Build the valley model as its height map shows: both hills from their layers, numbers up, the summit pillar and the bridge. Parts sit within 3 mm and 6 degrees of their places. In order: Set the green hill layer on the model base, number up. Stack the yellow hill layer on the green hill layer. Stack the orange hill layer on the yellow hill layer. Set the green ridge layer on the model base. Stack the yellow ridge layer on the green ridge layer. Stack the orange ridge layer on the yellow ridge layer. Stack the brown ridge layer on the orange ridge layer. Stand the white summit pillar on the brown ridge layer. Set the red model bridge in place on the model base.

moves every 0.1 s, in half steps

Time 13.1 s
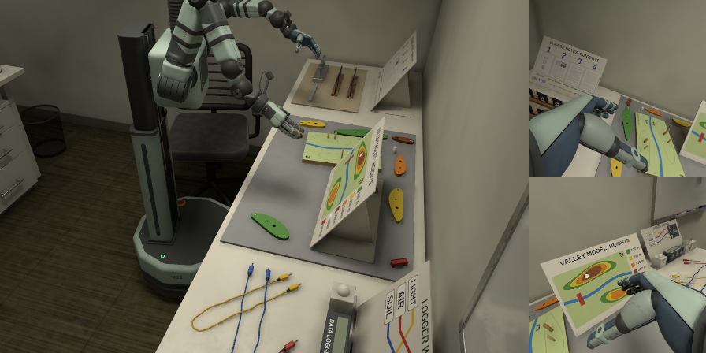C537 R531682554571560538539513409081t513490603i518589604m503590605r489590602e459592584 L552673684517546413406481472081t513510603i518411604m503411605r489410602e460651754

R497500498 L497498498
R500502490493498500500e517508508 L491500496507502498500
R501504486490496500500e524512511 L482500491516506495500
R500504490493496500500e520508507 L483500489518506493500
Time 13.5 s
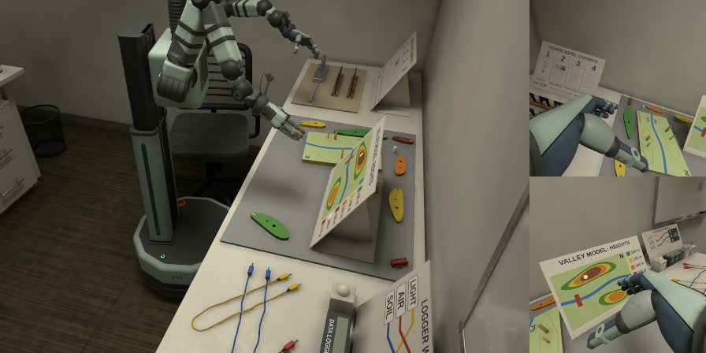C537 R531682553570561537540509409081t513490603i518589604m503590605r489590602e461593585 L550673684516551416405485473081t513510603i518411604m503411605r489410602e460650754

hold
L495498496503502500500
hold
hold
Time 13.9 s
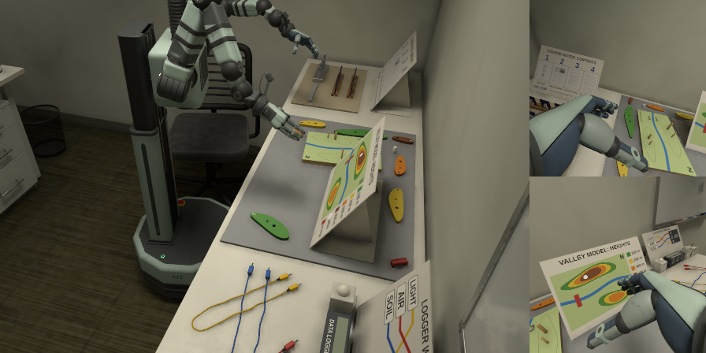C537 R531683553570561537541508409081t513490603i518589604m503590605r489590602e462594585 L549673683515553417404486474081t513510603i518411604m503411605r489410602e460650754

hold
R497498498 L497498498
R496498495 L496498495
L495496496
hold
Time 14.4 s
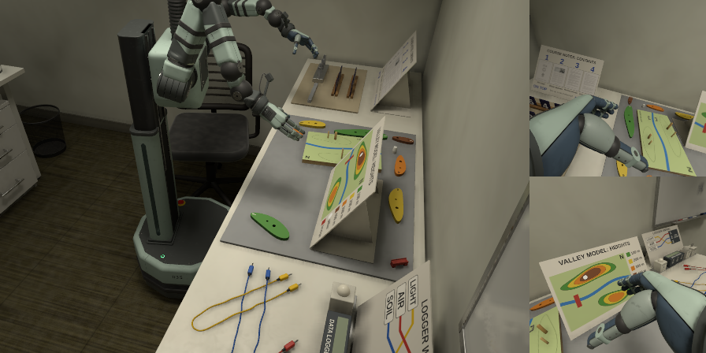C537 R531682552570561537541508409081t513490603i518589604m503590605r489590602e462593585 L549673683515553417404486474081t513510603i518411604m503411605r489410602e460650754

L497498498
hold
R497500498497500500500e508506509
R497504490490496500500e523512513
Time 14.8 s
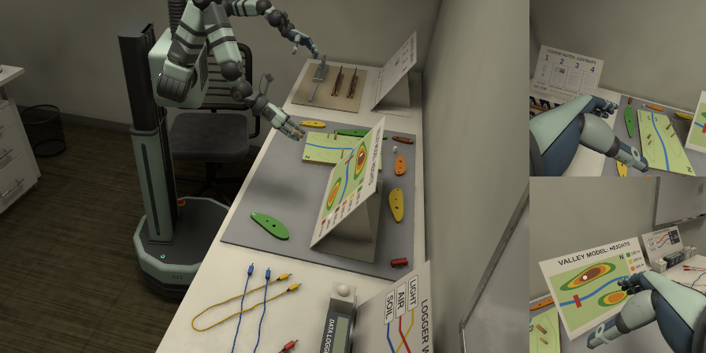C537 R531683552570562536541507409081t513490603i518589604m503590605r489590602e462594585 L549673683515553417404486474081t513510603i518411604m503411605r489410602e460650754

R496506489e523514510
R498502493496498499500e512508504
Re504502501
hold
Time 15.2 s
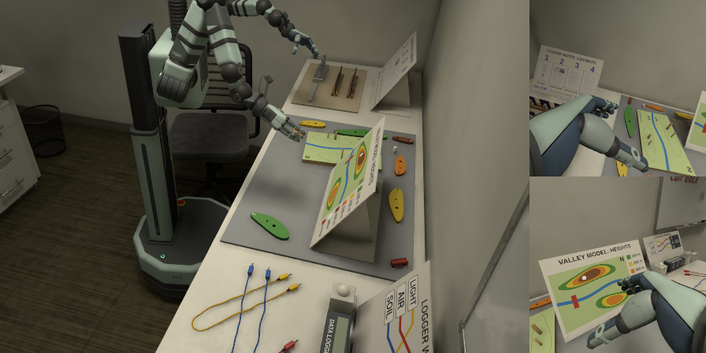C537 R531683551569563535543503410081t513490603i518589604m503590605r489590602e465595587 L549673683515553417404486474081t513510603i518411604m503411605r489410602e460650754

hold
R498504493492492504500 L489500494510504497500
R498506486480482510500 L478502489522508494500
R497508478469474514500 L467500480533514490500
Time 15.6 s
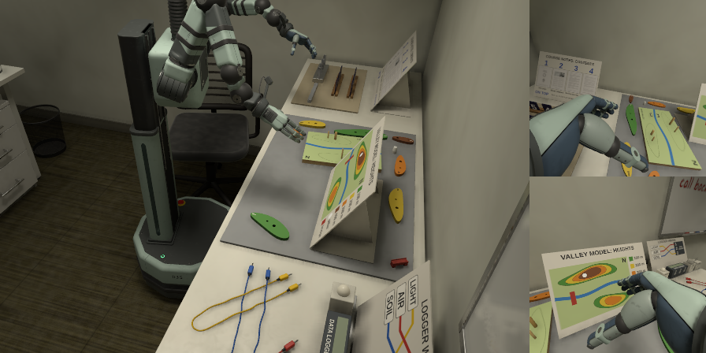C537 R531684550563569534550497414081t513490603i518589604m503590605r489590602e465594583 L546674682513561422403491477081t513510603i518411604m503411605r489410602e460649754

R495510474461466515500 L459502474541520489500
R495514471455460516500 L453504472548526489500
R496518469451456518500 L450504470552530492500
R497520468451454518500 L449504468553534493500
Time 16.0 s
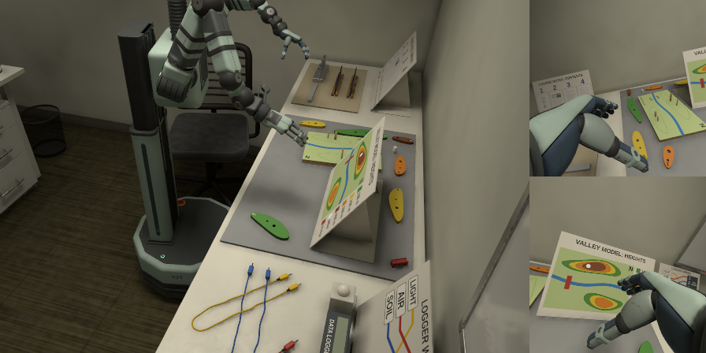C537 R530688544545586525574480436081t513490603i518589604m503590605r489590602e464594572 L536675677505584446400503495081t513510603i518411604m503411605r489410602e463642752

R495522466452454514500 L449506468551536496500
R497524468453452509500 L449506468548536499500
R497524468453452509500e515522451 L447506467549538502500
R500528467452450506500e519526449 L445506466549540505500
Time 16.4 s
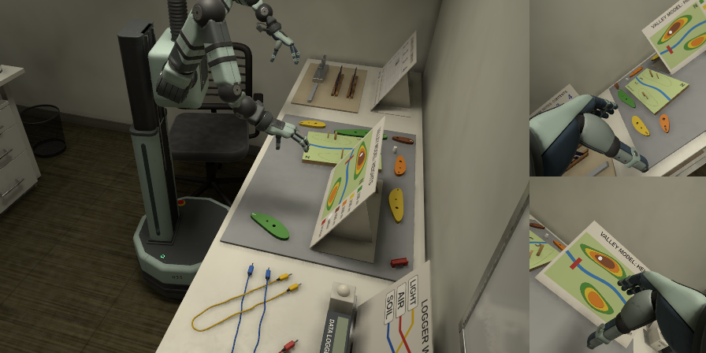C537 R529693537533594509591471469081t513490603i518589604m503590605r489590602e466597561 L527677672496597475402501520081t513510603i518411604m503411605r489410602e467629744

R501530468452450501500e519532442 L447508467548540509500
R506534469452450496500 L449508468545538514500
R510536470453452492500 L449506468543538515500
R513536472457458487500 L453506472538532516500
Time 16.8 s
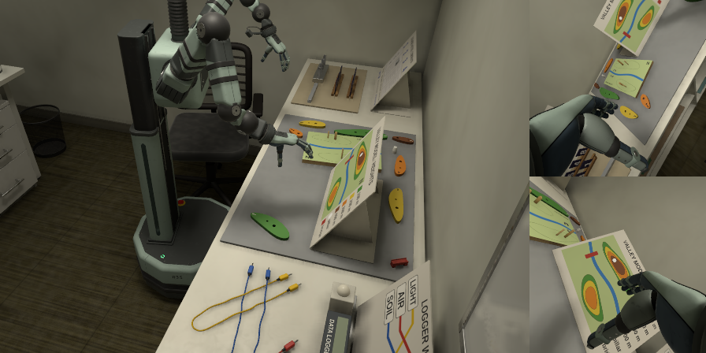C537 R531701529537592487592466519081t513490603i518589604m503590605r489590602e470605548 L515679665484598515414479547081t513510603i518411604m503411605r489410602e473614731

R515532477462466484500 L461506475531526516500e526464437
R515524484472476484500 L471504483522520511500
R512516491481484488500 L480502493514514508500
R504506498490492493500 L488500499506508505500
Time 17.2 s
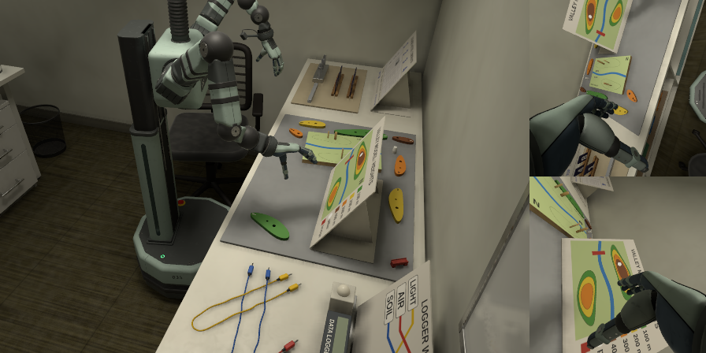C537 R535706525549585478584462540081t513490603i518589604m503590605r489590602e473614537 L510680662480593532423465554081t513510603i518411604m503411605r489410602e476608720

hold
R498498503
L499500502500498500500
hold
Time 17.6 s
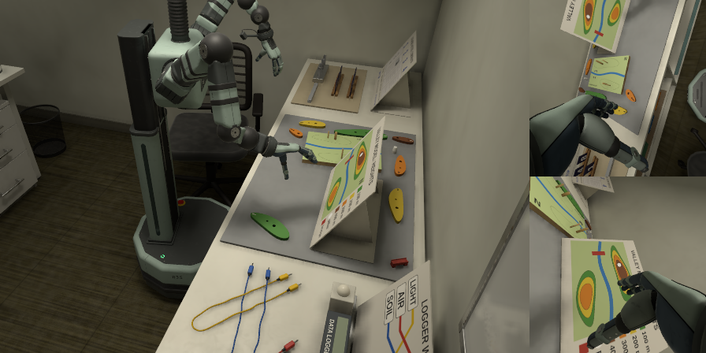C537 R535706526549584478583462540081t513490603i518589604m503590605r489590602e473615537 L509680662479592532423464554081t513510603i518411604m503411605r489410602e477608720

hold
hold
hold
R498496503 L496498505
R498496506 L498500506
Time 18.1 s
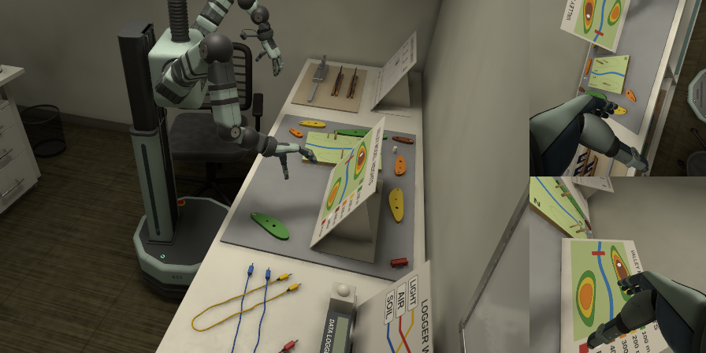C537 R535706526549584478583462540081t513490603i518589604m503590605r489590602e473614537 L509680662479592532423464553081t513510603i518411604m503411605r489410602e477608720

hold
hold
hold
R483502482500494507500
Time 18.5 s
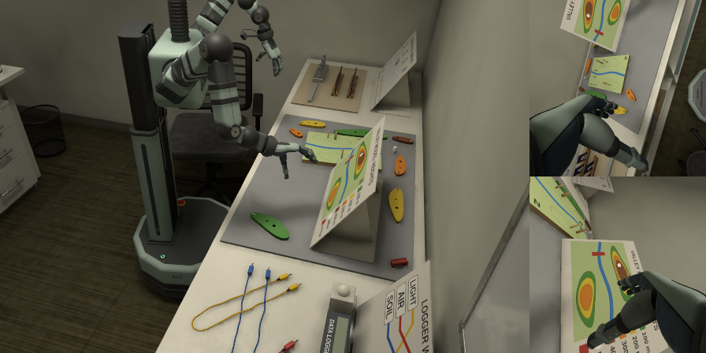C537 R535706526549585478583462541081t513490603i518589604m503590605r489590602e473614537 L509680663479592532423464553081t513510603i518411604m503411605r489410602e477608720

R466508459498488516500
R448516436499482527500
R437524422504476538500
R436544416509470547500
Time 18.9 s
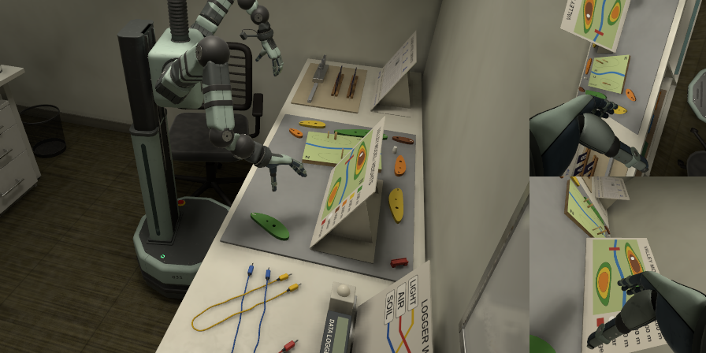C537 R524710512532594486582480553081t513490603i518589604m503590605r489590602e470616533 L509680663479592532423464553081t513510603i518411604m503411605r489410602e477608720

R441566422512468550500
R458582443513468545500
R477586467514474538500
R488570486508484526500 L498498503
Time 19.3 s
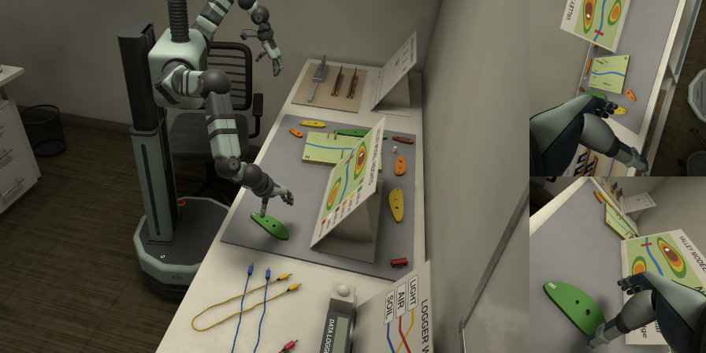C537 R516728501503600499573498568081t513490603i518589604m503590605r489590602e472634521 L510680662479592532423464553081t513510603i518411604m503411605r489410602e477608720

R495544496502492511500
R498520503500498503500
hold
hold
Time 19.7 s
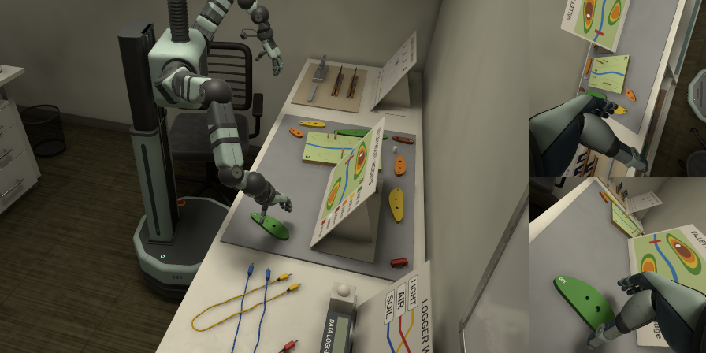C537 R515732501500600500572500570081t513490603i518589604m503590605r489590602e473640519 L509680663479592532423464553081t513510603i518411604m503411605r489410602e476608720

hold
hold
hold
R500496503
hold
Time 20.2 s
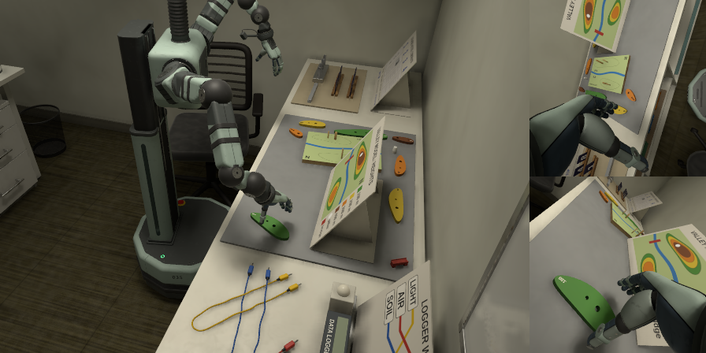C537 R515732501500600500572500570081t513490603i518589604m503590605r489590602e473640519 L509680663479592532423464553081t513510603i518411604m503411605r489410602e476608720

hold
hold
R498514503
R496528505
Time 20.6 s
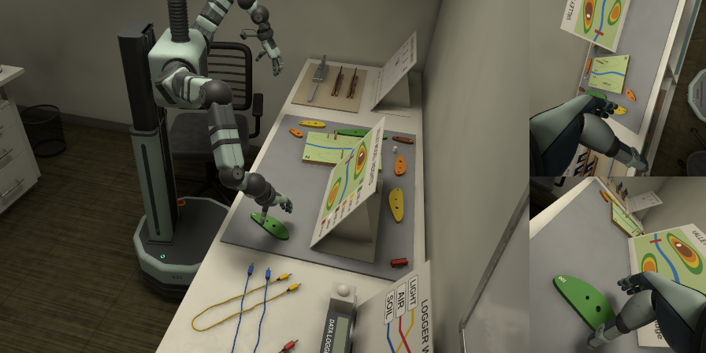C537 R515734501500600500572500570081t513490603i518589604m503590605r489590602e473641519 L509680663479592532423464553081t513510603i518411604m503411605r489410602e476608720

R496532502
R496524502
R498512503
R498502503
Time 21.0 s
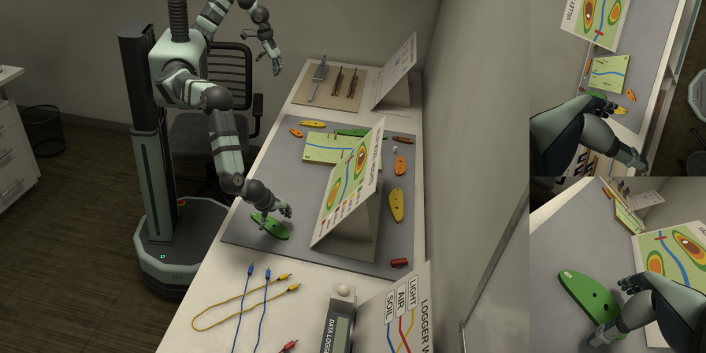C537 R515739501500600500572500570081t513490603i518589604m503590605r489590602e473645518 L509680663479592532423464553081t513510603i518411604m503411605r489410602e476608720

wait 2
Rt500502501i500498501m500498500r500498500
R499502502t500504501m500499500
R499506502t500509502i500495501m500497500
R498508503t500501500i500499500m500499500
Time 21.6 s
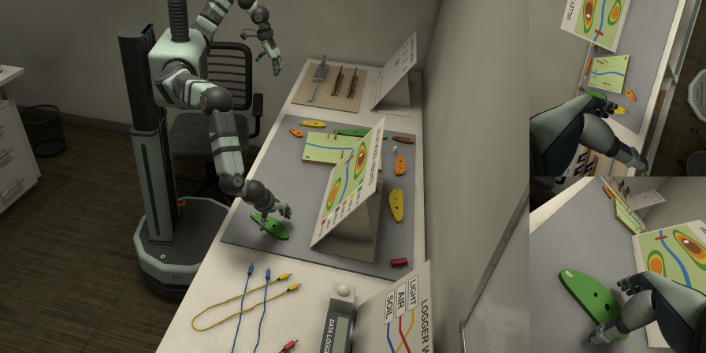C537 R515740501500600500572500570081t513493604i518587605m503588605r490588602e473645518 L509680663479592532423464553081t513510603i518411604m503411605r489410602e476608720

R498508503t500497500i500501500
R498508503500502500500
R499508502
R499508502
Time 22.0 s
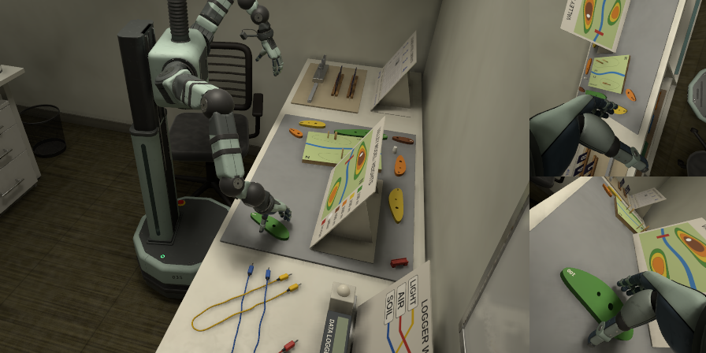C537 R515742502500600500572500569081t513491604i518587605m503587605r490588602e474647518 L509680663479592532423464553081t513510603i518411604m503411605r489410602e476608720

R499508502
R499508502
R498508503
R498508503
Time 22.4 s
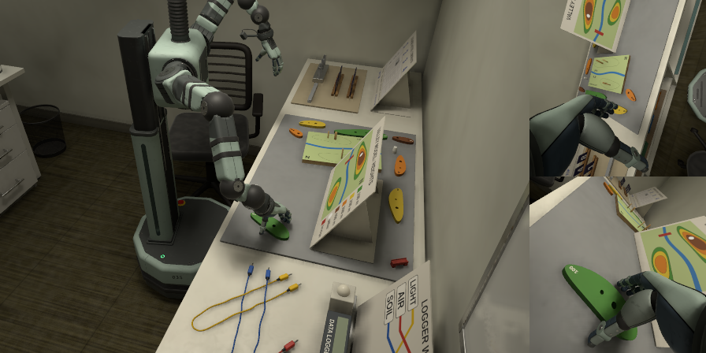C537 R515744501500600500572500569081t513491604i518587605m503587605r490588602e474649517 L509680663479592532423464553081t513510603i518411604m503411605r489410602e476608720

R499508502
R499508502
R499496502
hold
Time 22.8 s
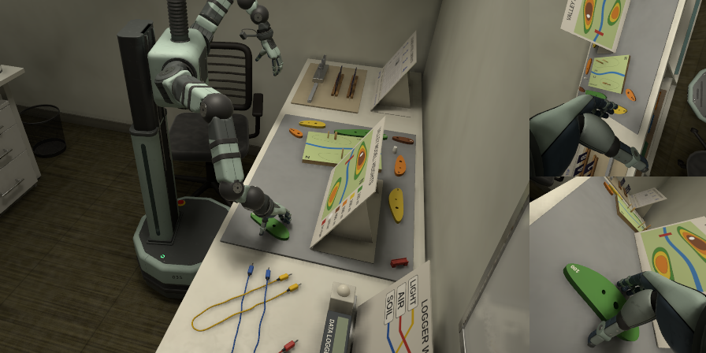C537 R515745502501600500572499569081t513491604i518587605m503587605r490588602e473650517 L509680663479592532423464553081t513510603i518411604m503411605r489410602e476608720

R499498502
hold
hold
hold
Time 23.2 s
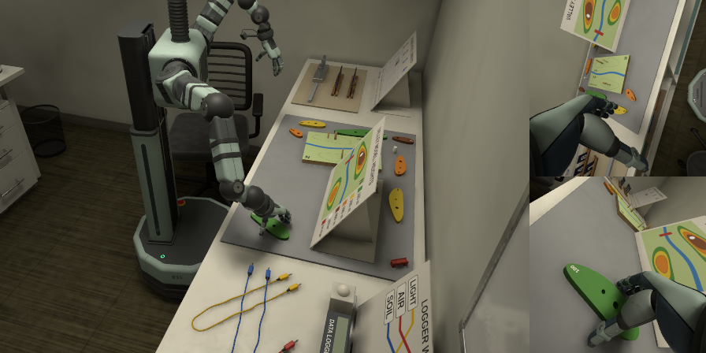C537 R515745502500600500572500569081t513491604i518587605m503588605r490588602e474649517 L509680663479592532423464553081t513510603i518411604m503411605r489410602e476608720

R499496502
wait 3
Rt500503501i500497500m500496500r500497500
Rt500505501i500495500m500495500r500495500
Ri500495500m500495500r500495500
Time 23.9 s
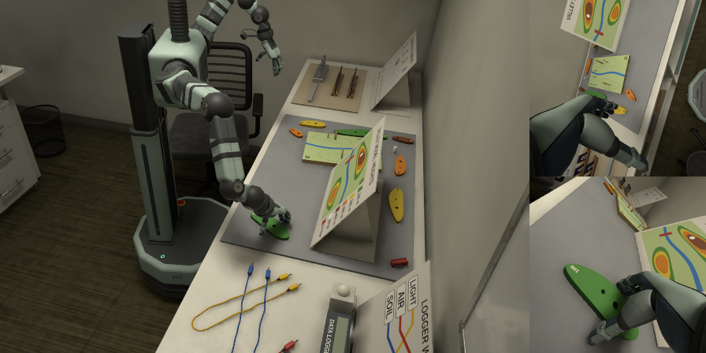C537 R515745501500600500572500569080t513493604i518585605m503586605r490586602e474649517 L509680663479592532423464553081t513510603i518411604m503411605r489410602e476608720

Rt500504500i500495500m500495500r500495500
Rt500503500i500494500m500495500r500495500
Rt500502500i500494500m500495500r500495500
Rt500503500i500495500m500495500r500495500
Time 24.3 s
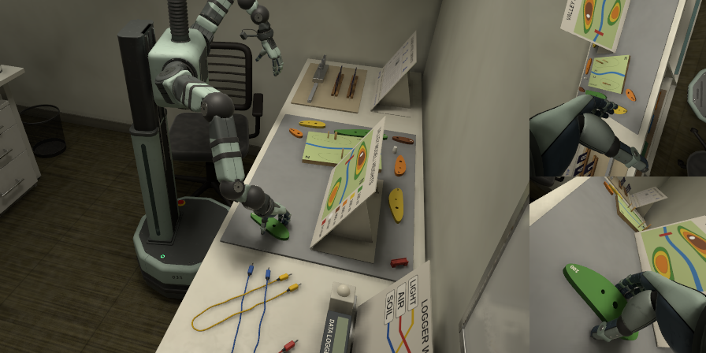C537 R515745501500600500572500569067t513498605i518577605m503579605r490579602e474649517 L509680663479592532423464553081t513510603i518411604m503411605r489410602e476608720

Rt500504500i500494500m500495500r500495500
Ri500494500m500495500r500495500
Rt500503500i500495500m500495500r500495500
Rt500503500i500495500m500495500r500495500
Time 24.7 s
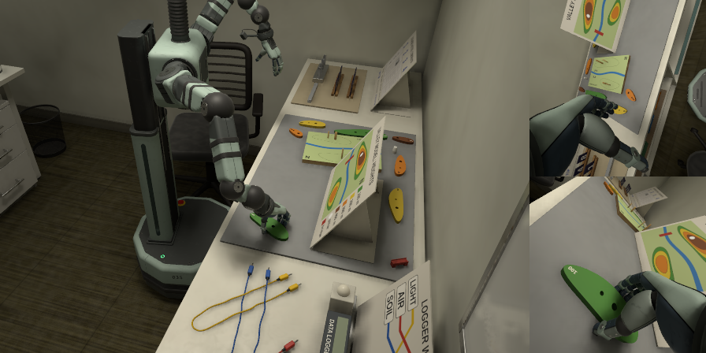C537 R515745502500600500572500569057t513502605i518570605m503573605r490573602e474649517 L509680663479592532423464553081t513510603i518411604m503411605r489410602e476608720

Rt500503500i500495500m500495500r500495500
Rt500503500i500495500m500495500r500495500
Rt500499500i500501500m500495500r500495500
Ri500501500m500495500r500495500
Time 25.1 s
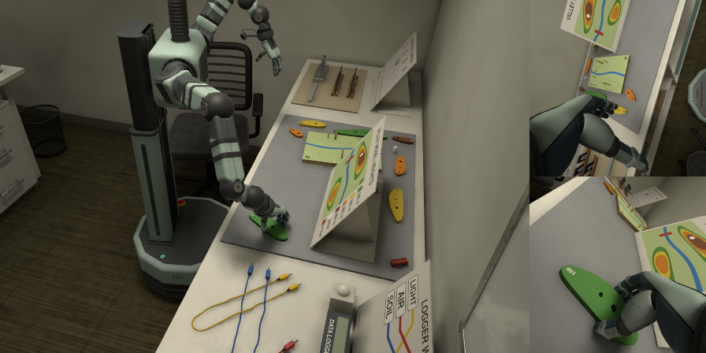C537 R515745501500600500572500569052t513503605i518568605m503567605r490567602e474649517 L509680663479592532423464553081t513510603i518411604m503411605r489410602e476608720

Rt500507500i500496500m500499500r500495500
Rt501523498i500487498m500496499r500497500
Rt502536494i500481496m500493498r500496499
Rt502537493i499481496m500491498r500494499
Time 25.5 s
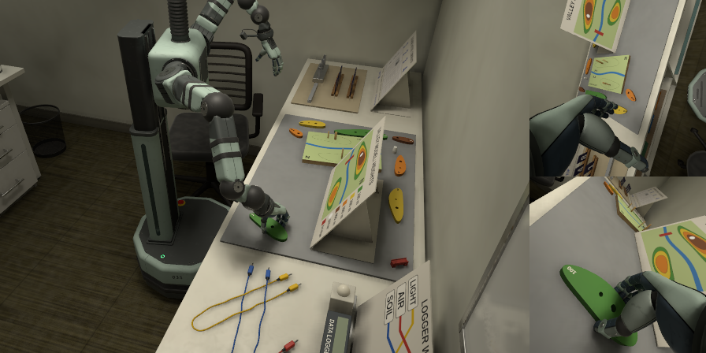C537 R515745501500600500572500569049t514505605i518566605m503566605r490564602e474649517 L509680663479592532423464553081t513510603i518411604m503411605r489410602e476608720

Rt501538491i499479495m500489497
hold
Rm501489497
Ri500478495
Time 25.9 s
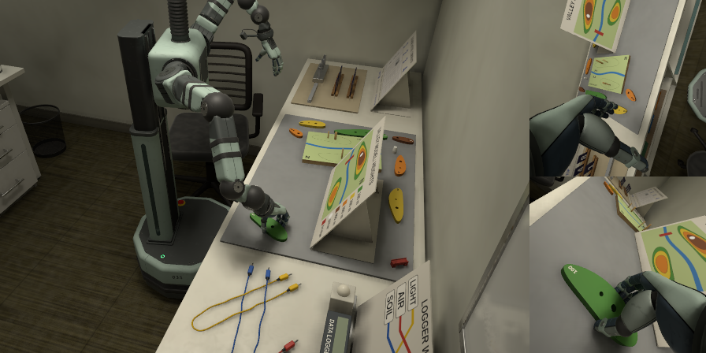C537 R515745501500600500572500569048t514506605i517566605m503566605r489564602e474649517 L509680663479592532423464553081t513510603i518411604m503411605r489410602e476608720

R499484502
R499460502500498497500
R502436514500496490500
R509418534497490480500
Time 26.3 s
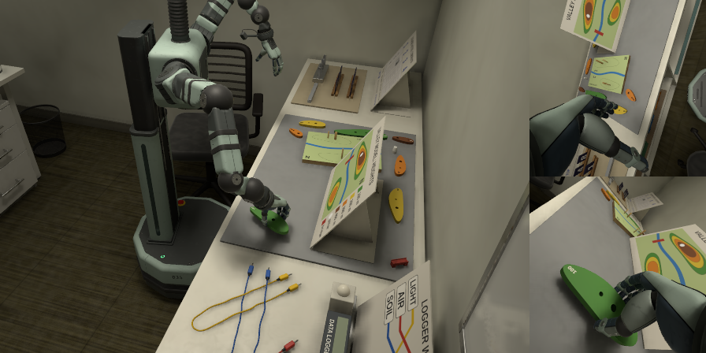C537 R516736503505600500571497570048t514505605i518566605m503566605r489564602e473643519 L509680663479592532423464553081t513510603i518411604m503411605r489410602e476608720

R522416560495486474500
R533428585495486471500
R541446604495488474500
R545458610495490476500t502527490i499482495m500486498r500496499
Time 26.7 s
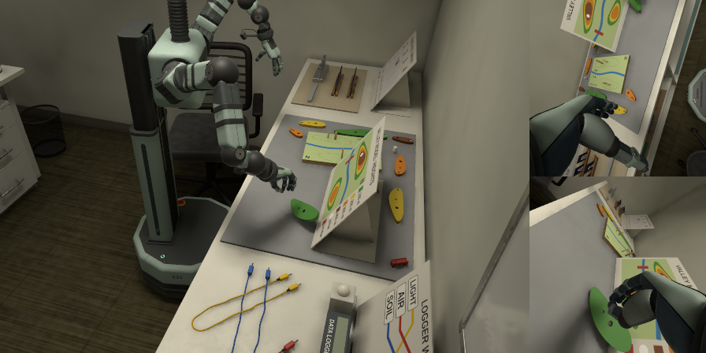C537 R524722521525597497562486577000t514538598i517547601m504556602r490559601e477628529 L509680663479592532423464553081t513510603i518411604m503411605r489410602e476608720

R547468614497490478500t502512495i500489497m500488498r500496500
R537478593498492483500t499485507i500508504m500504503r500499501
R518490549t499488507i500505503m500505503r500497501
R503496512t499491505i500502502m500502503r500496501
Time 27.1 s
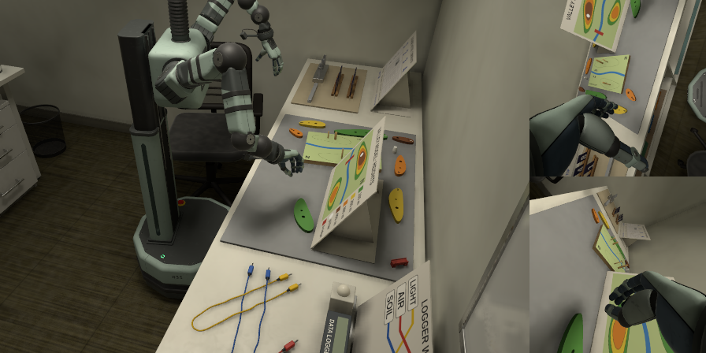C537 R531718536534594497557482580008t513532603i518550605m504554604r490557602e481622538 L509680663479592532423464553081t513510603i518411604m503411605r489410602e476608720

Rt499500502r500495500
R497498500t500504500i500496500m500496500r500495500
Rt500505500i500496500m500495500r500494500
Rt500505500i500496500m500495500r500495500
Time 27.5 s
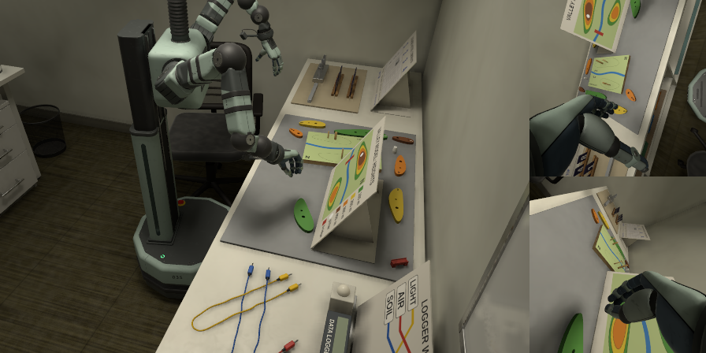C537 R530718536534594497557482580002t513533604i518547605m504548605r489549602e481622538 L509680663479592532423464553081t513510603i518411604m503411605r489410602e476608720

Rt500498500i500502500m500501500r500500499
R499490502498504499500t500492500i500507500m500506500r500506500
R498482499498508499500t500488500i500511500m500510500r500508500
R500476497498516499500t500487500i500512500m500511500r500509500
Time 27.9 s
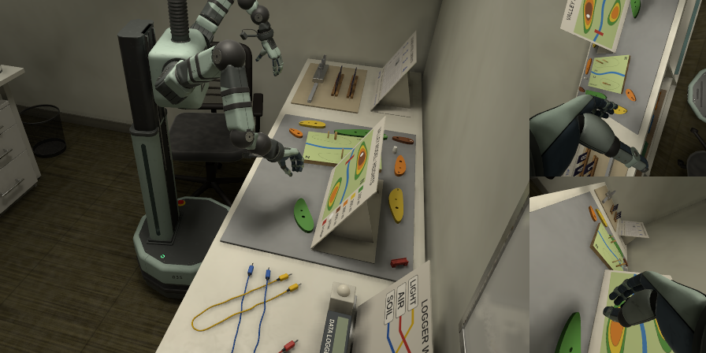C537 R531716536534594495560482578016t513526605i518554605m504554605r489554602e481620539 L509680663479592532423464553081t513510603i518411604m503411605r489410602e476608720

R502474494497524498500t500487500i500512500m500511500r500509500
R507472488495530496500t500488500i500512500m500511500r500510500
R509476479495532496500t500488500i500511500m500511500r500512500
R511480473495532496500t500488500i500511500m500511500r500513500
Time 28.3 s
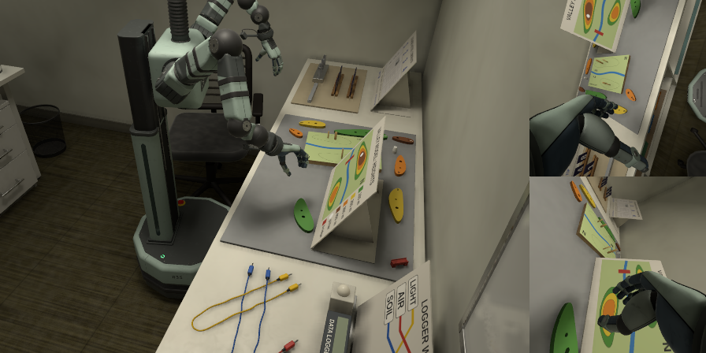C537 R532711532534593485575483563044t512511605i518568605m504568605r489567602e479614544 L509680663479592532423464553081t513510603i518411604m503411605r489410602e476608720

R513484470497532498500t500488500i500511500m500511500r500513500
R516492469497532500500t500488500i500511500m500512500r500513500
R517498468495532504500
R516504469497530508500
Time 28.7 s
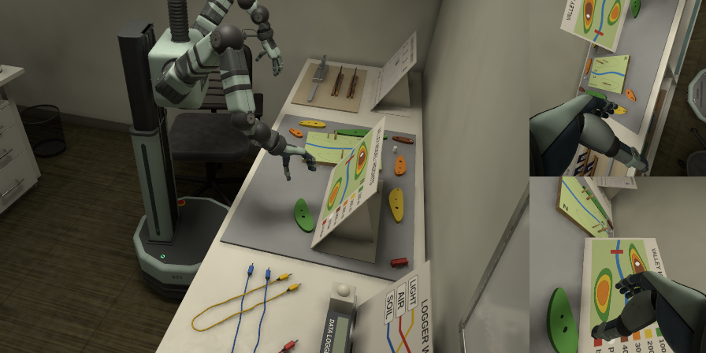C537 R535710526529593476587485547069t512499605i518580605m504580605r489581602e479612548 L509680663479592532423464553081t513510603i518411604m503411605r489410602e476608720

R515510471497530510500r500501500
R514526475494530511500
R513544480494528511500
R509556484496524509500
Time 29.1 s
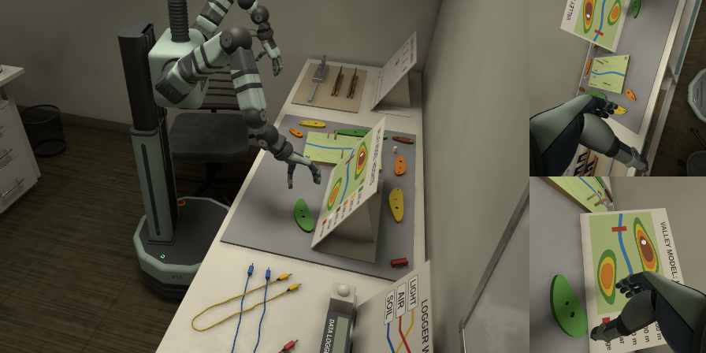C537 R539717519514594468597494525071t512497605i518581605m504582605r489582602e485615554 L509680663479592532423464553081t513510603i518411604m503411605r489410602e476608720

R507560490497522508500
R502562494496518505500
R501562498496514505500
R500558500496512505500
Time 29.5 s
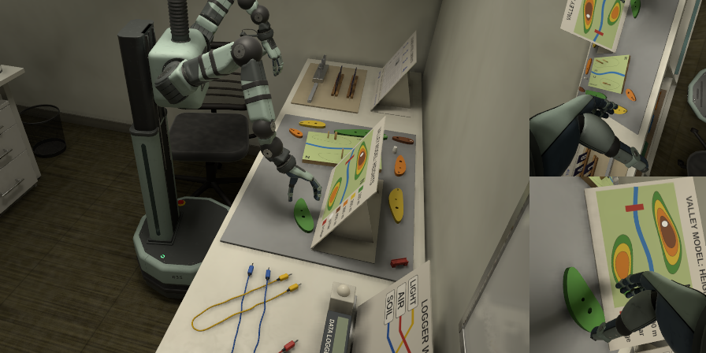C537 R539729518507593465599498514071t512497605i518581605m504582605r489582602e492623556 L509680663479592532423464553081t513510603i518411604m503411605r489410602e476608720

R500548500496510502500
R499536502
R497524500
R497512500
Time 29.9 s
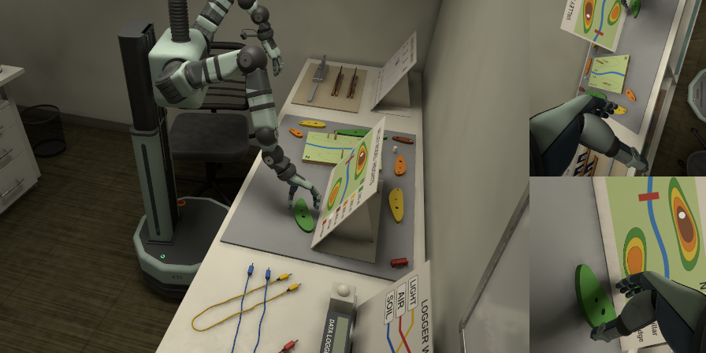C537 R539738518504593463600500510071t512497605i518581605m504582605r489582602e496630557 L509680663479592532423464553081t513510603i518411604m503411605r489410602e476608720

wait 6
R497498500
hold
hold
R497510510502502501500t500501500i500498500m500499500r500499500
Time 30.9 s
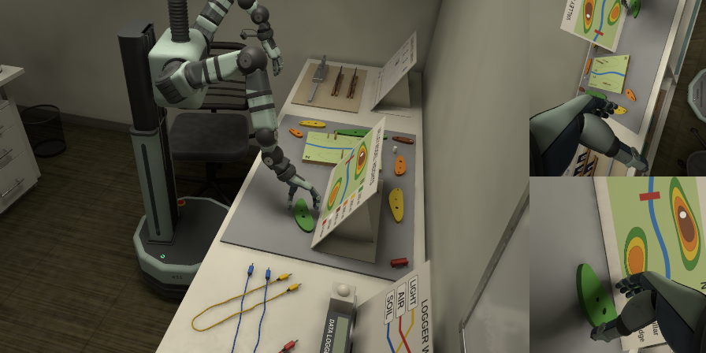C537 R539738518504593463600500510071t512497605i518581605m504582605r489582602e496630557 L509680663479592532423464553081t513510603i518411604m503411605r489410602e476608720

R495520519t500504500i500495500m500495500r500496500
R497526518t500504500i500495500r500495500
R497526510t500504500i500496500m500495500r500495500
R498516503m500499500
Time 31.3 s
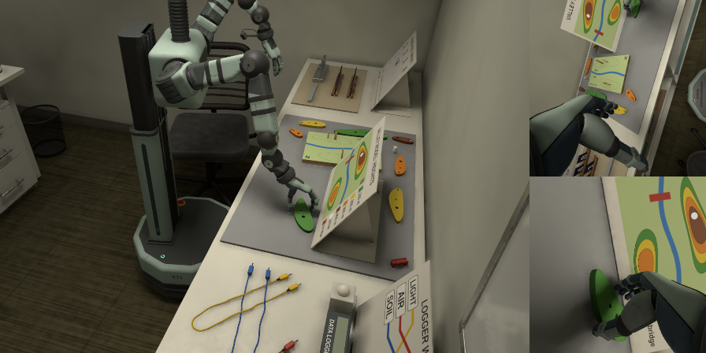C537 R539744521503593463600500509061t513502605i518575605m504576605r489576602e498634557 L509680663479592532423464553081t513510603i518411604m503411605r489410602e476608720

Rt500511500i500493500m500497500
Rt500502500i500499500m500499500
Rt500505500i500497500m500497500
Rt500499500i500498500r500499500
Rt500503500i500495500m500495500r500495500
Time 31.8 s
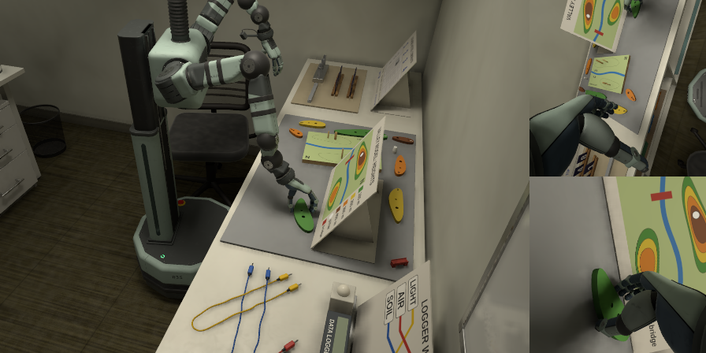C537 R539744521503593463600500509053t513507605i518572605m504574605r489576602e498634557 L509680663479592532423464553081t513510603i518411604m503411605r489410602e476608720

Rt500503500i500495500m500495500
Ri500495500m500495500r500495500
Rt500498500i499500500m500495500r500495500
Rt500499500i500499500m499500500r500495500
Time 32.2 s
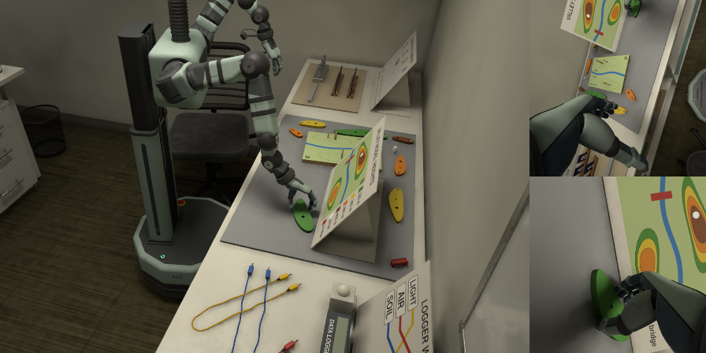C537 R539744521503593463600500509048t513508605i518568605m504569605r490569602e498634557 L509680663479592532423464553081t513510603i518411604m503411605r489410602e476608720

Rt501514498i500493499m500497499r500494500
Rt502529495i500485498m500494499
Rt503536490i499480496m500490497
Rt502533491m500490498
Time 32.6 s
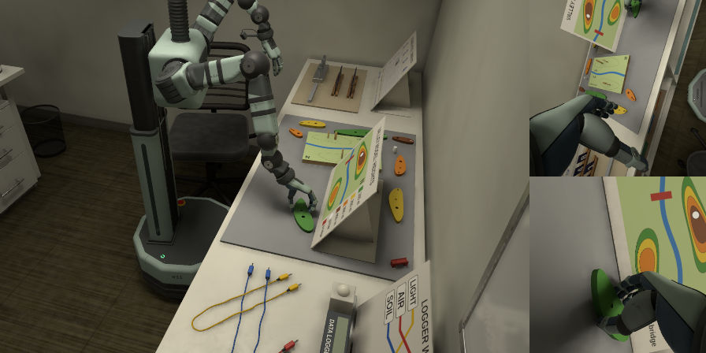C537 R539744521503593463600500509044t513512604i518568605m503568605r490564602e498634557 L509680663479592532423464553081t513510603i518411604m503411605r489410602e476608720

R499500502t503534489i499476494m500487497r500497500
Rt502533490
Rr500497500
hold
hold
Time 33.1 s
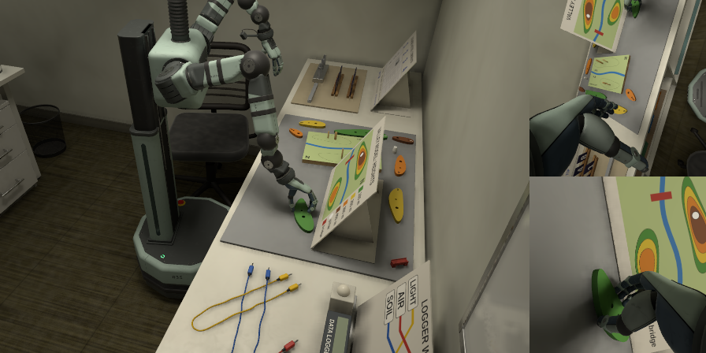C537 R539744521504593463600500509043t513512605i517567605m503568605r490561602e498634557 L509680663479592532423464553081t513510603i518411604m503411605r489410602e476608720

hold
R498502499
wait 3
R493498500499506502500
R486496499499514502500
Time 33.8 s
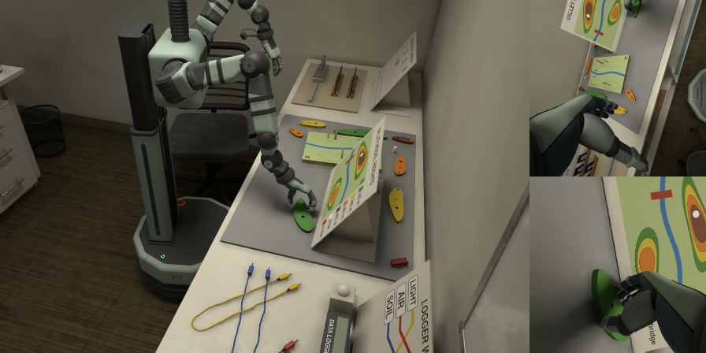C537 R538744521502593462600500506043t513512605i517567605m503568605r490560602e498634558 L509680663479592532423464553081t513510603i518411604m503411605r489410602e476608720

R481496498500520500500
R477496500501524498500
R473496499500526500500
R473498499500528500500
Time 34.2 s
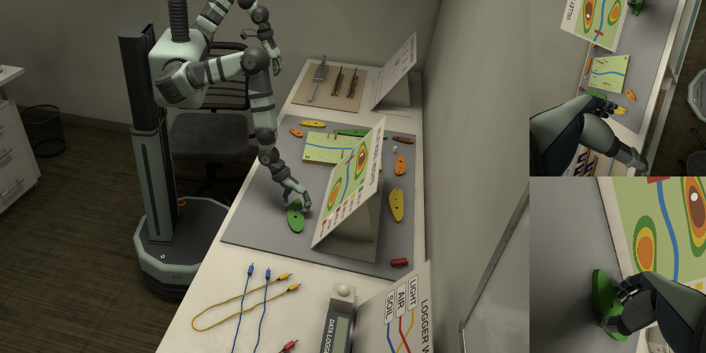C537 R533743520496593463599500489043t513512605i517567605m503568605r490560602e498632560 L509680663479592532423464553081t513510603i518411604m503411605r489410602e476608720

R476498499500528500500
R478498499500524500500
R483500499500516500500
R487502500500510500500
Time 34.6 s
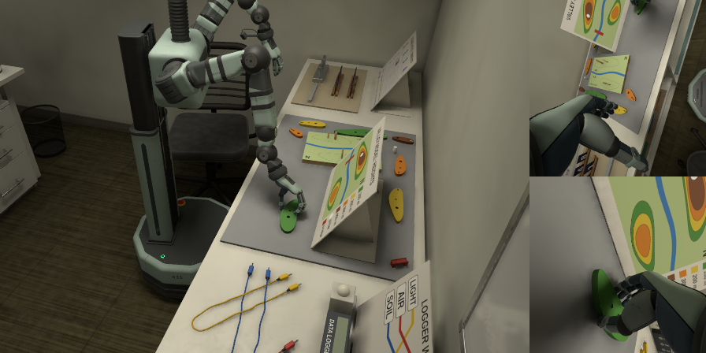C537 R529743520490593464597500474043t513512605i517567605m503568605r490560602e499632563 L509680663479592532423464553081t513510603i518411604m503411605r489410602e476608720

R493502500
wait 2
Rt500518497i500488498m501493499
Rt500499500i500499500m500499500
Ri500501500m500501500r500501500
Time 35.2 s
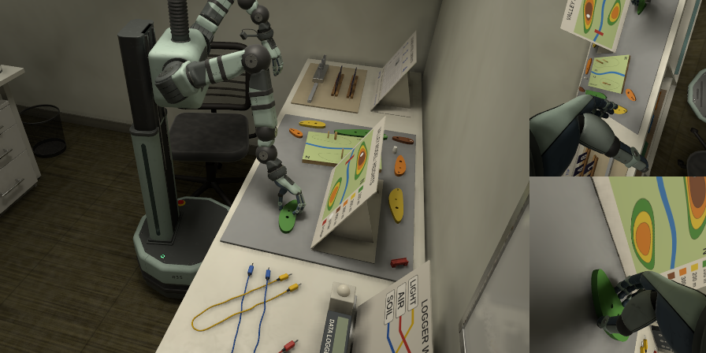C537 R529744520490593464596500473045t512511605i518568605m503568605r490560602e499632563 L509680663479592532423464553081t513510603i518411604m503411605r489410602e476608720

hold
Rt500501500i500501500m500502500r500502500
Rt500500499i500501500m500502500r500502500
Rt500496499i500505500m500506500r500506500
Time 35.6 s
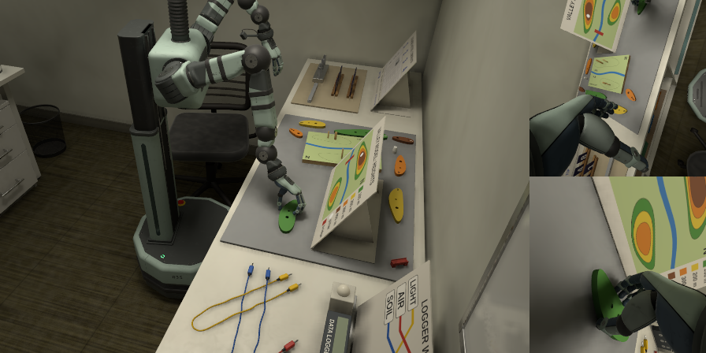C537 R528744520490593464596500473048t512509605i517570605m503569605r490562602e499632563 L509680663479592532423464553081t513510603i518411604m503411605r489410602e476608720

Rt500491500i500509500m500510501r500512500
Rt500489500i500510500m501512500r500514500
Rt500490500i500510500m501511500r500515500
Rt500495500i500505500m501505500
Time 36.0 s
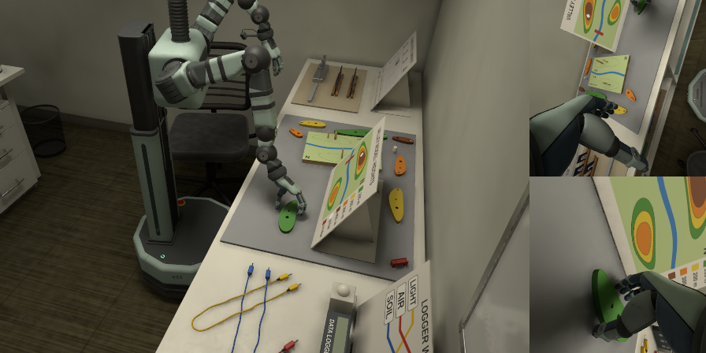C537 R528744520490593464596500473070t512499604i518581605m503582605r489577603e499632563 L509680663479592532423464553081t513510603i518411604m503411605r489410602e476608720

Ri500501500m500501500
Rm500498500
Ri500499500m500498500
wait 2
R497486500501500498500
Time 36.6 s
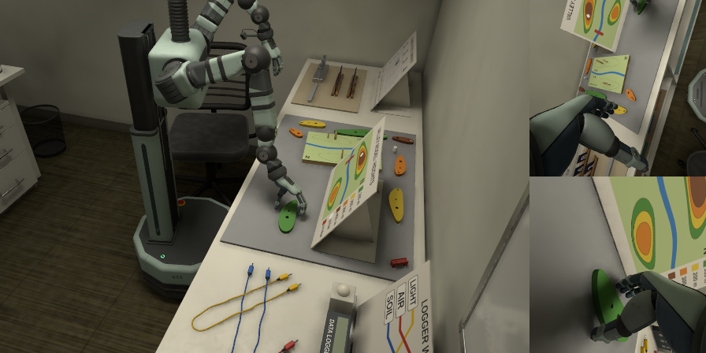C537 R529744520490593464596500473073t512497604i518582606m503582605r489582602e499632563 L509680663479592532423464553081t513510603i518411604m503411605r489410602e476608720

R497462500504500498500
R495434494516498495500
R493410482531496489500
R492414471542494484500
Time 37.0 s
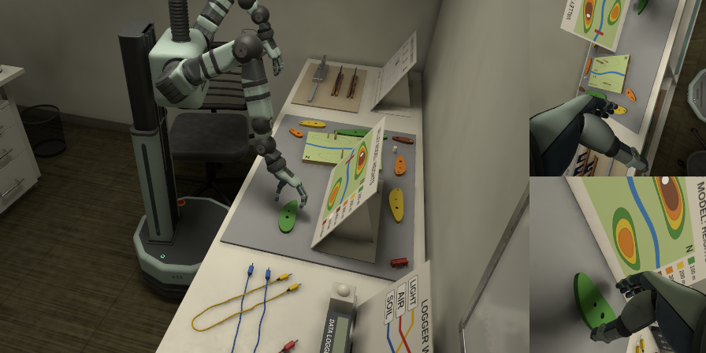C537 R528732519494597475596499474073t512497604i518582606m503582605r489582602e490620556 L510680663479592532423464553081t513510603i518411604m503411605r489410602e476608720

R488442463549492482500
R489472462544492485500
R490490470531494489500
R495496484518496493500
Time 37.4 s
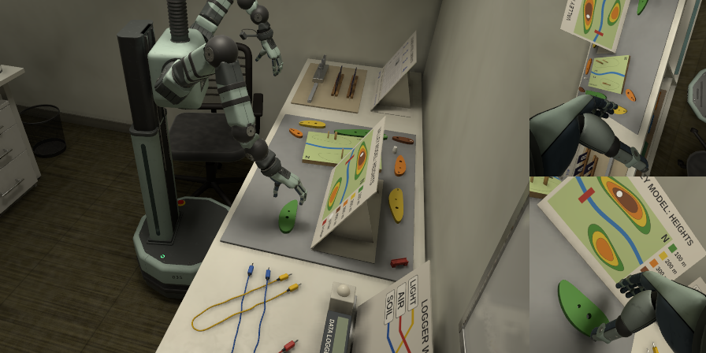C537 R527724512504600505597497478073t512497604i518582606m503582605r489582602e475617536 L509680663479592532423464553081t513510603i518411604m503411605r489410602e476608720

hold
R499496502503500500500
hold
R497498500500500500500
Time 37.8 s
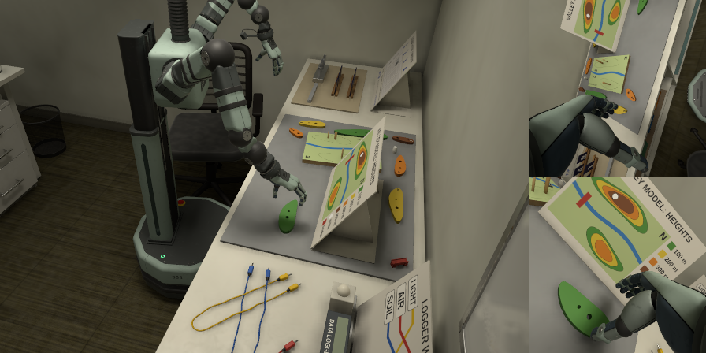C537 R527724512505599509598497478073t512497604i518582606m503582605r489582602e474618534 L509680663479592532423464553081t513510603i518411604m503411605r489410602e476608720

hold
Rm500499500
Rt501499500i499502500m500488498r500494500
Rt500496500i497505499m500466486r500474494
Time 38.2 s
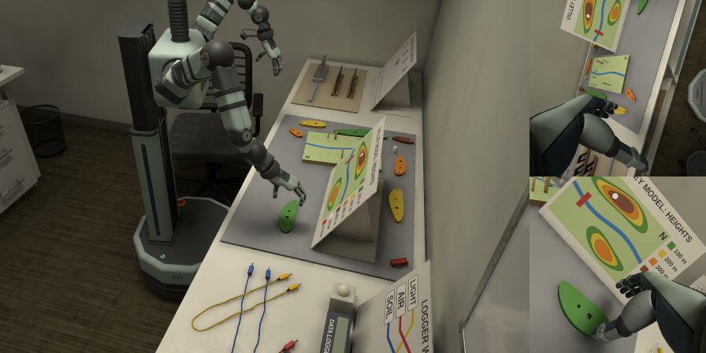C537 R527724512505599509598497479072t512496604i517582606m503579605r489581602e474618534 L509680663479592532423464553081t513510603i518411604m503411605r489410602e476608720

Rt500494499i496506498m501460470r501456475
Rt500494499i496505499m502469461r502460458
Rr502478463
hold
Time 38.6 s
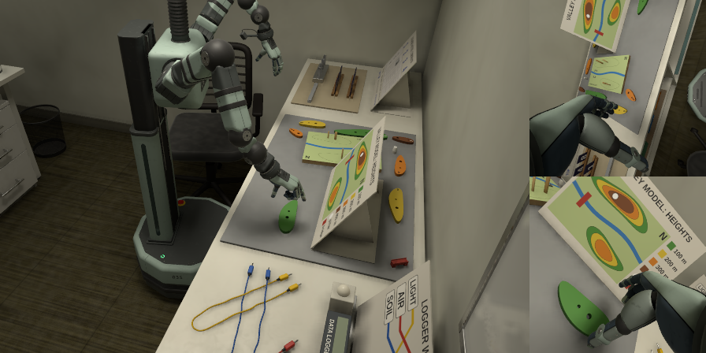C537 R527724512505599509598497479060t512490603i513588604m505538571r491535571e474618534 L509680663479592532423464553081t513510603i518411604m503411605r489410602e476608720

Rr501499493
Rr500500496
R498498496507500498500t500503501i500493502m500500499r500501497
R497500485518498496500t500505501
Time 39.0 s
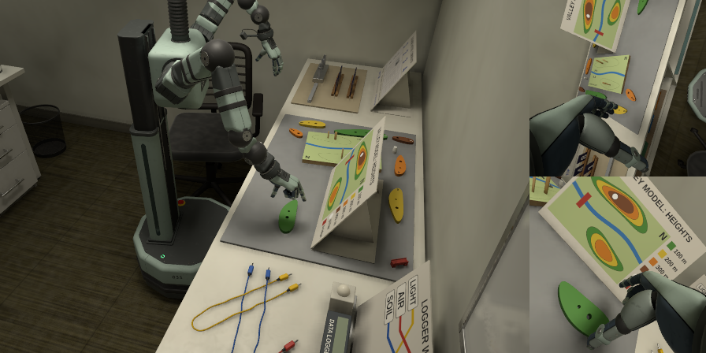C537 R527724512506599509598497479061t513489603i513589604m505536563r492533557e473618533 L509680663479592532423464553081t513510603i518411604m503411605r489410602e476608720

R495508474535494494500i500494501
R491520466550492493500t500504501
R491538466558490494500t500504501i500498500
R492556474555492494500t500509501i500493501m500500499r500500498
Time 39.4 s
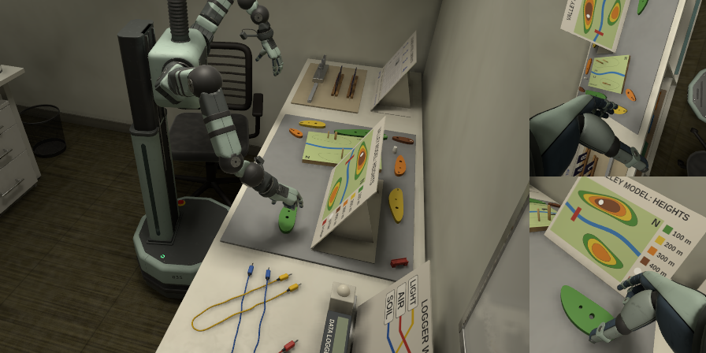C537 R526728506508590543599499483051t513495605i513581605m505536562r492534556e465634517 L509680663479592532423464553081t513510603i518411604m503411605r489410602e476608720

R492560481542494494500t500501500i500499500m500501500r500500499
R493548490524498495500t500503501i500496501m500500499
R494528498510500497500t500497499i500504499m500500501r500500501
R499510504
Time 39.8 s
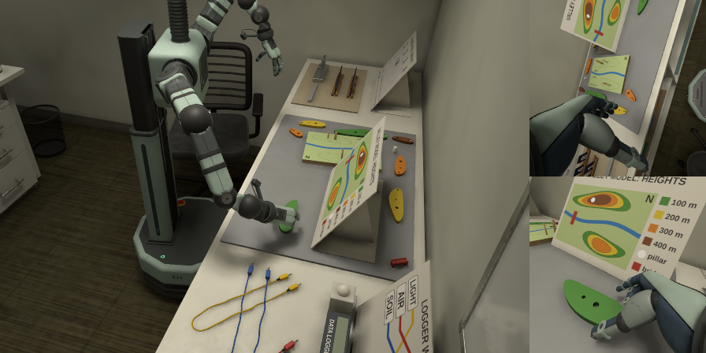C537 R526738504509579561599500485046t513499605i513578606m505537562r492534555e459655509 L509680663479592532423464553081t513510603i518411604m503411605r489410602e476608720

hold
R499498502
hold
hold
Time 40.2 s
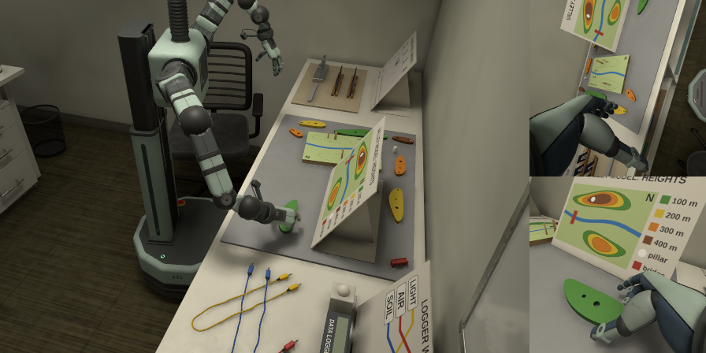C537 R526739504509579561599500485049t513497604i513581605m505537563r492534556e459656509 L509680663479592532423464553081t513510603i518411604m503411605r489410602e476608720

hold
R498496506
hold
R499496504
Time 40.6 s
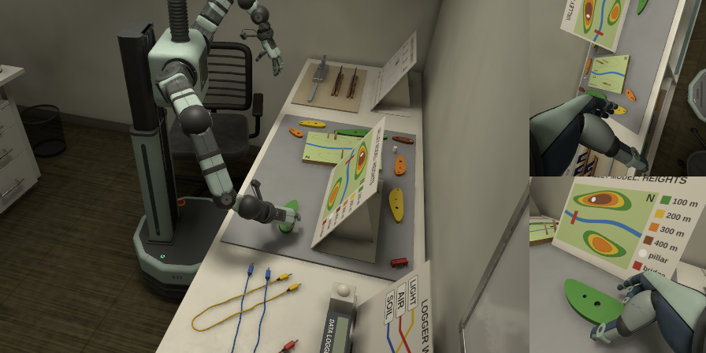C537 R525739504509579561599500485049t513497604i513581605m505537563r492534556e459655509 L509680663479592532423464553081t513510603i518411604m503411605r489410602e476608720

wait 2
Rt500502500i500498500
R499502502
R497506500
R497508500
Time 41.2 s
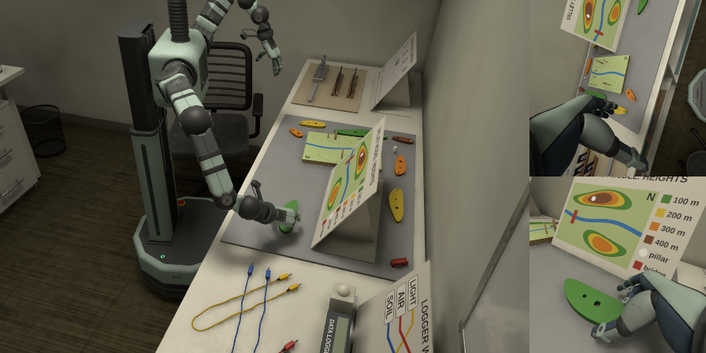C537 R526739504509579561599500485046t513499604i513579605m505537563r492534556e459656509 L509680663479592532423464553081t513510603i518411604m503411605r489410602e476608720

R499508502
R499510502
R499510502
R499508502
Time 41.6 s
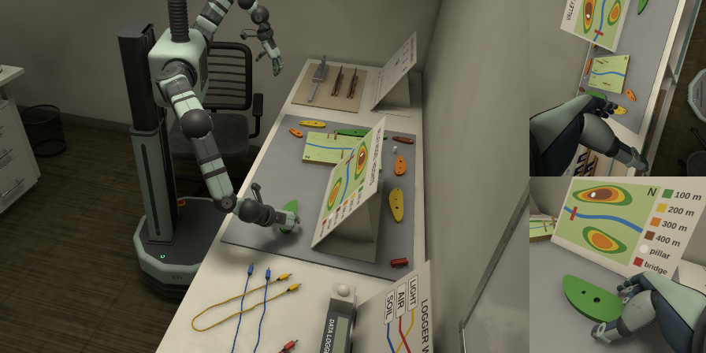C537 R526742504509579561599500485046t513499604i513579605m505537563r492534556e460659509 L509680663479592532423464553081t513510603i518411604m503411605r489410602e476608720

R499508502
R499510502
R499510502
R498510503
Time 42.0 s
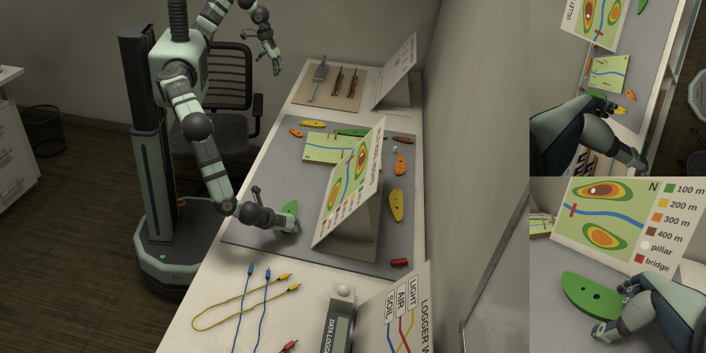C537 R526744504509579561599500485046t513499604i513579605m505537563r492534556e460661509 L509680663479592532423464553081t513510603i518411604m503411605r489410602e476608720

R498508503
R498498503
R498496503
Rt498500500
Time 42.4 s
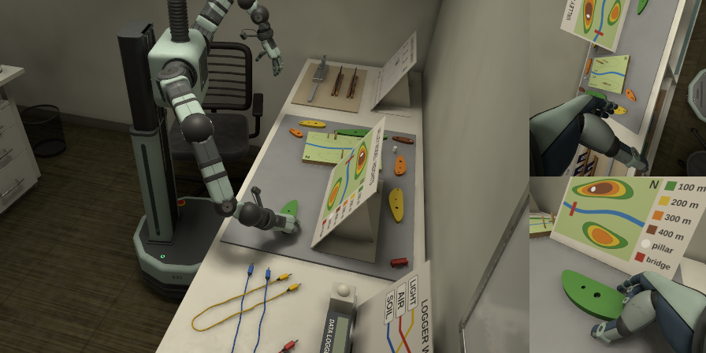C537 R526745504509579561599500485046t513499604i513579605m505537563r492534556e460662509 L509680663479592532423464553081t513510603i518411604m503411605r489410602e476608720

Rt499500500
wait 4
R499496502
hold
hold
hold
Rt500504500i500495500
Rt500505500i500494500
Rt500505500i500494500
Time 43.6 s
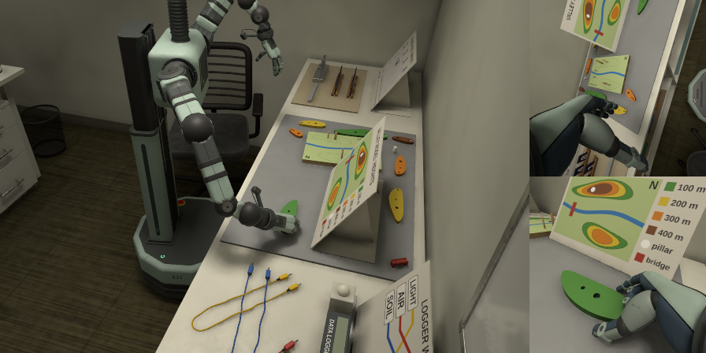C537 R526745504509579561599500485042t513502604i513575605m505537563r492534556e460662509 L509680663479592532423464553081t513510603i518411604m503411605r489410602e476608720

Rt500505500i500494500
Rt500505500i500494500
Ri500494500
Rt500504500i500494500
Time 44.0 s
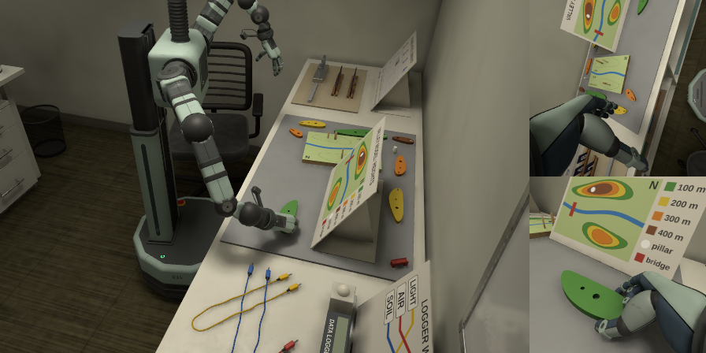C537 R526745504509579561599500485033t513507604i513569605m505537563r492534556e460662509 L509680663479592532423464553081t513510603i518411604m503411605r489410602e476608720

Rt500504500i500495500
Rt500502500i500498500
Rt500507500i500494500m500500498r500500499
Rt500511500i501490499m500500497r500500497
Rt500512500i501489499
Rt500513499i501487498m500500497
Rm500500497r500500498
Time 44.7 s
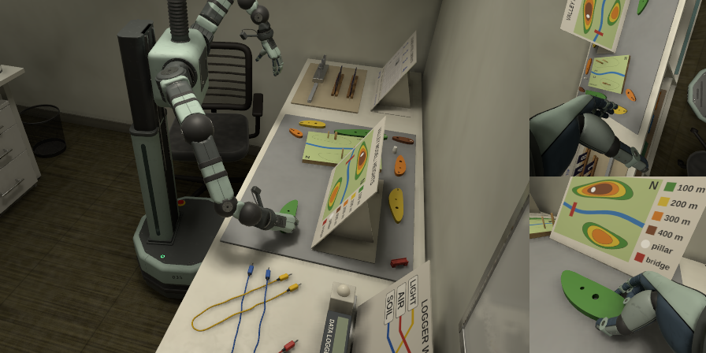C537 R526745504509579561599500485030t513508605i513566605m505537560r492534553e460662509 L509680663479592532423464553081t513510603i518411604m503411605r489410602e476608720

Rr500500498
Rm500500497r500500498
hold
R499494504496500502500m500500497r500500498
R498484506489500502500
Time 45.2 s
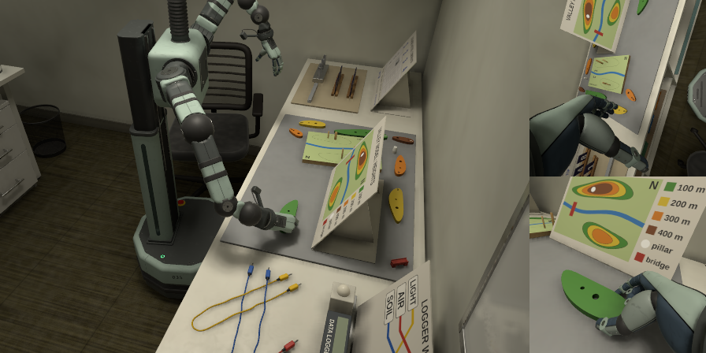C537 R526745504509579560599500485030t513509605i512566605m505537555r492534550e460661509 L509680663479592532423464553081t513510603i518411604m503411605r489410602e476608720

R500470507482498501500
R500460507475500503500m500501498r500501498
R500454507468500506500
R500452507464500505500
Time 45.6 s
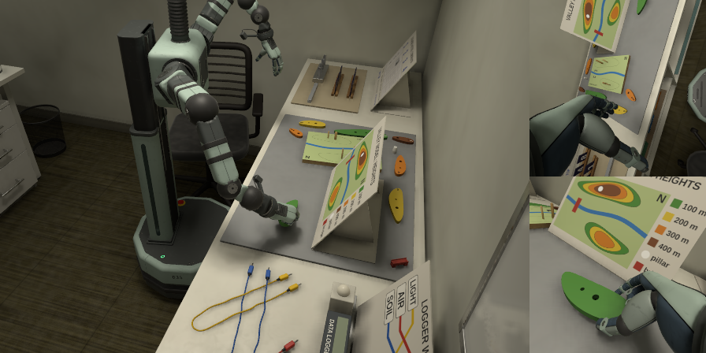C537 R526738505507589545599500485031t512509605i512566605m505537553r492535548e464645513 L509680663479592532423464553081t513510603i518411604m503411605r489410602e476608720

R500454507462500507500
R498458506462500507500r499501499
R498462506462500507500
R500464507462500507500
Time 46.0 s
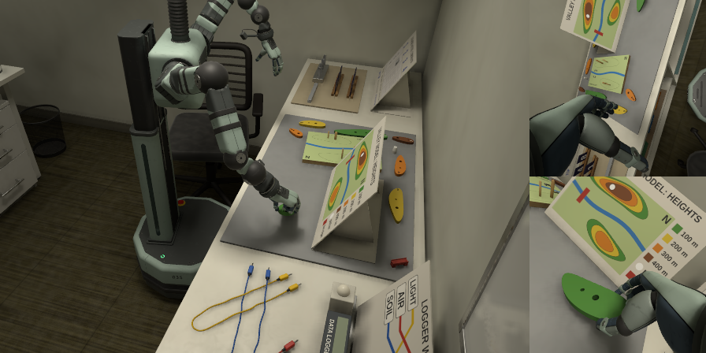C537 R526730505503598519599500485031t512509605i512566605m505538553r491536547e471627524 L509680663479592532423464553081t513510603i518411604m503411605r489410602e476608720

R501466508464500505500
R501468508465500506500
R500470507464500508500
R500470507462500507500
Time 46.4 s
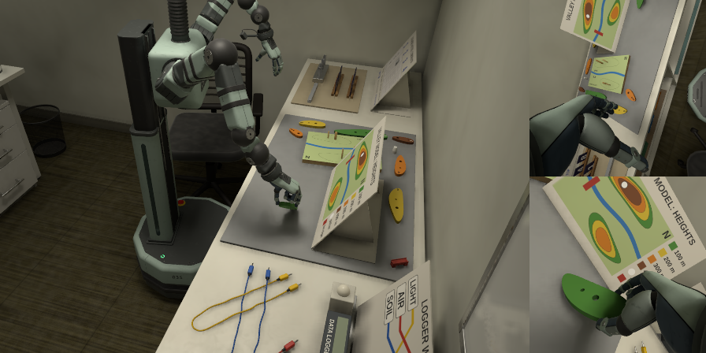C537 R526723505499600492599500486031t512509605i512566605m505538553r491536547e476617538 L509680663479592532423464553081t513510603i518411604m503411605r489410602e476608720

R500474507464500505500
R500478507464500505500
R500480507462500507500
R500484507462500507500
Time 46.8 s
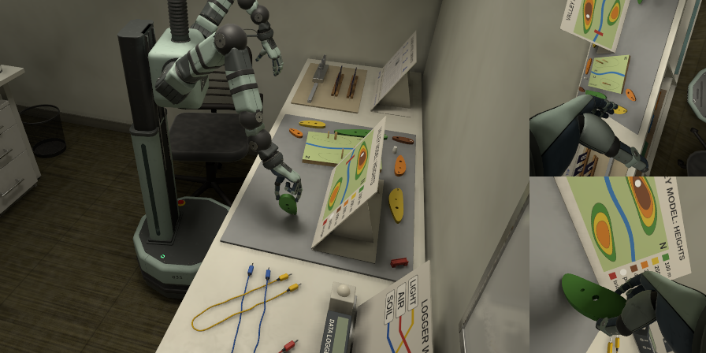C537 R526718505495594465599500486031t512509605i512566605m505538553r491536547e482613552 L509680663479592532423464553081t513510603i518411604m503411605r489410602e476608720

R500486507462500507500
R500490507464502505500
R499492504464502505500
R499496504462500507500
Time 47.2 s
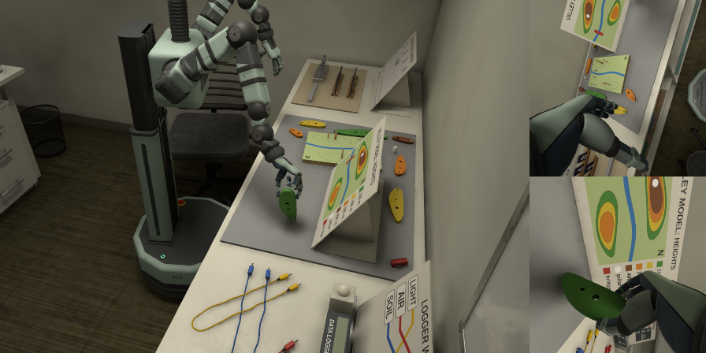C537 R526716505491581442599500485031t512509605i512566605m505538553r491536547e490615568 L509680663479592532423464553081t513510603i518411604m503411605r489410602e476608720

R498498503462500507500
R498502503462500507500
R498504503464500505500
R499504502464500505500e532566550
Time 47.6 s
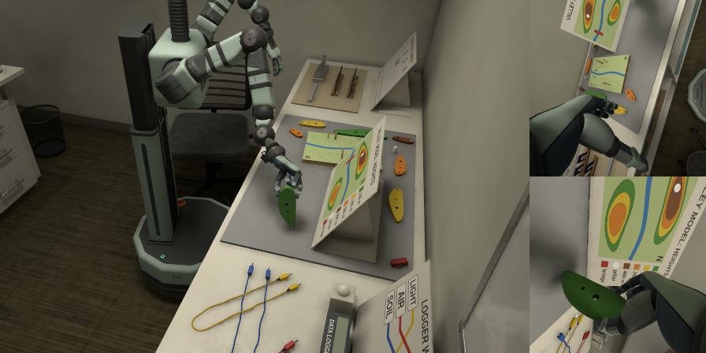C537 R526715505488561422599501486031t512509605i512566605m505538553r491536547e497626582 L509680663479592532423464553081t513510603i518411604m503411605r489410602e476608720

R499504502464500505500e527560531
R497506500468502506500e522554511
R497504500475502503500e516542502
R498502499482500501500e511532498
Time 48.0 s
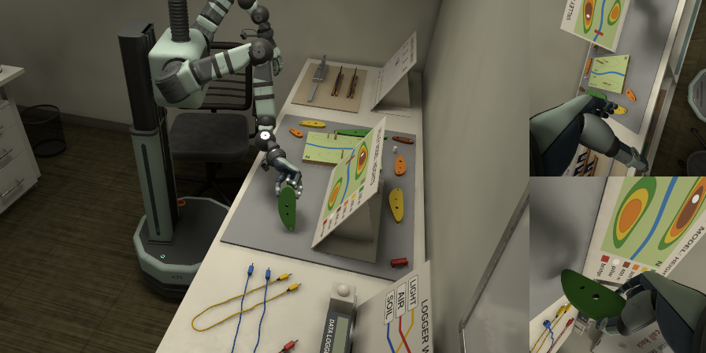C537 R526716505487542410599501485031t512509605i512566605m505538553r491536547e502636586 L509680663479592532423464553081t513510603i518411604m503411605r489410602e476608720

R496502499489500502500
hold
hold
hold
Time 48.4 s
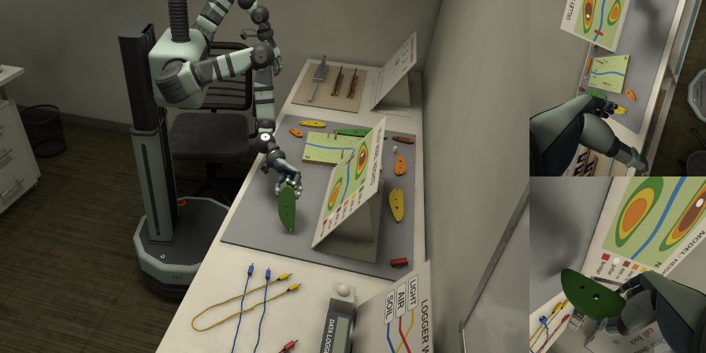C537 R526716505486537408599501486031t512509605i512566605m505538553r491536547e503639586 L509680663479592532423464553081t513510603i518411604m503411605r489410602e476608720

hold
hold
R500500497
hold
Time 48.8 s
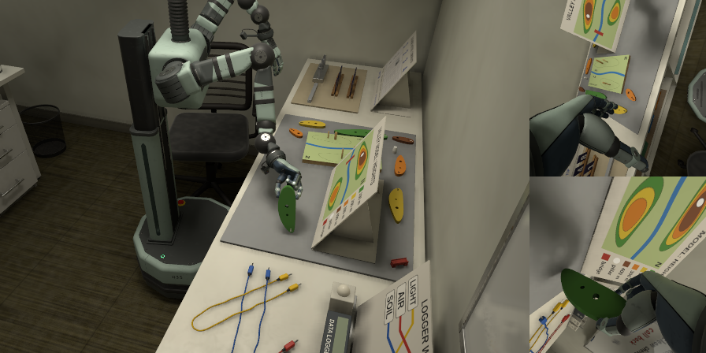C537 R526716505486537408599501486031t512509605i512566605m505538553r491536547e503639586 L509680663479592532423464553081t513510603i518411604m503411605r489410602e476608720

hold
hold
R497500500
R497504500
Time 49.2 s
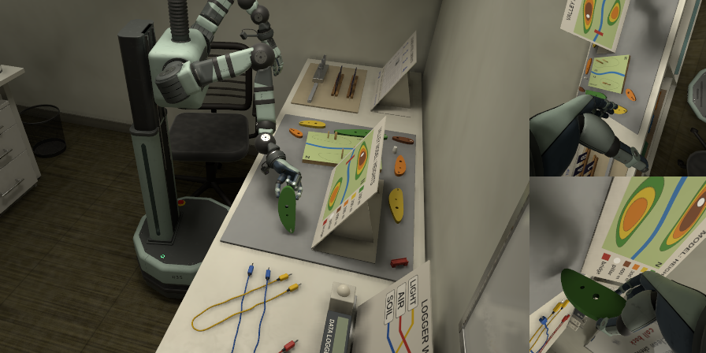C537 R526717504486537408599501486031t512509605i512566605m505538553r491536547e503639586 L509680663479592532423464553081t513510603i518411604m503411605r489410602e476608720

R497508500
R497510500
R498510499
R497498500
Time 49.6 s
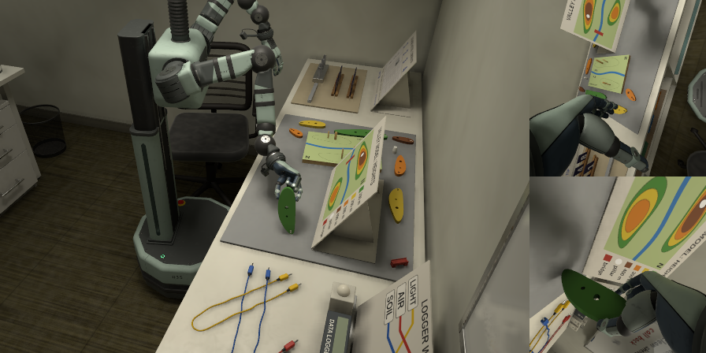C537 R526718505486537408599500486031t511508605i511566605m505538553r491536547e503641585 L509680663479592532423464553081t513510603i518411604m503411605r489410602e476608720

hold
hold
hold
hold
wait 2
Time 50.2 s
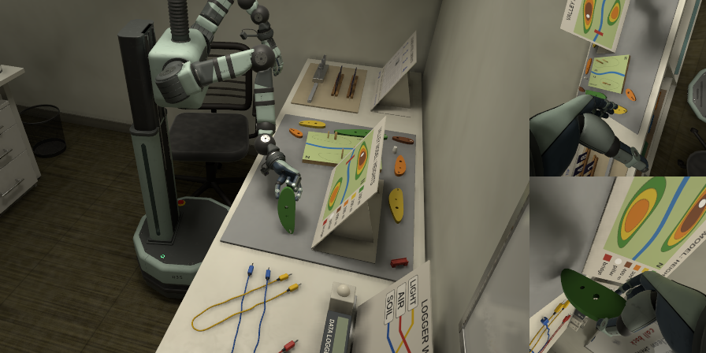C537 R526718505486537408599501486031t512508605i512566605m505538553r491536547e503640586 L509680663479592532423464553081t513510603i518411604m503411605r489410602e476608720

R500500507
R502504517
R502508527
R503510532
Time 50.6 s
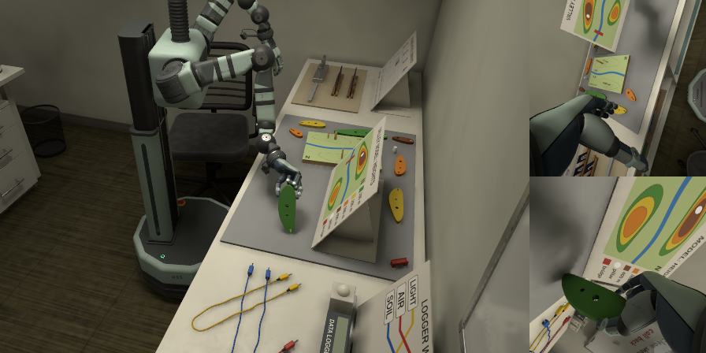C537 R526719509486537408599501486031t512508605i512566605m505538553r491536547e503641588 L509680663479592532423464553081t513510603i518411604m503411605r489410602e476608720

R504514538
R504518538
R505522536
R503524535501500498500
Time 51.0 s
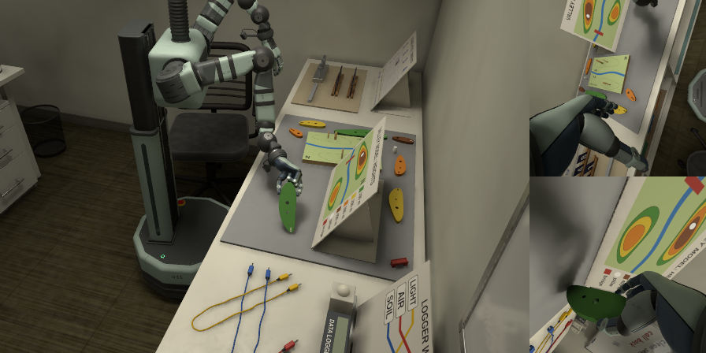C537 R528723517486537408599501486031t512508605i512566605m505538553r491536547e503644593 L509680663479592532423464553081t513510603i518411604m503411605r489410602e476608720

R503526532505500496500
R503528530512500497500
R503524522522500497500
R502518517531498496500t501510499i501492499
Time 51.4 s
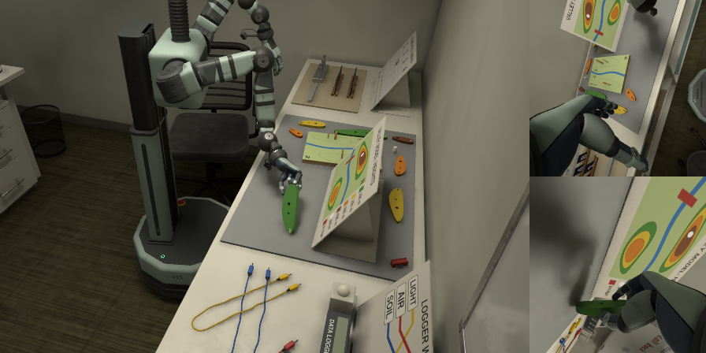C537 R529729523487548413599500486013t513520604i513554603m505538553r491536547e503645595 L509680663479592532423464553081t513510603i518411604m503411605r489410602e476608720

R498500499500500500500t501508498i501493499
R496492492t501507499i501494499
Rt500506499i500495499
Ri500496499
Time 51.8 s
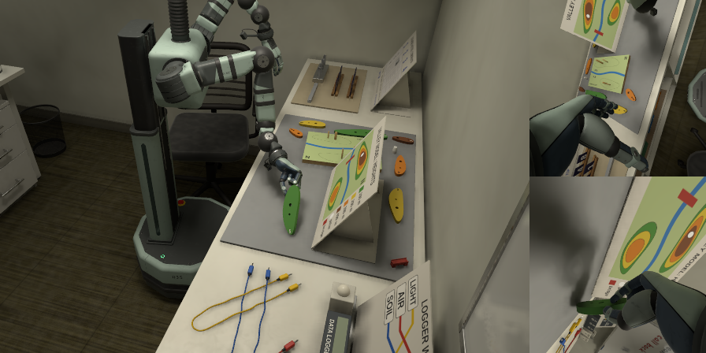C537 R528728522487545412599500485002t514528603i514547602m505538552r491536547e503645595 L509680663479592532423464553081t513510603i518411604m503411605r489410602e476608720

Rt499504499i500496499
Ri500497500
R497500500503500500500t500498501i500501502
R499504504504500498500i499503502m500500502r500500501e502494484
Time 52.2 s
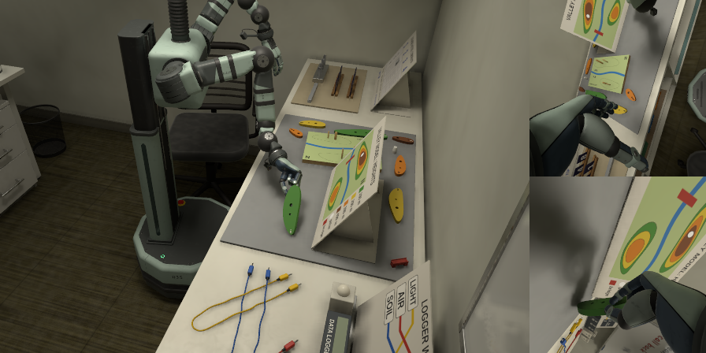C537 R528729522487546412599500485000t513529603i514546603m505538552r491536547e503645594 L509680663479592532423464553081t513510603i518411604m503411605r489410602e476608720

R500510507507500498500t500498501i500502501r501499502e504494475
R500514510511500498500t500500501i500499500m500500503e503492477
R500516513514500498500t500501500r500499502e501490478
R500518513514500498500e502492471
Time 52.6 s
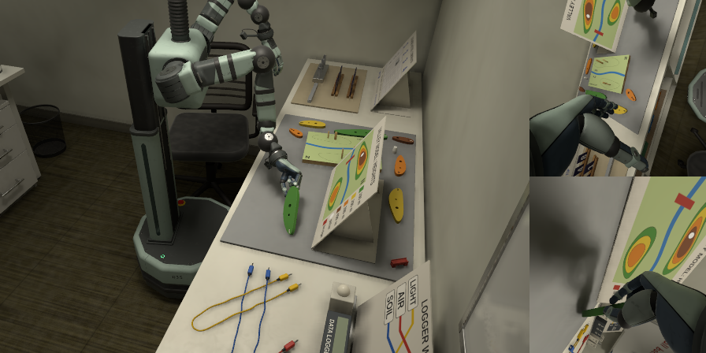C537 R529731524488552416599500485001t513528604i514546604m505537555r492535549e503643590 L509680663479592532423464553081t513510603i518411604m503411605r489410602e476608720

R500520513514500498500t500502500i500498500e502494471
R502520511515500497500i500499500e501494468
R502522511515500497500i500499500e502496471
R500520510515500497500t500502500i500499500
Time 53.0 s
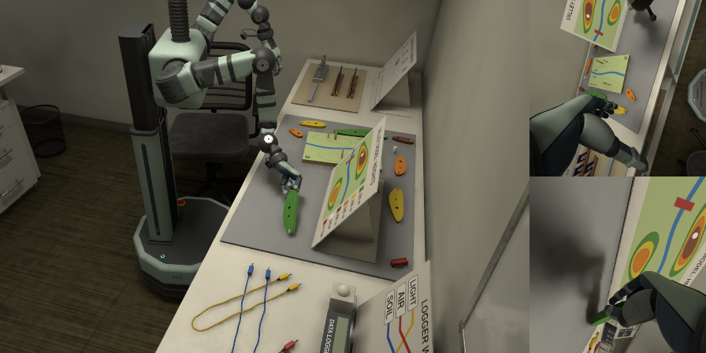C537 R529737528488562422599500485000t513530604i514545604m505538556r491535549e504642584 L509680663479592532423464553081t513510603i518411604m503411605r489410602e476608720

R499522512515498497500i500498500
R498522509517500498500
R498522509517500498500i500498500
R500522507515500497500t499502500
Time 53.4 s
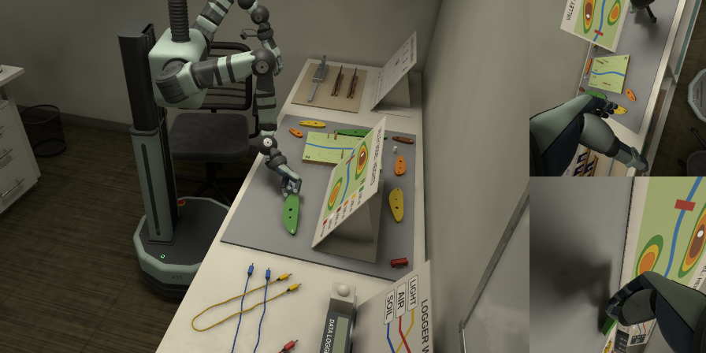C537 R530742530490571430599500485000t513531603i514543604m505538556r491535549e504641580 L509680663479592532423464553081t513510603i518411604m503411605r489410602e476608720

R500518510511500498500t500503499i501497499
R501510516508500499500t500505498i501495498m500500499r500501499
Rt500506498i501494498
R499500504t501506498i501494498m500500498r500501498
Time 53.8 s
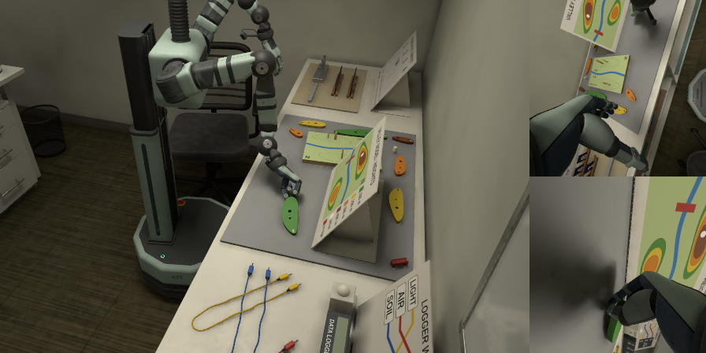C537 R530744532490574434599500485000t513533603i515542604m505538555r491535549e504641578 L509680663479592532423464553081t513510603i518411604m503411605r489410602e476608720

Rt500503499i500497499
Rt500501500i500499500
Rt499498501i499502501m500499508r501498508
R499498512t500501501i500500501
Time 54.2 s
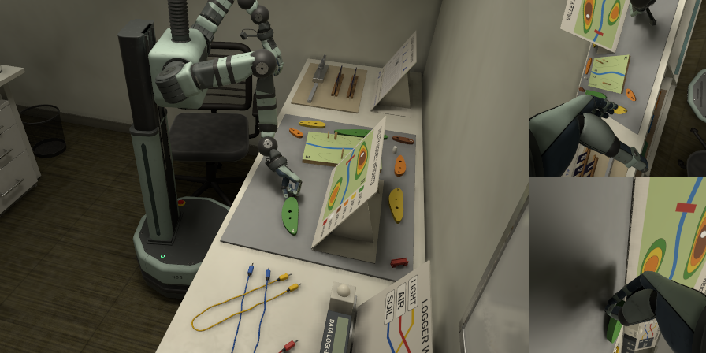C537 R530745532490574434599500485000t513531604i514543605m505536558r492534551e504641578 L509680663479592532423464553081t513510603i518411604m503411605r489410602e476608720

R502498527t500502501
R504494531503500500500t500503501
R504488528506500499500t500504500m500500501
R501478518511500498500t501504499i501495499
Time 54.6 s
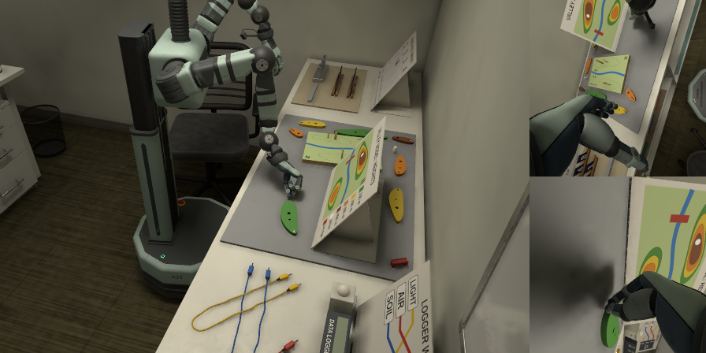C537 R531743539491576436599500485000t512533605i514543606m505536562r492534556e503640581 L509680663479592532423464553081t513510603i518411604m503411605r489410602e476608720

R498468509515500497500t502515494i503484493m500500499r500500498
R498462503518500496500t503526486i505473485m500500497
R499462502520500497500t505534479i507467477r500500497
R500466500517500498500t506532480m500500497
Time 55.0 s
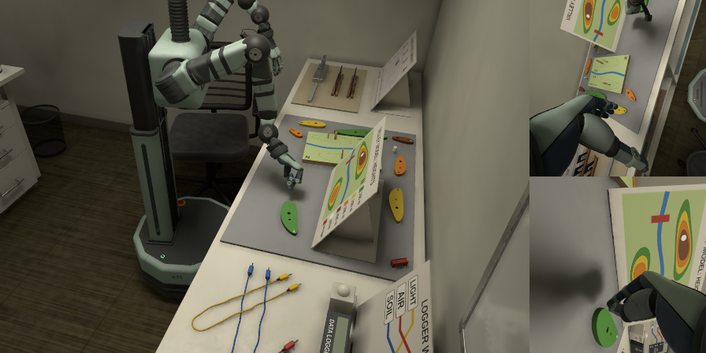C537 R531736540492584447599500485000t508545600i516529600m505537559r492534553e499628575 L509680663479592532423464553081t513510603i518411604m503411605r489410602e476608720

R497474500514500498500t507524486i506475484m500500497r500500498
R499484502t505500500i500505503m500500498r500500498
R499492502t504495503i499514508m500500498r500500498
Rt503489505i498518510m500500498r499500498
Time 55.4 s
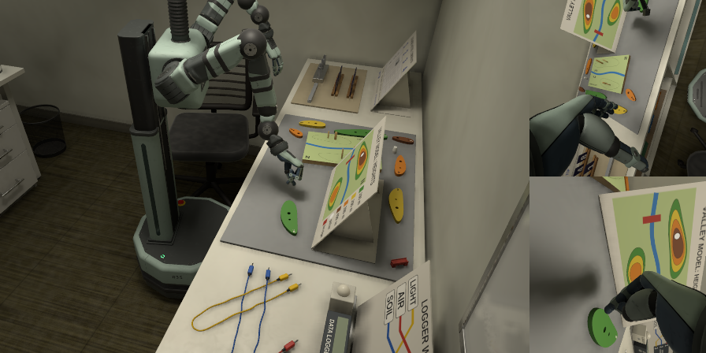C537 R531733540493587450599500485000t509547598i517527598m505538557r492534551e496623572 L509680663479592532423464553081t513510603i518411604m503411605r489410602e476608720

Rt503489504i499516508r499500498
R498498499501500498500t500492503m500500498
R497486498502498497500t500489503i500514505m500499500
R496468495508496493500t500471506i499531507m500499503r500500503
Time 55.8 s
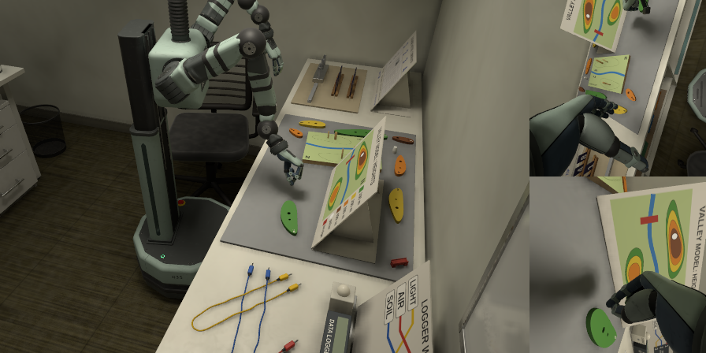C537 R531731540494587452599499486000t507538601i516541605m505538556r491534549e495622571 L509680663479592532423464553081t513510603i518411604m503411605r489410602e476608720

R495450481514492488500t499456503i499543503m500499506r501499505
R491442463522486481500t503460501i498539499m500499506
R487452448524486478500t503475499i498523497r500500504
R486470439523486480500t504490499
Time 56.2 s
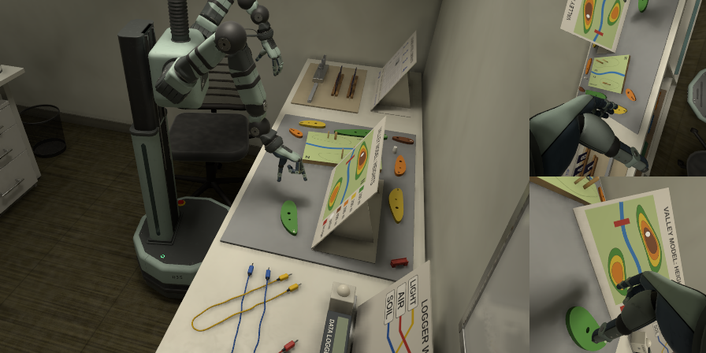C537 R530721532509593466599488493053t510495604i514584606m505536562r492533555e481612552 L509680663479592532423464553081t513510603i518411604m503411605r489410602e476608720

R490484447517490488500
R496492462512492494500i499500500
R499496482507494498500t501501500
Ri499499500
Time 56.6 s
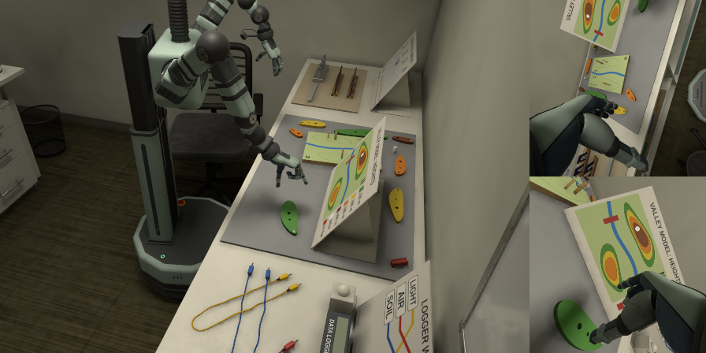C537 R530720525515595474599484497054t512494604i513585605m505536562r491534556e470613536 L509680663479592532423464553081t513510603i518411604m503411605r489410602e476608720

Ri499499500
hold
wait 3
Rt500499500i501501500m500500507r500500502
Rt500497499i503503499m499507523r500498516
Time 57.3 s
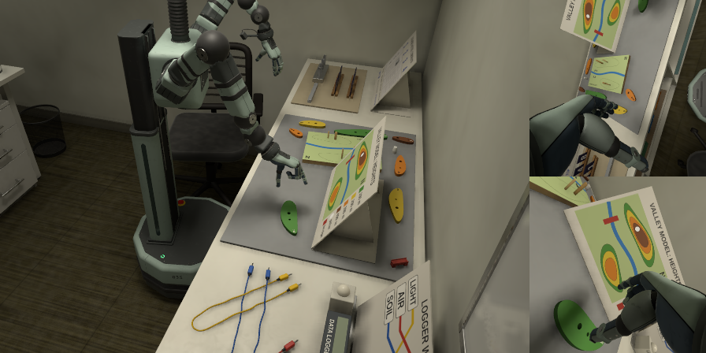C537 R530720526515595474599484497053t512495604i513584605m505536564r491533556e470613536 L509680663479592532423464553081t513510603i518411604m503411605r489410602e476608720

Rt501496499i504505499m498529538r499515538
Rt501495499i504505499m498548534r498544544
Rm499540520r498556529
Rm500525504r499543509
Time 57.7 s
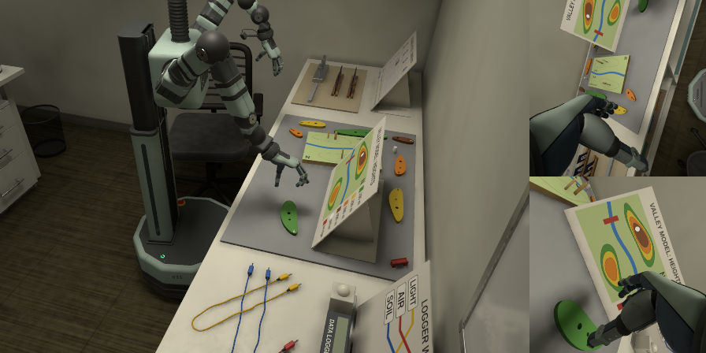C537 R530720526515595474599484497081t513489603i517589604m503577605r490569604e470613536 L509680663479592532423464553081t513510603i518411604m503411605r489410602e476608720

Rm500513500
Rr500507498
R498500493502500501500t500503501i500497501m500498500r500498499
R495500474509496502500t500505501i500495501m500496499r500496500
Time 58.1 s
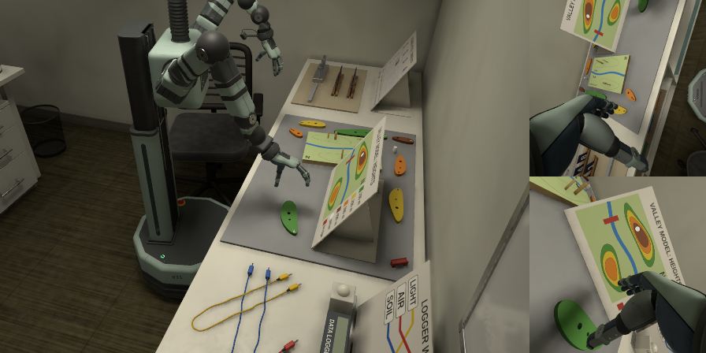C537 R530720526515595474599484497081t513489603i517589604m503589606r489589602e470613536 L509680663479592532423464553081t513510603i518411604m503411605r489410602e476608720

R492510454518492506500m500496500r500496500e470522454
R492530438526490515500t499504500i500497500r500498500e477538447
R493550440527490521500t499502500m500499500e496554452
R494564458524490518500
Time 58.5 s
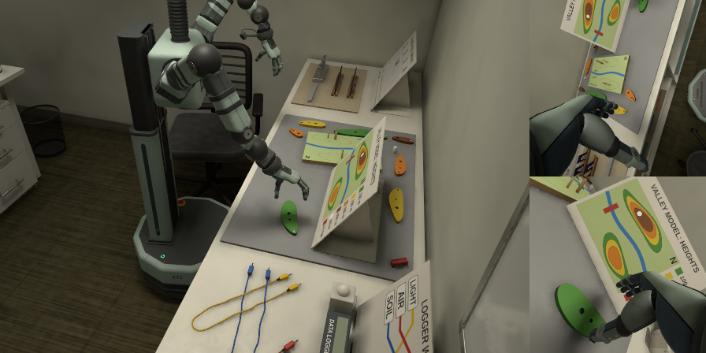C537 R529727514506599491600494501076t513495604i517584605m503584605r489584602e466620526 L509680663479592532423464553081t513510603i518411604m503411605r489410602e476608720

R496564482518494513500
R498550496510496507500
R498530503
hold
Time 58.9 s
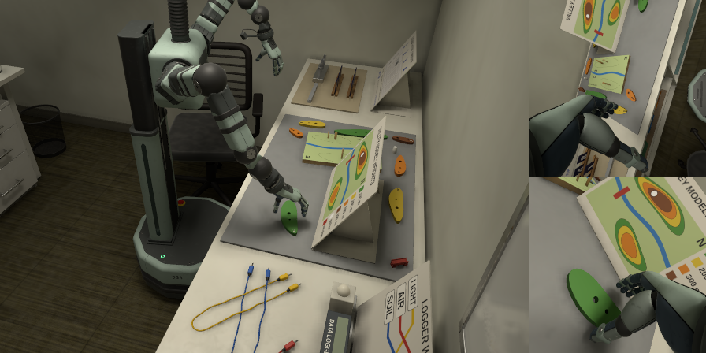C537 R528738512500600500600500505075t512495604i517584605m503583605r489584602e469630521 L510680663479592532423464553081t513510603i518411604m503411605r489410602e476608720

hold
R499498502
hold
R500504503t500504500i500496500m500497500r500497500
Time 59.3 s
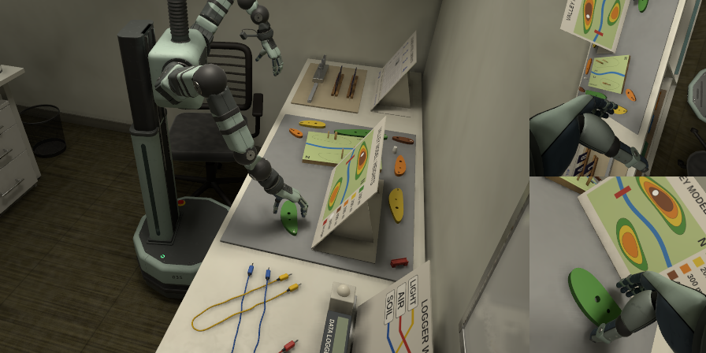C537 R528738512500600500600500505075t512495604i517584605m503583605r489584602e469631521 L509680663479592532423464553081t513510603i518411604m503411605r489410602e476608720

R501514508t500506500i500494500m500495500r500495500
R502524511i500494500m500495500r500495500
R500526510t500507501i500496501r500496500
R499522504t500501500i500499500m500498500
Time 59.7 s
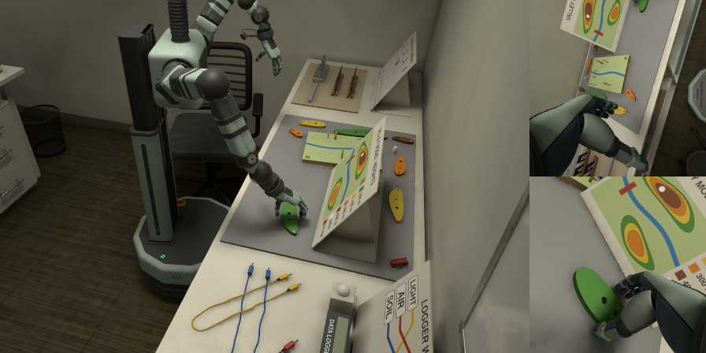C537 R529743513500600500600500505063t512502604i517577605m503578605r489579602e471634521 L509680663479592532423464553081t513510603i518411604m503411605r489410602e476608720

hold
hold
hold
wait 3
R499498504
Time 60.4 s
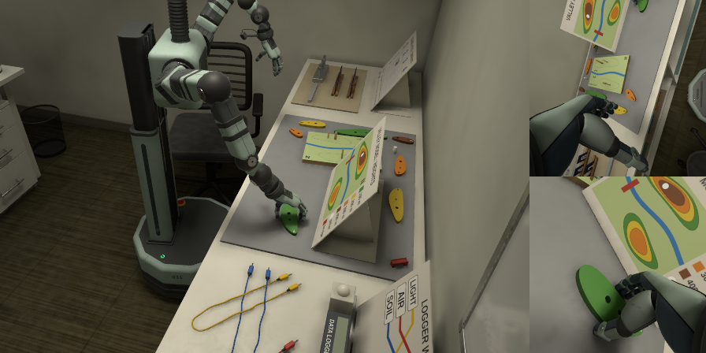C537 R529744514500600500600500505063t512502604i517577605m503577605r490578602e472635521 L509680663479592532423464553081t513510603i518411604m503411605r489410602e476608720

hold
hold
hold
Rt500504500i500496500m500497500r500497500
Rt500506500i500494500m500495500r500495500
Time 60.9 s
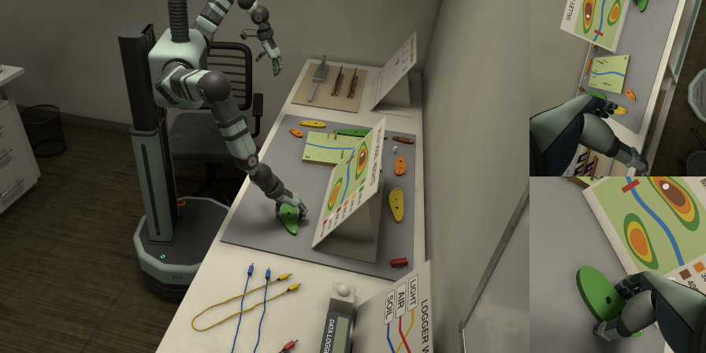C537 R529744514500600500600500505059t512503604i517575605m503576605r490576602e472635521 L509680663479592532423464553081t513510603i518411604m503411605r489410602e476608720

Ri500494500m500495500r500495500
Rt500505500i500494500m500495500r500495500
Rt500501500i500495500m500495500r500495500
Ri501500500m500495500r500495500
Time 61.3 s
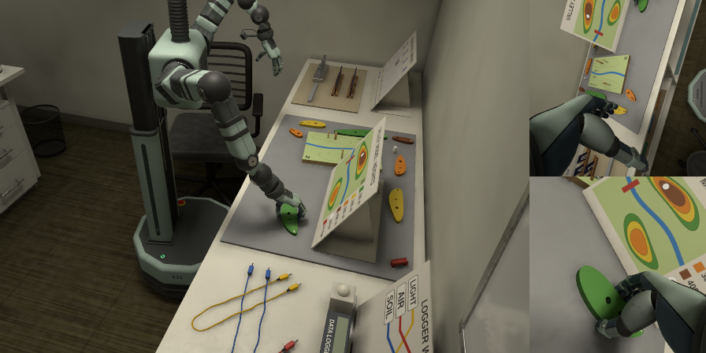C537 R529744514500600500600500505052t512506604i517570605m503570605r490570602e472635521 L509680663479592532423464553081t513510603i518411604m503411605r489410602e476608720

Rm500495500r500495500
Rt500506500i500497500m500499500r500495500
Rt501521498i499489499m500497499r500497500
Rt502534494i499482498m500493499r500496500
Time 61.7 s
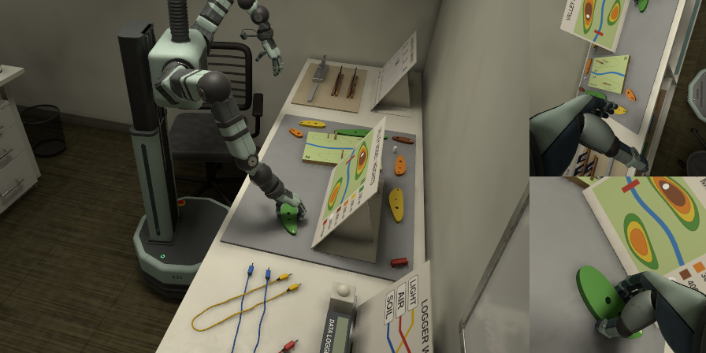C537 R529744514500600500600500505049t513507604i517569605m503569605r489567602e472635521 L509680663479592532423464553081t513510603i518411604m503411605r489410602e476608720

Rt503538491i499480497m500490498r500495499
Rt502537490i500478496m500489498
hold
hold
hold
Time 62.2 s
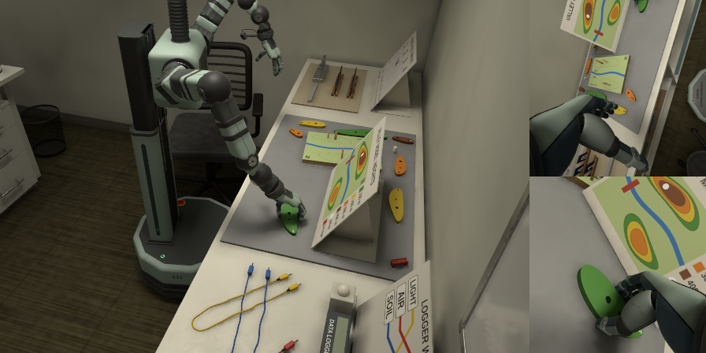C537 R529744514500600500600500505048t513509605i518570605m503568605r489567602e472635521 L509680663479592532423464553081t513510603i518411604m503411605r489410602e476608720

R497474500501502498500
R496450502500508497500
R492430504498526493500
R488420503496546489500
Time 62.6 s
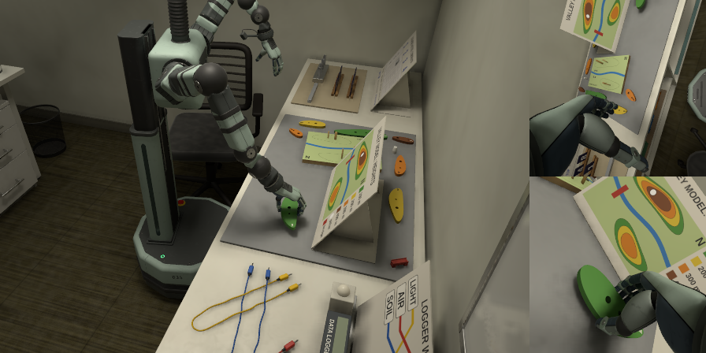C537 R528736514502600499600498496048t513509605i518569605m503568605r489567602e468628522 L509680663479592532423464553081t513510603i518411604m503411605r489410602e476608720

R484418505497560488500
R483422509497564485500
R483432512498566483500t500536490
R482440514501566483500
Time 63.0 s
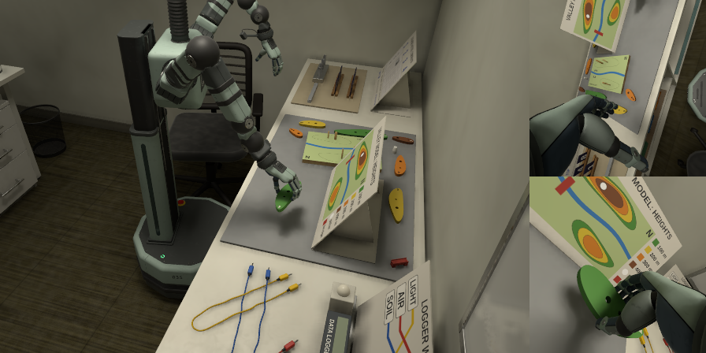C537 R525720515511599494587487453048t513509605i518569605m503568605r489567602e464613531 L509680663479592532423464553081t513510603i518411604m503411605r489410602e476608720

R481450518503566480500
R479458521503564480500
R477466523506564479500
R478470526509566479500
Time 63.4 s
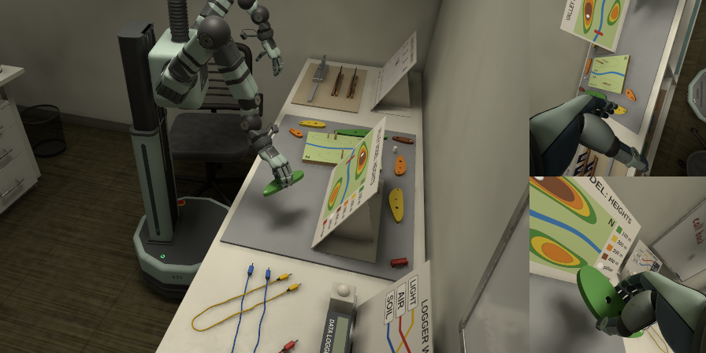C537 R521711518521597488554478419048t512509605i518569605m503569605r489567602e472606548 L509680663479592532423464553081t513510603i518411604m503411605r489410602e476608720

R477478527510566477500
R477484527509566474500
R475490529512564474500
R477494530514562475500
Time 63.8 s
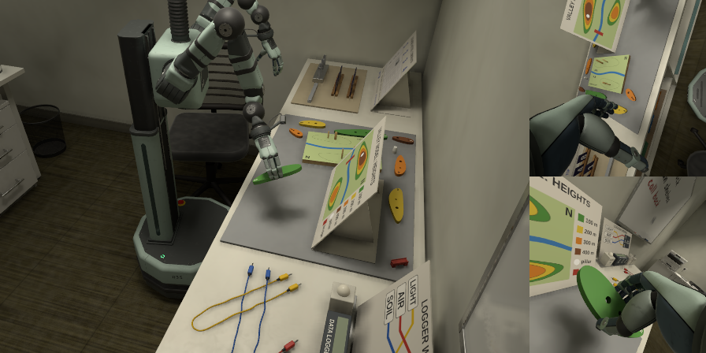C537 R517707524531593483508479402048t512509605i518569605m503569605r489567602e480606565 L509680663479592532423464553081t513510603i518411604m503411605r489410602e476608720

R478498529514556475500
R481502525511546478500
R485502519509534484500
R490502513507522490500
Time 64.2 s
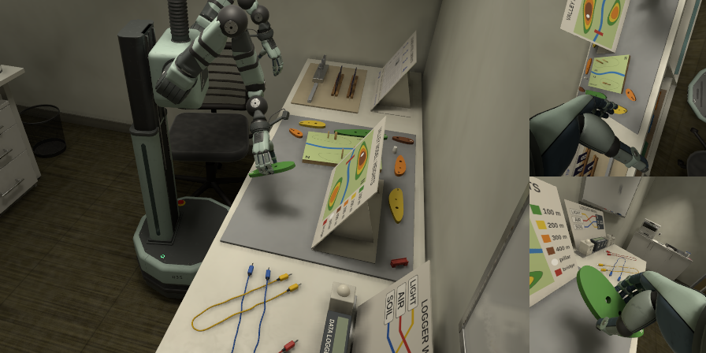C537 R514707529538590479474488404048t512509605i518569605m503569605r489567602e481606571 L509680663479592532423464553081t513510603i518411604m503411605r489410602e476608720

R494500505504512495500
R496500502
hold
hold
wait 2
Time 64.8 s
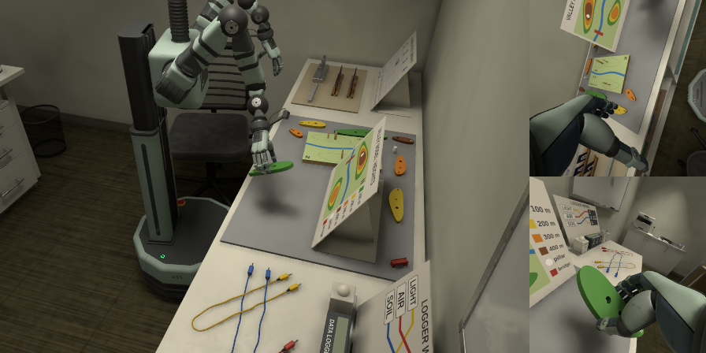C537 R513707530539589478466491406048t512509605i518569605m503569605r489567602e481606571 L509680663479592532423464553081t513510603i518411604m503411605r489410602e476608720

hold
R498500499
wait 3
R497498500 B500500504
B501498515
B502496531
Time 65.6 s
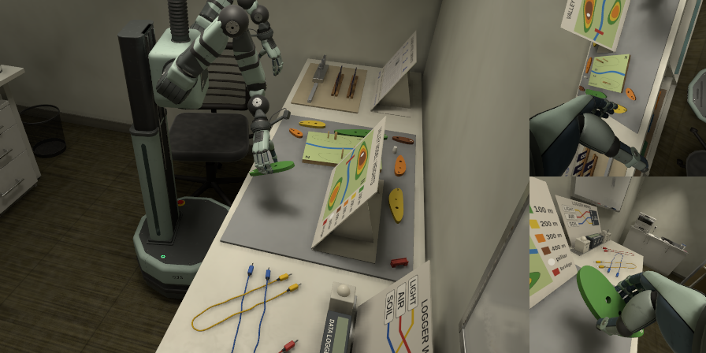C537 R515707531539589478468491406048t512509605i518569605m503569605r489567602e483606572 L509680664479592532422464552081t513510603i518411604m503411605r489410602e475608721

B503495547
B503494559
B504493567
B504492571
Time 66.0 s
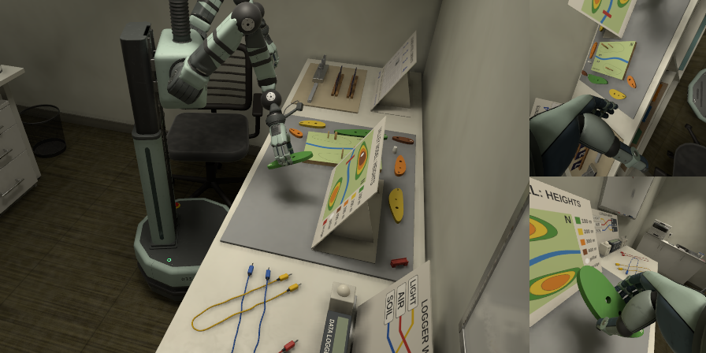C537 R531707546542589485484491402048t512509605i518569605m503569605r489567602e493606580 L504680676474592528415464539081t513510603i518411604m503411605r489410602e461608726

R497498498501500498500t500536490m501488498r501494499 B504492570
B504493566
B504494557
B503495545
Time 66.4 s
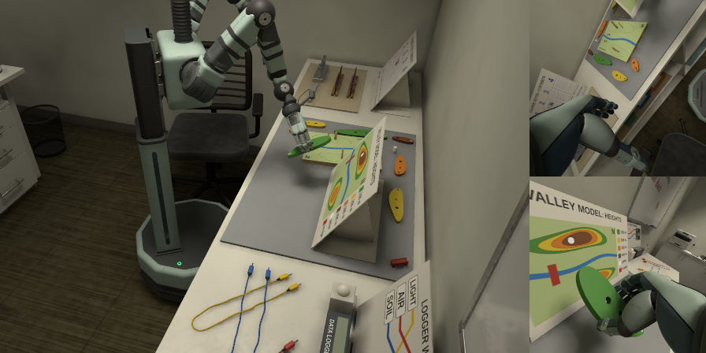C537 R546707563545589493501492400048t511508604i518569605m503569605r490568602e503606592 L496680687469592523410464523081t513510603i518411604m503411605r489410602e444608730

B502497530
B500499514
B500499510
R497498500 B500497520
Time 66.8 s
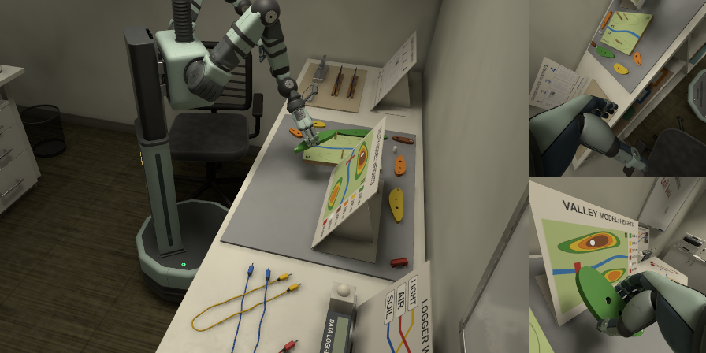C537 R551707573545589496509492401048t511508604i518569605m503569605r490568602e505606597 L492680692468592520408464516081t513510603i518411604m503411605r489410602e438608730

B500495537
Rt503536490r500494500 B500493552
B501492562
B501492569
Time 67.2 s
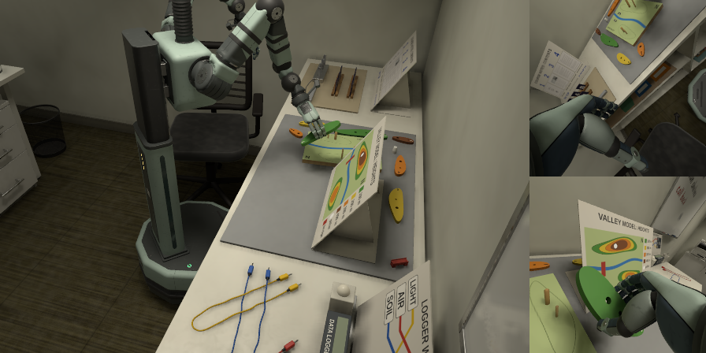C537 R559707589545589503523492403048t511508604i518569605m503569606r489568602e510606606 L483680699465592515407464503081t513510603i518411604m503411605r489410602e425608729

B501492571
B501491569
B500492563
B500494553
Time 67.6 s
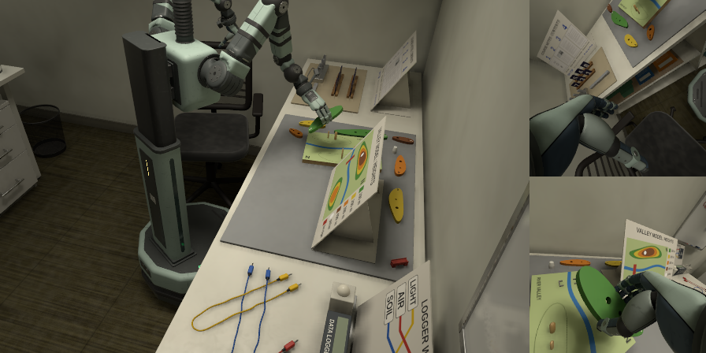C537 R565707612544589511540492409048t511508604i518569605m503569606r489568603e514606621 L470680706463592509408464486081t513510603i518411604m503411605r489410602e405608724

B500495539
Rt504537490m500488497 B500497523
hold
hold
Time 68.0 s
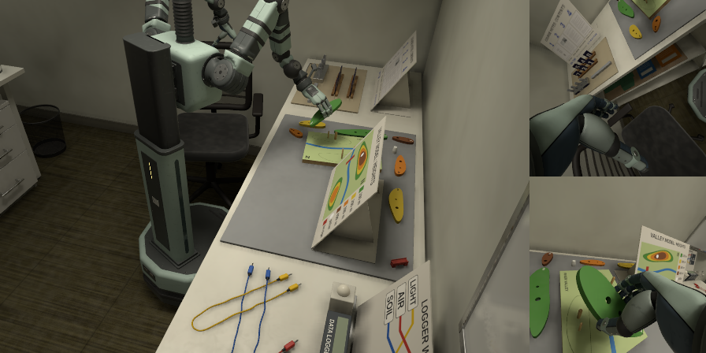C537 R566707624542589515549492413048t512508604i518569605m503568605r489568603e514606627 L463680709462592505409464477081t513510603i518411604m503411605r489410602e398608721

hold
hold
R505502504502508507500
R512508507503518515500
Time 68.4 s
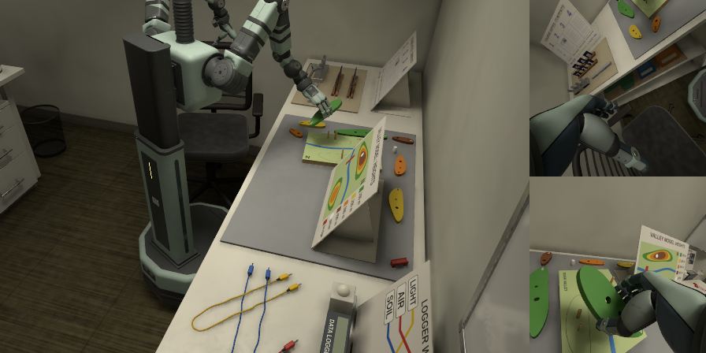C537 R566708624541590515547493412048t512508605i518569605m503568605r489567603e515606626 L463680709462592505409464477081t513510603i518411604m503411605r489410602e398608721

R520514510506530522500
R525522514507538528500
R528528513504546531500
R530532513502550534500
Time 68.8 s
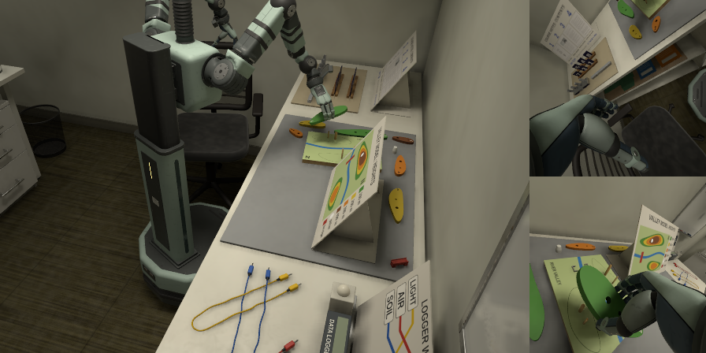C537 R571712627527596509522503402048t512508605i518569605m503568605r489567603e522611626 L463680709462592505409464477081t513510603i518411604m503411605r489410602e398608721

R531538509500550533500
R529542505499550532500
R524542501497544528500
R518538499496538522500
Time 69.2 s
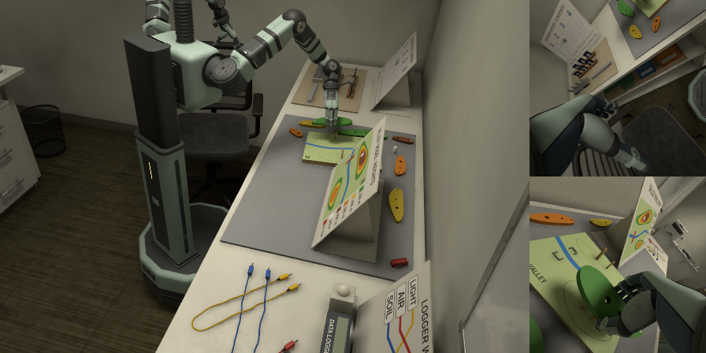C537 R577721628505600501486502401048t512508605i518569605m503568605r489567603e531628632 L463680709462592505409464477081t513510603i518411604m503411605r489410602e398608721

R511532498496526515500
R506526499498512506500
R501514498
hold
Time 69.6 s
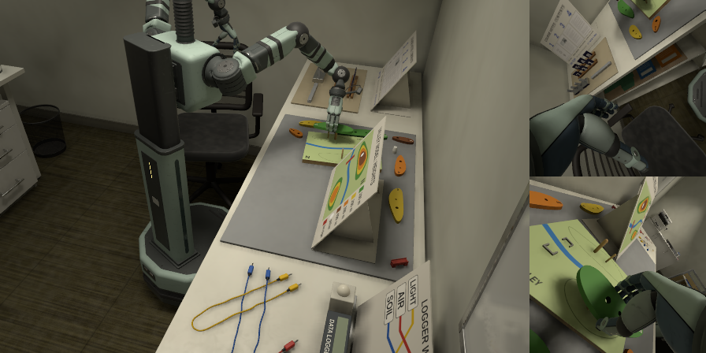C537 R578727628499600498474498404048t512508605i518569605m503568605r489567603e534638635 L463680709462592505409464477081t513510603i518411604m503411605r489410602e398608721

R498498499500500500500
hold
hold
hold
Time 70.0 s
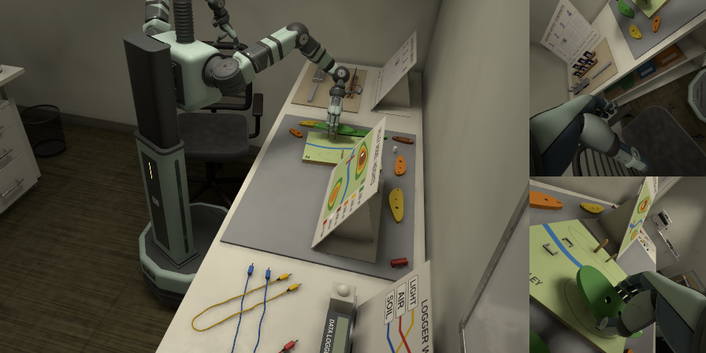C537 R578727628498600498473498404048t512508605i518569605m503568605r489567603e534638635 L463680709462592505409464477081t513510603i518411604m503411605r489410602e398608721

R497502498
R496506499
R496510499
R497510500
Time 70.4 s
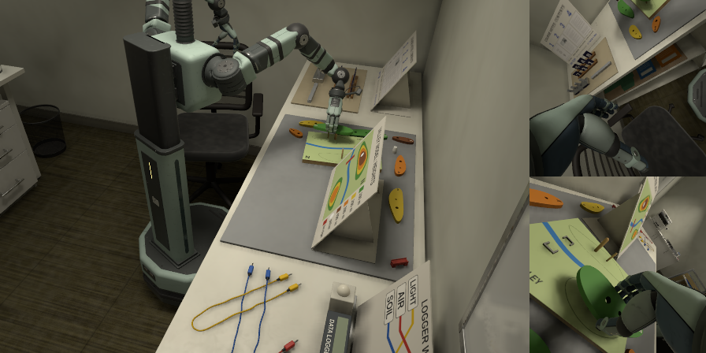C537 R578728628498600498473498404048t512508605i518569605m503568605r489567603e534639635 L463680709462592505409464477081t513510603i518411604m503411605r489410602e398608721

R497510500
R498510499
R498508499
R497508498
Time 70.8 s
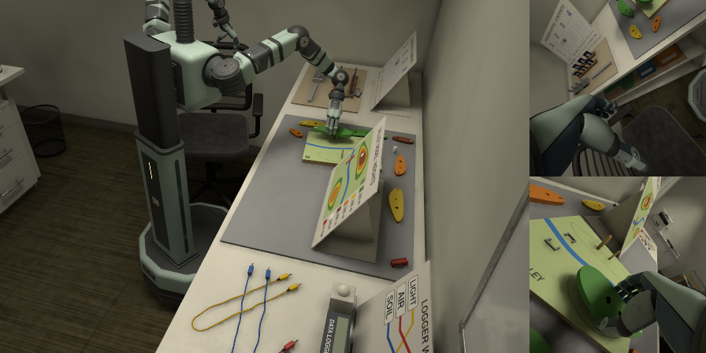C537 R578731628498600498474498404048t512508605i518569605m503568605r489567603e535641636 L463680709462592505409464477081t513510603i518411604m503411605r489410602e398608721

R497510498500502500500
R497510498
R498510499
R498510499
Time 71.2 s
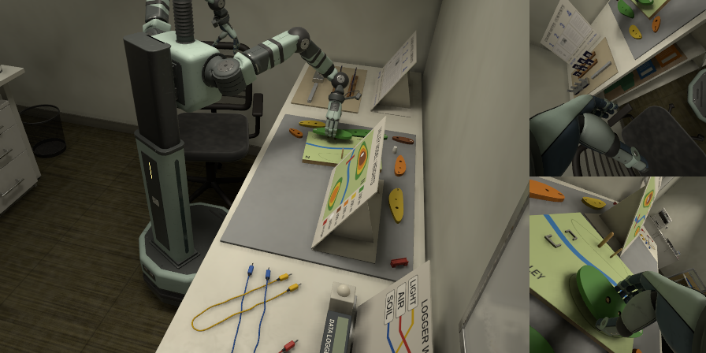C537 R578733628498600498473498404048t513508605i518569605m503568605r489567603e535643636 L463680709462592505409464477081t513510603i518411604m503411605r489410602e398608721

R498510499
R498508499
R498508499
R498510499
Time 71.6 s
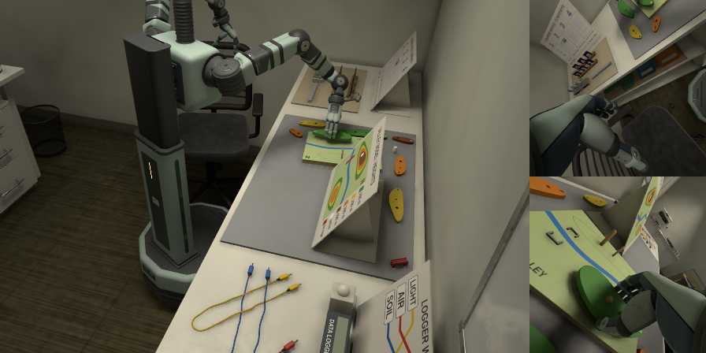C537 R578736628498600498473498404048t513508605i518569605m503568605r489567603e536644636 L463680709462592505409464477081t513510603i518411604m503411605r489410602e398608721

R497510498
R496510499
R497510500
R498510499
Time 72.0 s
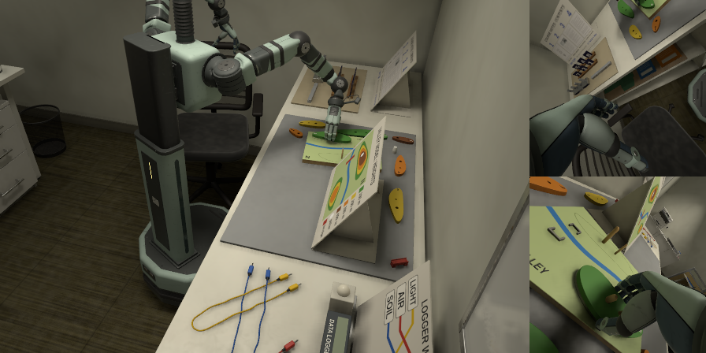C537 R578739628498600498473498404048t513508605i518569605m503568605r489567603e536646636 L463680709462592505409464477081t513510603i518411604m503411605r489410602e398608721

R498508499
R498508499
R498498499
hold
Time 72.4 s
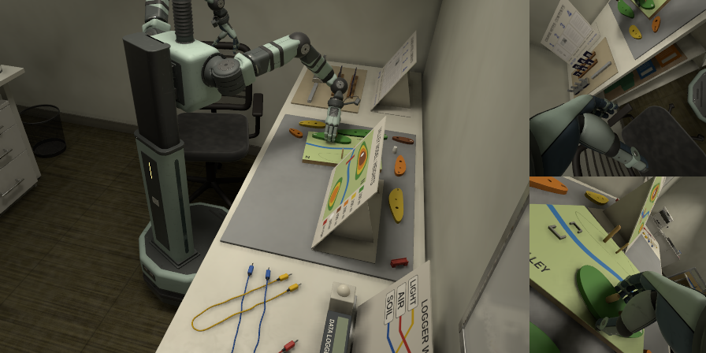C537 R578739628498600498473498404048t513508605i518569605m503568605r489567603e537647636 L463680709462592505409464477081t513510603i518411604m503411605r489410602e398608721

hold
hold
hold
Rt502533492i499480497m500490498
Rt501516498i500491499m500496499r500498500
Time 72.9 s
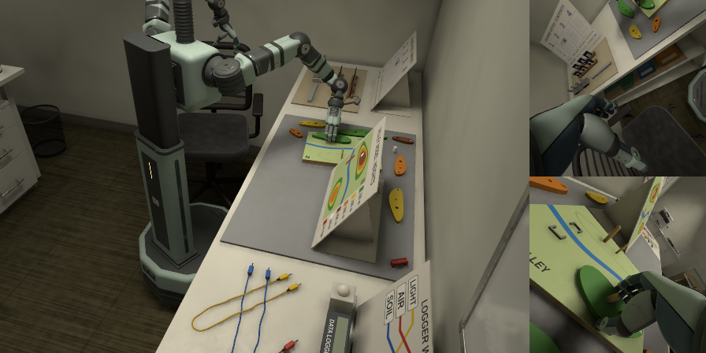C537 R578739628498600498473498404048t513508605i518569605m503568605r489567603e536647636 L463680709462592505409464477081t513510603i518411604m503411605r489410602e398608721

Rt500499500i501500500m501500500r500501500
Ri500501500m500501500
Ri500501500m500501500r500501500
Rt500501500i500501500m500501500r500501500
Rt500499500i500502500m500502500r500502500
Rt500495500i500506500m500505500r500506500
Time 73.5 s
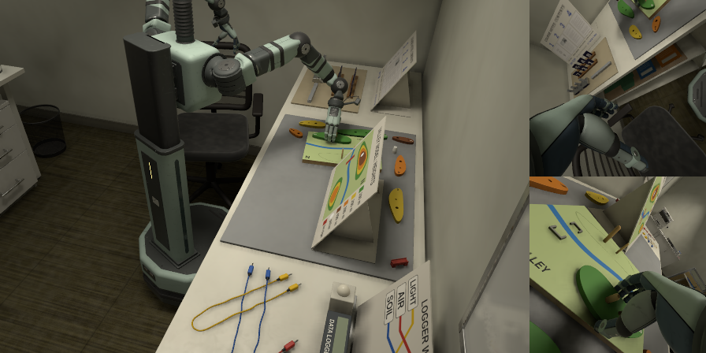C537 R578739628498600498473498404053t513505604i518572605m503570605r489569603e536647636 L463680709462592505409464477081t513510603i518411604m503411605r489410602e398608721

Rt500492500i500508500m500508500r500509500
Rt500492500i500510500m500510500r500510500
Rt500496500i500506500m500507500
Ri500502500m500503500
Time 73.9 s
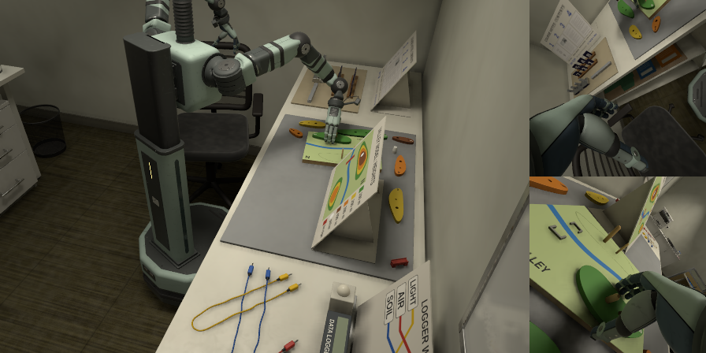C537 R578739628498600498473498404072t513497604i518582605m503580605r489579603e536647636 L463680709462592505409464477081t513510603i518411604m503411605r489410602e398608721

Rt500501500i500498500
hold
Rt500501500
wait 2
R497482498
R497458498
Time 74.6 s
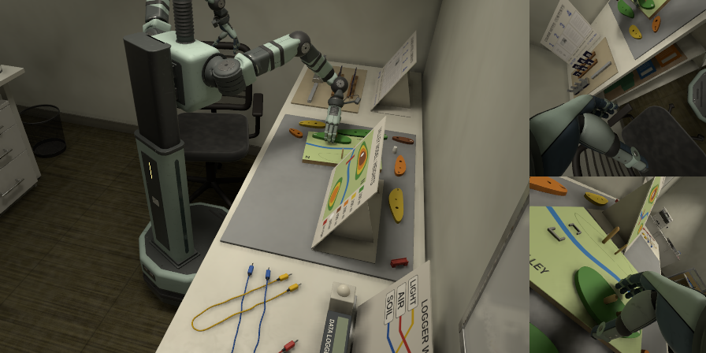C537 R578737628498600498473498404070t513498605i518580605m503581605r489580603e536646636 L463680709462592505409464477081t513510603i518411604m503411605r489410602e398608721

R494432505504498491500
R486412515511496478500
R470416540516494469500
R453436572519492465500
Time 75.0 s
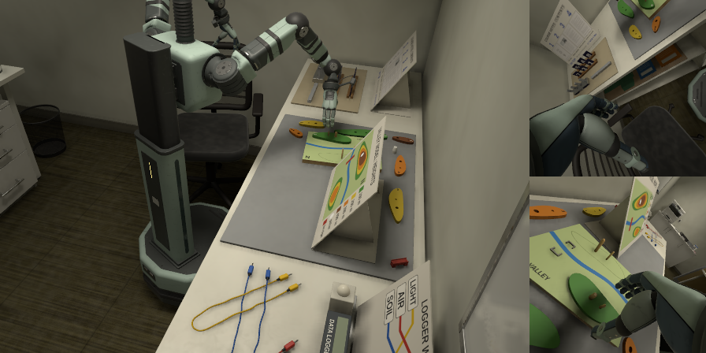C537 R574721635515599507477511403070t513498605i518580605m503581605r489580603e533628630 L463680708462592505409464477081t513510603i518411604m503411605r489410602e398608721

R445464596513490472500
R444488606503490490500
R450520602492490511500
R456548595485490526500
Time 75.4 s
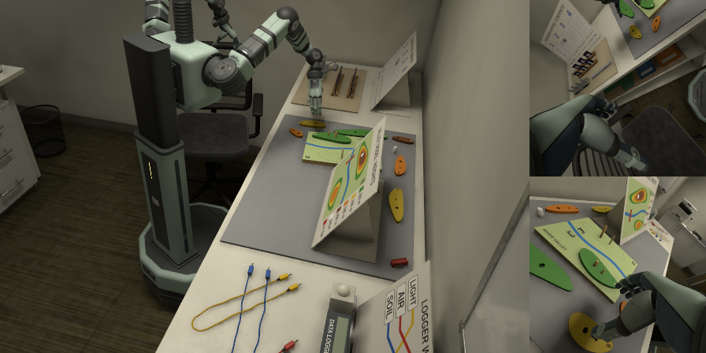C537 R563721656517598509485511402070t513498605i518580605m503581605r489580603e525626638 L463680709462592505409464477081t513510603i518411604m503411605r489410602e398608721

R467568570483492529500
R483578539486494525500
R493568515492494517500
R497550500497496510500
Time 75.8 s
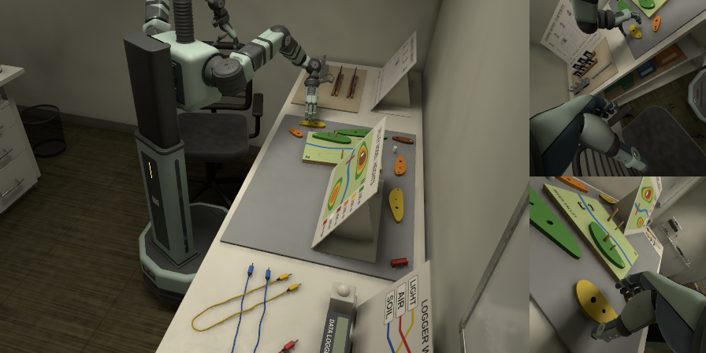C537 R559736664501600500488500401070t513498605i518580605m503581605r489580603e519647654 L463680709462592505409464477081t513510603i518411604m503411605r489410602e398608721

R500526497
R500510497
hold
R498500496
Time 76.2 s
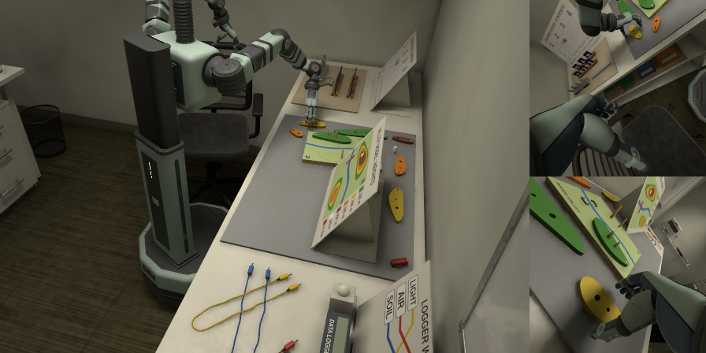C537 R559738664500600500488500401070t513498605i518580605m503581605r489580603e519650654 L463680709462592505409464477081t513510603i518411604m503411605r489410602e398608721

hold
Rt500501500
R505508494t500504500i500496500m500496500r500497499
R510520490t500505500m500495500
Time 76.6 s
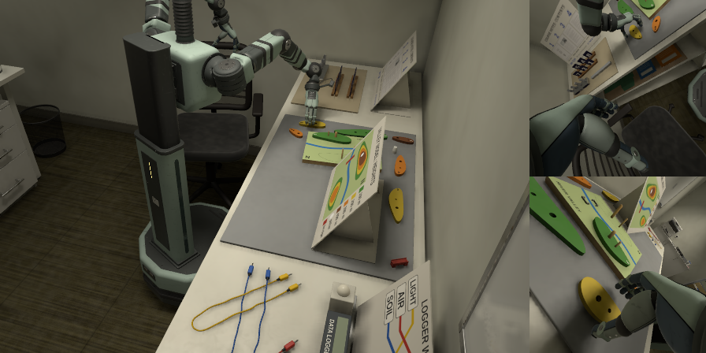C537 R560739664500600500488500401067t513500605i518579605m503580605r489580602e520651654 L463680709462592505409464477081t513510603i518411604m503411605r489410602e398608721

R508528489500502500500t500505500i500496500m500495500r500496500
R504528491t500504500i500496500m500495500r500495500
R502520494501500498500t500505500m500499500
Rt499500500i499500500r500499500
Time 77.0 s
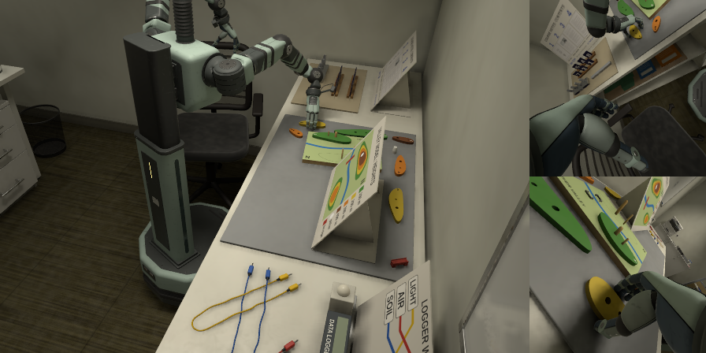C537 R561745662500600500488500401055t513506605i518574605m503574605r489574602e521656654 L463680709462592505409464477081t513510603i518411604m503411605r489410602e398608721

Rt500501500i500498500m500498500r500499500
Rt500510500i500494500m500496500
Rt500499500i500501500m500499500
Rt500501500i500499500m500498500r500497500
Rt500502500i500497500m500495500r500495500
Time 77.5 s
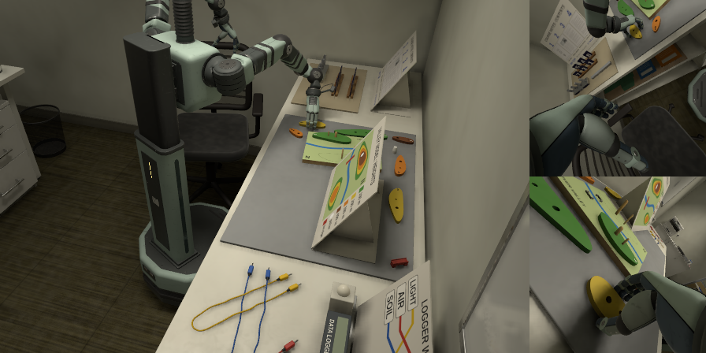C537 R561745662500600500488500401052t513508605i518572606m503572605r489573602e521656654 L463680709462592505409464477081t513510603i518411604m503411605r489410602e398608721

Rt500503500i500496500r500495500
Rt500504500i500496500m500495500r500495500
Rt500504500i500495500m500495500r500495500
Ri500495500m500495500r500495500
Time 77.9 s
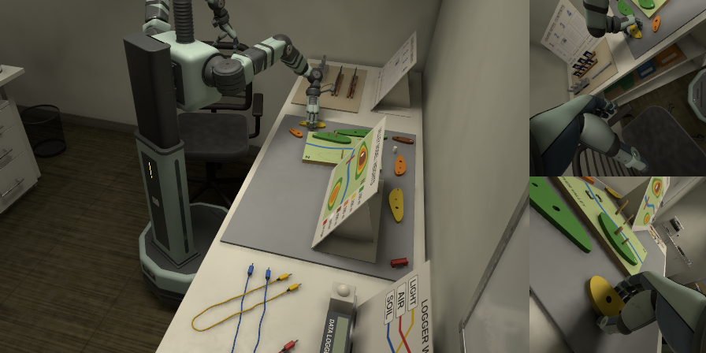C537 R561745662500600500488500401043t513511605i518568606m503566605r489566602e521655654 L463680709462592505409464477081t513510603i518411604m503411605r489410602e398608721

Rt500501500i500499500m500499500r500495500
Rt501516497i500493499m500496499
Rt502529492i500486497m500493497
Rt503536488i499481495m500490497r500495499
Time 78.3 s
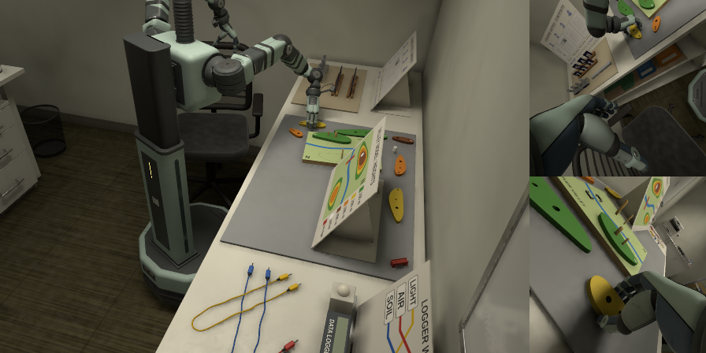C537 R561745662500600500488500401040t513513604i518566605m503565605r489563602e521655654 L463680709462592505409464477081t513510603i518411604m503411605r489410602e398608721

Rt502533489
Rt502534488i499478495m501487497r501494499
Rr501494499
Rt501534488
hold
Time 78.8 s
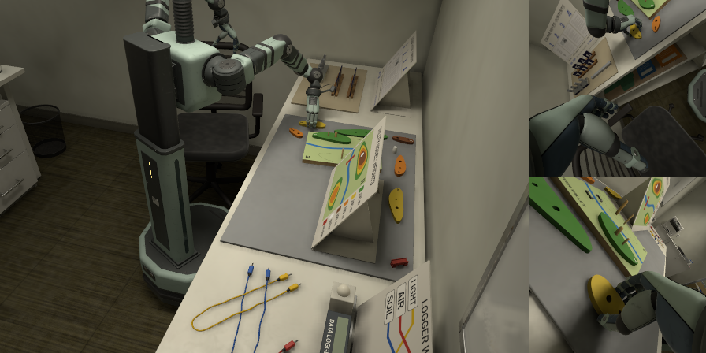C537 R561745662500600500488500401039t514514604i517566605m503564605r490562602e521655654 L463680709462592505409464477081t513510603i518411604m503411605r489410602e398608721

R498484499
R498462496
R499436494504502495500
R500414490506502489500
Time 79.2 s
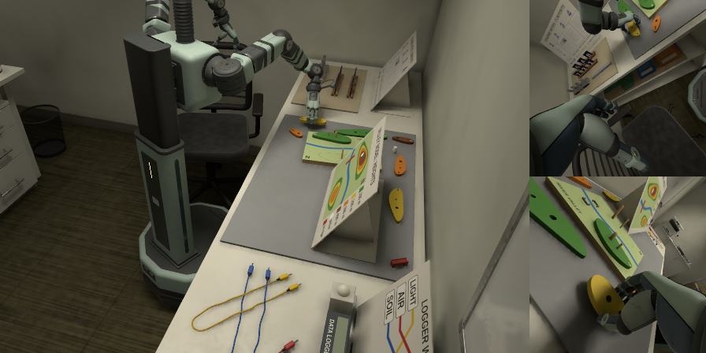C537 R561737662502600501487501401039t514514605i517566605m503564605r490562602e521649653 L463680709462592505409464477081t513510603i518411604m503411605r489410602e398608721

R507404475509504482500
R515402454513504477500e510386437
R527424428514504475500
R537456408511504478500t500535488i501479495
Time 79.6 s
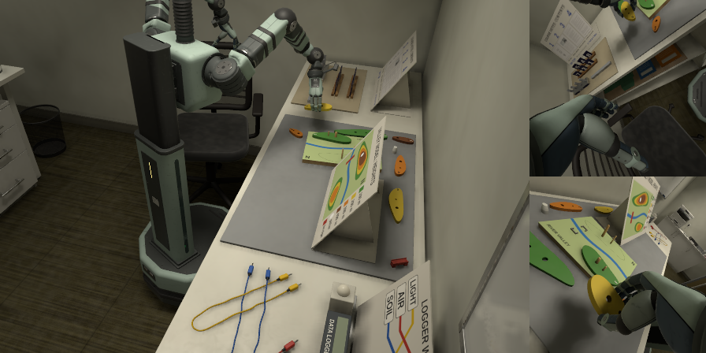C537 R566718654517598509486512402039t514514605i517566605m503564605r490562602e524626639 L463680709462592505409464477081t513510603i518411604m503411605r489410602e398608721

R545488398505506494500
R550510398496506509500
R545528414489504522500
R537540435484504528500
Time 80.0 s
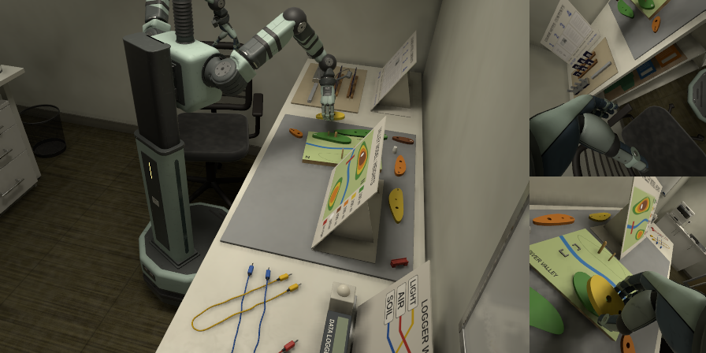C537 R576719634514599508482510402039t513514605i518566605m504564605r490562602e531625629 L463680708462592505409464477081t513510603i518411604m503411605r489410602e398608721

R522542461486504525500
R508536483492502514500
R499522494498500506500
hold
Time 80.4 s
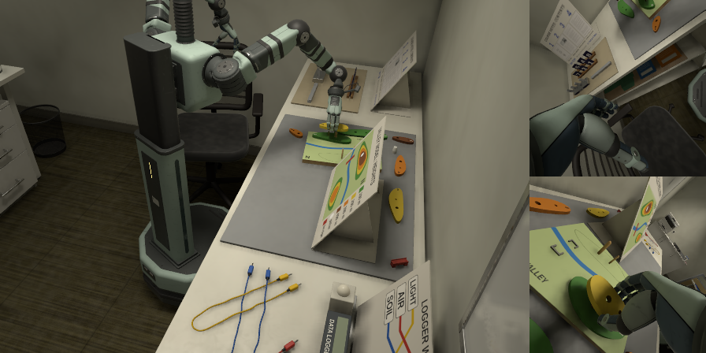C537 R579727629501600501480501402039t513514605i518566605m504564605r490562602e534635633 L463680709462592505409464477081t513510603i518411604m503411605r489410602e398608721

R497500498500500500500
hold
Rt503535488i499479495m500488497r500495499
R497502500
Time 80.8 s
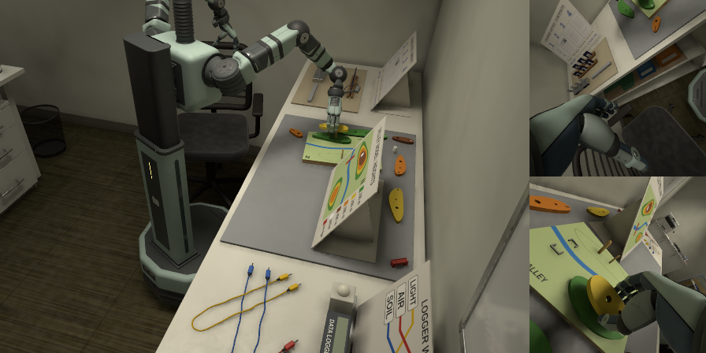C537 R578727628501600501480501402039t514514605i518566605m504564605r490562602e534636633 L463680709462592505409464477081t513510603i518411604m503411605r489410602e398608721

R497506500500502500500
R497508500500504500500
R497508500500504500500
R497510500500504500500
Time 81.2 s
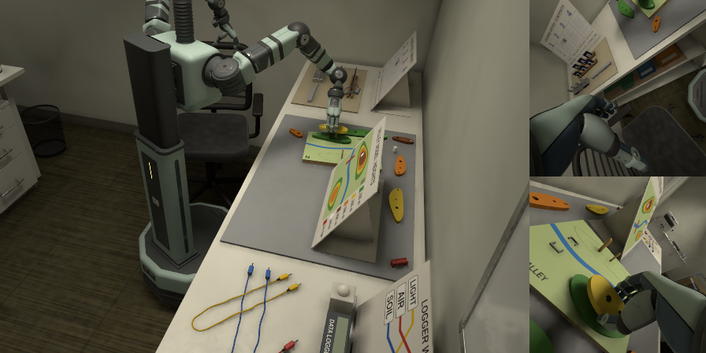C537 R578729629501600500478501403039t515514605i518566605m503564605r489562602e535637634 L463680709462592505409464477081t513510603i518411604m503411605r489410602e398608721

R498510499
R497508498
R497508498
R498510499
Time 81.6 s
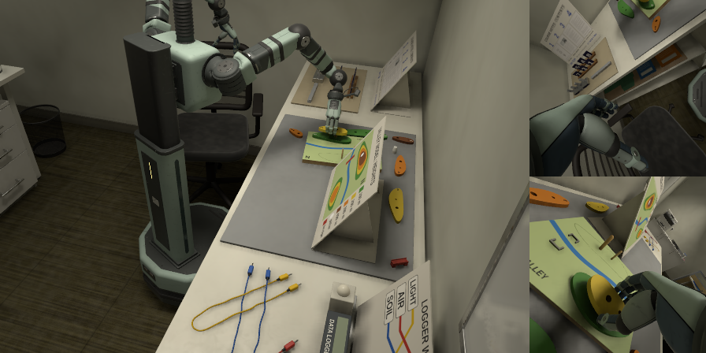C537 R578731629501600500477501403039t515514605i518566605m503564605r489562602e536639634 L463680709462592505409464477081t513510603i518411604m503411605r489410602e398608721

R498510499
R498510499
R500510500
R498510499
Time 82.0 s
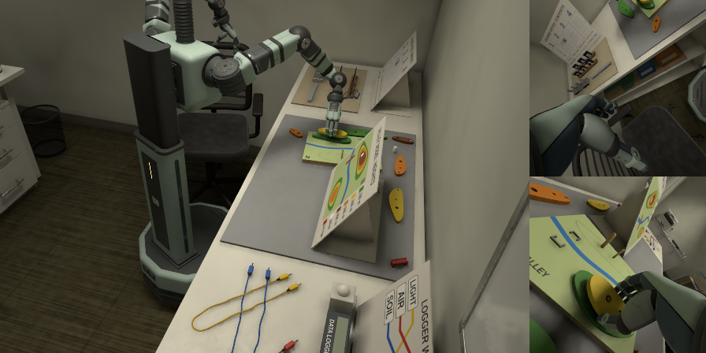C537 R578734629501600500477500403039t514514605i518566605m503564605r489562602e536641634 L463680709462592505409464477081t513510603i518411604m503411605r489410602e398608721

R498510499
R498510499
R500510500
R498508499
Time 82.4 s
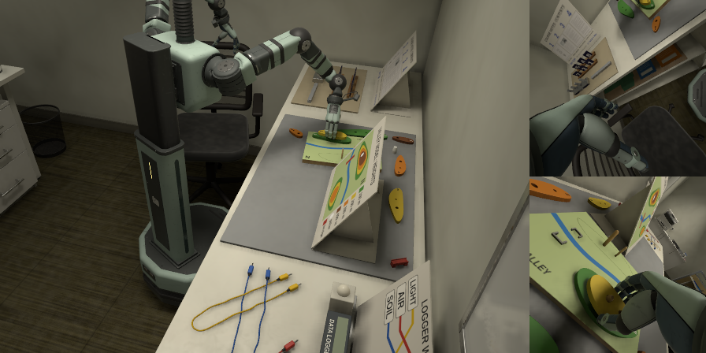C537 R578736629501600500477501403039t514514605i518566605m503564605r489562602e537643634 L463680709462592505409464477081t513510603i518411604m503411605r489410602e398608721

R498508499
R498508499
R498498499
hold
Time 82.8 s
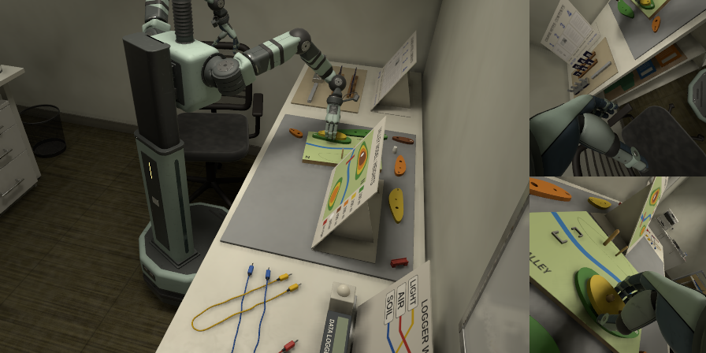C537 R578737629501600500477500403039t515514605i518566605m503564605r489562602e537643634 L463680709462592505409464477081t513510603i518411604m503411605r489410602e398608721

hold
hold
hold
Rt501524494i499486498m500492498r500497499
Rt500506500i500497500m500498500r500499500
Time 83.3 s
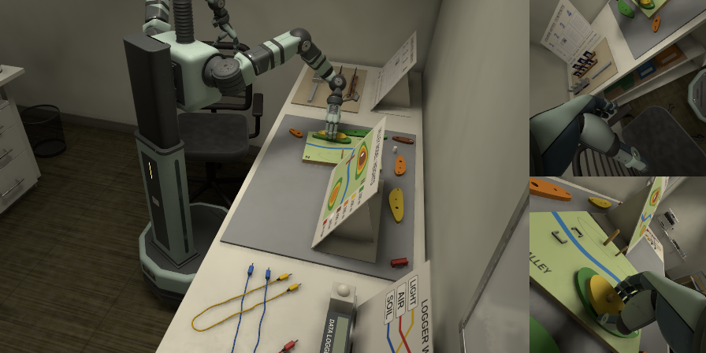C537 R578737629501600500477501403039t515514605i518566605m503564605r489562602e537643634 L463680709462592505409464477081t513510603i518411604m503411605r489410602e398608721

Rt500499500i500501500m500501500r500501500
hold
Rt500500499i500501500m500501500r500501500
Ri500501500m500501500r500501500
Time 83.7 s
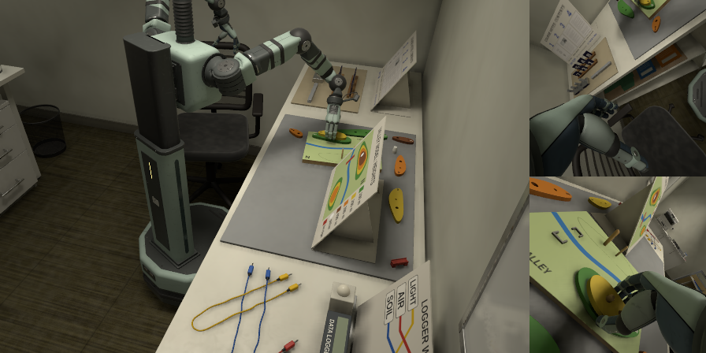C537 R578737629501600500477501403043t515511604i518568605m503566605r489564602e537643634 L463680709462592505409464477081t513510603i518411604m503411605r489410602e398608721

Rt500497500i500503500m500504500r500504500
Rt499492500i500508500m500508500r500508500
Rt499491500i500510500m500512500r500510500
Rt499493500m500510500r500509500
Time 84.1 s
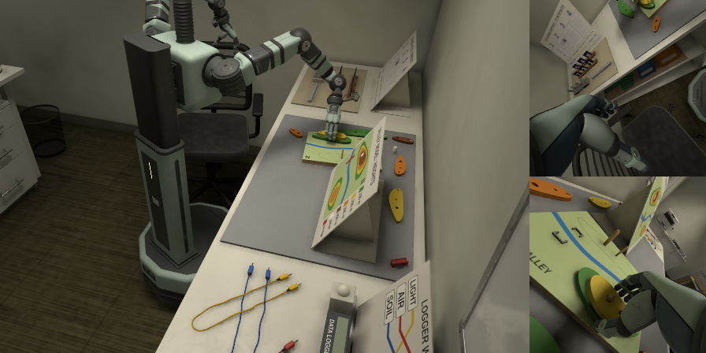C537 R578737629501600500477501403060t514504604i518577606m503575606r489572602e537643634 L463680709462592505409464477081t513510603i518411604m503411605r489410602e398608721

Rt499497500i500503500m500504500
Ri500499500m500499500
Rt499501500i500498500
Ri500498500
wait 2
R498492499
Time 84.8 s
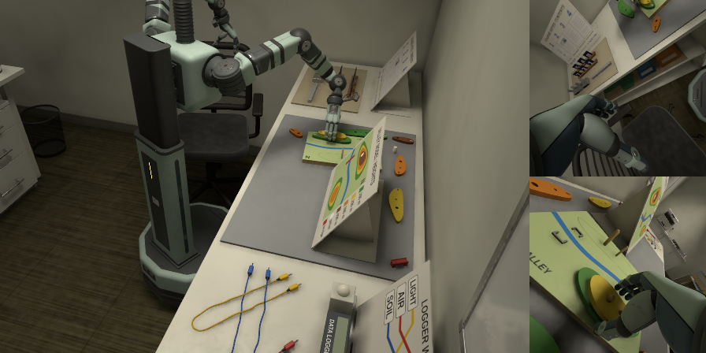C537 R578737629501600500477501403061t512503604i518576605m503576606r489576602e537643634 L463680709462592505409464477081t513510603i518411604m503411605r489410602e398608721

R498472499500498500500
R500452497501490498500
R499440494502468494500
R500440493502448491500
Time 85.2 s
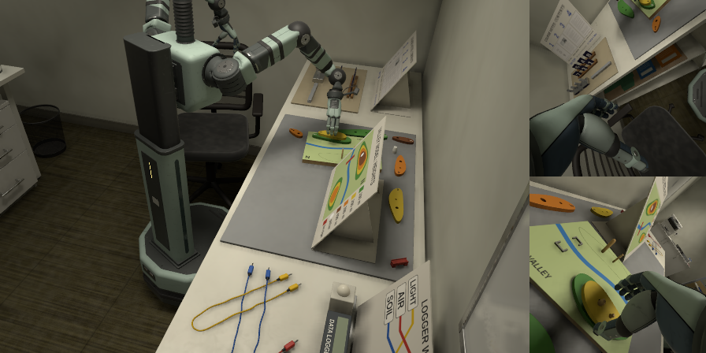C537 R579730628502600501482501402061t512503604i518576605m503576606r489576602e534634632 L463680709462592505409464477081t513510603i518411604m503411605r489410602e398608721

R502442494500438490500
R501444496500436490500
R499450502501434488500
R498456506500432487500
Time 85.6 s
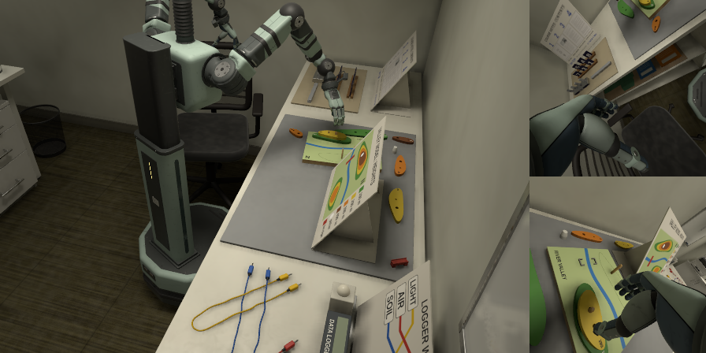C537 R579718628508600504528502404061t512503604i518576605m503576606r489576602e527618627 L463680709462592505409464477081t513510603i518411604m503411605r489410602e398608721

R498462509497432488500
R496468512495434486500
R495474516497434485500
R494480518495434484500
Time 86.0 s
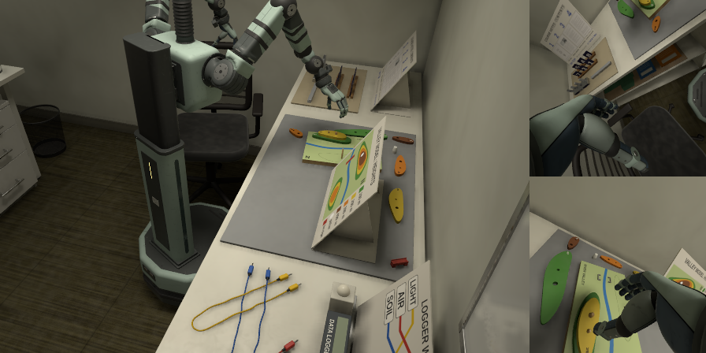C537 R579711630514599508570496429061t512503604i518576605m503576606r489576602e520608623 L463680709462592505409464477081t513510603i518411604m503411605r489410602e398608721

R494484521495434484500
R492490524492436484500
R489496527492434484500
R490500530491434483500
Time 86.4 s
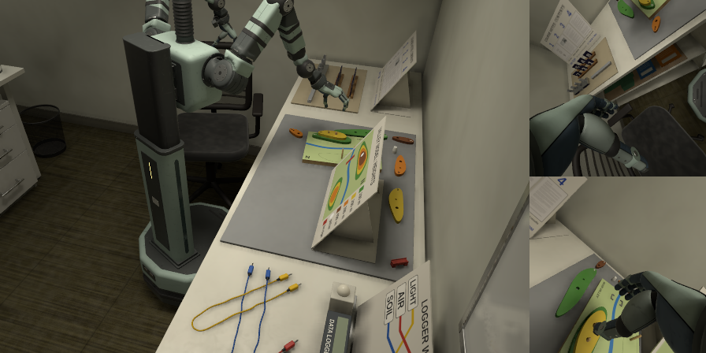C537 R578708635520597511594484470061t512503604i518576605m503576606r489576602e518605619 L463680709462592505409464477081t513510603i518411604m503411605r489410602e398608721

R490502530491436483500
R487504530489436482500
R485506526488434483500
R483508525485434483500
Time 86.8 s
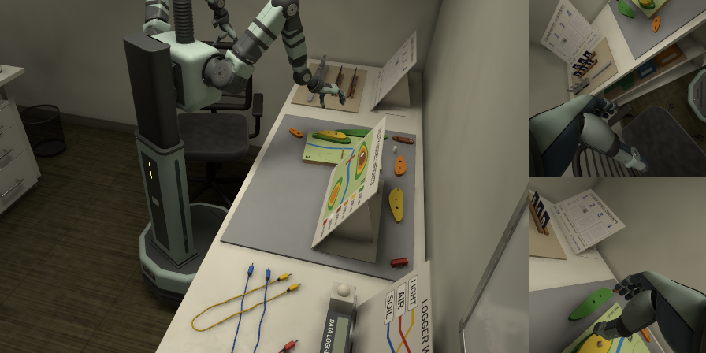C537 R575709643526595516593471524061t512503604i518576605m503576606r489576602e523605610 L463680709462592505409464477081t513510603i518411604m503411605r489410602e398608721

R483506522485434483500
R480504520482436484500
R477504517482434484500
R475504516481434485500
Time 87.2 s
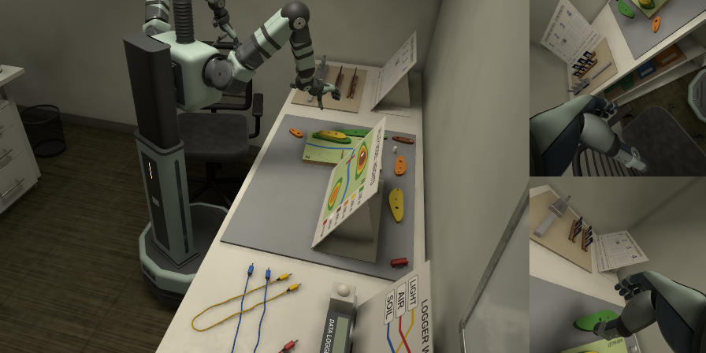C537 R572711647529594517572467561061t512503604i518576605m503576606r489576602e530610594 L463680708462592505409464477081t513510603i518411604m503411605r489410602e398608721

R475504513480434487500e515518457
R472504511478434489500e508510473
R468504506480434490500e503504490
R466502505479434491500e498498506
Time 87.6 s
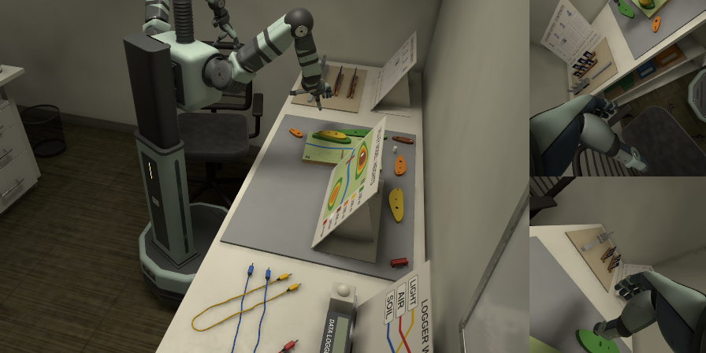C537 R566712650528594517532474591061t512503604i518576605m503576606r489576602e532612588 L463680708462592505409464477081t513510603i518411604m503411605r489410602e398608721

R466502502479434491500
R464502501478434493500
R462504497478436496500
R462504494478436496500
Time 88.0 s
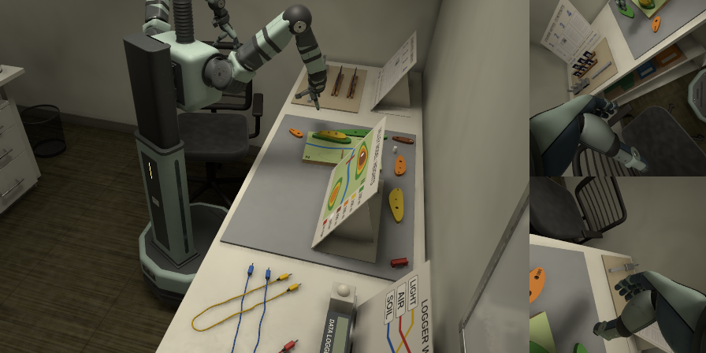C537 R558713650525596515479490597061t512503604i518576605m503576606r489576602e530610592 L463680708462592505409464477081t513510603i518411604m503411605r489410602e398608721

R462504494480434497500
R463504492480434500500
R463508492480436500500
R466510492482436501500
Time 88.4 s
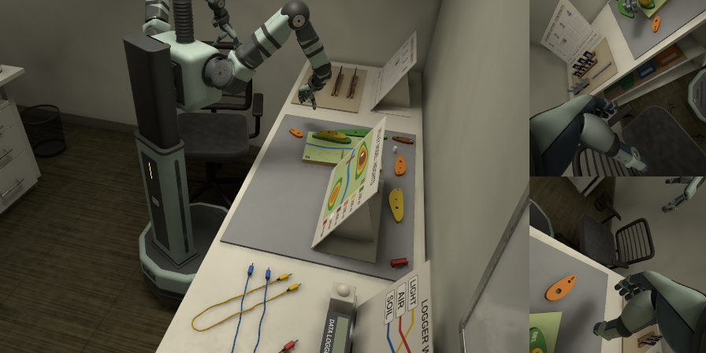C537 R552714648520597513440502580061t512503604i518576605m503576606r489576602e529609601 L463680709462592505409464477081t513510603i518411604m503411605r489410602e398608721

R469512491482434501500
R472516494483434502500
R474518495486434502500
R478522493486434502500
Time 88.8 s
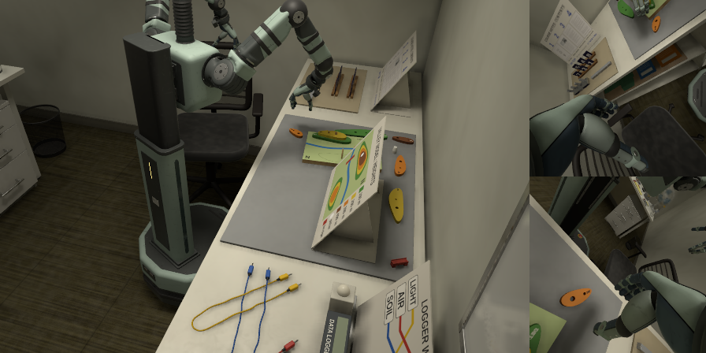C537 R545718647513599509407509537061t512503604i518576605m503576606r489576602e529612614 L463680709462592505409464477081t513510603i518411604m503411605r489410602e398608721

R480526493486434502500
R484528495488434503500
R486532495489434504500
R490536493489434504500
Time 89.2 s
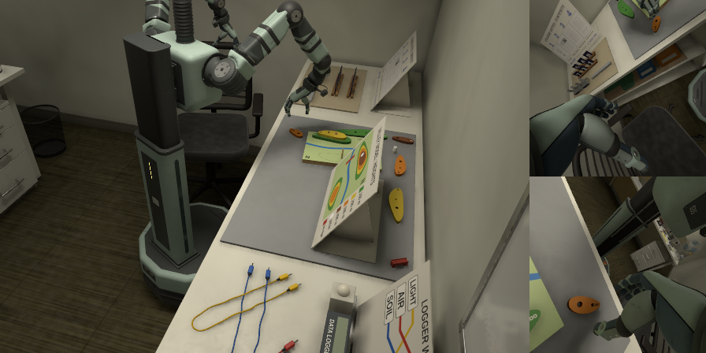C537 R541724645508600505401508488061t512503604i518576605m503576606r489576602e526619629 L463680709462592505409464477081t513510603i518411604m503411605r489410602e398608721

R494540495491432506500
R496540495492436507500
R499538494494442505500
R501536496495452504500
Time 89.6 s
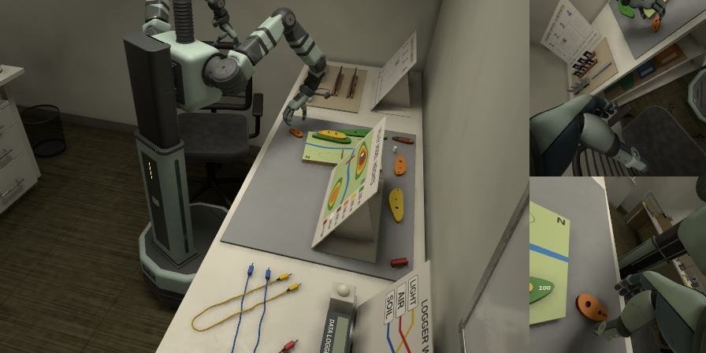C537 R541732644501600501417502444061t512503604i518576605m503576606r489576602e521629644 L463680709462592505409464477081t513510603i518411604m503411605r489410602e398608721

R501534498499470502500
R501528498500486500500
R500514497
hold
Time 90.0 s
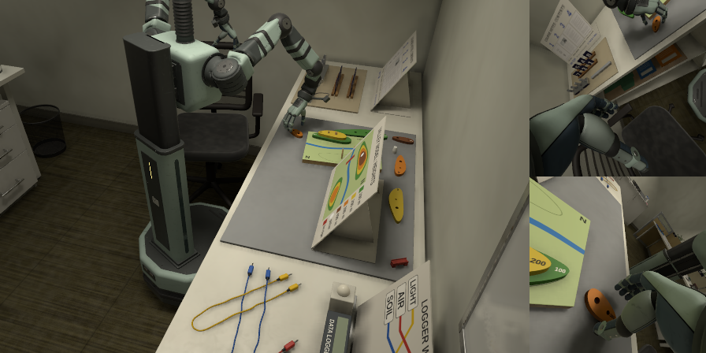C537 R541738644500600500427500432061t512503604i518576605m503576606r489576602e519635649 L463680709462592505409464477081t513510603i518411604m503411605r489410602e398608721

R498498499500500500500
hold
hold
R507510490t500503500i500498500m500498500r500498500
R512522484t500505500i500496500m500495500r500495500
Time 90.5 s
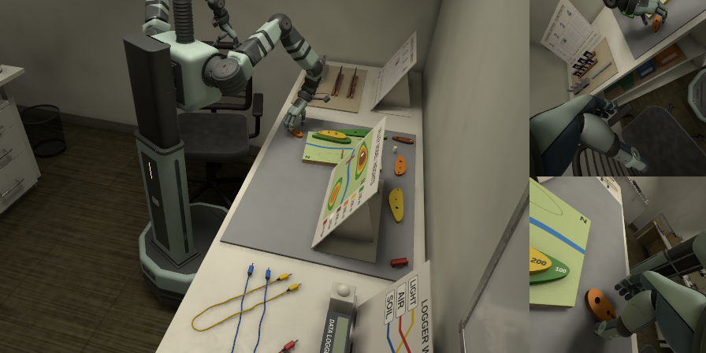C537 R541738644500600500427500432061t512503604i518576605m503576606r489576602e520635649 L463680709462592505409464477081t513510603i518411604m503411605r489410602e398608721

R511528486t500505500i500496500
R506528492t500505500i500496500m500495500r500495500
Rt500505500i500495500m500495500r500495500
R498504499
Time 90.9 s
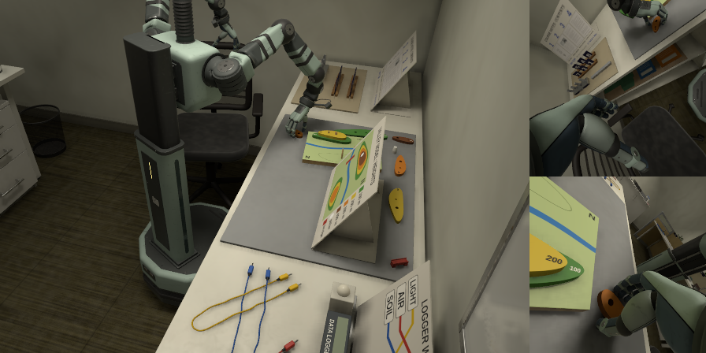C537 R543744642500600500427500432048t513509604i518570605m503570606r489570602e522640649 L463680709462592505409464477081t513510603i518411604m503411605r489410602e398608721

Rt500504500i500498500m500499500
Rt501512499i500494499m500497499
Rt500502500i500497500m500497500r500498500
Rt500502500i500495500m500495500r500495500
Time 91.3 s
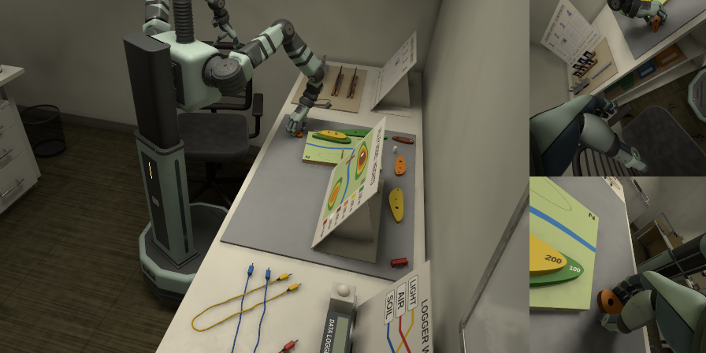C537 R543744642500600500427500432036t513517604i518565605m503566605r489567602e522640649 L463680709462592505409464477081t513510603i518411604m503411605r489410602e398608721

Rt499503500i500496500m500495500r500495500
Rt500503500i500495500m500495500r500495500
Rt500504500i500495500m500495500r500495500
Rt500498500i500501500m500497500r500495500
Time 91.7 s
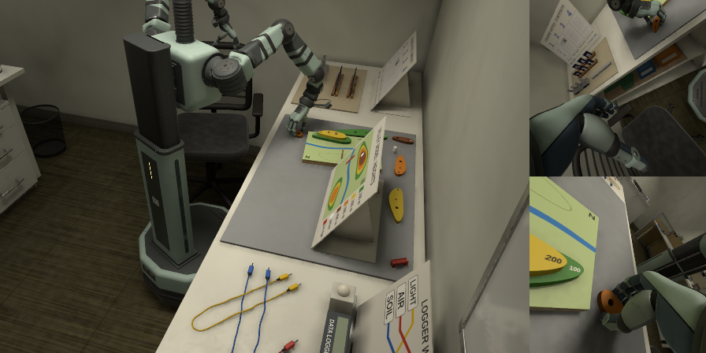C537 R543744642500600500427500432032t513517604i518562605m503562605r489562602e522640649 L463680709462592505409464477081t513510603i518411604m503411605r489410602e398608721

Rt501512498i500494499m500497499r500496500
Rt502526492i499487497m500494498
Rt504535486i499481494m500492496
Rt503532487m501491496r501494498
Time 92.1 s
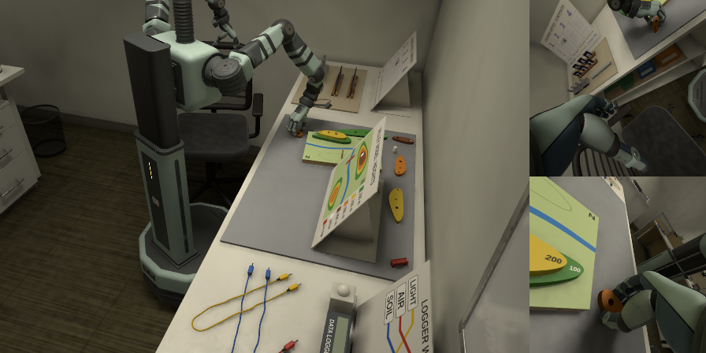C537 R543744642500600500427500432028t513519604i517561605m503560605r489558603e522640649 L463680709462592505409464477081t513510603i518411604m503411605r489410602e398608721

Rt503532487i500479494m501489497r501493498
Rt502532487m501488497
hold
R498496499m500489496
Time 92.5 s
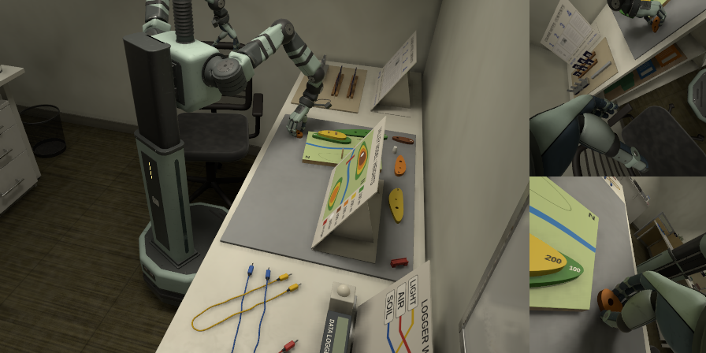C537 R543744642500600500427500432028t514520604i518560605m503560605r490557602e522640649 L463680709462592505409464477081t513510603i518411604m503411605r489410602e398608721

R498478499500502500500
R500460497501508498500
R501452498504526495500
R500456497505546494500
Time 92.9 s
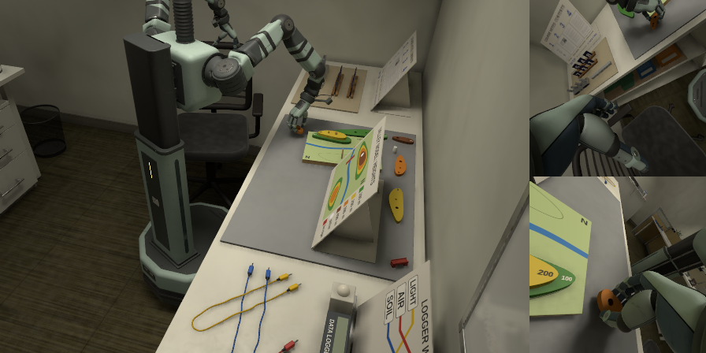C537 R543738642502600501421502439028t514520604i518560605m503559605r490557602e522634647 L463680709462592505409464477081t513510603i518411604m503411605r489410602e398608721

R504458498506560492500
R508460496508566493500e534450423
R512460497510566493500t500533486m501490497e530452417
R514460498512566491500e523456420
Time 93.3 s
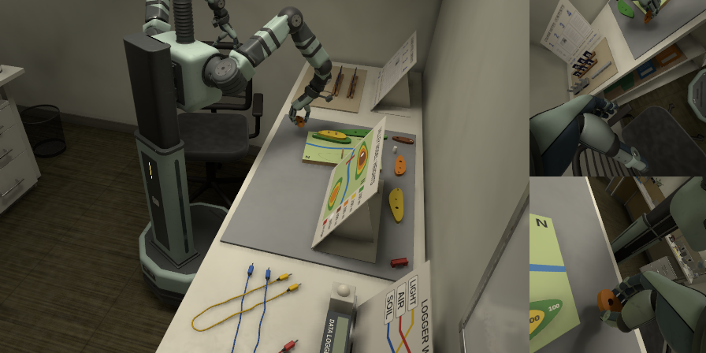C537 R545729642509600504402509481028t514520604i518560605m503559605r490557602e528623632 L463680709462592505409464477081t513510603i518411604m503411605r489410602e398608721

R517462498513564492500
R518464499515566494500
R521466499514564495500
R526466499516564495500
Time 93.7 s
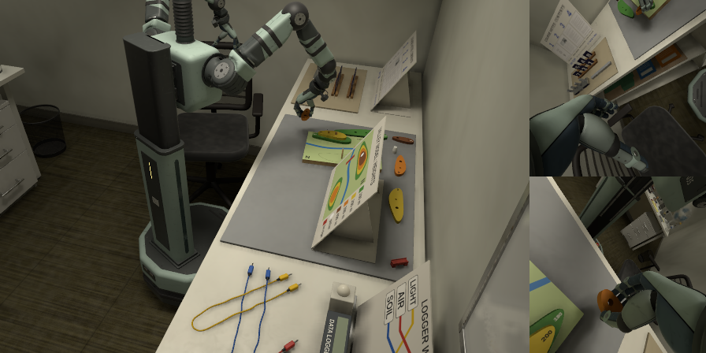C537 R550722642516598507405514529028t513520604i518560605m503560605r490557602e531615615 L463680709462592505409464477081t513510603i518411604m503411605r489410602e398608721

R528468499518564496500
R530470497519564495500
R531472499519564495500
R533472500521564496500
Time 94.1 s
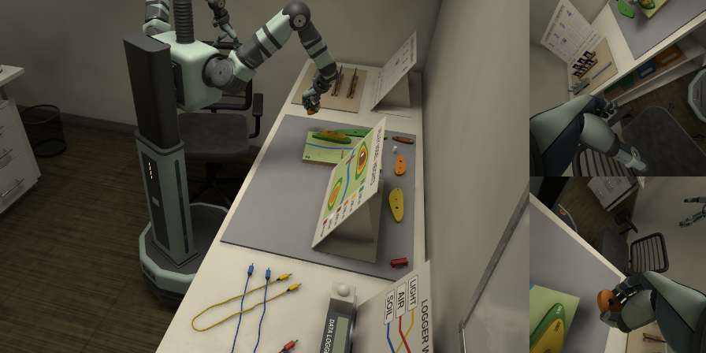C537 R557715642524596511430510571028t513520604i518560605m503560605r490557602e530610600 L463680708462592505409464477081t513510603i518411604m503411605r489410602e398608721

R536472499522562497500
R538472499524562498500
R538474499526562499500
R540476500527562498500
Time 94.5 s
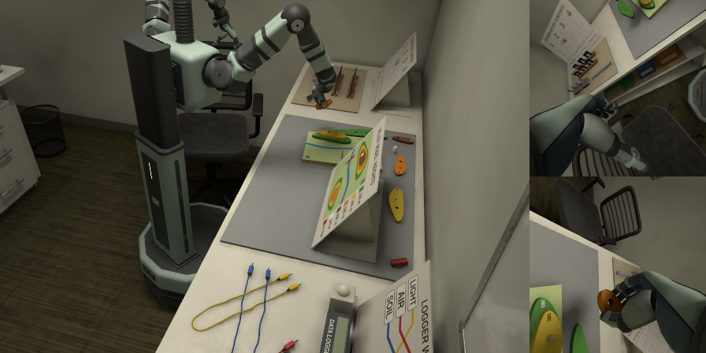C537 R565710642531594514469496595028t513520604i518560605m503560605r490557602e529609589 L463680708462592505409464477081t513510603i518411604m503411605r489410602e398608721

R542478501527560498500
R543478500528560499500
R546478500530560500500
R546480500530558500500
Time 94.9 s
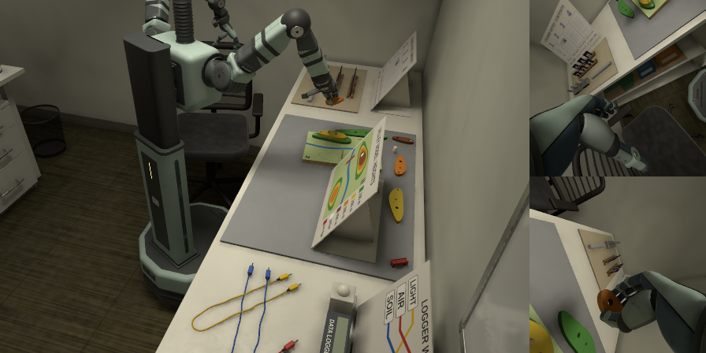C537 R574706643538591517508478597028t513520604i518560605m503560605r490557602e529611581 L463680708462592505409464477081t513510603i518411604m503411605r489410602e398608721

R543482500527552501500
R536484502524544501500
R527488501518532499500
R517492501513522500500
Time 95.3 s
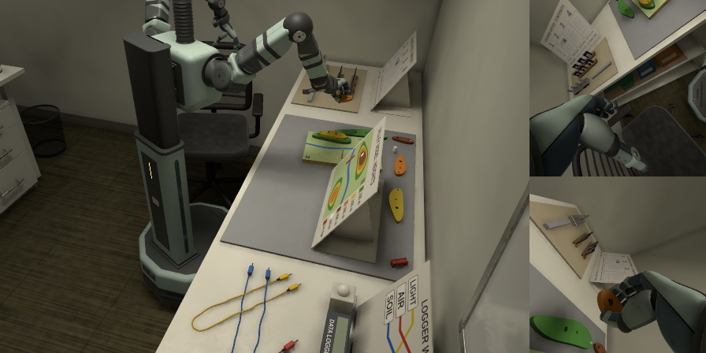C537 R584702643544588520543460581028t513520604i518560605m503560605r490557602e531613580 L463680709462592505409464477081t513510603i518411604m503411605r489410602e398608721

hold
R500496500503504500500
hold
hold
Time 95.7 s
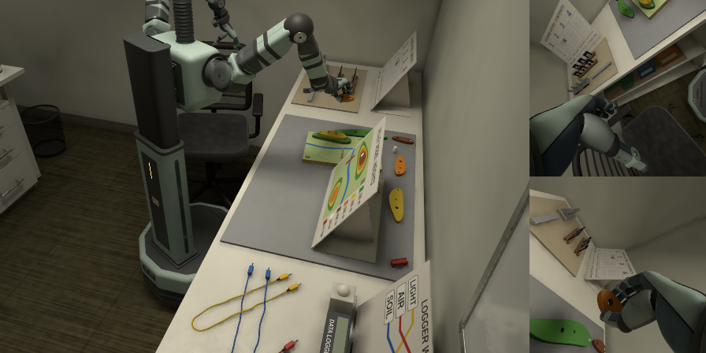C537 R585702643545587520547458577028t513520604i518560605m503560605r490557602e531613580 L463680708462592505409464477081t513510603i518411604m503411605r489410602e398608721

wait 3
R496498499
Rt500533486
hold
R497498500
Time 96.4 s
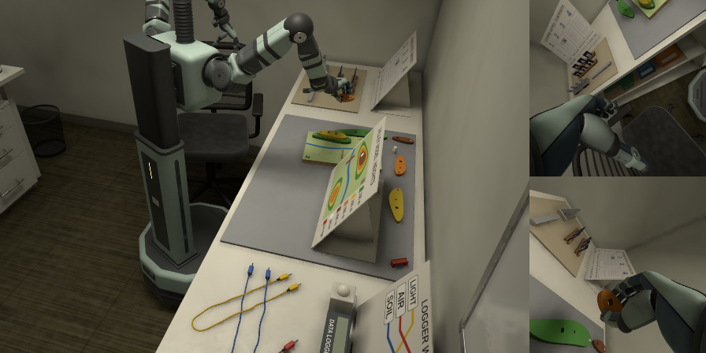C537 R585702643545587520547458577028t513520604i518560605m503560605r490557602e531613580 L463680708462592505409464477081t513510603i518411604m503411605r489410602e398608721

hold
B500500505
B500499518
B500499536
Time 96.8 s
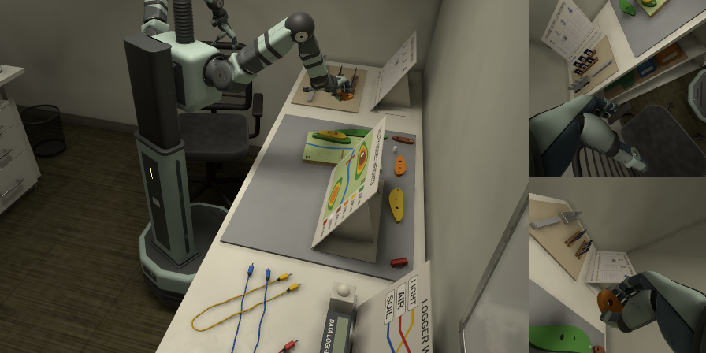C537 R584702648544587522544458579028t512519604i518560605m503560605r490558602e532613582 L460680709462592504410464474081t513510603i518411604m503411605r489410602e396608720

B500498552
B501498560
B501498559
B500499551
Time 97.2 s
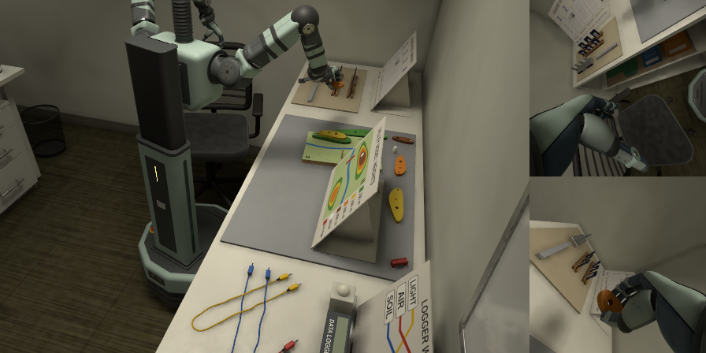C537 R578702675540587529530458585028t512519604i518560605m503560605r490558602e537613600 L445680714462592497416464459081t513510603i518411604m503411605r489410602e381608714

B500499537
B500499519
hold
hold
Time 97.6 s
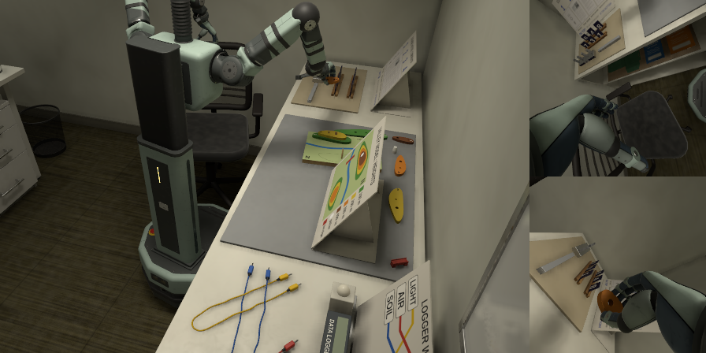C537 R575702682538587531526458587028t512519604i518560605m503560605r490558602e539613607 L441680714462592496418464455081t513510603i518411604m503411605r489410602e375608710

hold
hold
hold
R498500486504512505500
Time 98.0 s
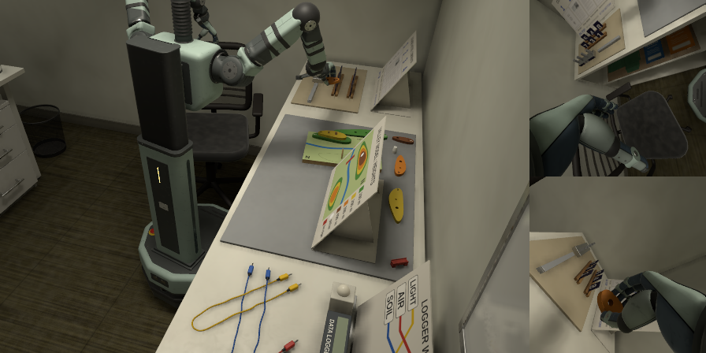C537 R575702681538587531527458587028t512519604i518560605m503560605r490558602e539613607 L441680714462592496418464455081t513510603i518411604m503411605r489410602e375608710

R500504470509524512500
R501508456511538518500
R501512446513548522500e487486510
R502514441516556525500e477476533
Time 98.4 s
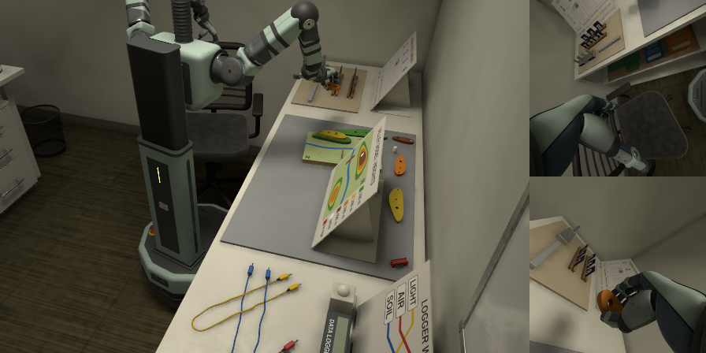C537 R576704672534590528557457570028t512519604i518560605m503560605r490558602e537611606 L441680714462592496418464455081t513510603i518411604m503411605r489410602e375608710

R502516438515560527500e473474545
R503516440515562527500e470474553
R503514440513562525500e466476567
R502514441513564525500
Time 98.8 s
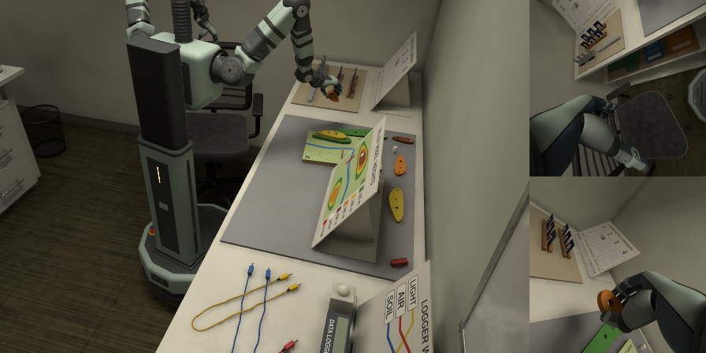C537 R576708659528593523588466533028t512519604i518560605m503560605r490558602e531606616 L441680714462592496418464455081t513510603i518411604m503411605r489410602e375608710

R502514444512566524500
R503516447510566523500
R504516448510566523500
R505516451509566522500
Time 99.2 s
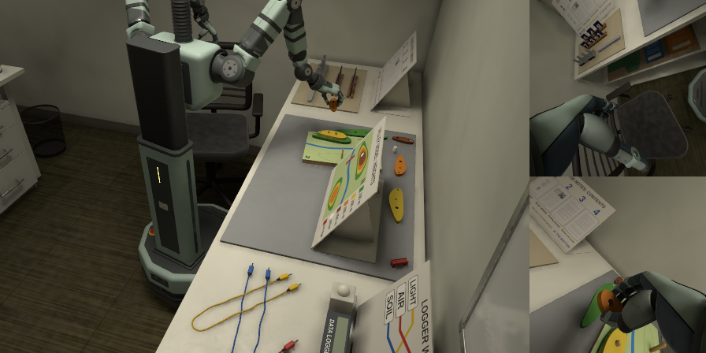C537 R577712648522596518597481486028t512519604i518560605m503560605r490558602e525605630 L441680714462592496418464455081t513510603i518411604m503411605r489410602e375608710

R504516452507566520500
R502516454507568520500
R503516457505568519500
R503516462504566518500
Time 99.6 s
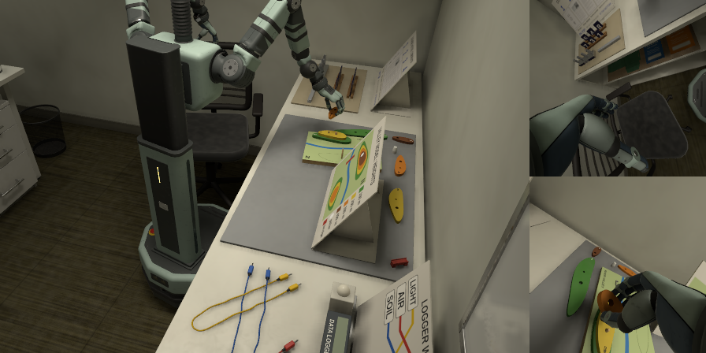C537 R578715638515598512581495441028t512519604i518560605m503560605r490558602e525607635 L441680714462592496418464455081t513510603i518411604m503411605r489410602e375608710

R502518464502566517500
R503518467502568517500
R500518470501568516500
R499518474501566516500
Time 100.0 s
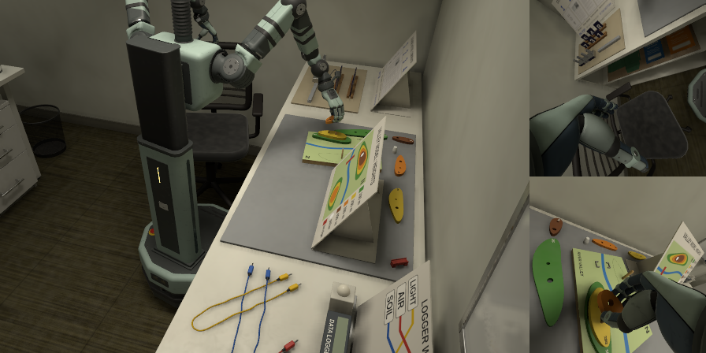C537 R579719632509599507543503410028t512519604i518560605m503560605r490558602e530612636 L441680714462592496418464455081t513510603i518411604m503411605r489410602e375608710

R501518478499566514500
R502518481498566513500
R501518486496566512500
R500516490496560509500t502533486m501489496r500495499
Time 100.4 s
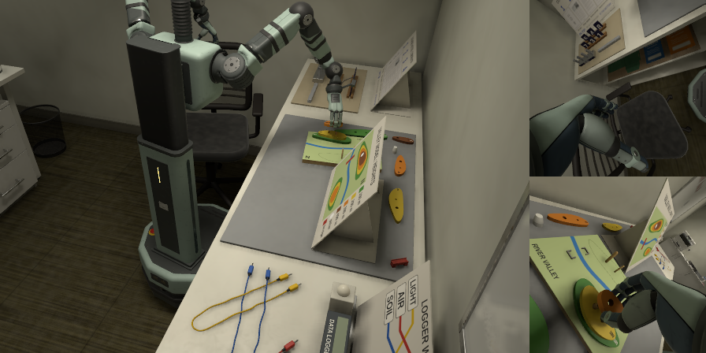C537 R580723628503600502495502400028t512519604i518560605m503560605r490558602e537621637 L441680714462592496418464455081t513510603i518411604m503411605r489410602e375608710

R499514494497552508500
R498514496498536506500
R498516496499520504500
R497512498499510502500
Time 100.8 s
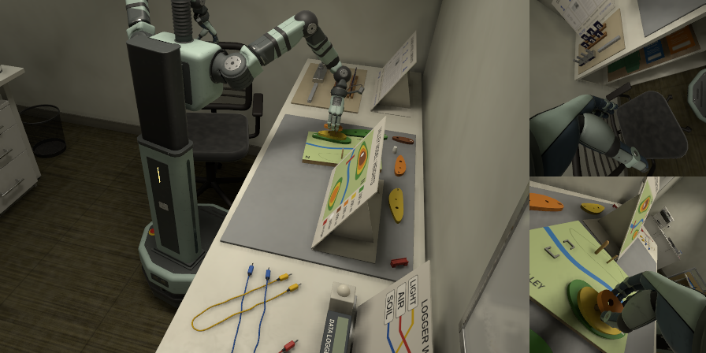C537 R580727628499600500472500404028t512520604i518560605m504560605r489558603e541629638 L441680714462592496418464455081t513510603i518411604m503411605r489410602e375608710

hold
R498498499
hold
R498498499t504534486m500489496r501494498
R497502500
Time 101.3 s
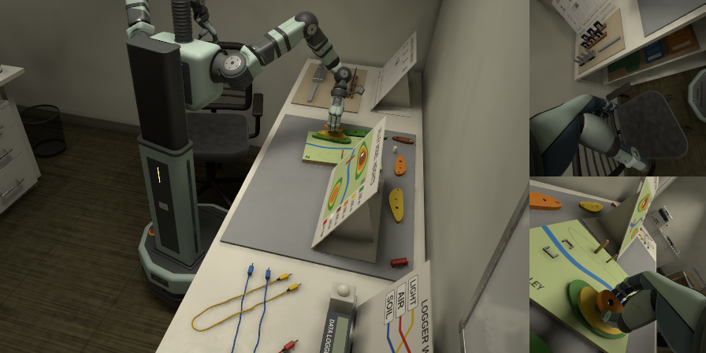C537 R580727627499600500471500404028t512520604i518560605m504560605r489558603e542630638 L441680714462592496418464455081t513510603i518411604m503411605r489410602e375608710

R499506502
R499508502
R497510500499498502500
R497510500
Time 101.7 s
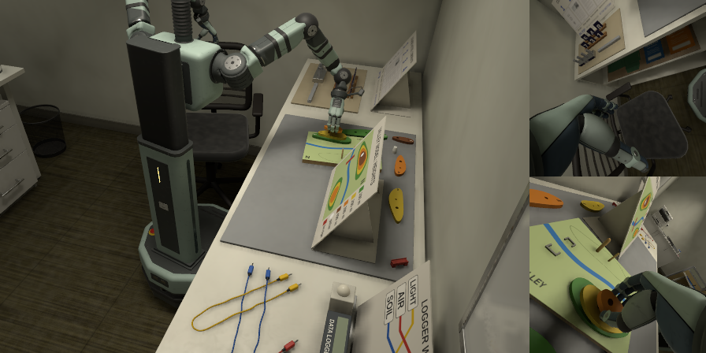C537 R580729628499600500472499404028t514519604i518560605m504559605r490557602e542631639 L441680714462592496418464455081t513510603i518411604m503411605r489410602e375608710

R497508500
R498508499
R498510499
R498510499
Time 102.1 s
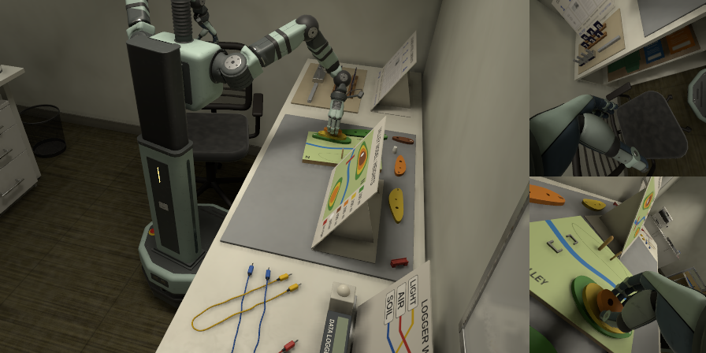C537 R580732628498600499472499404028t514519604i518560605m504559605r490557602e543633639 L441680714462592496418464455081t513510603i518411604m503411605r489410602e375608710

R497508500
R497508500
R497508500
R498506499
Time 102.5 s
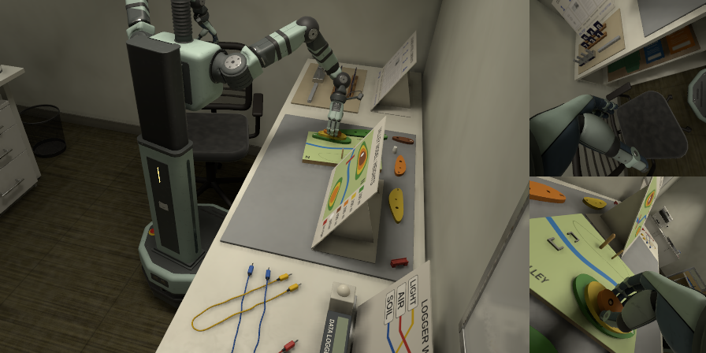C537 R580733628499600499472499404028t514520604i518560605m504560605r490557602e543634640 L441680714462592496418464455081t513510603i518411604m503411605r489410602e375608710

R498498499
hold
hold
hold
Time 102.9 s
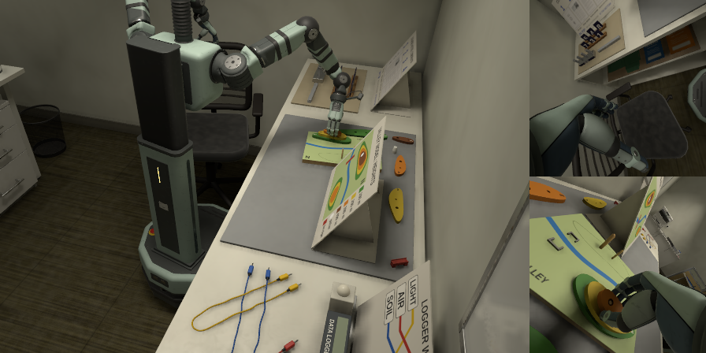C537 R580733628498600499472499404028t514519604i518560605m504559605r490557602e543634639 L441680714462592496418464455081t513510603i518411604m503411605r489410602e375608710

hold
Rt501523493i499487497m500493498r500497499
Rt500506499i500497500m500498500r500499500
Rt500499500i500501500m500501500r500501500
hold
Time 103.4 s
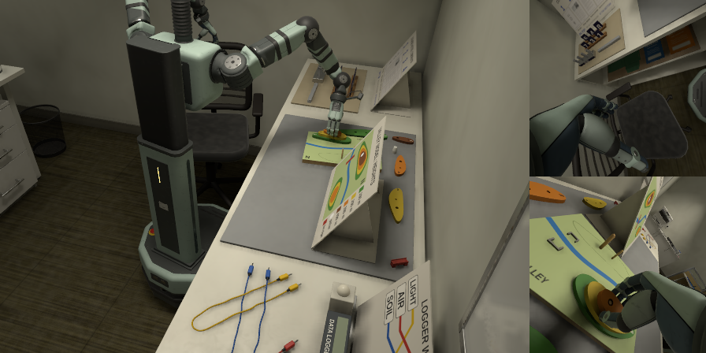C537 R580733628499600499472499404030t514518605i518561606m503561606r490558602e543634639 L441680714462592496418464455081t513510603i518411604m503411605r489410602e375608710

Ri500501500m500501500r500501500
Rt500499500m500501500r500501500
Rt500497500i500503500m500504500r500504500
Rt500492499i500507499m500507499r500508500
Rt499491500i500509500m500509500r500510500
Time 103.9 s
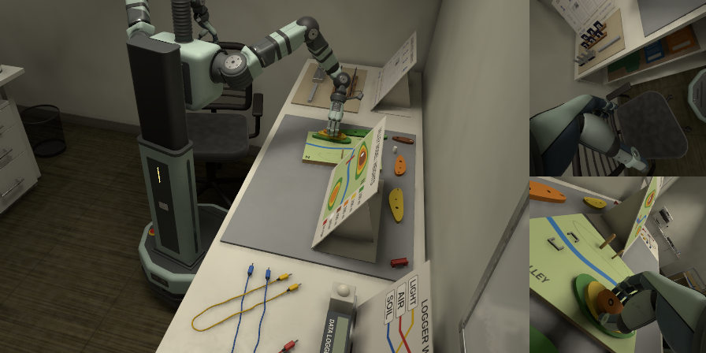C537 R580733628498600499472499404038t514514604i518565606m503565605r490563602e543634640 L441680714462592496418464455081t513510603i518411604m503411605r489410602e375608710

Rt499490500i499510500m500510500r500511500
Rt499491500i499510500m500511500r500511500
Rt500490500i499511500m500511500r500511500
Rt500490500i500510500m500511500r500511500
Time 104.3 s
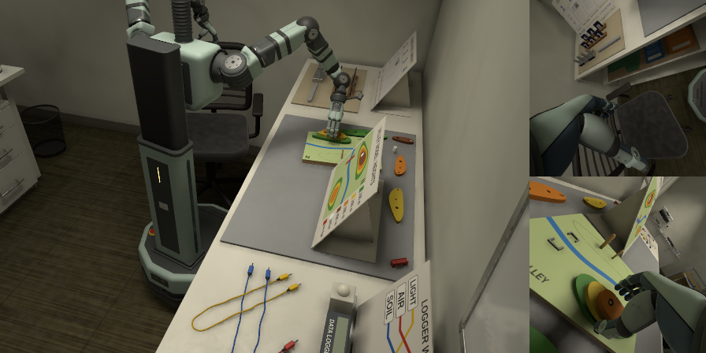C537 R580733628498600499472499404059t513504604i518576606m503576605r489575602e543634640 L441680714462592496418464455081t513510603i518411604m503411605r489410602e375608710

Ri500506500m500506500
Ri500501500m500502500
hold
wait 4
R498492499
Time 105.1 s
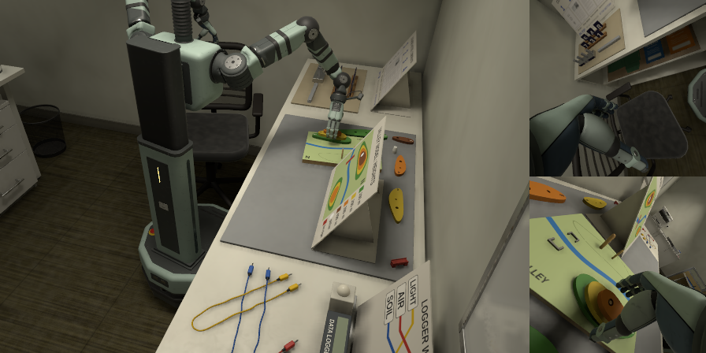C537 R580733628498600499472499404075t513495604i517583606m503584606r489584602e543634639 L441680714462592496418464455081t513510603i518411604m503411605r489410602e375608710

R498474499501494498500
R500454500503484492500
R499444502505468484500
R498438506507452475500
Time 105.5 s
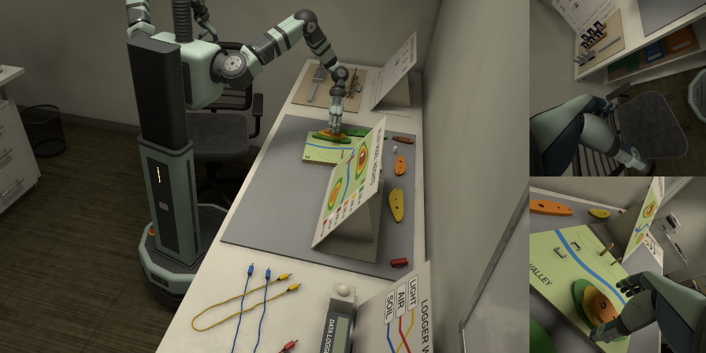C537 R580725628504600502484502401075t513495604i517583606m503584606r489584602e540625637 L441680714462592496418464455081t513510603i518411604m503411605r489410602e375608710

R495434514506444472500
R489430522504440468500
R481432531501440466500
R477434540497440465500
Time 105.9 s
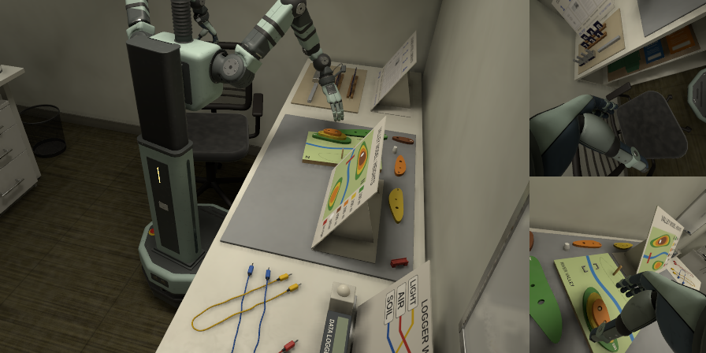C537 R579711633524597511528504404075t513495604i517583606m503584606r489584602e528609633 L441680714462592496418464455081t513510603i518411604m503411605r489410602e375608710

R475436546494442465500
R476442547490442467500
R486456542485442471500
R499468534479440474500
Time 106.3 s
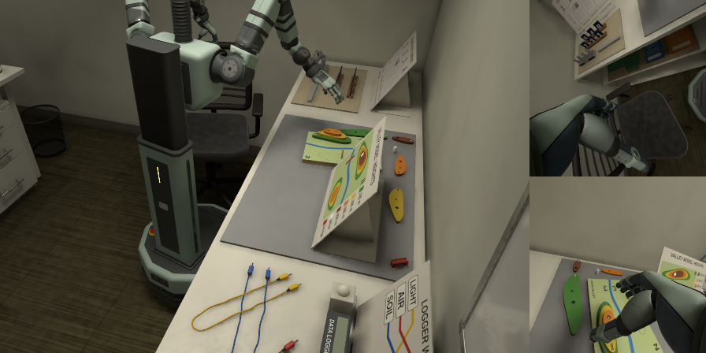C537 R575699643539590519565487425075t513495604i517583606m503584606r489584602e514601637 L440680714462592496418464455081t513510603i518411604m503411605r489410602e375608710

R515484527476440479500
R528494519474438485500
R537506511470438490500
R542514504469440494500
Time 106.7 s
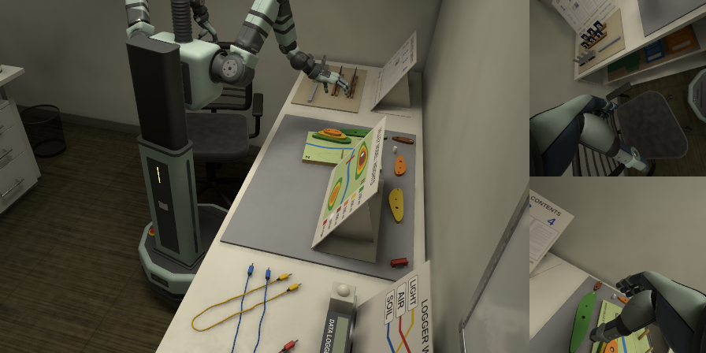C537 R579697648541589520586469459075t513495604i517583606m503584606r489584602e515602637 L441680714462592495418464455081t513510603i518411604m503411605r489410602e375608710

R547522501470440497500e548504444
R551524499472440501500e540506447
R552526497470440503500e540512455
R552528497472440504500e550522448
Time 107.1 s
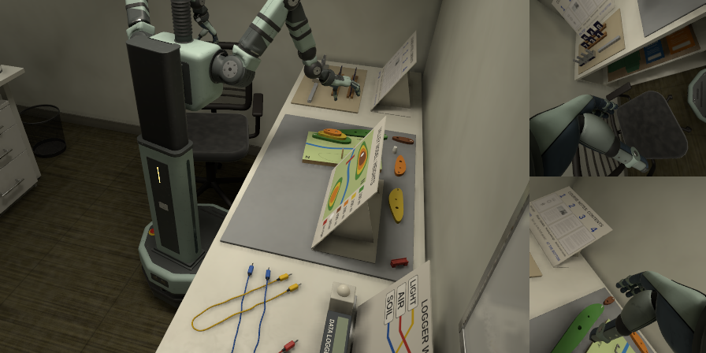C537 R591704648533593516593465512075t513495604i517583606m503584606r489584602e525604626 L441680714462592496418464455081t513510603i518411604m503411605r489410602e375608710

R551534496474440505500e559534442
R549538495475436506500
R546542495476434509500
R542546497477432510500
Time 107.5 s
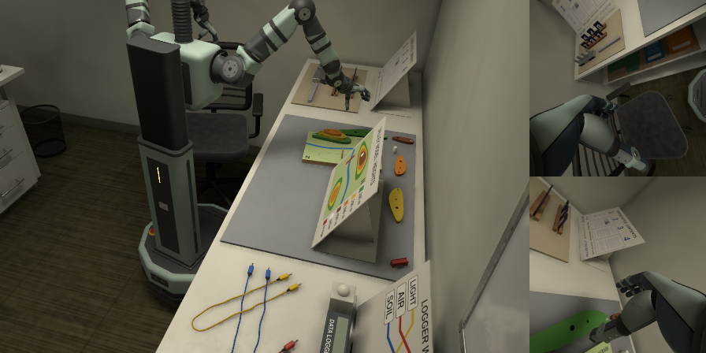C537 R600711647523597511582474552075t513495604i517583606m503584606r489584602e537613616 L441680714462592496418464455081t513510603i518411604m503411605r489410602e375608710

R534550498480432510500
R530554497483432509500e557582475
R525558497484434511500e553592473
R522558497486434512500
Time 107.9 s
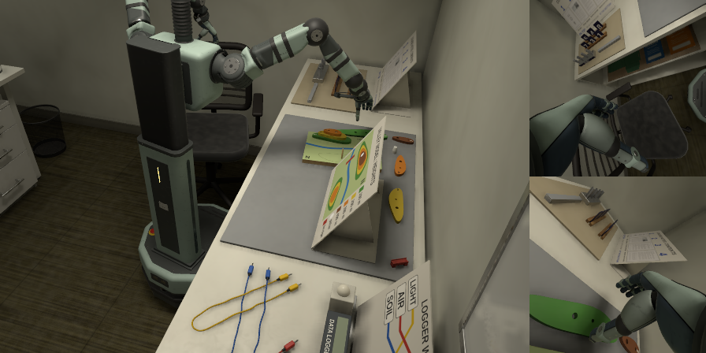C537 R608724647510599505543491590075t513495604i517583606m503584606r489584602e549629611 L441680714462592496418464455081t513510603i518411604m503411605r489410602e375608710

R515556497489440512500
R510552497492450511500
R505542496494466508500
R502530494498482503500
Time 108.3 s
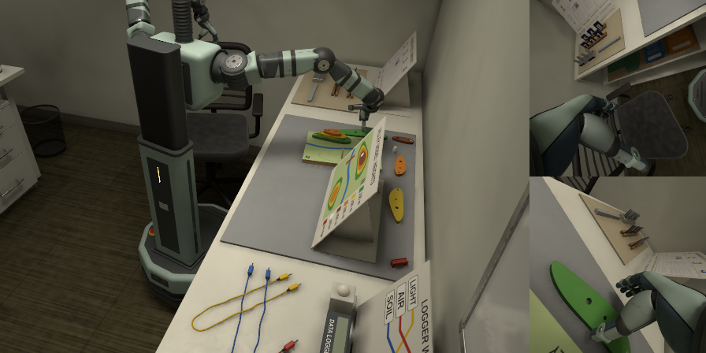C537 R611736646500600500507500600075t513495604i517583606m503584606r489584602e556652608 L441680714462592496418464455081t513510603i518411604m503411605r489410602e375608710

R497516498
hold
hold
hold
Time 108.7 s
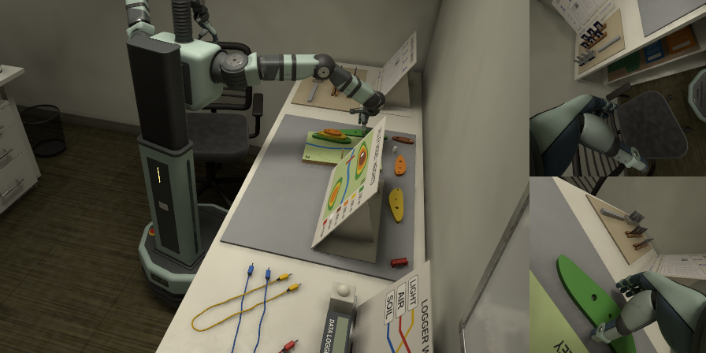C537 R611738646500600500505500600075t513495604i517583606m503584606r489584602e556656607 L441680714462592496418464455081t513510603i518411604m503411605r489410602e375608710

R488508499498498499500t500502500m500499500
R481522498t500505500i500496500m500496500r500496500
R481528498t500505500m500496500
R490524500t500504500m500496500r500496500
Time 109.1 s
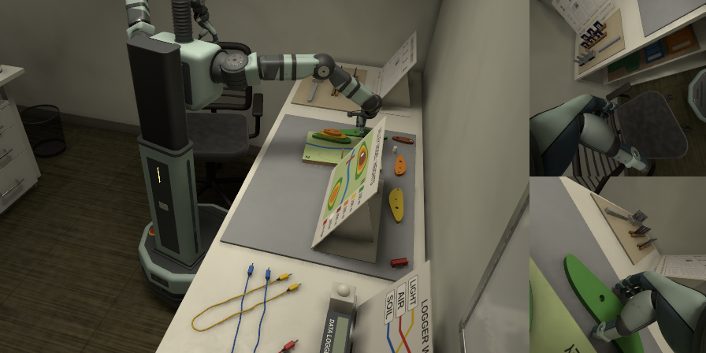C537 R609742646500600499504501600068t513500605i517580606m503581605r489581602e556656608 L441680714462592496418464455081t513510603i518411604m503411605r489410602e375608710

R494514501i500497500m500496500r500496500
Rt500504500i501500500m500499500
R496498499t500512500i500496500m500498499
Rt499500500i500499500m500499500
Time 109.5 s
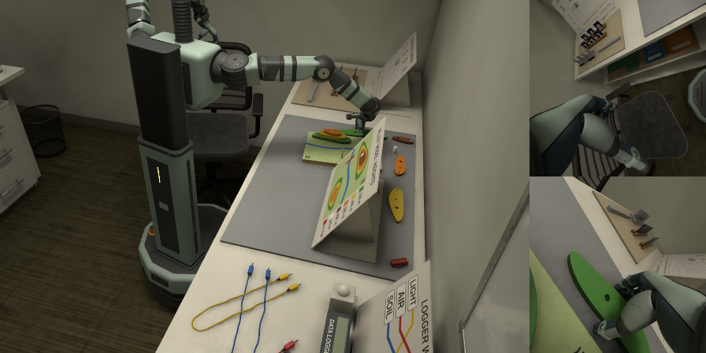C537 R608745646500600499504501600060t513505605i518578606m503578605r490577602e556657609 L441680714462592496418464455081t513510603i518411604m503411605r489410602e375608710

Rt499500500i500501500r500499500
Rt500501500i500499500m500496501r500496500
Ri500497500m500495500r500496500
Rt500504500i500497500m500495500r500496500
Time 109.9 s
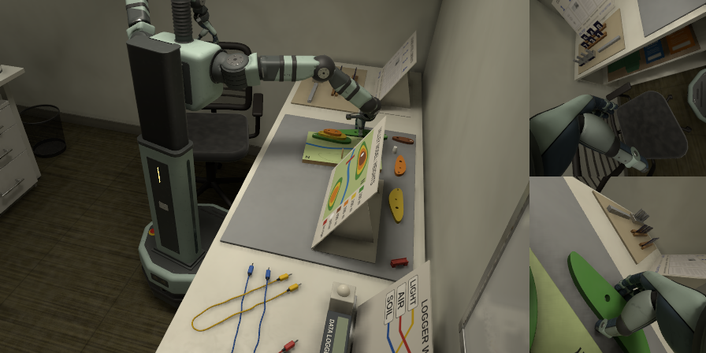C537 R608744646500600499504501600055t513507605i518576606m503574606r490574602e556657609 L441680714462592496418464455081t513510603i518411604m503411605r489410602e375608710

Rt500504500i500497500m500495500r500496500
Ri500497500m500495500r500495500
Rt500498500m500500499r500495500
Ri500497500m500501500r500501500
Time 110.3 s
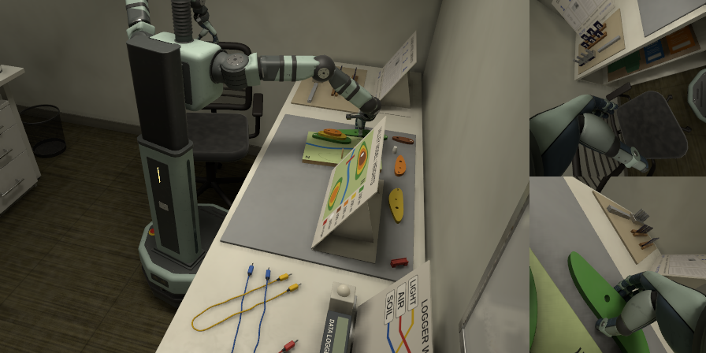C537 R608744646500600499504501600052t513507605i518572606m503571605r489570603e556657609 L441680714462592496418464455081t513510603i518411604m503411605r489410602e375608710

Rt500499500i500497500
hold
Ri500497500
Ri500496500
Ri500500499
Rt501514499i500494499m500496499r500498500
Rt502528495i500487498m500492498r500497500
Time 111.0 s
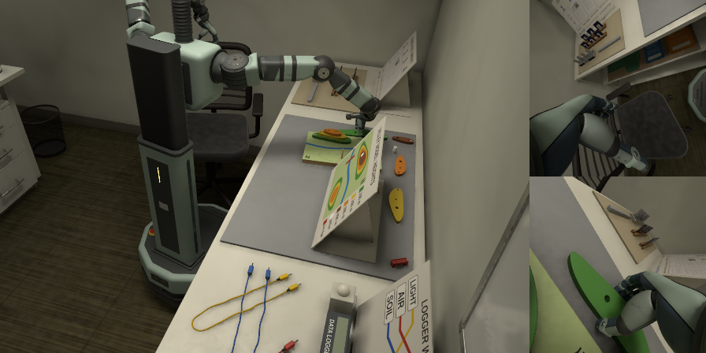C537 R608745646500600499504501600048t513509605i518569605m503571605r490571602e556657609 L441680714462592496418464455081t513510603i518411604m503411605r489410602e375608710

Rt503536491i499481497m500489498r500495499
Rt502533491i499480496r500495499
Rt502535490i499476495m500487498r500495499
Rr500495500
hold
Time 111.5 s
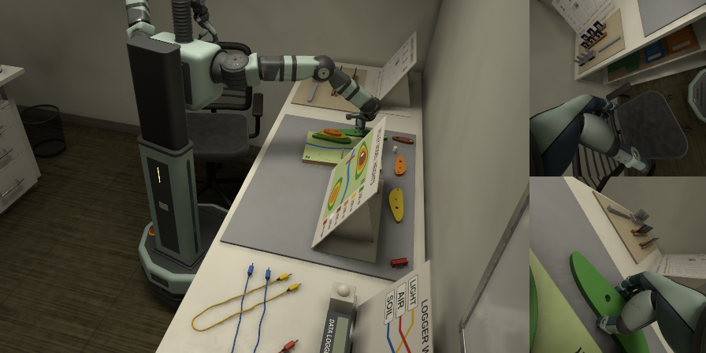C537 R608745646500600499504501600046t513510605i517568605m503569605r489569602e556657609 L441680714462592496418464455081t513510603i518411604m503411605r489410602e375608710

Ri500477495r501495500
R497494500
R497474500500502500500
R496452502501508498500
R494432501503526492500
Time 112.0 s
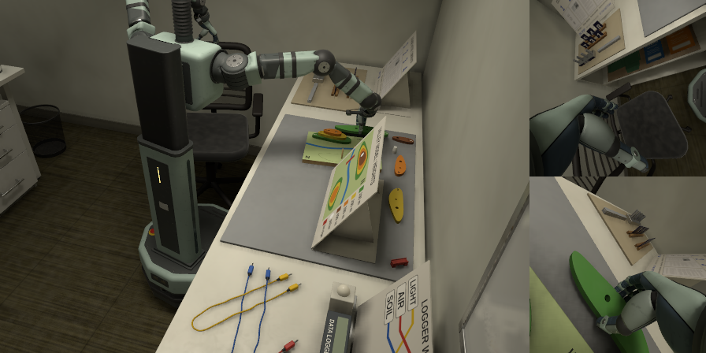C537 R608738646501600500508500600046t514510605i517568605m503569605r490569602e556652609 L441680714462592496418464455081t513510603i518411604m503411605r489410602e375608710

R492424497502546487500t501536489
R490420490502560484500
R488422486505566484500
R487430480509566482500
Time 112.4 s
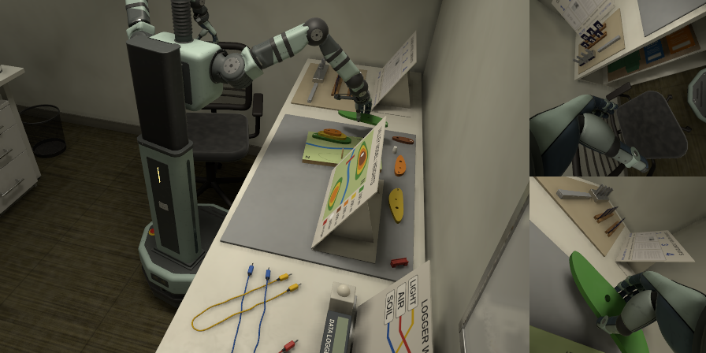C537 R607722644513599500550493587046t513510605i517568605m503569605r490569602e548627614 L441680714462592496418464455081t513510603i518411604m503411605r489410602e375608710

R485438476512566481500
R483446469513566482500
R481452468515564484500
R479460464516564482500
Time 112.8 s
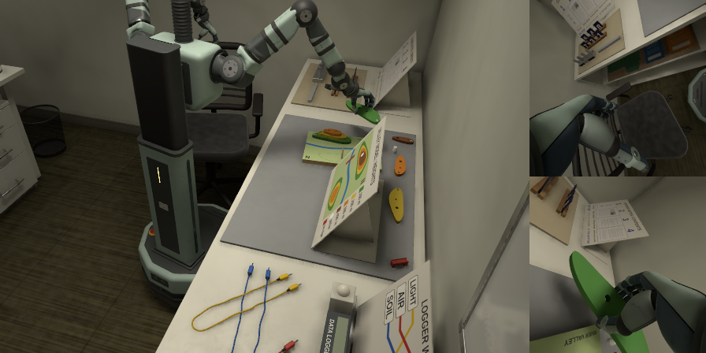C537 R604711638526597501582478553046t513510605i517568605m503569605r490569602e537612616 L441680714462592496418464455081t513510603i518411604m503411605r489410602e375608710

R479466461519564482500
R478474456522564481500t500536489
R478482453523564483500
R477488447527562485500
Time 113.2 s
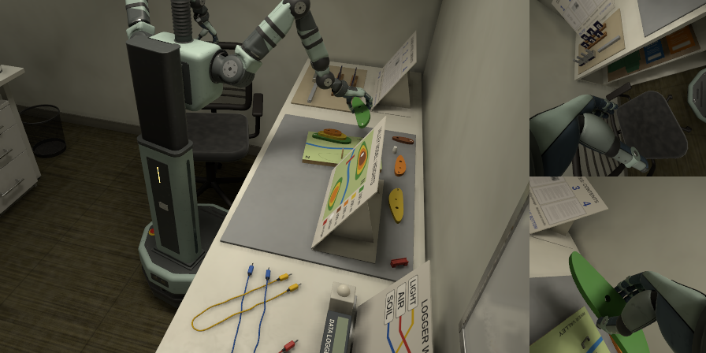C537 R600707628539592501592462506046t513510605i517568605m503569605r490569602e532608621 L441680714462592496418464455081t513510603i518411604m503411605r489410602e375608710

R476488446528562483500
R475492443529562485500
R478492443531562489500
R478496440533562493500
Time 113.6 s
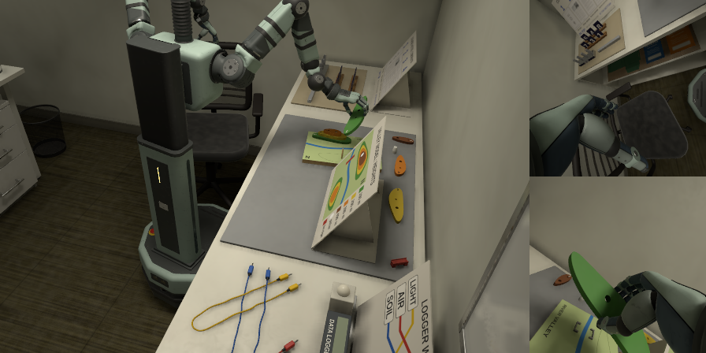C537 R596705617547588501580458458046t512510605i517568605m503569605r490569602e531610630 L441680714462592496418464455081t513510603i518411604m503411605r489410602e375608710

R477498437534562495500
R479504439532562504500
R482510438530562513500
R488518440525558524500
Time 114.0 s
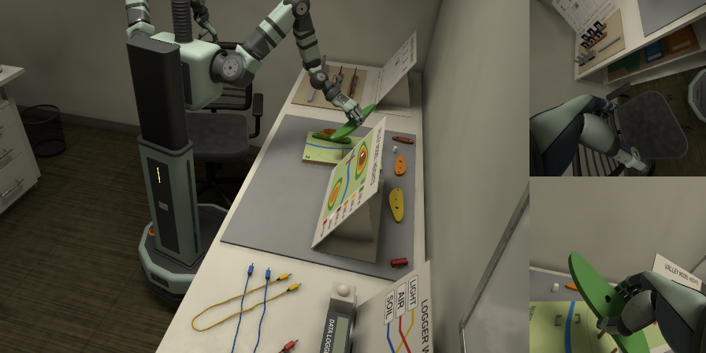C537 R592707604543590500554475419046t512510605i517568605m503569605r490569602e532610626 L441680714462592496418464455081t513510603i518411604m503411605r489410602e375608710

R490526444522554534500
R494534455517552541500
R496540462513552545500
R501540473509548542500
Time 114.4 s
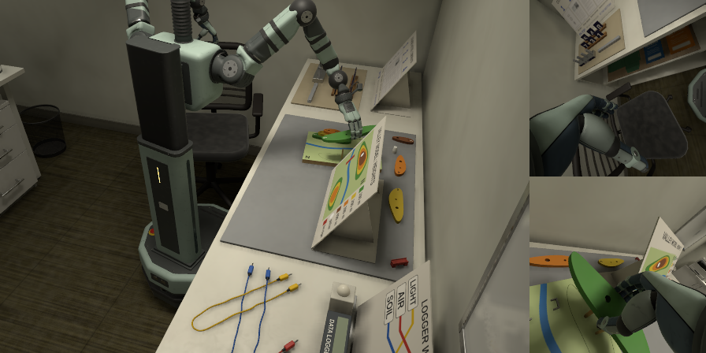C537 R591714595518598500527495404046t512510605i517568605m503569605r490570602e537612617 L441680714462592496418464455081t513510603i518411604m503411605r489410602e375608710

R502536481503540535500
R500532490502528524500
R499528494502518514500
R497516498501508506500
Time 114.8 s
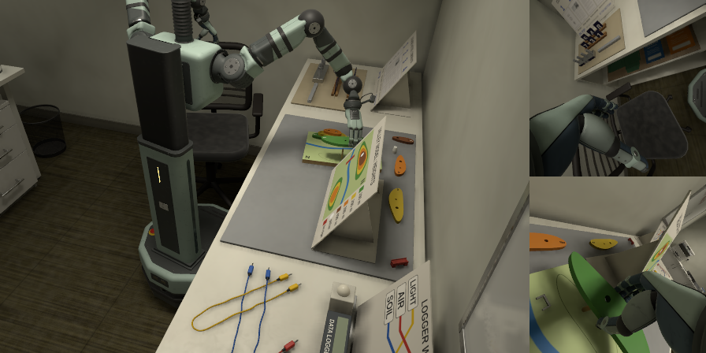C537 R591722593499600500504500400046t512510605i517568605m503569605r490570602e544622618 L441680714462592496418464455081t513510603i518411604m503411605r489410602e375608710

hold
hold
hold
R497498500t504536489i500479496
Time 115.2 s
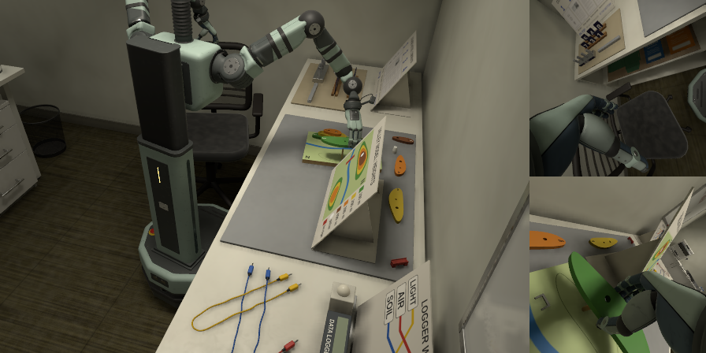C537 R591722593499600499504499400046t512510605i517568605m503569605r490570602e545623619 L441680714462592496418464455081t513510603i518411604m503411605r489410602e375608710

R497502500
R494506501499502502500
R493508502499504502500
R493508502
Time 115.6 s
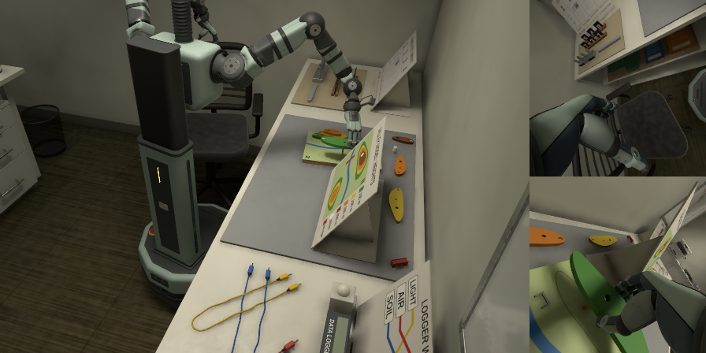C537 R591723593498600499503499400046t514510605i518568605m503569605r490569602e545624619 L441680714462592496418464455081t513510603i518411604m503411605r489410602e375608710

R496508502
R497510498
R497510498
R498510499
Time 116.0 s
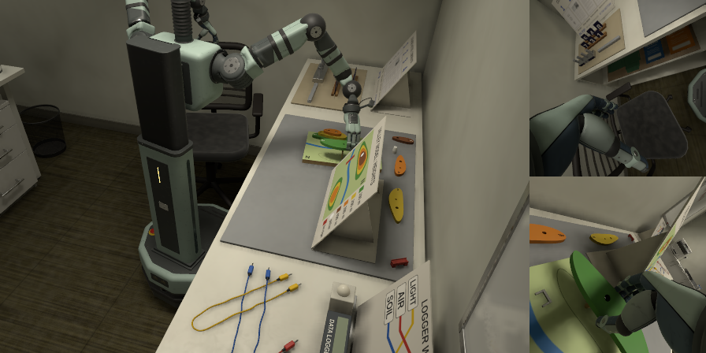C537 R590726593498600499502499400046t514510605i518568605m503569605r490569602e546625619 L441680714462592496418464455081t513510603i518411604m503411605r489410602e375608710

R498510499
R498510499
R498508499
R498508499
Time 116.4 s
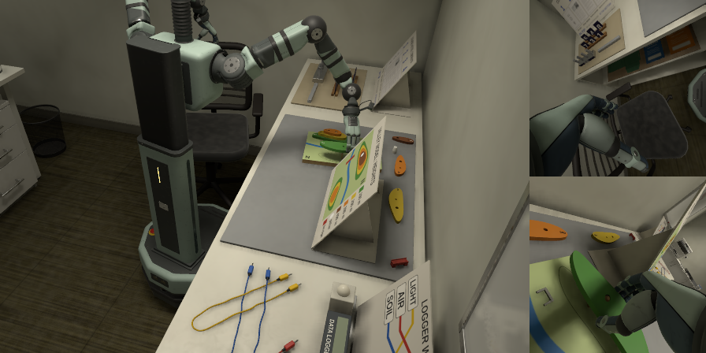C537 R590728593498600499502499400046t514510605i518568605m503569605r490569602e547627619 L441680714462592496418464455081t513510603i518411604m503411605r489410602e375608710

R498508499
R498510499
R498510499
R498510499
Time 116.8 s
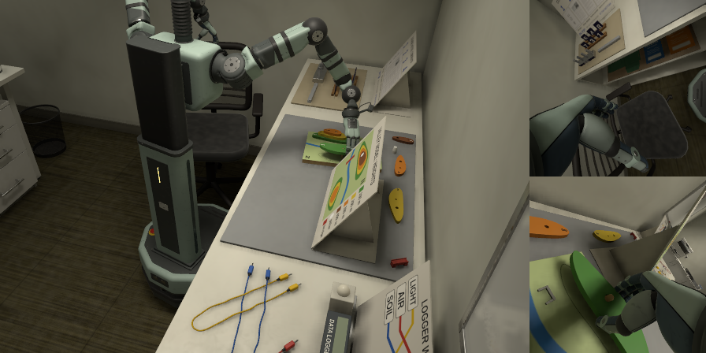C537 R590731593498600499502499400046t514510605i518568605m503569605r490569602e548629620 L441680714462592496418464455081t513510603i518411604m503411605r489410602e375608710

R498510499
R498510499
R497510500
R498510499
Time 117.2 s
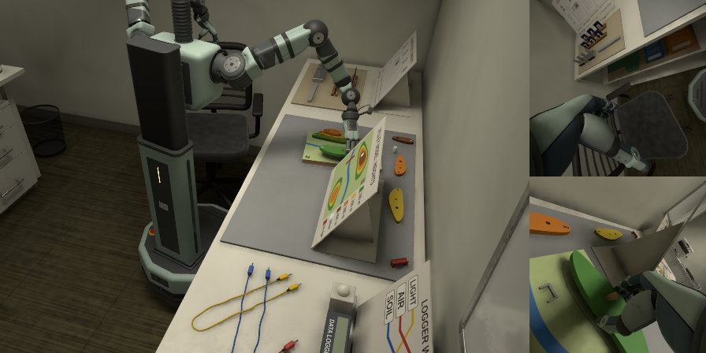C537 R590733593498600499502499400046t514510605i518568605m503569605r490569602e549631620 L441680714462592496418464455081t513510603i518411604m503411605r489410602e375608710

R498510499
R498508499
R498508499
R498510499
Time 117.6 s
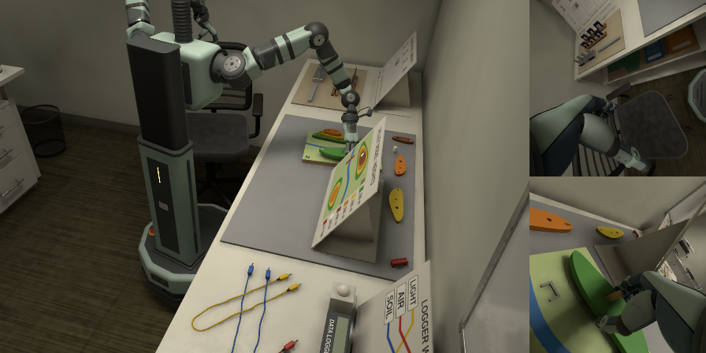C537 R590735593498600499502499400046t514510605i518568605m503569605r490569602e550632620 L441680714462592496418464455081t513510603i518411604m503411605r489410602e375608710

R497510500
R497510500
R498510499
R498510499
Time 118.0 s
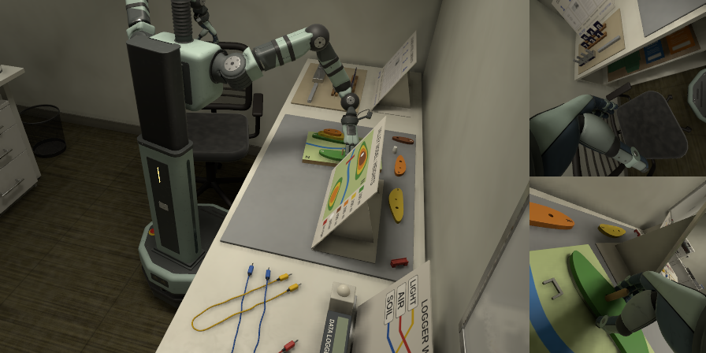C537 R590738593498600499502499400046t514510605i518568605m503569605r490569602e550634620 L441680714462592496418464455081t513510603i518411604m503411605r489410602e375608710

R498508499500502500500
R498508499
R498506499
R498498499
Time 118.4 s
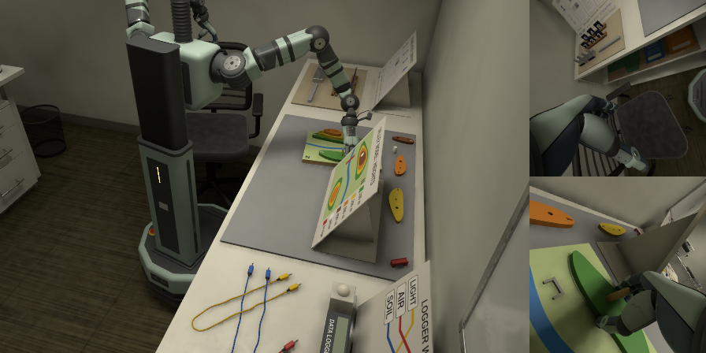C537 R590739593498600499501499400046t514510605i518568605m503569605r490569602e551636620 L440680714462592496418464455081t513510603i518411604m503411605r489410602e375608710

hold
R498498499
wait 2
Rt500519497i500489499m500494499r500497500
Rt499500500i500499500m500499500r500500501
Rt500499500i500501500m500501500r500501500
hold
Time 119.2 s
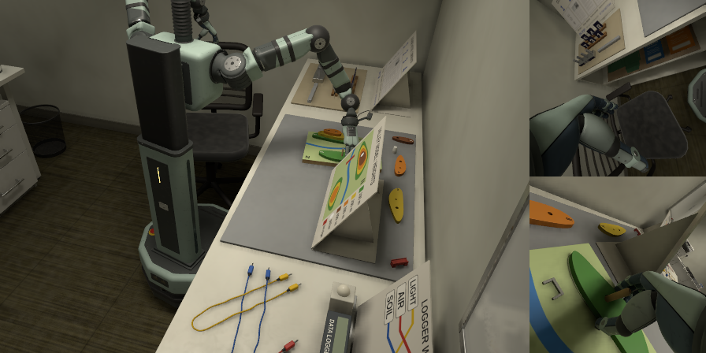C537 R590739593498600499501499400048t514508605i518569605m503569605r490570603e551635620 L441680714462592496418464455081t513510603i518411604m503411605r489410602e375608710

Rt500501500i500501500m500501500r500501499
Rt501500500i500501500m500501500r500502500
Rt500496500i500505500m500505500r500505500
Rt500492500i500508500m500508500r500508500
Rt499491500i500510500m500510500r500510500
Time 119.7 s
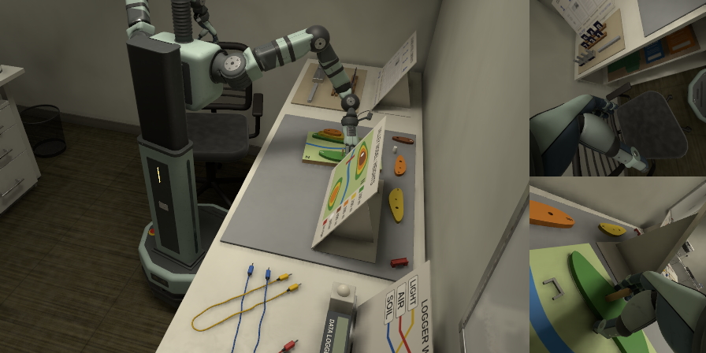C537 R590739593498600499501499400061t514502605i518576606m503576606r489577602e551635620 L441680714462592496418464455081t513510603i518411604m503411605r489410602e375608710

Rt499492500i500509500m500510500r500510500
Rt499496500i500505500m501505500r500506500
Ri500501500r500501500
Rm500498500
Ri500499500r500498500
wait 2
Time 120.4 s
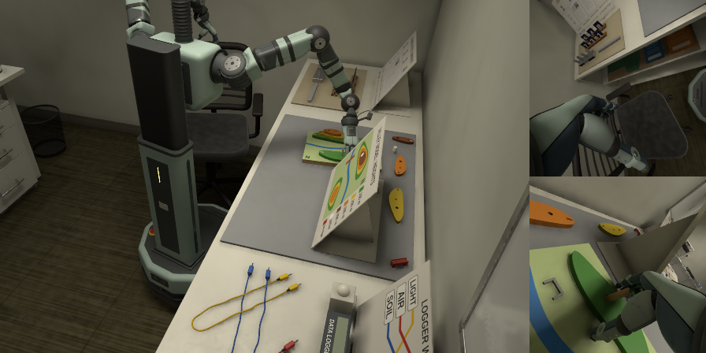C537 R590739593498600499501499400072t513496605i518582606m503582606r489582603e551635620 L441680714462592496418464455081t513510603i518411604m503411605r489410602e375608710

R497486500
R497462500
R499434502500498497500
R501410506499494494500
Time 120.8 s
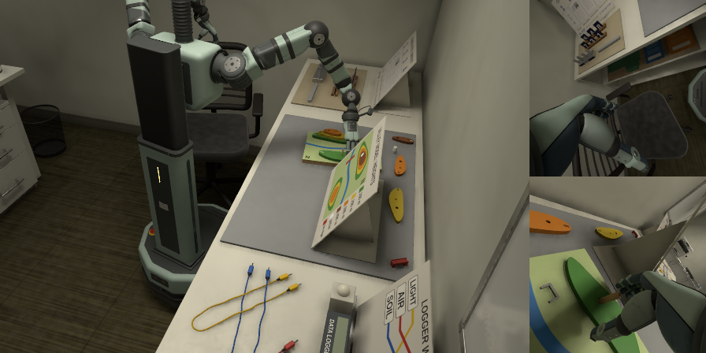C537 R591732593498600499502499400072t513496605i518582606m503581606r489582603e548630620 L441680714462592496418464455081t513510603i518411604m503411605r489410602e375608710

R513392510497486485500
R528386513495476471500
R548398509490466460500
R570418498487460455500
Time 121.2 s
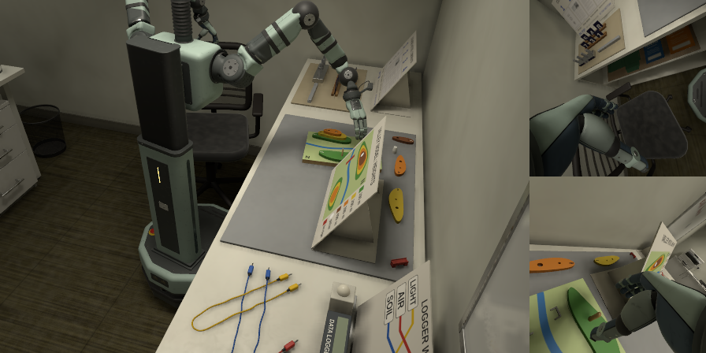C537 R597710596518598497518493402072t513496605i518582606m503581606r489582603e538614620 L441680714462592496418464455081t513510603i518411604m503411605r489410602e375608710

R582446485484460455500
R584472476483464459500
R569490475484474468500
R550498480488482476500
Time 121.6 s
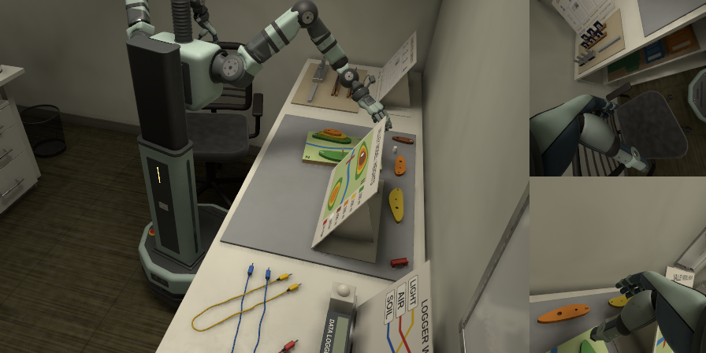C537 R615702592546589494538475411072t513496605i518582606m503581606r489582603e539615620 L441680714462592496418464455081t513510603i518411604m503411605r489410602e375608710

R528500486494490485500
R510500493498496493500
hold
hold
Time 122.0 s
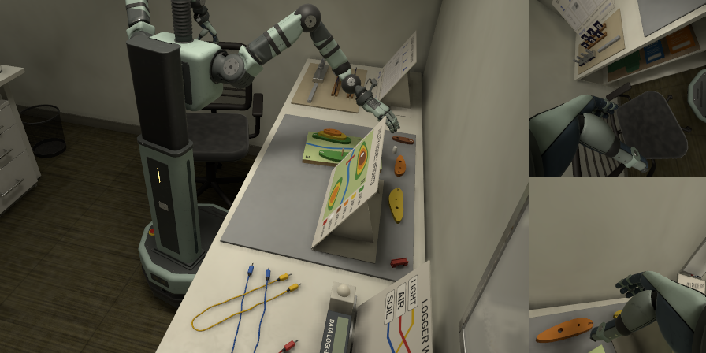C537 R620702590552585494540469414072t513496605i518582606m503581606r489582603e541618620 L441680714462592496418464455081t513510603i518411604m503411605r489410602e375608710

R496498499
R496502499 L498504499
R497514500e500518503 L498516499e502516501
R497530500e500536503 L496532499e500534500
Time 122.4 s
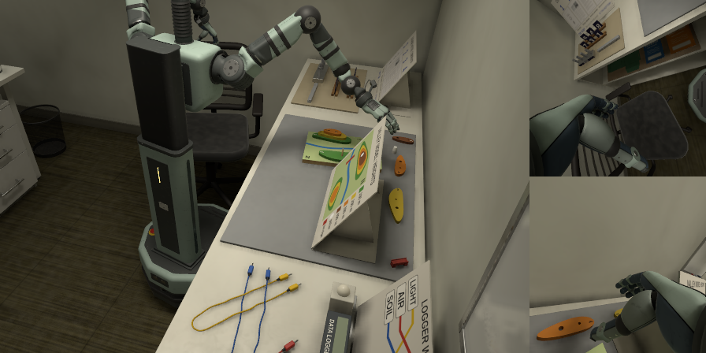C537 R620705590552585494540470414072t513496605i518582606m503581606r489582603e541619620 L441682714462592496418464455081t513510603i518411604m503411605r489410602e375609710

R498544499e502548501 L496546499e502546501
R498552499e506552502 L497552500e504548505
R496550499e506550502 L498550499e504546505
R497540500e502544501 L498544499e502542501
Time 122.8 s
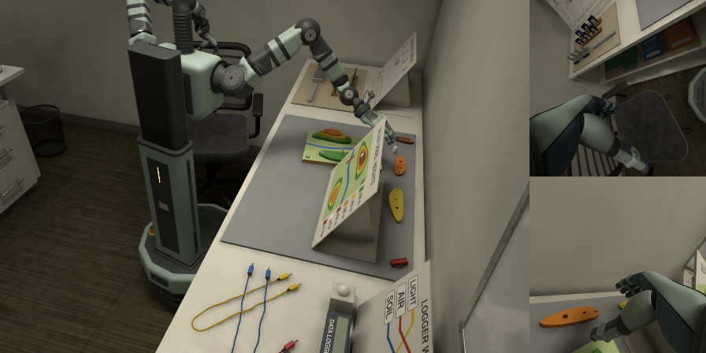C537 R619716590552585494540470414072t513496605i518582606m503581606r489582603e542630620 L441693714462592496418464455081t513510603i518411604m503411605r489410602e375619711

R497538500e499542502 L497540498e500542500
R498538499e499542502 L496540499e500542500
R497532498e497538500 L496534499e500540497
R498516499e494526501 L498518499e500530497
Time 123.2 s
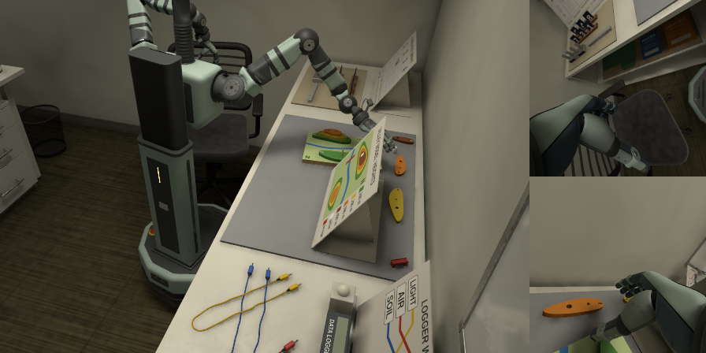C537 R620724590552585494540469414072t513496605i518582606m503581606r489582603e542638620 L441701714462592496418464455081t513510603i518411604m503411605r489410602e375628711

L498504499
hold
hold
hold
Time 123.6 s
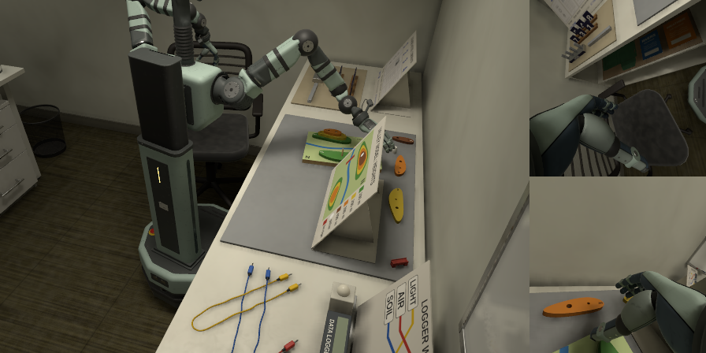C537 R620723590552585494540470414072t513496605i518582606m503581606r489582603e541639620 L441701714462592496418464455081t513510603i518411604m503411605r489410602e375630710

R500500497499500502500
R505496484493496510500
R512490464485492519500
R522488444478488529500
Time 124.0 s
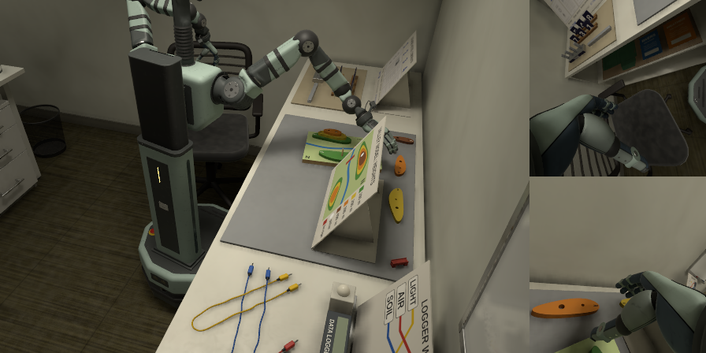C537 R622723585544589489546467418072t513496605i518582606m503581606r489582603e541639619 L441701714462592496418464455081t513510603i518411604m503411605r489410602e375630710

R529490432471486538500
R531494423468484546500
R528500421468482549500
R522508421468480551500
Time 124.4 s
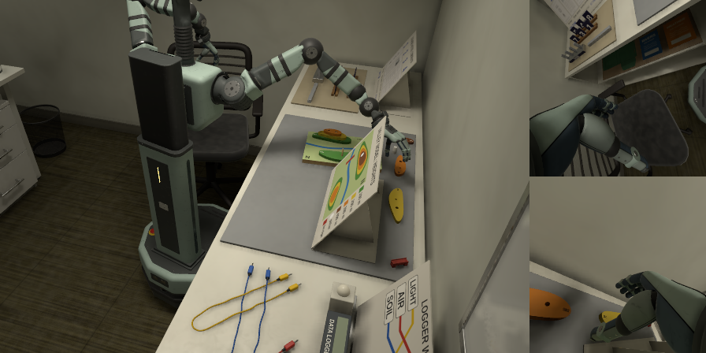C537 R628723568515595471566469432072t513496605i518582606m503581606r489582603e546645617 L441701714462592496418464455081t513510603i518411604m503411605r489410602e375630710

R517518425470478555500
R509530429473480555500
R501538436476482555500
R494542445481484548500
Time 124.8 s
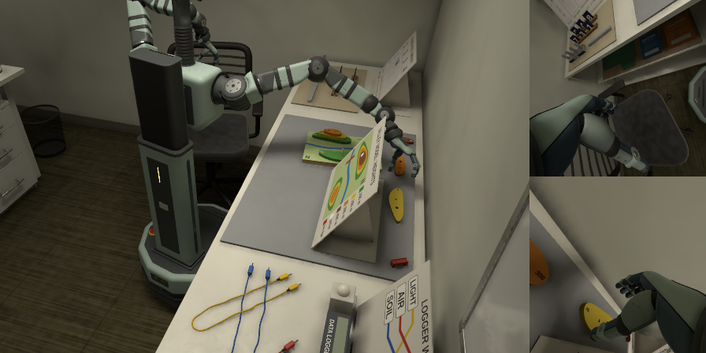C537 R629729555486588455582486445072t513496605i518582606m503581606r489582603e553660613 L441701714462592496418464455081t513510603i518411604m503411605r489410602e375630710

R490544457486486542500
R489540474491492526500
R491532488496496512500
R495516496499498504500
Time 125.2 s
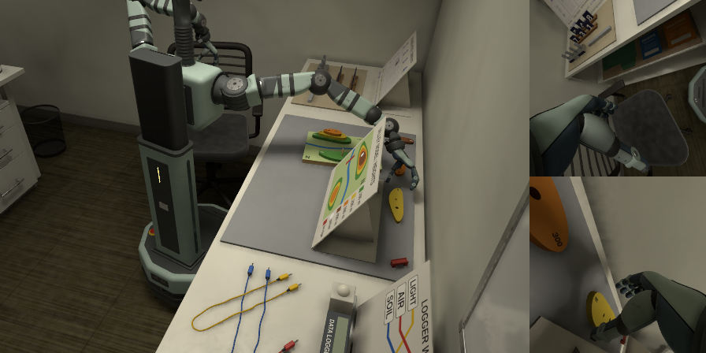C537 R627738548471580447588500452072t513496605i518582606m503581606r489582603e556671610 L441701714462592496418464455081t513510603i518411604m503411605r489410602e375630710

R497504500
hold
hold
R494502488500502497500t500501500i500499500m500499500
R493506477t500505500i500496500m500496500r500496500
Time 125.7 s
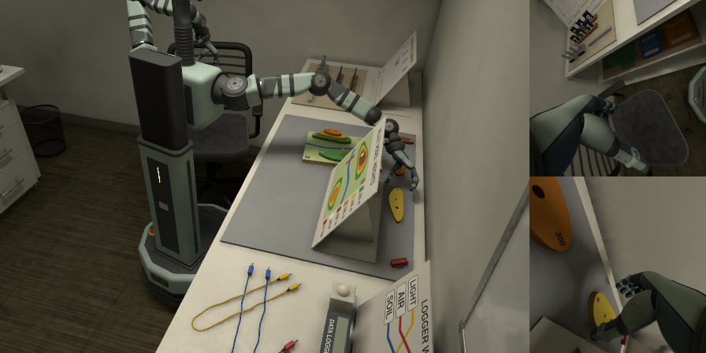C537 R627738548471580447587500452072t513497605i518581606m503581606r489582603e556672609 L441701714462592496418464455081t513510603i518411604m503411605r489410602e375630710

R492512471501504498500
R492516474t500504500i500496500m500496500
R492520484t500501500i500501500m501500500r500496500
R495518494t500509500i500495500m500497499
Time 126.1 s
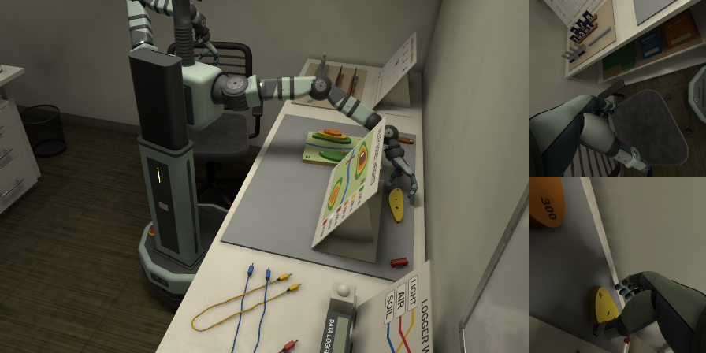C537 R626742543470580448587500450063t513502605i518577606m503577606r489578603e556675606 L441701714462592496418464455081t513510603i518411604m503411605r489410602e375630710

R498510499t500501500i500499500m500499500r500500499
Rt500503500r500499500
Rt500498500i500500499m500499500
R496498499i500499500r500499500
hold
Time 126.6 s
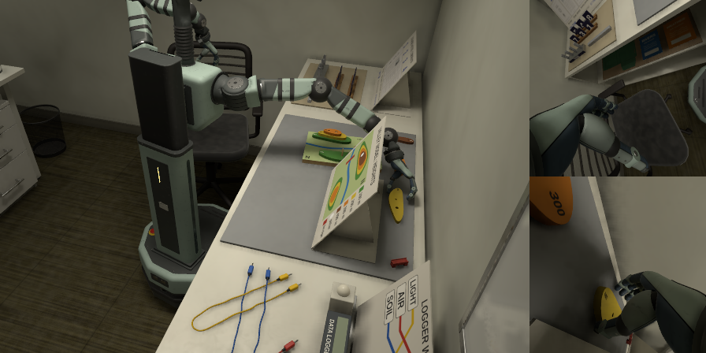C537 R626744542470580448587500450058t513504605i518575605m503575605r490575602e556676606 L441701714462592496418464455081t513510603i518411604m503411605r489410602e375630710

Rt500500499i500498500m500498500r500499500
Rt500503500i500495500m500495500r500495500
Rt500504500m500495500
Rt500505500i500495500m500495500r500495500
Rt500504500i500495500m500495500r500495500
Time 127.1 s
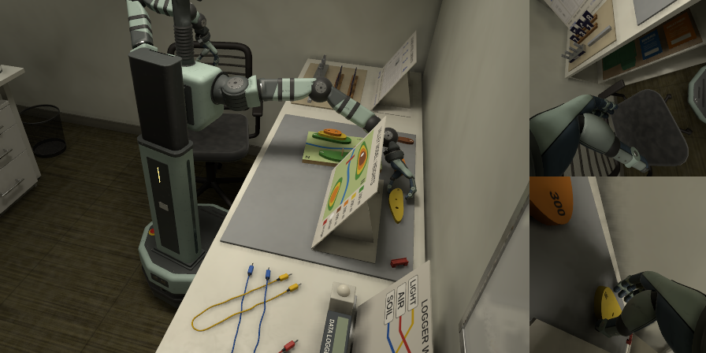C537 R626743542470580448587500450050t513507605i518570605m503570605r490571602e556676606 L441701714462592496418464455081t513510603i518411604m503411605r489410602e375630710

Rt500504500i500495500m500495500r500495500
Rt500504500i500495500m500495500r500495500
Rt500504500i500495500m500495500r500495500
Rt499500500i500495500m500495500r500495500
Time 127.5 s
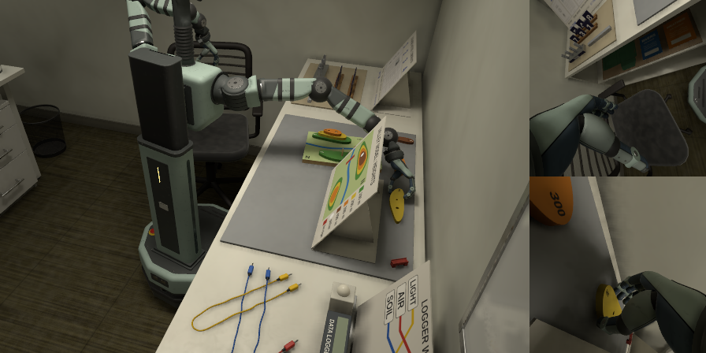C537 R626743542470580448587500450041t513511605i518564605m503564605r490565602e556676606 L441701714462592496418464455081t513510603i518411604m503411605r489410602e375630710

Rt500505500i500497500m500499500r500494500
Rt501520496i500491498m500496498r500496500
Rt503533491i499485496m500493498
Rt503536489i499481495m500490497
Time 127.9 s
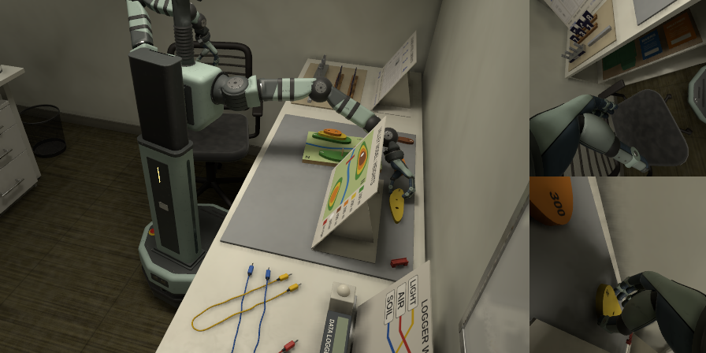C537 R626743542470580448587500450038t513514604i518563605m503565605r490559602e556676606 L441701714462592496418464455081t513510603i518411604m503411605r489410602e375630710

Rt503535488i499478494m501486496
Rm501485496r500497500
Rt505531489i500478494
R497502498500502500500t506532488r500496500
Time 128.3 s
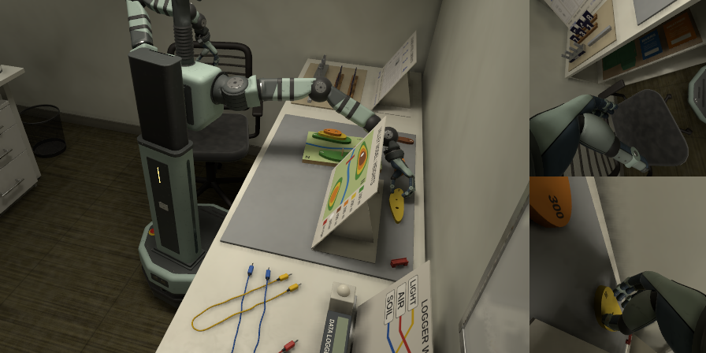C537 R626743543470580448587500450031t509518604i517561605m503562605r490558602e556676606 L441701714462592496418464455081t513510603i518411604m503411605r489410602e375630710

Rt507534487i499476493m500490498r500496500
Rt508534487i498474492m500494500r500494500
Rt506526492i499479495m500497500r500497500
Rt503508498i501492499m500501500r500501500
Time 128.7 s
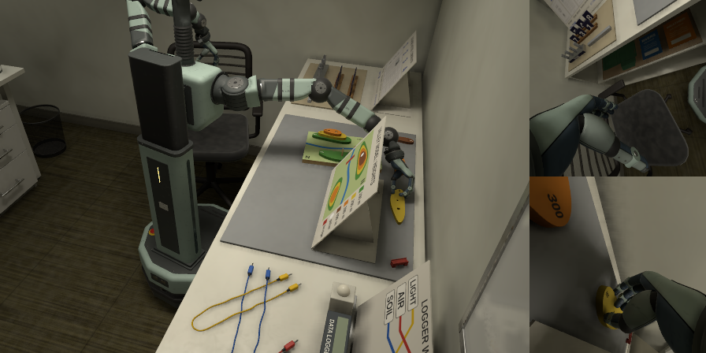C537 R626743543470580448586500449022t507521604i517563606m504547602r490552602e556676606 L441701714462592496418464455081t513510603i518411604m503411605r489410602e375630710

Rt501498500i501499500m500504500r500504500
Ri500500499m500505500r500504500
Rt500498500r500504500
Rt500498500i500500499m500503500
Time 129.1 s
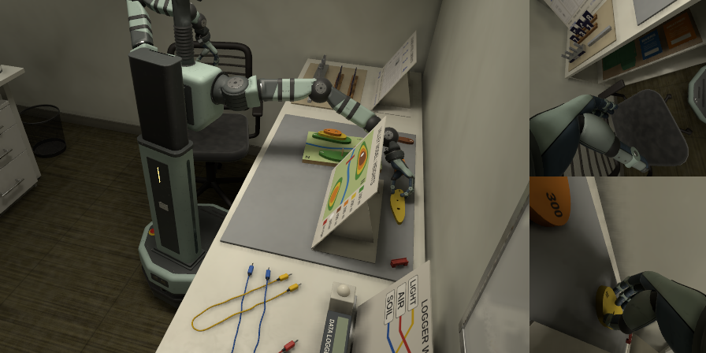C537 R626743542470580448586500449026t507520604i518565606m504552602r490556602e556676606 L441701714462592496418464455081t513510603i518411604m503411605r489410602e375630710

Rt501495500i500502500m500504500r500504500
Rt503490500i500506500m500509501r500508500
Rt505486501i500509500m500513503r500511500
Rt507484500i500509500m500515503r500512500
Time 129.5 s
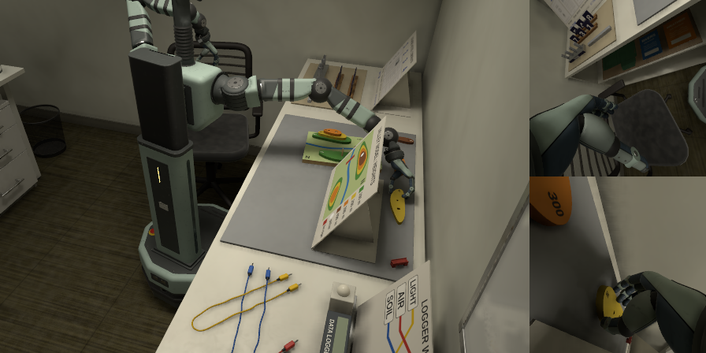C537 R626743542470580448586500449041t509511604i518570605m504560603r490564602e556676606 L441701714462592496418464455081t513510603i518411604m503411605r489410602e375630710

Rt504488500i499509500m500515502r500512500
Rt501493500i499507500m500516501r500510500
Rt499498500i500504499m500510500
Ri500500499m500504500
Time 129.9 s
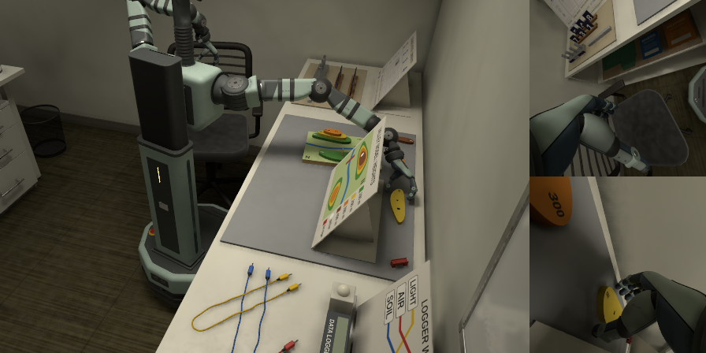C537 R626744542470580448586500449066t513500604i518579605m503578605r490577603e556676606 L441701714462592496418464455081t513510603i518411604m503411605r489410602e375630710

Rt500501500i500498500
Rm500499500
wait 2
R498498499
R501500498498498496500
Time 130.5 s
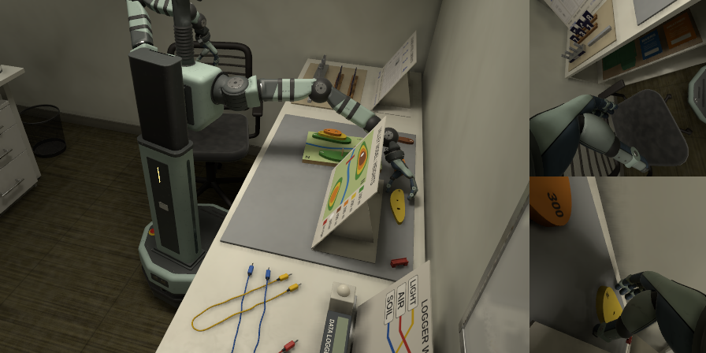C537 R626743542470580448586499450064t512501604i518578605m503578605r490578602e556677606 L441701714462592496418464455081t513510603i518411604m503411605r489410602e375630710

R502502497
R502502497498498496500
R500502497
R498502499
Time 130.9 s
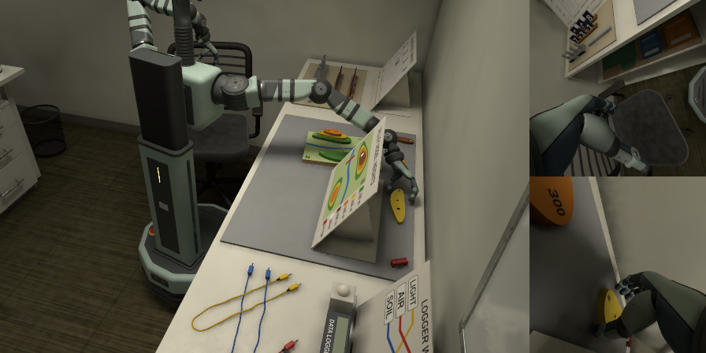C537 R627744542473580447587497451064t512501604i518577605m503578605r490578602e556678606 L441701714462592496418464455081t513510603i518411604m503411605r489410602e375630710

R498504499498500499500
R497506498
R496498499
Rt501500501
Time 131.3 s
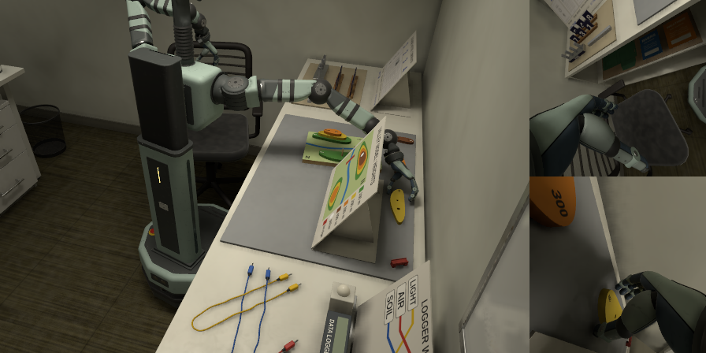C537 R627745542473580446587496451064t512501604i517578605m503578605r490578602e556678606 L441701714462592496418464455081t513510603i518411604m503411605r489410602e375630710

Ri501500500
hold
R497498498
Rt501500500
R497498498t501501500i500497500m500497500r500498500
Rt500503500i500495500m500495500r500496500
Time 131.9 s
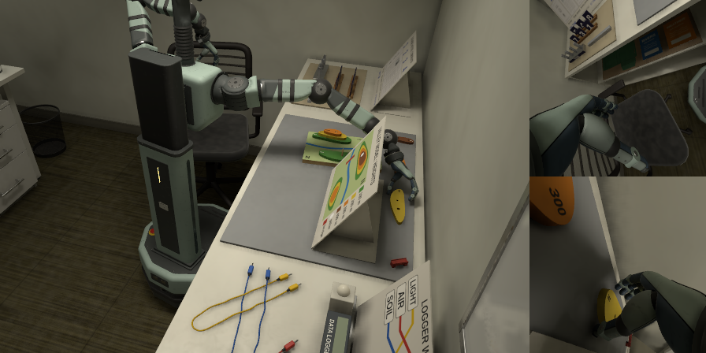C537 R627744542473580446587496451063t512501605i518576605m503576605r490577602e556678606 L441701714462592496418464455081t513510603i518411604m503411605r489410602e375630710

Ri500495500m500495500
Rt500504500i500495500m500495500r500496500
R497496500i500494500m500495500r500496500
Rt500503500m500495500r500495500
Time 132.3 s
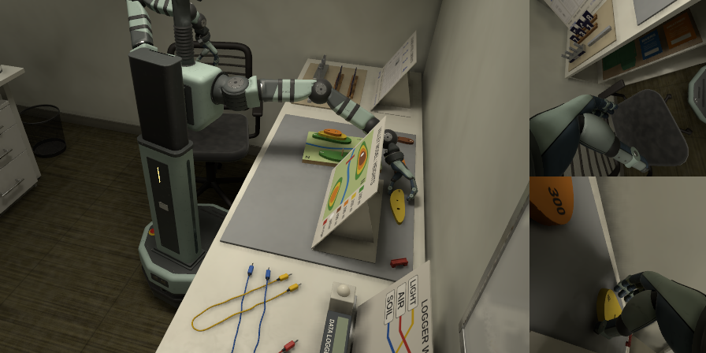C537 R627744542473580446587496451055t512504605i518572605m504571605r490572602e556678606 L441701714462592496418464455081t513510603i518411604m503411605r489410602e375630710

Rt500503500i500495500m500495500r500495500
Rt500504500i500495500m500495500r500495500
Ri500495500m500495500r500495500
Rt500504500i500495500m500495500r500495500
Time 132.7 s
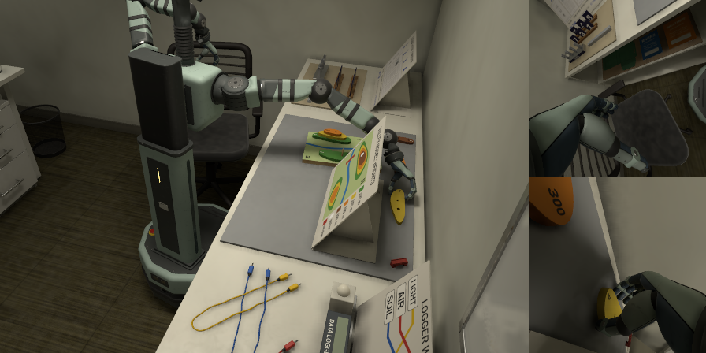C537 R627744542473580446587496451044t512508605i518565605m504564605r490565602e556678606 L441701714462592496418464455081t513510603i518411604m503411605r489410602e375630710

Rt500504500i500495500m500495500r500495500
Rt500499500i500495500m499500500r500495500
Ri500495500m500501500r500494500
Ri500495500r500494500
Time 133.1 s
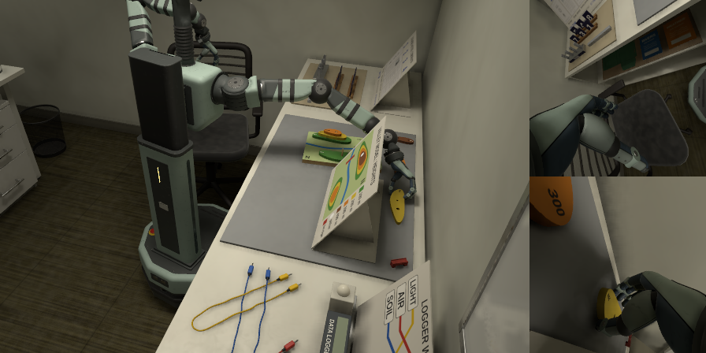C537 R627744542473580446587496451042t512507605i518560605m503563605r490559602e556678606 L441701714462592496418464455081t513510603i518411604m503411605r489410602e375630710

Ri500497500r500494500
Rt501513499i500494499m500496499r500498500
Rt502527495i500488496m500492498
Rt503537490i499481493m500489497
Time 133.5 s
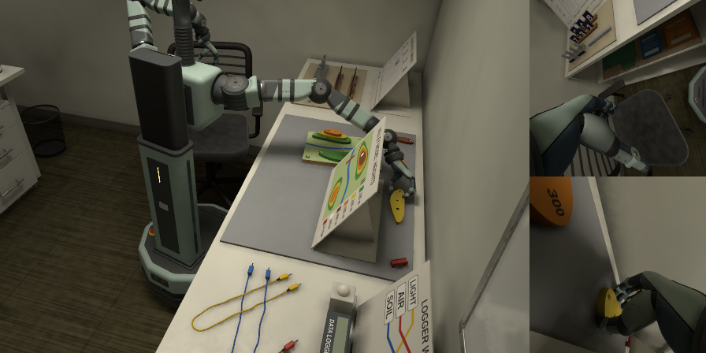C537 R627744542473580446587496451037t513511604i518559605m503562605r490556603e556678606 L441701714462592496418464455081t513510603i518411604m503411605r489410602e375630710

Rt502528494i499484495m500492498
Rt501522496i500485496m501493498
Ri500485496
hold
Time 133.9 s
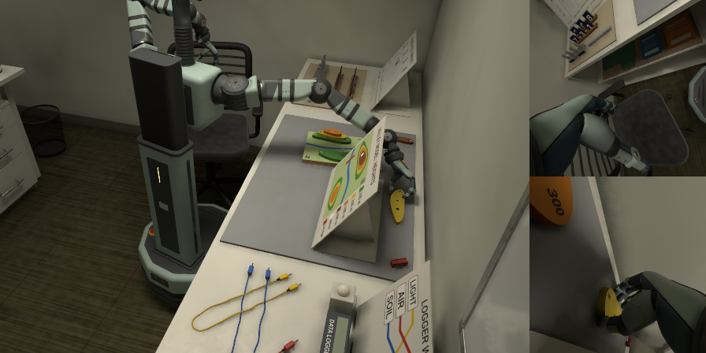C537 R627744542473580446587496451037t513511605i518560605m503562605r490556603e556678606 L441701714462592496418464455081t513510603i518411604m503411605r489410602e375630710

Rt501526494i499484495m500492498
Rt502530492i499482494m500491497
Rt502531492i499481494m500490497
Rt501523496i500485496m501492498
Rt501522496
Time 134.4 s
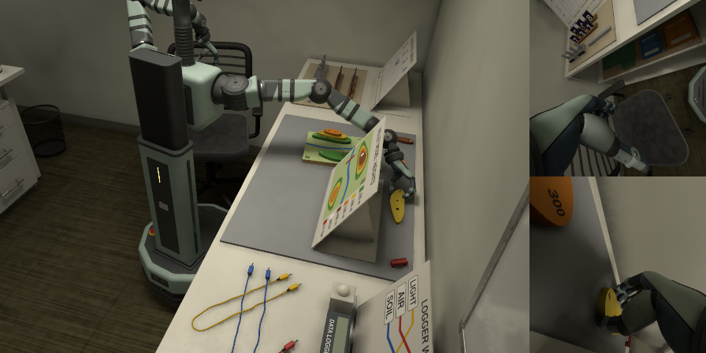C537 R627744542473580446587496451037t513511605i517560605m503562605r490556603e556678606 L441701714462592496418464455081t513510603i518411604m503411605r489410602e375630710

Rm501493498
Rt501526494i499483495m500492498
R499498502t502530492i499482494m500491497
R500492507
R501484518t501522496i500485496m501492498
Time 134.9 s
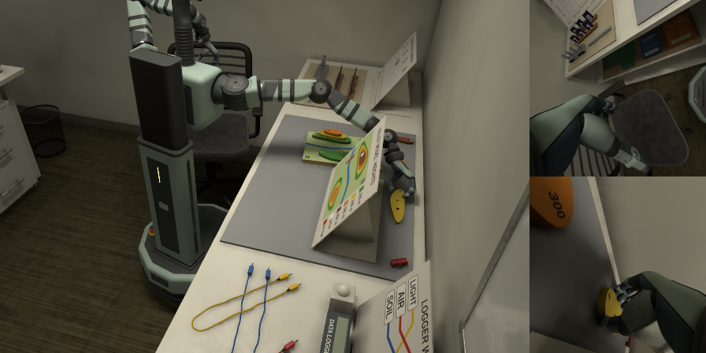C537 R627744542473580446587496451037t512512604i517560605m503562605r490556603e556677606 L441701714462592496418464455081t513510603i518411604m503411605r489410602e375630710

R504476528
R505472536
R504470541m500493498
R505466544
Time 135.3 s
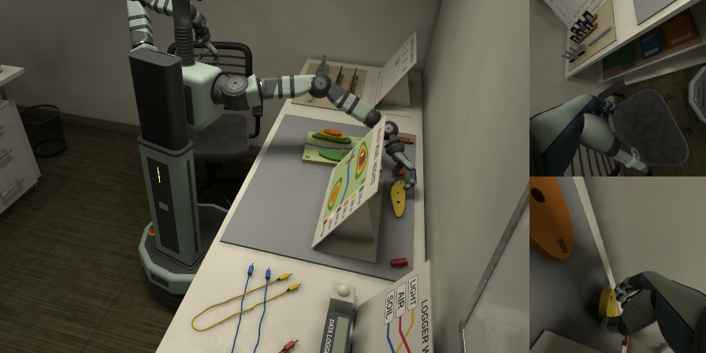C537 R628739550473580446587496451037t512511605i518560605m504561605r490556603e556674611 L441701714462592496418464455081t513510603i518411604m503411605r489410602e375630710

R505466544
R506466542
R506466542
R504466541
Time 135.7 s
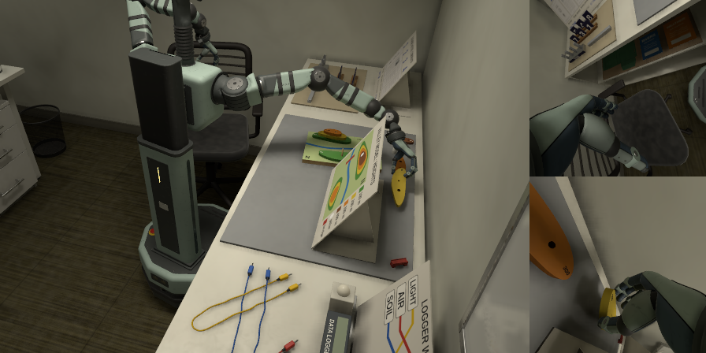C537 R630732559473580446587496451036t511512604i518560605m503561605r490556603e555670616 L441701714462592496418464455081t513510603i518411604m503411605r489410602e375630710

R502468537
R503474530
R501480521
R500488513
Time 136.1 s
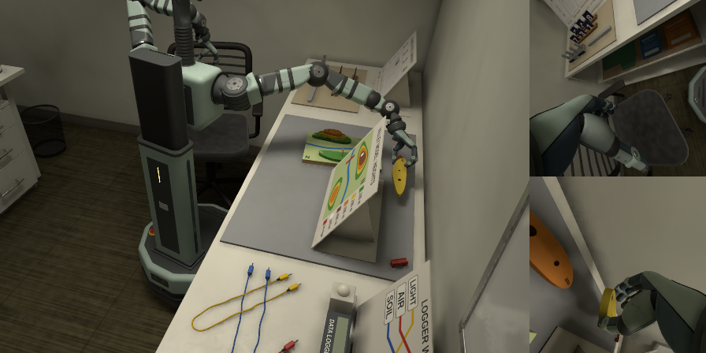C537 R631727566473580446587496451036t511512604i518560605m503561605r490556603e554667620 L441701714462592496418464455081t513510603i518411604m503411605r489410602e375630710

R498494506
Rt503522496
hold
hold
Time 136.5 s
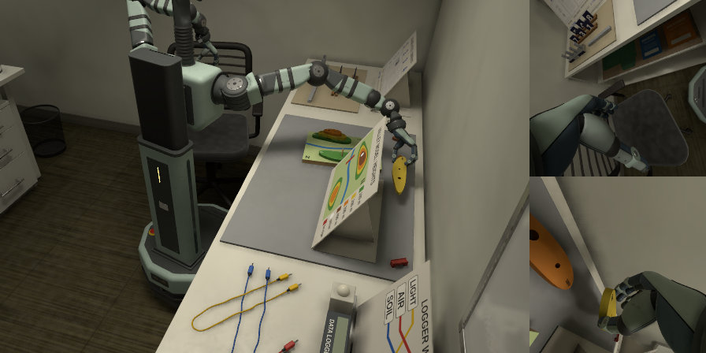C537 R631727566473580446587496451036t512512605i518560605m503561605r490556603e554667620 L441701714462592496418464455081t513510603i518411604m503411605r489410602e375630710

R499488514
R503478530500496500500
R505466549500492500500
R503462562500490500500
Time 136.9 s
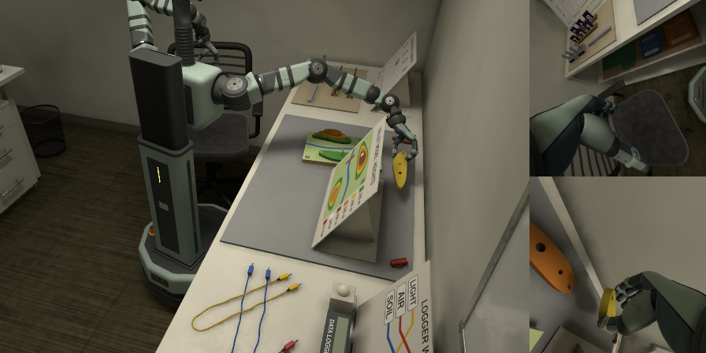C537 R632723572474580445588496453036t512511605i518560605m503561605r490556603e553665623 L441701714462592496418464455081t513510603i518411604m503411605r489410602e375630710

R502458574500486500500
R498460579500480500500
R494462584500474500500
R489466584500468500500
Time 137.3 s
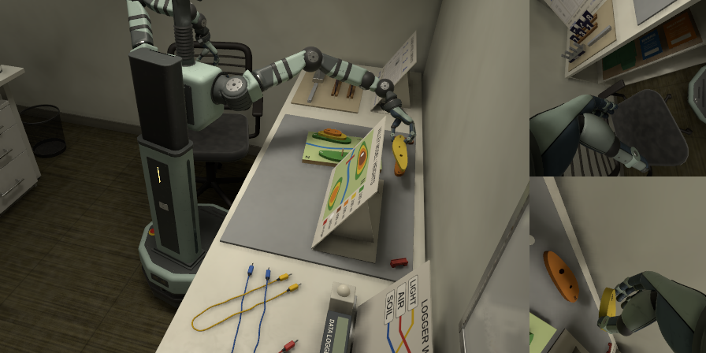C537 R633716586481580443593496463036t512511605i518560605m503561605r490556603e547657632 L441701714462592496418464455081t513510603i518411604m503411605r489410602e375630710

R483470582501462498500
R478474581501458498500
R475478576500456500500
R472482574500454500500
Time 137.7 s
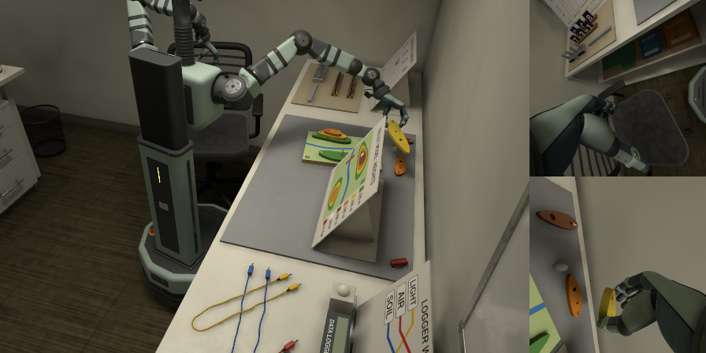C537 R629710606501580440600496496036t512512605i518560605m503561605r490556603e537645639 L441701714462592496418464455081t513510603i518411604m503411605r489410602e375630710

R468486569500456500500
R464488568500456500500
R459492564500456500500
R456494562500454500500
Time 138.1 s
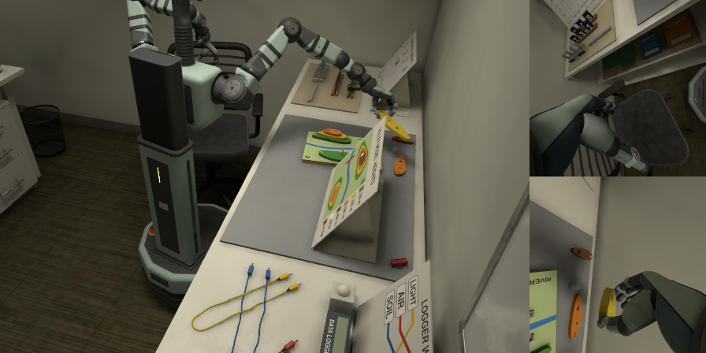C537 R623708621520580443596496528036t512512605i518560605m503561605r490556603e527635642 L441701714462592496418464455081t513510603i518411604m503411605r489410602e375630710

R452494559500454500500
R449496557500454500500
R446500554501456498500
R443502552501456498500
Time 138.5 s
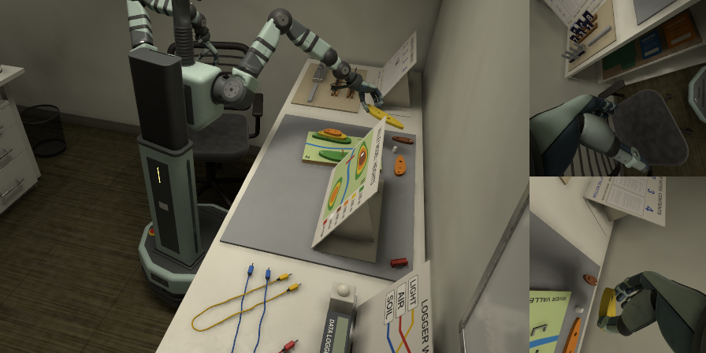C537 R613708633538580453581496559036t512512605i518560605m503561605r490556603e518628642 L441701714462592496418464455081t513510603i518411604m503411605r489410602e375630710

R441504551500456500500
R440506550500454500500t504522496
R435510549500454500500
R434516548500456500500t503524495i499484495
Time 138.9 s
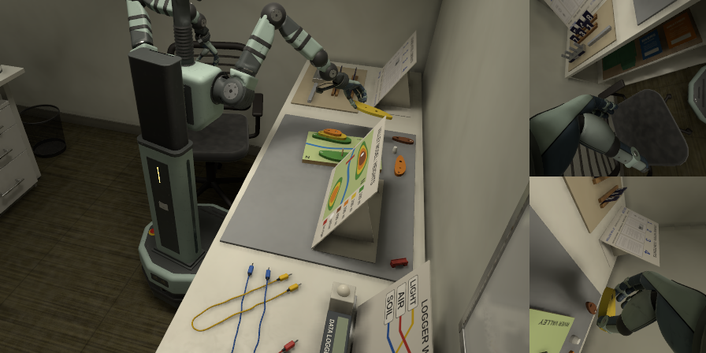C537 R600710645551580468557496582036t514511605i518560605m503561605r490556603e513622638 L441701714462592496418464455081t513510603i518411604m503411605r489410602e375630710

R429524547500456500500t502522495
R429532541500460500500t501526494i499483495m500493498
R429542534500466500500t501522495i499485495m500494498
R434550528500470500500
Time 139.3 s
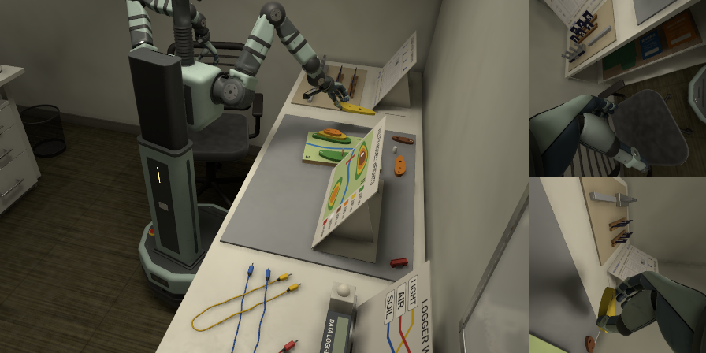C537 R586716654559580484531495595036t514512605i517560605m503561605r490556603e513621635 L441701714462592496418464455081t513510603i518411604m503411605r489410602e375630710

R443562519500476500500m501494498e538524506
R453570515500482500500
R470568510500488500500
R484560505500492500500t501524495i500479495m500494499r500498500
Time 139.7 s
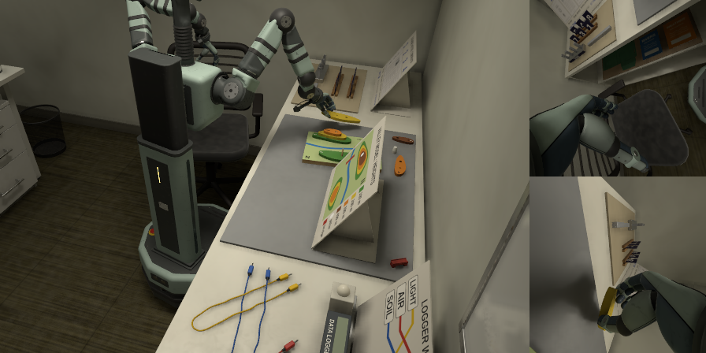C537 R576730658560580493518496598033t513513604i517561605m504556603r490556603e522627636 L441701714462592496418464455081t513510603i518411604m503411605r489410602e375630710

R493548500t501520496i500480495m500497500r500496500
R496538499t500514498i500483497m500499501
R497526500t501513498
R498518499t502518497i500480495m500500501
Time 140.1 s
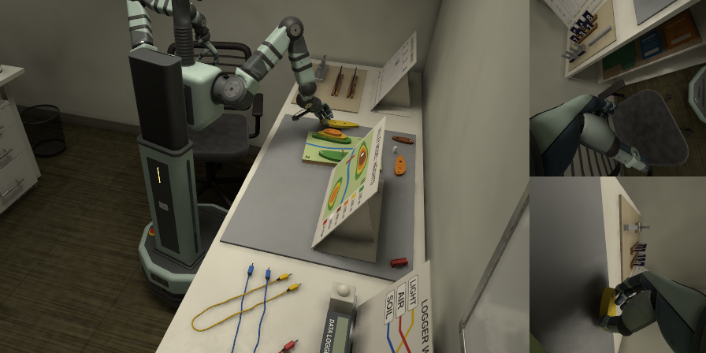C537 R575739659560580494516496599031t512513604i517561606m504552603r490552603e530634638 L441701714462592496418464455081t513510603i518411604m503411605r489410602e375630710

R498508499t502522495i500479493m500499500
R498502499t503525494i499478493
Rt503527494i499476493m500497500r500499500
Rr500497500
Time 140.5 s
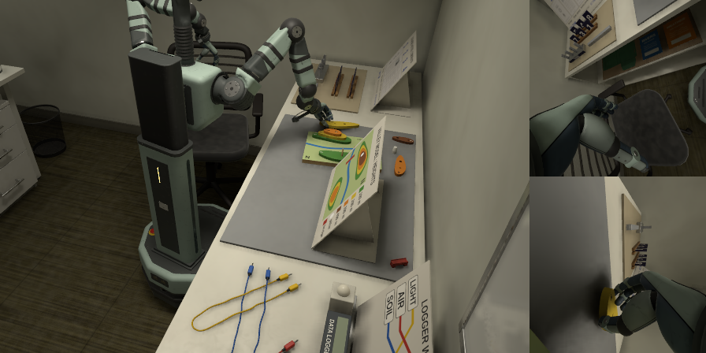C537 R575740659560579494516496599031t511513604i518560606m504552603r490552603e531635638 L441701714462592496418464455081t513510603i518411604m503411605r489410602e375630710

hold
R498504499t504522495i497478493m500499500
R498508499t506515497i496480494m500502500
R498510499t506518496i496479493m500501500
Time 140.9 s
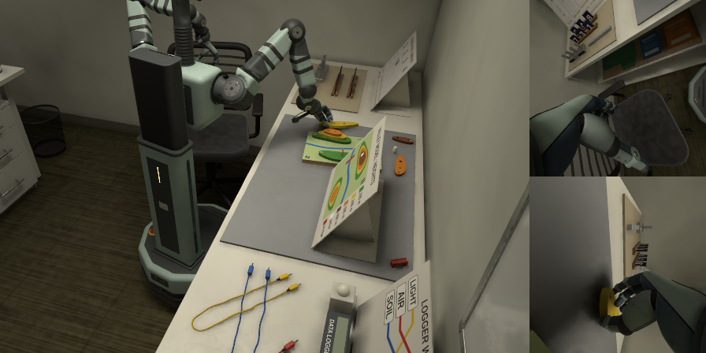C537 R575741659560579494516496599028t510514604i520561607m504549603r490549603e531636638 L441701714462592496418464455081t513510603i518411604m503411605r489410602e375630710

R500510497t506522495i498477492
R500510497t504527493i499476492m500499500
R500510497
R498510499499500502500m500500501
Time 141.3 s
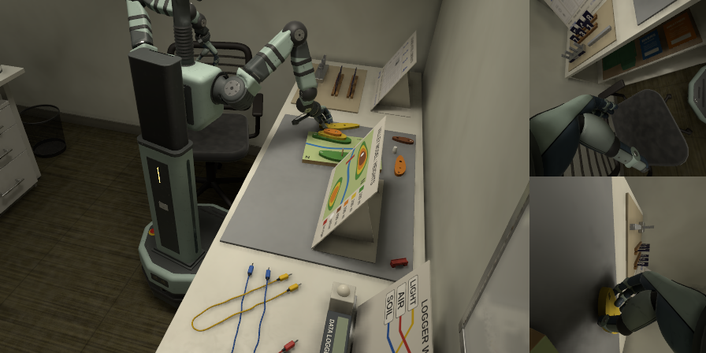C537 R575744658560579494516496599029t513513605i519560606m504549602r490549602e533638638 L441701714462592496418464455081t513510603i518411604m503411605r489410602e375630710

R498510499
R498498499500500500500t503532491i498474491m500499501
Rm500500501
hold
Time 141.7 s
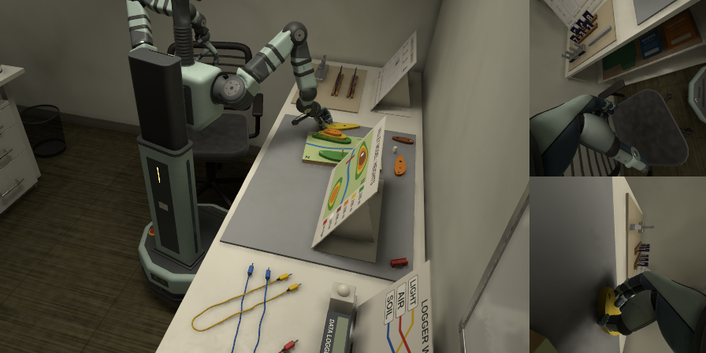C537 R575744659560579494516495599029t514513605i515561606m503549603r490549602e533638638 L441701714462592496418464455081t513510603i518411604m503411605r489410602e375630710

hold
hold
Rt500531491i503472490
Rt500519496i502483496
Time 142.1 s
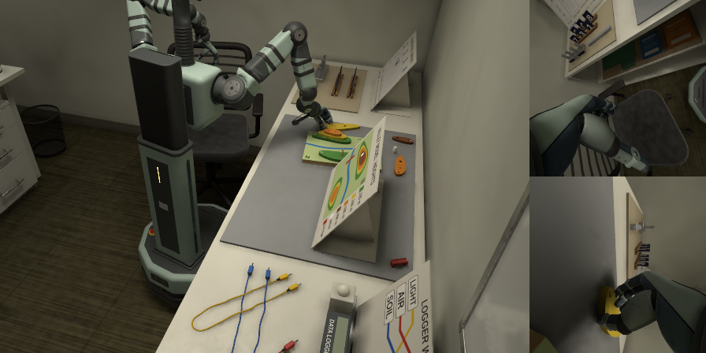C537 R575744659560579494516496599029t514514605i517561607m503549603r490549602e533638638 L441701714462592496418464455081t513510603i518411604m503411605r489410602e375630710

Rt500503500i499497500
Rt504499500i492502500r500501500
R498500499499500502500t503499500m500501500
Rt501499500i497500499m499502500r500502500
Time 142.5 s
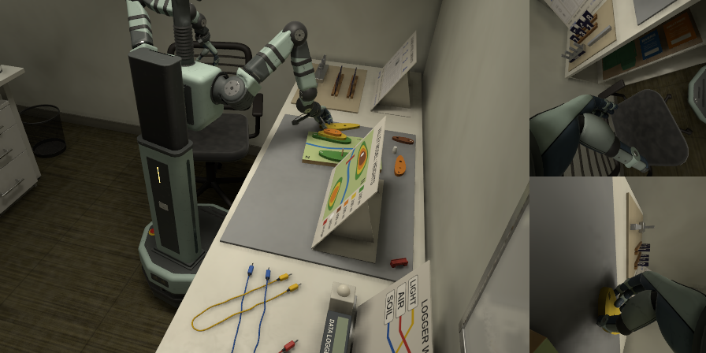C537 R575744659560580493516496599031t514512605i515563607m503548603r490550602e533638638 L441701714462592496418464455081t513510603i518411604m503411605r489410602e375630710

Rt501499500i499500499m499503500r500502500
Rt500496499i499503499m499506500r500505500
Rt500495500i501507499m500513502r500509500
Rt499494500i502508499m501516502r500513500
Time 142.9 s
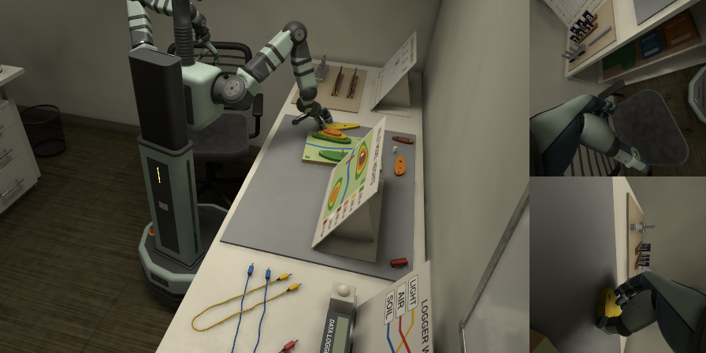C537 R575744659560580493516496599039t514509604i514566606m502555603r490555602e533638638 L441701714462592496418464455081t513510603i518411604m503411605r489410602e375630710

Rt499496500i503505500m501515502r500517500
Rt499500500m501512501
Rt499502500i502500500
Rm500502500
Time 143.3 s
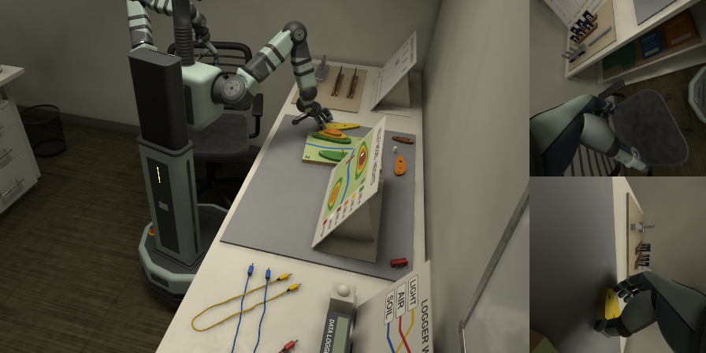C537 R575744659560580493516496599052t513506604i517571606m503571605r490571603e533638639 L441701714462592496418464455081t513510603i518411604m503411605r489410602e375630710

hold
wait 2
R498490499
R498470499
R494450498499500502500
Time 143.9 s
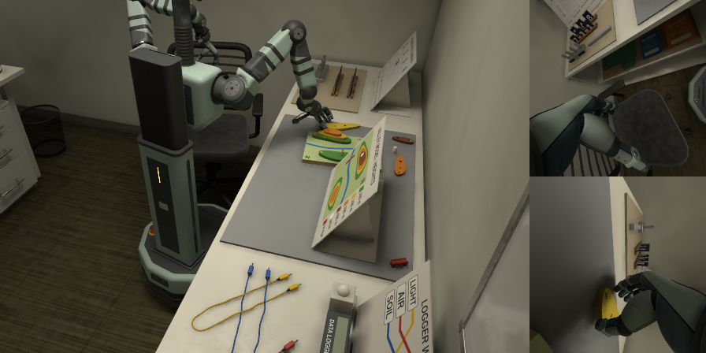C537 R575741659560580493516496599051t513507605i518571605m503571605r490571602e531636638 L441701714462592496418464455081t513510603i518411604m503411605r489410602e375630710

R480436500495498506500
R458438503489494514500
R423454509479488527500
R397472510474484538500
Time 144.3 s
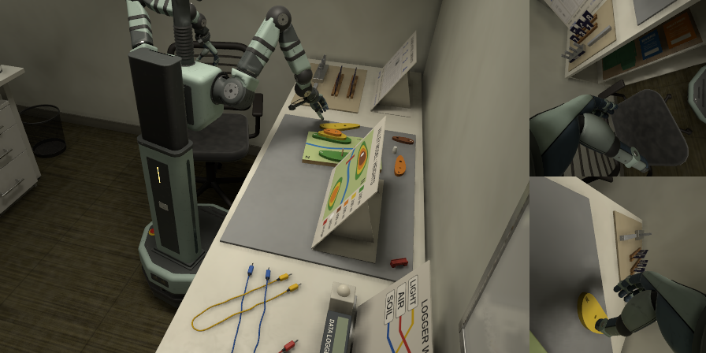C537 R566730659551585489511506599051t513507605i518571605m503571605r490571602e515624638 L441701714462592496418464455081t513510603i518411604m503411605r489410602e375630710

R387480510470482543500
R384484510470482545500
R387484510475480546500
R384484510476480547500
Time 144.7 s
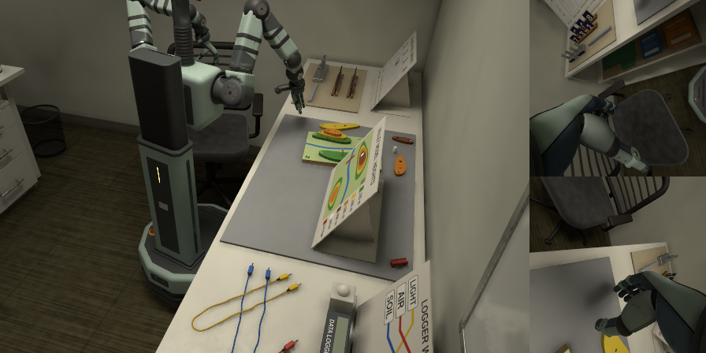C537 R541727661525594475493527596051t513507605i518571605m503571605r490571602e497618640 L441701714462592496418464455081t513510603i518411604m503411605r489410602e375630710

R386486508478480549500
R386486508480480550500
R387486510482480549500e502502501
R391488508484480548500e514504505
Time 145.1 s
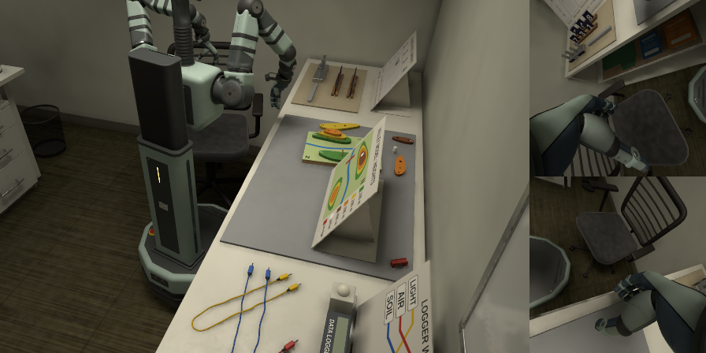C537 R517724662497593462469535588051t513507605i518571605m503571605r490571602e493616639 L441701714462592496418464455081t513510603i518411604m503411605r489410602e375630710

R404490505487484543500e524506505
R422492503491488536500e526508505
R443494502495492526500e524508505
R464496501497494518500e516506505
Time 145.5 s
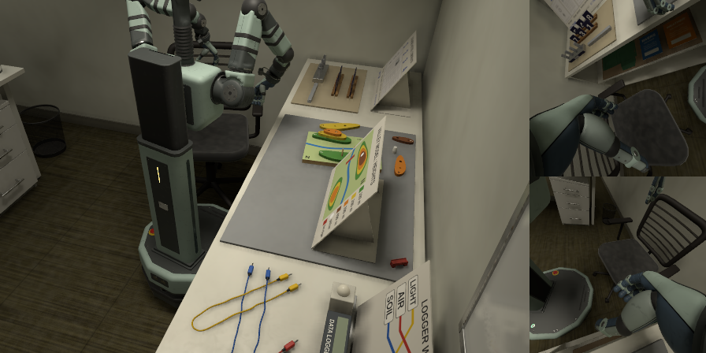C537 R499722663477586454452531582051t513507605i518571605m503571605r490571602e497618640 L441701714462592496418464455081t513510603i518411604m503411605r489410602e375630710

hold
hold
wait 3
R501500498
hold
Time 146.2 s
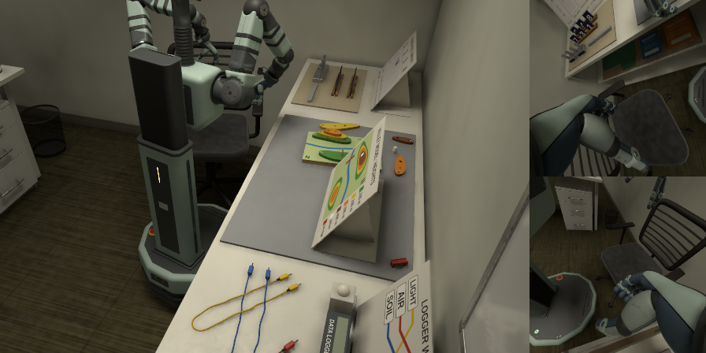C537 R497722663475585453449530581051t513507605i518571605m503571605r490571602e498618640 L441701714462592496418464455081t513510603i518411604m503411605r489410602e375630710

hold
R500500497
B500500493
B500500480
B500500462
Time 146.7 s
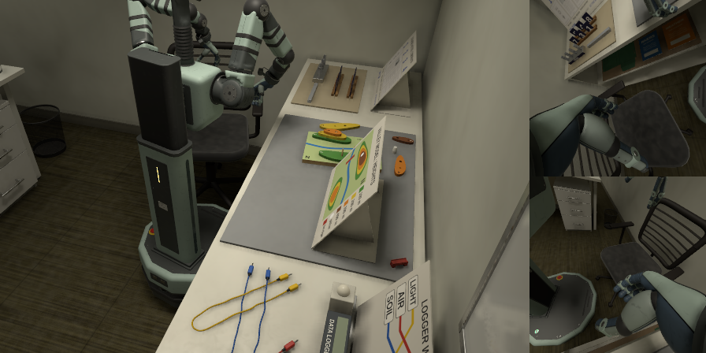C537 R498722662474585453451530582051t513507605i518571605m503571605r490571602e499618638 L442701714462592496417464456081t513510603i518411604m503411605r489410602e377630711

B500500448
B500500437
B500500432
B500501430
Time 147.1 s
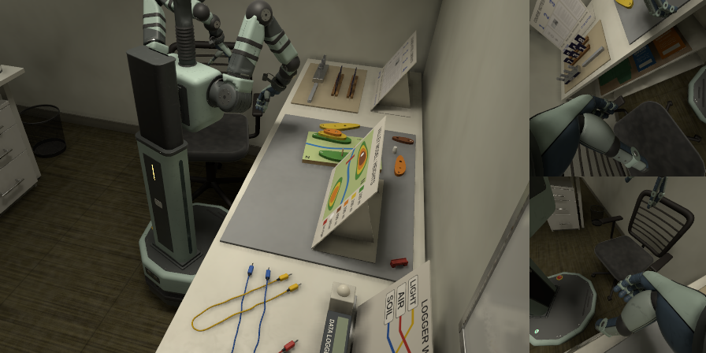C537 R505722648466585459467530589051t513507605i518571605m503571605r490571602e501618626 L459701710462592503411464472081t513510603i518411604m503411605r489410602e394630719

B500501434
B500500442
B500500456
B499500471
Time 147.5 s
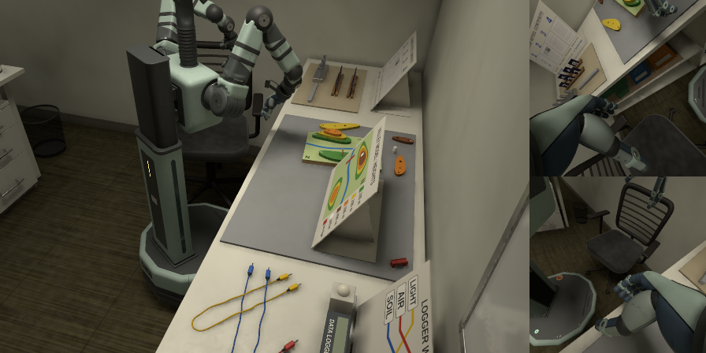C537 R508722635459585465482530594051t513507605i518571605m503571605r490571602e501618613 L474701703463592510407464488081t513510603i518411604m503411605r489410602e412630723

B499500486
B500500489
B500500478
B500500460
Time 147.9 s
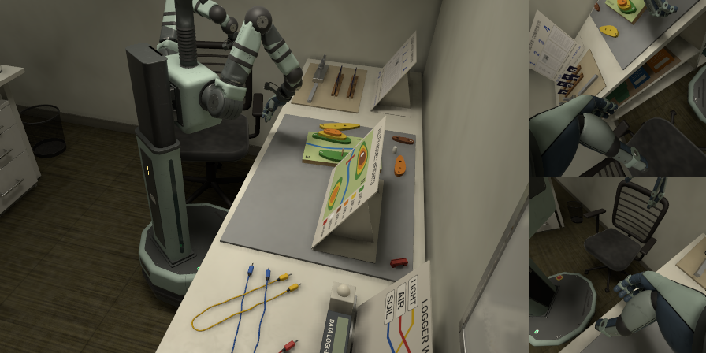C537 R509722632458585467486530594051t513507605i518571605m503571605r490571602e500618609 L477701701464592511407464492081t513510603i518411604m503411605r489410602e417630724

B500500445
B500500435
B500500431
B500500431
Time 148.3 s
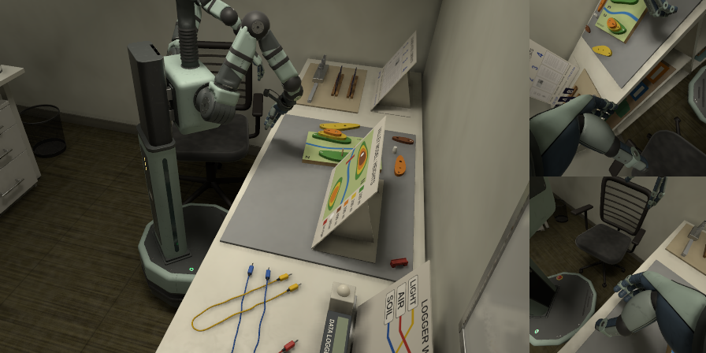C537 R510722618453585474502530595051t513507605i518571605m503571605r490571602e497618596 L490701692466592517407464507081t513510603i518411604m503411605r489410602e436630724

B500501435
B500501445
B500500458
B500499474
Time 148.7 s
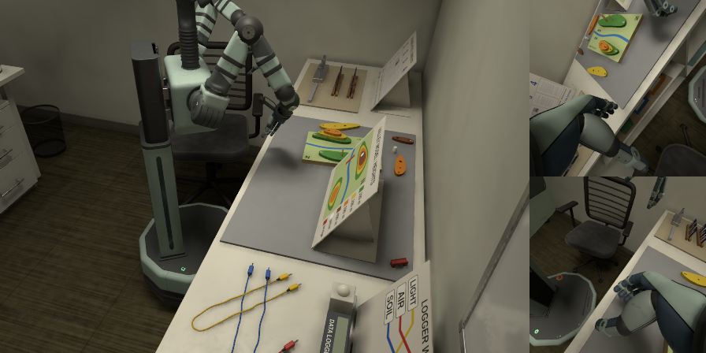C537 R508722602449585484520530593051t513507605i518571605m503571605r490571602e493618585 L503701679470592523410464525081t513510603i518411604m503411605r489410602e453630721

B500500488
B500500488
B499500474
B499500457
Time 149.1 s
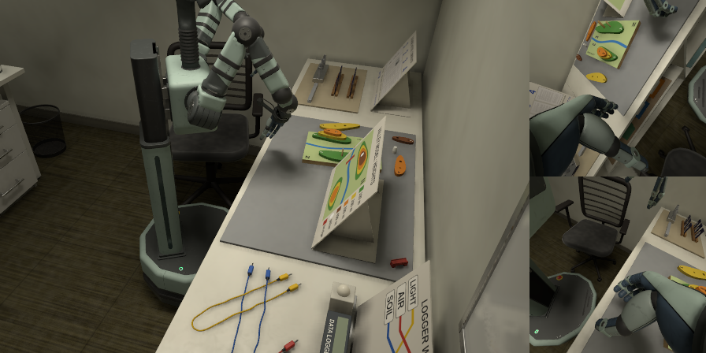C537 R507722598448585486525530592051t513507605i518571605m503571605r490571602e491618582 L506701675471593525411464530081t513510603i518411604m503411605r489410602e458630720

B500500443
B500500435
B500500430
B500500432
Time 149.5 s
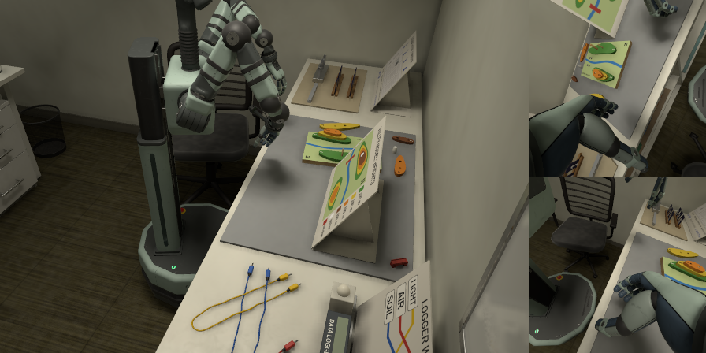C537 R502722584447585496541530586051t513507605i518571605m503571605r490571602e483618571 L515701659476592530418464545081t513510603i518411604m503411605r489410602e476630712

B500500438
B499500447
B499500461
B500500478
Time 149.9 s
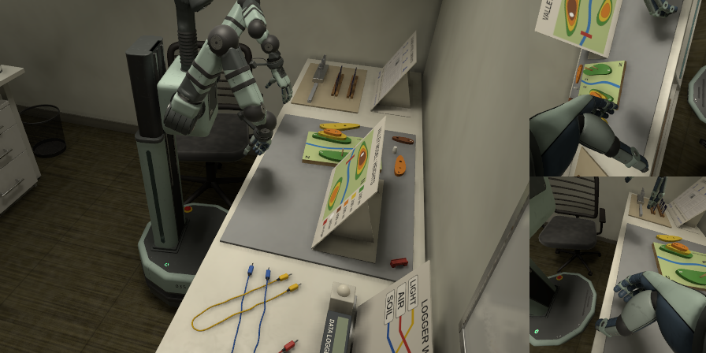C537 R495722572447585505555530578051t513507605i518571605m503571605r490571602e474618562 L520701644481592533427464558081t513510603i518411604m503411605r489410602e490630703

B500500490
B500500486
B500500470
B500500453
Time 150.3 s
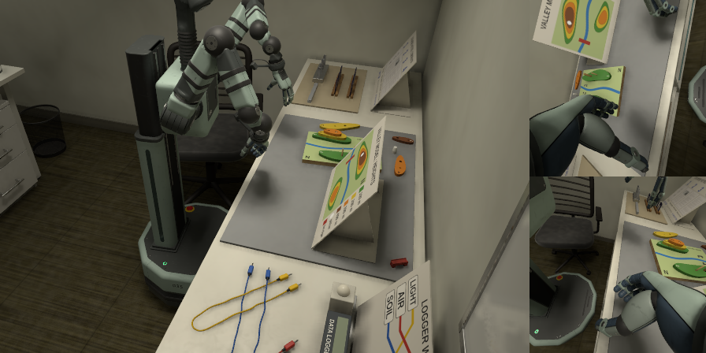C537 R492722569447585507559530575051t513507605i518571605m503571605r490571602e471618560 L521701640483593534430464562081t513510603i518411604m503411605r489410602e495630700

B500500441
B500500433
B500500431
B499500432
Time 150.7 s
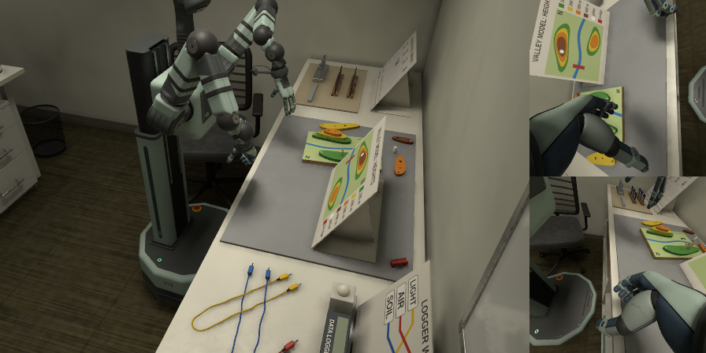C537 R482722557450585517572530563051t513507605i518571605m503571605r490571602e459618553 L523701622489592537443464574081t513510603i518411604m503411605r489410602e509630686

B499500439
B500500451
B500500466
B500500483
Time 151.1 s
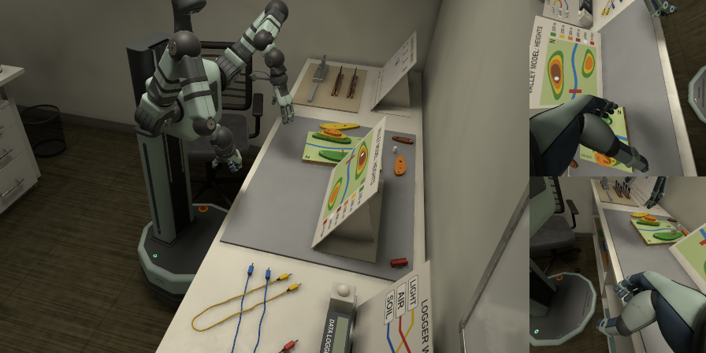C537 R472722550453585524580530552051t513507605i518571605m503571605r490571602e449618549 L522701608495592538453464581081t513510603i518411604m503411605r489410602e517630673

hold
hold
hold
hold
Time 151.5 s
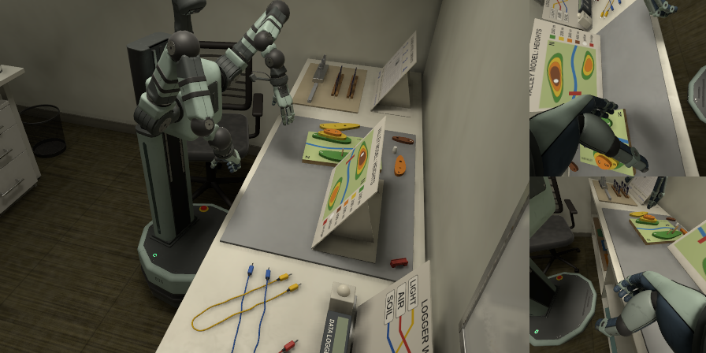C537 R471722550453585525581530551051t513507605i518571605m503571605r490571602e448618549 L522701607495592538455464582081t513510603i518411604m503411605r489410602e518630672

hold
hold
L498500499499500502500
L499504494497500508500e503502500
L504508488496500515500e504504501
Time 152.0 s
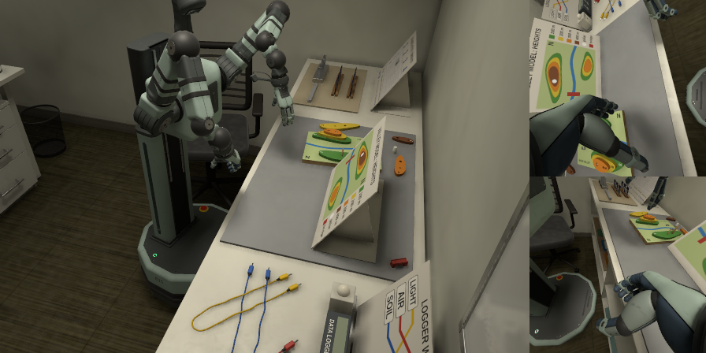C537 R471722550453585525581530551051t513507605i518571605m503571605r490571602e448618549 L522702606492593537456464582081t513510603i518411604m503411605r489410602e518630672

L509510482493500520500e507508500
L515512477490500523500e509510502
L525512474487500528500e510510503
L538512473481502528500e511512506
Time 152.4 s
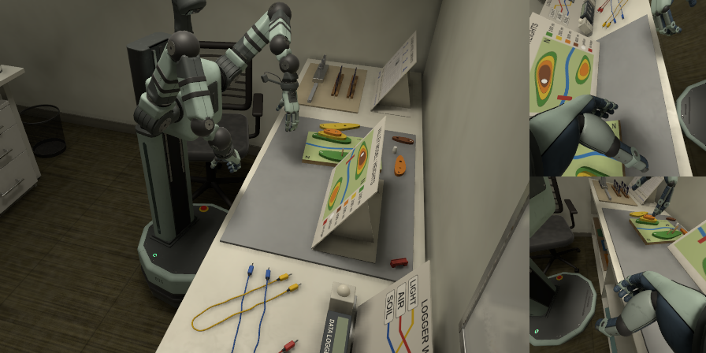C537 R471722550453585525581530551051t513507605i518571605m503571605r490571602e448618549 L526704600475592529463463585081t513510603i518411604m503411605r489410602e520632673

L553510477478500526500e513516510
L571510486473500522500e513518510
L589512495471500518500e513518510
L603512510469500511500e513518512
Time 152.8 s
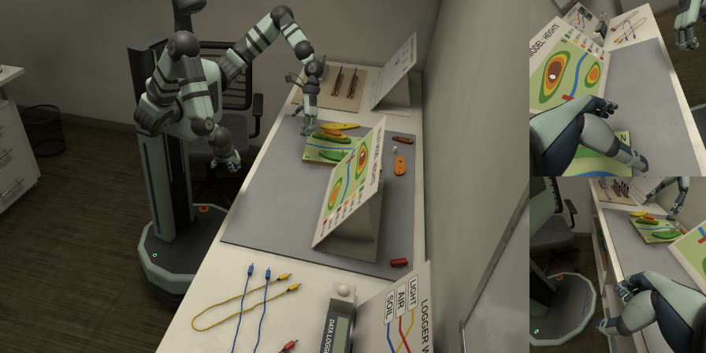C537 R471722550453585525581530551051t513507605i518571605m503571605r490571602e448618549 L540707597462592514468473591081t513510603i518411604m503411605r489410602e522635675

L614512532469500501500e512520514
L620514554470502493500e511520516
L618514572475504486500e512520514
L609514591482506481500e510520513
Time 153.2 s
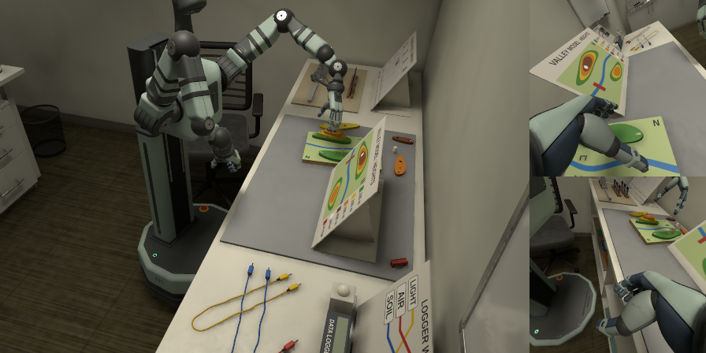C537 R471722550453585525581530551051t513507605i518571605m503571605r490571602e448618549 L565710607465593495469494595081t513510603i518411604m503411605r489410602e524639678

L598514605487508478500e509520514
L586514615492510474500e508518513
L569510618498512473500e506516512
L550508613502514474500e506514512
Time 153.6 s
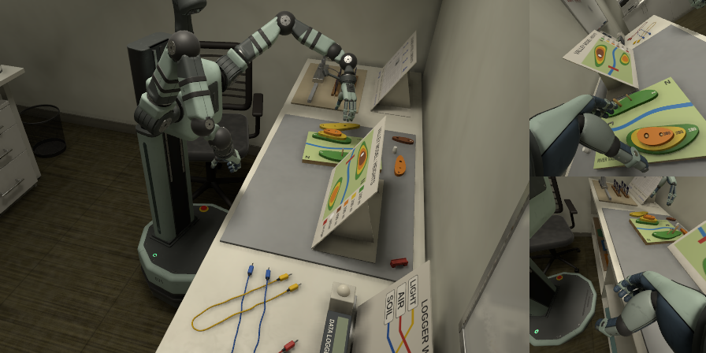C537 R471722550453585525581530551051t513507605i518571605m503571605r490571602e448618549 L585714634484598491477505597081t513510603i518411604m503411605r489410602e525642681

L536504605505516476500e504512511
L525502592509514479500e504510508
L516500578509512482500e502508507
L508498559508512486500e504508505
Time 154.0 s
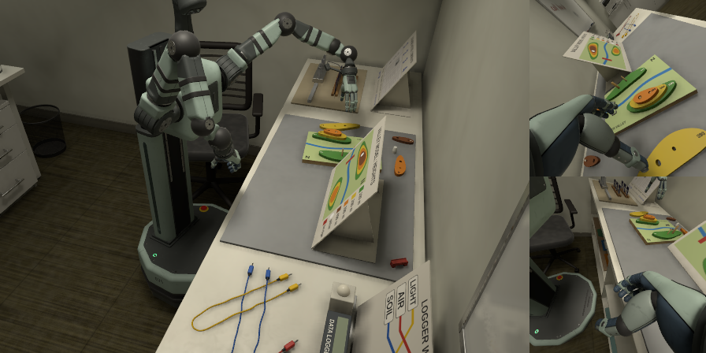C537 R471722550453585525581530551051t513507605i518571605m503571605r490571602e448618549 L591715653497600498488502599081t513510603i518411604m503411605r489410602e525644684

L503498540506508492500e503508502
L501500521e504508501
L500498507501502498500
L497498500
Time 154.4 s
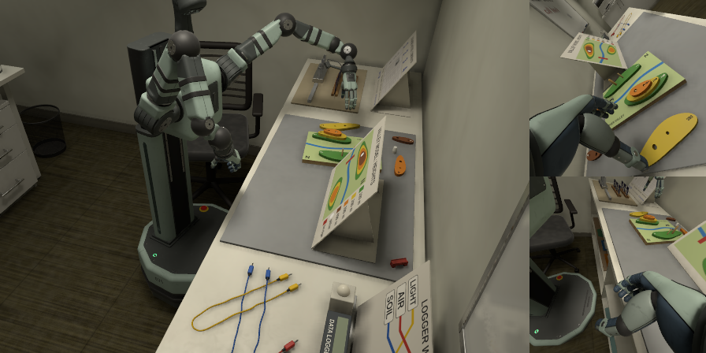C537 R471722550453585525581530551051t513507605i518571605m503571605r490571602e448618549 L592715658500600500491500600081t513510603i518411604m503411605r489410602e526645685

hold
hold
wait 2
L495496496
hold
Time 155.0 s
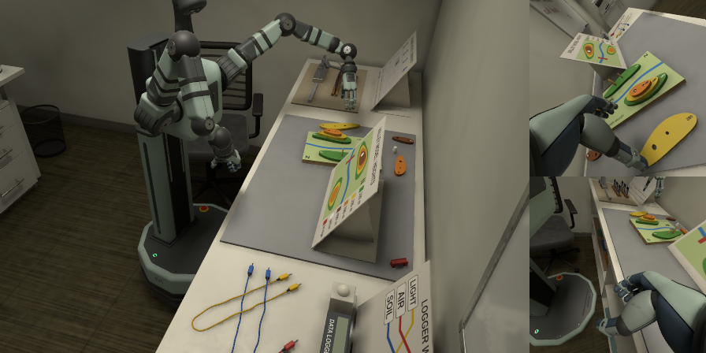C537 R471722550453585525581530551051t513507605i518571605m503571605r490571602e448618549 L592715657500600500491500600081t513510603i518411604m503411605r489410602e525644684

L495496496
hold
hold
L497502500
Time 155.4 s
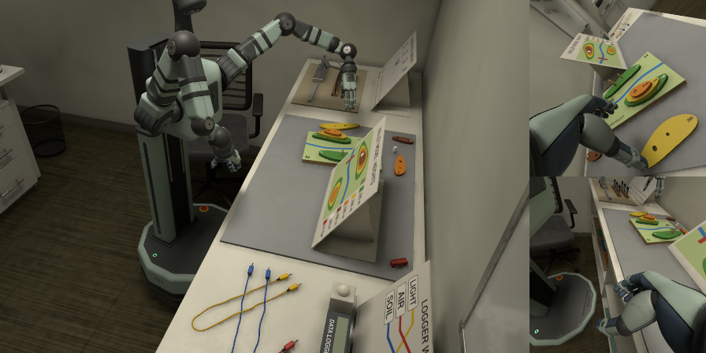C537 R471722550453585525581530551051t513507605i518571605m503571605r490571602e448618549 L591714657500600500491500600081t513510603i518411604m503411605r489410602e525644684

L498520503500496500500t500499500i500501500r500503500
L497540508500494500500t500493502i500504501m500502500
L497560510502494501500t500499500i500501500m500501500r500501500
L498568513500494500500t500499500i500501500m500502500r500501500
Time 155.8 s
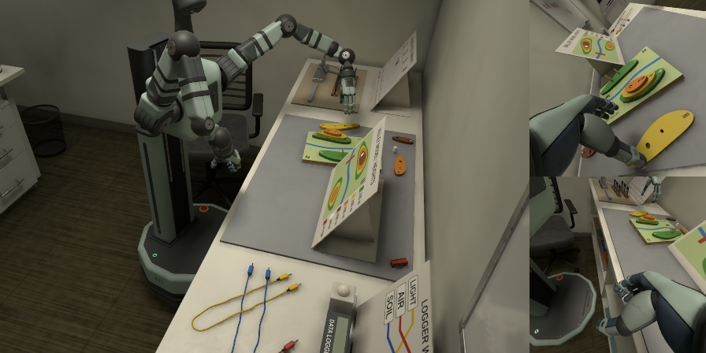C537 R471722550453585525581530551051t513507605i518571605m503571605r490571602e448618549 L591722658500600500488500599081t513507604i518414605m503412605r490413602e527647684

L499558512500494500500t500502500i500499500
L498540509500494500500
L498518503
Lr500499500
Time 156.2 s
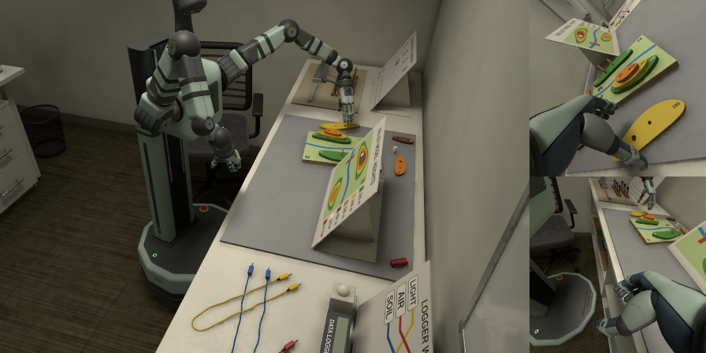C537 R471722550453585525581530551051t513507605i518571605m503571605r490571602e448618549 L592732660499600500484500599081t513509604i518412605m503413605r490413602e529651685

hold
hold
L497514500
L498530499
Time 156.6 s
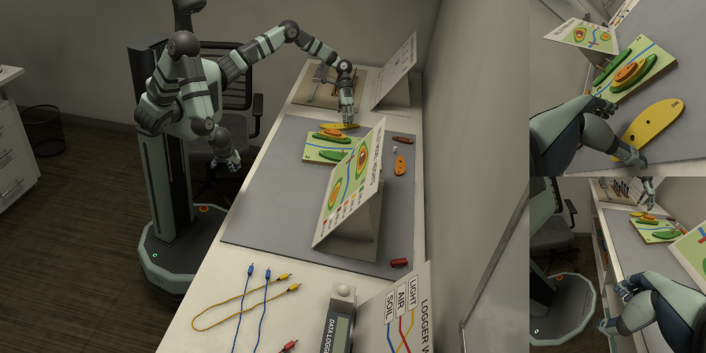C537 R471722550453585525581530551051t513507605i518571605m503571605r490571602e448618549 L591734660499600500484500599081t513508604i518413605m503413605r490412602e529651685

L498532499501500498500
L498524499
L496512499
L497504500498500499500
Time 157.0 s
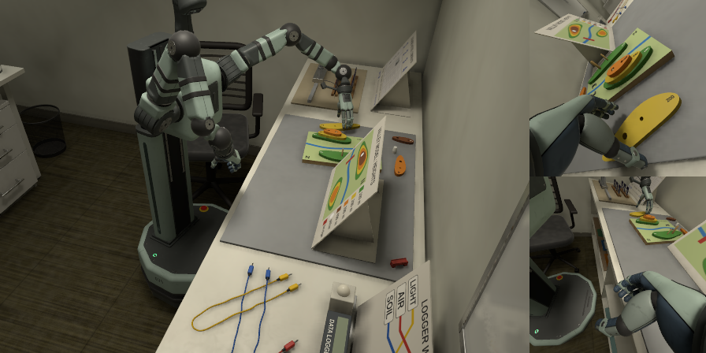C537 R471722550453585525581530551051t513507605i518571605m503571605r490571602e448618549 L591739660500600501484499599081t513508604i518413605m503413605r490412602e531654684

hold
hold
Lt500496501i500502501m500502500r500502500
L497502498i500504501m500501500r500504500
L497506498t500491502m500502500r500504500
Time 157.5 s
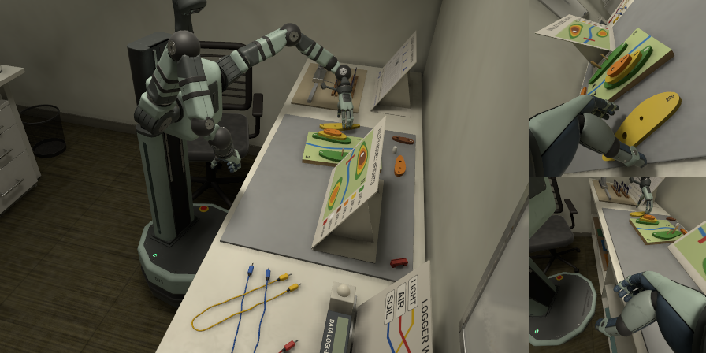C537 R471722550453585525581530551051t513507605i518571605m503571605r490571602e448618549 L592739660500600500484500599079t513506604i518415606m503414605r490414602e531655684

L497508498t500499500i500498499r500501500
L498508499i500499499m500503500r500501500
L498508499t500494501i500499500
L498508499t500501500i500495499m500501500
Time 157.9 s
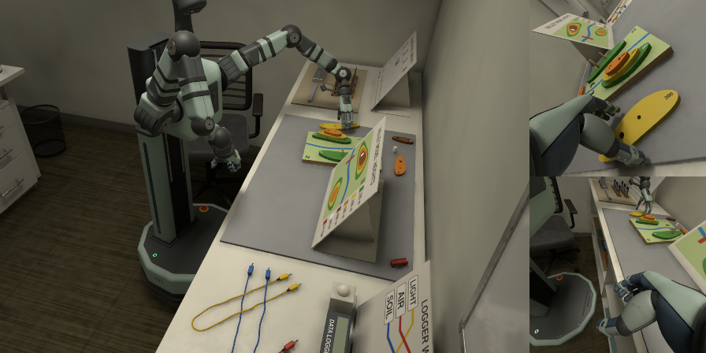C537 R471722550453585525581530551051t513507605i518571605m503571605r490571602e448618549 L592742660500600500484500599073t513503605i517420607m503416605r490416602e532656684

L498508499i500497498m500501500
L496508499t500496500i500499499m500503500
L496508499t500486501i500505501m500505500
L497508500t501481501i500506501m500506500
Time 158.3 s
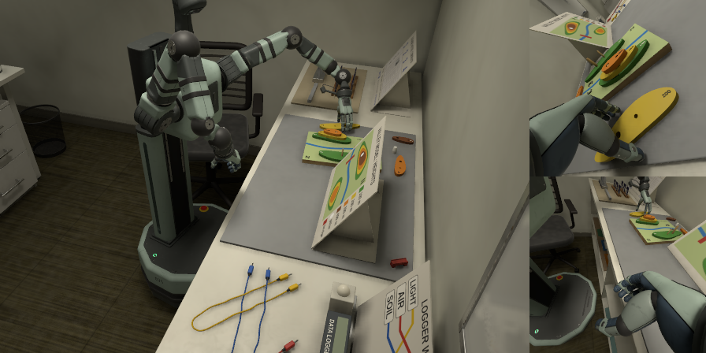C537 R471722550453585525581530551051t513507605i518571605m503571605r490571602e448618549 L592744660500600500484500599065t513497606i517421607m503419605r490416602e532658684

L498508499t500507499i500494498m500498500
L498508499
L497498500t499516498
Lt500511498
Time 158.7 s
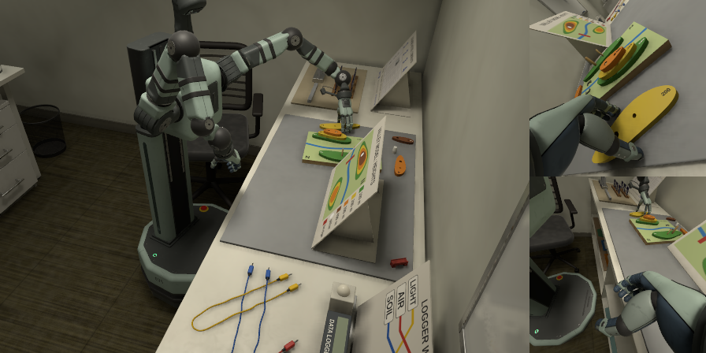C537 R471722550453585525581530551051t513507605i518571605m503571605r490571602e448618549 L592745660500600500484500599070t513501605i517420607m503418605r490416602e533658684

Li501495498
Lt500501499
Lt500498500
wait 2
L497496500
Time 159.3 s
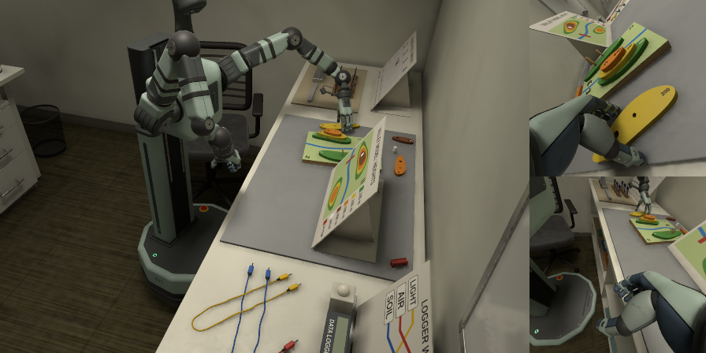C537 R471722550453585525581530551051t513507605i518571605m503571605r490571602e448618549 L592745660500600500484500599074t513505604i518418606m503417605r490416602e533658684

L497494500
hold
Li500497499
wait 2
Lt500497500m500503500r500503500
Lt500494500i500499499m500505500r500505500
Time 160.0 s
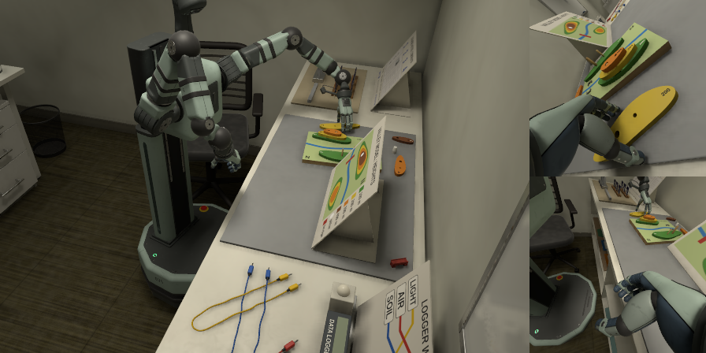C537 R471722550453585525581530551051t513507605i518571605m503571605r490571602e448618549 L592744660500600500484500599073t513504604i518419607m503418605r490417602e533658684

Li500499499m500505500r500505500
Lt500495500i500498499m500505500r500505500
Lt500495500i500497498m500505500r500505500
Lt500495500m500505500r500505500
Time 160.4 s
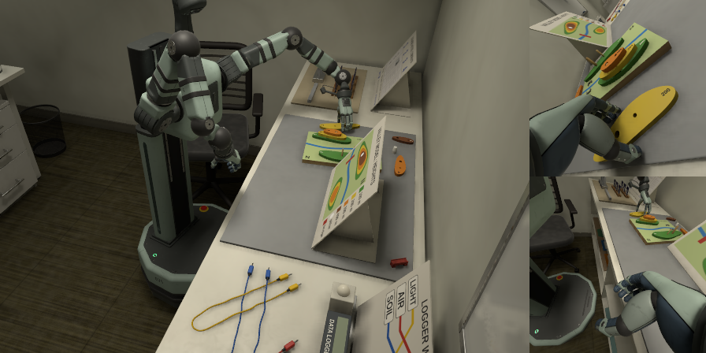C537 R471722550453585525581530551051t513507605i518571605m503571605r490571602e448618549 L592744660500600500484500599061t513496604i517421607m504425605r490424602e533658684

Lt500495500i500492498m500505500r500505500
Lt500495500m500505500r500505500
Lt500495500m500505500r500505500
Lt500496500m500505500r500505500
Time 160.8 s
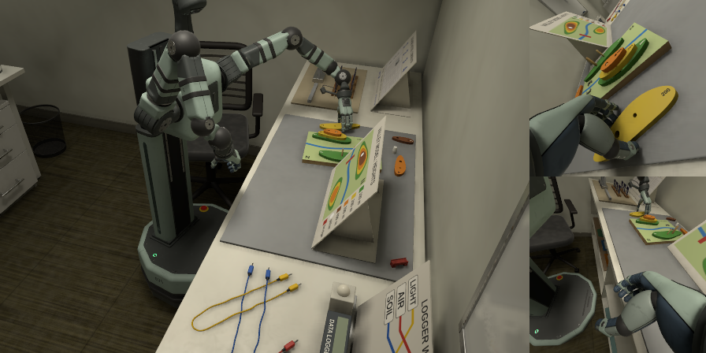C537 R471722550453585525581530551051t513507605i518571605m503571605r490571602e448618549 L592744660500600500484500599056t513491604i518413605m504431605r490430602e533658684

Lt500496500m500505500r500505500
Lt500496500m500505500r500505500
Lm500502500r500505500
Lt500491499i500505501m500502499r500494500
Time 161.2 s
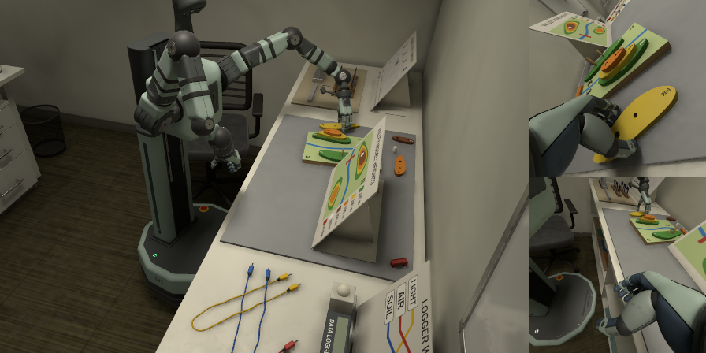C537 R471722550453585525581530551051t513507605i518571605m503571605r490571602e448618549 L592744660500600500484500599052t513489605i518413605m504434605r490436602e533658684

Lt501478495i500513503m500506498
Lt503467490i499520503m500510497
Li499517502m500513497
Lt501474491i500514500m501521495r500505500
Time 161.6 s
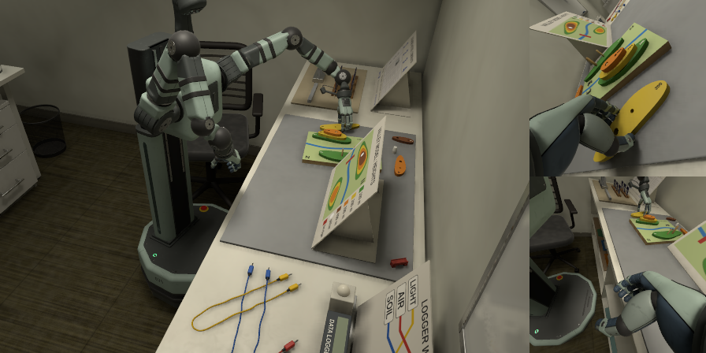C537 R471722550453585525581530551051t513507605i518571605m503571605r490571602e448618549 L592744660500600500484500599039t515480603i517426608m503429605r490429602e533658684

Li500513499m501523494
hold
Lt500472489r500505499
L496488499r500502500
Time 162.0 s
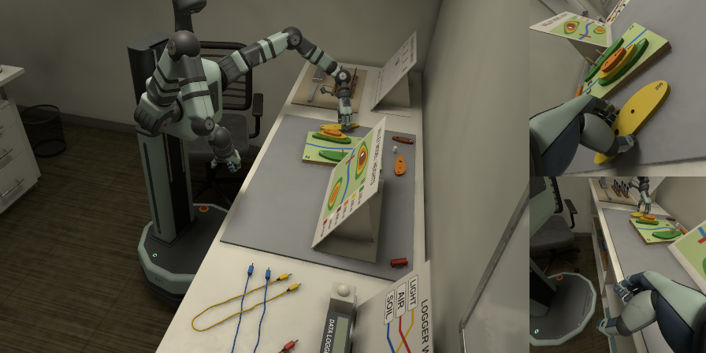C537 R471722550453585525581530551051t513507605i518571605m503571605r490571602e448618549 L592744660500600500484500599039t515481604i517428607m502431605r490433602e533658684

L496464499
L497434498499502494500r500499500
L495406494497504485500
L492388484494506475500t499471490r500501500
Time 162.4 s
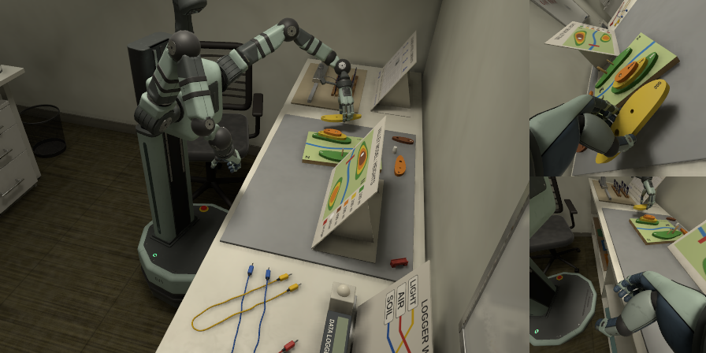C537 R471722550453585525581530551051t513507605i518571605m503571605r490571602e448618549 L592729659508600498486503599039t515481604i517428607m502431605r489432602e529649684

L490378470493508467500t498472490i500510500m502520495r500504500
L489386449492508461500
L486410419491508456500r500501500
L487438395492510454500
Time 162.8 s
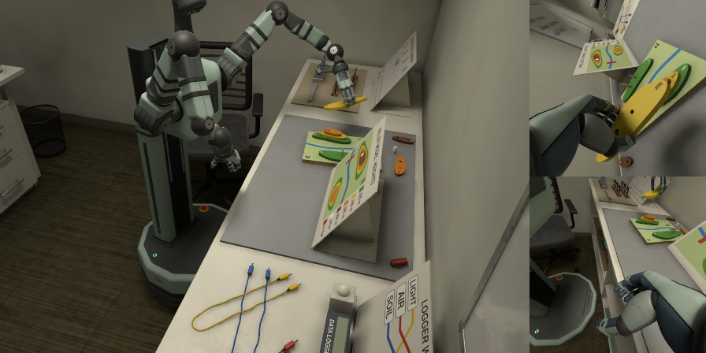C537 R471722550453585525581530551051t513507605i518571605m503571605r490571602e448618548 L591709649533594492493511599039t514481604i517428607m504431606r489433602e517632680

L486464379495510464500
L490484372499510479500
L491500370504510498500i500510500m500521494r500503499
L494514370508510519500
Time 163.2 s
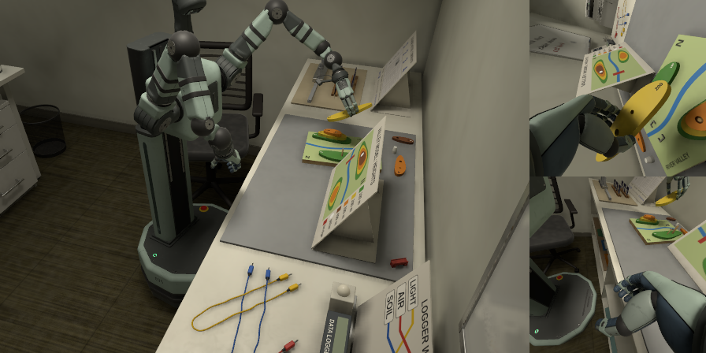C537 R471722550453585525581530551051t513507605i518571605m503571605r490571602e448618549 L590705619545588489503511599039t513481604i517428607m503431606r489433602e516627666

L495526371512510537500
L497540385514512548500
L498554413514512551500r500501500
L500560447512510544500
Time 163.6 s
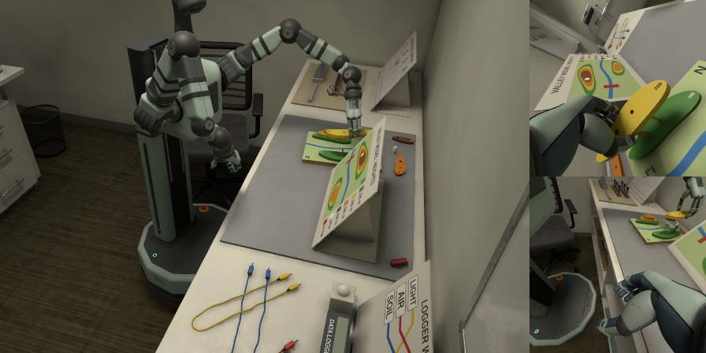C537 R471722549453585525581530551051t513507605i518571605m503571605r490571602e448618549 L590715597512599496509503600039t513481604i517428607m502431606r489433602e529640652

L501552478507506530500
L501534496503502515500
L497514500
hold
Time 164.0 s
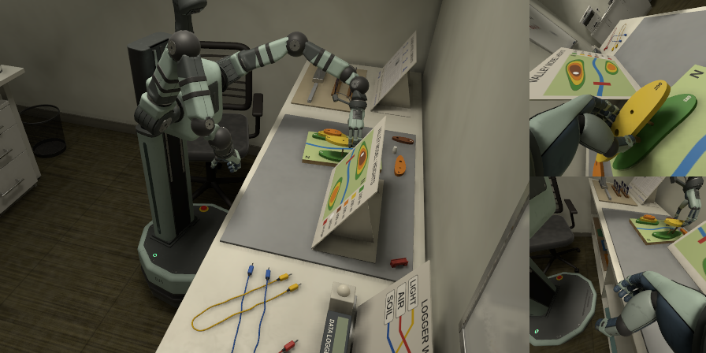C537 R471722550453585525581530551051t513507605i518571605m503571605r490571602e448618549 L590722595501600498510501599039t513481604i517428607m502431606r489433602e535651650

L497498500498500499500
hold
Lt498472490m502521494
L497498500
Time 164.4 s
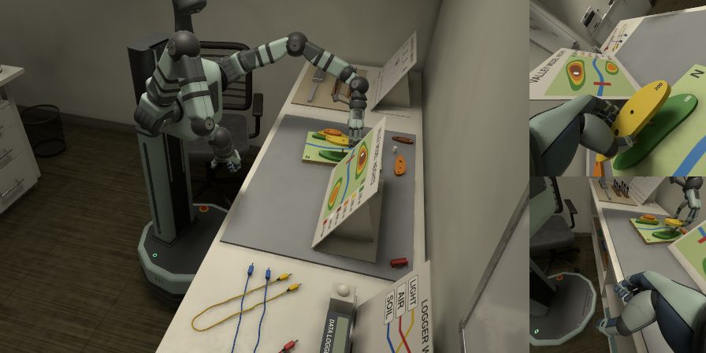C537 R471722550453585525581530551051t513507605i518571605m503571605r490571602e448618549 L590722595502600498510502599039t512481604i517429607m503431606r489433602e535651650

Lt503470488m501517496
L497500500500498497500
L499506502500496493500i499510500r501503500
L499508502500496493500
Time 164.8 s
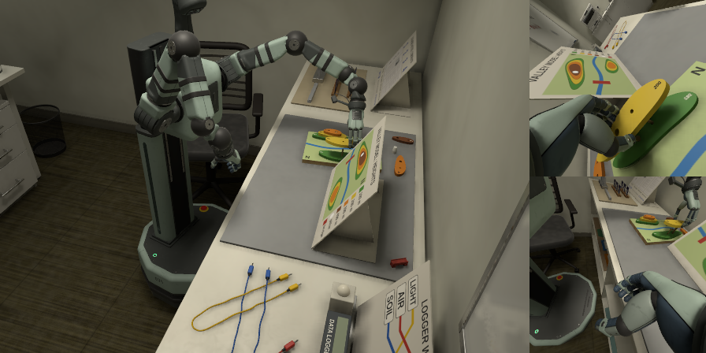C537 R471722550453585525581530551051t513507605i518571605m503571605r490571602e448618549 L590723596505600498509502600039t514480604i517428607m503430606r489433602e535650649

L499506502500498493500
L499508502501498496500t501471489r500501500
L499508502
L497510500
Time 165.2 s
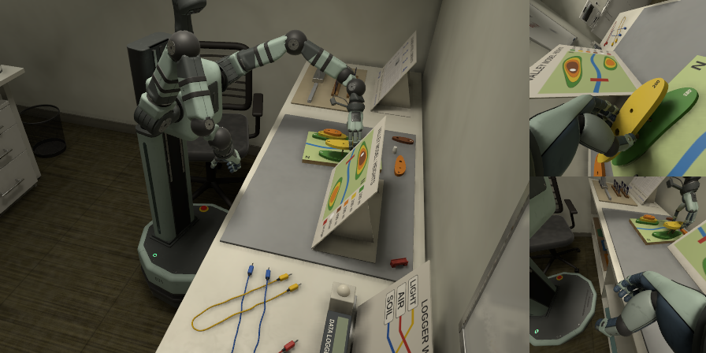C537 R471722550453585525581530551051t513507605i518571605m503571605r490571602e448618549 L590725596507600499508501600039t515480604i517427607m503430606r490433602e534649649

L497510500
L496510502
L496512502
L494510501
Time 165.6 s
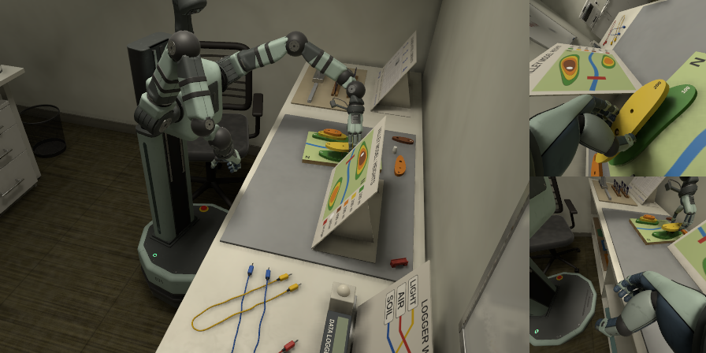C537 R471722550453585525581530551051t513507605i518571605m503571605r490571602e448618549 L591727596507600499508501600039t515480604i517427607m503430606r489433602e535650648

L496510499
L496510499
L496510499
L497510500
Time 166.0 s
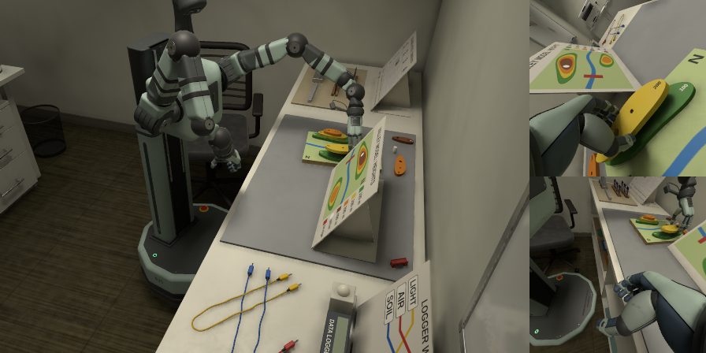C537 R471722550453585525581530551051t513507605i518571605m503571605r490571602e448618549 L591730596507600499508501600039t514480604i517427607m503430606r489433602e535652648

L497510500
L497510500
L497508500
L497508500
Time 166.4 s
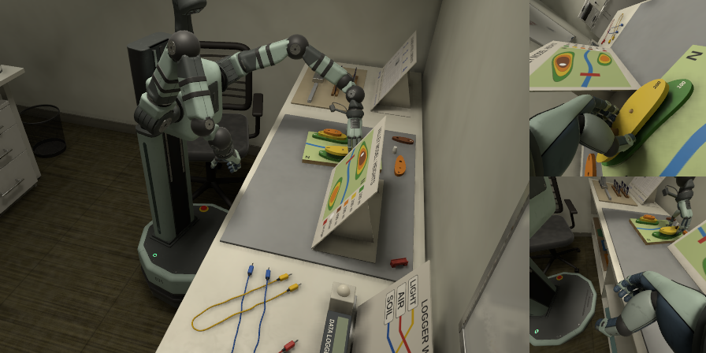C537 R471722550453585525581530551051t513507605i518571605m503571605r490571602e448618549 L591732596507600499508501600039t514480604i517427607m503430606r489433602e536653648

L497510500
L497510500
L497510500
L497510500
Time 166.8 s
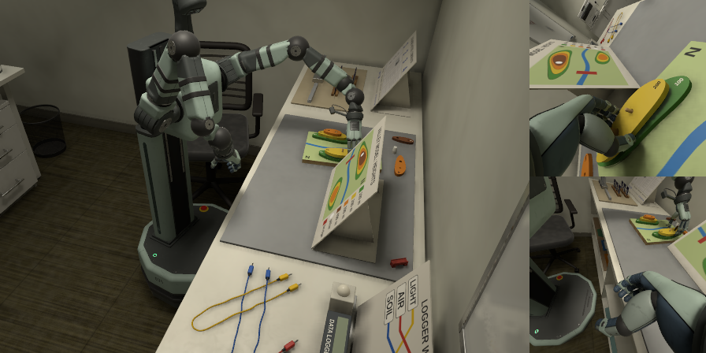C537 R471722550453585525581530551051t513507605i518571605m503571605r490571602e448618549 L591735596507600499508501600039t514480604i517427607m503430606r489433602e536654647

L497510500
L497508500
L497508500
L497506500
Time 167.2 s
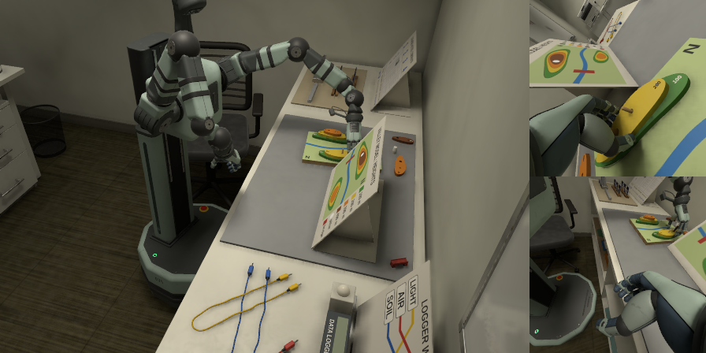C537 R471722550453585525581530551051t513507605i518571605m503571605r490571602e448618549 L591736596507600498508501600039t515480604i517427607m503430606r489433602e537655647

L497498500500500500500
hold
hold
hold
hold
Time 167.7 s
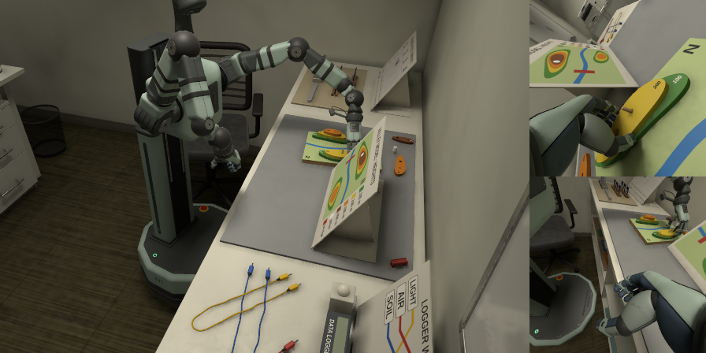C537 R471722550453585525581530551051t513507605i518571605m503571605r490571602e448618549 L591736596507600498508501600039t515481604i517427607m503430606r489433602e537655647

Lt501475492i500510500m501515497r500502500
Lt500489497i500504500m500506499r500501500
Lt500501500i500499500m500500501r500499500
Lm500499500
Lr500499500
Lt500500499i500499501m500499500r500498500
Lt500501500i500498500m500498500r500497500
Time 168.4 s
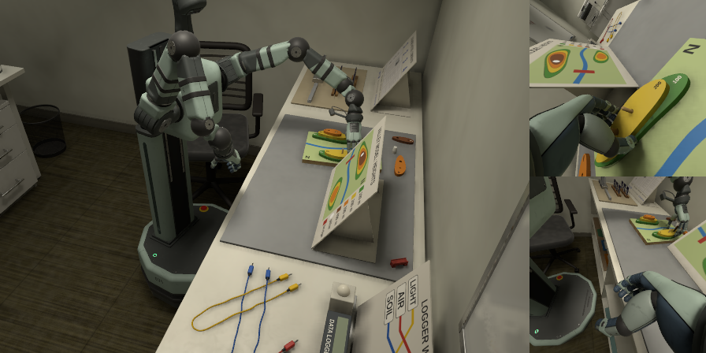C537 R471722550453585525581530551051t513507605i518571605m503571605r490571602e448618549 L591736596507600498508501600044t515483604i517425608m502428606r489431602e537655647

Lt500507500i500494499m500494499r500493500
Lt499512501i500491498m501494499r500493500
Lt498514501i501490498m501497499
Lt498509501i501492498
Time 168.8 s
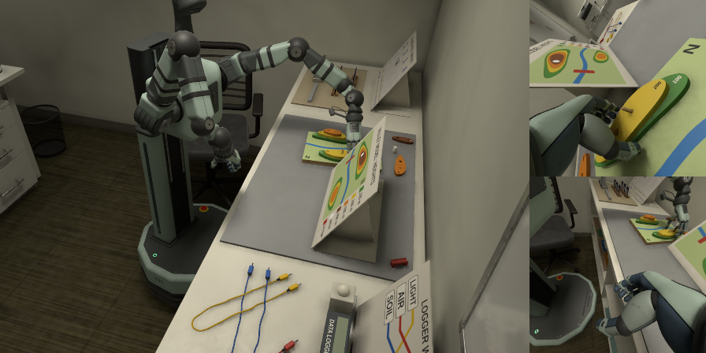C537 R471722550453585525581530551051t513507605i518571605m503571605r490571602e448618549 L591736596507600498508501600064t513495605i517415606m503423605r489424602e537655647

hold
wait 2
Li500501500
hold
Li500502500
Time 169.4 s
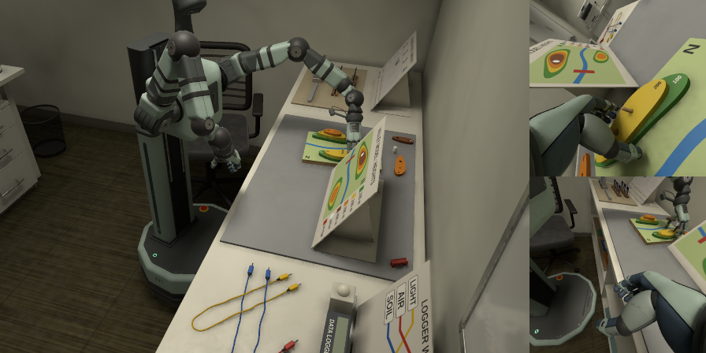C537 R471722550453585525581530551051t513507605i518571605m503571605r490571602e448618549 L591736596507600498508501600066t513498605i518416606m503423605r489424602e537655647

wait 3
Li500499499
Li500498499
Li500501499
Li500500498
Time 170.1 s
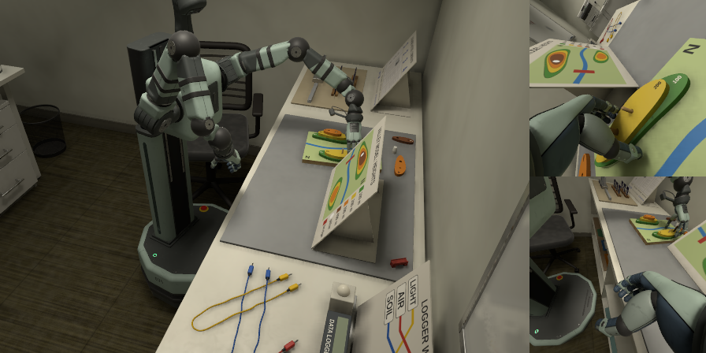C537 R471722550453585525581530551051t513507605i518571605m503571605r490571602e448618549 L591736596507600498508501600063t512498605i517421607m503423605r489424602e537655647

Li500498498
Li500501498
Li500502499
hold
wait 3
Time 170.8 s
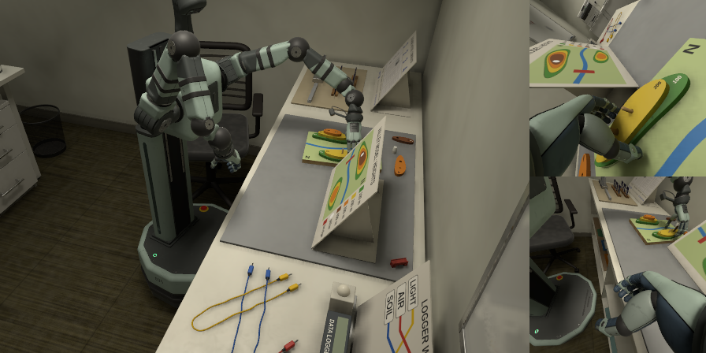C537 R471722550453585525581530551051t513507605i518571605m503571605r490571602e448618549 L591736596507600498508501600062t512498605i517424605m503423605r489424602e537655647

hold
L497496500
L497478500
L499452502
L499426512502494491500
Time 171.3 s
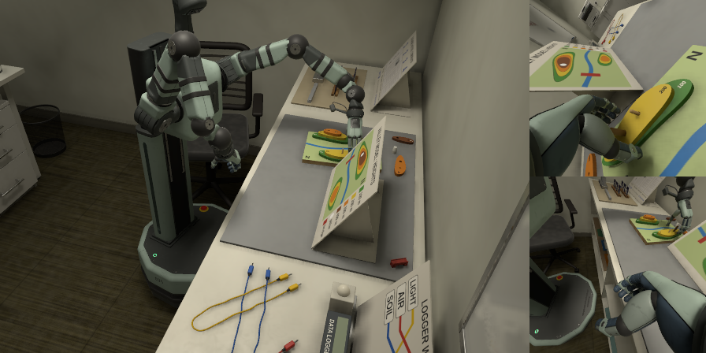C537 R471722550453585525581530551051t513507605i518571605m503571605r490571602e448618549 L591730596508600498507501600062t512498605i517424605m503423605r489424602e536653648

L502408527503486482500
L509414557504482478500
L520434593504480475500
L528458615504482475500
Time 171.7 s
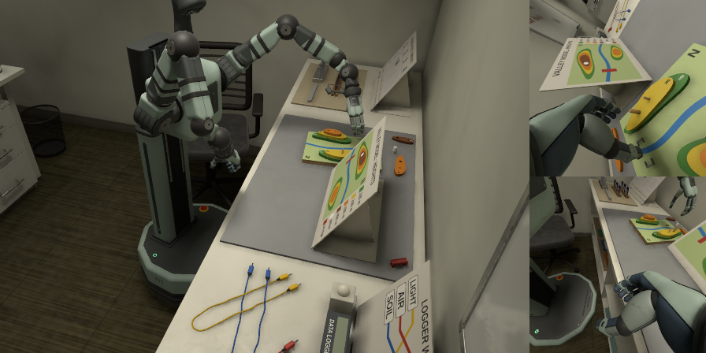C537 R471722550453585525581530551051t513507605i518571605m503571605r490571602e448618549 L594714611524597503494498600062t512498605i517424605m503423605r489424602e526636652

L532470623503484480500
L531478624503486482500
L531484621502488484500
L531486621501488483500
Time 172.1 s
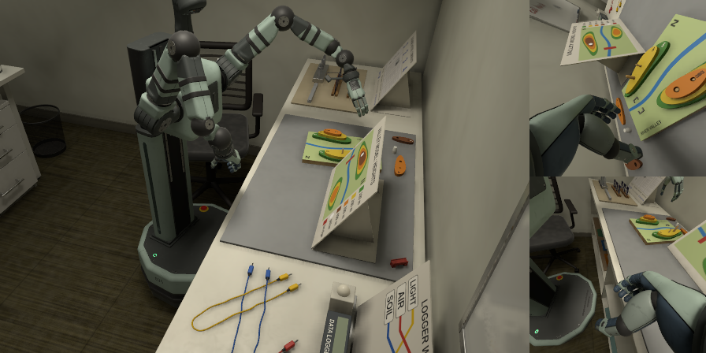C537 R471722550453585525581530551051t513507605i518571605m503571605r490571602e448618549 L601710637536593508484498599062t512498605i517424605m503423605r489424602e522632663

L531488624499490484500
L531490624501490486500
L531494624501490486500
L531496624501490486500
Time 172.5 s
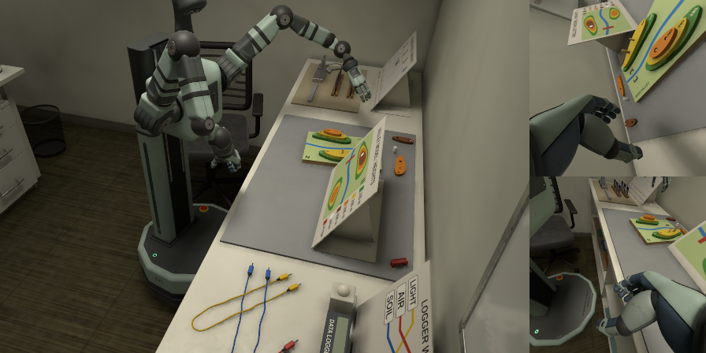C537 R471722550453585525581530551051t513507605i518571605m503571605r490571602e448618549 L608709661544589510478500597062t512498605i517424605m503423605r489424602e522635676

L531496621500492487500
L528496612498492489500
L525498599498494489500
L517498576500494490500
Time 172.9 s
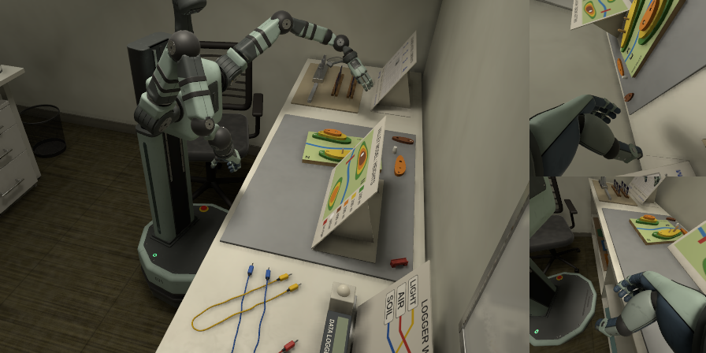C537 R471722550453585525581530551051t513507605i518571605m503571605r490571602e448618548 L614708685550586512472503596062t512498605i517424605m503423605r489424602e522644690

L511498551
L505496526
hold
hold
hold
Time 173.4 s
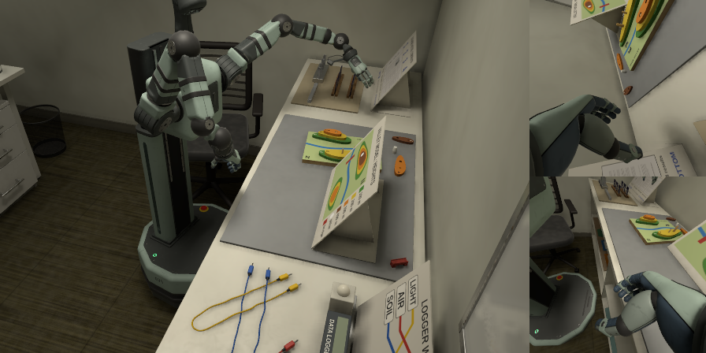C537 R471722550453585525581530551051t513507605i518571605m503571605r490571602e448618548 L616709692552584513471503596062t512498605i517424605m503423605r489424602e523648693

hold
B500500492
B500501477
B500501458
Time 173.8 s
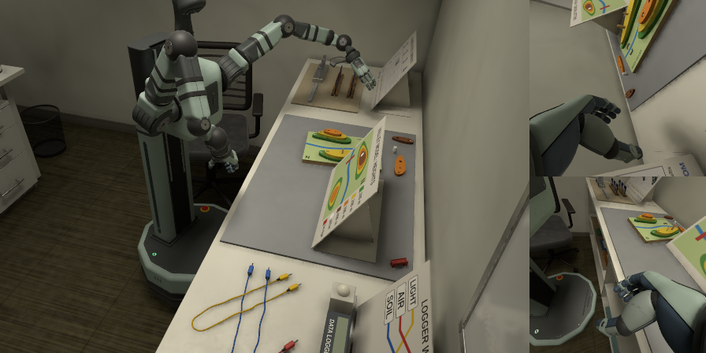C537 R469722549454585526582530549051t513507605i518571605m503571605r490571602e446618548 L618709687552584512474503596062t512498605i517424605m503423605r489424602e525648691

B500501445
B500501439
B500501441
B499501449
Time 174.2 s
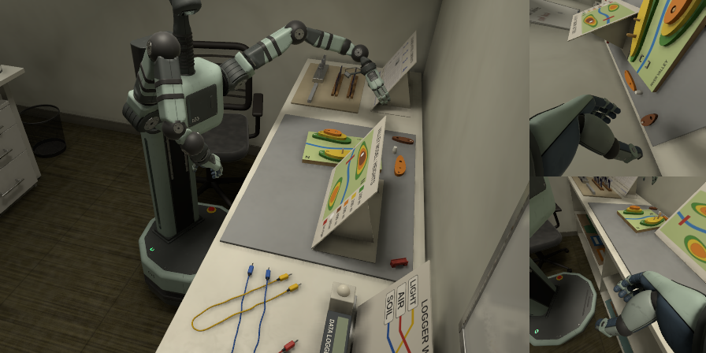C537 R456722542459585535590530532051t513507605i518571605m503571605r490571602e434618546 L627708650554584502492503600062t512498605i517424605m503423605r489424602e536648673

B499501464
B500501482
B500500488
B500500477
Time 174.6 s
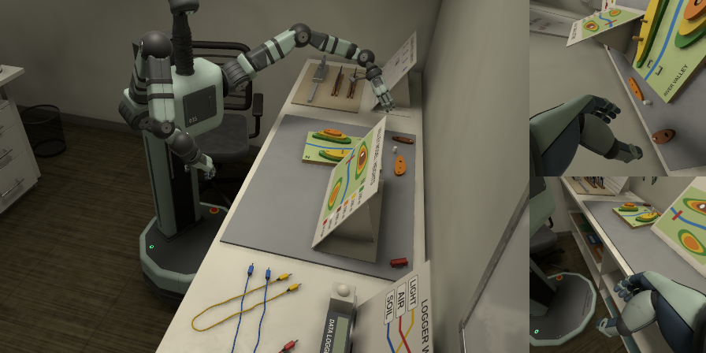C537 R451722541461585537591530527051t513507605i518571605m503571605r490571602e429618546 L629709640554584499498503600062t512498605i517424605m503423605r489424602e540648666

B500501458
B500501444
B499501438
B499501440
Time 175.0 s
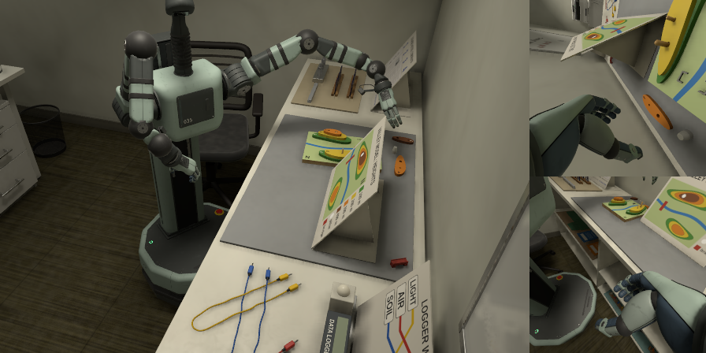C537 R438722538468585543595530511051t513507605i518571605m503571605r490571602e418618547 L629708605553584490515503599062t512498605i517424605m503423605r489424602e545648649

B499501450
B500501466
hold
hold
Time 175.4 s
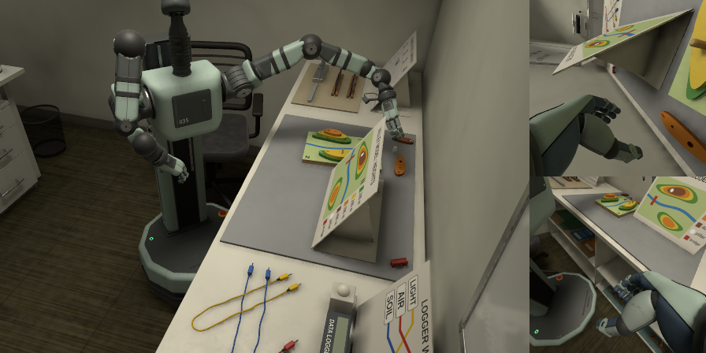C537 R431722538472585545595530503051t513507605i518571605m503571605r490571602e410618549 L628708589552584485523503597062t512498605i517424605m503423605r489424602e548648636

hold
L496496502498500499500
hold
hold
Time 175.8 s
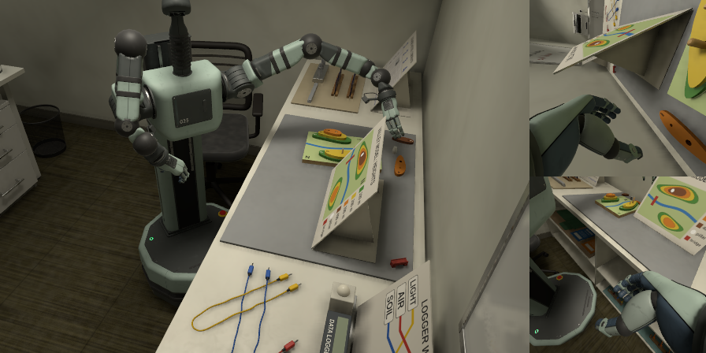C537 R431722538472585545595530504051t513507605i518571605m503571605r490571602e411618549 L628708589552584485523503597062t512498605i517424605m503423605r489424602e548648637

hold
hold
L504500505496490505500t500501500i500501500m500501500r500501500
L508500509492480511500
L514502511487470518500t500493500i500505500m500502500
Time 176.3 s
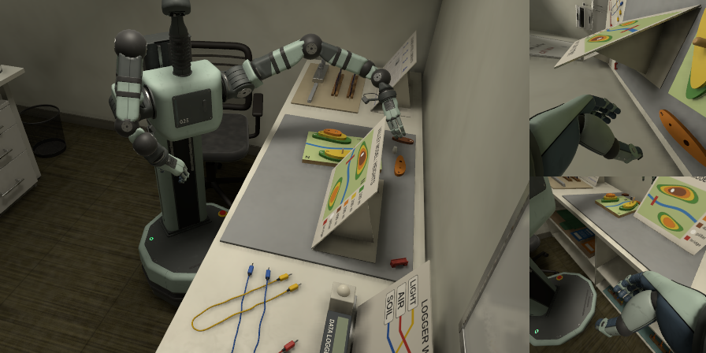C537 R431722538472585545595530504051t513507605i518571605m503571605r490571602e411618549 L629709590550586486516507599062t512498605i517424605m503424605r489424602e548649638

L519506515483460522500t500499499i500501500m500501500
L522510514481452525500t500497500i500502500m500502500
L522514514482448527500t500502500i500498500m499500500
L522518511485446526500m500499500
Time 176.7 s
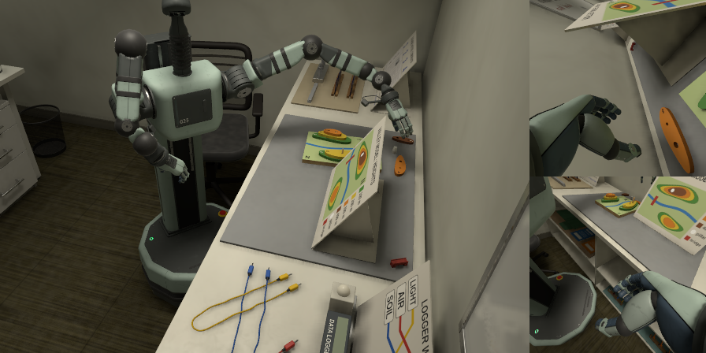C537 R431722538472585545595530504051t513507605i518571605m503571605r490571602e411618549 L633712593538592489480519596057t512495605i517426605m503425605r489424602e549650640

L520522510485444526500m500499500
L518526506488444526500
L516530505491442526500
L514536501495442524500
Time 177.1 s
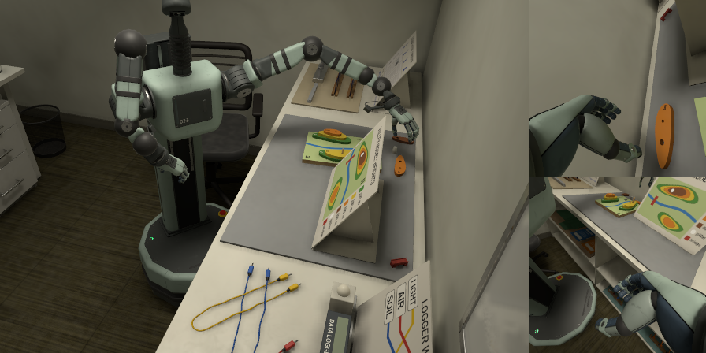C537 R431722538472585545595530504051t513507605i518571605m503571605r490571602e411618549 L637717595525597493444520581059t512496605i517425605m503424605r489424602e549651637

L510542497496442522500
L508548493497442523500
L504552491499444522500
L501550488501450518500
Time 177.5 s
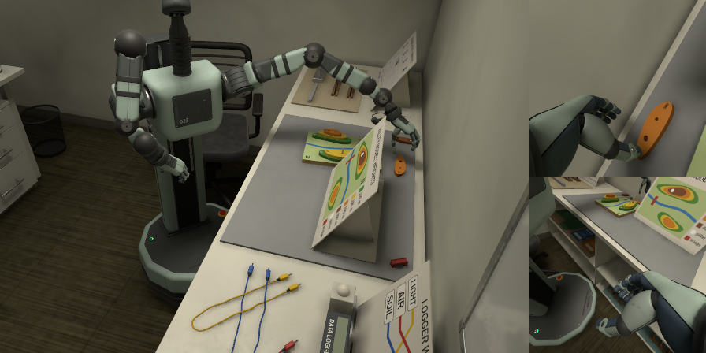C537 R431722538472585545595530504051t513507605i518571605m503571605r490571602e411618549 L639728594508600498411508544059t512496605i517425605m503424605r489424602e551654628

L497546488503458515500
L496538492503472510500
L495530496501488506500
L496516502499496502500
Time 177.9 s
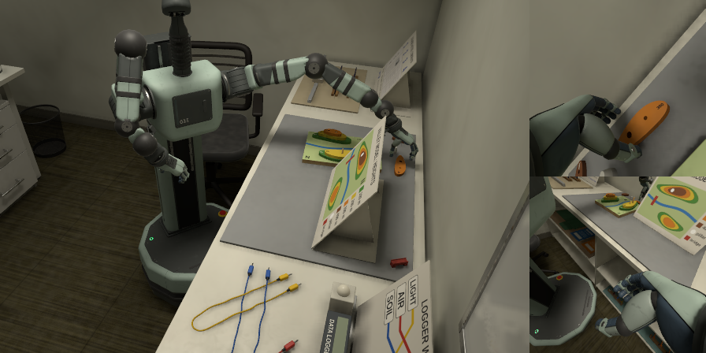C537 R431722538472585545595530504051t513507605i518571605m503571605r490571602e411618549 L639736592500600500403500524059t512496605i517425605m503424605r489424602e552660620

hold
hold
hold
L497510498i500502500m500502500r500502500
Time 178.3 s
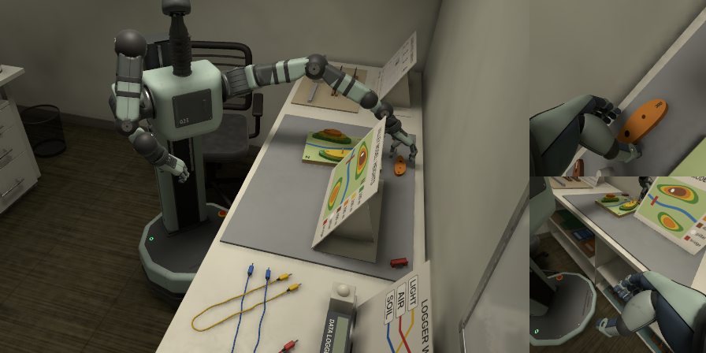C537 R431722538472585545595530504051t513507605i518571605m503571605r490571602e411618549 L639738592500600500403500524059t512496605i517425605m503424605r489424602e552661620

L498524496501502498500t500497500i500505500m500505500r500506500
L500530497
L498524496i500504500m500505500
L497512498t500497500
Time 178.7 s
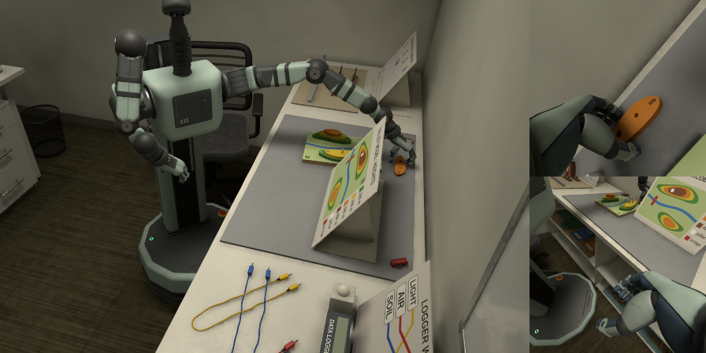C537 R431722538472585545595530504051t513507605i518571605m503571605r490571602e411618549 L639744591500600500403500524052t513494605i517430605m503429605r489430602e553664619

hold
Lt500497500
Lt500499500i500502500m500501500
Lt500501500i500501500m500502500r500501500
Lt500498500i500504500m500505500r500505500
Lt500497500i500505500m500505500
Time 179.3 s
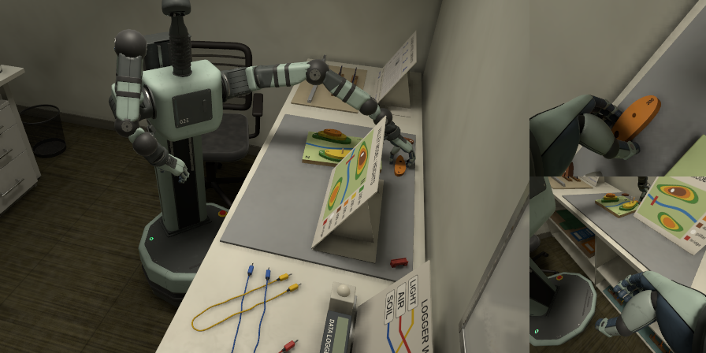C537 R431722538472585545595530504051t513507605i518571605m503571605r490571602e411618549 L639744591501600500403500524047t513492605i517432605m503433605r489432602e553665618

Lm500505500r500505500
Lt500496500i500505500m500505500r500505500
Lt500496500i500505500m500505500r500505500
Lt500496500i500505500m500505500r500505500
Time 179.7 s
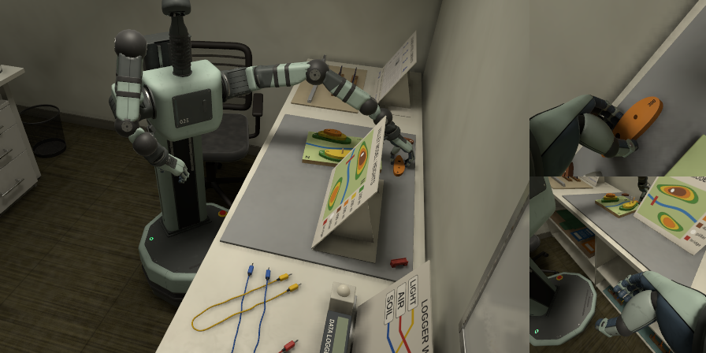C537 R431722538472585545595530504051t513507605i518571605m503571605r490571602e411618549 L639744591501600500403500524037t513488605i517438605m503439605r489438602e553665618

Lt500500499i501500500m500505500r500505500
Lt501487498i500506499m500503499r500505500
Lt502473493i500513496m500506497
Lt503463488i499519494m500509496
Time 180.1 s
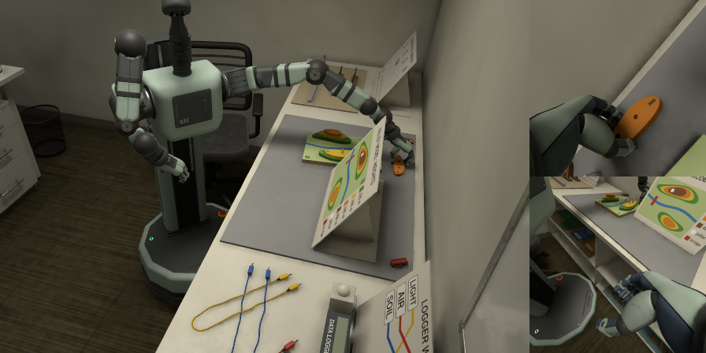C537 R431722538472585545595530504051t513507605i518571605m503571605r490571602e411618549 L639744591501600500403500524033t513486604i518439605m503441605r489443602e553665618

Lt503466488r501505499
Lt503465488i500521494m501512496
Lt502466488
Li500522493r500505499
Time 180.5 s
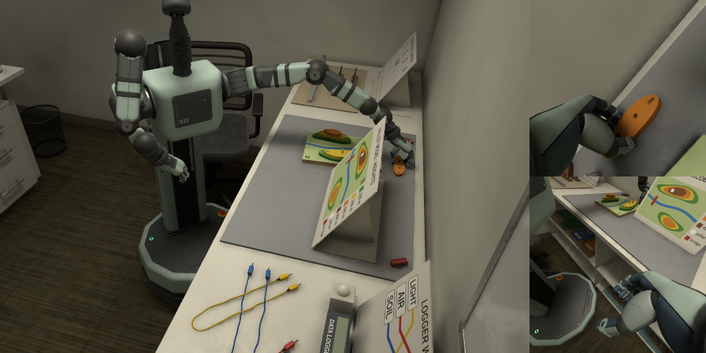C537 R431722538472585545595530504051t513507605i518571605m503571605r490571602e411618549 L639744591501600500403500524032t514485604i518439605m503441605r490444602e553665618

L497494500
L497474500
L498448503500502497500
L496418505498504486500
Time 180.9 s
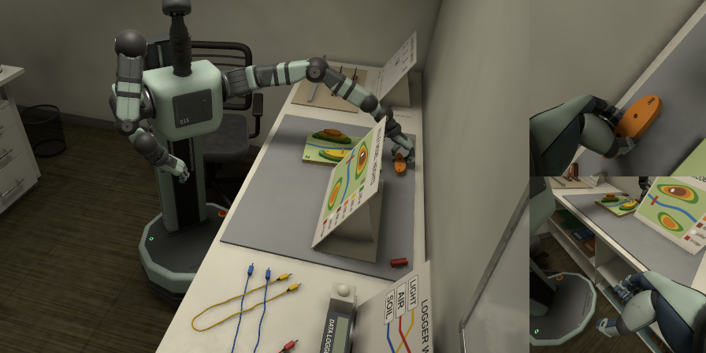C537 R432722538472585545595530504051t513507605i518571605m503571605r490571602e411618549 L639741591501600500403501525032t514485605i518440605m504442605r489445602e552662619

L496398509495506474500
L501392518494510458500
L511408528493514447500
L525458537493516440500
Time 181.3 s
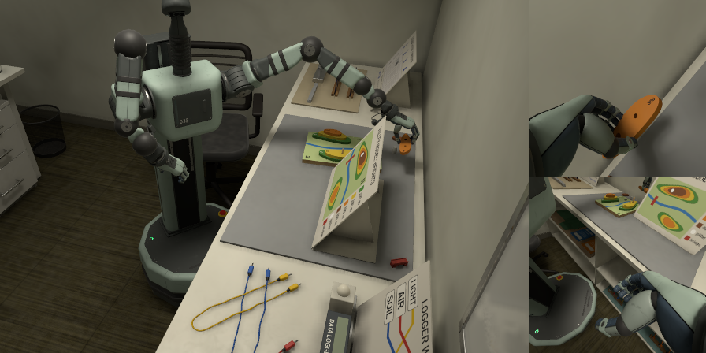C537 R431722538472585545595530504051t513507605i518571605m503571605r490571602e411618549 L641719594529596495410529531032t514485605i518440605m504442605r489445602e547646629

L525510539498520440500
L487528528510532457500
L436516509523544477500
L398490488530548497500
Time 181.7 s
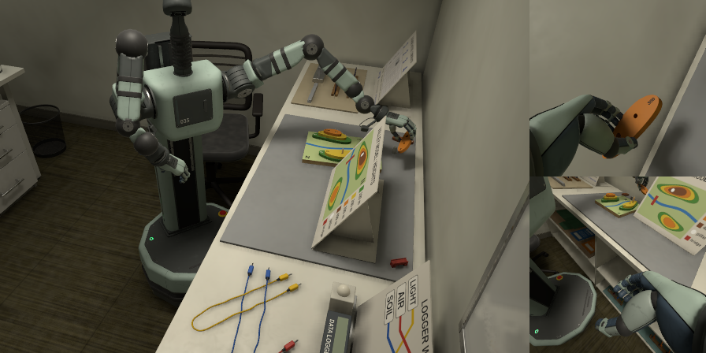C537 R432722538471585545595530504051t513507605i518571605m503571605r490571602e411618549 L640722599555583491432551553032t514485605i518440605m504442605r489445602e547647636

L383476479532548511500t501465487i499521493r501505498
L381470472531548521500e449430468
L383474472529550527500e447438460
L390480476530552530500e456454469
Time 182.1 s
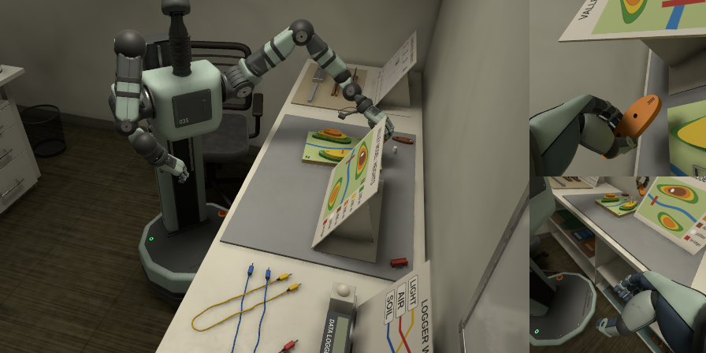C537 R431722538472585545595530504051t513507605i518571605m503571605r490571602e411618549 L615717594541591492452529583032t514485605i517440605m504442605r490445602e537632630

L398488483527554533500
L409498494525556534500
L425506503520556533500
L447514510514552531500
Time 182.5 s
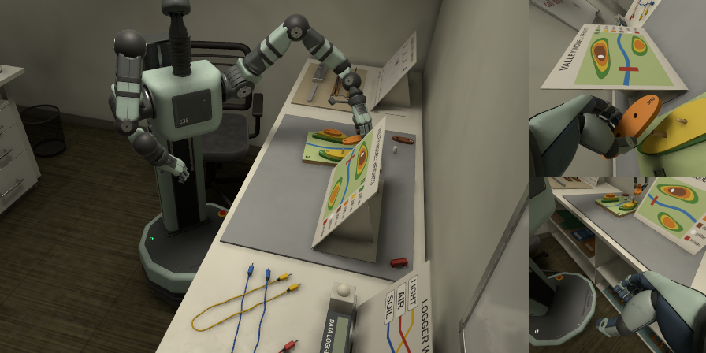C537 R431722538472585545595530504051t513507605i518571605m503571605r490571602e411618549 L598716591520598496479508598032t514485604i517440605m504442605r490445602e533629629

L465520513512544527500
L479524514508530519500
L488522509503516510500t500465487r500504499
L494512505499506504500
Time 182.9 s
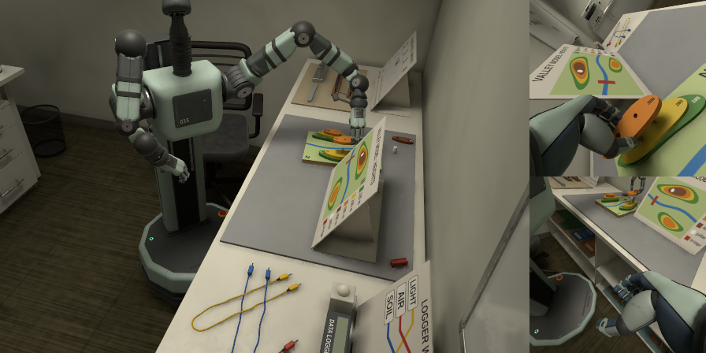C537 R432722538472585545595530504051t513507605i518571605m503571605r490571602e411618549 L591721594503600499507501600032t514485604i517440605m504442605r490445602e539635631

hold
hold
hold
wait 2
L497500500t503465487i500520494m500511496
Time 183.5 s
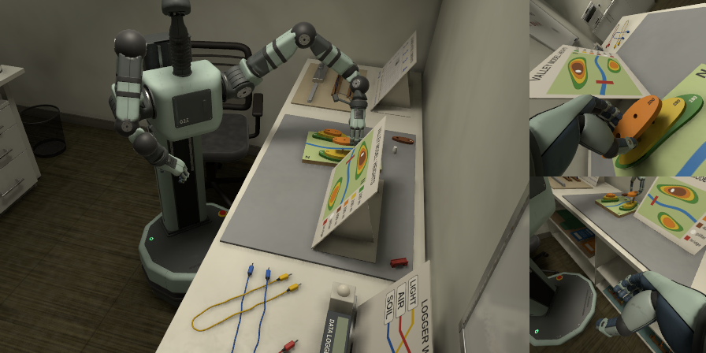C537 R431722538472585545595530504051t513507605i518571605m503571605r490571602e411618549 L590722594502600499508501600032t513485604i517440605m504442605r490445602e540636632

L497504498503500500500
L495508496
L495508496502498501500
L496508499502498501500
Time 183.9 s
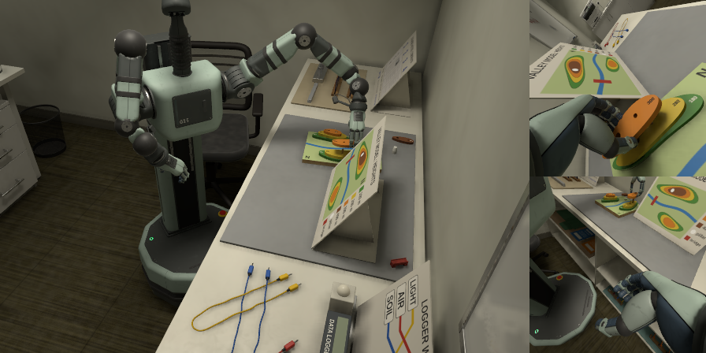C537 R431722538472585545595530504051t513507605i518571605m503571605r490571602e411618549 L590724594501600500507499600032t514485604i517440605m503442605r490445602e540637630

L496508499
L496508499
L497508500
L497510500
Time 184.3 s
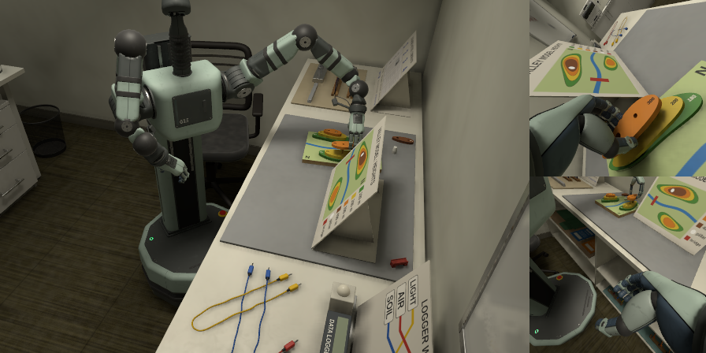C537 R431722538472585545595530504051t513507605i518571605m503571605r490571602e411618549 L590726593501600501507499600032t514485604i517440605m503442605r490445602e541637630

L497510500
L497508500
L497508500
L497508500
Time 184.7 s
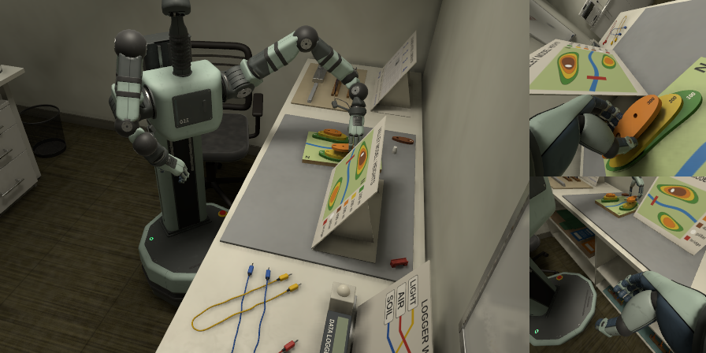C537 R431722538472585545595530504051t513507605i518571605m503571605r490571602e411618549 L590728593501600501507499600032t514485604i517440605m503442605r490445602e542639629

L499508502
L499508502
L497510500
L497510500
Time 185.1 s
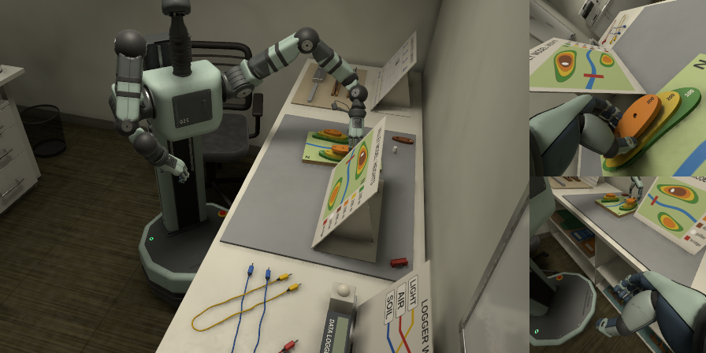C537 R431722538472585545595530504051t513507605i518571605m503571605r490571602e411618549 L590731593501600501507499600032t514485604i518440605m503441605r490445602e543640629

L497508500
L497508500
L497508500
L497508500
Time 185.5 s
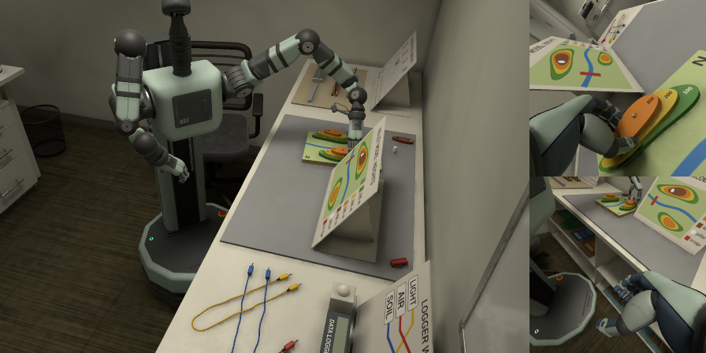C537 R431722538472585545595530504051t513507605i518571605m503571605r490571602e411618549 L590733594501600501507499600032t514485604i518440605m503441605r490445602e544641629

L497508500
L497506500
L497498500
hold
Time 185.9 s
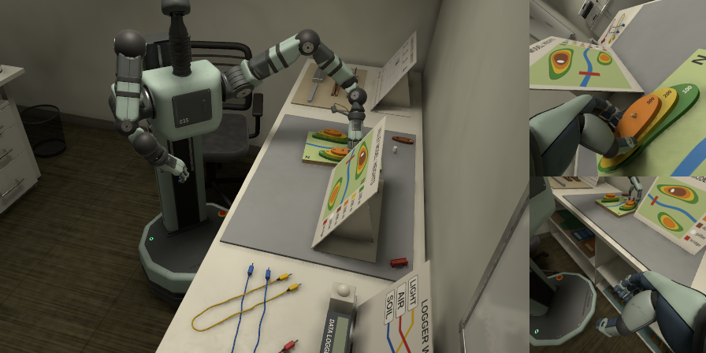C537 R431722538472585545595530504051t513507605i518571605m503571605r490571602e411618549 L590733594501600501507499600032t514485604i518440605m503442605r490445602e544642629

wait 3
Lt502469490i499518495m501509497r500503499
Lt501487498i500508499m500504499r500501500
Lt500501500i501500500m499500500r500499500
Li500499500m500499500
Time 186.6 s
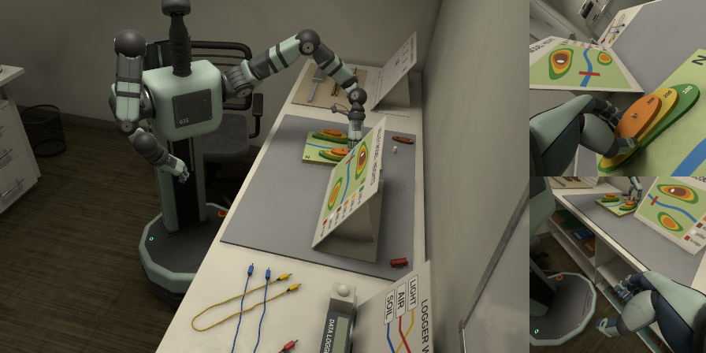C537 R431722538472585545595530504051t513507605i518571605m503571605r490571602e411618549 L590733593501600501507499600033t514486605i517439606m503441605r489445602e544642628

Li500499500r500499500
Lt500499500i500499500m500499500r500499500
Lt500501500i500498500m500497500r500497500
Lt500504500i500494500m500493500r500493500
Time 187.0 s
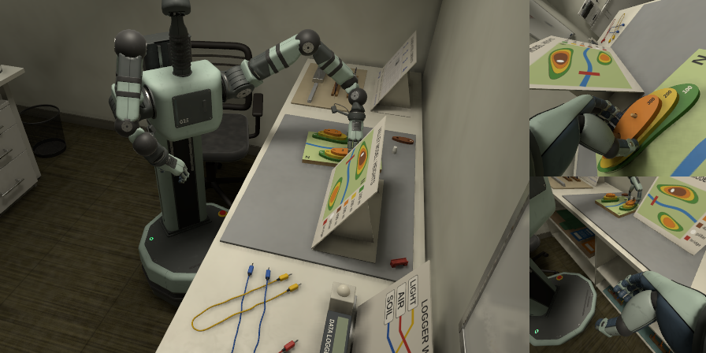C537 R431722538472585545595530504051t513507605i518571605m503571605r490571602e411618549 L590733593501600501507499600038t514488605i518437606m503439606r489443602e544642628

Lt499506500i500491500m500491500r500489500
Lt499506500i500491500m500490500r500488500
Li500495500r500490500
Lt499501500
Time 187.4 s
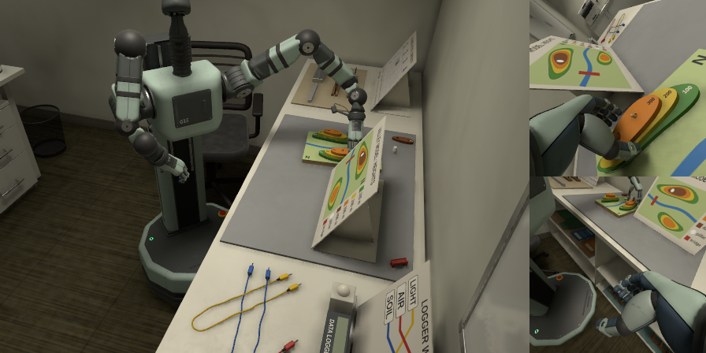C537 R431722538472585545595530504051t513507605i518571605m503571605r490571602e411618549 L590733593501600501507499600054t513494605i518428606m503429606r489430602e544642628

hold
hold
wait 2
L497496500
L497478500
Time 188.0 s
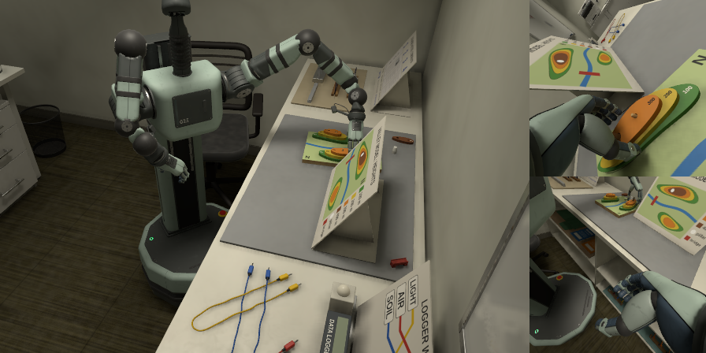C537 R431722538472585545595530504051t513507605i518571605m503571605r490571602e411618549 L590733593501600501507499600054t513494605i518428606m503427606r489427602e544642628

L497454500
L493448500499484494500
L488458499497462488500
L487468500495444484500
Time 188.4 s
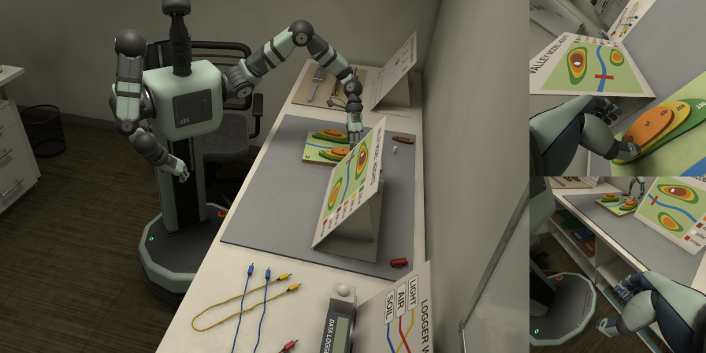C537 R431722538472585545595530504051t513507605i518571605m503571605r490571602e411618549 L589724593507600500489500599054t513494605i518428606m503427606r489427602e537633628

L491472506493436482500
L499476512492434481500e445456470
L507478518489436479500e451468452
L514478521486436479500e458484436
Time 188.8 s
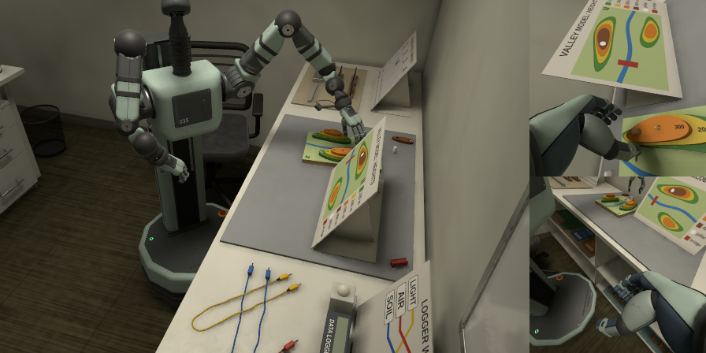C537 R431722538472585545595530504051t513507605i518571605m503571605r490571602e411618549 L590719596521598500445512583054t513494605i518428606m503427606r489427602e525623621

L521480526485436481500e464492438
L529480532482436481500e474498452
L535480537477438480500
L541482541475438481500
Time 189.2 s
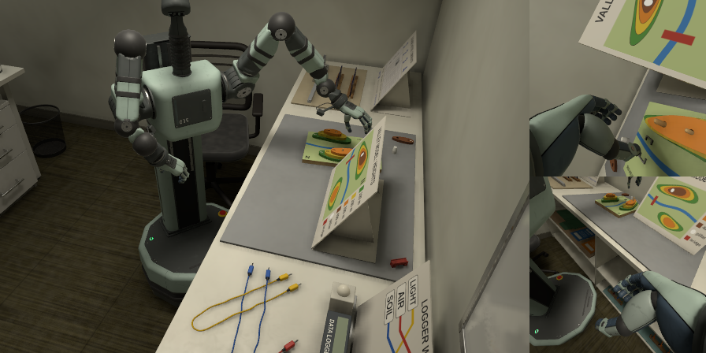C537 R431722538472585545595530504051t513507605i518571605m503571605r490571602e411618549 L596715602533594500419528552054t513494605i518428606m503427606r489427602e520622611

L546486545475438481500
L551486549473440482500
L557486551471442483500
L562486554468442483500
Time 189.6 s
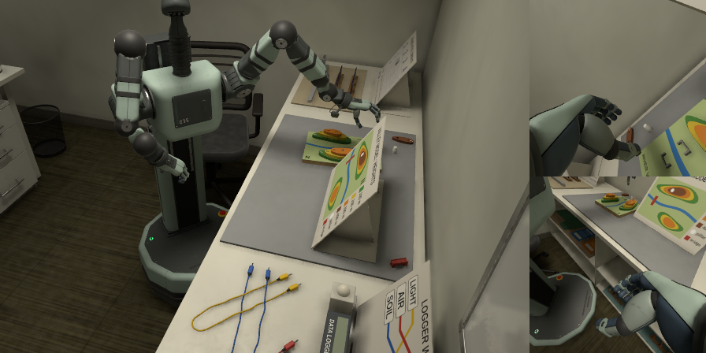C537 R431722538472585545595530504051t513507605i518571605m503571605r490571602e411618549 L609712613547588499412547501054t512494605i518428606m503427606r489427602e521626603

L563490556465442483500
L558492552465446486500
L555494547468452489500
L542496534476464492500
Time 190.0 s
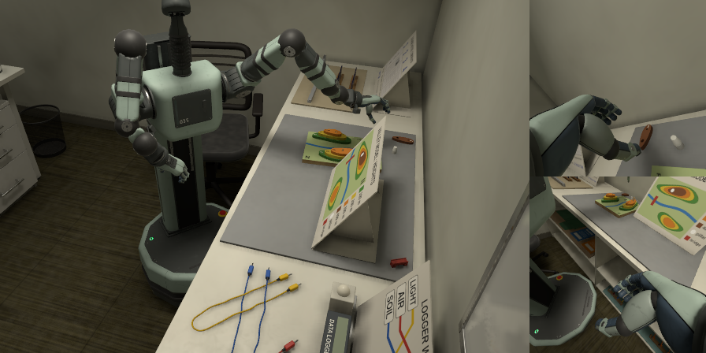C537 R431722538472585545595530504051t513507605i518571605m503571605r490571602e411618549 L622711624556583498424550459054t513494605i518428606m503427606r489427602e528633602

L527498523482476494500
L515496514490488497500
hold
hold
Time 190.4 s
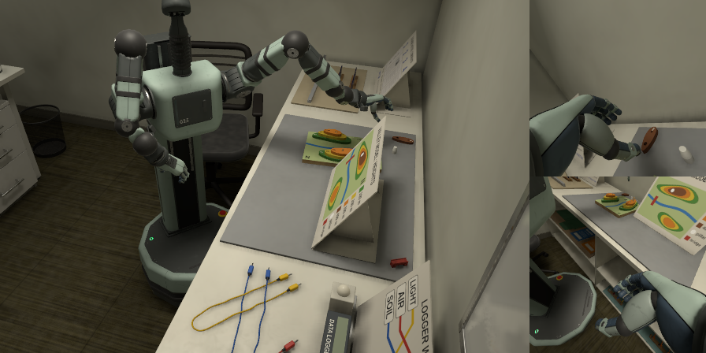C537 R431722538472585545595530504051t513507605i518571605m503571605r490571602e411618549 L625710626557582498429549450054t513494605i518428606m503427606r489427602e531635604

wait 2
Lt500501500i500498500
Lt500505500i501493500m501496500r500510498
Lt500511500i501489500m501490500r501529486
Lt500514499i502489500m502486500r502538466
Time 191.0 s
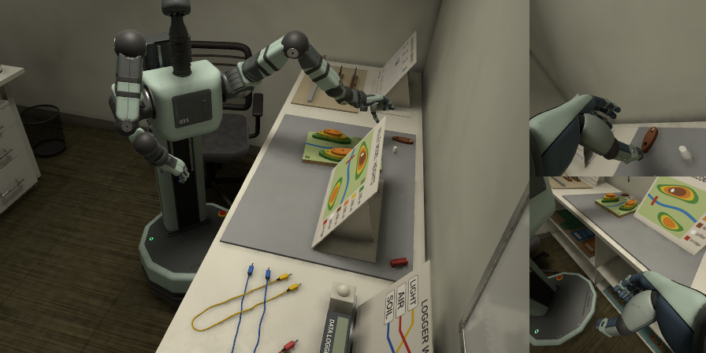C537 R431722538472585545595530504051t513507605i518571605m503571605r490571602e411618549 L625710626557582498428549450070t512502605i519418606m504421606r490448594e531635604

Lt500512498i502490498m502487499r502527460
hold
Lt500503499
Lm500499500r500501495
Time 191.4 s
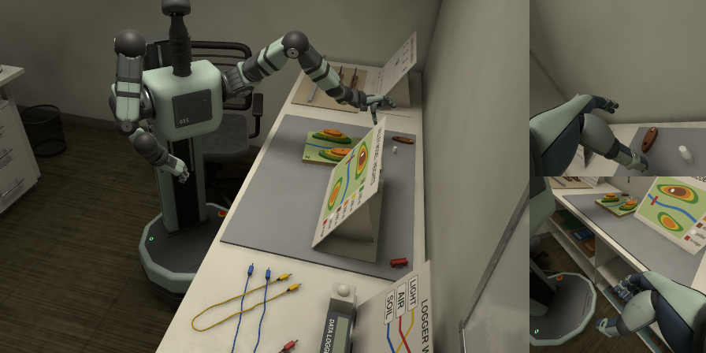C537 R431722538472585545595530504051t513507605i518571605m503571605r490571602e411618549 L625710626557582498428549450081t512511603i520411604m506411605r492467559e531635604

Lr500500496
hold
hold
L514500511491488498500t500493501i500506501m500503500
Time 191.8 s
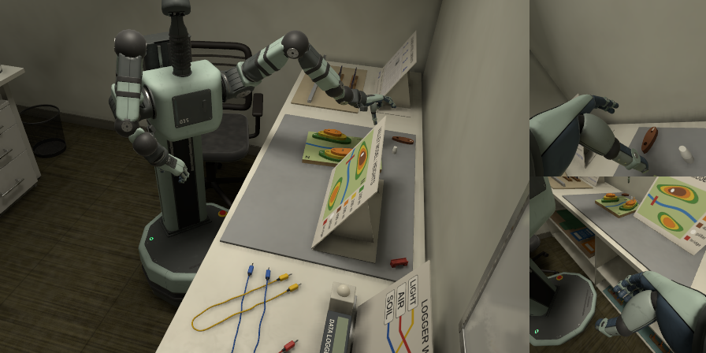C537 R431722538472585545595530504051t513507605i518571605m503571605r490571602e411618549 L625710626557582498429548449081t512511603i520411604m505411605r492467556e531635604

L535502524481478498500t500490501i500510501m500506500
L562510534470466503500t500488501i500512501m500509500
L581520539464460508500t500489500i500511500m500510500
L585540534464460518500t500494500i500506500m500511500
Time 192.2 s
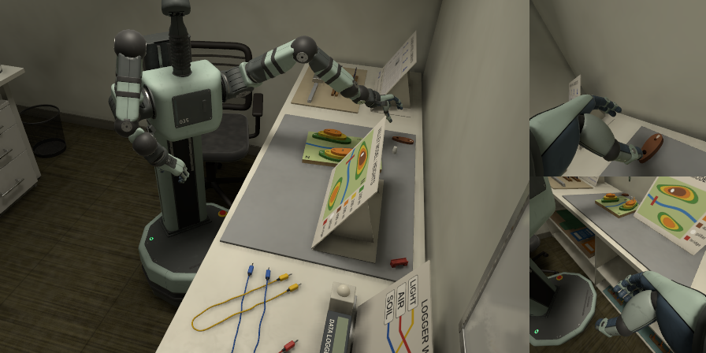C537 R431722538472585545595530504051t513507605i518571605m503571605r490571602e411618549 L639714633556583494444532423061t512497604i520425605m505421605r492467555e539641610

L577558524466466525500t500494500i500505500m500506500
L562570517469470524500m500505500e557604524
L540580510472472524500t500495500i500503500m500501500
L518574503480478520500t500491500i499504500m500503500r500499498
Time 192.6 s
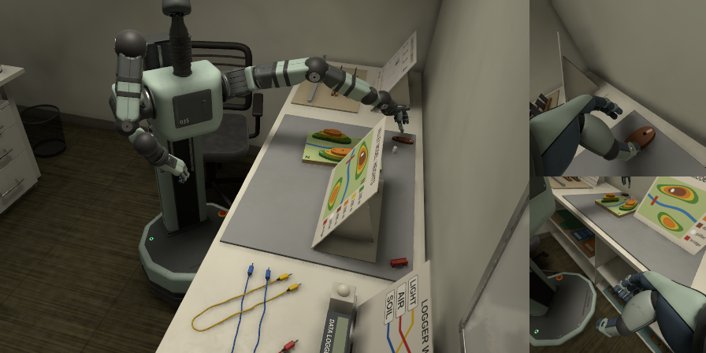C537 R431722538472585545595530504051t513507605i518571605m503571605r490571602e411618549 L651731636542590486460505408051t513492604i520429605m505427605r492466555e551662616

L503556502489486512500t500500501i500501500r500499500
L497532500t500502500i500499500
L496512499r500500501
hold
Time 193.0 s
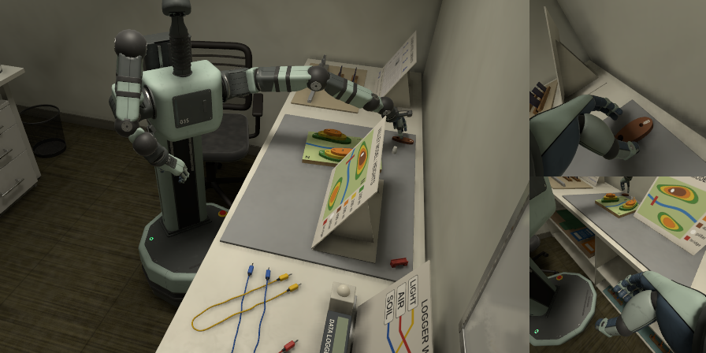C537 R431722538472585545595530504051t513507605i518571605m503571605r490571602e411618549 L651737636540590485464501407050t512492604i520429605m505429605r492466555e554670617

hold
hold
L499500502t500499500i500501500
L499504502499500502500t500494500i500503500m500502500r500500499
L498508503t500498500i500502500m500501500r500501500
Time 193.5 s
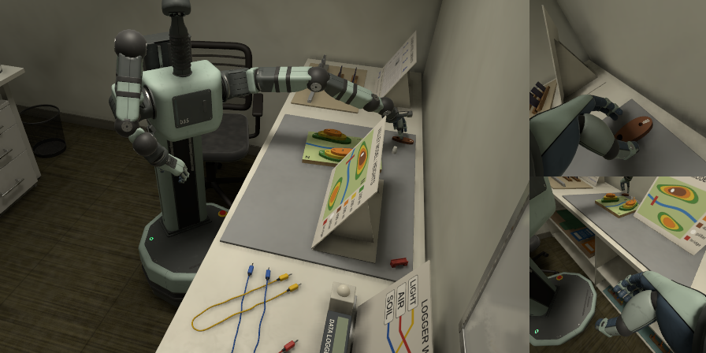C537 R431722538472585545595530504051t513507605i518571605m503571605r490571602e411618549 L651738636539591485464500407047t512490604i520430605m505430605r492466555e554671618

L496508502t500497500i500502500m500501500
L497508500t500502500i500500501m500501500
L497508500
L499508502
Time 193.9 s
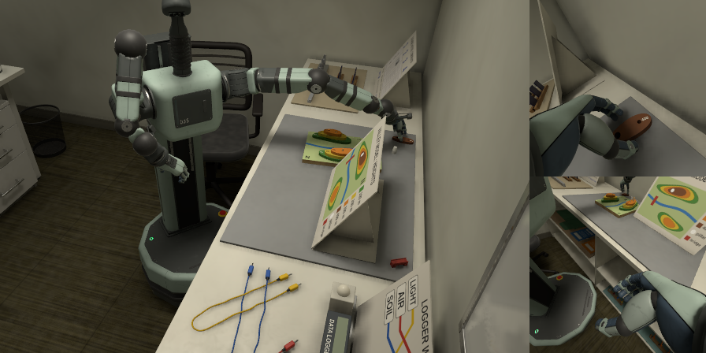C537 R431722538472585545595530504051t513507605i518571605m503571605r490571602e411618549 L651741636539591485464500407047t512490604i520431606m505430605r492467555e554673618

L498508503i500500499
L496508502i500500499
L497508500
L497508500
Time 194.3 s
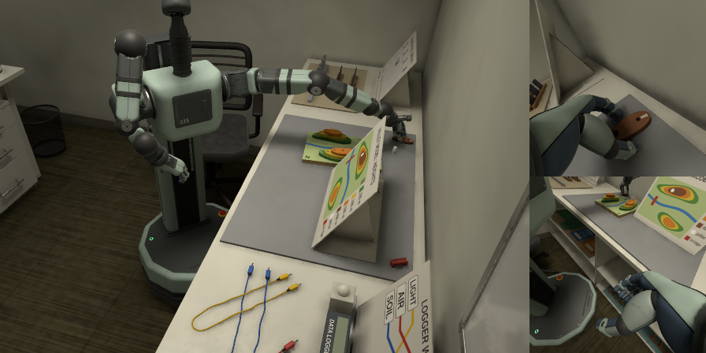C537 R431722538472585545595530504051t513507605i518571605m503571605r490571602e411618549 L651743637539591485464500407047t512491604i520431605m505431605r492467555e555675618

L496508502
L496508502
L497496500
L497496500
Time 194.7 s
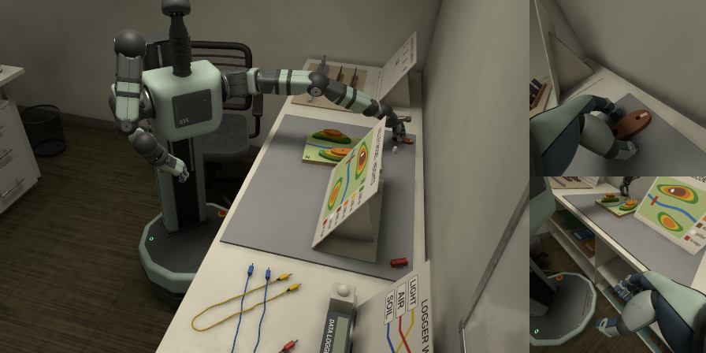C537 R431722538472585545595530504051t513507605i518571605m503571605r490571602e411618549 L651743637539591485464500407047t512491604i520431605m505431605r492467555e555676618

hold
hold
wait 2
L496494502
L496492502m500500501
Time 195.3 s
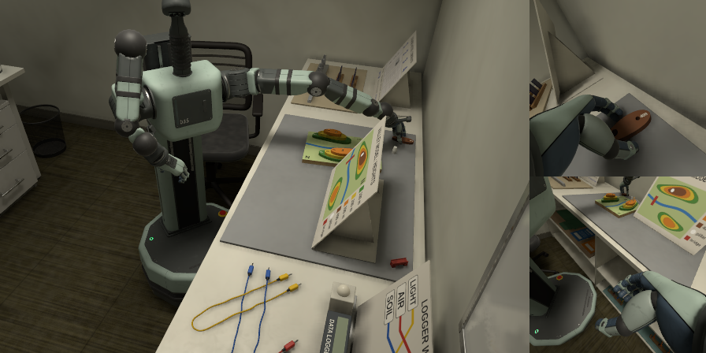C537 R431722538472585545595530504051t513507605i518571605m503571605r490571602e411618549 L651743637539591485464500407047t512491604i520431605m505431605r492467555e555676618

L497492500
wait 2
Lm500500499
Lt500498500i500502500m500503499
Lt500495500i500505500m500506499
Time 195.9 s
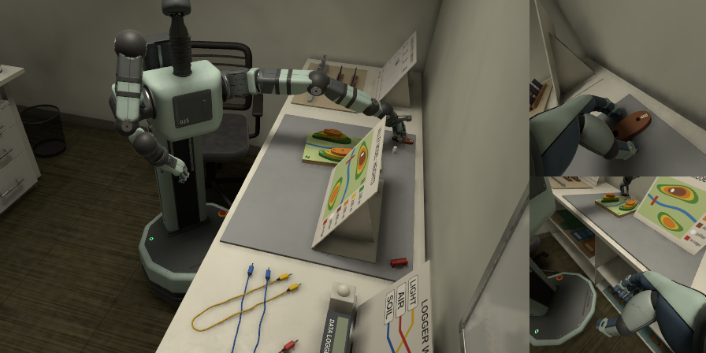C537 R431722538472585545595530504051t513507605i518571605m503571605r490571602e411618549 L651743637539591485464500407047t512490604i520431605m505431605r492467555e555675618

Lm500505500
Lt500495500i500505500m500505500
Lt500496500i500505500m500504500
Lt500496500m500505500
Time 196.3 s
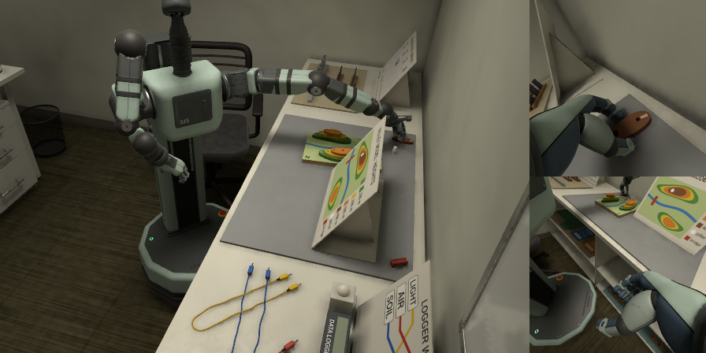C537 R431722538472585545595530504051t513507605i518571605m503571605r490571602e411618549 L651743637539591485464500407035t512485604i520437605m505438605r492467555e555675618

Lt500496500i500504500m500504500
Lt500496500i500504500m500504500
Lt500496500i500504500m500504500
Lt500496500i500504500m500505500
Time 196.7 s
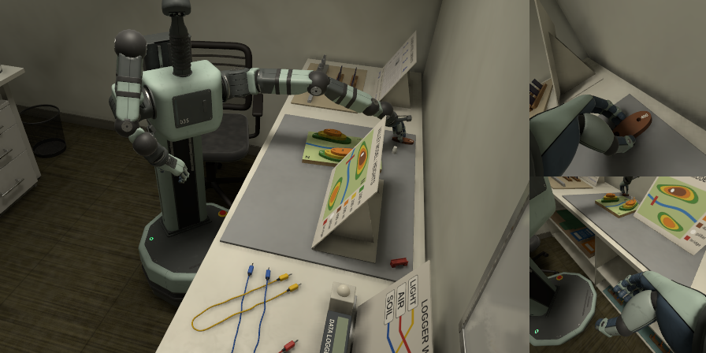C537 R431722538472585545595530504051t513507605i518571605m503571605r490571602e411618549 L651743637539591485464500407027t513482605i520442605m505442605r492467555e555675618

Lt500501500i500504500m500499500
Li500504500
Li500504500
Li500505500
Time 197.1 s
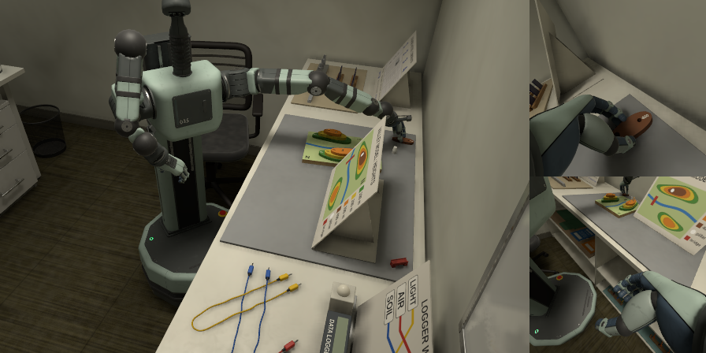C537 R431722538472585545595530504051t513507605i518571605m503571605r490571602e411618549 L651743637539591485464500407026t513483605i520446605m505441605r492467555e555675618

Lt500498500i499500500
Lt501491498i499503499m500504499r500499499
hold
Lr500499498
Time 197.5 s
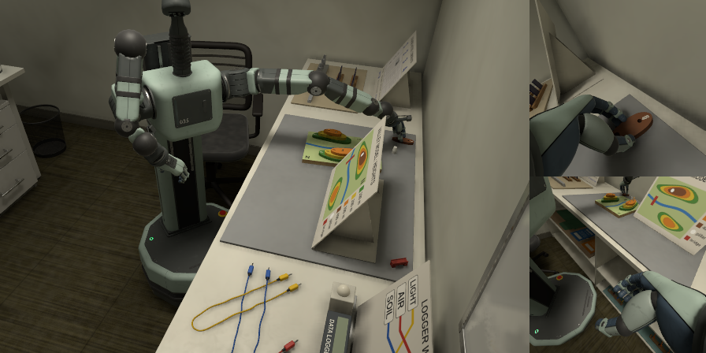C537 R431722538472585545595530504051t513507605i518571605m503571605r490571602e411618549 L651743637539591485464500407023t513481604i520446605m505443605r492466555e555675618

Lt500494499i499505498
Lt499494499i500504499m500503499
Lt499494499r500500499
Lt499493499i499504499m500503499r500500499
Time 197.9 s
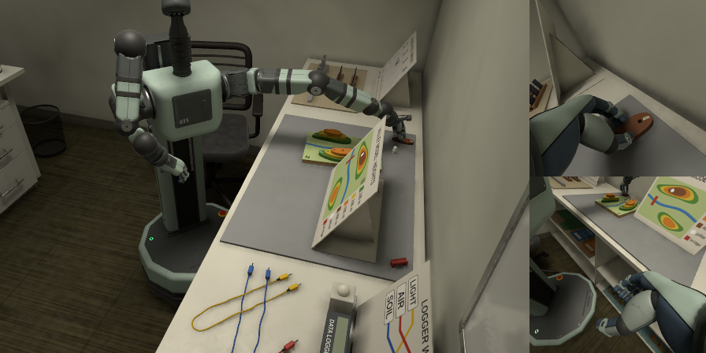C537 R431722538472585545595530504051t513507605i518571605m503571605r490571602e411618549 L651742637539591485464500407019t514477604i520447605m505444605r492465553e555675618

Lt500492498i499505499m500504499r500500498
Lt500491498
Lt500490497i499506498m499505498
Lt500488497
Li499507498m500506498
Lt500486496m500506498r500500499
Lt500485495i499508497
hold
Lt501483494i498509496m500507497
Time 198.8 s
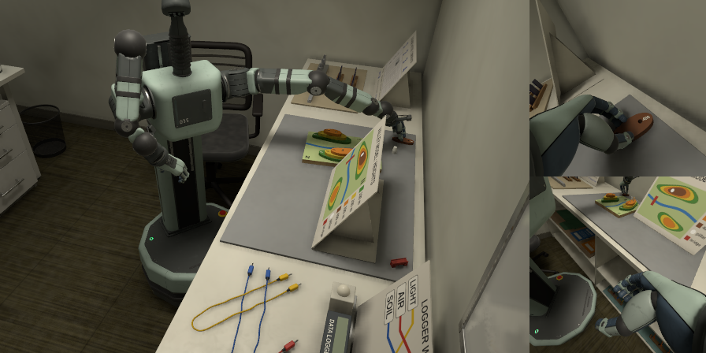C537 R431722538472585545595530504051t513507605i518571605m503571605r490571602e411618549 L651742637539591485464500407018t514476604i520448605m505445604r492465550e555675618

hold
Lt501480493i499506498m499511496r500499499
Lt501480493m499512496
Lt501479492i500503500m499513496
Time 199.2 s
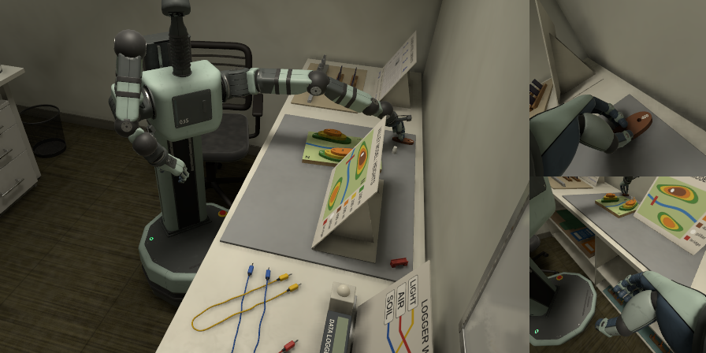C537 R431722538472585545595530504051t513507605i518571605m503571605r490571602e411618549 L651742636539591484463500407011t514474604i518458601m505443605r492465550e555675618

Lt501479492r500500499
Lt500487495i501495502m500508497r500501501
Lt499502500i502483504m501499500r500501504
Lt498513501i502477504m501492501r500502506
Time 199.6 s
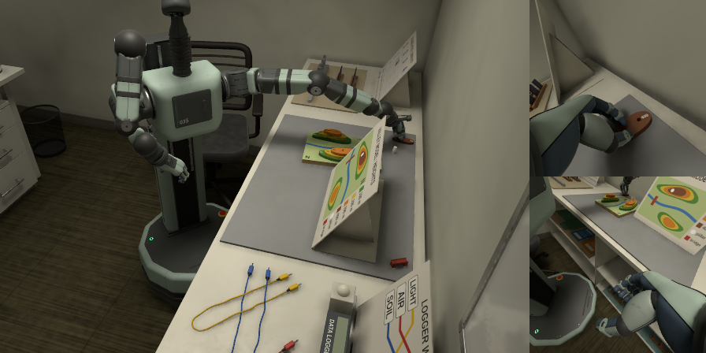C537 R431722538472585545595530504051t513507605i518571605m503571605r490571602e411618549 L651742637539591485464500407016t515474604i519450604m505442605r492466552e555675618

L496500502t498515501i501480502m500491501r500501505
Lt498516501i500484501m500492500
Lt499508500i500494500m500497500
Lt500501500i500499500
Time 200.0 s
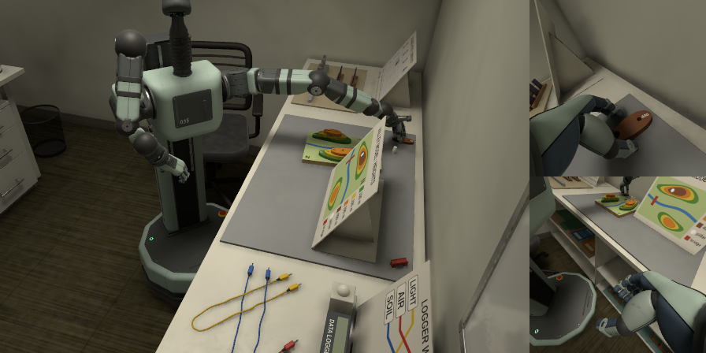C537 R432722538472585545595530504051t513507605i518571605m503571605r490571602e411618549 L651743637539591485464500407044t512490605i520433605m505433605r492466555e555675618

hold
hold
Lt500499500
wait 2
L497498500503500500500
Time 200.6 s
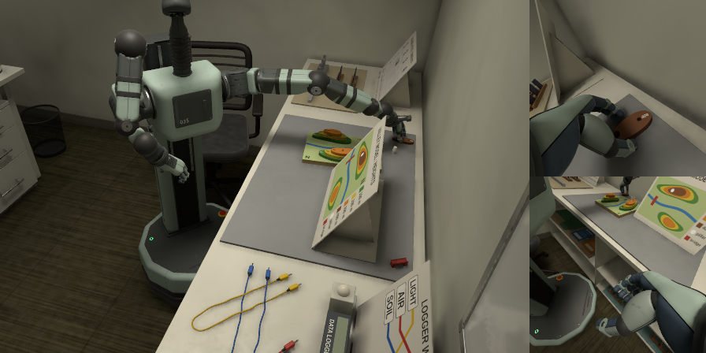C537 R431722538472585545595530504051t513507605i518571605m503571605r490571602e411618549 L651743637539591485464500407042t513488605i520434605m505434606r492466555e555675618

L496500499507498500500
L495502496512496501500
L495504496514494501500
L495502496510496500500
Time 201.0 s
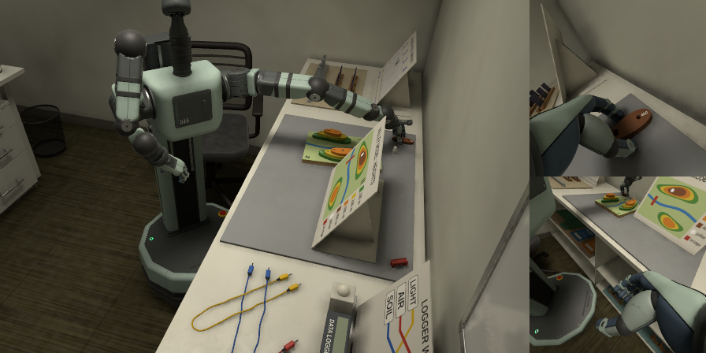C537 R431722538472585545595530504051t513507605i518571605m503571605r490571602e411618549 L651744636539592494466508406042t513488605i520434605m505434606r492466556e554680615

L497502498507498500500
L496502499504498501500
hold
hold
L497500500t499499500i500502500m500502500
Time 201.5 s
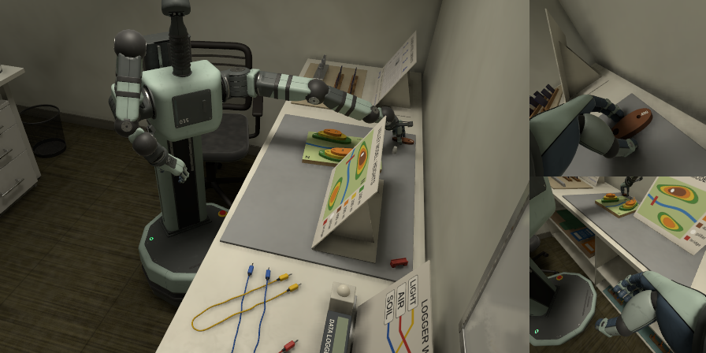C537 R431722538472585545595530504051t513507605i518571605m503571605r490571602e411618549 L651744636539592496467510406041t513487604i520434605m505434606r492466555e554682614

L497498500t499495500i500505500m500506500
Li500505500
Li500505500m500506500
Lt500495500i500506500m500506500
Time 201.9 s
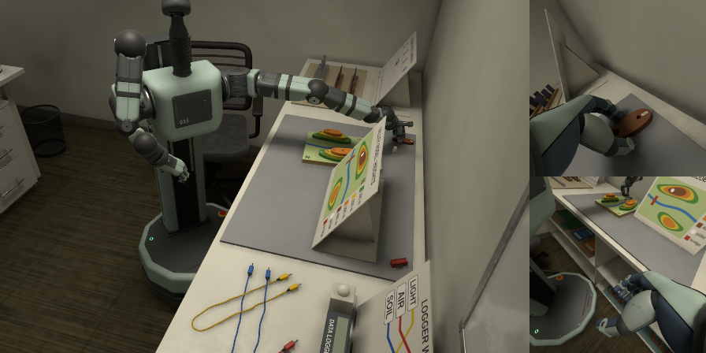C537 R431722538472585545595530504051t513507605i518571605m503571605r490571602e411618549 L651744636538592496467510406033t513484605i520439606m505440606r492466555e554682614

Lt500495500i500506500m500506500
Lt500495500i500506500m500506500
Lt499500500i500501500m500506500
Lt500491498i499505499m500504498
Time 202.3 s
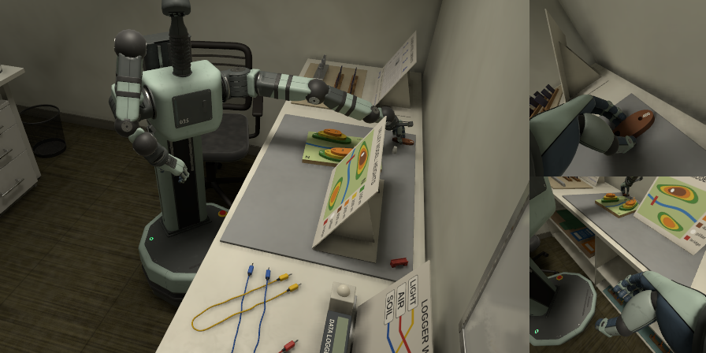C537 R431722538472585545595530504051t513507605i518571605m503571605r490571602e411618549 L651743636538592496467510406027t513483605i520443606m505445606r492466556e554682614

Lt501477493i498511496m499509495r500500498
Lt503465486i498517494m499514492
Lt504465485i498517493m499516492r500500497
Lt504465486i498518494
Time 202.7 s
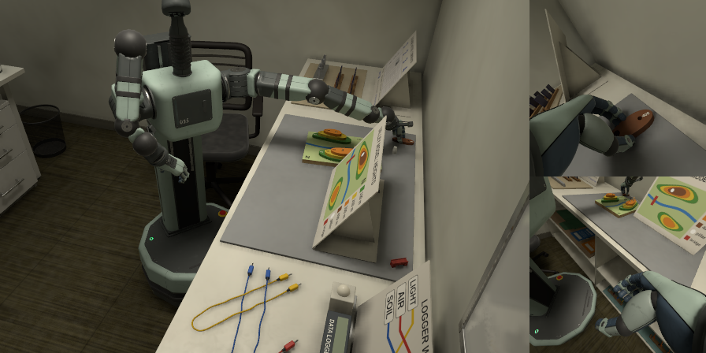C537 R431722538472585545595530504051t513507605i518571605m503571605r490571602e411618549 L651744636539592496467510406023t513481604i520444605m505446605r492466554e554682614

Lm499518491r500500498
Lt504467486r500500498
Li497516494r500500498
L497496500
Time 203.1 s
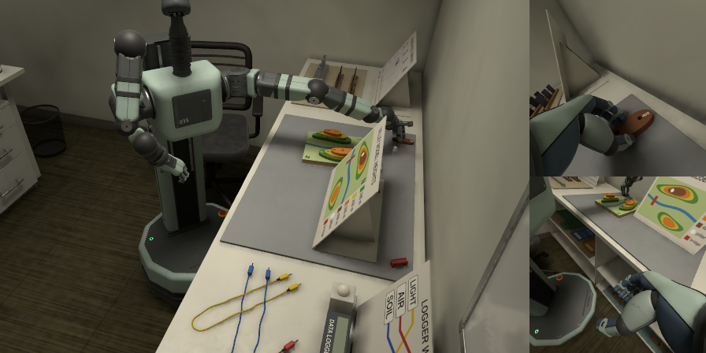C537 R431722538472585545595530504051t513507605i518571605m503571605r490571602e411618549 L651743636539592496467510406022t513480604i520445605m503445605r492466551e554682614

L496474502r500500498
L493448502500502497500
L483416499502504491500
L468394496504508488500i498517494r500499498
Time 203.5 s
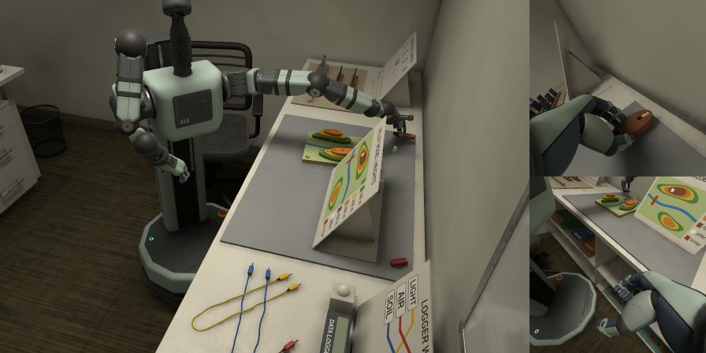C537 R432722538472585545595530504051t513507605i518571605m503571605r490571602e411618549 L651737636540592496467510406022t513479604i520445605m502445605r492466549e553671613

L449388491505510484500
L431398488507512480500
L410418479510514480500e427384480
L393442472512518481500t503468486r500499499e421402472
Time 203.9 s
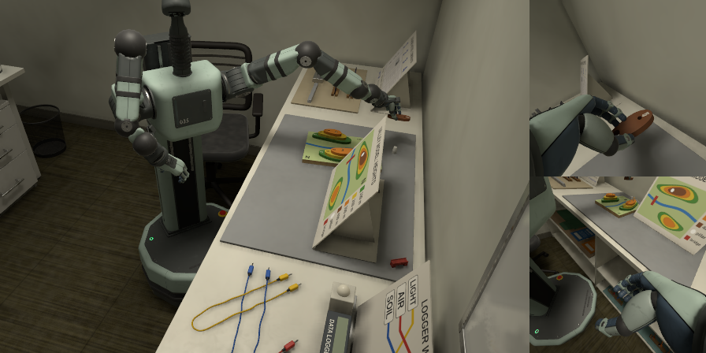C537 R431722538472585545595530504051t513507605i518571605m503571605r490571602e411618549 L637713632552585496460521411022t513479604i520445605m503445605r492465547e541643610

L391464462520532490500
L397478454529546502500
L415490453533554510500
L431496455532558517500
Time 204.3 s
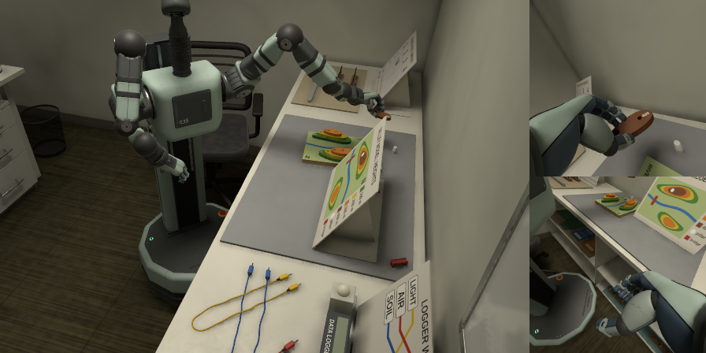C537 R431722538472585545595530504051t513507605i518571605m503571605r490571602e411618549 L616707623552585496436536432022t513479604i520445605m502445605r492464547e525628606

L444498458530560520500
L452498461527560521500
L456500462524560521500
L459502461521562521500e476478522
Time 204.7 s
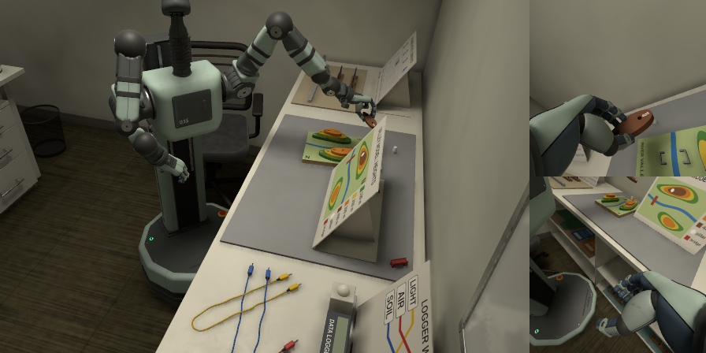C537 R431722538472585545595530504051t513507605i518571605m503571605r490571602e411618549 L606708613536593494409534474022t513479604i520445605m502445605r492464547e517621612

L463502462519564522500e482490501
L465502463517566521500t502468486m502519490r500499500e492498494
L468504466513566522500e508502503
L471506468509566522500e522506514
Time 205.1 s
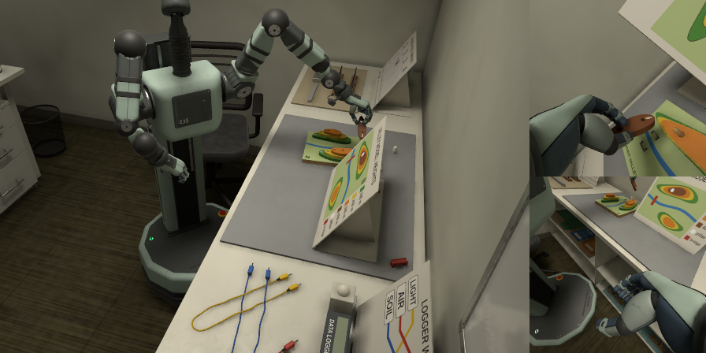C537 R431722538472585545595530504051t513507605i518571605m503571605r490571602e411618549 L598709605518598493404519522011t513474603i518458601m509443606r492464547e515619612

L475508471506568522500t501472488i499503499m495525488
L477510475503566522500t502481493i499504499m494522490
L480510477499566522500t504485494m497508498
L481512478495566519500t501510505i502492503m499494504r500502506
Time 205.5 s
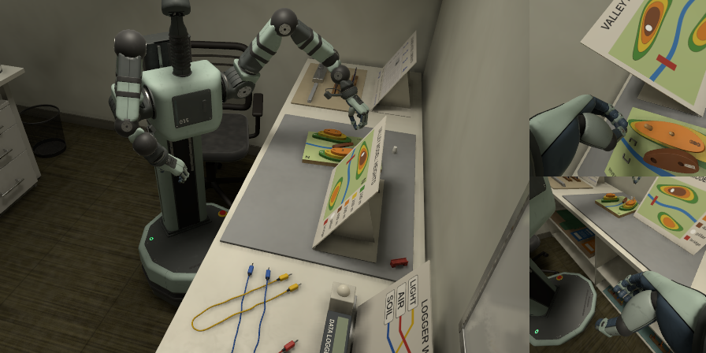C537 R431722538472585545595530504051t513507605i518571605m503571605r490571602e411618549 L593711600500600492421505561000t512463600i518458602m507457601r492464547e523622621

L488512483495556516500t501506504i502495503m499498503r500503509
L493506492496530509500t501503504i502497503m501500503r500502508
Lt500498501i501501501
Lt500496500i500504500m500504500
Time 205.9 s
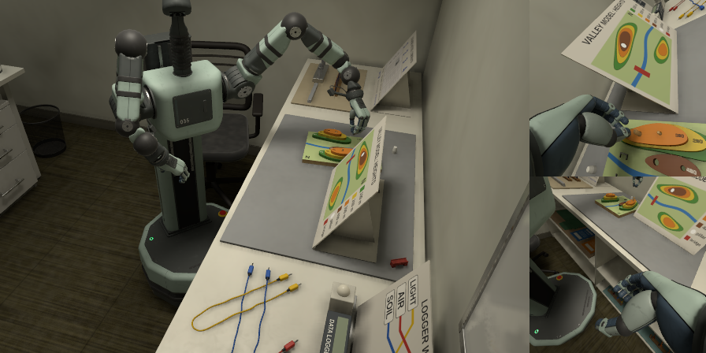C537 R432722538472585545595530504051t513507605i518571605m503571605r490571602e411618549 L592713597488599490444501583000t513467605i520453605m505456606r492466555e531627627

Lt500496500i500505500
Lt501489496i499505498m499506497r500500499
Lt503476488i497511494m499512493r500500497
L494504505498500496500t503475487i497511494m499513493
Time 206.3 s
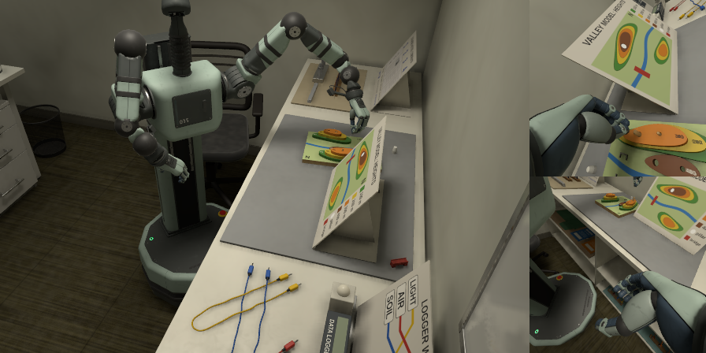C537 R431722538472585545595530504051t513507605i518571605m503571605r490571602e411618549 L591713597488599490443501582000t513463604i520457605m505458605r492466555e530627627

L485510513496498492500t502485493i498507497m500508496
L474518521494496485500t501496499i499503499m501502499r500500498e495496484
L468526529492494481500t499503501i499500501m500498501r500500498e496498482
L466532532490492480500t498502500i500501500r500500498e503504492
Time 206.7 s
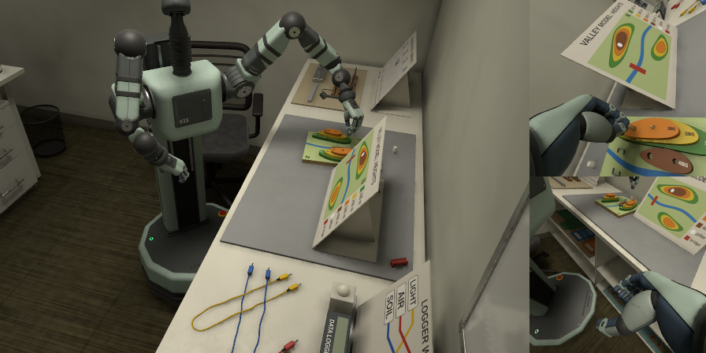C537 R431722538472585545595530504051t513507605i518571605m503571605r490571602e411618549 L587717601497599486442510581000t514460603i520455605m505461604r492466552e529626625

L465534533489494479500r500499498e512512501
L467536533490494480500e522520504
L470538530490494480500r500499500e532528507
L477540520492494484500e538534513
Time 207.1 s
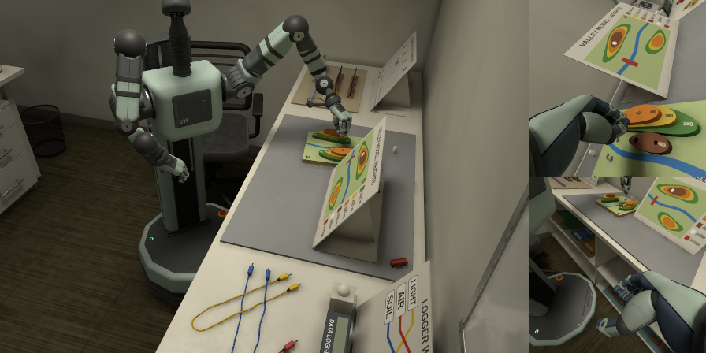C537 R431722538472585545595530504051t513507605i518571605m503571605r490571602e411618549 L581725607513597479441525577000t513461603i521455605m504461604r492465550e533630626

L484546511494496491500e538538519
L493544502t499501500
L497534498
L500520497
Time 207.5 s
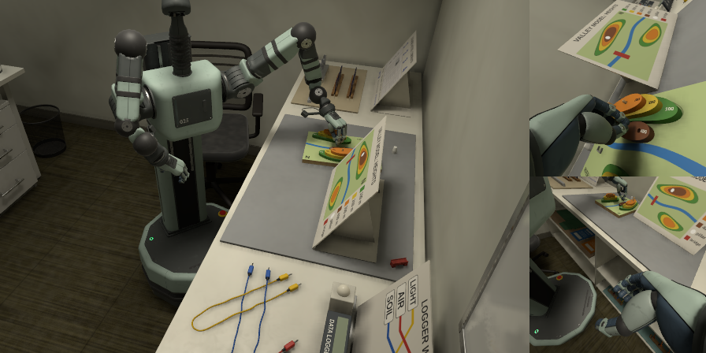C537 R431722538472585545595530504051t513507605i518571605m503571605r490571602e411618549 L580734608518596477440529575000t513461603i521455605m504461604r492465550e540636630

hold
L497500500
hold
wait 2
L499500502t500501500i499502499
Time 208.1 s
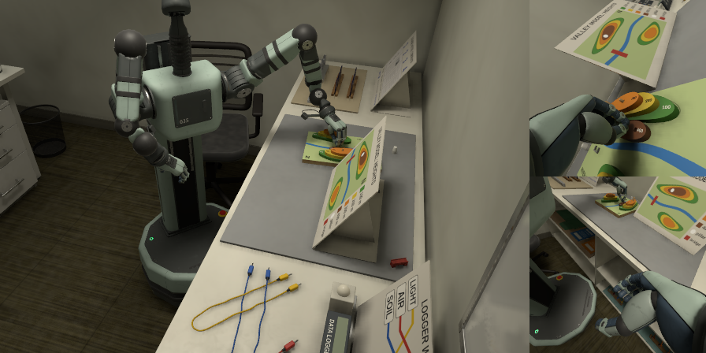C537 R431722538472585545595530504051t513507605i518571605m503571605r490571602e411618549 L580735608517596477441529575000t514461602i521455605m504461604r492465550e541637630

L497502500m499498501
L497502500
L497502500
hold
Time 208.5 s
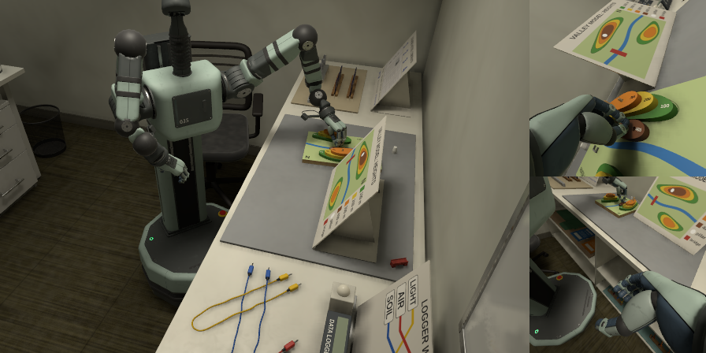C537 R431722538472585545595530504051t513507605i518571605m503571605r490571602e411618549 L580736608517596477441529575000t513462602i520456605m504460604r492465550e541638630

L496502502m500499501
L492502504
L487502508
L479500511
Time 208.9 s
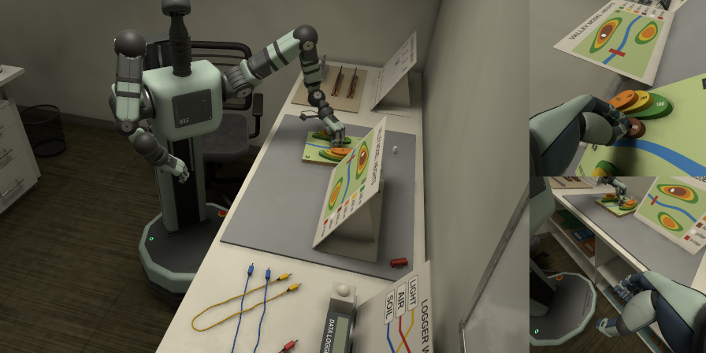C537 R431722538472585545595530504051t513507605i518571605m503571605r490571602e411618549 L578737609517596477441529575000t513462602i520456605m504460605r492465550e542638631

L472502514
L468502519m501499500
L465502519
L465502519
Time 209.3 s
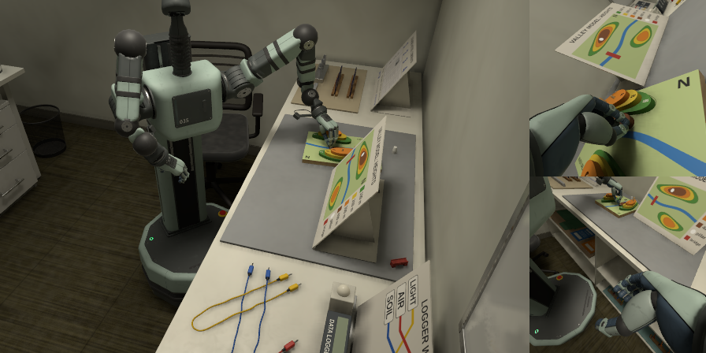C537 R431722538472585545595530504051t513507605i518571605m503571605r490571602e411618549 L572738612518596477441529575000t514462602i520456605m504460604r492465550e542639634

L469502517
L473502515
L478502513
L484502508
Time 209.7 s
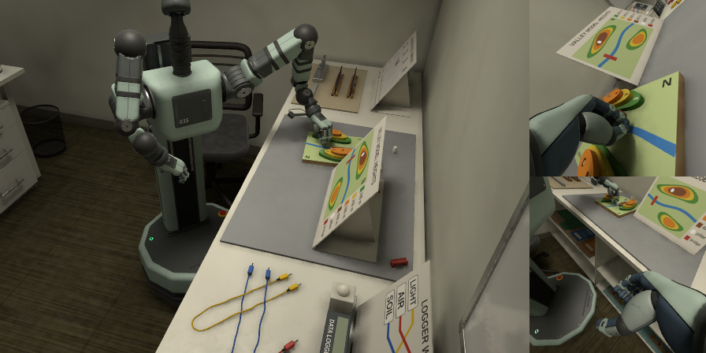C537 R431722538472585545595530504051t513507605i518571605m503571605r490571602e411618549 L567738615517596477441529575000t514462602i520456605m505460604r492465550e542640637

L489500504
hold
hold
L497496500500498500500
L501484498502488504500
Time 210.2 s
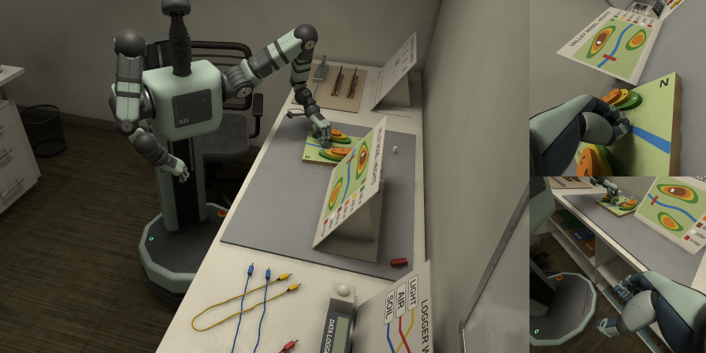C537 R431722538472585545595530504051t513507605i518571605m503571605r490571602e411618549 L566738615517596477440529575000t514462602i520456605m505460604r492465550e542640638

L506472495503476510500
L514464488506462515500
L523462483508450519500
L531468479510444520500
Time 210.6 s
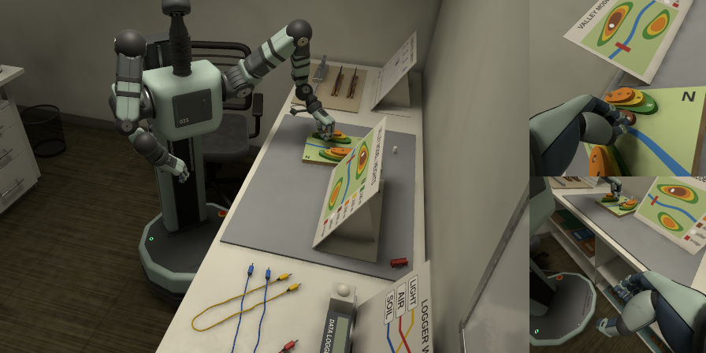C537 R431722538472585545595530504051t513507605i518571605m503571605r490571602e411618549 L569732613512598485420519558000t514462602i520456605m505460604r492465550e533631620

L538478476510444520500
L542486474511446518500
L544492475511450516500
L536496479508458509500
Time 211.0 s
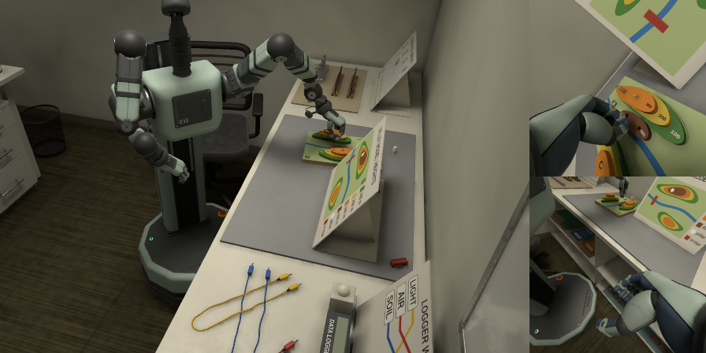C537 R431722538472585545595530504051t513507605i518571605m503571605r490571602e411618549 L578729609503600497403504524000t514462602i520456605m505460604r492465550e518634589

L527498485506468505500
L514498491503482502500
hold
L499498502500498500500
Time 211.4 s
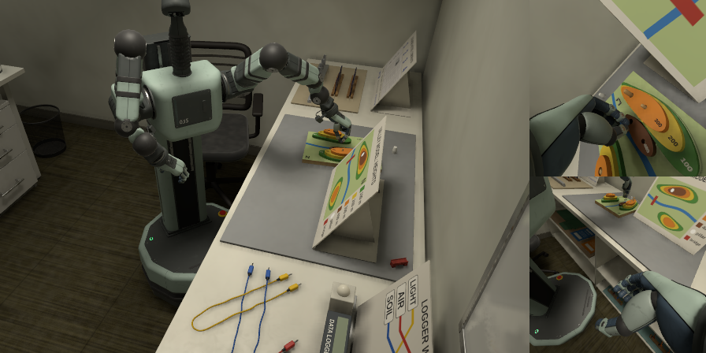C537 R431722538472585545595530504051t513507605i518571605m503571605r490571602e411618549 L582729606501600500400501510000t514462602i520456605m505460604r492465550e513637582

hold
L499498502
hold
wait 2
L499500504
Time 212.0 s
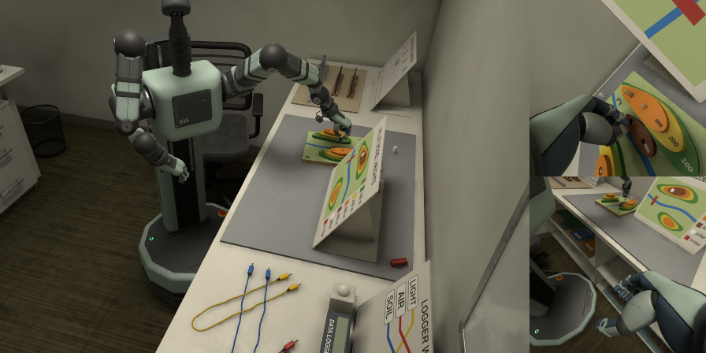C537 R431722538472585545595530504051t513507605i518571605m503571605r490571602e411618549 L582728606501600500400501509000t514462602i520456605m505460604r492465550e513638582

hold
Lm499499501
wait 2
Lt500501500i499501500
Lt500509502i501491502m501494502r500501502
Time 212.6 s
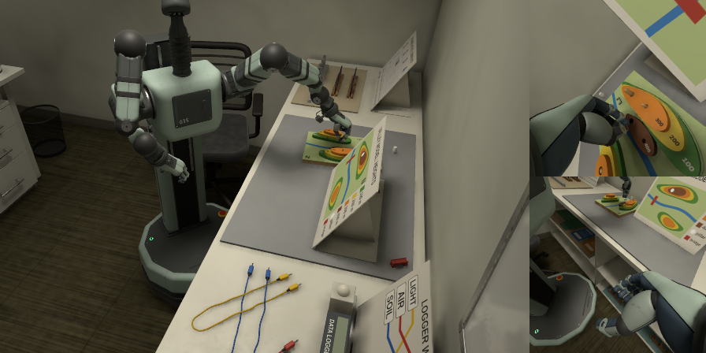C537 R431722538472585545595530504051t513507605i518571605m503571605r490571602e411618549 L582729607501600500400501509000t513462602i520456605m504460605r492465550e513638582

Lt499533503i503467501m501474504r499500518
Lt499555496i502446492m499447498r498476542
Lt499556487i497446483m499441487r497442542
Lt500539485i498465483m499454482r499426519
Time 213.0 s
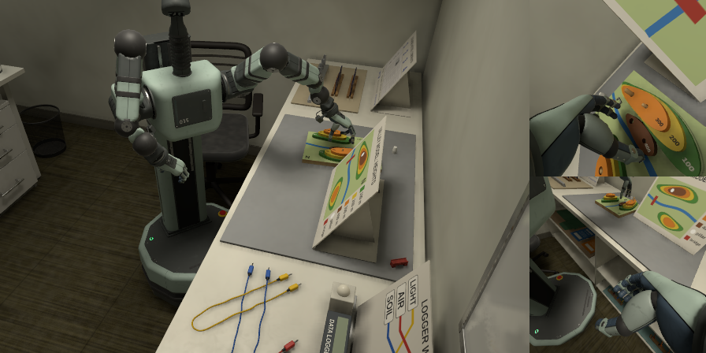C537 R431722538472585545595530504051t513507605i518571605m503571605r490571602e411618549 L582729607501600500400501509081t513511603i522406601m503413605r490446592e513638582

Lt500521487i496484490m500477486r500447498
Lt500508493i497494496r501476491
Lr500490494
L498502499t500498501i499503502m500504503r500501502
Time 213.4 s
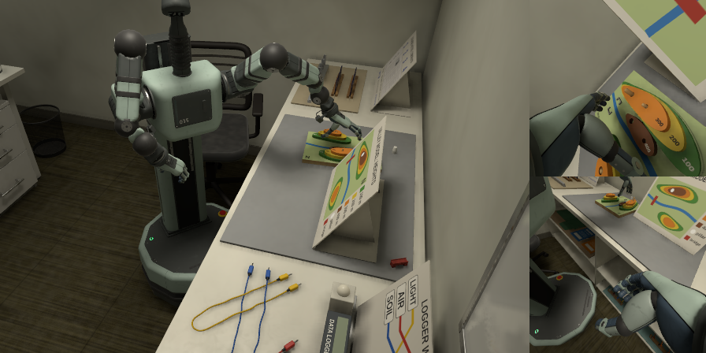C537 R431722538472585545595530504051t513507605i518571605m503571605r490571602e411618549 L582729607501600500400501509081t513531590i518390590m503390592r490394590e513638582

L498510499500502500500t500494505i500507505m500508506r500507506
L498520499500504500500t500491507i500510507m500511508r500511509
L498524499498504499500t500489508i500510508m500505504r500505504
L501524498i500504503m500505503r500505503
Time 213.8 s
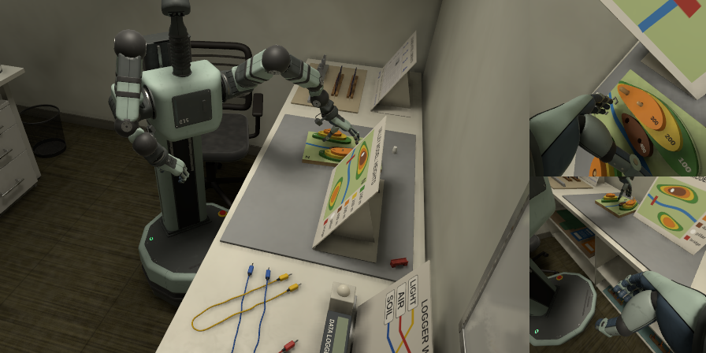C537 R431722538472585545595530504051t513507605i518571605m503571605r490571602e411618549 L582732606501600500401501511081t513523596i518399597m503399599r490400597e516640582

L500524500t500495503i500504503m500504502e511524488
L498524499t500501499i500504502m500504502r500502501
L497522500t500507495i500502501m500500501
L499516502t500502498m500501500
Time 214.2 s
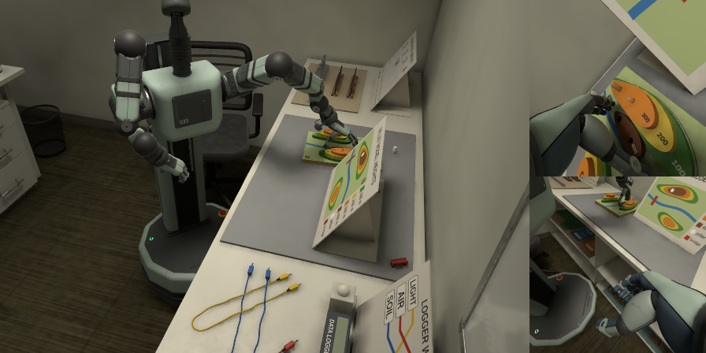C537 R431722538472585545595530504051t513507605i518571605m503571605r490571602e411618549 L583738606501600500401501511081t513520598i518404600m503403601r490402598e518644580

L499508502t500496502i500501500
L499502502t500487506i500507503m500504501
Lt500501500i500499500m500500501
Lt500501499i500498499
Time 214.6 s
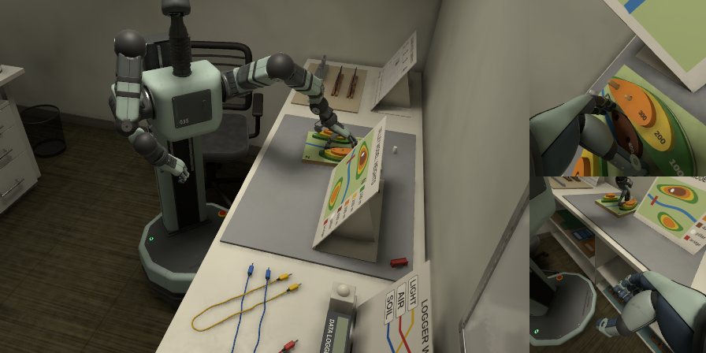C537 R431722538472585545595530504051t513507605i518571605m503571605r490571602e411618549 L583739606501600500401501511081t513515601i517407601m503404601r490402598e519645580

Lt500497501i500502501m500501501r500504502
Lt500501500i500503502m500502501r500502501
Lt500498502i500506504m500505503r500505503
Lt500496502i500507503m500508503r500507503
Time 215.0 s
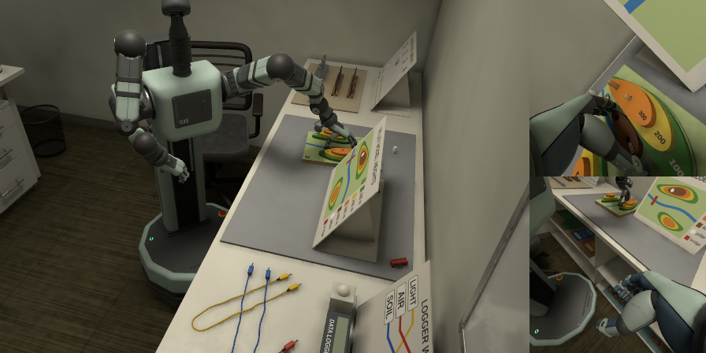C537 R431722538472585545595530504051t513507605i518571605m503571605r490571602e411618549 L583739606501600500401501511081t512517600i518408603m503406603r490405599e519645580

Lt500491504i500506503m500510503r500510503
Lt500494502m500505501r500504501
Lt500496502i500502501m500504501r500503500
Lt500497501i500504501m500501500r500504500
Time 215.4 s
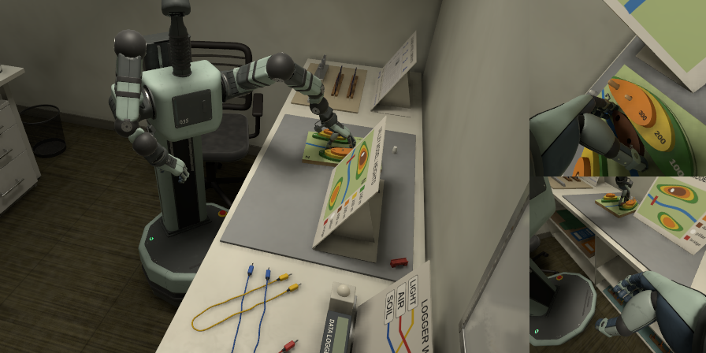C537 R431722538472585545595530504051t513507605i518571605m503571605r490571602e411618549 L583739606501600500401501511081t512510603i518413605m503413605r490413602e519645580

Lt500485503i500511502m500505500r500506500
Lt501472503i499517502m500509500
Lt501468502i499516502m500510500
Lt501474502i498511501m502515500r500502500
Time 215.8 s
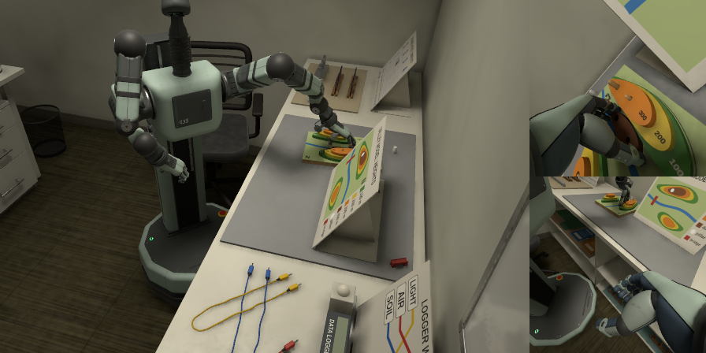C537 R431722538472585545595530504051t513507605i518571605m503571605r490571602e411618549 L583739606501600500401501511076t513505605i519421607m501412605r490419602e519645580

Lt500479503i498509500m503513501r500505500
Lt500484503i497506500m504512501
Lt500486502i497505500
Li497504500m504515501
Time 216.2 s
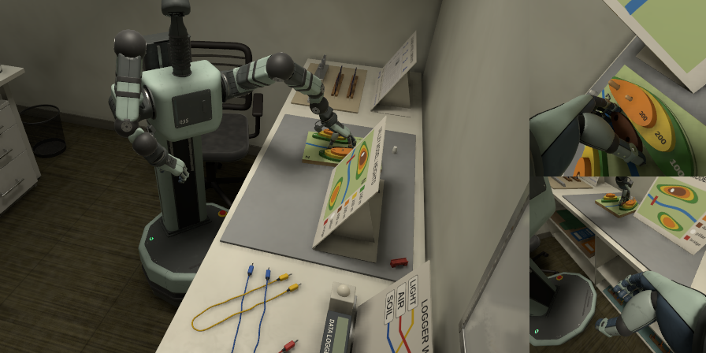C537 R431722538472585545595530504051t513507605i518571605m503571605r490571602e411618549 L583739606501600500401501511076t512505605i519422606m501412605r490423602e519644580

Lt500486502
Li497504500m504513501
Lt499487502i497503500m505511501
L496496502t499489502i497502500m505510501
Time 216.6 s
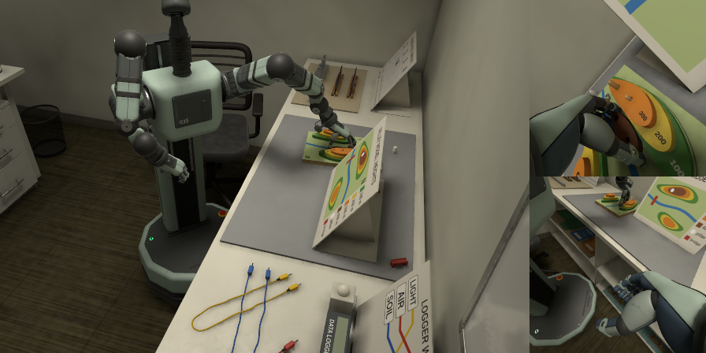C537 R431722538472585545595530504051t513507605i518571605m503571605r490571602e411618549 L583739606501600500401501511076t512506605i519422606m501412605r490423602e519645580

L498480503t499490502i496501500
L500464503t500491502
L500454503t501490502
L500450500t501489503i496502500m504513501
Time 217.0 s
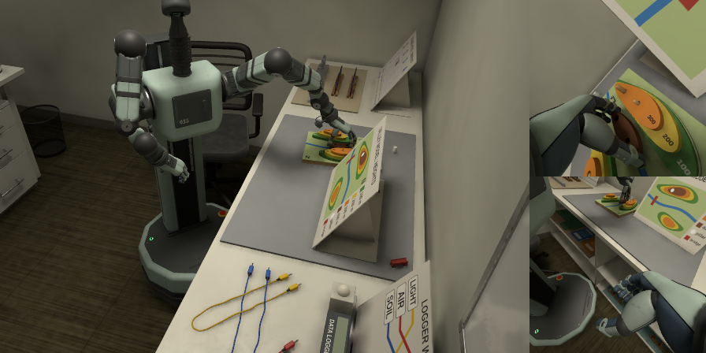C537 R431722538472585545595530504051t513507605i518571605m503571605r490571602e411618549 L583733606501600500401501511077t511507604i519421606m502412605r490423602e516640582

L501450498t501487503i496504500m504514501
L503454492t501486503
L507464478501500498500t501505499i501494499m499497499r500493500
L511476466501498498500t500508498i502492499
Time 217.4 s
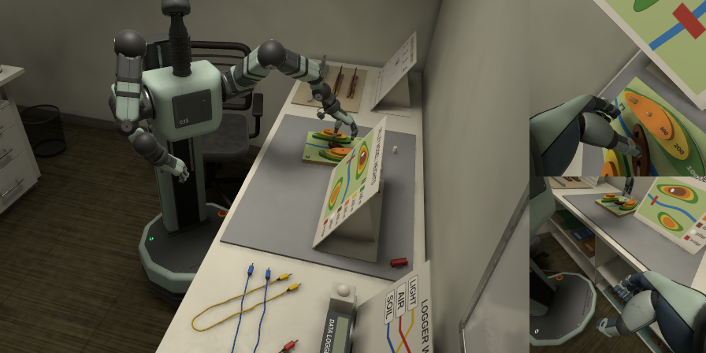C537 R431722538472585545595530504051t513507605i518571605m503571605r490571602e411618549 L584724604502600500401502511060t513496607i516424606m505424606r490422602e511636582

L511490463500496500500
L507498478t500503499
hold
hold
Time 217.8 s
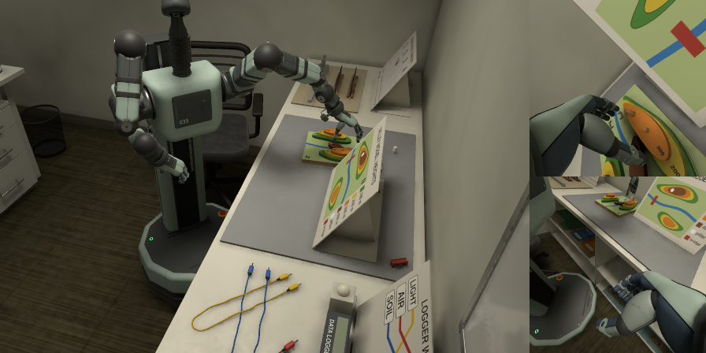C537 R431722538472585545595530504051t513507605i518571605m503571605r490571602e411618549 L586723599501600500400501509075t512504605i517417605m503417605r490417602e508637580

hold
hold
Lt500502499i501498500m500499500r500505500
Lt500504499i502496500m501497501r500525496
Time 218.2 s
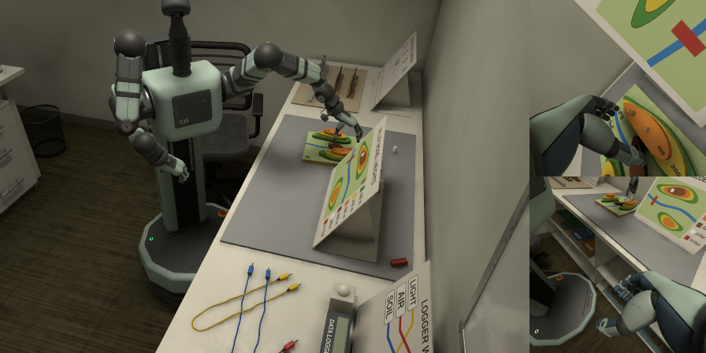C537 R431722538472585545595530504051t513507605i518571605m503571605r490571602e411618549 L586723599502600500400502509076t513505605i518416605m503416605r490418602e508637580

Lt500505499i502496500m501495501r501543479
Lt500505499i502496499m502495500r501542460
Lr499524460
hold
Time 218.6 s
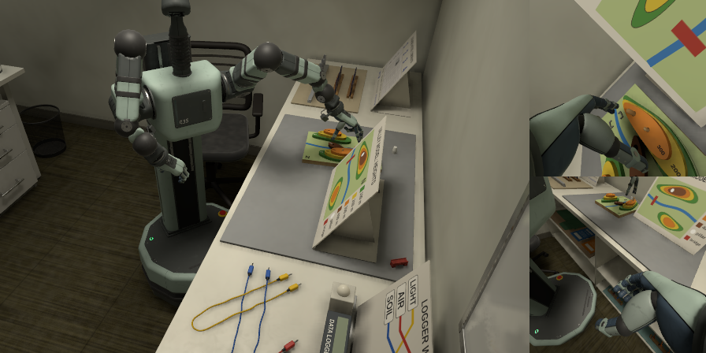C537 R431722538472585545595530504051t513507605i518571605m503571605r490571602e411618549 L586723599502600500400502510081t512511603i520412605m505411605r490466562e508637580

hold
Lr501500496
L499498502500506500500t500497501i500503501m500503500r501500498
L496498505500516500500t500494501i500507500m500507500
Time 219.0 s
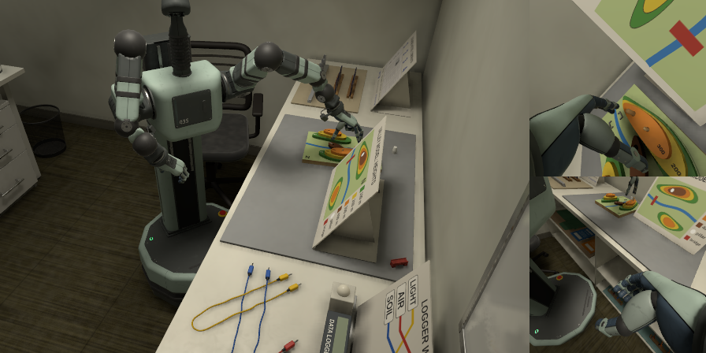C537 R431722538472585545595530504051t513507605i518571605m503571605r490571602e411618549 L586723599501600500401501513081t512510604i520414605m506412605r492466556e509636581

L496498509500530500500t500490501i500510500m500510500
L493498512500544500500t500489500i500510499m500511500
L492498517500554500500t500489500i500509500m500511500
L491498518500562500500t500489500m500511500
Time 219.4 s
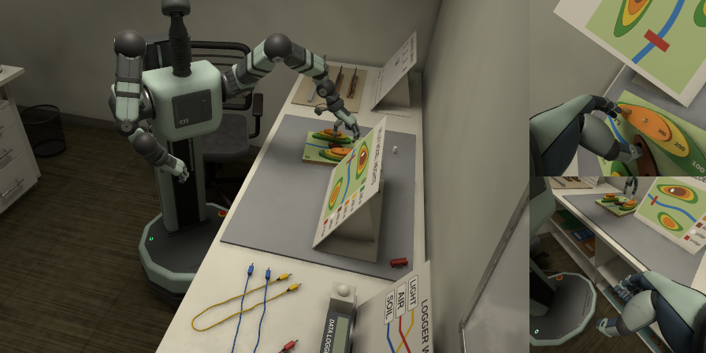C537 R431722538472585545595530504051t513507605i518571605m503571605r490571602e411618549 L585723601501600500408501540061t513498604i520425605m505424605r492466555e516632590

L491498518501564498500t500494500i500506500m500505500
L491498518501566498500t500495500i500505500m500505500
L492500517501566498500t500492500i500504500e552508560
L491500518500566500500t500499500i500501500m500501500
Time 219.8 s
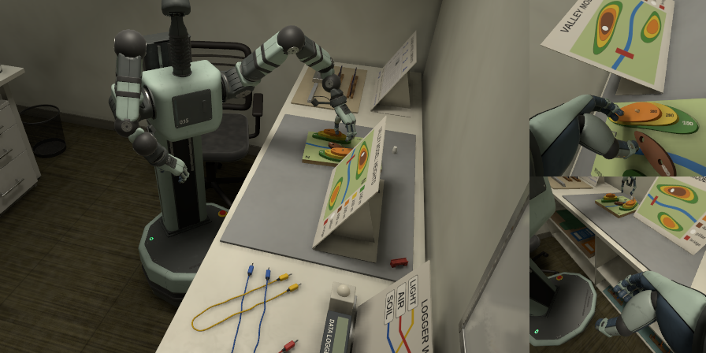C537 R431722538472585545595530504051t513507605i518571605m503571605r490571602e411618549 L583723605501600500441501581044t512488604i520432605m505431605r492466555e528631605

L491500518502566501500t500497500i500502500m500502500e544512561
L491500518502566501500t500502500i499500500m500501500e535508569
L489502517501564498500t500501500i499500500e530506573
L489502517501564498500i500499500e530514563
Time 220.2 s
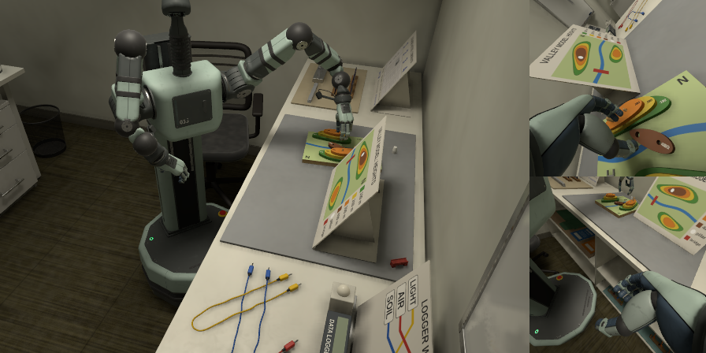C537 R431722538472585545595530504051t513507605i518571605m503571605r490571602e411618549 L582724608501600500480500598044t512489604i519432605m505432605r492466555e535633619

L492504514500564500500e529520555
L495506506500564500500e530530546
L499506502500566500500e529532542
L499506502502564501500e527534538
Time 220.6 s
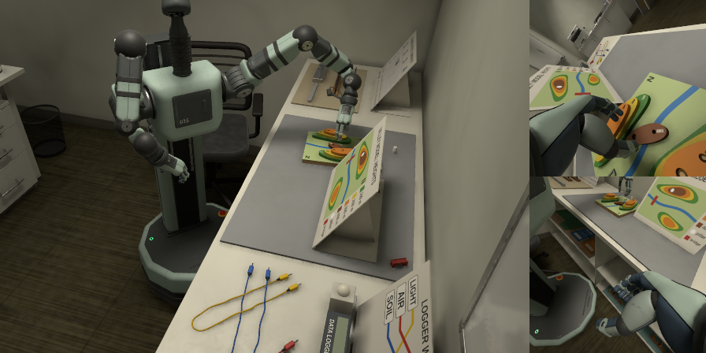C537 R431722538472585545595530504051t513507605i518571605m503571605r490571602e411618549 L581725610500600500533500594045t512489604i520432605m505432605r492466555e541638630

L497508500502560501500e525534534
L496508502500552500500
L497506500500544500500
L497504500501532498500e511520508
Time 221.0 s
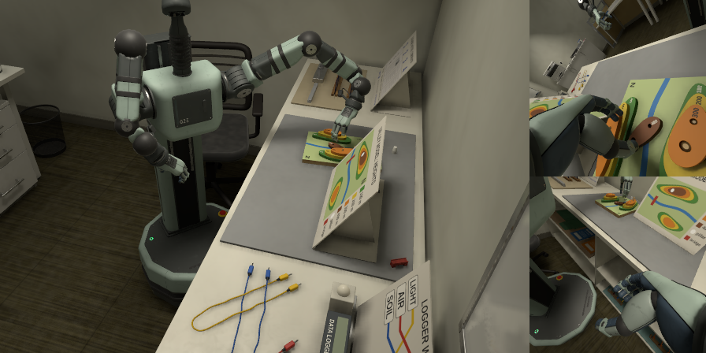C537 R431722538472585545595530504051t513507605i518571605m503571605r490571602e411618549 L581727610500600500565500576045t512489604i520432605m505432605r492466555e546645635

L497502500501518498500
L496498502500508500500
hold
L497498500
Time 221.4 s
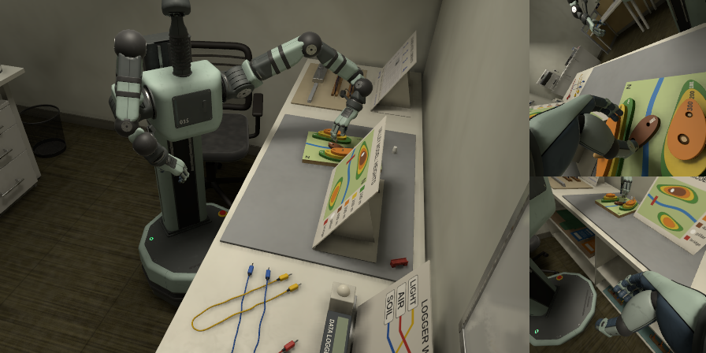C537 R431722538472585545595530504051t513507605i518571605m503571605r490571602e411618549 L581727610500600500569500572045t512489604i520432605m505432605r492466555e547646636

hold
hold
hold
L496498499
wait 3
L496500502t500499500
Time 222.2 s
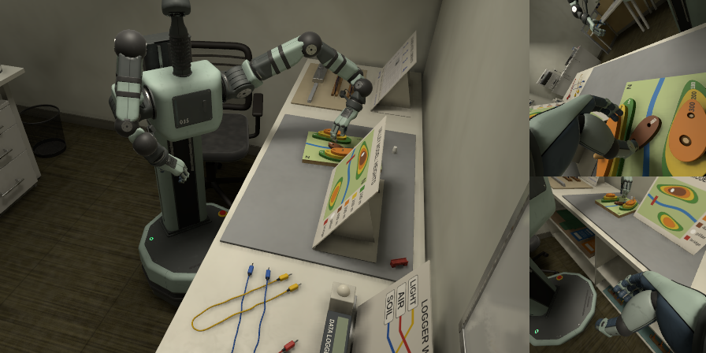C537 R431722538472585545595530504051t513507605i518571605m503571605r490571602e411618549 L581727610500600500569500572045t512489604i520432605m505432605r492466555e546646635

L495504504t500494500i500503500m500503500r500500499
L496506505t500499500i500501500m500501500r499500500
L496508505t500497500i500502500m500502500r499500500
L496508505500498500500t500501500m500499500r500500501
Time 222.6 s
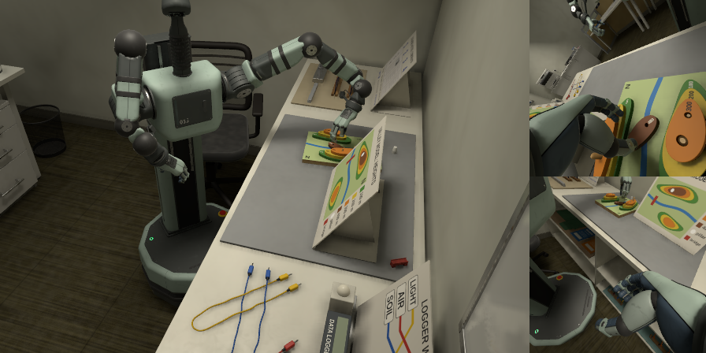C537 R431722538472585545595530504051t513507605i518571605m503571605r490571602e411618549 L581729610500600500569500572040t513486605i520433605m505434605r491466555e547647635

L495508506t500501500
L495508506
L495508506
L496508505
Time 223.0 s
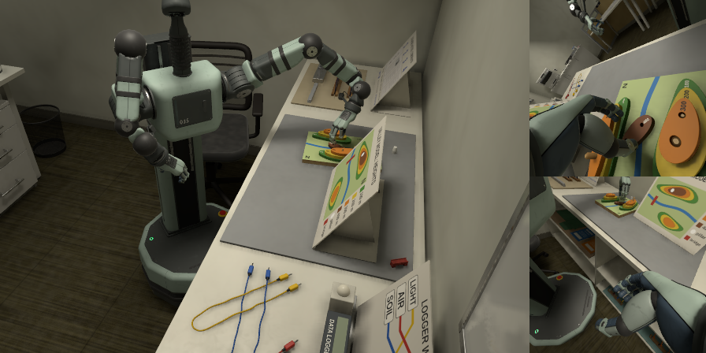C537 R431722538472585545595530504051t513507605i518571605m503571605r490571602e411618549 L580731611500600500568500573041t512487604i520434605m505433605r492466556e547647635

L496508505m500501500
L498508503
L496508502
L496508502
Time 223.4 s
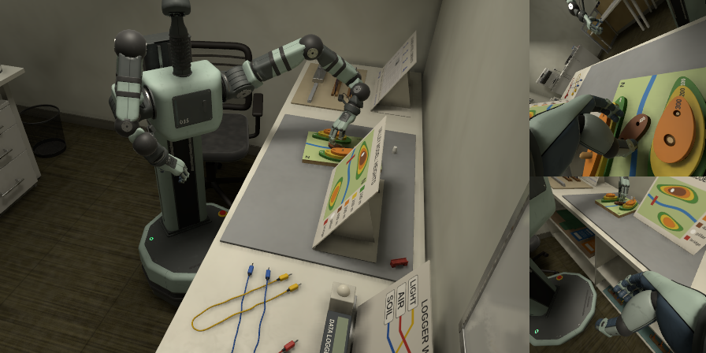C537 R431722538472585545595530504051t513507605i518571605m503571605r490571602e411618549 L580733612500600500568500573041t512487604i520434605m505434605r492466556e548648634

L496508502
L497510500
L497510500
L499508502
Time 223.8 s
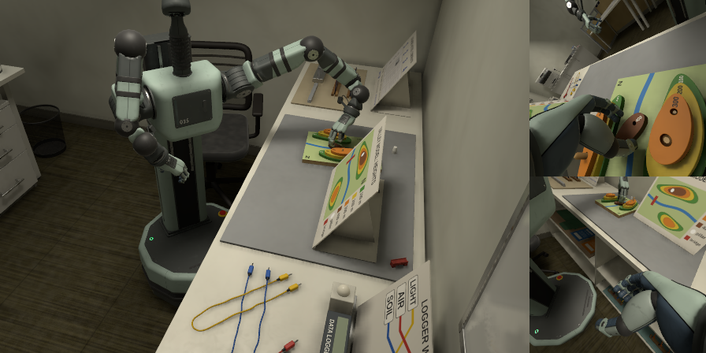C537 R431722538472585545595530504051t513507605i518571605m503571605r490571602e411618549 L580736612500600500568500573041t512487604i520434605m505434605r492466556e548649634

L499508502
L497510500
L497510500
L497508500
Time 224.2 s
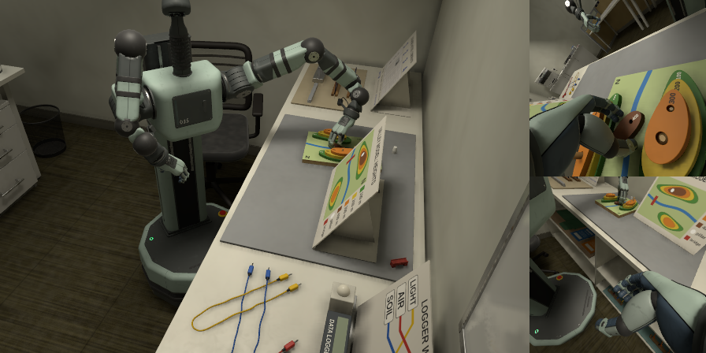C537 R431722538472585545595530504051t513507605i518571605m503571605r490571602e411618549 L580738612500600500568500573041t512487604i520434605m505434605r492466556e549651633

L497508500
L497510500
L497510500
L497506500
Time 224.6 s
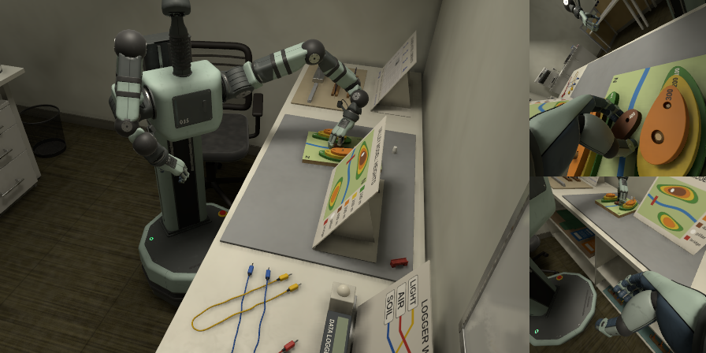C537 R431722538472585545595530504051t513507605i518571605m503571605r490571602e411618549 L580740612500600500568500573041t512487604i520434605m505434605r492466556e550652633

L497498500m500499500
Li500499500
hold
hold
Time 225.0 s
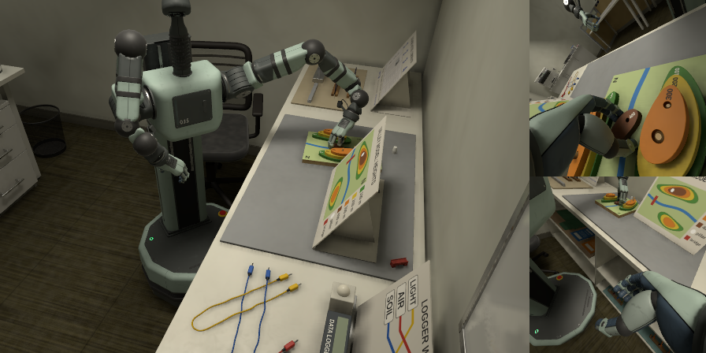C537 R431722538472585545595530504051t513507605i518571605m503571605r490571602e411618549 L580740612500600500568500573041t512487604i520434605m505434605r492466556e550652633

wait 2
Lt500498500i500502500m500502500
Lt500495500i500505500m500505500
hold
Lt500495500i500505500m500505500
Lt500496500i500505500m500505500
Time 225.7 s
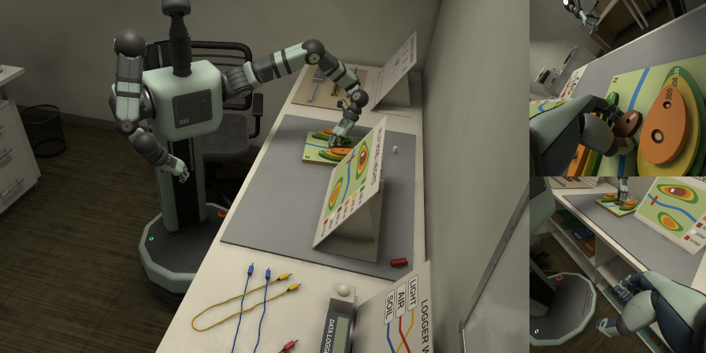C537 R431722538472585545595530504051t513507605i518571605m503571605r490571602e411618549 L580740612500600500568500573033t513484605i520438605m505439605r492466556e550652633

Lt500496500i500505500m500505500
Lt500501500i500505500m500505500
Lt501492498i500503499m500503499r500500499
Lt502478494i499508498m499508497r500500497
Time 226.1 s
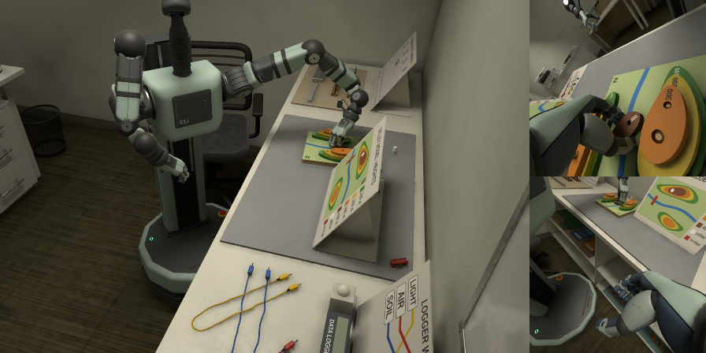C537 R431722538472585545595530504051t513507605i518571605m503571605r490571602e411618549 L580740612500600500568500573028t513483604i520442605m505442605r492466555e550652633

Lt504465487i498513495m499513494
Lt504466486i498516495m499515493
Lt503466486i498518494m500517493r500500498
Lr500500498
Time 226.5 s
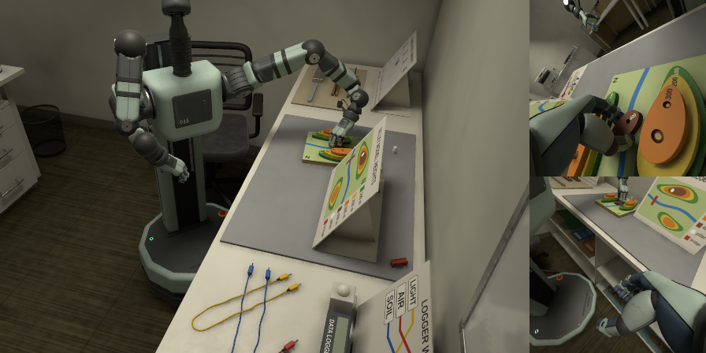C537 R431722538472585545595530504051t513507605i518571605m503571605r490571602e411618549 L580740612500600500568500573026t513480604i520442605m505442605r492466552e550652633

Lr500500498
Lr500500498
L497494500
L497478500r500500498
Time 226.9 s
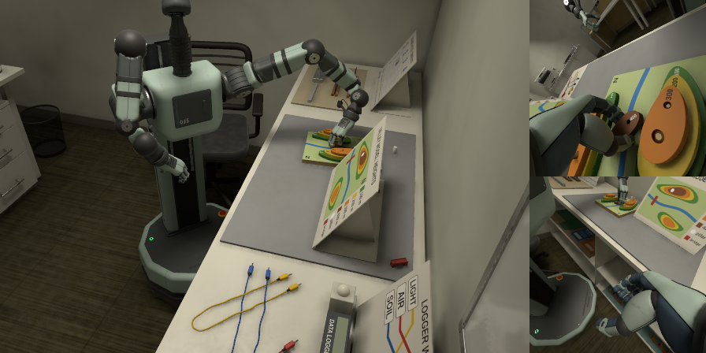C537 R431722538472585545595530504051t513507605i518571605m503571605r490571602e411618549 L580740612500600500568500573026t512480604i520442605m506442605r492466550e549652633

L497460500500496500500
L498448499498490499500
L500444497498486499500t504466486r500499498
L500444493500480500500
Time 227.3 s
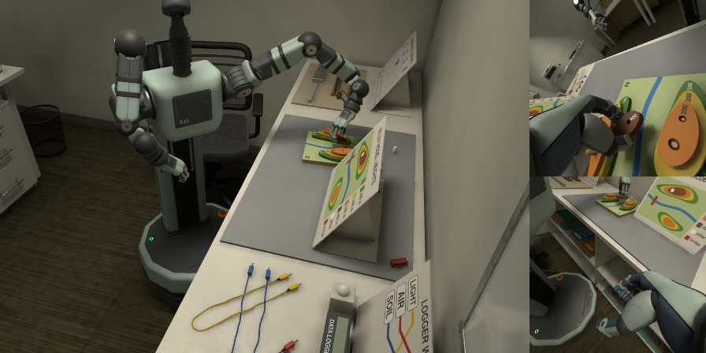C537 R431722538472585545595530504051t513507605i518571605m503571605r490571602e411618549 L580730612500600499564500577026t512480604i520442605m506442605r492466549e546646635

L501452488500474500500
L506464479500468500500
L509478472500466500500t505466486r500499499
L511490466501464498500
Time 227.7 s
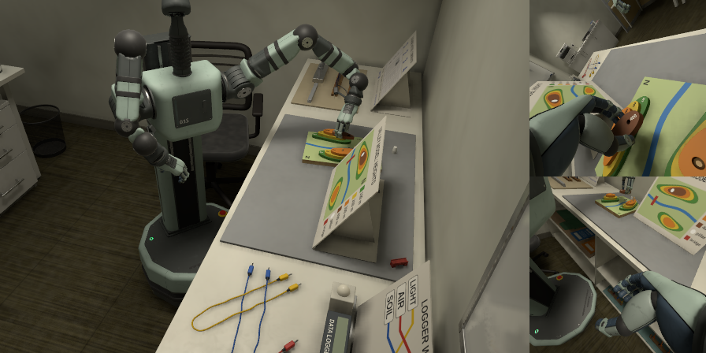C537 R431722538472585545595530504051t513507605i518571605m503571605r490571602e411618549 L582723607500600500542500591026t512480604i520442605m506442605r492464547e542639635

L512496461500462497500
L512498461498462499500
L512498461498464499500
L511500466500468497500
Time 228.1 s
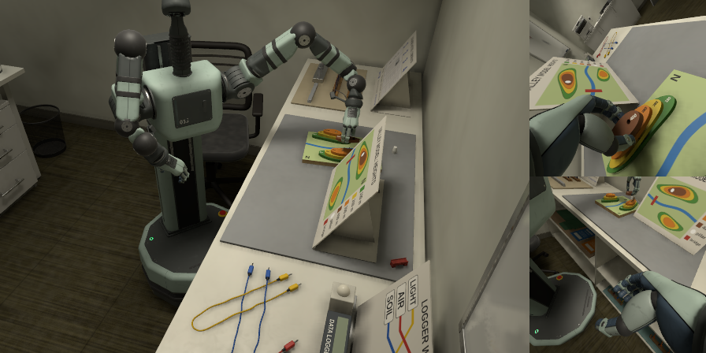C537 R431722538472585545595530504051t513507605i518571605m503571605r490571602e411618549 L585723598501600500517500599026t513480604i520442605m506442605r492464546e539636631

L509500472500472497500
L505498481498480499500
L502498487498486499500
hold
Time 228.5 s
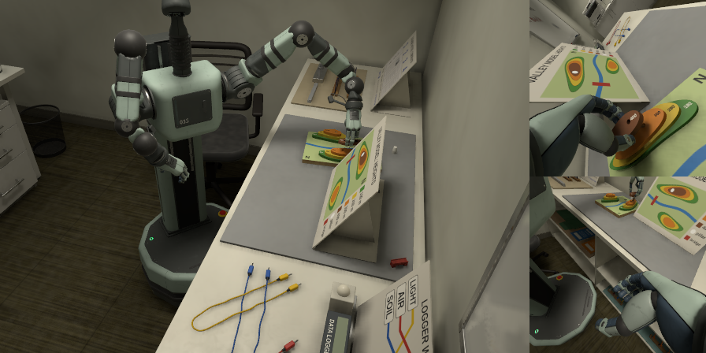C537 R431722538472585545595530504051t513507605i518571605m503571605r490571602e411618549 L587723594502600500503500600026t513480604i520442605m506442605r492464546e538634628

L498498499500498500500
hold
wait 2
L497502500
L496506499502500501500
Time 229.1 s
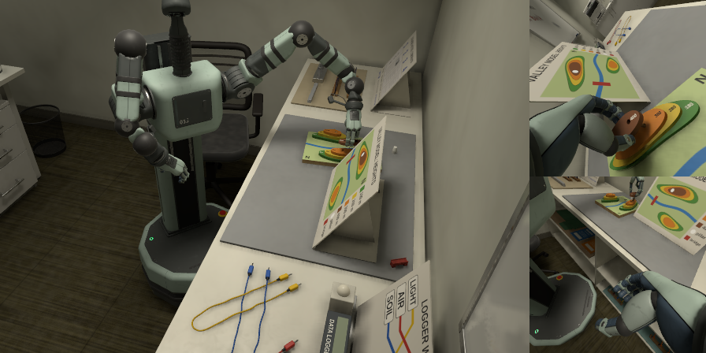C537 R431722538472585545595530504051t513507605i518571605m503571605r490571602e411618549 L587723594502600500503500600026t513480604i520442605m506442605r492464546e538634628

L496508499
L496508499502500501500
L496510499
L497510500
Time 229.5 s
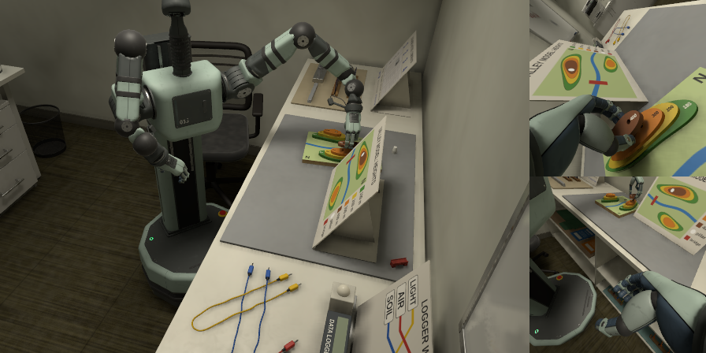C537 R431722538472585545595530504051t513507605i518571605m503571605r490571602e411618549 L587725594501600501503499600026t513480604i520442605m506442605r492464546e539635627

L497508500
L497508500
L496508502
L496510502
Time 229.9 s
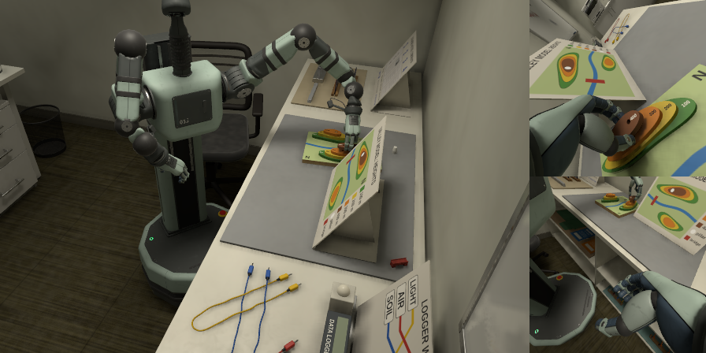C537 R431722538472585545595530504051t513507605i518571605m503571605r490571602e411618549 L587728594501600501503499600026t513480604i520442605m506442605r492464546e540636627

L499508502
L499508502
L497510500
L497510500
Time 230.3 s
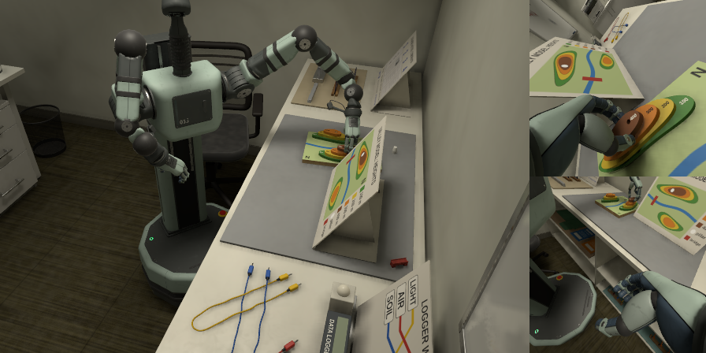C537 R431722538472585545595530504051t513507605i518571605m503571605r490571602e411618549 L587730594501600501503499600026t513480604i520442605m506442605r492464546e541638626

L497508500
L497506500
L497498500
hold
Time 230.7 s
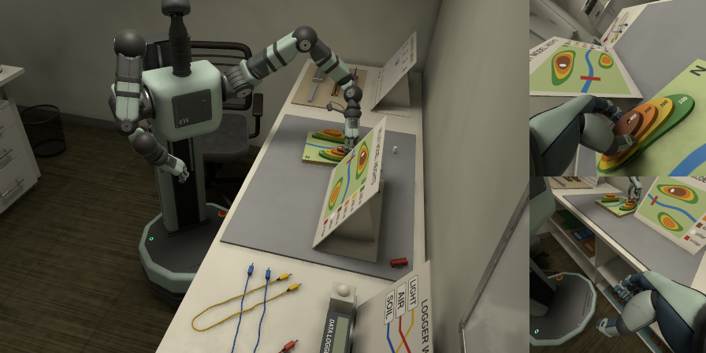C537 R431722538472585545595530504051t513507605i518571605m503571605r490571602e411618549 L587731594501600501503499600026t513481604i520443605m506442605r492464546e541638626

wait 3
Lt502475492i498512497m499512496
Lt500492498i499504499m500504499
Lt500501500i500499500m500499500
hold
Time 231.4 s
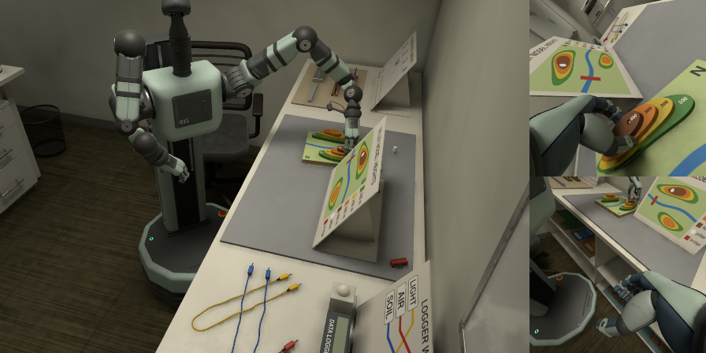C537 R431722538472585545595530504051t513507605i518571605m503571605r490571602e411618549 L587731594501600501503499600029t513483604i520441605m506441605r492464546e541638626

Li500499500m500499500
Lt500500499i500499500m500499500
Lt500502500i500497500m500496500
Lt500507500i500493500m500492500r500501503
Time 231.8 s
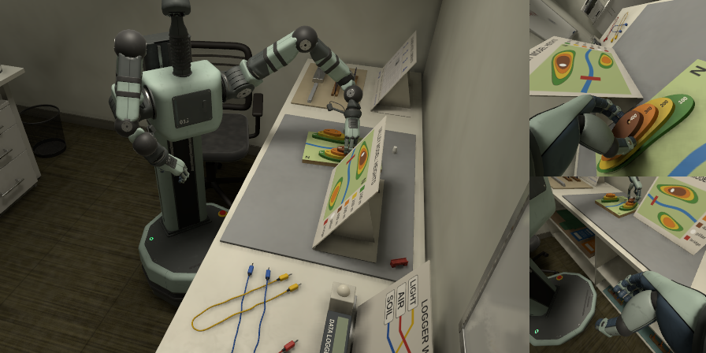C537 R431722538472585545595530504051t513507605i518571605m503571605r490571602e411618549 L587731594501600501503499600033t513484604i520439605m506439605r492464546e541638626

Lt500509500i500490500m499488500r500501504
Lt500506500m499492500r500501504
Li500496500m499497500r500501505
Lr500501505
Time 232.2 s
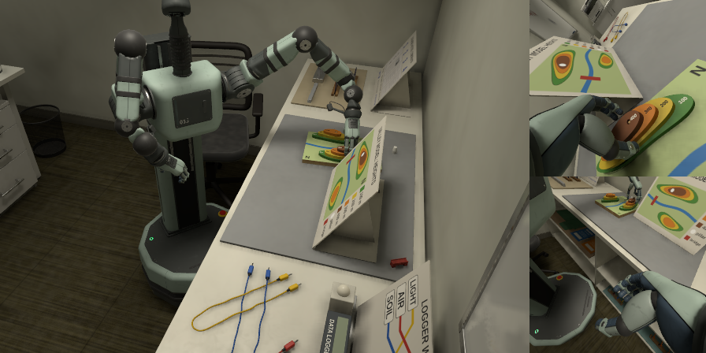C537 R431722538472585545595530504051t513507605i518571605m503571605r490571602e411618549 L587731594501600501503499600049t512491604i520430605m505430605r492466551e541638626

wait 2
Lr500500501
Lt500499500
L497492500
L497474500500496497500
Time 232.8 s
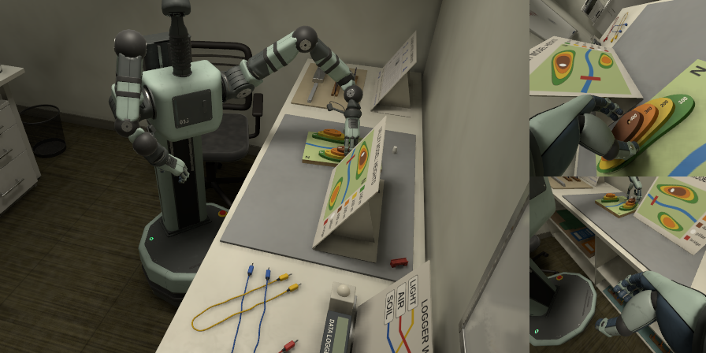C537 R431722538472585545595530504051t513507605i518571605m503571605r490571602e411618549 L587731594501600501503499600048t513491604i520430605m505430605r492466555e541638626

L499460502498490493500
L500456503494474485500
L506462502489460474500
L518470506486450469500
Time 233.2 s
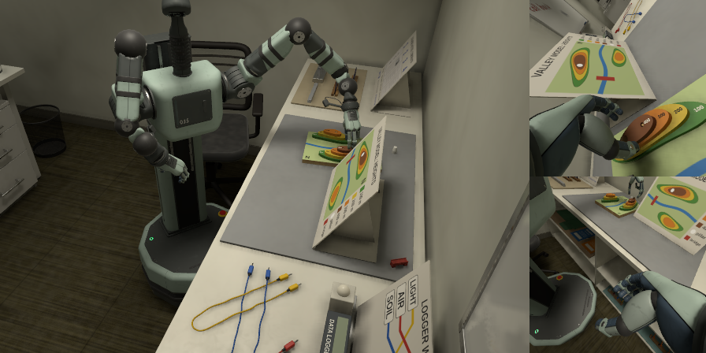C537 R431722538472585545595530504051t513507605i518571605m503571605r490571602e411618549 L588723594512599498485504599048t513491604i520430605m505430605r492466555e533630626

L532476511481446468500e472478484
L545484517476446469500e491494483
L557494521473446469500
L567500524470446470500
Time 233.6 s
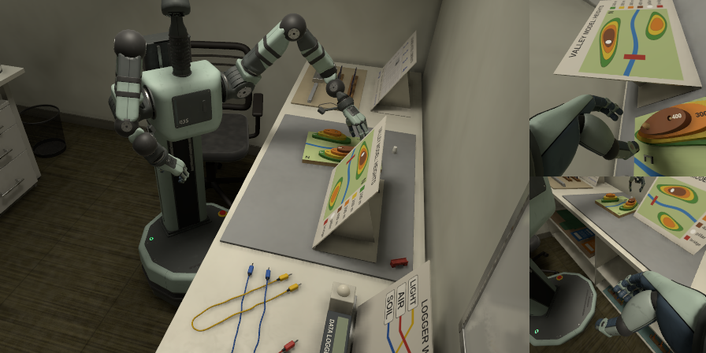C537 R431722538472585545595530504051t513507605i518571605m503571605r490571602e411618549 L598719597536593492452526584048t513491604i520430605m505430605r492466555e531627624

L575502527467448475500
L577502531467446485500
L579500532466444495500
L577492531468444506500
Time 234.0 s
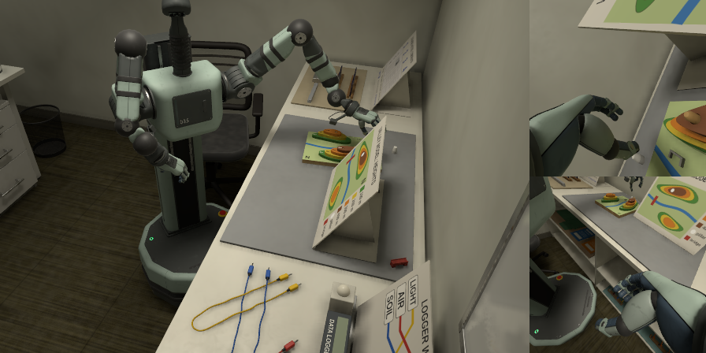C537 R431722538472585545595530504051t513507605i518571605m503571605r490571602e411618549 L615720603550586489429549550048t513491604i520430605m505430605r492466555e537633627

L574488531471444518500
L567486531478446529500
L563488530483446535500
L553496526487446538500
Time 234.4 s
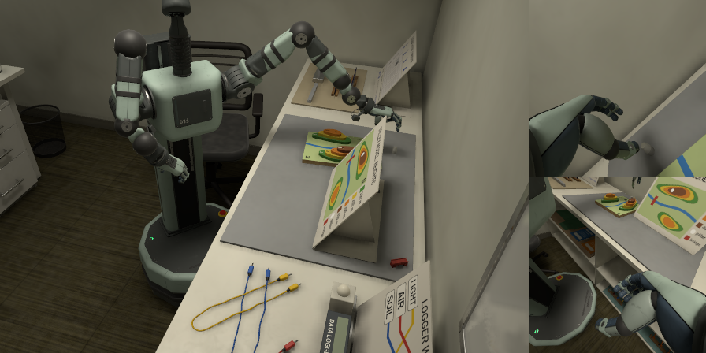C537 R431722538472585545595530504051t513507605i518571605m503571605r490571602e411618549 L629719610538592492408539510048t513491604i520430605m505430605r492466555e538635627

L546510522491444538500
L537530518495444539500
L528546513498446536500
L518554509501450531500
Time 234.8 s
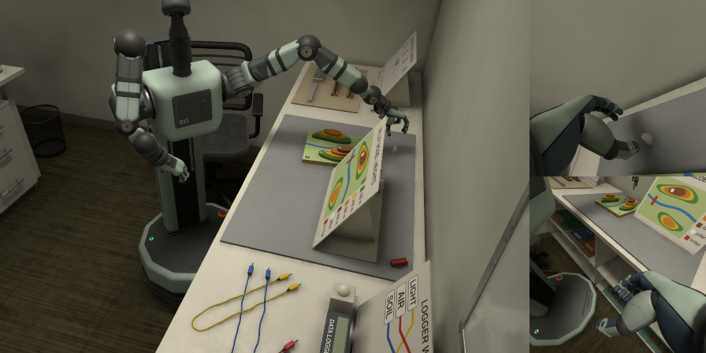C537 R431722538472585545595530504051t513507605i518571605m503571605r490571602e411618549 L637723614516599497405515474048t513491604i520430605m505430605r492466555e545645619

L509556504502460527500
L502548501502474517500
L498536503502488507500
L496518502500496503500
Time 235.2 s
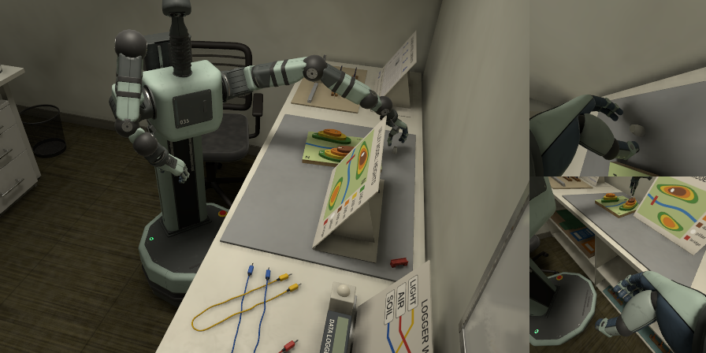C537 R432722538472585545595530504051t513507605i518571605m503571605r490571602e411618549 L639735615500600500413500450048t513491604i520430605m505430605r492466555e550659613

hold
hold
hold
L498500499t500496500i499504500m500504500
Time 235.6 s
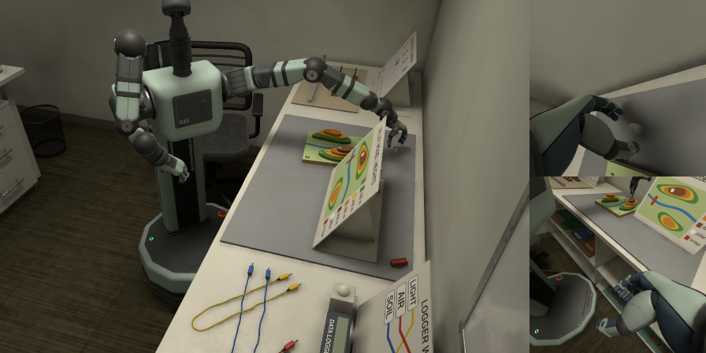C537 R431722538472585545595530504051t513507605i518571605m503571605r490571602e411618549 L638736615500600500413500450048t513491604i520430605m505430605r492466555e550660613

L498504499t500495500i499505500m500505500
L497506500t500495500i500505500m500505500
L497508500t500496500i500502500m500502500
L496508499t501486498i500507499m500506498r500500498
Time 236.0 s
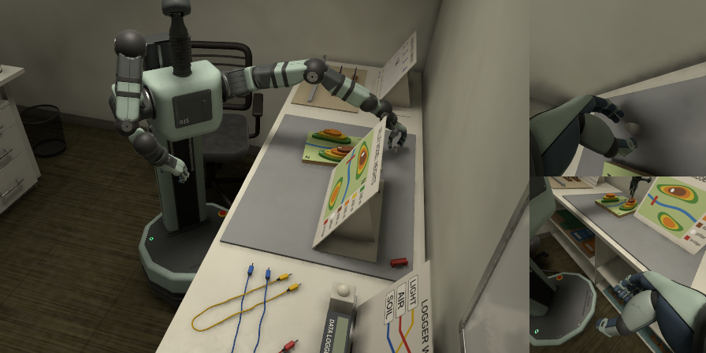C537 R431722538472585545595530504051t513507605i518571605m503571605r490571602e411618549 L639738615500600500413500450037t513485604i520435605m505435605r492466555e550661612

L497508498t500501500i500501500m500501500r500500501
L498508499t500493499i500505499m500504499r500500499
L497508500t499506501i500498501m500498501r500500501
L497508500
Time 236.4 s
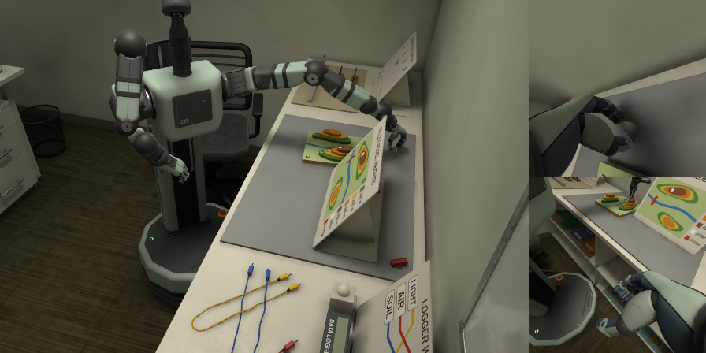C537 R431722538472585545595530504051t513507605i518571605m503571605r490571602e411618549 L639740614500600500413500450031t513481604i520438605m505438605r492466555e551663612

L497508500
L498508499t500502500i500499500
L498508499
L497508500
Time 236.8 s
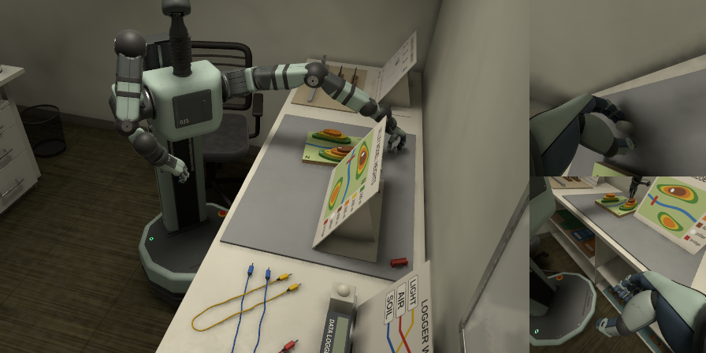C537 R431722538472585545595530504051t513507605i518571605m503571605r490571602e411618549 L639743614500600500413500450036t512485604i520437606m505436605r492466555e551665612

L497506500
L497508500
L497508500
L497508500
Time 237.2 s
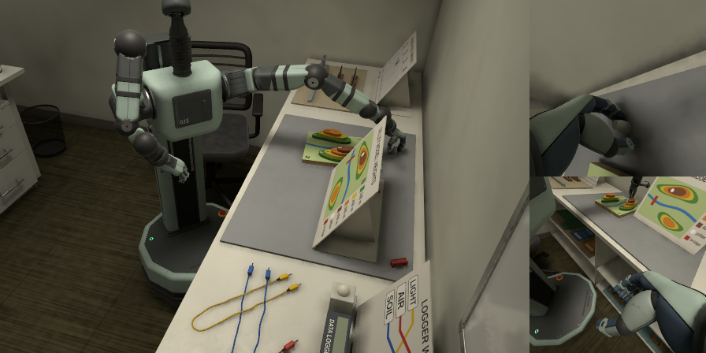C537 R431722538472585545595530504051t513507605i518571605m503571605r490571602e411618549 L639745614500600500413500450036t512485604i520437605m505437605r492466555e551666611

L497498500
hold
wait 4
L497496500
hold
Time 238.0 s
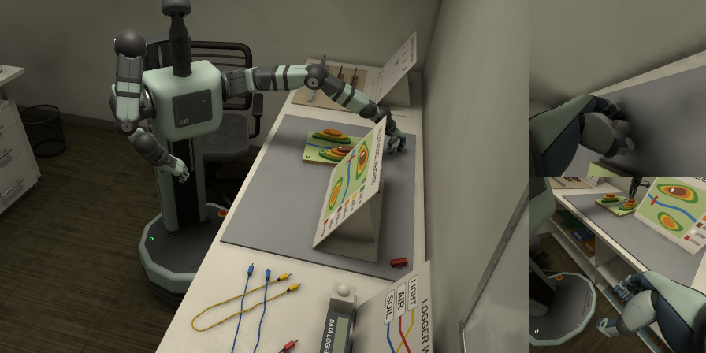C537 R431722538472585545595530504051t513507605i518571605m503571605r490571602e411618549 L639745614500600500413500450036t512485604i520437605m505436605r492466555e551666611

hold
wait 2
L497494500
hold
hold
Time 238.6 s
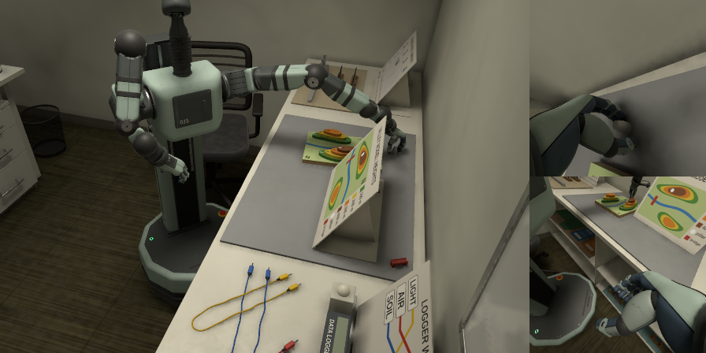C537 R431722538472585545595530504051t513507605i518571605m503571605r490571602e411618549 L639744614500600500413500450036t512485604i520437606m505436605r492466555e551666611

hold
Lt500496500i500504500m500503500
Lt500493500i500508500m500507500
Lt500490500i500510500m500510500
Lt500490500i500506500m500510500
Lt500496500i500506500m500505500
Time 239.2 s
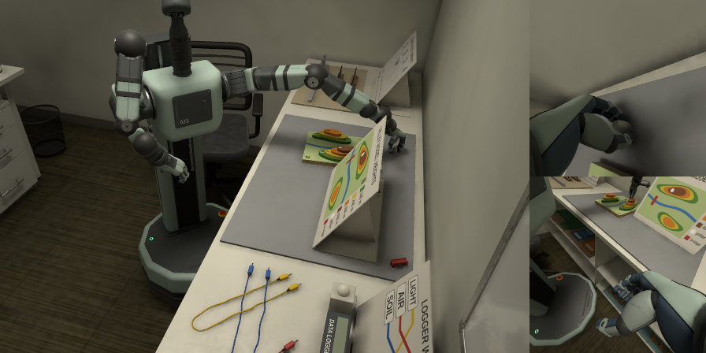C537 R431722538472585545595530504051t513507605i518571605m503571605r490571602e411618549 L639744614500600500413500450018t512476604i520446606m505446605r492466555e551666611

Lt500497500m500504500
Li500502499m500501499
Lt501493498i499503499m500503499r500500498
Lt501492498
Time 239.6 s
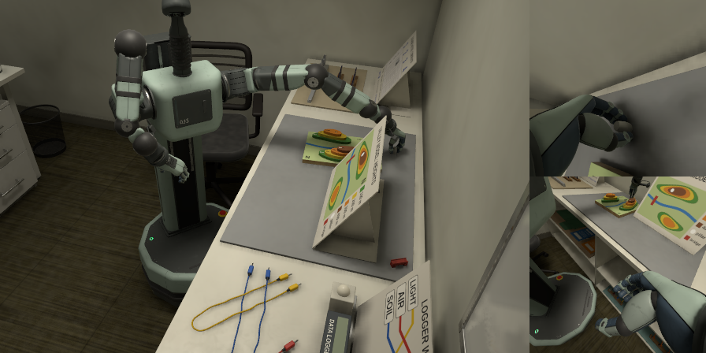C537 R431722538472585545595530504051t513507605i518571605m503571605r490571602e411618549 L639744614500600500413500450014t512474605i520448605m505448605r492466555e551666611

Lt501491497i499505499m500504499r500500497
hold
Lm500505498r500500498
Li499506498r500500498
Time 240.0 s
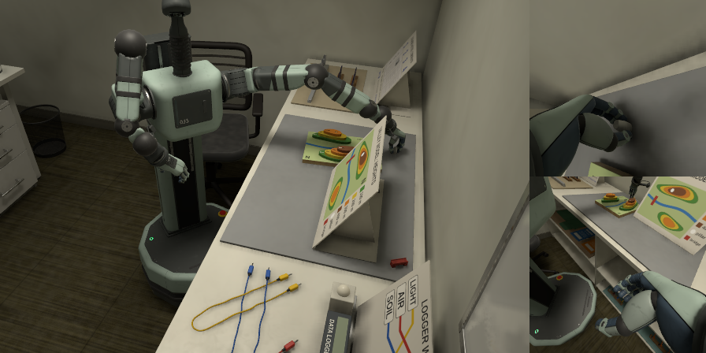C537 R431722538472585545595530504051t513507605i518571605m503571605r490571602e411618549 L639744614500600500413500450012t513473604i520448606m505449605r492466552e551666611

L496484502t501491498r500500498
L496462502500500497500r500500498
L494432501499502492500r500500498
L490406500498502486500
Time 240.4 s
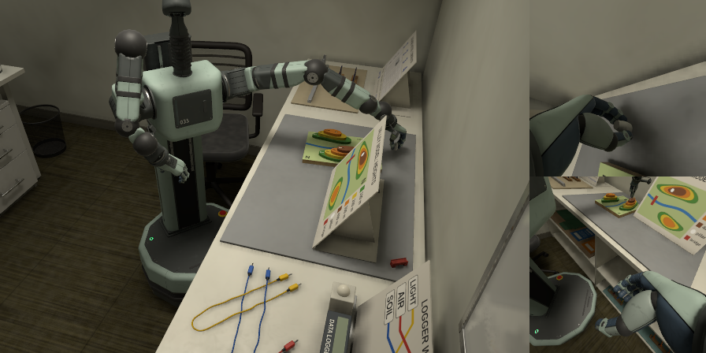C537 R432722538472585545595530504051t513507605i518571605m503571605r490571602e411618549 L639739614501600500413501450012t513473604i520448605m505450605r492466550e550660612

L480388497496502479500i500505499m500503499r500499498
L466382492495504471500t501492498
L444396485492504464500t500493498i500504499
L417422474493504460500m500503499r500499499
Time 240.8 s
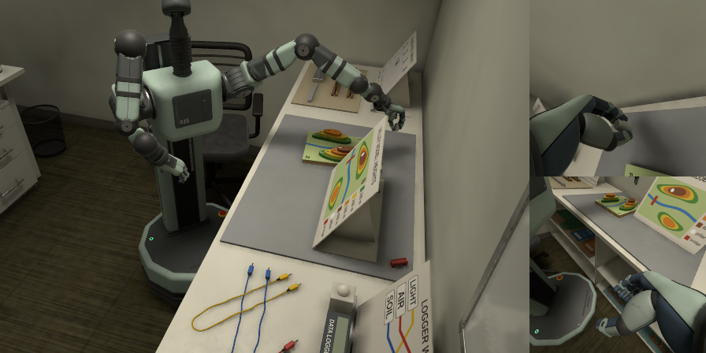C537 R431722538472585545595530504051t513507605i518571605m503571605r490571602e411618549 L633715611522597495414517452012t513473604i520448606m505449605r492465548e539638617

L395450466494504465500t500495498m500502499r500499500
L385478460497506478500
L384500457503506500500i499503499r500500501
L387520454509506522500t501491498i499504499m500503499
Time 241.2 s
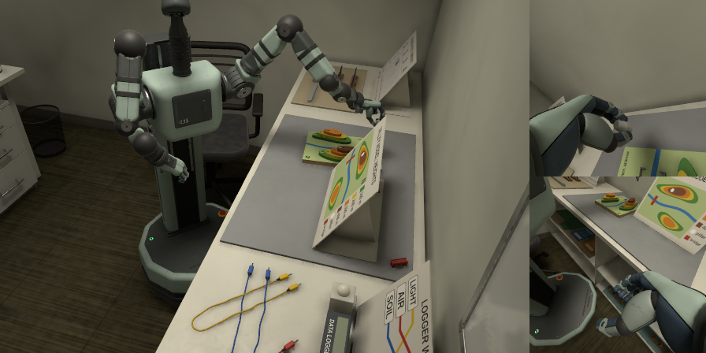C537 R431722538472585545595530504051t513507605i518571605m503571605r490571602e411618549 L611708603538592492416531455012t512474604i520449606m505449605r492464548e525625616

L400534459514506538500t502489497i499505498m500505498
L425548470513506545500i499506498r500500499
L455552480511504541500r500499499
L479548491508502526500t501489497
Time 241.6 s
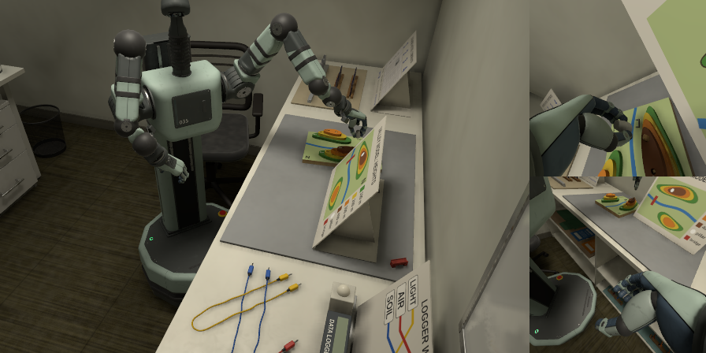C537 R431722538472585545595530504051t513507605i518571605m503571605r490571602e411618549 L594717596510599500409509460012t513473604i520448605m506449605r492464547e522624612

L494534498505502514500
hold
hold
Lt501490497
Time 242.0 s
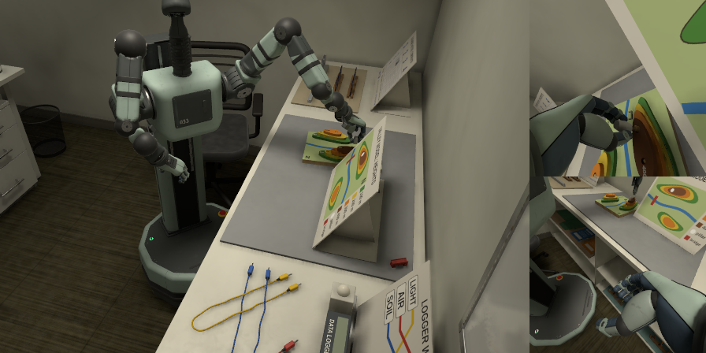C537 R431722538472585545595530504051t513507605i518571605m503571605r490571602e411618549 L593722595504600502408504461011t512473604i520448605m506449605r492464547e525626611

L497498500t501491497
L500500497499500502500t501491498m499504499
L502502491i499505499
L502502491498500503500
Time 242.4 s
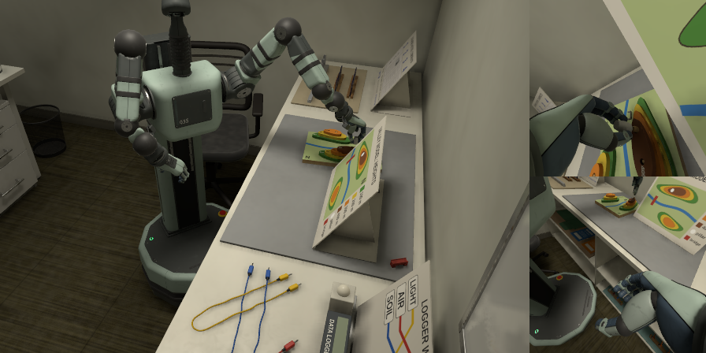C537 R431722538472585545595530504051t513507605i518571605m503571605r490571602e411618549 L593722594503600501408504461012t512473604i520448606m505449605r492464547e525626610

Lt501492498
Lt501494498i499505498m500503498
Lt501496499i499504499m500502499r500501501
Lt501497499i499503499m500501499r500501502
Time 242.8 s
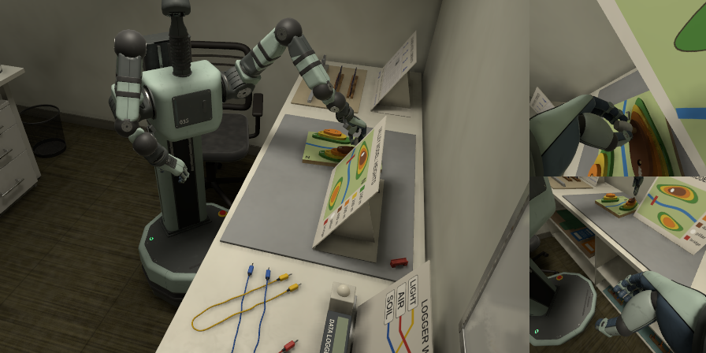C537 R431722538472585545595530504051t513507605i518571605m503571605r490571602e411618549 L594722594502600500408502461012t512474604i520449606m505450605r492464547e525627610

Lt501495499
Lt501494499
Lt501492498i499504499m500502500
L499500502
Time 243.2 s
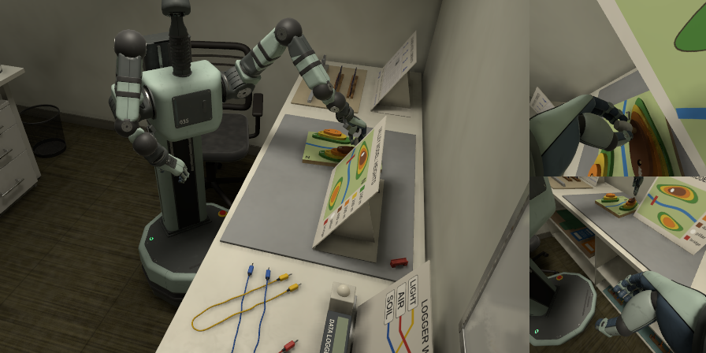C537 R431722538472585545595530504051t513507605i518571605m503571605r490571602e411618549 L594722594502600500408502461013t513474605i520448606m505449605r492465549e525627610

Lt501493498m500503499
Lt500495499
Lt500496499m500502499
Li500504499
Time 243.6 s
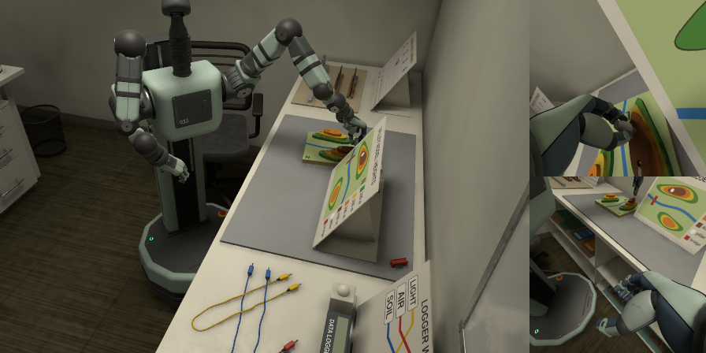C537 R431722538472585545595530504051t513507605i518571605m503571605r490571602e411618549 L594723594502600500408502461012t513474605i520448606m505449605r492465549e526627610

L497500500t500496499i500503499r500501501
L497504500501500498500t500496499
L497508500t500497499r500501502
L497508500
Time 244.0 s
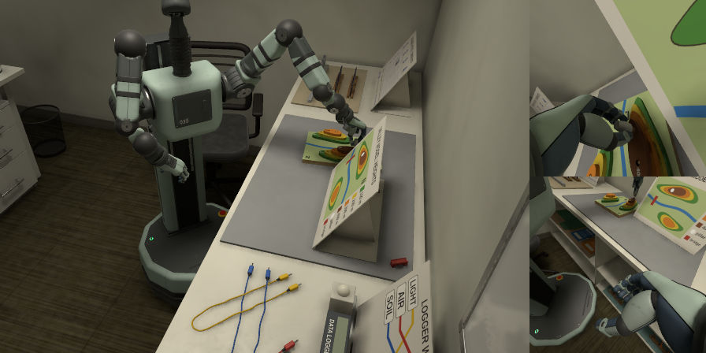C537 R431722538472585545595530504051t513507605i518571605m503571605r490571602e411618549 L594724594503600501408503461013t512474605i520448606m505449605r492466550e526627610

L499508502t501496499
L499508502t501494498i499504499m500502499
L499508502t501492498m500503499r500499499
L497508500r500499498
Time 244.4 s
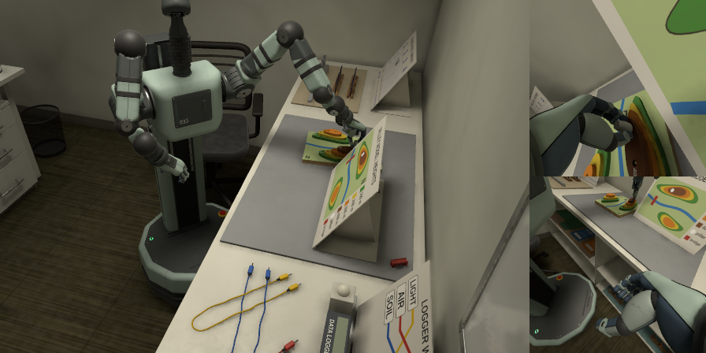C537 R431722538472585545595530504051t513507605i518571605m503571605r490571602e411618549 L594726594503600501408503461012t513474604i520448606m505450605r492466551e527628609

L497508500t501491497i499505498m500504498
L497508500t501491498r500500498
Lt501492498r500499498
Lt501490497i499506498
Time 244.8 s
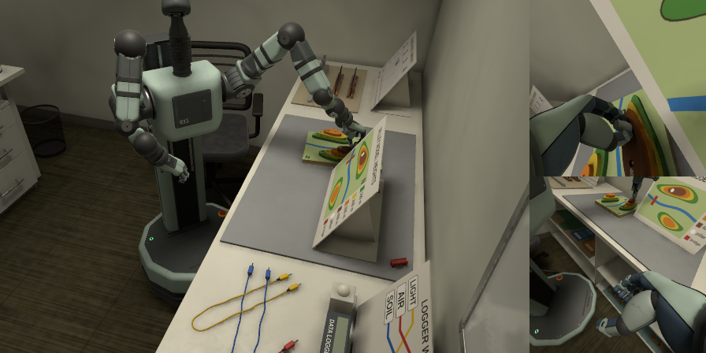C537 R431722538472585545595530504051t513507605i518571605m503571605r490571602e411618549 L594727594503600501408503461012t513473604i520448605m505450605r492465548e528629608

hold
Lm500505498r500500499
Lt501492498i499505499m500504499
Lt500497499i500502499m500501499
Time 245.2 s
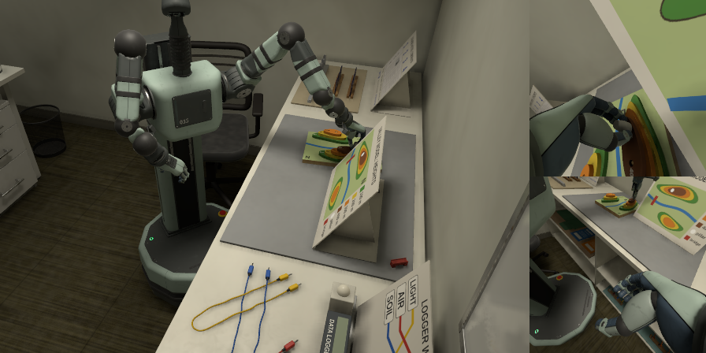C537 R431722538472585545595530504051t513507605i518571605m503571605r490571602e411618549 L594727594503600501408503461011t513473604i520448605m505449605r492464547e528629608

Lt500501500i500500499m500500499r500500501
Li500499500m500499500
Lt500501500
Lt500501500i500499500m500499500
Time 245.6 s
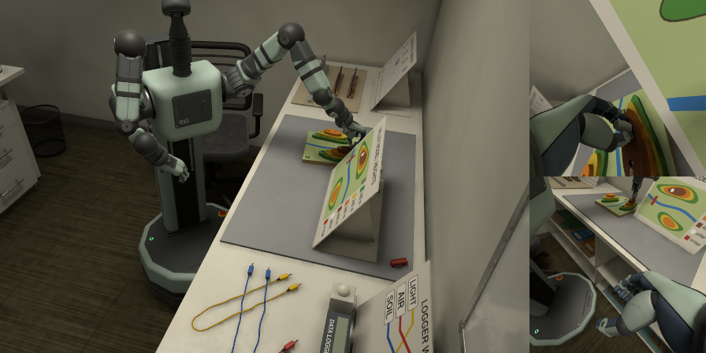C537 R431722538472585545595530504051t513507605i518571605m503571605r490571602e411618549 L594727594503600501408503461015t512474604i520446606m505448605r492464548e528629608

Lt500503500i500498500m500497500
Lt500506500i500494500m500492500r500501502
Lt500509500i500491500m500489500r500501504
Lt500511500i500489500m500488500r500502505
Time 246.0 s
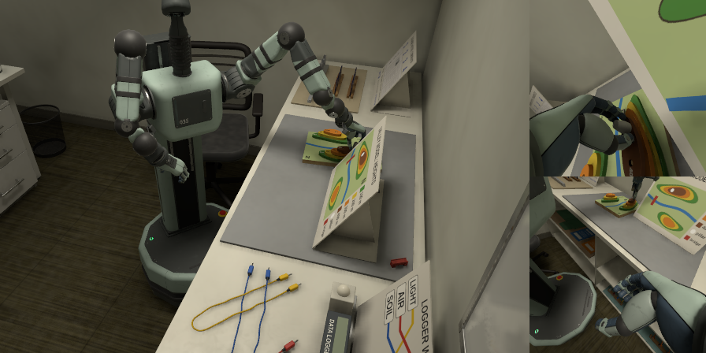C537 R431722538472585545595530504051t513507605i518571605m503571605r490571602e411618549 L594727594503600501408503461026t512480604i520441606m505441605r492465550e528629608

Lt500510500i500491500m500491500r500501504
Li500494500r500501503
Lr500500502
Lm500499500
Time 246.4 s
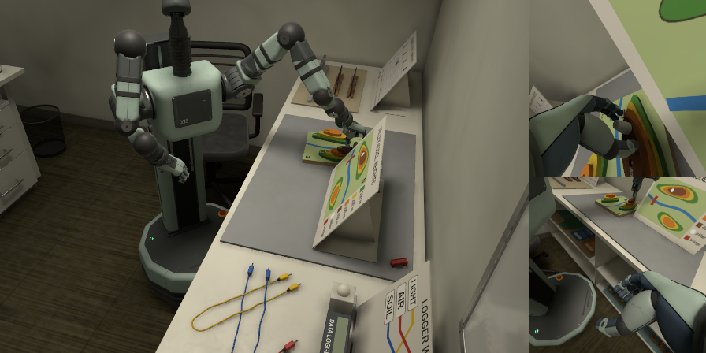C537 R431722538472585545595530504051t513507605i518571605m503571605r490571602e411618549 L594727594503600501408503461045t512489604i520432605m505432605r492466555e528629608

Lr500500501
hold
Lt500501500
hold
L497496500
L497480500
L497460500500500497500
L496438492494494488500
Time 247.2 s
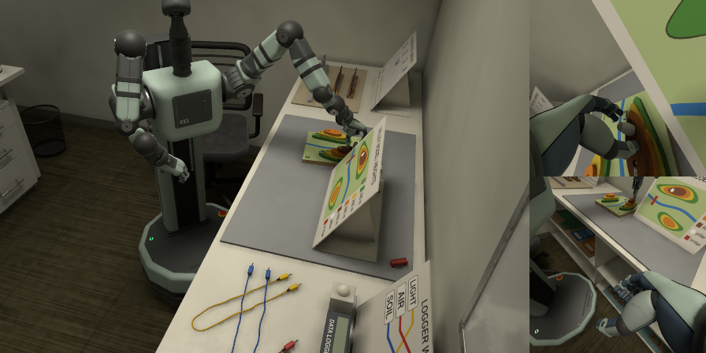C537 R431722538472585545595530504051t513507605i518571605m503571605r490571602e411618549 L594724594504600501408504461046t512490604i520432605m505432605r492466555e526627609

L489426482486486479500
L465422476479482469500
L441426475473478462500
L429442481474480465500
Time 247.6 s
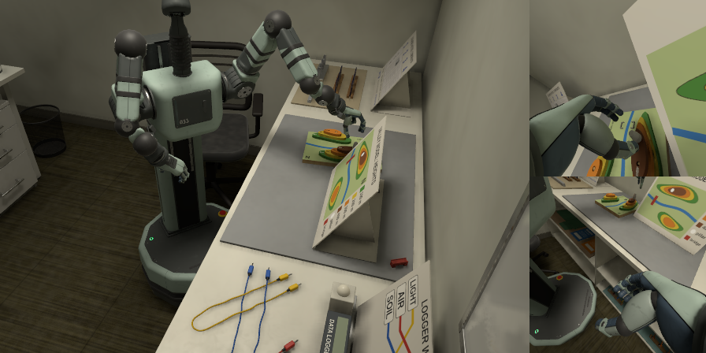C537 R431722538472585545595530504051t513507605i518571605m503571605r490571602e411618549 L590710589521597491414514451046t512490604i520432605m505432605r492466555e514619611

L430460490476484472500
L445478496482488481500
L461486498488492489500
L480494500495496494500
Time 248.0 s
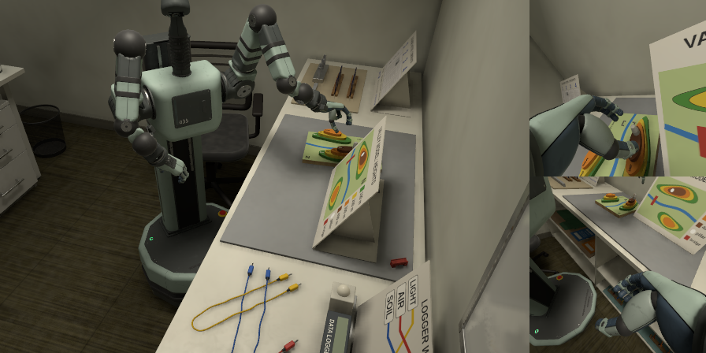C537 R431722538472585545595530504051t513507605i518571605m503571605r490571602e411618549 L577702586541589480424522439046t512490604i520432605m505432605r492466555e503616609

hold
L499500502
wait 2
Lt500502500i499497500m500503499
Lt500508501i497491501m499517491
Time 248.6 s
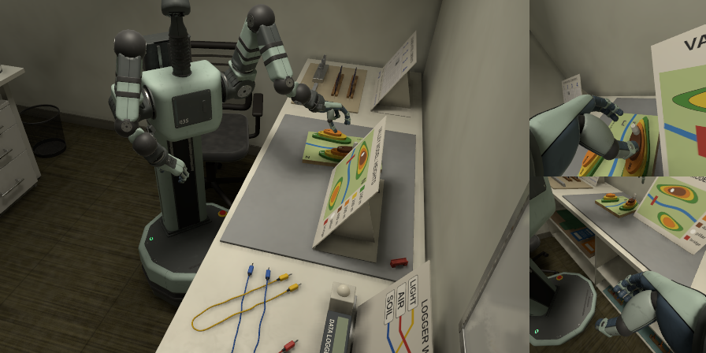C537 R431722538472585545595530504051t513507605i518571605m503571605r490571602e411618549 L576702586543588479424522439046t512490604i520431605m505432605r492466555e502616608

Lt500515500i495485500m499528476
Lt501517499i495483498m500527464
Lt501513498i496489497m501515470
Lm500505484
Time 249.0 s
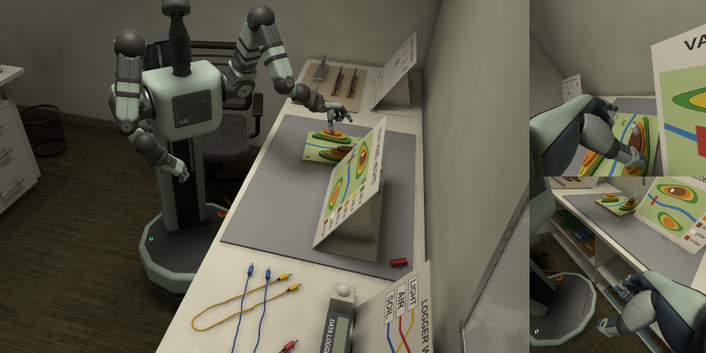C537 R431722538472585545595530504051t513507605i518571605m503571605r490571602e411618549 L576702586543588479424522439057t513508604i514413605m505463571r492466555e502616608

Lt500503499m501502494
Li499499500m500500496
hold
hold
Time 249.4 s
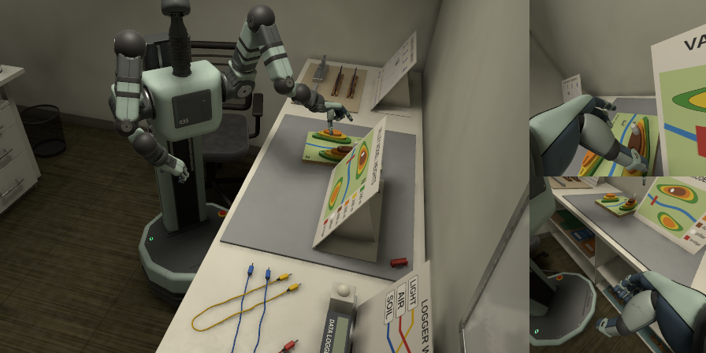C537 R431722538472585545595530504051t513507605i518571605m503571605r490571602e411618549 L576702586543588479424522439061t513510603i513410604m505464563r492466555e502616608

B503498499
B509493497
B515488495
B522483492
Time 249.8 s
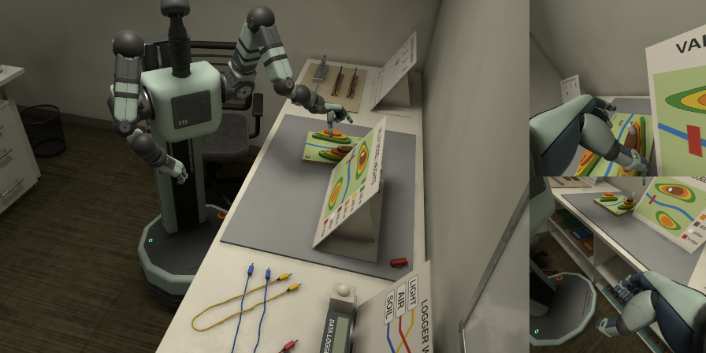C537 R430721535472585545595530503051t513507605i518571605m503571605r490571602e410618545 L576702582542588479424522439061t513511603i513411604m505463563r492466555e502616604

B528478490
B533474489
L497498500 B538470487
B542467485
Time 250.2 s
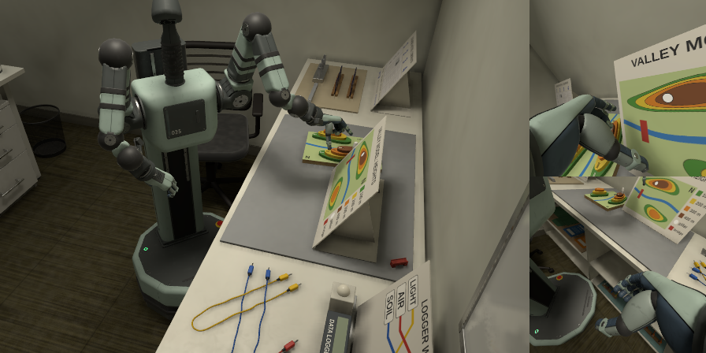C537 R425722517474585546595530500051t513507605i518571605m503571605r490571602e405618528 L572702559542588478422522442061t513511603i513411604m505463563r492466555e499616584

B546463484
B550460483
B553458481
B555456480
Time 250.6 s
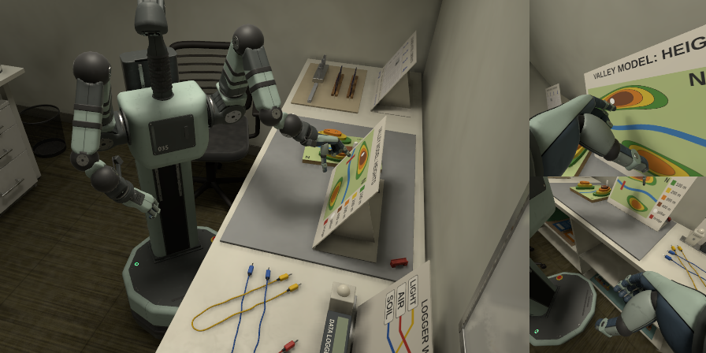C537 R415722491476585548595530495051t513507605i518571605m503571605r490571602e396618504 L564702526540588475419522446061t513511603i513411604m505463563r492466555e493616554

B556455480
B557454480
B557455480
B556455480
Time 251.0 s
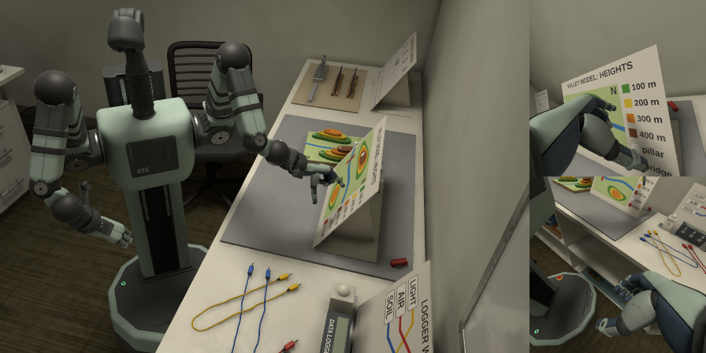C537 R403722461479585549595530489051t513507605i518571605m503571605r490571602e384618475 L553702487539588473416522451061t513511603i513411604m505464563r492466555e484616520

B555456481
B553457481
B550460482
B547463483
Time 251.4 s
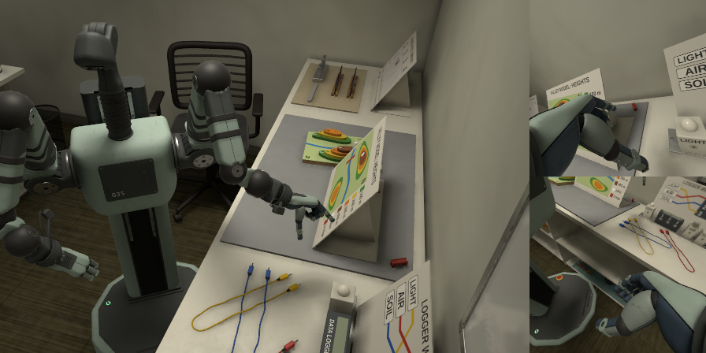C537 R389722434482585550594530484051t513507605i518571605m503571605r490571602e371618449 L541702451537588471413522455061t513511603i513411604m505464563r492466555e473616489

B543466486
B538470487
B534473488
B528478490
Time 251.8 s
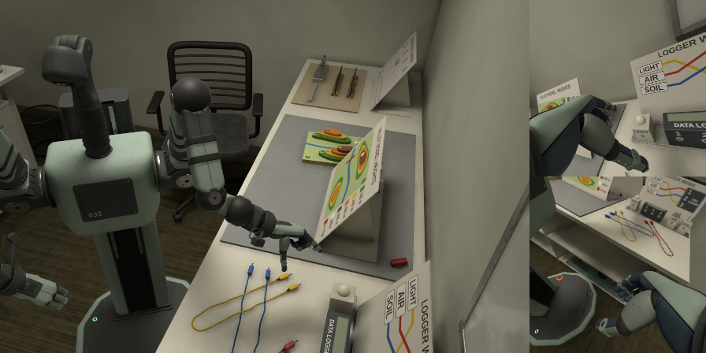C537 R378722415484585551593530480051t513507605i518571605m503571605r490571602e361618431 L530702425536588470412522459061t513511603i513411604m505464563r492466555e464616466

B522483493
B516488495
B510492496
hold
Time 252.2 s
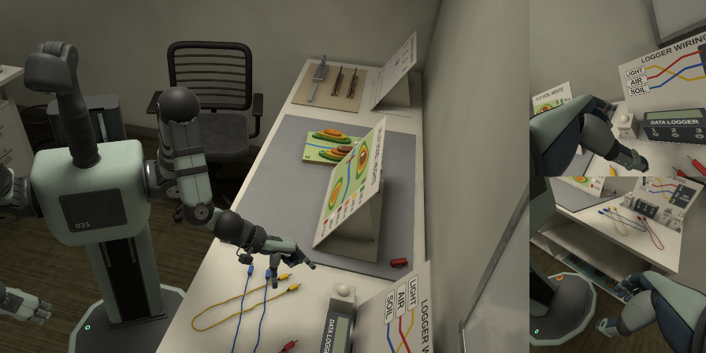C537 R373722406485585551593530478051t513507605i518571605m503571605r490571602e356618423 L526702414536588469411522461061t513511603i513411604m505464563r492466555e460616456

hold
hold
hold
hold
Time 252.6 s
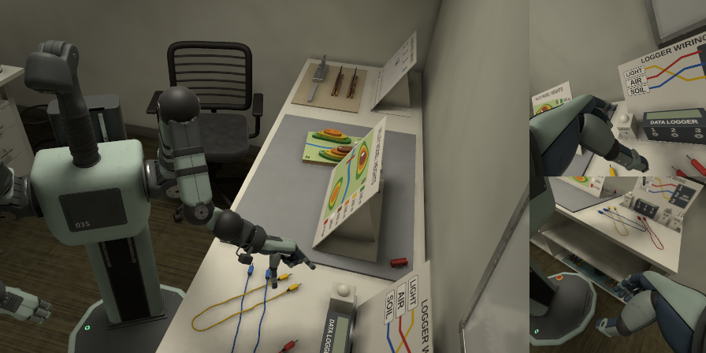C537 R373722407485585551593530478051t513507605i518571605m503571605r490571602e356618422 L526702415536588469411522461061t513511603i513411604m505464563r492466555e460616456

hold
hold
hold
L502500504498498499500t500498501
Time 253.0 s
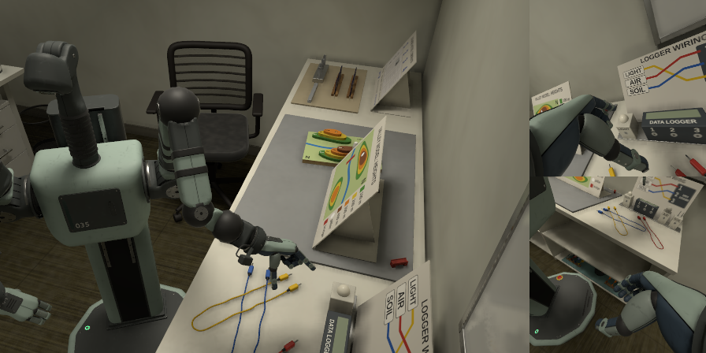C537 R373722406485585551593530478051t513507605i518571605m503571605r490571602e356618422 L526702414536588469411522461061t513511603i513411604m505464563r492466555e460616455

L517508511494490498500t500493501i500503501
L537516521490478497500i500505501
L563524530485470496500i500504501
L582528537482466497500t500499500i500504500
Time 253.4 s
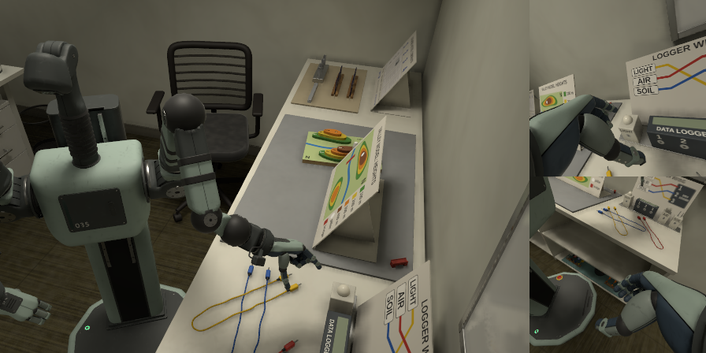C537 R373722406485585551593530478051t513507605i518571605m503571605r490571602e356618422 L533705418542585468418521447052t513504604i513416605m505464563r492466555e465619452

L599524545494478501500i500502500
L606516553508492506500
L609512558517502511500
L608510557523508513500
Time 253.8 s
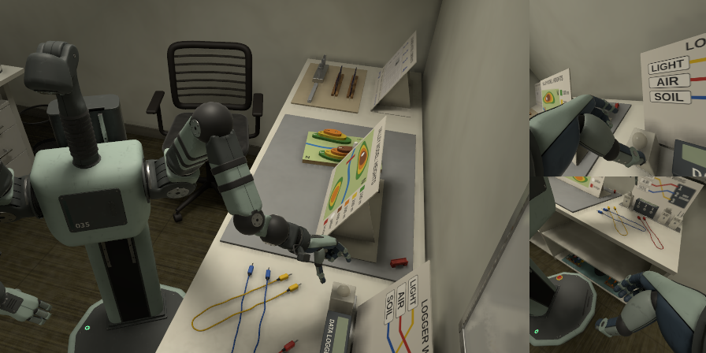C537 R373722406485585551593530478051t513507605i518571605m503571605r490571602e356618422 L555710429541588475422519440051t513504604i513418605m505464563r492466555e480623454

L608510557525512514500
L606510556525514514500
L606512556525514517500
L605516557527514518500
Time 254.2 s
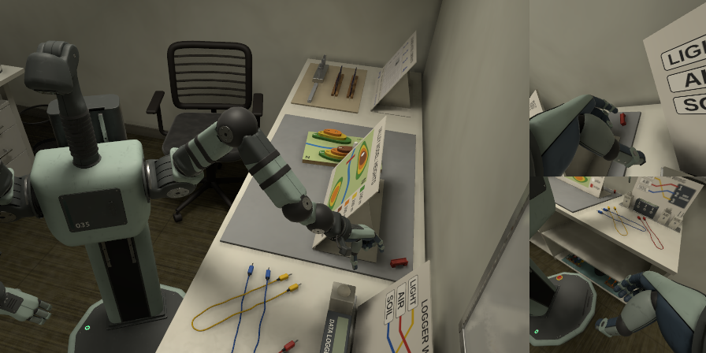C537 R373722406485585551593530478051t513507605i518571605m503571605r490571602e356618422 L578713441528595488415519451051t513504604i513418605m505464563r492466555e493630459

L604524559528516519500
L599534558529518522500
L592546557529520525500
L583556556529520527500
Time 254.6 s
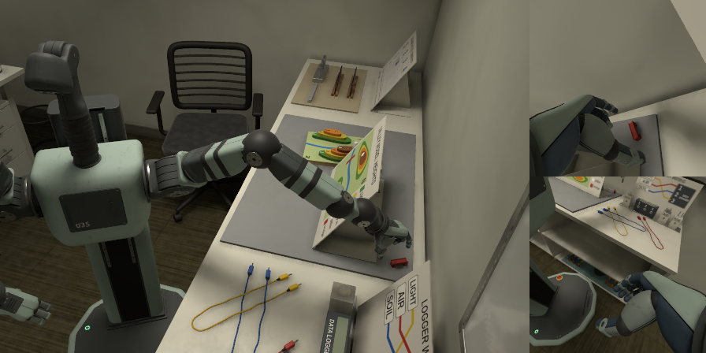C537 R373722406485585551593530478051t513507605i518571605m503571605r490571602e356618422 L599721455511599506407512466051t513504604i513418605m505464563r492466555e506646459

L564562548528520526500
L544562538523518523500
L522550524515512514500
L508536513508506506500
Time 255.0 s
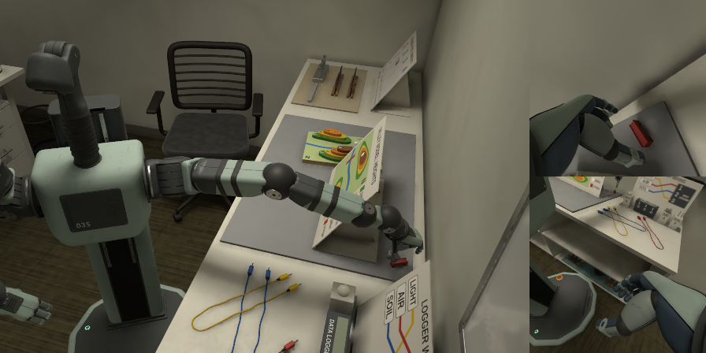C537 R373722406485585551593530478051t513507605i518571605m503571605r490571602e356618422 L609734464495597523402500479051t513504604i513418605m505464563r492466555e515668460

L499516504
hold
L497498500
L497498500
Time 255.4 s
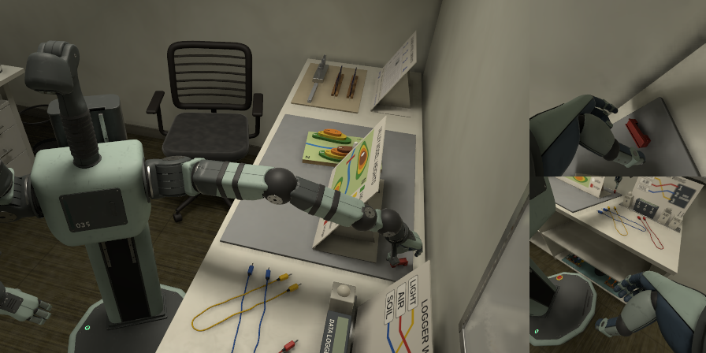C537 R373722406485585551593530478051t513507605i518571605m503571605r490571602e356618422 L609736465495597524402500480051t513504604i513418605m505464563r492466555e516671460

L497500500t500497500i500503500
L494510501t500494500i500507500
L492522504498498499500t500494500
L491526506t500494500i500505500
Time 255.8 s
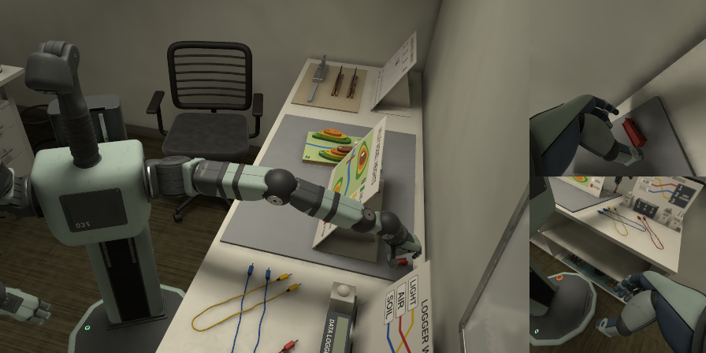C537 R373722406485585551593530478051t513507605i518571605m503571605r490571602e356618422 L608739465495597523402500479043t513499604i513423605m505464563r492466555e516672460

L494524505t500495501i500505501m500500499
Lt500491500i500510500m500500498r500500498
L496502502t500499500i500501500m500500499r500500501
L496498502500500500500t500497500i500503500r499500500
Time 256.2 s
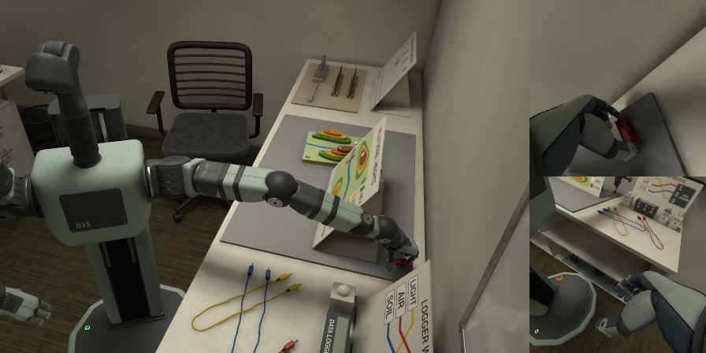C537 R373722406485585551593530478051t513507605i518571605m503571605r490571602e356618422 L608743465495597523402500479032t513492605i513431605m505463562r492466554e516673460

Lt500503500i500495500m500500501r500500501
hold
Lt500500499i500502500
Lt500496500
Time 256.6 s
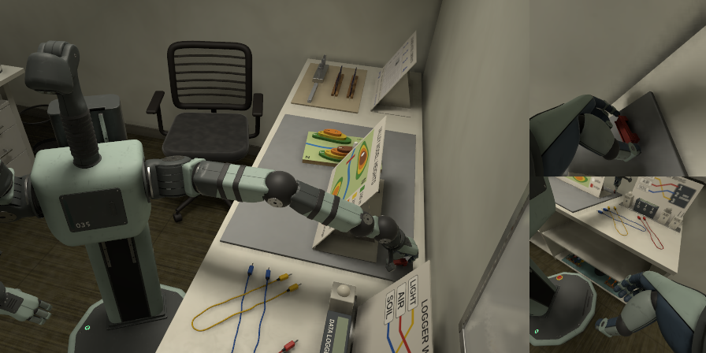C537 R373722406485585551593530478051t513507605i518571605m503571605r490571602e356618422 L608743465495597523402500479036t513494605i513427605m505463562r492466555e516673460

Lt500495500i500505500
Lt500494500i500505500
Li500505500
Lt500497500i500503500
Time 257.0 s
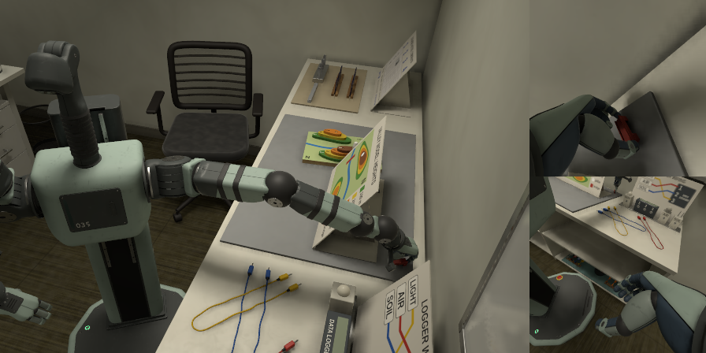C537 R373722406485585551593530478051t513507605i518571605m503571605r490571602e356618422 L608743465495597523402500479029t513490604i513432606m505463562r492466555e516673460

Lt500491499i501509499m500500498r500500498
Lt500484498i501516497m500500497
Lt501483497i502517497r500500497
Lt501481497i501518497m500500497
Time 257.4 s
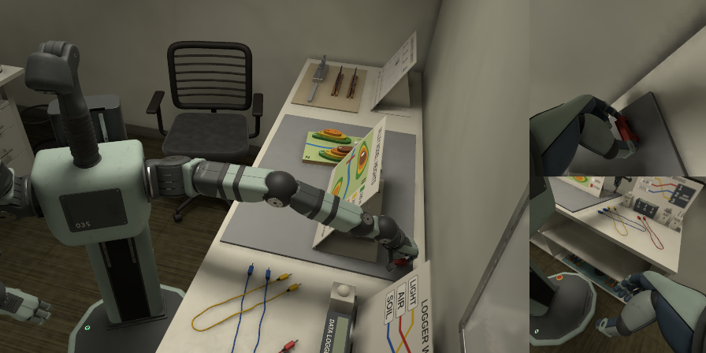C537 R373722406485585551593530478051t513507605i518571605m503571605r490571602e356618422 L608743465495597523402500479028t513489604i513434605m505463560r492466553e516673460

Li502518497r500500498
Lm500500497r500500498
Lr500500498
hold
Lm501500498r500500498
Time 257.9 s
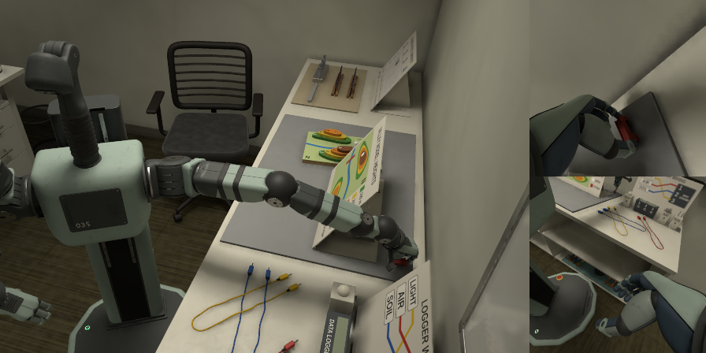C537 R373722406485585551593530478051t513507605i518571605m503571605r490571602e356618422 L608743465495597523402500479028t513489604i513434605m505463556r492466550e516673460

L496496502
hold
Lm500500498r500499498
hold
hold
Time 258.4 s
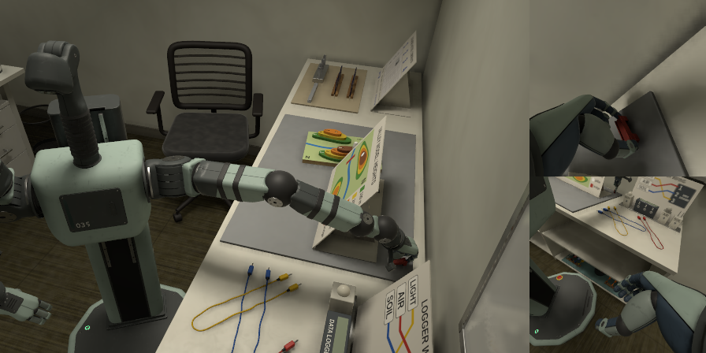C537 R373722406485585551593530478051t513507605i518571605m503571605r490571602e356618422 L608743465495597523402500479028t513489604i513434605m506463554r492465547e516673460

L494472498498500499500m500499499r500499499
L490446493497500498500
L471426475489498492500
L450420460481494485500
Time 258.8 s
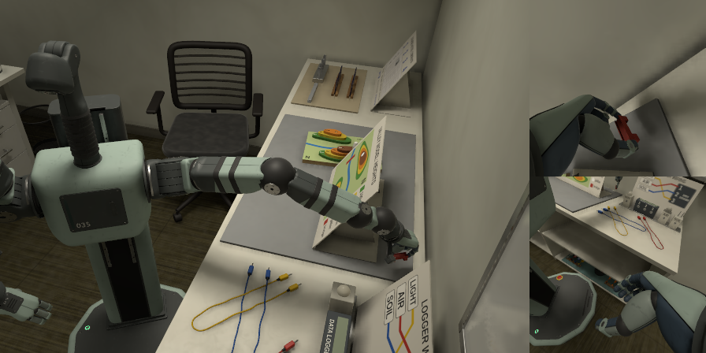C537 R373722406484585551593530478051t513507605i518571605m503571605r490571602e356618422 L604732461499598518403503478028t513489604i513434605m506462553r492464547e514663459

L427418447475494483500
L411428442475494483500
L399442441477494485500
L395456440478494486500
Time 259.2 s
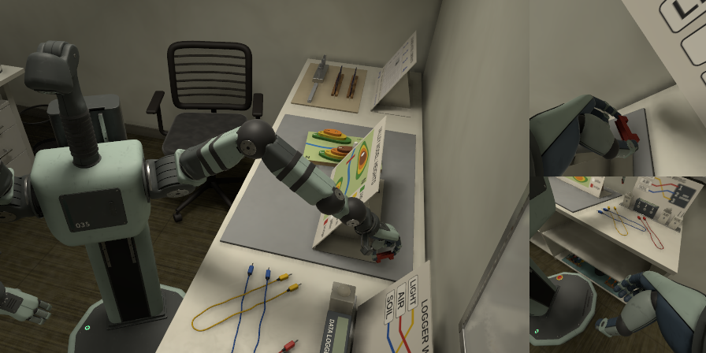C537 R373722407485585551593530478051t513507605i518571605m503571605r490571602e356618422 L589719449510599502404510473028t513489604i513434605m506462553r492464547e501638461

L390466439480496487500
L388472440480496490500
L386476441480496490500
L385480443480496490500
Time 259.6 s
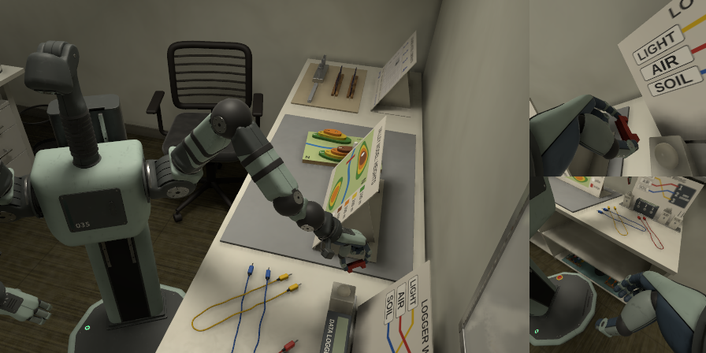C537 R373722406484585551593530478051t513507605i518571605m503571605r490571602e356618422 L566713435519597488406515468028t513489604i513434605m506462553r492464547e488625462

L384484444482496491500
L382486443482496491500
L384490442484496491500t502481497r500499500
L387494444484496491500
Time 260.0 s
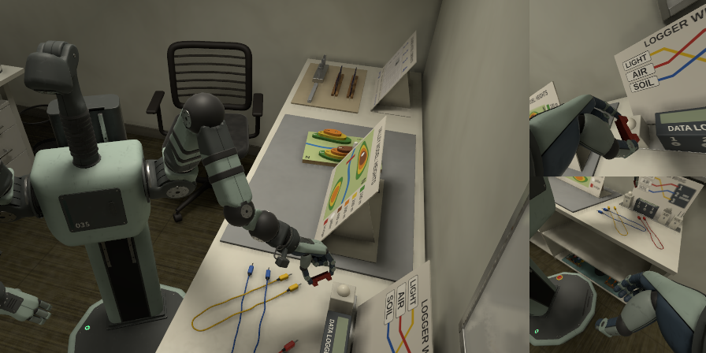C537 R373722406485585551593530478051t513507605i518571605m503571605r490571602e356618422 L540710420529593475409518463028t513489604i513434605m506462553r492464547e473619456

L395496450485496493500
L410496459486498495500
L432498471491498496500
L455500480494498498500
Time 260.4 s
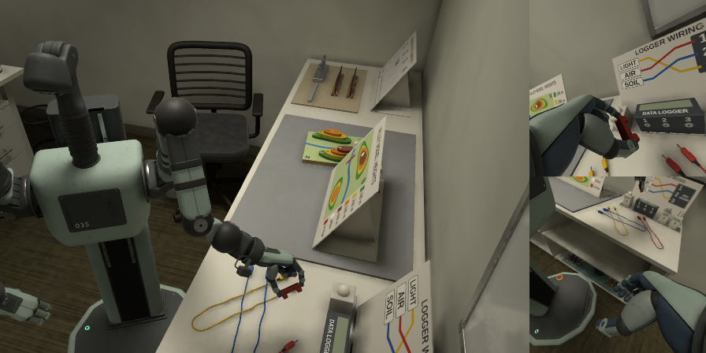C537 R373722406485585551593530478051t513507605i518571605m503571605r490571602e356618422 L523709411533589468410519460028t513489604i513434605m506462553r492463547e459619449

L479500491496500499500
L494498498
hold
hold
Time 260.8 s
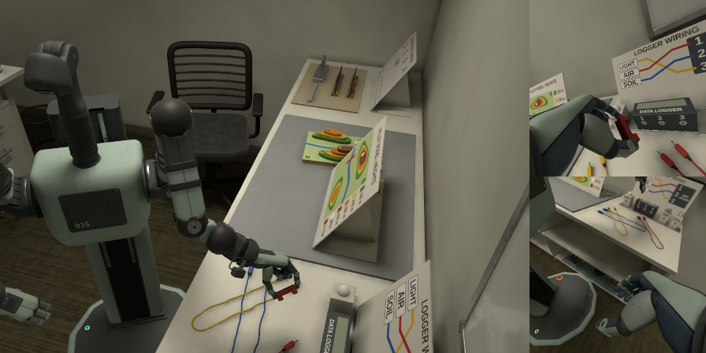C537 R373722406485585551593530478051t513507605i518571605m503571605r490571602e356618422 L521709410533588467410519460028t513489604i513434605m506462553r492463547e457619448

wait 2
L502500501
hold
L502500501
hold
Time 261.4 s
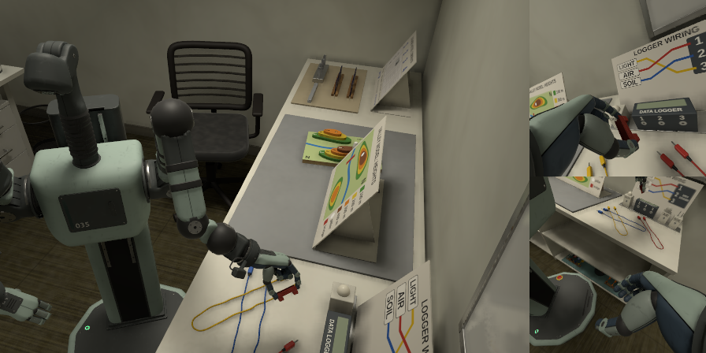C537 R373722406485585551593530478051t513507605i518571605m503571605r490571602e356618422 L522709410533588467410519460028t513489604i513434605m506462553r492463547e458619448

hold
hold
B498502502
B491507506
B481514513
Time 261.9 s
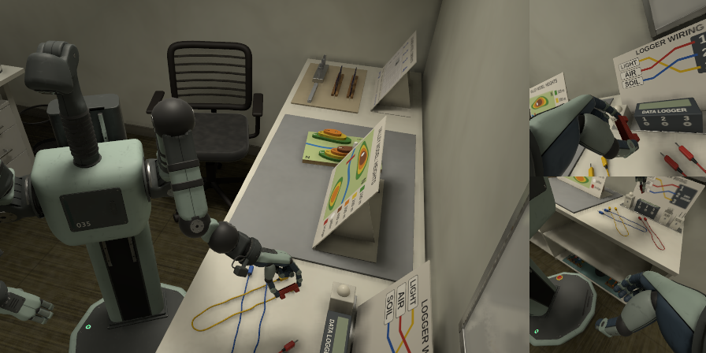C537 R375722408484584551593530480051t513507605i518571605m503571605r490571602e357618424 L523709413534588468411519459028t513489604i513434605m506462553r492463547e459619450

B470522519
B462528525
B455533530
B450536534
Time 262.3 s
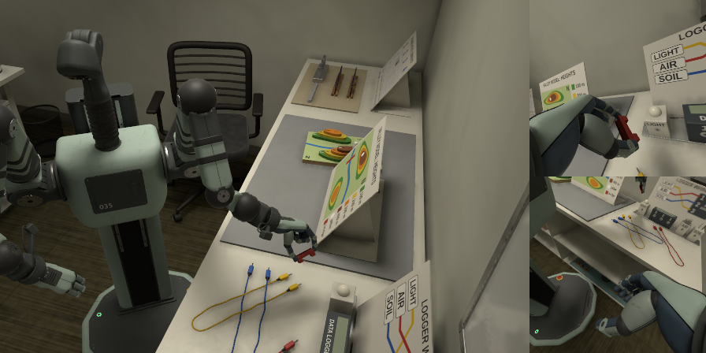C537 R386722425481585550594530486051t513507605i518571605m503571605r490571602e368618439 L534709440536588469414519453028t513489604i513434605m506462553r492463547e468618473

B447538536
B447538536
B448537535
B452535532
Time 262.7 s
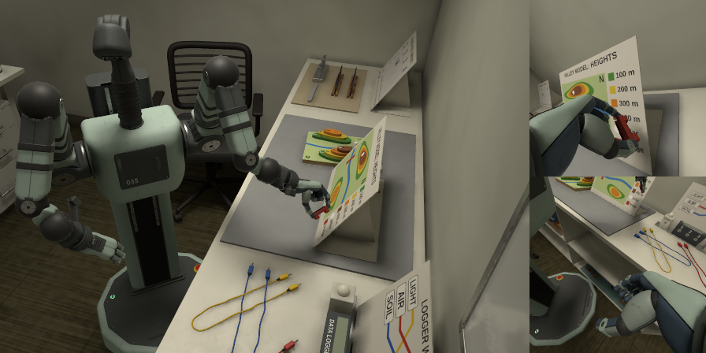C537 R404722454475585547595530497051t513507605i518571605m503571605r490571602e383618463 L549709486539588474420519443028t513489604i513434605m506462553r492463547e478619507

B458531528
B466525524
B474519518
B484512511
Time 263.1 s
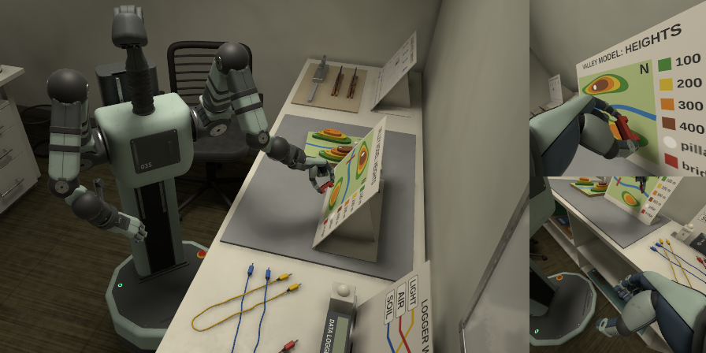C537 R412722470472585545595530503051t513507605i518571605m503571605r490571602e391618479 L555709512541588476423519438028t513489604i513434605m506462553r492463547e483619530

B493506505
B495506505
B490514509
B481525516
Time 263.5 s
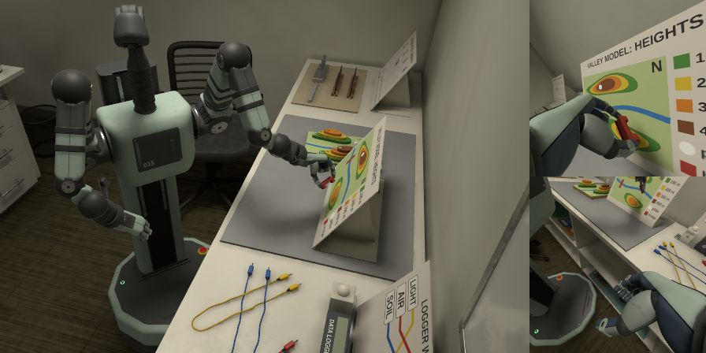C537 R415722474471584546595530505051t513507605i518571605m503571605r490571602e394618484 L557709518541588478425520437028t513489604i513434605m506462553r492463547e485619537

B473534523
B466541529
B462546533
B460550535
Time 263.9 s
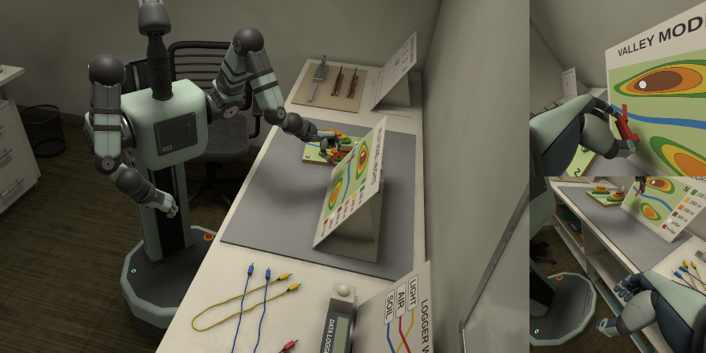C537 R431722498467585542594530513051t513507605i518571605m503571605r490571602e407618504 L568709555543588481431519430028t513489604i513434605m506462553r492463547e494619563

B459551536
B459551536
B461547534
B465543530
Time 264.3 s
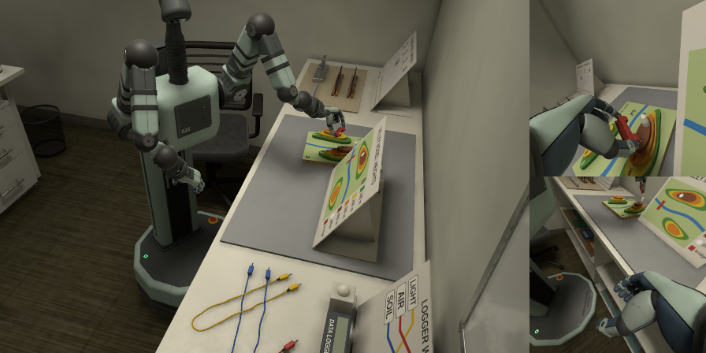C537 R446722526463585538593530523051t513507605i518571605m503571605r490571602e422618529 L577709597545588485438518424028t513489604i513434605m506462553r492463547e502619598

B471537526
B477529520
B485519514
Lt503481497 B493509507
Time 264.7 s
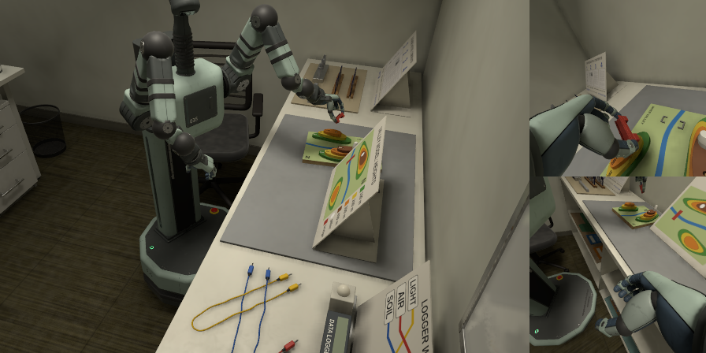C537 R453722542461585536591530528051t513507605i518571605m503571605r490571602e429618545 L579709620545588488442518420028t513489604i513434605m506462553r492463547e505619618

hold
hold
hold
hold
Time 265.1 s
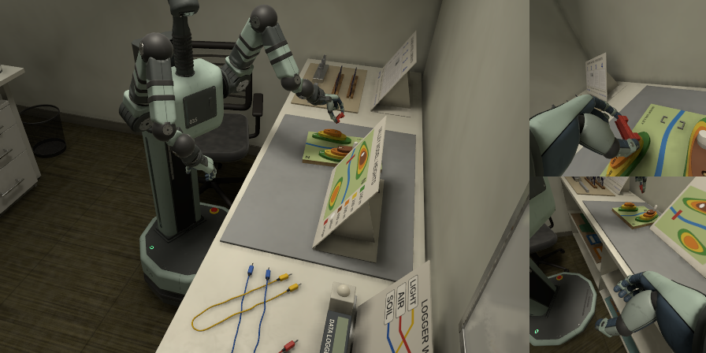C537 R452722540461584537591530528051t513507605i518571605m503571605r490571602e430618546 L579709618546588488442519420028t515489605i513434605m506462553r492463547e505619619

hold
hold
Lt500482497
hold
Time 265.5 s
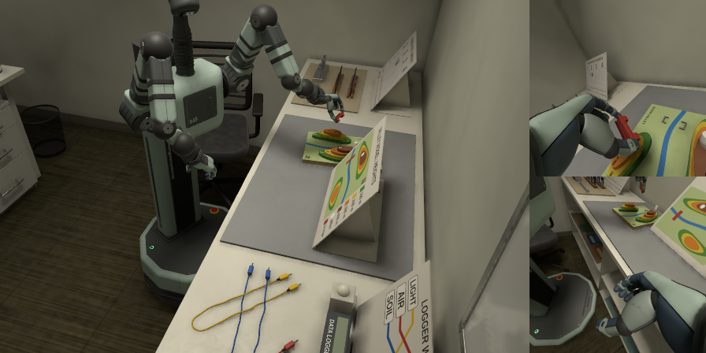C537 R452722541461585536591530528051t513507605i518571605m503571605r490571602e430618546 L579709619546588488443519420028t515489605i513434605m506462553r492463547e505619620

hold
hold
L508500499506512499500
L516504495514526498500
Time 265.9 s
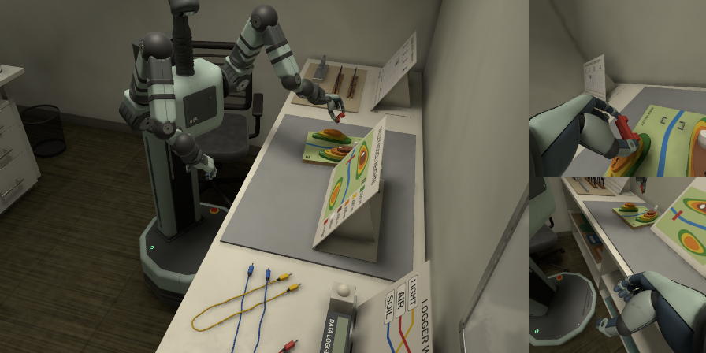C537 R452722541461585536591530528051t513507605i518571605m503571605r490571602e430618546 L580709618545588488438521425028t514489604i513434605m506462553r492463547e505619620

L526508492521540499500
L534510491527550498500
L540510487530558497500
L540510487531560496500
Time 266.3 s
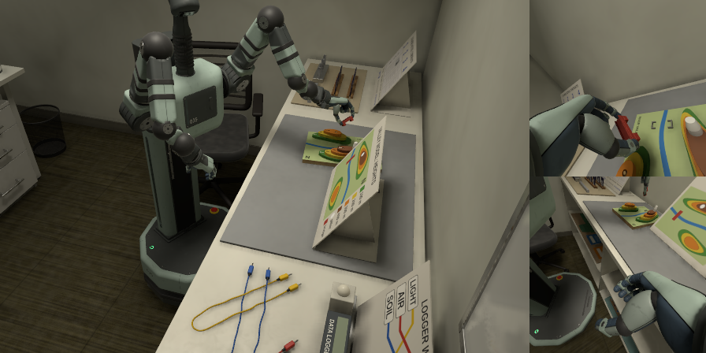C537 R452722541461585536591530528051t513507605i518571605m503571605r490571602e430618546 L588712616542590489416534458028t514489604i513434605m506462553r492463547e510620622

L538512489531562496500
L537514488531564499500
L536514489530564500500
L533512490530566497500t499482497
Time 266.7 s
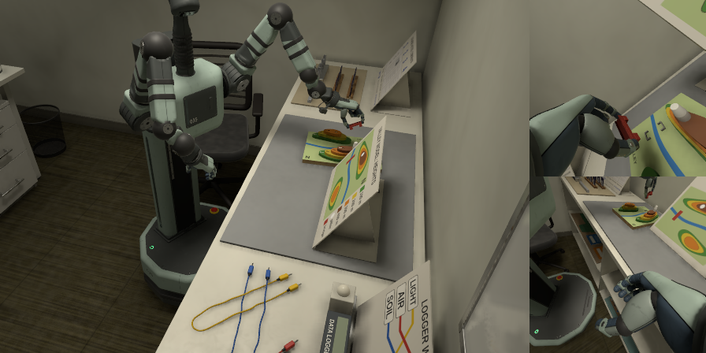C537 R452722541461585536591530528051t513507605i518571605m503571605r490571602e430618546 L596715614537592491408538507028t514489604i513434605m506462553r492463547e519622636

L531514489528566496500
L531514489528566499500
L528516489528566499500
L524518488526568499500
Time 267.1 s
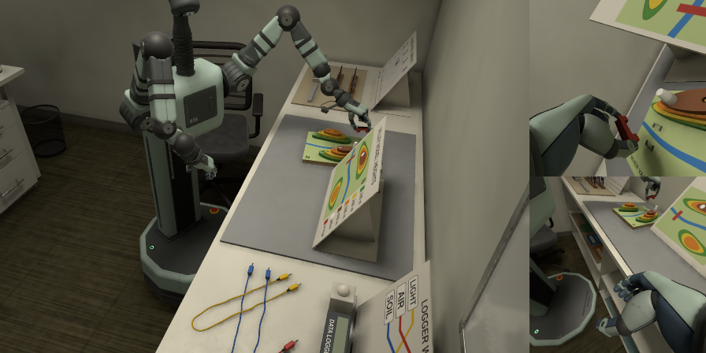C537 R453722541461585536591530528051t513507605i518571605m503571605r490571602e430618546 L602719612534594493420533551028t512488604i513434605m506462553r492463547e526627648

L521518489526568499500
L520520490526568499500
L517522491526568499500
L514524491524566501500
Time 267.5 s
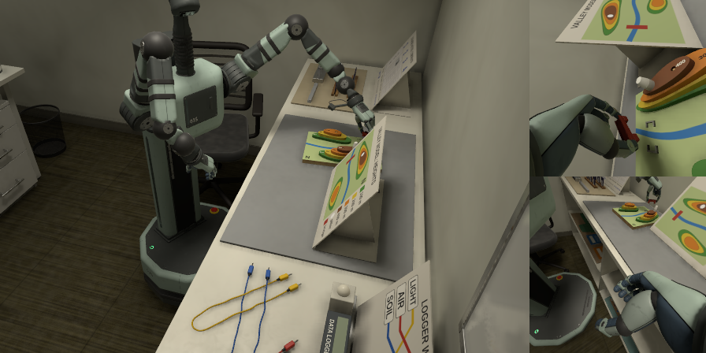C537 R453722541461585536591530528051t513507605i518571605m503571605r490571602e430618546 L607724610530595494461518590028t512488604i513434605m506462553r492463547e534635650

L512524491522566501500
L509524492522566501500
L505524494519560502500t502482497
L502522494516552502500
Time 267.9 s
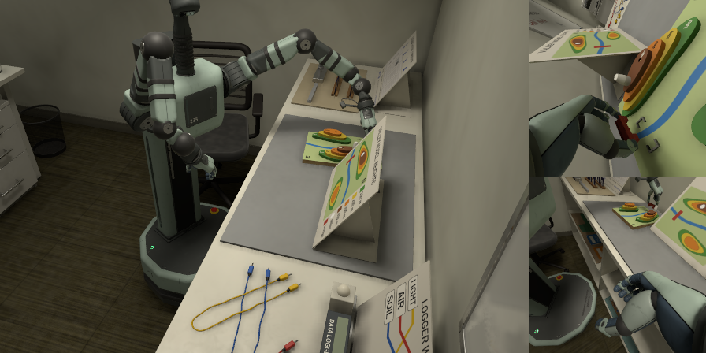C537 R453722541461585536591530528051t513507605i518571605m503571605r490571602e430618546 L610729608527596495500505600028t512488604i513434605m506462553r492463547e543648648

L500522497512536501500
L498520499506520499500
L496512499501508498500
L497502500500502500500
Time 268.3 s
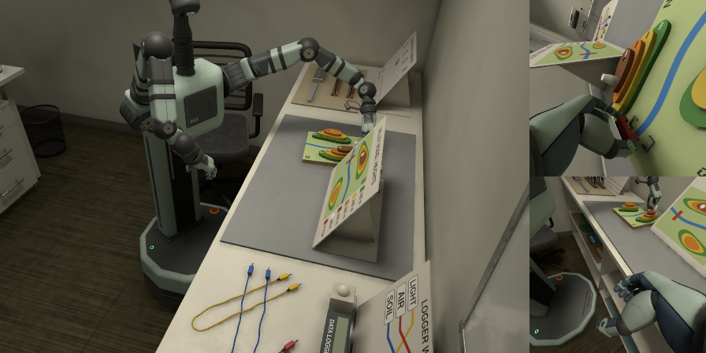C537 R453722541461585536591530528051t513507605i518571605m503571605r490571602e430618546 L610734608526597496519499598028t513489604i513434605m506462553r492463547e546655647

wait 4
L496498499
hold
L496496499
hold
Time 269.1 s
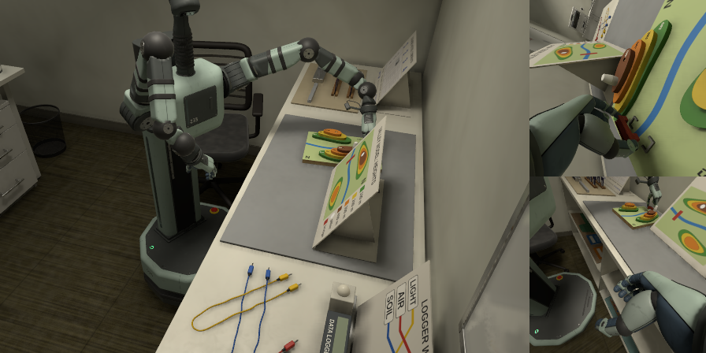C537 R453722541461585536591530528051t513507605i518571605m503571605r490571602e430618546 L610733608525597496519499598028t513489604i513434605m506462553r492463547e546655647

hold
hold
L496500509502498501500
L495504516500494503500
L495502514
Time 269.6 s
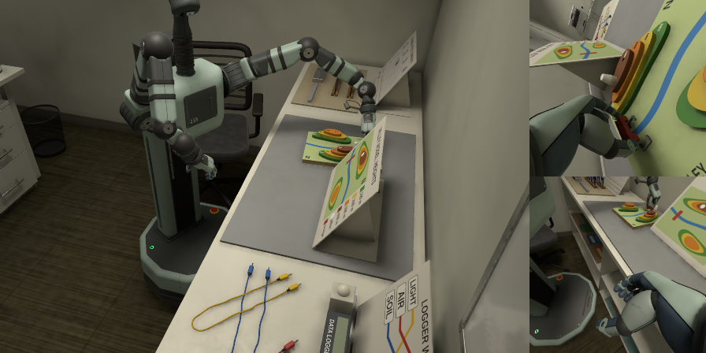C537 R453722541461585536591530528051t513507605i518571605m503571605r490571602e430618546 L610734610524597497517499599028t513489604i513434605m506462553r492463547e546655648

hold
L497498500
hold
L497498500498500499500
L496500502490500490500
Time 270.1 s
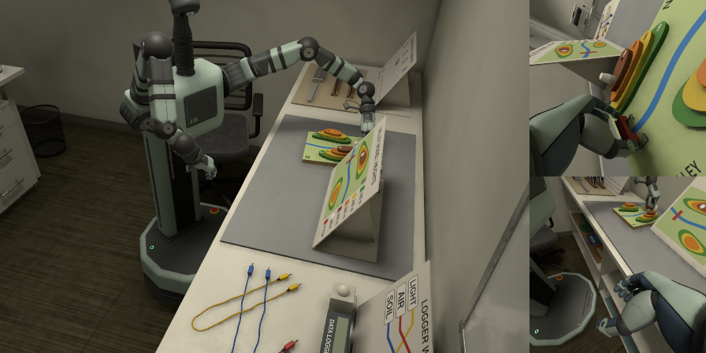C537 R453722541461585536591530528051t513507605i518571605m503571605r490571602e430618546 L610734610525597495516501599028t513489604i513434605m506462553r492463547e546655648

L493504502483500479500
L493504502479500474500
L494504501479500474500
L496504499485502483500
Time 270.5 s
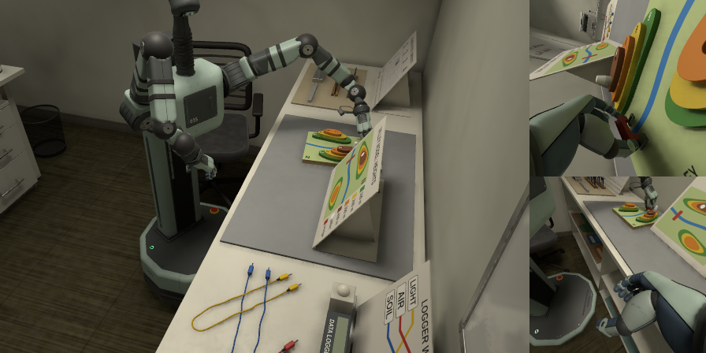C537 R452722541461585536591530528051t513507605i518571605m503571605r490571602e430618546 L609735610540590484517510598028t513489604i513434605m506462553r492463547e545653651

L497506500
L499504504
L498500509
L496500505511498498500
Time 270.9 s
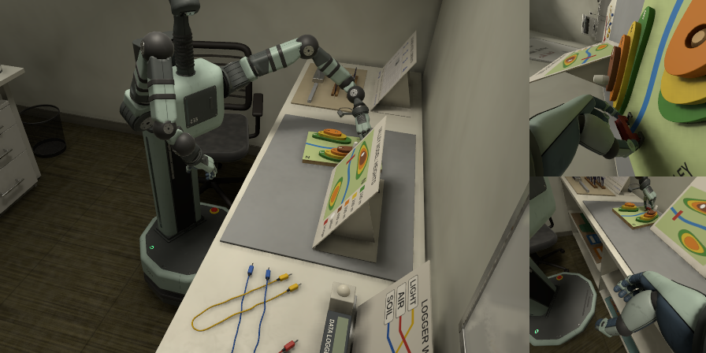C537 R453722541461585536591530528051t513507605i518571605m503571605r490571602e430618546 L609736611542589481518512598028t513488604i513433605m506462553r492463547e546655653

L497502498526496495500
L494504495524496495500
L490500500
L488498503500500503500
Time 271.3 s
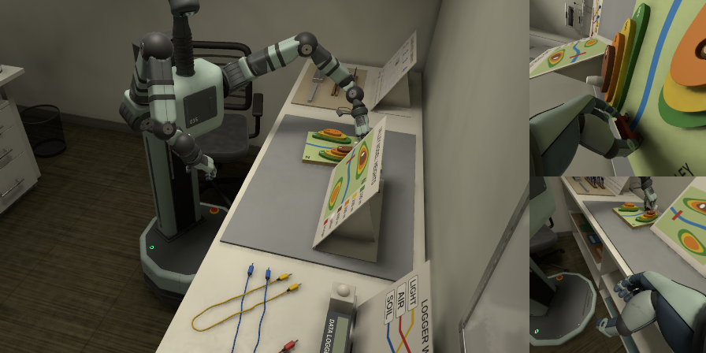C537 R452722541461585536591530528051t513507605i518571605m503571605r490571602e430618546 L608737610544590493516500599028t513488604i513433605m506462553r492463547e544650645

L495498504500500510500
L502498501502500517500
L503500500504500521500
L504500498506500522500
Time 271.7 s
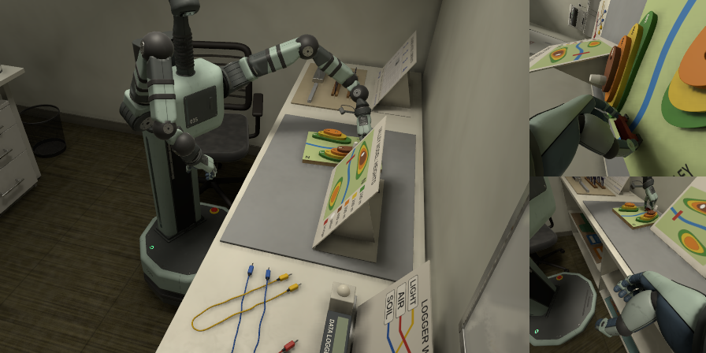C537 R453722541461585536591530528051t513507605i518571605m503571605r490571602e430618546 L609737610533594494516500599028t513488604i513433605m506462553r492463547e545652647

L504502498505500524500
L504502498504500521500
hold
hold
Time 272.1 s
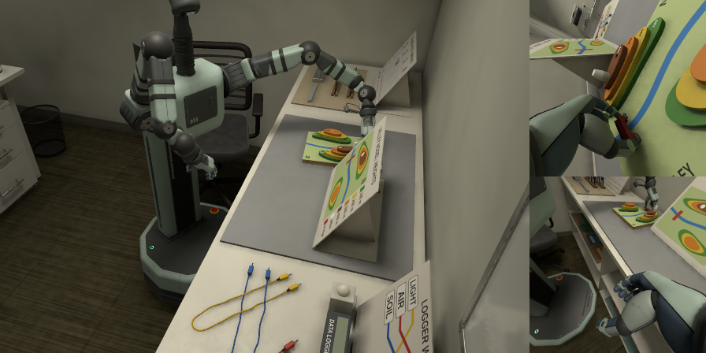C537 R453722541461585536591530528051t513507605i518571605m503571605r490571602e430618546 L610738610522598497516500599028t513488604i513433605m506462553r492463547e548659648

L497498500500500500500
L497498500
hold
Lt502489499i501512499
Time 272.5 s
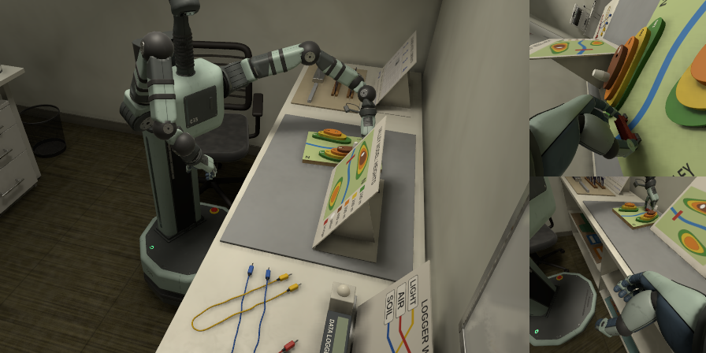C537 R453722541461585536591530528051t513507605i518571605m503571605r490571602e430618546 L610738610521598497516500599028t513488604i513433605m506462553r492463547e548659648

Lt500497500i500503500
Lt500501500i500499500
hold
Lt500501500
Li500499500
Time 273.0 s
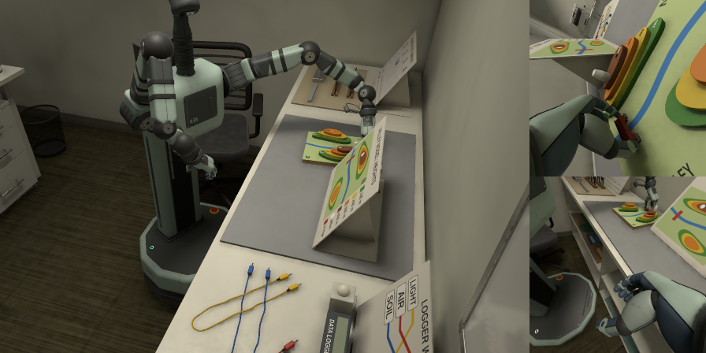C537 R453722541461585536591530528051t513507605i518571605m503571605r490571602e430618546 L610738610521598497516500599031t513490604i513431606m506462553r492463547e548659648

Lt500504500i500497500
Lt500508500i500492500m500501504r500501503
Lt500507500i500494500m500501506r500502505
Lt500504500i500497500m500501506r500502505
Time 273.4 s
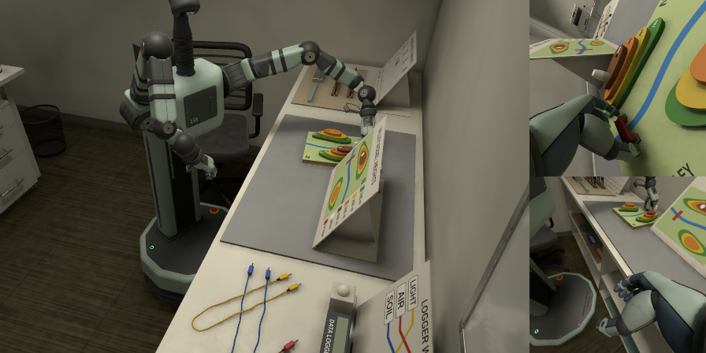C537 R453722541461585536591530528051t513507605i518571605m503571605r490571602e430618546 L609738610521598497516500599040t513496605i513424606m506463556r492465549e548659648

Lm500500505r500501505
Lm500500504r500501504
hold
hold
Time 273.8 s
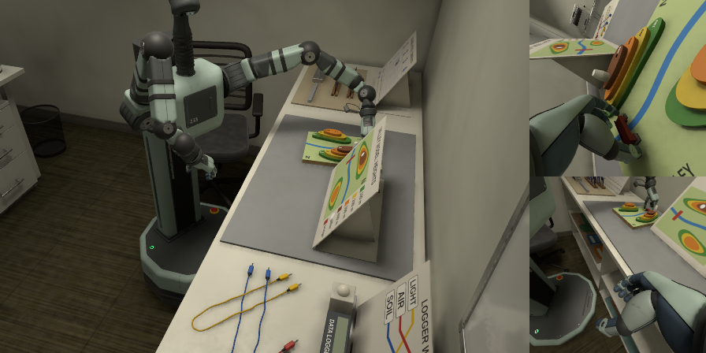C537 R453722541461585536591530528051t513507605i518571605m503571605r490571602e430618546 L610738610521598497516500599041t513497605i513424606m506464562r492466555e548659648

L497490500r500500501
L497474500
L496452502500500497500
L494428501498500496500
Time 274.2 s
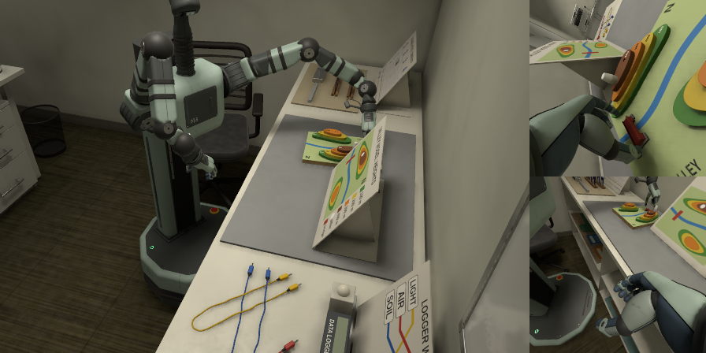C537 R453722541461585536591530528051t513507605i518571605m503571605r490571602e430618546 L610732610523597496516500599041t513497605i513424606m506464562r492466555e546656649

L494414501496500492500
L494408501495500484500
L493416502491502476500
L492442501489502469500
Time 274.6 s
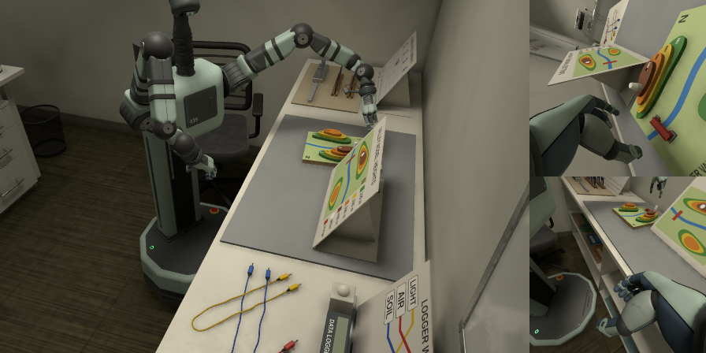C537 R452722541461585536591530528051t513507605i518571605m503571605r490571602e430618546 L609714610535593491517503598041t513497605i513424606m506464562r492466555e540643650

L493462502490500470500
L496452502
L497440500499500494500
L497448500
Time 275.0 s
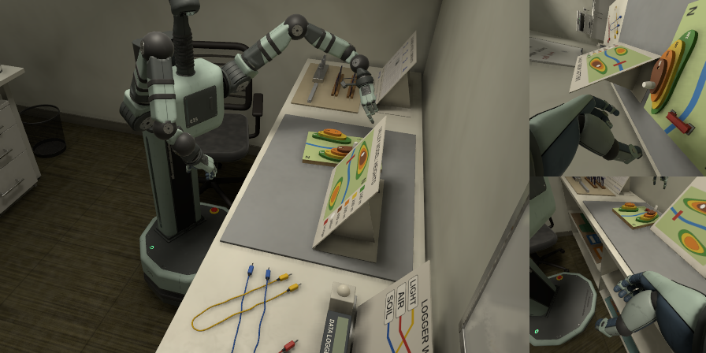C537 R453722541461585536591530528051t513507605i518571605m503571605r490571602e430618546 L609704610545588488518504598041t513497605i513424606m506464562r492466555e534635650

L497464500
L497482500
hold
L497498500
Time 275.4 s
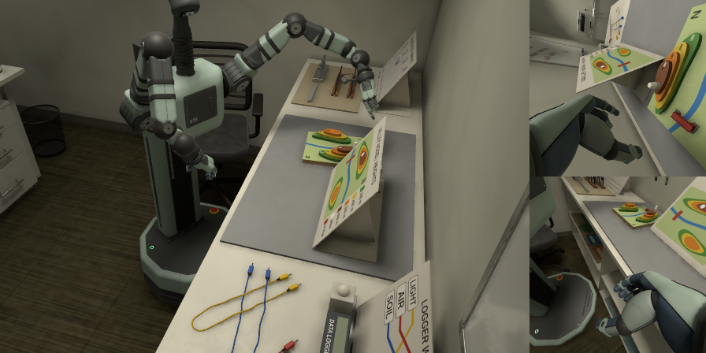C537 R453722541461585536591530528051t513507605i518571605m503571605r490571602e430618546 L609701610545588488517504598041t513497605i513424606m506464562r492466555e533634651

hold
hold
hold
hold
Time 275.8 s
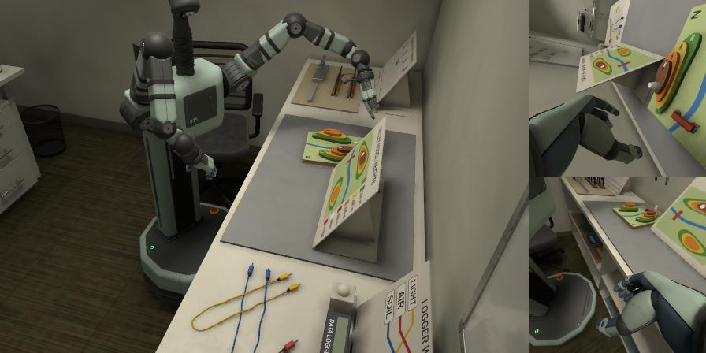C537 R453722541461585536591530528051t513507605i518571605m503571605r490571602e430618546 L609701610545588488517504598041t513497605i513424606m506464562r492466555e533634651

hold
hold
hold
hold
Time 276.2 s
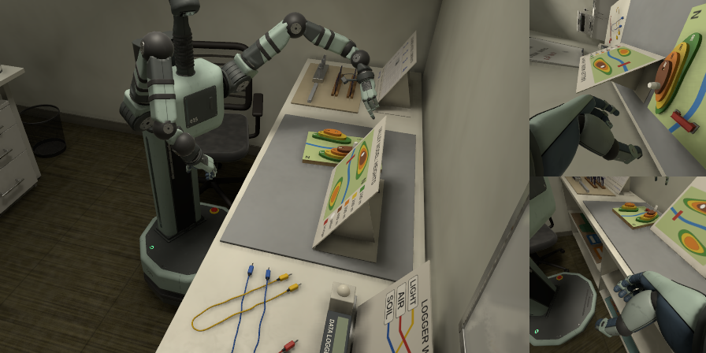C537 R453722541461585536591530528051t513507605i518571605m503571605r490571602e430618546 L609701610545588488517504598041t513497605i513424606m506464562r492466555e533634651

done
